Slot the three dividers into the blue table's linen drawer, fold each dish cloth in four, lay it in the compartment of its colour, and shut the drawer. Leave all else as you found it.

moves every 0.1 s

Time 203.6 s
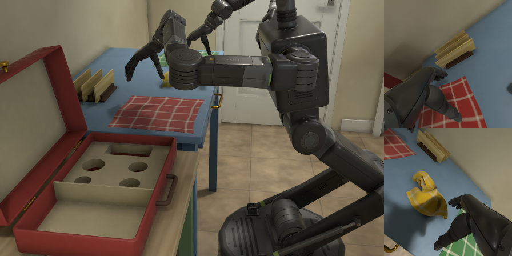C526 R504633686500600500400500500096t515488623i521606624m504606625r487607622l472604602e598554708 L456629607500600500600500500096t515512623i521394624m504394625r487393622l472396602e494597530

R501499499 L501499499
hold
Li501500500r500511501l500502501
Li502500500m501500500r500542494l502524507
Lm502500500r502564467l506554496
Li502500500r503552447l507562468
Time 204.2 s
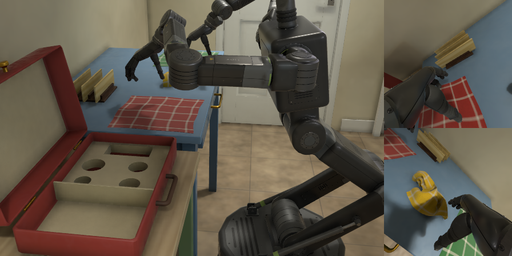C526 R504633686500600500400500500096t515488623i521606624m504606625r487607622l472604602e598554708 L456629607500600500600500500096t515512623i523395624m505394625r488435615l474421609e494597530

Lr502525453l504539454
Ll502513465
Lr500500493l501500485
Ll501500497
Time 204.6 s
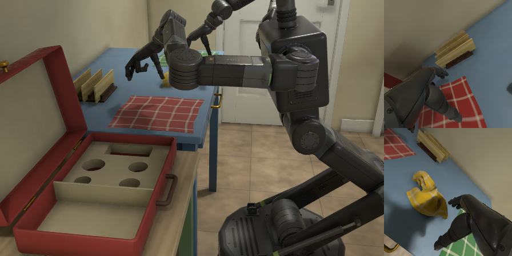C526 R504633686500600500400500500096t515488623i521606624m504606625r487607622l472604602e598554708 L456629607500600500600500500096t515512623i524395624m506394625r490460568l478461565e494597530

Lr500500498l501500498
Ri501500500r500489501l500498501 Ll500500498
Ri502500500m501500500r500458494l502476507
Rm502500500r502436467l506446496 Ll500500498
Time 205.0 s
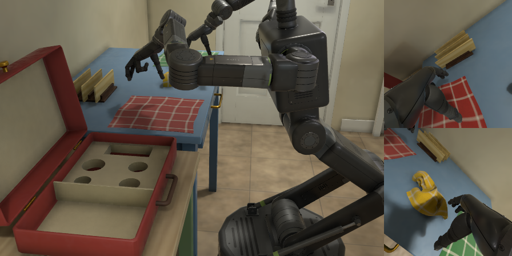C526 R504633686500600500400500500096t515488623i522605624m504606625r487579621l473591608e598554708 L456629607500600500600500500096t515512623i524395624m506394625r490460566l479461561e494597530

Rm502500500r503448447l507438468
Ri501500500r502477454l504461454
Rr501496475l502488462
Rr500500493l500501485
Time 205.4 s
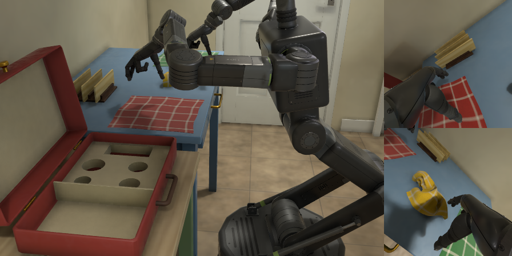C526 R504633686500600500400500500096t515488623i524605624m506606625r490540568l478539563e598554708 L456629607500600500600500500096t515512623i524395624m506394625r490460566l479461560e494597530

Rr500500498l501500495
R501496499r500500498 L501496499
R501492499e502499504 L502491499e502501503
R501486499500500501500l500500499e503496507 L502485499500500501500e505500505
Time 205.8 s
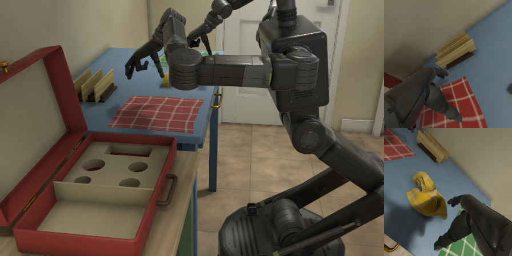C526 R504632686500600500400500500096t515488623i524605624m506606625r490540566l479539561e598554708 L456627607501600500600499500096t515512623i524395624m506394625r490460566l479461560e494597531

R502480499l500500499e503491509 L502480499e507495506
R502476499e502488509 L502476500e508489506
R501471499e503486508 L502471499e508486507
R501474499e501486508 L501474499e508485506
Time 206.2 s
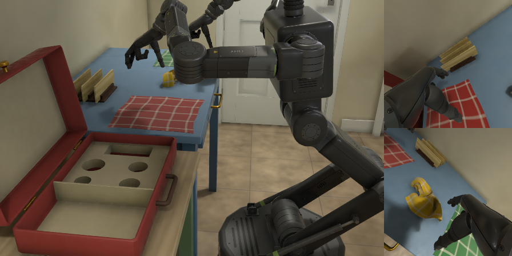C526 R504622686499600499400499500096t515488623i524605624m506606625r490540566l479539560e599549711 L457617607500600500600500500096t515512623i524395624m506394625r490460566l479461560e497593533

R501476499e501485507 L500476499e508484505
R500477499e500485507 L500477499e508483505
R500478499e500486507 L500479499e507484504
R500478499e500486506 L501479499e507484504
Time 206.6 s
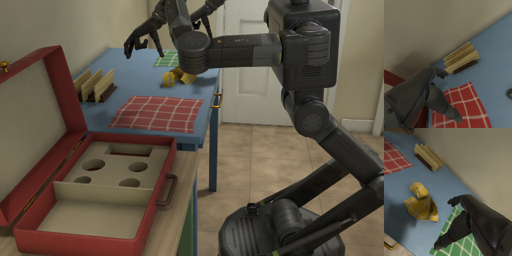C526 R504612686500600499400500500096t515488623i524605624m506606625r490540566l479539560e599543714 L457607607500600500600500500096t515512623i524395624m506394625r490460566l479461560e500586535

R500479499e500485506 L501480499e507484504
R500478498e500485506 L500478499e507482504
R501478498e500485505 L500478499e506482504
R500478499e500485505 L500479499e506483504
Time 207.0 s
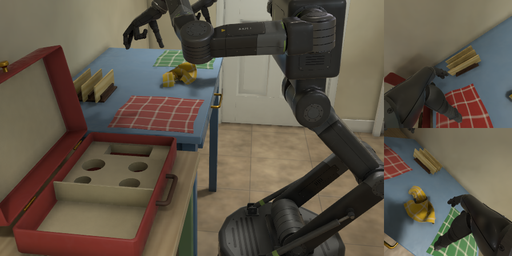C526 R504603686499600499400499500096t515488623i524605624m506606625r490540566l479539560e599537716 L457598607500600500600500500096t515512623i524395624m506394625r490460566l479461560e503579536

R500478499e499484505 L500479499e506483504
R500477499e499483504 L500477499e505482505
R500477499e500484504 L500478499e505483505
R500478499e499484504 L500479499e505484505
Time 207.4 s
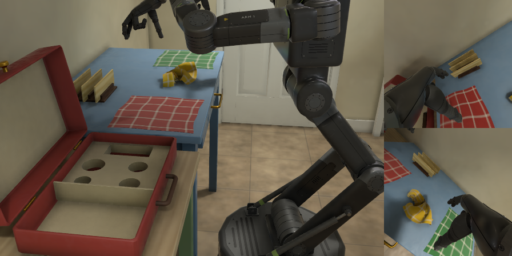C526 R504595686499600499400499500096t515488623i524605624m506606625r490540566l479539560e599531718 L457591607500600500600500500096t515512623i524395624m506394625r490460566l479461560e505572537

R500477498e499483504 L500478499e505483505
R500476499e499482503 L500476499e504483506
R500477499e499482503 L501477498e504485506
R500480499e498483503 L501481498e504488506
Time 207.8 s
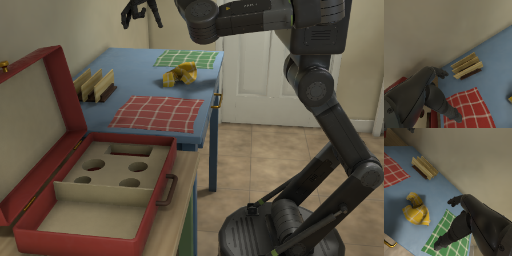C526 R504585686500600500400500500096t515488623i524605624m506606625r490540566l479539560e599524720 L457581607500600500600500500096t515512623i524395624m506394625r490460566l479461560e507566539

R500486498e498486503 L500487499e504492506
R500492498500500499500 L500493499e503499507
L500497499500500499500e502503506
R501498499
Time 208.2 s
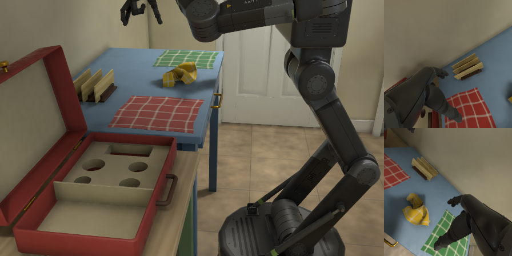C526 R504583686501600499400501500096t515488623i524605624m506606625r490540566l479539560e598520721 L456579607501600500600499500096t515512623i524395624m506394625r490460566l479461560e508565541

hold
hold
hold
hold
L501499499 B500500496
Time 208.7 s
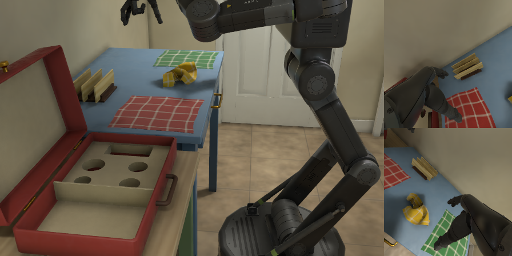C526 R504583686500600499400500500096t515488623i524605624m506606625r490540566l479539560e598520720 L456579607501600500600499500096t515512623i524395624m506394625r490460566l479461560e508565541

B499499490
B499498482
B499497474
B498497466
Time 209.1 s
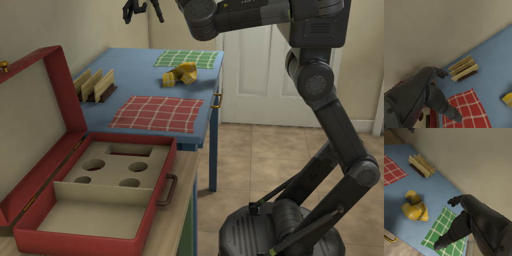C526 R509583691501600500400501505096t515488623i524605624m506606625r490540566l479539560e605520721 L458579615501600500600499495096t515512623i524395624m506394625r490460566l479461560e506565546

B497496460
B497496454
B497495447
B496494441
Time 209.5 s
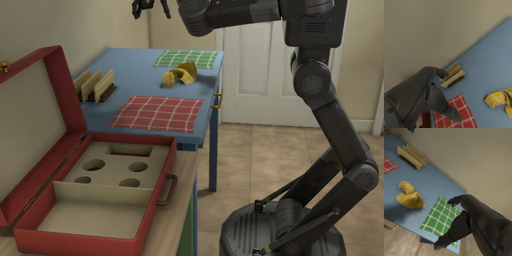C526 R523583701500600499401500516096t515488623i524605624m506606625r490540566l479539560e624520719 L463579632501600500599499484096t515512623i524395624m506394625r490460566l479461560e502565560

B496494437
B496494431
B495493427
B495493424
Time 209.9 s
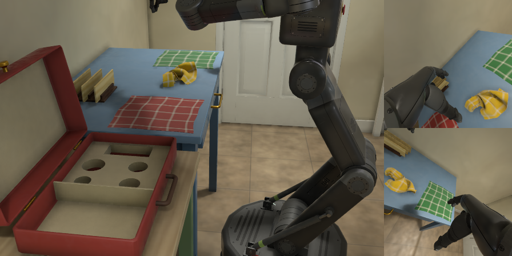C526 R552583716500600499408501538096t515488623i524605624m506606625r490540566l479539560e652520712 L478579662501600499592499462096t515512623i524395624m506394625r490460566l479461560e501565581

B495493422
B495492418
B494492417
B494492416
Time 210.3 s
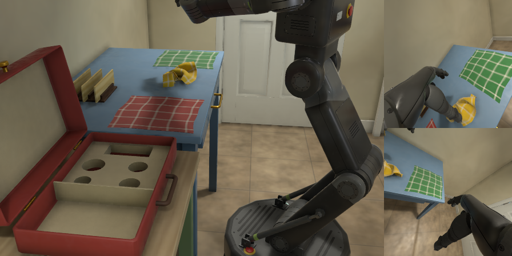C526 R587583725500600499420500559096t515488623i524605624m506606625r490540566l479539560e683520697 L502579690500600499580499441096t515512623i524395624m506394625r490460566l479461560e504565606

B495492416
B495493417
B494493417
B495492420
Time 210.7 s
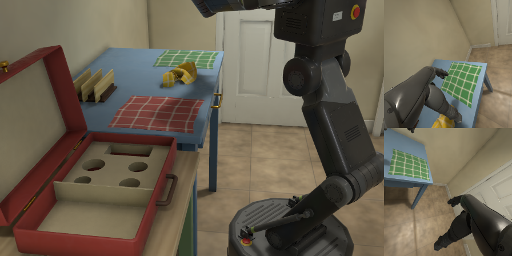C526 R624583724500600499437500578096t515488623i524605624m506606625r490540566l479539560e710520673 L533579712500600499563499422096t515512623i524395624m506394625r490460566l479461560e514565630

B495493424
B495493427
B495493430
B496494435
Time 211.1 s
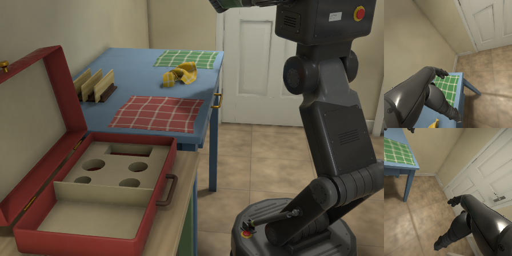C526 R656583716500600499456500590096t515488623i524605624m506606625r490540566l479539560e728520647 L564579725500600499544499410096t515512623i524395624m506394625r490460566l479461560e527565649

B496495440
B497495445
B497495451
B498496458
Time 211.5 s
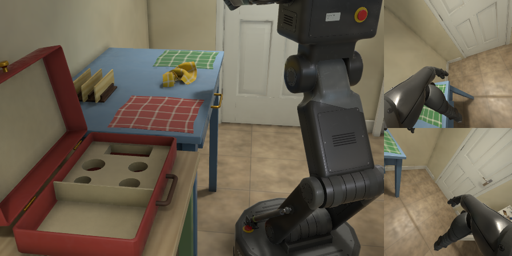C526 R676583707500600500470500595096t515488623i524605624m506606625r490540566l479539560e737520625 L587578729500600499530499405096t515512623i524395624m506394625r490460566l479461560e540565661

B498497465
B498497473
B499498480
B499499487
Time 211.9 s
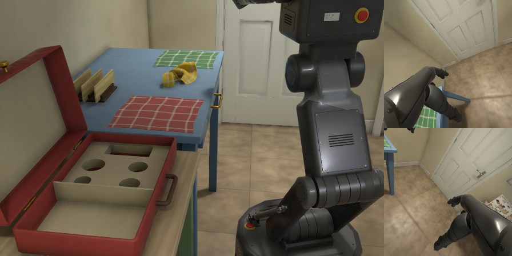C526 R689583699499600500480500598096t515488623i524605624m506606625r490540566l479539560e741520613 L603578730500600499520499402096t515512623i524395624m506394625r490460566l479461560e548565667

hold
hold
hold
hold
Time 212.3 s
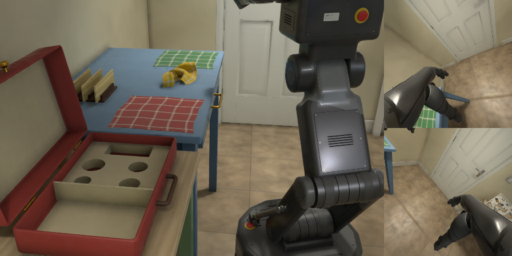C526 R690583698500600500481500598096t515488623i524605624m506606625r490540566l479539560e741520612 L604579730500600499519499402096t515512623i524395624m506394625r490460566l479461560e548565667

hold
hold
R484508500501495502500t500505501i500492501m500495500 L482501493499497501500t500495501i500508501m500505500e481493499
R469518501502491504500t500510501i500486501m500489500 L464503486498495503500t500490501i500514501m500511500e462487497
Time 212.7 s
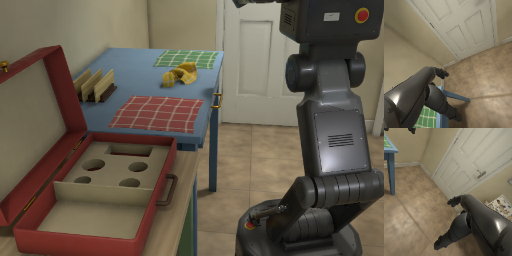C526 R688584698499600500479500598096t515489623i524604625m506605625r490540566l479539560e742521613 L603579729499600499520499402096t515511623i524396625m506395625r490460566l479461560e546564667

R457526502502487505500t500511501i500486501m500488500 L449505483497492504500t500489501i500514501m500512500e450481494
R454528503503486505500t500513500i500489500m500488500 L445506481496492504500t500487500i500511500m500512500e449480490
R454529503503485506500t500512500i500489500m500488500 L445506481496492503500t500488500i500511500m500512500e452481487
R454530503503485506500t500513500i500489500m500488500 L445506480496492504500t500487500i500511500m500512500e454479484
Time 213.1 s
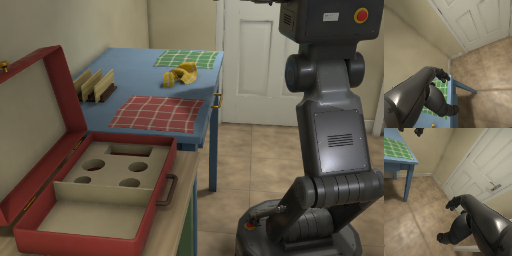C526 R670595699491600502461494592069t515504624i524586626m506590625r490540566l479539560e744540625 L581582722494600495530497405069t515496624i524414626m506410625r490460566l479461560e526557663

R454529502503486506500t500514500i500489500m500488500 L446506479495491504500t500486500i500511500m500512500e456476481
R454528501503486506500t500512500i500488500m500488500 L445506479495491504500t500488500i500512500m500512500e459477479
R453528499503486506500t500510500i500493500m500488500 L445506480496491504500t500490500i500512500m500512500e462481477
R452527497503486506500t500508500i500494500m500495500 L445507480496492504500t500491500i500506500m500512500e466486476
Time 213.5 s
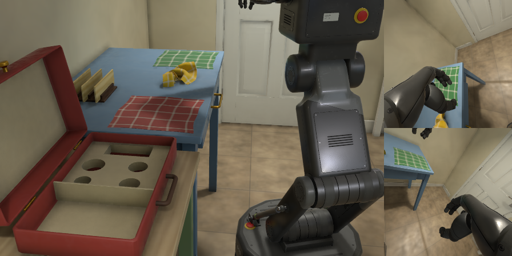C526 R649609700481598503442486580038t515520624i524572626m506573625r490540566l479539560e739567635 L556585713489599487544493410036t515480624i524430626m506427625r490460566l479461560e508548655

R451525494503486506500t500502500i500497500m500495500 L445505479496492504500t500491500i500505500m500505500e467493474
R452524491503487505500t500503500 L446506480496492504500t500497500i500503500m500505500
R452524488503487505500i500497499 L446507479496492504500t500497500
R452521486503488505500t501511498i499494499m500494499r500501498l500500498 L446505480496492504500t500498499i500503499m500503499r500499500l500499499
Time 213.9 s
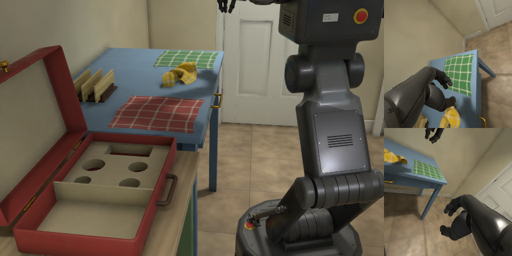C526 R629619697473596502429479567031t515523624i524569625m506570625r490540566l479539560e729586642 L534588705486597481554491416026t515474624i524434626m506433625r490460566l479461560e495547644

R452520482503488505500t500502500i500499500m500499500r500501500l501500500 L446507479496491505500t501491498i499505498m500505498r500499498l501500498e475499471
R452518480502489505500t500499500i500502500r500500501e472528507 L446507478496491505500t500499500i500501500m500501500r500499500l500500499e477498470
R453517478502489505500l500500501 L447507477496492504500i500498501m500499501r500500501
R453514476503490504500 L448505477496492504500l500500501
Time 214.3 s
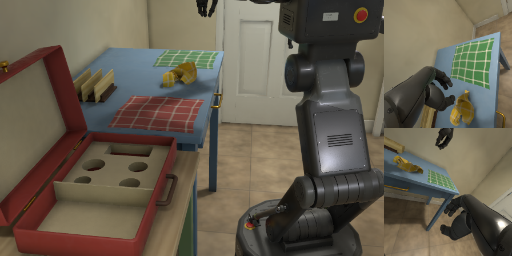C526 R611626690467594501422472556029t515525624i523569625m506569625r490540566l479539560e717598645 L515590697483595475563491423021t515471624i524435625m506435625r490460565l478461559e486547631

R454517473502490504500 L448509476496492504500
R455513473502491504500 L449507475497492505500
R455513473502491504500 L449507474496492505500
R455513473502491504500 L449507473496492505500e487498468
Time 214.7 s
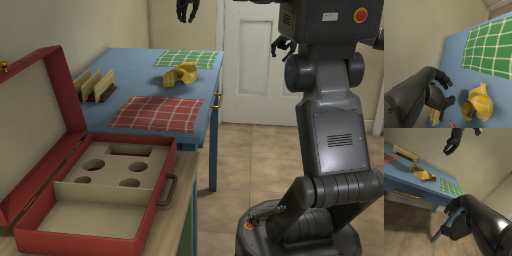C526 R592632679463593499417467544030t515524624i523569625m506569625r490540566l478539560e704609645 L493594687481593467572491431023t515473624i524434626m506434625r490460566l478461560e479549618

R455514473502490504500 L450507473497492504500
R455513473502490505500 L451507473497492504500
R455513473502491505500 L451507472496492504500
R456513474502491504500 L452508471496492504500
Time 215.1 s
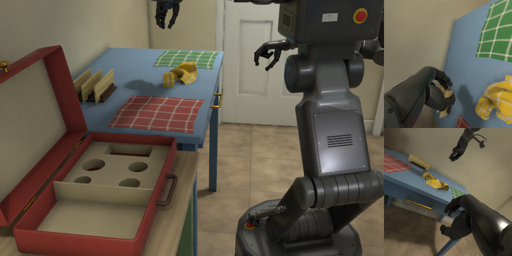C526 R570639667457590495413460530030t515524624i523570625m506569625r490540566l478539560e689617645 L470598674480589459580491441023t515473624i524434626m506434625r490460566l478461560e475549606

R456513473502491504500 L453507471497492504500
R456513474502491504500 L454507470497492505500
R456515474501491504500 L454508469497493505500
R458517476501491504500 L454508468496493504500
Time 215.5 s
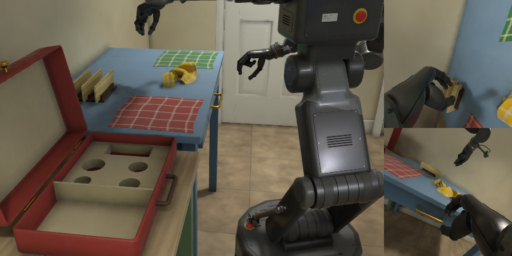C526 R552645656453588491412455518030t515524624i523570625m506569625r490540566l478539560e674620645 L450601662480586453587494451023t515473624i524434626m506434625r490460566l478461560e473550595

R464524483501493503500 L454508468496492504500
R472530491501496502500 L454507468497492504500
R482530498 L455508468497493504500
R490524501 L454507468497493505500
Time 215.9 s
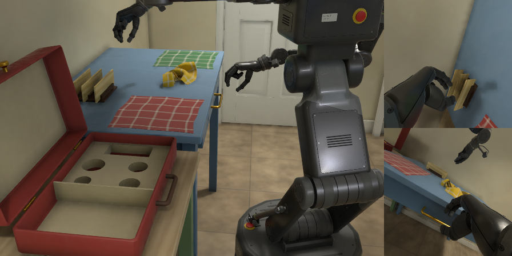C526 R541657653452587490412453513030t515524624i523570625m506569625r490540566l478539560e663620647 L431605648481583447592496461024t515473624i524434626m506434625r490460566l478461560e472550588

R496514502 L454507467497493505500
L455507468497493504500
R501500500 L455508468497492504500
L455508469497492504500
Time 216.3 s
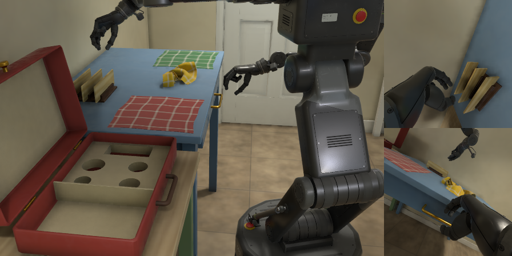C526 R540659653452587490413453513030t515524624i523570625m506569625r490540566l478539560e661620647 L414608636483580442595499470024t515473624i524434626m506434625r490460566l478461560e473551585

L458511474497494504500
L461514480498496504500e499503515
L468518490499498503500
L473520498500499502500
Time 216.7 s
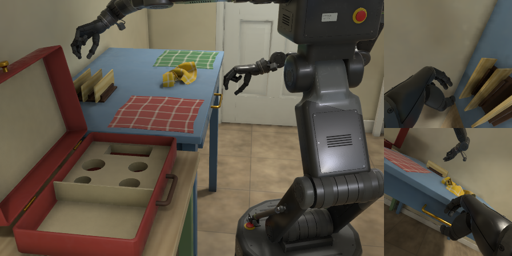C526 R540659653452587490413453513030t515524624i523570625m506569625r490540566l478539560e661620647 L396615627484577438597502477024t515473624i524434626m506434625r490460566l478461560e473552590

L480522502
L484519504
L491511503
L498503502
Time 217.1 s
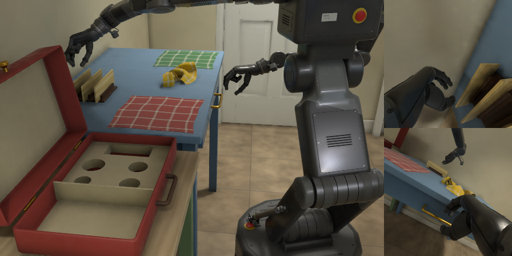C526 R540659653452587490413453513030t515524624i523570625m506569625r490540566l478539560e661620647 L390622628484577438597502477024t515473624i524434626m506434625r490460566l478461560e474557599

hold
L502498500500500500500
hold
hold
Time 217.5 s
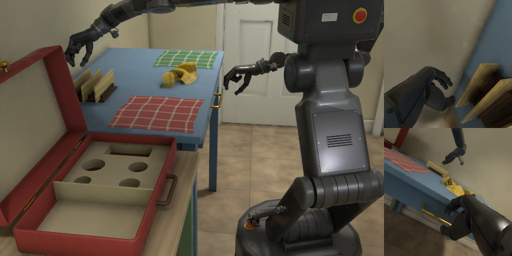C526 R540659653452587490413453513030t515524624i523570625m506569625r490540566l478539560e661620647 L390622628484577438597502477024t515473624i524434626m506434625r490460566l478461560e474557600

hold
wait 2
R501498500 L503497500
hold
hold
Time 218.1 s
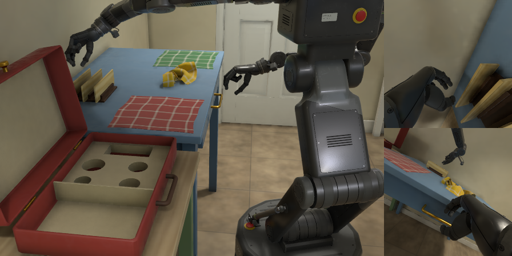C526 R540659653452587490413453513030t515524624i523570625m506569625r490540566l478539560e661620647 L390622628484577438597502477024t515473624i524434626m506434625r490460566l478461560e474557599

hold
R491507499
R481515498
R476520498
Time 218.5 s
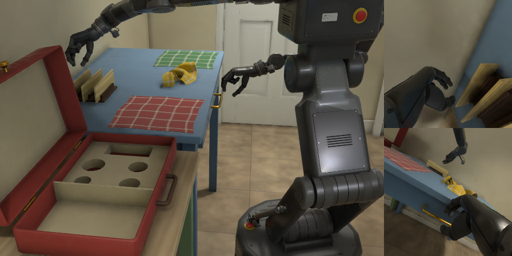C526 R536662653452587490413453513030t515524624i523570625m506569625r490540566l478539560e657619647 L390621628484577438597502477024t515473624i524434626m506434625r490460566l478461560e474557599

R478521498
R483521498
R487517498
R488513499t500505500i500496500m500497501
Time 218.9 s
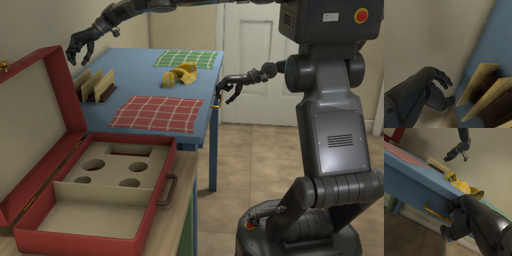C526 R531669652450586491414451513027t515524624i523570625m506563624r490540566l478539560e649617649 L391621628483577438597503477024t515473624i524434626m506434625r490460566l478461560e474557599

Rm500500501
Rm500503501
Rt500504500i500496500
Rt500504500
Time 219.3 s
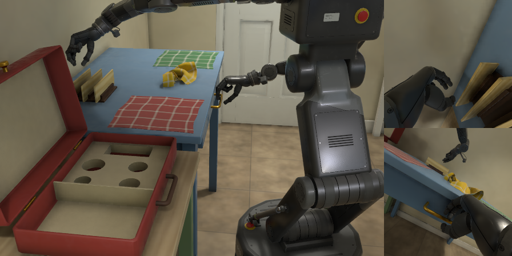C526 R530670652447585492415448514018t515529624i523565625m506559625r490540566l478539560e649616650 L391621628484577438597502477024t515473624i524434626m506434625r490460566l478461560e474557600

Rt500504500i500496500
Rt500504500i500496500
Rt500504500i500496500
Rt500504500i500496500
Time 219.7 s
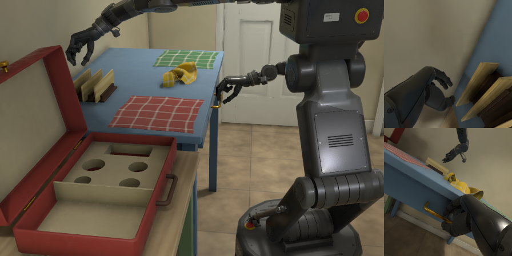C526 R530670652447584492415448514011t515534624i523560625m506559624r490540566l478539560e648616650 L391621628484577438597503477024t515473624i524434626m506434625r490460566l478461560e474557600

Rt500504500i500496500
Rt500504500i500498500
Rt499504500i500501500
Rt499504500
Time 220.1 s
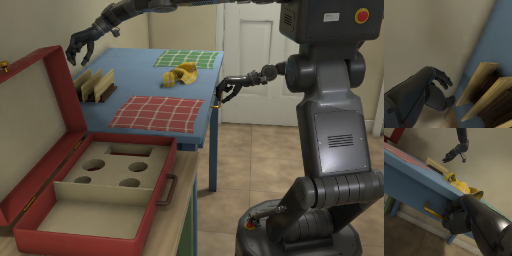C526 R530670652447584492416448514006t515538624i524559626m506559624r490540566l478539560e648616650 L391621628484577438597503477024t515473624i524434626m506434625r490460566l478461560e474557600

Rt499500500i500499500m500501501
Rt501514494i499491497m500494498r500500498l501500499
Rt504528486i497484494m499487494r500500497l501500497
Rt506539477i496480491m499483490
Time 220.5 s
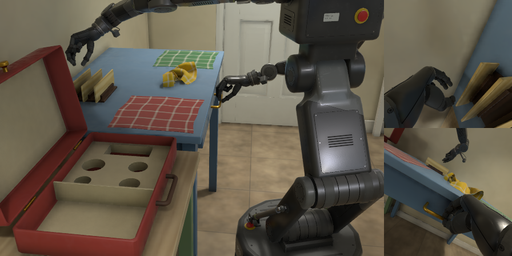C526 R530669652447585491415449514001t515540624i523555624m506557624r490540565l479539559e648616650 L391621628484577438597502477024t515473624i524434626m506434625r490460566l478461560e474557600

Rt505535480i497484493m499486492r500500497l501500497
Rt504528485i499489495m500489493r500500497l501500497
Rt504526486
R502508497t502526486m500489493r500500497l500500498
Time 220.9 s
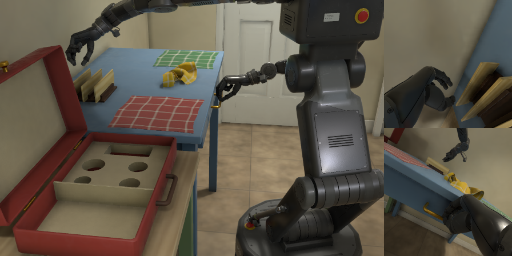C526 R530669652448585491415450514000t517544622i523553624m505556624r490540561l479539555e648616650 L391621628484577438597503477024t515473624i524434626m506434625r490460566l478461560e474557600

R517508495t503527485i497488495m500488493r500500497l500501498
R534508493
R550508491t503523487i497486494r500501498
R557509490t503514492i498487494m498486493l500501499
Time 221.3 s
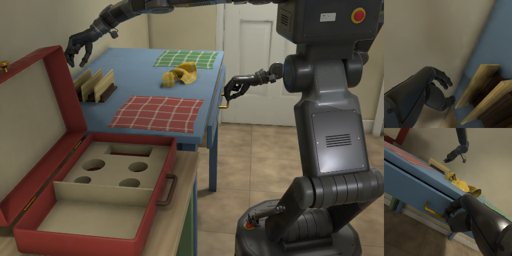C526 R541669650450586490414451513000t515553618i523555625m507559625r490540558l479540553e660620647 L389622628484577438597502478024t515473624i524434626m506434625r490460566l478461560e474557599

R557509490t504515492i497486494m498486493
R554509490t504515491m498486493r499501499l500501499
R553509491t503510494i497489495m499488494r499502499
R553509492t503505498i499491497m500491496r500501500
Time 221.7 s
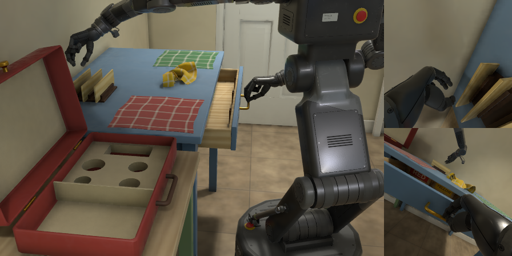C526 R559669647450586490414451513000t514554618i522556625m505559624r490541557l478541552e679620644 L390621628484577438597502477024t515473624i524434626m506434625r490460566l478461560e474557599

R554509492t502500500i500494498m500493497r500501501l500500501
R555509492t502495503i500497499m501496499r500500502l500499502
R555508491t501491504i500498499m500497499r500499503l501499503
R554508491i499498499m500497499r500499503l501499503
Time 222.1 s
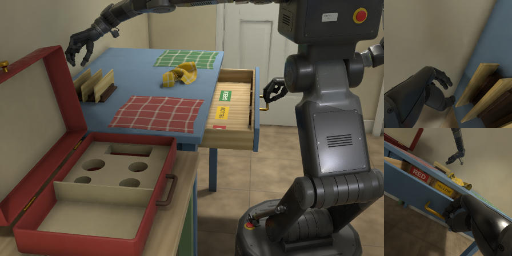C526 R582669644450586490414451513000t515549621i524558625m506562626r490541560l479540554e697614644 L390622628484577438597502477024t515473624i524434626m506434625r490460566l478461560e474557599

R553508491r500499503
R547508492l500500502
R538507494l500500501
R526507495
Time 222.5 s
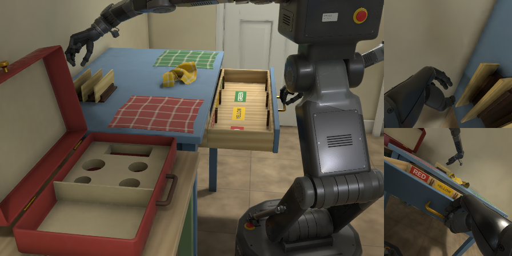C526 R597669642450586490414451513001t516545622i524559625m506562625r490541562l479540556e710604646 L390622628484577438597502477024t515473624i524434626m506434625r490460566l478461560e474557599

R514507497
hold
hold
hold
R502503499500500499500r500500501
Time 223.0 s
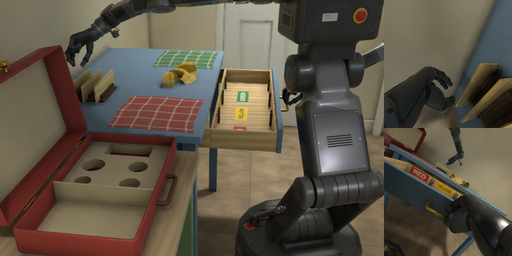C526 R599669642450586490414451513001t516545622i523559625m506562625r490541562l479540556e712602647 L390622628484577438597502477024t515473624i524434626m506434625r490460566l478461560e474557599

R501500499500500500500t500496500i500498499m500497499l500500501
R503501499t499488502i500504500m500502500r500500502l500500502
R506504499t499483502i500509500m500506500r500500502
R508506498t499485502i500510501m500506501r500500502
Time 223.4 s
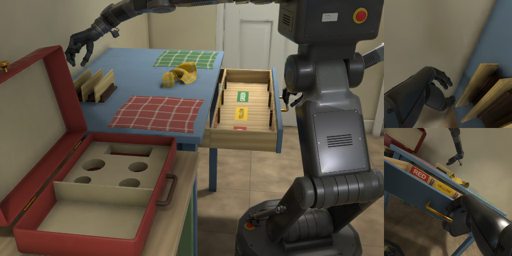C526 R600670641450586490414451513018t515532624i523563625m506566625r490541564l478540558e712602647 L390622628484577438597502477024t515473624i524434626m506434625r490460566l478461560e474557599

R509504498500500499500i500508501m500504501r500500502l500500501
R511493500499500494500i500505501m500501500
R513480502498499488500i500503500
R514467506498498485500i501500500l501499501
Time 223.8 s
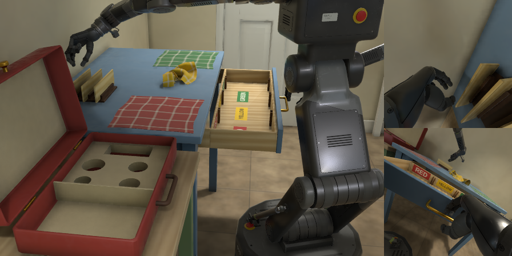C526 R604665642459590489409460513028t514526625i523570626m506569625r490541566l478540559e716601643 L390622628484577438597502477024t515473624i524434626m506434625r490460566l478461560e474557599

R514460511499498485500i500498500m500498500e514494487
R513455518500497486500e508488504
R512451524501496487500
R513453532502496489500
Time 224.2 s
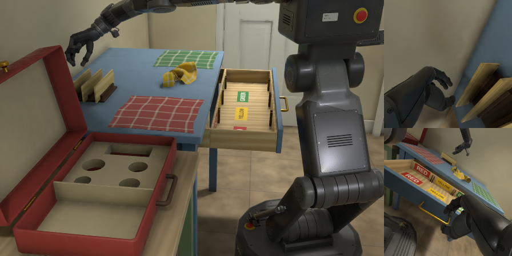C526 R610647649477597488403478509027t514526625i523568626m506567626r490541566l479539560e720596643 L390621628484577438597502477024t515473624i524434626m506434625r490460566l478461560e474557599

R514459537502496491500
R516466542502496494500
R518469545503496496500
R519471547503497497500
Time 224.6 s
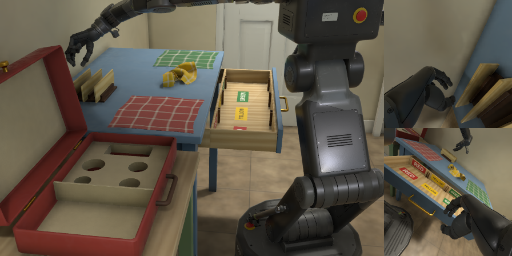C526 R616635665486599491401486504027t514526625i523568626m506567626r490541566l479539560e722585653 L390622628484577438597502477024t515473624i524434626m506434625r490460566l478461560e474557600

R518471547503497497500
R518472547503498497500
R518471547503497497500
R518472546503497497500
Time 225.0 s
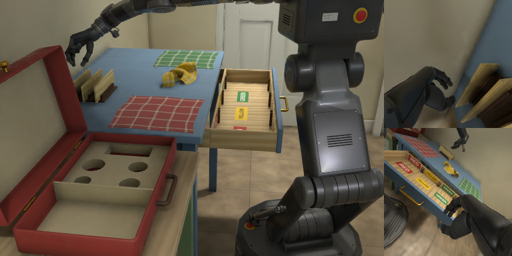C526 R623624684490599494400490499027t514526625i523568626m506567626r490541566l479539560e722577658 L390622628484577438597502477024t515473624i524434626m506434625r490460566l478461560e474557600

R518472546503497497500
R518472545503498497500
R517473543503498497500
R514478536503498497500
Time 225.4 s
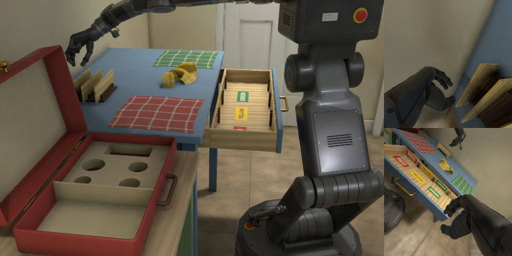C526 R630612703494600498400494496027t514526625i523568626m506567626r490541566l479539560e720572663 L390622629484577438597502477024t515473624i524434626m506434625r490460566l478461560e474557600

R511484525502498498500
R507491513
hold
hold
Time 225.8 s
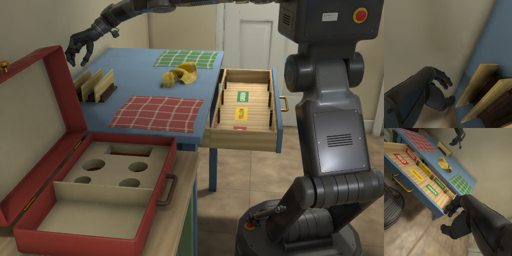C526 R633608710496600500400496494027t514526625i523568626m506567626r490541566l479539560e718571666 L390622629484577438597502477024t515473624i524434626m506434625r490460566l478461560e474557600

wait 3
R501500500
hold
hold
R502500499
hold
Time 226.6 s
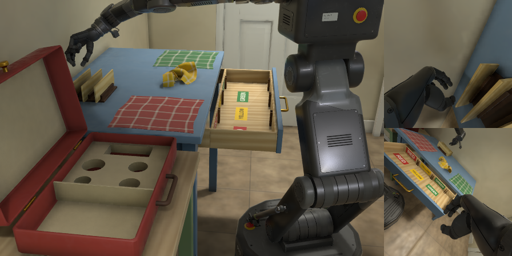C526 R633609710496600500400496494027t514526625i523568626m506567626r490541566l479539560e718571666 L390622629484577438597502477024t515473624i524434626m506434625r490460566l478461560e474557600

hold
L501508499
L502519499
L502525500
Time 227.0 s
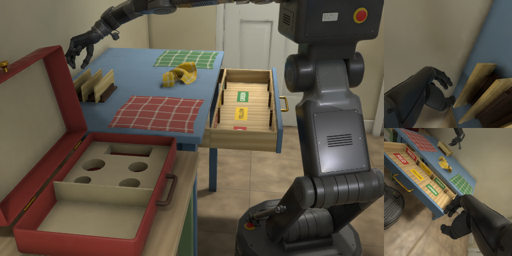C526 R633609710496600500400496494027t514526625i523568626m506567626r490541566l479539560e718571666 L390624628484577438597502477024t515473624i524434626m506434625r490460566l478461560e474559601

L502525500
L502522500
L502519500500501501500
L502516500
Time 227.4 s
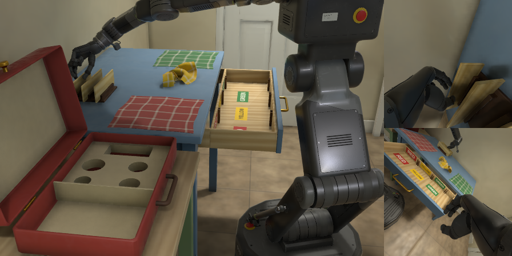C526 R633609710496600500400496494027t514526625i523568626m506567626r490541566l479539560e718571666 L390635629483577438597502477024t515473624i524434626m506434625r490460566l478461560e476564605

L501513499
L501507499500500500500
hold
hold
Lt500497500i500504500m500503500
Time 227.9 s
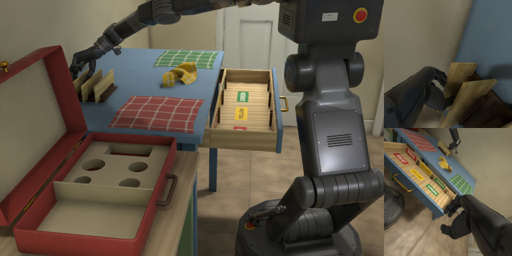C526 R633609710496600500400496494027t514526625i523568626m506567626r490541566l479539560e718571666 L390639628483576438597503477024t515473624i524434626m506434625r490460566l478461560e477567607

Lt500495500i500506500m500505500
Lt500495500i500506500m500505500
L501499500t500495500i500507500m500505500
Lt500496500i500506500m500505500
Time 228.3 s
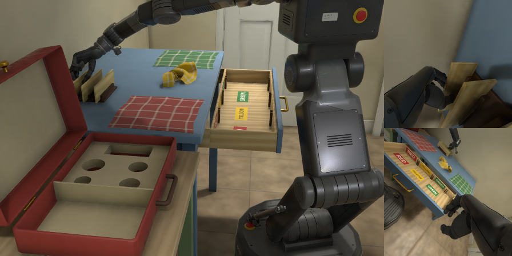C526 R633609710496600500400496494027t514526625i523568626m506567626r490541566l479539560e718571666 L390639628483576438597503477013t515468624i524440626m506439626r490460566l478461560e477567607

Lt500496500i500507500m501505500
Lt500496500i500507499m501505500
Lt500496500m500506500
Lt500499500i500503499m500503500
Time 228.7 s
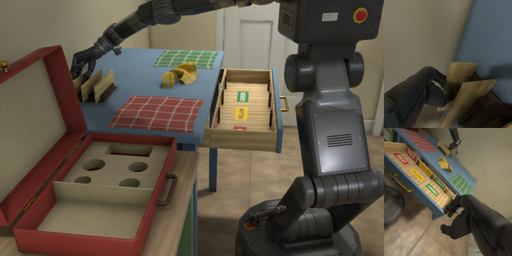C526 R633609710496600500400496494027t514526625i523568626m506567626r490541566l479539560e718571666 L390639629483576438597503477004t515465625i524446626m507445626r490460566l478461560e478567608

Lt500493497i499505498m499502498r500500499l500500499
Lt501486495i498508497m499504497r500500497l501500497
Lt502482493i497509496m499506496
L502496499r500500497l501499497
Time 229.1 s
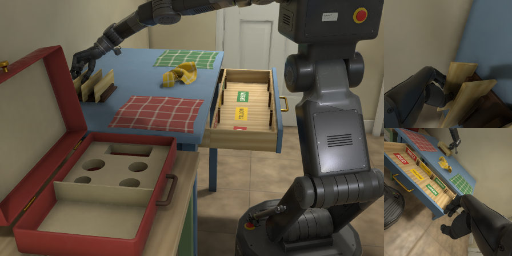C526 R633609710496600500400496494027t514526625i523568626m506567626r490541566l479539560e718571666 L390639629483576438597503477001t515463624i525447626m506446625r490460564l479461558e478567608

L502487499i497510496r500500497l501499497
L501475499
R501499499 L502462499t501484494r500500497l500500498
L505455500r500500497l500500498
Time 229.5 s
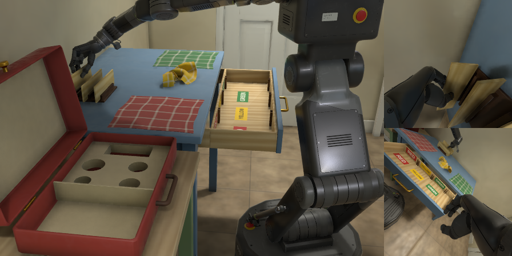C526 R633609710496600500400496494027t514526625i523568626m506567626r490541566l479539560e718571666 L391631629483576438597503477001t515463624i524447626m506447625r490460561l479460555e475562602

L516458505500503500500
L529467512500507500500r500499497l500499498
L541480519500511500500
L550491524500514499500
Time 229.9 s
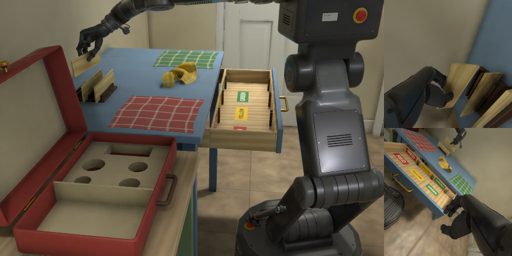C526 R633609710496600500400496494027t514526625i523568626m506567626r490541566l479539560e718571666 L398618632478577439595503470001t515463624i524447626m506446625r490459558l479460553e473554590

L554497527499515499500t502484494r500499499l500499499
L555499528499516499500
L555499528500516500500
L554499527500515500500r499499499
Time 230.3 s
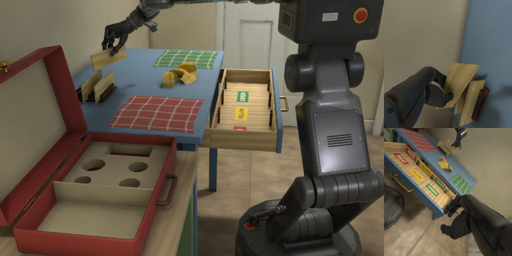C526 R633609710496600500400496494027t514526625i523568626m506567626r490541566l479539560e718571666 L421617644464576446585503448001t515463624i524448626m506446625r490458557l478459551e473552584

L554499527500515499500
L554499528499515499500
L554499527499515499500e499500512
L554499527500515500500
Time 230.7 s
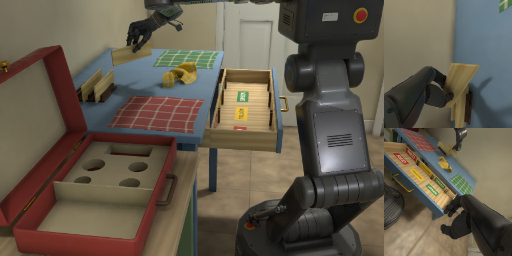C526 R633609710496600500400496494027t514526625i523568626m506567626r490541566l479539560e718571666 L442617656454576455572502431001t515463624i524448626m506446625r489458556l478458551e473552587

L554498527500516500500
L554499525500515500500
L554499525500515499500
L554499525500515499500
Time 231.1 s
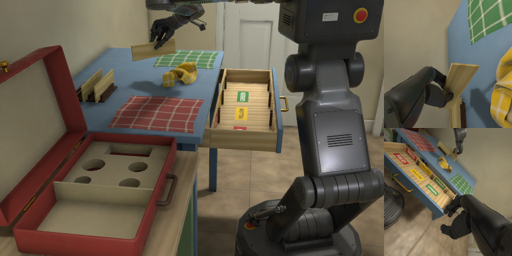C526 R633609710496600500400496494027t514526625i523568626m506567626r490541566l479539560e718571666 L464616667445576466555503417001t515463624i524448626m506446625r489458556l478458551e473554594

L554500524499514500500e504505530
L555501523500514500500e506505533
L555501521500513500500e508507534
L555502520500513500500e510508535
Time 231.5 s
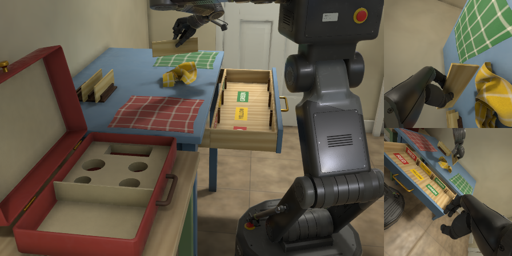C526 R633609710496600500400496494027t514526625i523568626m506567626r490541566l479539560e718571666 L486617677439576477538503407001t515463624i524448626m506446625r489458556l478458551e475557607

L556503520500513500500
L555503519500512500500
L555503519500512499500
L555503519500512499500
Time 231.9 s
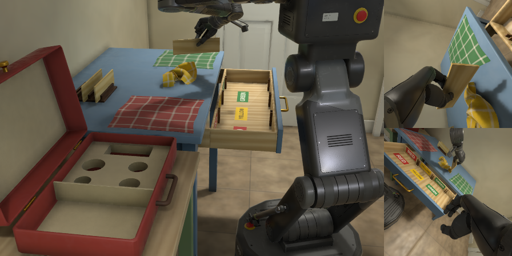C526 R633609710496600500400496494027t514526625i523568626m506567626r490541566l479539560e718571666 L508619686436576488521502402001t515463624i524448626m506446625r489458556l478458551e482562622

L555503518500512500500e524508539
L555504518500512500500e527507539
L554503518500512500500e529508536
L555503518500512500500t503484494i497511496r500499499e531509534
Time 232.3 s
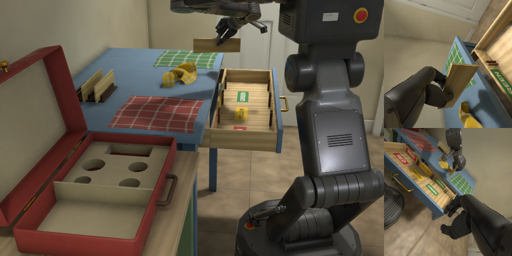C526 R633609710496600500400496494027t514526625i523568626m506567626r490541566l479539560e718571666 L528620693435576498506502400001t515463624i524448626m506446625r489458556l478458551e493565638

L555503518500512500500e532508532
L554504518500512500500e534507530
L553504518500512499500e533507526
L552507518501512499500e534508523
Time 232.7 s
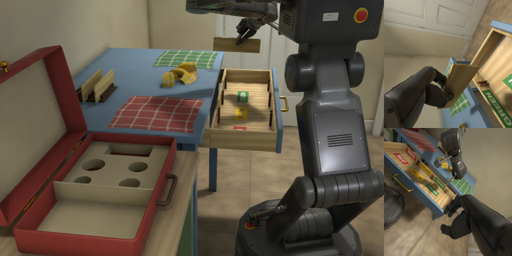C526 R633609710496600500400496494027t514526625i523568626m506567626r490541566l479539560e718571666 L553622702436576510487502401001t515463624i524448626m506446625r490457556l478458551e507568651

L543521513501510500500e532514517
L533537508500507500500e529521510
L518548503e521526502
L506551500e514526496
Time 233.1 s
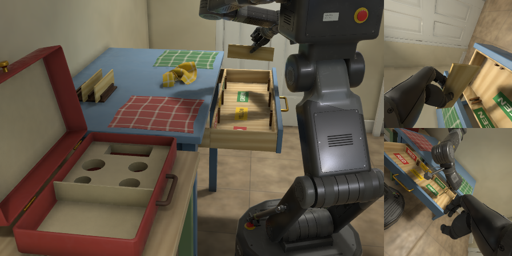C526 R634609710496600500400496494027t514526625i523568626m506567626r490541566l479539560e718571666 L568635707437576516477501403001t515463624i524448626m506446625r490457556l478458551e519576655

L496545499501501499500e506522493
L492531499e501514494
L494516499
L497505499
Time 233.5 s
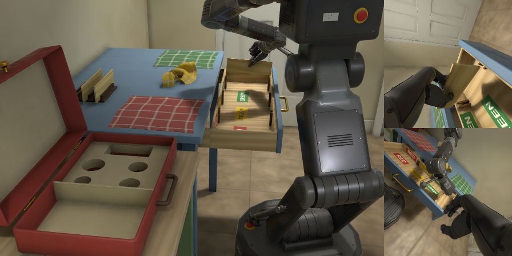C526 R633609710496600500400496494027t514526625i523568626m506567626r490541566l479539560e718571666 L566649707438576517477502403001t515463624i524448626m506446625r490457556l478458551e520582653

hold
hold
hold
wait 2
L498499498
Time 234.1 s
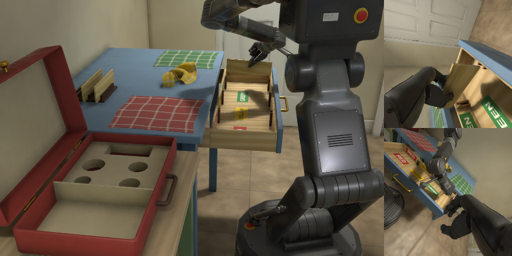C526 R633609710496600500400496494027t514526625i523568626m506567626r490541566l479539560e718571666 L566650707438577517476502403001t515463624i524448626m506446625r490457556l478458551e520582653

L497499498
L498499498
hold
hold
L500500498503498498500
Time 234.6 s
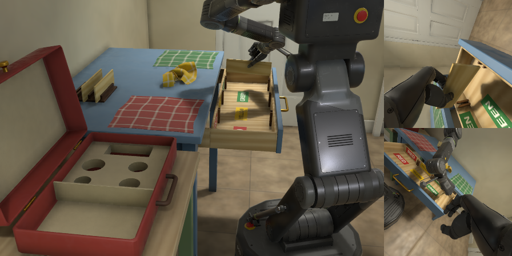C526 R633609710496600500400496494027t514526625i523568626m506567626r490541566l479539560e718571666 L566650707438577517477503403001t515463624i524448626m506446625r490457556l478458551e519582653

L500501498507496497500
L500501498507495496500
L500500499506496497500i497511495m500506498
L500499499504498498500
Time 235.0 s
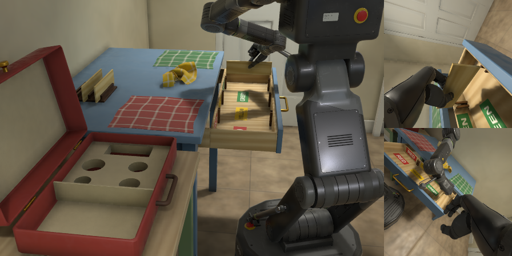C526 R633609710496600500400496494027t514526625i523568626m506567626r490541566l479539560e718571666 L566650707440578520483512402001t515463624i524448626m506446625r490457556l478458551e520585652

hold
hold
hold
L499499500502498502500
L500499500504497504500
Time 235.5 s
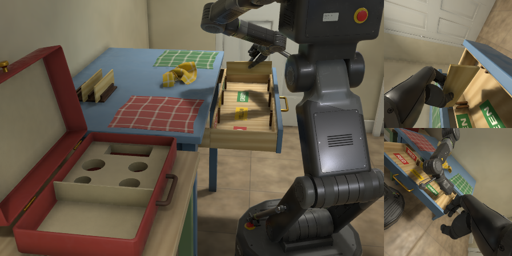C526 R633609710496600500400496494027t514526625i523568626m506567626r490541566l479539560e718571666 L566650707441578521483513402001t515463624i524449625m506446626r490457556l478458551e520586651

hold
L500499499501499502500
L499499499
hold
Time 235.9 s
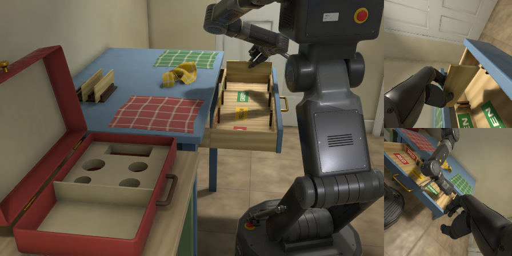C526 R633609710496600500400496494027t514526625i523568626m506567626r490541566l479539560e718571666 L566650707437574521485516402001t515463624i524449625m506446626r490457556l478458551e523587652

hold
L499499498501500499500
hold
L498500498500500498500
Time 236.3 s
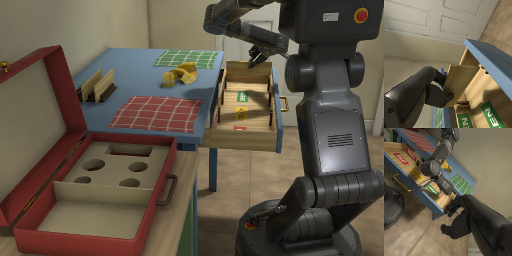C526 R633609710496600500400496494027t514526625i523568626m506567626r490541566l479539560e718571666 L566650707437575522485516402001t515463624i524449625m506446626r490457556l478458551e522587652

L498502499500500497500
L497503499500500497500
L498503499500500498500
L498502499
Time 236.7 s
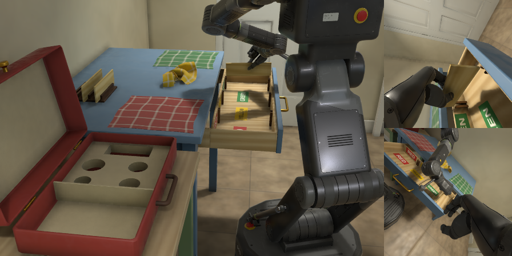C526 R633609710496600500400496494027t514526625i523568626m506567626r490541566l479539560e718571666 L565652707440577522486517402001t515463624i524449625m506446626r490457556l478458551e521587651

L497501499
L496500499
L497500500
L498500500
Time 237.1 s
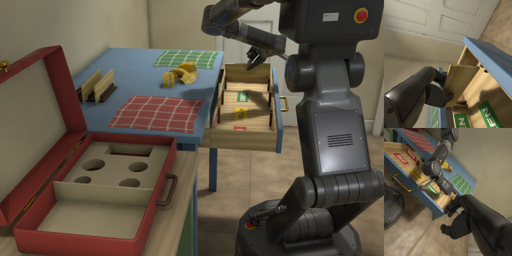C526 R633609710496600500400496494027t514526625i523568626m506567626r490541566l479539560e718571666 L564653707440577522486517402001t515463624i524449625m506446626r490457556l478458551e520587650

L499501499500500501500
L500501499501500502500
L501501499501500503500t504483494m500507496
L501501499
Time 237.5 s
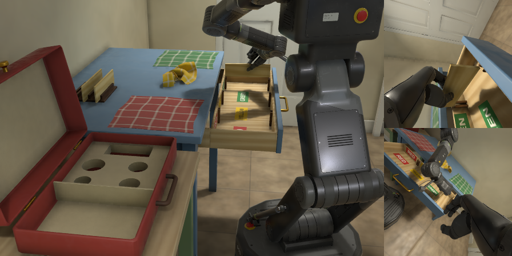C526 R633609710496600500400496494027t514526625i523568626m506567626r490541566l479539560e718571666 L565653707438575522486517402001t515463624i524449625m506446626r490457556l478458551e521588650

L501502498500500502500
L500503498500500502500
L500504499
L500505499
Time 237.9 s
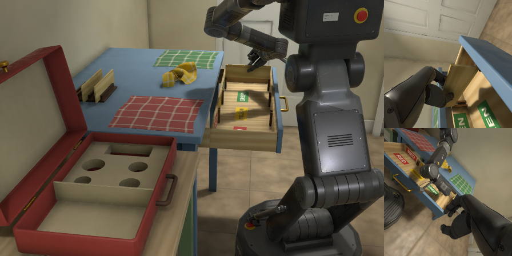C526 R633609710496600500400496494027t514526625i523568626m506567626r490541566l479539560e718571666 L565655707436574522485516402001t515463624i524449625m507446625r490457556l478458551e523589651

L501505499e504500501
L501505498
L501505499
hold
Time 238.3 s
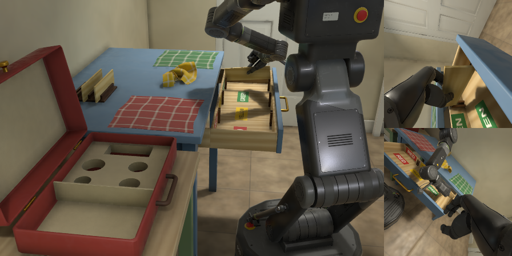C526 R633609710496600500400496494027t514526625i523568626m506567626r490541566l479539560e718571666 L565657707436574522485517402001t515463624i524449625m507446625r490457556l478458551e524590651

L501501498
hold
hold
hold
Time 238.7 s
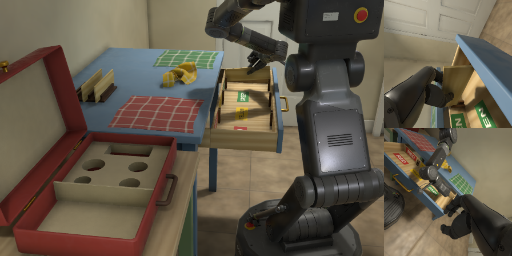C526 R633609710496600500400496494027t514526625i523568626m506567626r490541566l479539560e718571666 L565658707436574522485517402001t515463624i524449625m507446625r490457556l478458551e524590651

L500492498
L499486497t505483494m499506497
L498481498500500501500
L498480499
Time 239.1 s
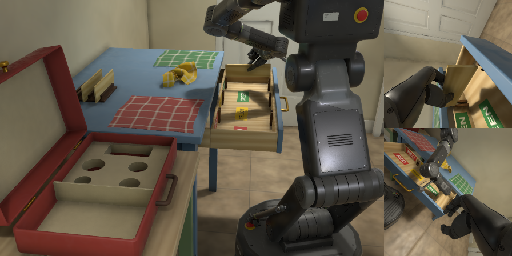C526 R633609710496600500400496494027t514526625i523568626m506567626r490541566l479539560e718571666 L565652706436573522485516402001t515463624i524449625m507446625r490457556l478458551e523588651

L499480499
L499483499
L499489499e498493504
hold
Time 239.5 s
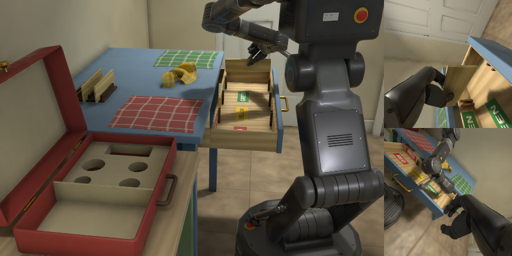C526 R633609710496600500400496494027t514526625i523568626m506567626r490541566l479539560e718571666 L564647707436573522485516402001t515463624i524449625m507446625r490457556l478458551e521585652

hold
hold
hold
L502502499499500502500
L505505499498500504500
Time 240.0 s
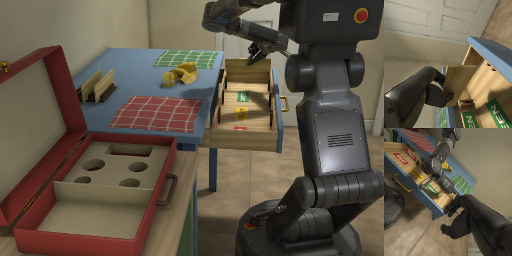C526 R633609710496600500400496494027t514526625i523568626m506567626r490541566l479539560e718571666 L565647707435573522485516402001t515463624i524449625m507446625r490457556l478458551e522585653

L506506499498500504500
L505504499498499503500
L502502499499500501500
L499501499500500498500
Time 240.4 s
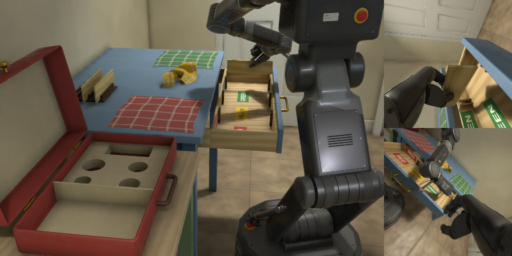C526 R634609710496600500400496494027t514526625i523568626m506567626r490541566l479539560e718571666 L567649707432570519485512402001t515463624i524449625m507446625r490457556l478458551e526586654

L498502499500500497500
L498503500500500497500
L497503500499500497500
L497503499
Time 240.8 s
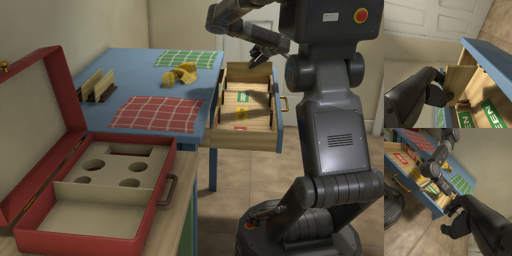C526 R633609710496600500400496494027t514526625i523568626m506567626r490541566l479539560e718571666 L566651707435573519485512402001t515463624i524449625m507446625r490457556l478458551e524587653

L497502499t505482494
L497501499
L497500499
L497500499
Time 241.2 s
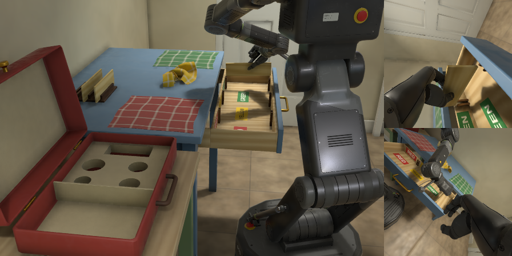C526 R633609710496600500400496494027t514526625i523568626m506567626r490541566l479539560e718571666 L565652707435574519485512402001t515463624i524448625m507446625r490457556l478458551e523587652

hold
L499500499501500501500
L500501499501500502500
L501502499501500503500
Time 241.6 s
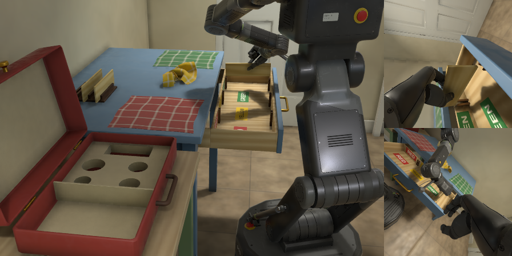C526 R633609710496600500400496494027t514526625i523568626m506567626r490541566l479539560e718571666 L565653707434573519485512402001t515463624i524448625m507446625r490457556l478458551e524587652

L501502499
L501502499500500502500
L500503499
L501504499500500501500
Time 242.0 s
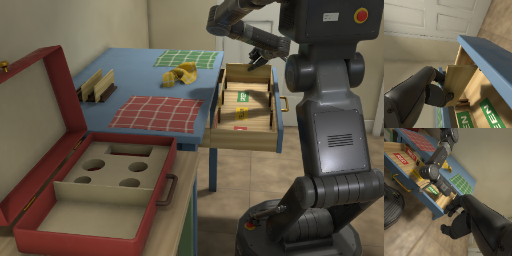C526 R633609710496600500400496494027t514526625i523568626m506567626r490541566l479539560e718571666 L566654707432571519485512402001t515463624i524448625m507446625r490457556l478458551e526588652

L501504499
L501504499
L500505498
L501505498
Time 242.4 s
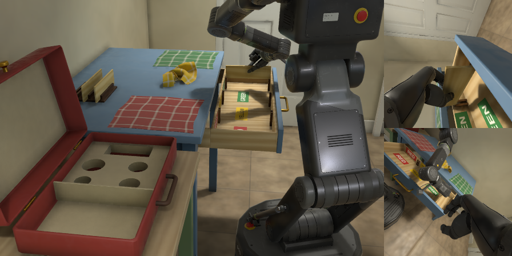C526 R633609710496600500400496494027t514526625i523568626m506567626r490541566l479539560e718571666 L566656707431570519485512402001t515463624i524448625m507446625r490457556l478458551e527590652

L501503498
L501501498
hold
hold
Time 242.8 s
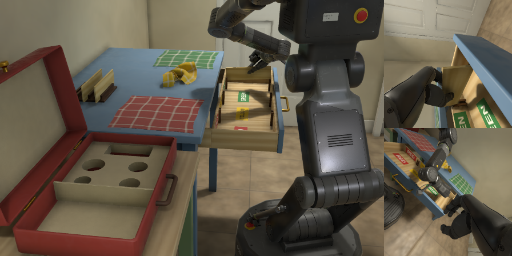C526 R633609710496600500400496494027t514526625i523568626m506567626r490541566l479539560e718571666 L566657707432570519485512402001t515463624i524448625m507446625r490457556l478458551e527590652

L499491498e498494503
L499482498e495489504
L498476498e494488504
L499478499e495490503
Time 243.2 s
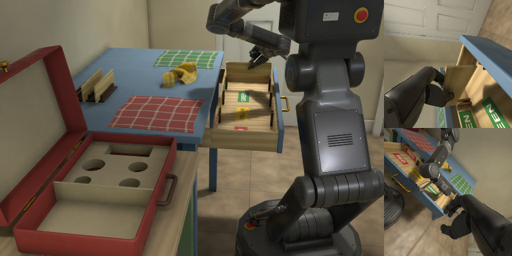C526 R634609710496600500400496494027t514526625i523568626m506567626r490541566l479539560e718571666 L566650706432570519485512402001t516463624i524448625m507446625r490457556l478458551e525587653

L499486499500500501500
hold
hold
hold
L502503499499499501500
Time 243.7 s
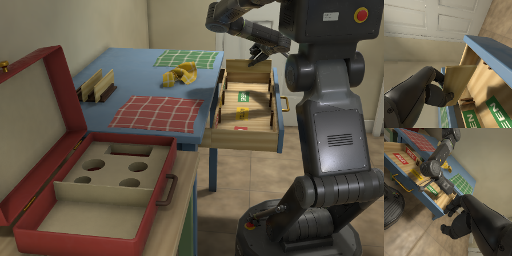C526 R633609710496600500400496494027t514526625i523568626m506567626r490541566l479539560e718571666 L566648707431570519485512402001t516463624i524448625m507446625r490457556l478458551e525585653

L505506500
L504506500499499499500
L500504500
L497504499499500498500
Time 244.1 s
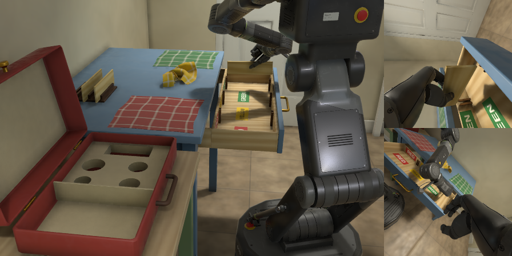C526 R633609710496600500400496494027t514526625i523568626m506567626r490541566l479539560e718571666 L567651707431570517486511402001t516463624i524448625m507446625r490457556l478458551e527587654

L497504499500500498500
L497502499500500498500
L497501499
L497500499
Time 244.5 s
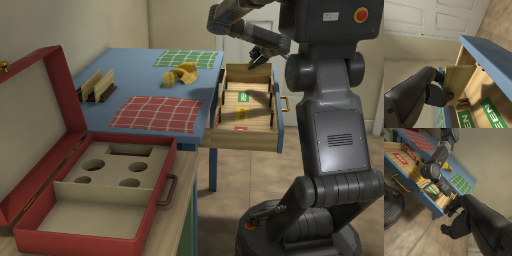C526 R633609710496600500400496494027t514526625i523568626m506567626r490541566l479539560e718571666 L566652707432572517486510401001t516463624i524448625m507446625r490457556l478458551e525587653

hold
L498500499500500501500
L499500499
L500501499501500502500
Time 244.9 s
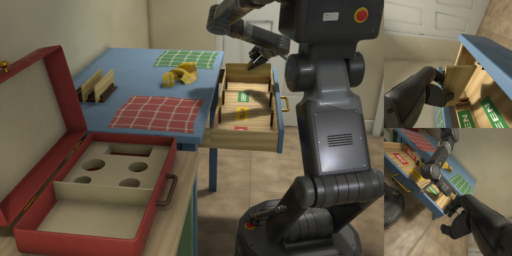C526 R633609710496600500400496494027t514526625i523568626m506567626r490541566l479539560e718571666 L565653707432571517486510401001t516463624i524448625m507446625r490457556l478458551e525587653

L501501499501500502500t505481493i497510496
L501502499501500503500
L500502499
L500503499500500502500
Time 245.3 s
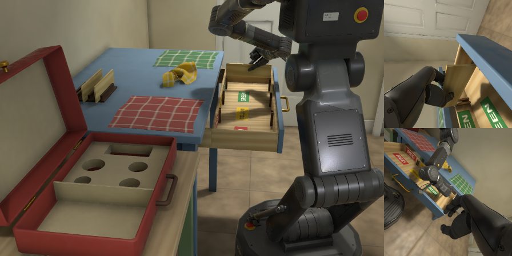C526 R633609710496600500400496494027t514526625i523568626m506567626r490541566l479539560e718571666 L566654707430569518486511402001t516463624i524448626m507446625r490457556l478458551e528589653

L500503499
L501504499
L501505499
L501505499
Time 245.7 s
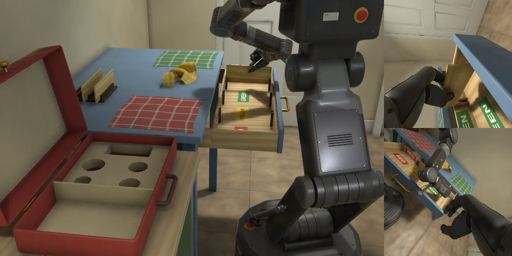C526 R633609710496600500400496494027t514526625i523568626m506567626r490541566l479539560e718571666 L566656707429568518486510402001t516463624i524448626m507446625r490457556l478458551e529590653

L500505499
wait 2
L499499499
hold
Lt503482493m499505498
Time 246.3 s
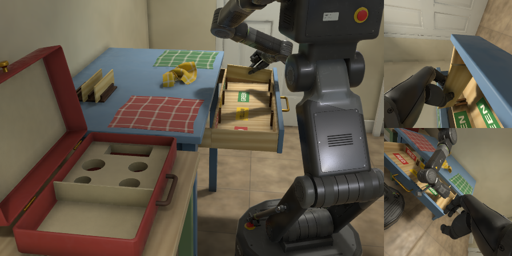C526 R633609710496600500400496494027t514526625i523568626m506567626r490541566l479539560e718571666 L566657707429568518486510402001t516463624i524448626m507446625r490457556l478458551e530591652

hold
L499500499500501500500
L499500499500502501500
L500499499500502501500
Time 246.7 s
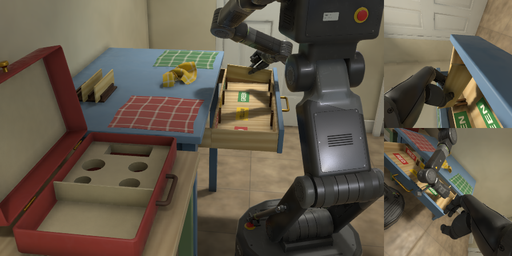C526 R633609710496600500400496494027t514526625i523568626m506567626r490541566l479539560e718571666 L566658707429568518485510402001t516463624i524447626m506446625r490457556l478458551e529591652

L499499500500502500500
L499500500500501498500
L498501500500500497500
L498502499500500496500
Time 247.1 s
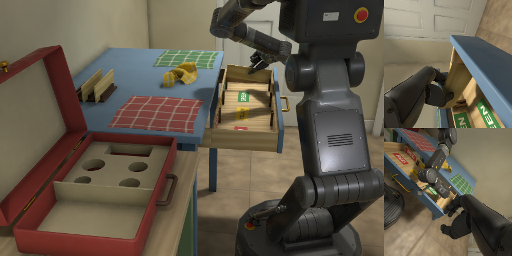C526 R633609710496600500400496494027t514526625i523568626m506567626r490541566l479539560e718571666 L567658707430569519483510402001t516462624i524447626m506446625r490457556l478458551e529590652

L497504499499500496500e495498500
L496505499499500495500
L496505499499500496500i496512495m500507496
hold
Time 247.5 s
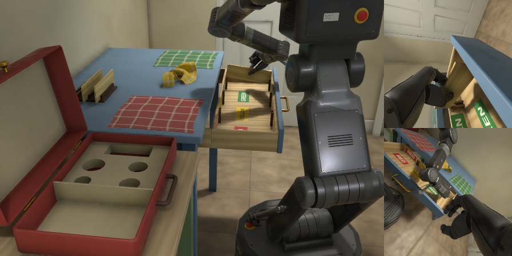C526 R634609710496600500400496494027t514526625i523568626m506567626r490541566l479539560e718571666 L566659707434573519483510402001t515462624i524447626m506445626r490457556l478458551e526590652

hold
hold
L498499498500500498500
L498493497500500497500
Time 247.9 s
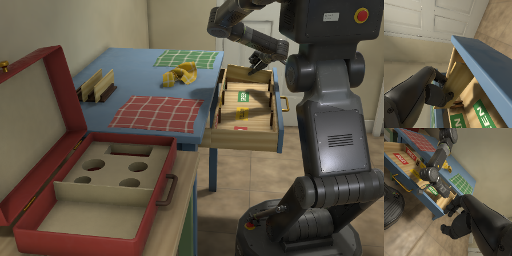C526 R633609710496600500400496494027t514526625i523568626m506567626r490541566l479539560e718571666 L566659707436574519484510402001t516462624i523447626m507446625r490457556l478458551e526590652

L497489498499500495500
L498487499499500494500
L498487499499500494500
L499487500499501494500
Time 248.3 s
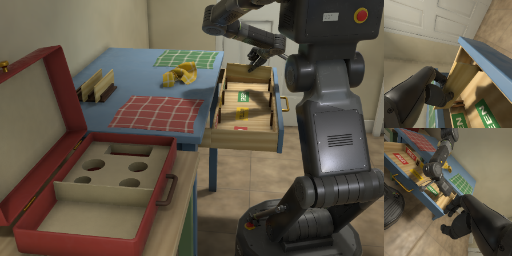C526 R633609710496600500400496494027t514526625i523568626m506567626r490541566l479539560e718571666 L566655707441579518484510402001t516462624i523447626m507446625r490457556l478458551e521587651

L499489500500501495500
L499492499500500496500i498511495m499506497
hold
hold
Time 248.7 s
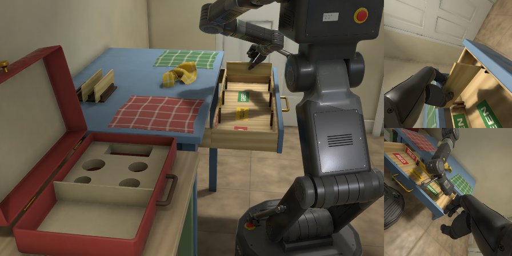C526 R633609710496600500400496494027t514526625i523568626m506567626r490541566l479539560e718571666 L566652707445582518484511402001t516462624i524447626m507445625r490457556l478458551e518586650

hold
hold
L498500500500500499500
L497501501499500498500
L496502500
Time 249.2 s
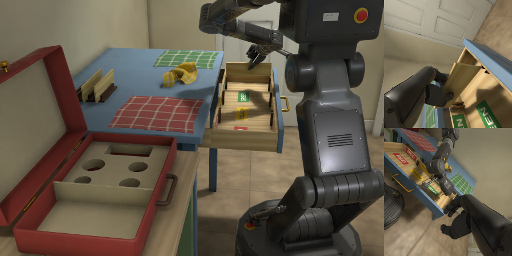C526 R633609710496600500400496494027t514526625i523568626m506567626r490541566l479539560e718571666 L565653707447583517485510402001t516462624i524447626m507445625r490457556l478458551e518586650

L497503500
L499504499501500501500
L501503499501500502500e506500503
L501502498
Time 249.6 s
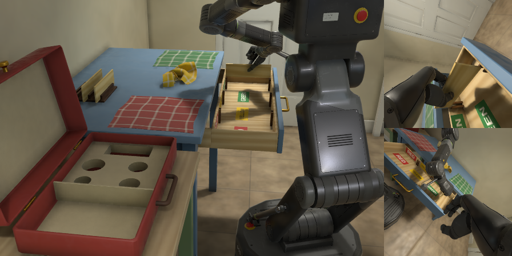C526 R633609710496600500400496494027t514526625i523568626m506567626r490541566l479539560e718571666 L565654707445582517484510402001t516462624i524447626m507445625r490457556l478458551e518586650

L500500499500500501500
hold
hold
L499501499500500501500
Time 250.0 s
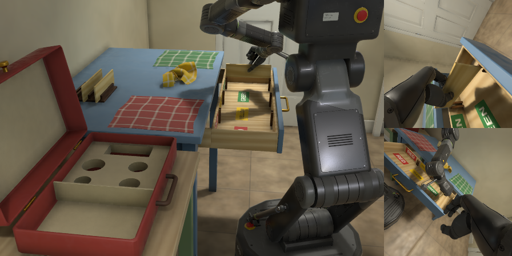C526 R633609710496600500400496494027t514526625i523568626m506567626r490541566l479539560e718571666 L565655707445582517484510402001t516462624i524447626m507445625r490457556l478458551e519586650

L500504499
L500506499500500501500
L500506499
L499506499
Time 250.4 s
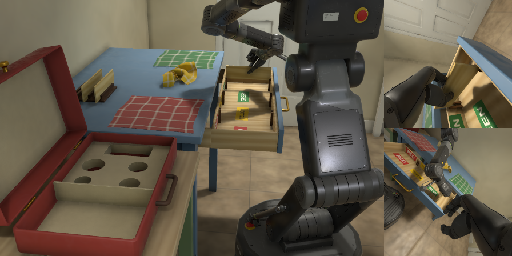C526 R633609710496600500400496494027t514526625i523568626m506567626r490541566l479539560e718571666 L565657707444581517484510402001t516462624i524447626m507445625r490457556l478458551e520587650

L499507499
L499510499
L500512498
L499515498
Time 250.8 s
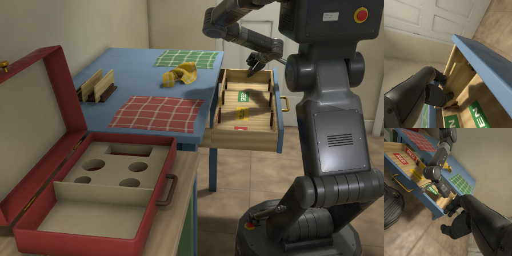C526 R633609710496600500400496494027t514526625i523568626m506567626r490541566l479539560e718571666 L565662707444581517484510402001t516462624i524447626m507445625r490457556l478458551e521590649

L500516499
L499516499
L499515499e506505500
L499512499
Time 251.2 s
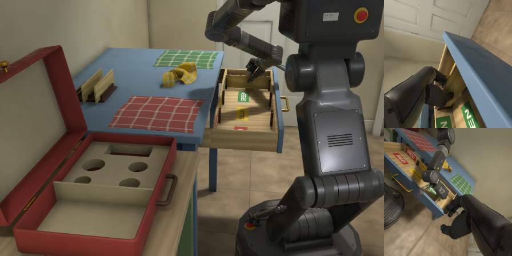C526 R633609710496600500400496494027t514526625i523568626m506567626r490541566l479539560e718571666 L565669707444581517484510402001t516462624i524447626m507445625r490457556l478458551e524593648

L500509499
L499505499
hold
L499503498
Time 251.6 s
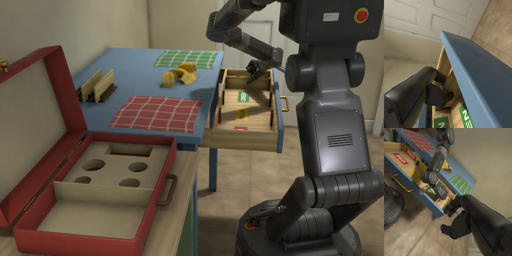C526 R633609710496600500400496494027t514526625i523568626m506567626r490541566l479539560e718571666 L565670708443581517484510402001t515462624i524447626m507445625r490457556l478458551e525594648

hold
hold
L499502498t502492497i499505498m499504498
L498499497500500500500t501500500i500500501m500501500
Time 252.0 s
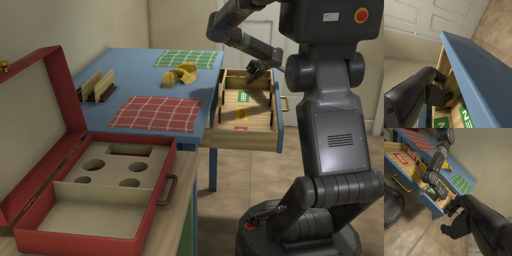C526 R633609710496600500400496494027t514526625i523568626m506567626r490541566l479539560e718571666 L565670707443581517484510402001t515463624i524447626m507445625r490457556l478458551e525594648

L498488497t500501500i500499500m500499500
L498474498t500501500i500499499m500498500
L498462499t500502500i500496500m500498499e487482506
L496457499t500503500i500498500m500497500e486478507
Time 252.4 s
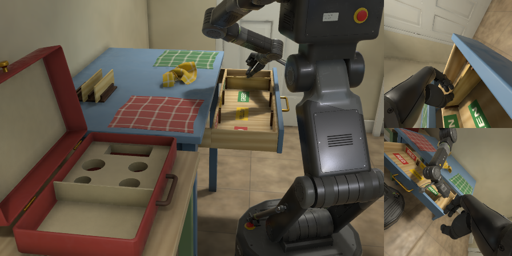C526 R633609710496600500400496494027t514526625i523568626m506567626r490541566l479539560e718571666 L565660707444581518484510402006t515464624i524443626m507443625r490457556l478458551e521590649

L493451500t500508500i500490499m500491500r500502504l500501502e483475506
L488447501500499501500t500508500i499491499m500491500l501502505e480473503
L479448500500497500500i500492499r500502507l500501504e477473499
L470453499500494499500m499497500e474474495
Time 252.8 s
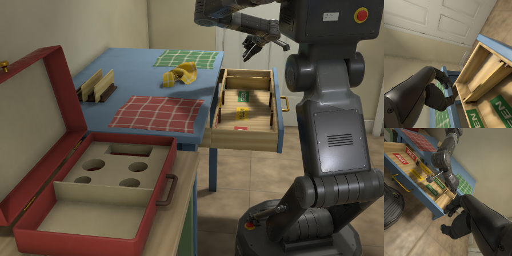C526 R633609710496600500400496494027t514526625i523568626m506567626r490541566l479539560e718571666 L559639707443581516487511401023t515472624i524434625m507434625r490459561l478460555e513579650

L459465497500489499500i500499500r500500504l500500502e472480489
L451474496500486498500r500500502e472485484
L446482495500484498500r500500502e472487481
L443485495501484498500r500500502l501500502e473488479
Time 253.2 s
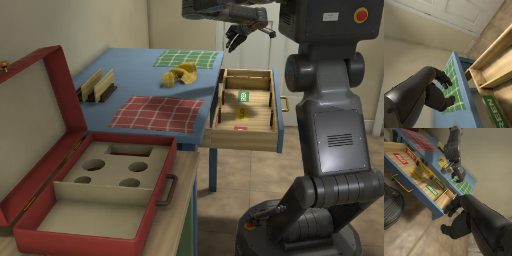C526 R633609710496600500400496494027t514526625i523568626m506567626r490541566l479539560e718571666 L539629706443582505506511401024t515473624i524433625m506433625r490459565l478460557e501572644

L444486495501483498500e475488479
L445486495501483498500
L444486495501483498500l500500501
L444487494501484498500
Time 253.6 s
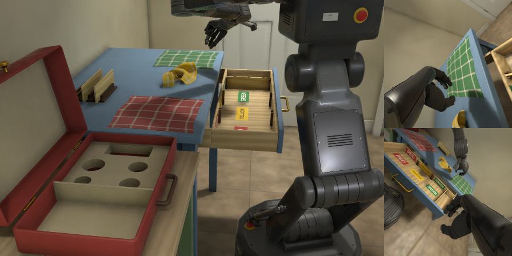C526 R633609710496600500400496494027t514526625i523568626m506567626r490541566l479539560e718571666 L516624704446584493530512405024t515473624i524433625m506433625r490459566l478460559e491568635

L443487493501484498500l500501501e482489478
L444488492501484498500e484489479
L444489490501483498500e486489480
L444491488500483498500e487491480
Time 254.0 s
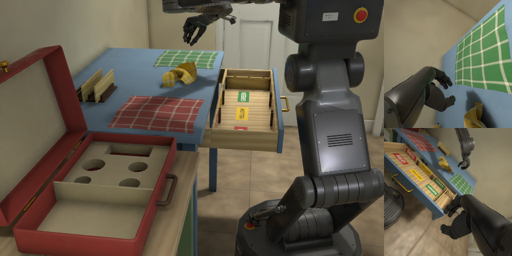C526 R633609710496600500400496494027t514526625i523568626m506567626r490541566l479539560e718571666 L493620700452586482551511415024t515473624i524433625m506433625r490459566l478461560e484563626

L444493486501483498500e488492480
L446495484501483498500
L446496481501483498500
L447498479501484498500
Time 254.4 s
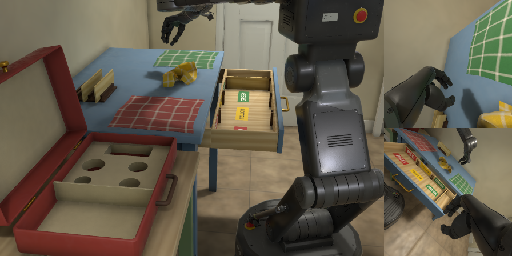C526 R633609710496600500400496494027t514526625i523568626m506567626r490541566l479539560e718571666 L471619693460587472571510430024t515473624i524433625m506433625r490459566l478461560e480561618

L446499478501484498500
L447500478501483498500
L448500477501483498500e496496490
L448501477501484498500e497496493
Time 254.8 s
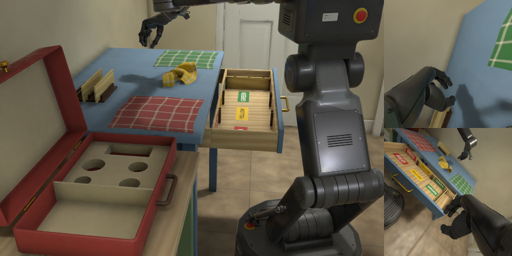C526 R633609710496600500400496494027t514526625i523568626m506567626r490541566l479539560e718571666 L452619685469589466584508446024t515473624i524433625m506433625r490459566l478461560e477560612

L448500477501484498500e498497494
L447501476501484498500e499500497
L448500476501484499500e500501501
L450501479501485499500e502501507
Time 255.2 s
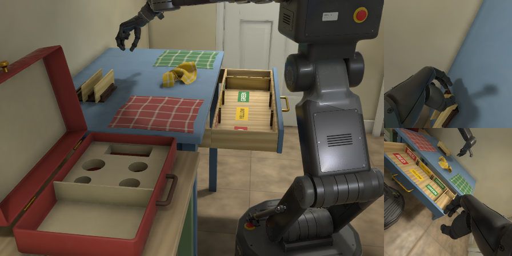C526 R633609710496600500400496494027t514526625i523568626m506567626r490541566l479539560e718571666 L428620675482590460595505469024t515473624i524433625m506433625r490459566l478461560e477559610

L455502486501489499500
L463504493500494500500
L470505499500497500500
L477505502
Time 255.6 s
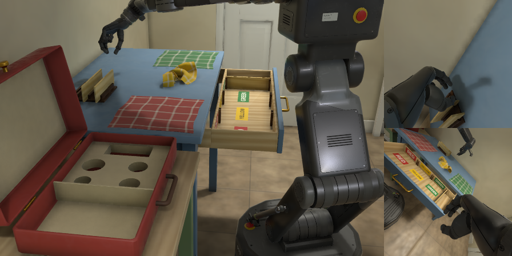C526 R633609710496600500400496494027t514526625i523568626m506567626r490541566l479539560e718571666 L413623672488590459598503479024t515473624i524433625m506433625r490459566l478461560e479561617

L487503502
hold
hold
hold
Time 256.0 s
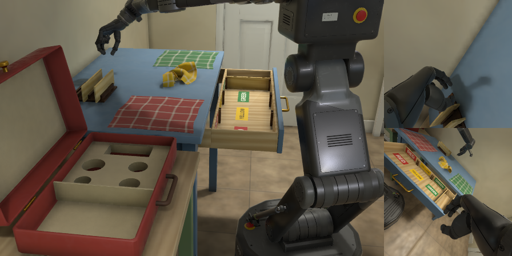C526 R633609710496600500400496494027t514526625i523568626m506567626r490541566l479539560e718571666 L411624673487590459598504478024t515473624i524433625m506433625r490459566l478461560e481562621

hold
hold
hold
L503498500
L503498500
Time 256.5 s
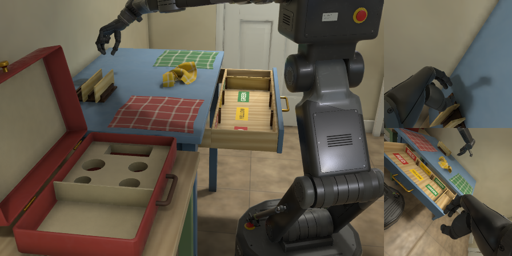C526 R633609710496600500400496494027t514526625i523568626m506567626r490541566l479539560e718571666 L411624673487590459597504478024t515473624i524433625m506433625r490459566l478461560e481562620

hold
hold
B498501500
B489504500
B476509500
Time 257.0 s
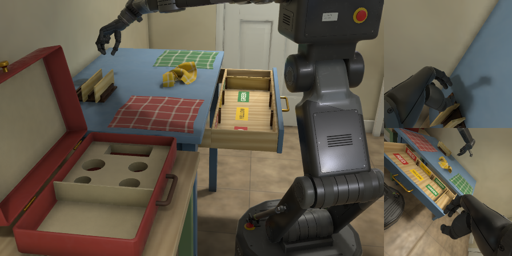C526 R633609709496600499400496494027t514526625i523568626m506567626r490541566l479539560e717571664 L411624672487590459597504478024t515473624i524433625m506433625r490459566l478461560e481562618

B464514500
B453518500
B446521500
B444522500
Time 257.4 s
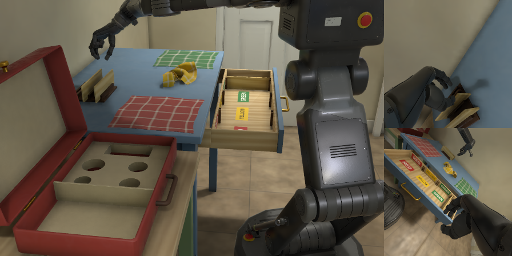C526 R629608687496600500400496494027t514526625i523568626m506567626r490541566l479539560e715571643 L407623651487590459597504478024t515473624i524433625m506433625r490459566l478461560e476562597

B446521500
B454518500
L503499505 B462515500
R502501503500500500500 B475510500
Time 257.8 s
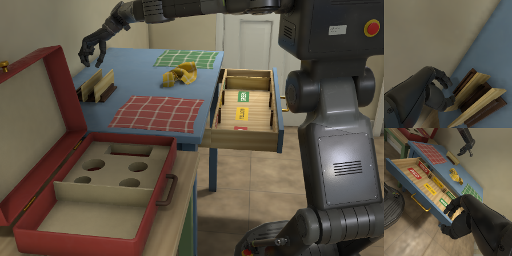C526 R625608665496600500400496494027t514526625i523568626m506567626r490541566l479539560e710571622 L403624629487591460597504478024t515473624i524433625m506433625r490459566l478461560e473562577

B488505500
hold
hold
hold
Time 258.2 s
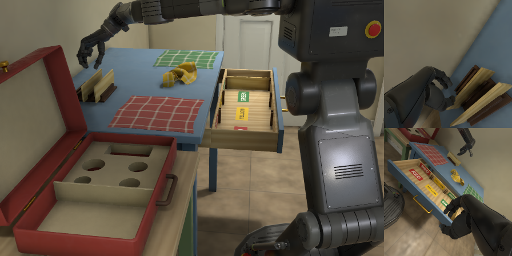C526 R624609663496600500400496494027t514526625i523568626m506567626r490541566l479539560e709571619 L403624627487590459597504478024t515473624i524433625m506433625r490459566l478461560e472562574

hold
hold
hold
hold
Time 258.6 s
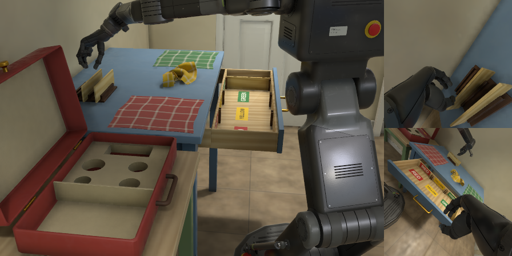C526 R624608663496600500400497494027t514526625i523568626m506567626r490541566l479539560e709571619 L402624626487590459597504478024t515473624i524433625m506433625r490459566l478461560e472562573

hold
L501511501
L501522500
L502528500
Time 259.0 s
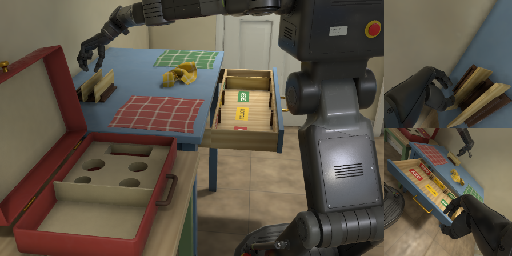C526 R624609663496600500400496494027t514526625i523568626m506567626r490541566l479539560e709571619 L402627626487590459597504478024t515473624i524433625m506433625r490459566l478461560e474564576

L501525500
L501521500
L501517499
L502510500
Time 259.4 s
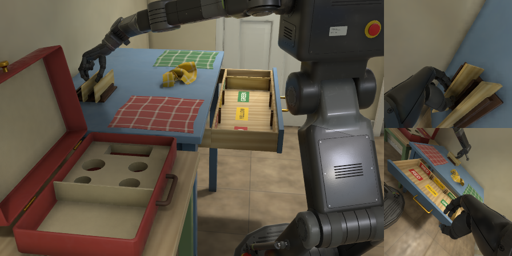C526 R624609663496600500400496494027t514526625i523568626m506567626r490541566l479539560e709571619 L402638627487590459597504478024t515473624i524433625m506433625r490459566l478461560e477570580

hold
hold
Lt500499500i500502500m500502500
Lt500496500i500504500m500505500
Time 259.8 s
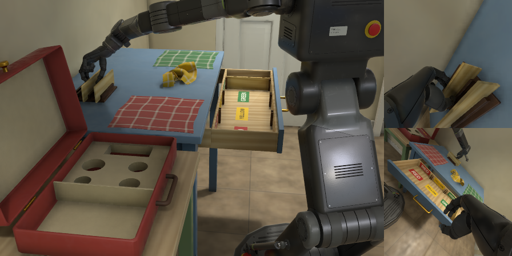C526 R624609663496600500400496494027t514526625i523568626m506567626r490541566l479539560e709571619 L403639627487590459597504478023t515472624i524434625m506434625r490459566l478461560e478570580

Li500504500
Li500505500m500505500
Lt500497500i500505500m500505500
Lt500497500i500505500m500505500
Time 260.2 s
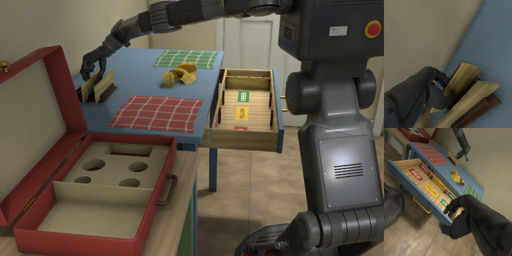C526 R624609663496600500400496494027t514526625i523568626m506567626r490541566l479539560e709571619 L403639627487590459597504478012t515468624i524440625m506441625r490459566l478461560e478570580

Li500505500m500505500
Lt500497500i500505500m500505500
Lt500497500i500505500m500505500
Lt500497500i500505500m500505500
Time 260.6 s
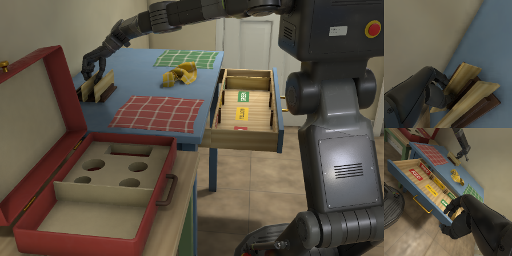C526 R624609663496600500400496494027t514526625i523568626m506567626r490541566l479539560e709571619 L403639627487590459597504478004t515465624i524446626m506446626r490459566l478461560e478570580

Li500504500
Lt500495498i499503498m500502498
Lt501488496i498505497m500504497r500500497l501500497
Lt502482494i498507497m499506496
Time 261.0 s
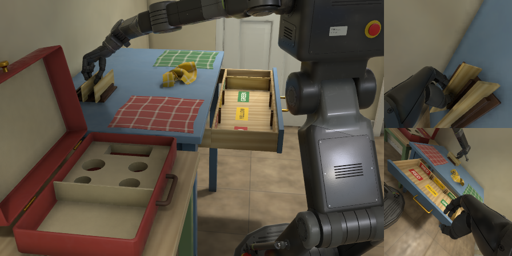C526 R624609663496600500400496494027t514526625i523568626m506567626r490541566l479539560e709571619 L402639627487590459597504478002t515464624i523447625m507448625r490459564l479461558e478570580

L501497499t502484494i498507497r500500497
L501487499i498508497m499507497r500500497l501499497
L501476499t501485495
L502464499m500508496r500500497
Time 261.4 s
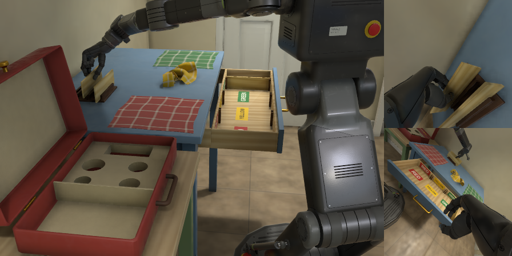C526 R624609663496600500400496494027t514526625i523568626m506567626r490541566l479539560e709571619 L402635627487590459597504478001t515463623i523447625m506448625r490459561l479460555e476568578

L505457499500501500500r500499497l500500498
L515457503500504500500
L527464507500508500500r500499497l500500498e487480474
L541478512500514500500
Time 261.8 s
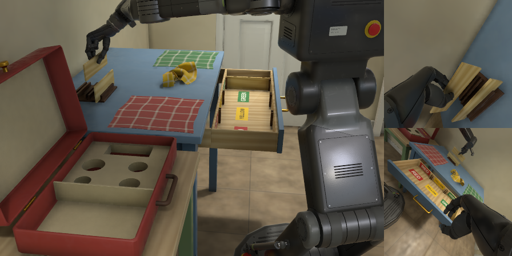C526 R624609663496600500400496494027t514526625i523568626m506567626r490541566l479539560e709571619 L410618629483591461595505470001t515463624i523447625m507448625r490459558l479460553e470560569

L550490516500518500500
L555497518500519500500r500499498l500499499
R501499499 L556498519499520499500
L557498519499520499500
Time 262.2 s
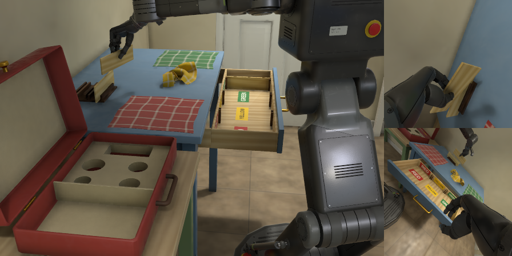C526 R624609663496600500400496494027t514526625i523568626m506567626r490541566l479539560e709571619 L428617636474590466586505449001t515463624i523447625m507448625r490458556l478459551e467558561

L557498519500520499500e499498498
L556498518500519499500e500497502
L555498517500519499500
L556498517500519500500
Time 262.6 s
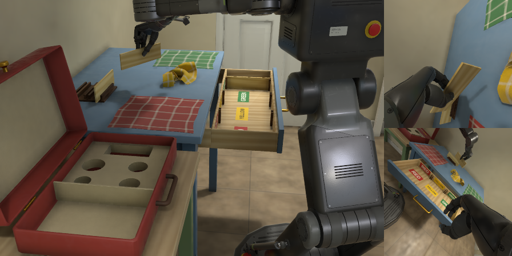C526 R624609663496600500400496494027t514526625i523568626m506567626r490541566l479539560e709571619 L450616644466590474568505427001t515463624i523447625m507448625r490458556l478459551e467558562

L556499516500519500500
L557499514500518500500
L557500513500517499500
L556501511500516499500e506504516
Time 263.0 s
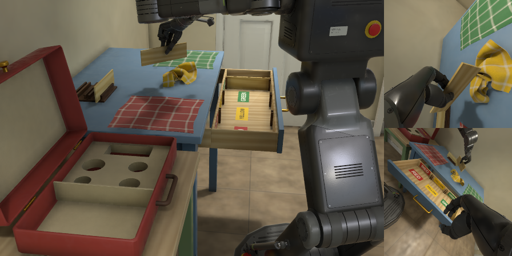C526 R624609663496600500400496494027t514526625i523568626m506567626r490541566l479539560e709571619 L476616651460590485545505411001t515463624i523447625m507448625r490458556l478459551e469560566

L556501510500515500500e507502519
L556502508500514500500
L557502508500514500500
L557503507500513500500
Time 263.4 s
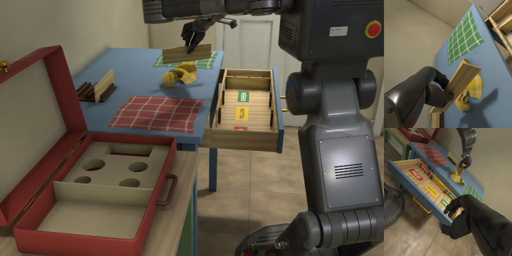C526 R624609663496600500400496494027t514526625i523568626m506567626r490541566l479539560e709571619 L496618654458590492528505404001t515463624i523447625m507448625r490458556l478459551e472562574

L557503507500513500500e515507526
L556504506500513499500e517506527
L557503506500513499500e519508527
L557504506500513500500e521508528
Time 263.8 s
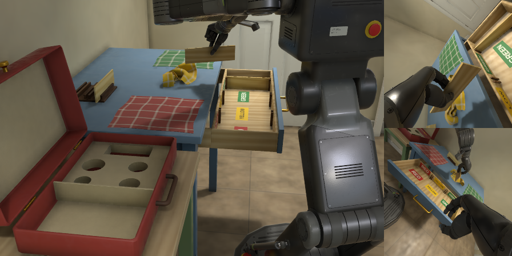C526 R624609663496600500400496494027t514526625i523568626m506567626r490541566l479539560e709571619 L519620658457591500510504401001t515463624i523447625m507448625r490458556l478459551e479565585

L555503506500513500500
L555503506500513500500
L556504506500513500500
L556505506500512500500e530508527
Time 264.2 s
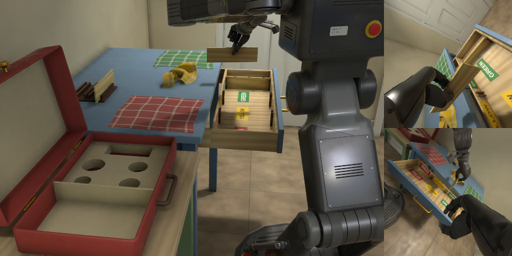C526 R625609663496600500400496494027t514526625i523568626m506567626r490541566l479539560e709571619 L545622661458590508490504401001t515463624i523447625m507448625r490458556l478459551e490569597

L554509505500512499500e531508524
L544522503500510499500e528514517
L530538499500506500500e522522508
L515549496501503500500e515526500
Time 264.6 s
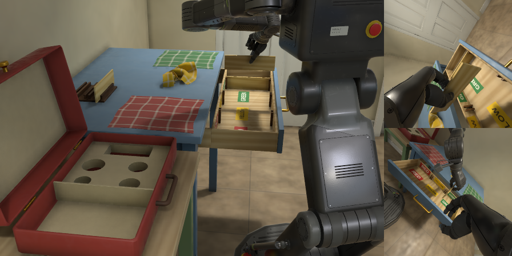C526 R625609663496600500400496494027t514526625i523568626m506567626r490541566l479539560e709571619 L561633663459590513478504402001t515463624i523447625m507448625r490458556l478459551e501574604

L503550495e509525494
L496541494e503519492
L493529495
L494514497
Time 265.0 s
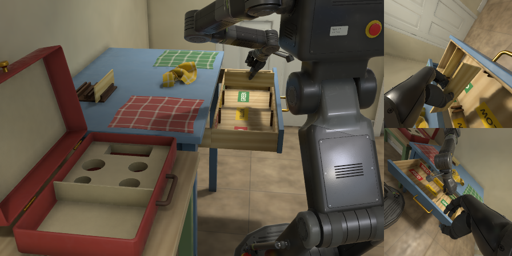C526 R625609663496600500400496494027t514526625i523568626m506567626r490541566l479539560e709571619 L560649661459590513478504403001t515463624i523447625m507448625r490458556l478459551e504583601

hold
L499499499
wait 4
L498499498
hold
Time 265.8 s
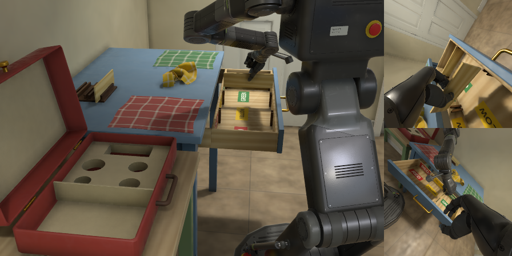C526 R625609663496600500400496494027t514526625i523568626m506567626r490541566l479539560e709571619 L559649661459590514478505403001t515463624i523447625m507448625r490458556l478459551e503583601

hold
L499499499
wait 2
L499501499499500499500
L499504499498500498500
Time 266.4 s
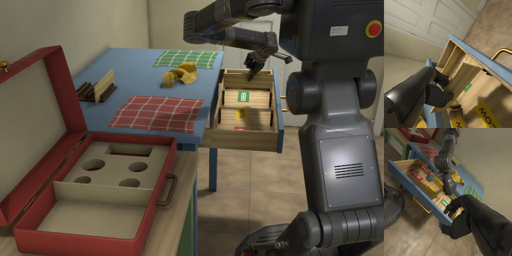C526 R625609663496600500400496494027t514526625i523568626m506567626r490541566l479539560e709571619 L559649661460591513478504403001t515463624i523447625m507448625r490458556l478459551e503583600

L498505500
L498505500500500498500
L497504499
L497503499
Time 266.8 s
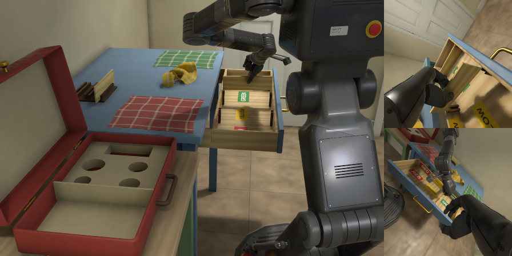C526 R625609663496600500400496494027t514526625i523568626m506567626r490541566l479539560e709571619 L559652661462592512478504403001t515463624i523447625m507448625r490458556l478459551e502584600

L499502499500501501500
L501503499500501503500
L501503499
L501503499i499507497r499499500l500499500
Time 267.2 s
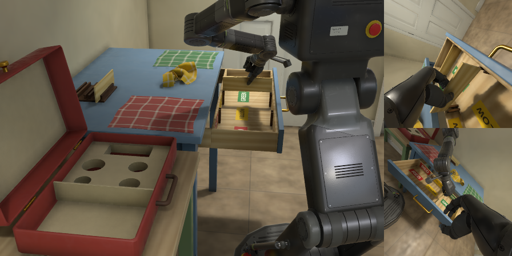C526 R625609663496600500400496494027t514526625i523568626m506567626r490541566l479539560e709571619 L559654661460591512477503403001t515463624i523447625m507448625r490458556l478459551e503585600

hold
L500500498
hold
hold
hold
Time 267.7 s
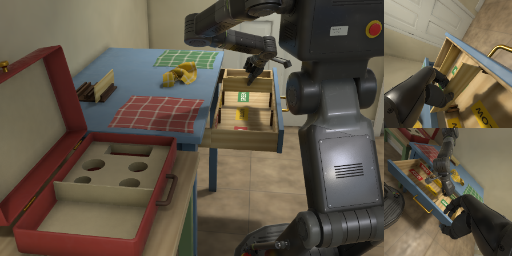C526 R625609663496600500400496494027t514526625i523568626m506567626r490541566l479539560e709571619 L559654661460591512477503403001t515463624i524447625m507448625r489457556l478458551e504585600

L500501500501499502500
L500503500501498503500
L500506499
L499507499
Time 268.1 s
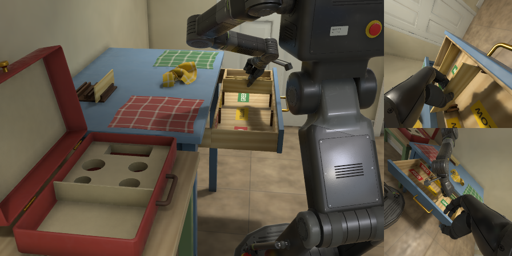C526 R625609663496600500400496494027t514526625i523568626m506567626r490541566l479539560e709571619 L559656661457589512479503402001t515463624i524447625m507448625r489457556l478458551e505586600

L500509499500500501500
L500512499
L500516499e505506500
L499518499501500500500e505507499
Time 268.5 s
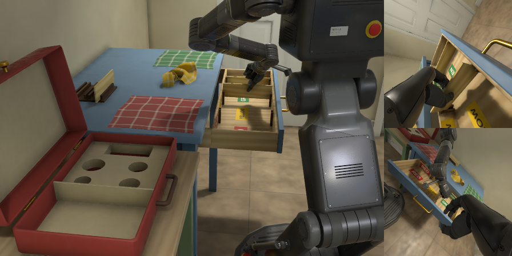C526 R625609663496600500400496494027t514526625i523568626m506567626r490541566l479539560e709571619 L559661661456589512479503402001t515463624i524447625m507448625r489457556l478458551e507589600

L499518499e506507498
L499517499
L499514499
L499511499
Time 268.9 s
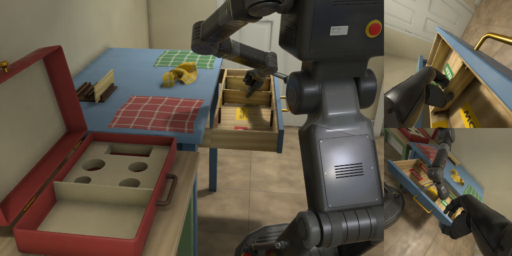C526 R625609663496600500400496494027t514526625i523568626m506567626r490541566l479539560e709571619 L559668661456589513479503402001t515463624i524447625m507448625r489457556l478458551e510592599

L500506499
hold
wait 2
L499500499500500500500t501492497i500503499m499504498
L499497499500500501500t501500500i500499500m500500501
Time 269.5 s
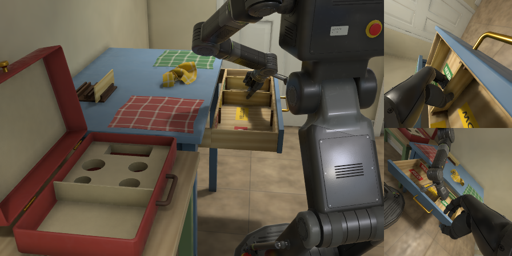C526 R625609663496600500400496494027t514526625i523568626m506567626r490541566l479539560e709571619 L559669661456589513479504402001t515464624i524447625m506448625r489457556l478458551e510593599

L499485499t500501500m500499500
L499472499t500501500i499498500m500498500
L497461500t499502500i500498500m500498499e487482505
L495456499t500502500i500497500m500497500e486478506
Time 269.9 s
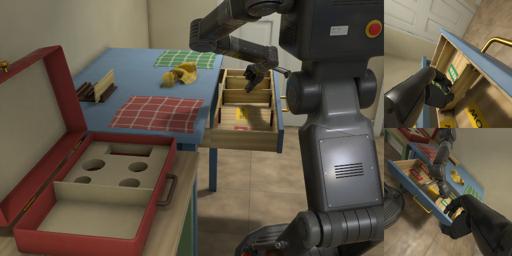C526 R625609663496600500400496494027t514526625i523568626m506567626r490541566l479539560e709571619 L559662661455589513479503402005t516466624i523445625m506446625r489457556l478458551e507589600

L492450500500499500500t500508500i500490500m500489500r500502503l501502502e483475505
L487447500500498500500t500507500i500490500m500489500r500501503l500501503e481473502
L477449499500495500500t500504500r501502507l501502506e477474497
L466454496500492500500t500501500e474475492
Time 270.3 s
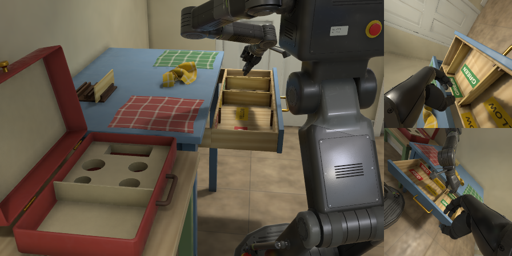C526 R625609663496600500400496494027t514526625i523568626m506567626r490541566l479539560e709571619 L553640661455589512481504402022t515473624i524435625m506435625r490459560l478460554e499578601

L455466494500488500500r500500504l500500503e473481486
L448476493500485500500r500500502l500500502e473485482
L444484492500482499500r500500502l500500502e474488479
L443485491501482500500e476489478
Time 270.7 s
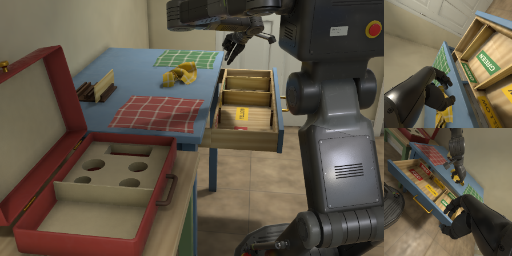C526 R625609663496600500400496494027t514526625i523568626m506567626r490541566l479539560e709571619 L536630659454589505498504400023t515473624i524434625m506434625r490459564l478460558e488571594

L444486491501482500500e478488478
L443486491500482500500r500501501
L443486491500481500500
L443486491500482500500
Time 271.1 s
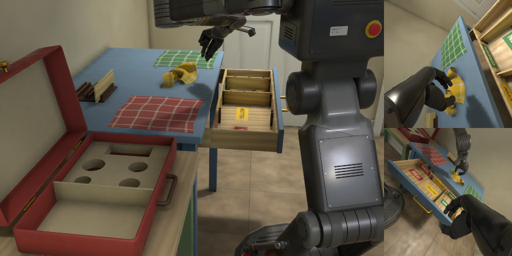C526 R625609663496600500400496494027t514526625i523568626m506567626r490541566l479539560e709571619 L510624655455589492527505404023t515473624i524434625m506434625r490460566l478461559e479567584

L444487490500482500500
L444489488501481500500e485489478
L443491485501481500500e487489479
L444492483501481500500
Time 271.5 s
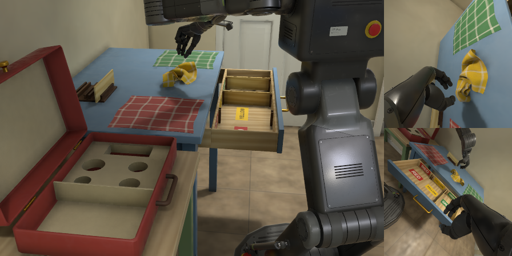C526 R624609663496600500400496494027t514526625i523568626m506567626r490541566l479539560e709571619 L487619650459589481551505414023t515473624i524434625m506434625r490460566l478461559e473563575

L445494482500481500500
L445497480500480500500
L446498478501480500500
L447499476501480500500
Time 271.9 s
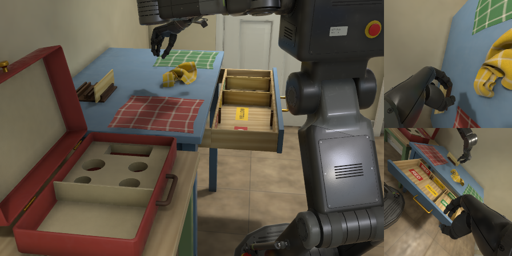C526 R624609663496600500400496494027t514526625i523568626m506567626r490541566l479539560e709571619 L467618643465590472570505429023t515473624i524434625m506434625r490460566l478461559e469561566

L447500475501480500500e494494483
L447501474500480500500e495493486
L447501474500481500500
L448501475501481500500
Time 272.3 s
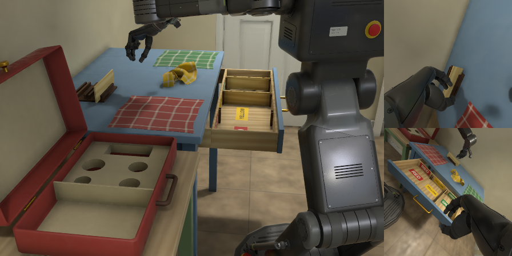C526 R624609663496600500400496494027t514526625i523568626m506567626r490541566l479539560e709571619 L443619632476590464589505455023t515473624i524434625m506434625r490460566l478461559e467559561

L449502476501481500500
L451503479501483500500
L458508486500489500500
L466513494500494500500
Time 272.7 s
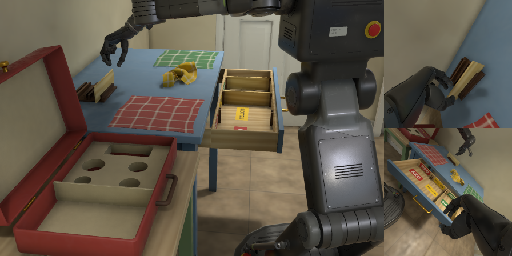C526 R624609663496600500400496494027t514526625i523568626m506567626r490541566l479539560e709571619 L425621624485591460597505475023t515473624i524434625m506434625r490460566l478461559e467560560

L474515500500498501500
L480513502
L489508501
L497502500
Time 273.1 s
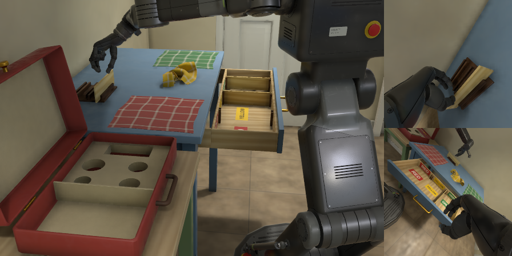C526 R624609663496600500400496494027t514526625i523568626m506567626r490541566l479539560e709571619 L414627624487590459598505479023t515473624i524434625m506434625r490460566l478461559e469563565

hold
hold
hold
hold
hold
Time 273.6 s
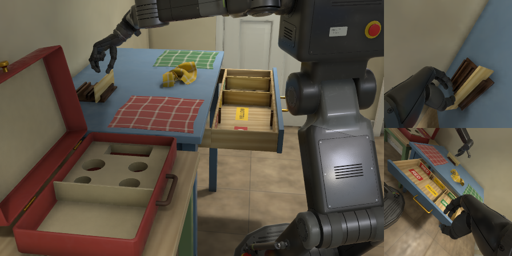C526 R624609663496600500400496494027t514526625i523568626m506567626r490541566l479539560e709571619 L414627624486590460597505478023t515473624i524434625m506434625r490460566l478461559e469563565

L503498500
L503498500
hold
hold
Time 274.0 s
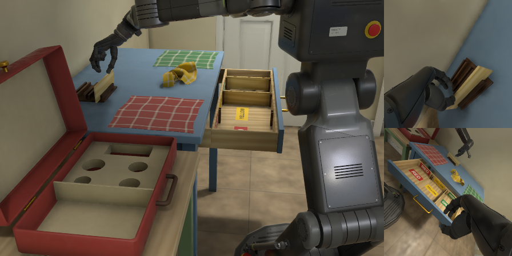C526 R624609663496600500400496494027t514526625i523568626m506567626r490541566l479539560e709571619 L415627624486590460597505478023t515473624i524434625m506434625r490460566l478461559e469563565

L501507500
L502515500
L502519500e504505505
L501517499
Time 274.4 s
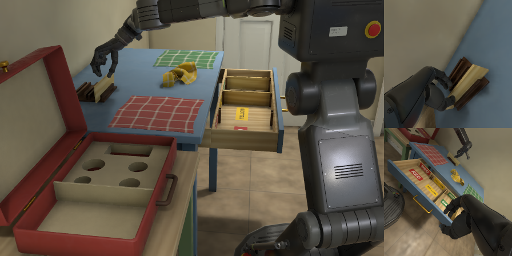C526 R624609663496600500400496494027t514526625i523568626m506567626r490541566l479539560e709571619 L415633624486590460597505478023t515473624i524434625m506434625r490460566l478461559e470565566

L501515500
L501514499
L501507499
L501501499
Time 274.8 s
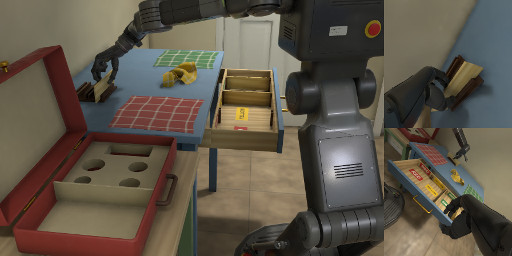C526 R624609663496600500400496494027t514526625i523568626m506567626r490541566l479539560e709571619 L415638624486590460597505478023t515473624i524434625m506434625r490460566l478461559e471567568

hold
Lt500498500i500502500m500502500
Lt500496500i500504500m500505500
Lt500496500i500504500
Lt500496500i500504500m500505500
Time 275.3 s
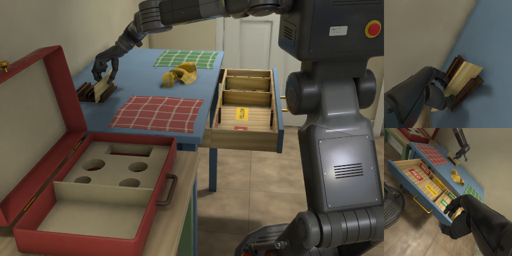C526 R624609663496600500400496494027t514526625i523568626m506567626r490541566l479539560e709571619 L415638624486590460597505478017t515469624i524437625m506438625r490460566l478461559e471567568

Lt500496500i500504500m500505500
Li500504500m500505500
Lt499496500i500505500m500505500
Lt499496500i500505500m500505500
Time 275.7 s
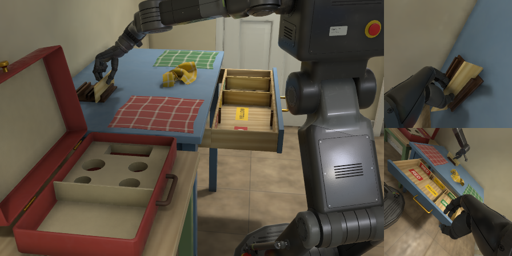C526 R624609663496600500400496494027t514526625i523568626m506567626r490541566l479539560e709571619 L415638624486590460597505478008t516466624i524441625m506443625r490460566l478461559e471567568

Lt500496500i500505500m500505500
Lt500498500i500505500m500505500
Li500501499m500501499
Lt501491497i499503498m499503498r500500499l501500499
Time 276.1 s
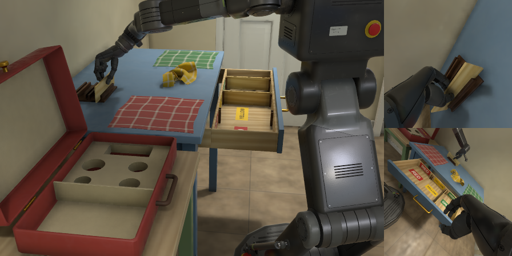C526 R624609663496600500400496494027t514526625i523568626m506567626r490541566l479539560e709571619 L415638624486590460597505478003t515465625i524446626m507447626r490460566l478461559e471567568

Lt502484494i498505497m499505496r500500497l501500497
Lt502482493i498507497m499508496
L501497499i498508497r500500497
L501488499r500500497l500500498
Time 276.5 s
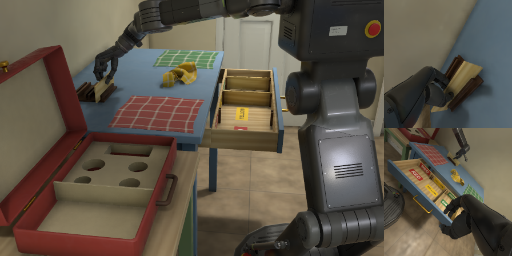C526 R624609663496600500400496494027t514526625i523568626m506567626r490541566l479539560e709571619 L415638624486590460597505478001t515462624i523445625m506446625r490460563l479461556e471567568

L503476500l500500498
L510467500500501500500r500500497l500499498
L520466500500504500500
L532474504500510500500t501485494r500499497l500499498
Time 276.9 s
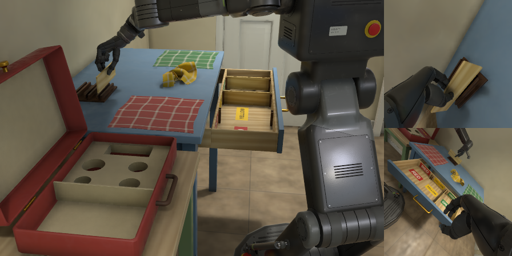C526 R624609663496600500400496494027t514526625i523568626m506567626r490541566l479539560e709571619 L418628625485590460597505476001t515462624i523445625m506447625r490460560l479460554e468562563

L542484508500516500500
L547490511500519500500
L548491511499520500500r499499498l500499498e496492488
L548492511499520500500
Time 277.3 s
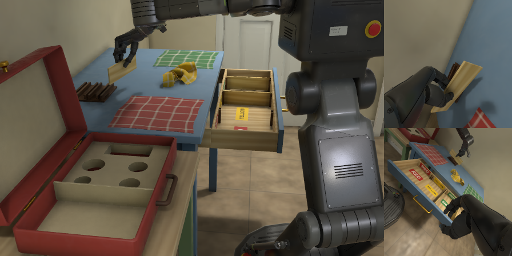C526 R624609663496600500400496494027t514526625i523568626m506567626r490541566l479539560e709571619 L433623628477590464590506456001t515462624i523446625m506447625r491459558l479459553e466559557

L548492511500520499500
L548492511500520499500r500498499
L549492510500520499500
L550493509499519500500
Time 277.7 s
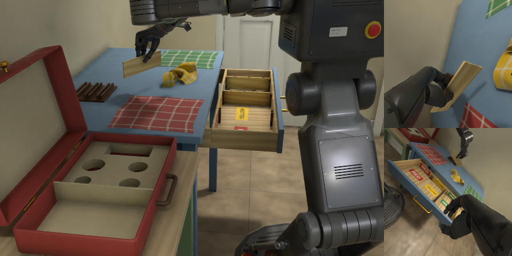C526 R624609663496600500400496494027t514526625i523568626m506567626r490541566l479539560e709571619 L455620634467590473571505430001t515462624i523446625m506447625r490458556l478458551e466559555

L553494508499520500500
L555496506500520500500e502500507
L556498504500519499500e502500508
L557499503500518499500
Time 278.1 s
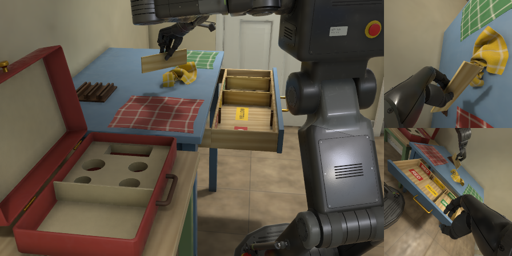C526 R624609663496600500400496494027t514526625i523568626m506567626r490541566l479539560e709571619 L476618637460590483549505413001t515462624i523446625m506447625r490457556l478458551e466559558

L557501501500517500500
L557502499500516500500
L557503498500516500500
L557503497499516500500e509508524
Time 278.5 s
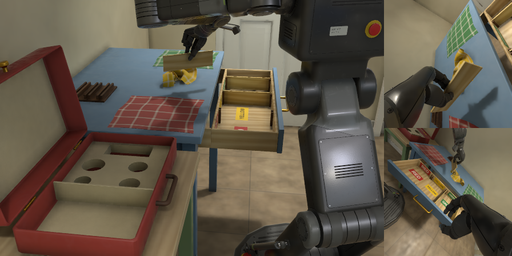C526 R624609663496600500400496494027t514526625i523568626m506567626r490541566l479539560e709571619 L496619637458590491530505405001t515462624i523446625m506447625r490457556l478458551e469563564

L557503498500516500500
L556503498500515500500t500485495
L556504497500515499500
L557504497500515500500e519514531
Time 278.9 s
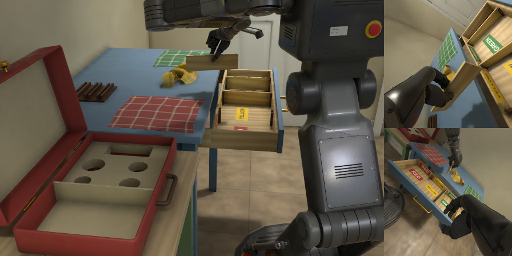C526 R624609663496600500400496494027t514526625i523568626m506567626r490541566l479539560e709571619 L522621637457590502506505400001t514462624i523446625m506447625r490457556l478458551e474568576

L557504497499515500500e522513533
L555505496499515500500e525513532
L554510493500515499500e526515528
L546521487500511499500
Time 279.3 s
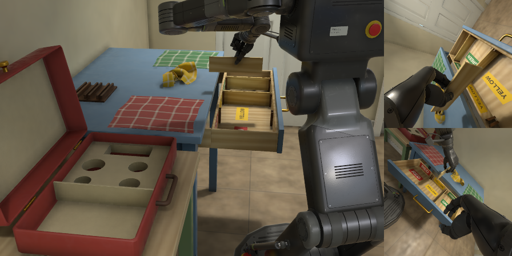C526 R625609663496600500400496494027t514526625i523568626m506567626r490541566l479539560e709571619 L545624636458590511484504401001t514462624i523446625m506447625r490457556l478458551e484573588

L536532480500507500500
L523539474
L513541469
L501536467e502521486
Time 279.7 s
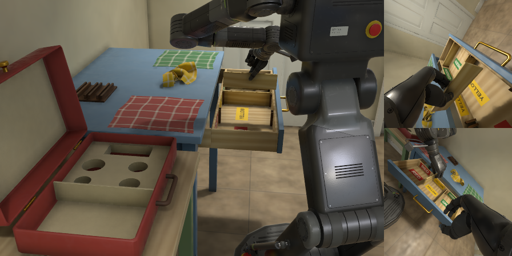C526 R625609663496600500400496494027t514526625i523568626m506567626r490541566l479539560e709571619 L556639627458590513478504402001t514462624i523446625m506447625r490457556l478458551e492586590

L493529466e494513482
L490519470e491508482
L492512476e493506486
L495506486
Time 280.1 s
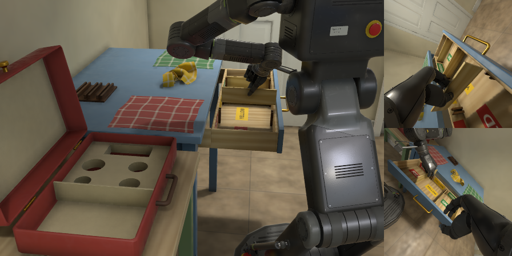C526 R625609663496600500400496494027t514526625i523568626m506567626r490541566l479539560e709571619 L553648615459590513478504403001t514462624i523446625m506447625r490457556l478458551e490590583

hold
hold
hold
hold
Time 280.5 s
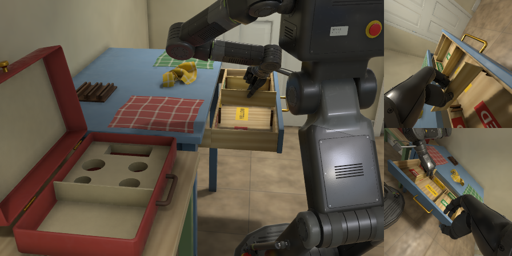C526 R625609663496600500400496494027t514526625i523568626m506567626r490541566l479539560e709571619 L553649614459590513478504402001t514462624i523446625m506447625r490457556l478458551e490590582

hold
L498499499
hold
hold
hold
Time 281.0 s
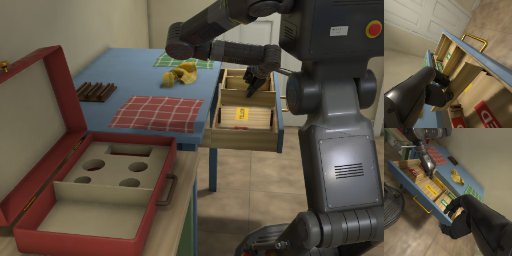C526 R625609663496600500400496494027t514526625i523568626m506567626r490541566l479539560e709571619 L553649614459590513478504402001t514462624i523446625m506447625r490457556l478458551e489590582

L497501500500500498500
L496502500500500497500
L495504500500500497500
L496504499500500497500
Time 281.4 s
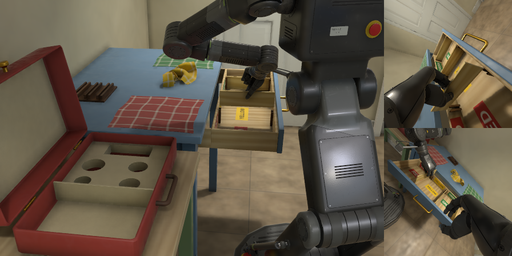C526 R625609663496600500400496494027t514526625i523568626m506567626r490541566l479539560e709571619 L552650614461591513478505402001t514462624i523446625m506447625r490457556l478458551e487589580

L496504499
L498502499
L500503500500500501500
L501503499500500503500
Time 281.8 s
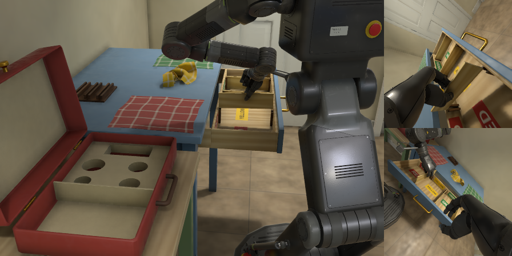C526 R625609663496600500400496494027t514526625i523568626m506567626r490541566l479539560e709571619 L551652614462592513479505402001t514462624i523446625m506447625r490457556l478458551e486589579

L501503499
L501503499500500502500
Li499507498m500509495
hold
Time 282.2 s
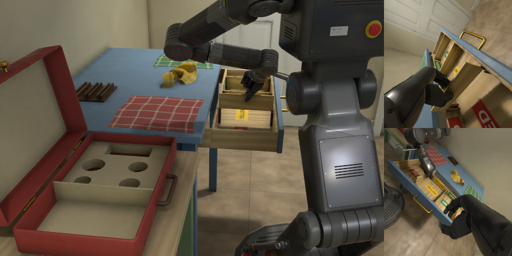C526 R625609663496600500400496494027t514526625i523568626m506567626r490541566l479539560e709571619 L551653614460591513478504402001t514462624i523446625m507447625r490457556l478458551e488590580

hold
L501502499501500500500
L501505499
L501507499
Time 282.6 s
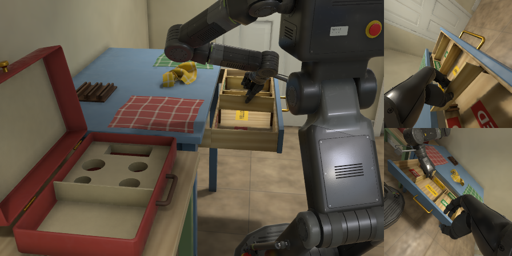C526 R625609663496600500400496494027t514526625i523568626m506567626r490541566l479539560e709571619 L551655614459590513479505402001t515463624i524446625m507447625r490457556l478458551e489591580

L500507500
L500509500
L499512499e503503501
L499516499
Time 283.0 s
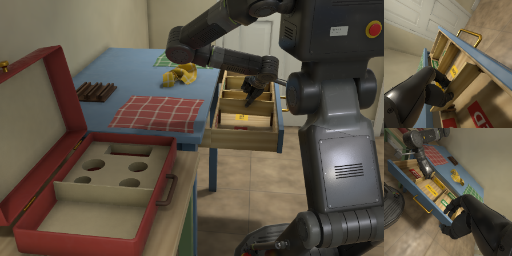C526 R625609663496600500400496494027t514526625i523568626m506567626r490541566l479539560e709571619 L551659614459590513479505402001t515463624i524446625m507447625r490457556l478458551e490593580

L500518500
L500519499
L500517499
L500514499
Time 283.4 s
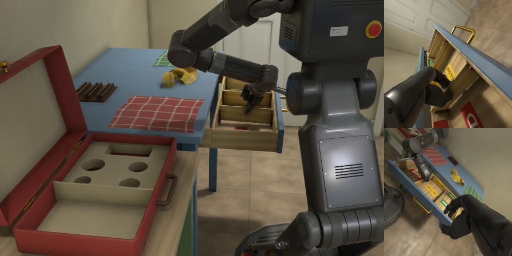C526 R625609663496600500400496494027t514526625i523568626m506567626r490541566l479539560e709571619 L551667614459590513479505402001t515463624i524446625m507447625r490457556l478458551e491595579

L500511499
L499506499
hold
L499502499
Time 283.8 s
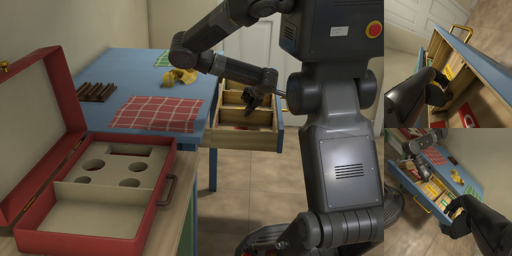C526 R625609663496600500400496494027t514526625i523568626m506567626r490541566l479539560e709571619 L552669614459590514478505402001t514462624i523446625m507447625r490457556l478458551e492597578

hold
hold
R500500500500506500500t501496500i500505500m500505500 L499501499t501492497i499503498m499504498
R500501501500512501500t501490500i500510500m500511500 L500497499500500500500t501500500i500501500m500501500
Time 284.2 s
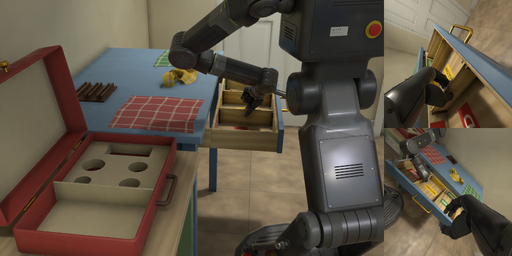C526 R625609663496600500400496499031t515524625i523570626m506569626r490541566l479539560e709571619 L552669614459590514478505402001t514463624i523446625m507447625r490457556l478458551e492597578

R500502502501517501500t500489500i500511500m500511500 L500487499t500501500i500499500m500499500e498494504
R500501501501518501500m500508500 L499475500t500501500i500498500m500498500e495489505
R500501501501519501500 L498467502t500501500i500498500m500498500e492486505
R501502501501519501500 L497464505t500502500i500497500m500497500e491485504
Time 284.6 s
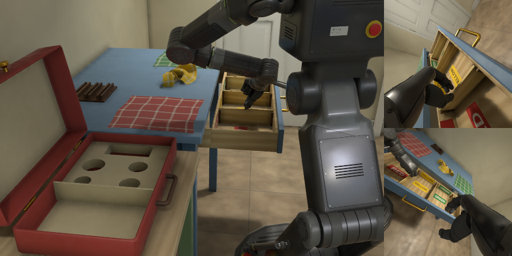C526 R625610664495600502403495524050t515515625i523579626m506579626r490541566l479539560e713570615 L551659614460590514478505403005t514465624i524444625m507445625r490457556l478458551e490593580

R500502501501519501500 L494460511t500508500i500491500m500490500r500501504l501502502e489481506
R500502501501518501500 L490456518t501502500i500497500m500496500l501503503e487475506
R500502501500518501500 L487456523500499498500t501506500i500493500m499493500r500502507l500502505e484471504
R500502502500519501500 L485457527501497495500t501509500i500491500m499491500e482469499
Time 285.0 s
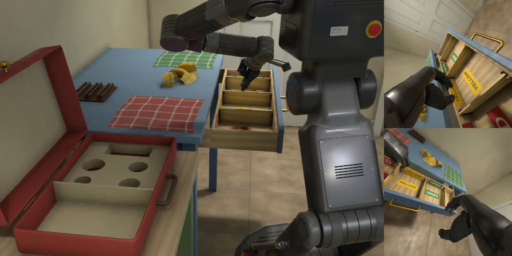C526 R625611665494600504413493549050t515514625i523579626m506580626r490541566l479539560e716570612 L547642622461591514479506402018t515471624i524437625m507437625r490459561l478461555e485583582

R500503502501519500500 L482461530501496492500t500515500i500485500m499485500r500500504l500500503e480468494
R500502501501519500500 L480462532501495489500t500514500i500485500m500485500r500500502
R500502500501519501500 L478464534500494488500t500509500r500500502l501500502
R500501501501519501500 L478464534500494487500t500504500i500496500
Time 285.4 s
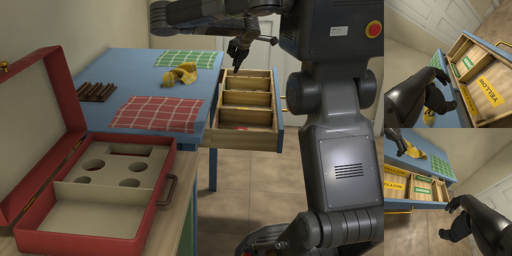C526 R625612666495600506427492568050t515514625i523579626m506580626r490541566l479539560e716572611 L541629634472595512487508401048t515485624i524422625m506422625r490459564l478461557e477571578

R500501502501519501500 L479465534501494487500m500499500r500500502l500500502
R500502502500518501500 L480467532501494488500
R500502501501518501500 L484474525501495491500l500500501
R501502501501518501500 L488481517501497494500
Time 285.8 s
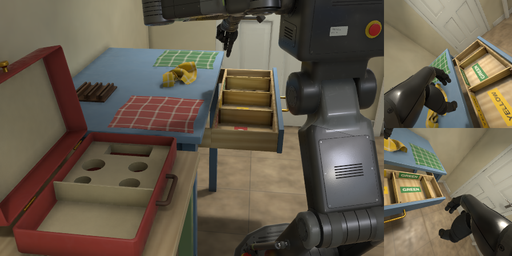C526 R625613667495599509450490586050t515514625i523579626m506580626r490541566l479539560e714575612 L533615647488599511497510401050t515486624i524421625m506420625r490459566l478461559e472563574

R501501501501515501500 L494490508500498497500
R500500500500511501500
R500500499 Lr500501500
L500499499501500500500
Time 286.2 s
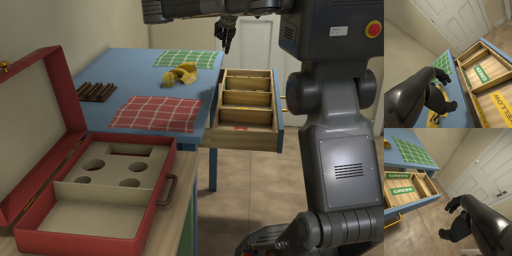C526 R625614667495599510461489592050t515514625i523579626m506580626r490541566l479539560e712578613 L532614649490599511498510401050t515486624i524421625m506421625r490460566l478461559e472562573

hold
hold
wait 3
R499499499 L501500499
hold
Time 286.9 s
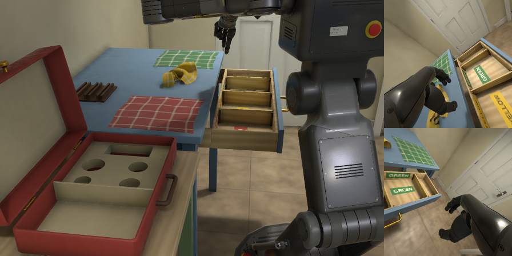C526 R625614667495599510461489592050t515514625i523579626m506580626r490541566l479539560e712578613 L532614649490599511498511401050t515486624i524421625m506421625r490460566l478461559e472562573

hold
hold
B500500502
B500499507
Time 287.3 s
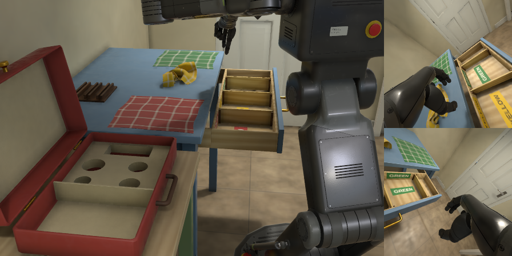C526 R625614667495599510461489591050t515514625i523579626m506580626r490541566l479539560e711578613 L532614649490599511498511401050t515486624i524421625m506421625r490460566l478461559e472562573

B501498515
B501497524
B502496533
B502494540
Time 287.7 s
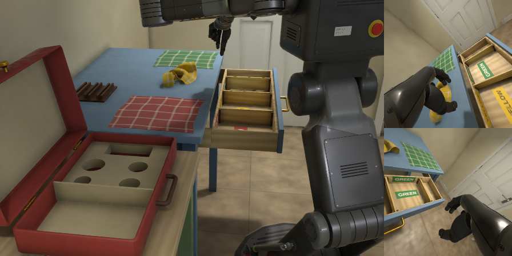C526 R616614669495599509453489588050t515514625i523579626m506580626r490541566l479539560e708578621 L526614644489599510506511401050t515486624i524421625m506421625r490460566l478461559e472562565

B503493547
B503493554
B503493559
B503492565
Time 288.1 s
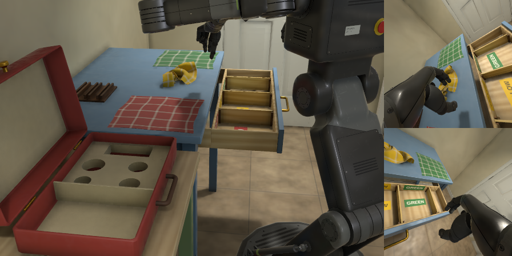C526 R599614672493599508439489579050t515514625i523579626m506580626r490541566l479539560e698578639 L514614632487599508523511403050t515486624i524421625m506421625r490460566l478461559e473562546

B504491570
B504490574
B504489577
B505489580
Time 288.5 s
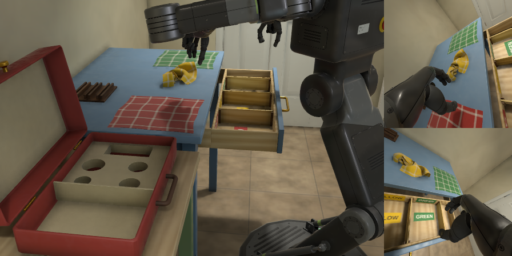C526 R575614671492599506423489563050t515514625i523579626m506580626r490541566l479539560e679578661 L501614612486599505544511411050t515486624i524421625m506421625r490460566l478461559e481562521

B505490582
R500499500 B505490583
B505489583
B505489582
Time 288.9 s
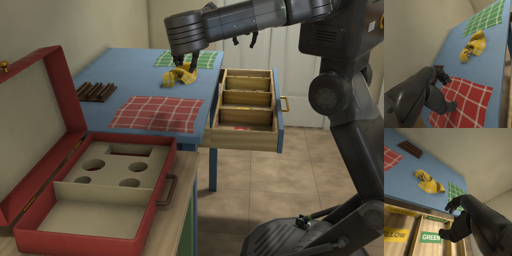C526 R552614665490599504411489545050t515514625i523579626m506580626r490541566l479539560e652578680 L493614592485599502563511423050t515486624i524421625m506421625r490460566l478461559e495562495

B504489580
B504490577
B504491574
B504491571
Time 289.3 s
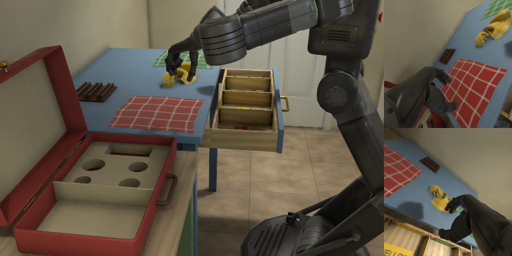C526 R530614653490599502403489522050t515514625i523579626m506580626r490541566l479539560e624578691 L490614568485599498579511440050t515486624i524421625m506421625r490460566l478461559e515562474

B504491565
B503492560
B503493554
B503494547
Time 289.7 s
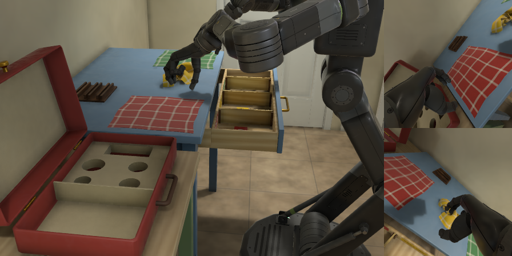C526 R513614639489599500401489502050t515514625i523579626m506580626r490541566l479539560e600578695 L491614547486599495590511457050t515486624i524421625m506421625r490460566l478461559e533562462

B502495541
B501496533
B501496524
B501497516
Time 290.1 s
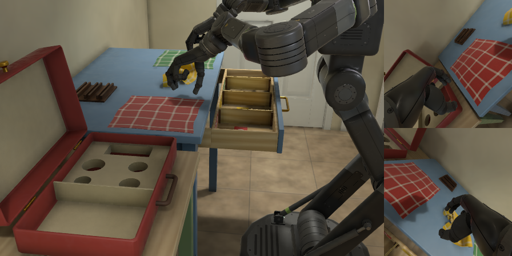C526 R507614632490599499401489494050t515514625i523579626m506580626r490541566l479539560e587578695 L493614539486599494593511465050t515486624i524421625m506421625r490460566l478461559e544562456

B501499508
hold
hold
hold
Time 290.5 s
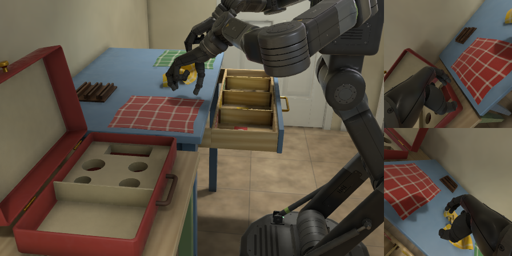C526 R506614631490599499401489492050t515514625i523579626m506580626r490541566l479539560e585578695 L493614537486599494594511466050t515486624i524421625m506421625r490460566l478461559e546562456

hold
hold
R501502500e501510497 L501502500e503514500
R501509500e503528493 L501509500e507538502
R501517499e504544490 L501518500e510557504
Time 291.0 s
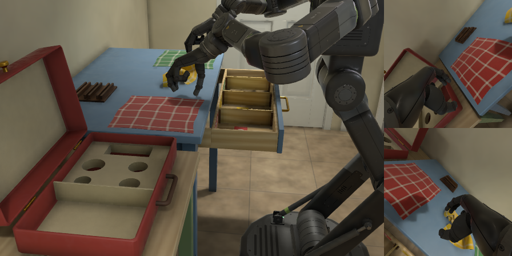C526 R506616631489599499401489493050t515514625i523579626m506580626r490541566l479539560e585583694 L493615538486599494593511466050t515486624i524421625m506421625r490460566l478461559e547569456

R501520499e504548489 L501521499e510561506
R501517500e503543489 L501517500e510556508
R500509500e503532489 L500509500e509544509
R500502500e502517491 L500501500e507526507
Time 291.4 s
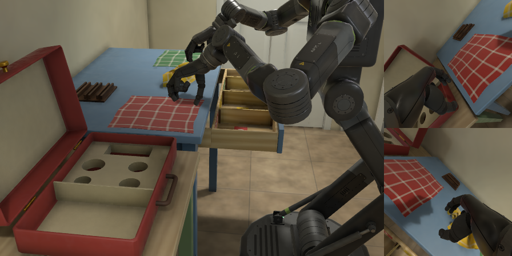C526 R506622631489599499401489492050t515514625i523579626m506580626r490541566l479539560e587600690 L494623537486599494593511466050t515486624i524421625m506421625r490460566l478461559e551591459

Re501506496
hold
hold
hold
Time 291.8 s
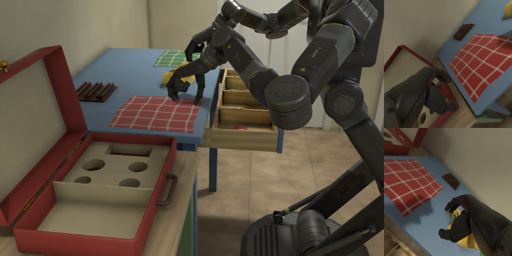C526 R506623631489599499401489492050t515514625i523579626m506580626r490541566l479539560e587601689 L493622537486599494593511466050t515486624i524421625m506421625r490460566l478461559e552593460

R488505490500503499500 L489505506501498499500
R475510479500507498500 L476511512502496497500
R464514470500509497500 L466515517503494496500
R460515468500510497500 L463516518503494495500
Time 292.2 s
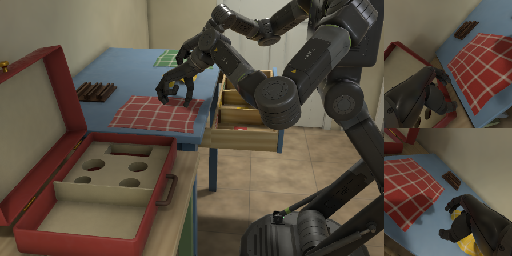C526 R495627622493600499400493502050t515514625i523579626m506580626r490541566l479539560e577606679 L484627543491600496596508472050t515486624i524421625m506421625r490460566l478461559e547597466

R460516467500510497500 L463516519503494496500
R462515468501510497500 L464515519503494496500
R464515471501509497500 L467515517503494497500
R467516477500508498500 L470515515502495498500
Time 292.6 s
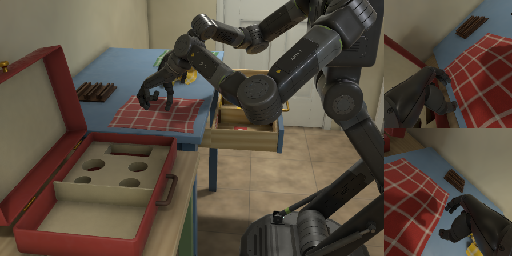C526 R480634610498600501401498515050t515514625i523579626m506580626r490541566l479539560e562608660 L469634550498600500598502480050t515486624i524421625m506421625r490460566l478461559e540600480

R473516488 L475516510501497499500
R481514498 L481514505
R491508502 L490508502
R498502502 L498502501
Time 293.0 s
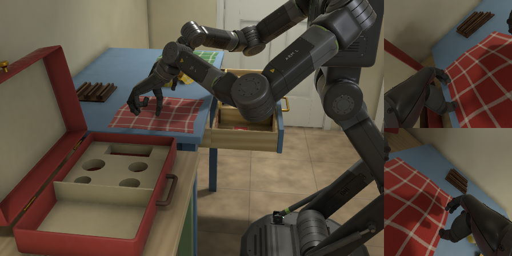C526 R473639608499600501402499518050t515514625i523579626m506580626r490541566l479539560e558608653 L462639552499600500598501482050t515486624i524421625m506421625r490460566l478461559e537601487

hold
hold
hold
R500510500 L500509500e500500500
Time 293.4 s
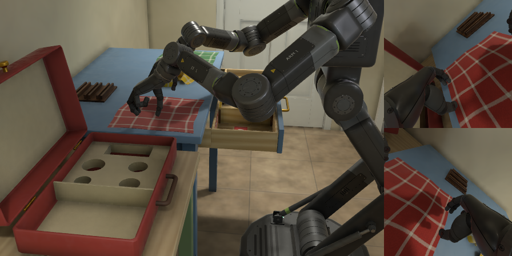C526 R473639608498600500402498518050t515514625i523579626m506580626r490541566l479539560e558608654 L462639552498600500598502482050t515486624i524421625m506421625r490460566l478461559e537601486

R500519500 L500518500
R501522500 L500520500500499500500
R501516500 L501516500
R501512500 L501512500
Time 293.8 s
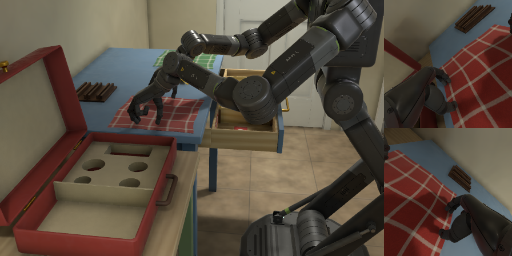C526 R472647608498600501402498518050t515514625i523579626m506580626r490541566l479539560e560611653 L462647552498600500599502483050t515486624i524421625m506421625r490460566l478461559e538603487

R501509500 L501510500
hold
Rt501504500i500497500m500497500 Lt500497500i500503500m500503500
Rt501506500i500495500m500495500 Lt500495500i500505500m500505500
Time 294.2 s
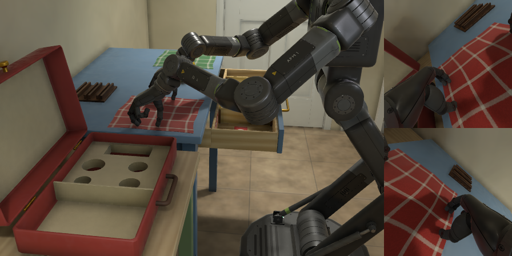C526 R473648608498600500402498518048t514515625i523578626m506578626r490541566l479539560e560611652 L462648552498600500599502483048t514486624i524422625m506422625r490460566l478461559e539604487

Ri500494500m500495500 Li500505500m500505500
Ri500494500m500494500 Lt501495500i500505500m500505500
Rt500505500i500494500m500494500 Lt501495500i500505500m500505500
Rt500505500i500494500m500494500 Li500505500m500505500
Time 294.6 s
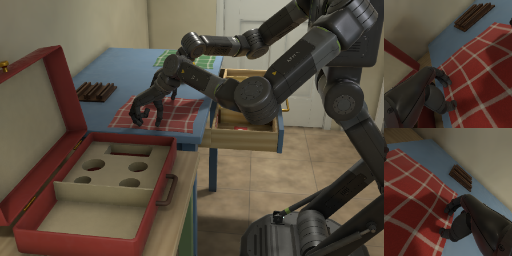C526 R473648608498600500402498518040t515517625i523571626m506572626r490541566l479539560e560611652 L462648552499600500599502483041t514484624i524428625m506428625r490460566l478461559e539604488

Rt500506500i500494500m500494500 Lt501495500i500505500m500505500
Ri500494500m500494500 Lt501495500i500505500m500505500
Rt501507500i500494500m500494500 Lt501494500i500505500m500505500
Rt501507500i500493500m500494500 Li500505500m500505500
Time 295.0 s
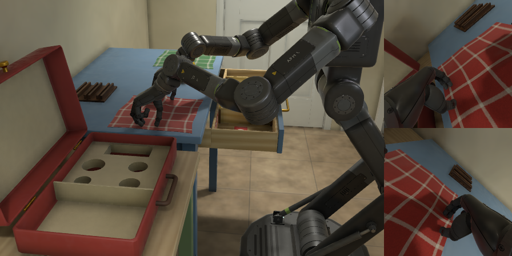C526 R473648608498600500402498518028t514521625i523563626m506564626r490541566l479539560e560611652 L462648552499600500599502483031t515481625i524435626m506434625r490460566l478461559e539604488

Rt501508500i500493500m500494500 Lt500494500i500505500m500505500
Rt501508499i500493499m500494499 Lt500494500i500506500m500505500
R500504501t501508499i500493499m500494499 Lt500493500i500506500m500505500
Rt500508500i500494500m500494500 Lt500493500i500506500m500505500
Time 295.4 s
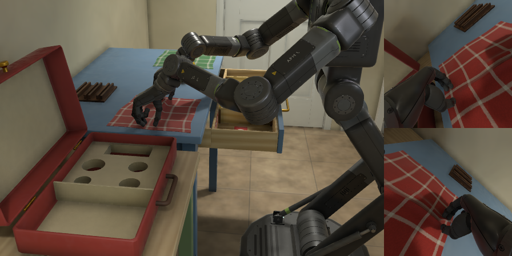C526 R473648608498600500402498518015t515526625i524556625m506557625r490541566l479539560e560611652 L462648552498600500599502483022t514477625i524441626m506440625r490460566l478461559e538604488

Rt500506500i500495500 Lt501493500i500506500m500505500
Rt500506500i500495500m500495500 Lt501493500i500506500m500505500
Rt500508500i500494499m500494500 Lt501492500i500506500m500505500
Rt501509500m500494500 Lt500492499i500506499m500505500
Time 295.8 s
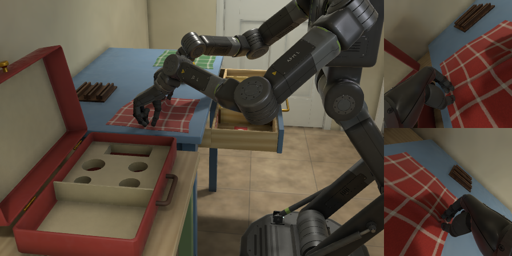C526 R472648608498600500402498518005t514531626i524550626m506551626r490541566l479539560e560611652 L462648552498600500599502483007t515470625i524448626m506447625r490460566l478461559e538604488

Rt501505499i499497499m500499499 Lt500492500i500506499m500505500
Rt502522493i497490496m499491495r500500498l500500498 Lt500493500m500505500
Rt505537483i494484492m498484490r500500497l500500497 Lt500494500m500505500
Rt507545476i492479489m497480488l501500497 Lt500492499
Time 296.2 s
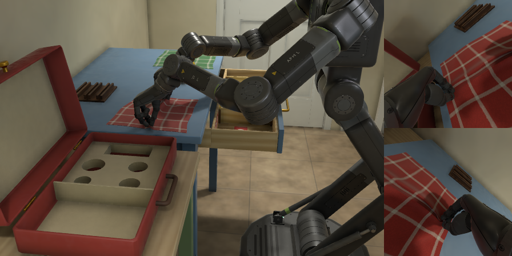C526 R472648608498600500402498518000t513535625i524547625m506548625r490540564l479539558e560611652 L462648552498600500599502483000t515465626i523454624m507451626r490460566l478461559e538604488

Rr500500497l501500497 Lt500490499
Rr500500497
Rl500500498 Lt500490499
Rr500500497l500500498 Lt501488496i499503499m499504498
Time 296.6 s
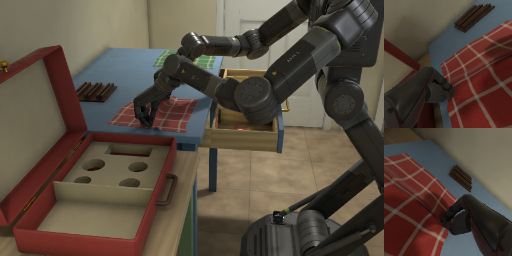C526 R472648608498600500402498518000t513536625i524546624m506548625r490540561l479539555e560611652 L462648552498600501598502483000t515461626i524453625m507452626r490460566l478461559e539604488

Rl500501498 Lt503472488i496511495m498512493r500500498l500500498
Rr500501497l500501498 Lt505457478i493517491m497518488r500500497l501500497
Rr500501497l500501498 Lt505455474i492519490m497519486
Lt505458476i491517491r500500497l501499497
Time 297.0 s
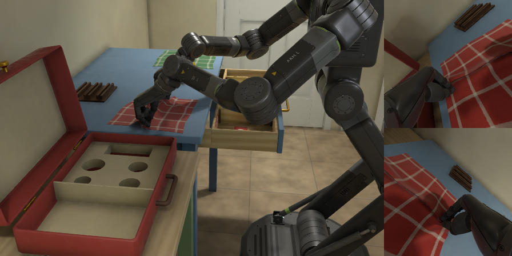C526 R472648608498600500402498518000t513536625i524546624m506548625r490541558l479540553e560611652 L462649552498600500599502483000t516452624i525453625m506457624r490460564l479461557e539604488

Rr499501498l500501499 Li491519490m498515489r500500497
Rl500501499 Ll500499498
Rr499501499 Lr500500497l500500498
R502503502r500502499l500501499 L501500500t506467478m498510493l500500498
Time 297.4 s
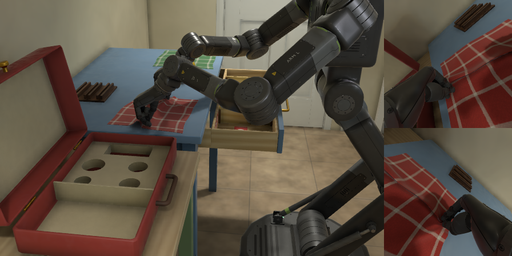C526 R472648608498600500402498518000t513536625i524546624m506548625r490542556l478541551e560611652 L462649552498600500599502483000t515448622i525453625m505462620r490460560l479460554e539604488

Lr500499497l500499498
R501502501 L501499500l500499498
Lt505467479r500499498
Lr500499498l500499499
Ll500499499
Lr499499499
Lr499499499
Lr499498499
R502501501
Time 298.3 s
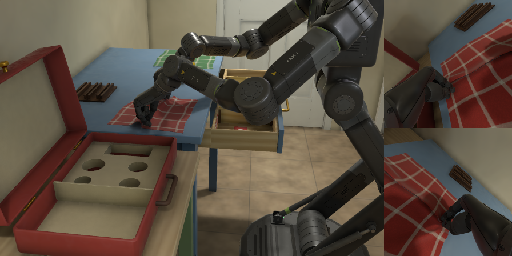C526 R472648608498600500402498518000t513536625i523546624m506547625r490543556l478542551e560611652 L462649552498600500599502483000t515448622i525453625m505462620r490457556l478458551e539604487

L501498500
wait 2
R502499501e499497503 L501496501
R502487500 L501485502
R501475499 L501473503
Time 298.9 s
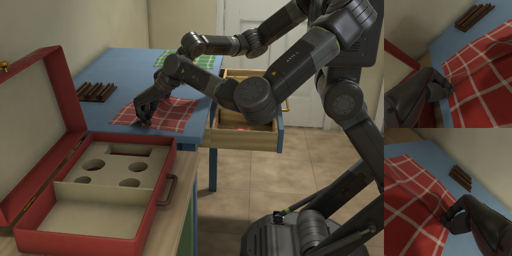C526 R473647608498600500402498518000t513537625i523545624m506548625r490543556l478542551e559610653 L462647552498600500599502483000t515448622i525453625m505462620r490457556l478458551e538603487

R500468499m497481487 L501469503
R501472499 L502472501
R502483500 L501483500t500509502i499496501m501488505r500501503l501501503
Lt499509501i500496501r500502506l501502505
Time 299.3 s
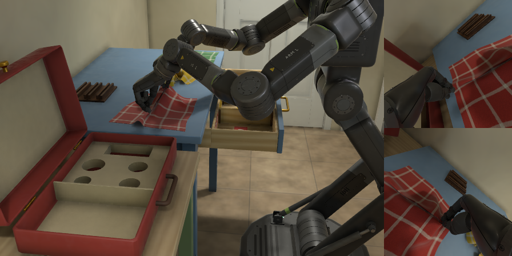C526 R472637608498600500402498518000t513537625i523544624m506548625r490543556l478542551e557607653 L462637553498600500598502483000t515448622i525453625m505462620r490457556l478458551e536600487

R501499500 Lt498509501m500489506r500502507l501502506
L501499500t498502500i500502500m499493505
Lt498503501i500501500m499492506r500500499l500500499
Lt498504501i501500500m499491506
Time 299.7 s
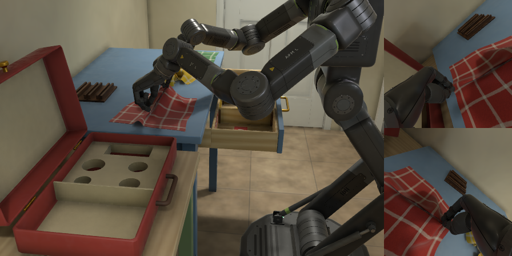C526 R472637608498600500402498518000t513537625i523544624m506548625r490543556l478542551e557607653 L462636553498600500598502483000t515449621i525450625m505460620r490459562l479460557e536600487

Lt498505500r500500499l500500499
Lt497506500i501499500m498490505
Lt497504500m498491505
Rt506537480i494486492m497483489 L500500501t497507501i501498501m498489506r500500501l501500501
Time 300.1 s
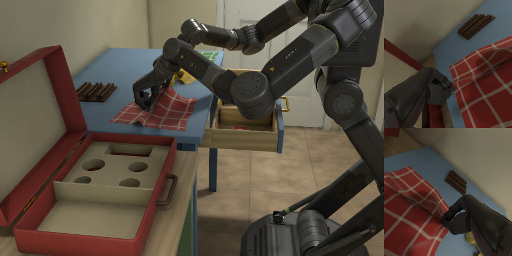C526 R472637608498600500402498518000t513537625i523544624m506548625r490543556l478542551e557607653 L462636553498600500599502483000t515450620i526450625m505461620r490459561l478460555e536600487

Rt506534484i495487494m498485491 L499501503t496518503i503489503m497481508r500500502l501500502
Rt505532485i495489494 L499502505t496532504i502475503m497470508l501501503
Rt505530487i496489495m498487492 L499503505t496536503i501474501m498465506r500500502
Rt505529488i496491496m498487493 L498503505i498480499m500479500r500500502l500500502
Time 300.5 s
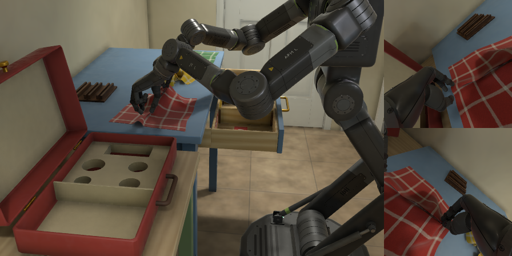C526 R472637608498600500402498518000t513537625i523545624m506548625r490543556l478542551e557607653 L461638554498600500598502483029t512476624i529430629m502433628r490459564l479461558e536600488

Rt505528488 L498503505500501501500t501511500i497493498m501487499r500500502
Rt505527489m498488493 L498503505i498495498m502495498l500500501
Rt504527489i496493497 L498503505t502500500i498498498m503497499r500501501
L498503505t501499500i499498499
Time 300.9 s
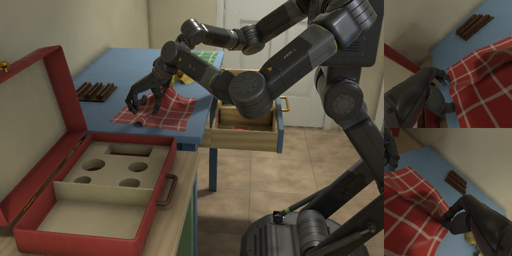C526 R472637608498600500402498518000t514536625i524543623m508548625r490543556l478542551e557607653 L460639556498600500598502482051t513487623i526421626m504421626r490459566l479461559e535601490

Rm497488493 L498503505
Rt503526489 L499502504t501500501i499500500
Lt501500501
Lt501499501i499501499m501500499
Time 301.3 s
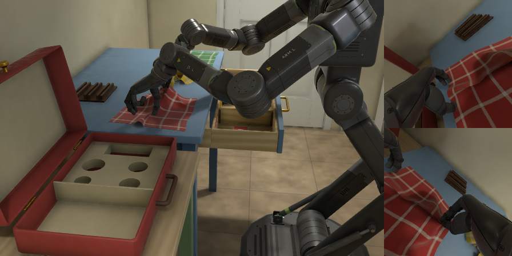C526 R472637608498600500402498518000t514537625i524544623m507548625r490543556l478542551e557607653 L459641557498600500598502482051t514487624i525420626m505420626r490460566l479461560e535601492

L501499500
L501502500
L501509500
L501514500
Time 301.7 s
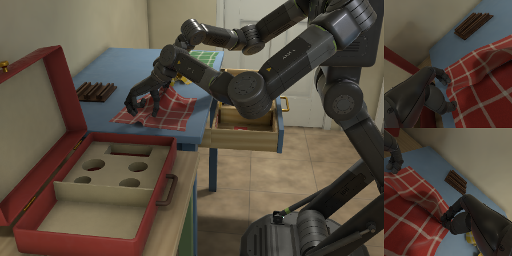C526 R472637608498600500402498518000t514537625i524544623m507548625r490543556l478542551e557607653 L459642557497600500598503482049t514485624i524421625m506420625r490460566l479461560e535602492

L501514500
L501512500
L501511500
L501508500
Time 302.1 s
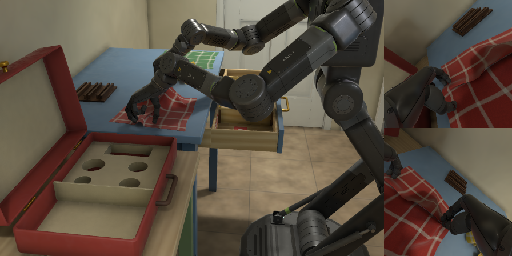C526 R472637608498600500402498518000t514537625i524544623m507548625r490543556l478542551e557607653 L459648557498600500598502482049t514485624i524421625m506420625r490460566l479461560e537604493

L501503501
Lt501500500
hold
Lt502495500i500505500m500504500
hold
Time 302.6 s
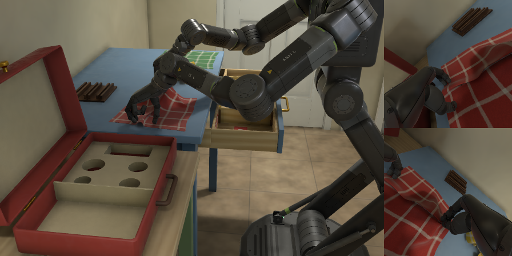C526 R472637608498600500402498518000t514537625i524544623m507548625r490543556l478542551e557607653 L459648558498600500598502482049t514486624i524422625m506421625r490460566l479461560e537604493

Li500505500m500504500
Lt501495500i500505500m500504500
L501502499i500505500m500504500
Lt501495500m500504500
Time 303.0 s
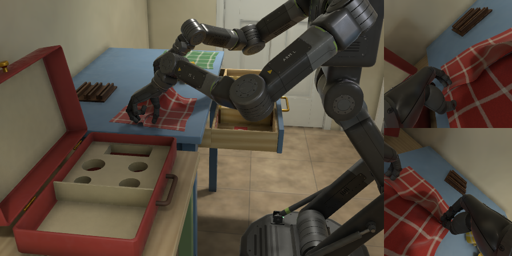C526 R472637608498600500402498518000t514537625i524544623m507548625r490543556l478542551e557607653 L459648558498600500598502482040t514483624i524429625m506427625r490460566l479461560e537604493

Li500504500m500504500
Lt501495500i500504500m500504500
Lt501495500i500504500m500504500
Lt501494500i500505500m500504500
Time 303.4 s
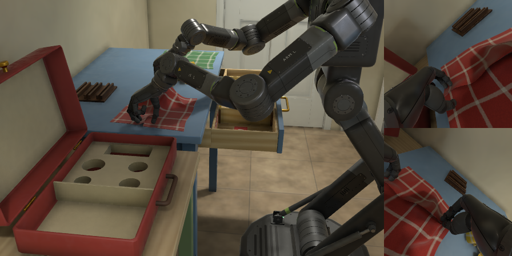C526 R472637608498600500402498518000t514537625i524544623m507548625r490543556l478542551e557607653 L459648558498600500598502482033t514481625i524433625m506431625r490460566l479461560e537604493

Lt501494500i500505500m500504500
Lt501494500i500505500m500504500
Lt501494500i500505500m500504500
L501502499500500500500t501494500i500505500m500504500
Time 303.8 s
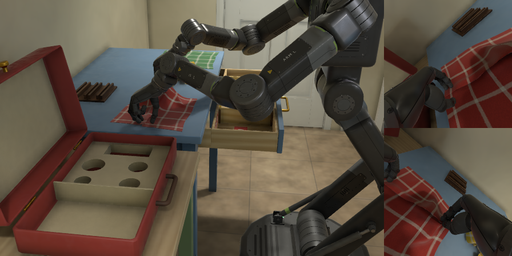C526 R472637608498600500402498518000t514537625i524544623m507548625r490543556l478542551e557607653 L459648558498600500598502482025t514477625i524439625m506436625r490460566l479461560e537604493

Lt500493499i500505500m500504500
Lt500493499i500505500m500504500
Lt500493500i500505500m500504500
R501498500 Li500506500m500504500
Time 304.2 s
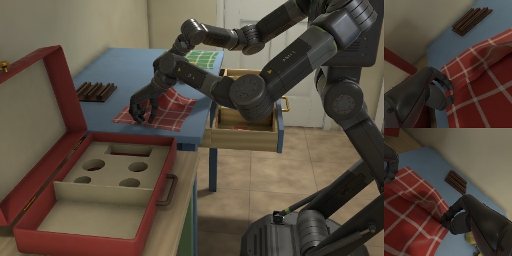C526 R472637608498600500402498518000t514537625i524544623m507548625r490543556l478542551e557607653 L459648558498600501598502482012t515470624i524445626m506441625r490460566l479461560e537604493

Lt500496500i500506499m500504500
L502502499500500500500t500494500i500506499m500504500
Lt500493500i499505499m500504501
Lm500505500
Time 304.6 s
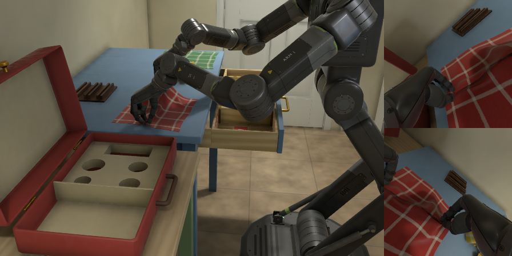C526 R473636608498600500402498518000t514537625i524544623m507548625r490543556l478542551e557607653 L459648558498600501598502482004t514467625i525451625m506446625r490460566l479461560e537604493

Lt501491499m500505500
Lt501495499m500506499
Lm500507499
L501503499t501486496i499504498m499505497r500500499l500500499
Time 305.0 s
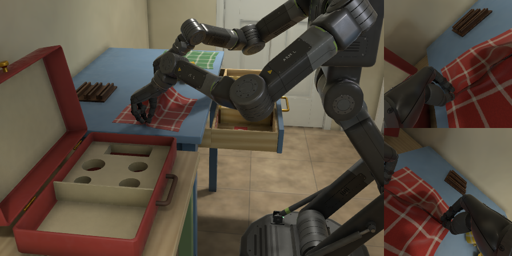C526 R472636608498600500402498518000t514537625i524544623m507548625r490543556l478542551e557607653 L459648558497600501598503482001t515467626i524452625m507448627r490460566l479461560e537604493

Lt502476492i497508497m499508495r500500497l500500498
Lt502469488i496512495m499511493l501500497
Lr500500497e499498498
Lm498511494r500500497l501499497
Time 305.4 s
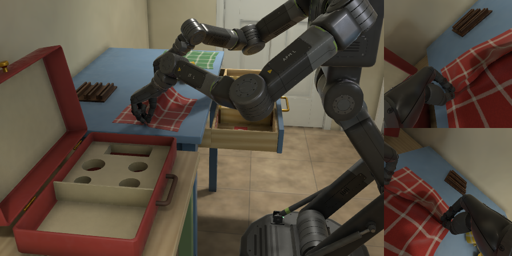C526 R472636608498600500402498518000t514537625i524544623m507548625r490543556l478542551e557607653 L459648558497600501598503482000t517464626i525452625m509450625r490460563l479461557e536604493

Lt501471488
L502502499r500500497l500500498
Lr500499497l500500498
Ll500500498
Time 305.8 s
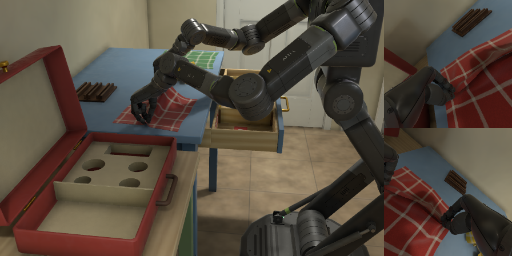C526 R472636608498600500402498518000t514537625i524544623m507548625r490543556l478542551e557607653 L459648558498600501598503482000t516464626i525453625m506451625r490460559l479460554e536603493

Lr500499497l500499498
Lr500499498l500499498
hold
L502501498r500499499l500499499
Lr500499499l500499499
hold
Lr499499499
hold
L501500499
Lr500499500
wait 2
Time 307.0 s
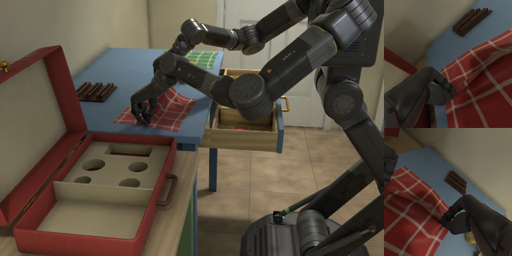C526 R472636608498600500402498518000t514537625i524544623m507548625r490543556l478542551e557607653 L459648558498600501598502482000t515464626i525453624m506451625r490457556l478458551e536603493

L501496499
L501487499
L502479497
L505474493i497506497
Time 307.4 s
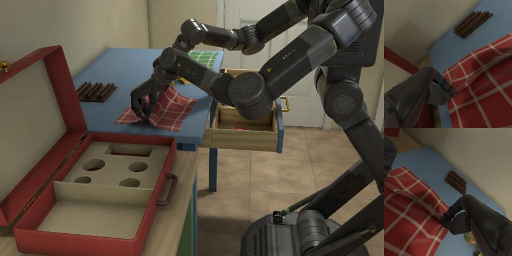C526 R472636608498600500402498518000t514537625i524544623m507548625r490543556l478542551e557607653 L460643557498600501598502482000t515461625i523457623m505450625r490457556l478458551e536602492

L507476490
L506480491i496506497
L504487494
L502493497
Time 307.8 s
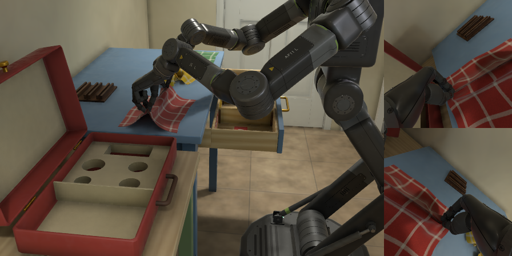C526 R472636607498600500402498518000t514537625i524544624m507548625r490543556l478542551e557607653 L462636554498600501598503482000t515461625i522455624m505450625r490457556l478458551e536600488

Li497509496
hold
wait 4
R501498501
hold
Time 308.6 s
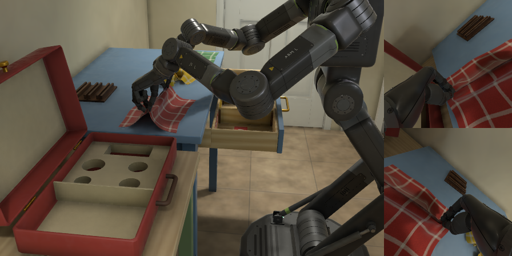C526 R472636608498600500402498518000t514537625i524544624m507548625r490543556l478542551e557607653 L462636554498600501598502482000t515461625i523456624m505450625r490457556l478458551e536600487

hold
hold
R508483501500499500500 L511483501500499500500
R516467502 L521466501500498499500
R525456502500498499500 L530455500499498499500
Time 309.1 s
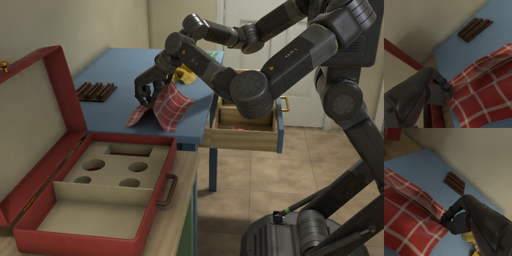C526 R474632608498600500401498517000t514537625i524544623m507548625r490543556l478542551e556606655 L464632554498600501598502483000t515461625i523456624m505450625r490457556l478458551e536599486

R532458501499498498500e498490513 L537457499499498498500e497487490
R542467498499498497500 L546467497499498497500e501491487
R550480496500499497500 L553480495499499497500e506497485
R556491493500499497500 L558491493499500496500
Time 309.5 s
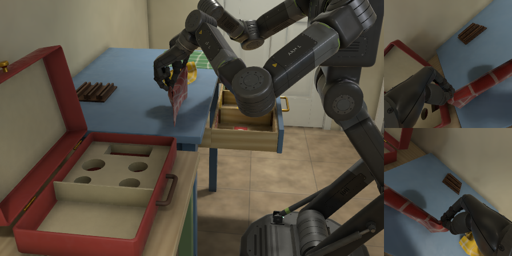C526 R488618607500600499401500515000t514537625i524544624m507548625r490543556l478542551e558604660 L480618553500600500599500485000t515461625i523456624m505450625r490457556l478458551e536596481

R558497492500500497500 L559496492
R559499492500500496500e513511504 L559499491499500496500
R557501492500500496500e508501510 L558501492499500496500
R549509493499500495500e506494516 L550508493499500495500
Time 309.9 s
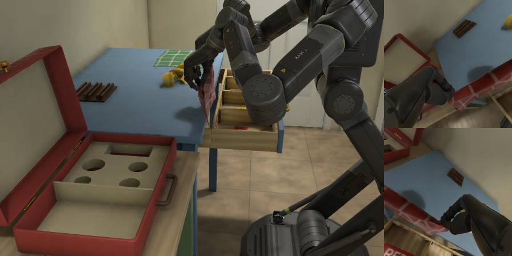C526 R514617604504600499401504515000t514537625i524544624m507548625r490543556l478542551e563608663 L506616549504600499599496485000t515461625i523456624m505450625r490457556l478458551e542598475

R537518495499500494500e505491518 L537517495499500494500
R516528499499500493500e506494516 L515528498499500493500
R494534502499500493500e507499510 L494534501499500493500
R473531504499500493500e503500503 L473531504499500494500
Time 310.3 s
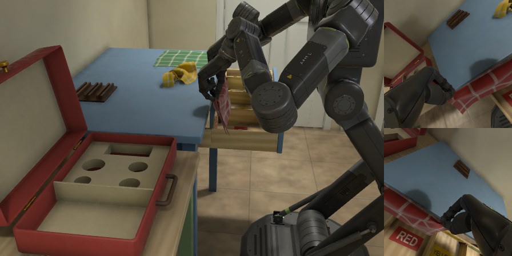C526 R523625603510599498402511515000t514537625i524544624m507548625r490543556l478542551e566606669 L515625548511599498598488486000t515461625i523456624m505450625r490457556l478458551e547602472

R461523506499500495500e496498497 L460523506499500496500
R454517507499500496500e491496494 L455517507499500497500
R454515507499500497500e488495491 L454515507500500497500
R454513507499500498500 L455512506500500497500
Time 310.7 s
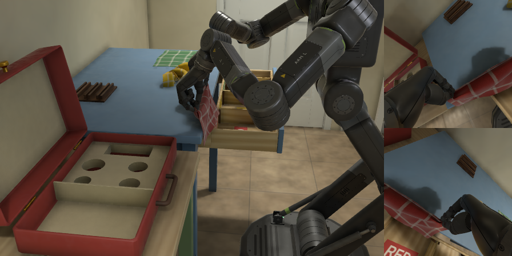C526 R505635605519598497403519515000t514537625i525544624m507548625r490543556l478542551e563604667 L497635551519598497597481486000t515461625i523456624m505450625r490457556l478458551e543603478

R457513506500500498500 L457512506500500498500
R460512506500500499500 L460512506500500499500
R462512505499500499500e489499483 L462512505500500499500
R463512506 L464511505
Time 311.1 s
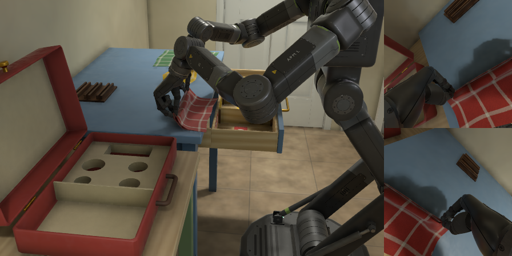C526 R489641608522597497404522515000t514537625i525544624m507548625r490543556l478542551e557603661 L481641553523597497596477486000t515461625i523456624m505450625r490457556l478458551e537602486

R465512505500500499500 L465511505500500500500
R469511505 L469510505500500500500
R474508504500500500500t504525490i496493497m498489494 L474507504500500500500t503475490i497507497
R485505503t503517493i498500499m499496496r500499502l500499501 L485503503t502484493i499500499m500503497r500501502l500501501
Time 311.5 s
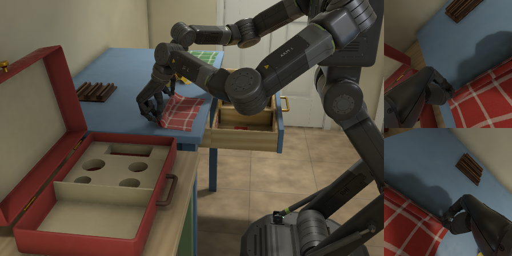C526 R476646610524597497404524514000t514537625i525544624m507548625r490543556l478542551e552601654 L468646555525597497596475486000t515461625i523456624m505450625r490457556l478458551e533600495

R495500501t501500498i500512502m500510499r500498505l501498505 Lt500501498i501487502m501491500r500501504l501502505
Rt501489500i500523502m500521501r500496507l500499506 L500498500t500514500i501478502m501482501r500504507l500501506
Rt501486500i500521501m499520500r500498508l501498507 Lt500517500i500478500m501482501r500502508l501501507
Ri500518500r500499505 Li500483500
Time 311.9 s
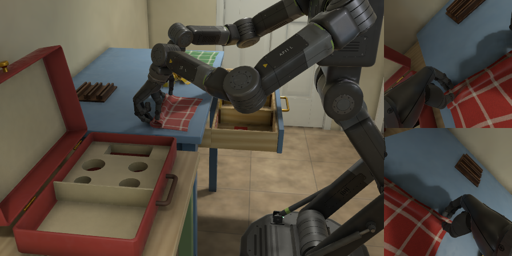C526 R474646610524597497404524515020t515530624i525563626m507565626r490540563l478540557e552600653 L466646555524597497596476486019t515470624i524437626m506434625r490460563l478460557e533600496

Ri499507499m499504499r500501503l501499503 Lt500506500i499493500m500496500l501501503
hold
Ri499499500r500500501 Lr500500501
R499499500 L500499501
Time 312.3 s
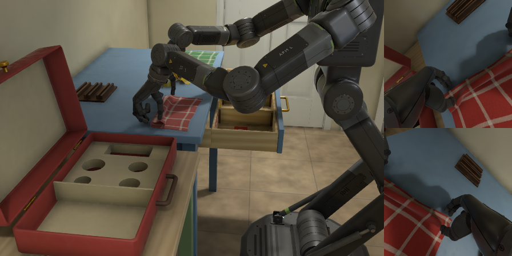C526 R474646610524597497404524515031t515524624i523570625m506570625r490540566l479539560e552600653 L466646555524597497596476486030t515476624i523430625m506430625r490460566l479461560e533600496

R498498500 L498498501
R496498501 L497498501
R496498501m500500501 L496497500
R497498501 L497498500
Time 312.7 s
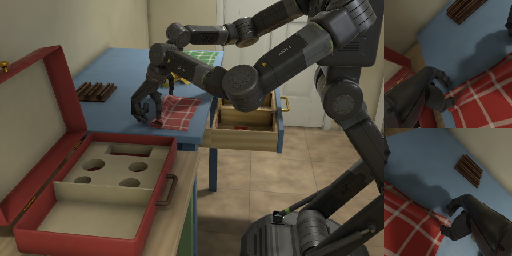C526 R472646610524597496404524515031t515524624i523569625m506570625r490540566l479539560e551600652 L464646555524597497596476486030t515476624i523430625m506430625r490460566l479461560e532599497

R497497500 L497497501
R497498501 L497498501
R496496501 L496496501
R493486501 L492486501
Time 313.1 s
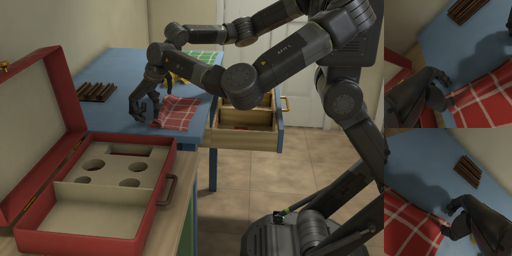C526 R470645610524597497404524515031t515524624i523569625m506570626r490540566l479539560e550599652 L462645556524597497596476486030t515476624i523430625m506430625r490460566l479461560e531598498

R489475502500499500500t500497501i500504500m500503500 L489475502t500503500i500497500m500497500
R488470502499497502500t500492501i500509500m500509500 L489469502500502501500t500509500i500492500m500491500
R490470501499495504500t500491500i500510500m500509500 L493471502501505503500t500510500i500491500m500491500e493486497
R497479499499491507500 L503479502503510507500t500507500
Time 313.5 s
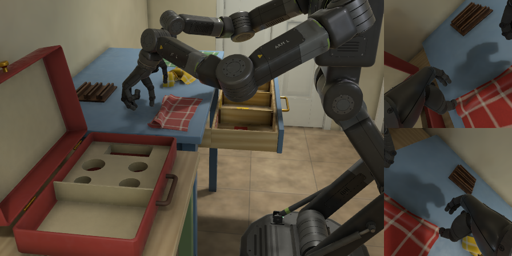C526 R465633611520598497403520509047t515516625i523578625m506578626r490540566l479539560e547594651 L458634557521598497596479481046t515484624i523422626m506422625r490460566l479461560e528593499

R505489497498487510500 L514489500505513509500
R510495496497485512500 L520495500506515510500m500499500
R510495497497485512500 L520495500506516511500
R509496497497485512500e516507521 L519496500506516511500
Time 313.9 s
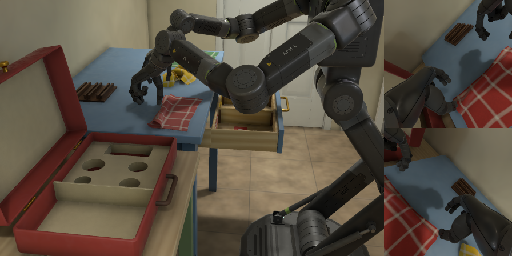C526 R468631609507600497401507491050t515514624i523579625m506579626r490540566l479539560e552597659 L464632557508600501593493463049t515486624i523421626m506421625r490460566l479461560e533596488

R509496497497485512500 L519496500506515510500
R509496497498484512500 L519497500506515510500
R510496496498484512500 L519496500506516511500
R509496497497485512500 L519496499506516511500
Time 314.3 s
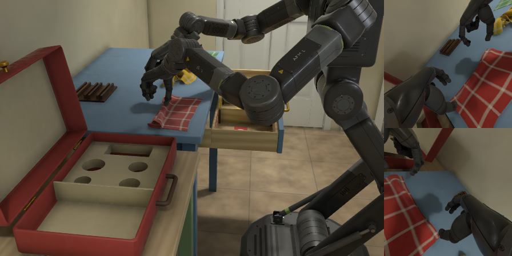C526 R471630608489599493406487467050t515514624i523580625m506579626r490540566l479539560e559600667 L472630557492599510580513441050t515486624i523421626m506421625r490460566l479461560e541599477

R509496497497485511500 L519495499506515510500
R508497497498483510500 L519497499505516508500
R507498497499482508500 L518499500503517507500
R505501497500481504500 L518501501501519504500
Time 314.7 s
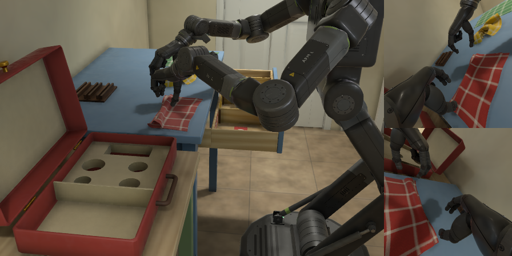C526 R473629606479597487419475446050t515514624i523580625m506579626r490540566l479539560e564601672 L479629557484597519562525426050t515486624i523421626m506421625r490460566l479461560e547599469

R503502496501481501500 L517502502499519501500
R502502496502481498500 L515502502497519499500
R502502496503481497500 L515503502496519498500
R503502496503481497500 L516502502496520498500
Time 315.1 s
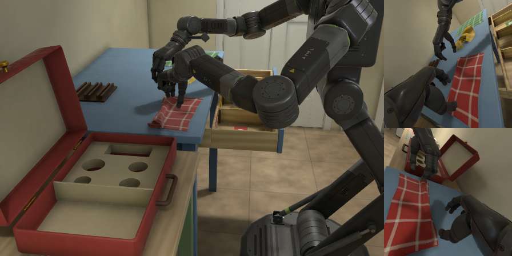C526 R474631604485598485436479426050t515514624i523580625m506579626r490540566l479539560e561597672 L485631558490598518540521411050t515486624i523421626m506421625r490460566l479461560e546596467

R503503495503481498500 L517502503497520498500
R502503493503481498500 L516503505496519498500
R502504490504481497500 L515504508495519498500
R500506482505481497500 L513506516494519498500
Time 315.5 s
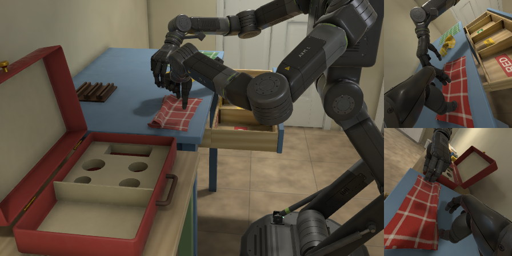C526 R475633601493599487457485411050t515514624i523580625m506579626r490540566l479539560e555595667 L491633560497599514514514402050t515486624i523421626m506421625r490460566l479461560e543595470

R498508473506481497500 L512508526494518499500
R496509466506483498500 L510511534493517499500
R496510463507485498500 L508510537493515500500
R496509466506488499500 L506509535494512500500e481498536
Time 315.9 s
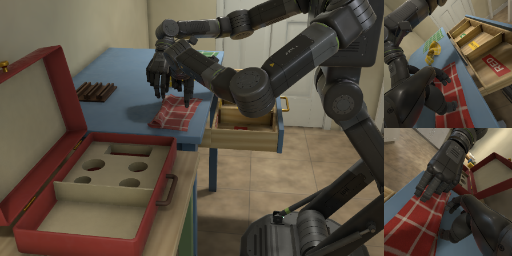C526 R473637589498600494477493403050t515514624i523580625m506579626r490540566l479539560e545592651 L495637571500600506494506400050t515486624i523421626m506421625r490460566l479461560e535596483

R497506473505491499500 L505507527496509501500
R499503485503495500500 L503503515497505501500
hold
L501498501
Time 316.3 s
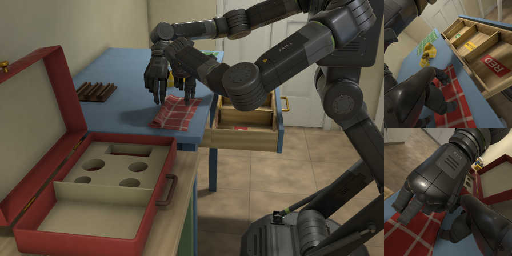C526 R472639582500600498486498401050t515514624i523580625m506579626r490540566l479539560e541589642 L496639578500600501485501401050t515486624i523421626m506421625r490460566l479461560e532595491

hold
hold
hold
R501510498499503500500 L501510499501502500500
R502519496499505500500 L502519498501504500500
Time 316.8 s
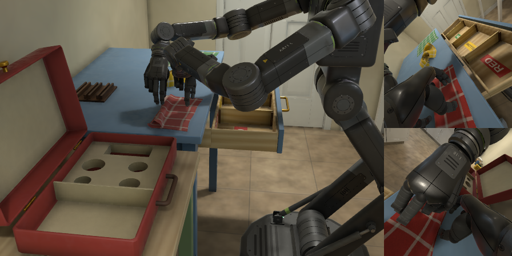C526 R472640582499600498484498401050t515514624i523580625m506579626r490540566l479539560e542590642 L496640578500600502484502401050t515486624i523421626m506421625r490460566l479461560e532596491

R502521496500504500500 L502521499
R501515498 L501515500
R501512500 L501512500
R501509501 L501510500
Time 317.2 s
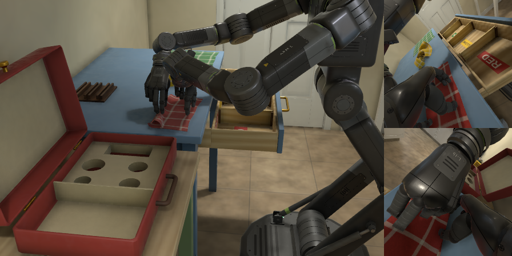C526 R472647581499600498481498402050t515514624i523580625m506579626r490540566l479539560e543593640 L496647578500600502482502402050t515486624i523421626m506421625r490460566l479461560e534599492

R501504501
L501503500
R501503500
Rt500503501i500497500m500497500 Lt500497500i500503500m500503500
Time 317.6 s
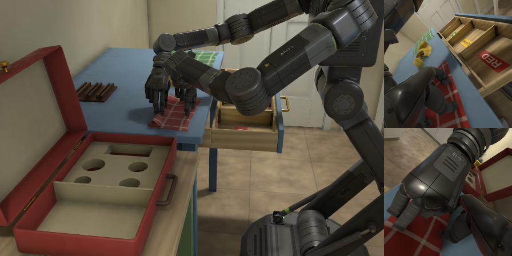C526 R472648581499600498481498402050t515514624i523580625m506579626r490540566l479539560e543593639 L496648578500600502482502402050t515486624i523421625m506421625r490460566l479461560e534599492

Rt500506501i500495500m500494500 Lt500495500i500505500m500505500
R501502501t500506500 Lm500505500
Ri500495500m500494500 Lt500495500i500505500m500505500
Rt500506500i500495500m500494500 Lt500495500i500505500m500505500
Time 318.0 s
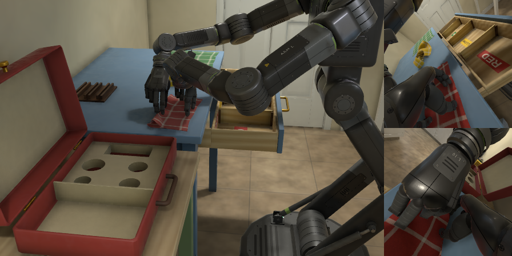C526 R472648581499600499481499402042t515517624i523574625m506573626r490540566l479539560e543593639 L496648578500600502482502402043t515484624i523425626m506426625r490460566l479461560e534599492

Ri500495500m500494500 Li500505500m500505500
Ri500495500m500494500 Lt500495500i500505500m500505500
Rt500506500i500495500m500494500 Lt500495500i500506500m500505500
Rt500507500i500495500m500494500 Li500506500m500505500
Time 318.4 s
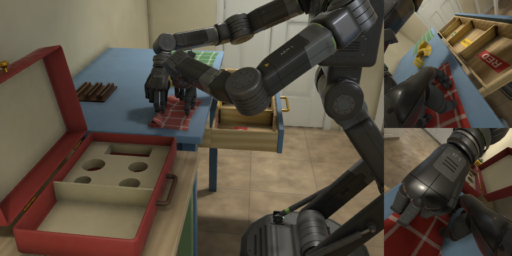C526 R472648581499600499481499402034t515518625i523568626m506566626r490540566l479539560e543593639 L496648578500600502482502402035t515482624i523431626m506432626r490460566l479461560e534599492

Ri500495500m500494500 Lt500495500i500506500m500505500
Rt500508499i500495500m500494499 Lt500494500i500506500m500506500
Rt500509499i500495500m501494499 Li500506500m500506500
Ri500494500m501494500 Lt501494500i500507500m500506500
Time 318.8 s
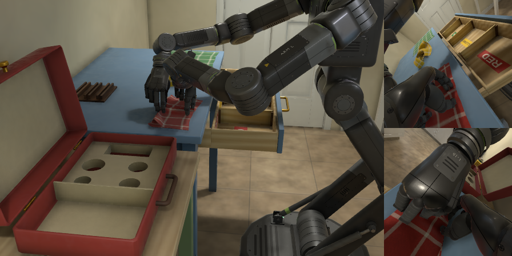C526 R472648581499600499481499402024t515522625i523563626m506559625r490540566l479539560e543593639 L496648578500600502482502402027t514479625i524436626m506437626r490460566l479461560e534599492

Rt500507500i500494500m500495500 Lt501494500i500507500m500506500
Rt500506500i500494500m500495500 Lt501493500i500507500m500506500
Rt500504500i500494500m500494500 Lt500493499i500508499m500506499
Rt500501500i500494500m500495500 Lt500492499i500508499m500506499
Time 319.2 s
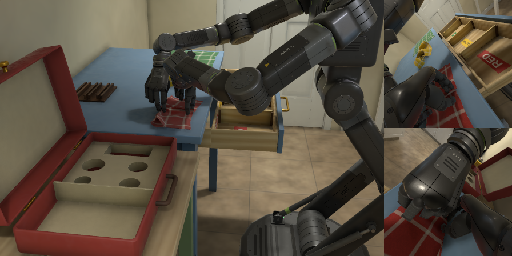C526 R472648581499600499481498402012t515527625i524556626m507552626r490540566l479539560e543593639 L496648579500600503482503402014t515474625i524444626m506445626r490460566l479461560e534599492

Ri500493499m500494499 Lt500493500i500508499m500506500
Rt500501499i500493498 Li500507498m500505500
Rt501510498i499496498m499496498 Lm500505500
Rt502520495i498494497m499494496r500500497l500500498 Lt501489497i498505498m499505497r500500499l500500499
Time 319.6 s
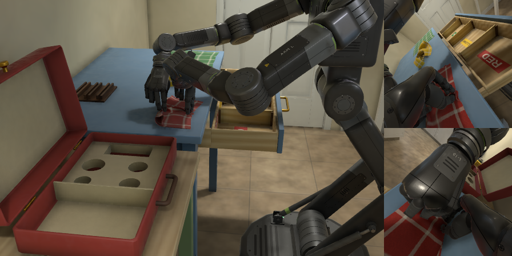C526 R472648581499600498481498402007t514526625i524549625m507548625r490540566l479539560e543593639 L496648578500600503482502402002t514470625i523455624m507451626r490460566l479461560e534599492

Rt503527492i497492496m498491494 Lt502480494i498506498m499509496r500500497l500500497
Rt503525491i497491496m499491494r500500497l501500497 Lt503472490i497508496m498511494l501500497
Rm500493496r500500497l501501497 Lr500500497
Rr500500497 Lr500500497l501499497
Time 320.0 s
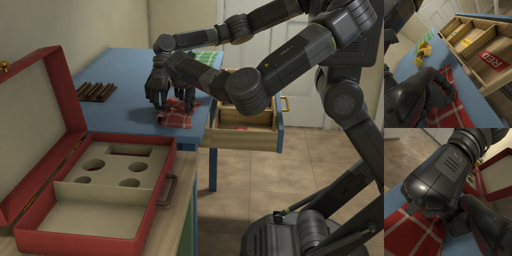C526 R472648581499600498481498402000t515534624i523550625m504543622r490540563l479539557e543593639 L495648578500600502482502402000t514466624i524455624m508453625r490460563l479461557e534599492

Rr500500497l500500498 L503502500
Rr500500497l500500498 Lm497510494r500500497
Ri498489496l500500498 Lr500500497l500500498
Rr500501497l500501498 Ll500500498
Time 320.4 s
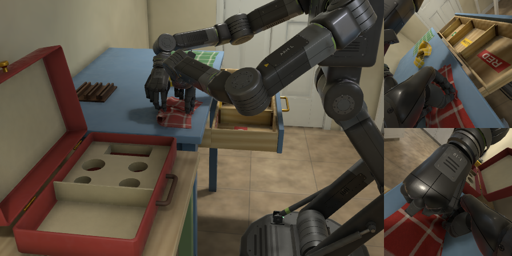C526 R472648581499600498481498402000t515534624i523550625m504543622r490540559l479540554e543593639 L495648578500600502482502402000t513466624i525455624m507453625r490460560l479460554e534599492

R501500501t503521492l500501498 Lr500499497l500500498
Rt502522492m501494497 Lm498511494l500499498
Rr500501499l500501499 L502501500
Rl500501499 Lr500499499
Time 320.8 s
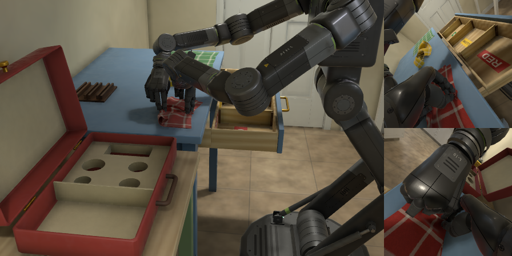C526 R472648580499600498481498402000t516534624i524549625m506544623r490541557l478541552e543594639 L496648578500600502482502402000t513466624i524456624m506454625r490459557l478459552e534599492

Rt501523492i496489495m499492496r499501499 Ll500499499
R501500501r499501499 Lr500499499
Re498497501 Lr499499499
Rr500501499 Lr499498499
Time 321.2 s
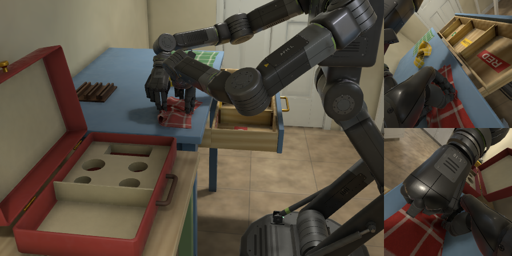C526 R472648580499600498481498402000t516535624i524549625m505544624r490542556l478542551e543593640 L496648578500600502482502402000t513466624i524456624m506454625r490458556l478458551e534599492

Rt502523491i496488495 L502500500
hold
Rr500501500
R501498501t501524490 L502499499
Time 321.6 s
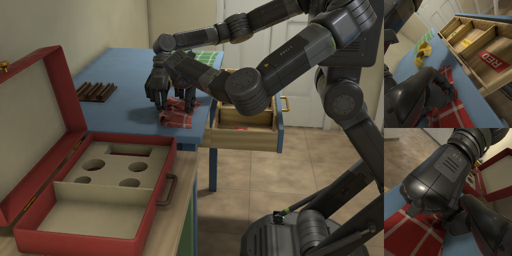C526 R472648580499600498481498402000t516534624i526547625m505544624r490543556l478542551e543593640 L496648578500600502482502402000t513466624i524456624m506454625r490457556l478458551e534599492

R501491502 L502491499
R501481502t502524491 L502482500
R501472501t502524491 L501473500t504476491
R501469500 L501470500
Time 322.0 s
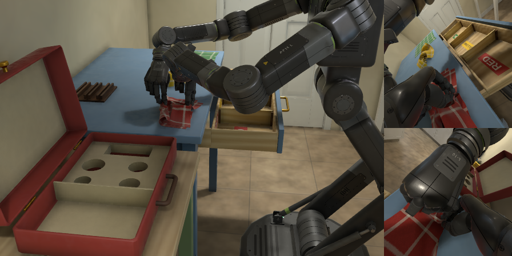C526 R472641581499600498481498402000t516535624i526547625m505544624r490543556l478542551e542591642 L496641578500600502482502402000t513465624i524456623m506453625r490457556l478458551e533597491

R501474500 L501474500
R501481500 L502480501
R501490501 L501489500
R501495501
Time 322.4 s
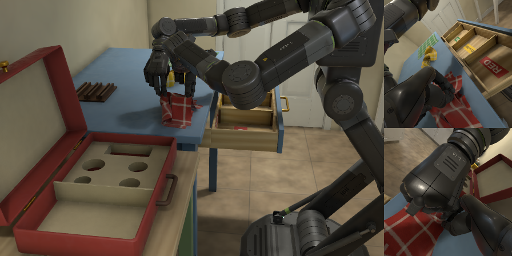C526 R472634581499600498481498402000t516535624i526547625m505544624r490543556l478542551e541588644 L496634578500600502482502402000t513465624i524456623m506453625r490457556l478458551e531594490

hold
hold
hold
hold
R501499500
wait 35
R500503500 L501506501
R500507501 L500513501
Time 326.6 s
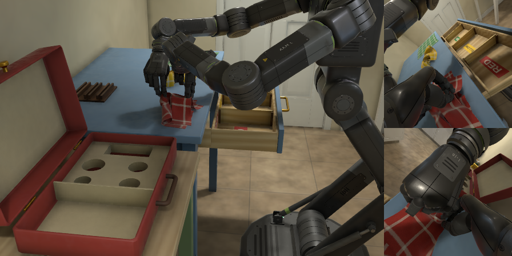C526 R472635581499600498481498402000t516535624i526547625m505544624r490543556l478542551e541588643 L496636578500600502482502402000t513465624i524456623m506453625r490457556l478458551e531595491

R499510501 L500518501
R499510501 L499517500
R499510500 L499517500
R500509500 L499517500
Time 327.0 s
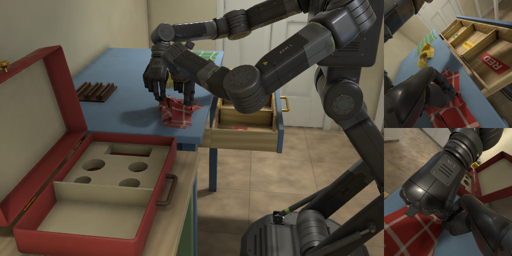C526 R471640581499600498481498402000t516535624i526547625m505544624r490543556l478542551e542590642 L495643578500600502482502402000t513465624i524456623m506453625r490457556l478458551e533598492

R500509500 L500516500
R500508501 L500514500t504477491i496507497m499510494
L500509501t503488495i499498500m500499498r500501502l500501501e499500502
R500500501 Lt502509500i502479504m501478502r500501503l501502505
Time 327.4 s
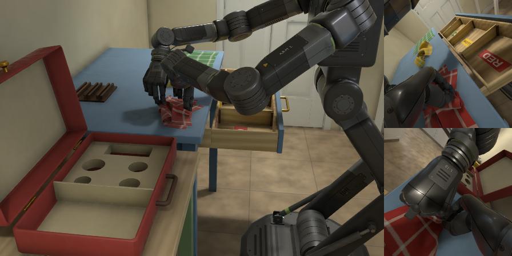C526 R471643581499600498481498402000t516535624i526547625m505544624r490543556l478542551e542591640 L494648578500600502482502402000t513465624i524455624m506452624r490457557l478459551e533599493

Lt502524500i501463502m501467501r500502508l501502508
Lt502528501i501462501m500470501r500501505
Lt501527500i499468497m499472498
Lt501519498i497475494m499481497r500500502l500500502
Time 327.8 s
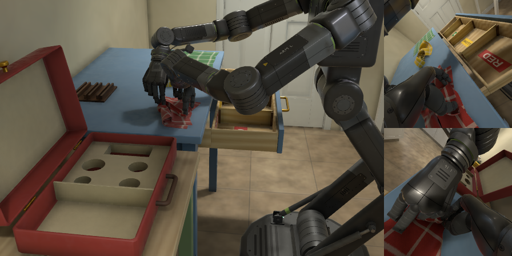C526 R471643581499600498481498402000t515538624i526546624m505542623r490543556l478542551e542591640 L494648579500600503482503402052t515487624i525419626m506419625r490459563l479461558e533599493

Lt501515498i498492497m500492499
Li500501501m500502501r500500502
Lt502505500i501507503m500506502r500500502
Lt503502500m500505501
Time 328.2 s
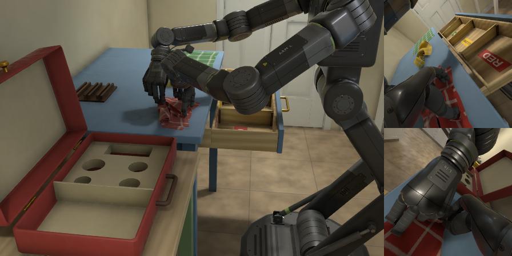C526 R471643581499600498481498402000t515538624i526547625m505542623r490543556l478542551e542591640 L494648579500600502482502402070t514498623i523413625m506413625r490459565l478461560e533599493

Lt502501501m500501500r500501501
Lt502488502i500506500m500504500r500501499l501500498
Lt502478501i500510500m500508499r500500497
Lt502473498i499512499m500511498l501500497
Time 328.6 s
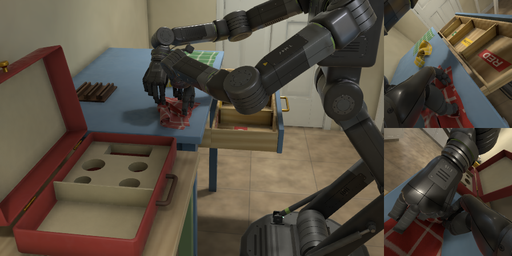C526 R471643581499600498481498402000t515538624i526547625m505542623r490543556l478542551e542591640 L494648578500600502482502402050t514486624i523422625m506420625r490459564l479461558e533599493

Li499510499m500510499r500500497
Li500508499m500508499r500500497l501500498
Lt501498500i500506500m500506500l500500498
Lt500503501i501504500r500500497l500500498
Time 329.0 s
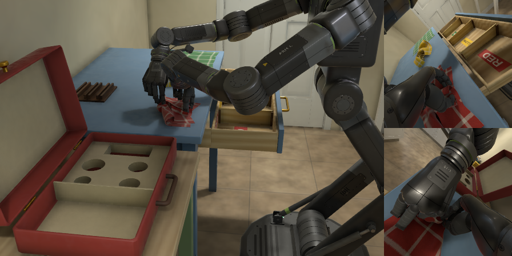C526 R471643581499600498481498402000t515538624i526547625m505542623r490543556l478542551e542591640 L494648578500600502482502402025t516471622i523432624m506430623r490460561l479461555e533599493

Lm500502501l500500498
Lt500504501r500499498l500499498
L501500500l500499499
Li500500501r500499501l500499501
Lt500503502r500500502l500500502
Lt500504501r500500503l501501503
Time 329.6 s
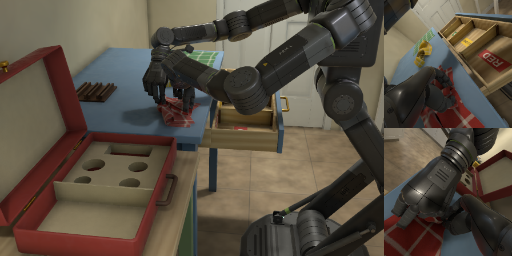C526 R471643581499600498481498402000t515538624i526547625m505542623r490543556l478542551e542591640 L494648578500600502482502402026t515473623i524433625m506431624r490459560l478459554e533599493

Lt500503501i500501500r500500503
Lm500501501l501501502
L501501499r500500502
Ll500500501
Ll500500501
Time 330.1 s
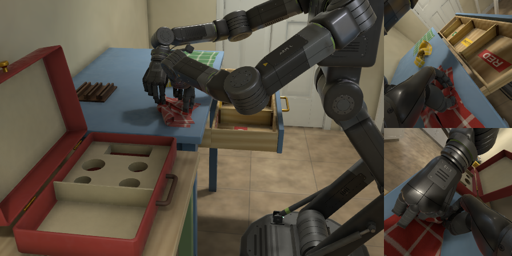C526 R471643581499600498481498402000t515538624i526547625m505542623r490543556l478542551e542591640 L494648578500600502482502402026t515474624i524434625m506432625r490459563l479461557e533599493

Lr500501501
L501502500
hold
R501499500 L501503499
L501505499
Ll500500501
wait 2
Rt502518493i495493497m500497498r500500501 L501502499m500499500r500500501
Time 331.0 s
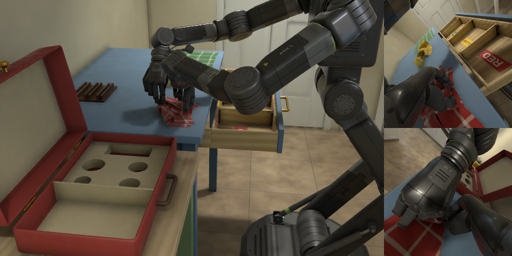C526 R471643581499600498481498402000t515538624i526547625m505542623r490543556l478542551e542591640 L494648579500600502482502402026t515474623i524434625m506432625r490460564l479461559e533599493

R500498500t501506497i498503500m501509501r500499502l501498502 L501499499t500505501i500496500m500496500
R501497500t500491500i498517501m501520502r500499505l500499504 L501496499t500508501i500491500m500493500r500500501l500500501
Rt500485501i500519501m501521502r500498505l500498505 L501494500t500508501i500490500m500493500r500500501
R502497500t499483502i500519500r500499504l500499504 L501493500t500507500
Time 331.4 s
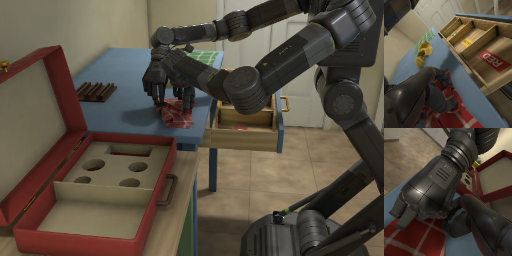C526 R471642581499600498481498402018t515529624i525564626m507561625r490541561l478540555e542590640 L494647578500600502482502402040t515481624i524425625m506425625r490460566l478461560e533599493

Rt499491501i499510499m500512501l500500502 L501494500t500503500
R501497501t500497500i499503499r500500502l501500502 L501495500
Ri499500500r500500502 L501495501
Rr500500502 L501495501
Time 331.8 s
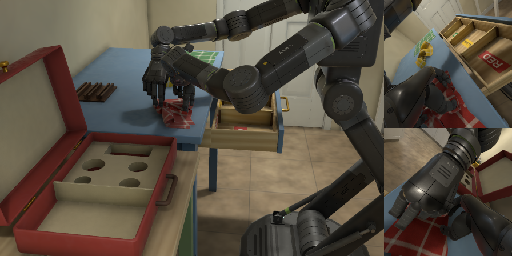C526 R471642581499600498481498402031t515524624i524570625m507569625r490541563l479539558e542590640 L494645578500600502482502402044t515483624i524423625m506424625r490460566l478461560e533598492

R501496500r500500502l500500502 L501493501
R501488500 L501484500
R502478502t500497500i500503500m500503500 L501474499
R503472507498502500500t500493500i500507500m500507500r500499501e500491516 L500468493502497500500
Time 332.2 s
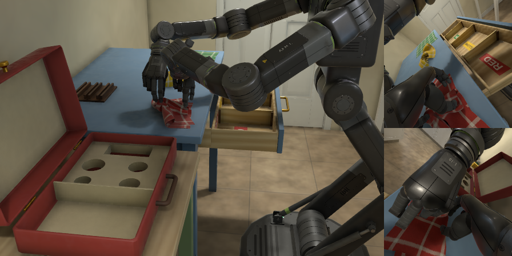C526 R471636581499600498481498402033t515523624i524571626m507571625r490541565l478539559e541589642 L494638578500600503482503402044t515483624i524423625m506424625r490460566l478461560e532596492

R505471515496504500500i500506500 L498466485504494499500
R508473525494507501500 L496469474506489499500
R511476532492510502500 L495472467507485499500
R513483532492513502500 L496480467508482500500
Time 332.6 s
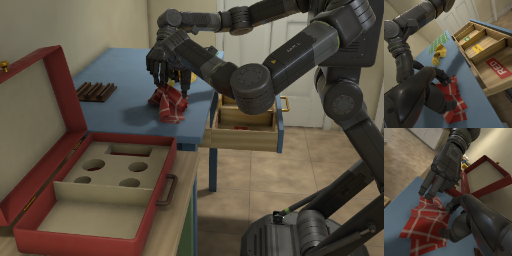C526 R474626591496599489470489405044t515517624i524576626m507576625r490540566l478539559e546589656 L492626567500599511499511401044t515483624i524423625m506424625r490460566l478461560e535593480

R514488526494515502500 L496486473507482500500
R514493520495518502500 L497493479506481501500
R514497515496519503500 L497497484505481501500
R514500513496519503500 L498499486504481501500
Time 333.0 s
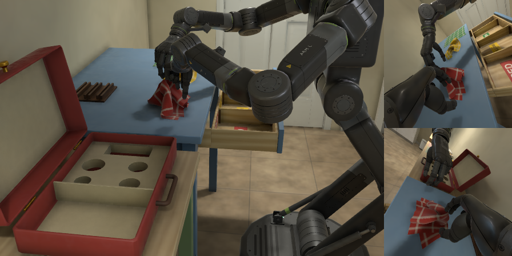C526 R479624599489598485448481417044t515517624i524576626m507576625r490540566l478539559e556593670 L490624559495598519525519405044t515483624i524423625m506424625r490460566l478461560e543593468

R515499512496519503500 L498499487504481501500
R515499512496519502500 L499499487504481502500
R515499511496519502500 L499499487504481502500e516498484
R514500509497520501500 L499500488503480501500
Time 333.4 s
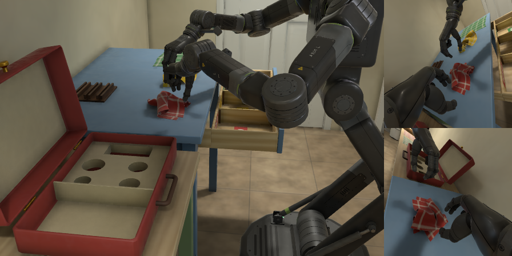C526 R484624603481597483428475435044t515517624i524576626m507576625r490540566l478539559e566596678 L489624554487597522549525417044t515483624i524423625m506424625r490460566l478461560e550593461

R514501507499520499500 L499501491501480499500
R513502504500519497500 L500502494499480497500
R512502501501519496500 L500502496497481496500
R512503498502519494500 L501502498496481495500
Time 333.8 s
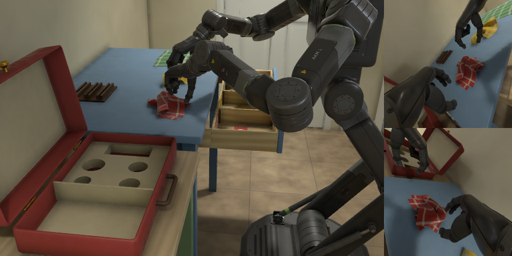C526 R489625605481597488414477454044t515517624i524576626m507576625r490540566l478539559e571601679 L489625551486597517569522431044t515483624i524423625m506424625r490460566l478461560e553595460

R511503497503519493500 L501502499496481495500
R511503497503519493500 L502502499496481495500
R511502497502519494500e491505486 L502503499496482495500
R512502497502518494500 L501503498496482495500
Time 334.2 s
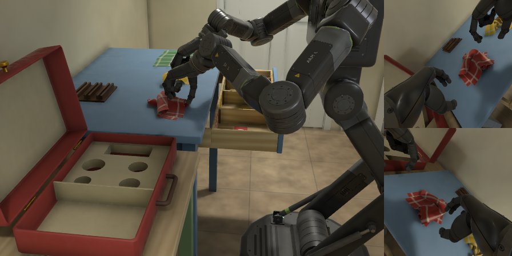C526 R493626604488599495403487479044t515517624i524576626m507576625r490540566l478539559e568604673 L489626550489599508586513451044t515483624i524423625m506424625r490460566l478461560e550599465

R511502498503518494500 L501502499496482495500
R509502498502514495500 L501502499497485495500
R506501499502511496500 L501501500497489496500
R504501500
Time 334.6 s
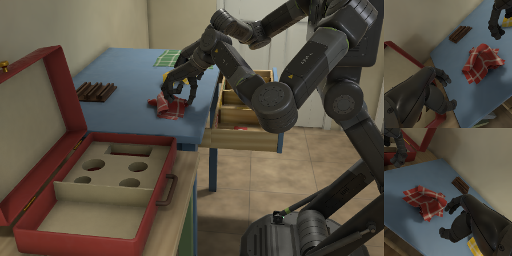C526 R497627604494600499400494499044t515517624i524576626m507576625r490540566l478539559e565606668 L489628549495600503595505470044t515483624i524423625m506424625r490460566l478461560e547601471

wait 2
R502499500500500500500
hold
R501499500
L500501504500503500500t500497500m500501500
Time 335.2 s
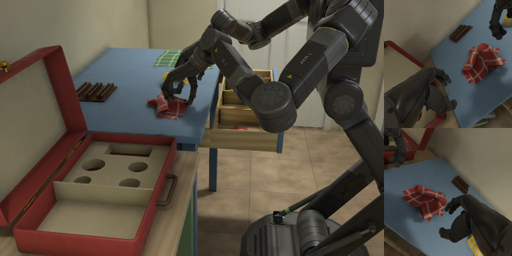C526 R497628604495600500400495501044t515517624i524576626m507576625r490540566l478539559e565606667 L489628549496600502595505471044t515483624i524423625m506424625r490460566l478461560e546602472

L499503511500508500500t500491499i500503500m500504499r500500499l501500499
L498505519500514500500t500497500i500501500m500501500r499500500l501500500
L496506523499517500500t500492499i500504500m500504499r500500499l500500499
L496507525499518500500t500503500i500501500m500499500r500500501l500500501
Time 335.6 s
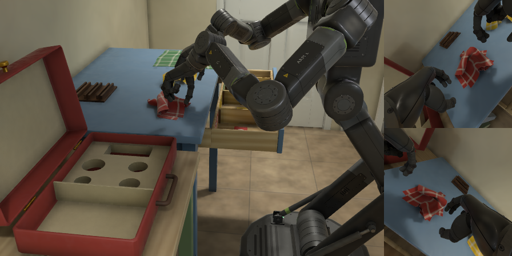C526 R497628603495600500400495501044t515517624i524576626m507576625r490540566l478539559e565606667 L488630556496600502589504455036t515477624i524425625m506426625r490460565l479461559e544602475

L496507524500518500500
L496507524500519500500
L497507524500519499500
L497507525500518499500
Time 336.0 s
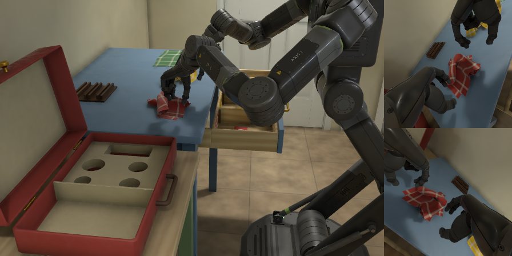C526 R497628604495600500400495501044t515517624i524576626m507576625r490540566l478539559e565606667 L486633566498600502575503434039t515480624i524426625m506426625r490460566l479461560e541601480

L496506524500518500500
L497506521500516500500
L498504516500512500500
L499509510500508500500
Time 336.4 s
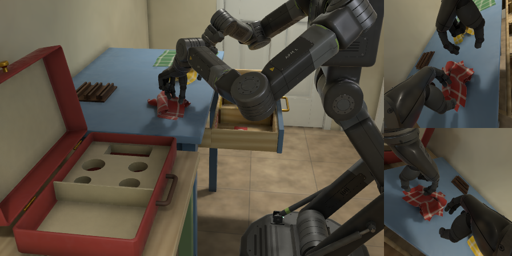C526 R497628604495600500400495501044t515517624i524576626m507576625r490540566l478539559e565606667 L485636574499600502558502419039t515480624i524426625m506426625r490460566l479461560e537601487

L500517504
L501522501
L501523500e504506500
L501519500
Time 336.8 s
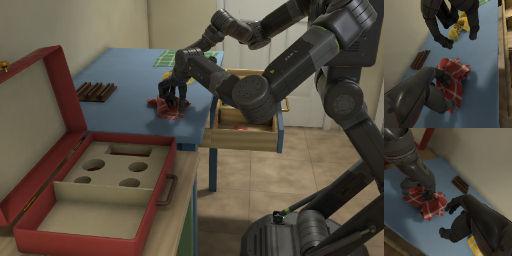C526 R497628604495600500400495501044t515517624i524576626m507576625r490540566l478539559e565606667 L484646576499600502555502417039t515480624i524426625m506426625r490460566l479461560e538603488

L501515499
L501509500
L501504500
Lt500498500i500502500m500502500
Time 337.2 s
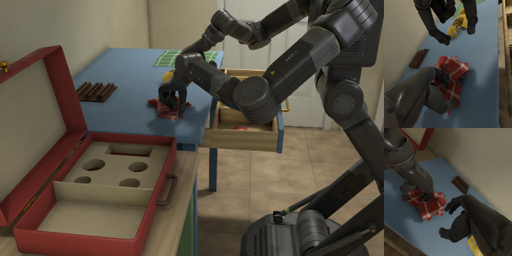C526 R497628604495600500400495501044t515517624i524576626m507576625r490540566l478539559e565606667 L484648576499600502556502417039t515481624i524426625m506426625r490460566l479461560e538604488

Lt500496500i500504500m500504500
Li500504500
Li500504500m500504500
Lt500496500i500504500m500504500
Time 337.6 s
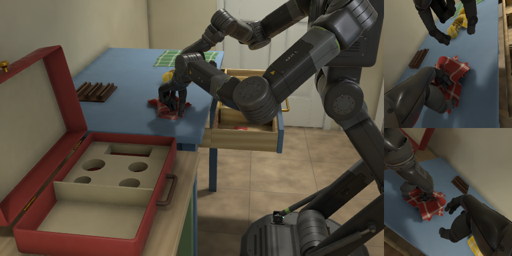C526 R497628604495600500400495501044t515517624i524576626m507576625r490540566l478539559e565606667 L484648576499600502556502417033t515479624i524431625m506430625r490460566l479461560e538604488

Li500504500
Li500504500m500504500
Lt500496500i500505500m500504500
Li500505500
Lt500496500i500505500m500504500
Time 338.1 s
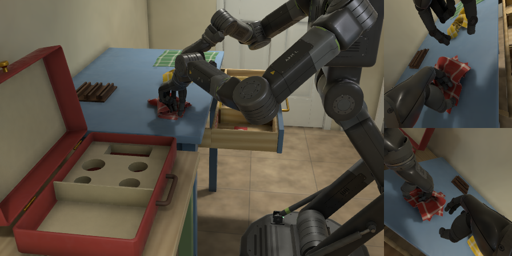C526 R497628604495600500400495501044t515517624i524576626m507576625r490540566l478539559e565606667 L484648576499600502556502417025t515477624i524436625m506436625r490460566l479461560e538604488

Lt500496500i500505500m500504500
Lt500495500i500505500
Li500505500m500504500
Lt501495500i500506500m501504500
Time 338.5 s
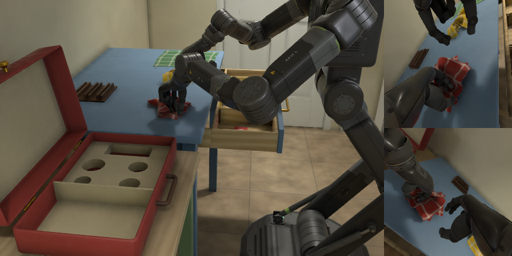C526 R497628604495600500400495501044t515517624i524576626m507576625r490540566l478539559e565606667 L484648576499600502556502417017t514473624i524442626m506440625r490460566l479461560e538604488

Lt501495500i500506499
Lt501494500i500506499m500504500
Lt500494500i500506499m500504500
Lt500494500i500504500m500504500
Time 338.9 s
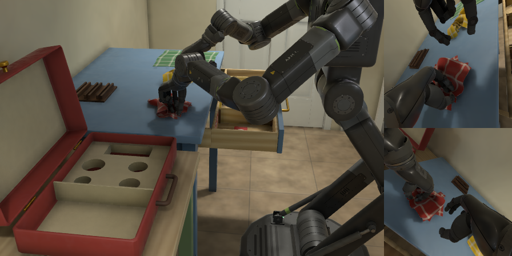C526 R497628604495600500400495501044t515517624i524576626m507576625r490540566l478539559e565606667 L484648576499600502556502417007t515469625i524449625m506445625r490460566l479461560e538604488

Lt500494500i500504500m500504500
Lt500494499i500504499m500505500
Lt500493499m500505500
Lt501493499m500505500
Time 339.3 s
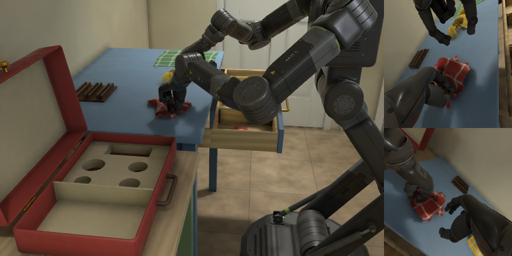C526 R497628604495600500400495501044t515517624i524576626m507576625r490540566l478539559e565606667 L484648576499600502556502417000t514465625i525453625m507450625r490460566l479461560e538604488

Lt501498499i499499500m500501499l500500499
Lt501489497i498504499m499505498r500500498l500500498
Lt502480493i496508497m499509495r500500497l501500497
Lt503475491i496511496m498511494
Lr500500497l501499497
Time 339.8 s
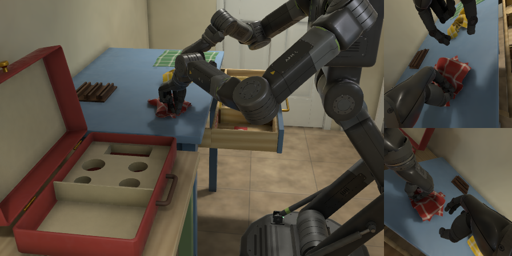C526 R497628604495600500400495501044t515517624i524576626m507576625r490540566l478539559e565606667 L484648576499600502555502417000t514461624i523452625m507451625r490460564l479461558e538604488

Lt503477491i496511495m498511494r500500497
Lt503484493l500500498
Lr500500497l500500498
L501501499i499515494l500500498
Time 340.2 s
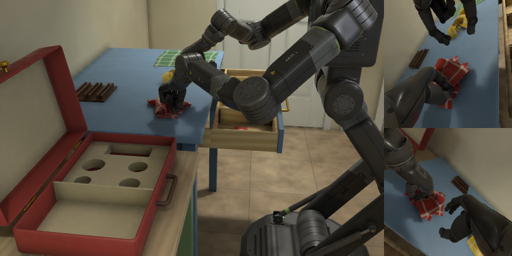C526 R497628604495600500400495501044t515517624i524576626m507576625r490540566l478539559e565606667 L484648576499600502555503417000t515456623i520449626m507455624r490460561l479460555e538604488

Lt502483492r500499497l500499498
Ll500499498
Lr500499498l500499498
hold
L502500499r499499499l500499499
Lr499499499l500499499
hold
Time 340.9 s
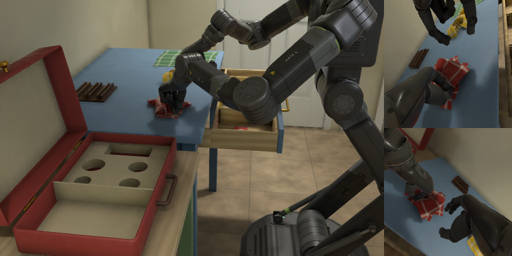C526 R497628604495600500400495501044t515517624i524576626m507576625r490540566l478539559e565606667 L484648576499600502556502417000t515457623i518449625m507455624r490458556l478458551e539604488

L501500499r500499499
Lr500498499
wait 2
L501499499
hold
L501497500
L501486499
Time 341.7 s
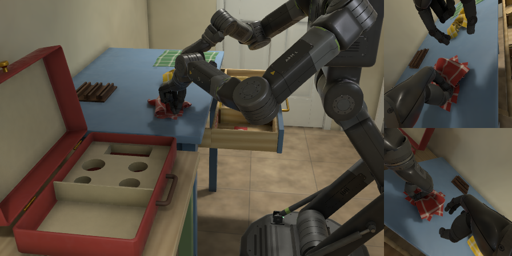C526 R497628604495600500400495501044t515517624i524576626m507576625r490540566l478539559e565606667 L484648575499600502556502417000t515457623i518449625m507455624r490457556l478458551e539604488

L501475496500499500500
L501472487501496501500
L501477478501494501500
L502483472501492500500
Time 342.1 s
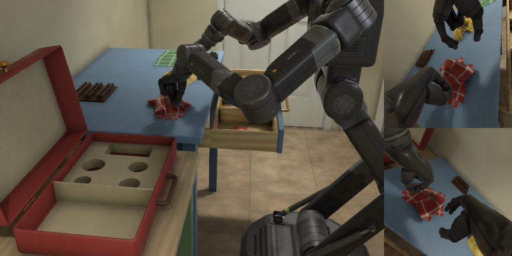C526 R497628604495600500400495501044t515517624i524576626m507576625r490540566l478539559e565606667 L484640572498600502559503419000t515457623i518449625m507455624r490457556l478458551e539601483

L501485470501492500500i502512494m499505495
L501488469500491501500i502512494
L500491469500491501500i501512494
L500495468501490501500t501491496i500507497m498502498r500499498l500499498
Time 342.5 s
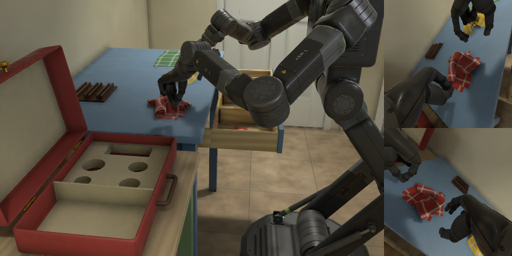C526 R497628603495600500400495501044t515517624i524576626m507576625r490540566l478539559e565606667 L485635560497600503568504427000t516455622i523450625m508453624r490457556l478458551e543599473

L499497468502490501500t500501500i500502500m498498501
L500499470501491501500t500504500i500501500m498497501r499500500l500501500
L500499476501493501500r500501503l501502503
L500500486i500501499m499497501r500502504l501502504
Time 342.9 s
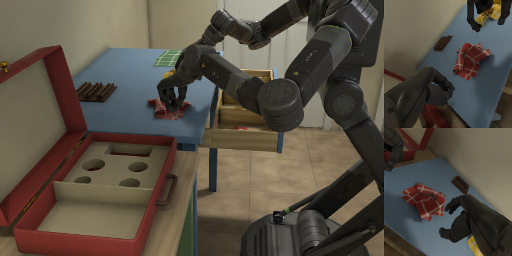C526 R497628603495600500400495501044t515517624i524576626m507576625r490540566l478539559e565606667 L484634546495600504577507437000t516456622i524449626m505452624r490457555l478458550e549597465

L500499495500498500500r500502504
Ll501501502
Lt501502501r500500502l501500502
Lr500500501
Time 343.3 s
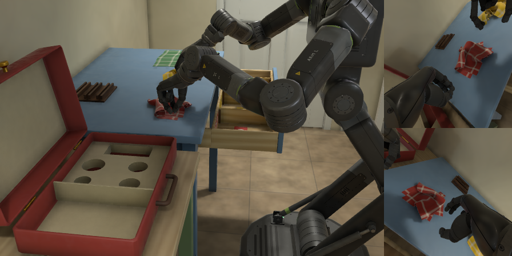C526 R497628604495600500400495501044t515517624i524576626m507576625r490540566l478539559e565606667 L484634545495600504579507439000t516458622i525449625m505450625r490458560l479460554e550597464

Ll500500501
Lm501500500
L501498501t501500500i499501500m501501500
hold
Li499502500
hold
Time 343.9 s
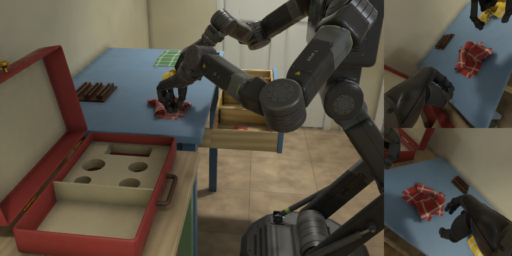C526 R497628603495600500400495501044t515517624i524576626m507576625r490540566l478539559e565606667 L484634545495600504579507438000t516459622i524449626m506450625r490459560l478460555e550597464

Lt501499500
Lm500501499
L502500505500501500500t501501501i500499500m500499500r500500501
L502501513500503500500t501509502i501490502m501490501r500500502l500500502
L501502520499504500500t501518501i501483501m501479501r500502504l501502503
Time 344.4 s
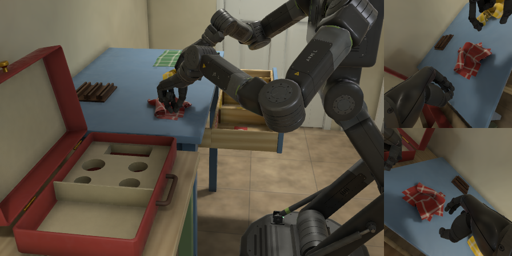C526 R497628603495600500400495501044t515517624i524576626m507576625r490540566l478539559e565606667 L484634547495600505577507437000t516461623i524448626m506448625r490459561l478460555e549598465

L501502522499504500500t500520501i500480500m500481500l501501503
L501502522499504500500i499485499m500485500r500501503l501501503
L501502521499504499500i499491499r500500502
L501503521499505499500t499502500m500497500
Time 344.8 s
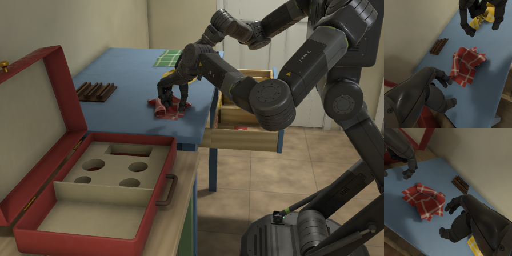C526 R497628604495600500400495501044t515517624i524576626m507576625r490540566l478539559e565606667 L484635555496600504574506433035t517479624i524428626m506429626r490460565l479461559e545600472

L501503522499505499500i500499499
L502502522500504500500
L502502522500504500500
L501502521499504500500
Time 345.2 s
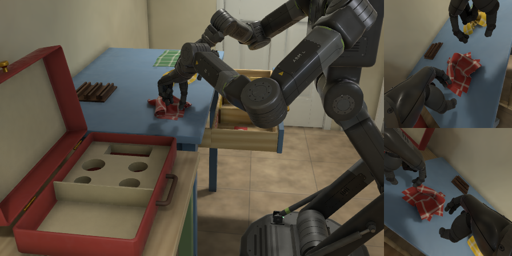C526 R497628604495600500400495501044t515517624i524576626m507576625r490540566l478539559e565606667 L484637564497600503569504428038t516480624i524427625m506427625r490460566l479461559e541602479

L501502522499505499500
L501502521499505500500
L501503519499504500500e492499514
L501506514500502500500
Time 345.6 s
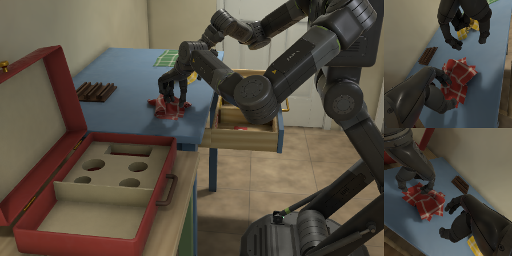C526 R497628604495600500400495501044t515517624i524576626m507576625r490540566l478539559e565606667 L484638572498600501565502424038t516480624i524427625m506427625r490460566l479461559e538602486

L501513507
L501518501
L501517500
L501514500
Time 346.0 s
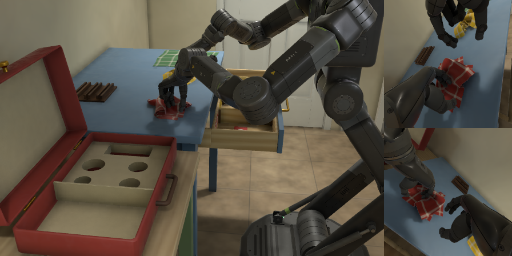C526 R497628604495600500400495501044t515517624i524576626m507576625r490540566l478539559e565606667 L484645575498600502564502423038t516480624i524427625m506427625r490460566l479461559e539604488

L501512500
L501507500
hold
Lt499499500
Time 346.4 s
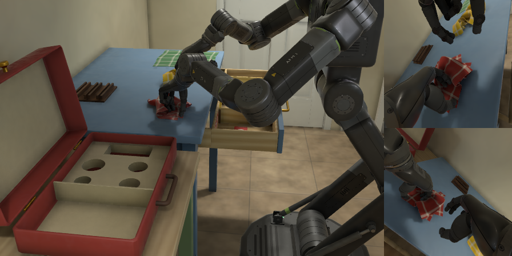C526 R497628604495600500400495501044t515517624i524576626m507576625r490540566l478539559e565606667 L484648575498600502564503423038t516480624i524427625m506427625r490460566l479461559e540605488

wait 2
L501499499
L501498499
hold
L500500500i500500501
hold
L501501501
Lt500498501i500504500m500503500
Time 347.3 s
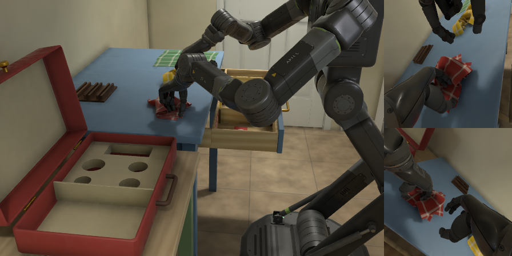C526 R497628604495600500400495501044t515517624i524576626m507576625r490540566l478539559e565606667 L484648575498600502564503423037t515479624i524427626m506427625r490460566l479461559e540605488

L501501500t500496500i500507499m500505500
Lt500495500i500507499m500505500
Lt500494500i500506500m500505500
Li500505500m500505500
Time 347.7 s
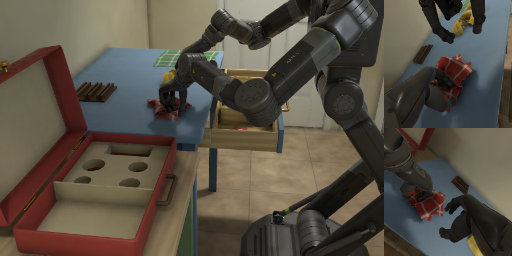C526 R497628604495600500400495501044t515517624i524576626m507576625r490540566l478539559e565606667 L484648575498600502564502423028t514476624i524434625m506432625r490460566l479461559e540605488

Lt501495500i500505500m500505500
Lt501494500i500506500m500505500
Lt501494500i500505500m500505500
L501501500500501500500t500494500i500505500m500505500
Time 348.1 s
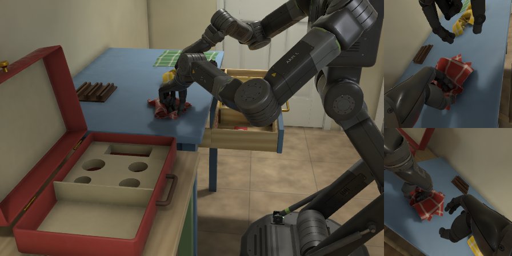C526 R497628604495600500400495501044t515517624i524576626m507576625r490540566l478539559e565606667 L484648575498600502564502423015t515471625i524441626m506439626r490460566l479461559e540605488

Lt500494500i500506500m500506500
Lt500493500i500506500m500506500
Lt500493500i500506500m500506500
Lt501492499i499507499m500506499
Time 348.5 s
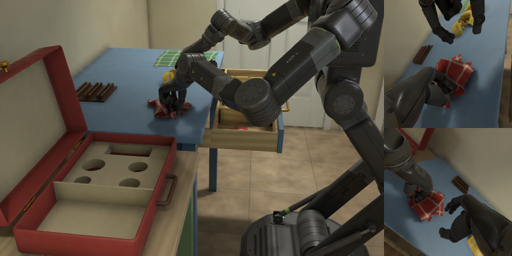C526 R497628604495600500400495501044t515517624i524576626m507576625r490540566l478539559e565606667 L484648575498600502563502423005t515466625i524446626m506444626r490460566l479461559e539605488

Lt500492499i499507498m500506499
Lt500491499m500507499
Lt500497499
Lt501487496i499504499m500505497
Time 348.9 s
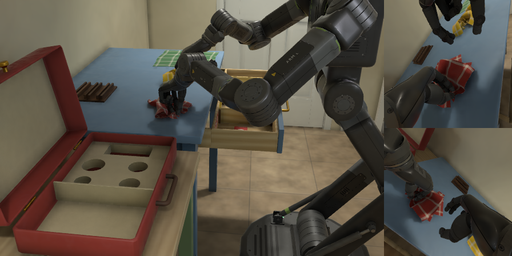C526 R497628604495600500400495501044t515517624i524576626m507576625r490540566l478539559e565606667 L484648575498600502563503423000t515465626i524451625m507448627r490460566l479461559e539605488

Lt502478492i497509497m499509495r500500497l500499498
Lt503471488i496512495m499512493l501500497
Lr500500497
Lt503471488r500500497l501499497
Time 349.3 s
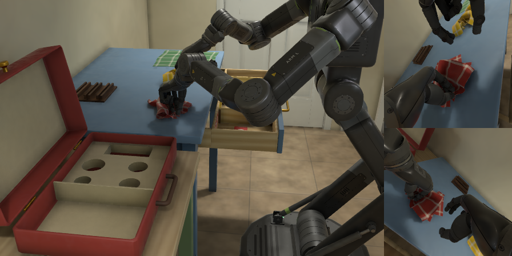C526 R497628604495600500400495501044t515517624i524576626m507576625r490540566l478539559e565606667 L484648575498600502563503423000t516464626i524451625m509449625r490460563l479461557e539605488

Lr500500497l500500497
hold
Lr500499497l500500498
Ll500499498
Lr500499497
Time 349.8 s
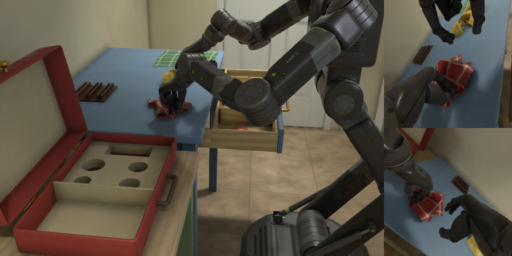C526 R497628604495600500400495501044t515517624i524576626m507576625r490540566l478539559e565606667 L484648575498600502563503423000t516463626i524451625m509449625r490460559l479460553e539605488

Lr500499498l500499498
hold
L501501499r500499499l500499499
Lr500499499
Ll500499500
Lr499498499
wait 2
L501500499
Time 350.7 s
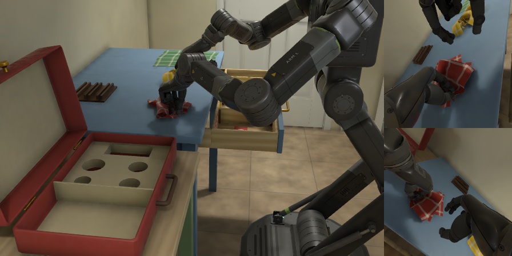C526 R497628604495600500400495501044t515517624i524576626m507576625r490540566l478539559e565606667 L484648575498600502563503423000t516463626i524451625m508449625r490457556l478458551e539605488

L501493499
L501485498
L501478494
L502476491
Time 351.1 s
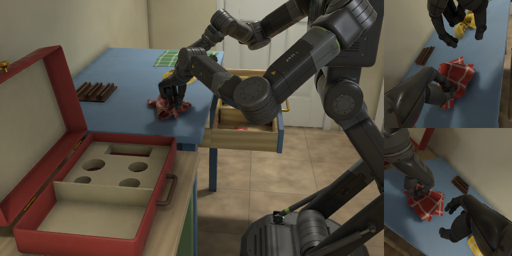C526 R497628604495600500400495501044t515517624i524576626m507576625r490540566l478539559e564606667 L484642573498600502563502423000t515463626i524451625m508449625r490457556l478458551e539604487

L502478488
L501482489
L501488493
hold
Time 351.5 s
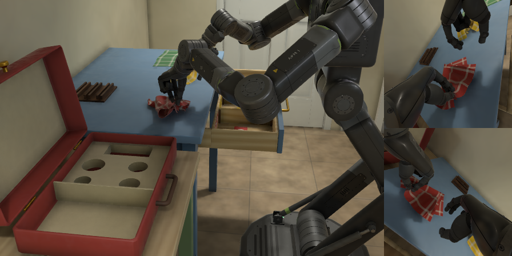C526 R497628603495600500400495501044t515517624i524576626m507576625r490540566l478539559e565606667 L484636570498600502563503423000t515463626i524451625m508449625r490457556l478458551e538601483

hold
hold
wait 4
L501499498
L500499488
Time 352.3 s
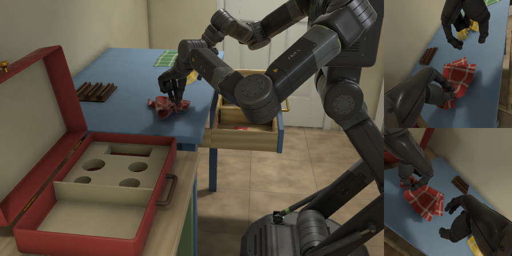C526 R497628604495600500400495501044t515517624i524576626m507576625r490540566l478539559e565606667 L485636570498600502563502423000t515463626i524451625m508449625r490457556l478458551e538600483

L500499476
L500499469500499500500
L500499468
L501501470
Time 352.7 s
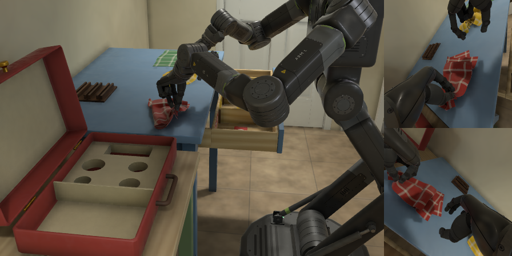C526 R497628603495600500400495501044t515517624i524576626m507576625r490540566l478539559e565606667 L484637557498600502564502423000t515463626i524451625m508449625r490457556l478458551e542599474

L501503472500500499500
L501506475
L501508478
L501509481
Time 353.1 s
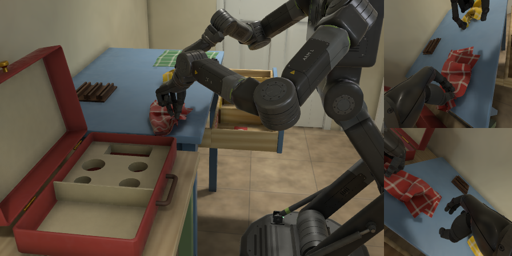C526 R497628603495600500400495501044t515517624i524576626m507576625r490540566l478539559e565606667 L484639548499600502564502423000t515463626i524451625m508449625r490457556l478458551e547597467

L501507483
L502505490
hold
hold
hold
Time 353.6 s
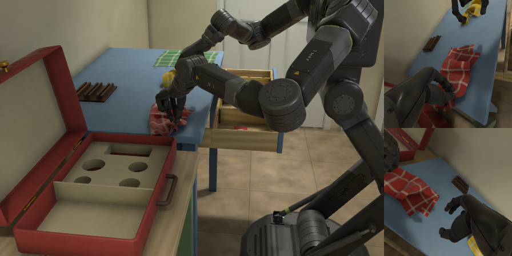C526 R497628603495600500400495501044t515517624i524576626m507576625r490540566l478539559e565606667 L484642544499600502564502423000t515463626i524451625m508449625r490457556l478458551e550597464

hold
R499503489500494499500t500502500i500498500m500499500
R496507477500488499500i500499500
R494509469500484499500t500507499i500496499m500497499r500500499l501500499
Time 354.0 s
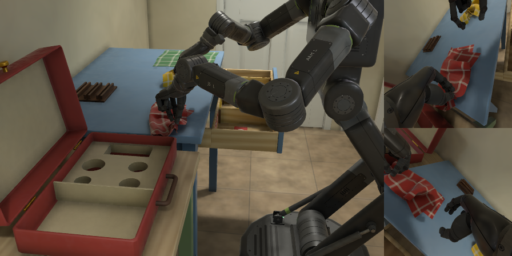C526 R496630597496600500401496490042t515519624i524575626m507575625r490540566l478539559e563606665 L484641544499600502564502423000t515463626i524451625m508449625r490457556l478458551e550597464

R493510467500483499500t500502500i500497500m500498500r500500501l501500500
R493510465500482499500t500502500i500498500r500500501
R493511466500483499500t501509498i499495499m500495499r500500499l500500499 L501499500
R495513470500485500500t500499500i500499500m500500501r499500500l500500501
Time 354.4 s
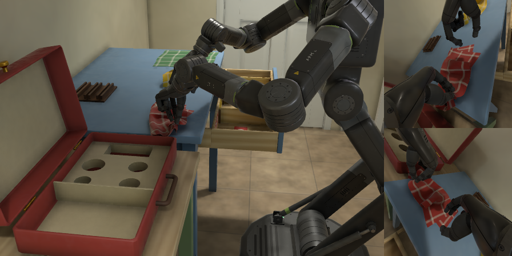C526 R493635583498600500406498466031t516525623i523570625m506572624r490540566l479539559e558606658 L484642544499600502564502423000t515463626i524451625m508449625r490457556l478458551e549597464

R496515476499487500500t500507499i500496499m500496499r500500499l500500499e493499488
R498519485499492500500t499496502i501501501m500500501r500500501l500500501
R499521494499496500500t500504500i500498500m500497499r500500499l500500499
R501521499t500496501i500502501m500501501r500500501l500500501
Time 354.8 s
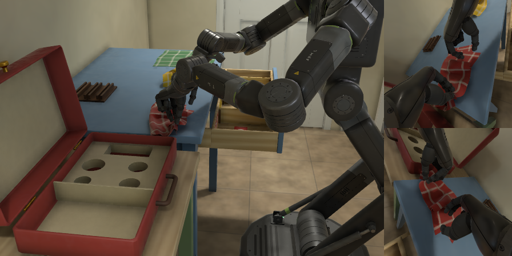C526 R492643578499600499410499456030t515525624i524570625m506570625r490540565l479539559e557607654 L484642543499600502564502423000t515463626i524451625m508449625r490457556l478458551e550597464

R501517501
R501514501
R501510501t500503500i500497500m500497500
R500505500t500505500i500494500m500495500
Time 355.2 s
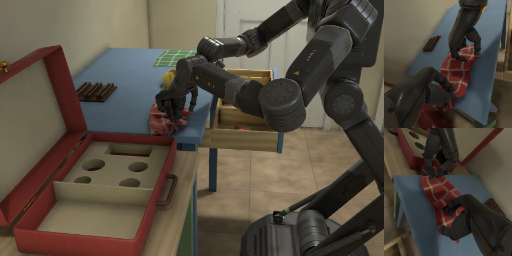C526 R492648578499600499410498456033t515523624i524571626m507571625r490540566l479539560e559610654 L484642543499600502564502423000t515463626i524451625m508449625r490457556l478458551e550597464

R499502500t500505500i500494500m500495500
R499501500t500505500i500494500m500495500
R499501500t500504500i500494500m500495500
R499501500t500504500i500493500m500495500
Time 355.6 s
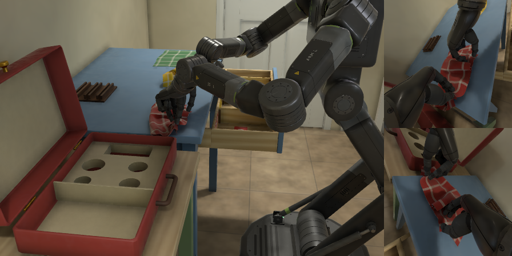C526 R490648577498600499410498457019t515529624i524563626m507564625r490540567l479539560e559610653 L484642543499600502564502423000t515463626i524451625m508449625r490457556l478458551e550597464

R499501500t500504500i500493500m500495500
R499501500t500504500i500493500m500494500
R499501500t500505500i500493499m500494500 L501498501
R499501500t500505500i500492499m500494500
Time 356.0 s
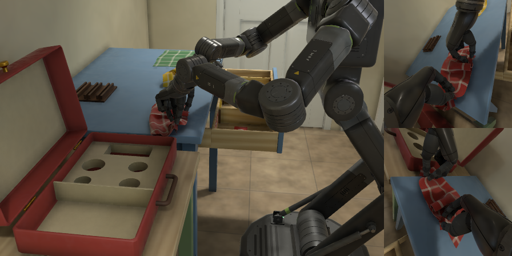C526 R489648577498600498410498457009t515533625i524556626m507558626r490540567l479539560e558609652 L484642543499600502564502423000t515463626i524451625m508449625r490457556l478458551e550597464

R499501500t500505500i500493499m500494500
R499501500t500506500i500494500m500494500
R499501500t499507500i500495499m500494500
Rt499507499m500494499
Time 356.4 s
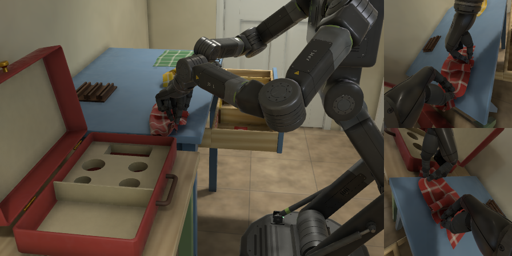C526 R489648576498600499410498456000t516536626i525549625m507551626r490540567l479539560e558609651 L484641543499600502564502423000t515463626i524451625m508449625r490457556l478458551e550597464

Ri499498499m500498499
Rt500515496i497494498m499494497r500500498l500500499
R501500502t501523492i496490496m498490495r500500497l500500497
R501493502t502529488i496488495m498487493l501500497
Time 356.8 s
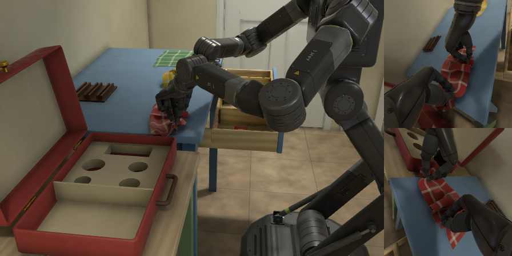C526 R489648576499600499410498456000t515537626i524548625m506551626r490540565l478539559e557609651 L484641543499600502564502423000t515463626i524451625m508449625r490457556l478458551e550597464

R501485503r500500497
R500480505r500500497l501501498
R501481507i494491496l501500498
R501488506r500500497l500500498
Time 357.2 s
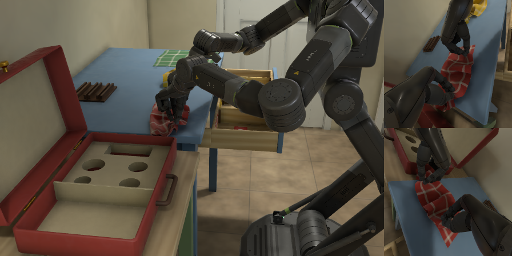C526 R488641578498600499410498457000t515538625i523547625m507550626r490540561l479540555e556607653 L484641543499600502564502423000t515463626i524451625m508449625r490457556l478458551e550597464

Rr500500497l500500498
Ri498489495l500500498
Rr500501497l500501498
Rl500501498
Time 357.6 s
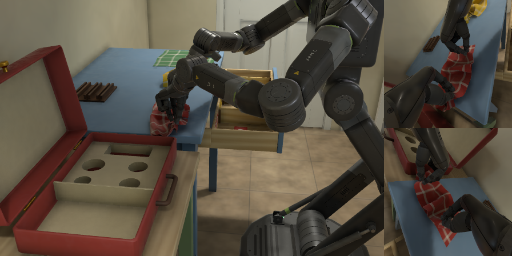C526 R488641578499600499410498457000t515538625i525546624m507550626r490540559l479540553e556607653 L484641543499600502564502423000t515463626i524451625m508449625r490457556l478458551e550597464

Rl500501498
Ri494491496r500501499
R500498505500497500500l500501499 L501501501
R499498512500492501500r499501499 L500504501
R497499519500488501500i498489495r499501499 L500506501
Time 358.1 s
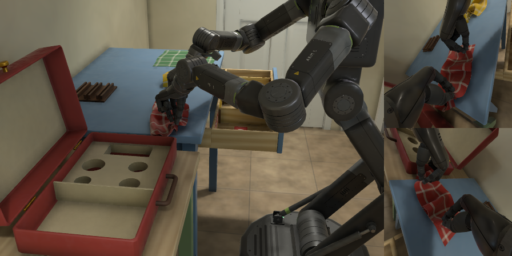C526 R488641579499600499411498454000t514539625i521547625m507549625r490541557l478541551e556606655 L484642543499600502564502423000t515463626i524451625m508449625r490457556l478458551e550597464

R496500521500487500500r499501499 L500506502
R494503517500487500500r500502499 L500504501
R493508509500489500500i495491496
R493512502500492500500r500501500
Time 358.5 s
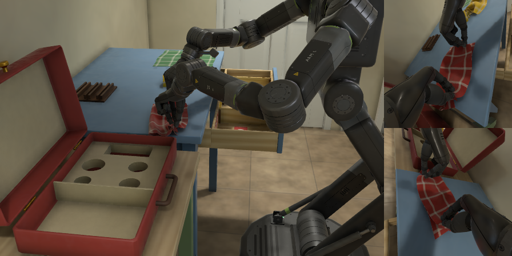C526 R486642586498600499421498439000t515538625i525545624m507550626r490543556l478542551e557603660 L484644544499600502564502423000t515463626i524451625m508449625r490457556l478458551e550598465

R494512499500494500500 L501499500
R496509499500495501500
hold
hold
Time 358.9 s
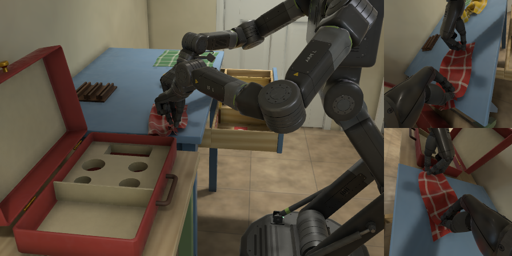C526 R483647586498600499426498432000t515538625i525545624m507550626r490543556l478542551e556603659 L484644543499600502564502423000t515463626i524451625m508449625r490457556l478458551e550598465

hold
R500500497500501500500
R499501493
R499501491500501499500
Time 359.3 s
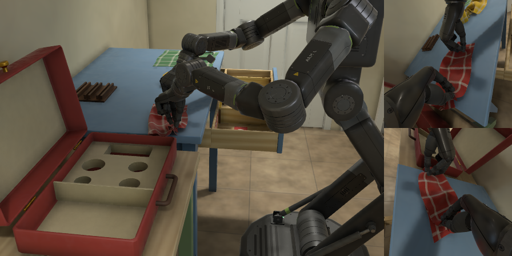C526 R483647584498600499426498433000t515538625i525545624m507550626r490543556l478542551e556604658 L484644544499600502564502423000t515463626i524451625m508449625r490457556l478458551e550598465

R499501492t503527489
R501500496499501500500t502516494i497500500m499497497r500499502l500499501
R503500500t501495499i500516503m500514500r500499503l501499503
R504499503t500480499i501528502m500525500r500498508l501497506
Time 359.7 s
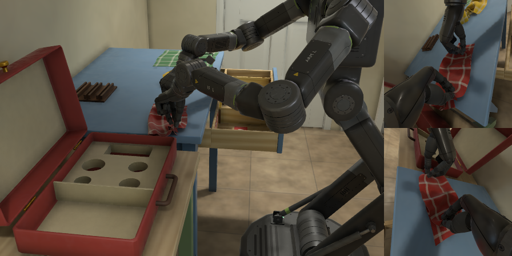C526 R483648582499600498425498434001t515538624i524552626m507556625r490542558l478541553e556604656 L484644544499600502564502423000t515463626i524451625m508449625r490457556l478458551e550598465

R503499504t501476499i500527501m500522500r500498507l501498507
R503499504t500481500i499521498m499517500
R503499503i498510498m500507500r500499503e500497504
R504499503t500498500m500503500r500500502l500500501
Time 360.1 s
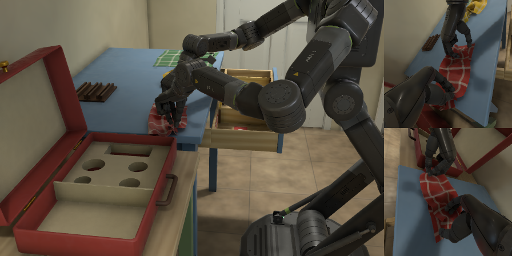C526 R484648584499600498425498434047t515516624i524577626m506577625r490540565l479539559e556604657 L484644544499600502564502423000t515463626i524451625m508449625r490457556l478458551e550598465

R504498503
R504499503t500501500
R503499503
R503499503
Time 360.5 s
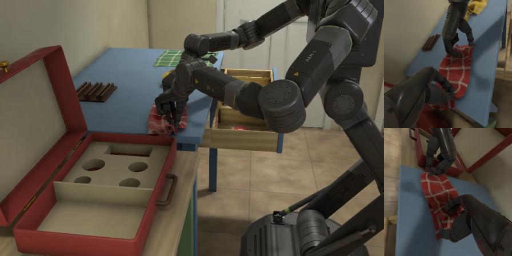C526 R485648585499600498425498434046t515516624i523577625m506577625r490540566l479539559e557604659 L484644544499600502564502423000t515463626i524451625m508449625r490457556l478458551e550598465

R503499503
R504499503
R504499503
R503499503
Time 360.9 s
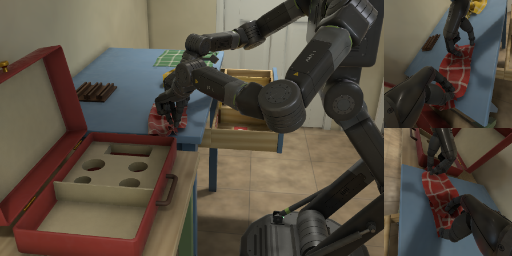C526 R486648586499600498425498434046t515516624i523577625m506577625r490540566l479539559e558604660 L484644544499600502564502423000t515463626i524451625m508449625r490457556l478458551e550598465

R503499503
hold
hold
hold
R500499499501500500500
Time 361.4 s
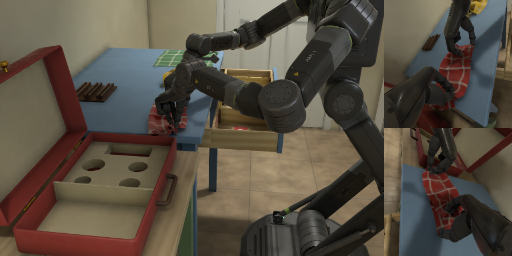C526 R487648586499600498425498434046t515516624i523577625m506577625r490540566l479539559e558604661 L484644544499600502564502423000t515463626i524451625m508449625r490457556l478458551e550598465

R498499497
R498500498
R500501499
R501501500
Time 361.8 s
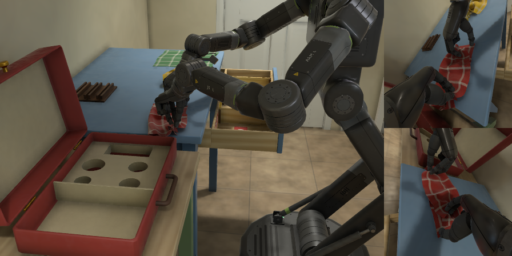C526 R486648585499600499425499434046t515516624i523577625m506577625r490540566l479539559e557604660 L484644544499600502564502423000t515463626i524451625m508449625r490457556l478458551e550598465

R501501500
R501501501t500503500i500498500m500497500
Rt500505500i500495500m500495500
hold
Rt500505500i500495500m500495500
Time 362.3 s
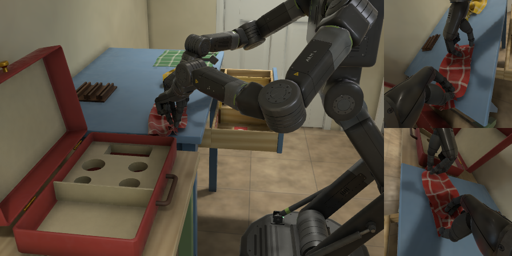C526 R486648585499600499425499434041t515518624i523574625m506574625r490540566l479539559e557604659 L484644544499600502564502423000t515463626i524451625m508449625r490457556l478458551e550598465

Rt500505500i500496500m500495500
Ri500496500m500495500
Rt500505500i500496500m500495500
Rt500505500i500495500m500495500
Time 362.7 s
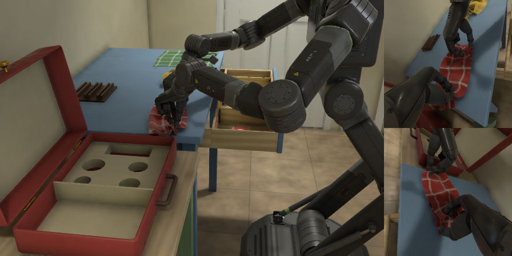C526 R486648585499600499425499434032t515522625i523569625m506568625r490540566l479539559e557604659 L484644544499600502564502423000t515463626i524451625m508449625r490457556l478458551e550598465

Rt500505500m500495500
Rt500506500i500495500m500495500
Rt500506500i500495500m500495500
Rt500506500i500495500m500495500
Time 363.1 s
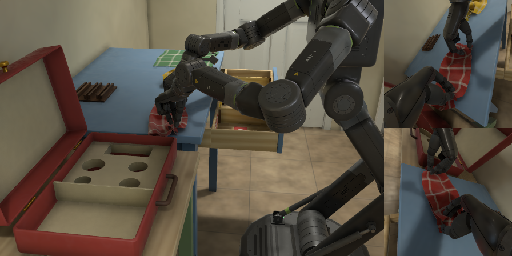C526 R486648585499600499425499434021t515527625i523563625m506561625r490540566l479539559e557604659 L484644544499600502564502423000t515463626i524451625m508449625r490457556l478458551e550598465

Rt500506500i500495500m500495500
Rt500507500i500495500m500495500
Rt500507500i500495500m500495500
Rt500507500i500494500m500494500
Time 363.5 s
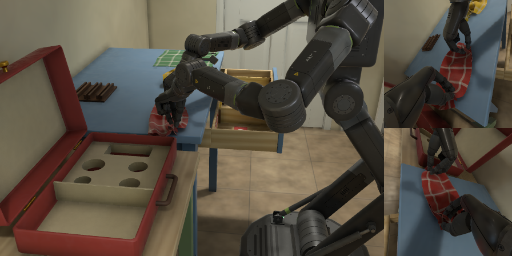C526 R486648585499600499425499434009t514533625i523558626m506556626r490540566l479539559e557604659 L484644544499600502564502423000t515463626i524451625m508449625r490457556l478458551e550598465

Rt501508500i500494500m500494500
Rt501508499i500494499m500494499
Rt501510499i500493499m500494499
Rt501505499i500493499
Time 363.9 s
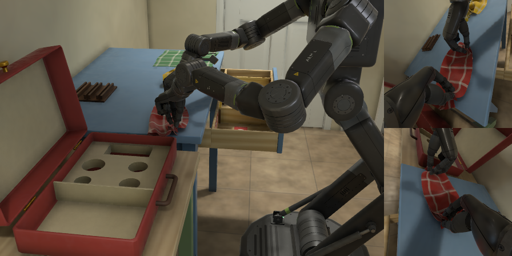C526 R486648585499600499425498434001t514536626i524553626m507552626r490540566l479539559e557604659 L484644544499600502564502423000t515463626i524451625m508449625r490457556l478458551e550598465

Rt501506498m499497499
Rt501516495i498494498m499492497r500500499
Rt502525491i496491496m498489494r500500497l501500497
Rt503532488i495488495m498486492
Rr500500497
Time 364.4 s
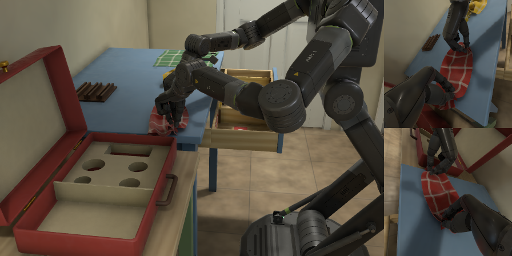C526 R486648585499600499425498434000t514536626i523551626m506551627r490540564l479539557e557604659 L484644544499600502564502423000t515463626i524451625m508449625r490457556l478458551e550598465

Rr500500497l501501497
hold
Rr500500497
Rr500500497l500500498
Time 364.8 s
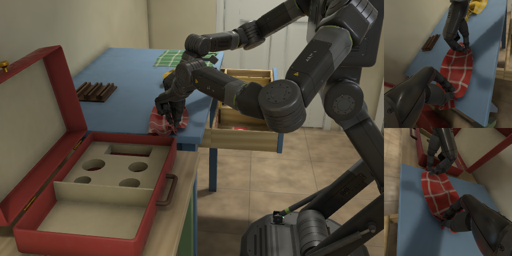C526 R486648585498600499425498434000t514537626i522552626m507551627r490540560l479540554e557604659 L484644544499600502564502423000t515463626i524451625m508449625r490457556l478458551e550598465

Rl500500498
Rr500501497l500500498
Rl500501498
hold
Rr500501499
Rl500501499
Rr499501499
Rr499501499
hold
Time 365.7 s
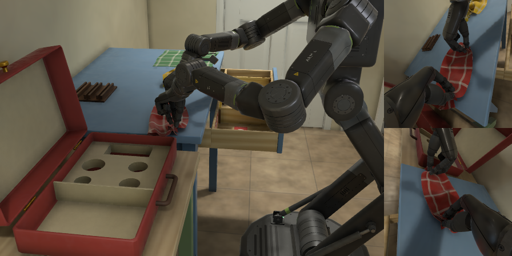C526 R486648585498600499425498434000t514537626i522552626m507551627r490542556l478542550e557604659 L484644544499600502564502423000t515463626i524451625m508449625r490457556l478458551e550598465

Rr500501500
R502501501
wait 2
R502500501 L501498501
R502494501 L501494503
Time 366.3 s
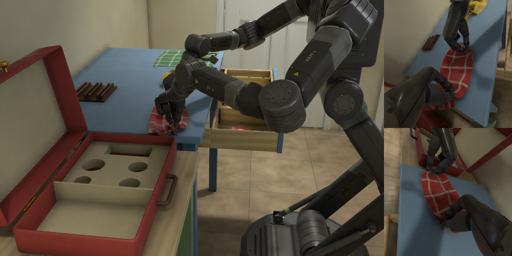C526 R486648585499600499425498434000t514537626i522551626m507551627r490543556l478542550e557604659 L484644544499600502564502423000t515463626i524451625m508449625r490457556l478458551e550598465

R502487502 L501490506
R502480507 L501487507
R502478511 L501487507
R502481513 L501488507
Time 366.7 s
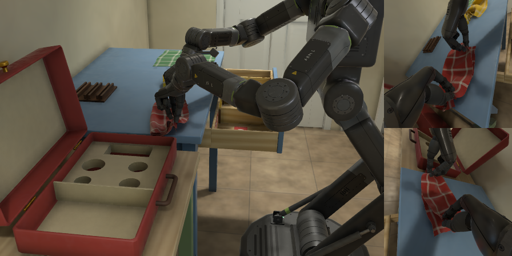C526 R486642587499600499425498434000t514537626i522551626m507551627r490543556l478542550e557602662 L484640546499600502564502423000t515463626i524451625m508449625r490457556l478458551e548597466

R503485511 L502489507
R502490507
L501496502
hold
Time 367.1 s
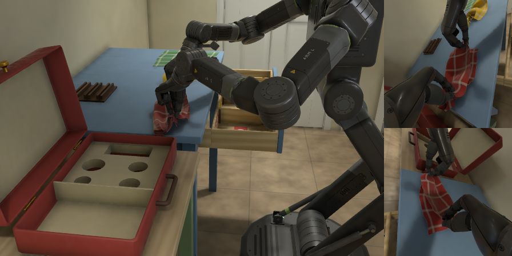C526 R487638590499600499425498434000t514537626i522551626m507551627r490543556l478542550e557600665 L484638548499600502564502423000t515463626i524451625m508449625r490457556l478458551e547597467

hold
hold
R500505495 L500505499
R499510489 L499510497
R498513486 L498513495e502501498
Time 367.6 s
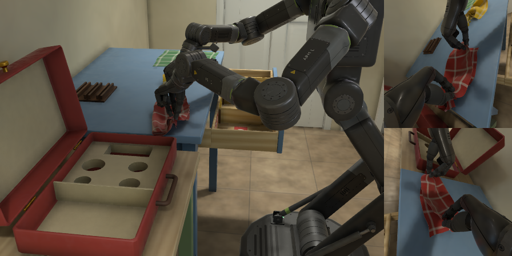C526 R486640588499600499425499434000t514537626i522551626m507551627r490543556l478542550e557601663 L483640547499600502564502423000t515463626i524451625m508449625r490457556l478458551e548597467

R498511488 L498513495e502500498
R499510490 L498512495
R499509492 L499511496
R500508493
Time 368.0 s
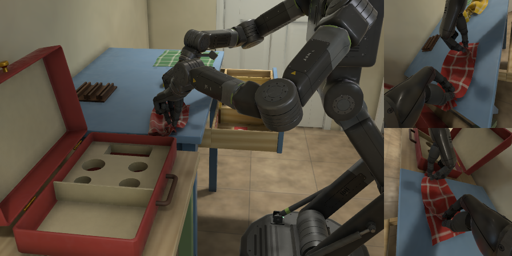C526 R485644584499600499425499434000t514537626i522551626m507551627r490543556l478542550e556603658 L482645545499600502564502423000t515463626i524451625m508449625r490457556l478458551e548598466

R500507494 L501502499
R500504496499500501500
hold
hold
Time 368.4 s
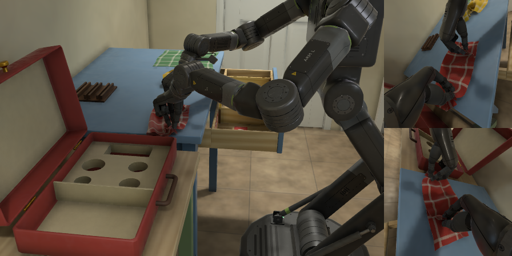C526 R485647582498600499425498434000t514537626i522551626m507551627r490543556l478542550e556604657 L482646544499600502564502423000t515463626i524451625m508449625r490457556l478458551e549598466

hold
hold
R500502503 L500499503
R499505506 L500499506
R501505513 L501499512
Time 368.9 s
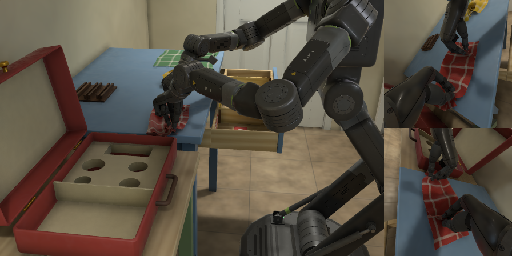C526 R485647582498600499425498434000t514537626i522551626m507551627r490543556l478542550e556604657 L482646545499600502564502423000t515463626i524451625m508449625r490457556l478458551e548598467

R503502519 L502499518
R505502523 L503499521
R505502524 L504499522
R505502523 L504500522
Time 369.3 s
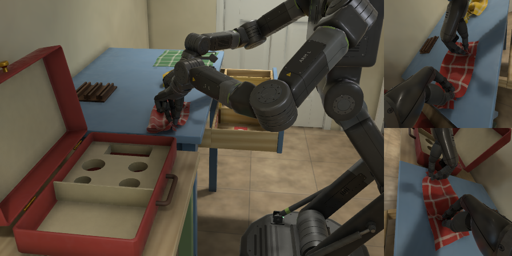C526 R485648590498600498425497434000t514537626i522551626m507551627r490543556l478542550e559604663 L483646553499600502564502423000t515463626i524451625m508449625r490457556l478458551e546600472

R505502523 L504500522
R506502523 L503499521
R506502523 L503499520
R505502522 L504499520
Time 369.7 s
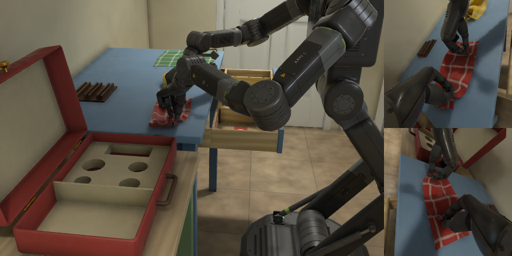C526 R487648599498600498425497434000t514537626i522551626m507551627r490543556l478542550e563603669 L484646561499600502564502423000t515463626i524451625m508449625r490457556l478458551e543603478

R504502520 L503499518
R504502513 L502499512
hold
hold
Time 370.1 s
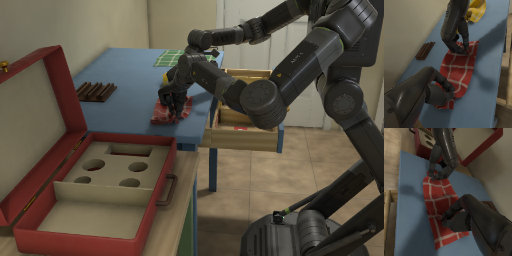C526 R488648604498600498425497434000t514537626i522551626m507551627r490543556l478542550e565602672 L485646567499600502564502423000t515463626i524451625m508449625r490457556l478458551e542604481

L501499499
hold
hold
hold
L501501499
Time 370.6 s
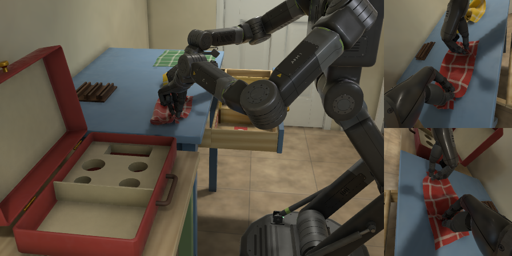C526 R488648604498600498425497434000t514537626i522551626m507551627r490543556l478542550e565602672 L485646566499600502564502423000t515463626i524451625m508449625r490457556l478458551e542604481

L501503499499501501500
L502503498t502481493i498504498m497504497r500501502l500501501
L502501498t500498497i501488502m499492499r500501504l501503503
L502500497t500511499i501482501m499483500r501504507l501502507
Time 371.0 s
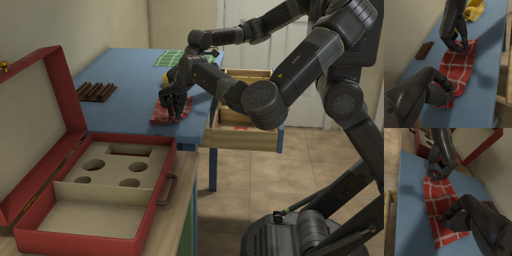C526 R488648604498600498425497434000t514537626i522551626m507552627r490543556l478542550e565602672 L485647566498600501563502423000t515462625i524449626m507447625r490458558l478460552e542604481

L502500497t500515499i500482500m499482500r500502508
L502499498t500515501i499486499m499487501
L503499498t500506500i499494499m499495500l500500502
L503499498
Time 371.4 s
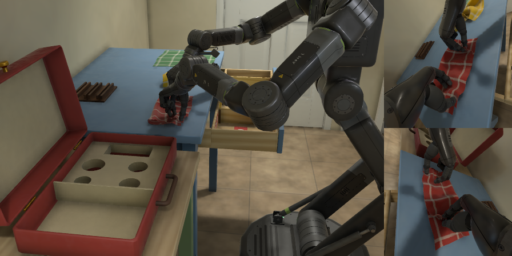C526 R488648604498600498425497434000t514537626i522551626m507551627r490543556l478542550e565602672 L485648564498600501563502423031t515476624i524430625m506430625r490460565l478461559e543604480

L502499497i500501500m500501500r500500501l500500501
L502499497
L502499497
L502501495
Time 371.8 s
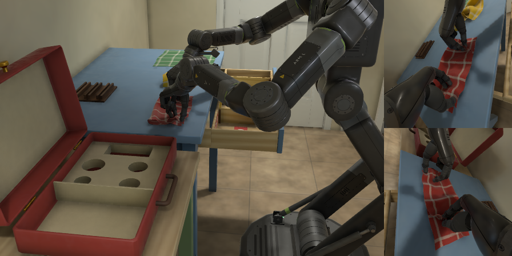C526 R488648604498600498425497434000t514537626i522551626m507551627r490543556l478542550e565602672 L486648563498600501563502423030t515476624i524431625m506431625r490460566l478461559e544604478

L500501493
L500501490
L500500488
L500500487
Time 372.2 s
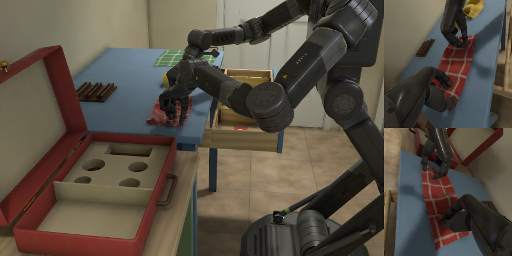C526 R488648604498600498425497434000t514537626i522551626m507552627r490543556l478542550e565602672 L486648560498600501563502423029t516475624i524431625m506431625r490460566l478461559e545603476

L499500487t499501501
L499500487
L500500488t499502501
L500500492
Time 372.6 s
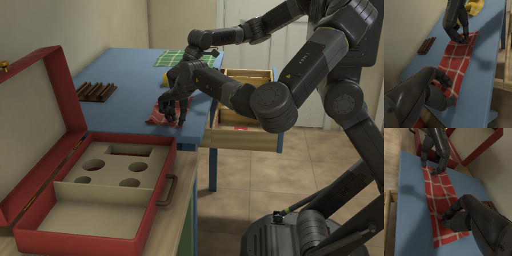C526 R488648604498600498425497434000t514537626i522551626m507551627r490543556l478542550e565602672 L485648554498600501563502423027t516474624i524431625m506431625r490460566l478461559e547602472

hold
Lt498504500
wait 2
R502500502 Lt498504500
R503498503500500500500t503530488 L501500500
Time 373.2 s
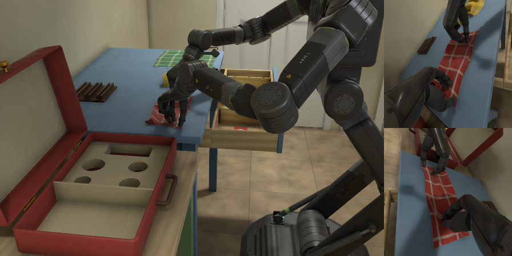C526 R488648604498600498425497434000t514537626i522551626m507552627r490543556l478542550e565602672 L485648554499600501563502423029t515475624i524431625m506431625r490460566l478461559e547602472

R504498503t503519492i500495497m498494495r500499502l500499501
R504499503t501498498i502512501m499510499r500498506l501499503 Lt498503501
R503499502t501484499i501521500m499521499l501497506
R503499502t501480499i500522499m500521499r500499507l501498507
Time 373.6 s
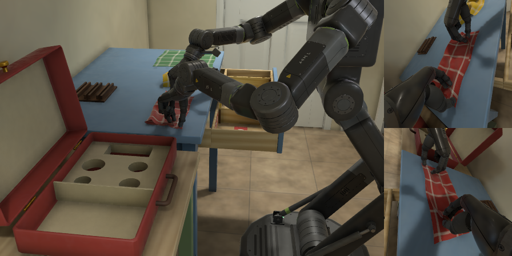C526 R489648605498600498425497434010t515536624i524560626m506560625r490541561l479540554e567602673 L485648554498600501563502423030t514476624i524431625m506431625r490460566l478461559e547602472

R503499502m500516500
R503499503t500493500m500506500r500499503
R503498502i500501500m500501500r500500502l500500501e501497505 Lt500502500
R504499502l500500501 Lt500501500
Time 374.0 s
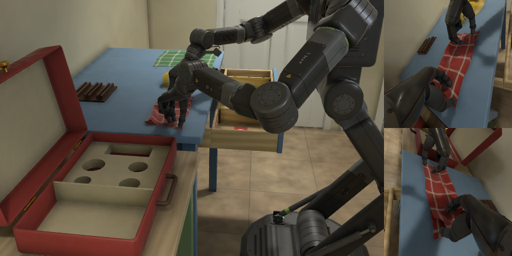C526 R490647606498600498425497434041t515519625i523575625m506575625r490540565l479539559e567602675 L485648554498600501563502423030t514477625i524431625m506431625r490460566l478461559e547602472

R504499502
R503499502
R503499502
R503499503 Lt501501500
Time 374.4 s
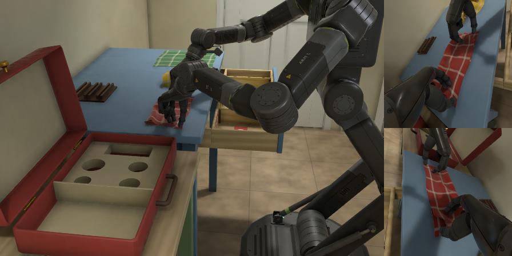C526 R491647607498600498425497434041t515519625i523574625m506575625r490541566l479539559e568601676 L485648554499600501563501423030t514477625i524431625m506431625r490460566l478461559e547602472

R504499503
R503499502 Lt501500500
R502499501
hold
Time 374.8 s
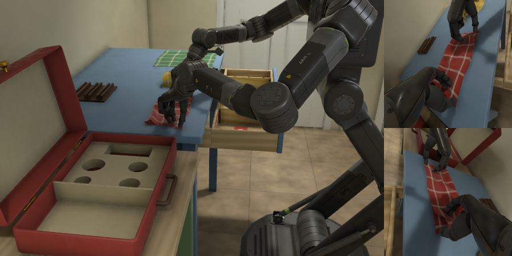C526 R492647608498600498425497434041t515519625i523574625m506575625r490541566l479539559e569601677 L485648554499600501563501423030t515476624i524431625m506431625r490460566l478461559e547602472

R501499500
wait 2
R501488500 L501488500
R500477500499499500500t500498499i500503500m500502500 L501477501501501500500t501503500i500497500m500497500
R492473497498496501500t500492499i500508500m500508500 L501471505502505501500t501508500i500491500m500491500
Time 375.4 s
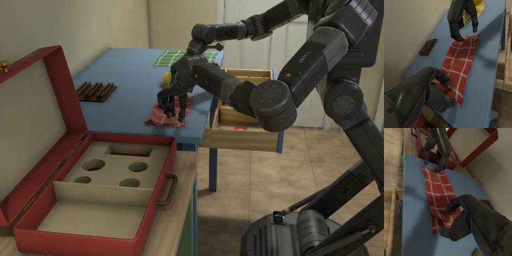C526 R491643608498600498426497433041t515519625i523575625m506575625r490541566l479539559e568600678 L485644554498600501563502422031t515477624i524431625m506430625r490460566l478461559e546600471

R485479495498492502500t500491500i500509500m500509500 L503477509503511501500t500513500i500486500m500486500
R478486493498489502500 L502484513503515501500
R473490492497486502500 L502489515504518501500
R472492491497486502500 L503493516504519502500
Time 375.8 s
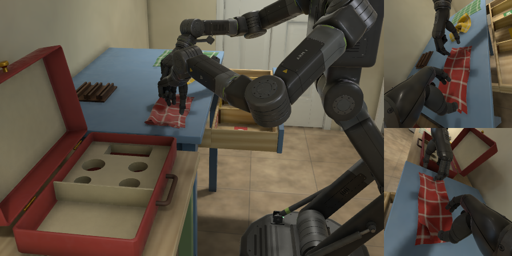C526 R481637605496600493438492422059t515510625i524583625m506584625r490541566l479539559e561597673 L486637559498600506544507410057t515489624i524417625m506417625r490460566l478461559e543598473

R472492491497485503500 L503493516505519502500
R474493490497485503500 L503493516504519502500
R474495488497485502500 L503494517503519501500
R479498483500485501500 L503498522501519501500e485497521
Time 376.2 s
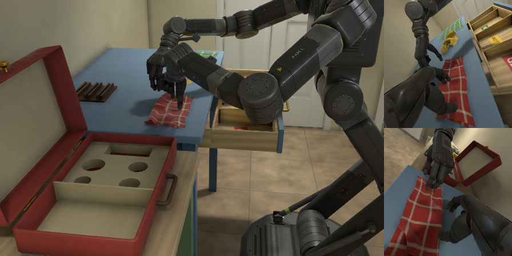C526 R470635600496599489456488411059t515510625i523583625m506584625r490541566l479539559e552594663 L486635567498599512518512402058t515490624i524417625m506417625r490460566l478461559e540598477

R483501478502484501500 L504502526498519500500
R489505472505483500500 L505505530495519500500
R494508470506483499500 L506507531494517500500
R497506473506486499500 L505507527494514501500
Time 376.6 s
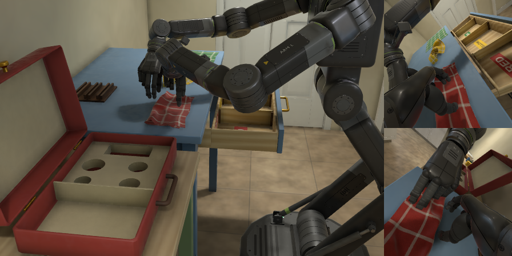C526 R466638589499600494478494403059t515510625i524583625m506584625r490541566l479539559e542588645 L488638578501600506493506400058t515490624i524417625m506416625r490460566l478461559e532597490

R499505481505490499500 L504505520495510501500
R500502490503494500500 L502502511497506501500
L502500504499502500500
hold
hold
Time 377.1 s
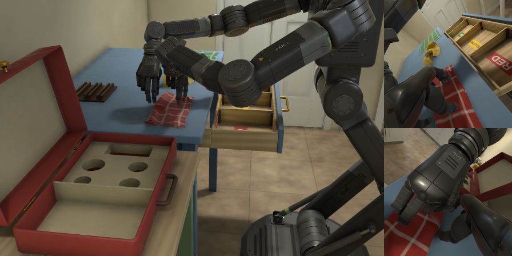C526 R465639586499600498486498401059t515510625i524583625m506584625r490541566l479539559e538585635 L489639582500600502485502401058t515490624i524417625m506416625r490460566l478461559e530596498

R502499500
hold
hold
R504509500 L504509501
R507518499499500500500 L507518502
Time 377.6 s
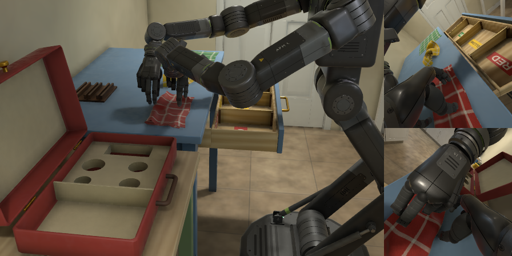C526 R466641585499600498485498401059t515510625i524583625m506584625r490541566l479539559e539585635 L489641582500600502486502401058t515490624i524417625m506416625r490460566l478461559e530596497

R507520500 L507521502
R503514500 L503515502
R501511500 L501511501
R501509500 L501509500
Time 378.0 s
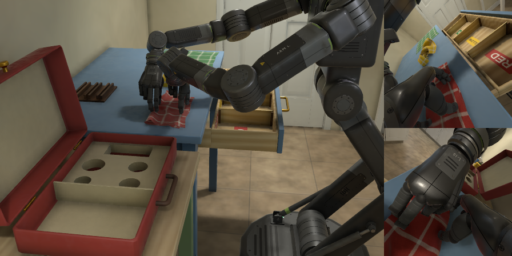C526 R467648585500600497485497401059t515510625i523583625m506583625r490541566l479539559e540589634 L490648583500600502486502401058t515490624i524417625m506416625r490460566l478461559e532600498

L501505500
hold
L501502500
Rt501504500i500497500m500497500 Lt500495500i500503500m500503500
Rt501506500i500495500m500495500 Lt500493500i500505500m500505500
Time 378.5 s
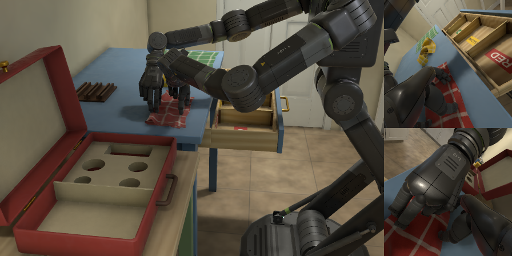C526 R467648585499600497486497401059t515510625i523583625m506583625r490541566l479539559e540589633 L490648583500600502486502401057t515490624i524417625m506417625r490460566l478461559e532600499

Ri500495500
R501501500i500495500m500495500 Li500505500m500505500
Rt500505500i500495500m500495500 L501502500500500500500i500505500m500505500
Ri500495500m500495500 Lt500496500i500505500m500505500
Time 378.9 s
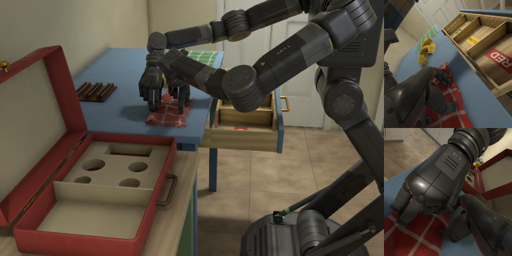C526 R467648585499600497485497401050t515512625i523577625m506578625r490541566l479539559e540588633 L490648583500600502486502401049t515486624i524422626m506422625r490460566l478461559e532600499

Ri500496500m500495500 Lt500496500i500505500m500505500
Rt500505500i500496500m500495500 Lt500495500i500506500m500505500
Rt500505500i500496500m500495500 Li500506500m500505500
Rt500505500i500496500m500495500 Lt501495500i499506500m500505500
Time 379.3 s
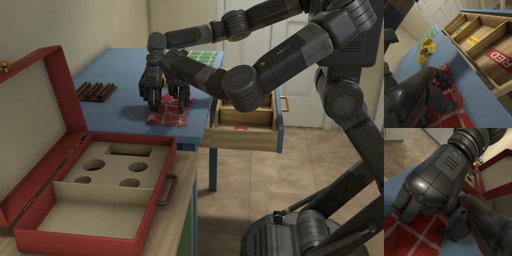C526 R467648585499600497485497401041t515515625i523571625m506571625r490541566l479539559e540588633 L490648583500600502486502401040t514484624i524428626m506429625r490460566l478461559e532600499

Rt500506500i500496500m500495500 Lt501495500i499506500m500505500
Rt500506500i500496500m500495500 Lt501495500i500506500m500505500
Rt500506500i500496500m500495500 Lt500494500i500506500m500505500
Rt501507500i500496500m500495500 L501502499t500494500i500507500m500505500
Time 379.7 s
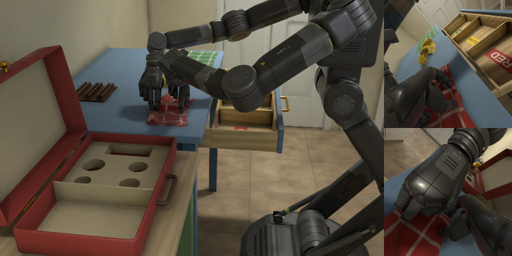C526 R467648585499600497485497401032t514519625i523566625m506565625r490541566l479539559e540588633 L490648583500600502486502401030t515480625i524434626m506435625r490460566l478461559e532600499

Rt501507499i500496500m500495500 Lt500494500i500507500m500505500
Rt501507499i500496500m500495500 Lt500494500i500507500m500505500
Rt500507500i500496500m500495500 Lt500493500i500507500m500505500
Ri500496500m500495500 Lt500493499i500508499m500505499
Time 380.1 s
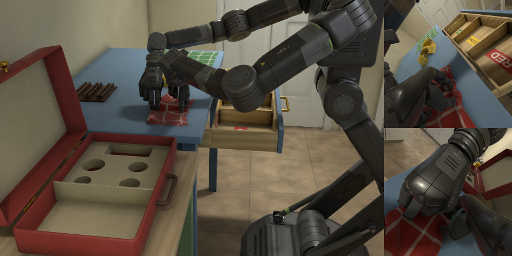C526 R467648585499600497485497401021t515524624i523562625m506559625r490541566l479539559e540589633 L490648583500600503486503401018t515475625i524441626m506441626r490460566l478461559e532600499

Rt500505500i500496500m500495500 Lt500493500i500508499m500506500
Rt500507500i500496500m500495500 Lt501493500i499508499m500505500
Rt500508500i500495500m500495500 Li499507499m500505500
Ri500495500m500495500 Lt501492499i499507498m500506499
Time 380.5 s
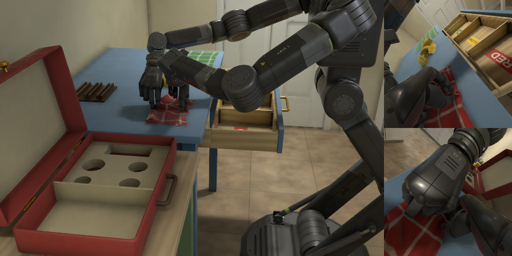C526 R467648585499600497486497401013t515528625i524557625m506554626r490541566l479539559e540589633 L490648583500600503486503401008t515470625i524447626m506446626r490460566l478461559e532600499

Rt500508499i500495500m500494499 Lt500491499
Rt500509499i500495500m500494499 Lt501496499m500506500
Rt500509499i500495500 Lt501491498m500503499
Rt499503499i500494499 Lt502482494i497508497m499507496r500500497l501500498
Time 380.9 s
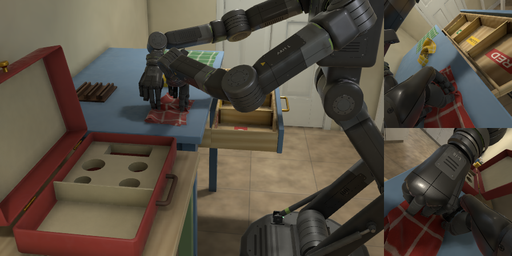C526 R467648585499600497486497401003t516533626i524552626m507550626r490541566l479539559e540589633 L490648583500600503486503401003t515468625i525451625m506450626r490460566l478461559e532600499

Rt500509498i499496499m499495498 Lt503474490i496512495m499510493
Rt501519494i498492497m499491495r500500497l500501498 Lt503473490i495513495r500500497l501500497
Rt502527490i496489495m498487493l501500497 Lm499510494r500500497
Rt502529489i496488495r500500497 Ll501500498
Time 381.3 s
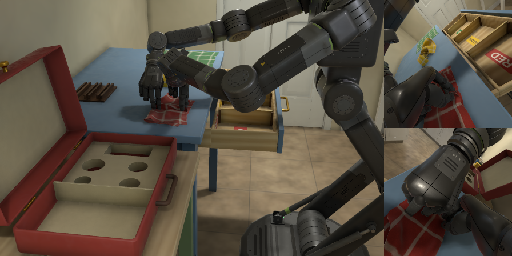C526 R467648585499600497486497401001t516534625i524549625m507549626r490541564l479539558e540589633 L490648583500600503486503401000t514465625i524451625m506451625r490460563l479460556e532600499

Rr500500497l501501497 Lm499510495r500500497l501500498
Rr500500497l501501498 Lr500500497l500500498
Rm497486492l500500498 Ll500500498
Rr500500497l500500498 L501502499t504474490r500499497l500500498
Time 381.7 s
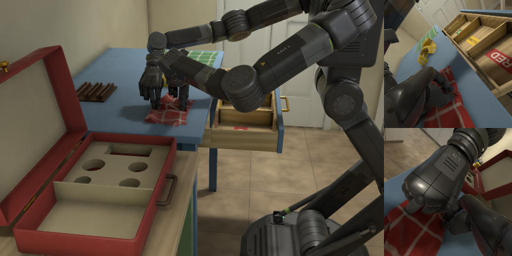C526 R467648585499600497486497401000t516534625i523549625m508549626r490541561l479540555e540589633 L490648583500600503486503401000t514465625i523451625m508452624r490460560l479460554e532600499

Rl500500498 Li497513495l500499498
Rr500501497l500501498
Rl500501498 Lr500499499l500499499
Rr500501498 Li494510495m497510495r500499499l500499499
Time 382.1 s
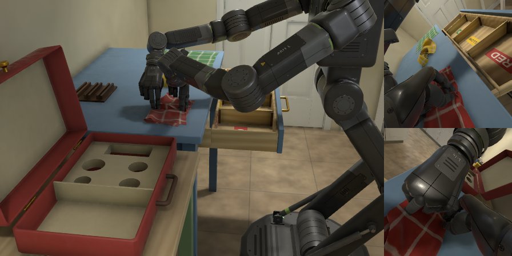C526 R467648585499600497486497401000t515534625i523549625m506550626r490541558l479540553e540589633 L490648583500600503486502401000t514465625i526453625m508452625r490459557l478459552e532600499

Rl500501499
Rr499501499 Lr500499499l500499499
Rr499501499 Li497513494
Lr499499499
Rr500501499 Lr499499499
L501501499
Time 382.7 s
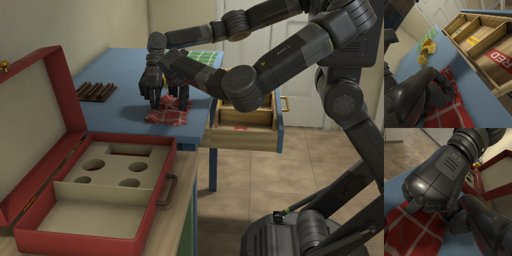C526 R467648585499600497486497401000t515534625i523549625m506550626r490543556l478541551e540589633 L490648583500600503486502401000t514465625i524452625m508452625r490457556l478458551e532600499

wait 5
R501502502
hold
hold
R501500502 L501500499
R501494502 L501493499
R501486502 L501485499
R502478501 L501478500
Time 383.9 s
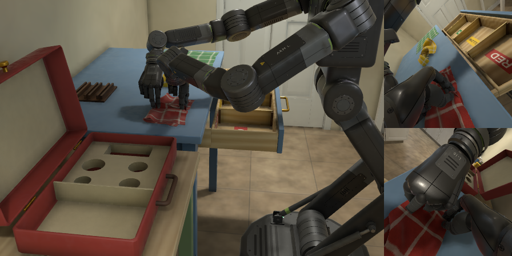C526 R467646585500600497485497401000t515535625i523549625m506550626r490543556l478541551e540588634 L490646583500600502486502401000t514464625i524452625m508452625r490457556l478458551e531599498

R502474500e498490510 L502475501
R502477500 L502478500
R501482500 L501482500
R502490500 L501490500
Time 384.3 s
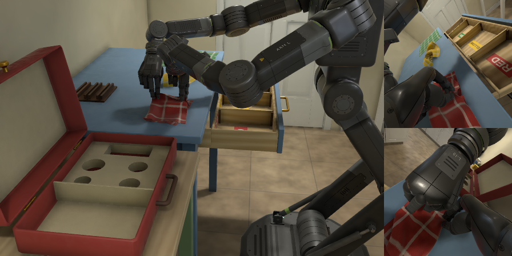C526 R467637585499600497485497401000t515535625i523549625m506550626r490543556l478541551e539585638 L490637583500600502486502401000t514464625i524452625m508452625r490457556l478458551e530596497

hold
hold
hold
R501502501 L502505500i496512495
R501505501 L502510500t502485495i499502499m498501498r500501502l500501501
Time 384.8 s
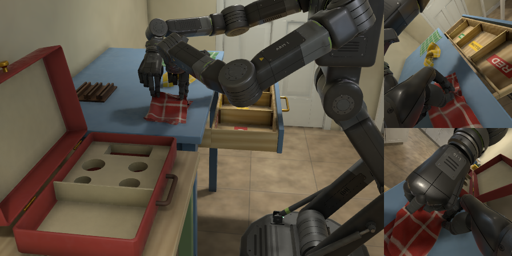C526 R467637585499600497485497401000t515535625i523549625m506550626r490543556l478541551e539585638 L490637583500600502486502401000t514465625i525452625m508452625r490457556l478458551e530596497

R501507500 L502513501t501505499i501485502m500484501r500502506l501502505
R501506500 L501511501t501519500i498469502m499473501r501503507l501503506
L501507500t501524500i499471500m499476500r500501507l501502507
Lt500519501m499481500
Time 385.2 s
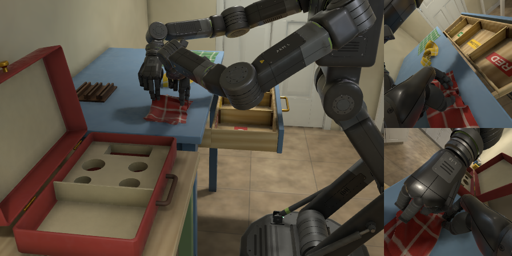C526 R467639585500600497485497401000t515535625i523549625m506550626r490543556l478541551e539586637 L491642583500600502486502401025t515473624i525434627m507433626r490460562l478461556e531598498

Lt500508500i499492499m500491500r500499503l500500502
Lm500496500r500500502l500500501
hold
Lt500499500
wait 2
L501499501
hold
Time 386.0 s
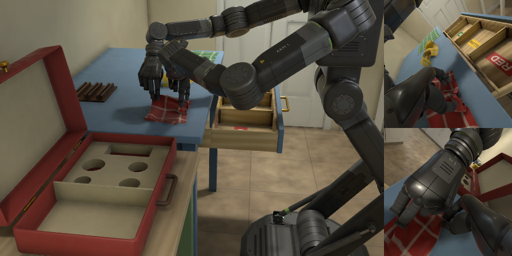C526 R467639585500600497485497401000t515535625i523549625m506550626r490543556l478541551e539586637 L491642583500600502486502401049t515486625i524421626m506421625r490460566l478461559e531598498

hold
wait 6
L500492491500498500500t500494500i500506500m500505500
L498485481500496500500t500489500i500512500m500511500e500492482
L496486468500492500500t500488500i500513500m500512500
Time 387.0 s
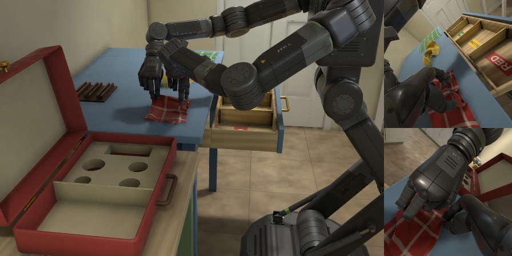C526 R467639586500600497485497401000t515535625i523549625m506550626r490543556l478541551e539586637 L490639579500600502488502401040t515481625i524426626m506425625r490460566l478461559e531596494

R501500500 L495493463500490500500t500498500i500502500m500501500
R501505500 L496497463500490500500t501491498i499505499m500504499r500500499l501499499
R501511500 L497497471500492500500t500497500i500502500m500503500r500500501l501500500
R502514500 L498498484t500494499i500505499m500504499r500500499
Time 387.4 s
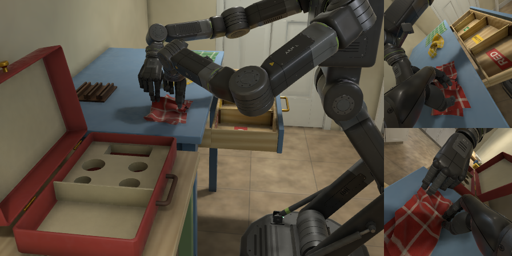C526 R467641585500600497485497401000t515535625i523549625m506550626r490543556l478541551e539587636 L488637567499600502500502400026t515473624i523432625m506431625r490460566l479461559e535595482

R502512501m498487492 L500499495t501489497i500508498m500506498r500500497l500500498
R502507501t502517494i500498499m499496496r500499502l500500501 Lt499500500i500501500m500500501r501500500l500500501
Rt500496498i502518502m500515499r500499504l500499503 Lt500495499i500503500m500503500r500500499l500500499
Rt500481499i502527501m500523500r500497507l500499505 Lt499506502i500496501m500499501r500500502l500500502
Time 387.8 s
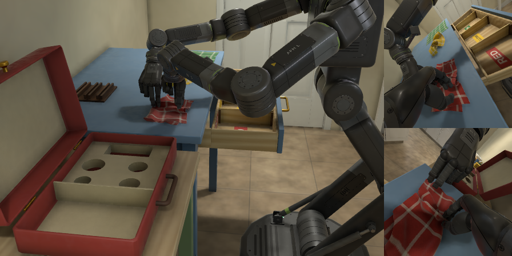C526 R467645585500600497485497401000t516535625i523550626m507551626r490542557l478541552e540588635 L488637564500600502502502400015t515467623i523438625m506435625r491460565l479461559e536595481

Rt499476500i501525500m500528500r500498507l500499504
R501498501i499517498m499520499 Lt500505501l500500501
Rt500492500m499509499r500501503l500500502
Rt500499500r500500502
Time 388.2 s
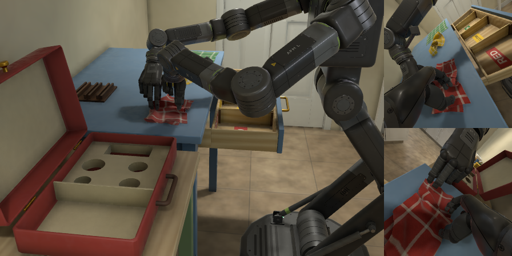C526 R467645585500600497485497401051t515514624i524578625m506580625r490540565l478540556e540588635 L488637564500600502502502400021t515471624i523435625m506435625r490460566l479461560e536595481

Ri500501500
Rm500499500l501500501
hold
hold
Rl500499501
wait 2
R502498501l500500501
hold
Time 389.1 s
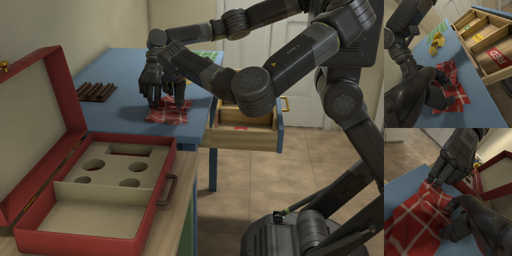C526 R467645585499600497485497401050t515514624i524580625m506579625r490540566l478539559e540588635 L488637564500600502502502400021t515471624i523435625m506435625r490460566l479461560e536595481

R501498501
R501498501
hold
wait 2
R502498501
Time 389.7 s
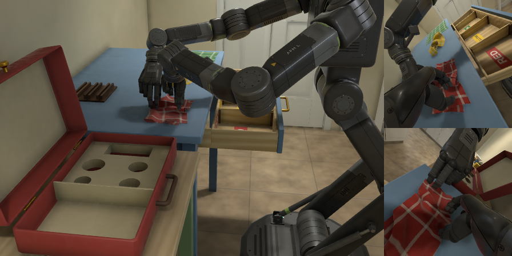C526 R467645585500600497485497401050t515514624i524580625m506579625r490540566l478539560e540588635 L488637564500600502502502400021t515472624i523435625m506435625r490460566l479461560e536595481

hold
R501496501
R501486500
R501474502500501500500t500503500i500497500m500498500
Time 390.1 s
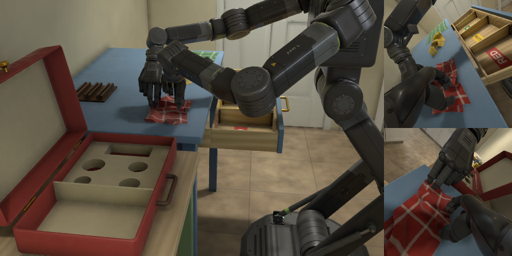C526 R467643585500600497485497401050t515514624i524580625m506579625r490540566l478539560e540587636 L488637564500600502502502400021t515471624i523435625m506435625r490460566l479461560e536595481

R503470510500503500500t500508500i500492500m500492500
R506474519500506500500t500512500i500488500m500488500 L499499501
R508484531500509500500t500511500i500489500m500488500e511502539 L491499502
R510494538500511500500t500505499i500498500m500498500e515505542 L482500504
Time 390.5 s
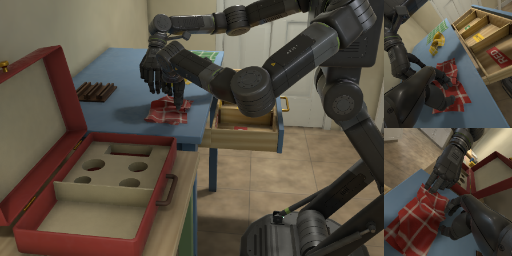C526 R468633592499600497478497403029t515525625i524569625m506568625r490540566l478539560e542587648 L486637564500600502502502400021t515472624i523435625m506435625r490460566l479461560e535595482

R514504535500510500500t500500499i500499500m500499500 L475501505
R518509525499506499500t500500499i500499500m500499500 L474501505
R518512516t501509499i499494499m500494499r500501498l501500499 L477500503
R516511510500501500500t500500501i500498500m500498500r500501500l501500500 L482500502
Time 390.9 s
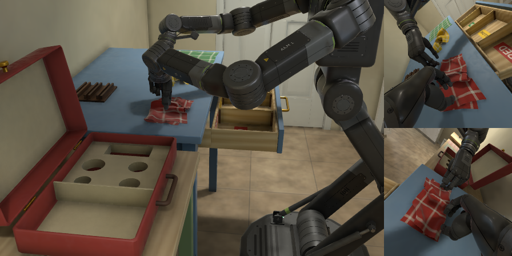C526 R474636603499600497468497405024t515527623i524566625m506566625r490540566l478539559e549591661 L476638566500600502502502400021t515472624i523435625m506435625r490460566l479461560e531594490

R511508505t500500501i500499500m500499500 L490499501
Rt500507498i500495499m500496499r500500499l500500499
Rt499500500i500500501m500501500r500500501l500499500 L501499499
Rt500499500i500501500
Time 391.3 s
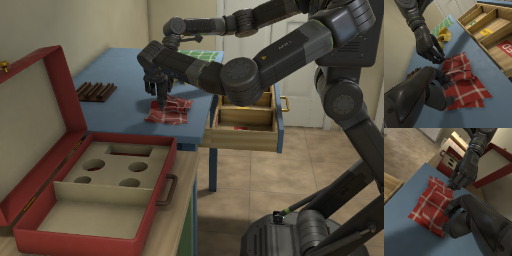C526 R477639605499600497468497405015t515533623i523562625m506563624r490540565l479539559e552593663 L473638566500600502502502400021t515472624i523435625m506435625r490460566l479461560e530593492

Rm500503501r500500501l500500501
hold
R501500500 L500501500
R502508499 L497509501
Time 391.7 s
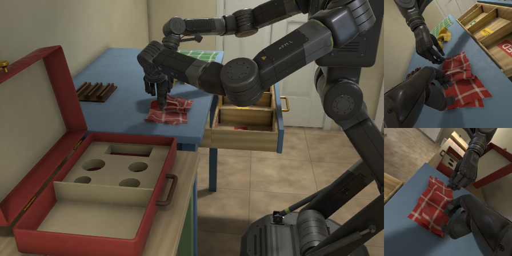C526 R477639605499600497468497405022t515528624i524565625m506566625r490540566l479539560e552593663 L473638566500600502502502400021t515472624i523435625m506435625r490460566l479461560e530593492

R502516498 L495517502
R502519498 L495520502
R501517499 L496517501
R501513501 L498512499
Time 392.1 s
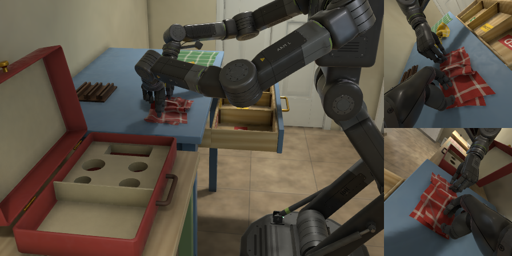C526 R477646604499600497468497405022t515528624i524565625m506566625r490540566l479539560e552596661 L471646567500600502502502400021t515472624i523435625m506435625r490460566l479461560e530595496

R501509502 L499509497
R502505507 L498505493
R502501512 L496501488
R502500516 L495501485
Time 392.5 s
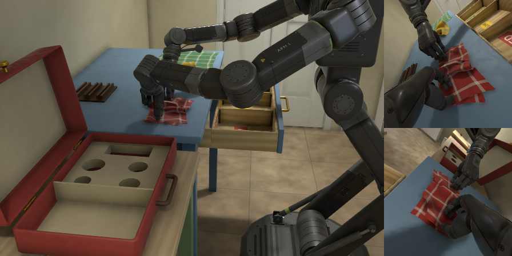C526 R477648607499600497468497405021t515529624i524565625m506566625r490540566l479539560e553597662 L469648564500600502502502400019t516470624i523435625m506435625r490460566l479461560e530596496

R501500516t500499501 L494501485m500499501
R500500513 L492501486t499503501
R499500511t499498501 L491501488
R498500509t499497501 L489501491t498505501
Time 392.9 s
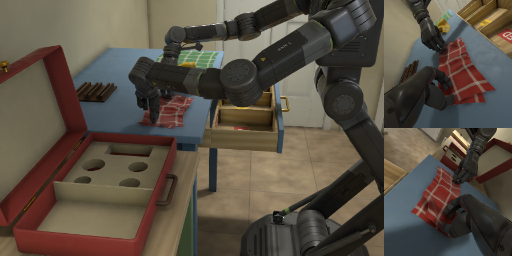C526 R477648612499600497468497405020t516531624i524565625m506566625r490540566l479539560e554596664 L466648559500600502502502400019t516469624i523435625m506434626r490460566l479461560e530595496

R497499507t499496501 L489499494t498505501
R498490504 L491491496t498506501
R499481502t499495501 L495481498t498505501e494488499
R500474500t499498500 L499475500t499502500
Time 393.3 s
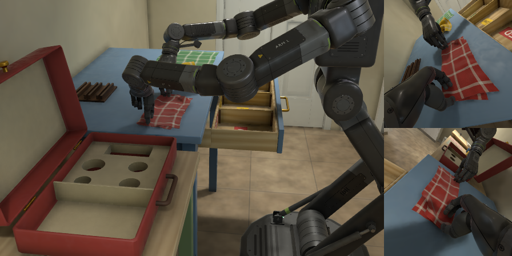C526 R476645614499600497468497405024t515527625i524565625m506566625r490540566l479539560e554595665 L462645558500600502502502400024t514474625i523435625m506434626r490460566l479461560e528592498

R501476499t500501499 L501476500t500498500
R502484499 L502485499
L501493500t501498500
L501498500
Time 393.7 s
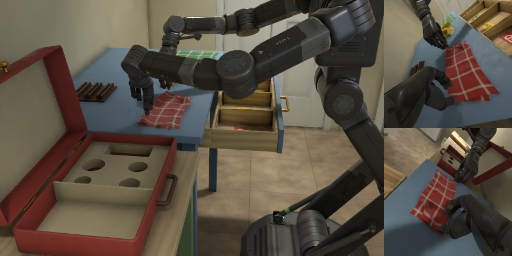C526 R476639614499600497468497405023t515528624i524565625m506566625r490540566l479539560e553593666 L462639558500600502502502400023t514473625i523435625m506434626r490460566l479461560e527589496

hold
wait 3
R501499499
hold
hold
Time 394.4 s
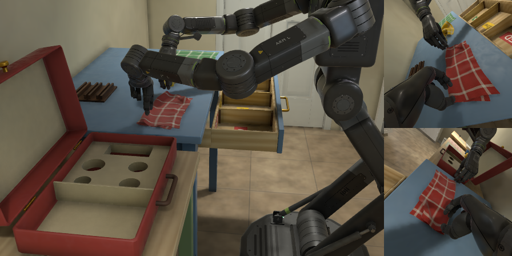C526 R476639614499600497468497405023t515528624i524565625m506566625r490540566l479539560e553593666 L462639558500600502502502400023t515472625i523435625m506434626r490460566l479461560e527589496

hold
R495497495500498500500t500494500i500507500m500506500 L518498501500503500500t500505499i500494500m500495499
R488496491500497500500t500488500i500512500m500512500 L535496503500507500500t500509499i500490500m500490499
R484495485500496500500 L546496506500510500500t500509500m500491500
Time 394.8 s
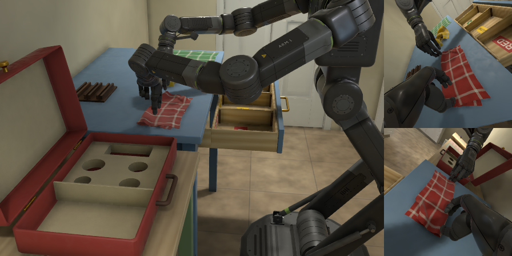C526 R473638612499600497470497405038t515521624i524574625m506574625r490540566l479539560e551592663 L471638559500600502496502400035t515478624i523428625m506428625r490460566l479461560e529591491

R484497480500496500500 L546496511500510499500
R485498472500497501500m500502500 L536498521500510499500
R489500467500498501500e484491469 L524500531500509499500e495502514
R491501464e486492469 L516502538500509500500e490500524
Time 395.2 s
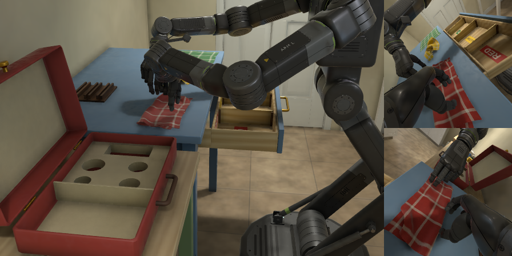C526 R467638600499600497475497403046t515516624i524577625m506577625r490540566l479539560e544588651 L484638568501600502483502402042t515482625i523425625m506425625r490460566l479461560e531594489

R492504464500499500500e489493468 L513503538500508500500
R495509469 L510506531500506500500
R498514477 L507508523500503500500
R499516485 L504510515
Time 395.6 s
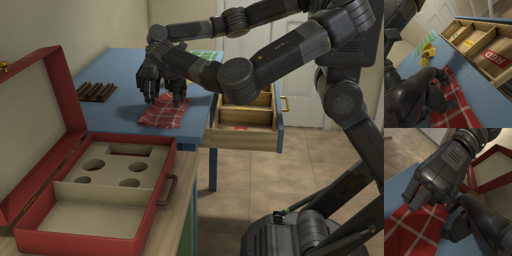C526 R464642589500600497475497403046t515516624i524577625m506577625r490540566l479539560e540587639 L487641579501600502476502403042t515482625i523425625m506425625r490460566l479461560e529595499

R500516491 L503509510
R501514496 L501506505500500500500
R501511498 L501502502
R501506500
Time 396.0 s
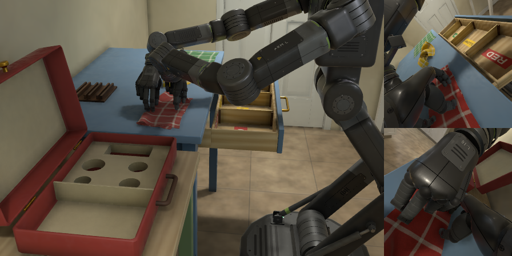C526 R464648586500600497475497403047t515516624i524577625m506577625r490540566l479539560e540588634 L487644582501600501476502403042t515482625i523425625m506425625r490460566l479461560e529596501

hold
hold
Rt500503500i500498500m500497500
Rt500505500i500496500m500495500
Ri500496500m500495500
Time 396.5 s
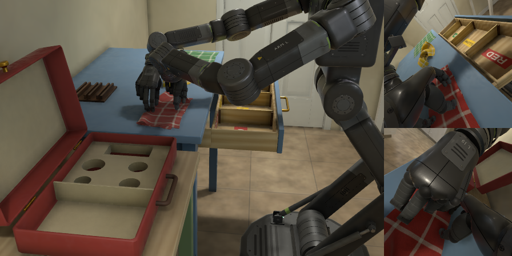C526 R464648586499600497475497403046t515516624i524576625m506576625r490540566l479539560e540588634 L487644581501600502476502403042t515482625i523425625m506425625r490460566l479461560e529596501

Rt500505500i500496500m500495500
Rt500504500i500496500m500495500
Rt500504500i500496500m500495500
Rt500504500i500496500m500495500
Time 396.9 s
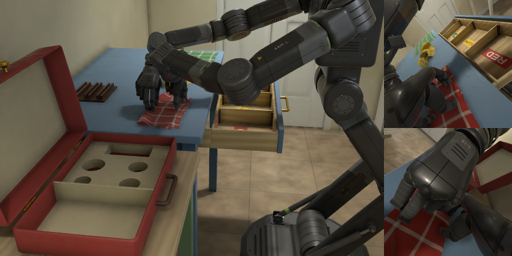C526 R464648586499600497475497403035t515519624i524570625m506569625r490540566l479539560e540588634 L487644581501600502476502403042t515482625i523425625m506425625r490460566l479461560e529596501

Rt500504500i500496500m500495500
Rt500505500i500496500m500495500
Rt500505500i500496500m500495500
Rt500505500i500496500m500495500
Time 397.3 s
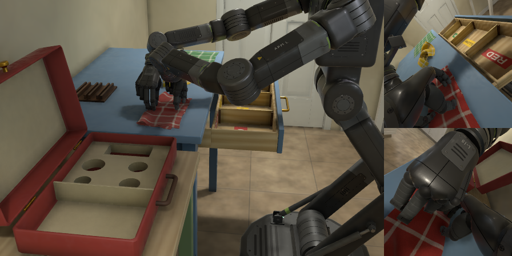C526 R464648586499600497475497403027t515522624i524566625m506563625r490540566l479539560e540588634 L487644581501600502476502403042t515482625i523425625m506425625r490460566l479461560e529596501

Rt500505500i500496500m500495500
Rt500506500i500496500m500495500
Rt500506500i500496500m500495500
Rt500506500i500496500m500495500
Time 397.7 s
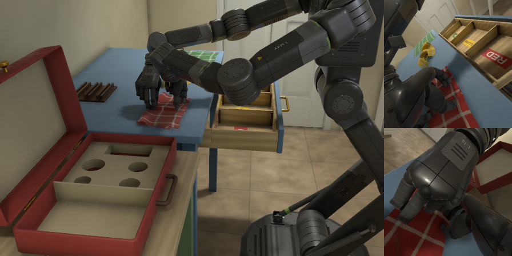C526 R464648586499600497475497403017t515527625i524561625m506557626r490540566l479539560e540588634 L487644581501600502476502403042t515482625i523425625m506425625r490460566l479461560e529596501

Rt500506500i500496500m500494500
Rt500507499i500496500m500494499
Rt501508499i500495500m500494499
Rt501507499i500495500m500494499
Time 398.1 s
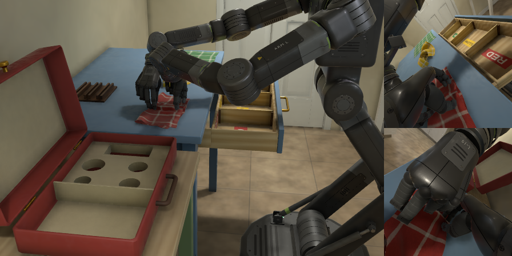C526 R464648586499600497475497403007t514531625i524556625m506551625r490540566l479539560e540588634 L487644581501600502476502403042t515482625i523425625m506425625r490460566l479461560e529596501

Rt501506500i500495500
Rt501501500i500495500
Ri500494499
Rt501504499m500499499
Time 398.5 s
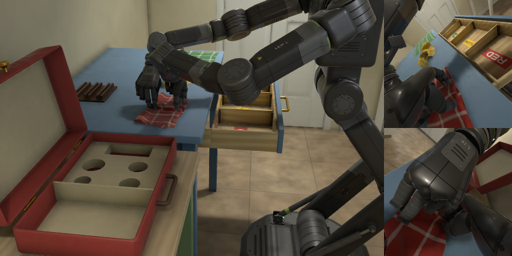C526 R464648586499600497475497403003t514532625i524551626m506549626r490540566l479539560e540588634 L487644581501600502476502403042t515482625i523425625m506425625r490460566l479461560e529596501

Rt502513497i498496498m499495498r500500499l500500499
Rt503522493i497493496m499491495r500500497l501500497
Rt503527490i496490495m498488493
Rr500500497
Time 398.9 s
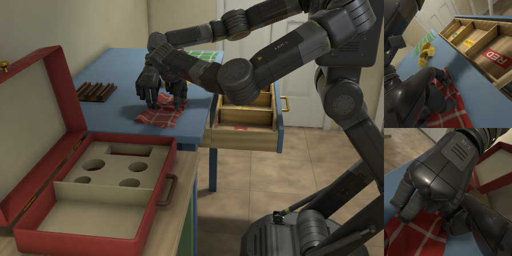C526 R464648586499600497475497403001t514534625i523550625m507549626r490540565l479539558e540588634 L487644581501600502476502403042t515482625i523425625m506425625r490460566l479461560e529596501

Rr500500497l501500498
Rt503526490l500500498
Rr500500497l500500498
Rr500500497l500500498
Rl500501498
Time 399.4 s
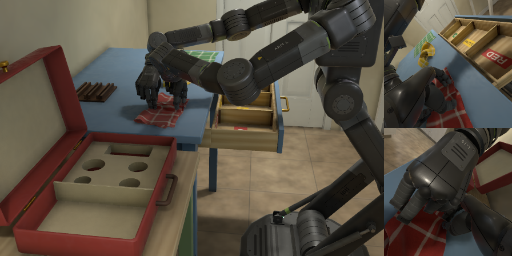C526 R464648586499600497475497403000t514534625i522550625m508549626r490540559l479540554e540588634 L487644581501600502476502403042t515482625i523425625m506425625r490460566l479461560e529596501

Rr500501497l500501498
Rl500501498
hold
Rr499501498l500501499
Rl500501499
R502500501
Rr500502499
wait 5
R502499501
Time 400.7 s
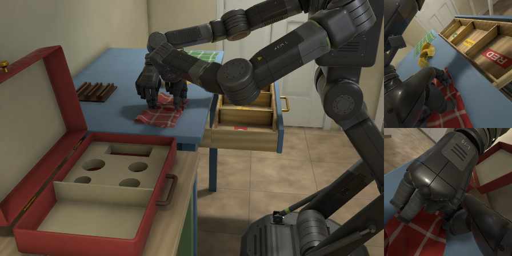C526 R464648586499600497475497403000t515534625i522550625m508549626r490543556l478542551e540588634 L487644581501600502476502403042t515482625i523425625m506425625r490460566l479461560e529596501

R502495501
R502491501
R501488500
R501488500
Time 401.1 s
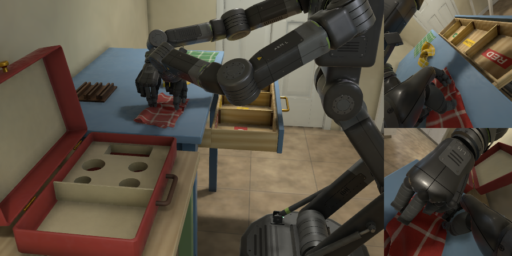C526 R464646586499600497475497403000t515534625i522550625m508549626r490543556l478542551e540588635 L487644581501600502476502403042t515482625i523425625m506425625r490460566l479461560e529596501

R502491500
R502496501
hold
hold
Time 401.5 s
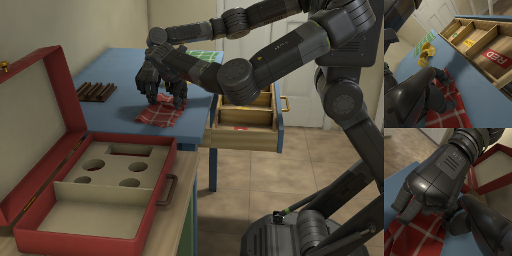C526 R464644587499600497475497403000t515534625i522550625m508549626r490543556l478542551e540587636 L487644581501600502476502403042t515482625i523425625m506425625r490460566l479461560e529596501

hold
R501500500 L502503503
R501502500 L502507505501501501500
R501504500 L502509504
R502504500501500500500 L501509501
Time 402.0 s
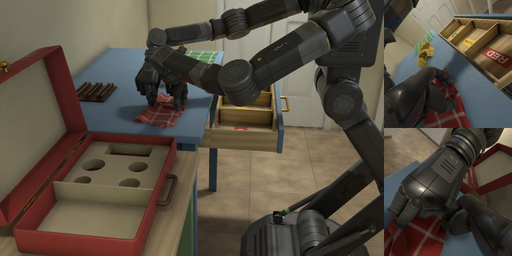C526 R464645586499600497475497403000t515534625i522550625m508549626r490543556l478542551e540588635 L487646583500600502475502403042t515482625i523425625m506425625r490460566l479461560e530597502

R502503500 L501507500
L501505500
R501500500
hold
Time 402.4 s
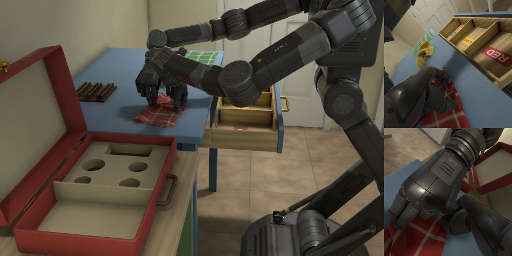C526 R464646586499600498475498403000t514534625i522550625m508549626r490543556l478542551e540588635 L487648583500600502475502403042t515482624i523425625m506425625r490460566l479461560e530598503

hold
Lt500497500i500502500m500502500
Lt501492499i500503500m500504499r500500499l500500499
Lt501484497i500506499m500507498r500500497l501500497
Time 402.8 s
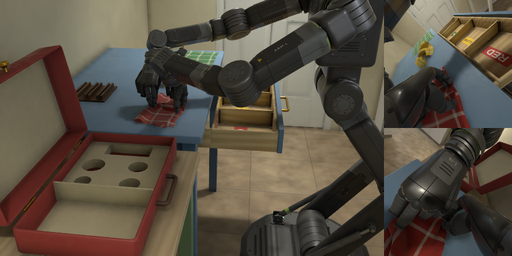C526 R464646586499600498475498403000t514534625i522550625m508549626r490543556l478542551e540588634 L487648583500600502475502403040t515481624i523427625m506426625r490460566l479461560e530598503

Lt502480496i499508499m500509498
Lt501482496i499509498m500508498r500500497
Lt501490498m500506499r500500497l501500497
Lt500499500i500503500m500503500
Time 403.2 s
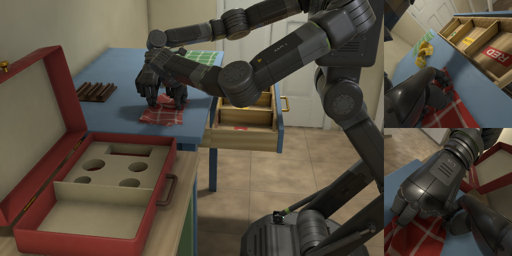C526 R464646586499600498475498403000t514534625i522550625m508549626r490543556l478542551e540588634 L487649583500600503475502403010t516461621i523436623m506436623r490460562l479461556e530598503

Lt500503502m500501501l500500499
Lt499507502i501498501m500498501r500500502l500500501
Lt499509503i501496502m500497502r500500505l500500505
Lt499512503i501497502r500501503l500501503
Lt499502502i501502501m500503501r500500503l500500503
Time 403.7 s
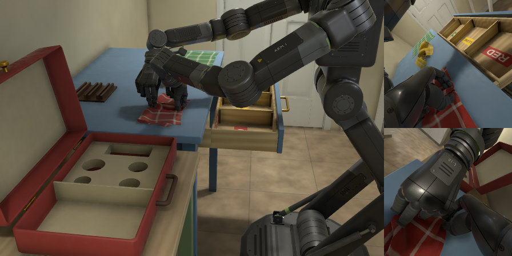C526 R464646586499600498475498403000t514534625i522550625m508549626r490543556l478542551e540588635 L487648583500600503475503403017t516467623i523434625m506434625r490460564l479461558e530598503

Lt500498501i500505500
Li500506500m500505500
Lt500496500i500506500m500505500
Lt500496500i500505500m500505500
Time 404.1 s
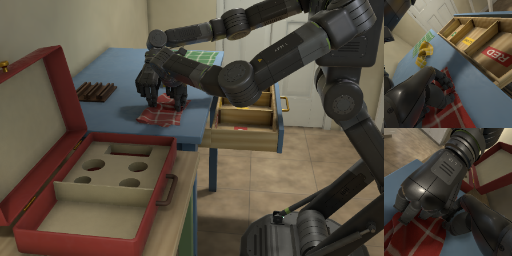C526 R464646586499600498475498403000t514534625i522550625m508549626r490543556l478542551e540588634 L487648583500600503475502403014t515467624i524439626m506438625r490460566l479461560e530598503

Lt500496500i500506500m500505500
Lt500496500i500506500m500505500
Lt500495500i500507500m500506500
Lt500494500i500508499m500506500
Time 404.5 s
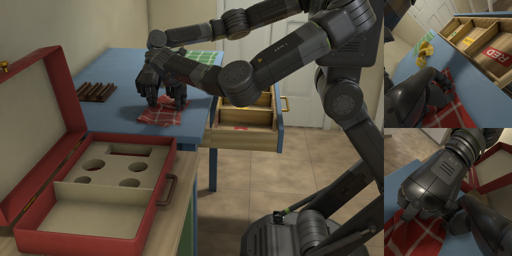C526 R464646586499600498475498403000t514534625i522550625m508549626r490543556l478542551e540588634 L487648583500600503475502403005t515465625i524445626m506443626r490460566l479461560e530598503

L501502500t500499499i499508498m500507499
Lt500499499m500508499
Lt501491498m500505498
Lt502481495i497507498m499507496r500499498l500499498
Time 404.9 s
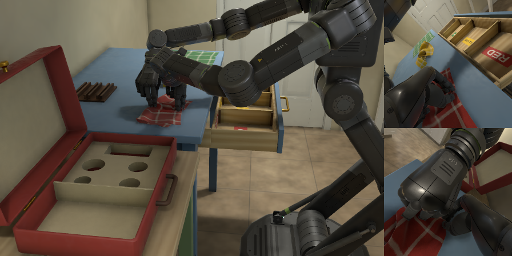C526 R464646586499600498475498403000t514534625i522550625m508549626r490543556l478542551e540588634 L487648583500600503475503403002t515467625i524450625m507447627r490460566l479461560e530598503

Lt503473491i496511496m498510494r500500497l501500497
Lt503472489i496513495m498512493
Lt503472489r500500497l501500497
Lr500500497
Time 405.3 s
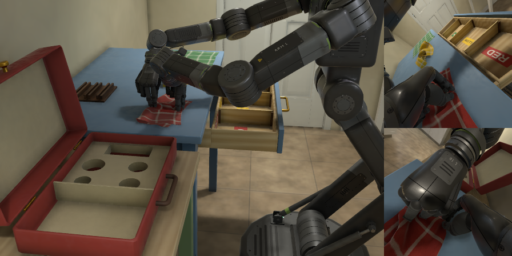C526 R464646586499600498475498403000t514534625i522550625m508549626r490543556l478542551e540588634 L487648583500600503475503403001t514464625i524450626m505447626r491460563l479461557e530598503

Ll500500498
Lr499500497l500500498
Ll500500498
L501502499r500499497l500499498
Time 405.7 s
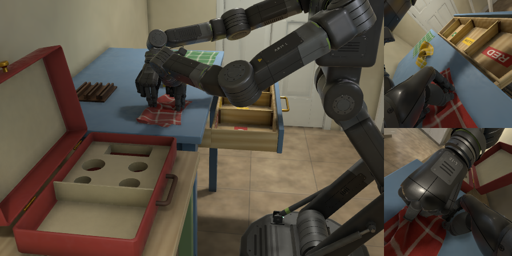C526 R464646586499600498475498403000t514534625i522550625m508549626r490543556l478542551e540588634 L487648583500600503475503403001t515465625i525451625m505447626r490460559l479460553e530598503

Lr500499498l500499498
Lr500499498
Lr500499499l500499499
R501496501 L501498499l500499499
R501491501 L501491499r500499499
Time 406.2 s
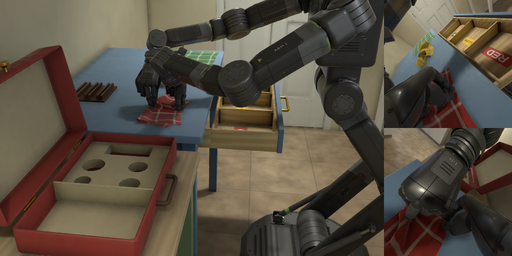C526 R464646586499600498475498403000t514535625i522550625m508549626r490543556l478542551e540588635 L487647583500600502475502403000t514464625i525451625m504447626r490459557l478459551e530598503

R501486500 L501483500r499499499l500499499
R502483500 L501477501r499499499
R502485501 L502481500r499498499
Lm501511494
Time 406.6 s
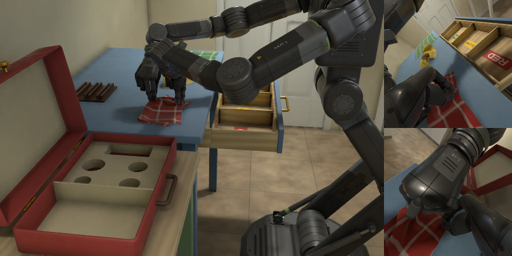C526 R464641587499600498475498403000t514535625i522550625m508549626r490543556l478542551e539586637 L487641583500600502475502403000t514464625i525451625m504448626r490458556l478458551e529596501

L501496500r500499500
hold
Lt503471489
hold
Li495513495
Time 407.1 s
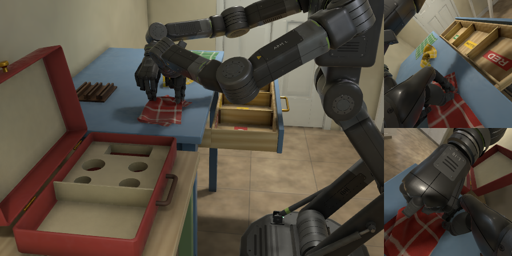C526 R464640587499600498475498403000t514535625i522550625m508549626r490543556l478542551e539586637 L487640583500600502475502403000t515464626i525450625m508448626r490457556l478458551e529595501

R503491500 L503492500t503470488m497512493
R505477499500499501500 L505478499499499500500m497512494
R507463500500498501500 L506463498499497500500
R509455500500497500500 L508455498500497500500
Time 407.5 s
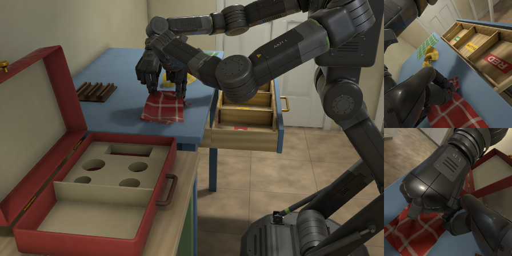C526 R465632586498600498477497403000t514535625i522550625m508549626r490543556l478542551e540585641 L488632582500600502476502403000t513463625i526453625m503449625r490457556l478458551e528593499

R513454497500497499500e497483513 L512455495500497500500e495482487
R519457491500496499500e499485514 L519458492500497499500
R527468487500496500500 L527468487500496499500
R534481481500496500500 L534480483500496500500
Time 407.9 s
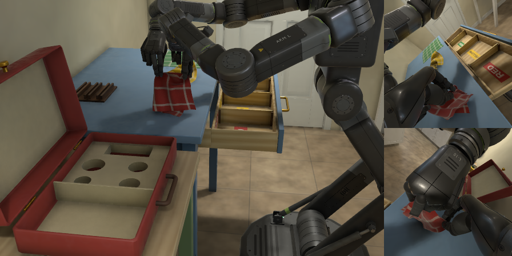C526 R470617584499600498481498402000t515535625i522550625m508549626r490543556l478542551e539580648 L494617580500600502480502402000t513463625i526453625m503449625r490457556l478458551e527587492

R534492481500497500500 L534491483500496500500
R527497485500497499500 L526496487
R516498491 L516498493500499499500
R507499497 L507499498
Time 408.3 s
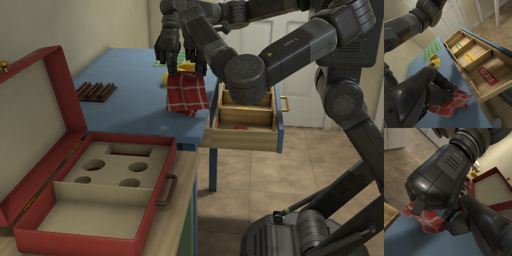C526 R483614577499600498485498401000t515534625i522550625m508549626r490543556l478542551e541582651 L506614573500600502485502401000t513463625i526453625m503449625r490457556l478458551e531588483

hold
hold
hold
hold
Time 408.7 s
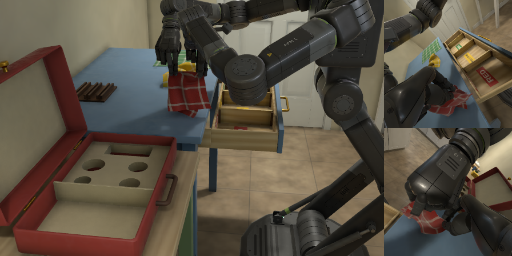C526 R483614577500600498485498401000t515534625i522550625m508549626r490543556l478542551e541583651 L506614573500600502485502401000t513463625i526453625m503449625r490457556l478458551e531588483

hold
hold
hold
hold
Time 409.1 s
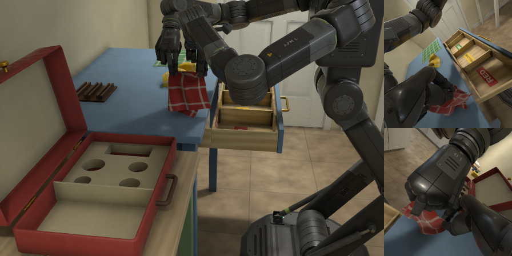C526 R483614577500600498485498401000t515534625i522550625m508549626r490543556l478542551e541583651 L506614573500600502485502401000t513463625i526453625m503449625r490457556l478458551e531588483

hold
hold
hold
hold
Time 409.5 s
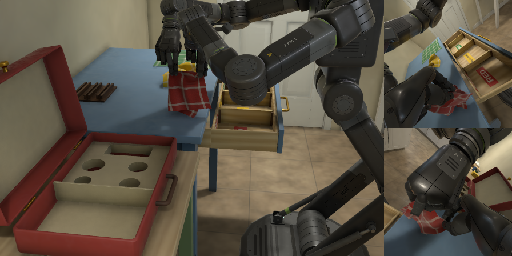C526 R483614577500600498485498401000t515534625i522550625m508549626r490543556l478542551e541583651 L506614573500600502485502401000t513463625i526453625m503449625r490457556l478458551e531588483

hold
hold
hold
hold
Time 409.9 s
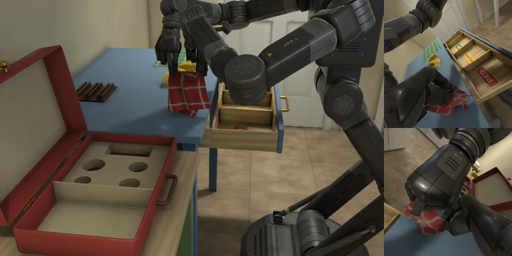C526 R483614577500600498485498401000t515534625i522550625m508549626r490543556l478542551e541583651 L506614573500600502485502401000t513463625i526453625m503449625r490457556l478458551e531588483

hold
hold
hold
R515496512 L515496512
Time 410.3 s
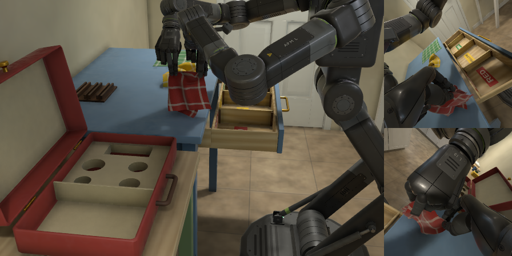C526 R483614577500600498485498401000t515534625i522550625m508549626r490543556l478542551e541583651 L506614573500600502485502401000t513463625i526453625m503449625r490457556l478458551e531588483

R529493525t503524491i498490496m497488494 L530493525500499500500t504473490i494510496
R539494537m497489494 L541493536t504474490i494509496m503510495
R542496541t503522492i499491496e528505547 L544496540t504475490
R542501542 L543501541t504475491
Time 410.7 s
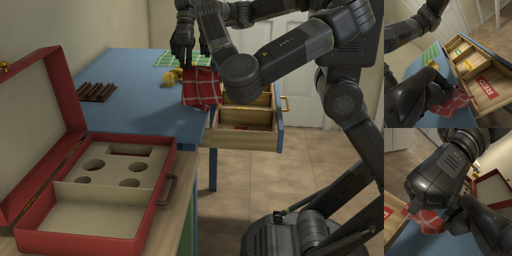C526 R494612587499600498485498401000t514534625i523550625m503548626r490543556l478542551e550585667 L518612583500600502486502401000t513463626i524453625m505448626r490457556l478458551e529590490

R542504541i498491496 L541504541
R541506541t503521493i497492497m503491495 L541505541
R541506541 L541505541
R541506541 L542506541
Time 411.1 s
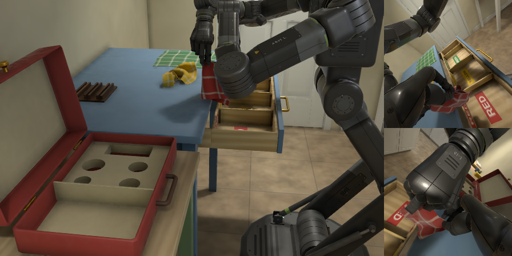C526 R513615606499600498485497401000t515535625i524551626m504549626r490543556l478542551e566587684 L537614603500600501486501401000t512464626i524453625m508448626r490457556l478458551e527593506

R542506542 L542507541t505476491
R541509540 L541509540
R539515537 L539514536
R535527528 L535527527
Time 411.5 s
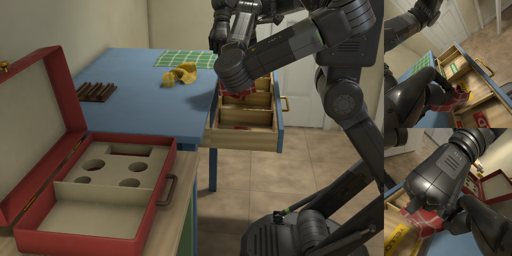C526 R530619623499600497485497401000t515535625i524551626m505549626r490543556l478542551e587584698 L553619619500600501486501401000t512464626i524453625m508448626r490457556l478458551e529597524

R530539518t502520493 L530540517
R521545504e524501506 L522545504
R513544492502500499500 L514544491502500500500m498511494
R504535478503500499500 L504536476503500500500
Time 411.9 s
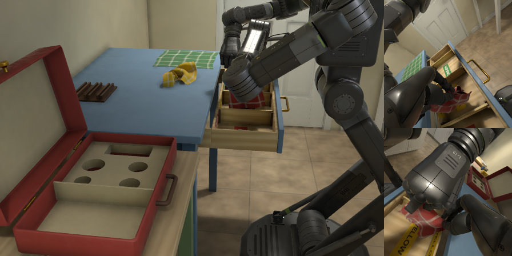C526 R539634627500600498485498401000t515535625i524551626m505549626r490543556l478542551e598585701 L562634624500600501486501401000t512464626i524453625m508448626r490457556l478458551e535606525

R498527466504500500500 L498527466504500499500
R495521461504500500500 L495521462504500499500
R495519462504500500500 L495520462504501499500
R496516468503500500500 L496516468503501500500e506500460
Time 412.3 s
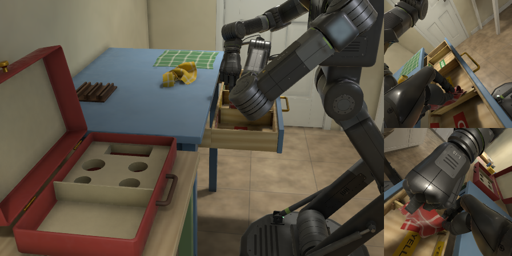C526 R538646612501600503485504401000t515535625i524551626m505549626r490543556l478542551e589596693 L562646609501600507486507401000t512464626i524453625m507448626r490457556l478458551e539611506

R496512475503500500500 L496512474502500500500
R497510479 L497510479502500500500
R497509480502500500500 L498510479502500499500
R498509480502500500500 L497510480502500499500
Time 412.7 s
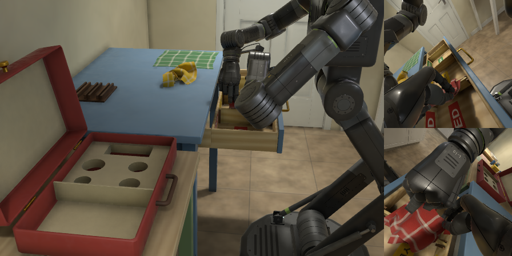C526 R537651604501600506485506401000t515535625i524551626m505549626r490543556l478542551e582602686 L560650601501599510485510402000t512464626i524453625m507448626r490457556l478458551e542610494

R497508480502500500500 L497510480502500500500
R497509480502500500500 L498510480502500500500
R497509480502500500500 L498509480502500500500
R498510480502500500500 L497510480502500499500
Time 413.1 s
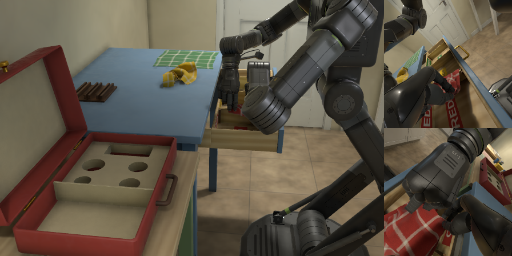C526 R535655595501600510486510402000t515535625i524551626m505549626r490543556l478542551e577606679 L559655592502599513486513402000t512464626i524453625m507448626r490457556l478458551e545609484

R498511481502500500500 L497511481
R498512483 L498513483501500500500
R498513485501500500500 L498513485501500500500
R498513487 L498514486501500500500
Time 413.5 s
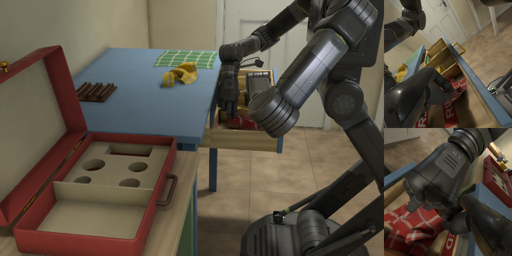C526 R534660589502599512486512402000t515535625i524551626m505549626r490543556l478542551e574610672 L558660585502599515486515402000t512464626i524453625m507448626r490457556l478458551e548607477

R498513488 L498514488501500500500
R499515488501500500500 L499515488
R499515489 L499514488501500500500
R499514489 L499514488
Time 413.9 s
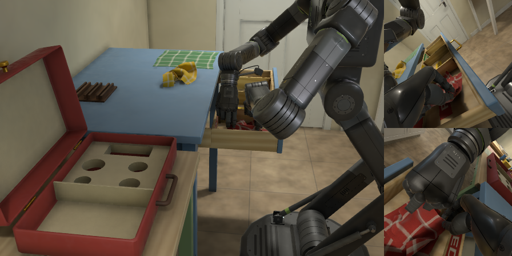C526 R533666584502599513486513402000t515535625i524551626m505549626r490543556l478542551e573613667 L557666580503599516486516402000t512464626i524453625m507448626r490457556l478458551e550606473

R498513490 L498513490
R499508493 L499508494
hold
L500500500
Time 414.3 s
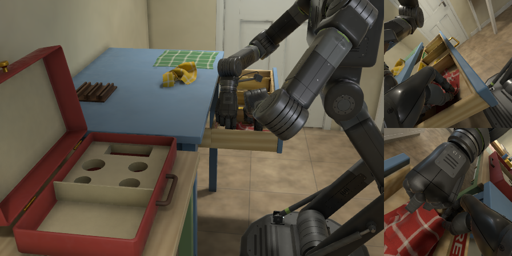C526 R533670580502599513486513402000t515535625i524551626m505549626r490543556l478542551e572615664 L557670577503599517486517403000t512464626i524453625m507448626r490457556l478458551e551606471

hold
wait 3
R499500501 L500499501
hold
hold
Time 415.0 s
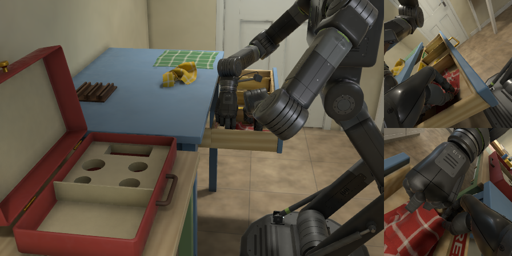C526 R533670580502599513485513402000t515535625i524551626m505549626r490543556l478542551e572615664 L557670577503599517486517403000t512464626i524453625m507448626r490457556l478458551e551606471

hold
R501485505499500501500 L500486505498500500500
R502470510497500501500 L501471510496500500500
R502461512495500501500 L501461513495500501500
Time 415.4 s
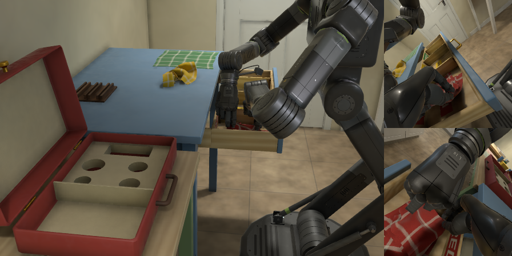C526 R533663583501599510485510402000t515535625i524551626m505549626r490543556l478542551e573613667 L557663579502599513486514402000t512464626i524453625m507448626r490457556l478458551e549606473

R502459513495500500500 L501459513495500501500
R501454512495499500500 L500454513495500501500
R499449511496499500500 L499449512496500500500e475485519
R498446511496500500500 L498446511496500500500
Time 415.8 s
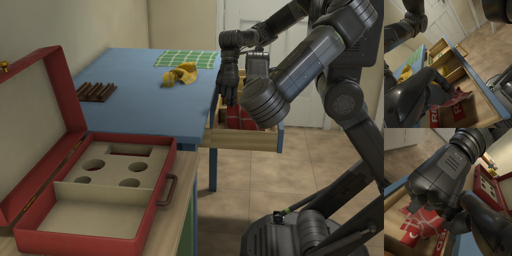C526 R533644587500600504486503401000t515535625i524551626m505549626r490543556l478542551e573607675 L556644584501600507486508401000t512463626i524453625m507448626r490457556l478458551e542602479

R497445511497500500500 L497445511497500500500
R494446512497500500500 L494445512497500500500
R489448513498500500500 L488448513497500501500
R477454515498500500500 L477455515
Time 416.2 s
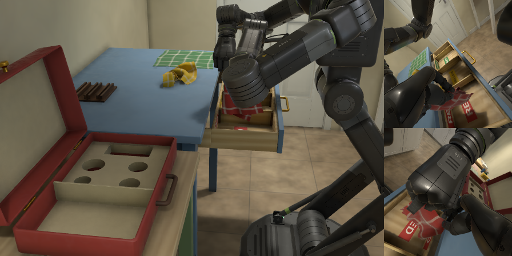C526 R529622592499600500486500401000t515535625i524551626m505549626r490543556l478542551e569598680 L552623589500600503486503401000t512463626i524453625m507448626r490457556l478458551e531592488

R466462517 L466462517498500500500
R458471518 L458471518
R453478518 L454478519
R451483518 L451484519
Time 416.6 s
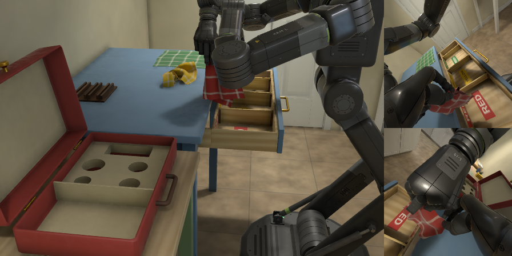C526 R512612600500600499486499401000t515535625i524551626m505549626r490543556l478542551e562590679 L535612597501600502486502401000t512463626i524453625m507448626r490457556l478458551e524583496

R450487518 L449488518
R450493517 L449493517
R449499517 L449499517
R448503517 L448503517
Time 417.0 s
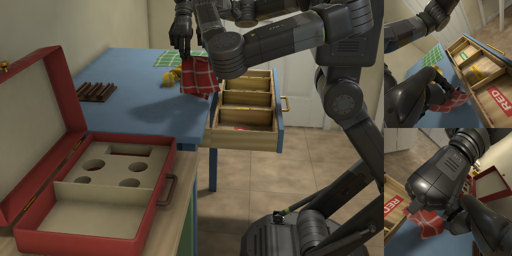C526 R490610608500600499486499401000t515535625i524551626m505549626r490543556l478542551e554585672 L514610604501600502485502401000t512463626i524453625m507448626r490457556l478458551e522580505

R449507514 L449508514
R455514506 L454514506502500501500e499500516
R463520495502500501500 L463520495
R475525483504500501500 L475525482503499501500
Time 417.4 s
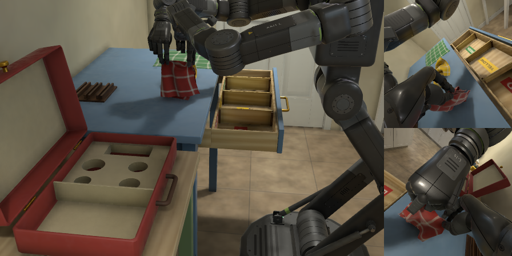C526 R474615610501600499486499401000t515535625i524551626m505549626r490543556l478542551e545581660 L497615607501600503485503401000t512463626i524453625m507448626r490457556l478458551e521580512

R486527474505500501500 L487527474504499500500
R494527471505501500500 L494526470504500500500
R497524471504501500500 L497524472504500500500
R497522473503500501500 L497522474503500500500
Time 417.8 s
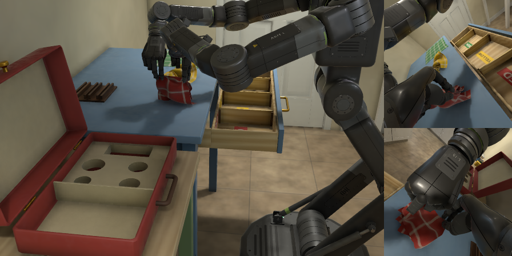C526 R470627598501600505485506401000t515535625i524551626m505549626r490543556l478542551e541583649 L493627595502600509486509401000t512463626i524453625m507448626r490457556l478458551e525587503

R497521475502500501500 L497521475502500500500
R497520475502500500500 L497520475502500500500
R497519475502500500500 L497520476502500500500
R498518477502500500500 L498518477
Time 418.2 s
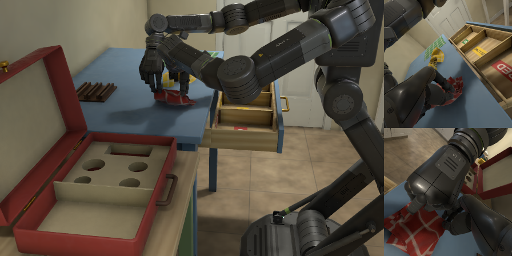C526 R468635588501600508486508401000t515535625i524551626m505549626r490543556l478542551e539584639 L491636585502599512486512402000t512463626i524453625m507448626r490457556l478458551e529592495

R499516480 L499517479501500500500
R499515482e497498480 L499515482
R499515483e497495480 L499515483
R499513485e497494479 L498513485
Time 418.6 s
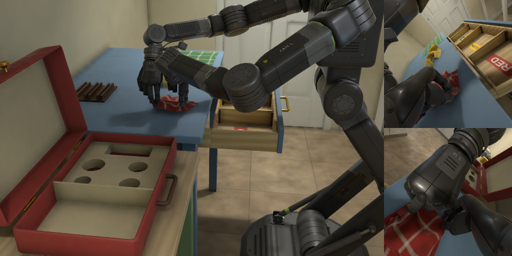C526 R467642581502600509486509401000t515535625i524551626m505549626r490543556l478542551e538583630 L490642578502599513486513402000t512463626i524453625m507448626r490457556l478458551e532596490

R499511486e498494479 L498512486t505477492i497508497
R500506492t501512495i499498498m501498497r500499502l500499501e498495486 L500507492t504485494i499501499m499504496r500501502l500501501
Rt501498498i500511500m502512499r500499504l501499503 L501502497t503502498i501487502m499491498r500501504l501502505
Rt500488499i501518500m501521500r500497508l501498507 Lt503513499i501479501m499483499r500503507l501503506
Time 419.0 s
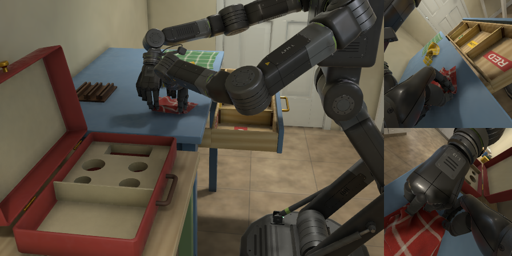C526 R466645578501600509486509401002t515536624i524553625m506552625r490542557l478541552e537582625 L490645574502599513486513402000t512462625i524449625m507445626r490458558l478459552e533597488

Rt500485501i500518500m501521500r500499505l501499505 Lt503516500i500479500m499483500r500502508l501502507
Ri500513500m500514500 Lt501515500i499485499
Rt500495501i500505500m500505500r500500502l500500502 Lt500506500i499494499r500500502
Rt500499500 Lm500499500r500500501l500500501
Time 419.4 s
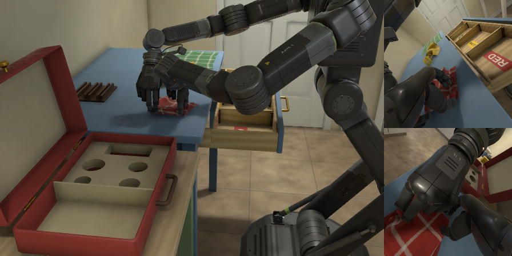C526 R466645578501600509486509401035t515522625i524571625m506572625r490541563l479539558e537582625 L489645574502599513486513402035t515478624i524428625m506428626r490460565l479461559e533597488

Rm500499500r500500502 Lr500500501
Rr500500502l500500501
hold
Rr500499501 L501498501
R501498500
R501497500
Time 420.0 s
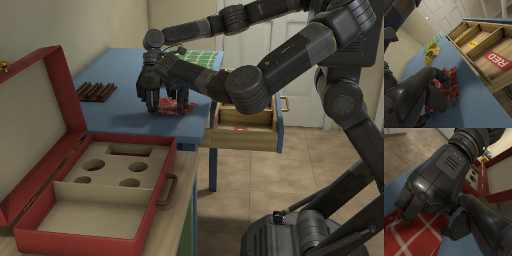C526 R466645578501600509486509401034t515522624i524571625m506571625r490540566l478539559e537582625 L489645575502599513486513402035t515478624i524428625m506428626r490460566l478461559e533597488

Re499495500 L502498501
R502497501
L501497500
R502498501
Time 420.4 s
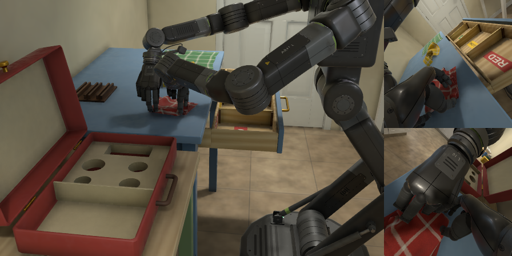C526 R466644578501600509486509401034t515522624i524571625m506571625r490540566l478539559e536580625 L490644574502599513486513402035t515478624i524428625m506428626r490460566l478461559e533597488

R502498501e499496501
R502498501e499495501 L501498501
R501497501e499495500
hold
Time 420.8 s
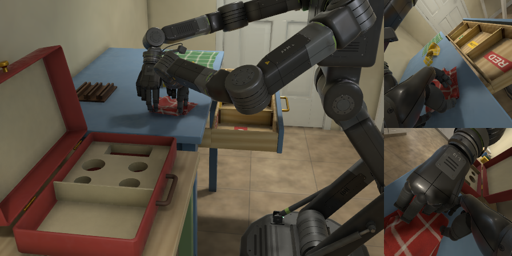C526 R466644578501600509486509401034t515522624i524571625m506571625r490540566l478539559e536579626 L490644575502599513486513402035t515478624i524428625m506428626r490460566l478461559e533596488

hold
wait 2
R502499501
R503499501
L502498501
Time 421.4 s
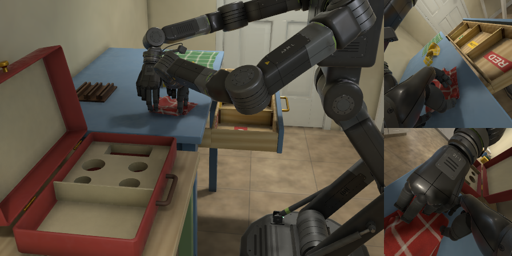C526 R466644578501600509486509401034t515522624i524571625m506571625r490540566l478539559e536579627 L490644575502599513486513402035t515478624i524428625m506428626r490460566l478461559e533596488

R503498501
hold
L501499500
hold
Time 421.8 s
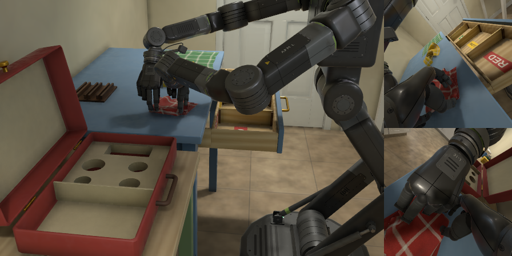C526 R467644578501600509486509401034t515522624i524571625m506571625r490540566l478539559e536579627 L490644575502599513486513402035t515478624i524428625m506428626r490460566l478461559e533596488

R501494501497500501500 L501495500
R502486501491500502500 L501486500502500500500
R503479504485500502500 L501478500503500499500e498492495
R504476506482501502500 L501475499504499499500e498491493
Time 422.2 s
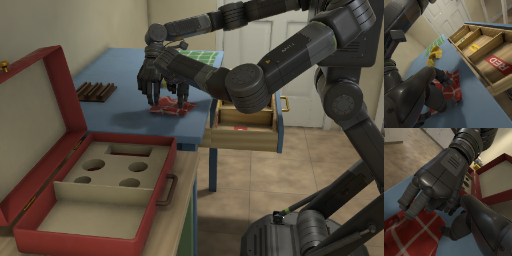C526 R467638578499600495485495401034t515522624i524571625m506571625r490540566l478539559e537580635 L490638574503599515486516402035t515478624i524428625m506428626r490460566l478461559e533595486

R504478513483505503500t500502500i500499500m500499500 L499478494505496500500t500495500i500504500m500505500
R507483524486511504500t500508498i499496499m500496499r500500499l501500499 L496484486506492500500
R510487533489515503500t500503500i499499500m500499500r500501500l501500500 L495490480507488500500m500505500
R513490536491517503500t500508498i499496499m500496499r500500499l500500499 L494492478508486500500t499500500i500499500m500501500
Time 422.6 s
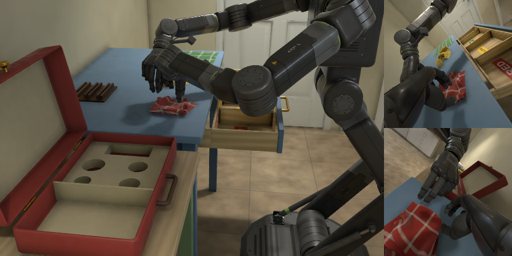C526 R469631587492597477471476407027t515527624i523569625m506569625r490540565l479539559e544586655 L488632569500597524498524403025t515474624i524432625m506433626r490460566l478461559e536594479

R514491535493518502500t500497501i500501501m500500501r500500501l500500501 L494494479508485500500t500495499i500502500m500503499r500500499
R516493533494518501500e530500547 L492494480506485500500t500499500i500501500m500501500r501500500
R519494527498518499500e526492541 L491496487502486499500t500497499i500501500m500502499r500500499
R525499517503517496500m500501500 L490499496496487498500t501492498i500503499m500505498r500500498l501499498
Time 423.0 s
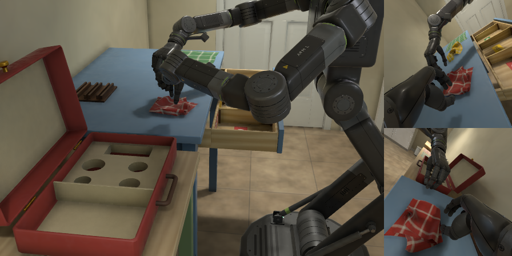C526 R476629599485596476449471419030t515525624i523570626m506569626r490540566l479539559e556586675 L484631562495595529518530406022t515471624i524433625m506435625r490460565l479461559e542594470

R529500508506516494500 L490501504491488497500t500499500i500499500m500501500r499500500l501500500
R532502504508516492500 L490501507489488497500t500495499i500503499m500502499r500500499l500500499
R532502502509516492500 L490501509488488497500t500491498i499505499m500504499r500500497l500500498
R531502502509516492500 L490501509488489497500t500503501i500498501m500498501r500500501l500500501
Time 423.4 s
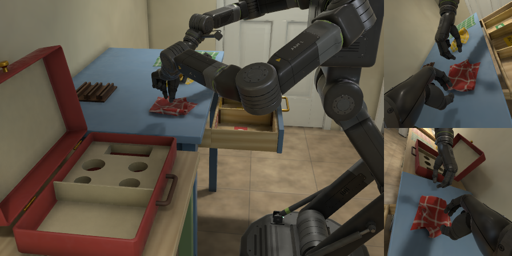C526 R489630601490599490430486430030t515524624i523570626m506570625r490540566l479539560e561580682 L479632565496599514535514407010t516463622i523437624m506439623r490460563l479461557e537591474

R526501502508514493500 L491501507490490497500t500507502i500499502
R520500502506511494500 L493501506492492498500i501498501r500500502l500500502
R514500501504507496500 L496501504495495499500r500500501
hold
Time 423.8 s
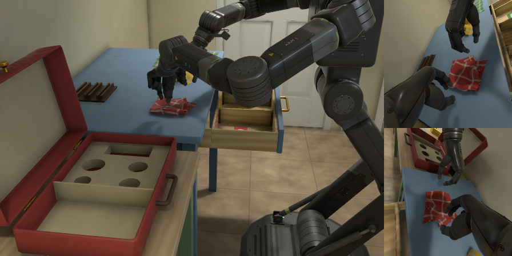C526 R496631603497600498420496440030t515524624i523570626m506570625r490540566l479539560e561580683 L477633566498600504544504410021t515472625i524435625m506435625r490460566l478461559e533588480

R503499500501501499500 L501499500499499500500
hold
hold
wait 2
R500499499
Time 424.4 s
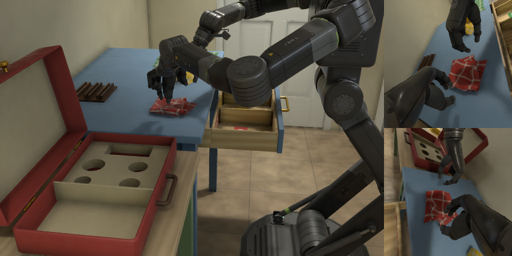C526 R496631603497600498420497440030t515524624i523570626m506570625r490540566l479539560e561580683 L477633566498600503545503411022t515472625i524435625m506435625r490460566l478461559e533588480

hold
hold
hold
R499502495500507500500t500498500i500502500m500502500 L502496490500495500500t500505500i500495500m500494500e503495490
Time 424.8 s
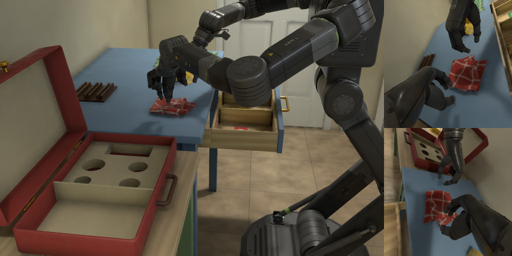C526 R496631602497600498419497441031t515524624i523570626m506570625r490540566l479539560e561580683 L477633566498600503545503411022t515472625i524435625m506435625r490460566l478461559e533588480

R497504491500514501500 L502493479501490500500t500509500i500491500m500491500
R496505488500518501500 L502490471501486500500
R495505487500520501500 L502489468501485500500
R494505487500520501500 L502489469500485500500
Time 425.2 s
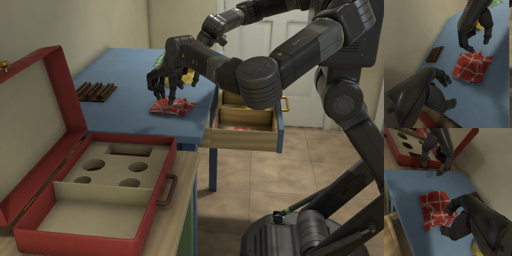C526 R494633598496600499408496460034t515523624i523572626m506571626r490540566l479539560e558584678 L477629556498600504560505420039t515480625i524426625m506426625r490460566l478461559e537586471

R495506487500521501500 L502491471500486500500
R494505488500521501500e487510476 L502492477500489501500
R495506488500520501500 L502494484500492501500
R495510488500517501500 L502496493
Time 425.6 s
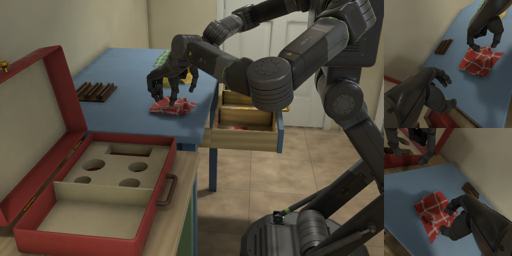C526 R491636593495600500401495488034t515523624i523572626m506572626r490540566l479539560e553589668 L477626546496600504572505431039t515481625i524426625m506426625r490460566l478461559e542584464

R497516488500513500500
R498519490500507500500 L501499501500500500500
R500520493
R501517497
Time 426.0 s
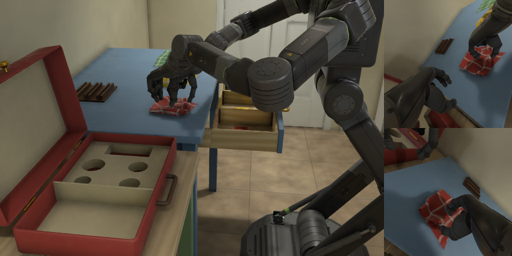C526 R490643589495600500400495500034t515523624i523572626m506572626r490540566l479539560e551595661 L477627546496600504573505431039t515481625i524426625m506426625r490460566l478461559e542584464

R501513500t500503500i500495500m500497500
R502506500t500506500i500493500m500495500
Rm500495500
R503499501t500505500i500493500m500494500
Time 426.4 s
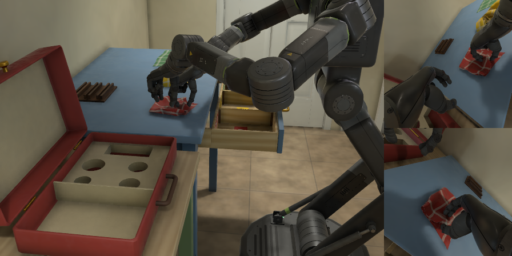C526 R490647588495600500400495500023t515528624i523565626m506567626r490540566l479539560e552596660 L478626546496600504573505431039t515481625i524426625m506426625r490460566l478461559e542584463

R503499501t500504500i500493500m500494500
R503499501t500504500i500493500m500494500
Rt500504500i500493499m500494500
R503499501t500505500i500493499m500494500
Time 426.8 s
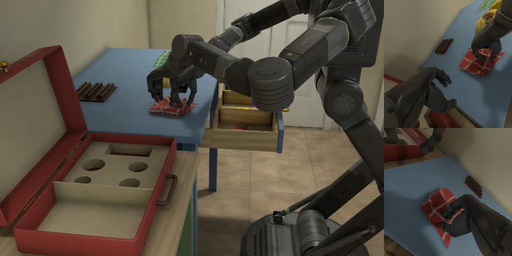C526 R491647588495600500400495500011t515532624i523557626m506559626r490540566l479539560e553597661 L478627546496600504573505431039t515481625i524426625m506426625r490460566l478461559e542584464

Rt500505500i500493500m500494500
R503499501t500505500i500495500m500494500
Rt500505500i500494499m500494500
R503499501t500505500i500494499m500494500
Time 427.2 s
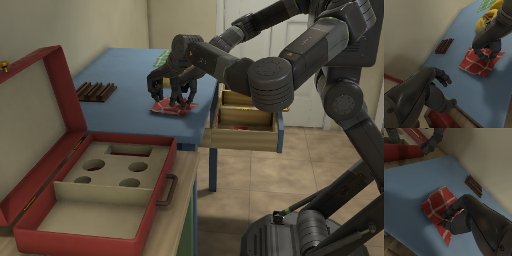C526 R492647589495600500400495500001t515536625i524551626m507553627r490540566l479539560e553597661 L478627546496600504573505431039t515481625i524426625m506426625r490460566l478461559e542584464

R503499500t500507500m500493499
Rt500505499i499497499m500496498
Rt500512496i498494498m499493496r500500499l500500499
R501499501t501518494i497492497m499490495r500500497l500500497
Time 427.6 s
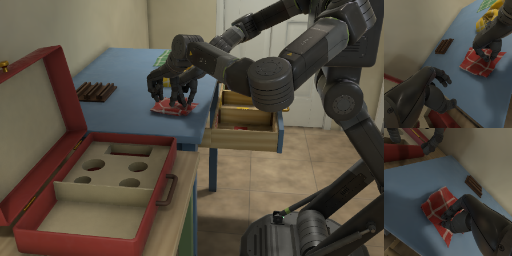C526 R492647588495600500400495500000t515535626i524550625m507552627r490540566l479539559e553597661 L478627546496600504573505431039t515481625i524426625m506426625r490460566l478461559e542584464

R501497501t502522493i497490496m498489495
R501490501r500500497l501500497e497494502
R501482502r500500497l501501498e495490503
R502476504r500500497l501501498e496488505
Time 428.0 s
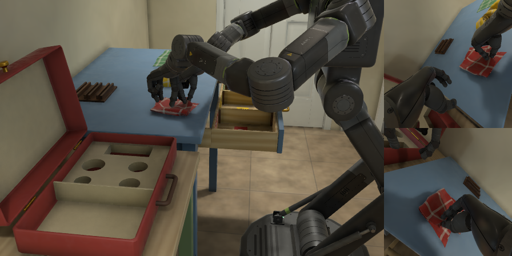C526 R492643589495600500400495500000t515536626i525548625m505552627r490540562l479540556e552595662 L478627546496600504573505431039t515481625i524426625m506426625r490460566l478461559e542584464

R502473506r500500497l500500498e497488507
R502474507r500500497l500500498e498488507
R502478507l500500498
R502486505r500501497l500501498
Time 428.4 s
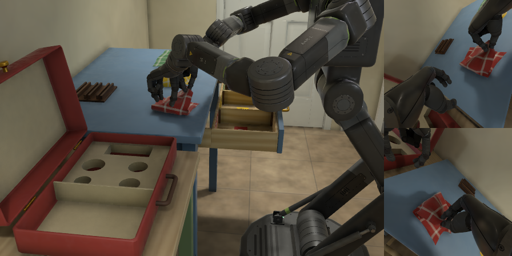C526 R493633591495600500400495500000t515536626i525548625m505552627r490540559l479540553e551590664 L478626546496600504573505431039t515481625i524426625m506426625r490460566l478461559e542584464

Rl500501498
hold
Rr499501499l500501499
hold
R498489498500499501500r499501499 L506496495500499500500
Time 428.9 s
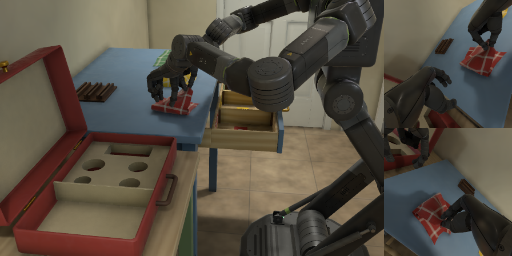C526 R493633591495600500400495500000t515536626i525548625m505552627r490541557l478542551e551590665 L478627546496600504573505431039t515481625i524426625m506426625r490460566l478461559e542584464

R494472494500497503500r500502499 L515493485500498500500
R489457489499494505500 L525490476501497501500
R486450486499493506500e486476494 L530488471501497501500
R482450485499493506500 L532487469501496501500
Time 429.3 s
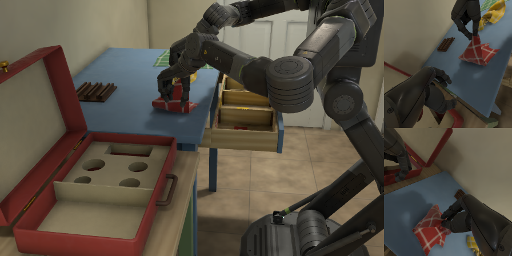C526 R488618587489599499401489493000t515536626i525549625m505552627r490543556l478542551e547583663 L486623537495600505575507434039t515481625i524426625m506426625r490460566l478461559e550581454

R477454484499493506500 L531487470501496501500
R472461485499494506500 L526489474501497501500
R469466485499494506500 L520492481
R467469485499494506500 L513495489500499500500
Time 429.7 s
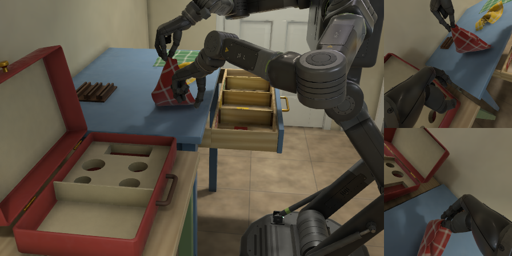C526 R475601580481598497403480484000t515536626i525549625m505552627r490543556l478542551e542575657 L497619526493600506578509438039t515481625i524426625m506426625r490460566l478461559e563574444

R466470485499495506500 L506496496500499500500
R469474486498496506500e491485483
R475479489498496505500
R484485493499497504500
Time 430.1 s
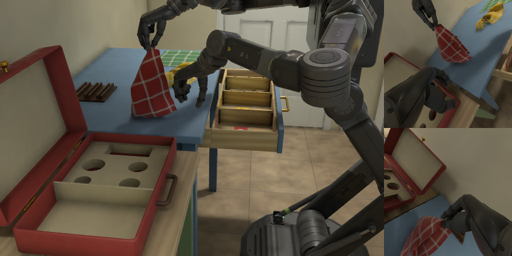C526 R462591574474596494406474478000t515536626i525549625m505552627r490543556l478542551e538569650 L497619525493600506578509438039t515481625i524426625m506426625r490460566l478461559e564573443

R494492498
R500497500
hold
hold
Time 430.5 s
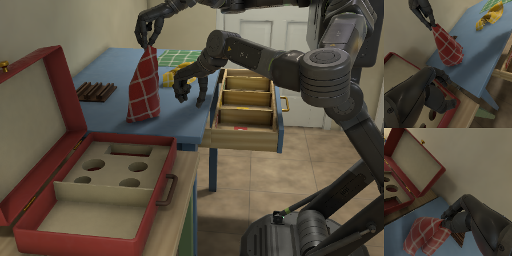C526 R461590574473596493407472478000t515536626i525549625m505552627r490543556l478542551e537569649 L497619525493600506578509438039t515481625i524426625m506426625r490460566l478461559e564573443

hold
hold
L501499501
R502499502
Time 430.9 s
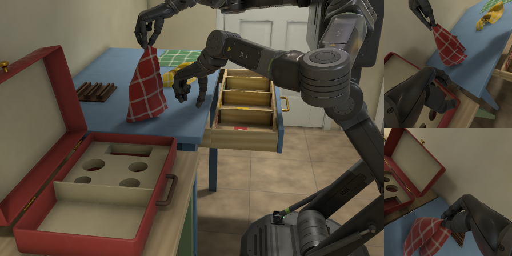C526 R461590574473596493407472478000t515536626i525549625m505552627r490543556l478542551e537569649 L497619525493600506578509438039t515481625i524426625m506426625r490460566l478461559e564573443

hold
L501499501
hold
hold
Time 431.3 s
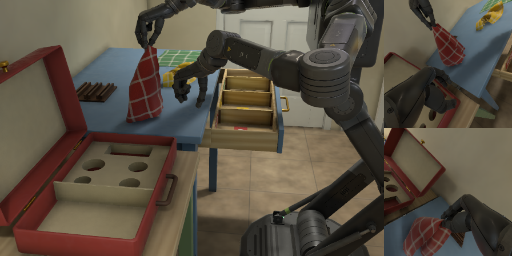C526 R462590574473596493407472478000t515536626i525549625m505552627r490543556l478542551e537569649 L497619525493600506578509438039t515481625i524426625m506426625r490460566l478461559e564573443

hold
hold
hold
hold
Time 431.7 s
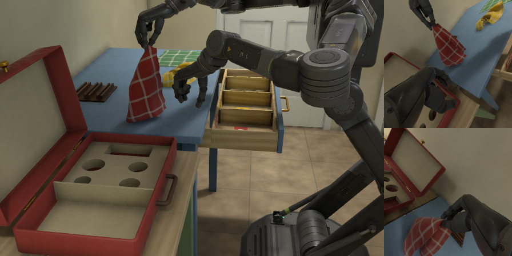C526 R462590574473596493407472478000t515536626i525549625m505552627r490543556l478542551e537569649 L497619525493600506578509438039t515481625i524426625m506426625r490460566l478461559e564573443

R501499501
hold
hold
hold
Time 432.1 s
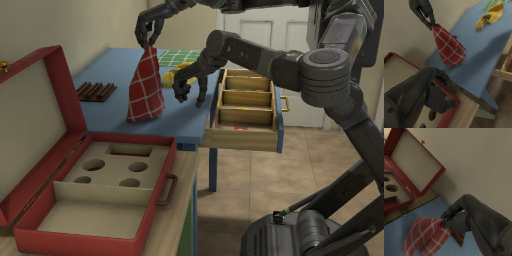C526 R461590574473596493407472478000t515536626i525549625m505552627r490543556l478542551e537569649 L497619525493600506578509438039t515481625i524426625m506426625r490460566l478461559e564573443

hold
hold
R502499503
R507504513501500498500
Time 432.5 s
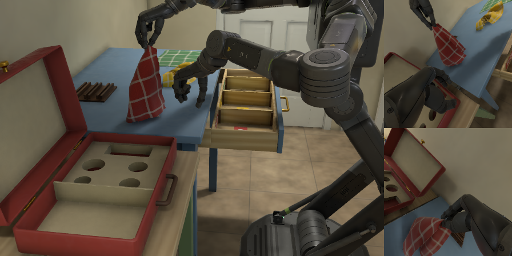C526 R462590574473596493407472478000t515536626i525549625m505552627r490543556l478542551e537569650 L497619525493600506578509438039t515481625i524426625m506426625r490460566l478461559e564573443

R512509525501500496500
R516514533501500495500
R517516536501501495500
R518519536501501495500e515507529
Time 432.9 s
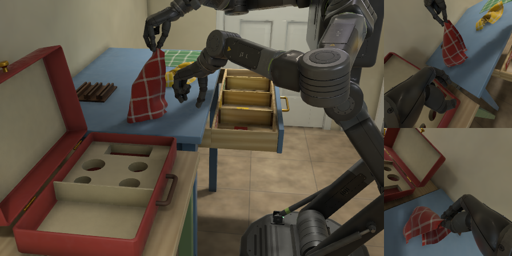C526 R468597587480598495405479478000t515536626i525549625m505552627r490543556l478542551e542572659 L497619525493600506578509438039t515481625i524426625m506426625r490460566l478461559e564573443

R518521536501501495500e517507529 L500500502
R519523535501501495500e518508528 L495503511500501499500
R519524535501501495500e520509527 L489507522499502499500
R518524535501501495500e520509525 L484509529499503499500
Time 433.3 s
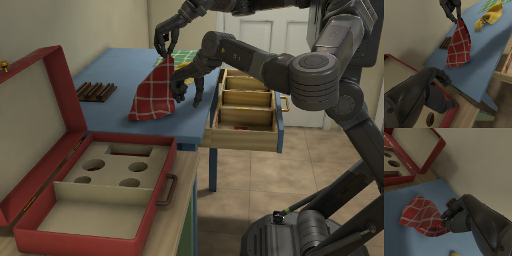C526 R476606601486599497403486479000t515535626i525549625m505552627r490543556l478542551e550575671 L494621531495600505577507437039t515481625i524426625m506426625r490460566l478461559e560576446

R517524535501502496500e521508524 L482509531498503499500
R516524531501502496500 L483510531
R516522527501501497500 L484509532499502500500e473512527
R515523524500501497500 L484509531499503499500
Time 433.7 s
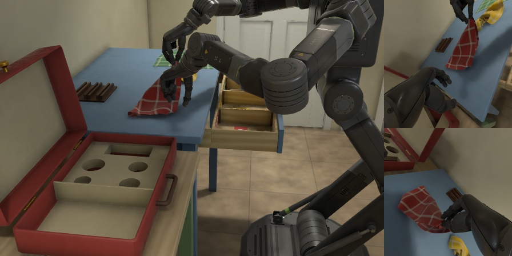C526 R482616613491600498402491481000t515535626i525548625m505552627r490543556l478542551e558579681 L487625543496600504575505434039t515481625i524426625m506426625r490460566l478461559e548583457

R515524524 L484509530499503499500
R514524524500501498500 L486508526499502500500
R514524524501502498500 L490506520499502500500
R512520520501502498500 L495502510
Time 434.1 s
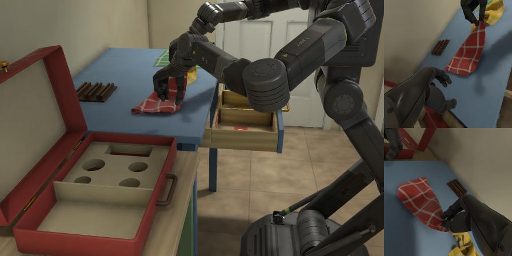C526 R487627623494600499402494483000t515535626i525548625m505552627r490543556l478542551e566582687 L481629553498600502572503431039t515481625i524426625m506426625r490460566l478461559e540586467

R511516516 L499500503
R507509509
R503503503
hold
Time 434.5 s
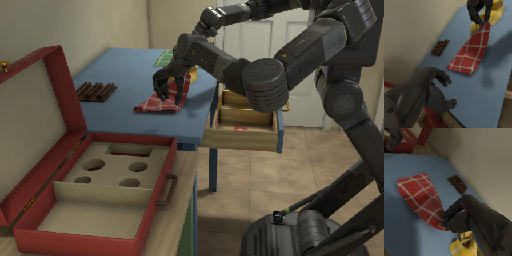C526 R490630626495600499402494483000t515535626i525548625m505552627r490543556l478542551e571583689 L481629553498600502572503431039t515481625i524426625m506426625r490460566l478461559e540586468

hold
hold
hold
R501498499 L501499499
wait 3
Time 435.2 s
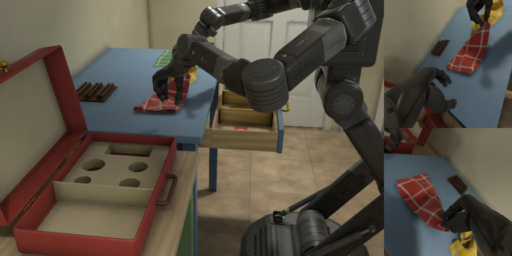C526 R489630626495600499402495484000t515535626i525548625m505552627r490543556l478542551e570583689 L481629553498600502572503431039t515481625i524426625m506426625r490460566l478461559e540586468

Rt502524491m500488493 L499502510500494500500
L498505521500488500500
L498507530500484500500
Rt502524491 L498506531500482501500
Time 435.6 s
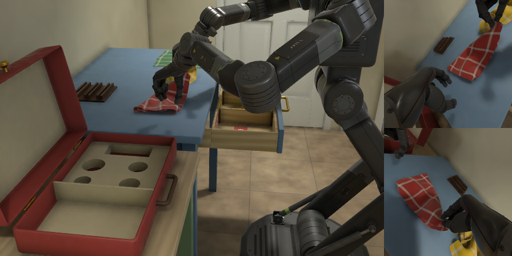C526 R489630626495600499402495484000t515538625i525549625m503548625r490543556l478542551e570583689 L480631560498600502581503442039t515481625i524426625m506426625r490460566l478461559e537590474

Ri495490496m502492496 L498507532500482501500
L498507532500482500500
R501499499 L498508532500482500500
L498508531500483501500e490509541
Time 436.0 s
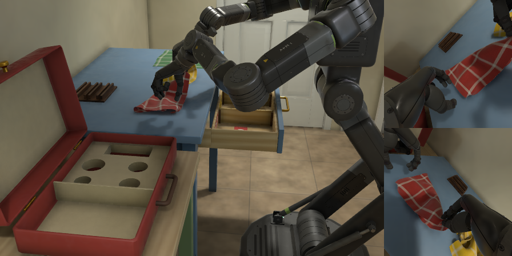C526 R489630626495600499402495483000t515538625i524549625m506548625r490543556l478542551e570583689 L479635575497600501594503467039t515481625i524426625m506426625r490460566l478461559e532596490

L499511527500487501500
L499514522500491501500
L501519517500495500500
L502519513
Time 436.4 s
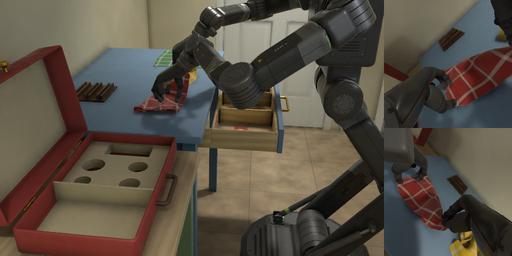C526 R489630626495600499402495484000t515538625i524549625m506548625r490543556l478542551e570583689 L478642583497600501598503479039t515481625i524426625m506426625r490460566l478461559e531599502

L502517508
L502515505
L501512501
L501509500t500495500i500502500m500503500
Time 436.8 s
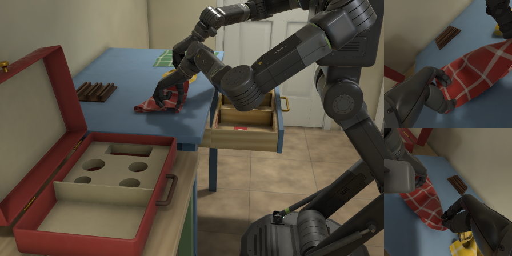C526 R489630626495600499402495483000t515538625i524549625m506548625r490543556l478542551e570583689 L479648585497600501598503478039t515481625i524426625m506426625r490460566l478461559e532602505

L500505499t500493500i500505500m500505500
L500502499
Lt500494500i500505500m500505500
L499501499t500495500i500505500m500505500
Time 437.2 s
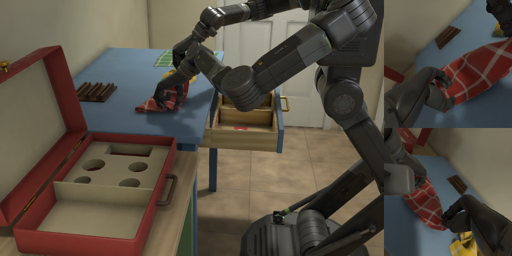C526 R490630626495600499402495484000t515538625i524549625m506548625r490543556l478542551e570583689 L478648586497600501598504478027t515474625i524431625m506432625r490460566l478461559e532603505

Lt500495500i500505500m500505500
L499501499t500495500i500505500m500505500
L499501499t500495500i500505500m500505500
L499501499t500495500i500505500m500505500
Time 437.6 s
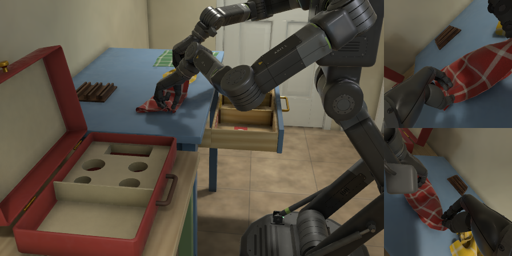C526 R489630626495600499402495483000t515538625i524549625m506548625r490543556l478542551e570583689 L477648586497600501598503478016t515469625i524437625m506438625r490460566l478461559e532602506

L499501499t500495500i500505500m500505500
Lt500494500i500505500m500505500
L499501499t501494500i499505500m500505500
Lt501493499i499506500m500505500
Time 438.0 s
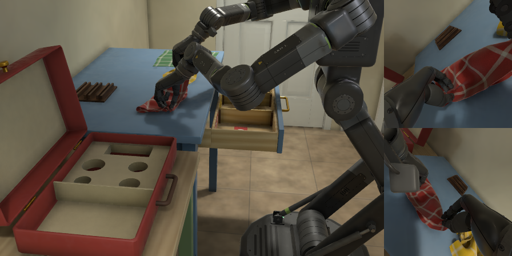C526 R489630626495600499402495484000t515538625i524549625m506548625r490543556l478542551e570583689 L477648586497600501598503478008t515465625i524442626m506443625r490460566l478461559e532602506

L499501499t500492499i500506500m500505500
Lt500492499i500506499m500506499
L500501499i500507499m500506499
Lt500493500i500506499m500505500
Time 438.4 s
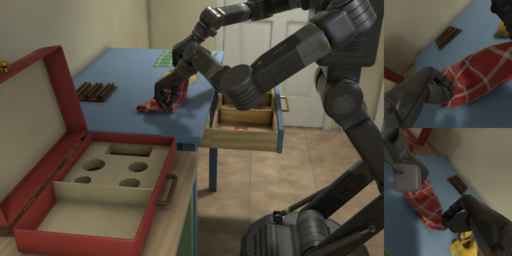C526 R489630626495600499402495483000t515538625i524549625m506548625r490543556l478542551e570583689 L476648586496600501598504479000t515461625i524448626m506448626r490460566l478461559e532602506

Lt500498499i499506499m500506500
R500498499500501500500 L502499499t501493498i499503499m500503499
R498495499500504500500 L502494499t501484495i497508497m499508496r500500498l501500499
R495492498500507500500 L501486498t502476492i497510496m499510494r500500497l501500497e495493498
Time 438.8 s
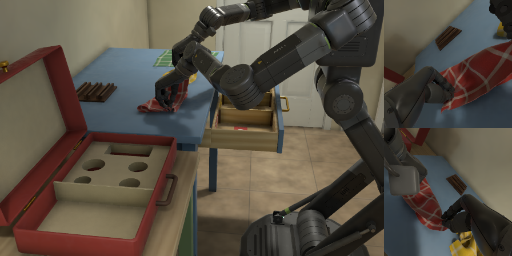C526 R489629626495600499401495487000t515538625i524549625m506548625r490543556l478542551e570583689 L476647586497600501598503478000t515461626i524451625m506450626r490460565l479461559e532602506

R494490497500508500500 L500479496500499500500t502474491i497510495m499511494e494490496
R494490498501508500500 L500475494500498501500r500500497e495490496
R495490498501508500500 L500471491501497501500r500500497l501500498e495490494
R496492498500507500500 L500470489501496501500l501499498
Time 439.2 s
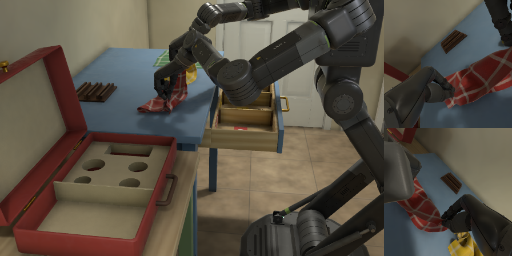C526 R486626626495600500400495498000t515538625i524549625m506548625r490543556l478542551e566583686 L476636584496600501598505482000t515460626i525452625m507449626r490460561l479461556e530598504

R498495498500504500500 L500474489500496501500r500500497l500500498
L500480492500497501500l500500498
L500488495500498500500r500499497l500500498
Ll500499498
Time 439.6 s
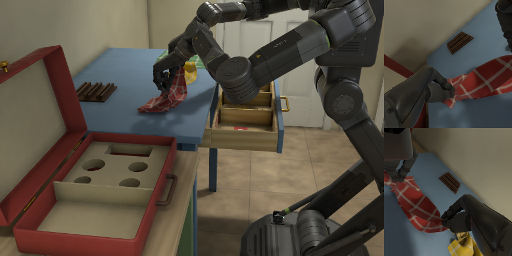C526 R485625626495600500400495501000t515538625i524549625m506548625r490543556l478542551e565583685 L476630581495600501599505485000t515460626i525452625m507449626r490460558l479460553e528595502

Ll500499498
Lr500499498
Ll500499499
Lr499499499
Lr499498499l500499499
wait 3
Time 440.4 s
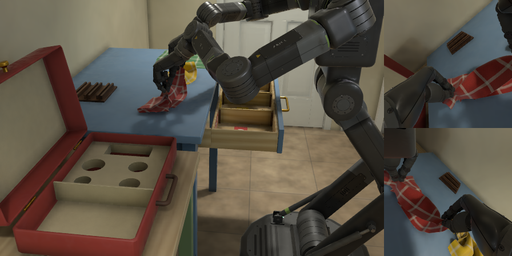C526 R486625626495600500400495500000t515538625i524549625m506548625r490543556l478542551e565583685 L476630581495600501599505485000t515460626i525452625m507449626r490457556l478458551e528595502

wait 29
R500496499 L500496498
R496481496500501502500e494492498 L497482494500500502500
R491464492500502504500e488485495 L494465489500500504500
R487451488500502505500e483481492 L491453486501500505500
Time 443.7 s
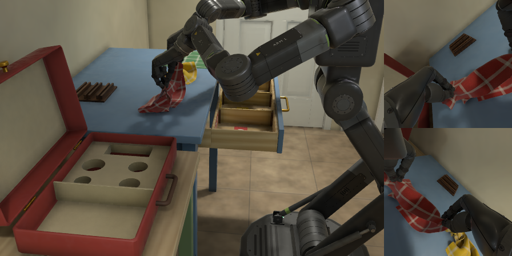C526 R483618624492600500400492502000t515538625i524549625m506548625r490543556l478542551e563580685 L474623579492600501599508485000t515460626i525452625m507449626r490457556l478458551e527592501

R486446487500503505500 L490449484501500505500
R486444487501503506500 L489446483501500506500
R485445488501503506500 L489447484500500506500e493475491
R480447489500502506500 L484449485500500506500e493474492
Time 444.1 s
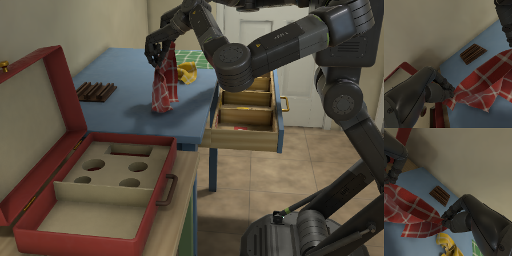C526 R477597620485599501401485506000t515538625i524549625m506548625r490543556l478542551e555572680 L469603573484599502598516485000t515460626i525453625m507449626r490457556l478458551e525584496

R473452490500502507500 L476453487501500507500e494476495
R463465493501502508500 L464466490501500507500e495483500
R453477496501501508500 L453477492501500508500e495487506
R447488499501500508500 L447488495501500508500e495491511
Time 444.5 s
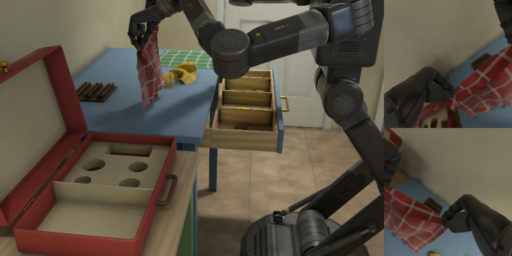C526 R464582617476597502403476508000t515538625i524549625m506548625r490543556l478542551e547565671 L457589569476597503596524486000t515460626i525453625m507449626r490457556l478458551e522576496

R445493500500500508500 L445493497501500508500e495492515
R446497500500500509500 L446496499501500508500e495493519
R452500500501500508500 L452500498501500508500e496496519
R474510500501500506500 L474511498501500506500e500505508
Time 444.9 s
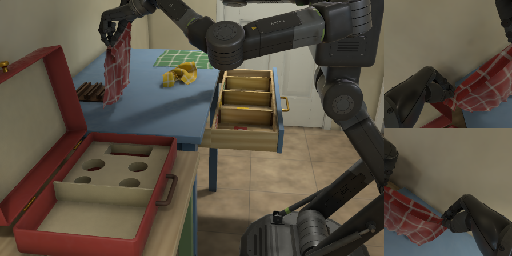C526 R439580617466594503406466507000t515538625i524549625m506548625r490543556l478542551e541563660 L432586568466594505593534486000t515461626i525453625m507450626r490457556l478458551e520572503

R499522498500500504500 L499522497
R517530498 L517530496
R526530497 L525529497
R532530496500500500500 L531530497
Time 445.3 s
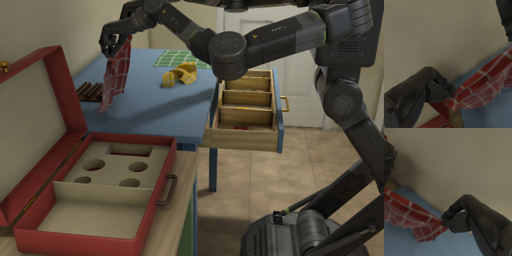C526 R441589616463593503407463507000t515538625i524549625m506548625r490543556l478542551e543571663 L434595567464593505592537486000t515461626i525453625m507450626r490457556l478458551e523580499

R535531495500500499500e514517518 L534529496500500499500
R537530495500500498500 L535528494500500498500
R538529494500500497500 L535527494500500498500
R538530494 L535528495500500498500e512515484
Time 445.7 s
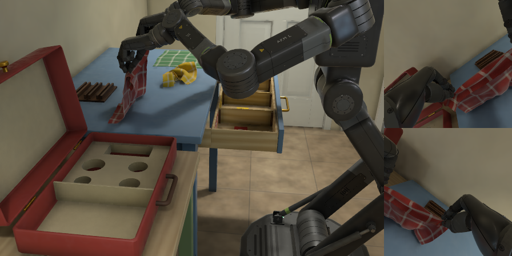C526 R455602614464593503407464507000t515538625i524549625m506548625r490543556l478542551e549578670 L447607565464593505592536486000t515461626i525453625m507450626r490457556l478458551e528589491

R536531495500499497500 L534528496500500497500
R535532495500499497500 L531527496499500497500
R535532495500499497500 L531528496499500497500
R535533495500499497500 L530528495499500497500
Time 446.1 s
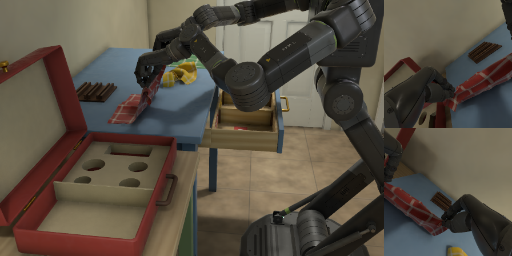C526 R472616611468595502406468506000t515538625i524549625m506548625r490543556l478542551e556586674 L462620563468595504593533486000t515461626i525453625m507450626r490457556l478458551e533595485

R534533495500499497500e513514506 L529528496500500496500
R533533495500499496500 L529529496500500496500
R532532495500500495500 L528528496499500495500
R530529495500500493500 L525525496499500494500
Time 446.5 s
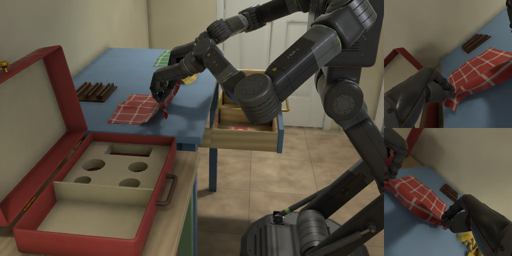C526 R485630609472596502404472506000t515538625i524549625m506548625r490543556l478542551e561592677 L474632561473596504595527486000t515460626i525453625m507450626r490457556l478458551e539600481

R527527496499499493500 L522523497499500493500e507505495
R524525497499499492500 L521522497499500492500
R524524497500499491500 L521521497498500491500
R522522496500500492500 L519518497499500492500
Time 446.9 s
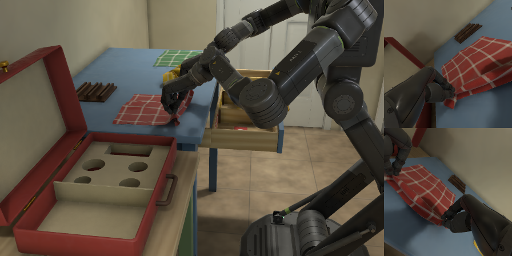C526 R496641608483599501401483505000t515538625i524549625m506548625r490543556l478542551e565596677 L483642559484599502598517485000t515460626i525453625m507450626r490457556l478458551e542603480

R518518497500500493500e502504500 L515515498499500494500
R511510498 L510509498499500496500
R504502499
hold
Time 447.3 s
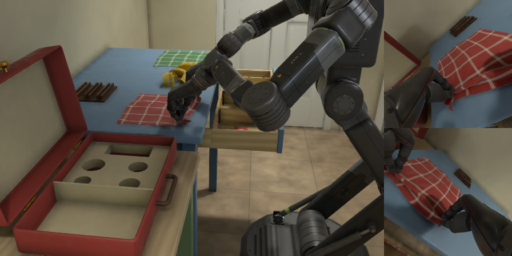C526 R501646607490599501401490505000t515538625i524549625m506548625r490543556l478542551e566597677 L487646559490599501598510485000t515460626i525453625m507450626r490457556l478458551e543604479

hold
hold
R500500500500499497500 L500501500500500497500i496508497
R500501500499499495500t501517494i498493497m500495497r500499502l500499501 L501501499500500495500t502481494i497505498m498508496r500501502l500501501
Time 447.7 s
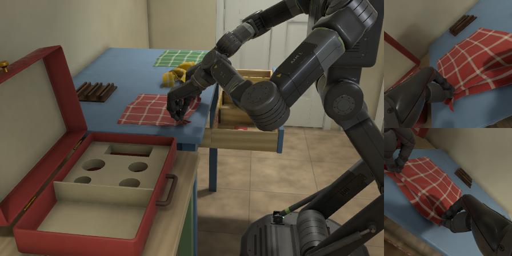C526 R501647607492600500400492504000t515538625i524549625m506548625r490543556l478542551e565597677 L487647559492600501599508485000t515460626i524452625m507450626r490457556l478458551e543604480

Rt500505497i500503500m500504499r500499504l501498503 L502501499t501494497i499497500m499499498r500502506l501501503
R502500500500500498500t500493499i501514500m500515500r500497507l501498505 L503500499t501507499i501487501m500489499r500501506l501502507
R503499500t499486499i501520501m500520500r500498508 L504500499t501515498i501480500m500481499r500502508l501501505
R504499499t500483499i500523498m500522500 L505499499t501520498i500477499m500479499r500501505
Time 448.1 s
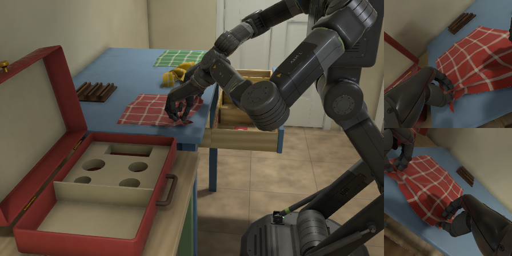C526 R501647607495600500400495504012t515533624i524559626m506560625r490540563l479540556e565597677 L488647558494600501599506485008t515465625i524442626m506440625r490459562l479460556e543604479

Rt500489500i499513499m500511500l500500502 L505499500t500514499i499485499m500488500l500500502
R503499500t500496500i499504499m500504500 L504498500t500505500i499495500m500497500r500500502
R503499500r500500501l500500502 L504499499r500500501l500500502
R503499500t500501500m500499500l500500502 L504499499
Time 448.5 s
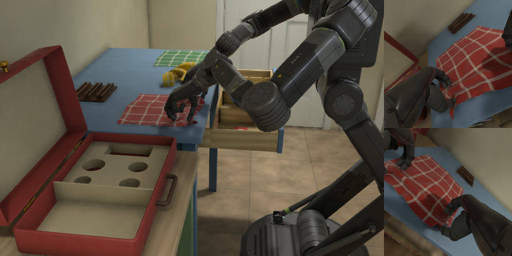C526 R502647607495600500400495504034t515522624i524571625m506571625r490540566l479540558e565597677 L489647558494600501599506485033t515478624i523429625m506429625r490460566l478460558e543604479

R503499500 L504499499
R503499500 L504499500l501501501
L503499500
hold
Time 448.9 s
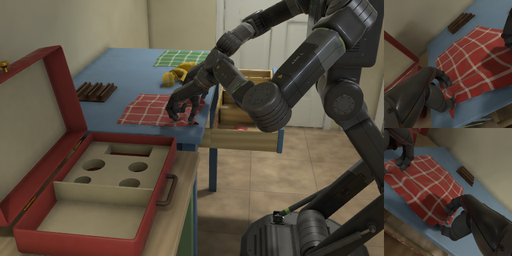C526 R503647607495600500400495504033t515523624i524571625m506571625r490540566l478540559e565597677 L491647558494600501599506485032t515477624i523429625m506430625r490460566l479461560e544604479

hold
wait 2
R502495499500496506500 L501492500t500495500i500505500m500504500
R504491499499492512500 L501486501
R506489500499490515500 L502482502i500505500m500505500e493491500
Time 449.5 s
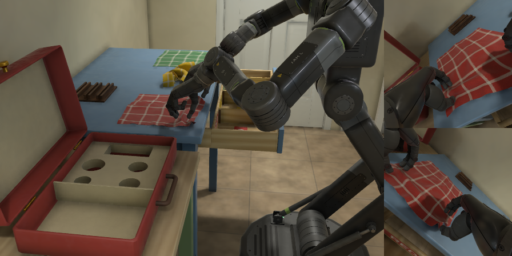C526 R503645606485599499401485497033t515523624i524571625m506571625r490540566l478540559e568597679 L491644558494600501599506485024t515473624i523433625m506433625r490460566l479461560e543604479

R505489500499490514500 L503483503499503499500i500501500m500501500e493491500
R502493500500493509500 L504489505499509499500t500493498i500503499m500503499r500500498l500500499e496492497
R500497500500497504500 L505496509499516498500t499500500i500501500m500501500r500499500l500499500
R498498499 L507501510500519498500t500495499i500503499m500503499r500500499l500500499
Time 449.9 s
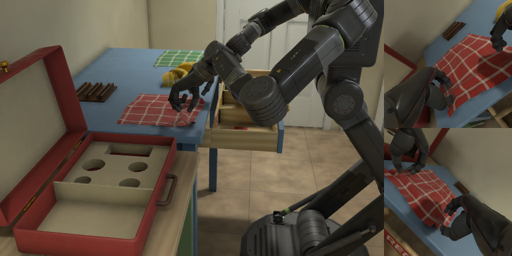C526 R503643606474597497404474489033t515523624i524571625m506571625r490540566l478540559e572597683 L492640561496600500596504473018t515469623i523436625m506435625r490460565l479461559e541600478

L507502510500520498500t500502501i500500501m500500501r500500501l500500501
R498499500 L507502510500519498500t501497500i500501500m500501500r500500499l501500500
R498501500 L506504510500517499500t500502501i500498501m500499501r500500501l500500501
R498505500 L505512506500511499500i500499500
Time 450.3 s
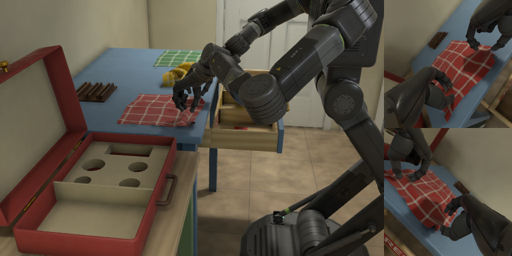C526 R502643606474597497404474489033t515523624i524571625m506571625r490540566l478540559e572597683 L495642565498600501585502447018t515469624i523436625m506436625r490460566l479461560e541598476

R498510500 L503518502500505499500
R499511503 L502517500
R502509507 L501511500
R510504521 L501505500
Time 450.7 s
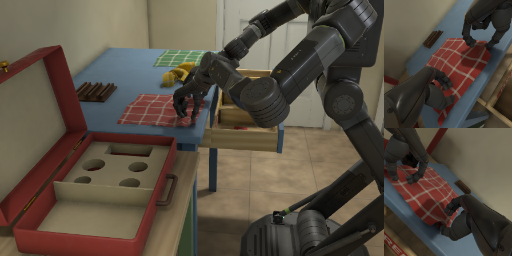C526 R502647608474597497404474489032t516524624i524571625m506571625r490540566l478540559e573598683 L495648565499600501584501445020t515470625i523435625m506436625r490460566l479461560e542600477

R517497532e524484526
R514488527
R506479511 L501501500
R501483501
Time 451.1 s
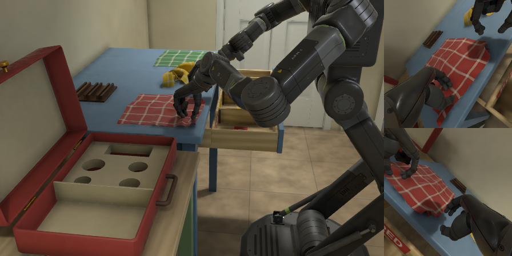C526 R506642617474596497404473489033t515524624i524571625m506571625r490540566l478540559e580592690 L495648566499600501584501445020t514470624i523435625m506436625r490460566l479461560e542600477

Lt501501500
hold
hold
hold
R498500489
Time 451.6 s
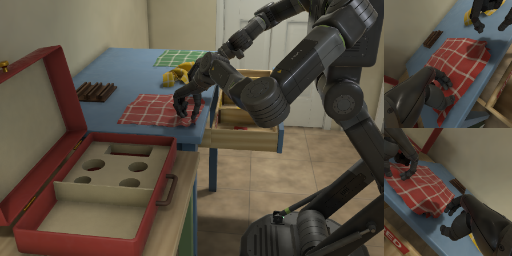C526 R506641617474597497404474489033t515524624i524571625m506571625r490540566l478540559e579592691 L495648566499600501584501445020t515471624i523435625m506436625r490460566l479461560e542600477

R494501478
R492503472
R492504475
R494508481e487508485
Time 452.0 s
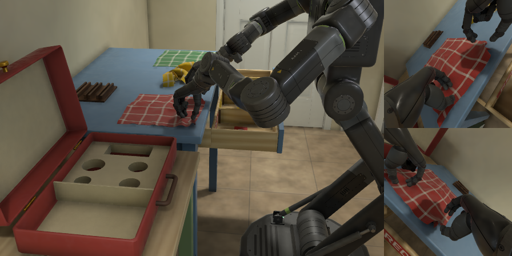C526 R504642608474597497404474489033t515524624i524571625m506571625r490540566l478540559e573597684 L495648566499600501584501445020t515471624i523435625m506436625r490460566l479461560e542600477

R495512489
R496511495
R497509498
R498505500
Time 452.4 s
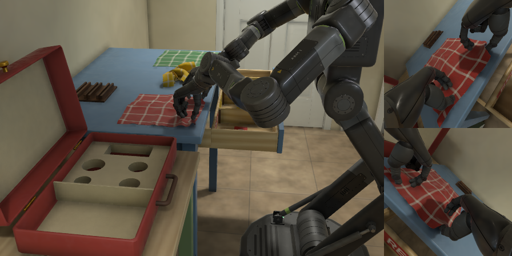C526 R501647604474597497404474489032t515524624i524571625m506571625r490540566l478540559e571599680 L495648566499600501584501445020t515471624i523435625m506436625r490460566l479461560e542600477

hold
hold
hold
R499502500501499495500t500498501
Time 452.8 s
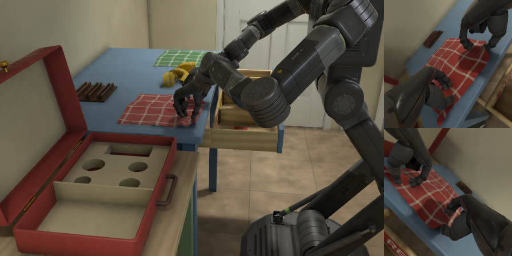C526 R501647604475597497404474489031t515525624i524571625m506571625r490540566l478540559e571599680 L495648566499600501584501445020t515470624i523435625m506435625r490460566l479461560e542600477

R498503499501499490500
R498504499501500488500 Lt501502501
R499504501502500488500
R501503503t501497501
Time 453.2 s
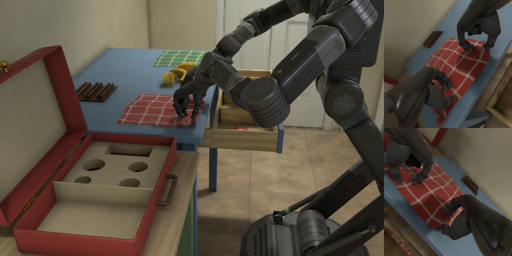C526 R501648604490600499401490488031t515525624i524571625m506571625r490540566l478540559e566596679 L495648565499600501584501445020t515470625i523435625m506435625r490460566l479461560e542600477

R503502506t501496501
R505502508500500499500t500495501
R505502508 Lt500502500
R505502508t498494501
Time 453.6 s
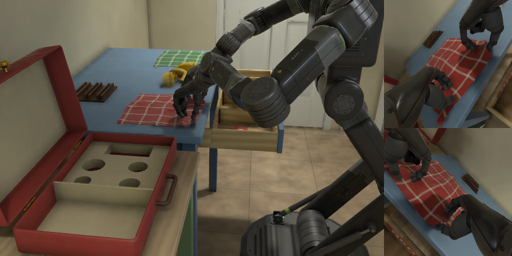C526 R502648606492600499401491488031t517525624i524571625m506571625r490540566l478540559e567595680 L495648565499600501584501445020t515471624i523435625m506435625r490460566l479461560e542600477

R504502508
R504502509
R505502508t497495500
R506502508t497495500
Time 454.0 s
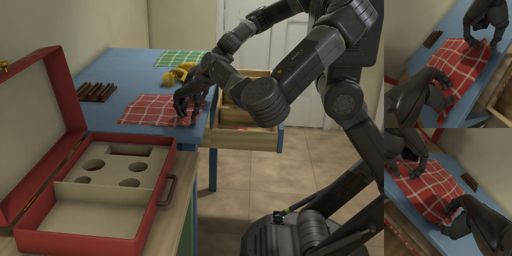C526 R503648609492600499401491488033t516523625i524571625m506571625r490540566l478540559e569594682 L495648565499600501584501445020t515471624i523435625m506435625r490460566l479461560e542600477

R506502508
R506502508 Lt500502501
R506502507e505496506
R506502507
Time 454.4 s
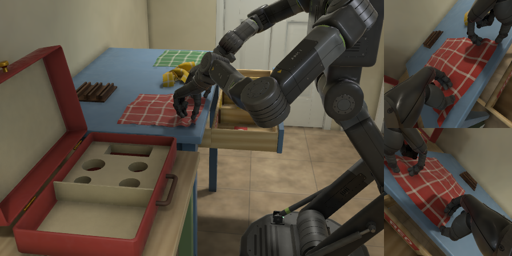C526 R505648612492600499401492488034t515522624i524571625m506571625r490540566l478540559e571593685 L495648566499600501584501445020t515471625i523435625m506435625r490460566l479461560e542600477

R506502507t498497500
Rt500503499m500499500
Rt501510498i500497500m500496499r500500497l501500498
Rt500501500i500501500m500499500r500501500l500499501 Lt500502500
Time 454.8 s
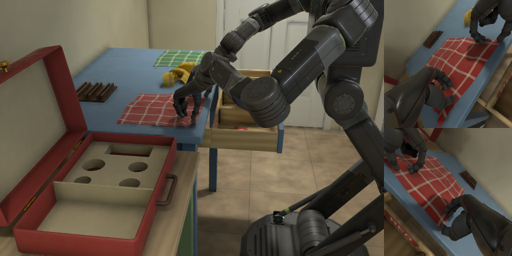C526 R506648613492600499401492488030t515525624i524570625m506570625r490540566l479540559e573592686 L495648566499600501584501445020t515471625i523435625m506435625r490460566l479461560e542600477

Rt500506499i500498500m500497499r500500499l500500499
Rt501509498i499495499m500495499r500500497l500500498 Lt500502500
R501499500t500505499i500496499m500497499r500500497l501501497 L501500499
R500490500t500501500i500498500m500499500r500500497 L501490499
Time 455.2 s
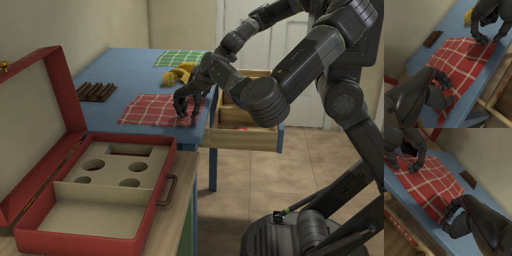C526 R506648613492600499401492488017t516534622i523566624m506565624r490540563l479540556e573592686 L495648566500600501584501445020t515471624i523435625m506435625r490460566l479461560e542600477

R499478499r500500498l501500498 L499478499500498500500t500504500i500498500m500498500
R491473498500503499500t499495501i500502501m500503501r500500499l500500499 L492473496500493500500t500508500i500492500m500492500
R484477496500507499500t499490502i500506501m500507501r500500502l500500502 L484477493500488500500t500510500i500489500m500489500e491491503
R478482495500510498500t500487502i500509501m500510502r500500504l500500502 L479482490500484501500e491493505
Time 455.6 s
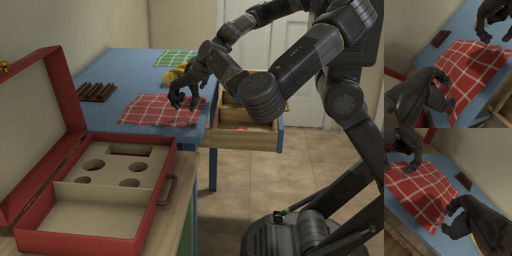C526 R502639612493600499400493494029t515526624i523570625m506570625r490540563l479540556e569590685 L491639564499600501589501455038t515480625i523427625m506427625r490460566l479461560e540597477

R476485495500511498500t500489501m500508501r500500504 L476485488500483501500m500495500
R475486496500511498500l500500502e477495481 L476487488500482501500
R476487496500511498500e479494482 L477487489500483501500
R480489496500509499500 L482489492500486501500
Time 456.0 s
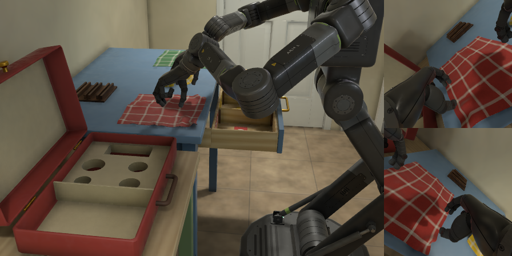C526 R492635611496600500400496508043t515518624i523576626m506576626r490540566l479540558e560588678 L482635560498600501597502476043t515482625i523424625m506424625r490460566l479461560e537596480

R486491497500506499500 L487491493500489501500
R493495499l500499501 L493494496
R498497499500502500500 L498497499499498501500
hold
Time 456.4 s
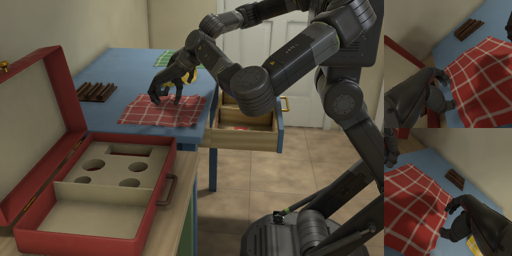C526 R488633610497600500401497514043t515518624i523576626m506576626r490540566l478539560e557588674 L478633558497600500599503486043t515482625i523424625m506424625r490460566l479461560e535595482

hold
hold
hold
R493509503501501501500 L493509500500501500500
R485519505501502501500 L486520500501502499500
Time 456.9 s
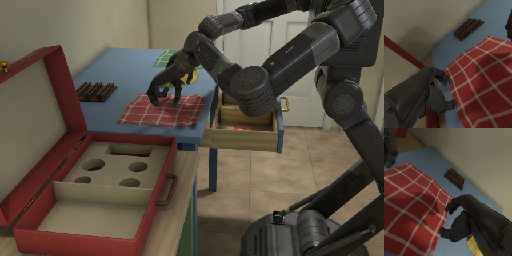C526 R487634611496600501401496515043t515518624i523576626m506576626r490540566l478539560e557588674 L477634558497600500599503485043t515482625i523424625m506424625r490460566l479461560e535595482

R484526505500502500500 L485526500501503499500
R488526504500502500500 L488525501
R494522502 L494522501
R499517500 L499518500
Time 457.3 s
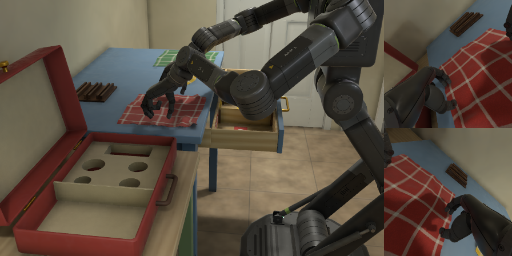C526 R482645612497600501402497518043t515518624i523576626m506576626r490540566l478539560e557592671 L472645558498600501598502482043t515482625i523424625m506424625r490460566l479461560e536599484

R501512500 L501512499
R501510500e500502499 L502509500
R501506501 L501505500
hold
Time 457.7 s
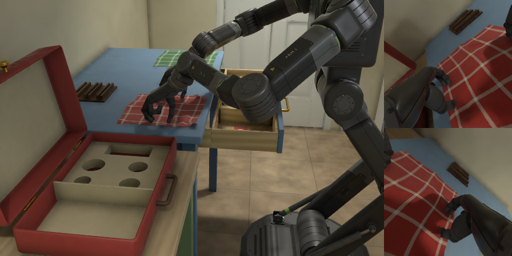C526 R482648612496600501402496518044t515517624i523576626m506576626r490540566l478539560e557593670 L472648558498600501598502482043t515482624i523424625m506424625r490460566l479461560e537601485

hold
Rt500503501i500496500m500497500 Lt501496500i500503500m500503500
Rt500505501i500494500m500495500 Lt501493500i500505500m500505500
Rt500505500i500494500m500495500 Li500505500m500505500
Rt500506500i500494500m500495500 Lt500494500i500505500m500505500
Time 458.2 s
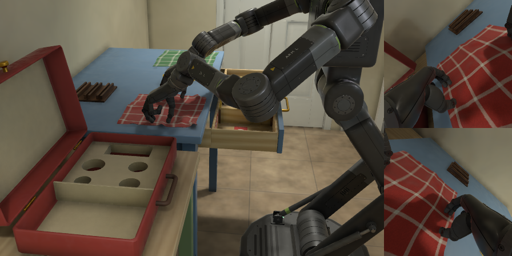C526 R482648612497600501402497518037t515519625i523571626m506572626r490540566l478539560e557593670 L472648558498600501598502482035t515479625i523428625m506428625r490460566l479461560e537601485

Rt500507500i500494500m500495500 Lt500495500i500505500m500505500
Ri500494500m500495500 Lt500495500i500505500m500505500
Rt500506500i500494500m500494500 Lt500495500i500505500m500505500
Rt500508500i500494500m500494500 Lt500495500i500505500m500505500
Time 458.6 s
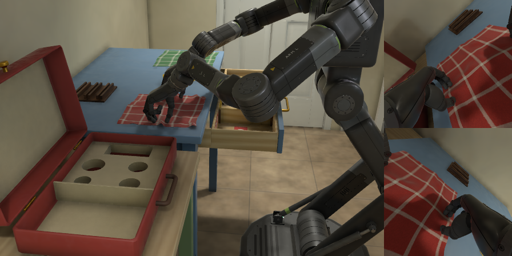C526 R482648612497600501402497518026t515524625i523564626m506566626r490540566l478539560e557593670 L472648558498600501598502482025t515474625i523434625m506434626r490460566l479461560e537601485

Ri500494500m500494500 Lt500494500i500505500m500505500
Rt500508499i500493499m500494499 Lt500494500i500505500m500506500
Rt500508499i500493499m500494499 Lt500494500i500505500m500506500
Rt500507499i500494500m500495500 Lt500494500i500506500m500506500
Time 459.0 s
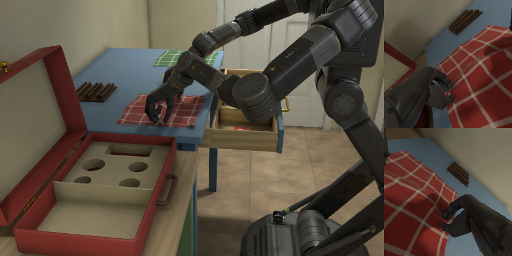C526 R482648612496600501402496518013t515531625i524557625m506559625r490540566l478539560e557593670 L472648558498600501598502482015t515470625i523439626m506440626r490460566l479461560e537601485

Rt500505500i500496500m500496500 Lt500493500i500506500m500506500
Rt500505500i500495500m500496500 Lt500493500i500506500m500506500
R501501500t500505500i500494499m500495500 Lt500493499i500506499m500506499
Rt501506500m500495500 Lt500493499i500506499m500506499
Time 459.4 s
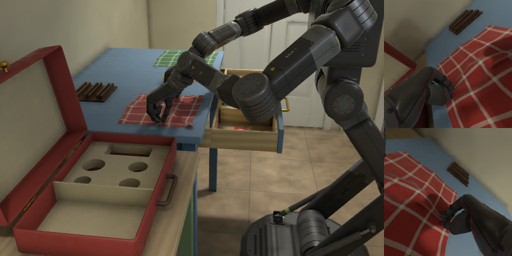C526 R482648612496600501402496518000t514537625i524550626m506553625r490540566l478539560e557593670 L472648558498600501598502482000t514463625i524447626m506448626r490460566l479461560e537601485

Rt501506500m500495500 Lt501492499i500506499m500506500
Rt501503499i499498499 Lt501497499
Rt501510497i498495498m499495498l501500499 Lt501492498i499503499m499504498r500500499l500500499
Rt502517494i497492497m499492496r500500497l501500497 Lt501484495i498506498m499507496r500500497l500500498
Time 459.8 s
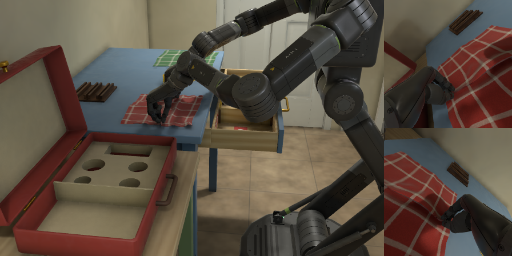C526 R482648612496600501402496518000t514537625i524548625m506550626r490540566l479539559e557593670 L472648558498600501598502482000t515463626i524451625m507450627r490460566l478461560e537601485

Rt503523492i497491496m499491495 Lt502477492i497508497m499509494l501500497
Rr500500497 Lt502476491m499510494r500500497
Rr500500497l501501497 L501502499r500500497l501499497
Lr500500497
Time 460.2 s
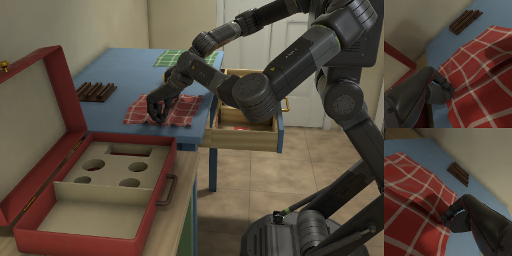C526 R482648612496600501402496518000t514539625i524548625m506551626r491540562l479539555e557593670 L472648558498600501598502482000t515462625i524451625m507450626r490460562l479460556e537601485

Rr500500497 Lr500500497l501499498
Rr500500497l500500498 Lr500500497l500500498
Rl500500498 Ll500500498
Rr499501497l500500498 Lr500499497l500500498
Rl500501498 Ll500499498
hold
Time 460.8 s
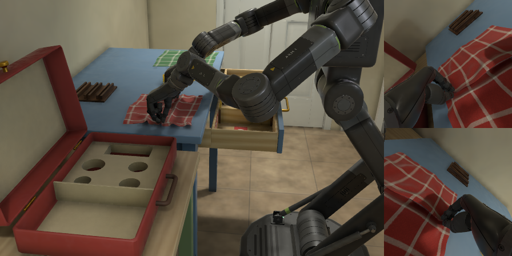C526 R482648612496600501402496518000t514539625i524548625m506551626r490540558l479540552e557593670 L472648558498600501598502482000t514462625i524451625m507450626r490460558l479460553e537601485

Rr500501499l500501499 Lr500499499
Rr500502499 Ll500499499
R501501501l500501499 L501501499r499499499
Lr499499499
hold
Rr500501500 Lr500499499
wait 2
R501498500 L501499499
R501487499 L501487500
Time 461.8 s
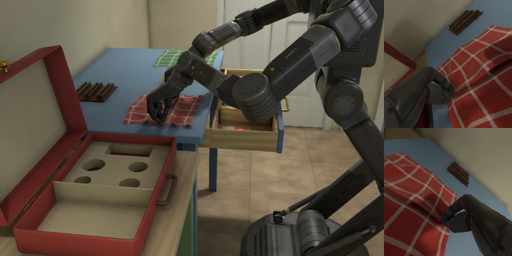C526 R482648612497600501402496518000t514539625i524548625m506551626r490543556l478542550e557593670 L472648558498600501598502482000t514462625i524451625m507450626r490457556l478458551e537601485

R501474498 L501474502e493488498
R501467498 L501467502
R502470499 L502471501
R501482500 L502482500
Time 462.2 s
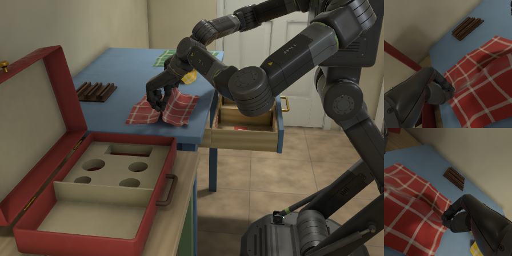C526 R482638612496600501402496518000t514539625i524548625m506551626r490543556l478542550e555590671 L472638559498600501598502483000t514462625i524451625m507450626r490457556l478458551e535596484

R501492500
L501499500
hold
L501499500500501500500
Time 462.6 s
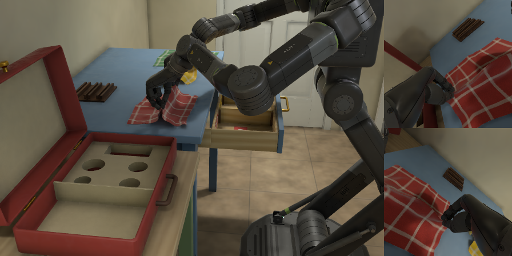C526 R482636612496600501402496518000t514539625i524548625m506551626r490543556l478542550e555589671 L472636559498600501598502483000t514462625i524451625m507450626r490457556l478458551e534596484

hold
hold
R507484499500499499500 L509483499499499500500
R515469498e499485508 L518468498499498499500
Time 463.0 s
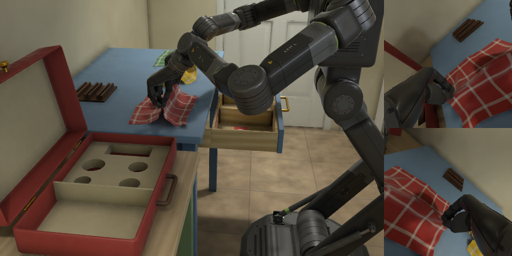C526 R483634611497600501402497517000t514539625i524548625m506551626r490543556l478542550e555588672 L473634559498600500598502482000t514462625i524451625m507450626r490457556l478458551e534595484

R523458497499498498500 L527457497500498499500
R530460496499498497500 L533459495500498498500
R538468495499498496500 L541468494499499497500
R545479494500499496500 L548478493499499497500e502493489
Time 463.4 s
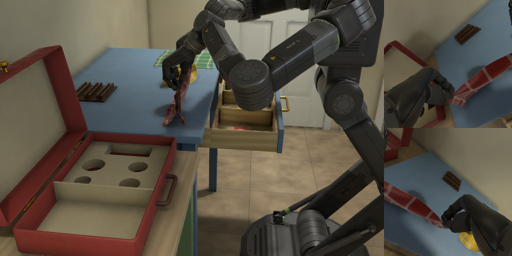C526 R496618609500600499401501515000t514539625i524548625m506551626r490543556l478542550e556582676 L488618557501600500599499485000t514462625i524451625m507450626r490457556l478458551e534591480

R551490493500500496500 L552488492499499496500
R554496492500500496500e506501506 L555495492499500496500
R555501492500500496500e506503505 L555500492499500496500
R551505493500500496500e505506502 L552505492499500496500
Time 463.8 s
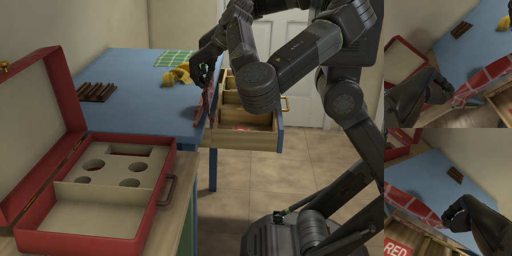C526 R518617606505600499401505514000t514539625i524548625m506551626r490543556l478542550e558582679 L510616553505600499599495485000t514462625i524451625m507450626r490457556l478458551e537591475

R535517495499500495500 L535517495499500494500
R515529498499500493500 L514529498499500493500
R493534501499500493500 L492534501499500493500
R477531504499500494500 L477531503499500494500
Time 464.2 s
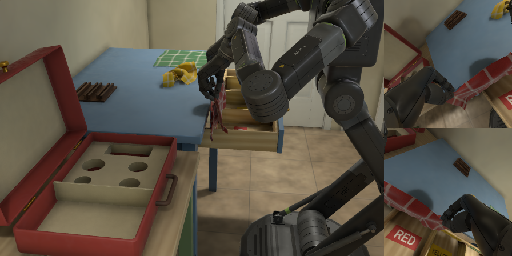C526 R521628606513599498402513514000t514539625i524548625m506551626r490543556l478542550e561587679 L514627552513599498598487485000t514462625i524451625m507450626r490457556l478458551e541595473

R466523505499500495500 L466523505499500495500
R460517506499500496500 L460517506499500496500
R457513506499500497500e490497491 L457513506500500497500
R457513506500500498500e488497489 L458512506500500498500
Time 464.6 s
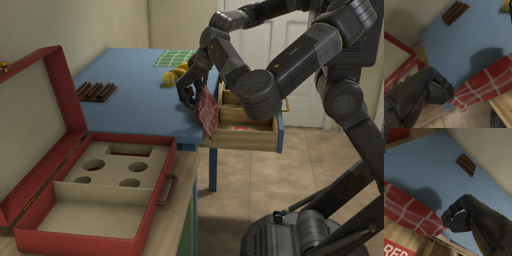C526 R505635608519598497403519514000t514539625i524548625m506551626r490543556l478542550e559588676 L497635555520598497597480485000t514462625i524451625m507450626r490457556l478458551e538596478

R459512506500500498500e488498488 L460512506500500498500
R462512505 L462511506
R465510505499500499500 L464511505500500499500
R467510505 L466510505e490496518
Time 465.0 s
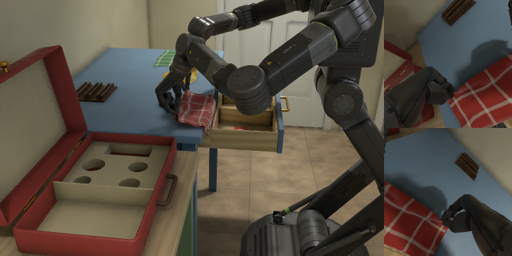C526 R490640610522597497404523514000t514539625i524548625m506551626r490543556l478542550e554588671 L482640557523597496596477485000t514462625i524451625m507450626r490457556l478458551e534596486

R467511505500500499500 L467511505500500499500e490495519
R468511504 L468511505
R471510504500500499500 L471510504
R477507503t503520492 L477507503500500500500t502478492
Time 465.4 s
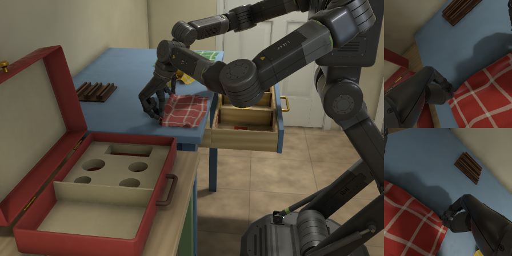C526 R477645612525597497404525514000t514539625i524548625m506551626r490543556l478542550e550588664 L469645559524597496596475485000t514462625i524451625m507450626r490457556l478458551e530594494

R487503502t502512495i498497499m499497497r500499502l500499501 L487503502t502486495i499501499m499503497r500501502l500501501
Rt501497498i500511501m500509499r500498506l501499503 Lt501502498i501488501m500490499r500502507l501501503
Rt501487499i500519500m500517499r500498505l501497506 Lt501513499i501481501m500482499r500502506l501503506
Rt501484500i501520500m500518500r500498507l501498507 Lt500516499i501481500m500482499l501502507
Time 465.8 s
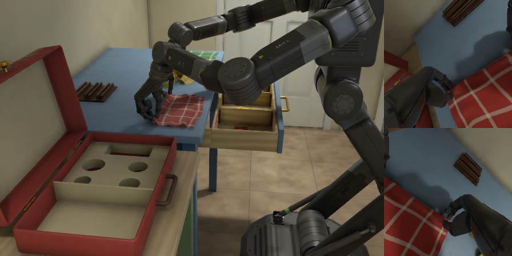C526 R475646613524597497404524514013t515533624i524560626m506562625r490541561l479539555e548588661 L467646560524597496596475485013t515467624i524439626m507438625r490459562l479461555e529594496

Ri500514500 Li500487499m500488500r500500502
Rt500494500m500504500r500499504 Lt500506500i499495499m500496500r500500502
Rt500499500i499501500r500500502l500500502 Lr500500502
Lr500500502l500500501
R499498500 L500498500t500499500r500500502
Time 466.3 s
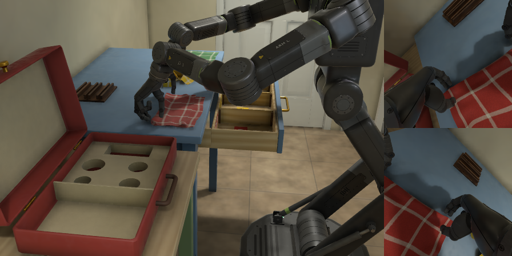C526 R475646613524597497404524514031t515524624i524570626m506569625r490540566l479539559e548588661 L467646560524597496596475485031t515476624i523430625m507430625r490460564l479461559e529594496

R498498500 L498497500
R497497500 L496497501
R497498500 L496498501
R496498501 L497498501
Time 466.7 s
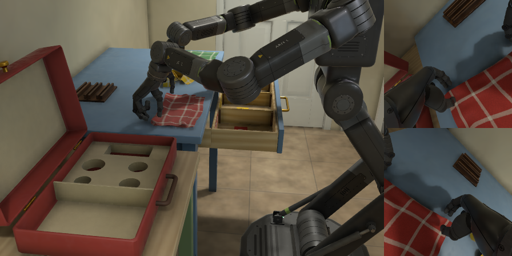C526 R473646613524597497404524514031t515524624i524570626m506569625r490540566l479539560e548588661 L465645560524597496596475485030t515476624i523430625m507430625r490460566l479461560e529594498

R496498501 L497497500
R497497500 L497497500
R497496500 L496496501
R493486502 L492486502
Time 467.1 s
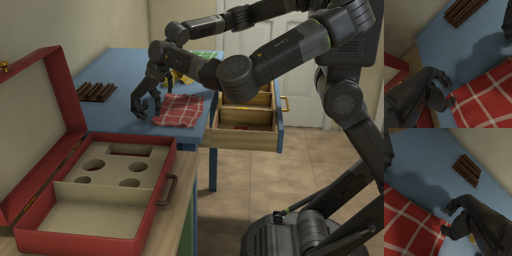C526 R471645613524597497404524514031t515524624i524570626m506569625r490540566l479539560e547587659 L464645560524597496596475485030t515476624i523430625m507430625r490460566l479461560e528593499

R489476502t500497500i500503500m500503500 L489475502t500504500i500497500m500496500
R488469501499498502500t500493500i500507500m500507500 L489469502501502502500t500507500i500493500m500493500
R490471500499495504500i500506500 L493471502502505504500
R497479500499491507500e503492512 L503480500503509506500
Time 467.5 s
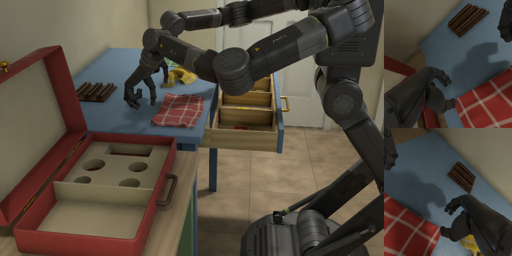C526 R466635614522598496403522511041t515519624i524575626m506575625r490540566l479539560e545583659 L459635561522598497596478482041t515481624i523425625m507425625r490460566l479461560e526588500

R505489498498487510500 L513489500504513509500
R509495497498485512500 L519495499505515510500e513508469
R510496496497485512500 L520495499506515511500e514507468
R509495497497485512500 L520496499506515510500
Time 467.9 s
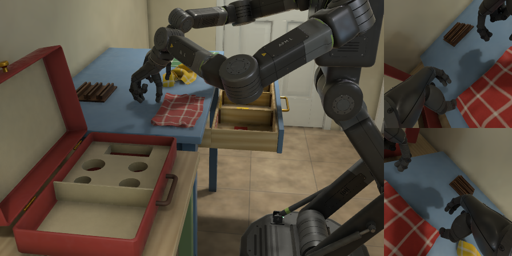C526 R468632612507600497401507491044t515517624i524576626m506576625r490540566l479539560e550583667 L464631561508600500592493463043t515482624i523423625m507424625r490460566l479461560e530591488

R510496497497485512500 L519497500506516510500
R509496497497485512500 L518496500506516510500
R509496497497485512500 L519496499506515510500
R509496497497484512500 L519496499507515510500
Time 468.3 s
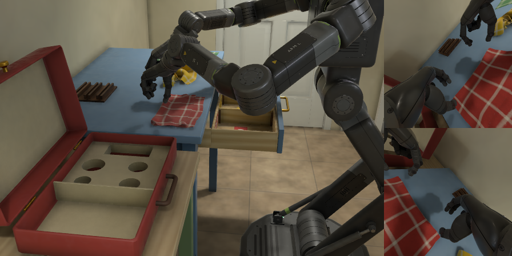C526 R471630611491599493405489470044t515517624i524576626m506576625r490540566l479539560e557586675 L471630561494599508582509443043t515482624i523423625m507423625r490460566l479461560e537593477

R509496497498484511500 L519496499506516510500
R508497497498483510500 L519497499505517509500
R507499497499482508500e508494511 L519498500504517507500
R506501497500482504500 L518501500501518504500
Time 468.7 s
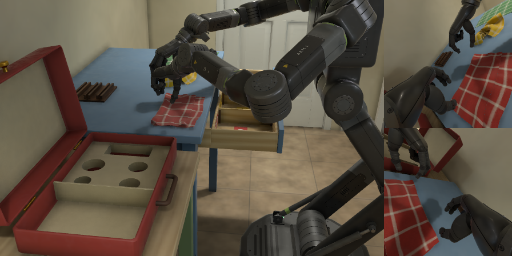C526 R473629609480597487417476449044t515517624i524576626m506576625r490540566l479539560e562586680 L478629561485597518565524427043t515482624i523423625m507423625r490460566l479461560e543593469

R504501497501481501500 L517502501499519501500
R502502497502481498500 L515503501497520499500
R502503496503481498500 L515503501497520498500
R502502495503480497500 L516502502496519498500
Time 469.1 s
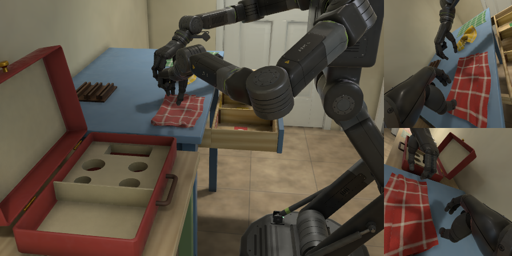C526 R474631608484598485434478428044t515517624i524576626m506576625r490540566l479539560e559583680 L485631562490598519542521412043t515482624i523423625m507423625r490460566l479461560e542590467

R503502495503480497500 L516503502496519498500
R502502494503481497500 L516503504496519498500
R502504491504481498500 L515504507496519498500
R500506482505481498500 L514505516495519499500e485498520
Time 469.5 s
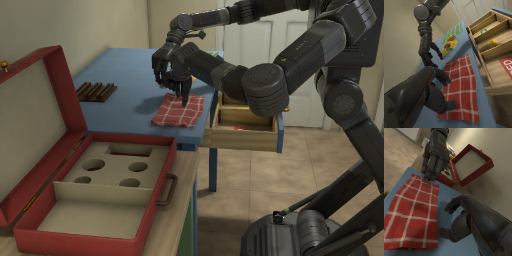C526 R475632605492599486455484412044t515517624i524576626m506576625r490540566l479539560e554584673 L491632563497599515518515403043t515482624i523423625m507423625r490460566l479461560e540589469

R498508473506481498500 L512508525493518499500
R496509465506483498500 L509510534493517499500
R496511462507485498500 L508511538493515500500
R497509466506488498500 L506509535494512500500
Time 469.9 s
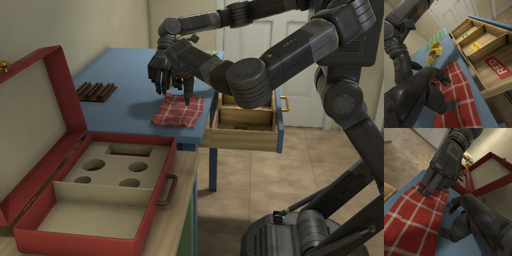C526 R474637593498600494477493403044t515517624i524576626m506576625r490540566l479539560e544584657 L495637575500600506494506400043t515482624i523423625m507423625r490460566l479461560e532590483

R498506473505491499500e484494465 L505507527495509501500
R499503485 L504503515497505501500
R500500494501498500500
R501498500 L501499500500500500500
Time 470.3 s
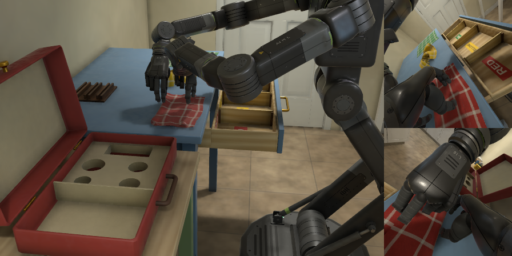C526 R473639586500600498485498401044t515517624i524576626m506576625r490540566l479539560e540582648 L496639582500600501485501401044t515482624i523423625m507423625r490460566l479461560e529590492

L501499500
hold
hold
hold
R501500501
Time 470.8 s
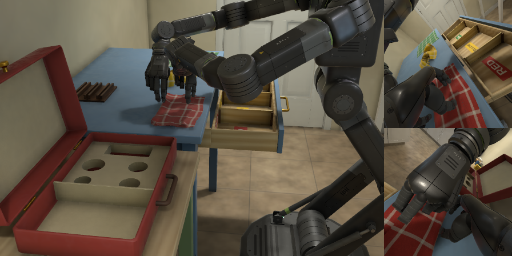C526 R473639586500600498486498401044t515517624i524576626m506576625r490540566l479539560e540582648 L496639582500600501485501401044t515482624i523423625m507423625r490460566l479461560e529590492

hold
hold
hold
R496496501t500499500i500501500m500501500 L499504501t500495500i500505500m500505500
R492493502500500501500 L497509501
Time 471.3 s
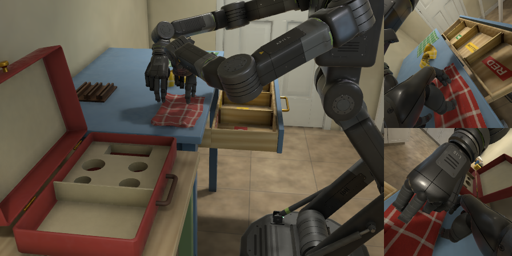C526 R472639586500600498486498401044t515517624i524576626m506576625r490540566l479539560e540582647 L496639582500600501485501401042t515482624i523424625m507424625r490460566l479461560e529591492

R490492502499500501500 L496512501t500495500
R492494502 L496512501t500496500i500505500m500505500
R495495501 L498512501t500501500i501500500m499500500
R498496500 L500512501t500497500i500502500m500502500l500500499
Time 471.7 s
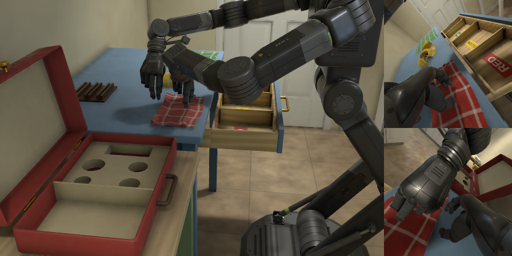C526 R468637587499600497485497401046t515517624i524577626m506577625r490540566l479539560e539580644 L494644583501600501485501401031t515476624i523430625m507430625r490460566l479461560e529593494

R500498500 L501511500t500499500i500502500m500501500l501500500
L501509500t500498500i500502500
L501505500t500493499i500505499m500504499r500500498l500500498
Lt500499500i500501500m500501500r500500501l500499500
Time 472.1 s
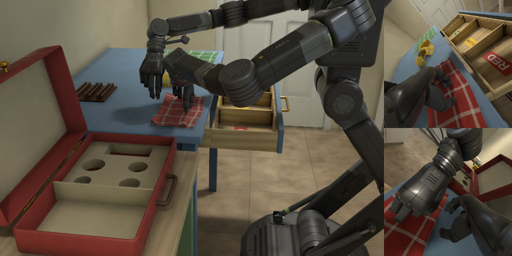C526 R468636587499600497486497401046t515517624i524577626m506577625r490540566l479539560e539580643 L494648583500600502485502401028t515475624i524432625m506432625r490460565l479461559e530594495

Lt500494499i499503499m500503499r500500499l500500499
Lt501490498i499505499m500504499r500500497l500499498
Lt501487497i499506499m500506499r500500497l501500497
Li500505499r500500497
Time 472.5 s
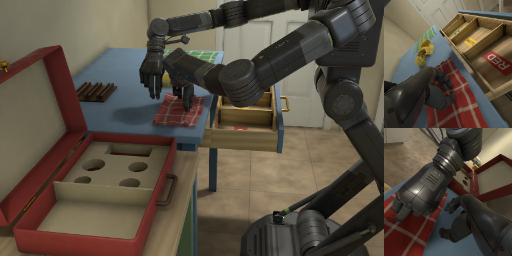C526 R468636587499600497486497401046t515517624i524577626m506577625r490540566l479539560e539580643 L494649583500600501485501401014t516466622i523437624m506436624r490460563l479460557e530595495

Lt501493498i500504499m500504499r500500497l501499498
L501499500t500496499i500504499m500503499l500500498
Lr500500497l500500498
Lt500497500i500503500m500502500r500499497l500500498
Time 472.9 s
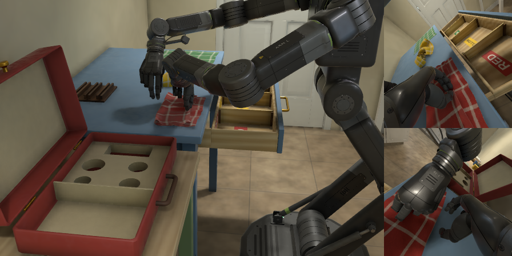C526 R468636587499600497486497401046t515517624i524577626m506577625r490540566l479539560e539580643 L494649583500600501485502401003t516459621i523441623m506440623r490460560l479460554e530595495

Lm500502500l500499498
Lt500497500i500502500m500503500r500499498l500499498
Lt500497499i500503500m499503499r500499498l500499498
Lt500497499m499503500
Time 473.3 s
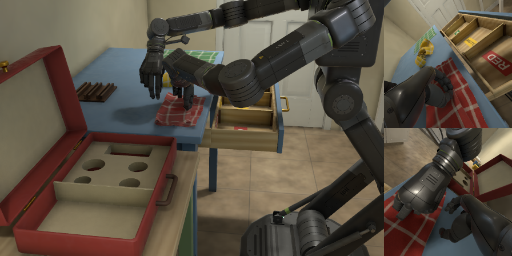C526 R468636587499600497486497401046t515517624i524577626m506577625r490540566l479539560e539580643 L494649583500600501485502401000t516457621i523444623m506443623r490458557l478459552e530595495

Lt500497499i500503500m500503500r499499499l500499499
Lr499499499
L501498500t500497499i499503499m500503499
L501495500t500496499
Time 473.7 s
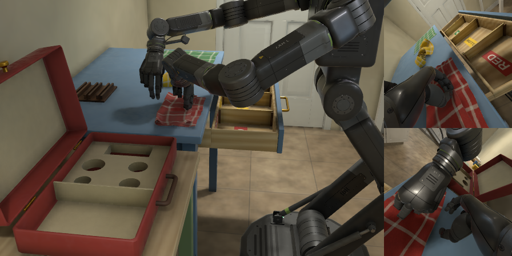C526 R468636587499600497486497401046t515517624i524577626m506577625r490540566l479539560e539580644 L494648583500600501485502401000t516456621i523446624m506445623r490458556l478458551e530595495

L501492500r500499500
L501491500
L501491500i500503500m500502500
hold
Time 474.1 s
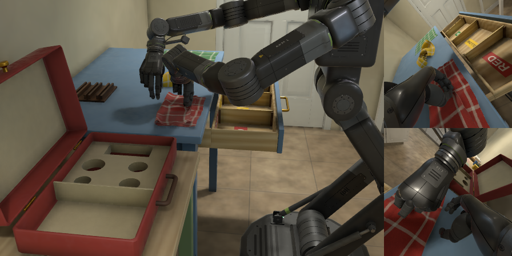C526 R468636587499600497486497401046t515517624i524577626m506577625r490540566l479539560e539580644 L494646583500600501485502401000t516455621i523445624m506446623r490457556l478458551e529593494

Lt499505504i501500502m501500503r500503510l501503509
L501498501i501502501m501501502
Lt500503503i501503501m500502502
Li500502500m500501500
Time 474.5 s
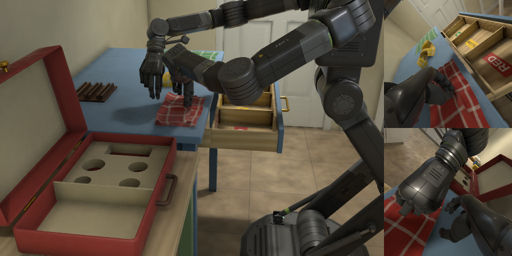C526 R468636587499600497486497401046t515517624i524577626m506577625r490540566l479539560e539580644 L494645583500600501485501401000t515460625i524447626m506447626r490460566l479461560e529593494

L501499500t501493498i499504499m499504499r500500499l500500499
Lt501487496i498506498m499506497r500500497l501500497
Lt501485494i498507497m499508496
L504499500t501492497i499504498m500504498r500500497l501499497
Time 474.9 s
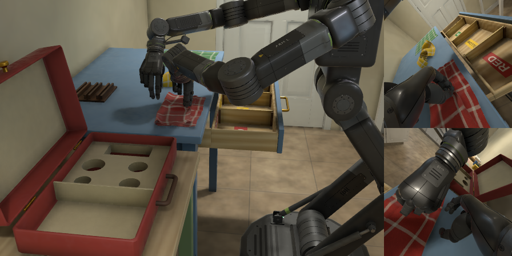C526 R468636587499600497486497401046t515517624i524577626m506577625r490540566l479539560e539580644 L494645583500600501485502401000t515456624i523449625m506449625r490460563l479461557e529593494

L508500499t501498499i500502499m501502499r500500497l501500497
L510502499l500500498
L510503499r500499498l500499498
L508504499t500496499l500499499
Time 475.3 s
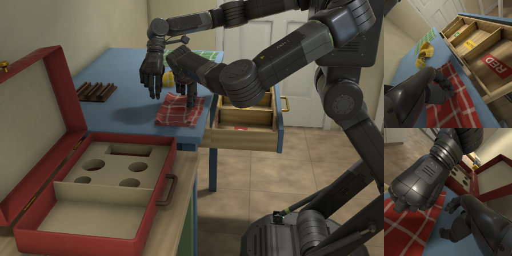C526 R468636587499600497486497401046t515517624i524577626m506577625r490540566l479539560e539580644 L497646582500600502485502401000t515458624i524449625m507449625r490460560l479460554e530594493

L507504499t501491497i498505498m499504498
L505503499t501486495i498507497m499506497r500499498l500499499
Ll500499498
Lr500499498
Lr500499498l500499498
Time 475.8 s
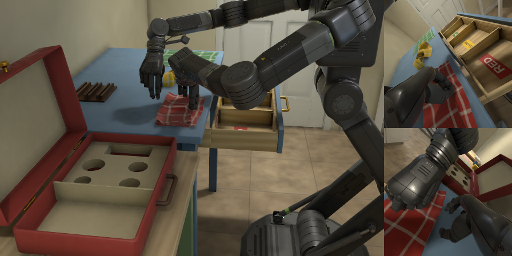C526 R468636587499600497486497401046t515517624i524577626m506577625r490540566l479539560e539580643 L499647582500600501485501401000t515456624i524449625m506450625r490458558l478459552e531595492

hold
Lr500499498
hold
L501499501
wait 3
R504501500 L501496500501498500500t501489495i498505498m499505497
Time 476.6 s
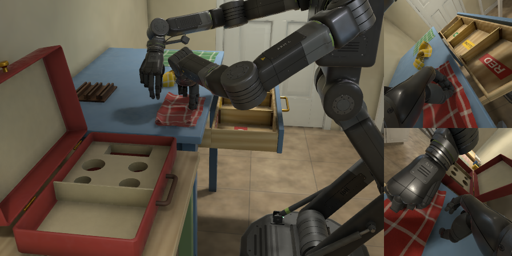C526 R468636587499600497486497401046t515517624i524577626m506577625r490540566l479539560e539580643 L499647582500600502486502401000t515456624i524449625m506450625r490457556l478458551e531595492

R506503499 L501494500501497500500t500501499i500496500m500495500r500501502l501501502
R507505498 L501493500500496500500t500518501i501485501m501482501r500501503l501503504
R508505498 L501493500500496500500t500527501i501477500m500476501r500501506l501502507
R508505499 L501493500500496500500t500525501i500482500m500479500r500501505
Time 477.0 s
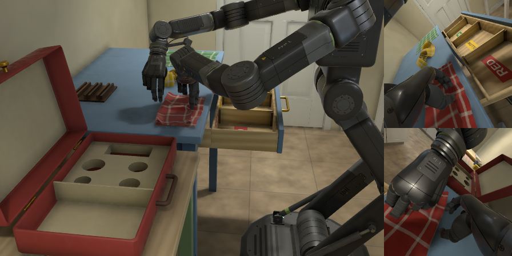C526 R470639586499600497486497401046t515517624i524577626m506577625r490540566l479539560e540582645 L499645582500600502491502400027t515474625i525432626m507431626r490459561l479461556e531594490

R507504499 L502493500500497500500i499487500l500500504
R507504498 L502494500500497500500i499494500r500500502
R507504498 L501495499501496500500r500500502l500500501
R505504499 L501497500501496500500l500500501
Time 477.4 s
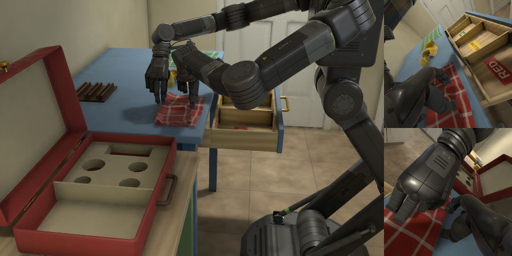C526 R472641585499600497485497401046t515517624i524577626m506577625r490540566l479539560e541584647 L499643582500600503495503400044t515483624i524424625m506423625r490459563l479461559e531594489

R504504500 L501499500500496500500r500500502
R503504500 L501500500500496500500
R503503500 L501500500500496501500r500501501
R503503500 L501501500500496501500r500501501
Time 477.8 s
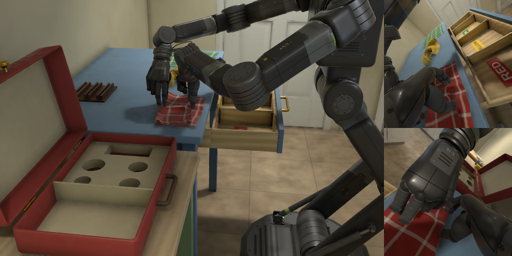C526 R474643585499600497486497401046t515517624i524577626m506577625r490540566l479539560e541585648 L499643582500600503502503400045t515484624i524423625m506423625r490459565l479461559e532594488

R503503500 L501501500500496500500
hold
hold
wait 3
R502498500
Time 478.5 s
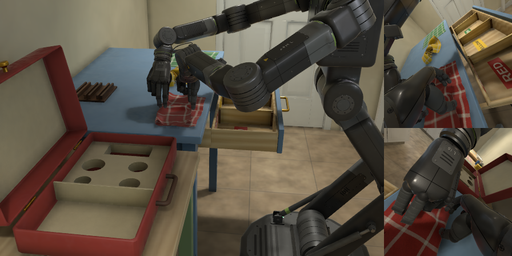C526 R474644585499600497486497401046t515517624i524577626m506577625r490540566l479539560e541585648 L499644582500600503505503400045t515484624i524423625m506423625r490460566l479461559e532595487

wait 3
Rt500498500i500502500m500502500 Lt500502500i500498500m500498500
hold
R501502500 L502502501
R502509500 L504508501500499501500
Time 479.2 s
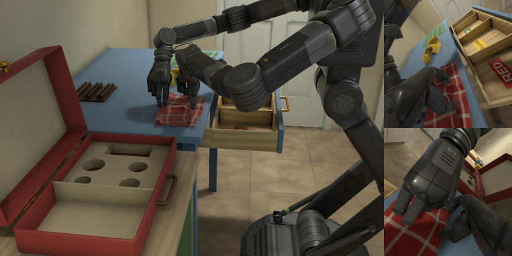C526 R474644585499600497486497401049t515515624i524579626m506579625r490540566l479539560e542586648 L499644582500600503505503400048t515485624i524422625m506422625r490460566l479461559e532595488

R502513500 L505512501500498501500
R502511500 L503511500
R501506500t500505500i500495500m500495500 L501507500t500494500i500505500m500504500
R501502501 L501503501
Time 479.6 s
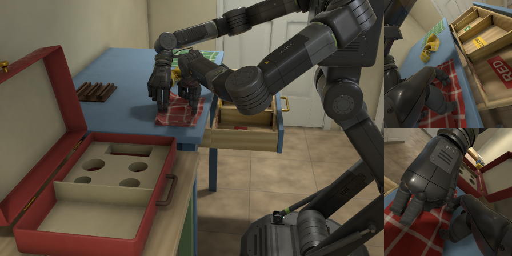C526 R474648585499600497486497401048t515515624i524578626m506578625r490540566l479539560e542588646 L500648582499600503506503400048t515485624i524422625m506422625r490460566l479461559e534597487

Ri500494500 Li500505500m500504500
R501501502t500505500i500494500m500495500 L501501502t500495500i500505500m500504500
R501501502i500494500 L501501503i500505500m500504500
R501501503t500504500i500494500m500495500 Lt500496500i500505500m500504500
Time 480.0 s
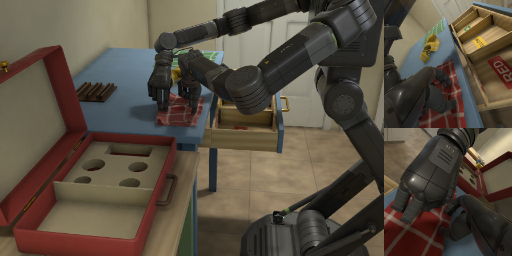C526 R474648586499600497486497401036t515520624i524569626m506571625r490540566l479539560e542588647 L500648583499600503506503400036t514481624i524430625m506428625r490460566l479461559e533597488

Rt500504500i500494500m500495500 L502501502t501496500i500505500m500504500
R502501502t500504500i500494500 L502501502t501495500i500505500m500504500
R502500502t500504500i500494500m500495500 L502501503t501495500i500505500m500504500
R502500503t500505500i500494500m500495500 L501500503t501495500i500505500m500504500
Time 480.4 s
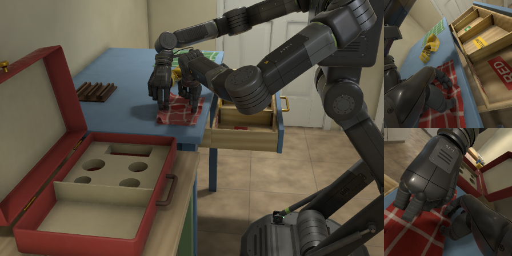C526 R474648586499600497486497401026t515523624i524562626m506566625r490540566l479539560e542588647 L500648584499600503506503400028t515478625i524436625m506433625r490460566l479461559e533597489

Rt500505500i500494500 L501500503t500494500i500505500m500504501
R502500502t500505500i500493499m500495500 Lt500494500i500505500m500504501
R502500502t500506500i500493499m500495500 L502500502t500494500i500505500m500505500
R501500503t500506500i500494500m500495500 L502500502t501494500i500506500m500506500
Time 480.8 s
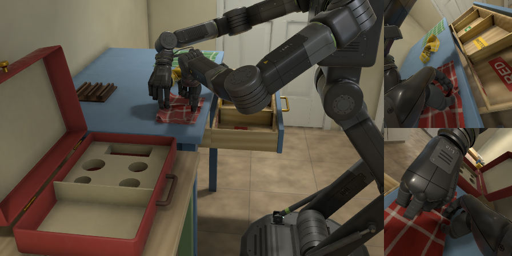C526 R475648587499600497486497401014t515528625i524555625m506560625r490540566l479539560e543588648 L500648585499600503506503400016t514471625i524442626m506438625r490460566l479461559e533597489

Rt500506500i500495500m500495500 L502500502t501495500i500506500m500506500
R502500502t499506500i500494500m500495500 L501500502t500495500i500506500m500505500
R502500502t499507499i500493498m500495500 L501500502t500494500i500506500m500506500
Rt499507499m500495500 Lt500494500i500506499m500506500
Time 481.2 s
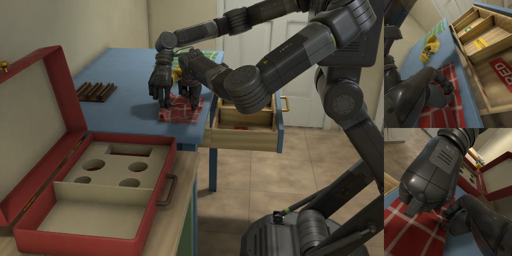C526 R475648588499600497486497401006t515532625i525551626m506555625r490540566l479539560e543588649 L500648585499600503506503400006t515467625i524448626m506443626r490460566l479461559e533597490

R501500502t500507500m500495500 Lt500494500i500506499m500506500
Rt500506500m500494500 Lt501492499m500506499
R501495501t500507500i498499500m500494500 L502496500500501499500t501495499m500507499
R501488501t500508498i497496499m500496498 L502488500500502499500t501492498i499503499m500504498
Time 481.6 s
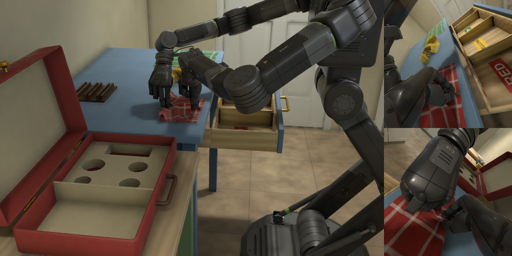C526 R475647588499600497486497401000t515535626i525551626m507550627r490540566l479539560e543588649 L501647585500600503506503400000t514465626i524452625m507449626r490460566l479461559e533597490

R501482501t501517494i496491497m499492495r500500498l500501498 L501482500500505500500t502484495i497506498m499506497r500500498l500500498
R501481500t502525490i496487494m498488493r500500497l501500497 L500481500499510501500t503477492i496509496m499508495r500500497
R501485500t502526490i496487495e497491503 L501485500499512500500t503475491i496510496m499510495l501500497
R501489500r500500497l501500497 L501489501499510500500r500500497
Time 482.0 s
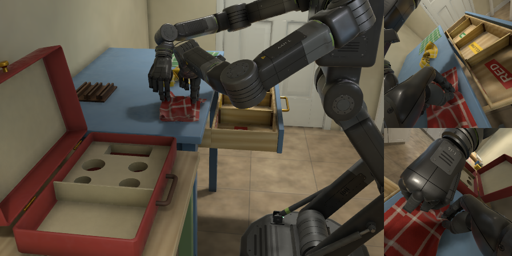C526 R475641588499600497486497401000t515536625i525549625m506550626r490540563l479539557e542585651 L500641585500600503493503400000t514463625i523453625m507449626r491460563l479461557e531594491

R501493500r500500497 L501493501500506500500r500500497l501499498
Rl500500498 L501496500500503500500l501500498
Rr500500497l500500498 Lr500500497l500500498
Rl500500498 L501499500l500500498
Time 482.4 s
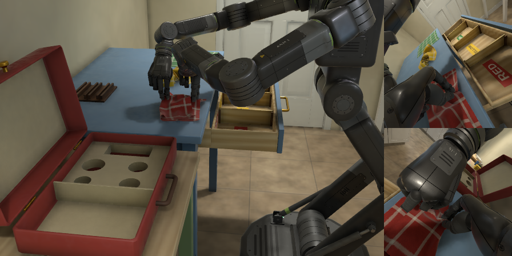C526 R475640588499600497485497401000t515536625i524549625m506550626r491540560l479539554e542584652 L500640585500600502489502401000t514463625i523453625m508449626r491460560l479460555e530593492

Rr500500497l500501498 Lr499500497l500500498
Rr500501498l500501498 Lr499499498l500499498
Ll500499498
Rr499501499l500501499 Lr500499499
Rr499501499l500501499 L502500499r500499499l500499499
Lr500499499l500499499
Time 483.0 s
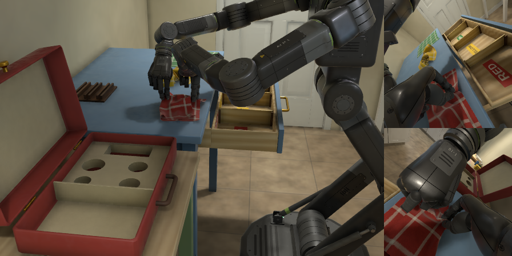C526 R475640588499600497486497401000t515536625i524549625m506550626r490541557l479541552e542584652 L500640585500600502489502401000t514463625i523453625m508449626r490459557l478459552e530593492

Rr500501499l500501499
Rr500501499 Lr500499499
Lr500498499
Rr500502499
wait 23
R504480500 L503480500500501500500e495488498
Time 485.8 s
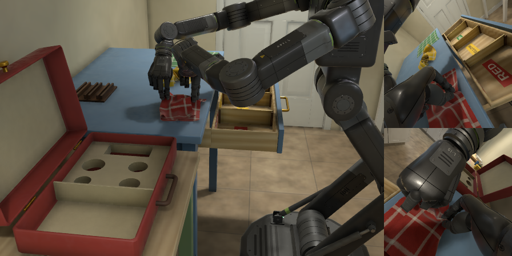C526 R475640588499600497486497401000t515536625i524549625m506550626r490543556l478542551e542584652 L500640585500600502489502401000t514463625i523453625m508449626r490457556l478458551e530593492

R507461500 L506461499
R510447499500500500500 L509446497500502500500
R515448496501500499500 L514448494
R525458487e501480514 L524458485500502500500
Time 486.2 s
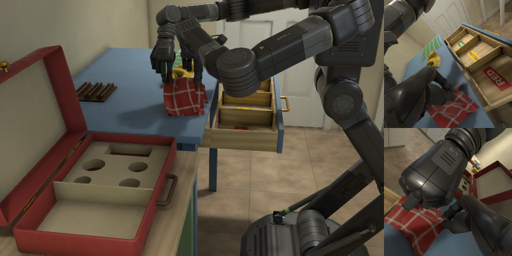C526 R478622588499600498485497401000t515536625i524549625m506550626r490543556l478542551e542576658 L504622584500600502487502401000t514463625i523453625m508449626r490457556l478458551e527585489

R537473476e503486514 L536473476
R545489468 L544489468
R547499465 L548500466
R547508466 L548508467
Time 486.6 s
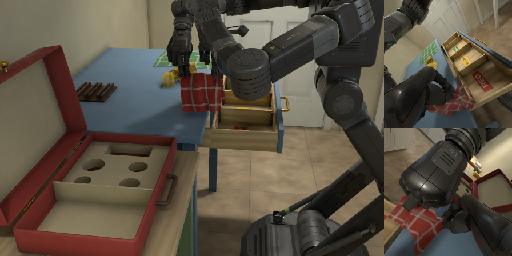C526 R495616576500600498485498401000t515536625i524549625m506550626r490543556l478542551e543573662 L520616572499600502486502401000t514463625i523453625m508449626r490457556l478458551e533583475

R547513468 L547513469e527500463
R546521472 L545521472499500499500
R544527476 L543529476
R542534479 L542535480
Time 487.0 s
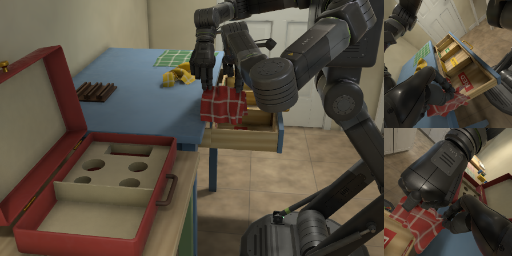C526 R513624564500600498485498401000t515536625i524549625m506550626r490543556l478542551e544578661 L538624561500600502486502401000t514463625i523453625m508449626r490457556l478458551e545584461

R540537483e505520496 L540537483
R535537495499500500500e509520503 L535537494499500500500
R528534508498500500500e515520513 L529534507498500500500
R519529524497501500500e521517525 L519529524497501500500
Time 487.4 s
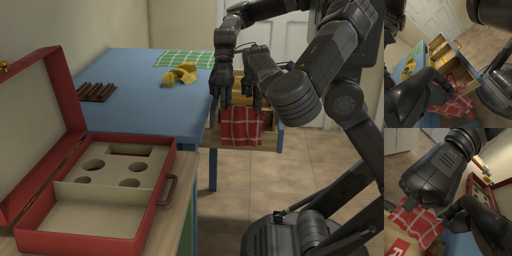C526 R526637560500600498485498401000t515536625i524549625m506550626r490543556l478542551e548586662 L551638556500600501486501401000t514463625i523453625m508449626r490457556l478458551e553591457

R511524534496500501500e525510532 L511523534496501500500
R506520538496500501500 L506520538496500501500
R505518535496500500500 L505517535496500501500
R505515528497500500500 L505514528497500501500
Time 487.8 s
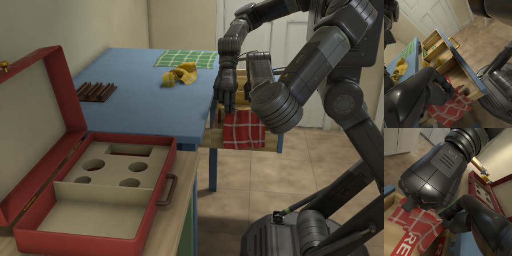C526 R530647573499600492485492401000t515536625i524549625m506550626r490543556l478542551e558590675 L555648569500600496485496401000t514463625i523453625m508449626r490457556l478458551e547603472

R504512522498500500500 L505510523498500501500m497510494
R503509519498500500500 L504509519498500500500
R503509519498500500500 L503509519498500500500
R503509520498500501500 L503509519498500501500
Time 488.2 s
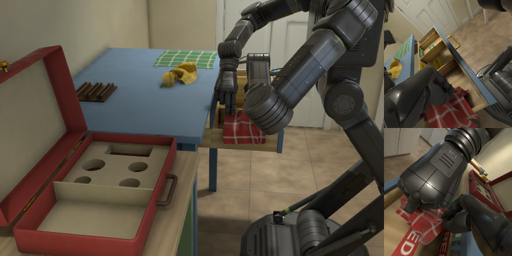C526 R532653583499599488485488402000t515536625i524549625m506550626r490543556l478542551e565590681 L557653579499600492485492401000t514462625i523453625m504451625r490457556l478458551e545608483

R503509519498500501500 L504509519498500501500
R504510519498500500500 L503510519
R504511518498500500500 L503510518498500500500
R503512516 L503511517
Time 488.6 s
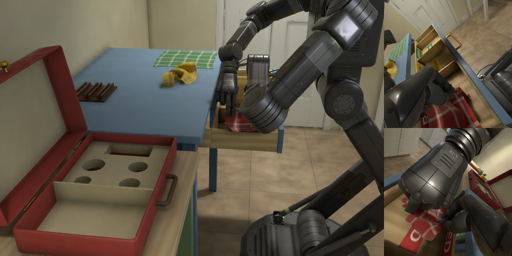C526 R533657591498599485485485402000t515536625i524549625m506550626r490543556l478542551e571590686 L558657587499599489485489402000t514462625i523453625m504451625r490457556l478458551e544612492

R502513515499500500500 L503512515
R502513513499500500500 L503514513499500501500
R502514513499500500500 L502514512
R503515511 L502514511
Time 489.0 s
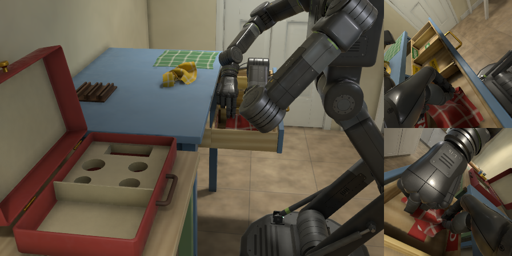C526 R534663596498599483485483403000t515536625i524549625m506550626r490543556l478542551e576592688 L559663593498599487485487402000t514462625i523453625m504451625r490457556l478458551e545615499

R502515511 L502515511500500500500
R502515510499500501500 L502515510
R501513509 L502513509
R502508506e502501501 L501507505500500500500
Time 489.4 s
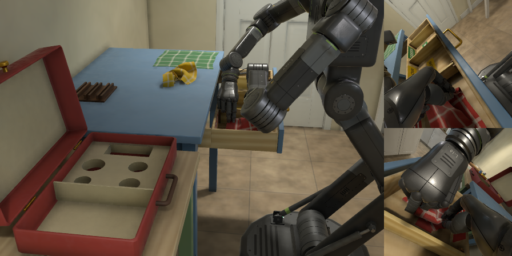C526 R535669601497598482485482403000t515536625i524549625m506550626r490543556l478542551e579594689 L560669598498599487485486402000t514462625i523453625m504451625r490457556l478458551e546618504

hold
hold
L500499499
hold
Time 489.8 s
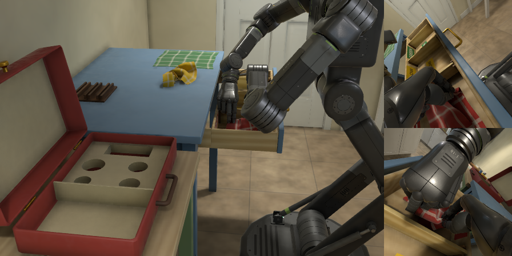C526 R535670602497598482485482403000t515536625i524549625m506550626r490543556l478542551e579593690 L560670598498599486485486402000t514462625i523453625m504451625r490457556l478458551e546618504

hold
R500500499
R499500498 L500499499
hold
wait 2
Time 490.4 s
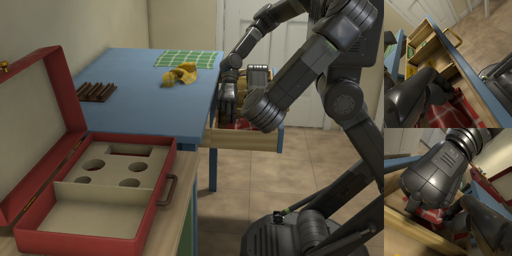C526 R535670601497598482485482403000t515536625i524549625m506550626r490543556l478542551e579594689 L560670598498599486485486402000t514462625i523453625m504451625r490457556l478458551e546618504

R500497503502500500500 L500497503501499500500
R501494507503500499500 L501494506503499500500
R501494509504500499500 L502494508504500500500
R502497509505500499500 L502496508504500500500
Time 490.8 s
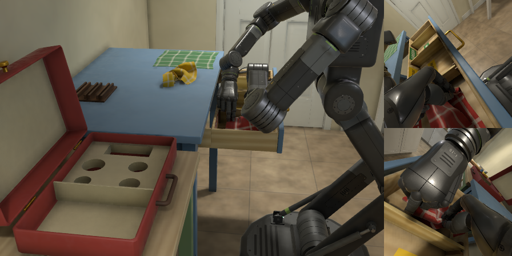C526 R535669604498599486485485402000t515536625i524549625m506550626r490543556l478542551e579592691 L560669601498599489486489402000t514462625i523453625m504451625r490457556l478458551e547619505

R501498509505500500500 L502498508505500499500
R501499508504500500500 L501499507505500499500
L501500504
R501500501501500499500
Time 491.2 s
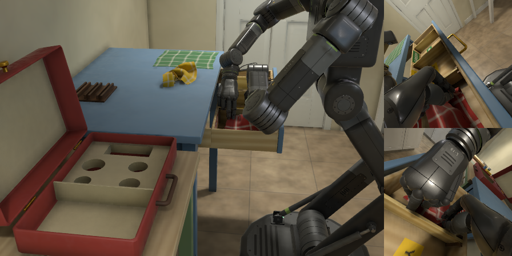C526 R535668607498600491485491402000t515536625i524549625m506550626r490543556l478542551e579590692 L561668603499600495486495401000t514462625i523453625m504452624r490457556l478458551e548619505

hold
hold
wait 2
Rt503525490 L500499501m501507496
Rt502517494i498495498m500494496r500499502l500499501 L500499500500500500500t503484494i499503499m501502498r500501502l500501501
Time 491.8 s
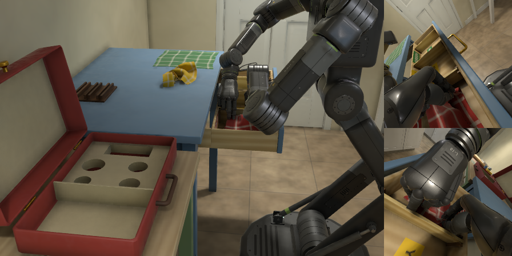C526 R536669607499600491485491402000t515536625i524549625m506550626r490543556l478542551e579590692 L560668603499600496486495401000t514462625i523453625m505452624r490457556l478458551e548620505

R500499499t501503497i500507500m500506498r500498505l501498505 L501499499t502498498i501490502m501491500r500501503l501501503
R500500498t500493499i500515500m500514499r500496507l500499506 L501500498t501508499i500484501m501485501r500502508l501503506
R500500497t500491499i500516500m500515499r500498507l501498507 L501501498t500510499i501483501m501484501r500501505l501502507
R500501497t500490501i500513500r500499505 Lt499511500i500485499m501480502
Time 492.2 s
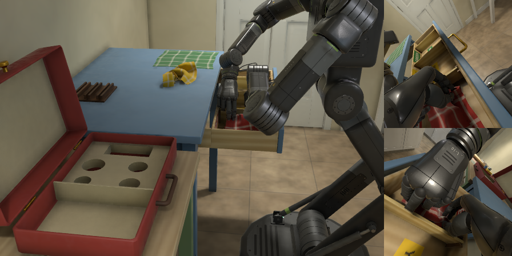C526 R536669607499600491485491402013t515534624i524561625m506562625r490540563l478540557e578590691 L560668602499600496486496401008t515467624i524441626m506448622r490459562l479461557e548619503

R500501498t500493500i500505500m500504500r500501503 L501502500t500505500i500493499m501480503r500500502
R500501500t500495501r500500502l500500501 L502502501i499499499m501479504l500500501
R500501500t500496500i500499500 L502502502m501478505r500500502l500500501
R500499500m500499500 L502500503i500501500m501479504r500500502
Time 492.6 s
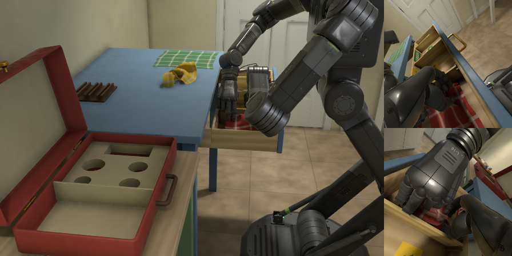C526 R535669605499600492485492401023t515528624i524566625m506566625r490540566l479539559e578590691 L560668601499600497487497401019t515472624i523434625m506441622r490459564l479461559e548619502

R500489500 L502490503498501500500m501479504
R500477500499499501500 L502478504497501500500m501480504r500501501
R499468500t500500501 L501469503t500499500m500489503
R499467501t500502500 L498467498t500494499i500503499m500504500r500500499l500500499
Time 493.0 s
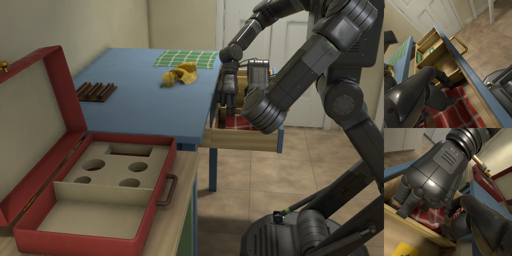C526 R535662606498600491486491401025t515526624i524565625m506565625r490540566l479539559e578587692 L560661601499600495486495401028t515472624i524435625m507423627r490460566l479461560e546618503

R496463504501500500500e500480508 L493464487500500500500t501487497i499506499m499516497r500500497l501500497
R493460507502500499500e499477508 L488460478502500499500t501481494i499509497m499518495
R489457512503501499500t500501500 L483457471504500499500t499505501i500498501m500502500r500500502l500500501
R488458515504502499500t500497500i500503500m500504500 L480458468505499499500t499510503r500500502l500500502
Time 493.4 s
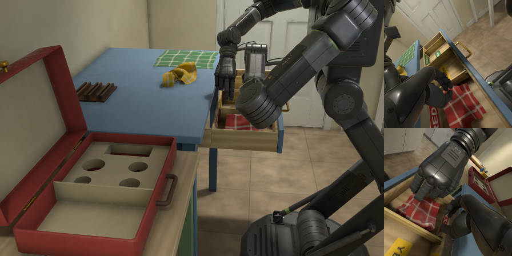C526 R532646609499600493485493401023t515528624i524565625m506565625r490540566l479539559e578579696 L556646594500600498486498401002t516458620i523441624m506440623r490460564l479461557e541611496

R488461516502505500500t500491500i500509500m500509500 L477461467506495500500t499517504i501489502m501490502
R488465515500509501500t500486500i500514500m500514500 L474466468506490500500t500518502i501485501m500486501r500500501
R488472514497514502500t500484500i500516500m500516500 L473473470507486501500t500520500i500482500m500483500
R489479511495517503500m500511500 L473480473507483501500t500516500i500485500m500486500
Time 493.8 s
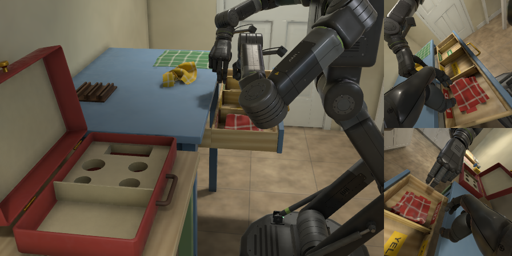C526 R527632616497600494474493404048t515515624i524579625m506579625r490540566l479539559e583572699 L545632582499600507498507400042t515481625i524424626m506424626r490460566l479461559e542603479

R490484509494519503500 L474484475507482501500
R491486509494518503500 L475486476506482501500
R491486509494518503500 L475486476506481502500
R490487509494518504500 L475487477507481502500
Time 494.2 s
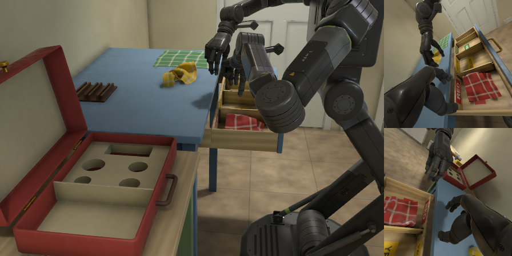C526 R523626619490599487450484415060t515509624i524584625m506584625r490540566l479539559e590570703 L534626572494599515524516404059t515491624i524416626m507416625r490460566l479461559e550599466

R490487509495519503500 L475487477507481502500e517489476
R491488508495519503500 L474488477506482501500e515488479
R490490508496519502500 L473490477504481500500
R489491508497519500500 L472492476502481499500
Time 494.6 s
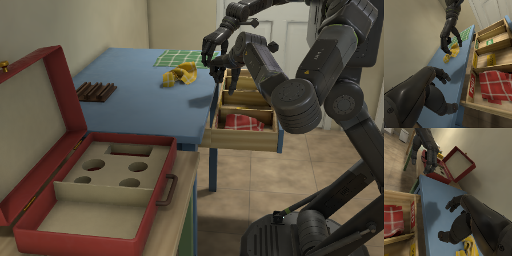C526 R519622622483597484433476430060t515509624i524584625m506584625r490540566l479539559e595569704 L525622564488597521544524414060t515491624i524416626m507416625r490460566l479461559e556595457

R489494508499519498500 L472495476500481499500
R488496508500519497500 L472497476499480498500
R488498508501519497500e491503497 L472498477498480497500
R488499508502519496500 L472499478497481496500
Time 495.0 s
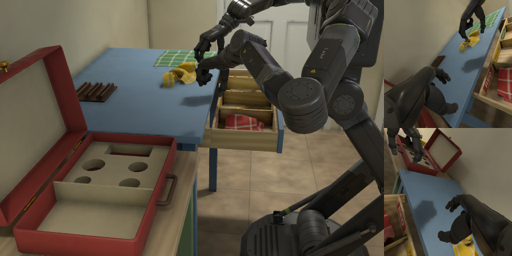C526 R514620626481597487416478450060t515509624i524584625m506584625r490540566l479539559e594571704 L513620555486597518567523429060t515491624i524416626m507416625r490460566l479461559e558593455

R488499508502519496500 L472499478496481496500
R488499508502519495500 L472500478496481496500
R489499508502518495500 L472499478497481497500
R489499508503517496500 L473499479497482497500
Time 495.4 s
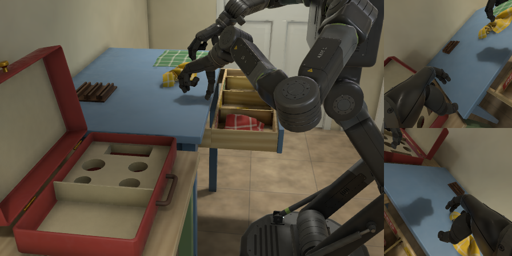C526 R509620630486599495404485477060t515509624i524584625m506584625r490540566l479539559e588573701 L500620544488599508586515452060t515491624i524416626m507416625r490460566l479461559e556593456

R491499506502514497500 L478499482497485497500
R494499504501511498500 L484500487498489498500
R497500502501506498500 L492499493499494499500
L498499498499498500500
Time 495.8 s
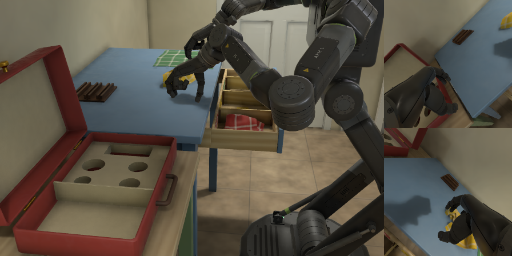C526 R506620632489599499401489492060t515509624i524584625m506584625r490540566l479539559e583574699 L493620539491599504594510466060t515491624i524416626m507416625r490460566l479461559e553593458

R501499500
hold
hold
hold
hold
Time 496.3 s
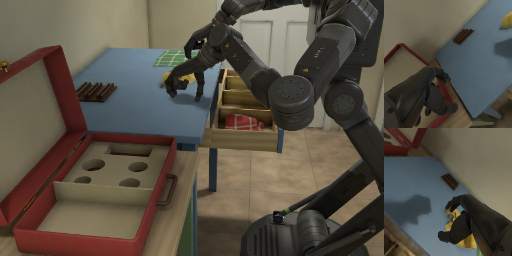C526 R506620632490599499401490492060t515509624i524584625m506584625r490540566l479539559e583574699 L493620539490599503594510467060t515491624i524416626m507416625r490460566l479461559e553593459

B500495500
B500486500
B500475499
L501498504 B500465499
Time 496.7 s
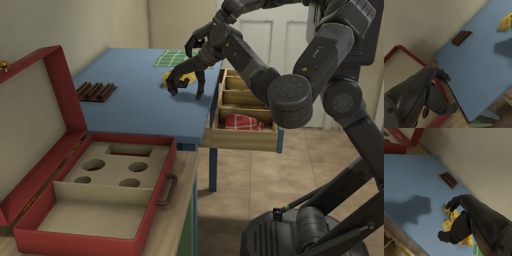C526 R507619637490599500401490492060t515509624i524584625m506584625r490540566l479539559e584574705 L494620543490599504594510466060t515491624i524416626m507416625r490460566l479461559e554594464

B500456499
B501450499
B501445499
B500442499
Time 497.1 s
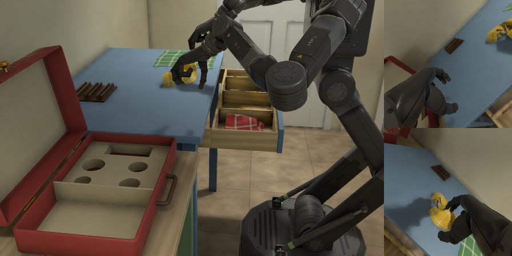C526 R510620660490599499401490493060t515509624i524584625m506584625r490540566l479539559e587574726 L497620566490599503593510466060t515491624i524416626m507416625r490460566l479461559e556593485

B500439499
B501438499
B501439499
B500442499
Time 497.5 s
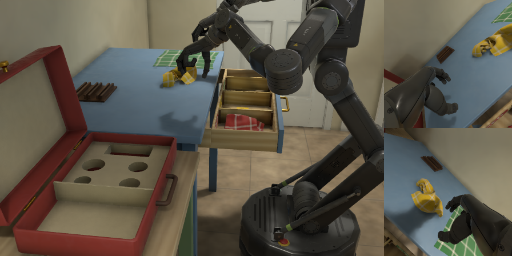C526 R514620689490599499401490493060t515509624i524584625m506584625r490540566l479539559e591574752 L501620596490599503593510466060t515491624i524416626m507416625r490460566l479461559e559593512

B500448499
B500455499
B500462499
B500472499
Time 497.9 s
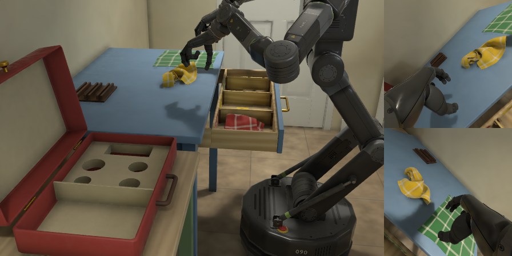C526 R517620707490599499401490493060t515509624i524584625m506584625r490540566l479539559e594574772 L503620613490599503593510465060t515491624i524416626m507416625r490460566l479461559e562593532

B501481499
hold
hold
hold
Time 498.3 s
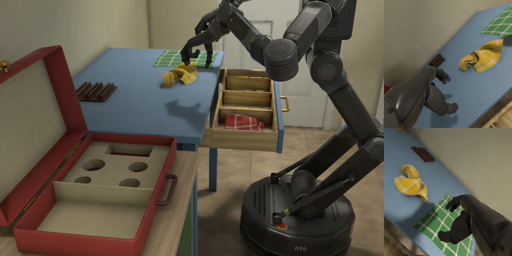C526 R517620711490599499401490493060t515509624i524584625m506584625r490540566l479539559e594574777 L503620617490599503593510465060t515491624i524416626m507416625r490460566l479461559e563593537

hold
hold
hold
hold
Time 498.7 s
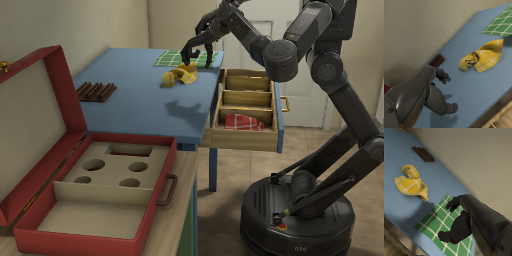C526 R517620711490599499401490493060t515509624i524584625m506584625r490540566l479539559e595574777 L503620618490599503593510465060t515491624i524416626m507416625r490460566l479461559e562593537

hold
hold
R497501498494503501500t500504500i500498500m500498500 L498501508500506500500t500498500i500501500m500502500
R494503498488506501500t500509500i500493500m500493500 L495503519499512499500t500494500i500504500m500505500
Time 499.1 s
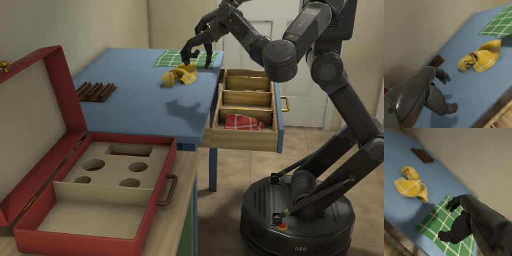C526 R516620711489599495401489496058t515511624i524583625m506583625r490540566l479539559e595575777 L503620620491599504591510461058t515490624i524416626m507417625r490460566l479461559e562593537

R492505499484507501500t500513500i500488500m500488500 L492504526499516499500
R491506498483508501500t500511500i500488500m500488500 L491505528499518499500i500505500m500505500
R491506498482508502500t500504500i500498500m500499500 L492505528499519499500t500496500i500505500m500504500
R491506496482508502500t500499500i500499500m500499500 L492505528499519499500t500496499i500503499r500500499
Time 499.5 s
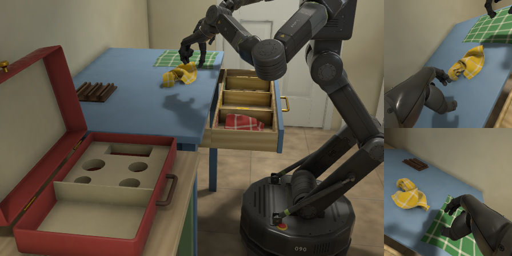C526 R512623709485595472401488510037t515522624i524573625m506574625r490540566l479539559e598578777 L499623631494600504578507438046t515484624i524422626m507423625r490460566l479461559e556595544

R491506497482509502500t500499500i500499500m500499500 L492504528499518499500t500499500i500502500r499500500
R491506496482509502500t501507499i500494499m500494499r500500499l500500499 L492504528499518499500t500496500i500503500m500503500
R491507497483508502500t500501500i500498500m500499500r499500500l501500500 L492504528499518499500t500501500i500501500m499500500
R492507496482508502500t500504500i500498500m500499500 L492505528499518499500m500499500
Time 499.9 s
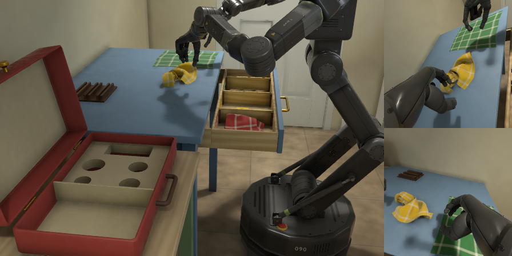C526 R508626707479585452404490525031t515524624i524570625m506571625r490540566l479539559e601582777 L496625643497600503560504420042t515482624i524425625m506425625r490460566l479461559e549595554

R492507496482508501500t500509498i499495499m500496499r500501498l500501499 L492505528499518499500m500499500
R492506496482508501500t500502500i500499500m500499500r501500500l500500501 L492506527499518499500
R491507496483509502500t500497500i500501500r500500501l500500501e503514495 L492510525499515499500
R492508495483508502500t500494501m500502501e503517493 L492515522500511499500
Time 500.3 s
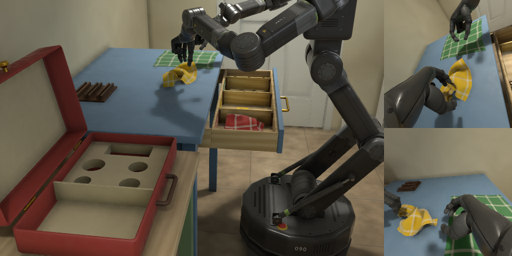C526 R504628705471570435407496538029t515526624i523569625m506569625r490540566l479539560e603588776 L492629654499600502540502409044t515483624i524424625m506424625r490460566l479461559e542595565

R492514490486506501500e501523489 L494518516500506500500
R492520487491505501500e498527486 L495518510
R492522485495503501500 L498511504
R494519487 L500504501
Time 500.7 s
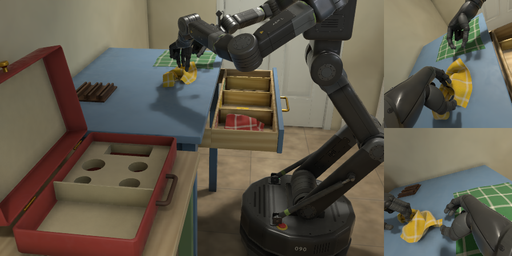C526 R500636700466561428410500543032t515524624i524570625m506570625r490540566l479539560e602597771 L490635658499600502537502407044t515483624i524424625m506424625r490460566l479461559e541597571

R497511492
L501499499
R501499499
hold
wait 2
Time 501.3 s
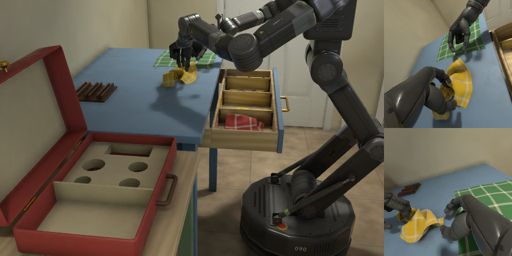C526 R500638699466561429410500543032t515524624i524570625m506570625r490540566l479539560e602600769 L490635658499600502537502407044t515483624i524424625m506424625r490460566l479461559e541597571

R499504495 L500513499500501500500
R496509490 L500526498
R495513487 L501529499
R495512486501500500500 L501522499501500500500
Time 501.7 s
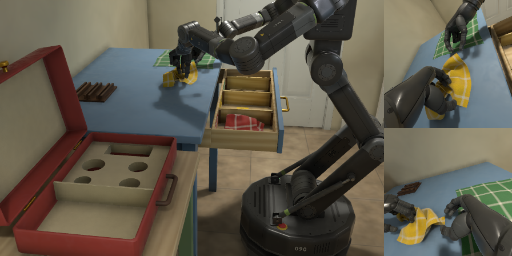C526 R499641696466561429410500543032t515524624i524570625m506570625r490540566l479539560e600603766 L490642658499600501536502407044t515483624i524424625m506424625r490460566l479461559e543600572

R495509486 L502516500
R495506486 L501512499
R495505488 L501506499
R496503488 L501502499
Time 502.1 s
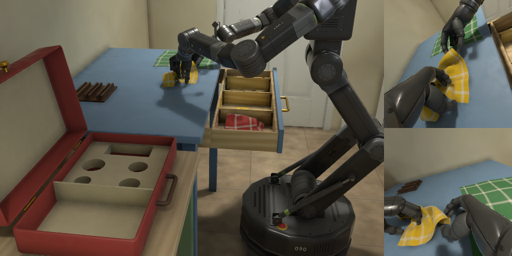C526 R496645691466562429410500543032t515524624i524570625m506570625r490540566l479539560e597607761 L490648658499600503536503407043t515483624i524424625m506424625r490460566l479461559e544602572

R497501492
hold
Lm500499501
Rt500502500i500498500m500497500 Lt500497500i500502500m500502500
Rt500505500i500496500m500495500 Lt500495500i500505500m500504500
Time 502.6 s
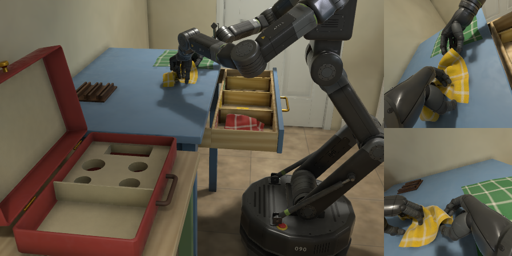C526 R495646689466562429410500543031t515524624i524570625m506570625r490540566l479539560e596608759 L490648658499600503536503407043t515483624i524424625m506425625r490460566l479461559e544602572

Rm500495500
Rt500504500i500496500m500495500 Lt500496500i500505500m500504500
Rt500503500i500496500m500495500 Lt500497500i500504500m500504501
Rt500503500i500496500m500495500 Lt500497500i500504500
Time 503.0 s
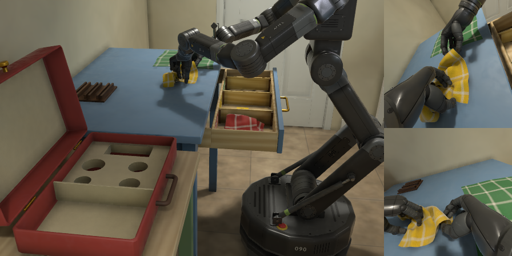C526 R495646689466562429410500543021t515529624i524565625m506564625r490540566l479539560e596608759 L490648658499600503536503407034t515478624i524430625m506428624r490460566l479461559e544602572

Rt500503500i500496500m500495500 Lt500497500i500505500m500504501
Rt500503500i500496500m500495500 Lt500497500i500505500m500504500
Rt500504500i500496500m500495500 Lt500496500i500505500m500505500
Ri500496500m500495500 Li500505500m500504500
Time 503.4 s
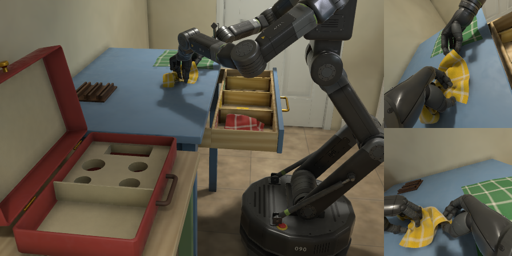C526 R495646689466562429410500543011t515533624i524560625m506557625r490540566l479539560e596608759 L490648658499600503536503407024t515474624i524436625m506433625r490460566l479461559e544602572

Rt500504500i500496500m500495500 Lt500496500i500505500m500504500
Rt499504500i500495500m500495500 Lt500496500i500505500m500504501
Ri500495500m500495500 Lt500496500i500505500
Rt500504500i500495500m500495500 Lt500496500i500505500m500504501
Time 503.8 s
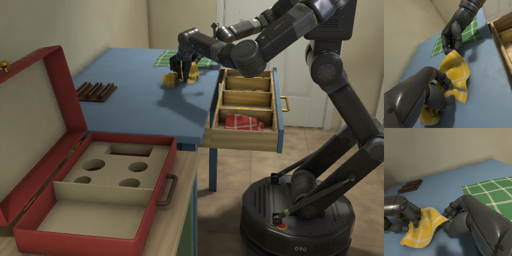C526 R495646689466562429410500543002t515537624i524555625m506552626r490540566l479539560e596608759 L490648658499600503536503407016t515470624i524441625m506437625r490460566l479461559e544602572

Rt500504500i500495500m500495500 Lt500496500i500505500m500504500
Rt500505500i500495499 Lt500496500i500506500m500505500
Rt500507500i500494499 Lt500496500i500506500m500504500
Rt500508499 Lt499496500i499506499m500504500
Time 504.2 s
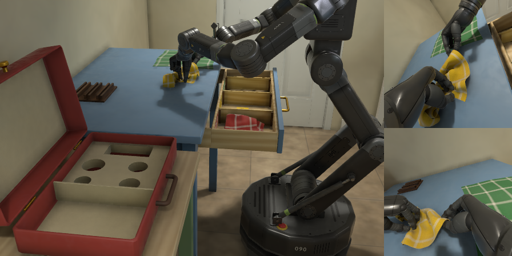C526 R495646689466562429410500543000t515537626i524549625m507550627r490540566l479539560e596608759 L490648658499600503536503407005t516466624i524448626m506443625r490460566l479461559e544602572

Rt501511496i498496499m499493496r500500499l500500499 Lt499495500i499506499m500504501
Rt502519493i497492497m499489494r500500497l500500497 Lt500495500m500504501
Rt503525490i496489496m498487492l501500497 Lt500493500m500504501
Rt503525490r500500497 Lt500497499m500505500
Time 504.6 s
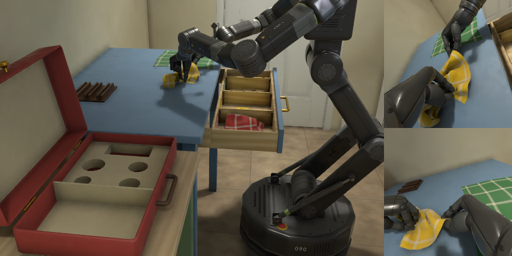C526 R495646689466562429410500543000t515538625i524548625m508549627r490540564l479539558e596608759 L490648658499600503536503407001t515465626i524451625m506447626r490460566l479461559e544602572

Rr500500497l501501497 Lm500506500
Lt500493498m500501499
Rr500500497 Lt501485496i498505498m499503498r500500499l500500499
Rr500501497l500500498 Lt502477493i497508497m499505496r500500497l500500497
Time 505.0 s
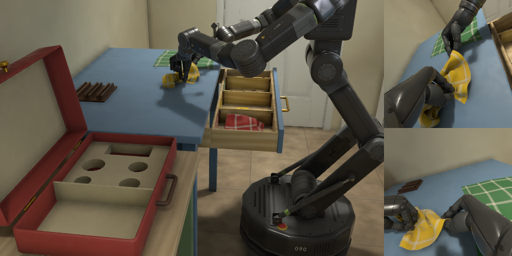C526 R495646689466562429410500543000t515538625i524547625m508549627r490540561l479540555e596608759 L490648658499600503536503407000t514465625i524452625m506450625r490460566l479461559e544602572

Rl500500498 Lt503474490i496510495m499508495l501500497
Rr500501497l500500498 Li497510496r500500497l501499497
Rl500501498 Lt504481492r500500497l501499497
Rr500501498
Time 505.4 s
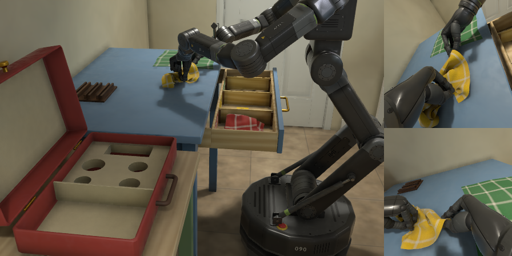C526 R495646689466562429410500543000t515538625i524547625m508549627r490541558l478540553e596608759 L490648658499600503536503407000t514456623i524454624m506451624r490460562l479460556e544602572

Lr500500497l500500498
Rr500501499l500501499 Lr500499497l500500498
Rr500501499 Li496507497
Lr500499498l500499498
Rr500501499 Lr500499498
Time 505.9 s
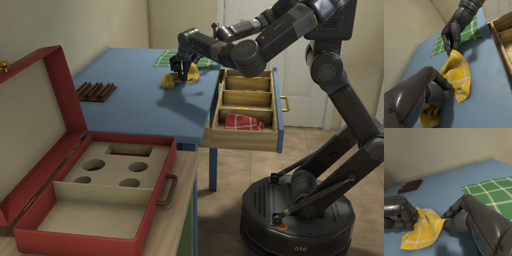C526 R495646689466562429410500543000t515538625i524547625m508549627r490542556l478542551e596608759 L490648658499600503536503407000t514456623i524454624m506451624r490459558l478460553e544602572

hold
Lr500499499l500499499
Lr500499499
R501498500 L501500499
Lr500499499
hold
Lt503483493
R501497499 L501498499
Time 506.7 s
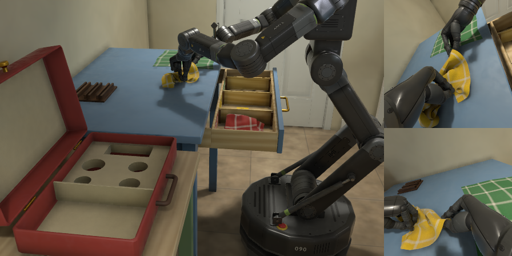C526 R495645689466562429410500543000t515538625i524547625m508549627r490543556l478542551e596608760 L490648658499600502536503407000t514455623i523454624m506451624r490457556l478458551e544602572

R501488499 L501489499
R501478500501500500500 L501479499i497508496
R500471501504498500500e491480511 L501472498501498501500
R501469501508495501500 L502470496501496502500
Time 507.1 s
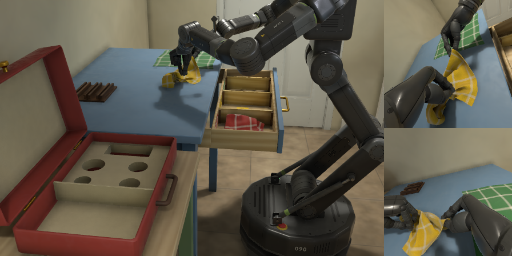C526 R495638689467563430409499542000t515538625i524547625m508549627r490543556l478542551e595605762 L490642658499600503537503407000t514455623i524453624m506451624r490457556l478458551e543600571

R501469501512493501500 L503470495502495503500
R502470502514493501500 L503471495502495504500e499491487
R502471502515493501500 L504472495503495504500i497506497
R502473503514493501500 L503474495502495503500
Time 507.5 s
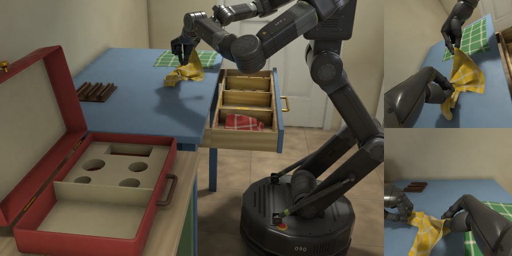C526 R496626691472576442406490531000t514538625i524547625m508549627r490543556l478542551e589594766 L491629656493600506544508411000t515454623i524452625m506450624r490457556l478458551e543597566

R502477501511493501500 L503479496502496502500
R502483501508495501500 L502484497501497502500t502492496i498504498m500504498r500499498l500499498
R501491500 L502492498t501501500i500499500m500500501
Lr500500501l501500501
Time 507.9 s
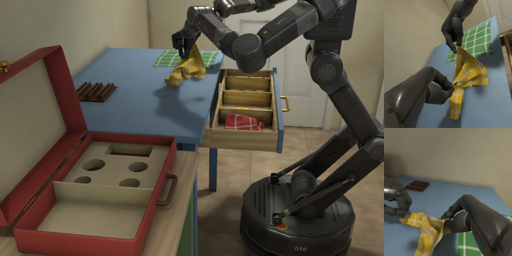C526 R496621691475581448404486525000t514538625i524547625m508549626r490543556l478542551e587589768 L492624655491599507547510412000t515455623i524451625m506450625r490457554l478457549e543595564

Lt502500499m499500500r500501503l501502503
Lm499500500r500502504l501502504
Lr500501503
Lr500501503l501500502
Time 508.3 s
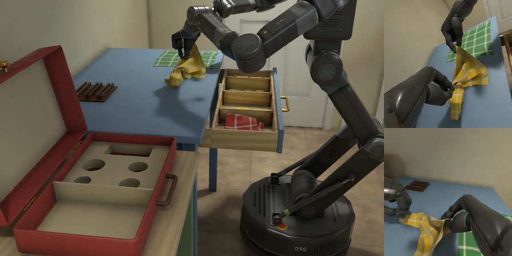C526 R496621691475581447404486525000t514538625i524547625m508549626r490543556l478542551e587588768 L491624655491599507547510412000t515457623i524450625m505449625r490458559l479460553e543595564

Lt501499500
R502500502501499500500 L501499501500499500500t501500500i500499500m500499500
R506503509502497500500 L504500504500496499500t501507501i502493502m500493501r500500502l500500502
R511506517504496499500 L508501508500493499500t501520501i503482502m500481501r500501504l500501504
R514509522505495499500e515486514 L510502510500491498500t501526501i501479501m501476501r500501505
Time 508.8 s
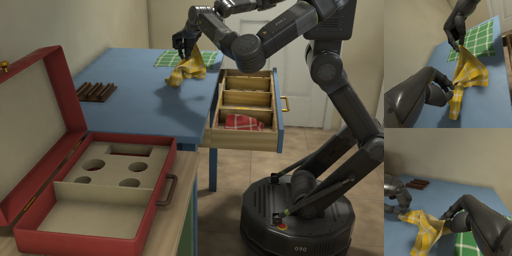C526 R498622695477583449403486521000t514538625i524547625m508549626r490543556l478542551e589587770 L493625656492599506552510415005t516463623i526443627m505442626r490459562l479460556e543596565

R514509522505494499500 L510502511499490498500t500521500i499480499m501481500r500501503l500502503
R512510520505494499500 L509503510499490498500r500500502l500500502
R511511517505495499500 L509503510500491498500l500500501
R511513515505496499500 L508502509500491498500t500501501i499498500l500500501
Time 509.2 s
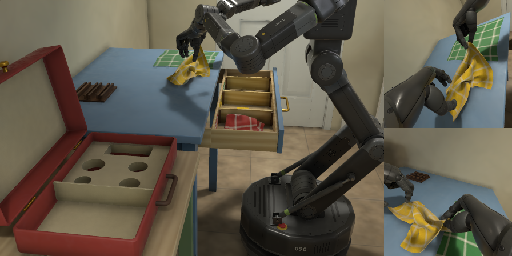C526 R503627703482587453402486513000t514538625i524547625m508549626r490543556l478542551e595582775 L496626661494600504563507423045t516484624i525424626m506423626r490460566l479461559e543598569

R511514514505496500500 L509502510499490498500
R510513512504496500500 L509502510499490498500t499499501i499501500
R509511511504497500500 L509503510500491498500
R506506506 L508504508500491499500
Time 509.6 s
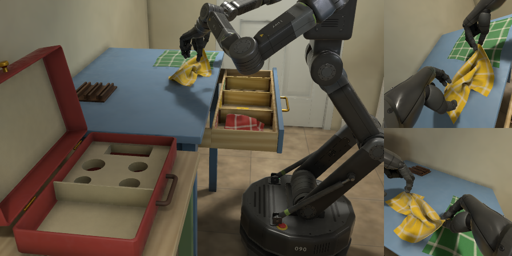C526 R507632709484589457401486507000t514538625i524547625m508549626r490543556l478542551e599581777 L499627665496600503572505431045t515484625i524423626m506423626r490460566l479461560e543601575

R503502502501499500500 L507506507499492499500
L505506506499492499500
L505506506500493500500
L505507506500494500500
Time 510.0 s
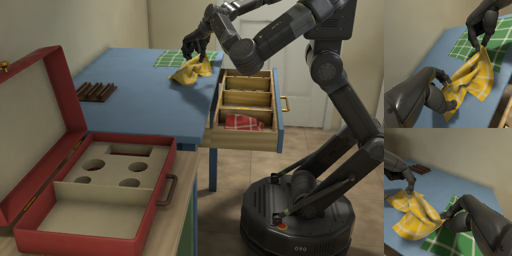C526 R507633710485590458401486506000t514538625i524547625m508549626r490543556l478542551e600581777 L502630668498600502580503440044t515483625i524424626m506423626r490460566l479461560e544603579

L505508506500494500500
L504508505500494500500
L504508505500494500500
L504507506500494500500
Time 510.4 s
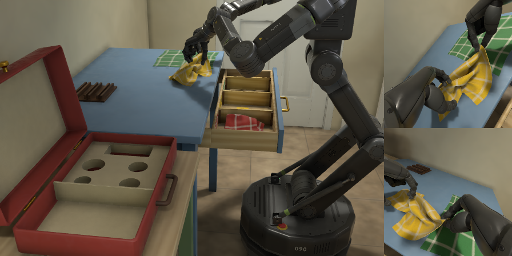C526 R507633710485590458401486506000t514538625i524547625m508549626r490543556l478542551e600581777 L503634671498600502585503448044t515483625i524424626m506423626r490460566l479461560e545606583

L504506505500494500500
L503503502
L501501500
L501500499500500500500
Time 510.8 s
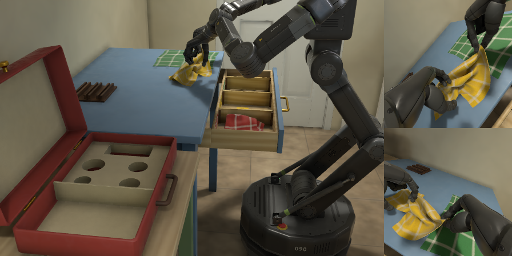C526 R507633710485590458401486506000t514538625i524547625m508549626r490543556l478542551e600581777 L504636673498600501588503452044t515483625i524424626m506423626r490460566l479461560e546607585

L501499499
Le497497499
R502501501499499500500t503523491i497492497 L502499501500504500500i500499500
R503505504497497500500t503522492i497493497m497489494 L505500504500510500500
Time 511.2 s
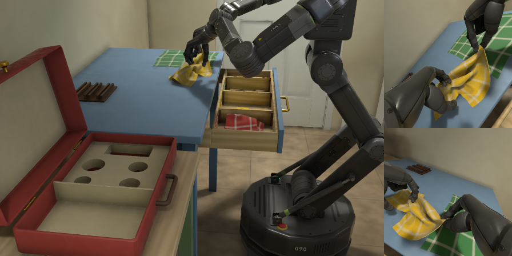C526 R508634710485589458401486505000t514538625i524547624m508549626r490543556l478542551e600581777 L504636673498600501587503451044t515483625i524424626m506423626r490460566l479461560e545607585

R505507506495496500500 L507501506500515500500
R505507506494495500500t503521492 L509501507500518500500
R503505505496497500500m497489494 L509501508500519500500
R501501502498499500500i497493497 L509501509500520500500
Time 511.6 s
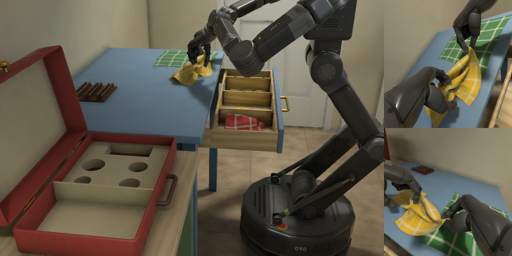C526 R509637712488587451401486501000t514539625i524547625m508549627r490543556l478542551e602579779 L507637676498600501575502434045t515483625i524423626m506423626r490460566l479461560e544605583

R501499500 L509501508500520500500
L509501508501519499500
L509501508501519499500
L509501509500519500500
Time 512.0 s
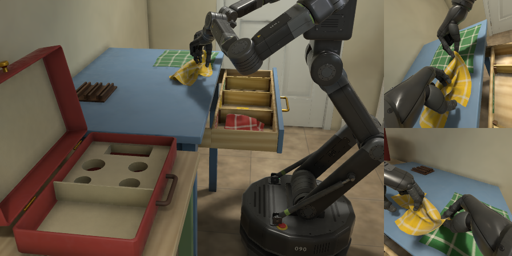C526 R509637713488586451401487501000t514539625i524548625m508549627r490543556l478542551e602579779 L510638679499600502555502416045t515483625i524423626m506423626r490460566l479461560e543603583

Rt503520493m497490494 L508503507500519500500
L506507505500519500500
L503511503501519500500
L502512502501519500500
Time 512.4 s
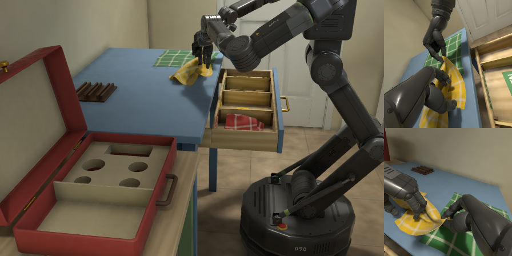C526 R509637713488586451401487501000t514539625i524548625m508550626r490543556l478542551e602579779 L513640683500600501530502405045t515483625i524423626m506423626r490460566l479461560e541602584

L501513501500515500500
L501514500500509500500
L501514500500504500500
L501512499
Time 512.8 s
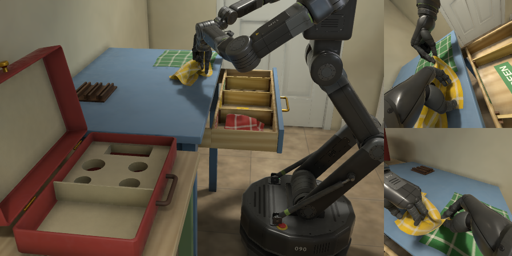C526 R509637713488586451401487501000t514539625i524548625m508550627r490543556l478542551e602579779 L513647683500600502512502401045t515483625i524423626m506423626r490460566l479461560e542602586

L501507498
L501503498
Lt500501500m501499500
Lt501496500i500505500m501504500
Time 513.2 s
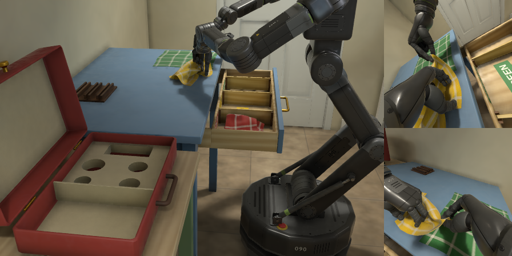C526 R509637713488586451401487501000t514539625i524548625m508550627r490543556l478542551e602579779 L513648683500600502512502401044t515483625i524423626m506423626r490460566l479461560e542603586

Lt500495500i500506500m500506500
Li500506500
Lt500495500i500507500m500506500
Lt501495500i500507500m500506500
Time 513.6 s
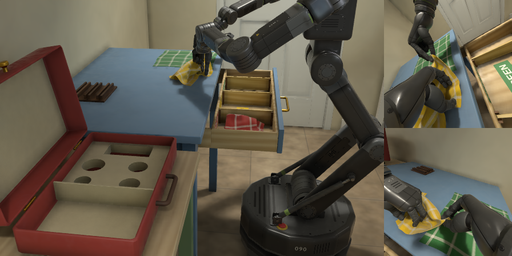C526 R509637713488586451401487501000t514539625i524548625m508550627r490543556l478542551e602579779 L513648683500600502512502401033t514479625i524431626m506430626r490460566l479461560e542603586

Lt501495500i500507500m500506500
Lt501494500i500507500m500506500
Lt500494500i500507500m500506500
Lt500494500i500507500m500506500
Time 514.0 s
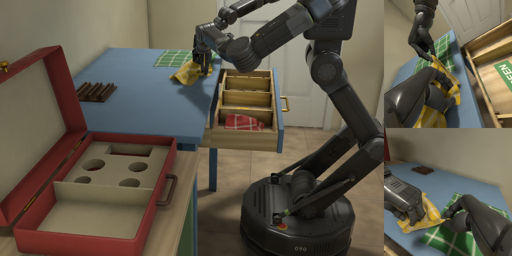C526 R509637713488586451401487501000t514539625i524548625m508550627r490543556l478542551e602579779 L513648683500600502512502401022t515475625i524439626m506436626r490460566l479461560e542603586

Lt500493500i500507500m500506500
Lt501493499i500507499m500506499
Lt501493499i500508499m500506499
Lt501493500i500507499m500506500
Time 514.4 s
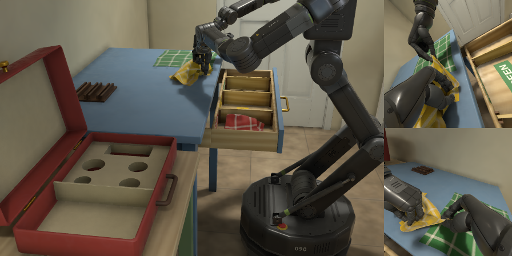C526 R509637713488586451401487501000t514539625i524548625m508550627r490543556l478542551e602579779 L513648683500600502512502401007t515468624i525448626m506444625r490460566l479461560e542603586

Li499506499
Lt500494500i499505499m500505500
Lt500492499m500506500
Lt500496499m500506500
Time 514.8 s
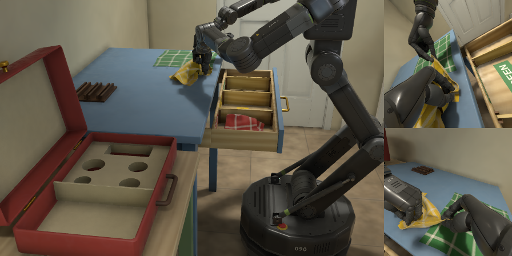C526 R509637713488586451401487501000t514539625i524548625m508550626r490543556l478542551e602579779 L513648683500600502512502401001t514466626i525450626m507449626r490460566l479461560e542603586

Lt501494498m500502499
Lt501487496i498506498m499504497r500500499l500500499
Lt502481494i497508497m499506496r500500497l501500497
Lt502478493i497509496m499508495
Lr500500497
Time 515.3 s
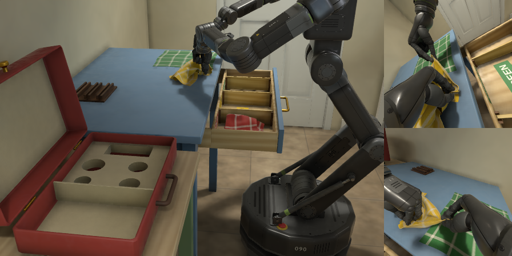C526 R509637713488586451401487501000t514539625i524548625m508550626r490543556l478542551e602579779 L513648683500600502512502401000t514465625i524451625m507450626r491460563l479461557e542603586

Lm499508496r500500497l501499497
hold
Lr500500497
Lr499500497l500500498
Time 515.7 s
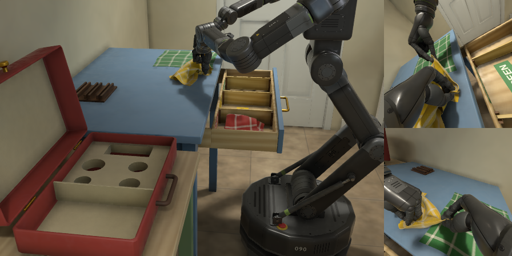C526 R509637713488586451401487501000t514539625i524548625m508550626r490543556l478542551e602579779 L513648683500600502512502401000t514464625i525451625m507449626r491460560l480460554e542603586

Ll500500498
Lr500499497l500500498
Lr500499498l500499498
hold
L501501499r499499499l500499499
Ll500499499
Lr500498499
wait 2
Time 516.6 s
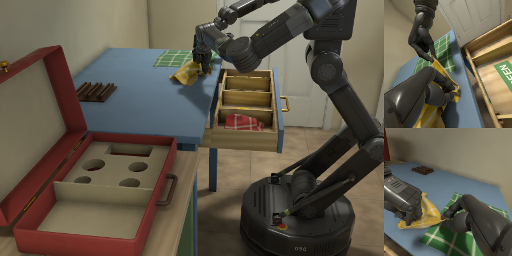C526 R509637713488586451401487501000t514539625i524548625m508550626r490543556l478542551e602579779 L513648683500600502512502401000t514464625i525451625m507449626r490457556l478458551e542603586

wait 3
L500499498
L500491498
L500482498e494490497
L499474496
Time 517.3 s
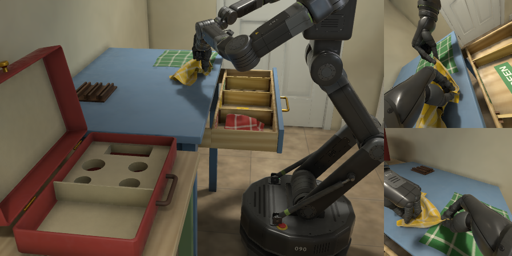C526 R509637713488586451401487501000t514539625i524548625m508550626r490543556l478542551e602579779 L513644683500600502512502401000t514464625i525451625m507449626r490457556l478458551e541601586

L498472494
L498473494
L497477495
L499487497
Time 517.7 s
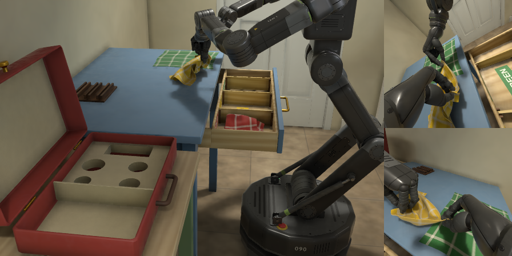C526 R509637713488586451401487501000t514539625i524548625m508550626r490543556l478542551e602579779 L512634681500600502512502401000t514464625i525451625m507449626r490457556l478458551e539597584

hold
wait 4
R502498498
hold
hold
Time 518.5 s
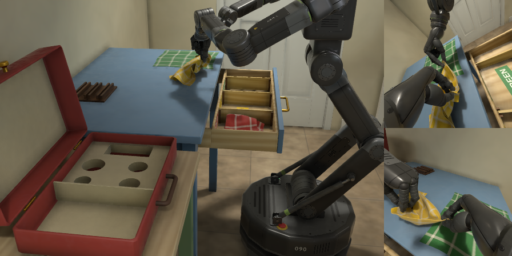C526 R509637713488586450401487501000t514539625i524548625m508550626r490543556l478542551e602579779 L512634681500600502512502401000t514464625i525451625m507449626r490457556l478458551e538596584

hold
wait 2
R494484492505500501500 L492487491501496501500
R488469484510501501500 L483475482501493503500
R484457477513502501500e473494491 L476465475501490504500
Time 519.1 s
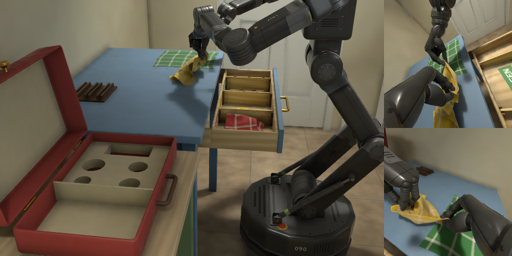C526 R507631710487589456401486500000t514539625i524548625m508550626r490543556l478542551e599578778 L508629678498600502517503401000t514464625i525451625m507449626r490457556l478458551e538594581

R483455476514502501500e467489489 L476464473501489504500
R481452475515502501500e461486485 L475462474501488505500
R482452476515502501500e459486481 L475462474501489505500
R482453476515502501500e457482477 L475462474501489504500
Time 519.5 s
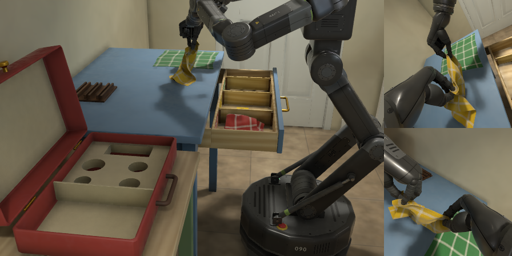C526 R499613701485596475401484501000t514539625i525548625m508550626r490543556l478542551e585574772 L498615668491600503532506405000t514464625i525451625m507449626r490457556l478458551e536588574

R481454476515502501500e456477473 L474462473502488504500
R478455476515502502500 L472464474502488505500
R475458477513502502500 L468466475502489506500
R469466480510502503500 L463472478501490506500
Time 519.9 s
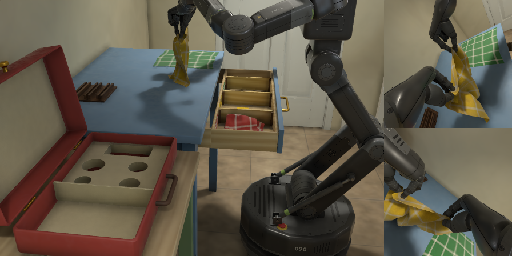C526 R491597694483598493402482500000t514539625i524548625m508550626r490543556l478542551e568564760 L487602659485599504544510411000t514464625i525451625m507449626r490457556l478458551e535581568

R462473484508501505500 L458477481502491506500
R456481489505501506500 L454483486502492506500
R453486492503500507500e481492473 L451487488502493507500
R451490493502500508500e483495473 L450490489502494507500
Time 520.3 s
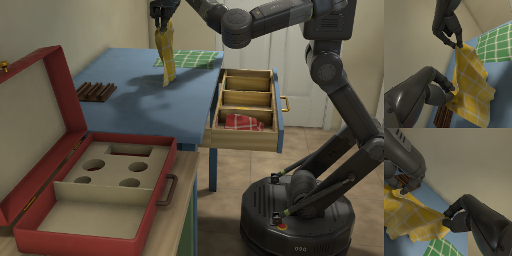C526 R472587688476597503403476500000t514539625i525548625m508550626r490543556l478542551e557559748 L466593651476597504555517418000t514464625i525451625m507449626r490457556l478458551e533577570

R451491493501500508500e483498470 L451491489503494508500
R452492494501500508500e484499469 L452492489503494508500
R454492495500500508500e485498468 L454492490502494507500
R463494497500500507500 L463494492502495506500
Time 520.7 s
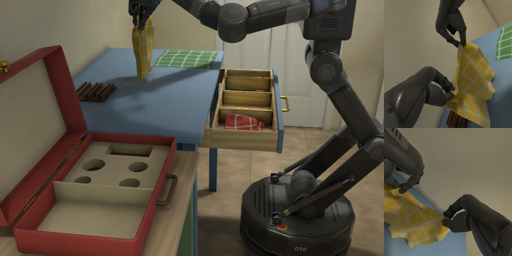C526 R454584685468595505405468499000t514539625i525548625m508550626r490543556l478542551e550558735 L448590648468595506559525423000t514464625i525451625m507449626r490457556l478458551e531573577

R474495498500500505500 L474495494501496505500
R487497500 L487498496
hold
hold
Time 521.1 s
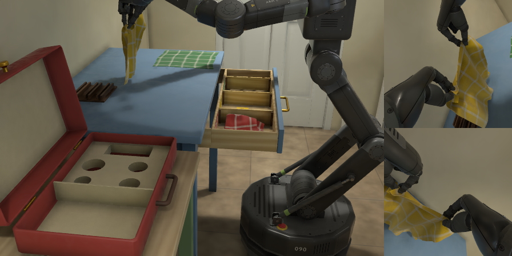C526 R444583684464593505407464499000t514539625i525548625m508550626r490543556l478542551e548557729 L438589646463593506561529426000t514463625i525451625m507449626r490457556l478458551e530571580

hold
hold
L501500500500500500500
hold
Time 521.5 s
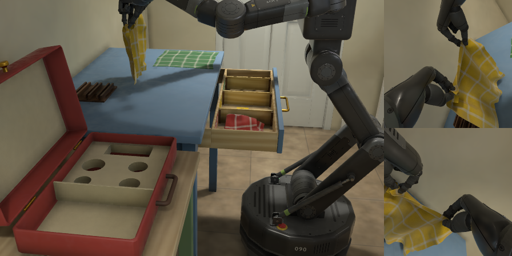C526 R444583684463593505407463499000t514539625i525548625m508550626r490543556l478542551e548557729 L438589646463593506561529426000t514463625i525451625m507449626r490457556l478458551e530571580

hold
hold
hold
hold
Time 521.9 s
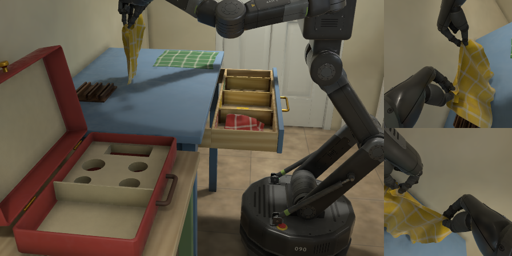C526 R444583684463593505407463499000t514539625i525548625m508550626r490543556l478542551e548557729 L438589646463593506561529426000t514463625i525451625m507449626r490457556l478458551e530571580

L502500500
hold
hold
hold
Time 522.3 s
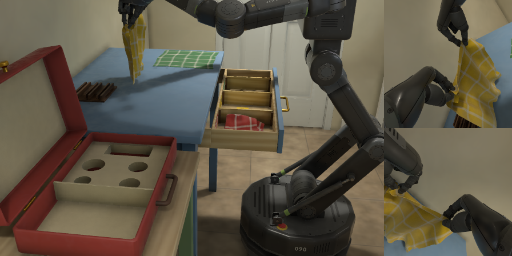C526 R444583684463593505407463499000t514539625i525548625m508550626r490543556l478542551e548557729 L438589646463593506561529426000t514463625i525451625m507449626r490457556l478458551e530571580

hold
hold
hold
hold
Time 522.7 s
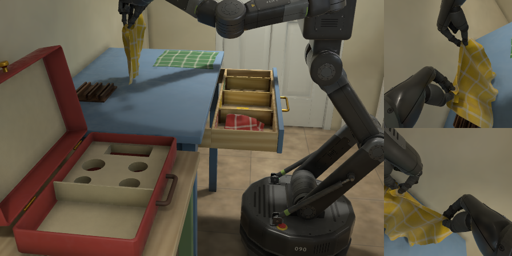C526 R444583684463593505407463499000t514539625i525548625m508550626r490543556l478542551e548557729 L438589646463593506561529426000t514463625i525451625m507449626r490457556l478458551e530571580

hold
hold
hold
hold
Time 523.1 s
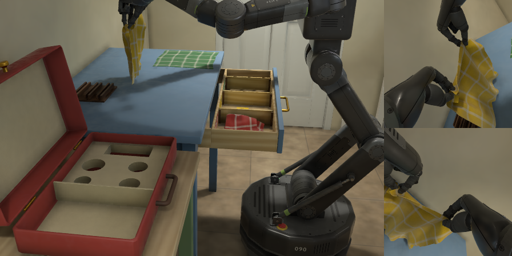C526 R444583684463593505407463499000t514539625i525548625m508550626r490543556l478542551e548557729 L438589646463593506561529426000t514463625i525451625m507449626r490457556l478458551e530571580

hold
hold
hold
hold
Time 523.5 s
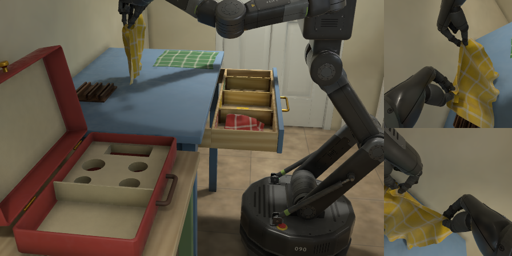C526 R444583684463593505407463499000t514539625i525548625m508550626r490543556l478542551e548557729 L438589646463593506561529426000t514463625i525451625m507449626r490457556l478458551e530571580

hold
hold
hold
hold
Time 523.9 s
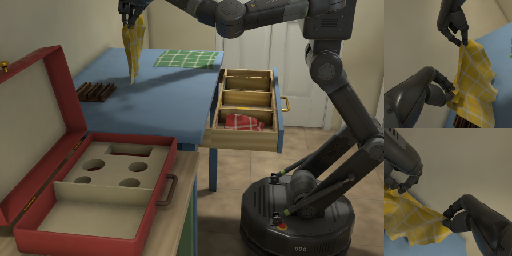C526 R444583684463593505407463499000t514539625i525548625m508550626r490543556l478542551e548557729 L438589646463593506561529426000t514463625i525451625m507449626r490457556l478458551e530571580

hold
hold
hold
hold
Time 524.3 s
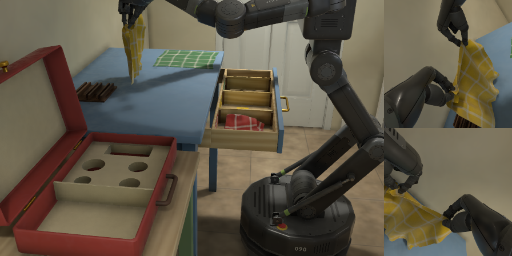C526 R444583684463593505407463499000t514539625i525548625m508550626r490543556l478542551e548557729 L438589646463593506561529426000t514463625i525451625m507449626r490457556l478458551e530571580

hold
hold
hold
hold
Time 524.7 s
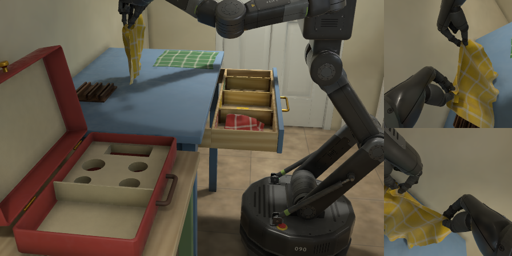C526 R444583684463593505407463499000t514539625i525548625m508550626r490543556l478542551e548557729 L438589646463593506561529426000t514463625i525451625m507449626r490457556l478458551e530571580

hold
hold
hold
hold
hold
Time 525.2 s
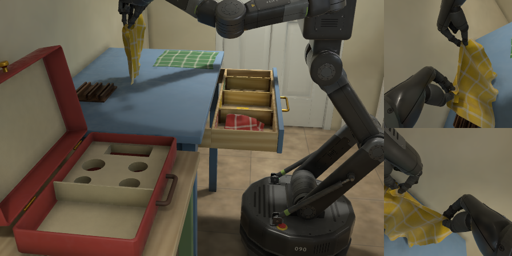C526 R444583684463593505407463499000t514539625i525548625m508550626r490543556l478542551e548557729 L438589646463593506561529426000t514463625i525451625m507449626r490457556l478458551e530571580

hold
hold
hold
hold
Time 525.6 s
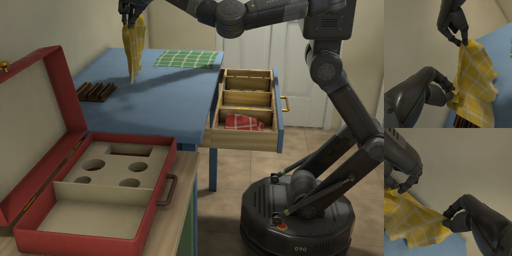C526 R444583684463593505407463499000t514539625i525548625m508550626r490543556l478542551e548557729 L438589646463593506561529426000t514463625i525451625m507449626r490457556l478458551e530571580

hold
hold
hold
hold
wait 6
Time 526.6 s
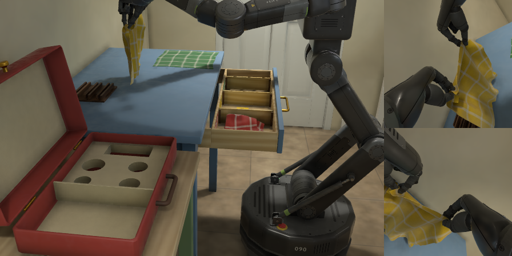C526 R444583684463593505407463499000t514539625i525548625m508550626r490543556l478542551e548557729 L438589646463593506561529426000t514463625i525451625m507449626r490457556l478458551e530571580

R503499501 L503504499
R504500501 L504509499
R506503501 L506514499
R508509503 L508517499
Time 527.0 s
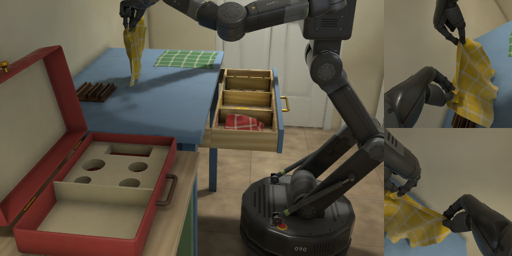C526 R445584683463593505407463499000t514539625i525548625m508550626r490543556l478542551e549558730 L439593646463593506561529426000t514463625i525451625m507449626r490457556l478458551e530574579

R513517502 L513523498
R517525501 L517527497
R521528500 L521529496
R525529500 L524528496499501499500e510517481
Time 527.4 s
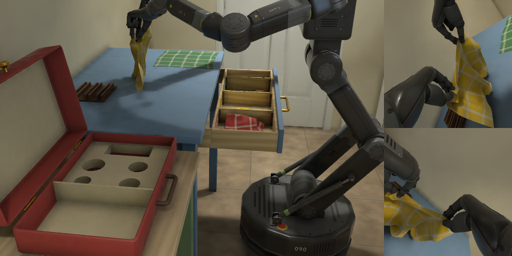C526 R452593683463593505407463499000t514539625i525549625m508550626r490543556l478542551e551564734 L446603645463593506561529426000t514463625i526450625m507449626r490457556l478458551e534581574

R530528499500500499500e509514517 L528527495499502499500
R535529498500500498500 L533527495498503498500
R537528498 L534525494498504498500
R537529497500500498500 L534526494498504498500
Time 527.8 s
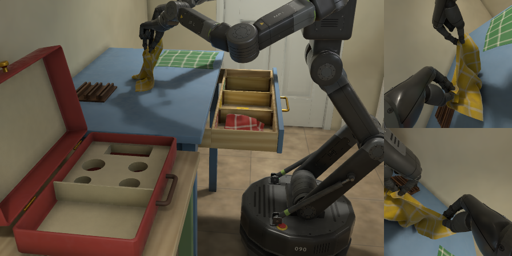C526 R463603681464593505407464499000t514539625i525549625m508550626r490543556l478542551e555570741 L456612643464593506558527423000t514463625i526450625m507449626r490457556l478458551e539587565

R536529497500500497500 L533526494498505498500
R535530497500500496500e509514510 L532526494497506497500
R534531497499500496500e509514509 L529525494497506496500
R534531496499500496500e509515507 L528525494497507496500
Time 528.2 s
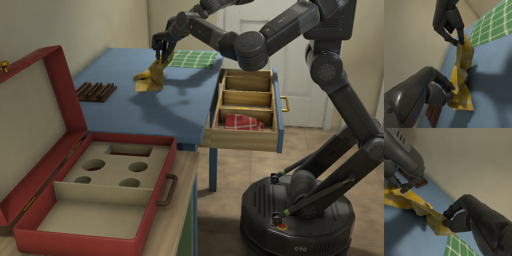C526 R479617679468595504405468499000t514539625i525549625m508550626r490543556l478542551e558576745 L470624641469595505553522418000t514463625i526450625m507449626r490457556l478458551e544592558

R534532496499500495500m497489495e509517506 L527525494497508495500
R533533496500500494500e508516504 L527525494497508495500
R532532496499500494500e508516503 L526525494497508494500
R531531497499500493500e508515503 L525523495497508494500
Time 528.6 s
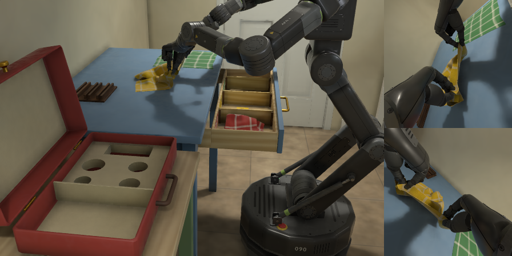C526 R490628676474596503403474500000t514539625i525549625m508550627r490543556l478542551e562583747 L479632639475597505545516412000t514463625i526450625m507449626r490457556l478458551e548594553

R529529497499500492500e507513502 L523521495497507493500
R527526498499500492500e506511501 L522520496497506492500
R525525498499500491500 L520519496497506491500
R524525498499500490500 L519519496497506491500
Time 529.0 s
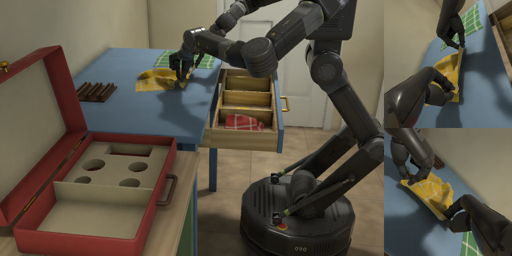C526 R502640674486599502401486500000t514539625i525549625m508550627r490543556l478542551e564587747 L489642637487599503538508408000t514463625i526450625m507449626r490457556l478458551e550595552

R522522498499500491500 L517516496498505492500
R519517499499500493500 L515513497498504493500
R513511500 L510508497498503495500
R506505501500500498500
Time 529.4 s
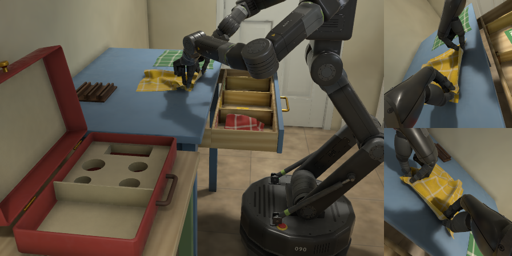C526 R507646673493600501400493500000t515539625i525549625m508550627r490543556l478542551e565591747 L494647636495600501534503406000t514463625i526450625m507449626r490457556l478458551e550596552

R503501502
hold
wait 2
R502500501t502515494i497494498m498493495r500500501l500500501 Lt502485495i496506498m499505496r500500501l500500501
R501500499t501501498i499506501m499506498r500500503l501498504 Lt501498498i499495500m499494498r500501502l500500503
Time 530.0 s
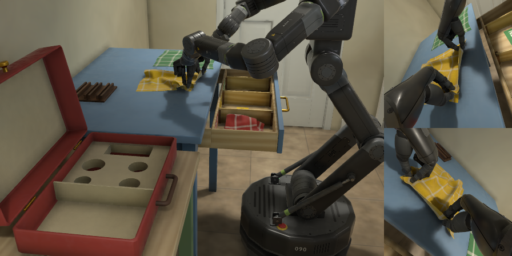C526 R507646673494600501400494500000t515539625i525550626m508550627r490543556l478542551e565591746 L494647636495600501533503406000t514462625i525449626m507448626r490457556l478458551e550596552

R503500499t500487499i500518500m500518499r500498508l501498506 L502500499t501512499i499482500m500483499r500502506l501502507
R505500499t500482499i500519500m500518499r500498506l501498507 L503500498t501517500i500484499m500481500r500502509l501502505
R507499500500499501500t500482500i500519498m499518500 L505499499t500518501i499481499m500484501l500501503
R507499500t500491500i499511499m498509500r500500502l500499503 L505499499t500509500i499491499m500493500l500500502
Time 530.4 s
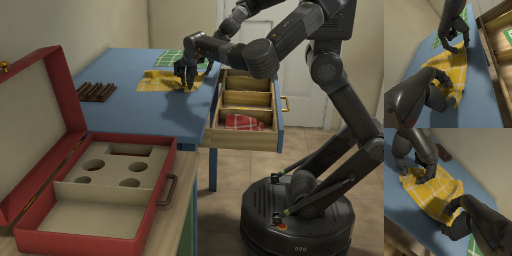C526 R509646673493600501400493500033t515523624i524570625m507571625r490541563l479539559e565591746 L495647635495600501533502406033t515478624i524430625m506428625r490460565l478460557e551596551

R507500500i499504499m499504500r500500502 L504499499t500503500i499495500l500500502
R506500499 L504499498
R506500499r500500502 L504499498l500500501
R505499499 L504500498i500501500
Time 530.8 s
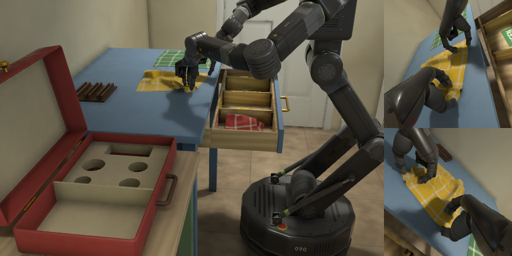C526 R511647672493600501400493499036t515521624i524572625m507573625r490541565l478539560e566592747 L496647635495600501533502406036t515479624i524427625m507428625r490459566l478460559e552596550

R506499500 L504500499l500501501
R506499500e499498501 L504499499
R506500500i500500501 L504499498
R505497500 L504497498
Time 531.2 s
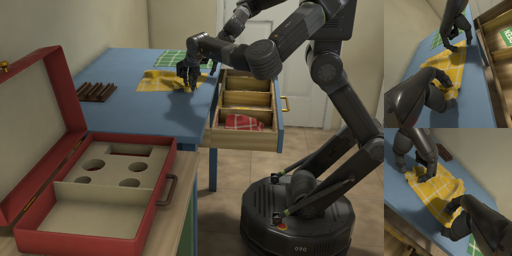C526 R513647672493600501400493499036t515521624i524572625m507573625r490541566l478539560e566592747 L497647634495600501533502406036t515479624i524428625m507428625r490459566l478461559e552596549

R506487500 L505486499
R506474500t500497500i500503500m500503500 L505474499t500503500i500497500m500497500
R504468501500501500500t500496500i500504500m500504500 L504468499501496500500t500504500i500496500m500496500
R500470502 L502470498501492500500
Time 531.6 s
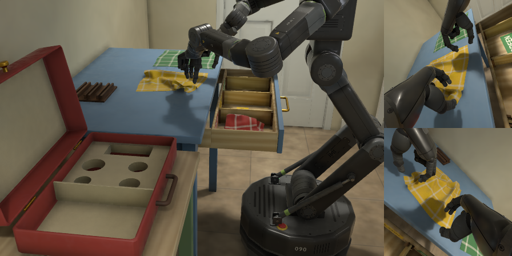C526 R514637672493600501400493500042t515519624i524575626m507576625r490541566l478539560e565589748 L499638633495600501537503407042t515482624i524425625m507425625r490459566l478461560e552593547

R494479505500502499500e496487502 L498479498501487500500
R490488507500502499500e497489502 L495488498501483500500
R488494508500502499500 L493494497500481499500
R488496508499502500500 L493495497500481499500
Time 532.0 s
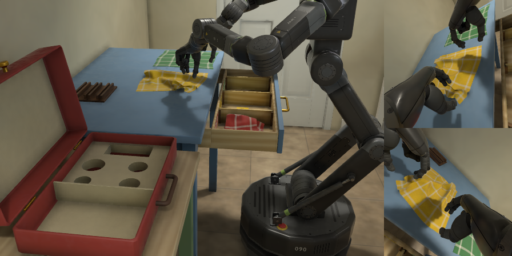C526 R510633675495600501400495503044t515518624i524576626m507577625r490541566l478539560e564585749 L496633632496600501558503418044t515483624i524424625m507424625r490459566l478461560e553592545

R488494509499503500500 L492494498501481500500
R488494509500503500500 L493494498501481500500
R488494508500503500500 L493495497501481500500
R488495508500502500500 L493495497501481500500e496501505
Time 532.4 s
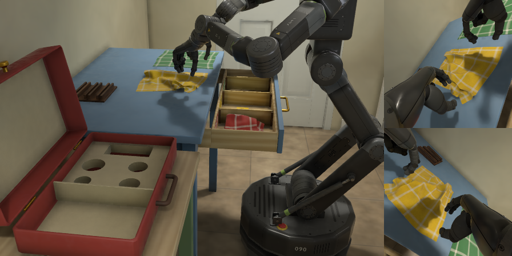C526 R505631678495600501400495507044t515518624i524576626m507577625r490541566l478539560e564583749 L493631631496600501577504437044t515483624i524424625m507424625r490459566l478461560e553593547

R488495508500502500500 L492494497500481500500
R488495508500503500500 L492494497500481500500
R488494508499503500500 L493494497501481500500
R488494508499503500500 L493495497501481499500
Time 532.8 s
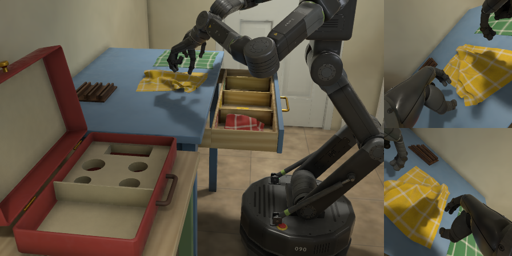C526 R500629681495600500401495511044t515518624i524576626m507577625r490541566l478539560e563582749 L489629629496600501591504460044t515483624i524424625m507424625r490459566l478461560e551594549

R488495508500503499500e497493500 L493495497500481499500
R488495508 L493495498500482500500
R491496506500502500500 L495496498500485500500
R494496505 L497496498500489500500
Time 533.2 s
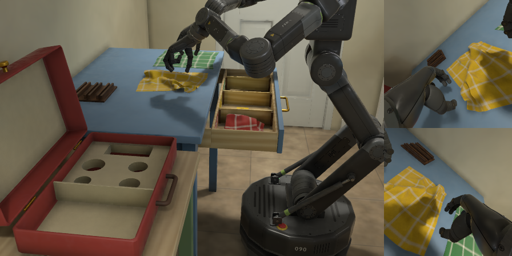C526 R495628684496600500401496514044t515518624i524576626m507577625r490541566l478539560e562580749 L486628628497600501598504482044t515483624i524424625m507424625r490459566l478461560e549596554

L499497499
L500498500
R501499500 L501499500500500500500
L501499500
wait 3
R501500501 L501499501
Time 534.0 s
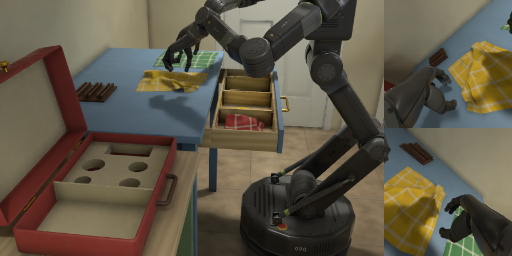C526 R494628685496600500401496514044t515518624i524576626m507577625r490541566l478539560e562580749 L486628628497600501599504485044t515483624i524424625m507424625r490459566l478461560e548596555

hold
L501499501
hold
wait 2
R488505500 L511505502500500499500
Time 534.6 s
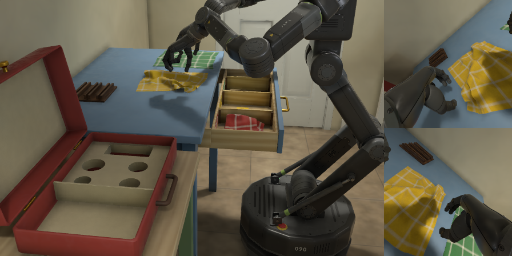C526 R494628685496600500401496514044t515517624i524576626m507577625r490541566l478539560e562580749 L486628628497600501599504485044t515483624i524424625m507424625r490459566l478461560e548596555

R474512499 L520512504500500498500
R466517498 L525518505499500497500
R465517498500501500500 L526518505499500497500
R466518499e488503476 L526519505499500496500
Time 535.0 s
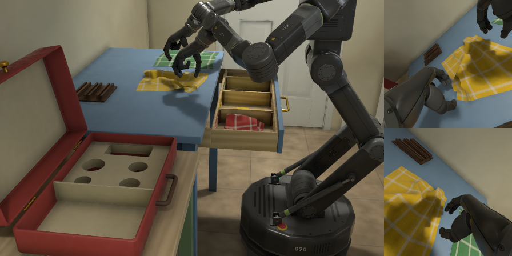C526 R482634684497600501401497515044t515517624i524576626m507577625r490541566l478539560e559582742 L495634630500600500599500485044t515483624i524424625m507424625r490459566l478461560e551600555

R469519499 L523520504
R478522499 L516523503500500498500
R489525499 L509524502
R496521500 L503520501
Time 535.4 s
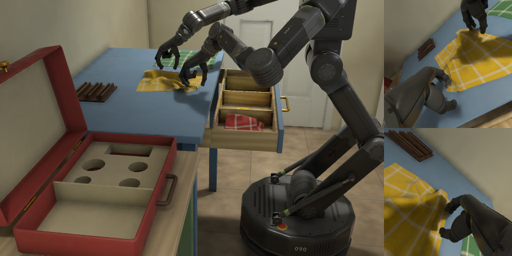C526 R472643684497600501401497515044t515517624i524576626m507577625r490541566l478539560e556585735 L501644631503600500599497485044t515483624i524424625m507424625r490459566l478461560e555604555

R499515501 L503514500
R501509503500500500500 L506509498e503501497
R502506506 L509505496e503499494
R501502508 L512501495
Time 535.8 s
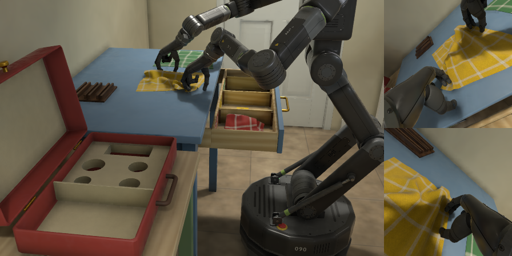C526 R472648685497600501401497515044t515517624i524576626m507577625r490541566l478539560e556587734 L503648630503600500599497485044t515483624i524424625m507424625r490459566l478461560e556605553

R502500509 L515500494
R502500510 L516500493
R502500510 L516500493
R501500511 L516499494
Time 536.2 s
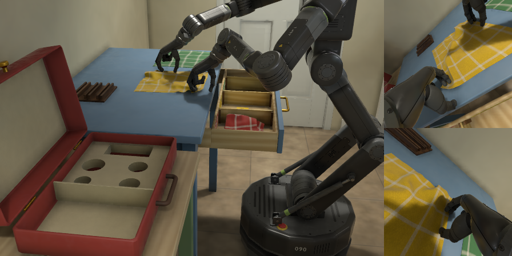C526 R472648689497600501401497515044t516517624i524576626m507577625r490541566l478539560e558587736 L510648627503600500599497485044t515483624i524424625m507423625r490459566l478461560e559605549

R501500511 L516499494
R502500510t499500501 L515500494
R502499509t498500501 L514498494
R502490507e501492508 L511490495m499501501
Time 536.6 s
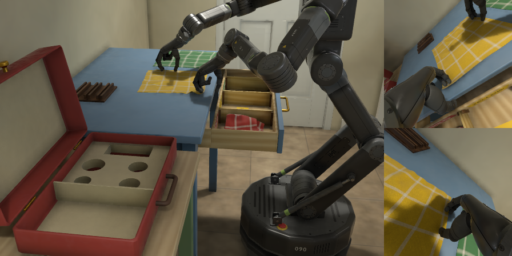C526 R473648693497600501401497515044t515517625i524576626m507577625r490541566l478539560e559587739 L516648624503600500599497485044t515483624i524424625m507423625r490459566l478461560e563605546

R503481504t498500500 L505480497
R507472500 L493473501
R513472498t501500500 L482474504500500501500m500500499
R521477494 L466478507e480490513
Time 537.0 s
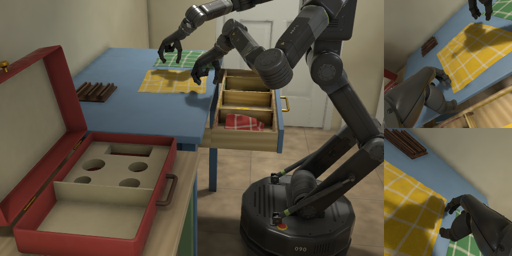C526 R476638692497600501401497515044t514517625i524576626m507577625r490541566l478539560e559583743 L511638625502600500599498485044t515483624i524424625m506424625r490459566l478461560e560602546

R528485492 L454484509500500502500e478491517
R531488490 L449487511500500503500e477492521
R530489491 L452489511500500503500
R525491492 L460490508500500503500
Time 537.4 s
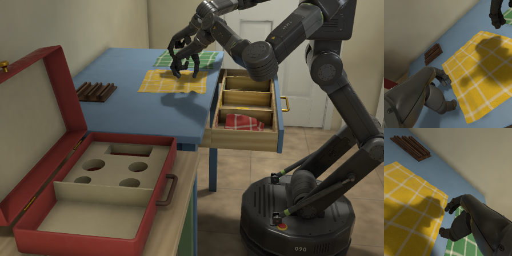C526 R488633689497600501401497515044t515517625i524576626m507577625r490541566l478539560e562582748 L491634629500600500599500485044t515483624i524424625m506424625r490459566l478461560e551599554

R518493495 L472492506
R510496497 L485495503
hold
hold
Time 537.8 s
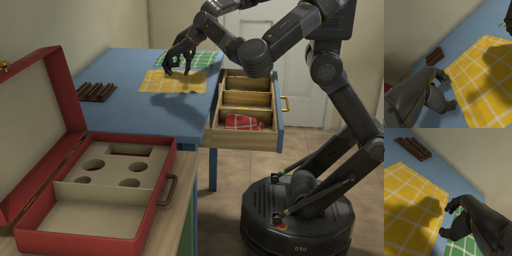C526 R491633688497600501401497515044t515517625i524576626m507577625r490541566l478539560e563582749 L485632630499600500599501485044t515483624i524424625m506424625r490459566l478461560e548598558

hold
R491508500500497500500 L495509503501497501500
R482518500500495500500 L489519506501495501500
R479526501500495500500e496506490 L487526507500495500500
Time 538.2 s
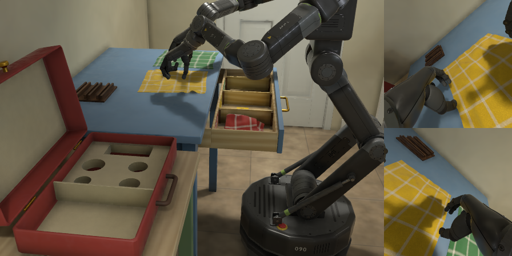C526 R486637688498600501401498511044t515517625i524576626m507577625r490541566l478539560e562583747 L482638632498600501599502490044t515483624i524424625m506424625r490459566l478461560e548599560

R483525501500496501500 L488525506500496501500
R491522501500497501500 L494523504
R498518500 L500518501
R501514500 L502513500
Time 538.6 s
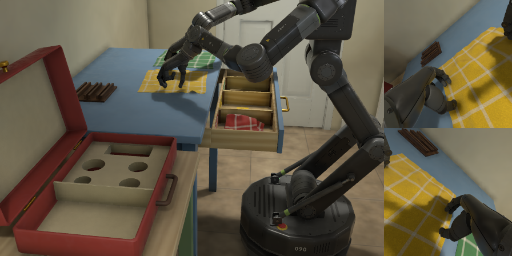C526 R483646688497600501400497507044t515517625i524576626m507577625r490541566l478539560e562586744 L479647633497600501600503492044t515483624i524424625m506424625r490459566l478461560e549603564

R501510499 L501510500500500500500
R501506500 L500506501
hold
Rt500500499 Lt501499500
Rt500504499i500496500m500497500 Lt501497500i500502500m500502500
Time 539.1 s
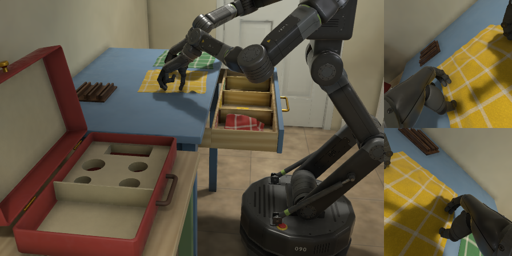C526 R483648688497600500400497507044t515517625i524576626m507577625r490541566l478539560e562588744 L480648633498600501600502492044t514484624i524424625m506424625r490459566l478461560e549604565

Rt500506500i500494500m500495500 L501501499t501495500i500505500m500504500
Rt500505500i500494500m500495500
Rt500505500i500494500m500495500 Lt501495500i500504500m501504500
Rt500505500i500494500m500495500 Lt501496500i500504500m501504500
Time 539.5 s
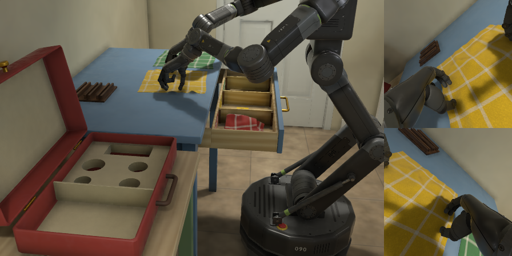C526 R483648688497600500400497507035t515520624i524569626m507571625r490541566l478539560e562588744 L480648633498600501600502492037t514481624i524429625m506428625r490459566l478461560e549604565

Ri500494500m500495500 Lt501496500i500504500m500504500
Rt500505500i500494500m500495500 Lt501496500i500504500m500504500
Rt501505500i500494500m500495500 Lt500495500i500504500m500504500
Rt501506500i500493500m500495500 Li500504500m500504500
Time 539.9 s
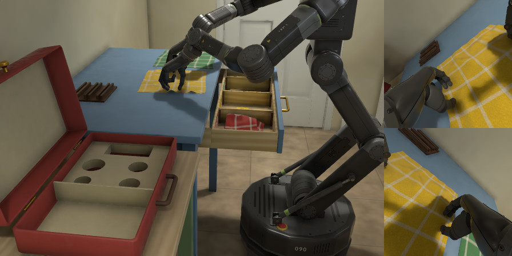C526 R483648688497600500400497507025t514524625i524562626m507565625r490541566l478539560e562588744 L480648633498600501600502492030t515478624i524433625m506433625r490459566l478461560e549604565

Rt501506500i500493500m500495500 Lt500495500i500504500m500504500
Rt500506500i500493500m500495500 Lt501495500i500504500m500504500
Rt500507500i500493500m500495500 Lt501495500i500504500m500504500
Rt500507499i500492499m500495500 Lt501495500i500505500m500504500
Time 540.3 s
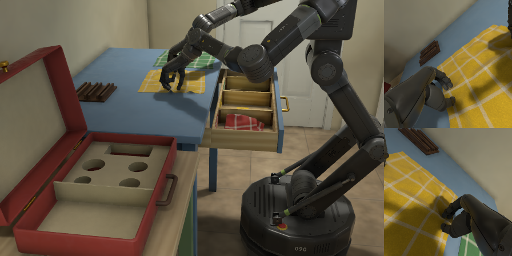C526 R483648688497600500400497507013t515529625i524555627m507559625r490541566l478539560e562588744 L480648633498600501600502492021t515474624i524438625m506438625r490459566l478461560e549604565

Rt500507499i500492498m500495500 Lt500494500i500505500m500504500
Rt500507500m500494500 Lt500494500i500505500m500504500
Rt500505500m500494500 Lt500494500i500505500m500504500
Rt500505500m500494500 Lt500494500i500505500m500504500
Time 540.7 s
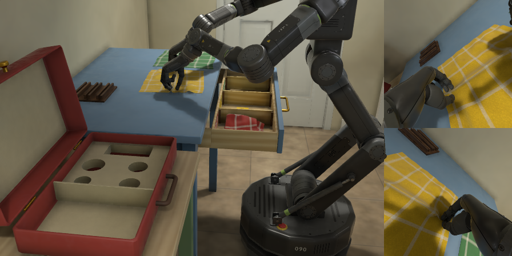C526 R483648688497600500400497507000t515536625i524547625m507552626r490541566l478539560e562588744 L480648633498600501600502492010t515469625i524444625m506443625r490459566l478461560e549604565

Rt500507500m500494500 Lt500494500i500505500m500504500
Rt500507499 Lt500494500i500505500m500504501
Rm499497499 Lt500494499i500506499m500505500
Rt501512496i498496498m499494496r500500499l500501499 Lt500493500m500505500
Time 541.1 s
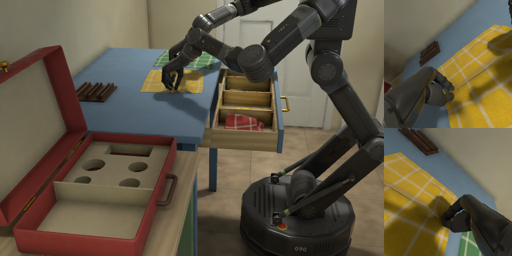C526 R482648688497600500400497507000t515537626i524547625m507550627r490541566l478539560e562588744 L480648633497600501600503492002t515464625i524449626m507446626r490459566l478461560e549604565

Rt502518494i497493498m498491495r500500497l501500497 Lt500492499m500506499
Rt502521492i497492497m498489494 Lt501492498i499504499m499503499
Rr500500497l501501497 Lt502484494i497508497m499508496r500500498l501499498
Rr500500497l501501497 Lt502478492i496510496m498511495r500500497
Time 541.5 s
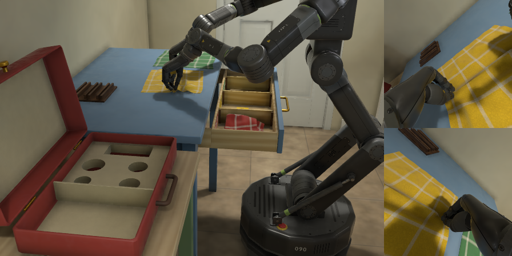C526 R483648688497600500400497507000t514544624i524546624m504545624r490541563l479539557e562588744 L479648633497600501600503492000t515463626i525451625m506449626r490459566l478461559e549604565

Lt502478492i496510496m499511495l501499497
Rr499500497l500500498 L502502499m499510495r500500497
Rr499500497l500500498 Lr500500497l500500498
Rl500500498 Ll500500498
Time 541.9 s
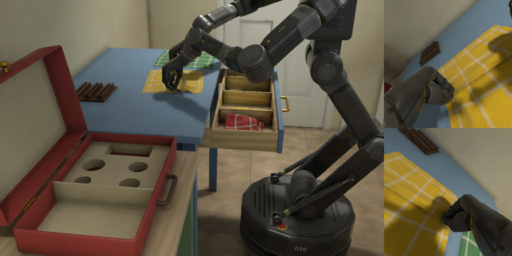C526 R483649688497600500400497507000t514545623i524546624m503545624r490541559l479540554e562588744 L479648633497600501600503492000t514462625i524452625m506450626r490459562l479460556e549604565

Rr500501497l500501498 Lr500500497l500500498
Ll500499498
Rl500501499 Lr500499497l500499498
Rr500501499l500501499 Ll500499498
Lr499499498l500499498
Rr500502499 Lr499499498l500499498
hold
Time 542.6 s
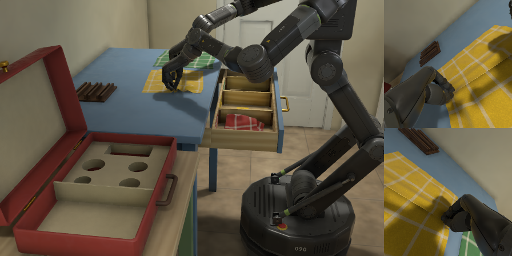C526 R483649688497600500400497507000t514545623i524546624m503545624r490543556l478542551e562588744 L479648633497600501600503492000t514462625i524452625m506450626r490458556l478458551e549604565

Lr500499499
hold
Lr500499500
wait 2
R501499501 L502501499
R501497500 L502499499
R501485499 L502488500
R501472498 L502474501e493489498
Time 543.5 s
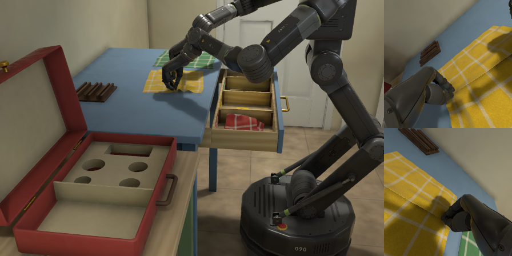C526 R483647688497600501400497507000t514545623i524546624m503544624r490543556l478542551e562587744 L480647633498600500600502492000t514462625i524452625m506450626r490457556l478458551e549604564

R501467498 L501466502e491486498
R501471499 L502471501
R501482500 L501483500
Rt501503499i498499500m503503500 L501492500
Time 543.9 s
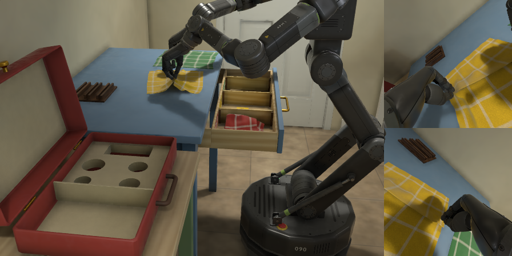C526 R483636687497600500400497507000t514545623i524546624m503544624r490543556l478542551e561582745 L480636634497600501600503492000t514462625i524452625m506450626r490457556l478458551e546599564

Ri498501500r500499502l501499502
Rt501503499r500498504l501499503
Ri499498499r500499501l500500501
Rt501500499i500499499m500501500r500500501l500500501
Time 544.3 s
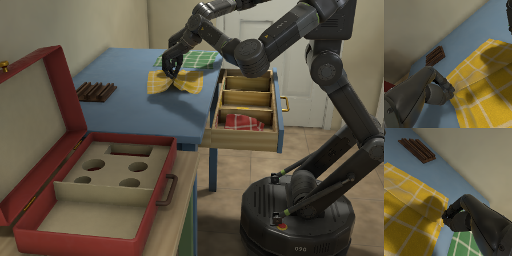C526 R483636687497600501400497507000t515545623i524551626m506548625r490542559l479541553e561582746 L480636634498600500600502492000t514462625i524452625m506450626r490457556l478458551e546599564

Rt501499499r500500501l500500501
Rt501500499r500499502l501499502
hold
R501500500t501496501i500502501m500505502r500500502
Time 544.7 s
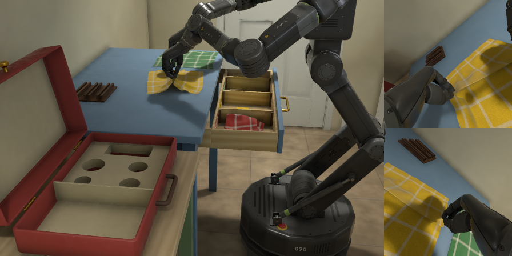C526 R483636687497600500400497507000t516544623i524551625m506549624r490541560l479540555e561582746 L480636634498600501600503492000t514462625i524452625m506450626r490457556l478458551e546599564

R501502499t500486501i502511501m500515502r500500502l500499502
R500504499t500477501i501518501m500523502l501498503
R500505499t500479500i500518500m500521500r500500502l500498503
R500505500t500487500i499514499r500500502l500500502
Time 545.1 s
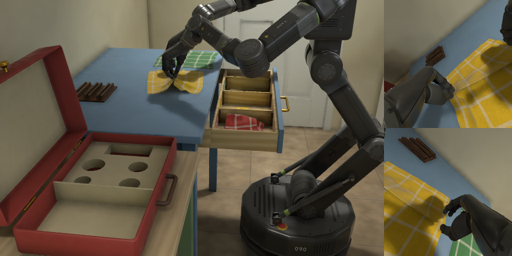C526 R482638687497600501400497507033t516523624i525569626m506571626r490541562l479538558e561583745 L480636634498600501600502492000t514462625i524452625m506450626r490457556l478458551e546599564

R501505500499500500500m500505499l500500501
R501505500m500501500r499500502l500501501e499499499
R501504500t499500501l500500501e498499499
R500504499t499501501i499499500m501499500r500500502
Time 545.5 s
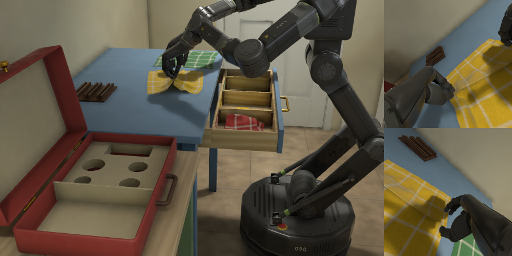C526 R482640687497600500400497507039t516520624i525574625m506574626r490541564l479539559e561583745 L480636634498600501600503492000t514462625i524452625m506450626r490457556l478458551e546599564

R500504499i499499500l500500501
R500504499r500499501
R501505500500500499500
R501507500
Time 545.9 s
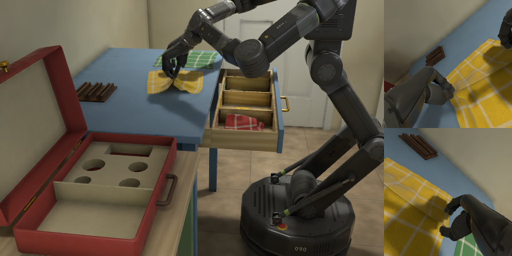C526 R482642686497600500400498507037t515521625i524573625m507573625r490540566l478539560e561585744 L480636634498600501600503492000t514462625i524452625m506450626r490457556l478458551e546599564

R501509500
R501510499
R501510500
R501508500
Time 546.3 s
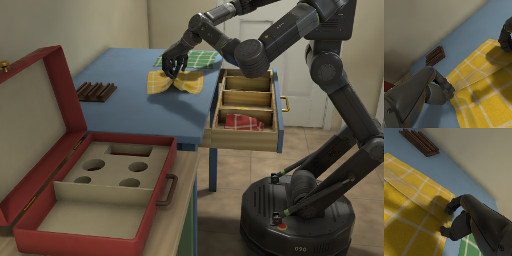C526 R482647686498600500400498507037t515521625i524573625m507573625r490540566l478539560e561587743 L480636634498600501600503492000t514462625i524452625m506450626r490457556l478458551e546599564

R501507500
R501505500
hold
hold
Rt500501500m500498500
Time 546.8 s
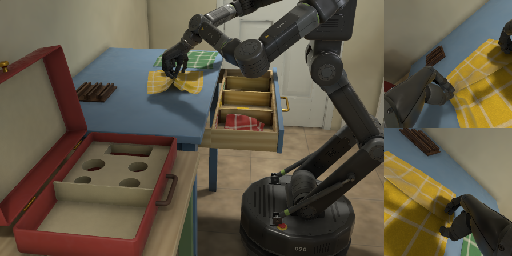C526 R482648686498600500400498507037t515521624i524573625m507573625r490540566l478539560e561588742 L480636634497600501600503492000t514462625i524452625m506450626r490457556l478458551e546599564

Rt500505500i500496500m500495500
Rm500495500
Rt500505500i500495500m500495500
Rt500505500i500495500m500494500
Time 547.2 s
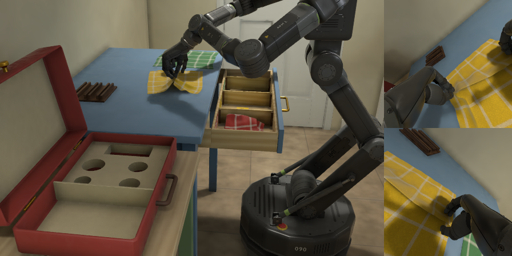C526 R482648686498600499400498507031t515523625i524569625m507569625r490540566l478539560e561588742 L480636634498600501600503492000t514462625i524452625m506450626r490457556l478458551e546599564

R501501501t500505500m500495500
Rt500505500i500495500m500494500
Rt500506500i500495500m500494500
Rt500506500i500495500m500494500
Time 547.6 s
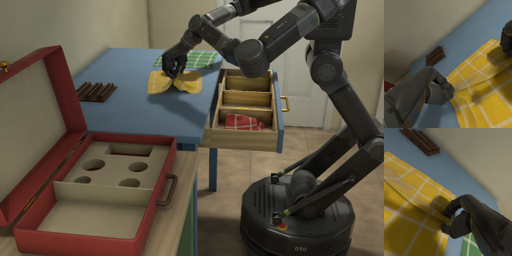C526 R482648686498600499400498507019t515528625i524563625m507561626r490540566l478539560e561588742 L480636634498600501600503492000t514462625i524452625m506450626r490457556l478458551e546599564

Rt500506500i500495500m500494500
Rt500506500i500495500m500494500
Rt500506500i500495500m500494500
Rt500507500i500495500m500494500
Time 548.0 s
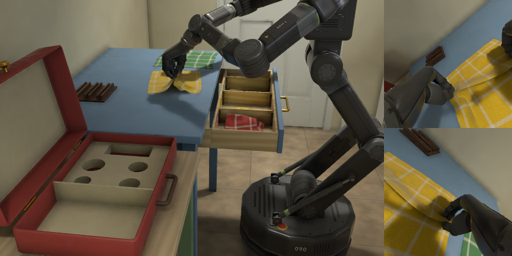C526 R482648686498600499400498507007t514534625i524557625m507554626r490540566l478539560e561588742 L480636634498600501600503492000t514462625i524452625m506450626r490457556l478458551e546599564

Rt501507499i500495500m500494499
Rt501508499i500494500m499493499
Rt500505499i500494500m499497499
Ri500493499
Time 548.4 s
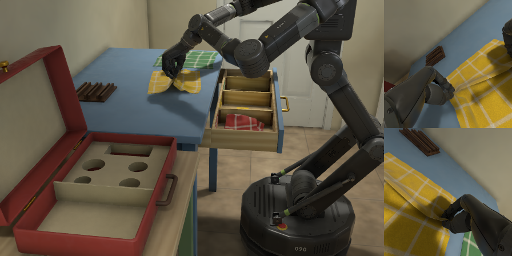C526 R482648686498600500400498507000t515537626i524552626m506551627r490540566l478539560e561588742 L480636634498600501600502492000t514462625i524452625m506450626r490457556l478458551e546599564

Rt500510497i499496498m500495497
Rt501516495i498495498m499492496r500500498l501501498
Rt502521492i497493497m499489494r500500497
Rm499489495l501501497
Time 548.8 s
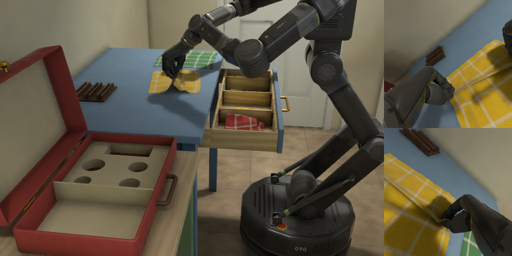C526 R482648686498600500400498507000t515538625i524550625m506551626r490540565l479539559e561588742 L480636634497600501600503492000t514462625i524452625m506450626r490457556l478458551e546599564

Rm499489495r500500497l501500497
Rr500500497
Rl500500498
Rr500500497l500500498
Rl500500498
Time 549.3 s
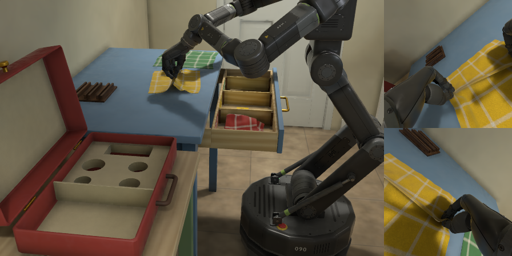C526 R482648686498600500400498507000t515538625i524549625m507551626r490540560l479540555e561588742 L480636634498600501600503492000t514462625i524452625m506450626r490457556l478458551e546599564

Rr500501497l500501498
Rl500501498
Rr500501498
Rr500501498l500501498
hold
Rr500501499
R502501501r500502499
hold
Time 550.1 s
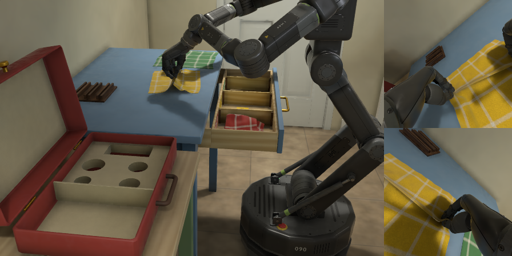C526 R482648686498600500400498507000t515538625i524549625m507551626r490543555l478542551e561588742 L480636634498600501600503492000t514462625i524452625m506450626r490457556l478458551e546599564

hold
R502493501
R502482502
R501473502
R501471502e497485505
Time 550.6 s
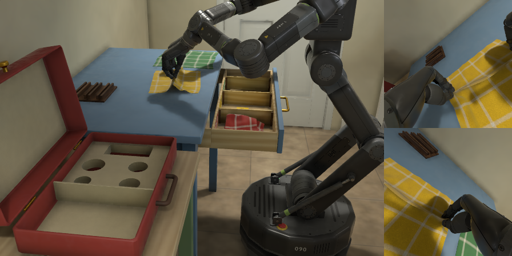C526 R482643687498600500400498507000t515538625i524549625m507550627r490543555l478542551e561585744 L480636634498600501600502492000t514462625i524452625m506450626r490457556l478458551e546599564

R501478501
hold
hold
R501499500t502520493
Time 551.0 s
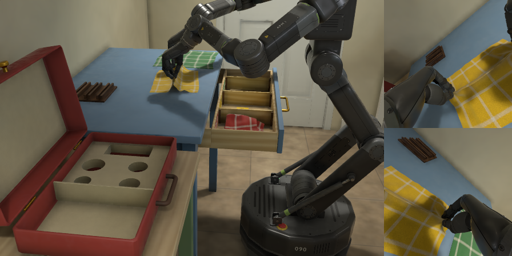C526 R482637687498600500400498507000t515538625i524549625m507550627r490543555l478542551e560582745 L480636634498600501600503492000t514461625i524452625m506450626r490457556l478458551e546599564

hold
hold
R503496500 L502496500
R511483499500502500500 L506484499500501500500
R520467497500504500500 L512469498500503499500
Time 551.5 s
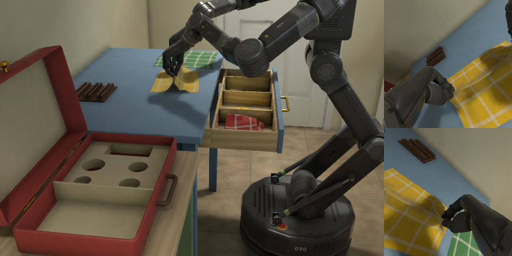C526 R483635687498600500400498508000t515538625i524550625m507550627r490543555l478542551e561582746 L480634634498600501600502492000t514461625i524452625m506450626r490457556l478458551e546599563

R529457496500504499500 L519459497500504498500
R536456495500504498500e501481511 L525459496499504498500
R544465494500503497500e503484511 L535468495499503498500
R551476493501502497500e505490511 L545478494499502497500
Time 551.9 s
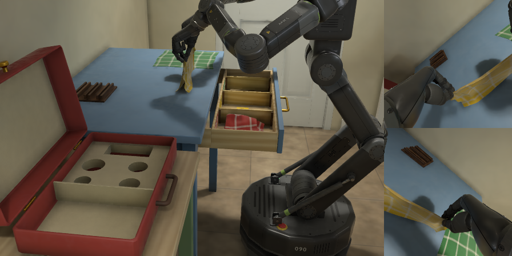C526 R500618684500600499401500514000t515538625i524550625m507550627r490543555l478542551e562575751 L493618632500600500599500486000t514461625i524452625m506450626r490457556l478458551e545594559

R556488492500501497500e506497508 L552488493500501497500
R558495492500501496500 L556496492500500496500
R559499491500500496500 L559499492499500496500e511503485
R557501492500500496500 L558502492499500496500e510503488
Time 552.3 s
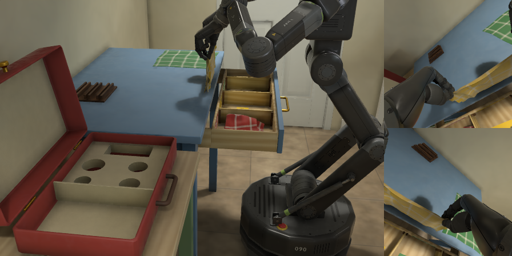C526 R523616681504600499401504515000t515538625i524550625m507550627r490543555l478542551e565575754 L515616628504600500599496486000t514461625i524452625m506450626r490457556l478458551e549595553

R549509493500500495500 L549509493499500495500
R536519495499500494500 L536519495499500494500
R514529498499500493500 L514529499499500493500
R493535501499500493500 L493535502499500493500
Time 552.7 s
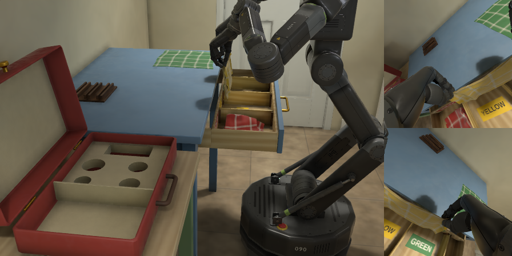C526 R535623679510599498402510515000t515539625i524550625m507550627r490543555l478542551e567581754 L527623627510599499598490486000t514461625i524452625m506450626r490457556l478458551e554598549

R473530504499500494500e502507499 L473530505499500494500
R461522506499499496500e498500497 L461522506499500496500
R455516507500500497500 L455516506499500497500
R455514507500500497500 L454514506500500497500
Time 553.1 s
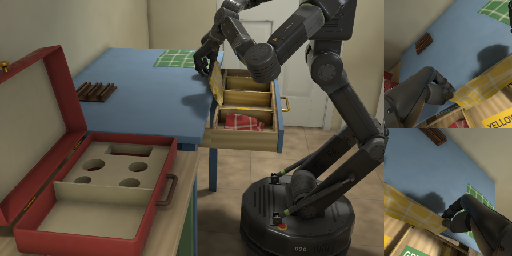C526 R519634681518598498403518515000t515539625i524550625m507550627r490543555l478542551e566582753 L511634629518598497597481486000t514461625i524452625m506450626r490457556l478458551e552600553

R456512507499500497500 L456513506500500497500
R458512506499500498500 L458512506500500498500
R461512506499500499500 L461512506500500499500
R463512506e489498485 L462512506500500499500
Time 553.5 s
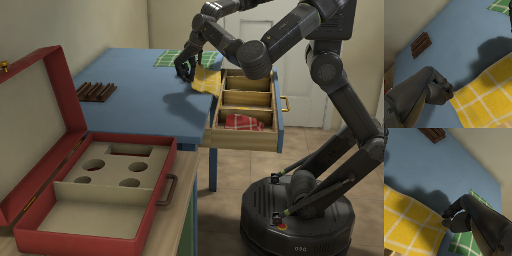C526 R504639684522598497404522515000t515539625i524550625m507550627r490543555l478542551e562583747 L496639631522597497596478486000t514461625i524452625m506450626r490457556l478458551e547600561

R464511505500500499500e489499483 L464512505
R465510505500500499500e489501481 L465511505500500500500
R469510504e491502482 L469510504500500500500
R475508504i498493497 L475507504i497509496
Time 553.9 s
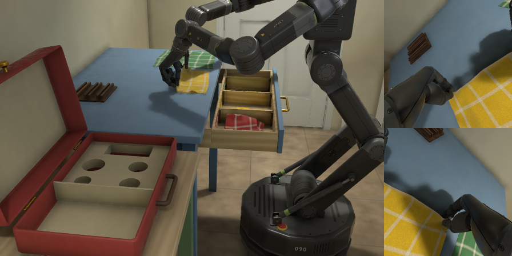C526 R489644686524597497404524514000t515539625i524550625m507550627r490543555l478542551e558583740 L481645633524597497596476486000t514461625i524452625m506450626r490457556l478458551e543599570

R486504502t501512496i499499499m499497497r500499502l500499501 L486504503t502488495i499503499m500502497r500501502l500501501
R496501501t500497498i500511500m499509498r500498506l501498505 L495500501t502503498i501489501m501490499r500502506l501501503
R501499500500500500500t500487499i501517500m499517498r500499507l501497506 Lt501513500i501481502m501482500l501503506
Rt500483500i500517500m499518499r500498508l501499507 L501498500500500500500t501516500i500480500m500481500r500501507l501502507
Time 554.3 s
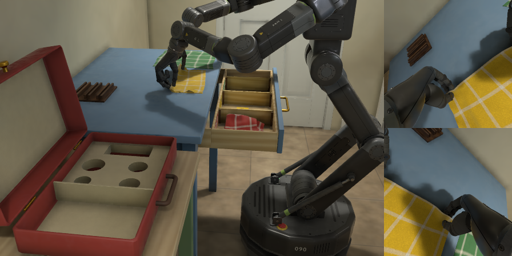C526 R486646686524597497404524514014t515533624i524562625m506562625r490541561l479539556e557583738 L478646634524597497596476486013t515467624i524440626m507438625r490459562l479460555e542598572

Rt500486501i500512500 Lt500513501m500488500
Rt500495500i499505500m500504500 Lt500505500r500501503
Rl500500501 Lr500500502l500500501
Rm500499500 Ll500500501
Rr500500501
Li500501500
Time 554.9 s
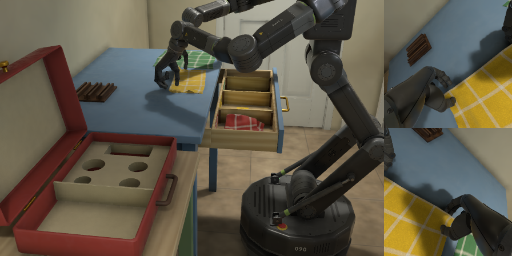C526 R485646686524597497404524514030t515524624i523570625m506569625r490540565l479539559e557583738 L478646634524597497596476486030t515476624i524430626m506430625r490460566l479461559e542598572

R499498501 L500498500
R498498501 L498498500
R497497500 L497498501
R497498500 L497498501
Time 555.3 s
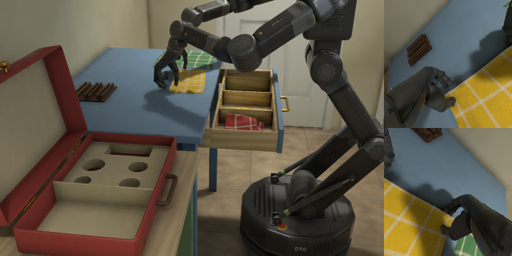C526 R485645687524597497404524514030t515524624i523570625m506569625r490540566l479539559e556583737 L477646634524597497596476486030t515476624i524431626m506430625r490459566l479461560e541598573

R496498501 L497498501
R497498501 L496498500
R497497501 L496497501
R496496501 L496495501
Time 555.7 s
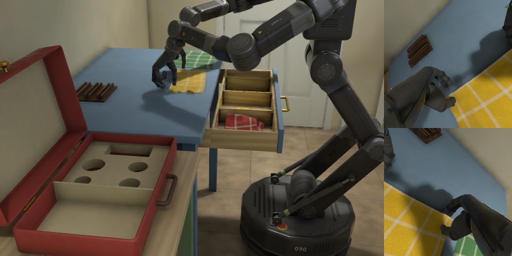C526 R483645687524597497404524514030t515524624i523570625m506569625r490540566l479539559e556583736 L475645634524597497596476486030t515476624i524431626m506430625r490459566l479461560e541597574

R492486501 L493486501
R489475502t500496500i500503500m500504500 L489475502t500503500i500497500m500498500
R489469502499498502500t500493500i500507500m500507500 L488469502501502502500t500507500i500493500m500493500e490483504
R494472500499495504500 L491471502502505504500i500493500e493485498
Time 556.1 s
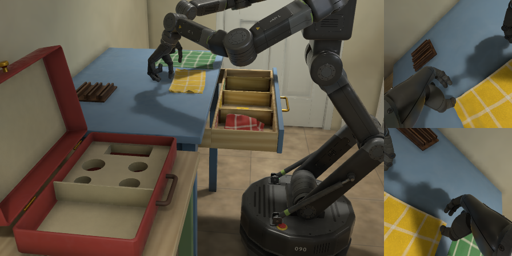C526 R479639687524597497404524514033t515523624i523571625m506571625r490540566l479539559e554579735 L471639635524597497596476486032t515477624i524430626m507429625r490459566l479461560e538593576

R503479498499491508500 L498480501503509507500
R513489496498487510500 L505489502505513509500
R519495496497485511500 L510495501505515510500
R519496496497484512500 L510495501506516511500
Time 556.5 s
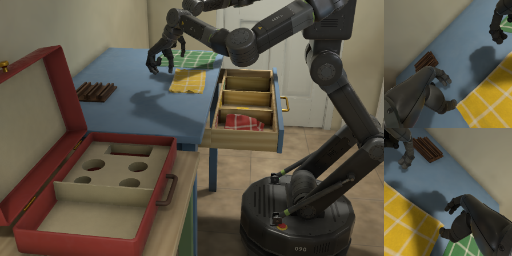C526 R480632686513599497401513500044t515518624i523577625m506576625r490540566l479539559e558579743 L470632636514599499595487471044t515482624i524424626m507423625r490459566l479461560e540592569

R519496496497484512500 L510495501506516511500
R519497496498485512500e518503524 L509496501506515511500
R518496495498485512500 L509496500506515510500
R518496495497485511500 L509496500506515510500
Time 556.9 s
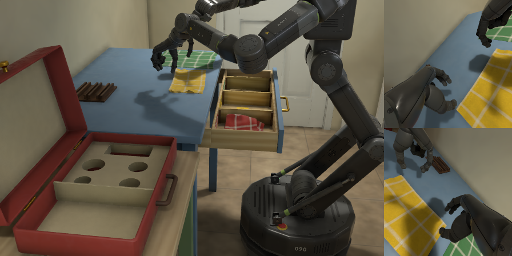C526 R488630684494600495403493475044t515518624i523577625m506576625r490540566l479539559e566581753 L474631636497600507585506448044t515483624i524424626m507423625r490459566l479461560e545596560

R519496495497484511500 L509495500506515511500
R519496496497484511500 L510497501506516511500
R519497496498484510500 L509498501505517509500
R518498495498483508500 L507499501503517507500
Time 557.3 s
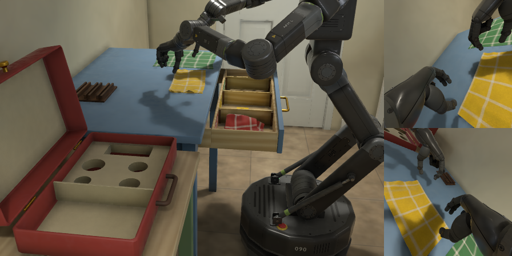C526 R495629682481598489414478455044t515518624i523577625m506576625r490540566l479539559e574582761 L477629637485597517569522431044t515483624i524424626m507423625r490459566l479461560e550597553

R517501494500481504500 L505501502501518503500
R516502495502481500500 L504502502499519501500
R515502495503481498500 L503502503497519499500
R515502494503481497500e494479502 L503502503496519499500
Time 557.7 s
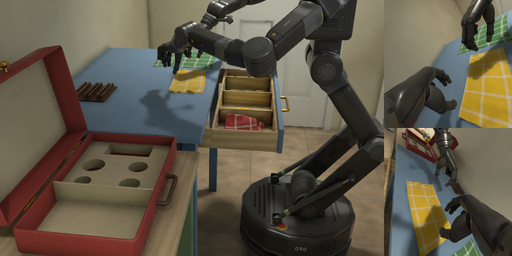C526 R501630680482597486429477433044t515518624i523577625m506576625r490540566l479539559e575578764 L478630638487597519549523416044t515483624i524424626m507423625r490459566l479461560e549595553

R515503494503481497500e492481499 L503502504496519498500
R515502494503481497500 L503502504496519498500
R515503492503480497500 L504503506496520498500
R513504489503481497500 L504504508496519499500
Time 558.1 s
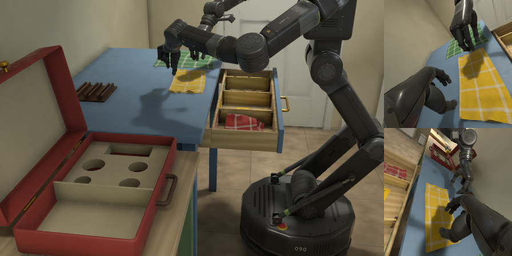C526 R507632677490599486449483416044t515518624i523577625m506576625r490540566l479539559e572572763 L479632640495599516524517405044t515483624i524424626m507423625r490459566l479461560e544593559

R509506481504481497500 L505506517495519499500
R505508472506482497500 L505508526493518499500
R500510465507483498500 L506510534493517499500
R497510462507485498500e471503461 L506510537493515500500
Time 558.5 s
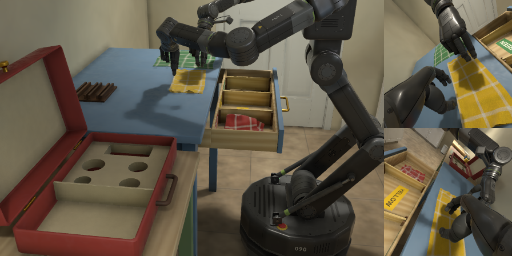C526 R509635667497600492472492404044t515518624i523577625m506576625r490540566l479539559e564575753 L481635649500600509499509400044t515483624i524424626m507423625r490459566l479461560e538591573

R496509466505488499500e475502463 L506509534494512501500
R497506473504491499500 L505506527495509501500
R499503484503495500500 L503503515
R501500494501498500500
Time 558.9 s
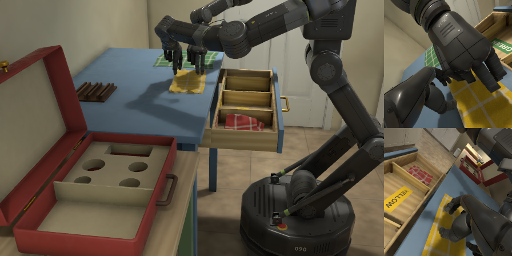C526 R508639656500600498485498401044t515518624i523577625m506576625r490540566l479539559e556575741 L483639660500600502486502401044t515483624i524424626m507423625r490459566l479461560e535590586

L501499500500500500500
hold
hold
R501510501500498500500 L496498500500498500500
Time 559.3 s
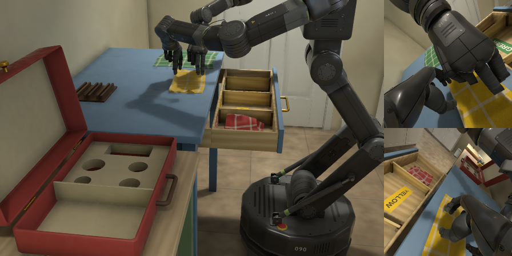C526 R508639656500600498485498401044t515518624i523577625m506576625r490540566l479539559e556576741 L483639660500600502486502401044t515483624i524424626m507423625r490459566l479461560e535590586

R501520503499496500500 L491499500500496500500
R502523503499496500500 L490499500500496500500
R501517502 L492499500
R498510500500499501500 L494498501500499501500
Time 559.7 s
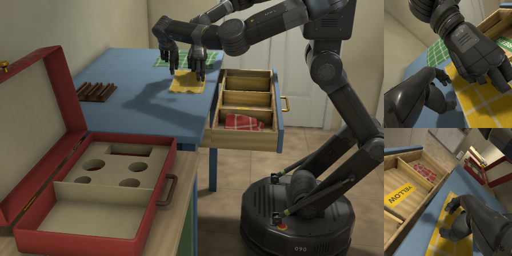C526 R508647657500600497490497401044t515518624i523577625m506576625r490540566l479539559e557581740 L479639660501600502490502401044t515483624i524424626m507423625r490459566l479461560e534588589

R495506500 L496498500
R493502500 L496499500
R491500501 L496499500
R490499502 L496499501
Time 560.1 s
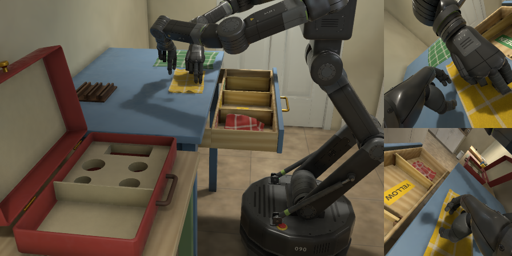C526 R505648657499600497490497401044t516518624i523577625m506576625r490540566l479539559e556582738 L477639660500600502490502400044t515483624i524424626m507423625r490459566l479461560e534587591

R491497502 L497499501
R497491500 L502501500
R505485499t498499500 L508503499
R513485499t499500500e501489509 L515505497e502506485
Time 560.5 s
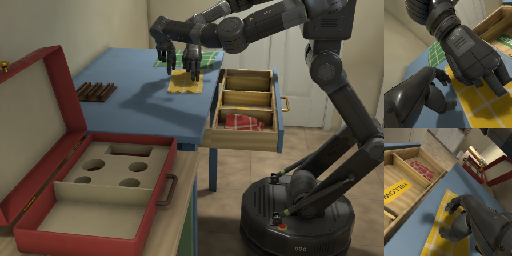C526 R503645658499600497490497401044t515517624i523577625m506576625r490540566l479539559e556581737 L477640661500600502490502400044t515483624i524424626m507423625r490459566l479461560e534588591

R517490498e502491510 L517504497
R513494499 L513503498
Rt501500500
hold
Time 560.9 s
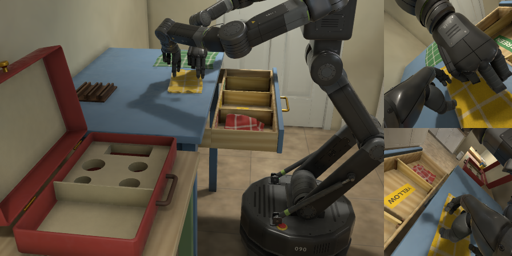C526 R508643657499600497490497401044t514517624i523577625m506576625r490540566l479539559e557579741 L481641660500600502490502400044t515483624i524424626m507423625r490459566l479461560e535590586

hold
hold
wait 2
L501498499
hold
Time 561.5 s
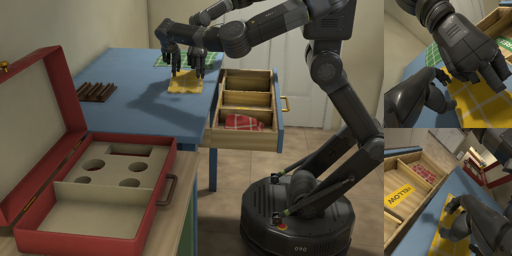C526 R508643657499600497490497401044t515517624i523577625m506576625r490540566l479539559e557579741 L481641660500600502490502400044t515483624i524424626m507423625r490459566l479461560e535590586

hold
hold
R496502505500497500500t500497500i500503500m500503500 L501504507500498500500t500503500i500497500m500497500
R492504510500496499500 L502510513499496500500
R494509509500497499500 L502514512
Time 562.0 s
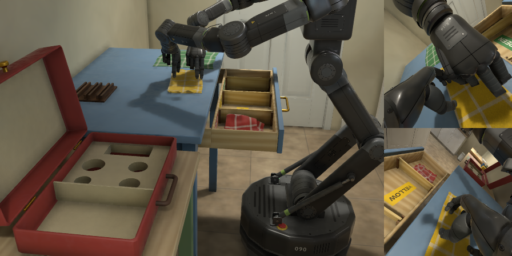C526 R507644658499600497492497400047t515516624i523578625m506578625r490540566l479539559e557580740 L481642661500600502492502400046t515484624i524422626m507422625r490459566l479461560e535590588

R498511504 L501513505500499500500
R500511500 L501511500
R501508499 L501508499
R501504500 L501504500
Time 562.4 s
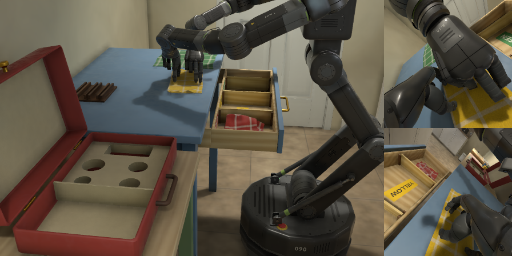C526 R505648660500600497494497400051t515514624i523579625m506579625r490540566l479539559e557583739 L481648663500600501494502400049t515485624i524421626m507420625r490459566l479461560e536592590

hold
L501501500
Rt500504500i500497500m500498500 Lt501496500i500503500m500502500
Rt500506500i500495500m500496500 Lt500494500i500505500m500505500
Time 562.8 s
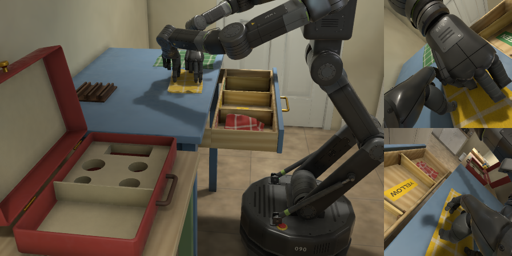C526 R505648660500600498494498400049t515515624i523578625m506578625r490540566l479539559e557583738 L481648664500600501494501400048t515485624i524422626m507421625r490459566l479461560e536592591

Rm500496500 Li500506500
Ri500495500m500496500 Lt500495500i500506500m500504500
Ri500495500m500496500 Lt500495500i500506500m500504500
Rt500504500i500495500m500496500 Li500506500m500504500
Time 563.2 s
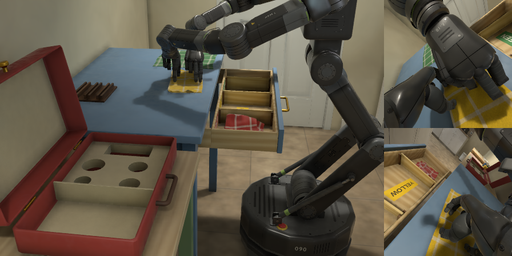C526 R505648660500600498494498400040t515518624i524572625m506573625r490540566l479539559e557583738 L481648664500600501494501400037t514481624i524429626m506427625r490459566l479461560e536592591

Ri500495500m500496500 Lt500496500i500506500m500504501
Rt500504500i500495500m500496500 Lt501495500i500506500m500504501
Rt500504500i500495500m500496500 Li500507500m500505500
Rt500505500i500495500m500496500 Lt500495500i500507500m500506500
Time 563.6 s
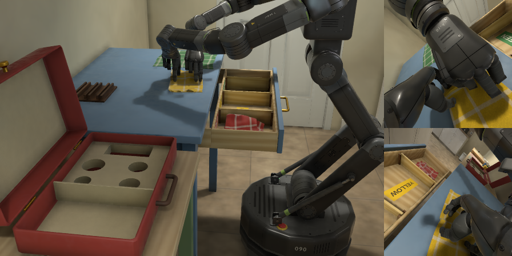C526 R505648660500600498494498400033t515519624i524566626m506568625r490540566l479539559e557583738 L481648664500600502494502400028t515477625i524436626m506432626r490459566l479461560e536592591

Ri500495500m500496500 Lt500495500i500507500m500506500
Rt500505500i500495500m500496500 Lt500494500i500507500m500505500
Rt500505500i500494500m500496500 Lt500494500i499507500m500506500
Rt500505500i500494500m500496500 Lt500494500i499508499m500506500
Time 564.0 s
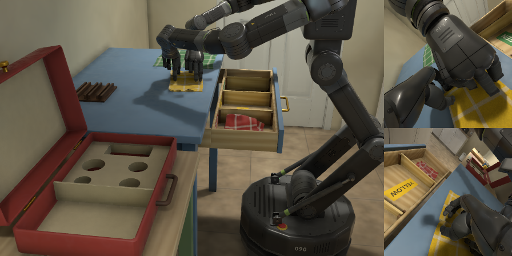C526 R505648660500600498494498400025t515522624i524561626m506564625r490540566l479539559e557583738 L481648664500600502494502400016t515472625i524442626m506439626r490459566l479461560e536592591

Rt500505500i500494500m500496500 Lt500494500i499508499m500506500
Rt500506500i500494499m500496500 Lt500494500i500508499m500506500
Rt500506500i500493499m500496500 Lt500493500i500506499m500506500
Rt500506500i500494500m500496501 Lt500492499i500505498m500506499
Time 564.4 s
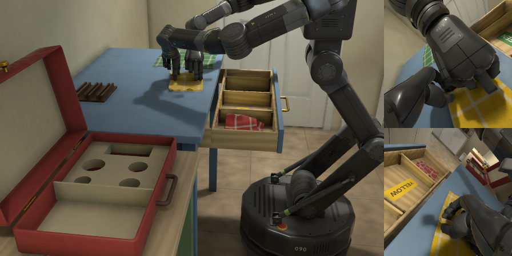C526 R505648660500600498494498400013t514527625i524553625m506558625r490540566l479539559e557583738 L481648664500600502494502400004t515468626i524450626m507447626r490459566l479461560e536592591

Rt501506500i500495500m500496500 Lt500496499m500506500
Rt501507500i500495499m500495500 Lm500506500
Rt501507500i500495499m500494500 Lt501488497i498504499m499504498r500500499l500500499
Rt500508500 Lt502481494i497507497m499505495r500500497l501500497
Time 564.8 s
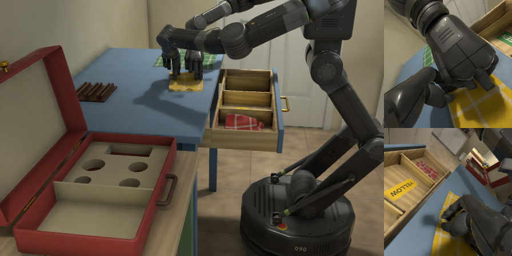C526 R505648660500600498494498400005t515531625i525550626m506553626r490540566l479539559e557583738 L481648664500600502494502400002t514467625i525450626m506450626r490459566l479461559e536592591

Rt500502499i499497499m500495500 Lt503475491i496510496m499507494
Rt500504499 Lr500500497
Rt501513496i498496498m500495497r500500499 Lr500500497l501500497
Rt502520494i497493497m500493496r500500497l500500497 Lt503478492
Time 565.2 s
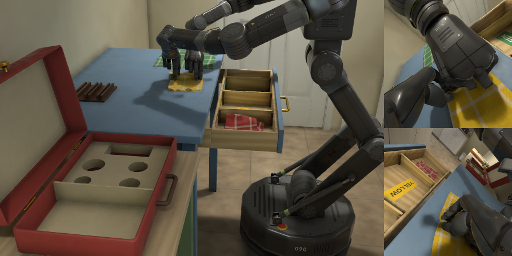C526 R505648660500600498494498400002t514532625i524547625m506550625r490540566l479539559e557583738 L481648664500600502494502400000t514465625i524450626m507449625r490460562l479461556e536592591

Rt503525492i496491496m499492495l501500497 Lr500500497
Rr500500497 Lr500500497l500500498
Rr500500497l501501497 Ll500500498
Ri498490496 Lr500499497
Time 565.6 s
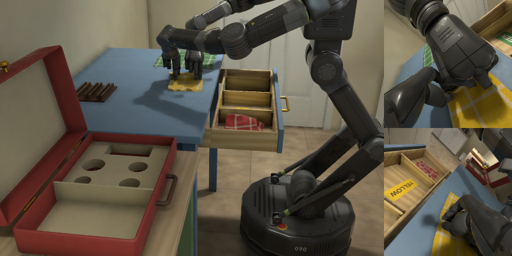C526 R505648660500600497494497400000t513533625i522547625m505549625r491540562l479540555e557583738 L481648664500600502494502400000t514465625i524450626m507449625r490460559l479461553e536592591

R501502500r500500497 Ll500499498
Rr500500497l500500498
Ri497491496l500500498 Lr499499499
Rr499501497l500500498 Ll500499499
Rl500501498 Lr500499499
Lr500499499l500499500
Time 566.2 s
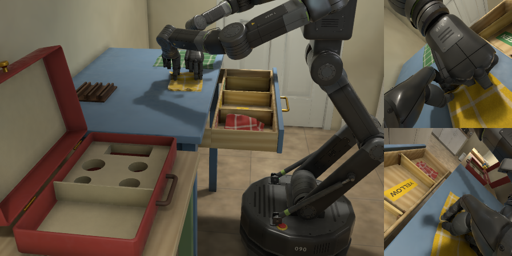C526 R505648660500600497494497400000t514533625i525546624m505549625r490540558l479540552e557583738 L481648664500600502494502400000t514465625i524450626m507449625r490458557l479459551e536592591

Rr500501499 L501500499l500499500
Rl500501499 Lr500499499
Rr500502499
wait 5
R501500500 L501499500
R501492500 L501491500
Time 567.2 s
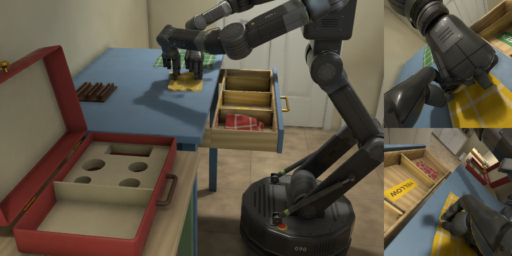C526 R505648660500600497494497400000t514533625i525546624m505549625r490543556l478542551e557583738 L481648664500600502494502400000t514465625i524450626m507449625r490457556l478458551e536592590

R501484500 L501482499
R501479500 L500478499m498508496
R502481500e498487504 L501480499
R502487500e498491502 L501487500
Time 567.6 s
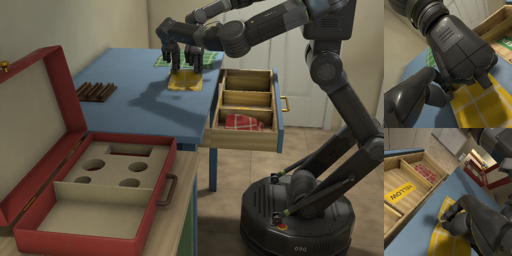C526 R505641660500600497494497400000t513534625i525546624m505549625r490543556l478542551e556579740 L481641663500600502494502400000t514465625i524450626m506449625r490457556l478458551e535590588

hold
hold
hold
hold
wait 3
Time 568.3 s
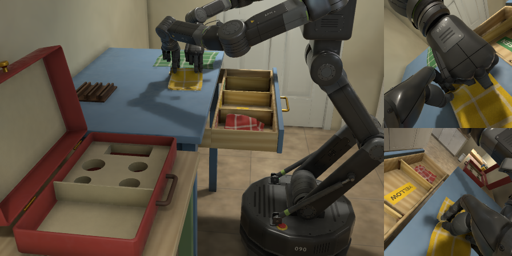C526 R505640660500600497494497400000t513534625i525546624m505550625r490543556l478542551e556578740 L481640664500600502494502400000t514465625i524450626m506449625r490457556l478458551e534590588

hold
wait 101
R503481499500501500500 L504481499500501500500
R506462499500503500500 L507462499500503500500
R509448499500505501500 L509448499500505500500
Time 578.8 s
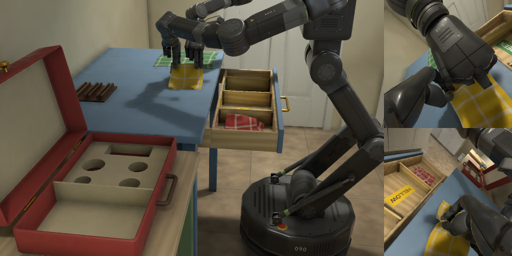C526 R506633660500600497492497400000t513534625i525546624m505550625r490543556l478542551e556574742 L482633663500600502492502400000t514465625i524450626m506449625r490457556l478458551e534587586

R515449500501505500500e502468515 L514449500500505500500e494479491
R527457503501504500500 L527457504501504500500e496485486
R540471507501503500500 L540471508500503499500
R551487511 L550487511500502499500
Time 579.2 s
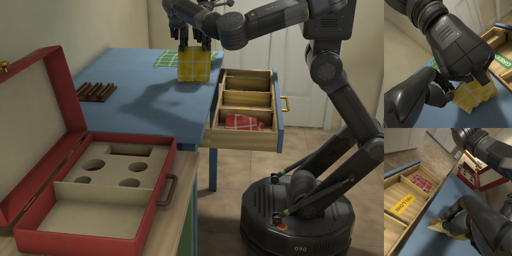C526 R516617661499600498486498401000t513534625i525546624m505550625r490543556l478542551e560563751 L492616665500600502486502401000t514465625i524450626m506449625r490457556l478458551e532582581

R555497513 L555498513
R556505513 L556505513
R555508512e524499525 L555507512
R553513510500500499500e523502522 L554513511
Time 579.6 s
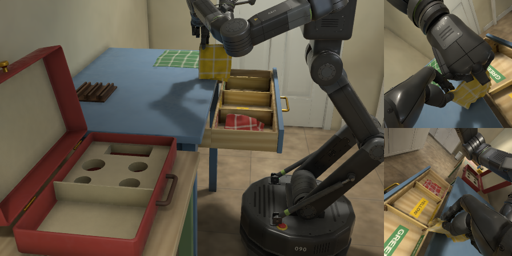C526 R538617667499600498486498401000t513534625i525546624m505550625r490543556l478542551e570562763 L514617670500600502486502401000t514465625i524450626m506449625r490457556l478458551e535586576

R552518508e522508519 L552519509
R549526506e520514516 L549526507
R546531505e518518512 L546532505
R543535503 L544536503
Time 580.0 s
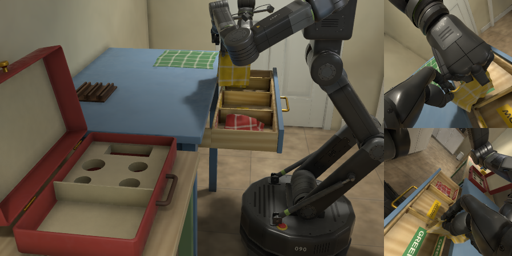C526 R558627670499600498486498401000t513534625i525546624m505550625r490543556l478542551e578567769 L534627673500600502486502401000t514465625i524450626m506449625r490457556l478458551e539594574

R541536500 L541536500
R530533489501500500500 L530533489502500500500
R517529477503500500500 L516529477503500500500
R504525467504500499500 L504525467504500499500
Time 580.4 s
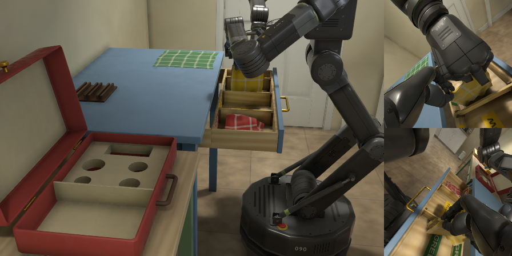C526 R570640668500600499486499401000t513534625i525546624m505550625r490543556l478542551e579579766 L546640671500600503486503401000t514465625i524450626m506449625r490457556l478458551e546602567

R497521463504500499500 L497521463504500499500
R495518465504500500500 L495518464504500499500
R496515469503500500500 L496516469503500500500
R497512475502500500500 L497513475502500500500
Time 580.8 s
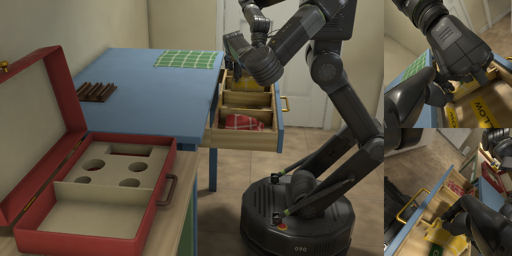C526 R569649652501600505486505401000t513534625i525546624m505549625r490543556l478542551e568589751 L545649656501600509486509401000t514465625i524450626m506449625r490457556l478458551e555602553

R498510479502500500500 L497510480502500500500
R498509482502500500500 L497509481502500499500
R498509482502500500500 L497509481502500499500
R497509481502500500500e490506477 L497509481502500500500
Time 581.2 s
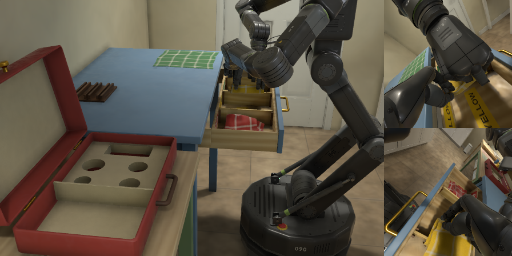C526 R568654644501600508486508401000t513534625i525546624m505549625r490543556l478542551e564594742 L544654647502599512486512402000t514465625i524450626m506449625r490457556l478458551e560601545

R498508481502500500500e490505477 L498509481502500500500
R498508482502500500500 L497509481502500500500
R498509482 L498509482
R498510483501500500500 L498509484501501500500
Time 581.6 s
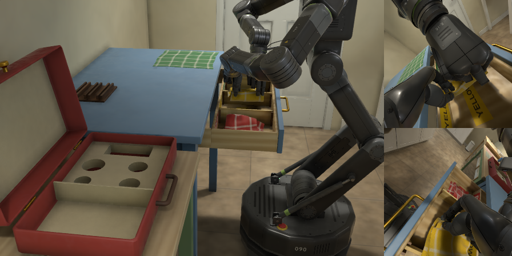C526 R567658636502599511486511402000t513534625i525546624m505549625r490543556l478542551e561596732 L543658640502599515486515402000t514465625i524450626m506449625r490457556l478458551e564599539

R498510485 L498510485
R498510486 L498511485501500500500
R498511486 L498511485
R499511486 L498511486e504496494
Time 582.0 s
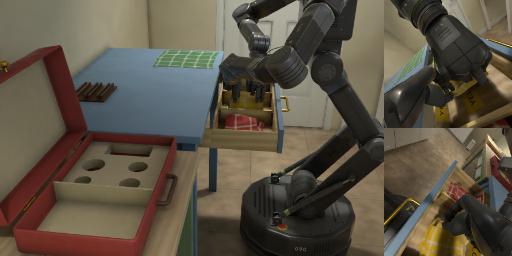C526 R565662630502599512486512402000t513534625i525546624m505549625r490543556l478542551e560600725 L542662633502599516486516402000t514465625i524450626m506449625r490457556l478458551e567598536

R499511486 L498511487499500500500
R498510487499500501500 L498510487498500500500
R498510488498500501500 L499510488497500500500
R499509489496500501500 L499509489497500500500
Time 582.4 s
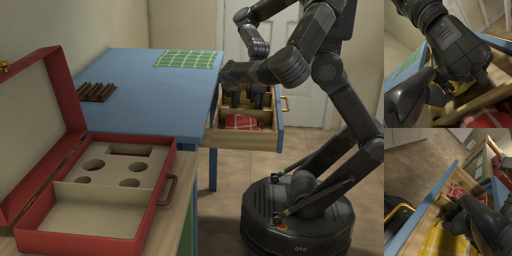C526 R565667624501599511486511402000t513534625i525546624m505549625r490543556l478542551e560603720 L541667628502599514486514402000t514465625i524450626m506449625r490457556l478458551e569597534

R499508490496500500500 L499508490496500501500
R500504494497500500500 L499505493
hold
R500501499
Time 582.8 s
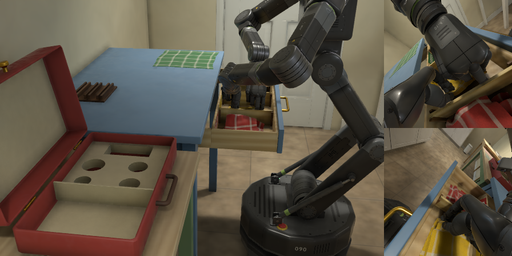C526 R564669621501600506486506401000t513534625i525546624m505548625r490543556l478542551e562605719 L541669625501599510486511402000t514465625i524450626m506449625r490457556l478458551e569597534

hold
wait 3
L499500501
hold
hold
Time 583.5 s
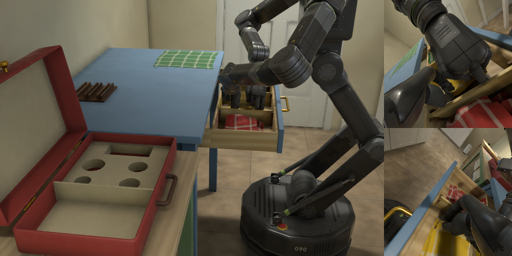C526 R564669621501600506486506401000t513533625i525546624m505548625r490543556l478542551e562605719 L540669625501599510486511402000t514465625i524450626m506449625r490457556l478458551e569597534

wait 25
R501500500i496493497 Lt503479493
R501500500500500500500t503515495i498500500m500500498r500499502l500499501 L501500501t502486495i498504498m500502498r500501502l500501501
R501500501t502503498i500510501m501511500r500498507l501498505 L501501502t501499499i500493500m500492500r500501504l501502505
R501501502t502495499i500513500m501515501r500498508l501497506 Lt501507500i500487501m500486501r500502508l500501506
Rt502493500i500517501m501517501r500499507l501498507 L501501502t500509500i500486499m500486500r500501505l500501504
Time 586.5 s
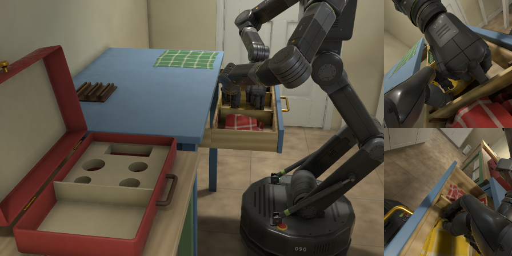C526 R564669622500600505485505401003t514534624i524553625m506550623r490541562l479540555e562605721 L540670625501599510486511402006t515464624i524444626m506442625r490459560l478460555e569597534

R501502499t501492500i499515499m501519502r500500504 L501501502i499489499
R501502499501499500500t500497500i499507500m501521503 L501502501t500506500i499496499m500497500r500500502l500500502
R501503498i500501500m501522504r500500501 L500502500
R501503497m501522504l500500501 L500502500t500504500
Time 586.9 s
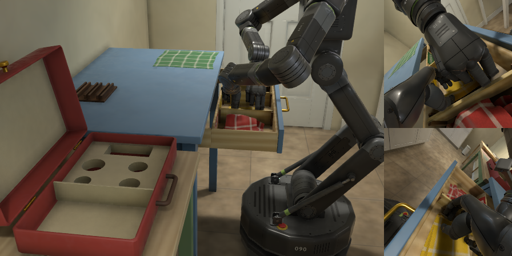C526 R564669624500600504485504401019t515528624i523566625m506557622r490541566l479539559e563606722 L541670626501599510486510402022t515471624i523434625m506434625r490459564l478460558e568598535

R501501496m501522504 L500500500t500504501m500501500r500500502l501500501
R501491496m501522504 L500489500r500501502l501501501
R501479495503499499500m501521504 L500477500
R500469497e487482496 L499468500t500499500
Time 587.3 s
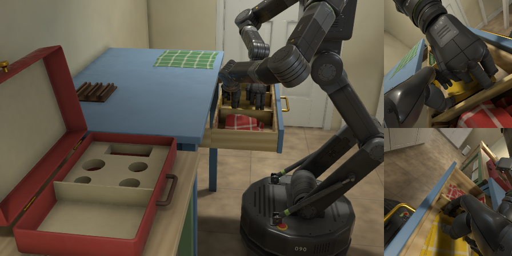C526 R565666624500600505486505401025t515528624i524565626m507570625r490540566l479539560e562604723 L541666627501599510486510402025t515475625i523434625m506435625r490460566l479461559e568596534

R499465502e487479501 L498466500t500497500
R497463514500500500500m500500501e490477514 L494463497498500500500
R494460524498501500500m499488499 L490459495497500500500
R492458532496501500500m499485499 L486458492496500500500
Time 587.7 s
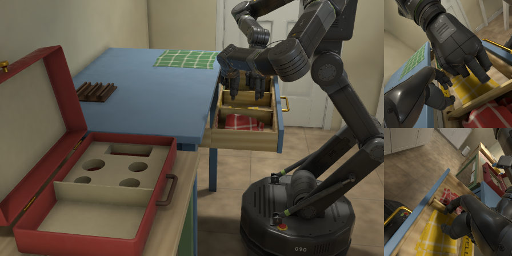C526 R563651628500600504485504401028t515528624i524565626m507577627r490540566l479539560e558596728 L538652625501600508486508401022t515472625i523434625m506435625r490460566l479461559e567590531

R490458536495501501500t500495500i500506499m500495498 L484458490496499500500t500503500i500497500m500497500
R487461539495505501500t500489501i500511500m500506499 L484461489498495500500t500508500i500492500m500491500
R485466540494509502500t500484500i500516500m500514499 L483465491500490501500t500514500i500487500m500486500
R483473539494513503500t500486500i500514500m500513500 L485473494503486501500t500516499i500484500m500484500
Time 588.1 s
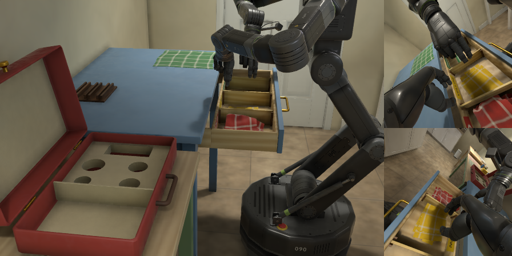C526 R559637641499600498481497402037t515521624i524573625m506573625r490540566l479539560e563586747 L532638621500600505490505401032t515477625i523430625m506429625r490460566l479461559e566583528

R482479538494516503500 L486479496505483502500
R481484536494518503500 L487484498506482502500t500507500
R481486534494519503500 L488485498507482501500
R482486533494519503500 L488486499507482501500
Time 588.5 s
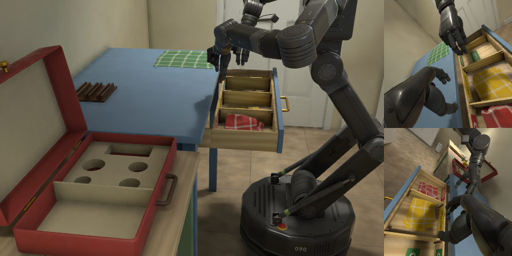C526 R551629656493599490459487410059t515510624i524584625m506584625r490540566l479539560e576584762 L526629620496599512514512402059t515491624i523416625m506416625r490460566l479461559e570579524

R482486534494518503500 L488486499507482502500
R481487534494518503500 L488487499506481502500
R481487534495519503500e528492520 L488487499506481501500
R480489534496519502500 L488489499504481500500
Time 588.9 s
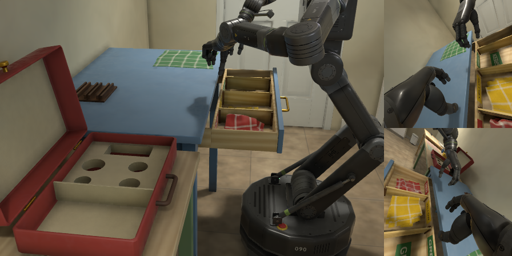C526 R542623671484597484435477427060t515510624i524584625m506584625r490540566l479539560e589581772 L520623619489597520541522412060t515491625i523416625m506416625r490460566l479461559e574576522

R479491534498519501500 L487491499503481500500
R479494535499519499500 L486493500501481499500e496502502
R478496535500520497500 L486496500499481498500
R478498535501519496500 L485497500498481497500
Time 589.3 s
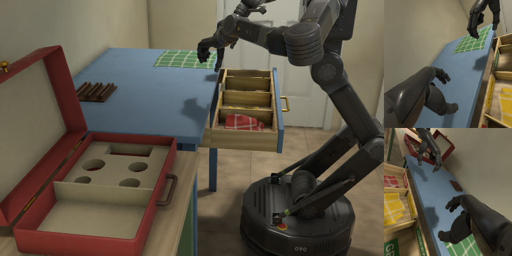C526 R533620685481597486418477448060t515510624i524584625m506584625r490540566l479539560e596579776 L514621619486597518563523426060t515491625i523416625m506416625r490460566l479461559e573578523

R478499534502519496500 L485499500497481496500
R479499534503519496500 L486499500497481496500
R478499534503519496500 L486499500497481496500
R478499534502518495500 L486498500497481496500
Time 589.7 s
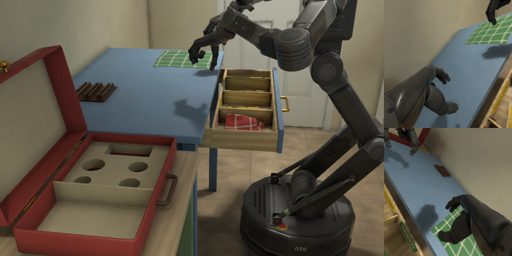C526 R526620698484598493407482468060t515510624i524584625m506584625r490540566l479539560e597577777 L509620618487598512580518443060t515491625i523416625m506416625r490460566l479461559e567583528

R479499533502518495500 L486498500496481496500
R483499527502515497500 L488498500497485497500
R488499519502511498500e495496499 L492499500498489498500
R494499510501506499500 L496499500
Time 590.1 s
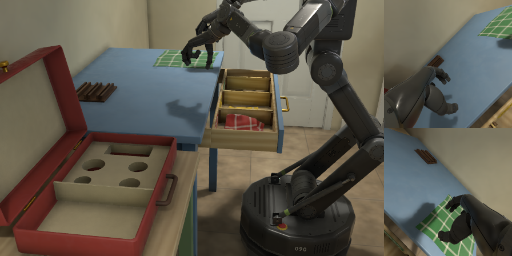C526 R517620711489599499401489491060t515510624i524584625m506584625r490540566l479539560e595576777 L504620618490599505593511464060t515491625i523416625m506416625r490460566l479461559e561587534

R499498503 L499499500499498500500
R501499500
hold
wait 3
L501500499
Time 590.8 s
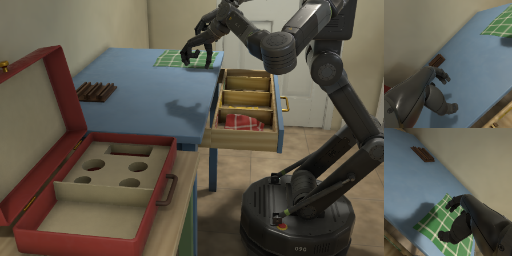C526 R517620712489599499401489493060t515510624i524584625m506584625r490540566l479539560e595575777 L503620618490599504593510466060t515491625i523416625m506416625r490460566l479461559e560587535

hold
hold
hold
B500497500
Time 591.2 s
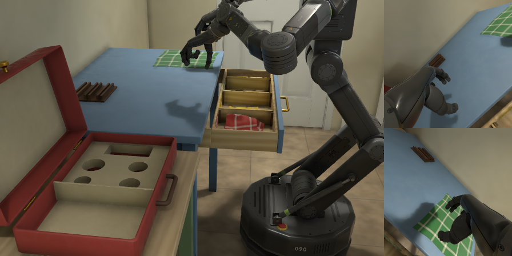C526 R517620712489599499401489493060t515510624i524584625m506584625r490540566l479539560e595575777 L503620618490599504593510465060t515491625i523416625m506416625r490460566l479461559e560587535

B500489500
L501499501 B500477500
B500464499
B500455499
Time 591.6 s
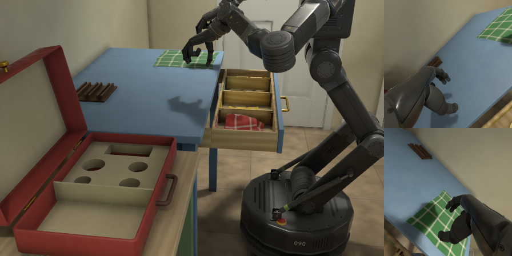C526 R518620723489599500401489493060t515510624i524584625m506584625r490540566l479539560e597575786 L505621629491599504593510465060t515491625i523416625m506416625r490460566l479461559e561587544

B499448499
B499443499
B500441499
B500443499
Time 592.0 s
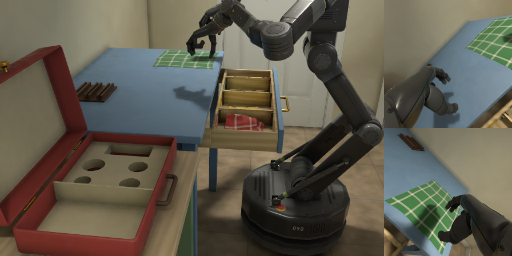C526 R522620745489599499401489494060t515510624i524584625m506584625r490540566l479539560e601575810 L509620651490599504593510465060t515491625i523416625m506416625r490460566l479461559e565587568

B500446500
B500453500
B500462499
B500472499
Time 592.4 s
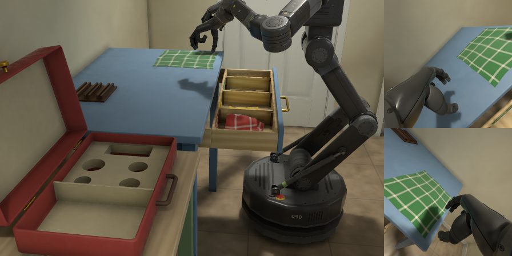C526 R526620767489599499401489494060t515510624i524584625m506584625r490540566l479539560e604575830 L512620673490599503593510465060t515491625i523416625m506416625r490460566l479461559e568587588

B500485500
hold
hold
hold
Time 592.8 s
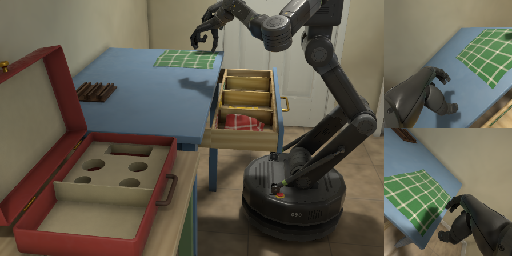C526 R526620769489599499401489494060t515510624i524584625m506584625r490540566l479539560e604575834 L512621675491599504593510465060t515491625i523416625m506416625r490460566l479461559e569587592

hold
hold
hold
hold
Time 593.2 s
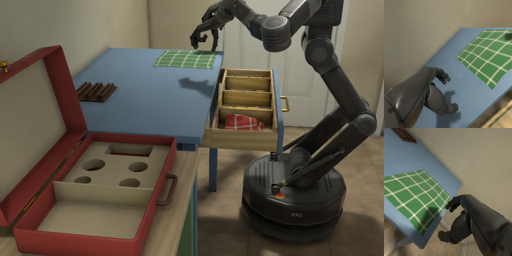C526 R526620770489599499401489494060t515510624i524584625m506584625r490540566l479539560e605575834 L512620676490599504593510465060t515491625i523416625m506416625r490460566l479461559e569587592

hold
hold
R492504499500502499500t500505500i500495500m500495500 L494504512500498499500t500494500i500505500m500505500
R484509498500505498500 L486509526500496498500
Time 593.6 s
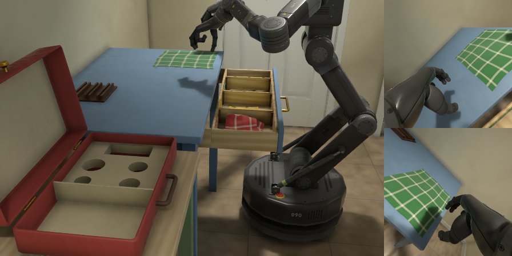C526 R524621769490600499401490496055t515512624i524582625m506582625r490540566l479539560e604576834 L511622679491600504594509467055t515489625i523418625m506418625r490460566l479461559e567588594

R477514498500507498500t500501500i500499500m500499500 L480513537499495498500i500505500m500505500
R474515498500508498500t501506500i500498500m500498499l500501499 L478514541499495498500t500497500i500502500m500501500
R473515498500508498500t500502500m500499500l500501500 L478514542499494498500t501491499i500504500m500504499r500499498l500500499
R474514497500508498500t500506500i499496500m500496500 L478514541499494498500t500499500i500501500m500501500r500499500l500500501
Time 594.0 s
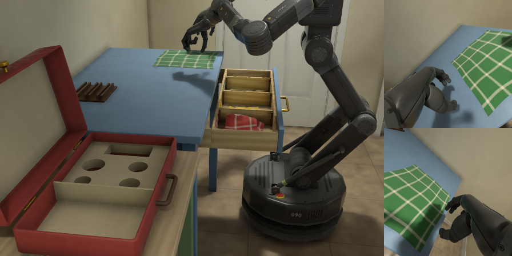C526 R513628769494600500400494507048t515516624i524579625m506579625r490540566l479539559e595580828 L501628695495600502596505474044t515482624i523423625m506422625r490460565l479461559e557595612

R474514497500508498500t500499500i500499500m500499500 L478514541499494498500
R475514497500508498500 L479514540499495498500r500500501l500500501e483504547
R475515498500507498500 L479515533500495499500t500502500e487501540
R477516499500505499500 L479515525500496499500
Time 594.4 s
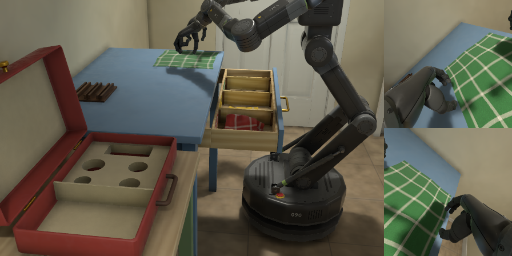C526 R504634768497600500401497516048t515516624i524578625m506578625r490540566l479540560e587584820 L494633709498600500598502480047t515484625i523422625m506422625r490459566l479461560e550597631

R481514500 L483515513
R486512501 L487512505
R493507500 L492508500
hold
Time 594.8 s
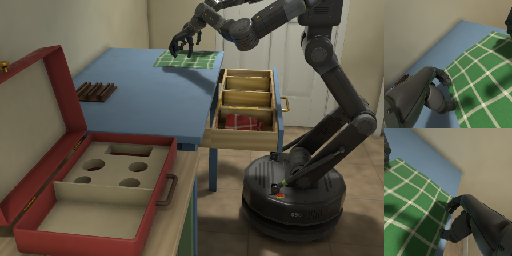C526 R498639768497600500402497518048t515515624i524579625m506578625r490540566l479540560e583586816 L487639713499600500598501482047t515485625i523422625m506422625r490459566l479461560e549598637

R501499499
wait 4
L501498499
hold
hold
hold
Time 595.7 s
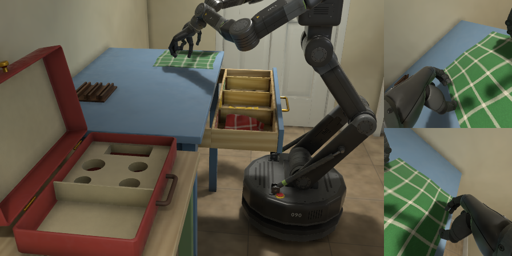C526 R498639768497600500402497518048t515515624i524579625m506578625r490540566l479540560e583586816 L488639713499600500598501482047t515485625i523422625m506422625r490459566l479461560e549598637

R500509500e498500498 L502509500
R500518500500500499500 L502518500500500501500
R501520500 L502520500
R501515499 L501515500
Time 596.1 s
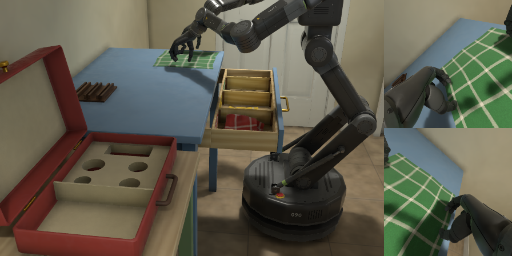C526 R498644769498600500402498518048t515515624i524579625m506578625r490540566l479540560e583588815 L488644713498600500598502482047t515485625i523422625m506422625r490459566l479461560e550600638

R501511499 L501512499
R501508499 L502509499
R501505499 L501505499
hold
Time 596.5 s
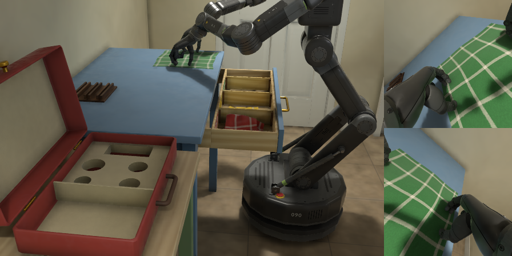C526 R498648768498600500402498518049t515515624i524579625m506578625r490540566l479540560e584589815 L488648713498600501598502482047t515484624i523422625m506422625r490459566l479461560e551602638

R501501500
Rt500502500i500497500m500498500 Lt500497500i500502500m500503500
Rt500505500i500495500m500495500 Lt500495500i500505500m500505500
hold
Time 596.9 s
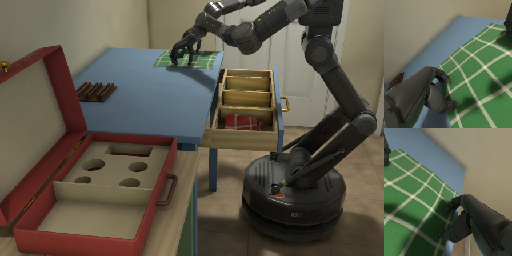C526 R498648768498600500402498518046t515516624i524576625m506576625r490540566l479540560e583589814 L488648713498600501598502482044t515484624i523424625m506424625r490459566l479461560e551602638

Ri500495500m500496500 Lt500495500i500505500m500505500
Rt501504500i500495500m500496500 Lt500495500i500504500m500505500
Rt501504500m500496500 Li500504500m500505500
Ri500496500m500496500 Lt501495500i500504500m500505500
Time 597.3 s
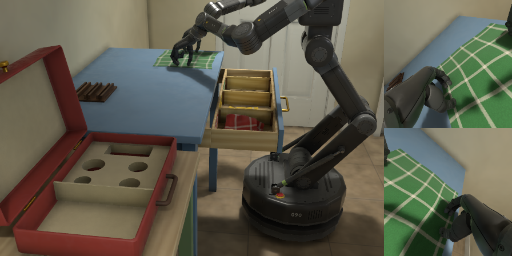C526 R498648768498600500402498518037t515519624i524570625m506571625r490540566l479540560e583589814 L488648713498600501598502482034t514480625i523430625m506431625r490459566l479461560e551602638

Rt500504500i500496500m500496500 Lt501495500i500504500m500505500
Rt500505500i500496500m500496500 Lt501494500i500504500m500505500
Ri500495500m500496500 Lt500494500i500504500m500505500
Rt500505500i500495500m500496500 Lt500494500i500504500m500505500
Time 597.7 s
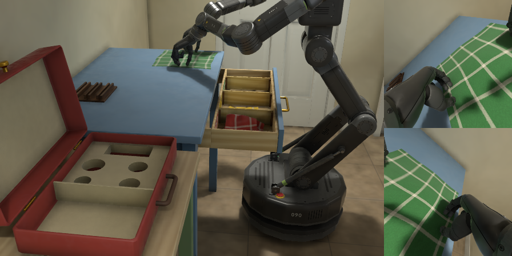C526 R498648768498600500402498518030t515522624i524565625m506566625r490540566l479540560e583589814 L488648713498600501598502482024t515475625i523435625m506437625r490459566l479461560e551602638

Rt500505500i500495500m500496500 Lt500494500i500504500m500505500
Rt501505500i500495500m500496500 Lt500494500i500504500m500505500
Rt501505500i500495500m500496500 Lt501494500i500504500m500505500
Rt501506500i500495500m500496500 Lt501494499i500505500m500505500
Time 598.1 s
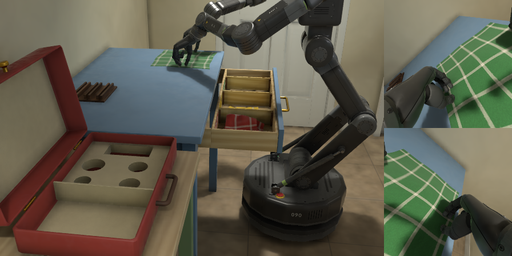C526 R498648768498600500402498518019t515526625i524559625m506561625r490540566l479540560e583589814 L488648713498600501598502482011t515468625i523440625m506443625r490459566l479461560e551602638

Rt500506500i500495500m500496500 Lt501493499i500505500m500505500
Rt500506500i500495500m500495500 Lt500494500i500505500m500505500
Rt500506500i500495500m500495500 Li500505500m500505500
Rt500506500i500494500m500495500 Lt500495500i500505500m500505500
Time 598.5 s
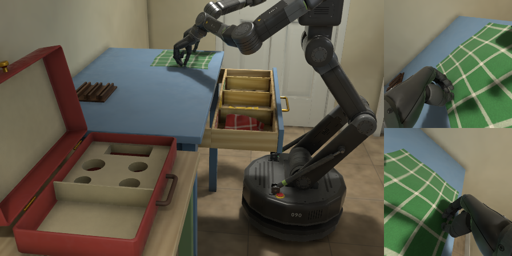C526 R498648768498600500402498518008t515531625i524553626m506555625r490540566l479540560e583589814 L488648713498600501598502482001t515463625i524446626m506449626r490459566l479461560e551602638

Rt500506499i500494499m500495500 Lt500493500i500505500m500505500
Rt500507500i499495499m500495500 Lt500493499i500505499
Rt500506500m500495500 Lt500492499i500505499
Rt500505500m500495500 Li500502500m500502499
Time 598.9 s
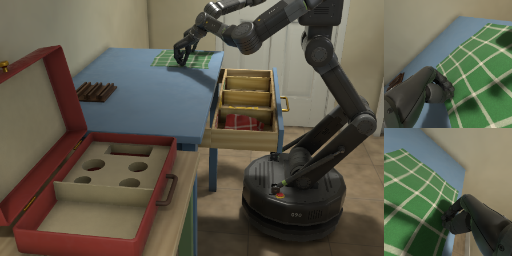C526 R498648768498600500402498518000t515537625i524548625m506549625r490540566l479540560e583589814 L488648713498600501598502482000t515460626i524450626m506451626r490459566l479461560e551602638

Rt500507500 Lt501490497i499503499m500505497r500500499l500500499
Rt500508500 Lt501483493i497507497m499508495r500500497l501500497
Rt501509499 Lt502480492i497509497m498510495
Rt501508498m500497499 Lr500500497
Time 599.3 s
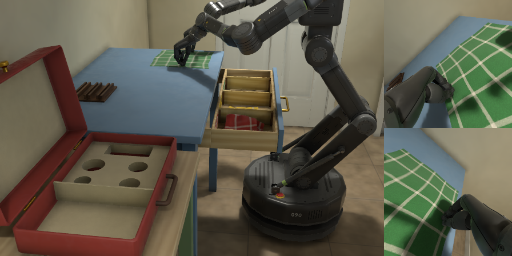C526 R498648768498600500402498518000t515540626i524549625m507548626r490540566l479540560e583589814 L488649713498600501598502482000t515458625i523452625m504454625r490459564l479461557e551602638

Rt501515495i498494498m499494497r500500498l500500499 Lr500500497l501500497
Rt502521492i497491496m498491495r500500497l500500497
Rt502522492i497490496m498491495l501500497 Lm502505497r500500497
Rr500500497 Lr499500497l500500498
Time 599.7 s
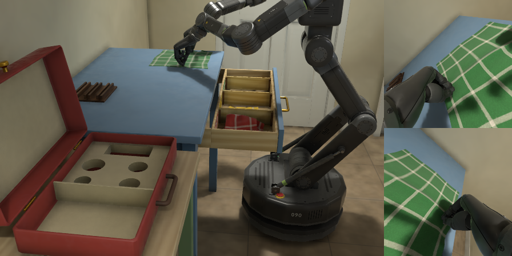C526 R498648768498600500402498518000t515544625i524548625m504546625r490540563l479540557e583589814 L488649713498600501598502482000t515455624i524450626m505456624r491460560l480461555e551602638

Rr500500497l501501498 Ll500500498
Rl500500498 Lr500499497l500500498
Rr500500497l500500498 Lr500499498l500499498
Rl500500498 Lr500499498
Rr500501497l500501498 Lr499499499
Rl500501498 Ll500499499
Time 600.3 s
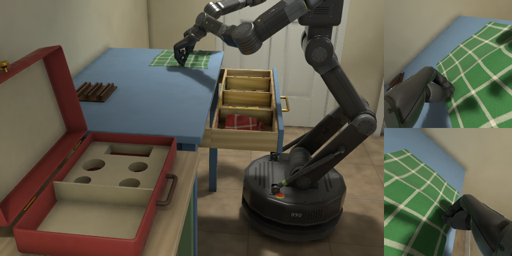C526 R498649768498600500402498518000t515545625i525548625m503545625r490541558l479541553e584590814 L488649713498600500598502482000t516455624i524450626m506456624r490459557l479460552e551602638

Rr500501498l500501498 Lr500499499
Rl500501498 Lr500499499
Rr499501499 Lr500498499l500499500
Rr499501499
R501500501
Rr500501499 L501499500
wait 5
R501497500 L501497500
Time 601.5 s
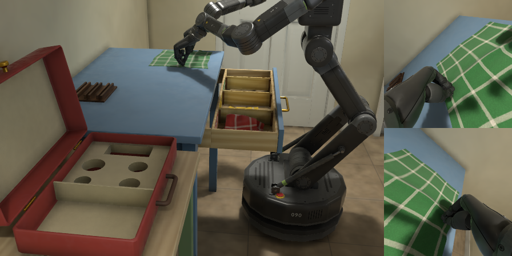C526 R498649768498600500402498518000t515546625i525548625m503545625r490543556l478542551e584590814 L488649713498600500598502482000t516455624i524450626m506456624r490457556l478458551e551602638

R501486499 L501485501
R501473497 L501472502
R501467497 L501467501
R501471498 L501472500
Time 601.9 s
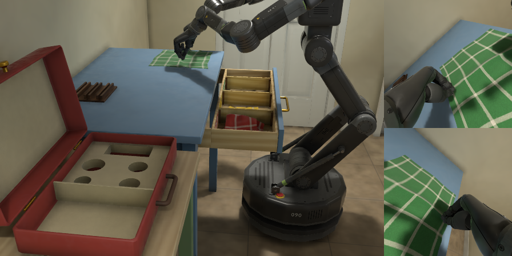C526 R498642768498600500402498518000t515546625i525548625m503545625r490543556l478542551e583587816 L488642714498600500598502482000t516455624i524449626m506456624r490457556l478458551e549599638

R500482499 L501482499t499502500i499500499m500493501r500501501
Rt500498500i499502501m503506501r500499503l501499502 Lr500502504l501502504
Rr500498505l501498505 Lr500502506l501502505
Rr500498507l501498506 Lt500487495i498508497m500502498
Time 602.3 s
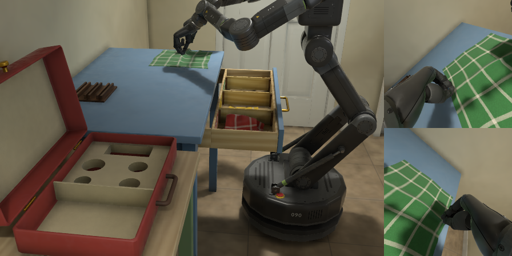C526 R497636768498600500402498518000t515544625i524550626m505548625r490541559l479541553e583585816 L488636714498600500598502482000t517456624i524447626m506452624r490459559l479460554e548598638

R501498499m501502500r500499506l500499505 Lt499491497i498507498m500502499r500499498l500499498
Rt499500499l500499503 Lt499497499i499505499m500499501r500500497l501499498
Rr500500502l500500502 Lt499500500i499504499m500498502r500500498l500499498
R501498499t500501499m500502501 Lt500500499i499503499m500497501r500501501l500500501
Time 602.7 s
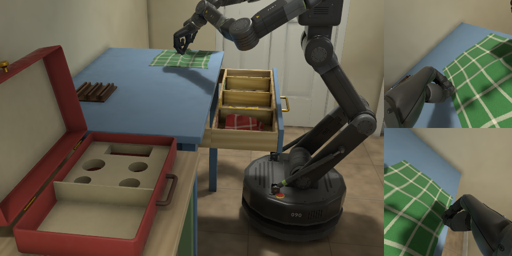C526 R497636768498600500402498518000t516543624i524550626m506548624r490540564l479539558e582585816 L488636714498600500598502482000t517455624i525447626m506453624r490458559l479459553e548598638

Rt500502499i500499499 Lt500500499i499503499r500501503l500501502
Rm499502501l500500499 Lm499497501r500501503l501501503
Rr500500499 Lt500498499m499498501r500500502
Ri500501500 Lt500498499l501500500
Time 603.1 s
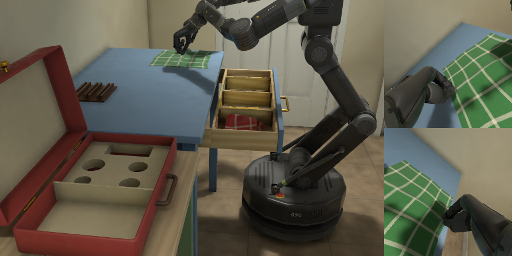C526 R497636768498600500402498518000t515542624i524549625m505549625r490540565l478539558e582585816 L488636714498600500598502482000t517455623i524448626m505452624r490459562l479460556e548598638

Lr500499499l500500499
hold
Rr500500499
Rt500503498i501502500
Rm501500500l501500499
Lt500499499
Ri501504501 Li500502499m500498501
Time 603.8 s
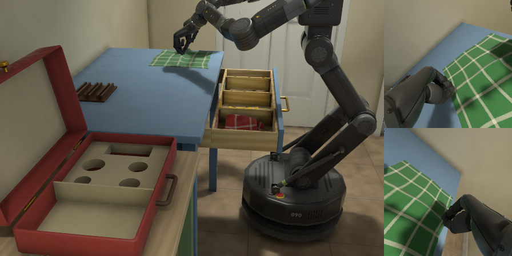C526 R497636768498600500402498518000t515541624i524548625m506550625r490540563l479539557e582585816 L488636714498600500598502482000t516455623i524448626m505452624r490459561l478460555e548598638

R499500500t500496500i503511502m500507501 L499501500t500507501i501495501m500491503r500501501l500500501
R498502500t500482501i503520502m500519501r500500502l500500502 L498502500t499520502i502484501m500479503r500500502l500500502
R497504500t500473501i502527501m500523501 L497503500t499528501i501476501m500475502r500499503l500500503
R497504500t500477500i501522499m500521500r500500502 L496503499500499499500t499524500i500484499m501479499r500500503
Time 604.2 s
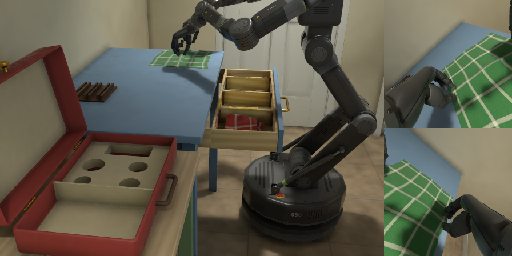C526 R497637768498600500402498518023t515527625i526565627m506565626r490540564l479539558e582585815 L487637714498600500598502482022t516472625i526434627m505434627r490459563l478460557e548598639

R497503500i499514498r500500502l500500501 L497504499t500514499i498487498m501487499e498497502
R497503500500499500500i498506499m500506500l500500501 L497503499t500505500i498494499l501500501
R497503500t500499500m500502500 L497503499r500501501
R497503501i499500500 L497503500r500501501l500500501
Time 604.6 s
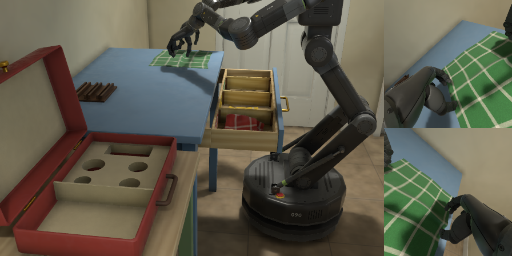C526 R495639768498600500401498517049t515514624i525579626m506577626r490540566l479539559e582586815 L485639714499600500599501483048t515485624i524422626m506422626r490459565l479460559e548597639

R497503501 L497504500t500499501i499500500m501500500l500501501
R497504501t500501501i499499500 L497504499500499500500t500499500r500500501
R497504500 L497504499
R497503500500499500500 L497503500
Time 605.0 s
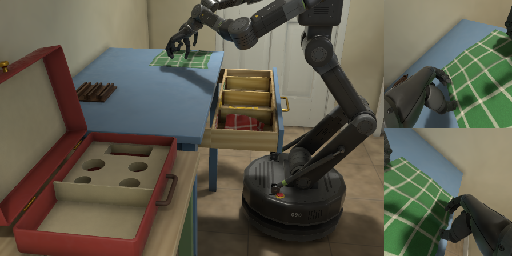C526 R493641769498600500401498517048t515515625i524578626m506578626r490540566l479539560e581587814 L484641714499600500599501484047t515484624i523422626m507422626r490460566l479461560e548598640

hold
R500501500 L500501499500500500500
R501505499e498499499 L501505499
R501511499 L501511499
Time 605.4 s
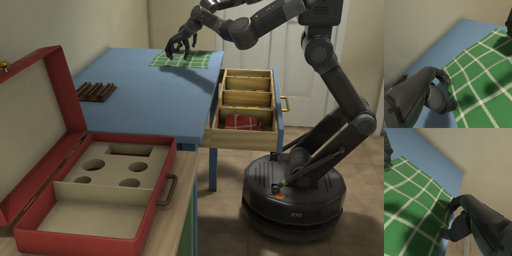C526 R493642769499600500401499516048t515515625i524578626m506578626r490540566l479539560e581587813 L483642714499600500599501484047t515484624i523422626m507422626r490460566l479461560e548598641

R501513499 L501513499
R501512499 L500512499500500500500
R501510499 L501510500
R501508499 L501508500
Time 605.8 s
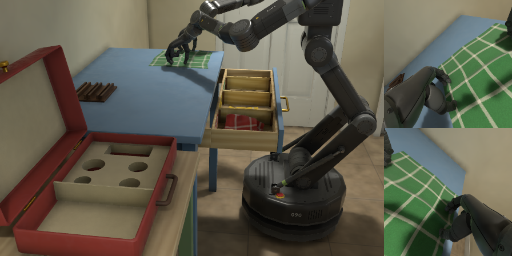C526 R493648769499600500401499516048t515515625i524578626m506578626r490540566l479539560e581589812 L483648714499600500599501484047t515484624i523422626m507422626r490460566l479461560e549600642

R501504500 L501504499
L501501499
R501502500 Li501500500
Rt501503500i500496500m500496500 Lt500498501i501504500m500503500
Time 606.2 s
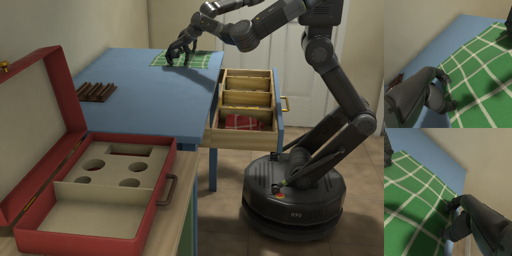C526 R493648769499600500401499516047t514516625i524578626m506578626r490540566l479539560e581589812 L483649714499600500599501484047t515484624i523422626m507422625r490460566l479461560e549601642

Rt501505500i500494500m500494500 Lt500495500i500506500m500505500
Ri500494500 Lm500505500
Rt501505500i500494500m500494500 Lt500495500i500507500m500505500
Rt500506500i500494500m500494500 Lt500495500i500507500m500505500
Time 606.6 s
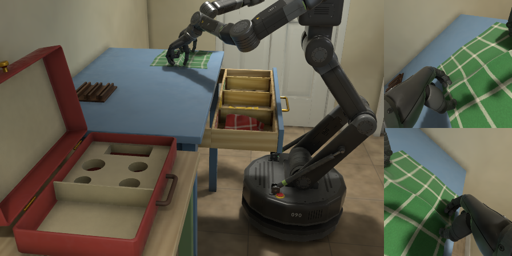C526 R493648769499600500401499516039t515517625i524571626m506572626r490540566l479539560e581589812 L483648714499600500599501484038t515481624i524428626m507427625r490460566l479461560e549601642

Ri500493500m500494500 Li500507500m500505500
Rt500507499i500493499m500494499 Lt500495500i500507500m500505500
Rt501507499i500493499m500494499 Lt500495500i500507500m500505500
Rt501507500i500494500m500494500 Lt500495500i500507499m500505500
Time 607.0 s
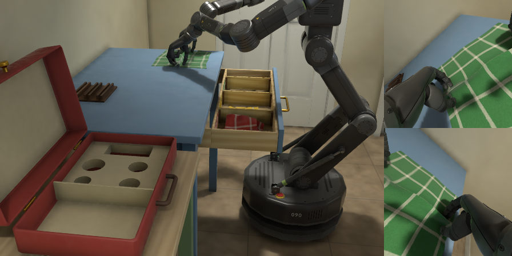C526 R493648769499600500401499516027t514522624i524563625m506564625r490540566l479539560e581589812 L483648714499600500599501484028t515478625i524436626m507433625r490460566l479461560e549601642

Lt500494500i500508499m500505500
Rt500505500i500496500m500495500 Lt500494500i500507500m500505500
Rt500507500i500494500m500495500 Lt500493500i500505500m500505500
Rt500507500i500494500m500495500 Lt500493500i500506500m500505500
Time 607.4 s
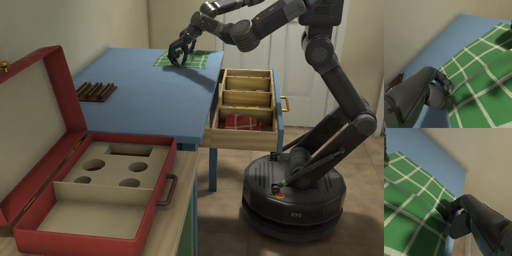C526 R493648769499600500401499516017t515526625i524557626m506558625r490540566l479539560e581589812 L483648714499600500599501484016t515473625i524444626m507439625r490460566l479461560e549601642

Rt500507500i500494500m500495500 Lt500493500i500507500m500505500
Rt501508499i500494499m500495499 Lt500493500m500505500
Rt501508499i500494499m500494500 Lt500492499i499506498m500506500
Rt501507500i500495499m500495500 Lt500491499m500506500
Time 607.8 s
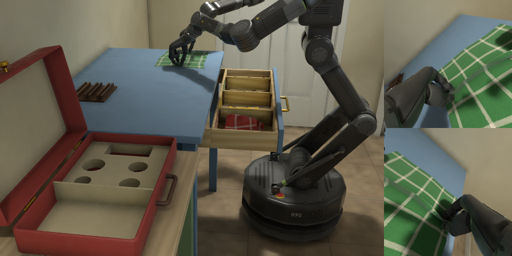C526 R493648769499600500401499516001t515534625i524549625m506551625r490540566l479539560e581589812 L483648714499600500599501483002t514467625i523453625m507446626r490460566l479461560e549600642

Rt500506500m500495500 Lt501497499m500506500
Rt500507499 Lm500506499
Rt501509497i498496498m500496498r500500499 Lt501489497i500503499m499504498r500500499
Rt501516495i497493497m499492496r500500497l500500497 Lt502482495i499505498m499505496r500500497l501499498
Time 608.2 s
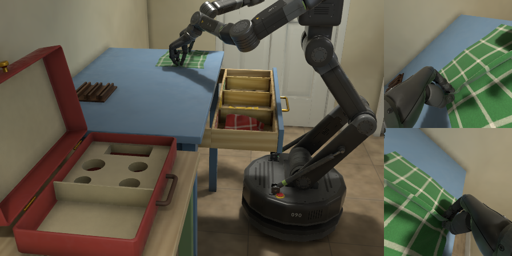C526 R493648769498600500401498516000t515535625i524548625m506549626r490540566l479539560e581589812 L483648714499600500599501483001t514468625i523454624m507450626r490460566l479461560e549601642

Rt502521492i496490496m499490494l501500497 Lt503476492i497507497m499507495
Rm499490495r500500497 Lr500500497l501500497
Rr500500497l501501497 Lr500500497l500500497
Rr500500497
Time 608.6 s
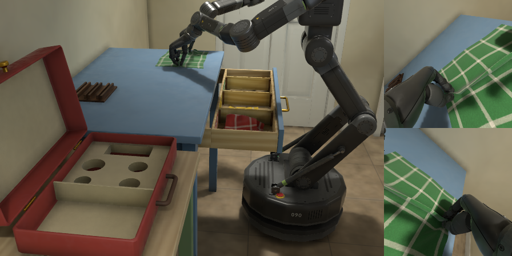C526 R493648769498600500401498516000t515536625i523547625m506548626r490540562l479539556e581589812 L483648714499600500599501483000t514465625i522453625m507450625r490460562l479461556e549601642

Rr500500497 Lt503479493r500500497l500500498
Rr500500497l500500498 Lr500500497l500499498
Rl500500498 Ll501499498
Rr500501497l500500498 Lr500499497l500499498
Rl500501498 Ll500499498
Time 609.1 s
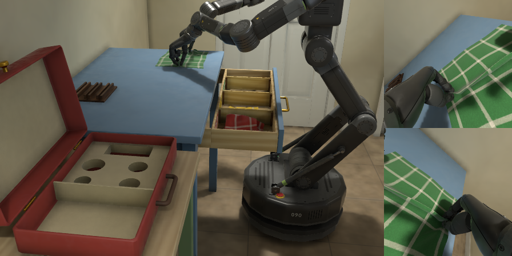C526 R493648769498600500401498516000t514536625i523547625m505548626r490541558l479540552e581589812 L483648714499600500599501483000t514465625i522453625m507450625r491459558l479459553e549601642

Lr499499498
Rr499501499 Lr499499499l500499499
Rl500501499 Ll500499499
Rr499501499 Lr500498499
Rr500502499
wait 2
R501501501
hold
L501501498
R502500500 L501500498
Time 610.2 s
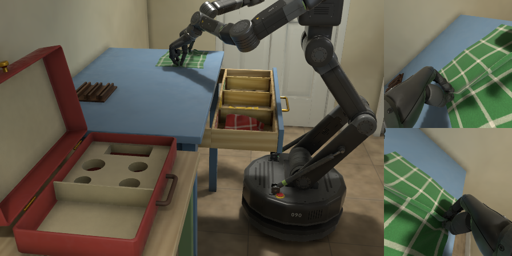C526 R492648769498600500401498516000t514536625i523547625m505548626r490543556l478542551e581589812 L483648714499600500599501483000t514465625i522453625m507450625r490457556l478458551e549601642

R502493500 L501493499
R501485499 L501485500
R500477498 L501478501
R501475497 L501475501i498509496
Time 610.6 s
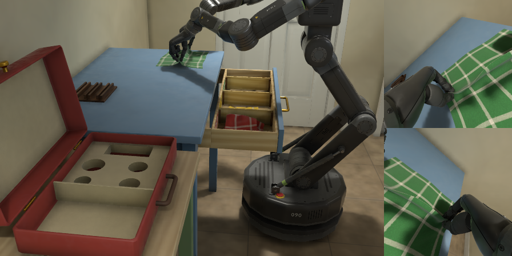C526 R493643768498600500401498516000t514536625i523547625m505548626r490543556l478542551e581587813 L483643715499600500599501484000t514465625i522452625m507450625r490457556l478458551e549599642

R502477498 L501477500
R501482499 L501482499
R500489499 L501490499
hold
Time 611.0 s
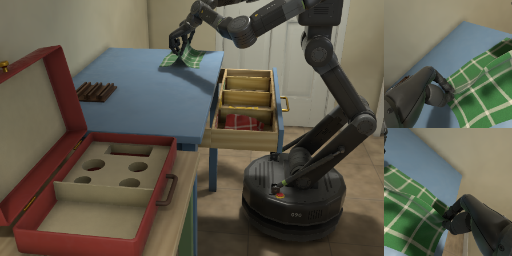C526 R493637768498600500401498516000t514536625i523547625m505548626r490543556l478542551e580585814 L483637715499600500599501484000t514465625i523453624m507450625r490457556l478458551e547597642

hold
hold
hold
R507484493 L508484493e497493491
R514469487e497486504 L515469485500499500500
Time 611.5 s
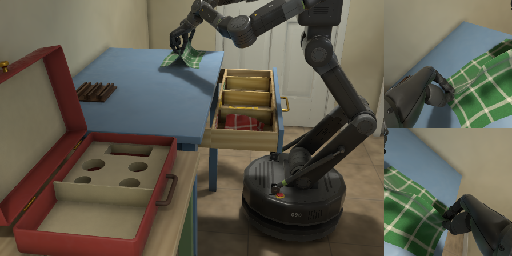C526 R494633767498600500401498516000t514536625i523547625m505548626r490543556l478542551e580584814 L485633713499600500599501484000t514465625i523453624m507450625r490457556l478458551e547596640

R520458482501499499500 L522458479500499499500
R526459481 L529458479500499499500
R535466483500499498500 L537465481500499498500
R543476486499499497500 L545476484
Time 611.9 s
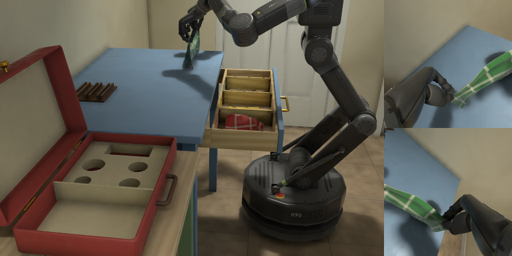C526 R506618760500600501401500515000t514536625i523547625m505548626r490543556l478542551e580578817 L497618705500600500599500485000t514465625i523453624m507450625r490457556l478458551e547592631

R551488489 L552487487499500497500
R555495490500500497500e514498513 L556494490499500497500e507504485
R556499491500500496500e514499513 L557499491499500496500
R555500492e513500510 L556500491
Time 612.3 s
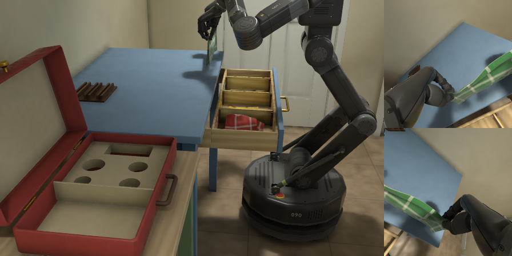C526 R527616756503600500401503515000t514536625i523547625m505548626r490543556l478542551e585577822 L519616701503600500599497485000t514465625i523453624m507450625r490457556l478458551e550594624

R556501491500500496500e512503509 L556500492500500497500e505503493
R553503492500500496500e510504506 L553503492499500496500e499492491
R538515494499500495500e509508504 L538514494499500495500e499490491
R519528497499500494500 L520527497499500493500e503500492
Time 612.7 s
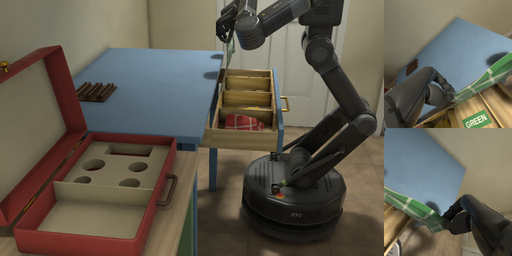C526 R545620753508600499401508515000t514536625i523547625m505548626r490543556l478542551e590579825 L537620699508600499599492485000t514465625i523453624m507450625r490457556l478458551e551593621

R497533500499500493500 L498533500499500493500
R480532503499500493500 L481533502499500493500
R467525505499500495500 L466525504499500495500
R460518506500500496500 L460518505500500496500
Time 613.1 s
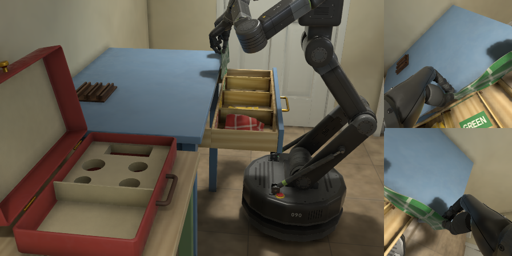C526 R537632754516599498402517514000t514536625i523547625m505548626r490543556l478542551e590584823 L528632700517599497598483486000t514465625i523453624m507450625r490457556l478458551e552595620

R457514506500500497500 L457513506500500497500
R457512506499500498500e485500487 L457512506500500498500
R459512506499500498500e485499487 L458512506500500498500
R461511506 L461512505
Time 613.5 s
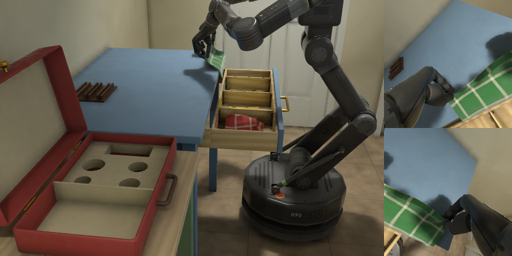C526 R519638757521598497403521514000t514536625i523547625m505548626r490543556l478542551e584584818 L511638703521598497597478486000t514465625i523453624m507450625r490457556l478458551e550595625

R464511505500500499500 L464511505500500499500
R466511504500500499500 L465510505500500499500
R467511504500500499500 L466511505
R467511505 L468511504500500500500
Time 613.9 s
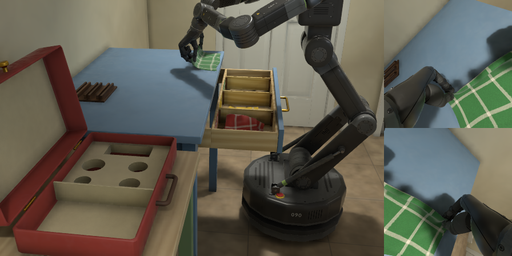C526 R505643759524597497404524514000t514536625i523547625m505548626r490543556l478542551e578585811 L497643705523597496596476486000t514465625i523453624m507450625r490457556l478458551e547594632

R471509504500500500500 L471510504500500500500
R477507503m500492495 L476507503500500500500i498508497
R487503501t502513495i500498499m501499497r500499502l500499501 L487503502t502487495i500501499m499501498r500501502l500501501
Rt501499498i501511501m501512499r500499504l501498505 Lt502500498i502488502m499489500r500501504l501501502
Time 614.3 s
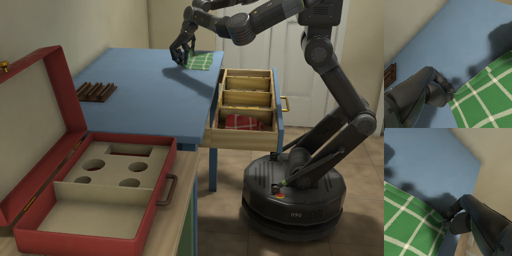C526 R496646760524597497404524514000t515536625i523548625m507549625r490543557l478541551e573586805 L488646706524597496596475486000t514464624i523451625m507449625r490458557l478458551e546593638

Rt500489500i501519502m500518500r500497507l500499506 Lt501510500i502480501m500482501r500503507l501502507
R501499500500501500500t500486500i500519500m499520500r500498508l501498507 Lt501514500i501480500m499482501r500502508l500502505
Rt500488501i500516500m499513501 Lt500512501i499486499l500501503
Rt500495500i500507499m500505500r500500502 Lt500505500i499495500m500496500l500500502
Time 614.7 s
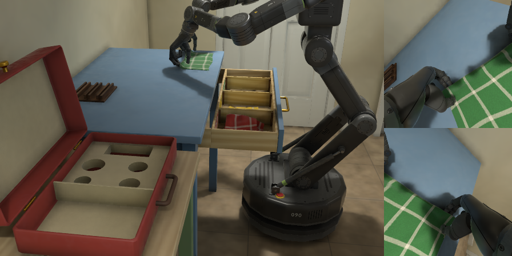C526 R496646760524597497404524515030t515524624i524569626m506570625r490540565l479539559e573586805 L488646706524597496596476486030t515476624i524431625m506430625r490460565l478461557e546593638

R501499500t500499500r500500501l500500501
Rr500500501 Lr500500501
Ri500499500 Ll500500501
hold
R499498500 L499499499
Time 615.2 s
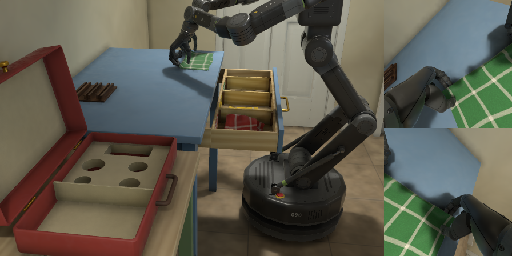C526 R496646761524597497404524515031t515524624i524569625m507570625r490540566l479539559e573586805 L488646706524597496596476486030t515476624i524431626m507430625r490460566l478460559e546593638

R498498500 L497498500l501501501
R497497500 L496497500
R497498500 L496497500
R496498500 L497498500
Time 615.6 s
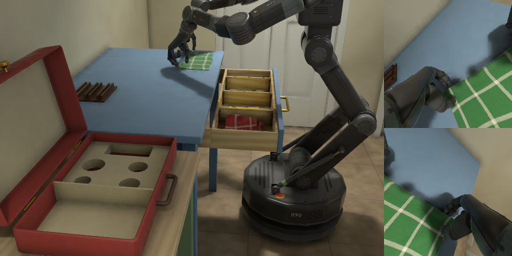C526 R495645761524597497404524515030t515524624i524569625m507570625r490540566l479539559e572586804 L486645706524597496596476486030t515476624i524431626m507430625r490460566l479461560e545593639

R497498500 L497498501
R497497500 L497498501
R496496500 L496496500
R492486500 L492486501
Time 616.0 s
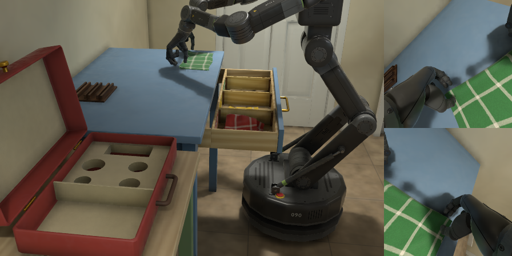C526 R493645761524597497404524515030t515524624i524569625m507570625r490540566l479539559e571585803 L485644706524597496596476486030t515476624i524431626m507430625r490460566l479461560e545592641

R489475501500499501500t500497500i500504500m500503500e491486496 L489475502t500502500i500497500m500497500
R489468501500497502500t500491500i500509500m500509500e493483500 L488469502501502501500t500508500i500491500m500492500
R493471500499495504500t500491500i500510500m500509500e497486504 L490471501502505503500t500509500i500490500m500491500
R503480498498491507500t500493500 L498480501503509506500
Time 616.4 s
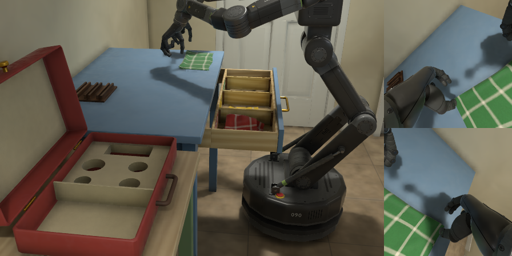C526 R489633761520598497403521510047t515516624i524578625m507578625r490540566l479539559e569580803 L480633707521598497596479481046t515483624i524422626m507422625r490460566l479461560e542587642

R512488496498487510500 L505488501505513509500
R519495495498485511500 L510495501506515511500
R519495494498485512500 L510496501506515511500
R519496494497485512500 L510496501506515510500
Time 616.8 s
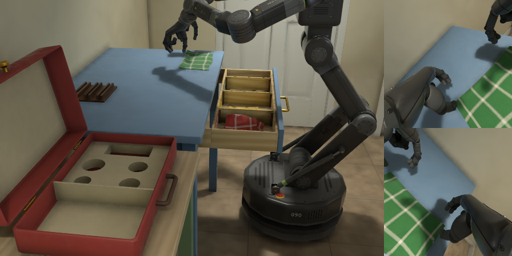C526 R495631759505600497401505489050t515514624i524579625m507579625r490540566l479539559e577581812 L482631708506600502592495460049t515485624i524420626m507421625r490460566l479461560e545589633

R518496495497484512500 L510496500506515511500
R518497495497484511500 L510496500506516511500
R518496495497484511500 L510496500506516511500
R518496495497485512500 L509496500506515510500
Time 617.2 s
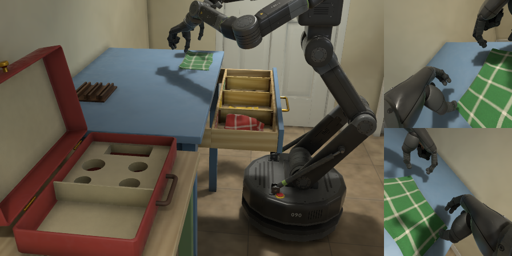C526 R501630757490599493406488467050t515514624i524579625m507579625r490540566l479539559e587583820 L486630709492599510580512441049t515485624i524420626m507421625r490460566l479461560e549592624

R519496495497485512500 L509497501506515510500
R519497494498484510500 L509497501505517509500
R518498494499482507500 L508498501503518507500
R517501494500481504500 L506500502501518504500
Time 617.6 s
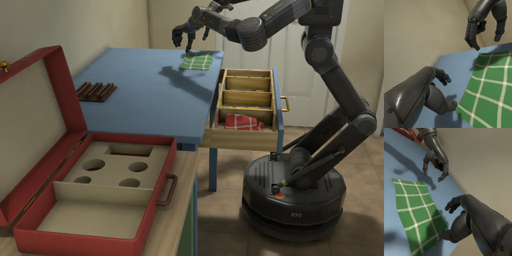C526 R507629755480597488417476449050t515514624i524579625m507579625r490540566l479539559e595583826 L488629710485597518564524427049t515485624i524420626m507421625r490460566l479461560e553593617

R516502494501481501500 L504501503499519501500
R515502494502481498500e497486503 L503503502497519499500e492487503
R514502493503481497500 L503502503497519498500
R514502493504481497500 L503503503496519498500
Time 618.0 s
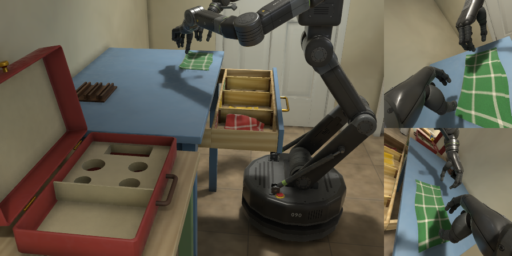C526 R513630753484598485434479428050t515514624i524579625m507579625r490540566l479539559e595579828 L489630711490598518543521412049t515485624i524420626m507421625r490460566l479461560e550589618

R515503492504481497500 L504503504496519498500
R514503492503480497500 L504503505496519499500
R513504488503480497500 L504503509496519499500
R509506480505481497500 L504505517495519499500
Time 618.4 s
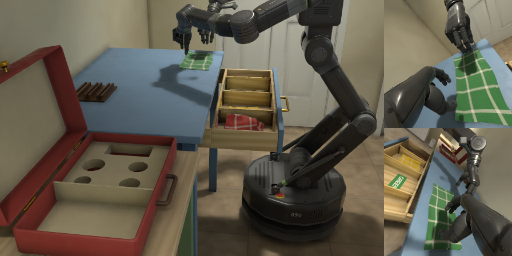C526 R520633748493599487458486410050t515514624i524579625m507579625r490540566l479539559e591579826 L491633714497599514515514402049t515485624i524420626m507421625r490460566l479461560e547588625

R504509471506482497500 L505508526494519499500
R499510464507483497500e467503471 L506510534493517499500
R496511462506485498500e467502468 L507511537493515500500
R496509466506488499500 L506509533494512501500
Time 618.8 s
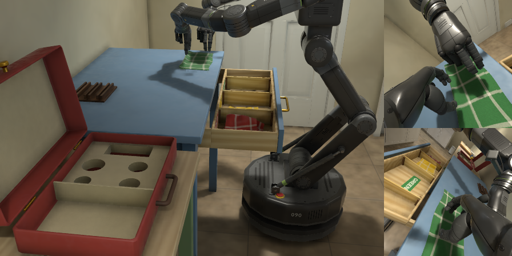C526 R519638734499600495479495402050t515514624i524579625m507579625r490540566l479539559e579581815 L493637728501600505491505401049t515485624i524420626m507421625r490460566l479461560e542587644

R498507473505491499500 L506507526495509501500
R499503484 L503502514497505500500
L502500505
R501499499500500500500
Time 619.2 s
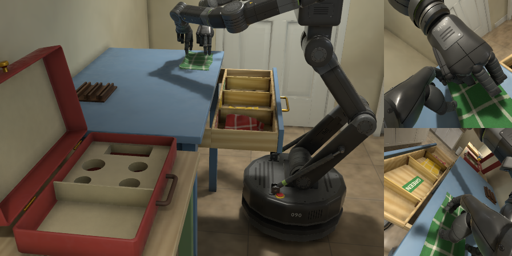C526 R518639729500600499485499401050t515514624i524579625m507579625r490540566l479539559e574581808 L494639733501600502485502401049t515485624i524420626m507421625r490460566l479461560e541585655

hold
hold
R499508500500501500500 L500509502500500501500
R498516501499502501500 L499518504500501501500
R499520501 L499521504
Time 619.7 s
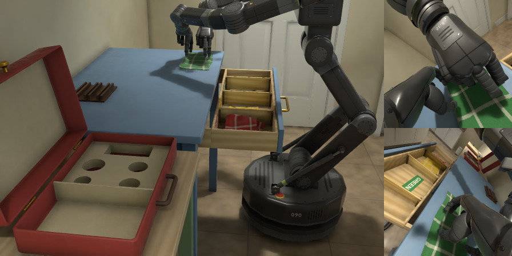C526 R518642729500600498484498401050t515514624i524579625m507579625r490540566l479539559e574583807 L494643734500600502485502401049t515485624i524420626m507421625r490460566l479461560e542587657

R500516501 L499516502
R501512499 L501512500
R501509499 L502508499
L501504498
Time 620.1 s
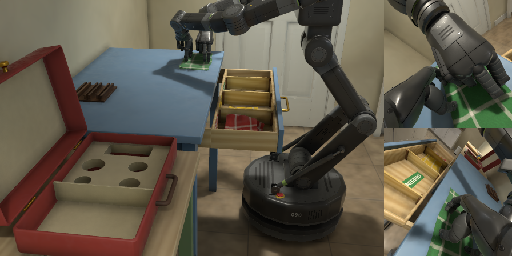C526 R517648730499600498484498401050t515514624i524579625m507579625r490540566l479539559e575586807 L494648735500600502484502401049t515485624i524420626m507421625r490460566l479461560e543589660

hold
Lt500501500
Rt501504500i500497500m500497500 Lt500497500i500503499m500503500
Rt500506500i500495500m500495500 Lt500495501i500506500m500505500
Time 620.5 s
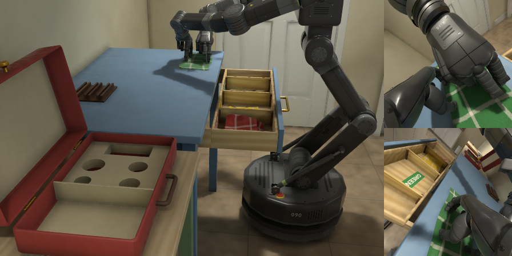C526 R517648730499600498484498401048t515515624i524578625m507578625r490540566l479539559e575586806 L494648735500600502484502401048t515485624i524422625m507422625r490460566l479461560e543589660

Lt500495500
Rt500505500i500495500m500495500 Li500505500m500505500
Rt500504500i500495500m500495500 Lt500495500i500506500m500505500
Rt501504500i500495500m500495500 Li500506500m500505500
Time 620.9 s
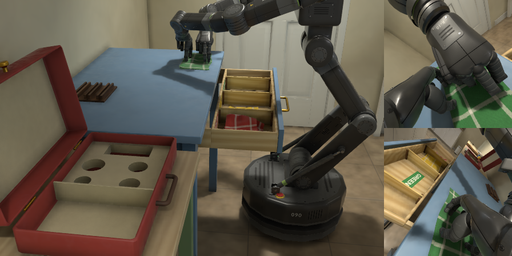C526 R517648730499600498484498401040t515518624i524573625m506572625r490540566l479539559e575586806 L493648734500600501484501401039t515482624i524427626m507427625r490460566l479461560e543589660

Rt500504500i500495500m500495500 Lt500496500i500506500m500505500
Rt500505500i500495500m500495500 Lt500495500i500506500m500505500
Ri500495500m500495500 Lt500494500i500506500m500505500
Rt501505500i500494500m500495500 Lt500494500i500506500m499505500
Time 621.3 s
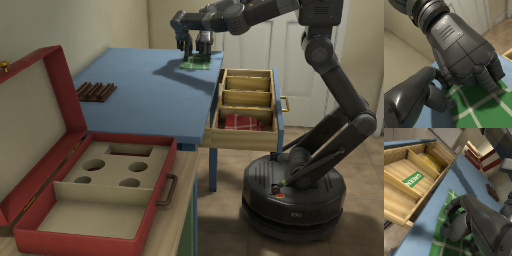C526 R517648730499600498484498401031t514521624i524567626m506566625r490540566l479539559e575586806 L493648734500600502484501401030t515479625i524434626m507433625r490460566l479461560e543589660

Rt501505500i500494500m500495500 Lt500494500i500507500m499505500
Rt501505500i500494500m500495500 Lt500493499i500507499m500505500
Rt500506500i500494500m500495500 Lt500493499i500507499m500505500
Rt500506500i500494500m500495500 Lt500494500i500507500m500505500
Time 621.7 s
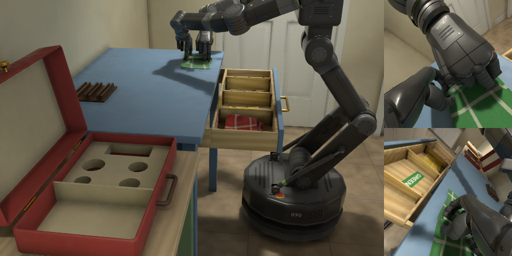C526 R517648730499600498484498401019t515526625i524559626m506559625r490540566l479539559e575586806 L493648735500600502484502401016t515473624i524443625m506440625r490460566l479461560e543589660

Rt500506500i500494500m500495500 Lt500495500m500505500
Rt501506500i500494500m500495500 Lt500494500i500506500m500505500
Rt501506500i500493500m500495500 Lt500492500i499507499m500505500
Rt501507500i499493499m500495500 Lt500492499i499507498m500505500
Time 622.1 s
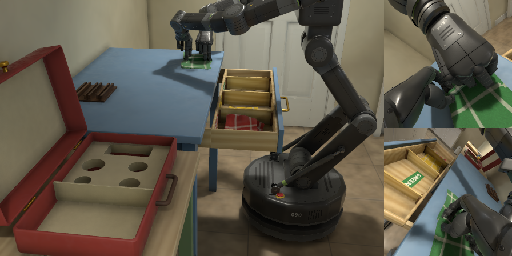C526 R517648730499600498484498401009t515530625i525554626m507554626r490540566l479539559e575586806 L493648735500600502484502401009t515470625i524447626m506445625r490460566l479461560e543589660

R501502500t500508499i499493498m500494499 Lt500496499i499506498m500505500
Rt501503499m500494499 Lm500506500
Rt501509498i499495498m499496498 Lt501493499i499501500m500502499
Rt501516496i498494498m499495497r500500498l500500498 Lt501485496i498504498m499504497r500499498l500499498
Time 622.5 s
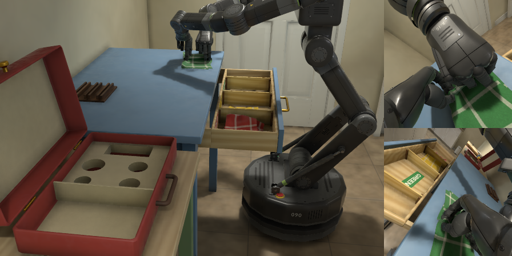C526 R517648730499600498484498401004t515531625i524549625m507550626r490540566l479539559e574586806 L494648735500600502484502401004t515469625i524451625m507449626r490460566l479461560e543589660

Rt502523493i497491497m499492495r500500497l501500497 Lt502478493i497508497m499506495r500500497l500500497
Rt502523492i497490496 Lt502478492i498509496m499508496l501500497
Rt503522492m499491495r500500497l501501497 Lr500500497l501500497
Rt503523492i496491496r500500497 Lr500500497
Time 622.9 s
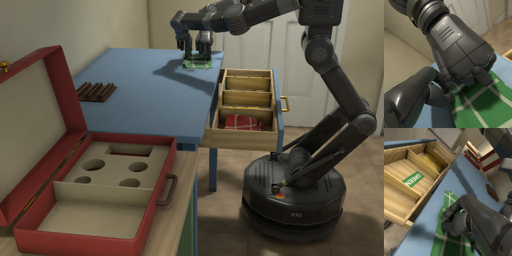C526 R517648730499600498484498401000t514534625i525547625m507550625r490540563l479539556e574586806 L494648735500600502484502401000t515465624i524452625m506449624r490460563l479461556e543589660

Rl500500498 Lr500500497l500500498
Ri496491496r500500497l500500498 Lr500500497l500500498
Rm498491496l500500498 Lr500500497l500500498
Rr500501497l500501498 Ll500499498
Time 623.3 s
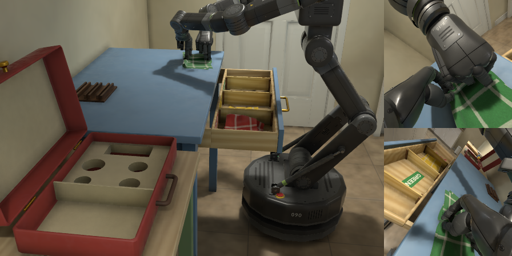C526 R517648730499600498484498401000t514534625i524548625m507550625r490540559l479540554e574586806 L493648735500600502484502401000t516465624i525452625m506449624r491460560l479461554e543589660

Rl500501498 Lr500499498l500499498
Rr500501498
Rr500501498l500501499 Lr499499498l500499499
R502501499l500501499 Lr499499499
Rr499501499 Ll500499499
Rr499502499 Lr500498499
L501502498
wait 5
R501499500 L501500498
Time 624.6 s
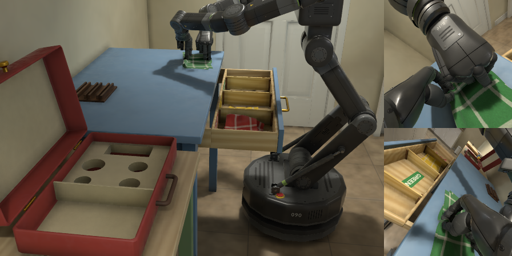C526 R517648730499600498484498401000t514534625i524548625m506550625r490543556l478542551e575586806 L493648735500600502484502401000t516465624i525452625m506449624r490457556l478459551e543589660

R501492500 L501492498
R502483499 L501484498e496492493
R502478499 L501479499i496508497e495488493
R502480499 L501480499e496490496
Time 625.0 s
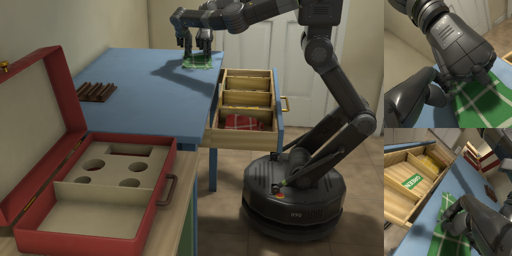C526 R517644730499600498484498401000t514534625i524548625m506550625r490543556l478542551e574584808 L493644734500600502484502401000t515464624i525452625m506450624r490457556l478459551e542586658

R501487499 L501486499
Lt502480493i496509496m500507496
hold
hold
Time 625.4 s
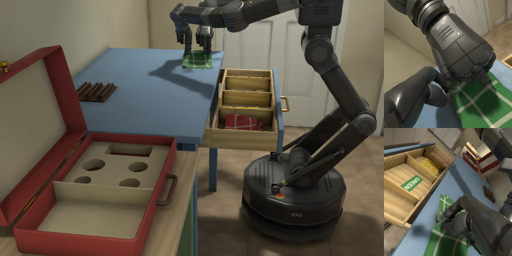C526 R517640730499600498484498401000t514534625i524548625m506550626r490543556l478542551e574583808 L494640734500600502484502401000t515463624i523450625m507449624r490457556l478459551e542585657

Lt502481493
R502498499
R503487499 L503487499
R506469500500499499500e498483506 L505469498
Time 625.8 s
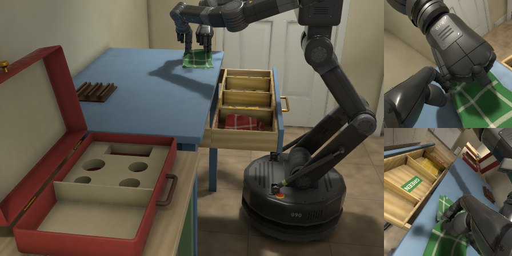C526 R518639730499600498484498401000t514534625i524548625m506550626r490543556l478542551e574582808 L494639734500600502484502401000t515463624i523450626m507449625r490457556l478459551e541585656

R509453499e498475509 L508452497
R513446499 L512445496
R524453495501499500500 L523452494
R538467492 L537467490
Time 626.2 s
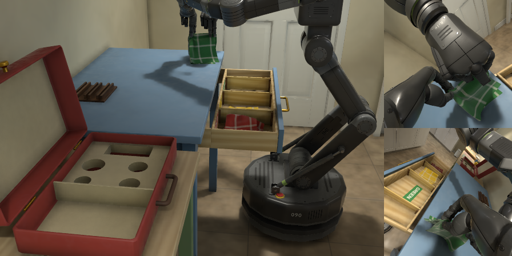C526 R525618729499600498485498401000t514534625i524548625m506550626r490543556l478542551e574572813 L501618733500600502484502401000t515463624i523450626m507449625r490457556l478459551e539578648

R550484489500499499500 L550484487e503500461
R556496488e514496516 L556496486e506504461
R557505488 L557505487e509508466
R556510488 L556511487e511511470
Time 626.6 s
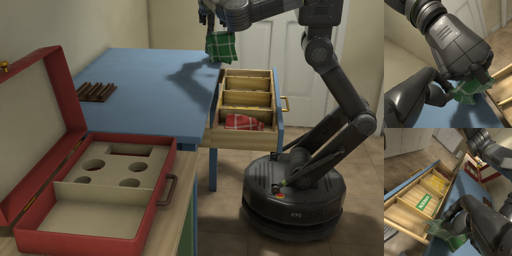C526 R547617724500600498486498401000t514534625i524548625m506550626r490543556l478542551e580570819 L523617728499600502484502401000t515463624i523450626m507449625r490457556l478459551e541579633

R555518488 L554519487e512514473
R552526489 L551527488e513517477
R548532490 L548533489e514519481
R546535490 L546536490
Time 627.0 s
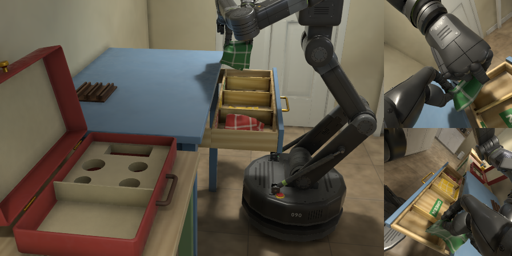C526 R567628720500600498486498401000t514534625i524548625m506550626r490543556l478542551e584575821 L543628723500600502484501401000t515463624i523450626m507449625r490457556l478459551e546585623

R541536487501500500500 L540537486501500499500
R533535482 L532536481
R520532474502500500500 L519532473502500500500
R507527466504500499500 L506527466503500500500
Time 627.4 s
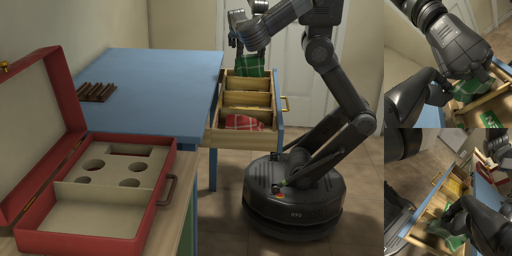C526 R578640713500600499486499401000t514534625i524548625m506550626r490543556l478542551e584588815 L554641717500600503485503401000t515463624i523450626m507449625r490457556l478459551e554593614

R498522462504500499500 L497523461504500500500
R495520462504500500500 L494521461504500499500
R495518467504500500500 L494518466504500499500
R496514473503500500500 L495514473
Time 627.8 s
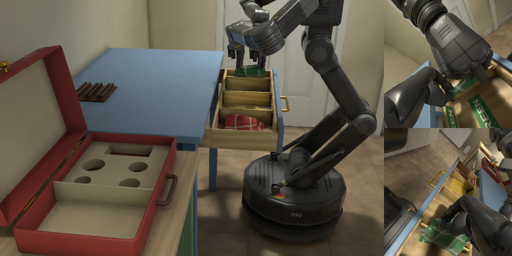C526 R576650698502600506486506401000t514534625i524548625m506550626r490543556l478542551e576597799 L552650701502600510485510402000t515463624i523450626m507449625r490457556l478459551e564592601

R497511479502500500500 L496511478502500500500
R497510481502500500500 L496510480502500500500
R497510481502500500500 L496510480502500500500
R497510480502500500500 L496510480502500500500
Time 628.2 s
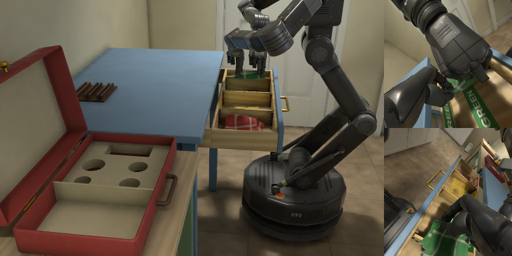C526 R575654690502600508486508401000t514534625i524548625m506550626r490543556l478542551e573601789 L551654693502599512485513402000t515463624i523450626m507449625r490457556l478459551e569591594

R498510481502500500500 L496510480502500500500
R498510481502500500500 L496510481502500500500
R497510482502500500500 L496510481
R497511482502500500500 L496510482
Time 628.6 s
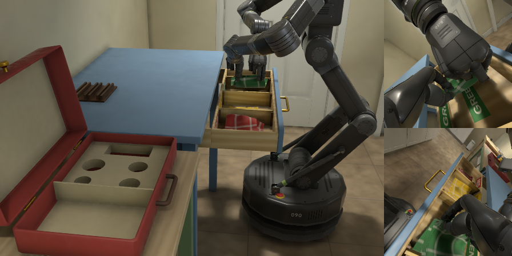C526 R574658682502599511486511402000t514534625i524548625m506550626r490543556l478542551e571603780 L550658685502599515485515402000t515463624i523450626m507449625r490457556l478459551e574590590

R498512483 L496511483
R498512484 L496511485501500500500e506497494
R498511485 L496512485
R498512486 L496512485
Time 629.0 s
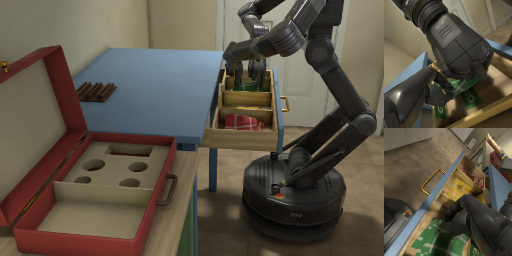C526 R573663675502599512486512402000t514534625i524548625m506550626r490543556l478542551e571606772 L549663679503599516485516402000t515463624i523450626m507449625r490457556l478459551e576589588

R499512486499500500500 L497512486499500501500
R499512487498500500500 L497511486498499501500
R499510487497500500500 L497510486497499501500
R498510488496500501500 L496509487496500501500
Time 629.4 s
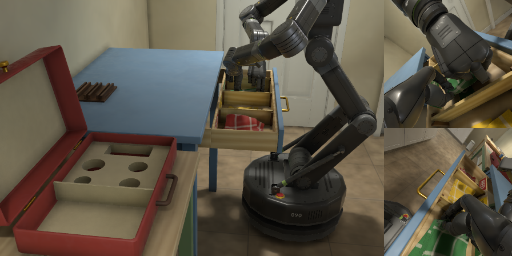C526 R572667670502599510486510402000t514534625i524548625m506550626r490543556l478542551e572608768 L548667673502599514485514402000t515463624i523450626m507449625r490457556l478459551e578589586

R499507491 L497507491496500501500
R500503496 L498503496
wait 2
R501500500t503522493 Lt502482493
R502498500t502515495i499498499m500498497r500499502l500499501 Lt501489496i499504498m499502498r500501502l500501501
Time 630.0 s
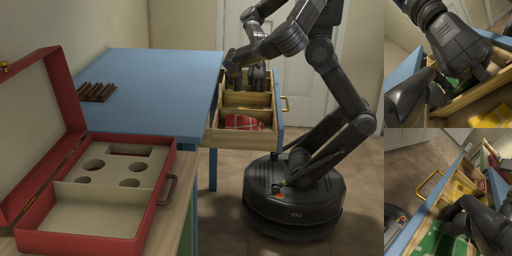C526 R572669668501600507486507401000t514534625i524548625m506549626r490543556l478542551e573610767 L548669671502599511485511402000t515462624i523450626m507449625r490457556l478459551e579589586

R502499501t502503498i501512502m501509499r500499503l501498506 L498500501t500501499i501493500m499492500r500502507l500501503
R502500502t501495499i501516501m501515500r500498509l500499506 Lt500509500i500486500m499486501r500502506l500501506
Rt502493500i501516500m501516501r500499505l501499504 L499501502t500511501i500483501m500486501l500501505
R501502500t501492500i499510499m500518502l500500502 L500502501t499513502i500489500m500491501r500500502
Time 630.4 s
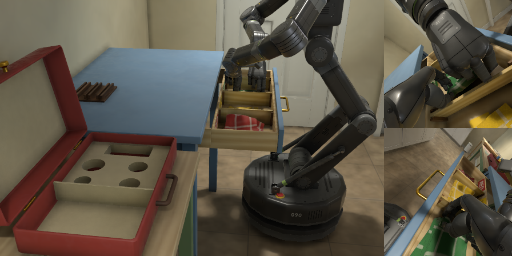C526 R572668669501600507485507401012t515531624i525561626m506554623r490541563l478540557e574610768 L547669672501599511485511402012t516465623i524438626m506437625r490459562l478460556e578589587

R501502499t500497500m501518502r500500502l500500502 L501502500t498512501i500497499m500497500r500500502l500500502
R500503498i499501500m501519503l500500502 L501503499t498511501i500501499r500500502
R500503497m501519503 L500503499m500501500r500500502l501500502
R500501497m501519504r500500502 L500502498t498509501r500500502
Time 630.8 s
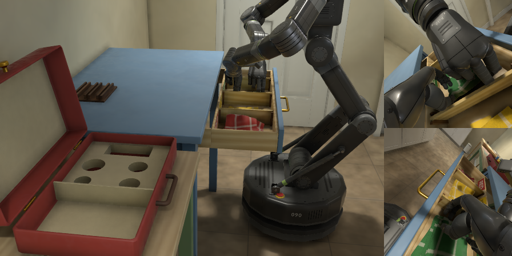C526 R573669671501600506485506401020t515528624i524566625m506560622r490541565l478540559e574610769 L547669673501599510485510402022t516471624i524434625m506434625r490460565l478460558e578590587

R500491497m501519504e493493497 L500491498
R499479496m501519504r500499501l501499501e489488497 L500479498l500501501
R498471498501499500500m501515503e488486498 L500469499
R497467503m501510502 L500466500500500500500t500501500
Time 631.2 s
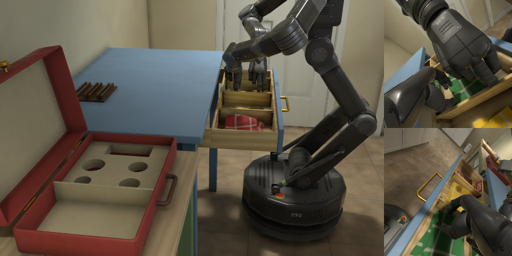C526 R573662670501600506485506401029t515528624i524566625m507577626r490540566l479539559e571607769 L547663672501599510485510402028t514478625i524434625m506435625r490460566l478461559e578587585

R495464515499500500500m500496500 L496463498498500500500t501495500
R492459525497500501500m499488499 L490459496497500500500t501494500
R490458534496500501500m499487498 L486457492496500501500
R490459537496501501500t500495501i500505500m500497499 L486459489496499501500t501501500i500497500m500496500
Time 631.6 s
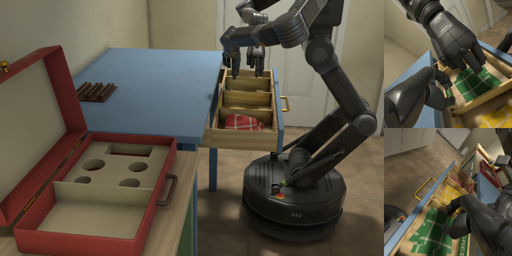C526 R570646678500600502485502401025t515528624i524566625m506569626r490540566l479539560e569600780 L544647670500600507485507401023t515473625i524434625m506435625r490460566l478461560e578580582

R490463541495504501500t500489500i500511500m500507499 L487464486497496501500t500505500i500494500m500494500
R490468545495507501500t500487500i500513500m500512500 L490470486500492500500m500494500
R490476550495511502500 L495479486503488500500
R490482553495515503500m500504500 L498485486504486501500
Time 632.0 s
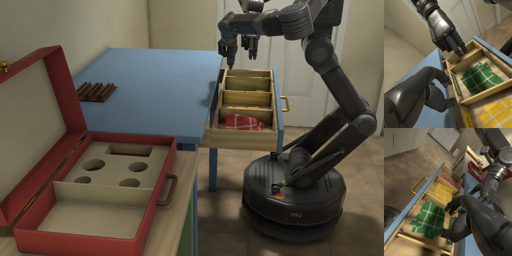C526 R566634693498600496478496402045t515517624i524577626m506577625r490540566l479539560e574593800 L539635665499600505493505400033t515477625i524429625m506429625r490460566l478461560e582573578

R490485555494517503500 L500490486506484501500
R490486556494518503500e544486553 L500491486507482502500
R490487555495517503500 L500493486506482502500
R490488555495517503500 L500493486506482501500
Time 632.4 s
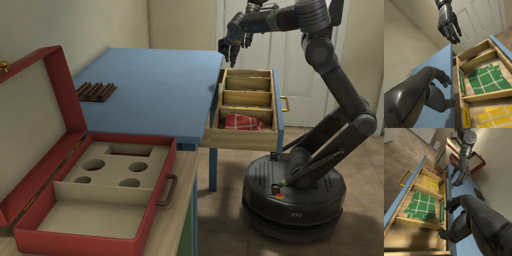C526 R561627718491599488454485413050t515514624i524579625m506579625r490540566l479539560e592588822 L539631659494599514519515403035t514478625i524428625m506428625r490460566l478461560e593566573

R490488555494518503500 L500493486507483501500
R490488555494518503500 L501493486507483502500
R490489554495517502500 L500494486506483502500
R489491554497517501500 L500496486506484502500
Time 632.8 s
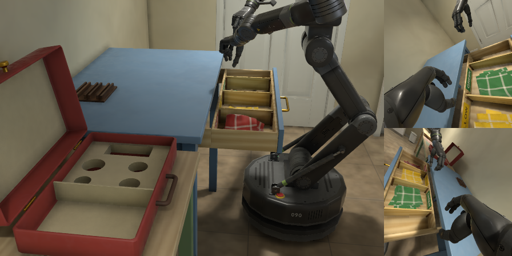C526 R557622740484597483434477428050t515514624i524579625m506579625r490540566l479539560e615579837 L538628653488597521542524412035t514478625i524428625m506428625r490460566l478461560e602558570

R488493554498517500500 L500498486505485502500
R488495555499517500500 L500501486505486502500
R488498555500517499500 L499503486504487503500
R488500555501516497500 L499506486503488503500
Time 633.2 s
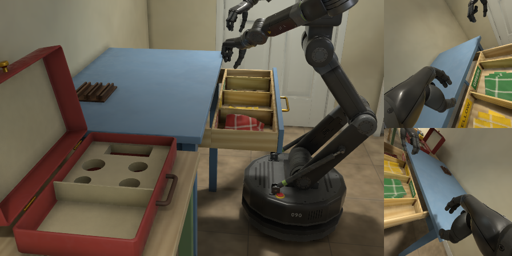C526 R553620762480597486419475447050t515514624i524579625m506579625r490540566l479539560e632568841 L538628647480595525558532425035t514478625i524428625m506428625r490460566l478461560e608552569

R487500555502516496500 L499506486503489503500
R487500555502516496500e512489501 L499507487503489503500e502490501
R487500554502516497500e516485500 L499506486503488504500e501490502
R488500554502516497500 L500507486503488503500
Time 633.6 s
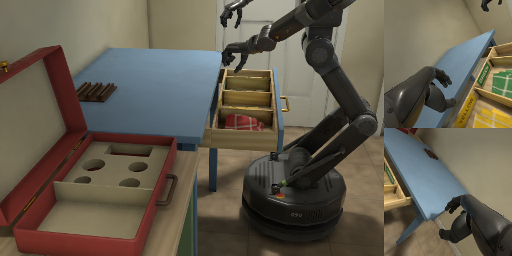C526 R548621785483598492408481465050t515514624i524579625m506579625r490540566l479539560e640561842 L538631642472593525567538436035t514478625i524428625m506428625r490460566l478461560e609549569

R488499554502516497500 L499505485503488503500
R489502551502515496500 L500507486503489503500
R490500542502512497500 L499505489502491503500
R492499530501509498500 L499504493502494502500
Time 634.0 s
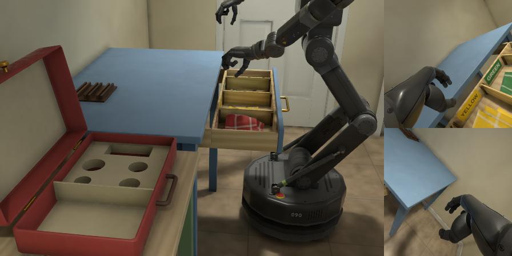C526 R544621805486599498402486485050t515514624i524579625m506579625r490540566l479539560e644558842 L538633636464590524574543449035t514478625i524428625m506428625r490460566l478461560e609547569

R495499515 L499502496501497501500
R498500505
hold
hold
R499500500
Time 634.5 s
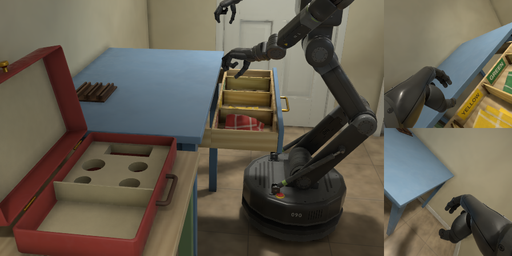C526 R543621809487599498402487489050t515514624i524579625m506579625r490540566l479539560e644558842 L538634635462590523575544451035t514478625i524428625m506428625r490460566l478461560e609548569

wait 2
R498501501 L498500501
R497501501 L498500502
R497501501
hold
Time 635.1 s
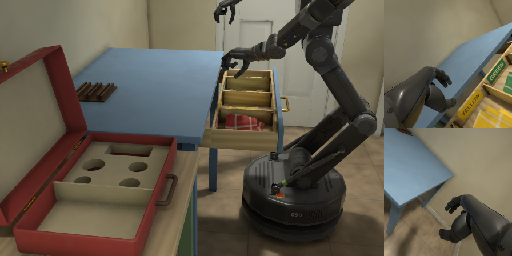C526 R542621810487599498402487489050t515514624i524579625m506579625r490540566l479539560e643558842 L537634636462590523575544451035t514478625i524428625m506428625r490460566l478461560e609548569

R499500500 L499500500
hold
R500500498500500501500t500503500i500498500m500498500 L499500501t501498500i500502500m500503500
R504499487499496504500t500506500i500495500m500495500 L499497509501503501500
R510499474497491507500i500495500m500495500 L499494520501506502500i500502500m500502500
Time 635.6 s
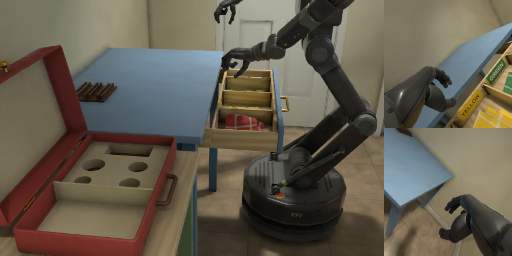C526 R543621808484599498402484487046t515517624i524578625m506577625r490540566l479539560e644558842 L537634637462589524574545451032t515477625i524430625m506430625r490460566l478461560e609549569

R515499464496487510500t500505500i500495500m500495500 L500492528501509502500
R517499460496486512500t500504500i500495500m500495500 L502492530502510502500
R518499457495485513500i500495500m500495500 L502492530503510502500
R517499457495485512500t500499500i500499500m500499500 L502492530503510502500
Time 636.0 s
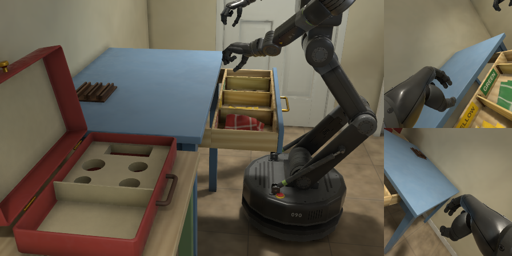C526 R549621792470595488410468470034t515522624i524571625m506571625r490540566l479539560e648555841 L538631649463587531566549443030t515476625i524430625m506431625r490460566l478461560e606553569

R515500463495487510500t501505499i500497499m500497499r500500499l500500499 L501493527502509502500
R512500470497489508500t500501500i500499500m500499500r500501500l500501500 L501494522501507502500
R510501474497490507500t500503500i500498500m500498500l500501500 L501496519501506501500
R511502471498489506500t501508499i499495500m500495499r500500498l500500499 L500497521500507500500
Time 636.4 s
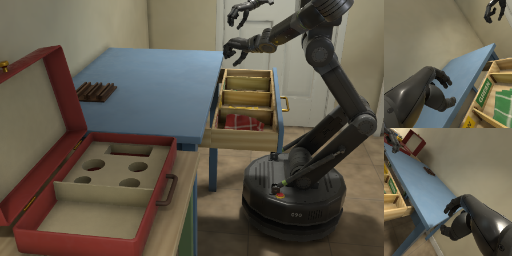C526 R554620779462590479420457459030t515524624i524569625m506569625r490540566l479539559e649556841 L539628657464586537559551437030t515476625i524430625m506431625r490460566l478461560e604557569

R513504464499487504500t500500501i500500501m500501500r500499500l500499500 L500498525498510499500
R514506461500485503500i500501500 L501499527497512499500
R511506469501488501500t499496501m500503501r500500501 L500501522498511499500
R507505479502491499500 L500502517498509499500
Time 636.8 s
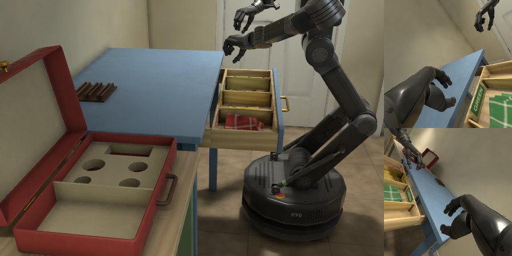C526 R560623763462588470432452445029t515525625i524569625m506569625r490540566l478539559e644560842 L540628668471587540548549428030t515476625i524430625m506431625r490460566l478461560e599564571

R505504484502493499500 L500502513497507499500
R505504485502493499500 L500501512497506499500
R505505485502493498500 L500501512497506499500
R505505483502493497500 L500502513497508498500
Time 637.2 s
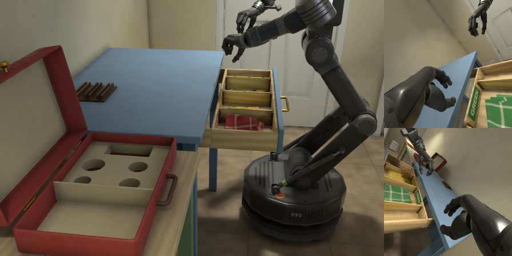C526 R563624757467589470437455437030t515525625i524569625m506569625r490540566l478539559e639562842 L541629673476589539542546422030t515476625i524430625m506431625r490460566l478461560e592564573

R506507477503491497500 L499503517495510498500
R508509472504488496500 L499505519494512498500
R510511467505486496500e453497497 L499506522493513498500
R513512463506484495500e442496490 L500507527493515497500
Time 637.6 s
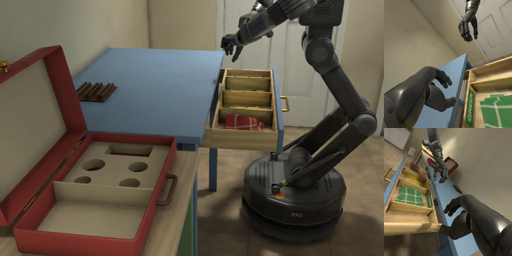C526 R566628748475592470444460427030t515525625i524569625m506569625r490540566l478539559e625562841 L541631680483592536532540414030t515476625i524430625m506431625r490460566l478461560e576557579

R513513459507483495500 L500507530492517497500
R512514456508482494500 L502509533490518497500
R508515457509483495500 L503511535489517497500
R502516459511485495500 L503513537488515498500
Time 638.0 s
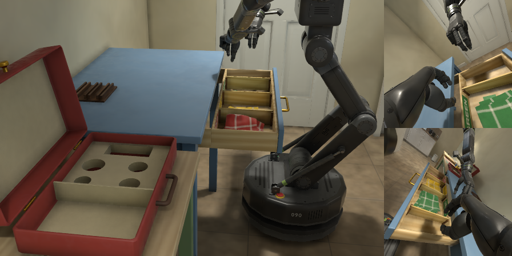C526 R571634731489596475461472412030t515525625i524569625m506569626r490540566l478539559e596561832 L542635692495596527511528405030t515476625i524430625m506431625r490460566l478461560e555547598

R499517459512486496500 L505515538487514499500
R496517459513487496500 L506516539486513501500
R496515464512488497500 L506515535488512501500
R497511471510490498500 L505511529490510501500e485492557
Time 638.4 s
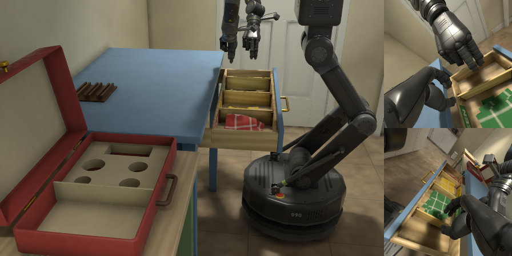C526 R570642714499600493480493402030t515525625i524569625m506569626r490540566l478539559e569556808 L544642708500600507490507401030t515476625i524430625m506431625r490460566l478461560e541538629

R499506481506494499500 L504506518494506500500e493498535
R501502490 L503503510e497498520
Le499500509
L501499501
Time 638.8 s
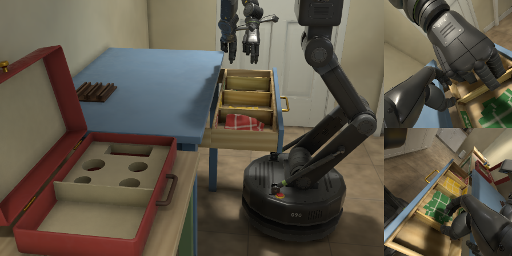C526 R570644709500600499485499401030t515525625i524569625m506569626r490540566l478539559e563553798 L545644712500600502485502401030t515476625i524430625m506431625r490460566l478461560e539537638

hold
hold
hold
R502499500 L501499499
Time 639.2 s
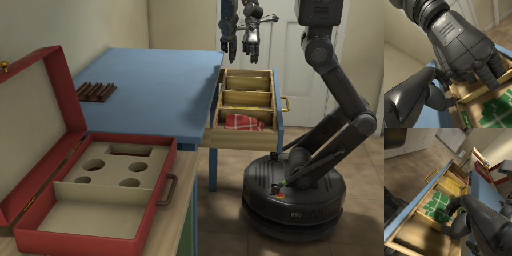C526 R570644709500600498485498401030t515525625i524569625m506569626r490540566l478539559e563553798 L545644713500600502485502401030t515476625i524430625m506431625r490460566l478461560e539537638

L502499499
L502499499
hold
hold
B500502500
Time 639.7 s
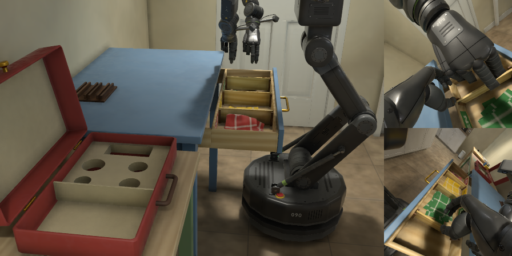C526 R570644709500600498485498401030t515525625i524569625m506569626r490540566l478539559e563553799 L545644712500600502485502401030t515476625i524430625m506431625r490460566l478461560e539537638

B500507500
R501499499 L501499499 B499515500
B498523500
L501499496500500500500 B498531501
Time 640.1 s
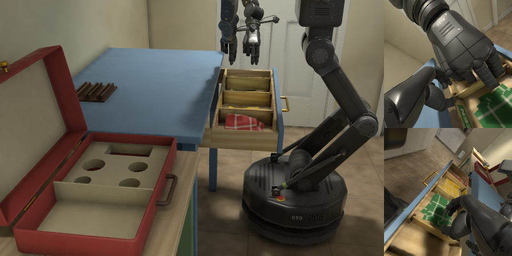C526 R570644702500600498485498401030t515525625i524569625m506569626r490540566l478539559e562553793 L544644705500600502485502401030t515476625i524430625m506431625r490460566l478461560e539537632

B498538501
B498545501
B498550501
B497554501
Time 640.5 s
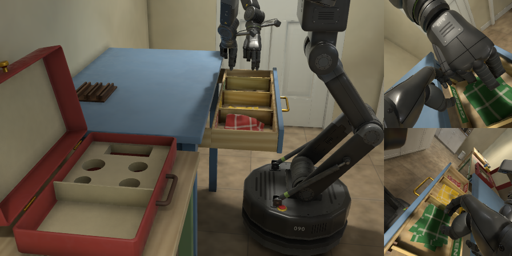C526 R567644681500600498486498401030t515525625i524569625m506569626r490540566l478539559e560553774 L542644685500600502486502401030t515476625i524430625m506431625r490460566l478461560e537537613

B497559501
B497563501
B496564501
B496564501
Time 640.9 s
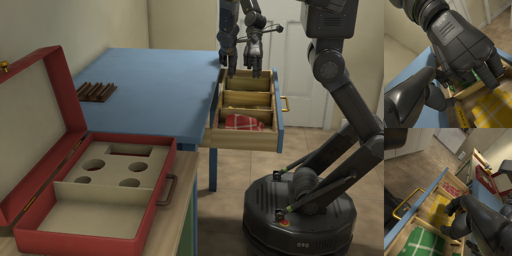C526 R565644654500600498486498401030t515525625i524569625m506569626r490540566l478539559e557553747 L540644657500600502486502401030t515476625i524430625m506431625r490460566l478461560e535537587

B497566501
B497564501
B496563501
B496559501
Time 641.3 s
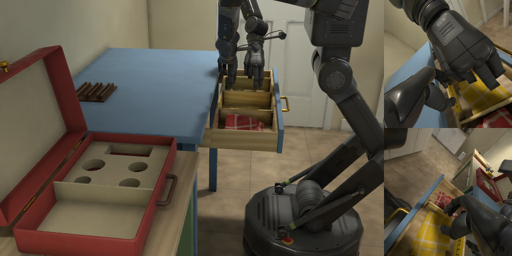C526 R562644626500600498486498401030t515525625i524569625m506569626r490540566l478539559e554553719 L537644629500600502486502401030t515476625i524430625m506431625r490460566l478461560e532537559

B497556501
R502499501 B498550501
B498545501
B498539501
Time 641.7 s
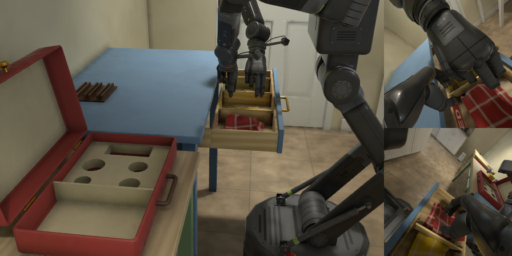C526 R560644604500600498487498401030t515525625i524569625m506569626r490540566l478539559e552553696 L535644607500600502487502401030t515476625i524430625m506431625r490460566l478461560e530537536

B498532501
B498524500
B499517500
B500509500
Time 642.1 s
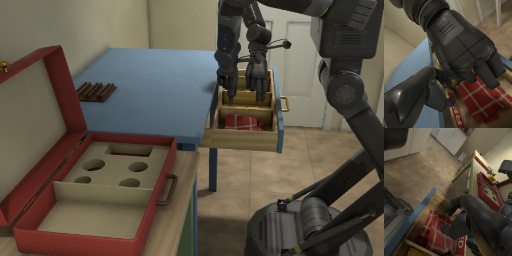C526 R560644595500600498487498401030t515525625i524569625m506569626r490540566l478539559e551553685 L534644598500600502487502401030t515476625i524430625m506431625r490460566l478461560e529537525

hold
hold
hold
hold
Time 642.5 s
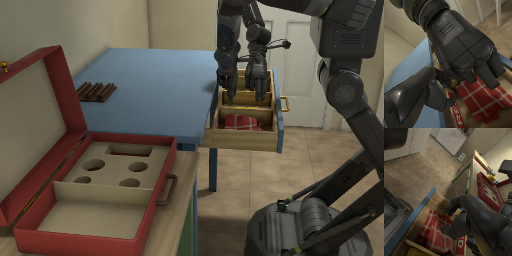C526 R559644595500600498487498401030t515525625i524569625m506569626r490540566l478539559e551553684 L534644598500600502487502401030t515476625i524430625m506431625r490460566l478461560e529537524

hold
hold
hold
hold
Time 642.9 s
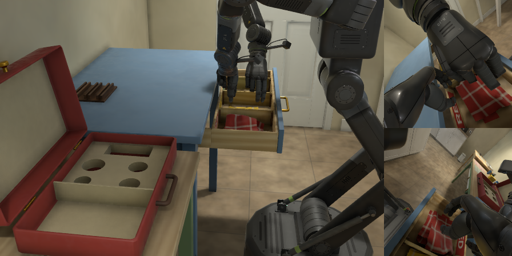C526 R559644595500600498487498401030t515525625i524569625m506569626r490540566l478539559e551553684 L534644598500600502487502401030t515476625i524430625m506431625r490460566l478461560e529537524

R501512497t500501500i500499500m500499500 L501512497t500498500
R500526492 L502525493t500499500i500501500m500501500
R500535489500501500500 L502534490
R499536489 L501535489500501500500
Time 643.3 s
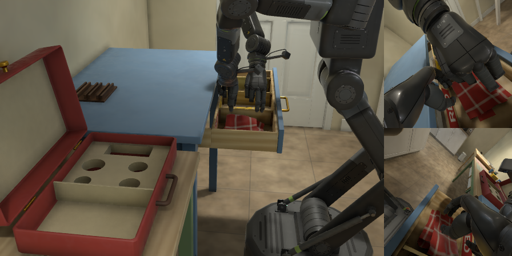C526 R559655592500600498486498401028t515525625i524568625m506568625r490540566l478539559e550562682 L534655595500600502487502401028t515475625i524431625m506431625r490460566l478461560e528545522

R500536490 L501536490
R500535490 L502534491
R500530493 L502529493
R500524496 L501524496
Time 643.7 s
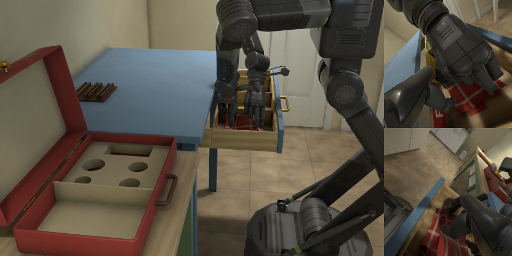C526 R559668588500600498486498401028t515525625i524568625m506568625r490540566l478539559e550576678 L535668592501600501486502401028t515475625i524431625m506432625r490460566l478461560e528558520

R500520499 L500520498
R501517500 L501517500
R501513500 L501513500
R501509499 L501510499
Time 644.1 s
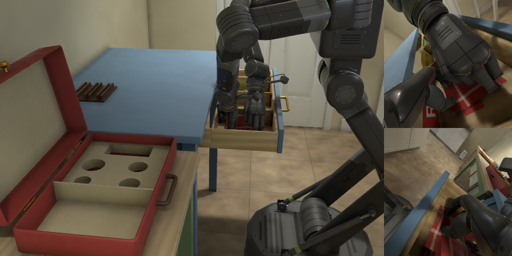C526 R559675588500600498486498401028t515526625i524568625m506568625r490540566l478539559e552583677 L535675591500600502486502401028t515475625i524431625m506432625r490460566l478461560e528566519

R500505495 L500505495
R499501491 L499501491
R499500488e495500488 L499500488i500501500
R499500488 L499500487
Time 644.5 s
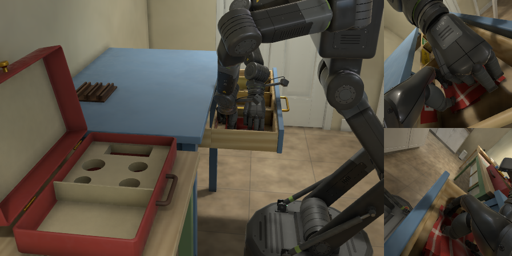C526 R558676585500600498486498401028t515525625i524568625m506568625r490540566l478539559e551584674 L534676588500600502486502401028t515475625i524431625m506432625r490460566l478461560e529568516

R499499488 L499500487
R499498489t501498499i500502500m500502500e500505493 L500498489t500502500i500498500m500498500e504500488
R500491493t501496499i500503500m500503500e501502500 L500490493t500503500i500497500m500497500e501491493
R501482498e501497507 L501480498e499481498
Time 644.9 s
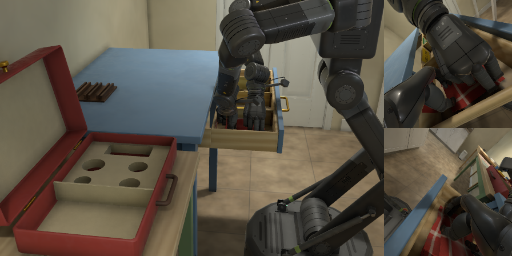C526 R557674580500600498486498401032t515523624i524570625m506570625r490540566l478539559e550585671 L533674584500600502486502401032t515477625i524429625m506429625r490460566l478461560e531567511

R501476502t500498500 L501473502e497474502
R502476505t500498501i500503500m500503500 L502473505t500502500i500499500m500498500e497474505
R503478511 L502476512i500498500m500498500e496477511
R504482518m500502500 L503480519e494479521
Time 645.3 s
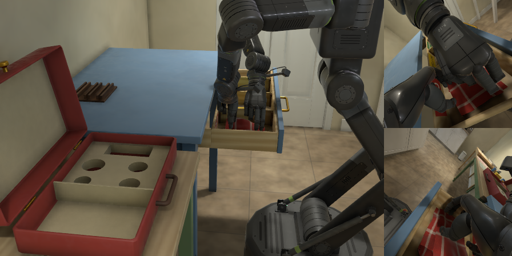C526 R558666582500600498486498401037t515521625i524573625m506573625r490540566l478539559e550579675 L534665586500600502486502401036t515479625i524428625m506427625r490460566l478461560e529557513

R506486525 L504485525e493483529
R507490528 L505490528e493487532
R506492526 L505492527
R506495520 L504494521
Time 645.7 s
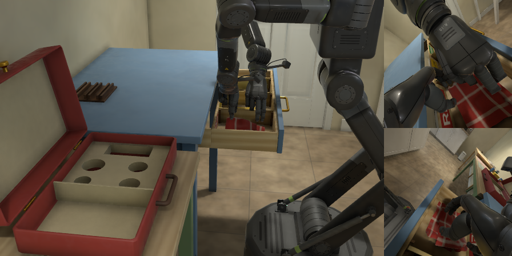C526 R560661594500600498486498401038t515520625i524573625m506573625r490540566l478539559e553575685 L536660597500600501486501401037t515479625i524427625m506427625r490460566l478461560e527551524

R504496512 L502495512
hold
hold
hold
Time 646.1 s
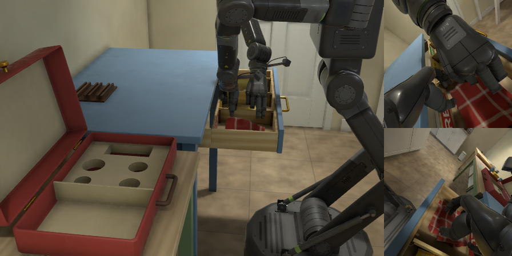C526 R561661596500600498486498401038t515520625i524573625m506573625r490540566l478539559e554573688 L536659599500600501486502401037t515479625i524427625m506427625r490460566l478461560e527550527

hold
R500510505499501501500t500501500i500499500m500499500 L501507504i500501500m500501500
R501520510498501501500 L502514508
R501525512 L502519509499501500500
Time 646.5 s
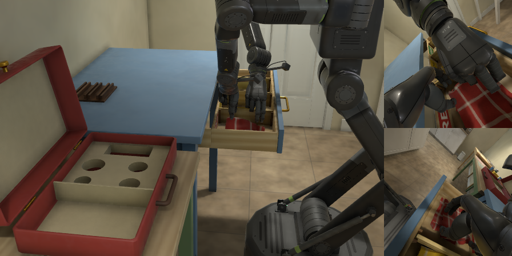C526 R561666598499600496485496401037t515521625i524573625m506573625r490540566l478539559e557577690 L536663601500600501485501401036t515479625i524427625m506428625r490460566l478461560e526553529

R501523509498500500500 L501518507
R501521505 L502518503t500499500
R501519502 L501517500
R501514499 L501514499
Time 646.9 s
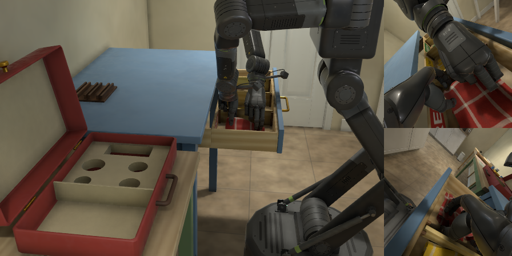C526 R561674600500600495485495401036t515522625i524572625m506573625r490540566l478539559e560583691 L536670602500600501485501401034t515479625i524427625m506430625r490460566l478461560e526560531

R500511500 L501511500m500497500
R500507502 L501507502
Rt499499499 Lm500497500
Rt499498499 Lm500497500
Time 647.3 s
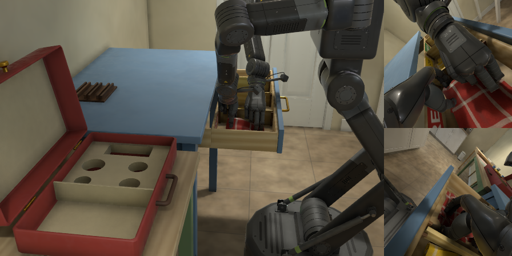C526 R561676599499600496485496401034t515523625i524572625m506572625r490540566l478539559e560585690 L536672602500600503485503401035t515478625i524427625m507429625r490460566l478461560e527564529

Rt500502500i500498500m500497500 L502504503497500500500t500496499i500503500m500501500
Rt500503500i500495500m500495500 Lt500494499i500505500m500504500
Lt500494500i500505500
Rt500504500i500495500m500495500 Li500505500m500504500
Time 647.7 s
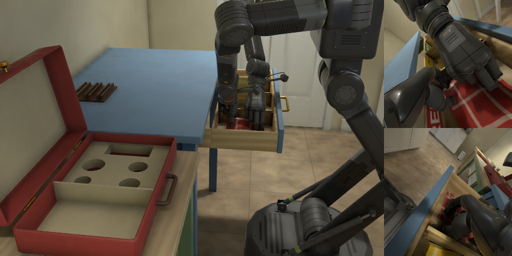C526 R561676599499600496485496401026t515527624i524569625m506568625r490540566l478539559e560585690 L536672602500600504485503401025t515474624i524432625m507434625r490460566l478461560e527564529

Rt500503500i500495500m500495500 Lt500497500i500505500m500504501
Rt500503500i500495500 Lt500496500i500505500m500503501
Rt500503500i500495500m500496500 Lt500495500i500505500m500504501
Rt499503500i500495500m500496500 Li500505500m500505500
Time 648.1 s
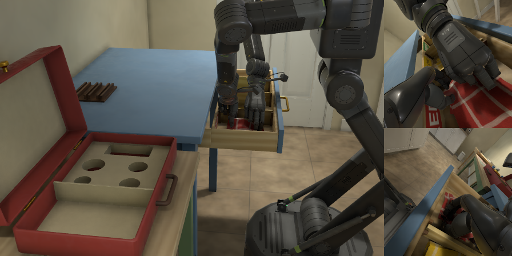C526 R561676600499600495485495401018t516531624i524564626m506564625r490540566l478539559e560585691 L536673603500600501485501401014t516469625i524438625m507439626r490460566l478461560e526564531

Rt499503500i500494500m500495500 Lt499495500i500505500m500506500
Rt500504500i500494500 Lt499495500i500505500m500506500
Rt500505500i500493499m500495500 Lt500495500i500506500m500506500
Ri500493499m500495500 Lt500495500i500506500m500506500
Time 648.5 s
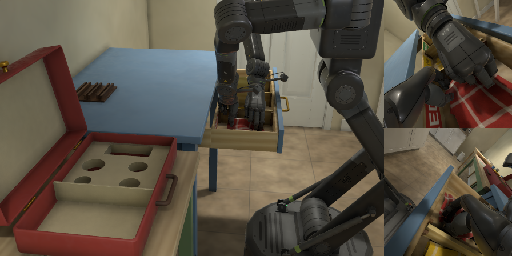C526 R561676600499600495485495401010t515534625i524558626m506559625r490540566l478539559e560585691 L536673603500600501485501401004t515464625i524444626m507446626r490460566l478461560e526563532

Rt500505500i500493499m500495500 Lt500494500i500506500m500506500
Rt500505500m500495500 Lt500493499i500507499m500507499
Rt500506500i499494500m500495500 Lt500492499i499508498
Rt500502499i499494499m500494499 Lt500488497i498506498m499507497
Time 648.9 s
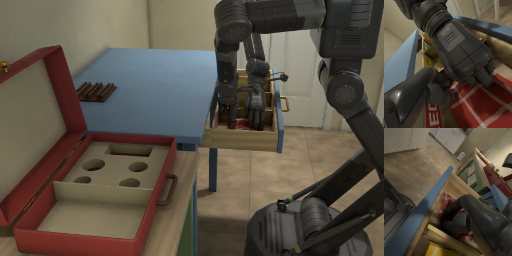C526 R561676600499600495485494401004t515536626i525553626m507555626r490540566l478539559e560585691 L536673603500600501485501401001t515465626i525449626m508448627r490460566l478461560e526563532

Ri499493498m500494499 Lt501481494i497508497m498510495r500500497l501499498
Rm500494499 Lt502475491i496511496m498513493
Ri500498500m500494500 Lr500500497l501499497
Rt501507498i499497499m499498499 Lr500500497l501500497
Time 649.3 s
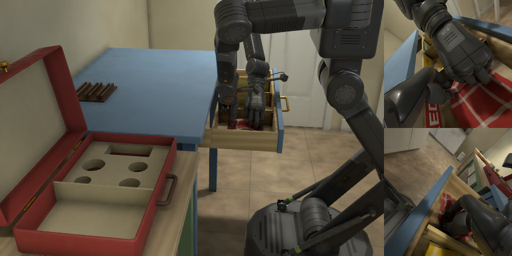C526 R561676599499600495485494401002t514532625i524549625m507550626r490540566l478539559e560585691 L536673603500600501485501401000t516464626i524449626m509449627r490460563l479460557e526563532

Rt502514496i498494498m499496497r500500499l501501499 Lr500500497
Rt502520494i497491496m499494496r500500497l501501497 Lr500500497l500500498
Rt503522493i496489496m499492496 Lr500500497l500500498
Rr500500497 Ll500500498
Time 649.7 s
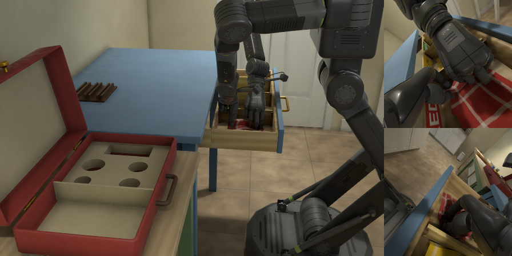C526 R561676600499600495485495401000t514534625i524548625m506550625r490540563l479540557e560585691 L536673603500600501485501401000t516464626i524449626m509449627r490460559l479460554e526563532

R501501500r500500497l501500498 Lr500499497l500499498
Rl501500498 Ll500499498
Rr500500497l500500498
Rr500500497l500500498 Lr499499499l500499499
Rl500500498 Ll500499499
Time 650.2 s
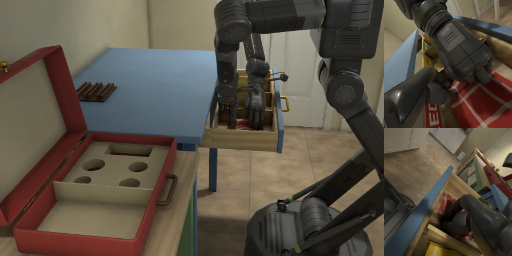C526 R561676600499600495485495401000t514534625i524549625m506550625r490540560l479540554e560585691 L536673603500600501485501401000t516464626i524449626m509449627r490459557l479459552e526563532

Rr500501498l500501498 Lr499499499
Rr500501498 Lr500499499
Rl500501499
Rr500501499l500501499
Lr500499500
Rr499501499l500501499
Rr499501499
R501499500 L501498499
R500492498r500502499 L500493497
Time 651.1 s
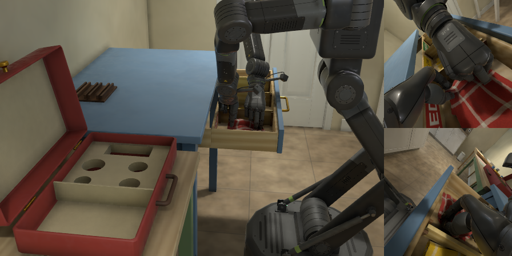C526 R561676600499600495485495401000t514534625i524549625m506550625r490542556l478542551e560585691 L536673603500600501485501401000t516464626i524449626m509449627r490457556l478458551e526563532

R499484494 L500487495
R499476491501500501500 L500482494
R499473491502500500500 L500481494
R500473492502500500500 L500480494
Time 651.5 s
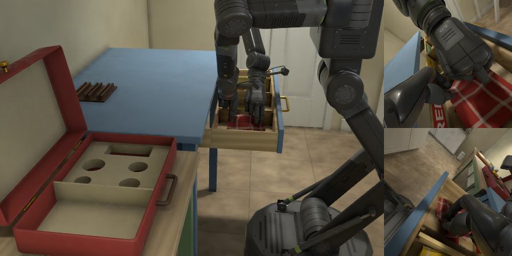C526 R560669598499600496485496401000t514535625i524549625m506550625r490543555l478542551e557580690 L536668601500600501485501401000t516464626i524449626m509449627r490457556l478458551e526557529

R500477494502500500500 L500482494
R500486497502500500500 L500488496
R500494499 L501495499
hold
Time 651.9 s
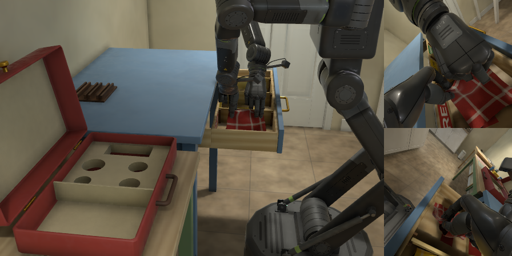C526 R559662596499600499485499401000t514535625i524549625m506550625r490543555l478542551e555575688 L535662599500600501485501401000t516464626i524449626m509449627r490457556l478458551e526553528

hold
hold
R501486498 L500486498
R500473496 L500472497501499500500
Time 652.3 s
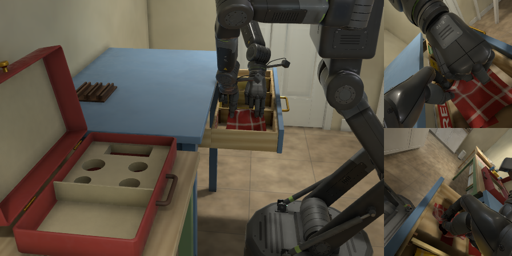C526 R560660596499600499485499401000t514535625i524549625m506550625r490543555l478542551e555574688 L535660599500600501485501401000t516464626i524449626m509449627r490457556l478458551e527551528

R499464496 L500464497
R500463498500499499500 L501463498
R501462501 L500463501
R502463504 L501463505e507473496
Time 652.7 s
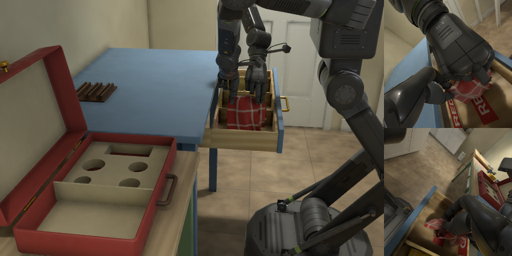C526 R559647595500600498486498401000t514535625i524549625m506550625r490543555l478542551e553561688 L535647598500600502486502401000t516464626i524449626m509449627r490457556l478458551e529538525

R502464507 L502463508e508474497
R502465509 L502463509500500500500
R502469509e508463506 L503467509
R502474507499500500500e508467503 L502474507
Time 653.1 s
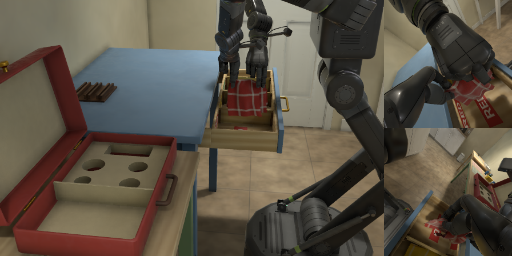C526 R560632598500600498486498401000t514535625i524549625m506550625r490543555l478542551e555546691 L535632602500600502486502401000t516464626i524449626m509449627r490457556l478458551e532527524

R502486504e505480502 L502485504
R501494501500500500500e502493501
hold
hold
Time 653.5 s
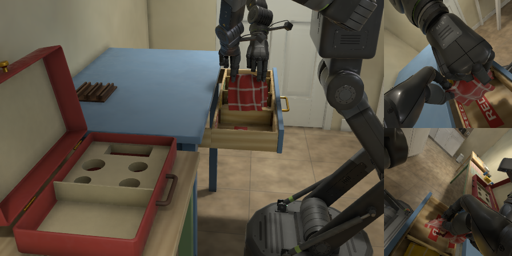C526 R560628599500600498485498401000t514535625i524549625m506550625r490543555l478542551e557541692 L536628603500600502486502401000t516464626i524449626m509449627r490457556l478458551e533525524

hold
L501499500
hold
hold
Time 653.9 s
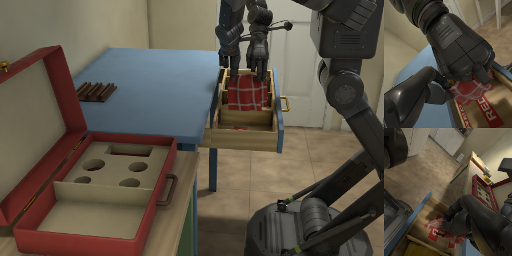C526 R560628599500600498485498401000t514535625i524549625m506550625r490543555l478542551e557541691 L536628603500600502486502401000t516464626i524449626m509449627r490457556l478458551e533525524

hold
hold
hold
hold
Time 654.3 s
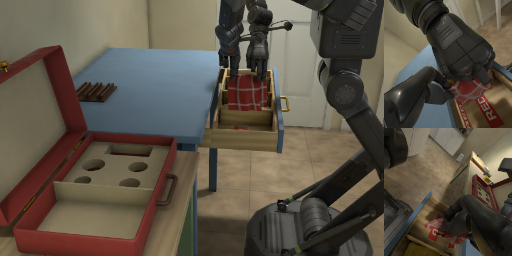C526 R560628599500600498485498401000t514535625i524549625m506550625r490543555l478542551e557541691 L536628603500600502486502401000t516464626i524449626m509449627r490457556l478458551e533525524

hold
hold
hold
hold
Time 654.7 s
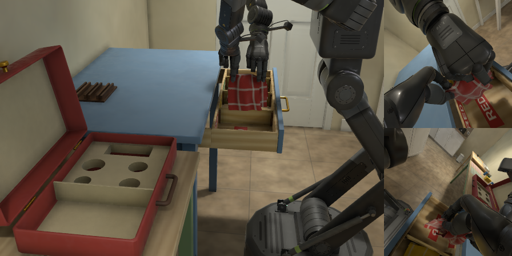C526 R560628599500600498485498401000t514535625i524549625m506550625r490543555l478542551e557541691 L536628603500600502486502401000t516464626i524449626m509449627r490457556l478458551e533525524

hold
hold
hold
hold
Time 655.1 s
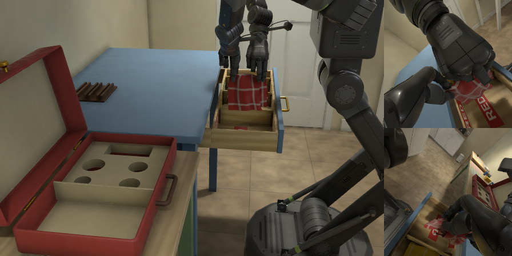C526 R560628599500600498485498401000t514535625i524549625m506550625r490543555l478542551e557541691 L536628603500600502486502401000t516464626i524449626m509449627r490457556l478458551e533525524

R503500514 L503500514e497503511
R505501528 L505501528e496502527
R507501537 L507501537e496502536
R507503538e526491527 L506502538e498501537
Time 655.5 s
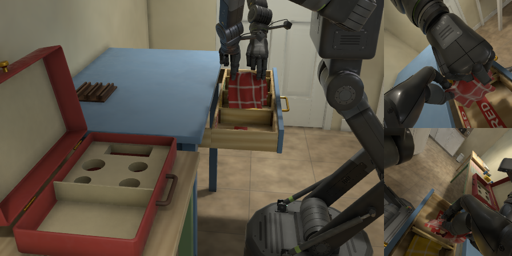C526 R561629606500600498485498401000t514535625i524549625m506550625r490543555l478542551e563538699 L537629610500600502486502401000t516464626i524449626m509449627r490457556l478458551e532526533

R506509533501500500500e524504527 L505509532e498506535
R504517523e518521523 L504516523501500500500e497512529
R502523505e506537515 L502522505
R499525489502500500500e493542501 L499524489502500500500
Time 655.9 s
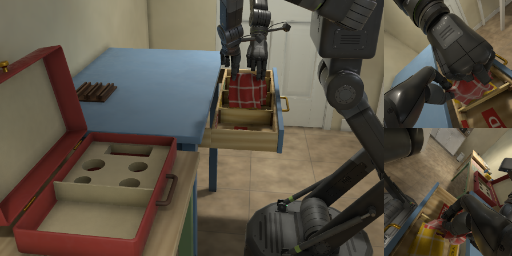C526 R563634618500600498485498401000t514535625i524549625m506550625r490543555l478542551e570545708 L538633622500600502485502401000t516464626i524449626m509449627r490457556l478458551e531530544

R497523476503500500500 L496523475503500500500
R495519470504500500500 L495520469504500500500
R496518468504500500500 L496519468504500500500
R497520470504500500500 L498521470504500499500
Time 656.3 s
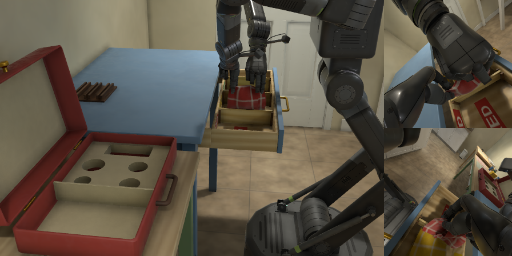C526 R561643609500600502486502401000t514535625i524549625m506550625r490543555l478542551e561559699 L537643613501600506485506401000t516464626i524449626m509449627r490457556l478458551e528540532

R498522473503500500500 L498522473504500499500
R497520476503500500500 L497520475503500500500
R497516479503500500500 L497516478503500500500
R498513481 L498513481
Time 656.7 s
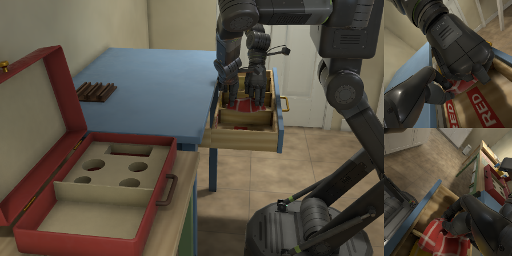C526 R559652598501600508486508401000t514535625i524549625m506550625r490543555l478542551e554568688 L535652601501599511485512402000t516464626i524449626m509449627r490457556l478458551e529554516

R499512482502500500500 L498512482502500499500
R498511482502500500500 L498511483502500500500
R498511482502500500500 L498512482502499500500
R498512483 L498512483502500500500
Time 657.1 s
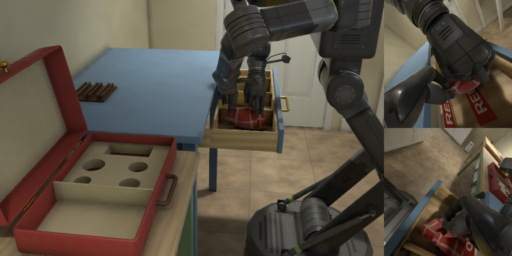C526 R558657590502599511486511402000t514535625i524549625m506550625r490543555l478542551e550573679 L534657594502599514486514402000t516464626i524449626m509449627r490457556l478458551e533565504

R499513484501500500500 L499513483e513522479
R498512486e495509482 L499513485501500500500e512518483
R499512487 L499512487e510516488
R499513488e502518489 L499513487
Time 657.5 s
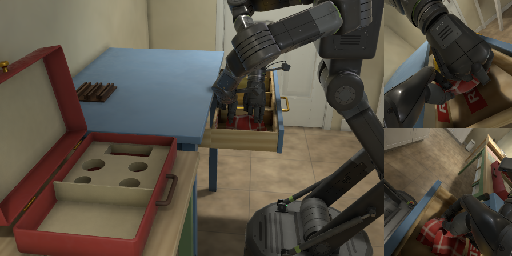C526 R557663584502599512486512402000t514535625i524549625m506550625r490543555l478542551e548577672 L533663587502599516486516402000t516464626i524449626m509449627r490457556l478458551e538573496

R499514488e506525495 L499513489499500500500
R499513489499500501500e506522495 L500513489
R499512490497500501500e504516495 L499512491498500500500
R499510492e503512496 L500511491497500501500
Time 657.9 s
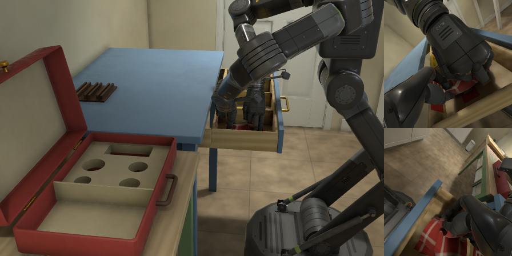C526 R556669579501599511486511402000t514535625i524549625m506550625r490543555l478542551e550585669 L532669583502599515486515402000t516464626i524449626m509449627r490457556l478458551e541577493

R500506495498501500500e502508498 L500506495
Re501503499
R501500501499500501500
hold
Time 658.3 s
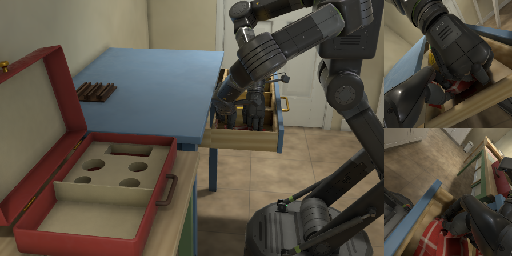C526 R556670578501600509485509401000t514535625i524549625m506550625r490543555l478542551e551587668 L532670581502599513485513402000t516464626i524449626m509449627r490457556l478458551e541577494

hold
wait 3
R501498501 L501499502
hold
hold
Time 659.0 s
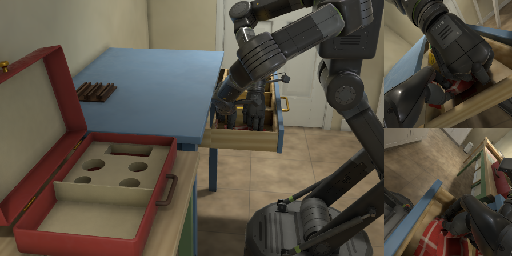C526 R556670578501600509485509401000t514535625i524549625m506550625r490543555l478542551e551588669 L532670581502599513485513402000t516464626i524449626m509449627r490457556l478458551e541577494

hold
Rt503518494i497492497m499495497r500499501l500500501
Rt502508497i500503500m500504499r500498504
Rt501496499i500513500m500513500r500498507l501498505
Rt501491500i500513500m501516501l501497507
Rt501488500i500518498m500514500l501498506
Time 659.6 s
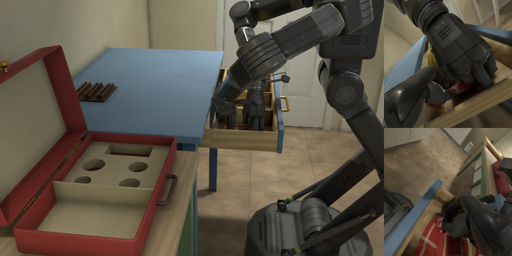C526 R556670578501600509485509401010t515533624i524557626m506559625r490541562l479540555e551587669 L532670581502599513485513402000t516464626i524449626m509449627r490457556l478458551e541577494

Rt500493500i500511499r500500502l500499504
Rt500498500i500505500m500509501r500500502
Rm500510502r500500502
R500498497m500510502r500500502
R501499497m500510501
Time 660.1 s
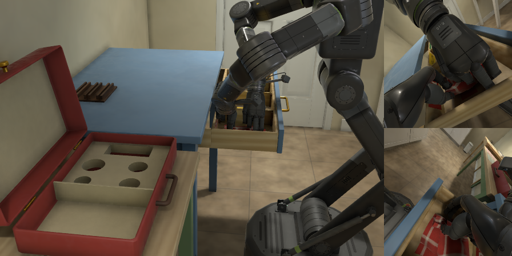C526 R557671579501600509485509401025t515526624i524567625m506564625r490541565l478539559e551588670 L532670582502599513485513402000t516464626i524449626m509449627r490457556l478458551e541577494

R501500497m500510501r500499501
R501500497m500510501r500499501
R501500497
R501501497m500509501 L501499499
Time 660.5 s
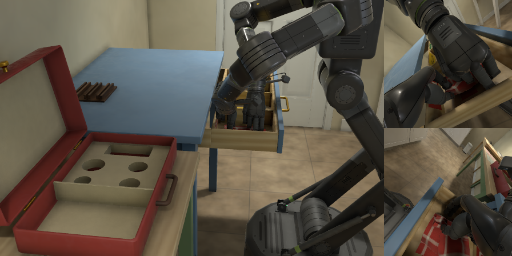C526 R557671579500600508485508401026t515526624i524567625m506567625r490540566l478539559e552588670 L532670582502599512485513402000t516464626i524449626m509449627r490457556l478458551e541577494

R502501497
R502501498
R503497498500500499500t500497500i500503500m501510501
R503489498498499500500m501510501
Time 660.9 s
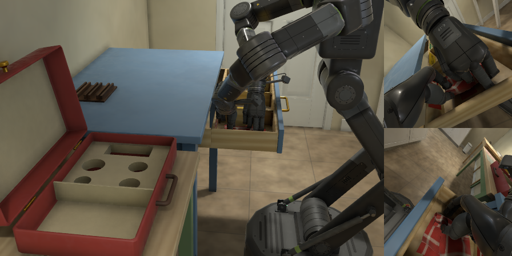C526 R557671580501600507485507401029t515526624i524568625m506571625r490540566l478539559e552589671 L532670582502599513485513402000t516464626i524449626m509449627r490457556l478458551e541577494

R504482499496499500500
R504478501494500501500
R505480507495502501500m500498500
R504481512497504500500m500493499
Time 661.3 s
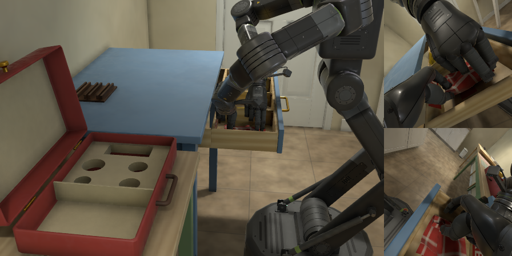C526 R558665580500600501485501401036t515523624i524570625m507579626r490540566l478539559e554587677 L532670581502599513485513402000t516464626i524449626m509449627r490457556l478458551e541577494

R503482515498505500500m499492499
R503485515499505500500
R503489510499504500500
R502494505m500499500
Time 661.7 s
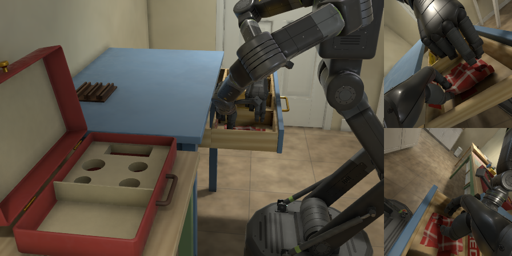C526 R559658585500600498477498403032t515523624i524570625m506571625r490540566l478539559e557586685 L532670581502599513485513402000t516464626i524449626m509449627r490457556l478458551e541577494

hold
hold
hold
R498503508499496505500t500502500i500499500m500499500 L500499501499500497500
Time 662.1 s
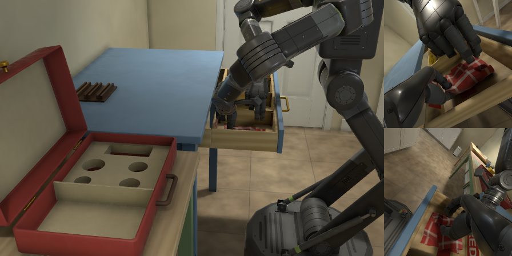C526 R559658586500600498477498403032t515523624i524570625m506570625r490540566l478539559e557586685 L532670581502599513485513402000t516464626i524449626m509449627r490457556l478458551e541577494

R495506517498491510500t501507499i499497500m500497499r500500499l501500499 L500499501498500494500t501477492i497510496
R494509524497488514500t500502500i500499500m500499500r500501500l501500500e511494521 L500499501m496512494
R493509525497488514500t500507498i500497499m500497499r500500499l501500499e513494522
R493510523497489513500t499498500i501500500m500500501r500500501l500500501e514497520
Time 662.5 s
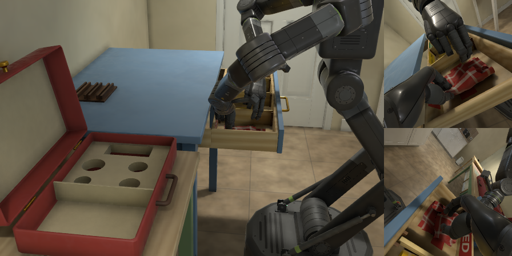C526 R555662595482598493494492401024t515529623i524567625m506568625r490540566l479539559e561584693 L532670582507599511486512402000t514464626i524450625m504449627r490457556l478458551e540578495

R493511520498491511500
R494514514499494507500t500496501i500501501 Lt503477492
R495516509499497503500 Lm502511494
R495516506
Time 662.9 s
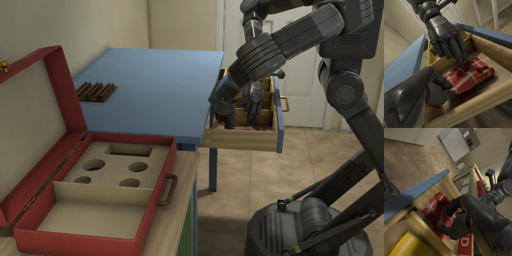C526 R552668600474596489503489401028t515525624i524568626m506568626r490540567l479539560e565585697 L532670582507599511486512402000t514464626i524450625m504449627r490457556l478458551e541578495

R496516505
R497515504 Lt502478492
R498513503
R499510502
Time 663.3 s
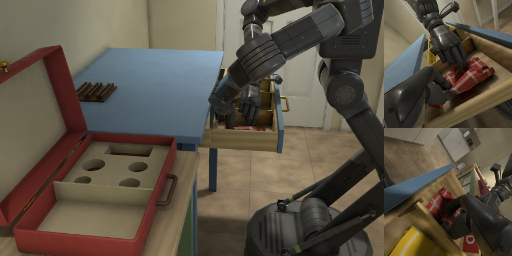C526 R551673601474596489503489401027t515527624i524568626m506568626r490540567l479539560e566588696 L532670582507599511486512402000t515464626i524450625m506449627r490457556l478458551e540578495

R500510502t500502501i500496500m500496500 Li498508497
R501509502t501504501i500494500m500494500
R501507502t501505500i500494499
R500503500499500501500t501505500i500494500m500494500
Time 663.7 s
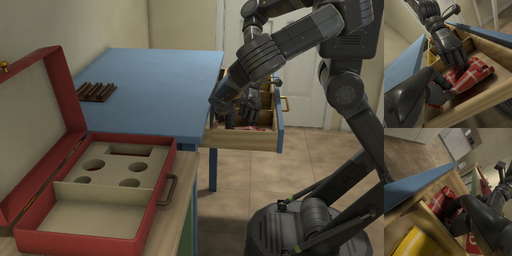C526 R551676600475596490502491400016t515532625i524563625m506563626r490540567l479539560e566589695 L532670581507599511486512402000t515464626i525451625m506449627r490457556l478458551e541578495

R500499499t501505500i500494500m500494500
R501499497m500494500
R501499497t500505500i500493500m500494500
R501499496t500505500i500493500m500494500
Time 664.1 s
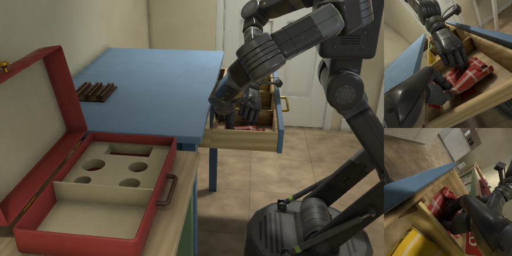C526 R551675599474596490503490401004t515537625i524556626m506556626r490540567l479539560e566590695 L532670582507599511486512402000t515464626i525451625m506449627r490457556l478458551e540578495

R501499497t500505500i500493500m500494500
R501500497t500506500i500492499m500494500
R501500497t500508499i499493498m500493499
R501499497t500507499i499496499m500497498
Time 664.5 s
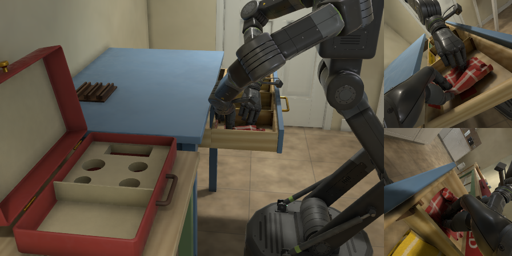C526 R551675598474596490503490401000t514537626i525551626m507552627r490540567l479539560e566591694 L532670582507599511486512402000t515464626i525451625m506449627r490457556l478458551e540578495

Rt501511496i498494498m500494496r500500499l500500499
Rt502517494i497491497m499491495r500500497l501500497
Rt502520492i497490496m499489495
R502496500r500500497
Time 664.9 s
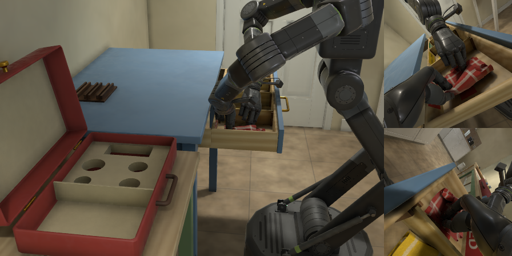C526 R551675598474596490503490401000t515538626i524549625m507551627r490540564l479539557e566591694 L532670582507599511486512402000t515464626i525451625m506449627r490457556l478458551e540578495

R503492500r500500497l501500497
R503489500t502520493r500500497
R502490500r500500497
R502493500r500500497l500500498
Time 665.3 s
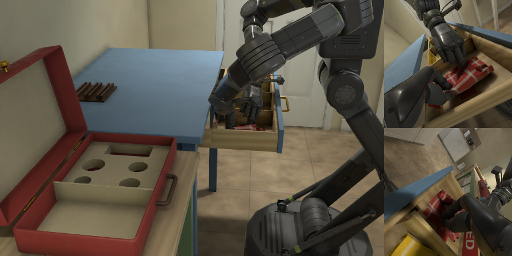C526 R552672598474596490503490401000t515539625i525549625m508551627r490540561l480539554e565590695 L532670582507599511486512402000t515464626i525451625m506449627r490457556l478458551e540578495

Rl500500498
Rr500501497l500501498
hold
Rl500501499
Rr499501499l500501499
hold
R504499500500501498500l500501499
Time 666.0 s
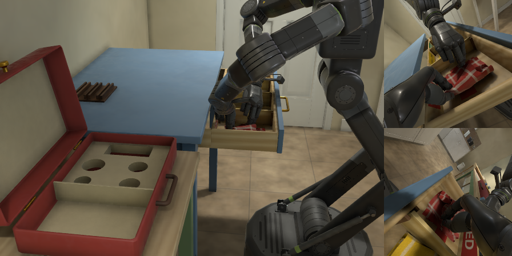C526 R552671598474596490503490401000t515539625i525549625m508551627r490541557l479541551e565589695 L532670582507599511486512402000t515464626i525451625m506449627r490457556l478458551e540578495

R508498500500503496500r500501499 L502499500501501500500
R511498499501504496500 L502499500502501501500
R512499499501504496500r500501499l500501500 L502499499502500501500
R512500499501503495500r500501499 L502499500
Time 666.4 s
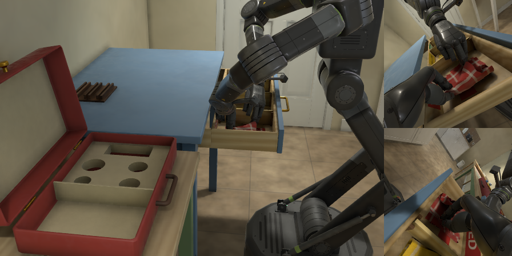C526 R556671597479597491498491400000t515539625i525549625m508551627r490542556l478541551e566590695 L533670582506599513485514402000t515464626i525451625m506449627r490457556l478458551e542579494

R511501499501504495500 L502500500501500501500
R510502498501504495500 L502501500501500502500
R509503499500503496500 L502501499501500502500
R508503499500503496500 L502500499501500502500
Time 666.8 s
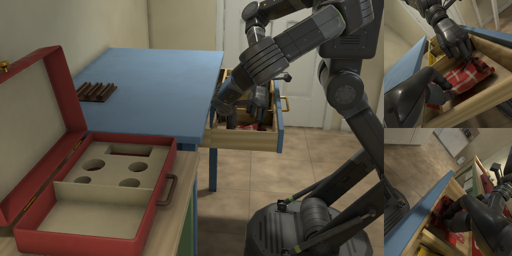C526 R560672597485599493492492401000t515539625i525549625m508551627r490543556l478542551e567592695 L533671581504599514485515402000t515464626i525451625m506449627r490457556l478458551e542580493

R508503499501503496500 L502500500
R505502499501502497500 L502500500501500501500
hold
R501500501
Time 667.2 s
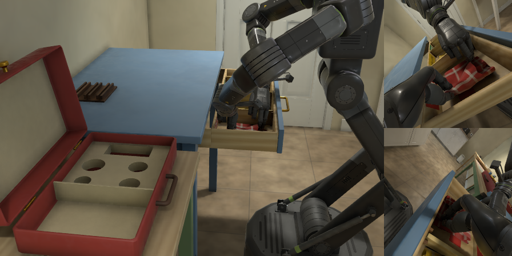C526 R562673597489599495489493401000t515539625i525549625m508551627r490543556l478542551e568594694 L533671581503599515485516402000t515464626i525451625m506449627r490457556l478458551e543581492

hold
hold
R502500502 L501501499
R503501504 L501502497
R503501505 L501503496
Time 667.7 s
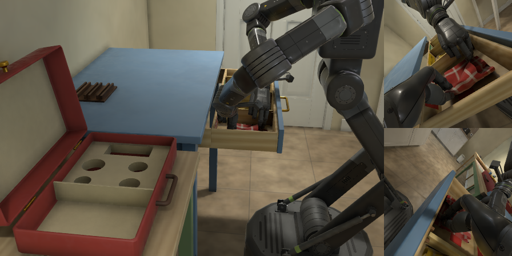C526 R562674597489599495489493401000t515539625i525549625m508551627r490543556l478542551e568594695 L534672581503599515485516402000t515464626i525451625m506449627r490457556l478458551e544581491

R503501504 L501503497
R503501504 L501502498
R503501504m497491495 Lt502478493
R502501504t501512496i498497499m498497497r500499502l500499501 Lt501485495i498502499m500505496r500501502l500501501
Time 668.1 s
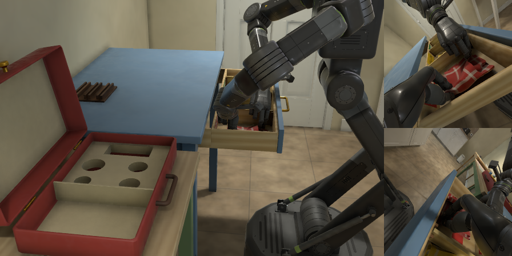C526 R563674599489599494489493401000t515539625i525549625m507551627r490543556l478542551e569594696 L534673580503599516485516402000t515464626i525450625m506449627r490457556l478458551e545582491

Rt500499498i500508500m499507498r500498507l501498505 L500500500t500498498i499492501m501494498r500504504l500501503
R501500502t501490499i500513500m500514499r500498506l501497506 Lt500506499i500487501m501486499r500502508l501503506
Rt501488500i500515500m500514500l501498506 L500500499t500509499i500484501m500486499r500501507l501502507
R501500501t500489500i499513499m500510500r500500502l500499504 Lt500512499i500487497m500489499r500500505
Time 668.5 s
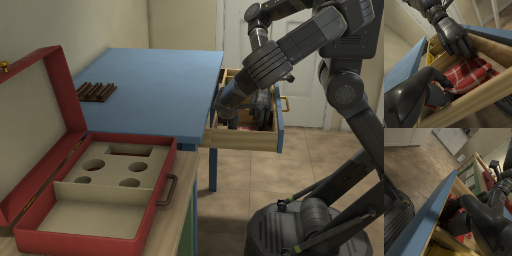C526 R564674600489599494489493401013t515533624i525560625m506563625r490541562l479539557e570594697 L534673581503599515485516402009t515464624i524440627m506438626r490460563l479461557e544582491

Rt500493500i499505500m500503500r500500502l500500502 L499500496t500512499i500494498m500496499
R500501503t500494500r500500502l500500502 Lt499513500i500499499m500499500r500500502
Rt500493500r500500502 L499501493t499514501m500501501r500500501
R500502504t500493501r500500502 Lt498515501
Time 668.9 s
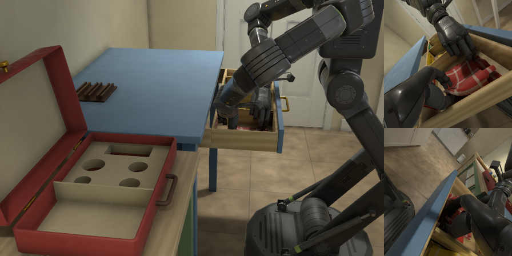C526 R564674600489599495489494401020t515531624i524566625m506566625r490541564l478539559e569594696 L534672581502599514485514402017t516467623i524434625m506433625r490460566l479461559e543581492

R500502504t500493501 Lt498517501i500498500m500499500
R500498504t500493501 L499498493t498517500i500498500
R500493504 L500493493t499516500
R500489504t500493501 L500487494t499515501
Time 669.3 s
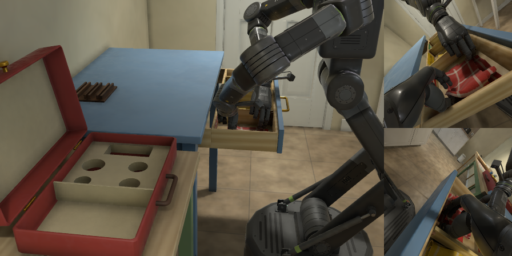C526 R564673600489599495489494401021t515529624i524565625m506566625r490541566l478539560e569593697 L534671581502599513485514402023t515471623i524433625m506433625r490460566l479461559e543579492

R500487503 L500483495t499515501
R500484501 L501479497e502487492
R500479500 L502475499t500511501e500482493
R500476499t500498500e494484504 L502474501t500507501e499481495
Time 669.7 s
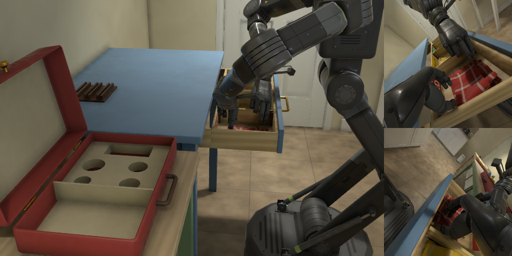C526 R564668601489599495489494401027t515524625i524565625m506566625r490541566l478539560e569589699 L534664580502599515485515402033t514481624i524433625m506433625r490460566l479461559e543573489

R500476498499500500500t500503499e493484502 L502477503t500495501
R500477498t500505499 L501486503t501489500
R500481499 Lt501489500
R501488500t500503500 L501499500
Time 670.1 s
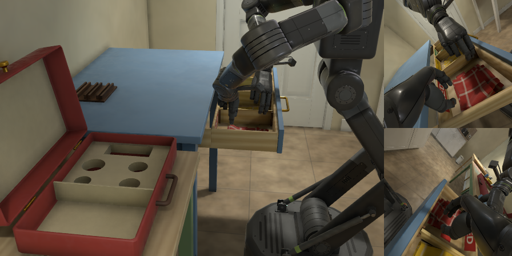C526 R563658600489599494489493401024t515527624i524565625m506566625r490541566l478539560e567583700 L534657581503599515485516402029t515477625i524433625m506433625r490460566l479461559e542569489

hold
hold
hold
R499487502499501496500t500499500i500501500m500501500 L498487499500498500500t500501500i500498500m500498500
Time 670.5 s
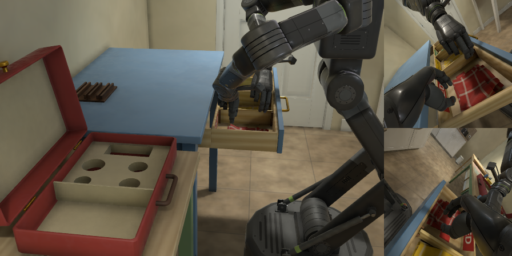C526 R564657600490599494489493401022t515528624i524565625m506566625r490541566l478539560e567582700 L534657580503599515485516402026t515474625i524432625m506432625r490460566l479461559e542569489

R496473505498503493500t500497500i500503500m500503500 L495474496501496500500t500503500i500497500m500497500
R491465512496507493500t500496500i500504500m500504500 L492464491502492501500t500504500i500496500m500496500
R487465519495511495500t500497500i500502500m500502500 L490462487502489501500t500502500i500498500m500498500e514472480
R485468525494514498500t500496500i500504500m500504500 L489463484503486500500t500506500i500494500m500494500e518473478
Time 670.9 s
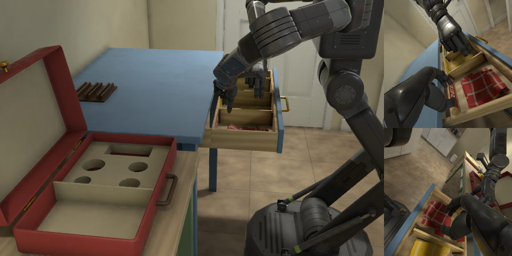C526 R560645604497599490479489403029t515525624i524569625m506569625r490541566l478539560e569571706 L530645577500598518495518402033t515477625i524429625m506429625r490460566l479461559e546560483

R485473529494516501500 L488467481504484500500t500508500i500492500m500492500e524482475
R488482531494517503500 L490474477503482500500e528488474
R491489531493517504500 L491479475501482500500e529490475
R493494531493517505500 L493483474501482500500e530495478
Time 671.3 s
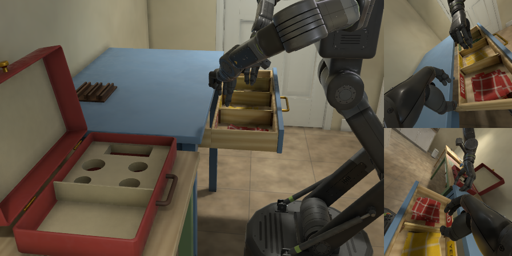C526 R554636618489598481455478413035t515522624i524572625m506572625r490541566l478539560e586569719 L525633567495598521521522405048t515485625i524421625m506421625r490460566l479461559e557554473

R494496530493516505500 L494485474501482500500
R494497530493517505500 L493485473501481500500
R493496531493517505500 L492485473501481500500
R494497532494517505500 L492486473501481500500
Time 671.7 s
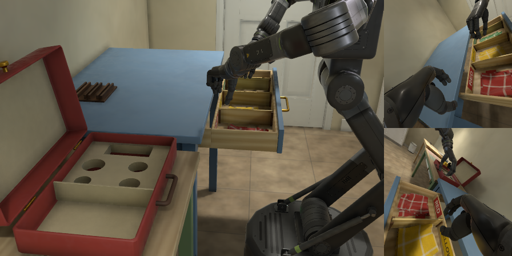C526 R552635628479595476440468426035t515522624i524572625m506572625r490541566l478539560e607573726 L523628558490597521543523412049t515485625i524421625m506421625r490460566l479461559e570554464

R495497533494517505500 L492486473501481500500
R496498534495517504500 L492486473500481500500
R496498536497518503500 L493487474500482500500
R497499538498519503500 L494489479500486501500
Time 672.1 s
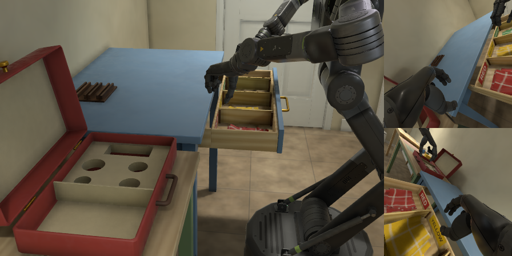C526 R550634642468592476426460445035t515522624i524572625m506572625r490541566l478539560e623570728 L519622546484597518564524427049t515485625i524421625m506421625r490460566l479461559e583557458

R498499538498519502500 L495492485500490500500
R498500539499519502500 L497495493500494500500
R497500537499518502500 L498498498
R498500531500515501500
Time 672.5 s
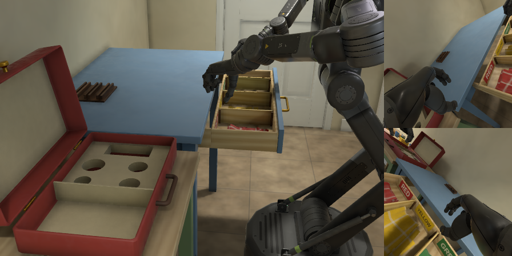C526 R549634660459590485415456469035t515522624i524572625m506572625r490541566l478539560e631563728 L518620542482597517571525434049t515485625i524421625m506421625r490460566l479461559e588558457

R499500523500511500500
R499500512500506500500
R499500504
hold
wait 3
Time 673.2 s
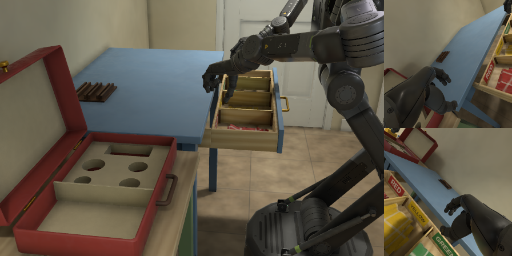C526 R549634664458590488413456476035t515522624i524572625m506572625r490541566l478539560e632561728 L518620542482597517571525434049t515485625i524421625m506421625r490460566l479461559e587558457

R498500499 L498501500
L497501500
hold
R499500500
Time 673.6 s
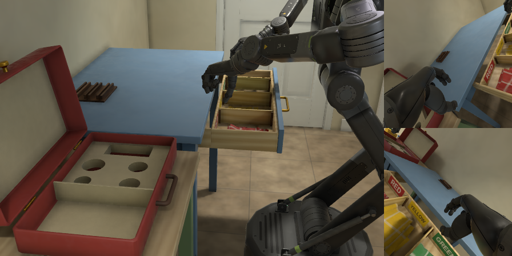C526 R548634664458590488413456476035t515522624i524572625m506572625r490541566l478539560e632561728 L518620542482597517571524434049t515485625i524421625m506421625r490460566l479461559e587558457

R499500500
hold
R508502496500501502500
R523507489499502505500
R537510482499503507500
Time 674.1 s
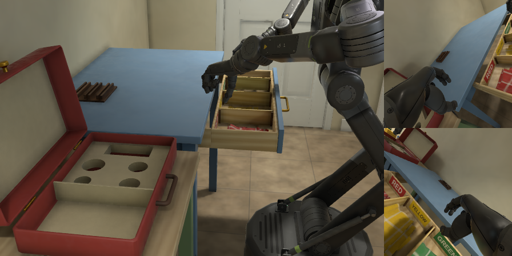C526 R552635662455589489415453477035t515522624i524572625m506572625r490541566l478539560e632562728 L518620542482597517571524434049t515485625i524421625m506421625r490460566l479461559e587558457

R546512477498503509500
R549512475498504510500
R549513475498504510500
R548513476498504510500e499543491
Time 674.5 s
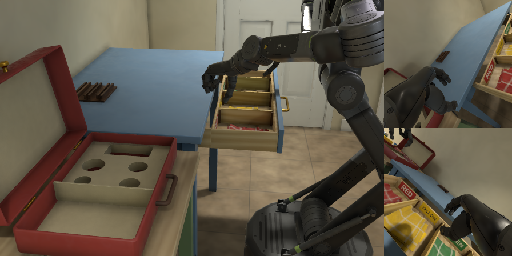C526 R571640652443581489421442483035t515522624i524572625m506572625r490541566l478539560e632572727 L518620542482597517571525434049t515485625i524421625m506421625r490460566l479461559e587558457

R549514476498503510500
R549513475498503510500
R549514475498504509500
R547517476498504510500
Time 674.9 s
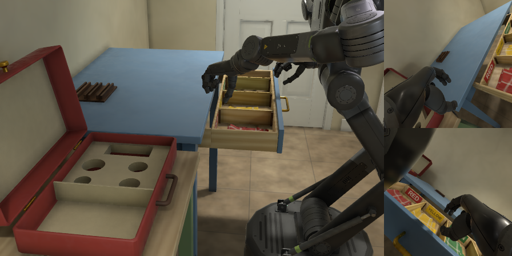C526 R589644644432573490428432488035t515522624i524572625m506572625r490541566l478539560e635592720 L518620542482597517571525434049t515485625i524421625m506421625r490460566l479461559e587558457

R541523479498504511500
R530530484498504511500
R517538490499504511500
R505541496500503510500e500533471
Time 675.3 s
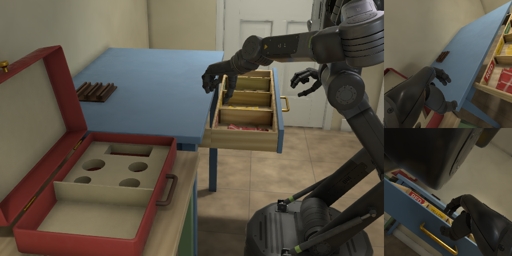C526 R604655636420559492441420495035t515522624i524572625m506572625r490541566l478539560e641609708 L518620542482597517571525434049t515485625i524421625m506421625r490460566l479461559e587558457

R497541500500503509500e499528473
R490533502499502507500e503519480
R485523503e504510488
R481512504500501501500
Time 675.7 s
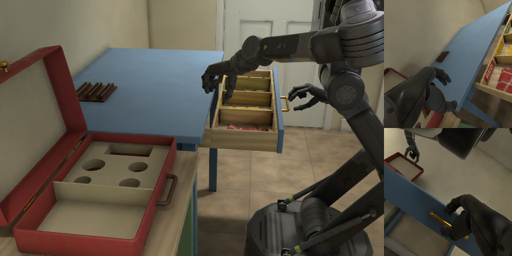C526 R601669636414550494450413497035t515522624i524572625m506572625r490541566l478539560e641618699 L518620542482597517571524434049t515485625i524421625m506421625r490460566l479461559e587558457

R478506504
R476504504
R476502504
R472501504
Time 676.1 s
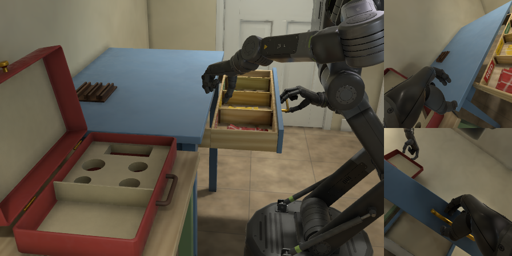C526 R593671637413550495450413497034t515522624i524572625m506571624r490541566l478539560e638618700 L518620542482597517571525434049t515485625i524421625m506421625r490460566l479461559e587558457

R462501506500502500500
R454501508500503500500
R451500508500503499500m500503502
R450500508500503499500
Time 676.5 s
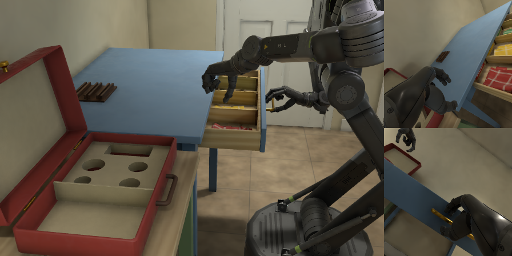C526 R576671639413550497450413499034t515522624i524572625m506570624r490541566l478539560e632618701 L518620542482597517571525434049t515485625i524421625m506421625r490460566l479461559e587558457

R452500508500503500500m500504502
R453500508500503500500e479502500
R453499508500503500500m500504501e478502499
R452499508500503499500
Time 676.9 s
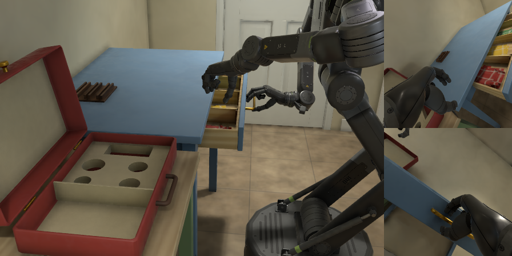C526 R560671642413550500450413500034t515522624i524572625m506570625r490541566l478539560e624619701 L518620542482597517571525434049t515485625i524421625m506421625r490460566l479461559e587558457

R452499508500503499500m500505502
R452500508500503500500
R453500507500503500500m500506502
R456499507500503500500m500505501
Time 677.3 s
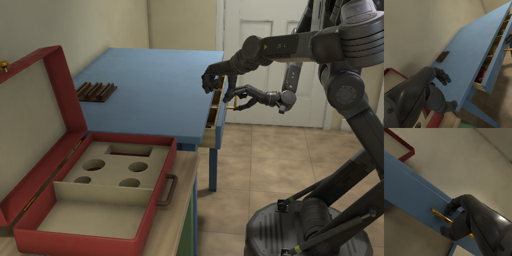C526 R539671645413550505450413502035t515522624i524572625m506571626r490541566l478539560e617620699 L518620542482597517571525434049t515485625i524421625m506421625r490460566l479461559e587558457

R463499506500503499500
R473499505e485500496
R482500503
R486500503
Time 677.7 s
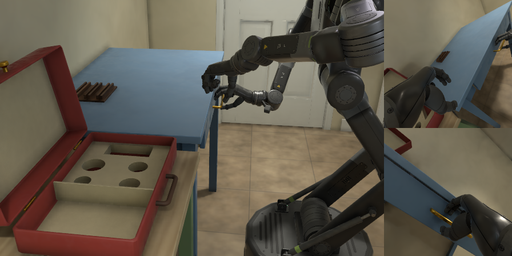C526 R527671647414550507450413504036t515522624i524572625m506573626r490541566l478539560e611620697 L518620542482597517571525434049t515485625i524421625m506421625r490460566l479461559e587558457

R488500502
R489499502m500504500
hold
Rm500507501
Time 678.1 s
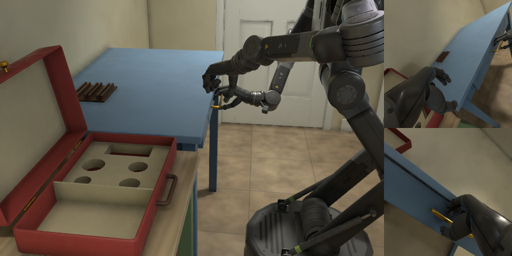C526 R525671647413549507451413503033t515522624i523571625m506569625r490541566l478539560e610621696 L518620542482597517571525434049t515485625i524421625m506421625r490460566l479461559e587558457

Rm500508501
Rm500509501
R494499502i500502500m500510501
R508496500500500499500m500511502
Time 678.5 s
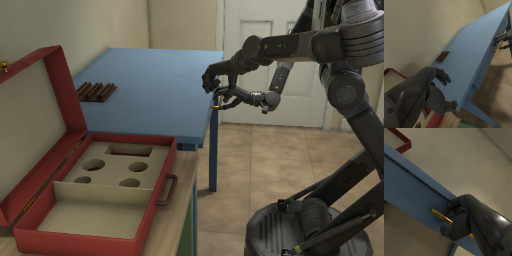C526 R525671647413549507451413503033t515522624i523571625m506568624r490541566l478539560e610621696 L518620542482597517571525434049t515485625i524421625m506421625r490460566l479461559e586558457

R523492498m500511502
R535487497500500498500m500510502
R537484498499500495500i500499500m500499500
R534478503499500491500m500494499
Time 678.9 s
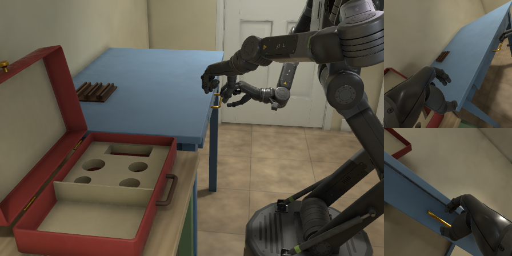C526 R536667646415551507449414504039t515522624i523573625m506579626r490541566l478539560e617618701 L517620542482597517571525434049t515485625i524421625m506421625r490460566l479461559e587558457

R532473507499500486500m500493499e516472530
R529470509499500483500
R526469509498499483500m500498500
R525469510498499483500
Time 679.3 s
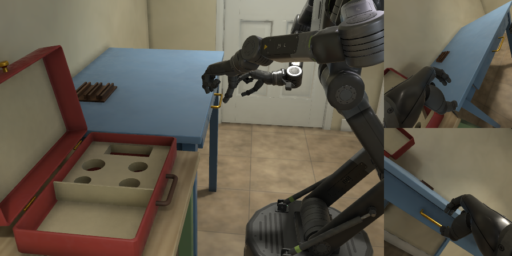C526 R549656649428569506431427505035t515522624i523572625m506573625r490541566l478539560e623606713 L518620542482597517571525434049t515485625i524421625m506421625r490460566l479461559e587558457

R524471509498500484500
R520477507499500487500
R514483505499500491500
R506491503
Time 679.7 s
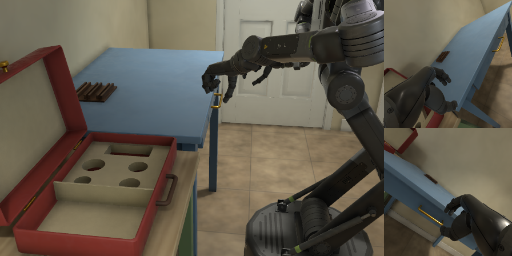C526 R559647652442581504419442506035t515522624i523572625m506572625r490541566l478539560e627594720 L518620542482597517571525434049t515485625i524421625m506421625r490460566l479461559e587558457

R501497502500500498500
hold
hold
hold
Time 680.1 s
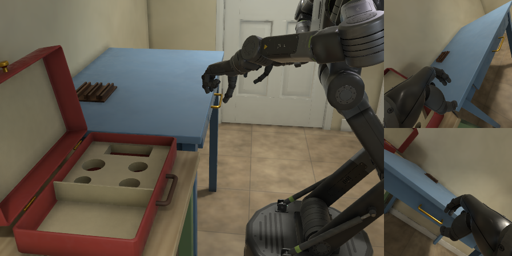C526 R559646653443582504418443506035t515522624i523572625m506572625r490541566l478539560e627593720 L518620542482597517571525434049t515485625i524421625m506421625r490460566l479461559e587558457

hold
hold
R499500501
hold
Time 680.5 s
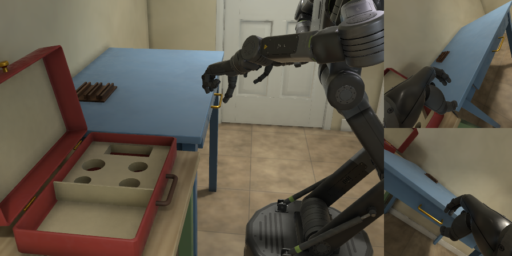C526 R559646653443582504418443506035t515522624i523572625m506572625r490541566l478539560e627593720 L518620542482597517571525434049t515485625i524421625m506421625r490460566l479461559e587558457

hold
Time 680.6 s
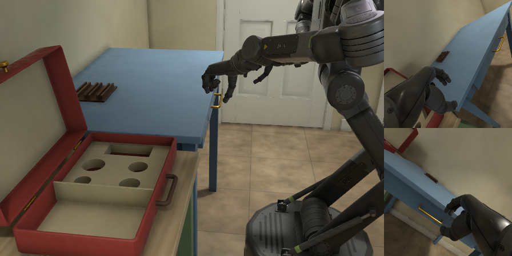C526 R559646653443582504418443506035t515522624i523572625m506572625r490541566l478539560e627593721 L518620542482597517571525434049t515485625i524421625m506421625r490460566l479461559e587558457

hold
hold
hold
hold
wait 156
done
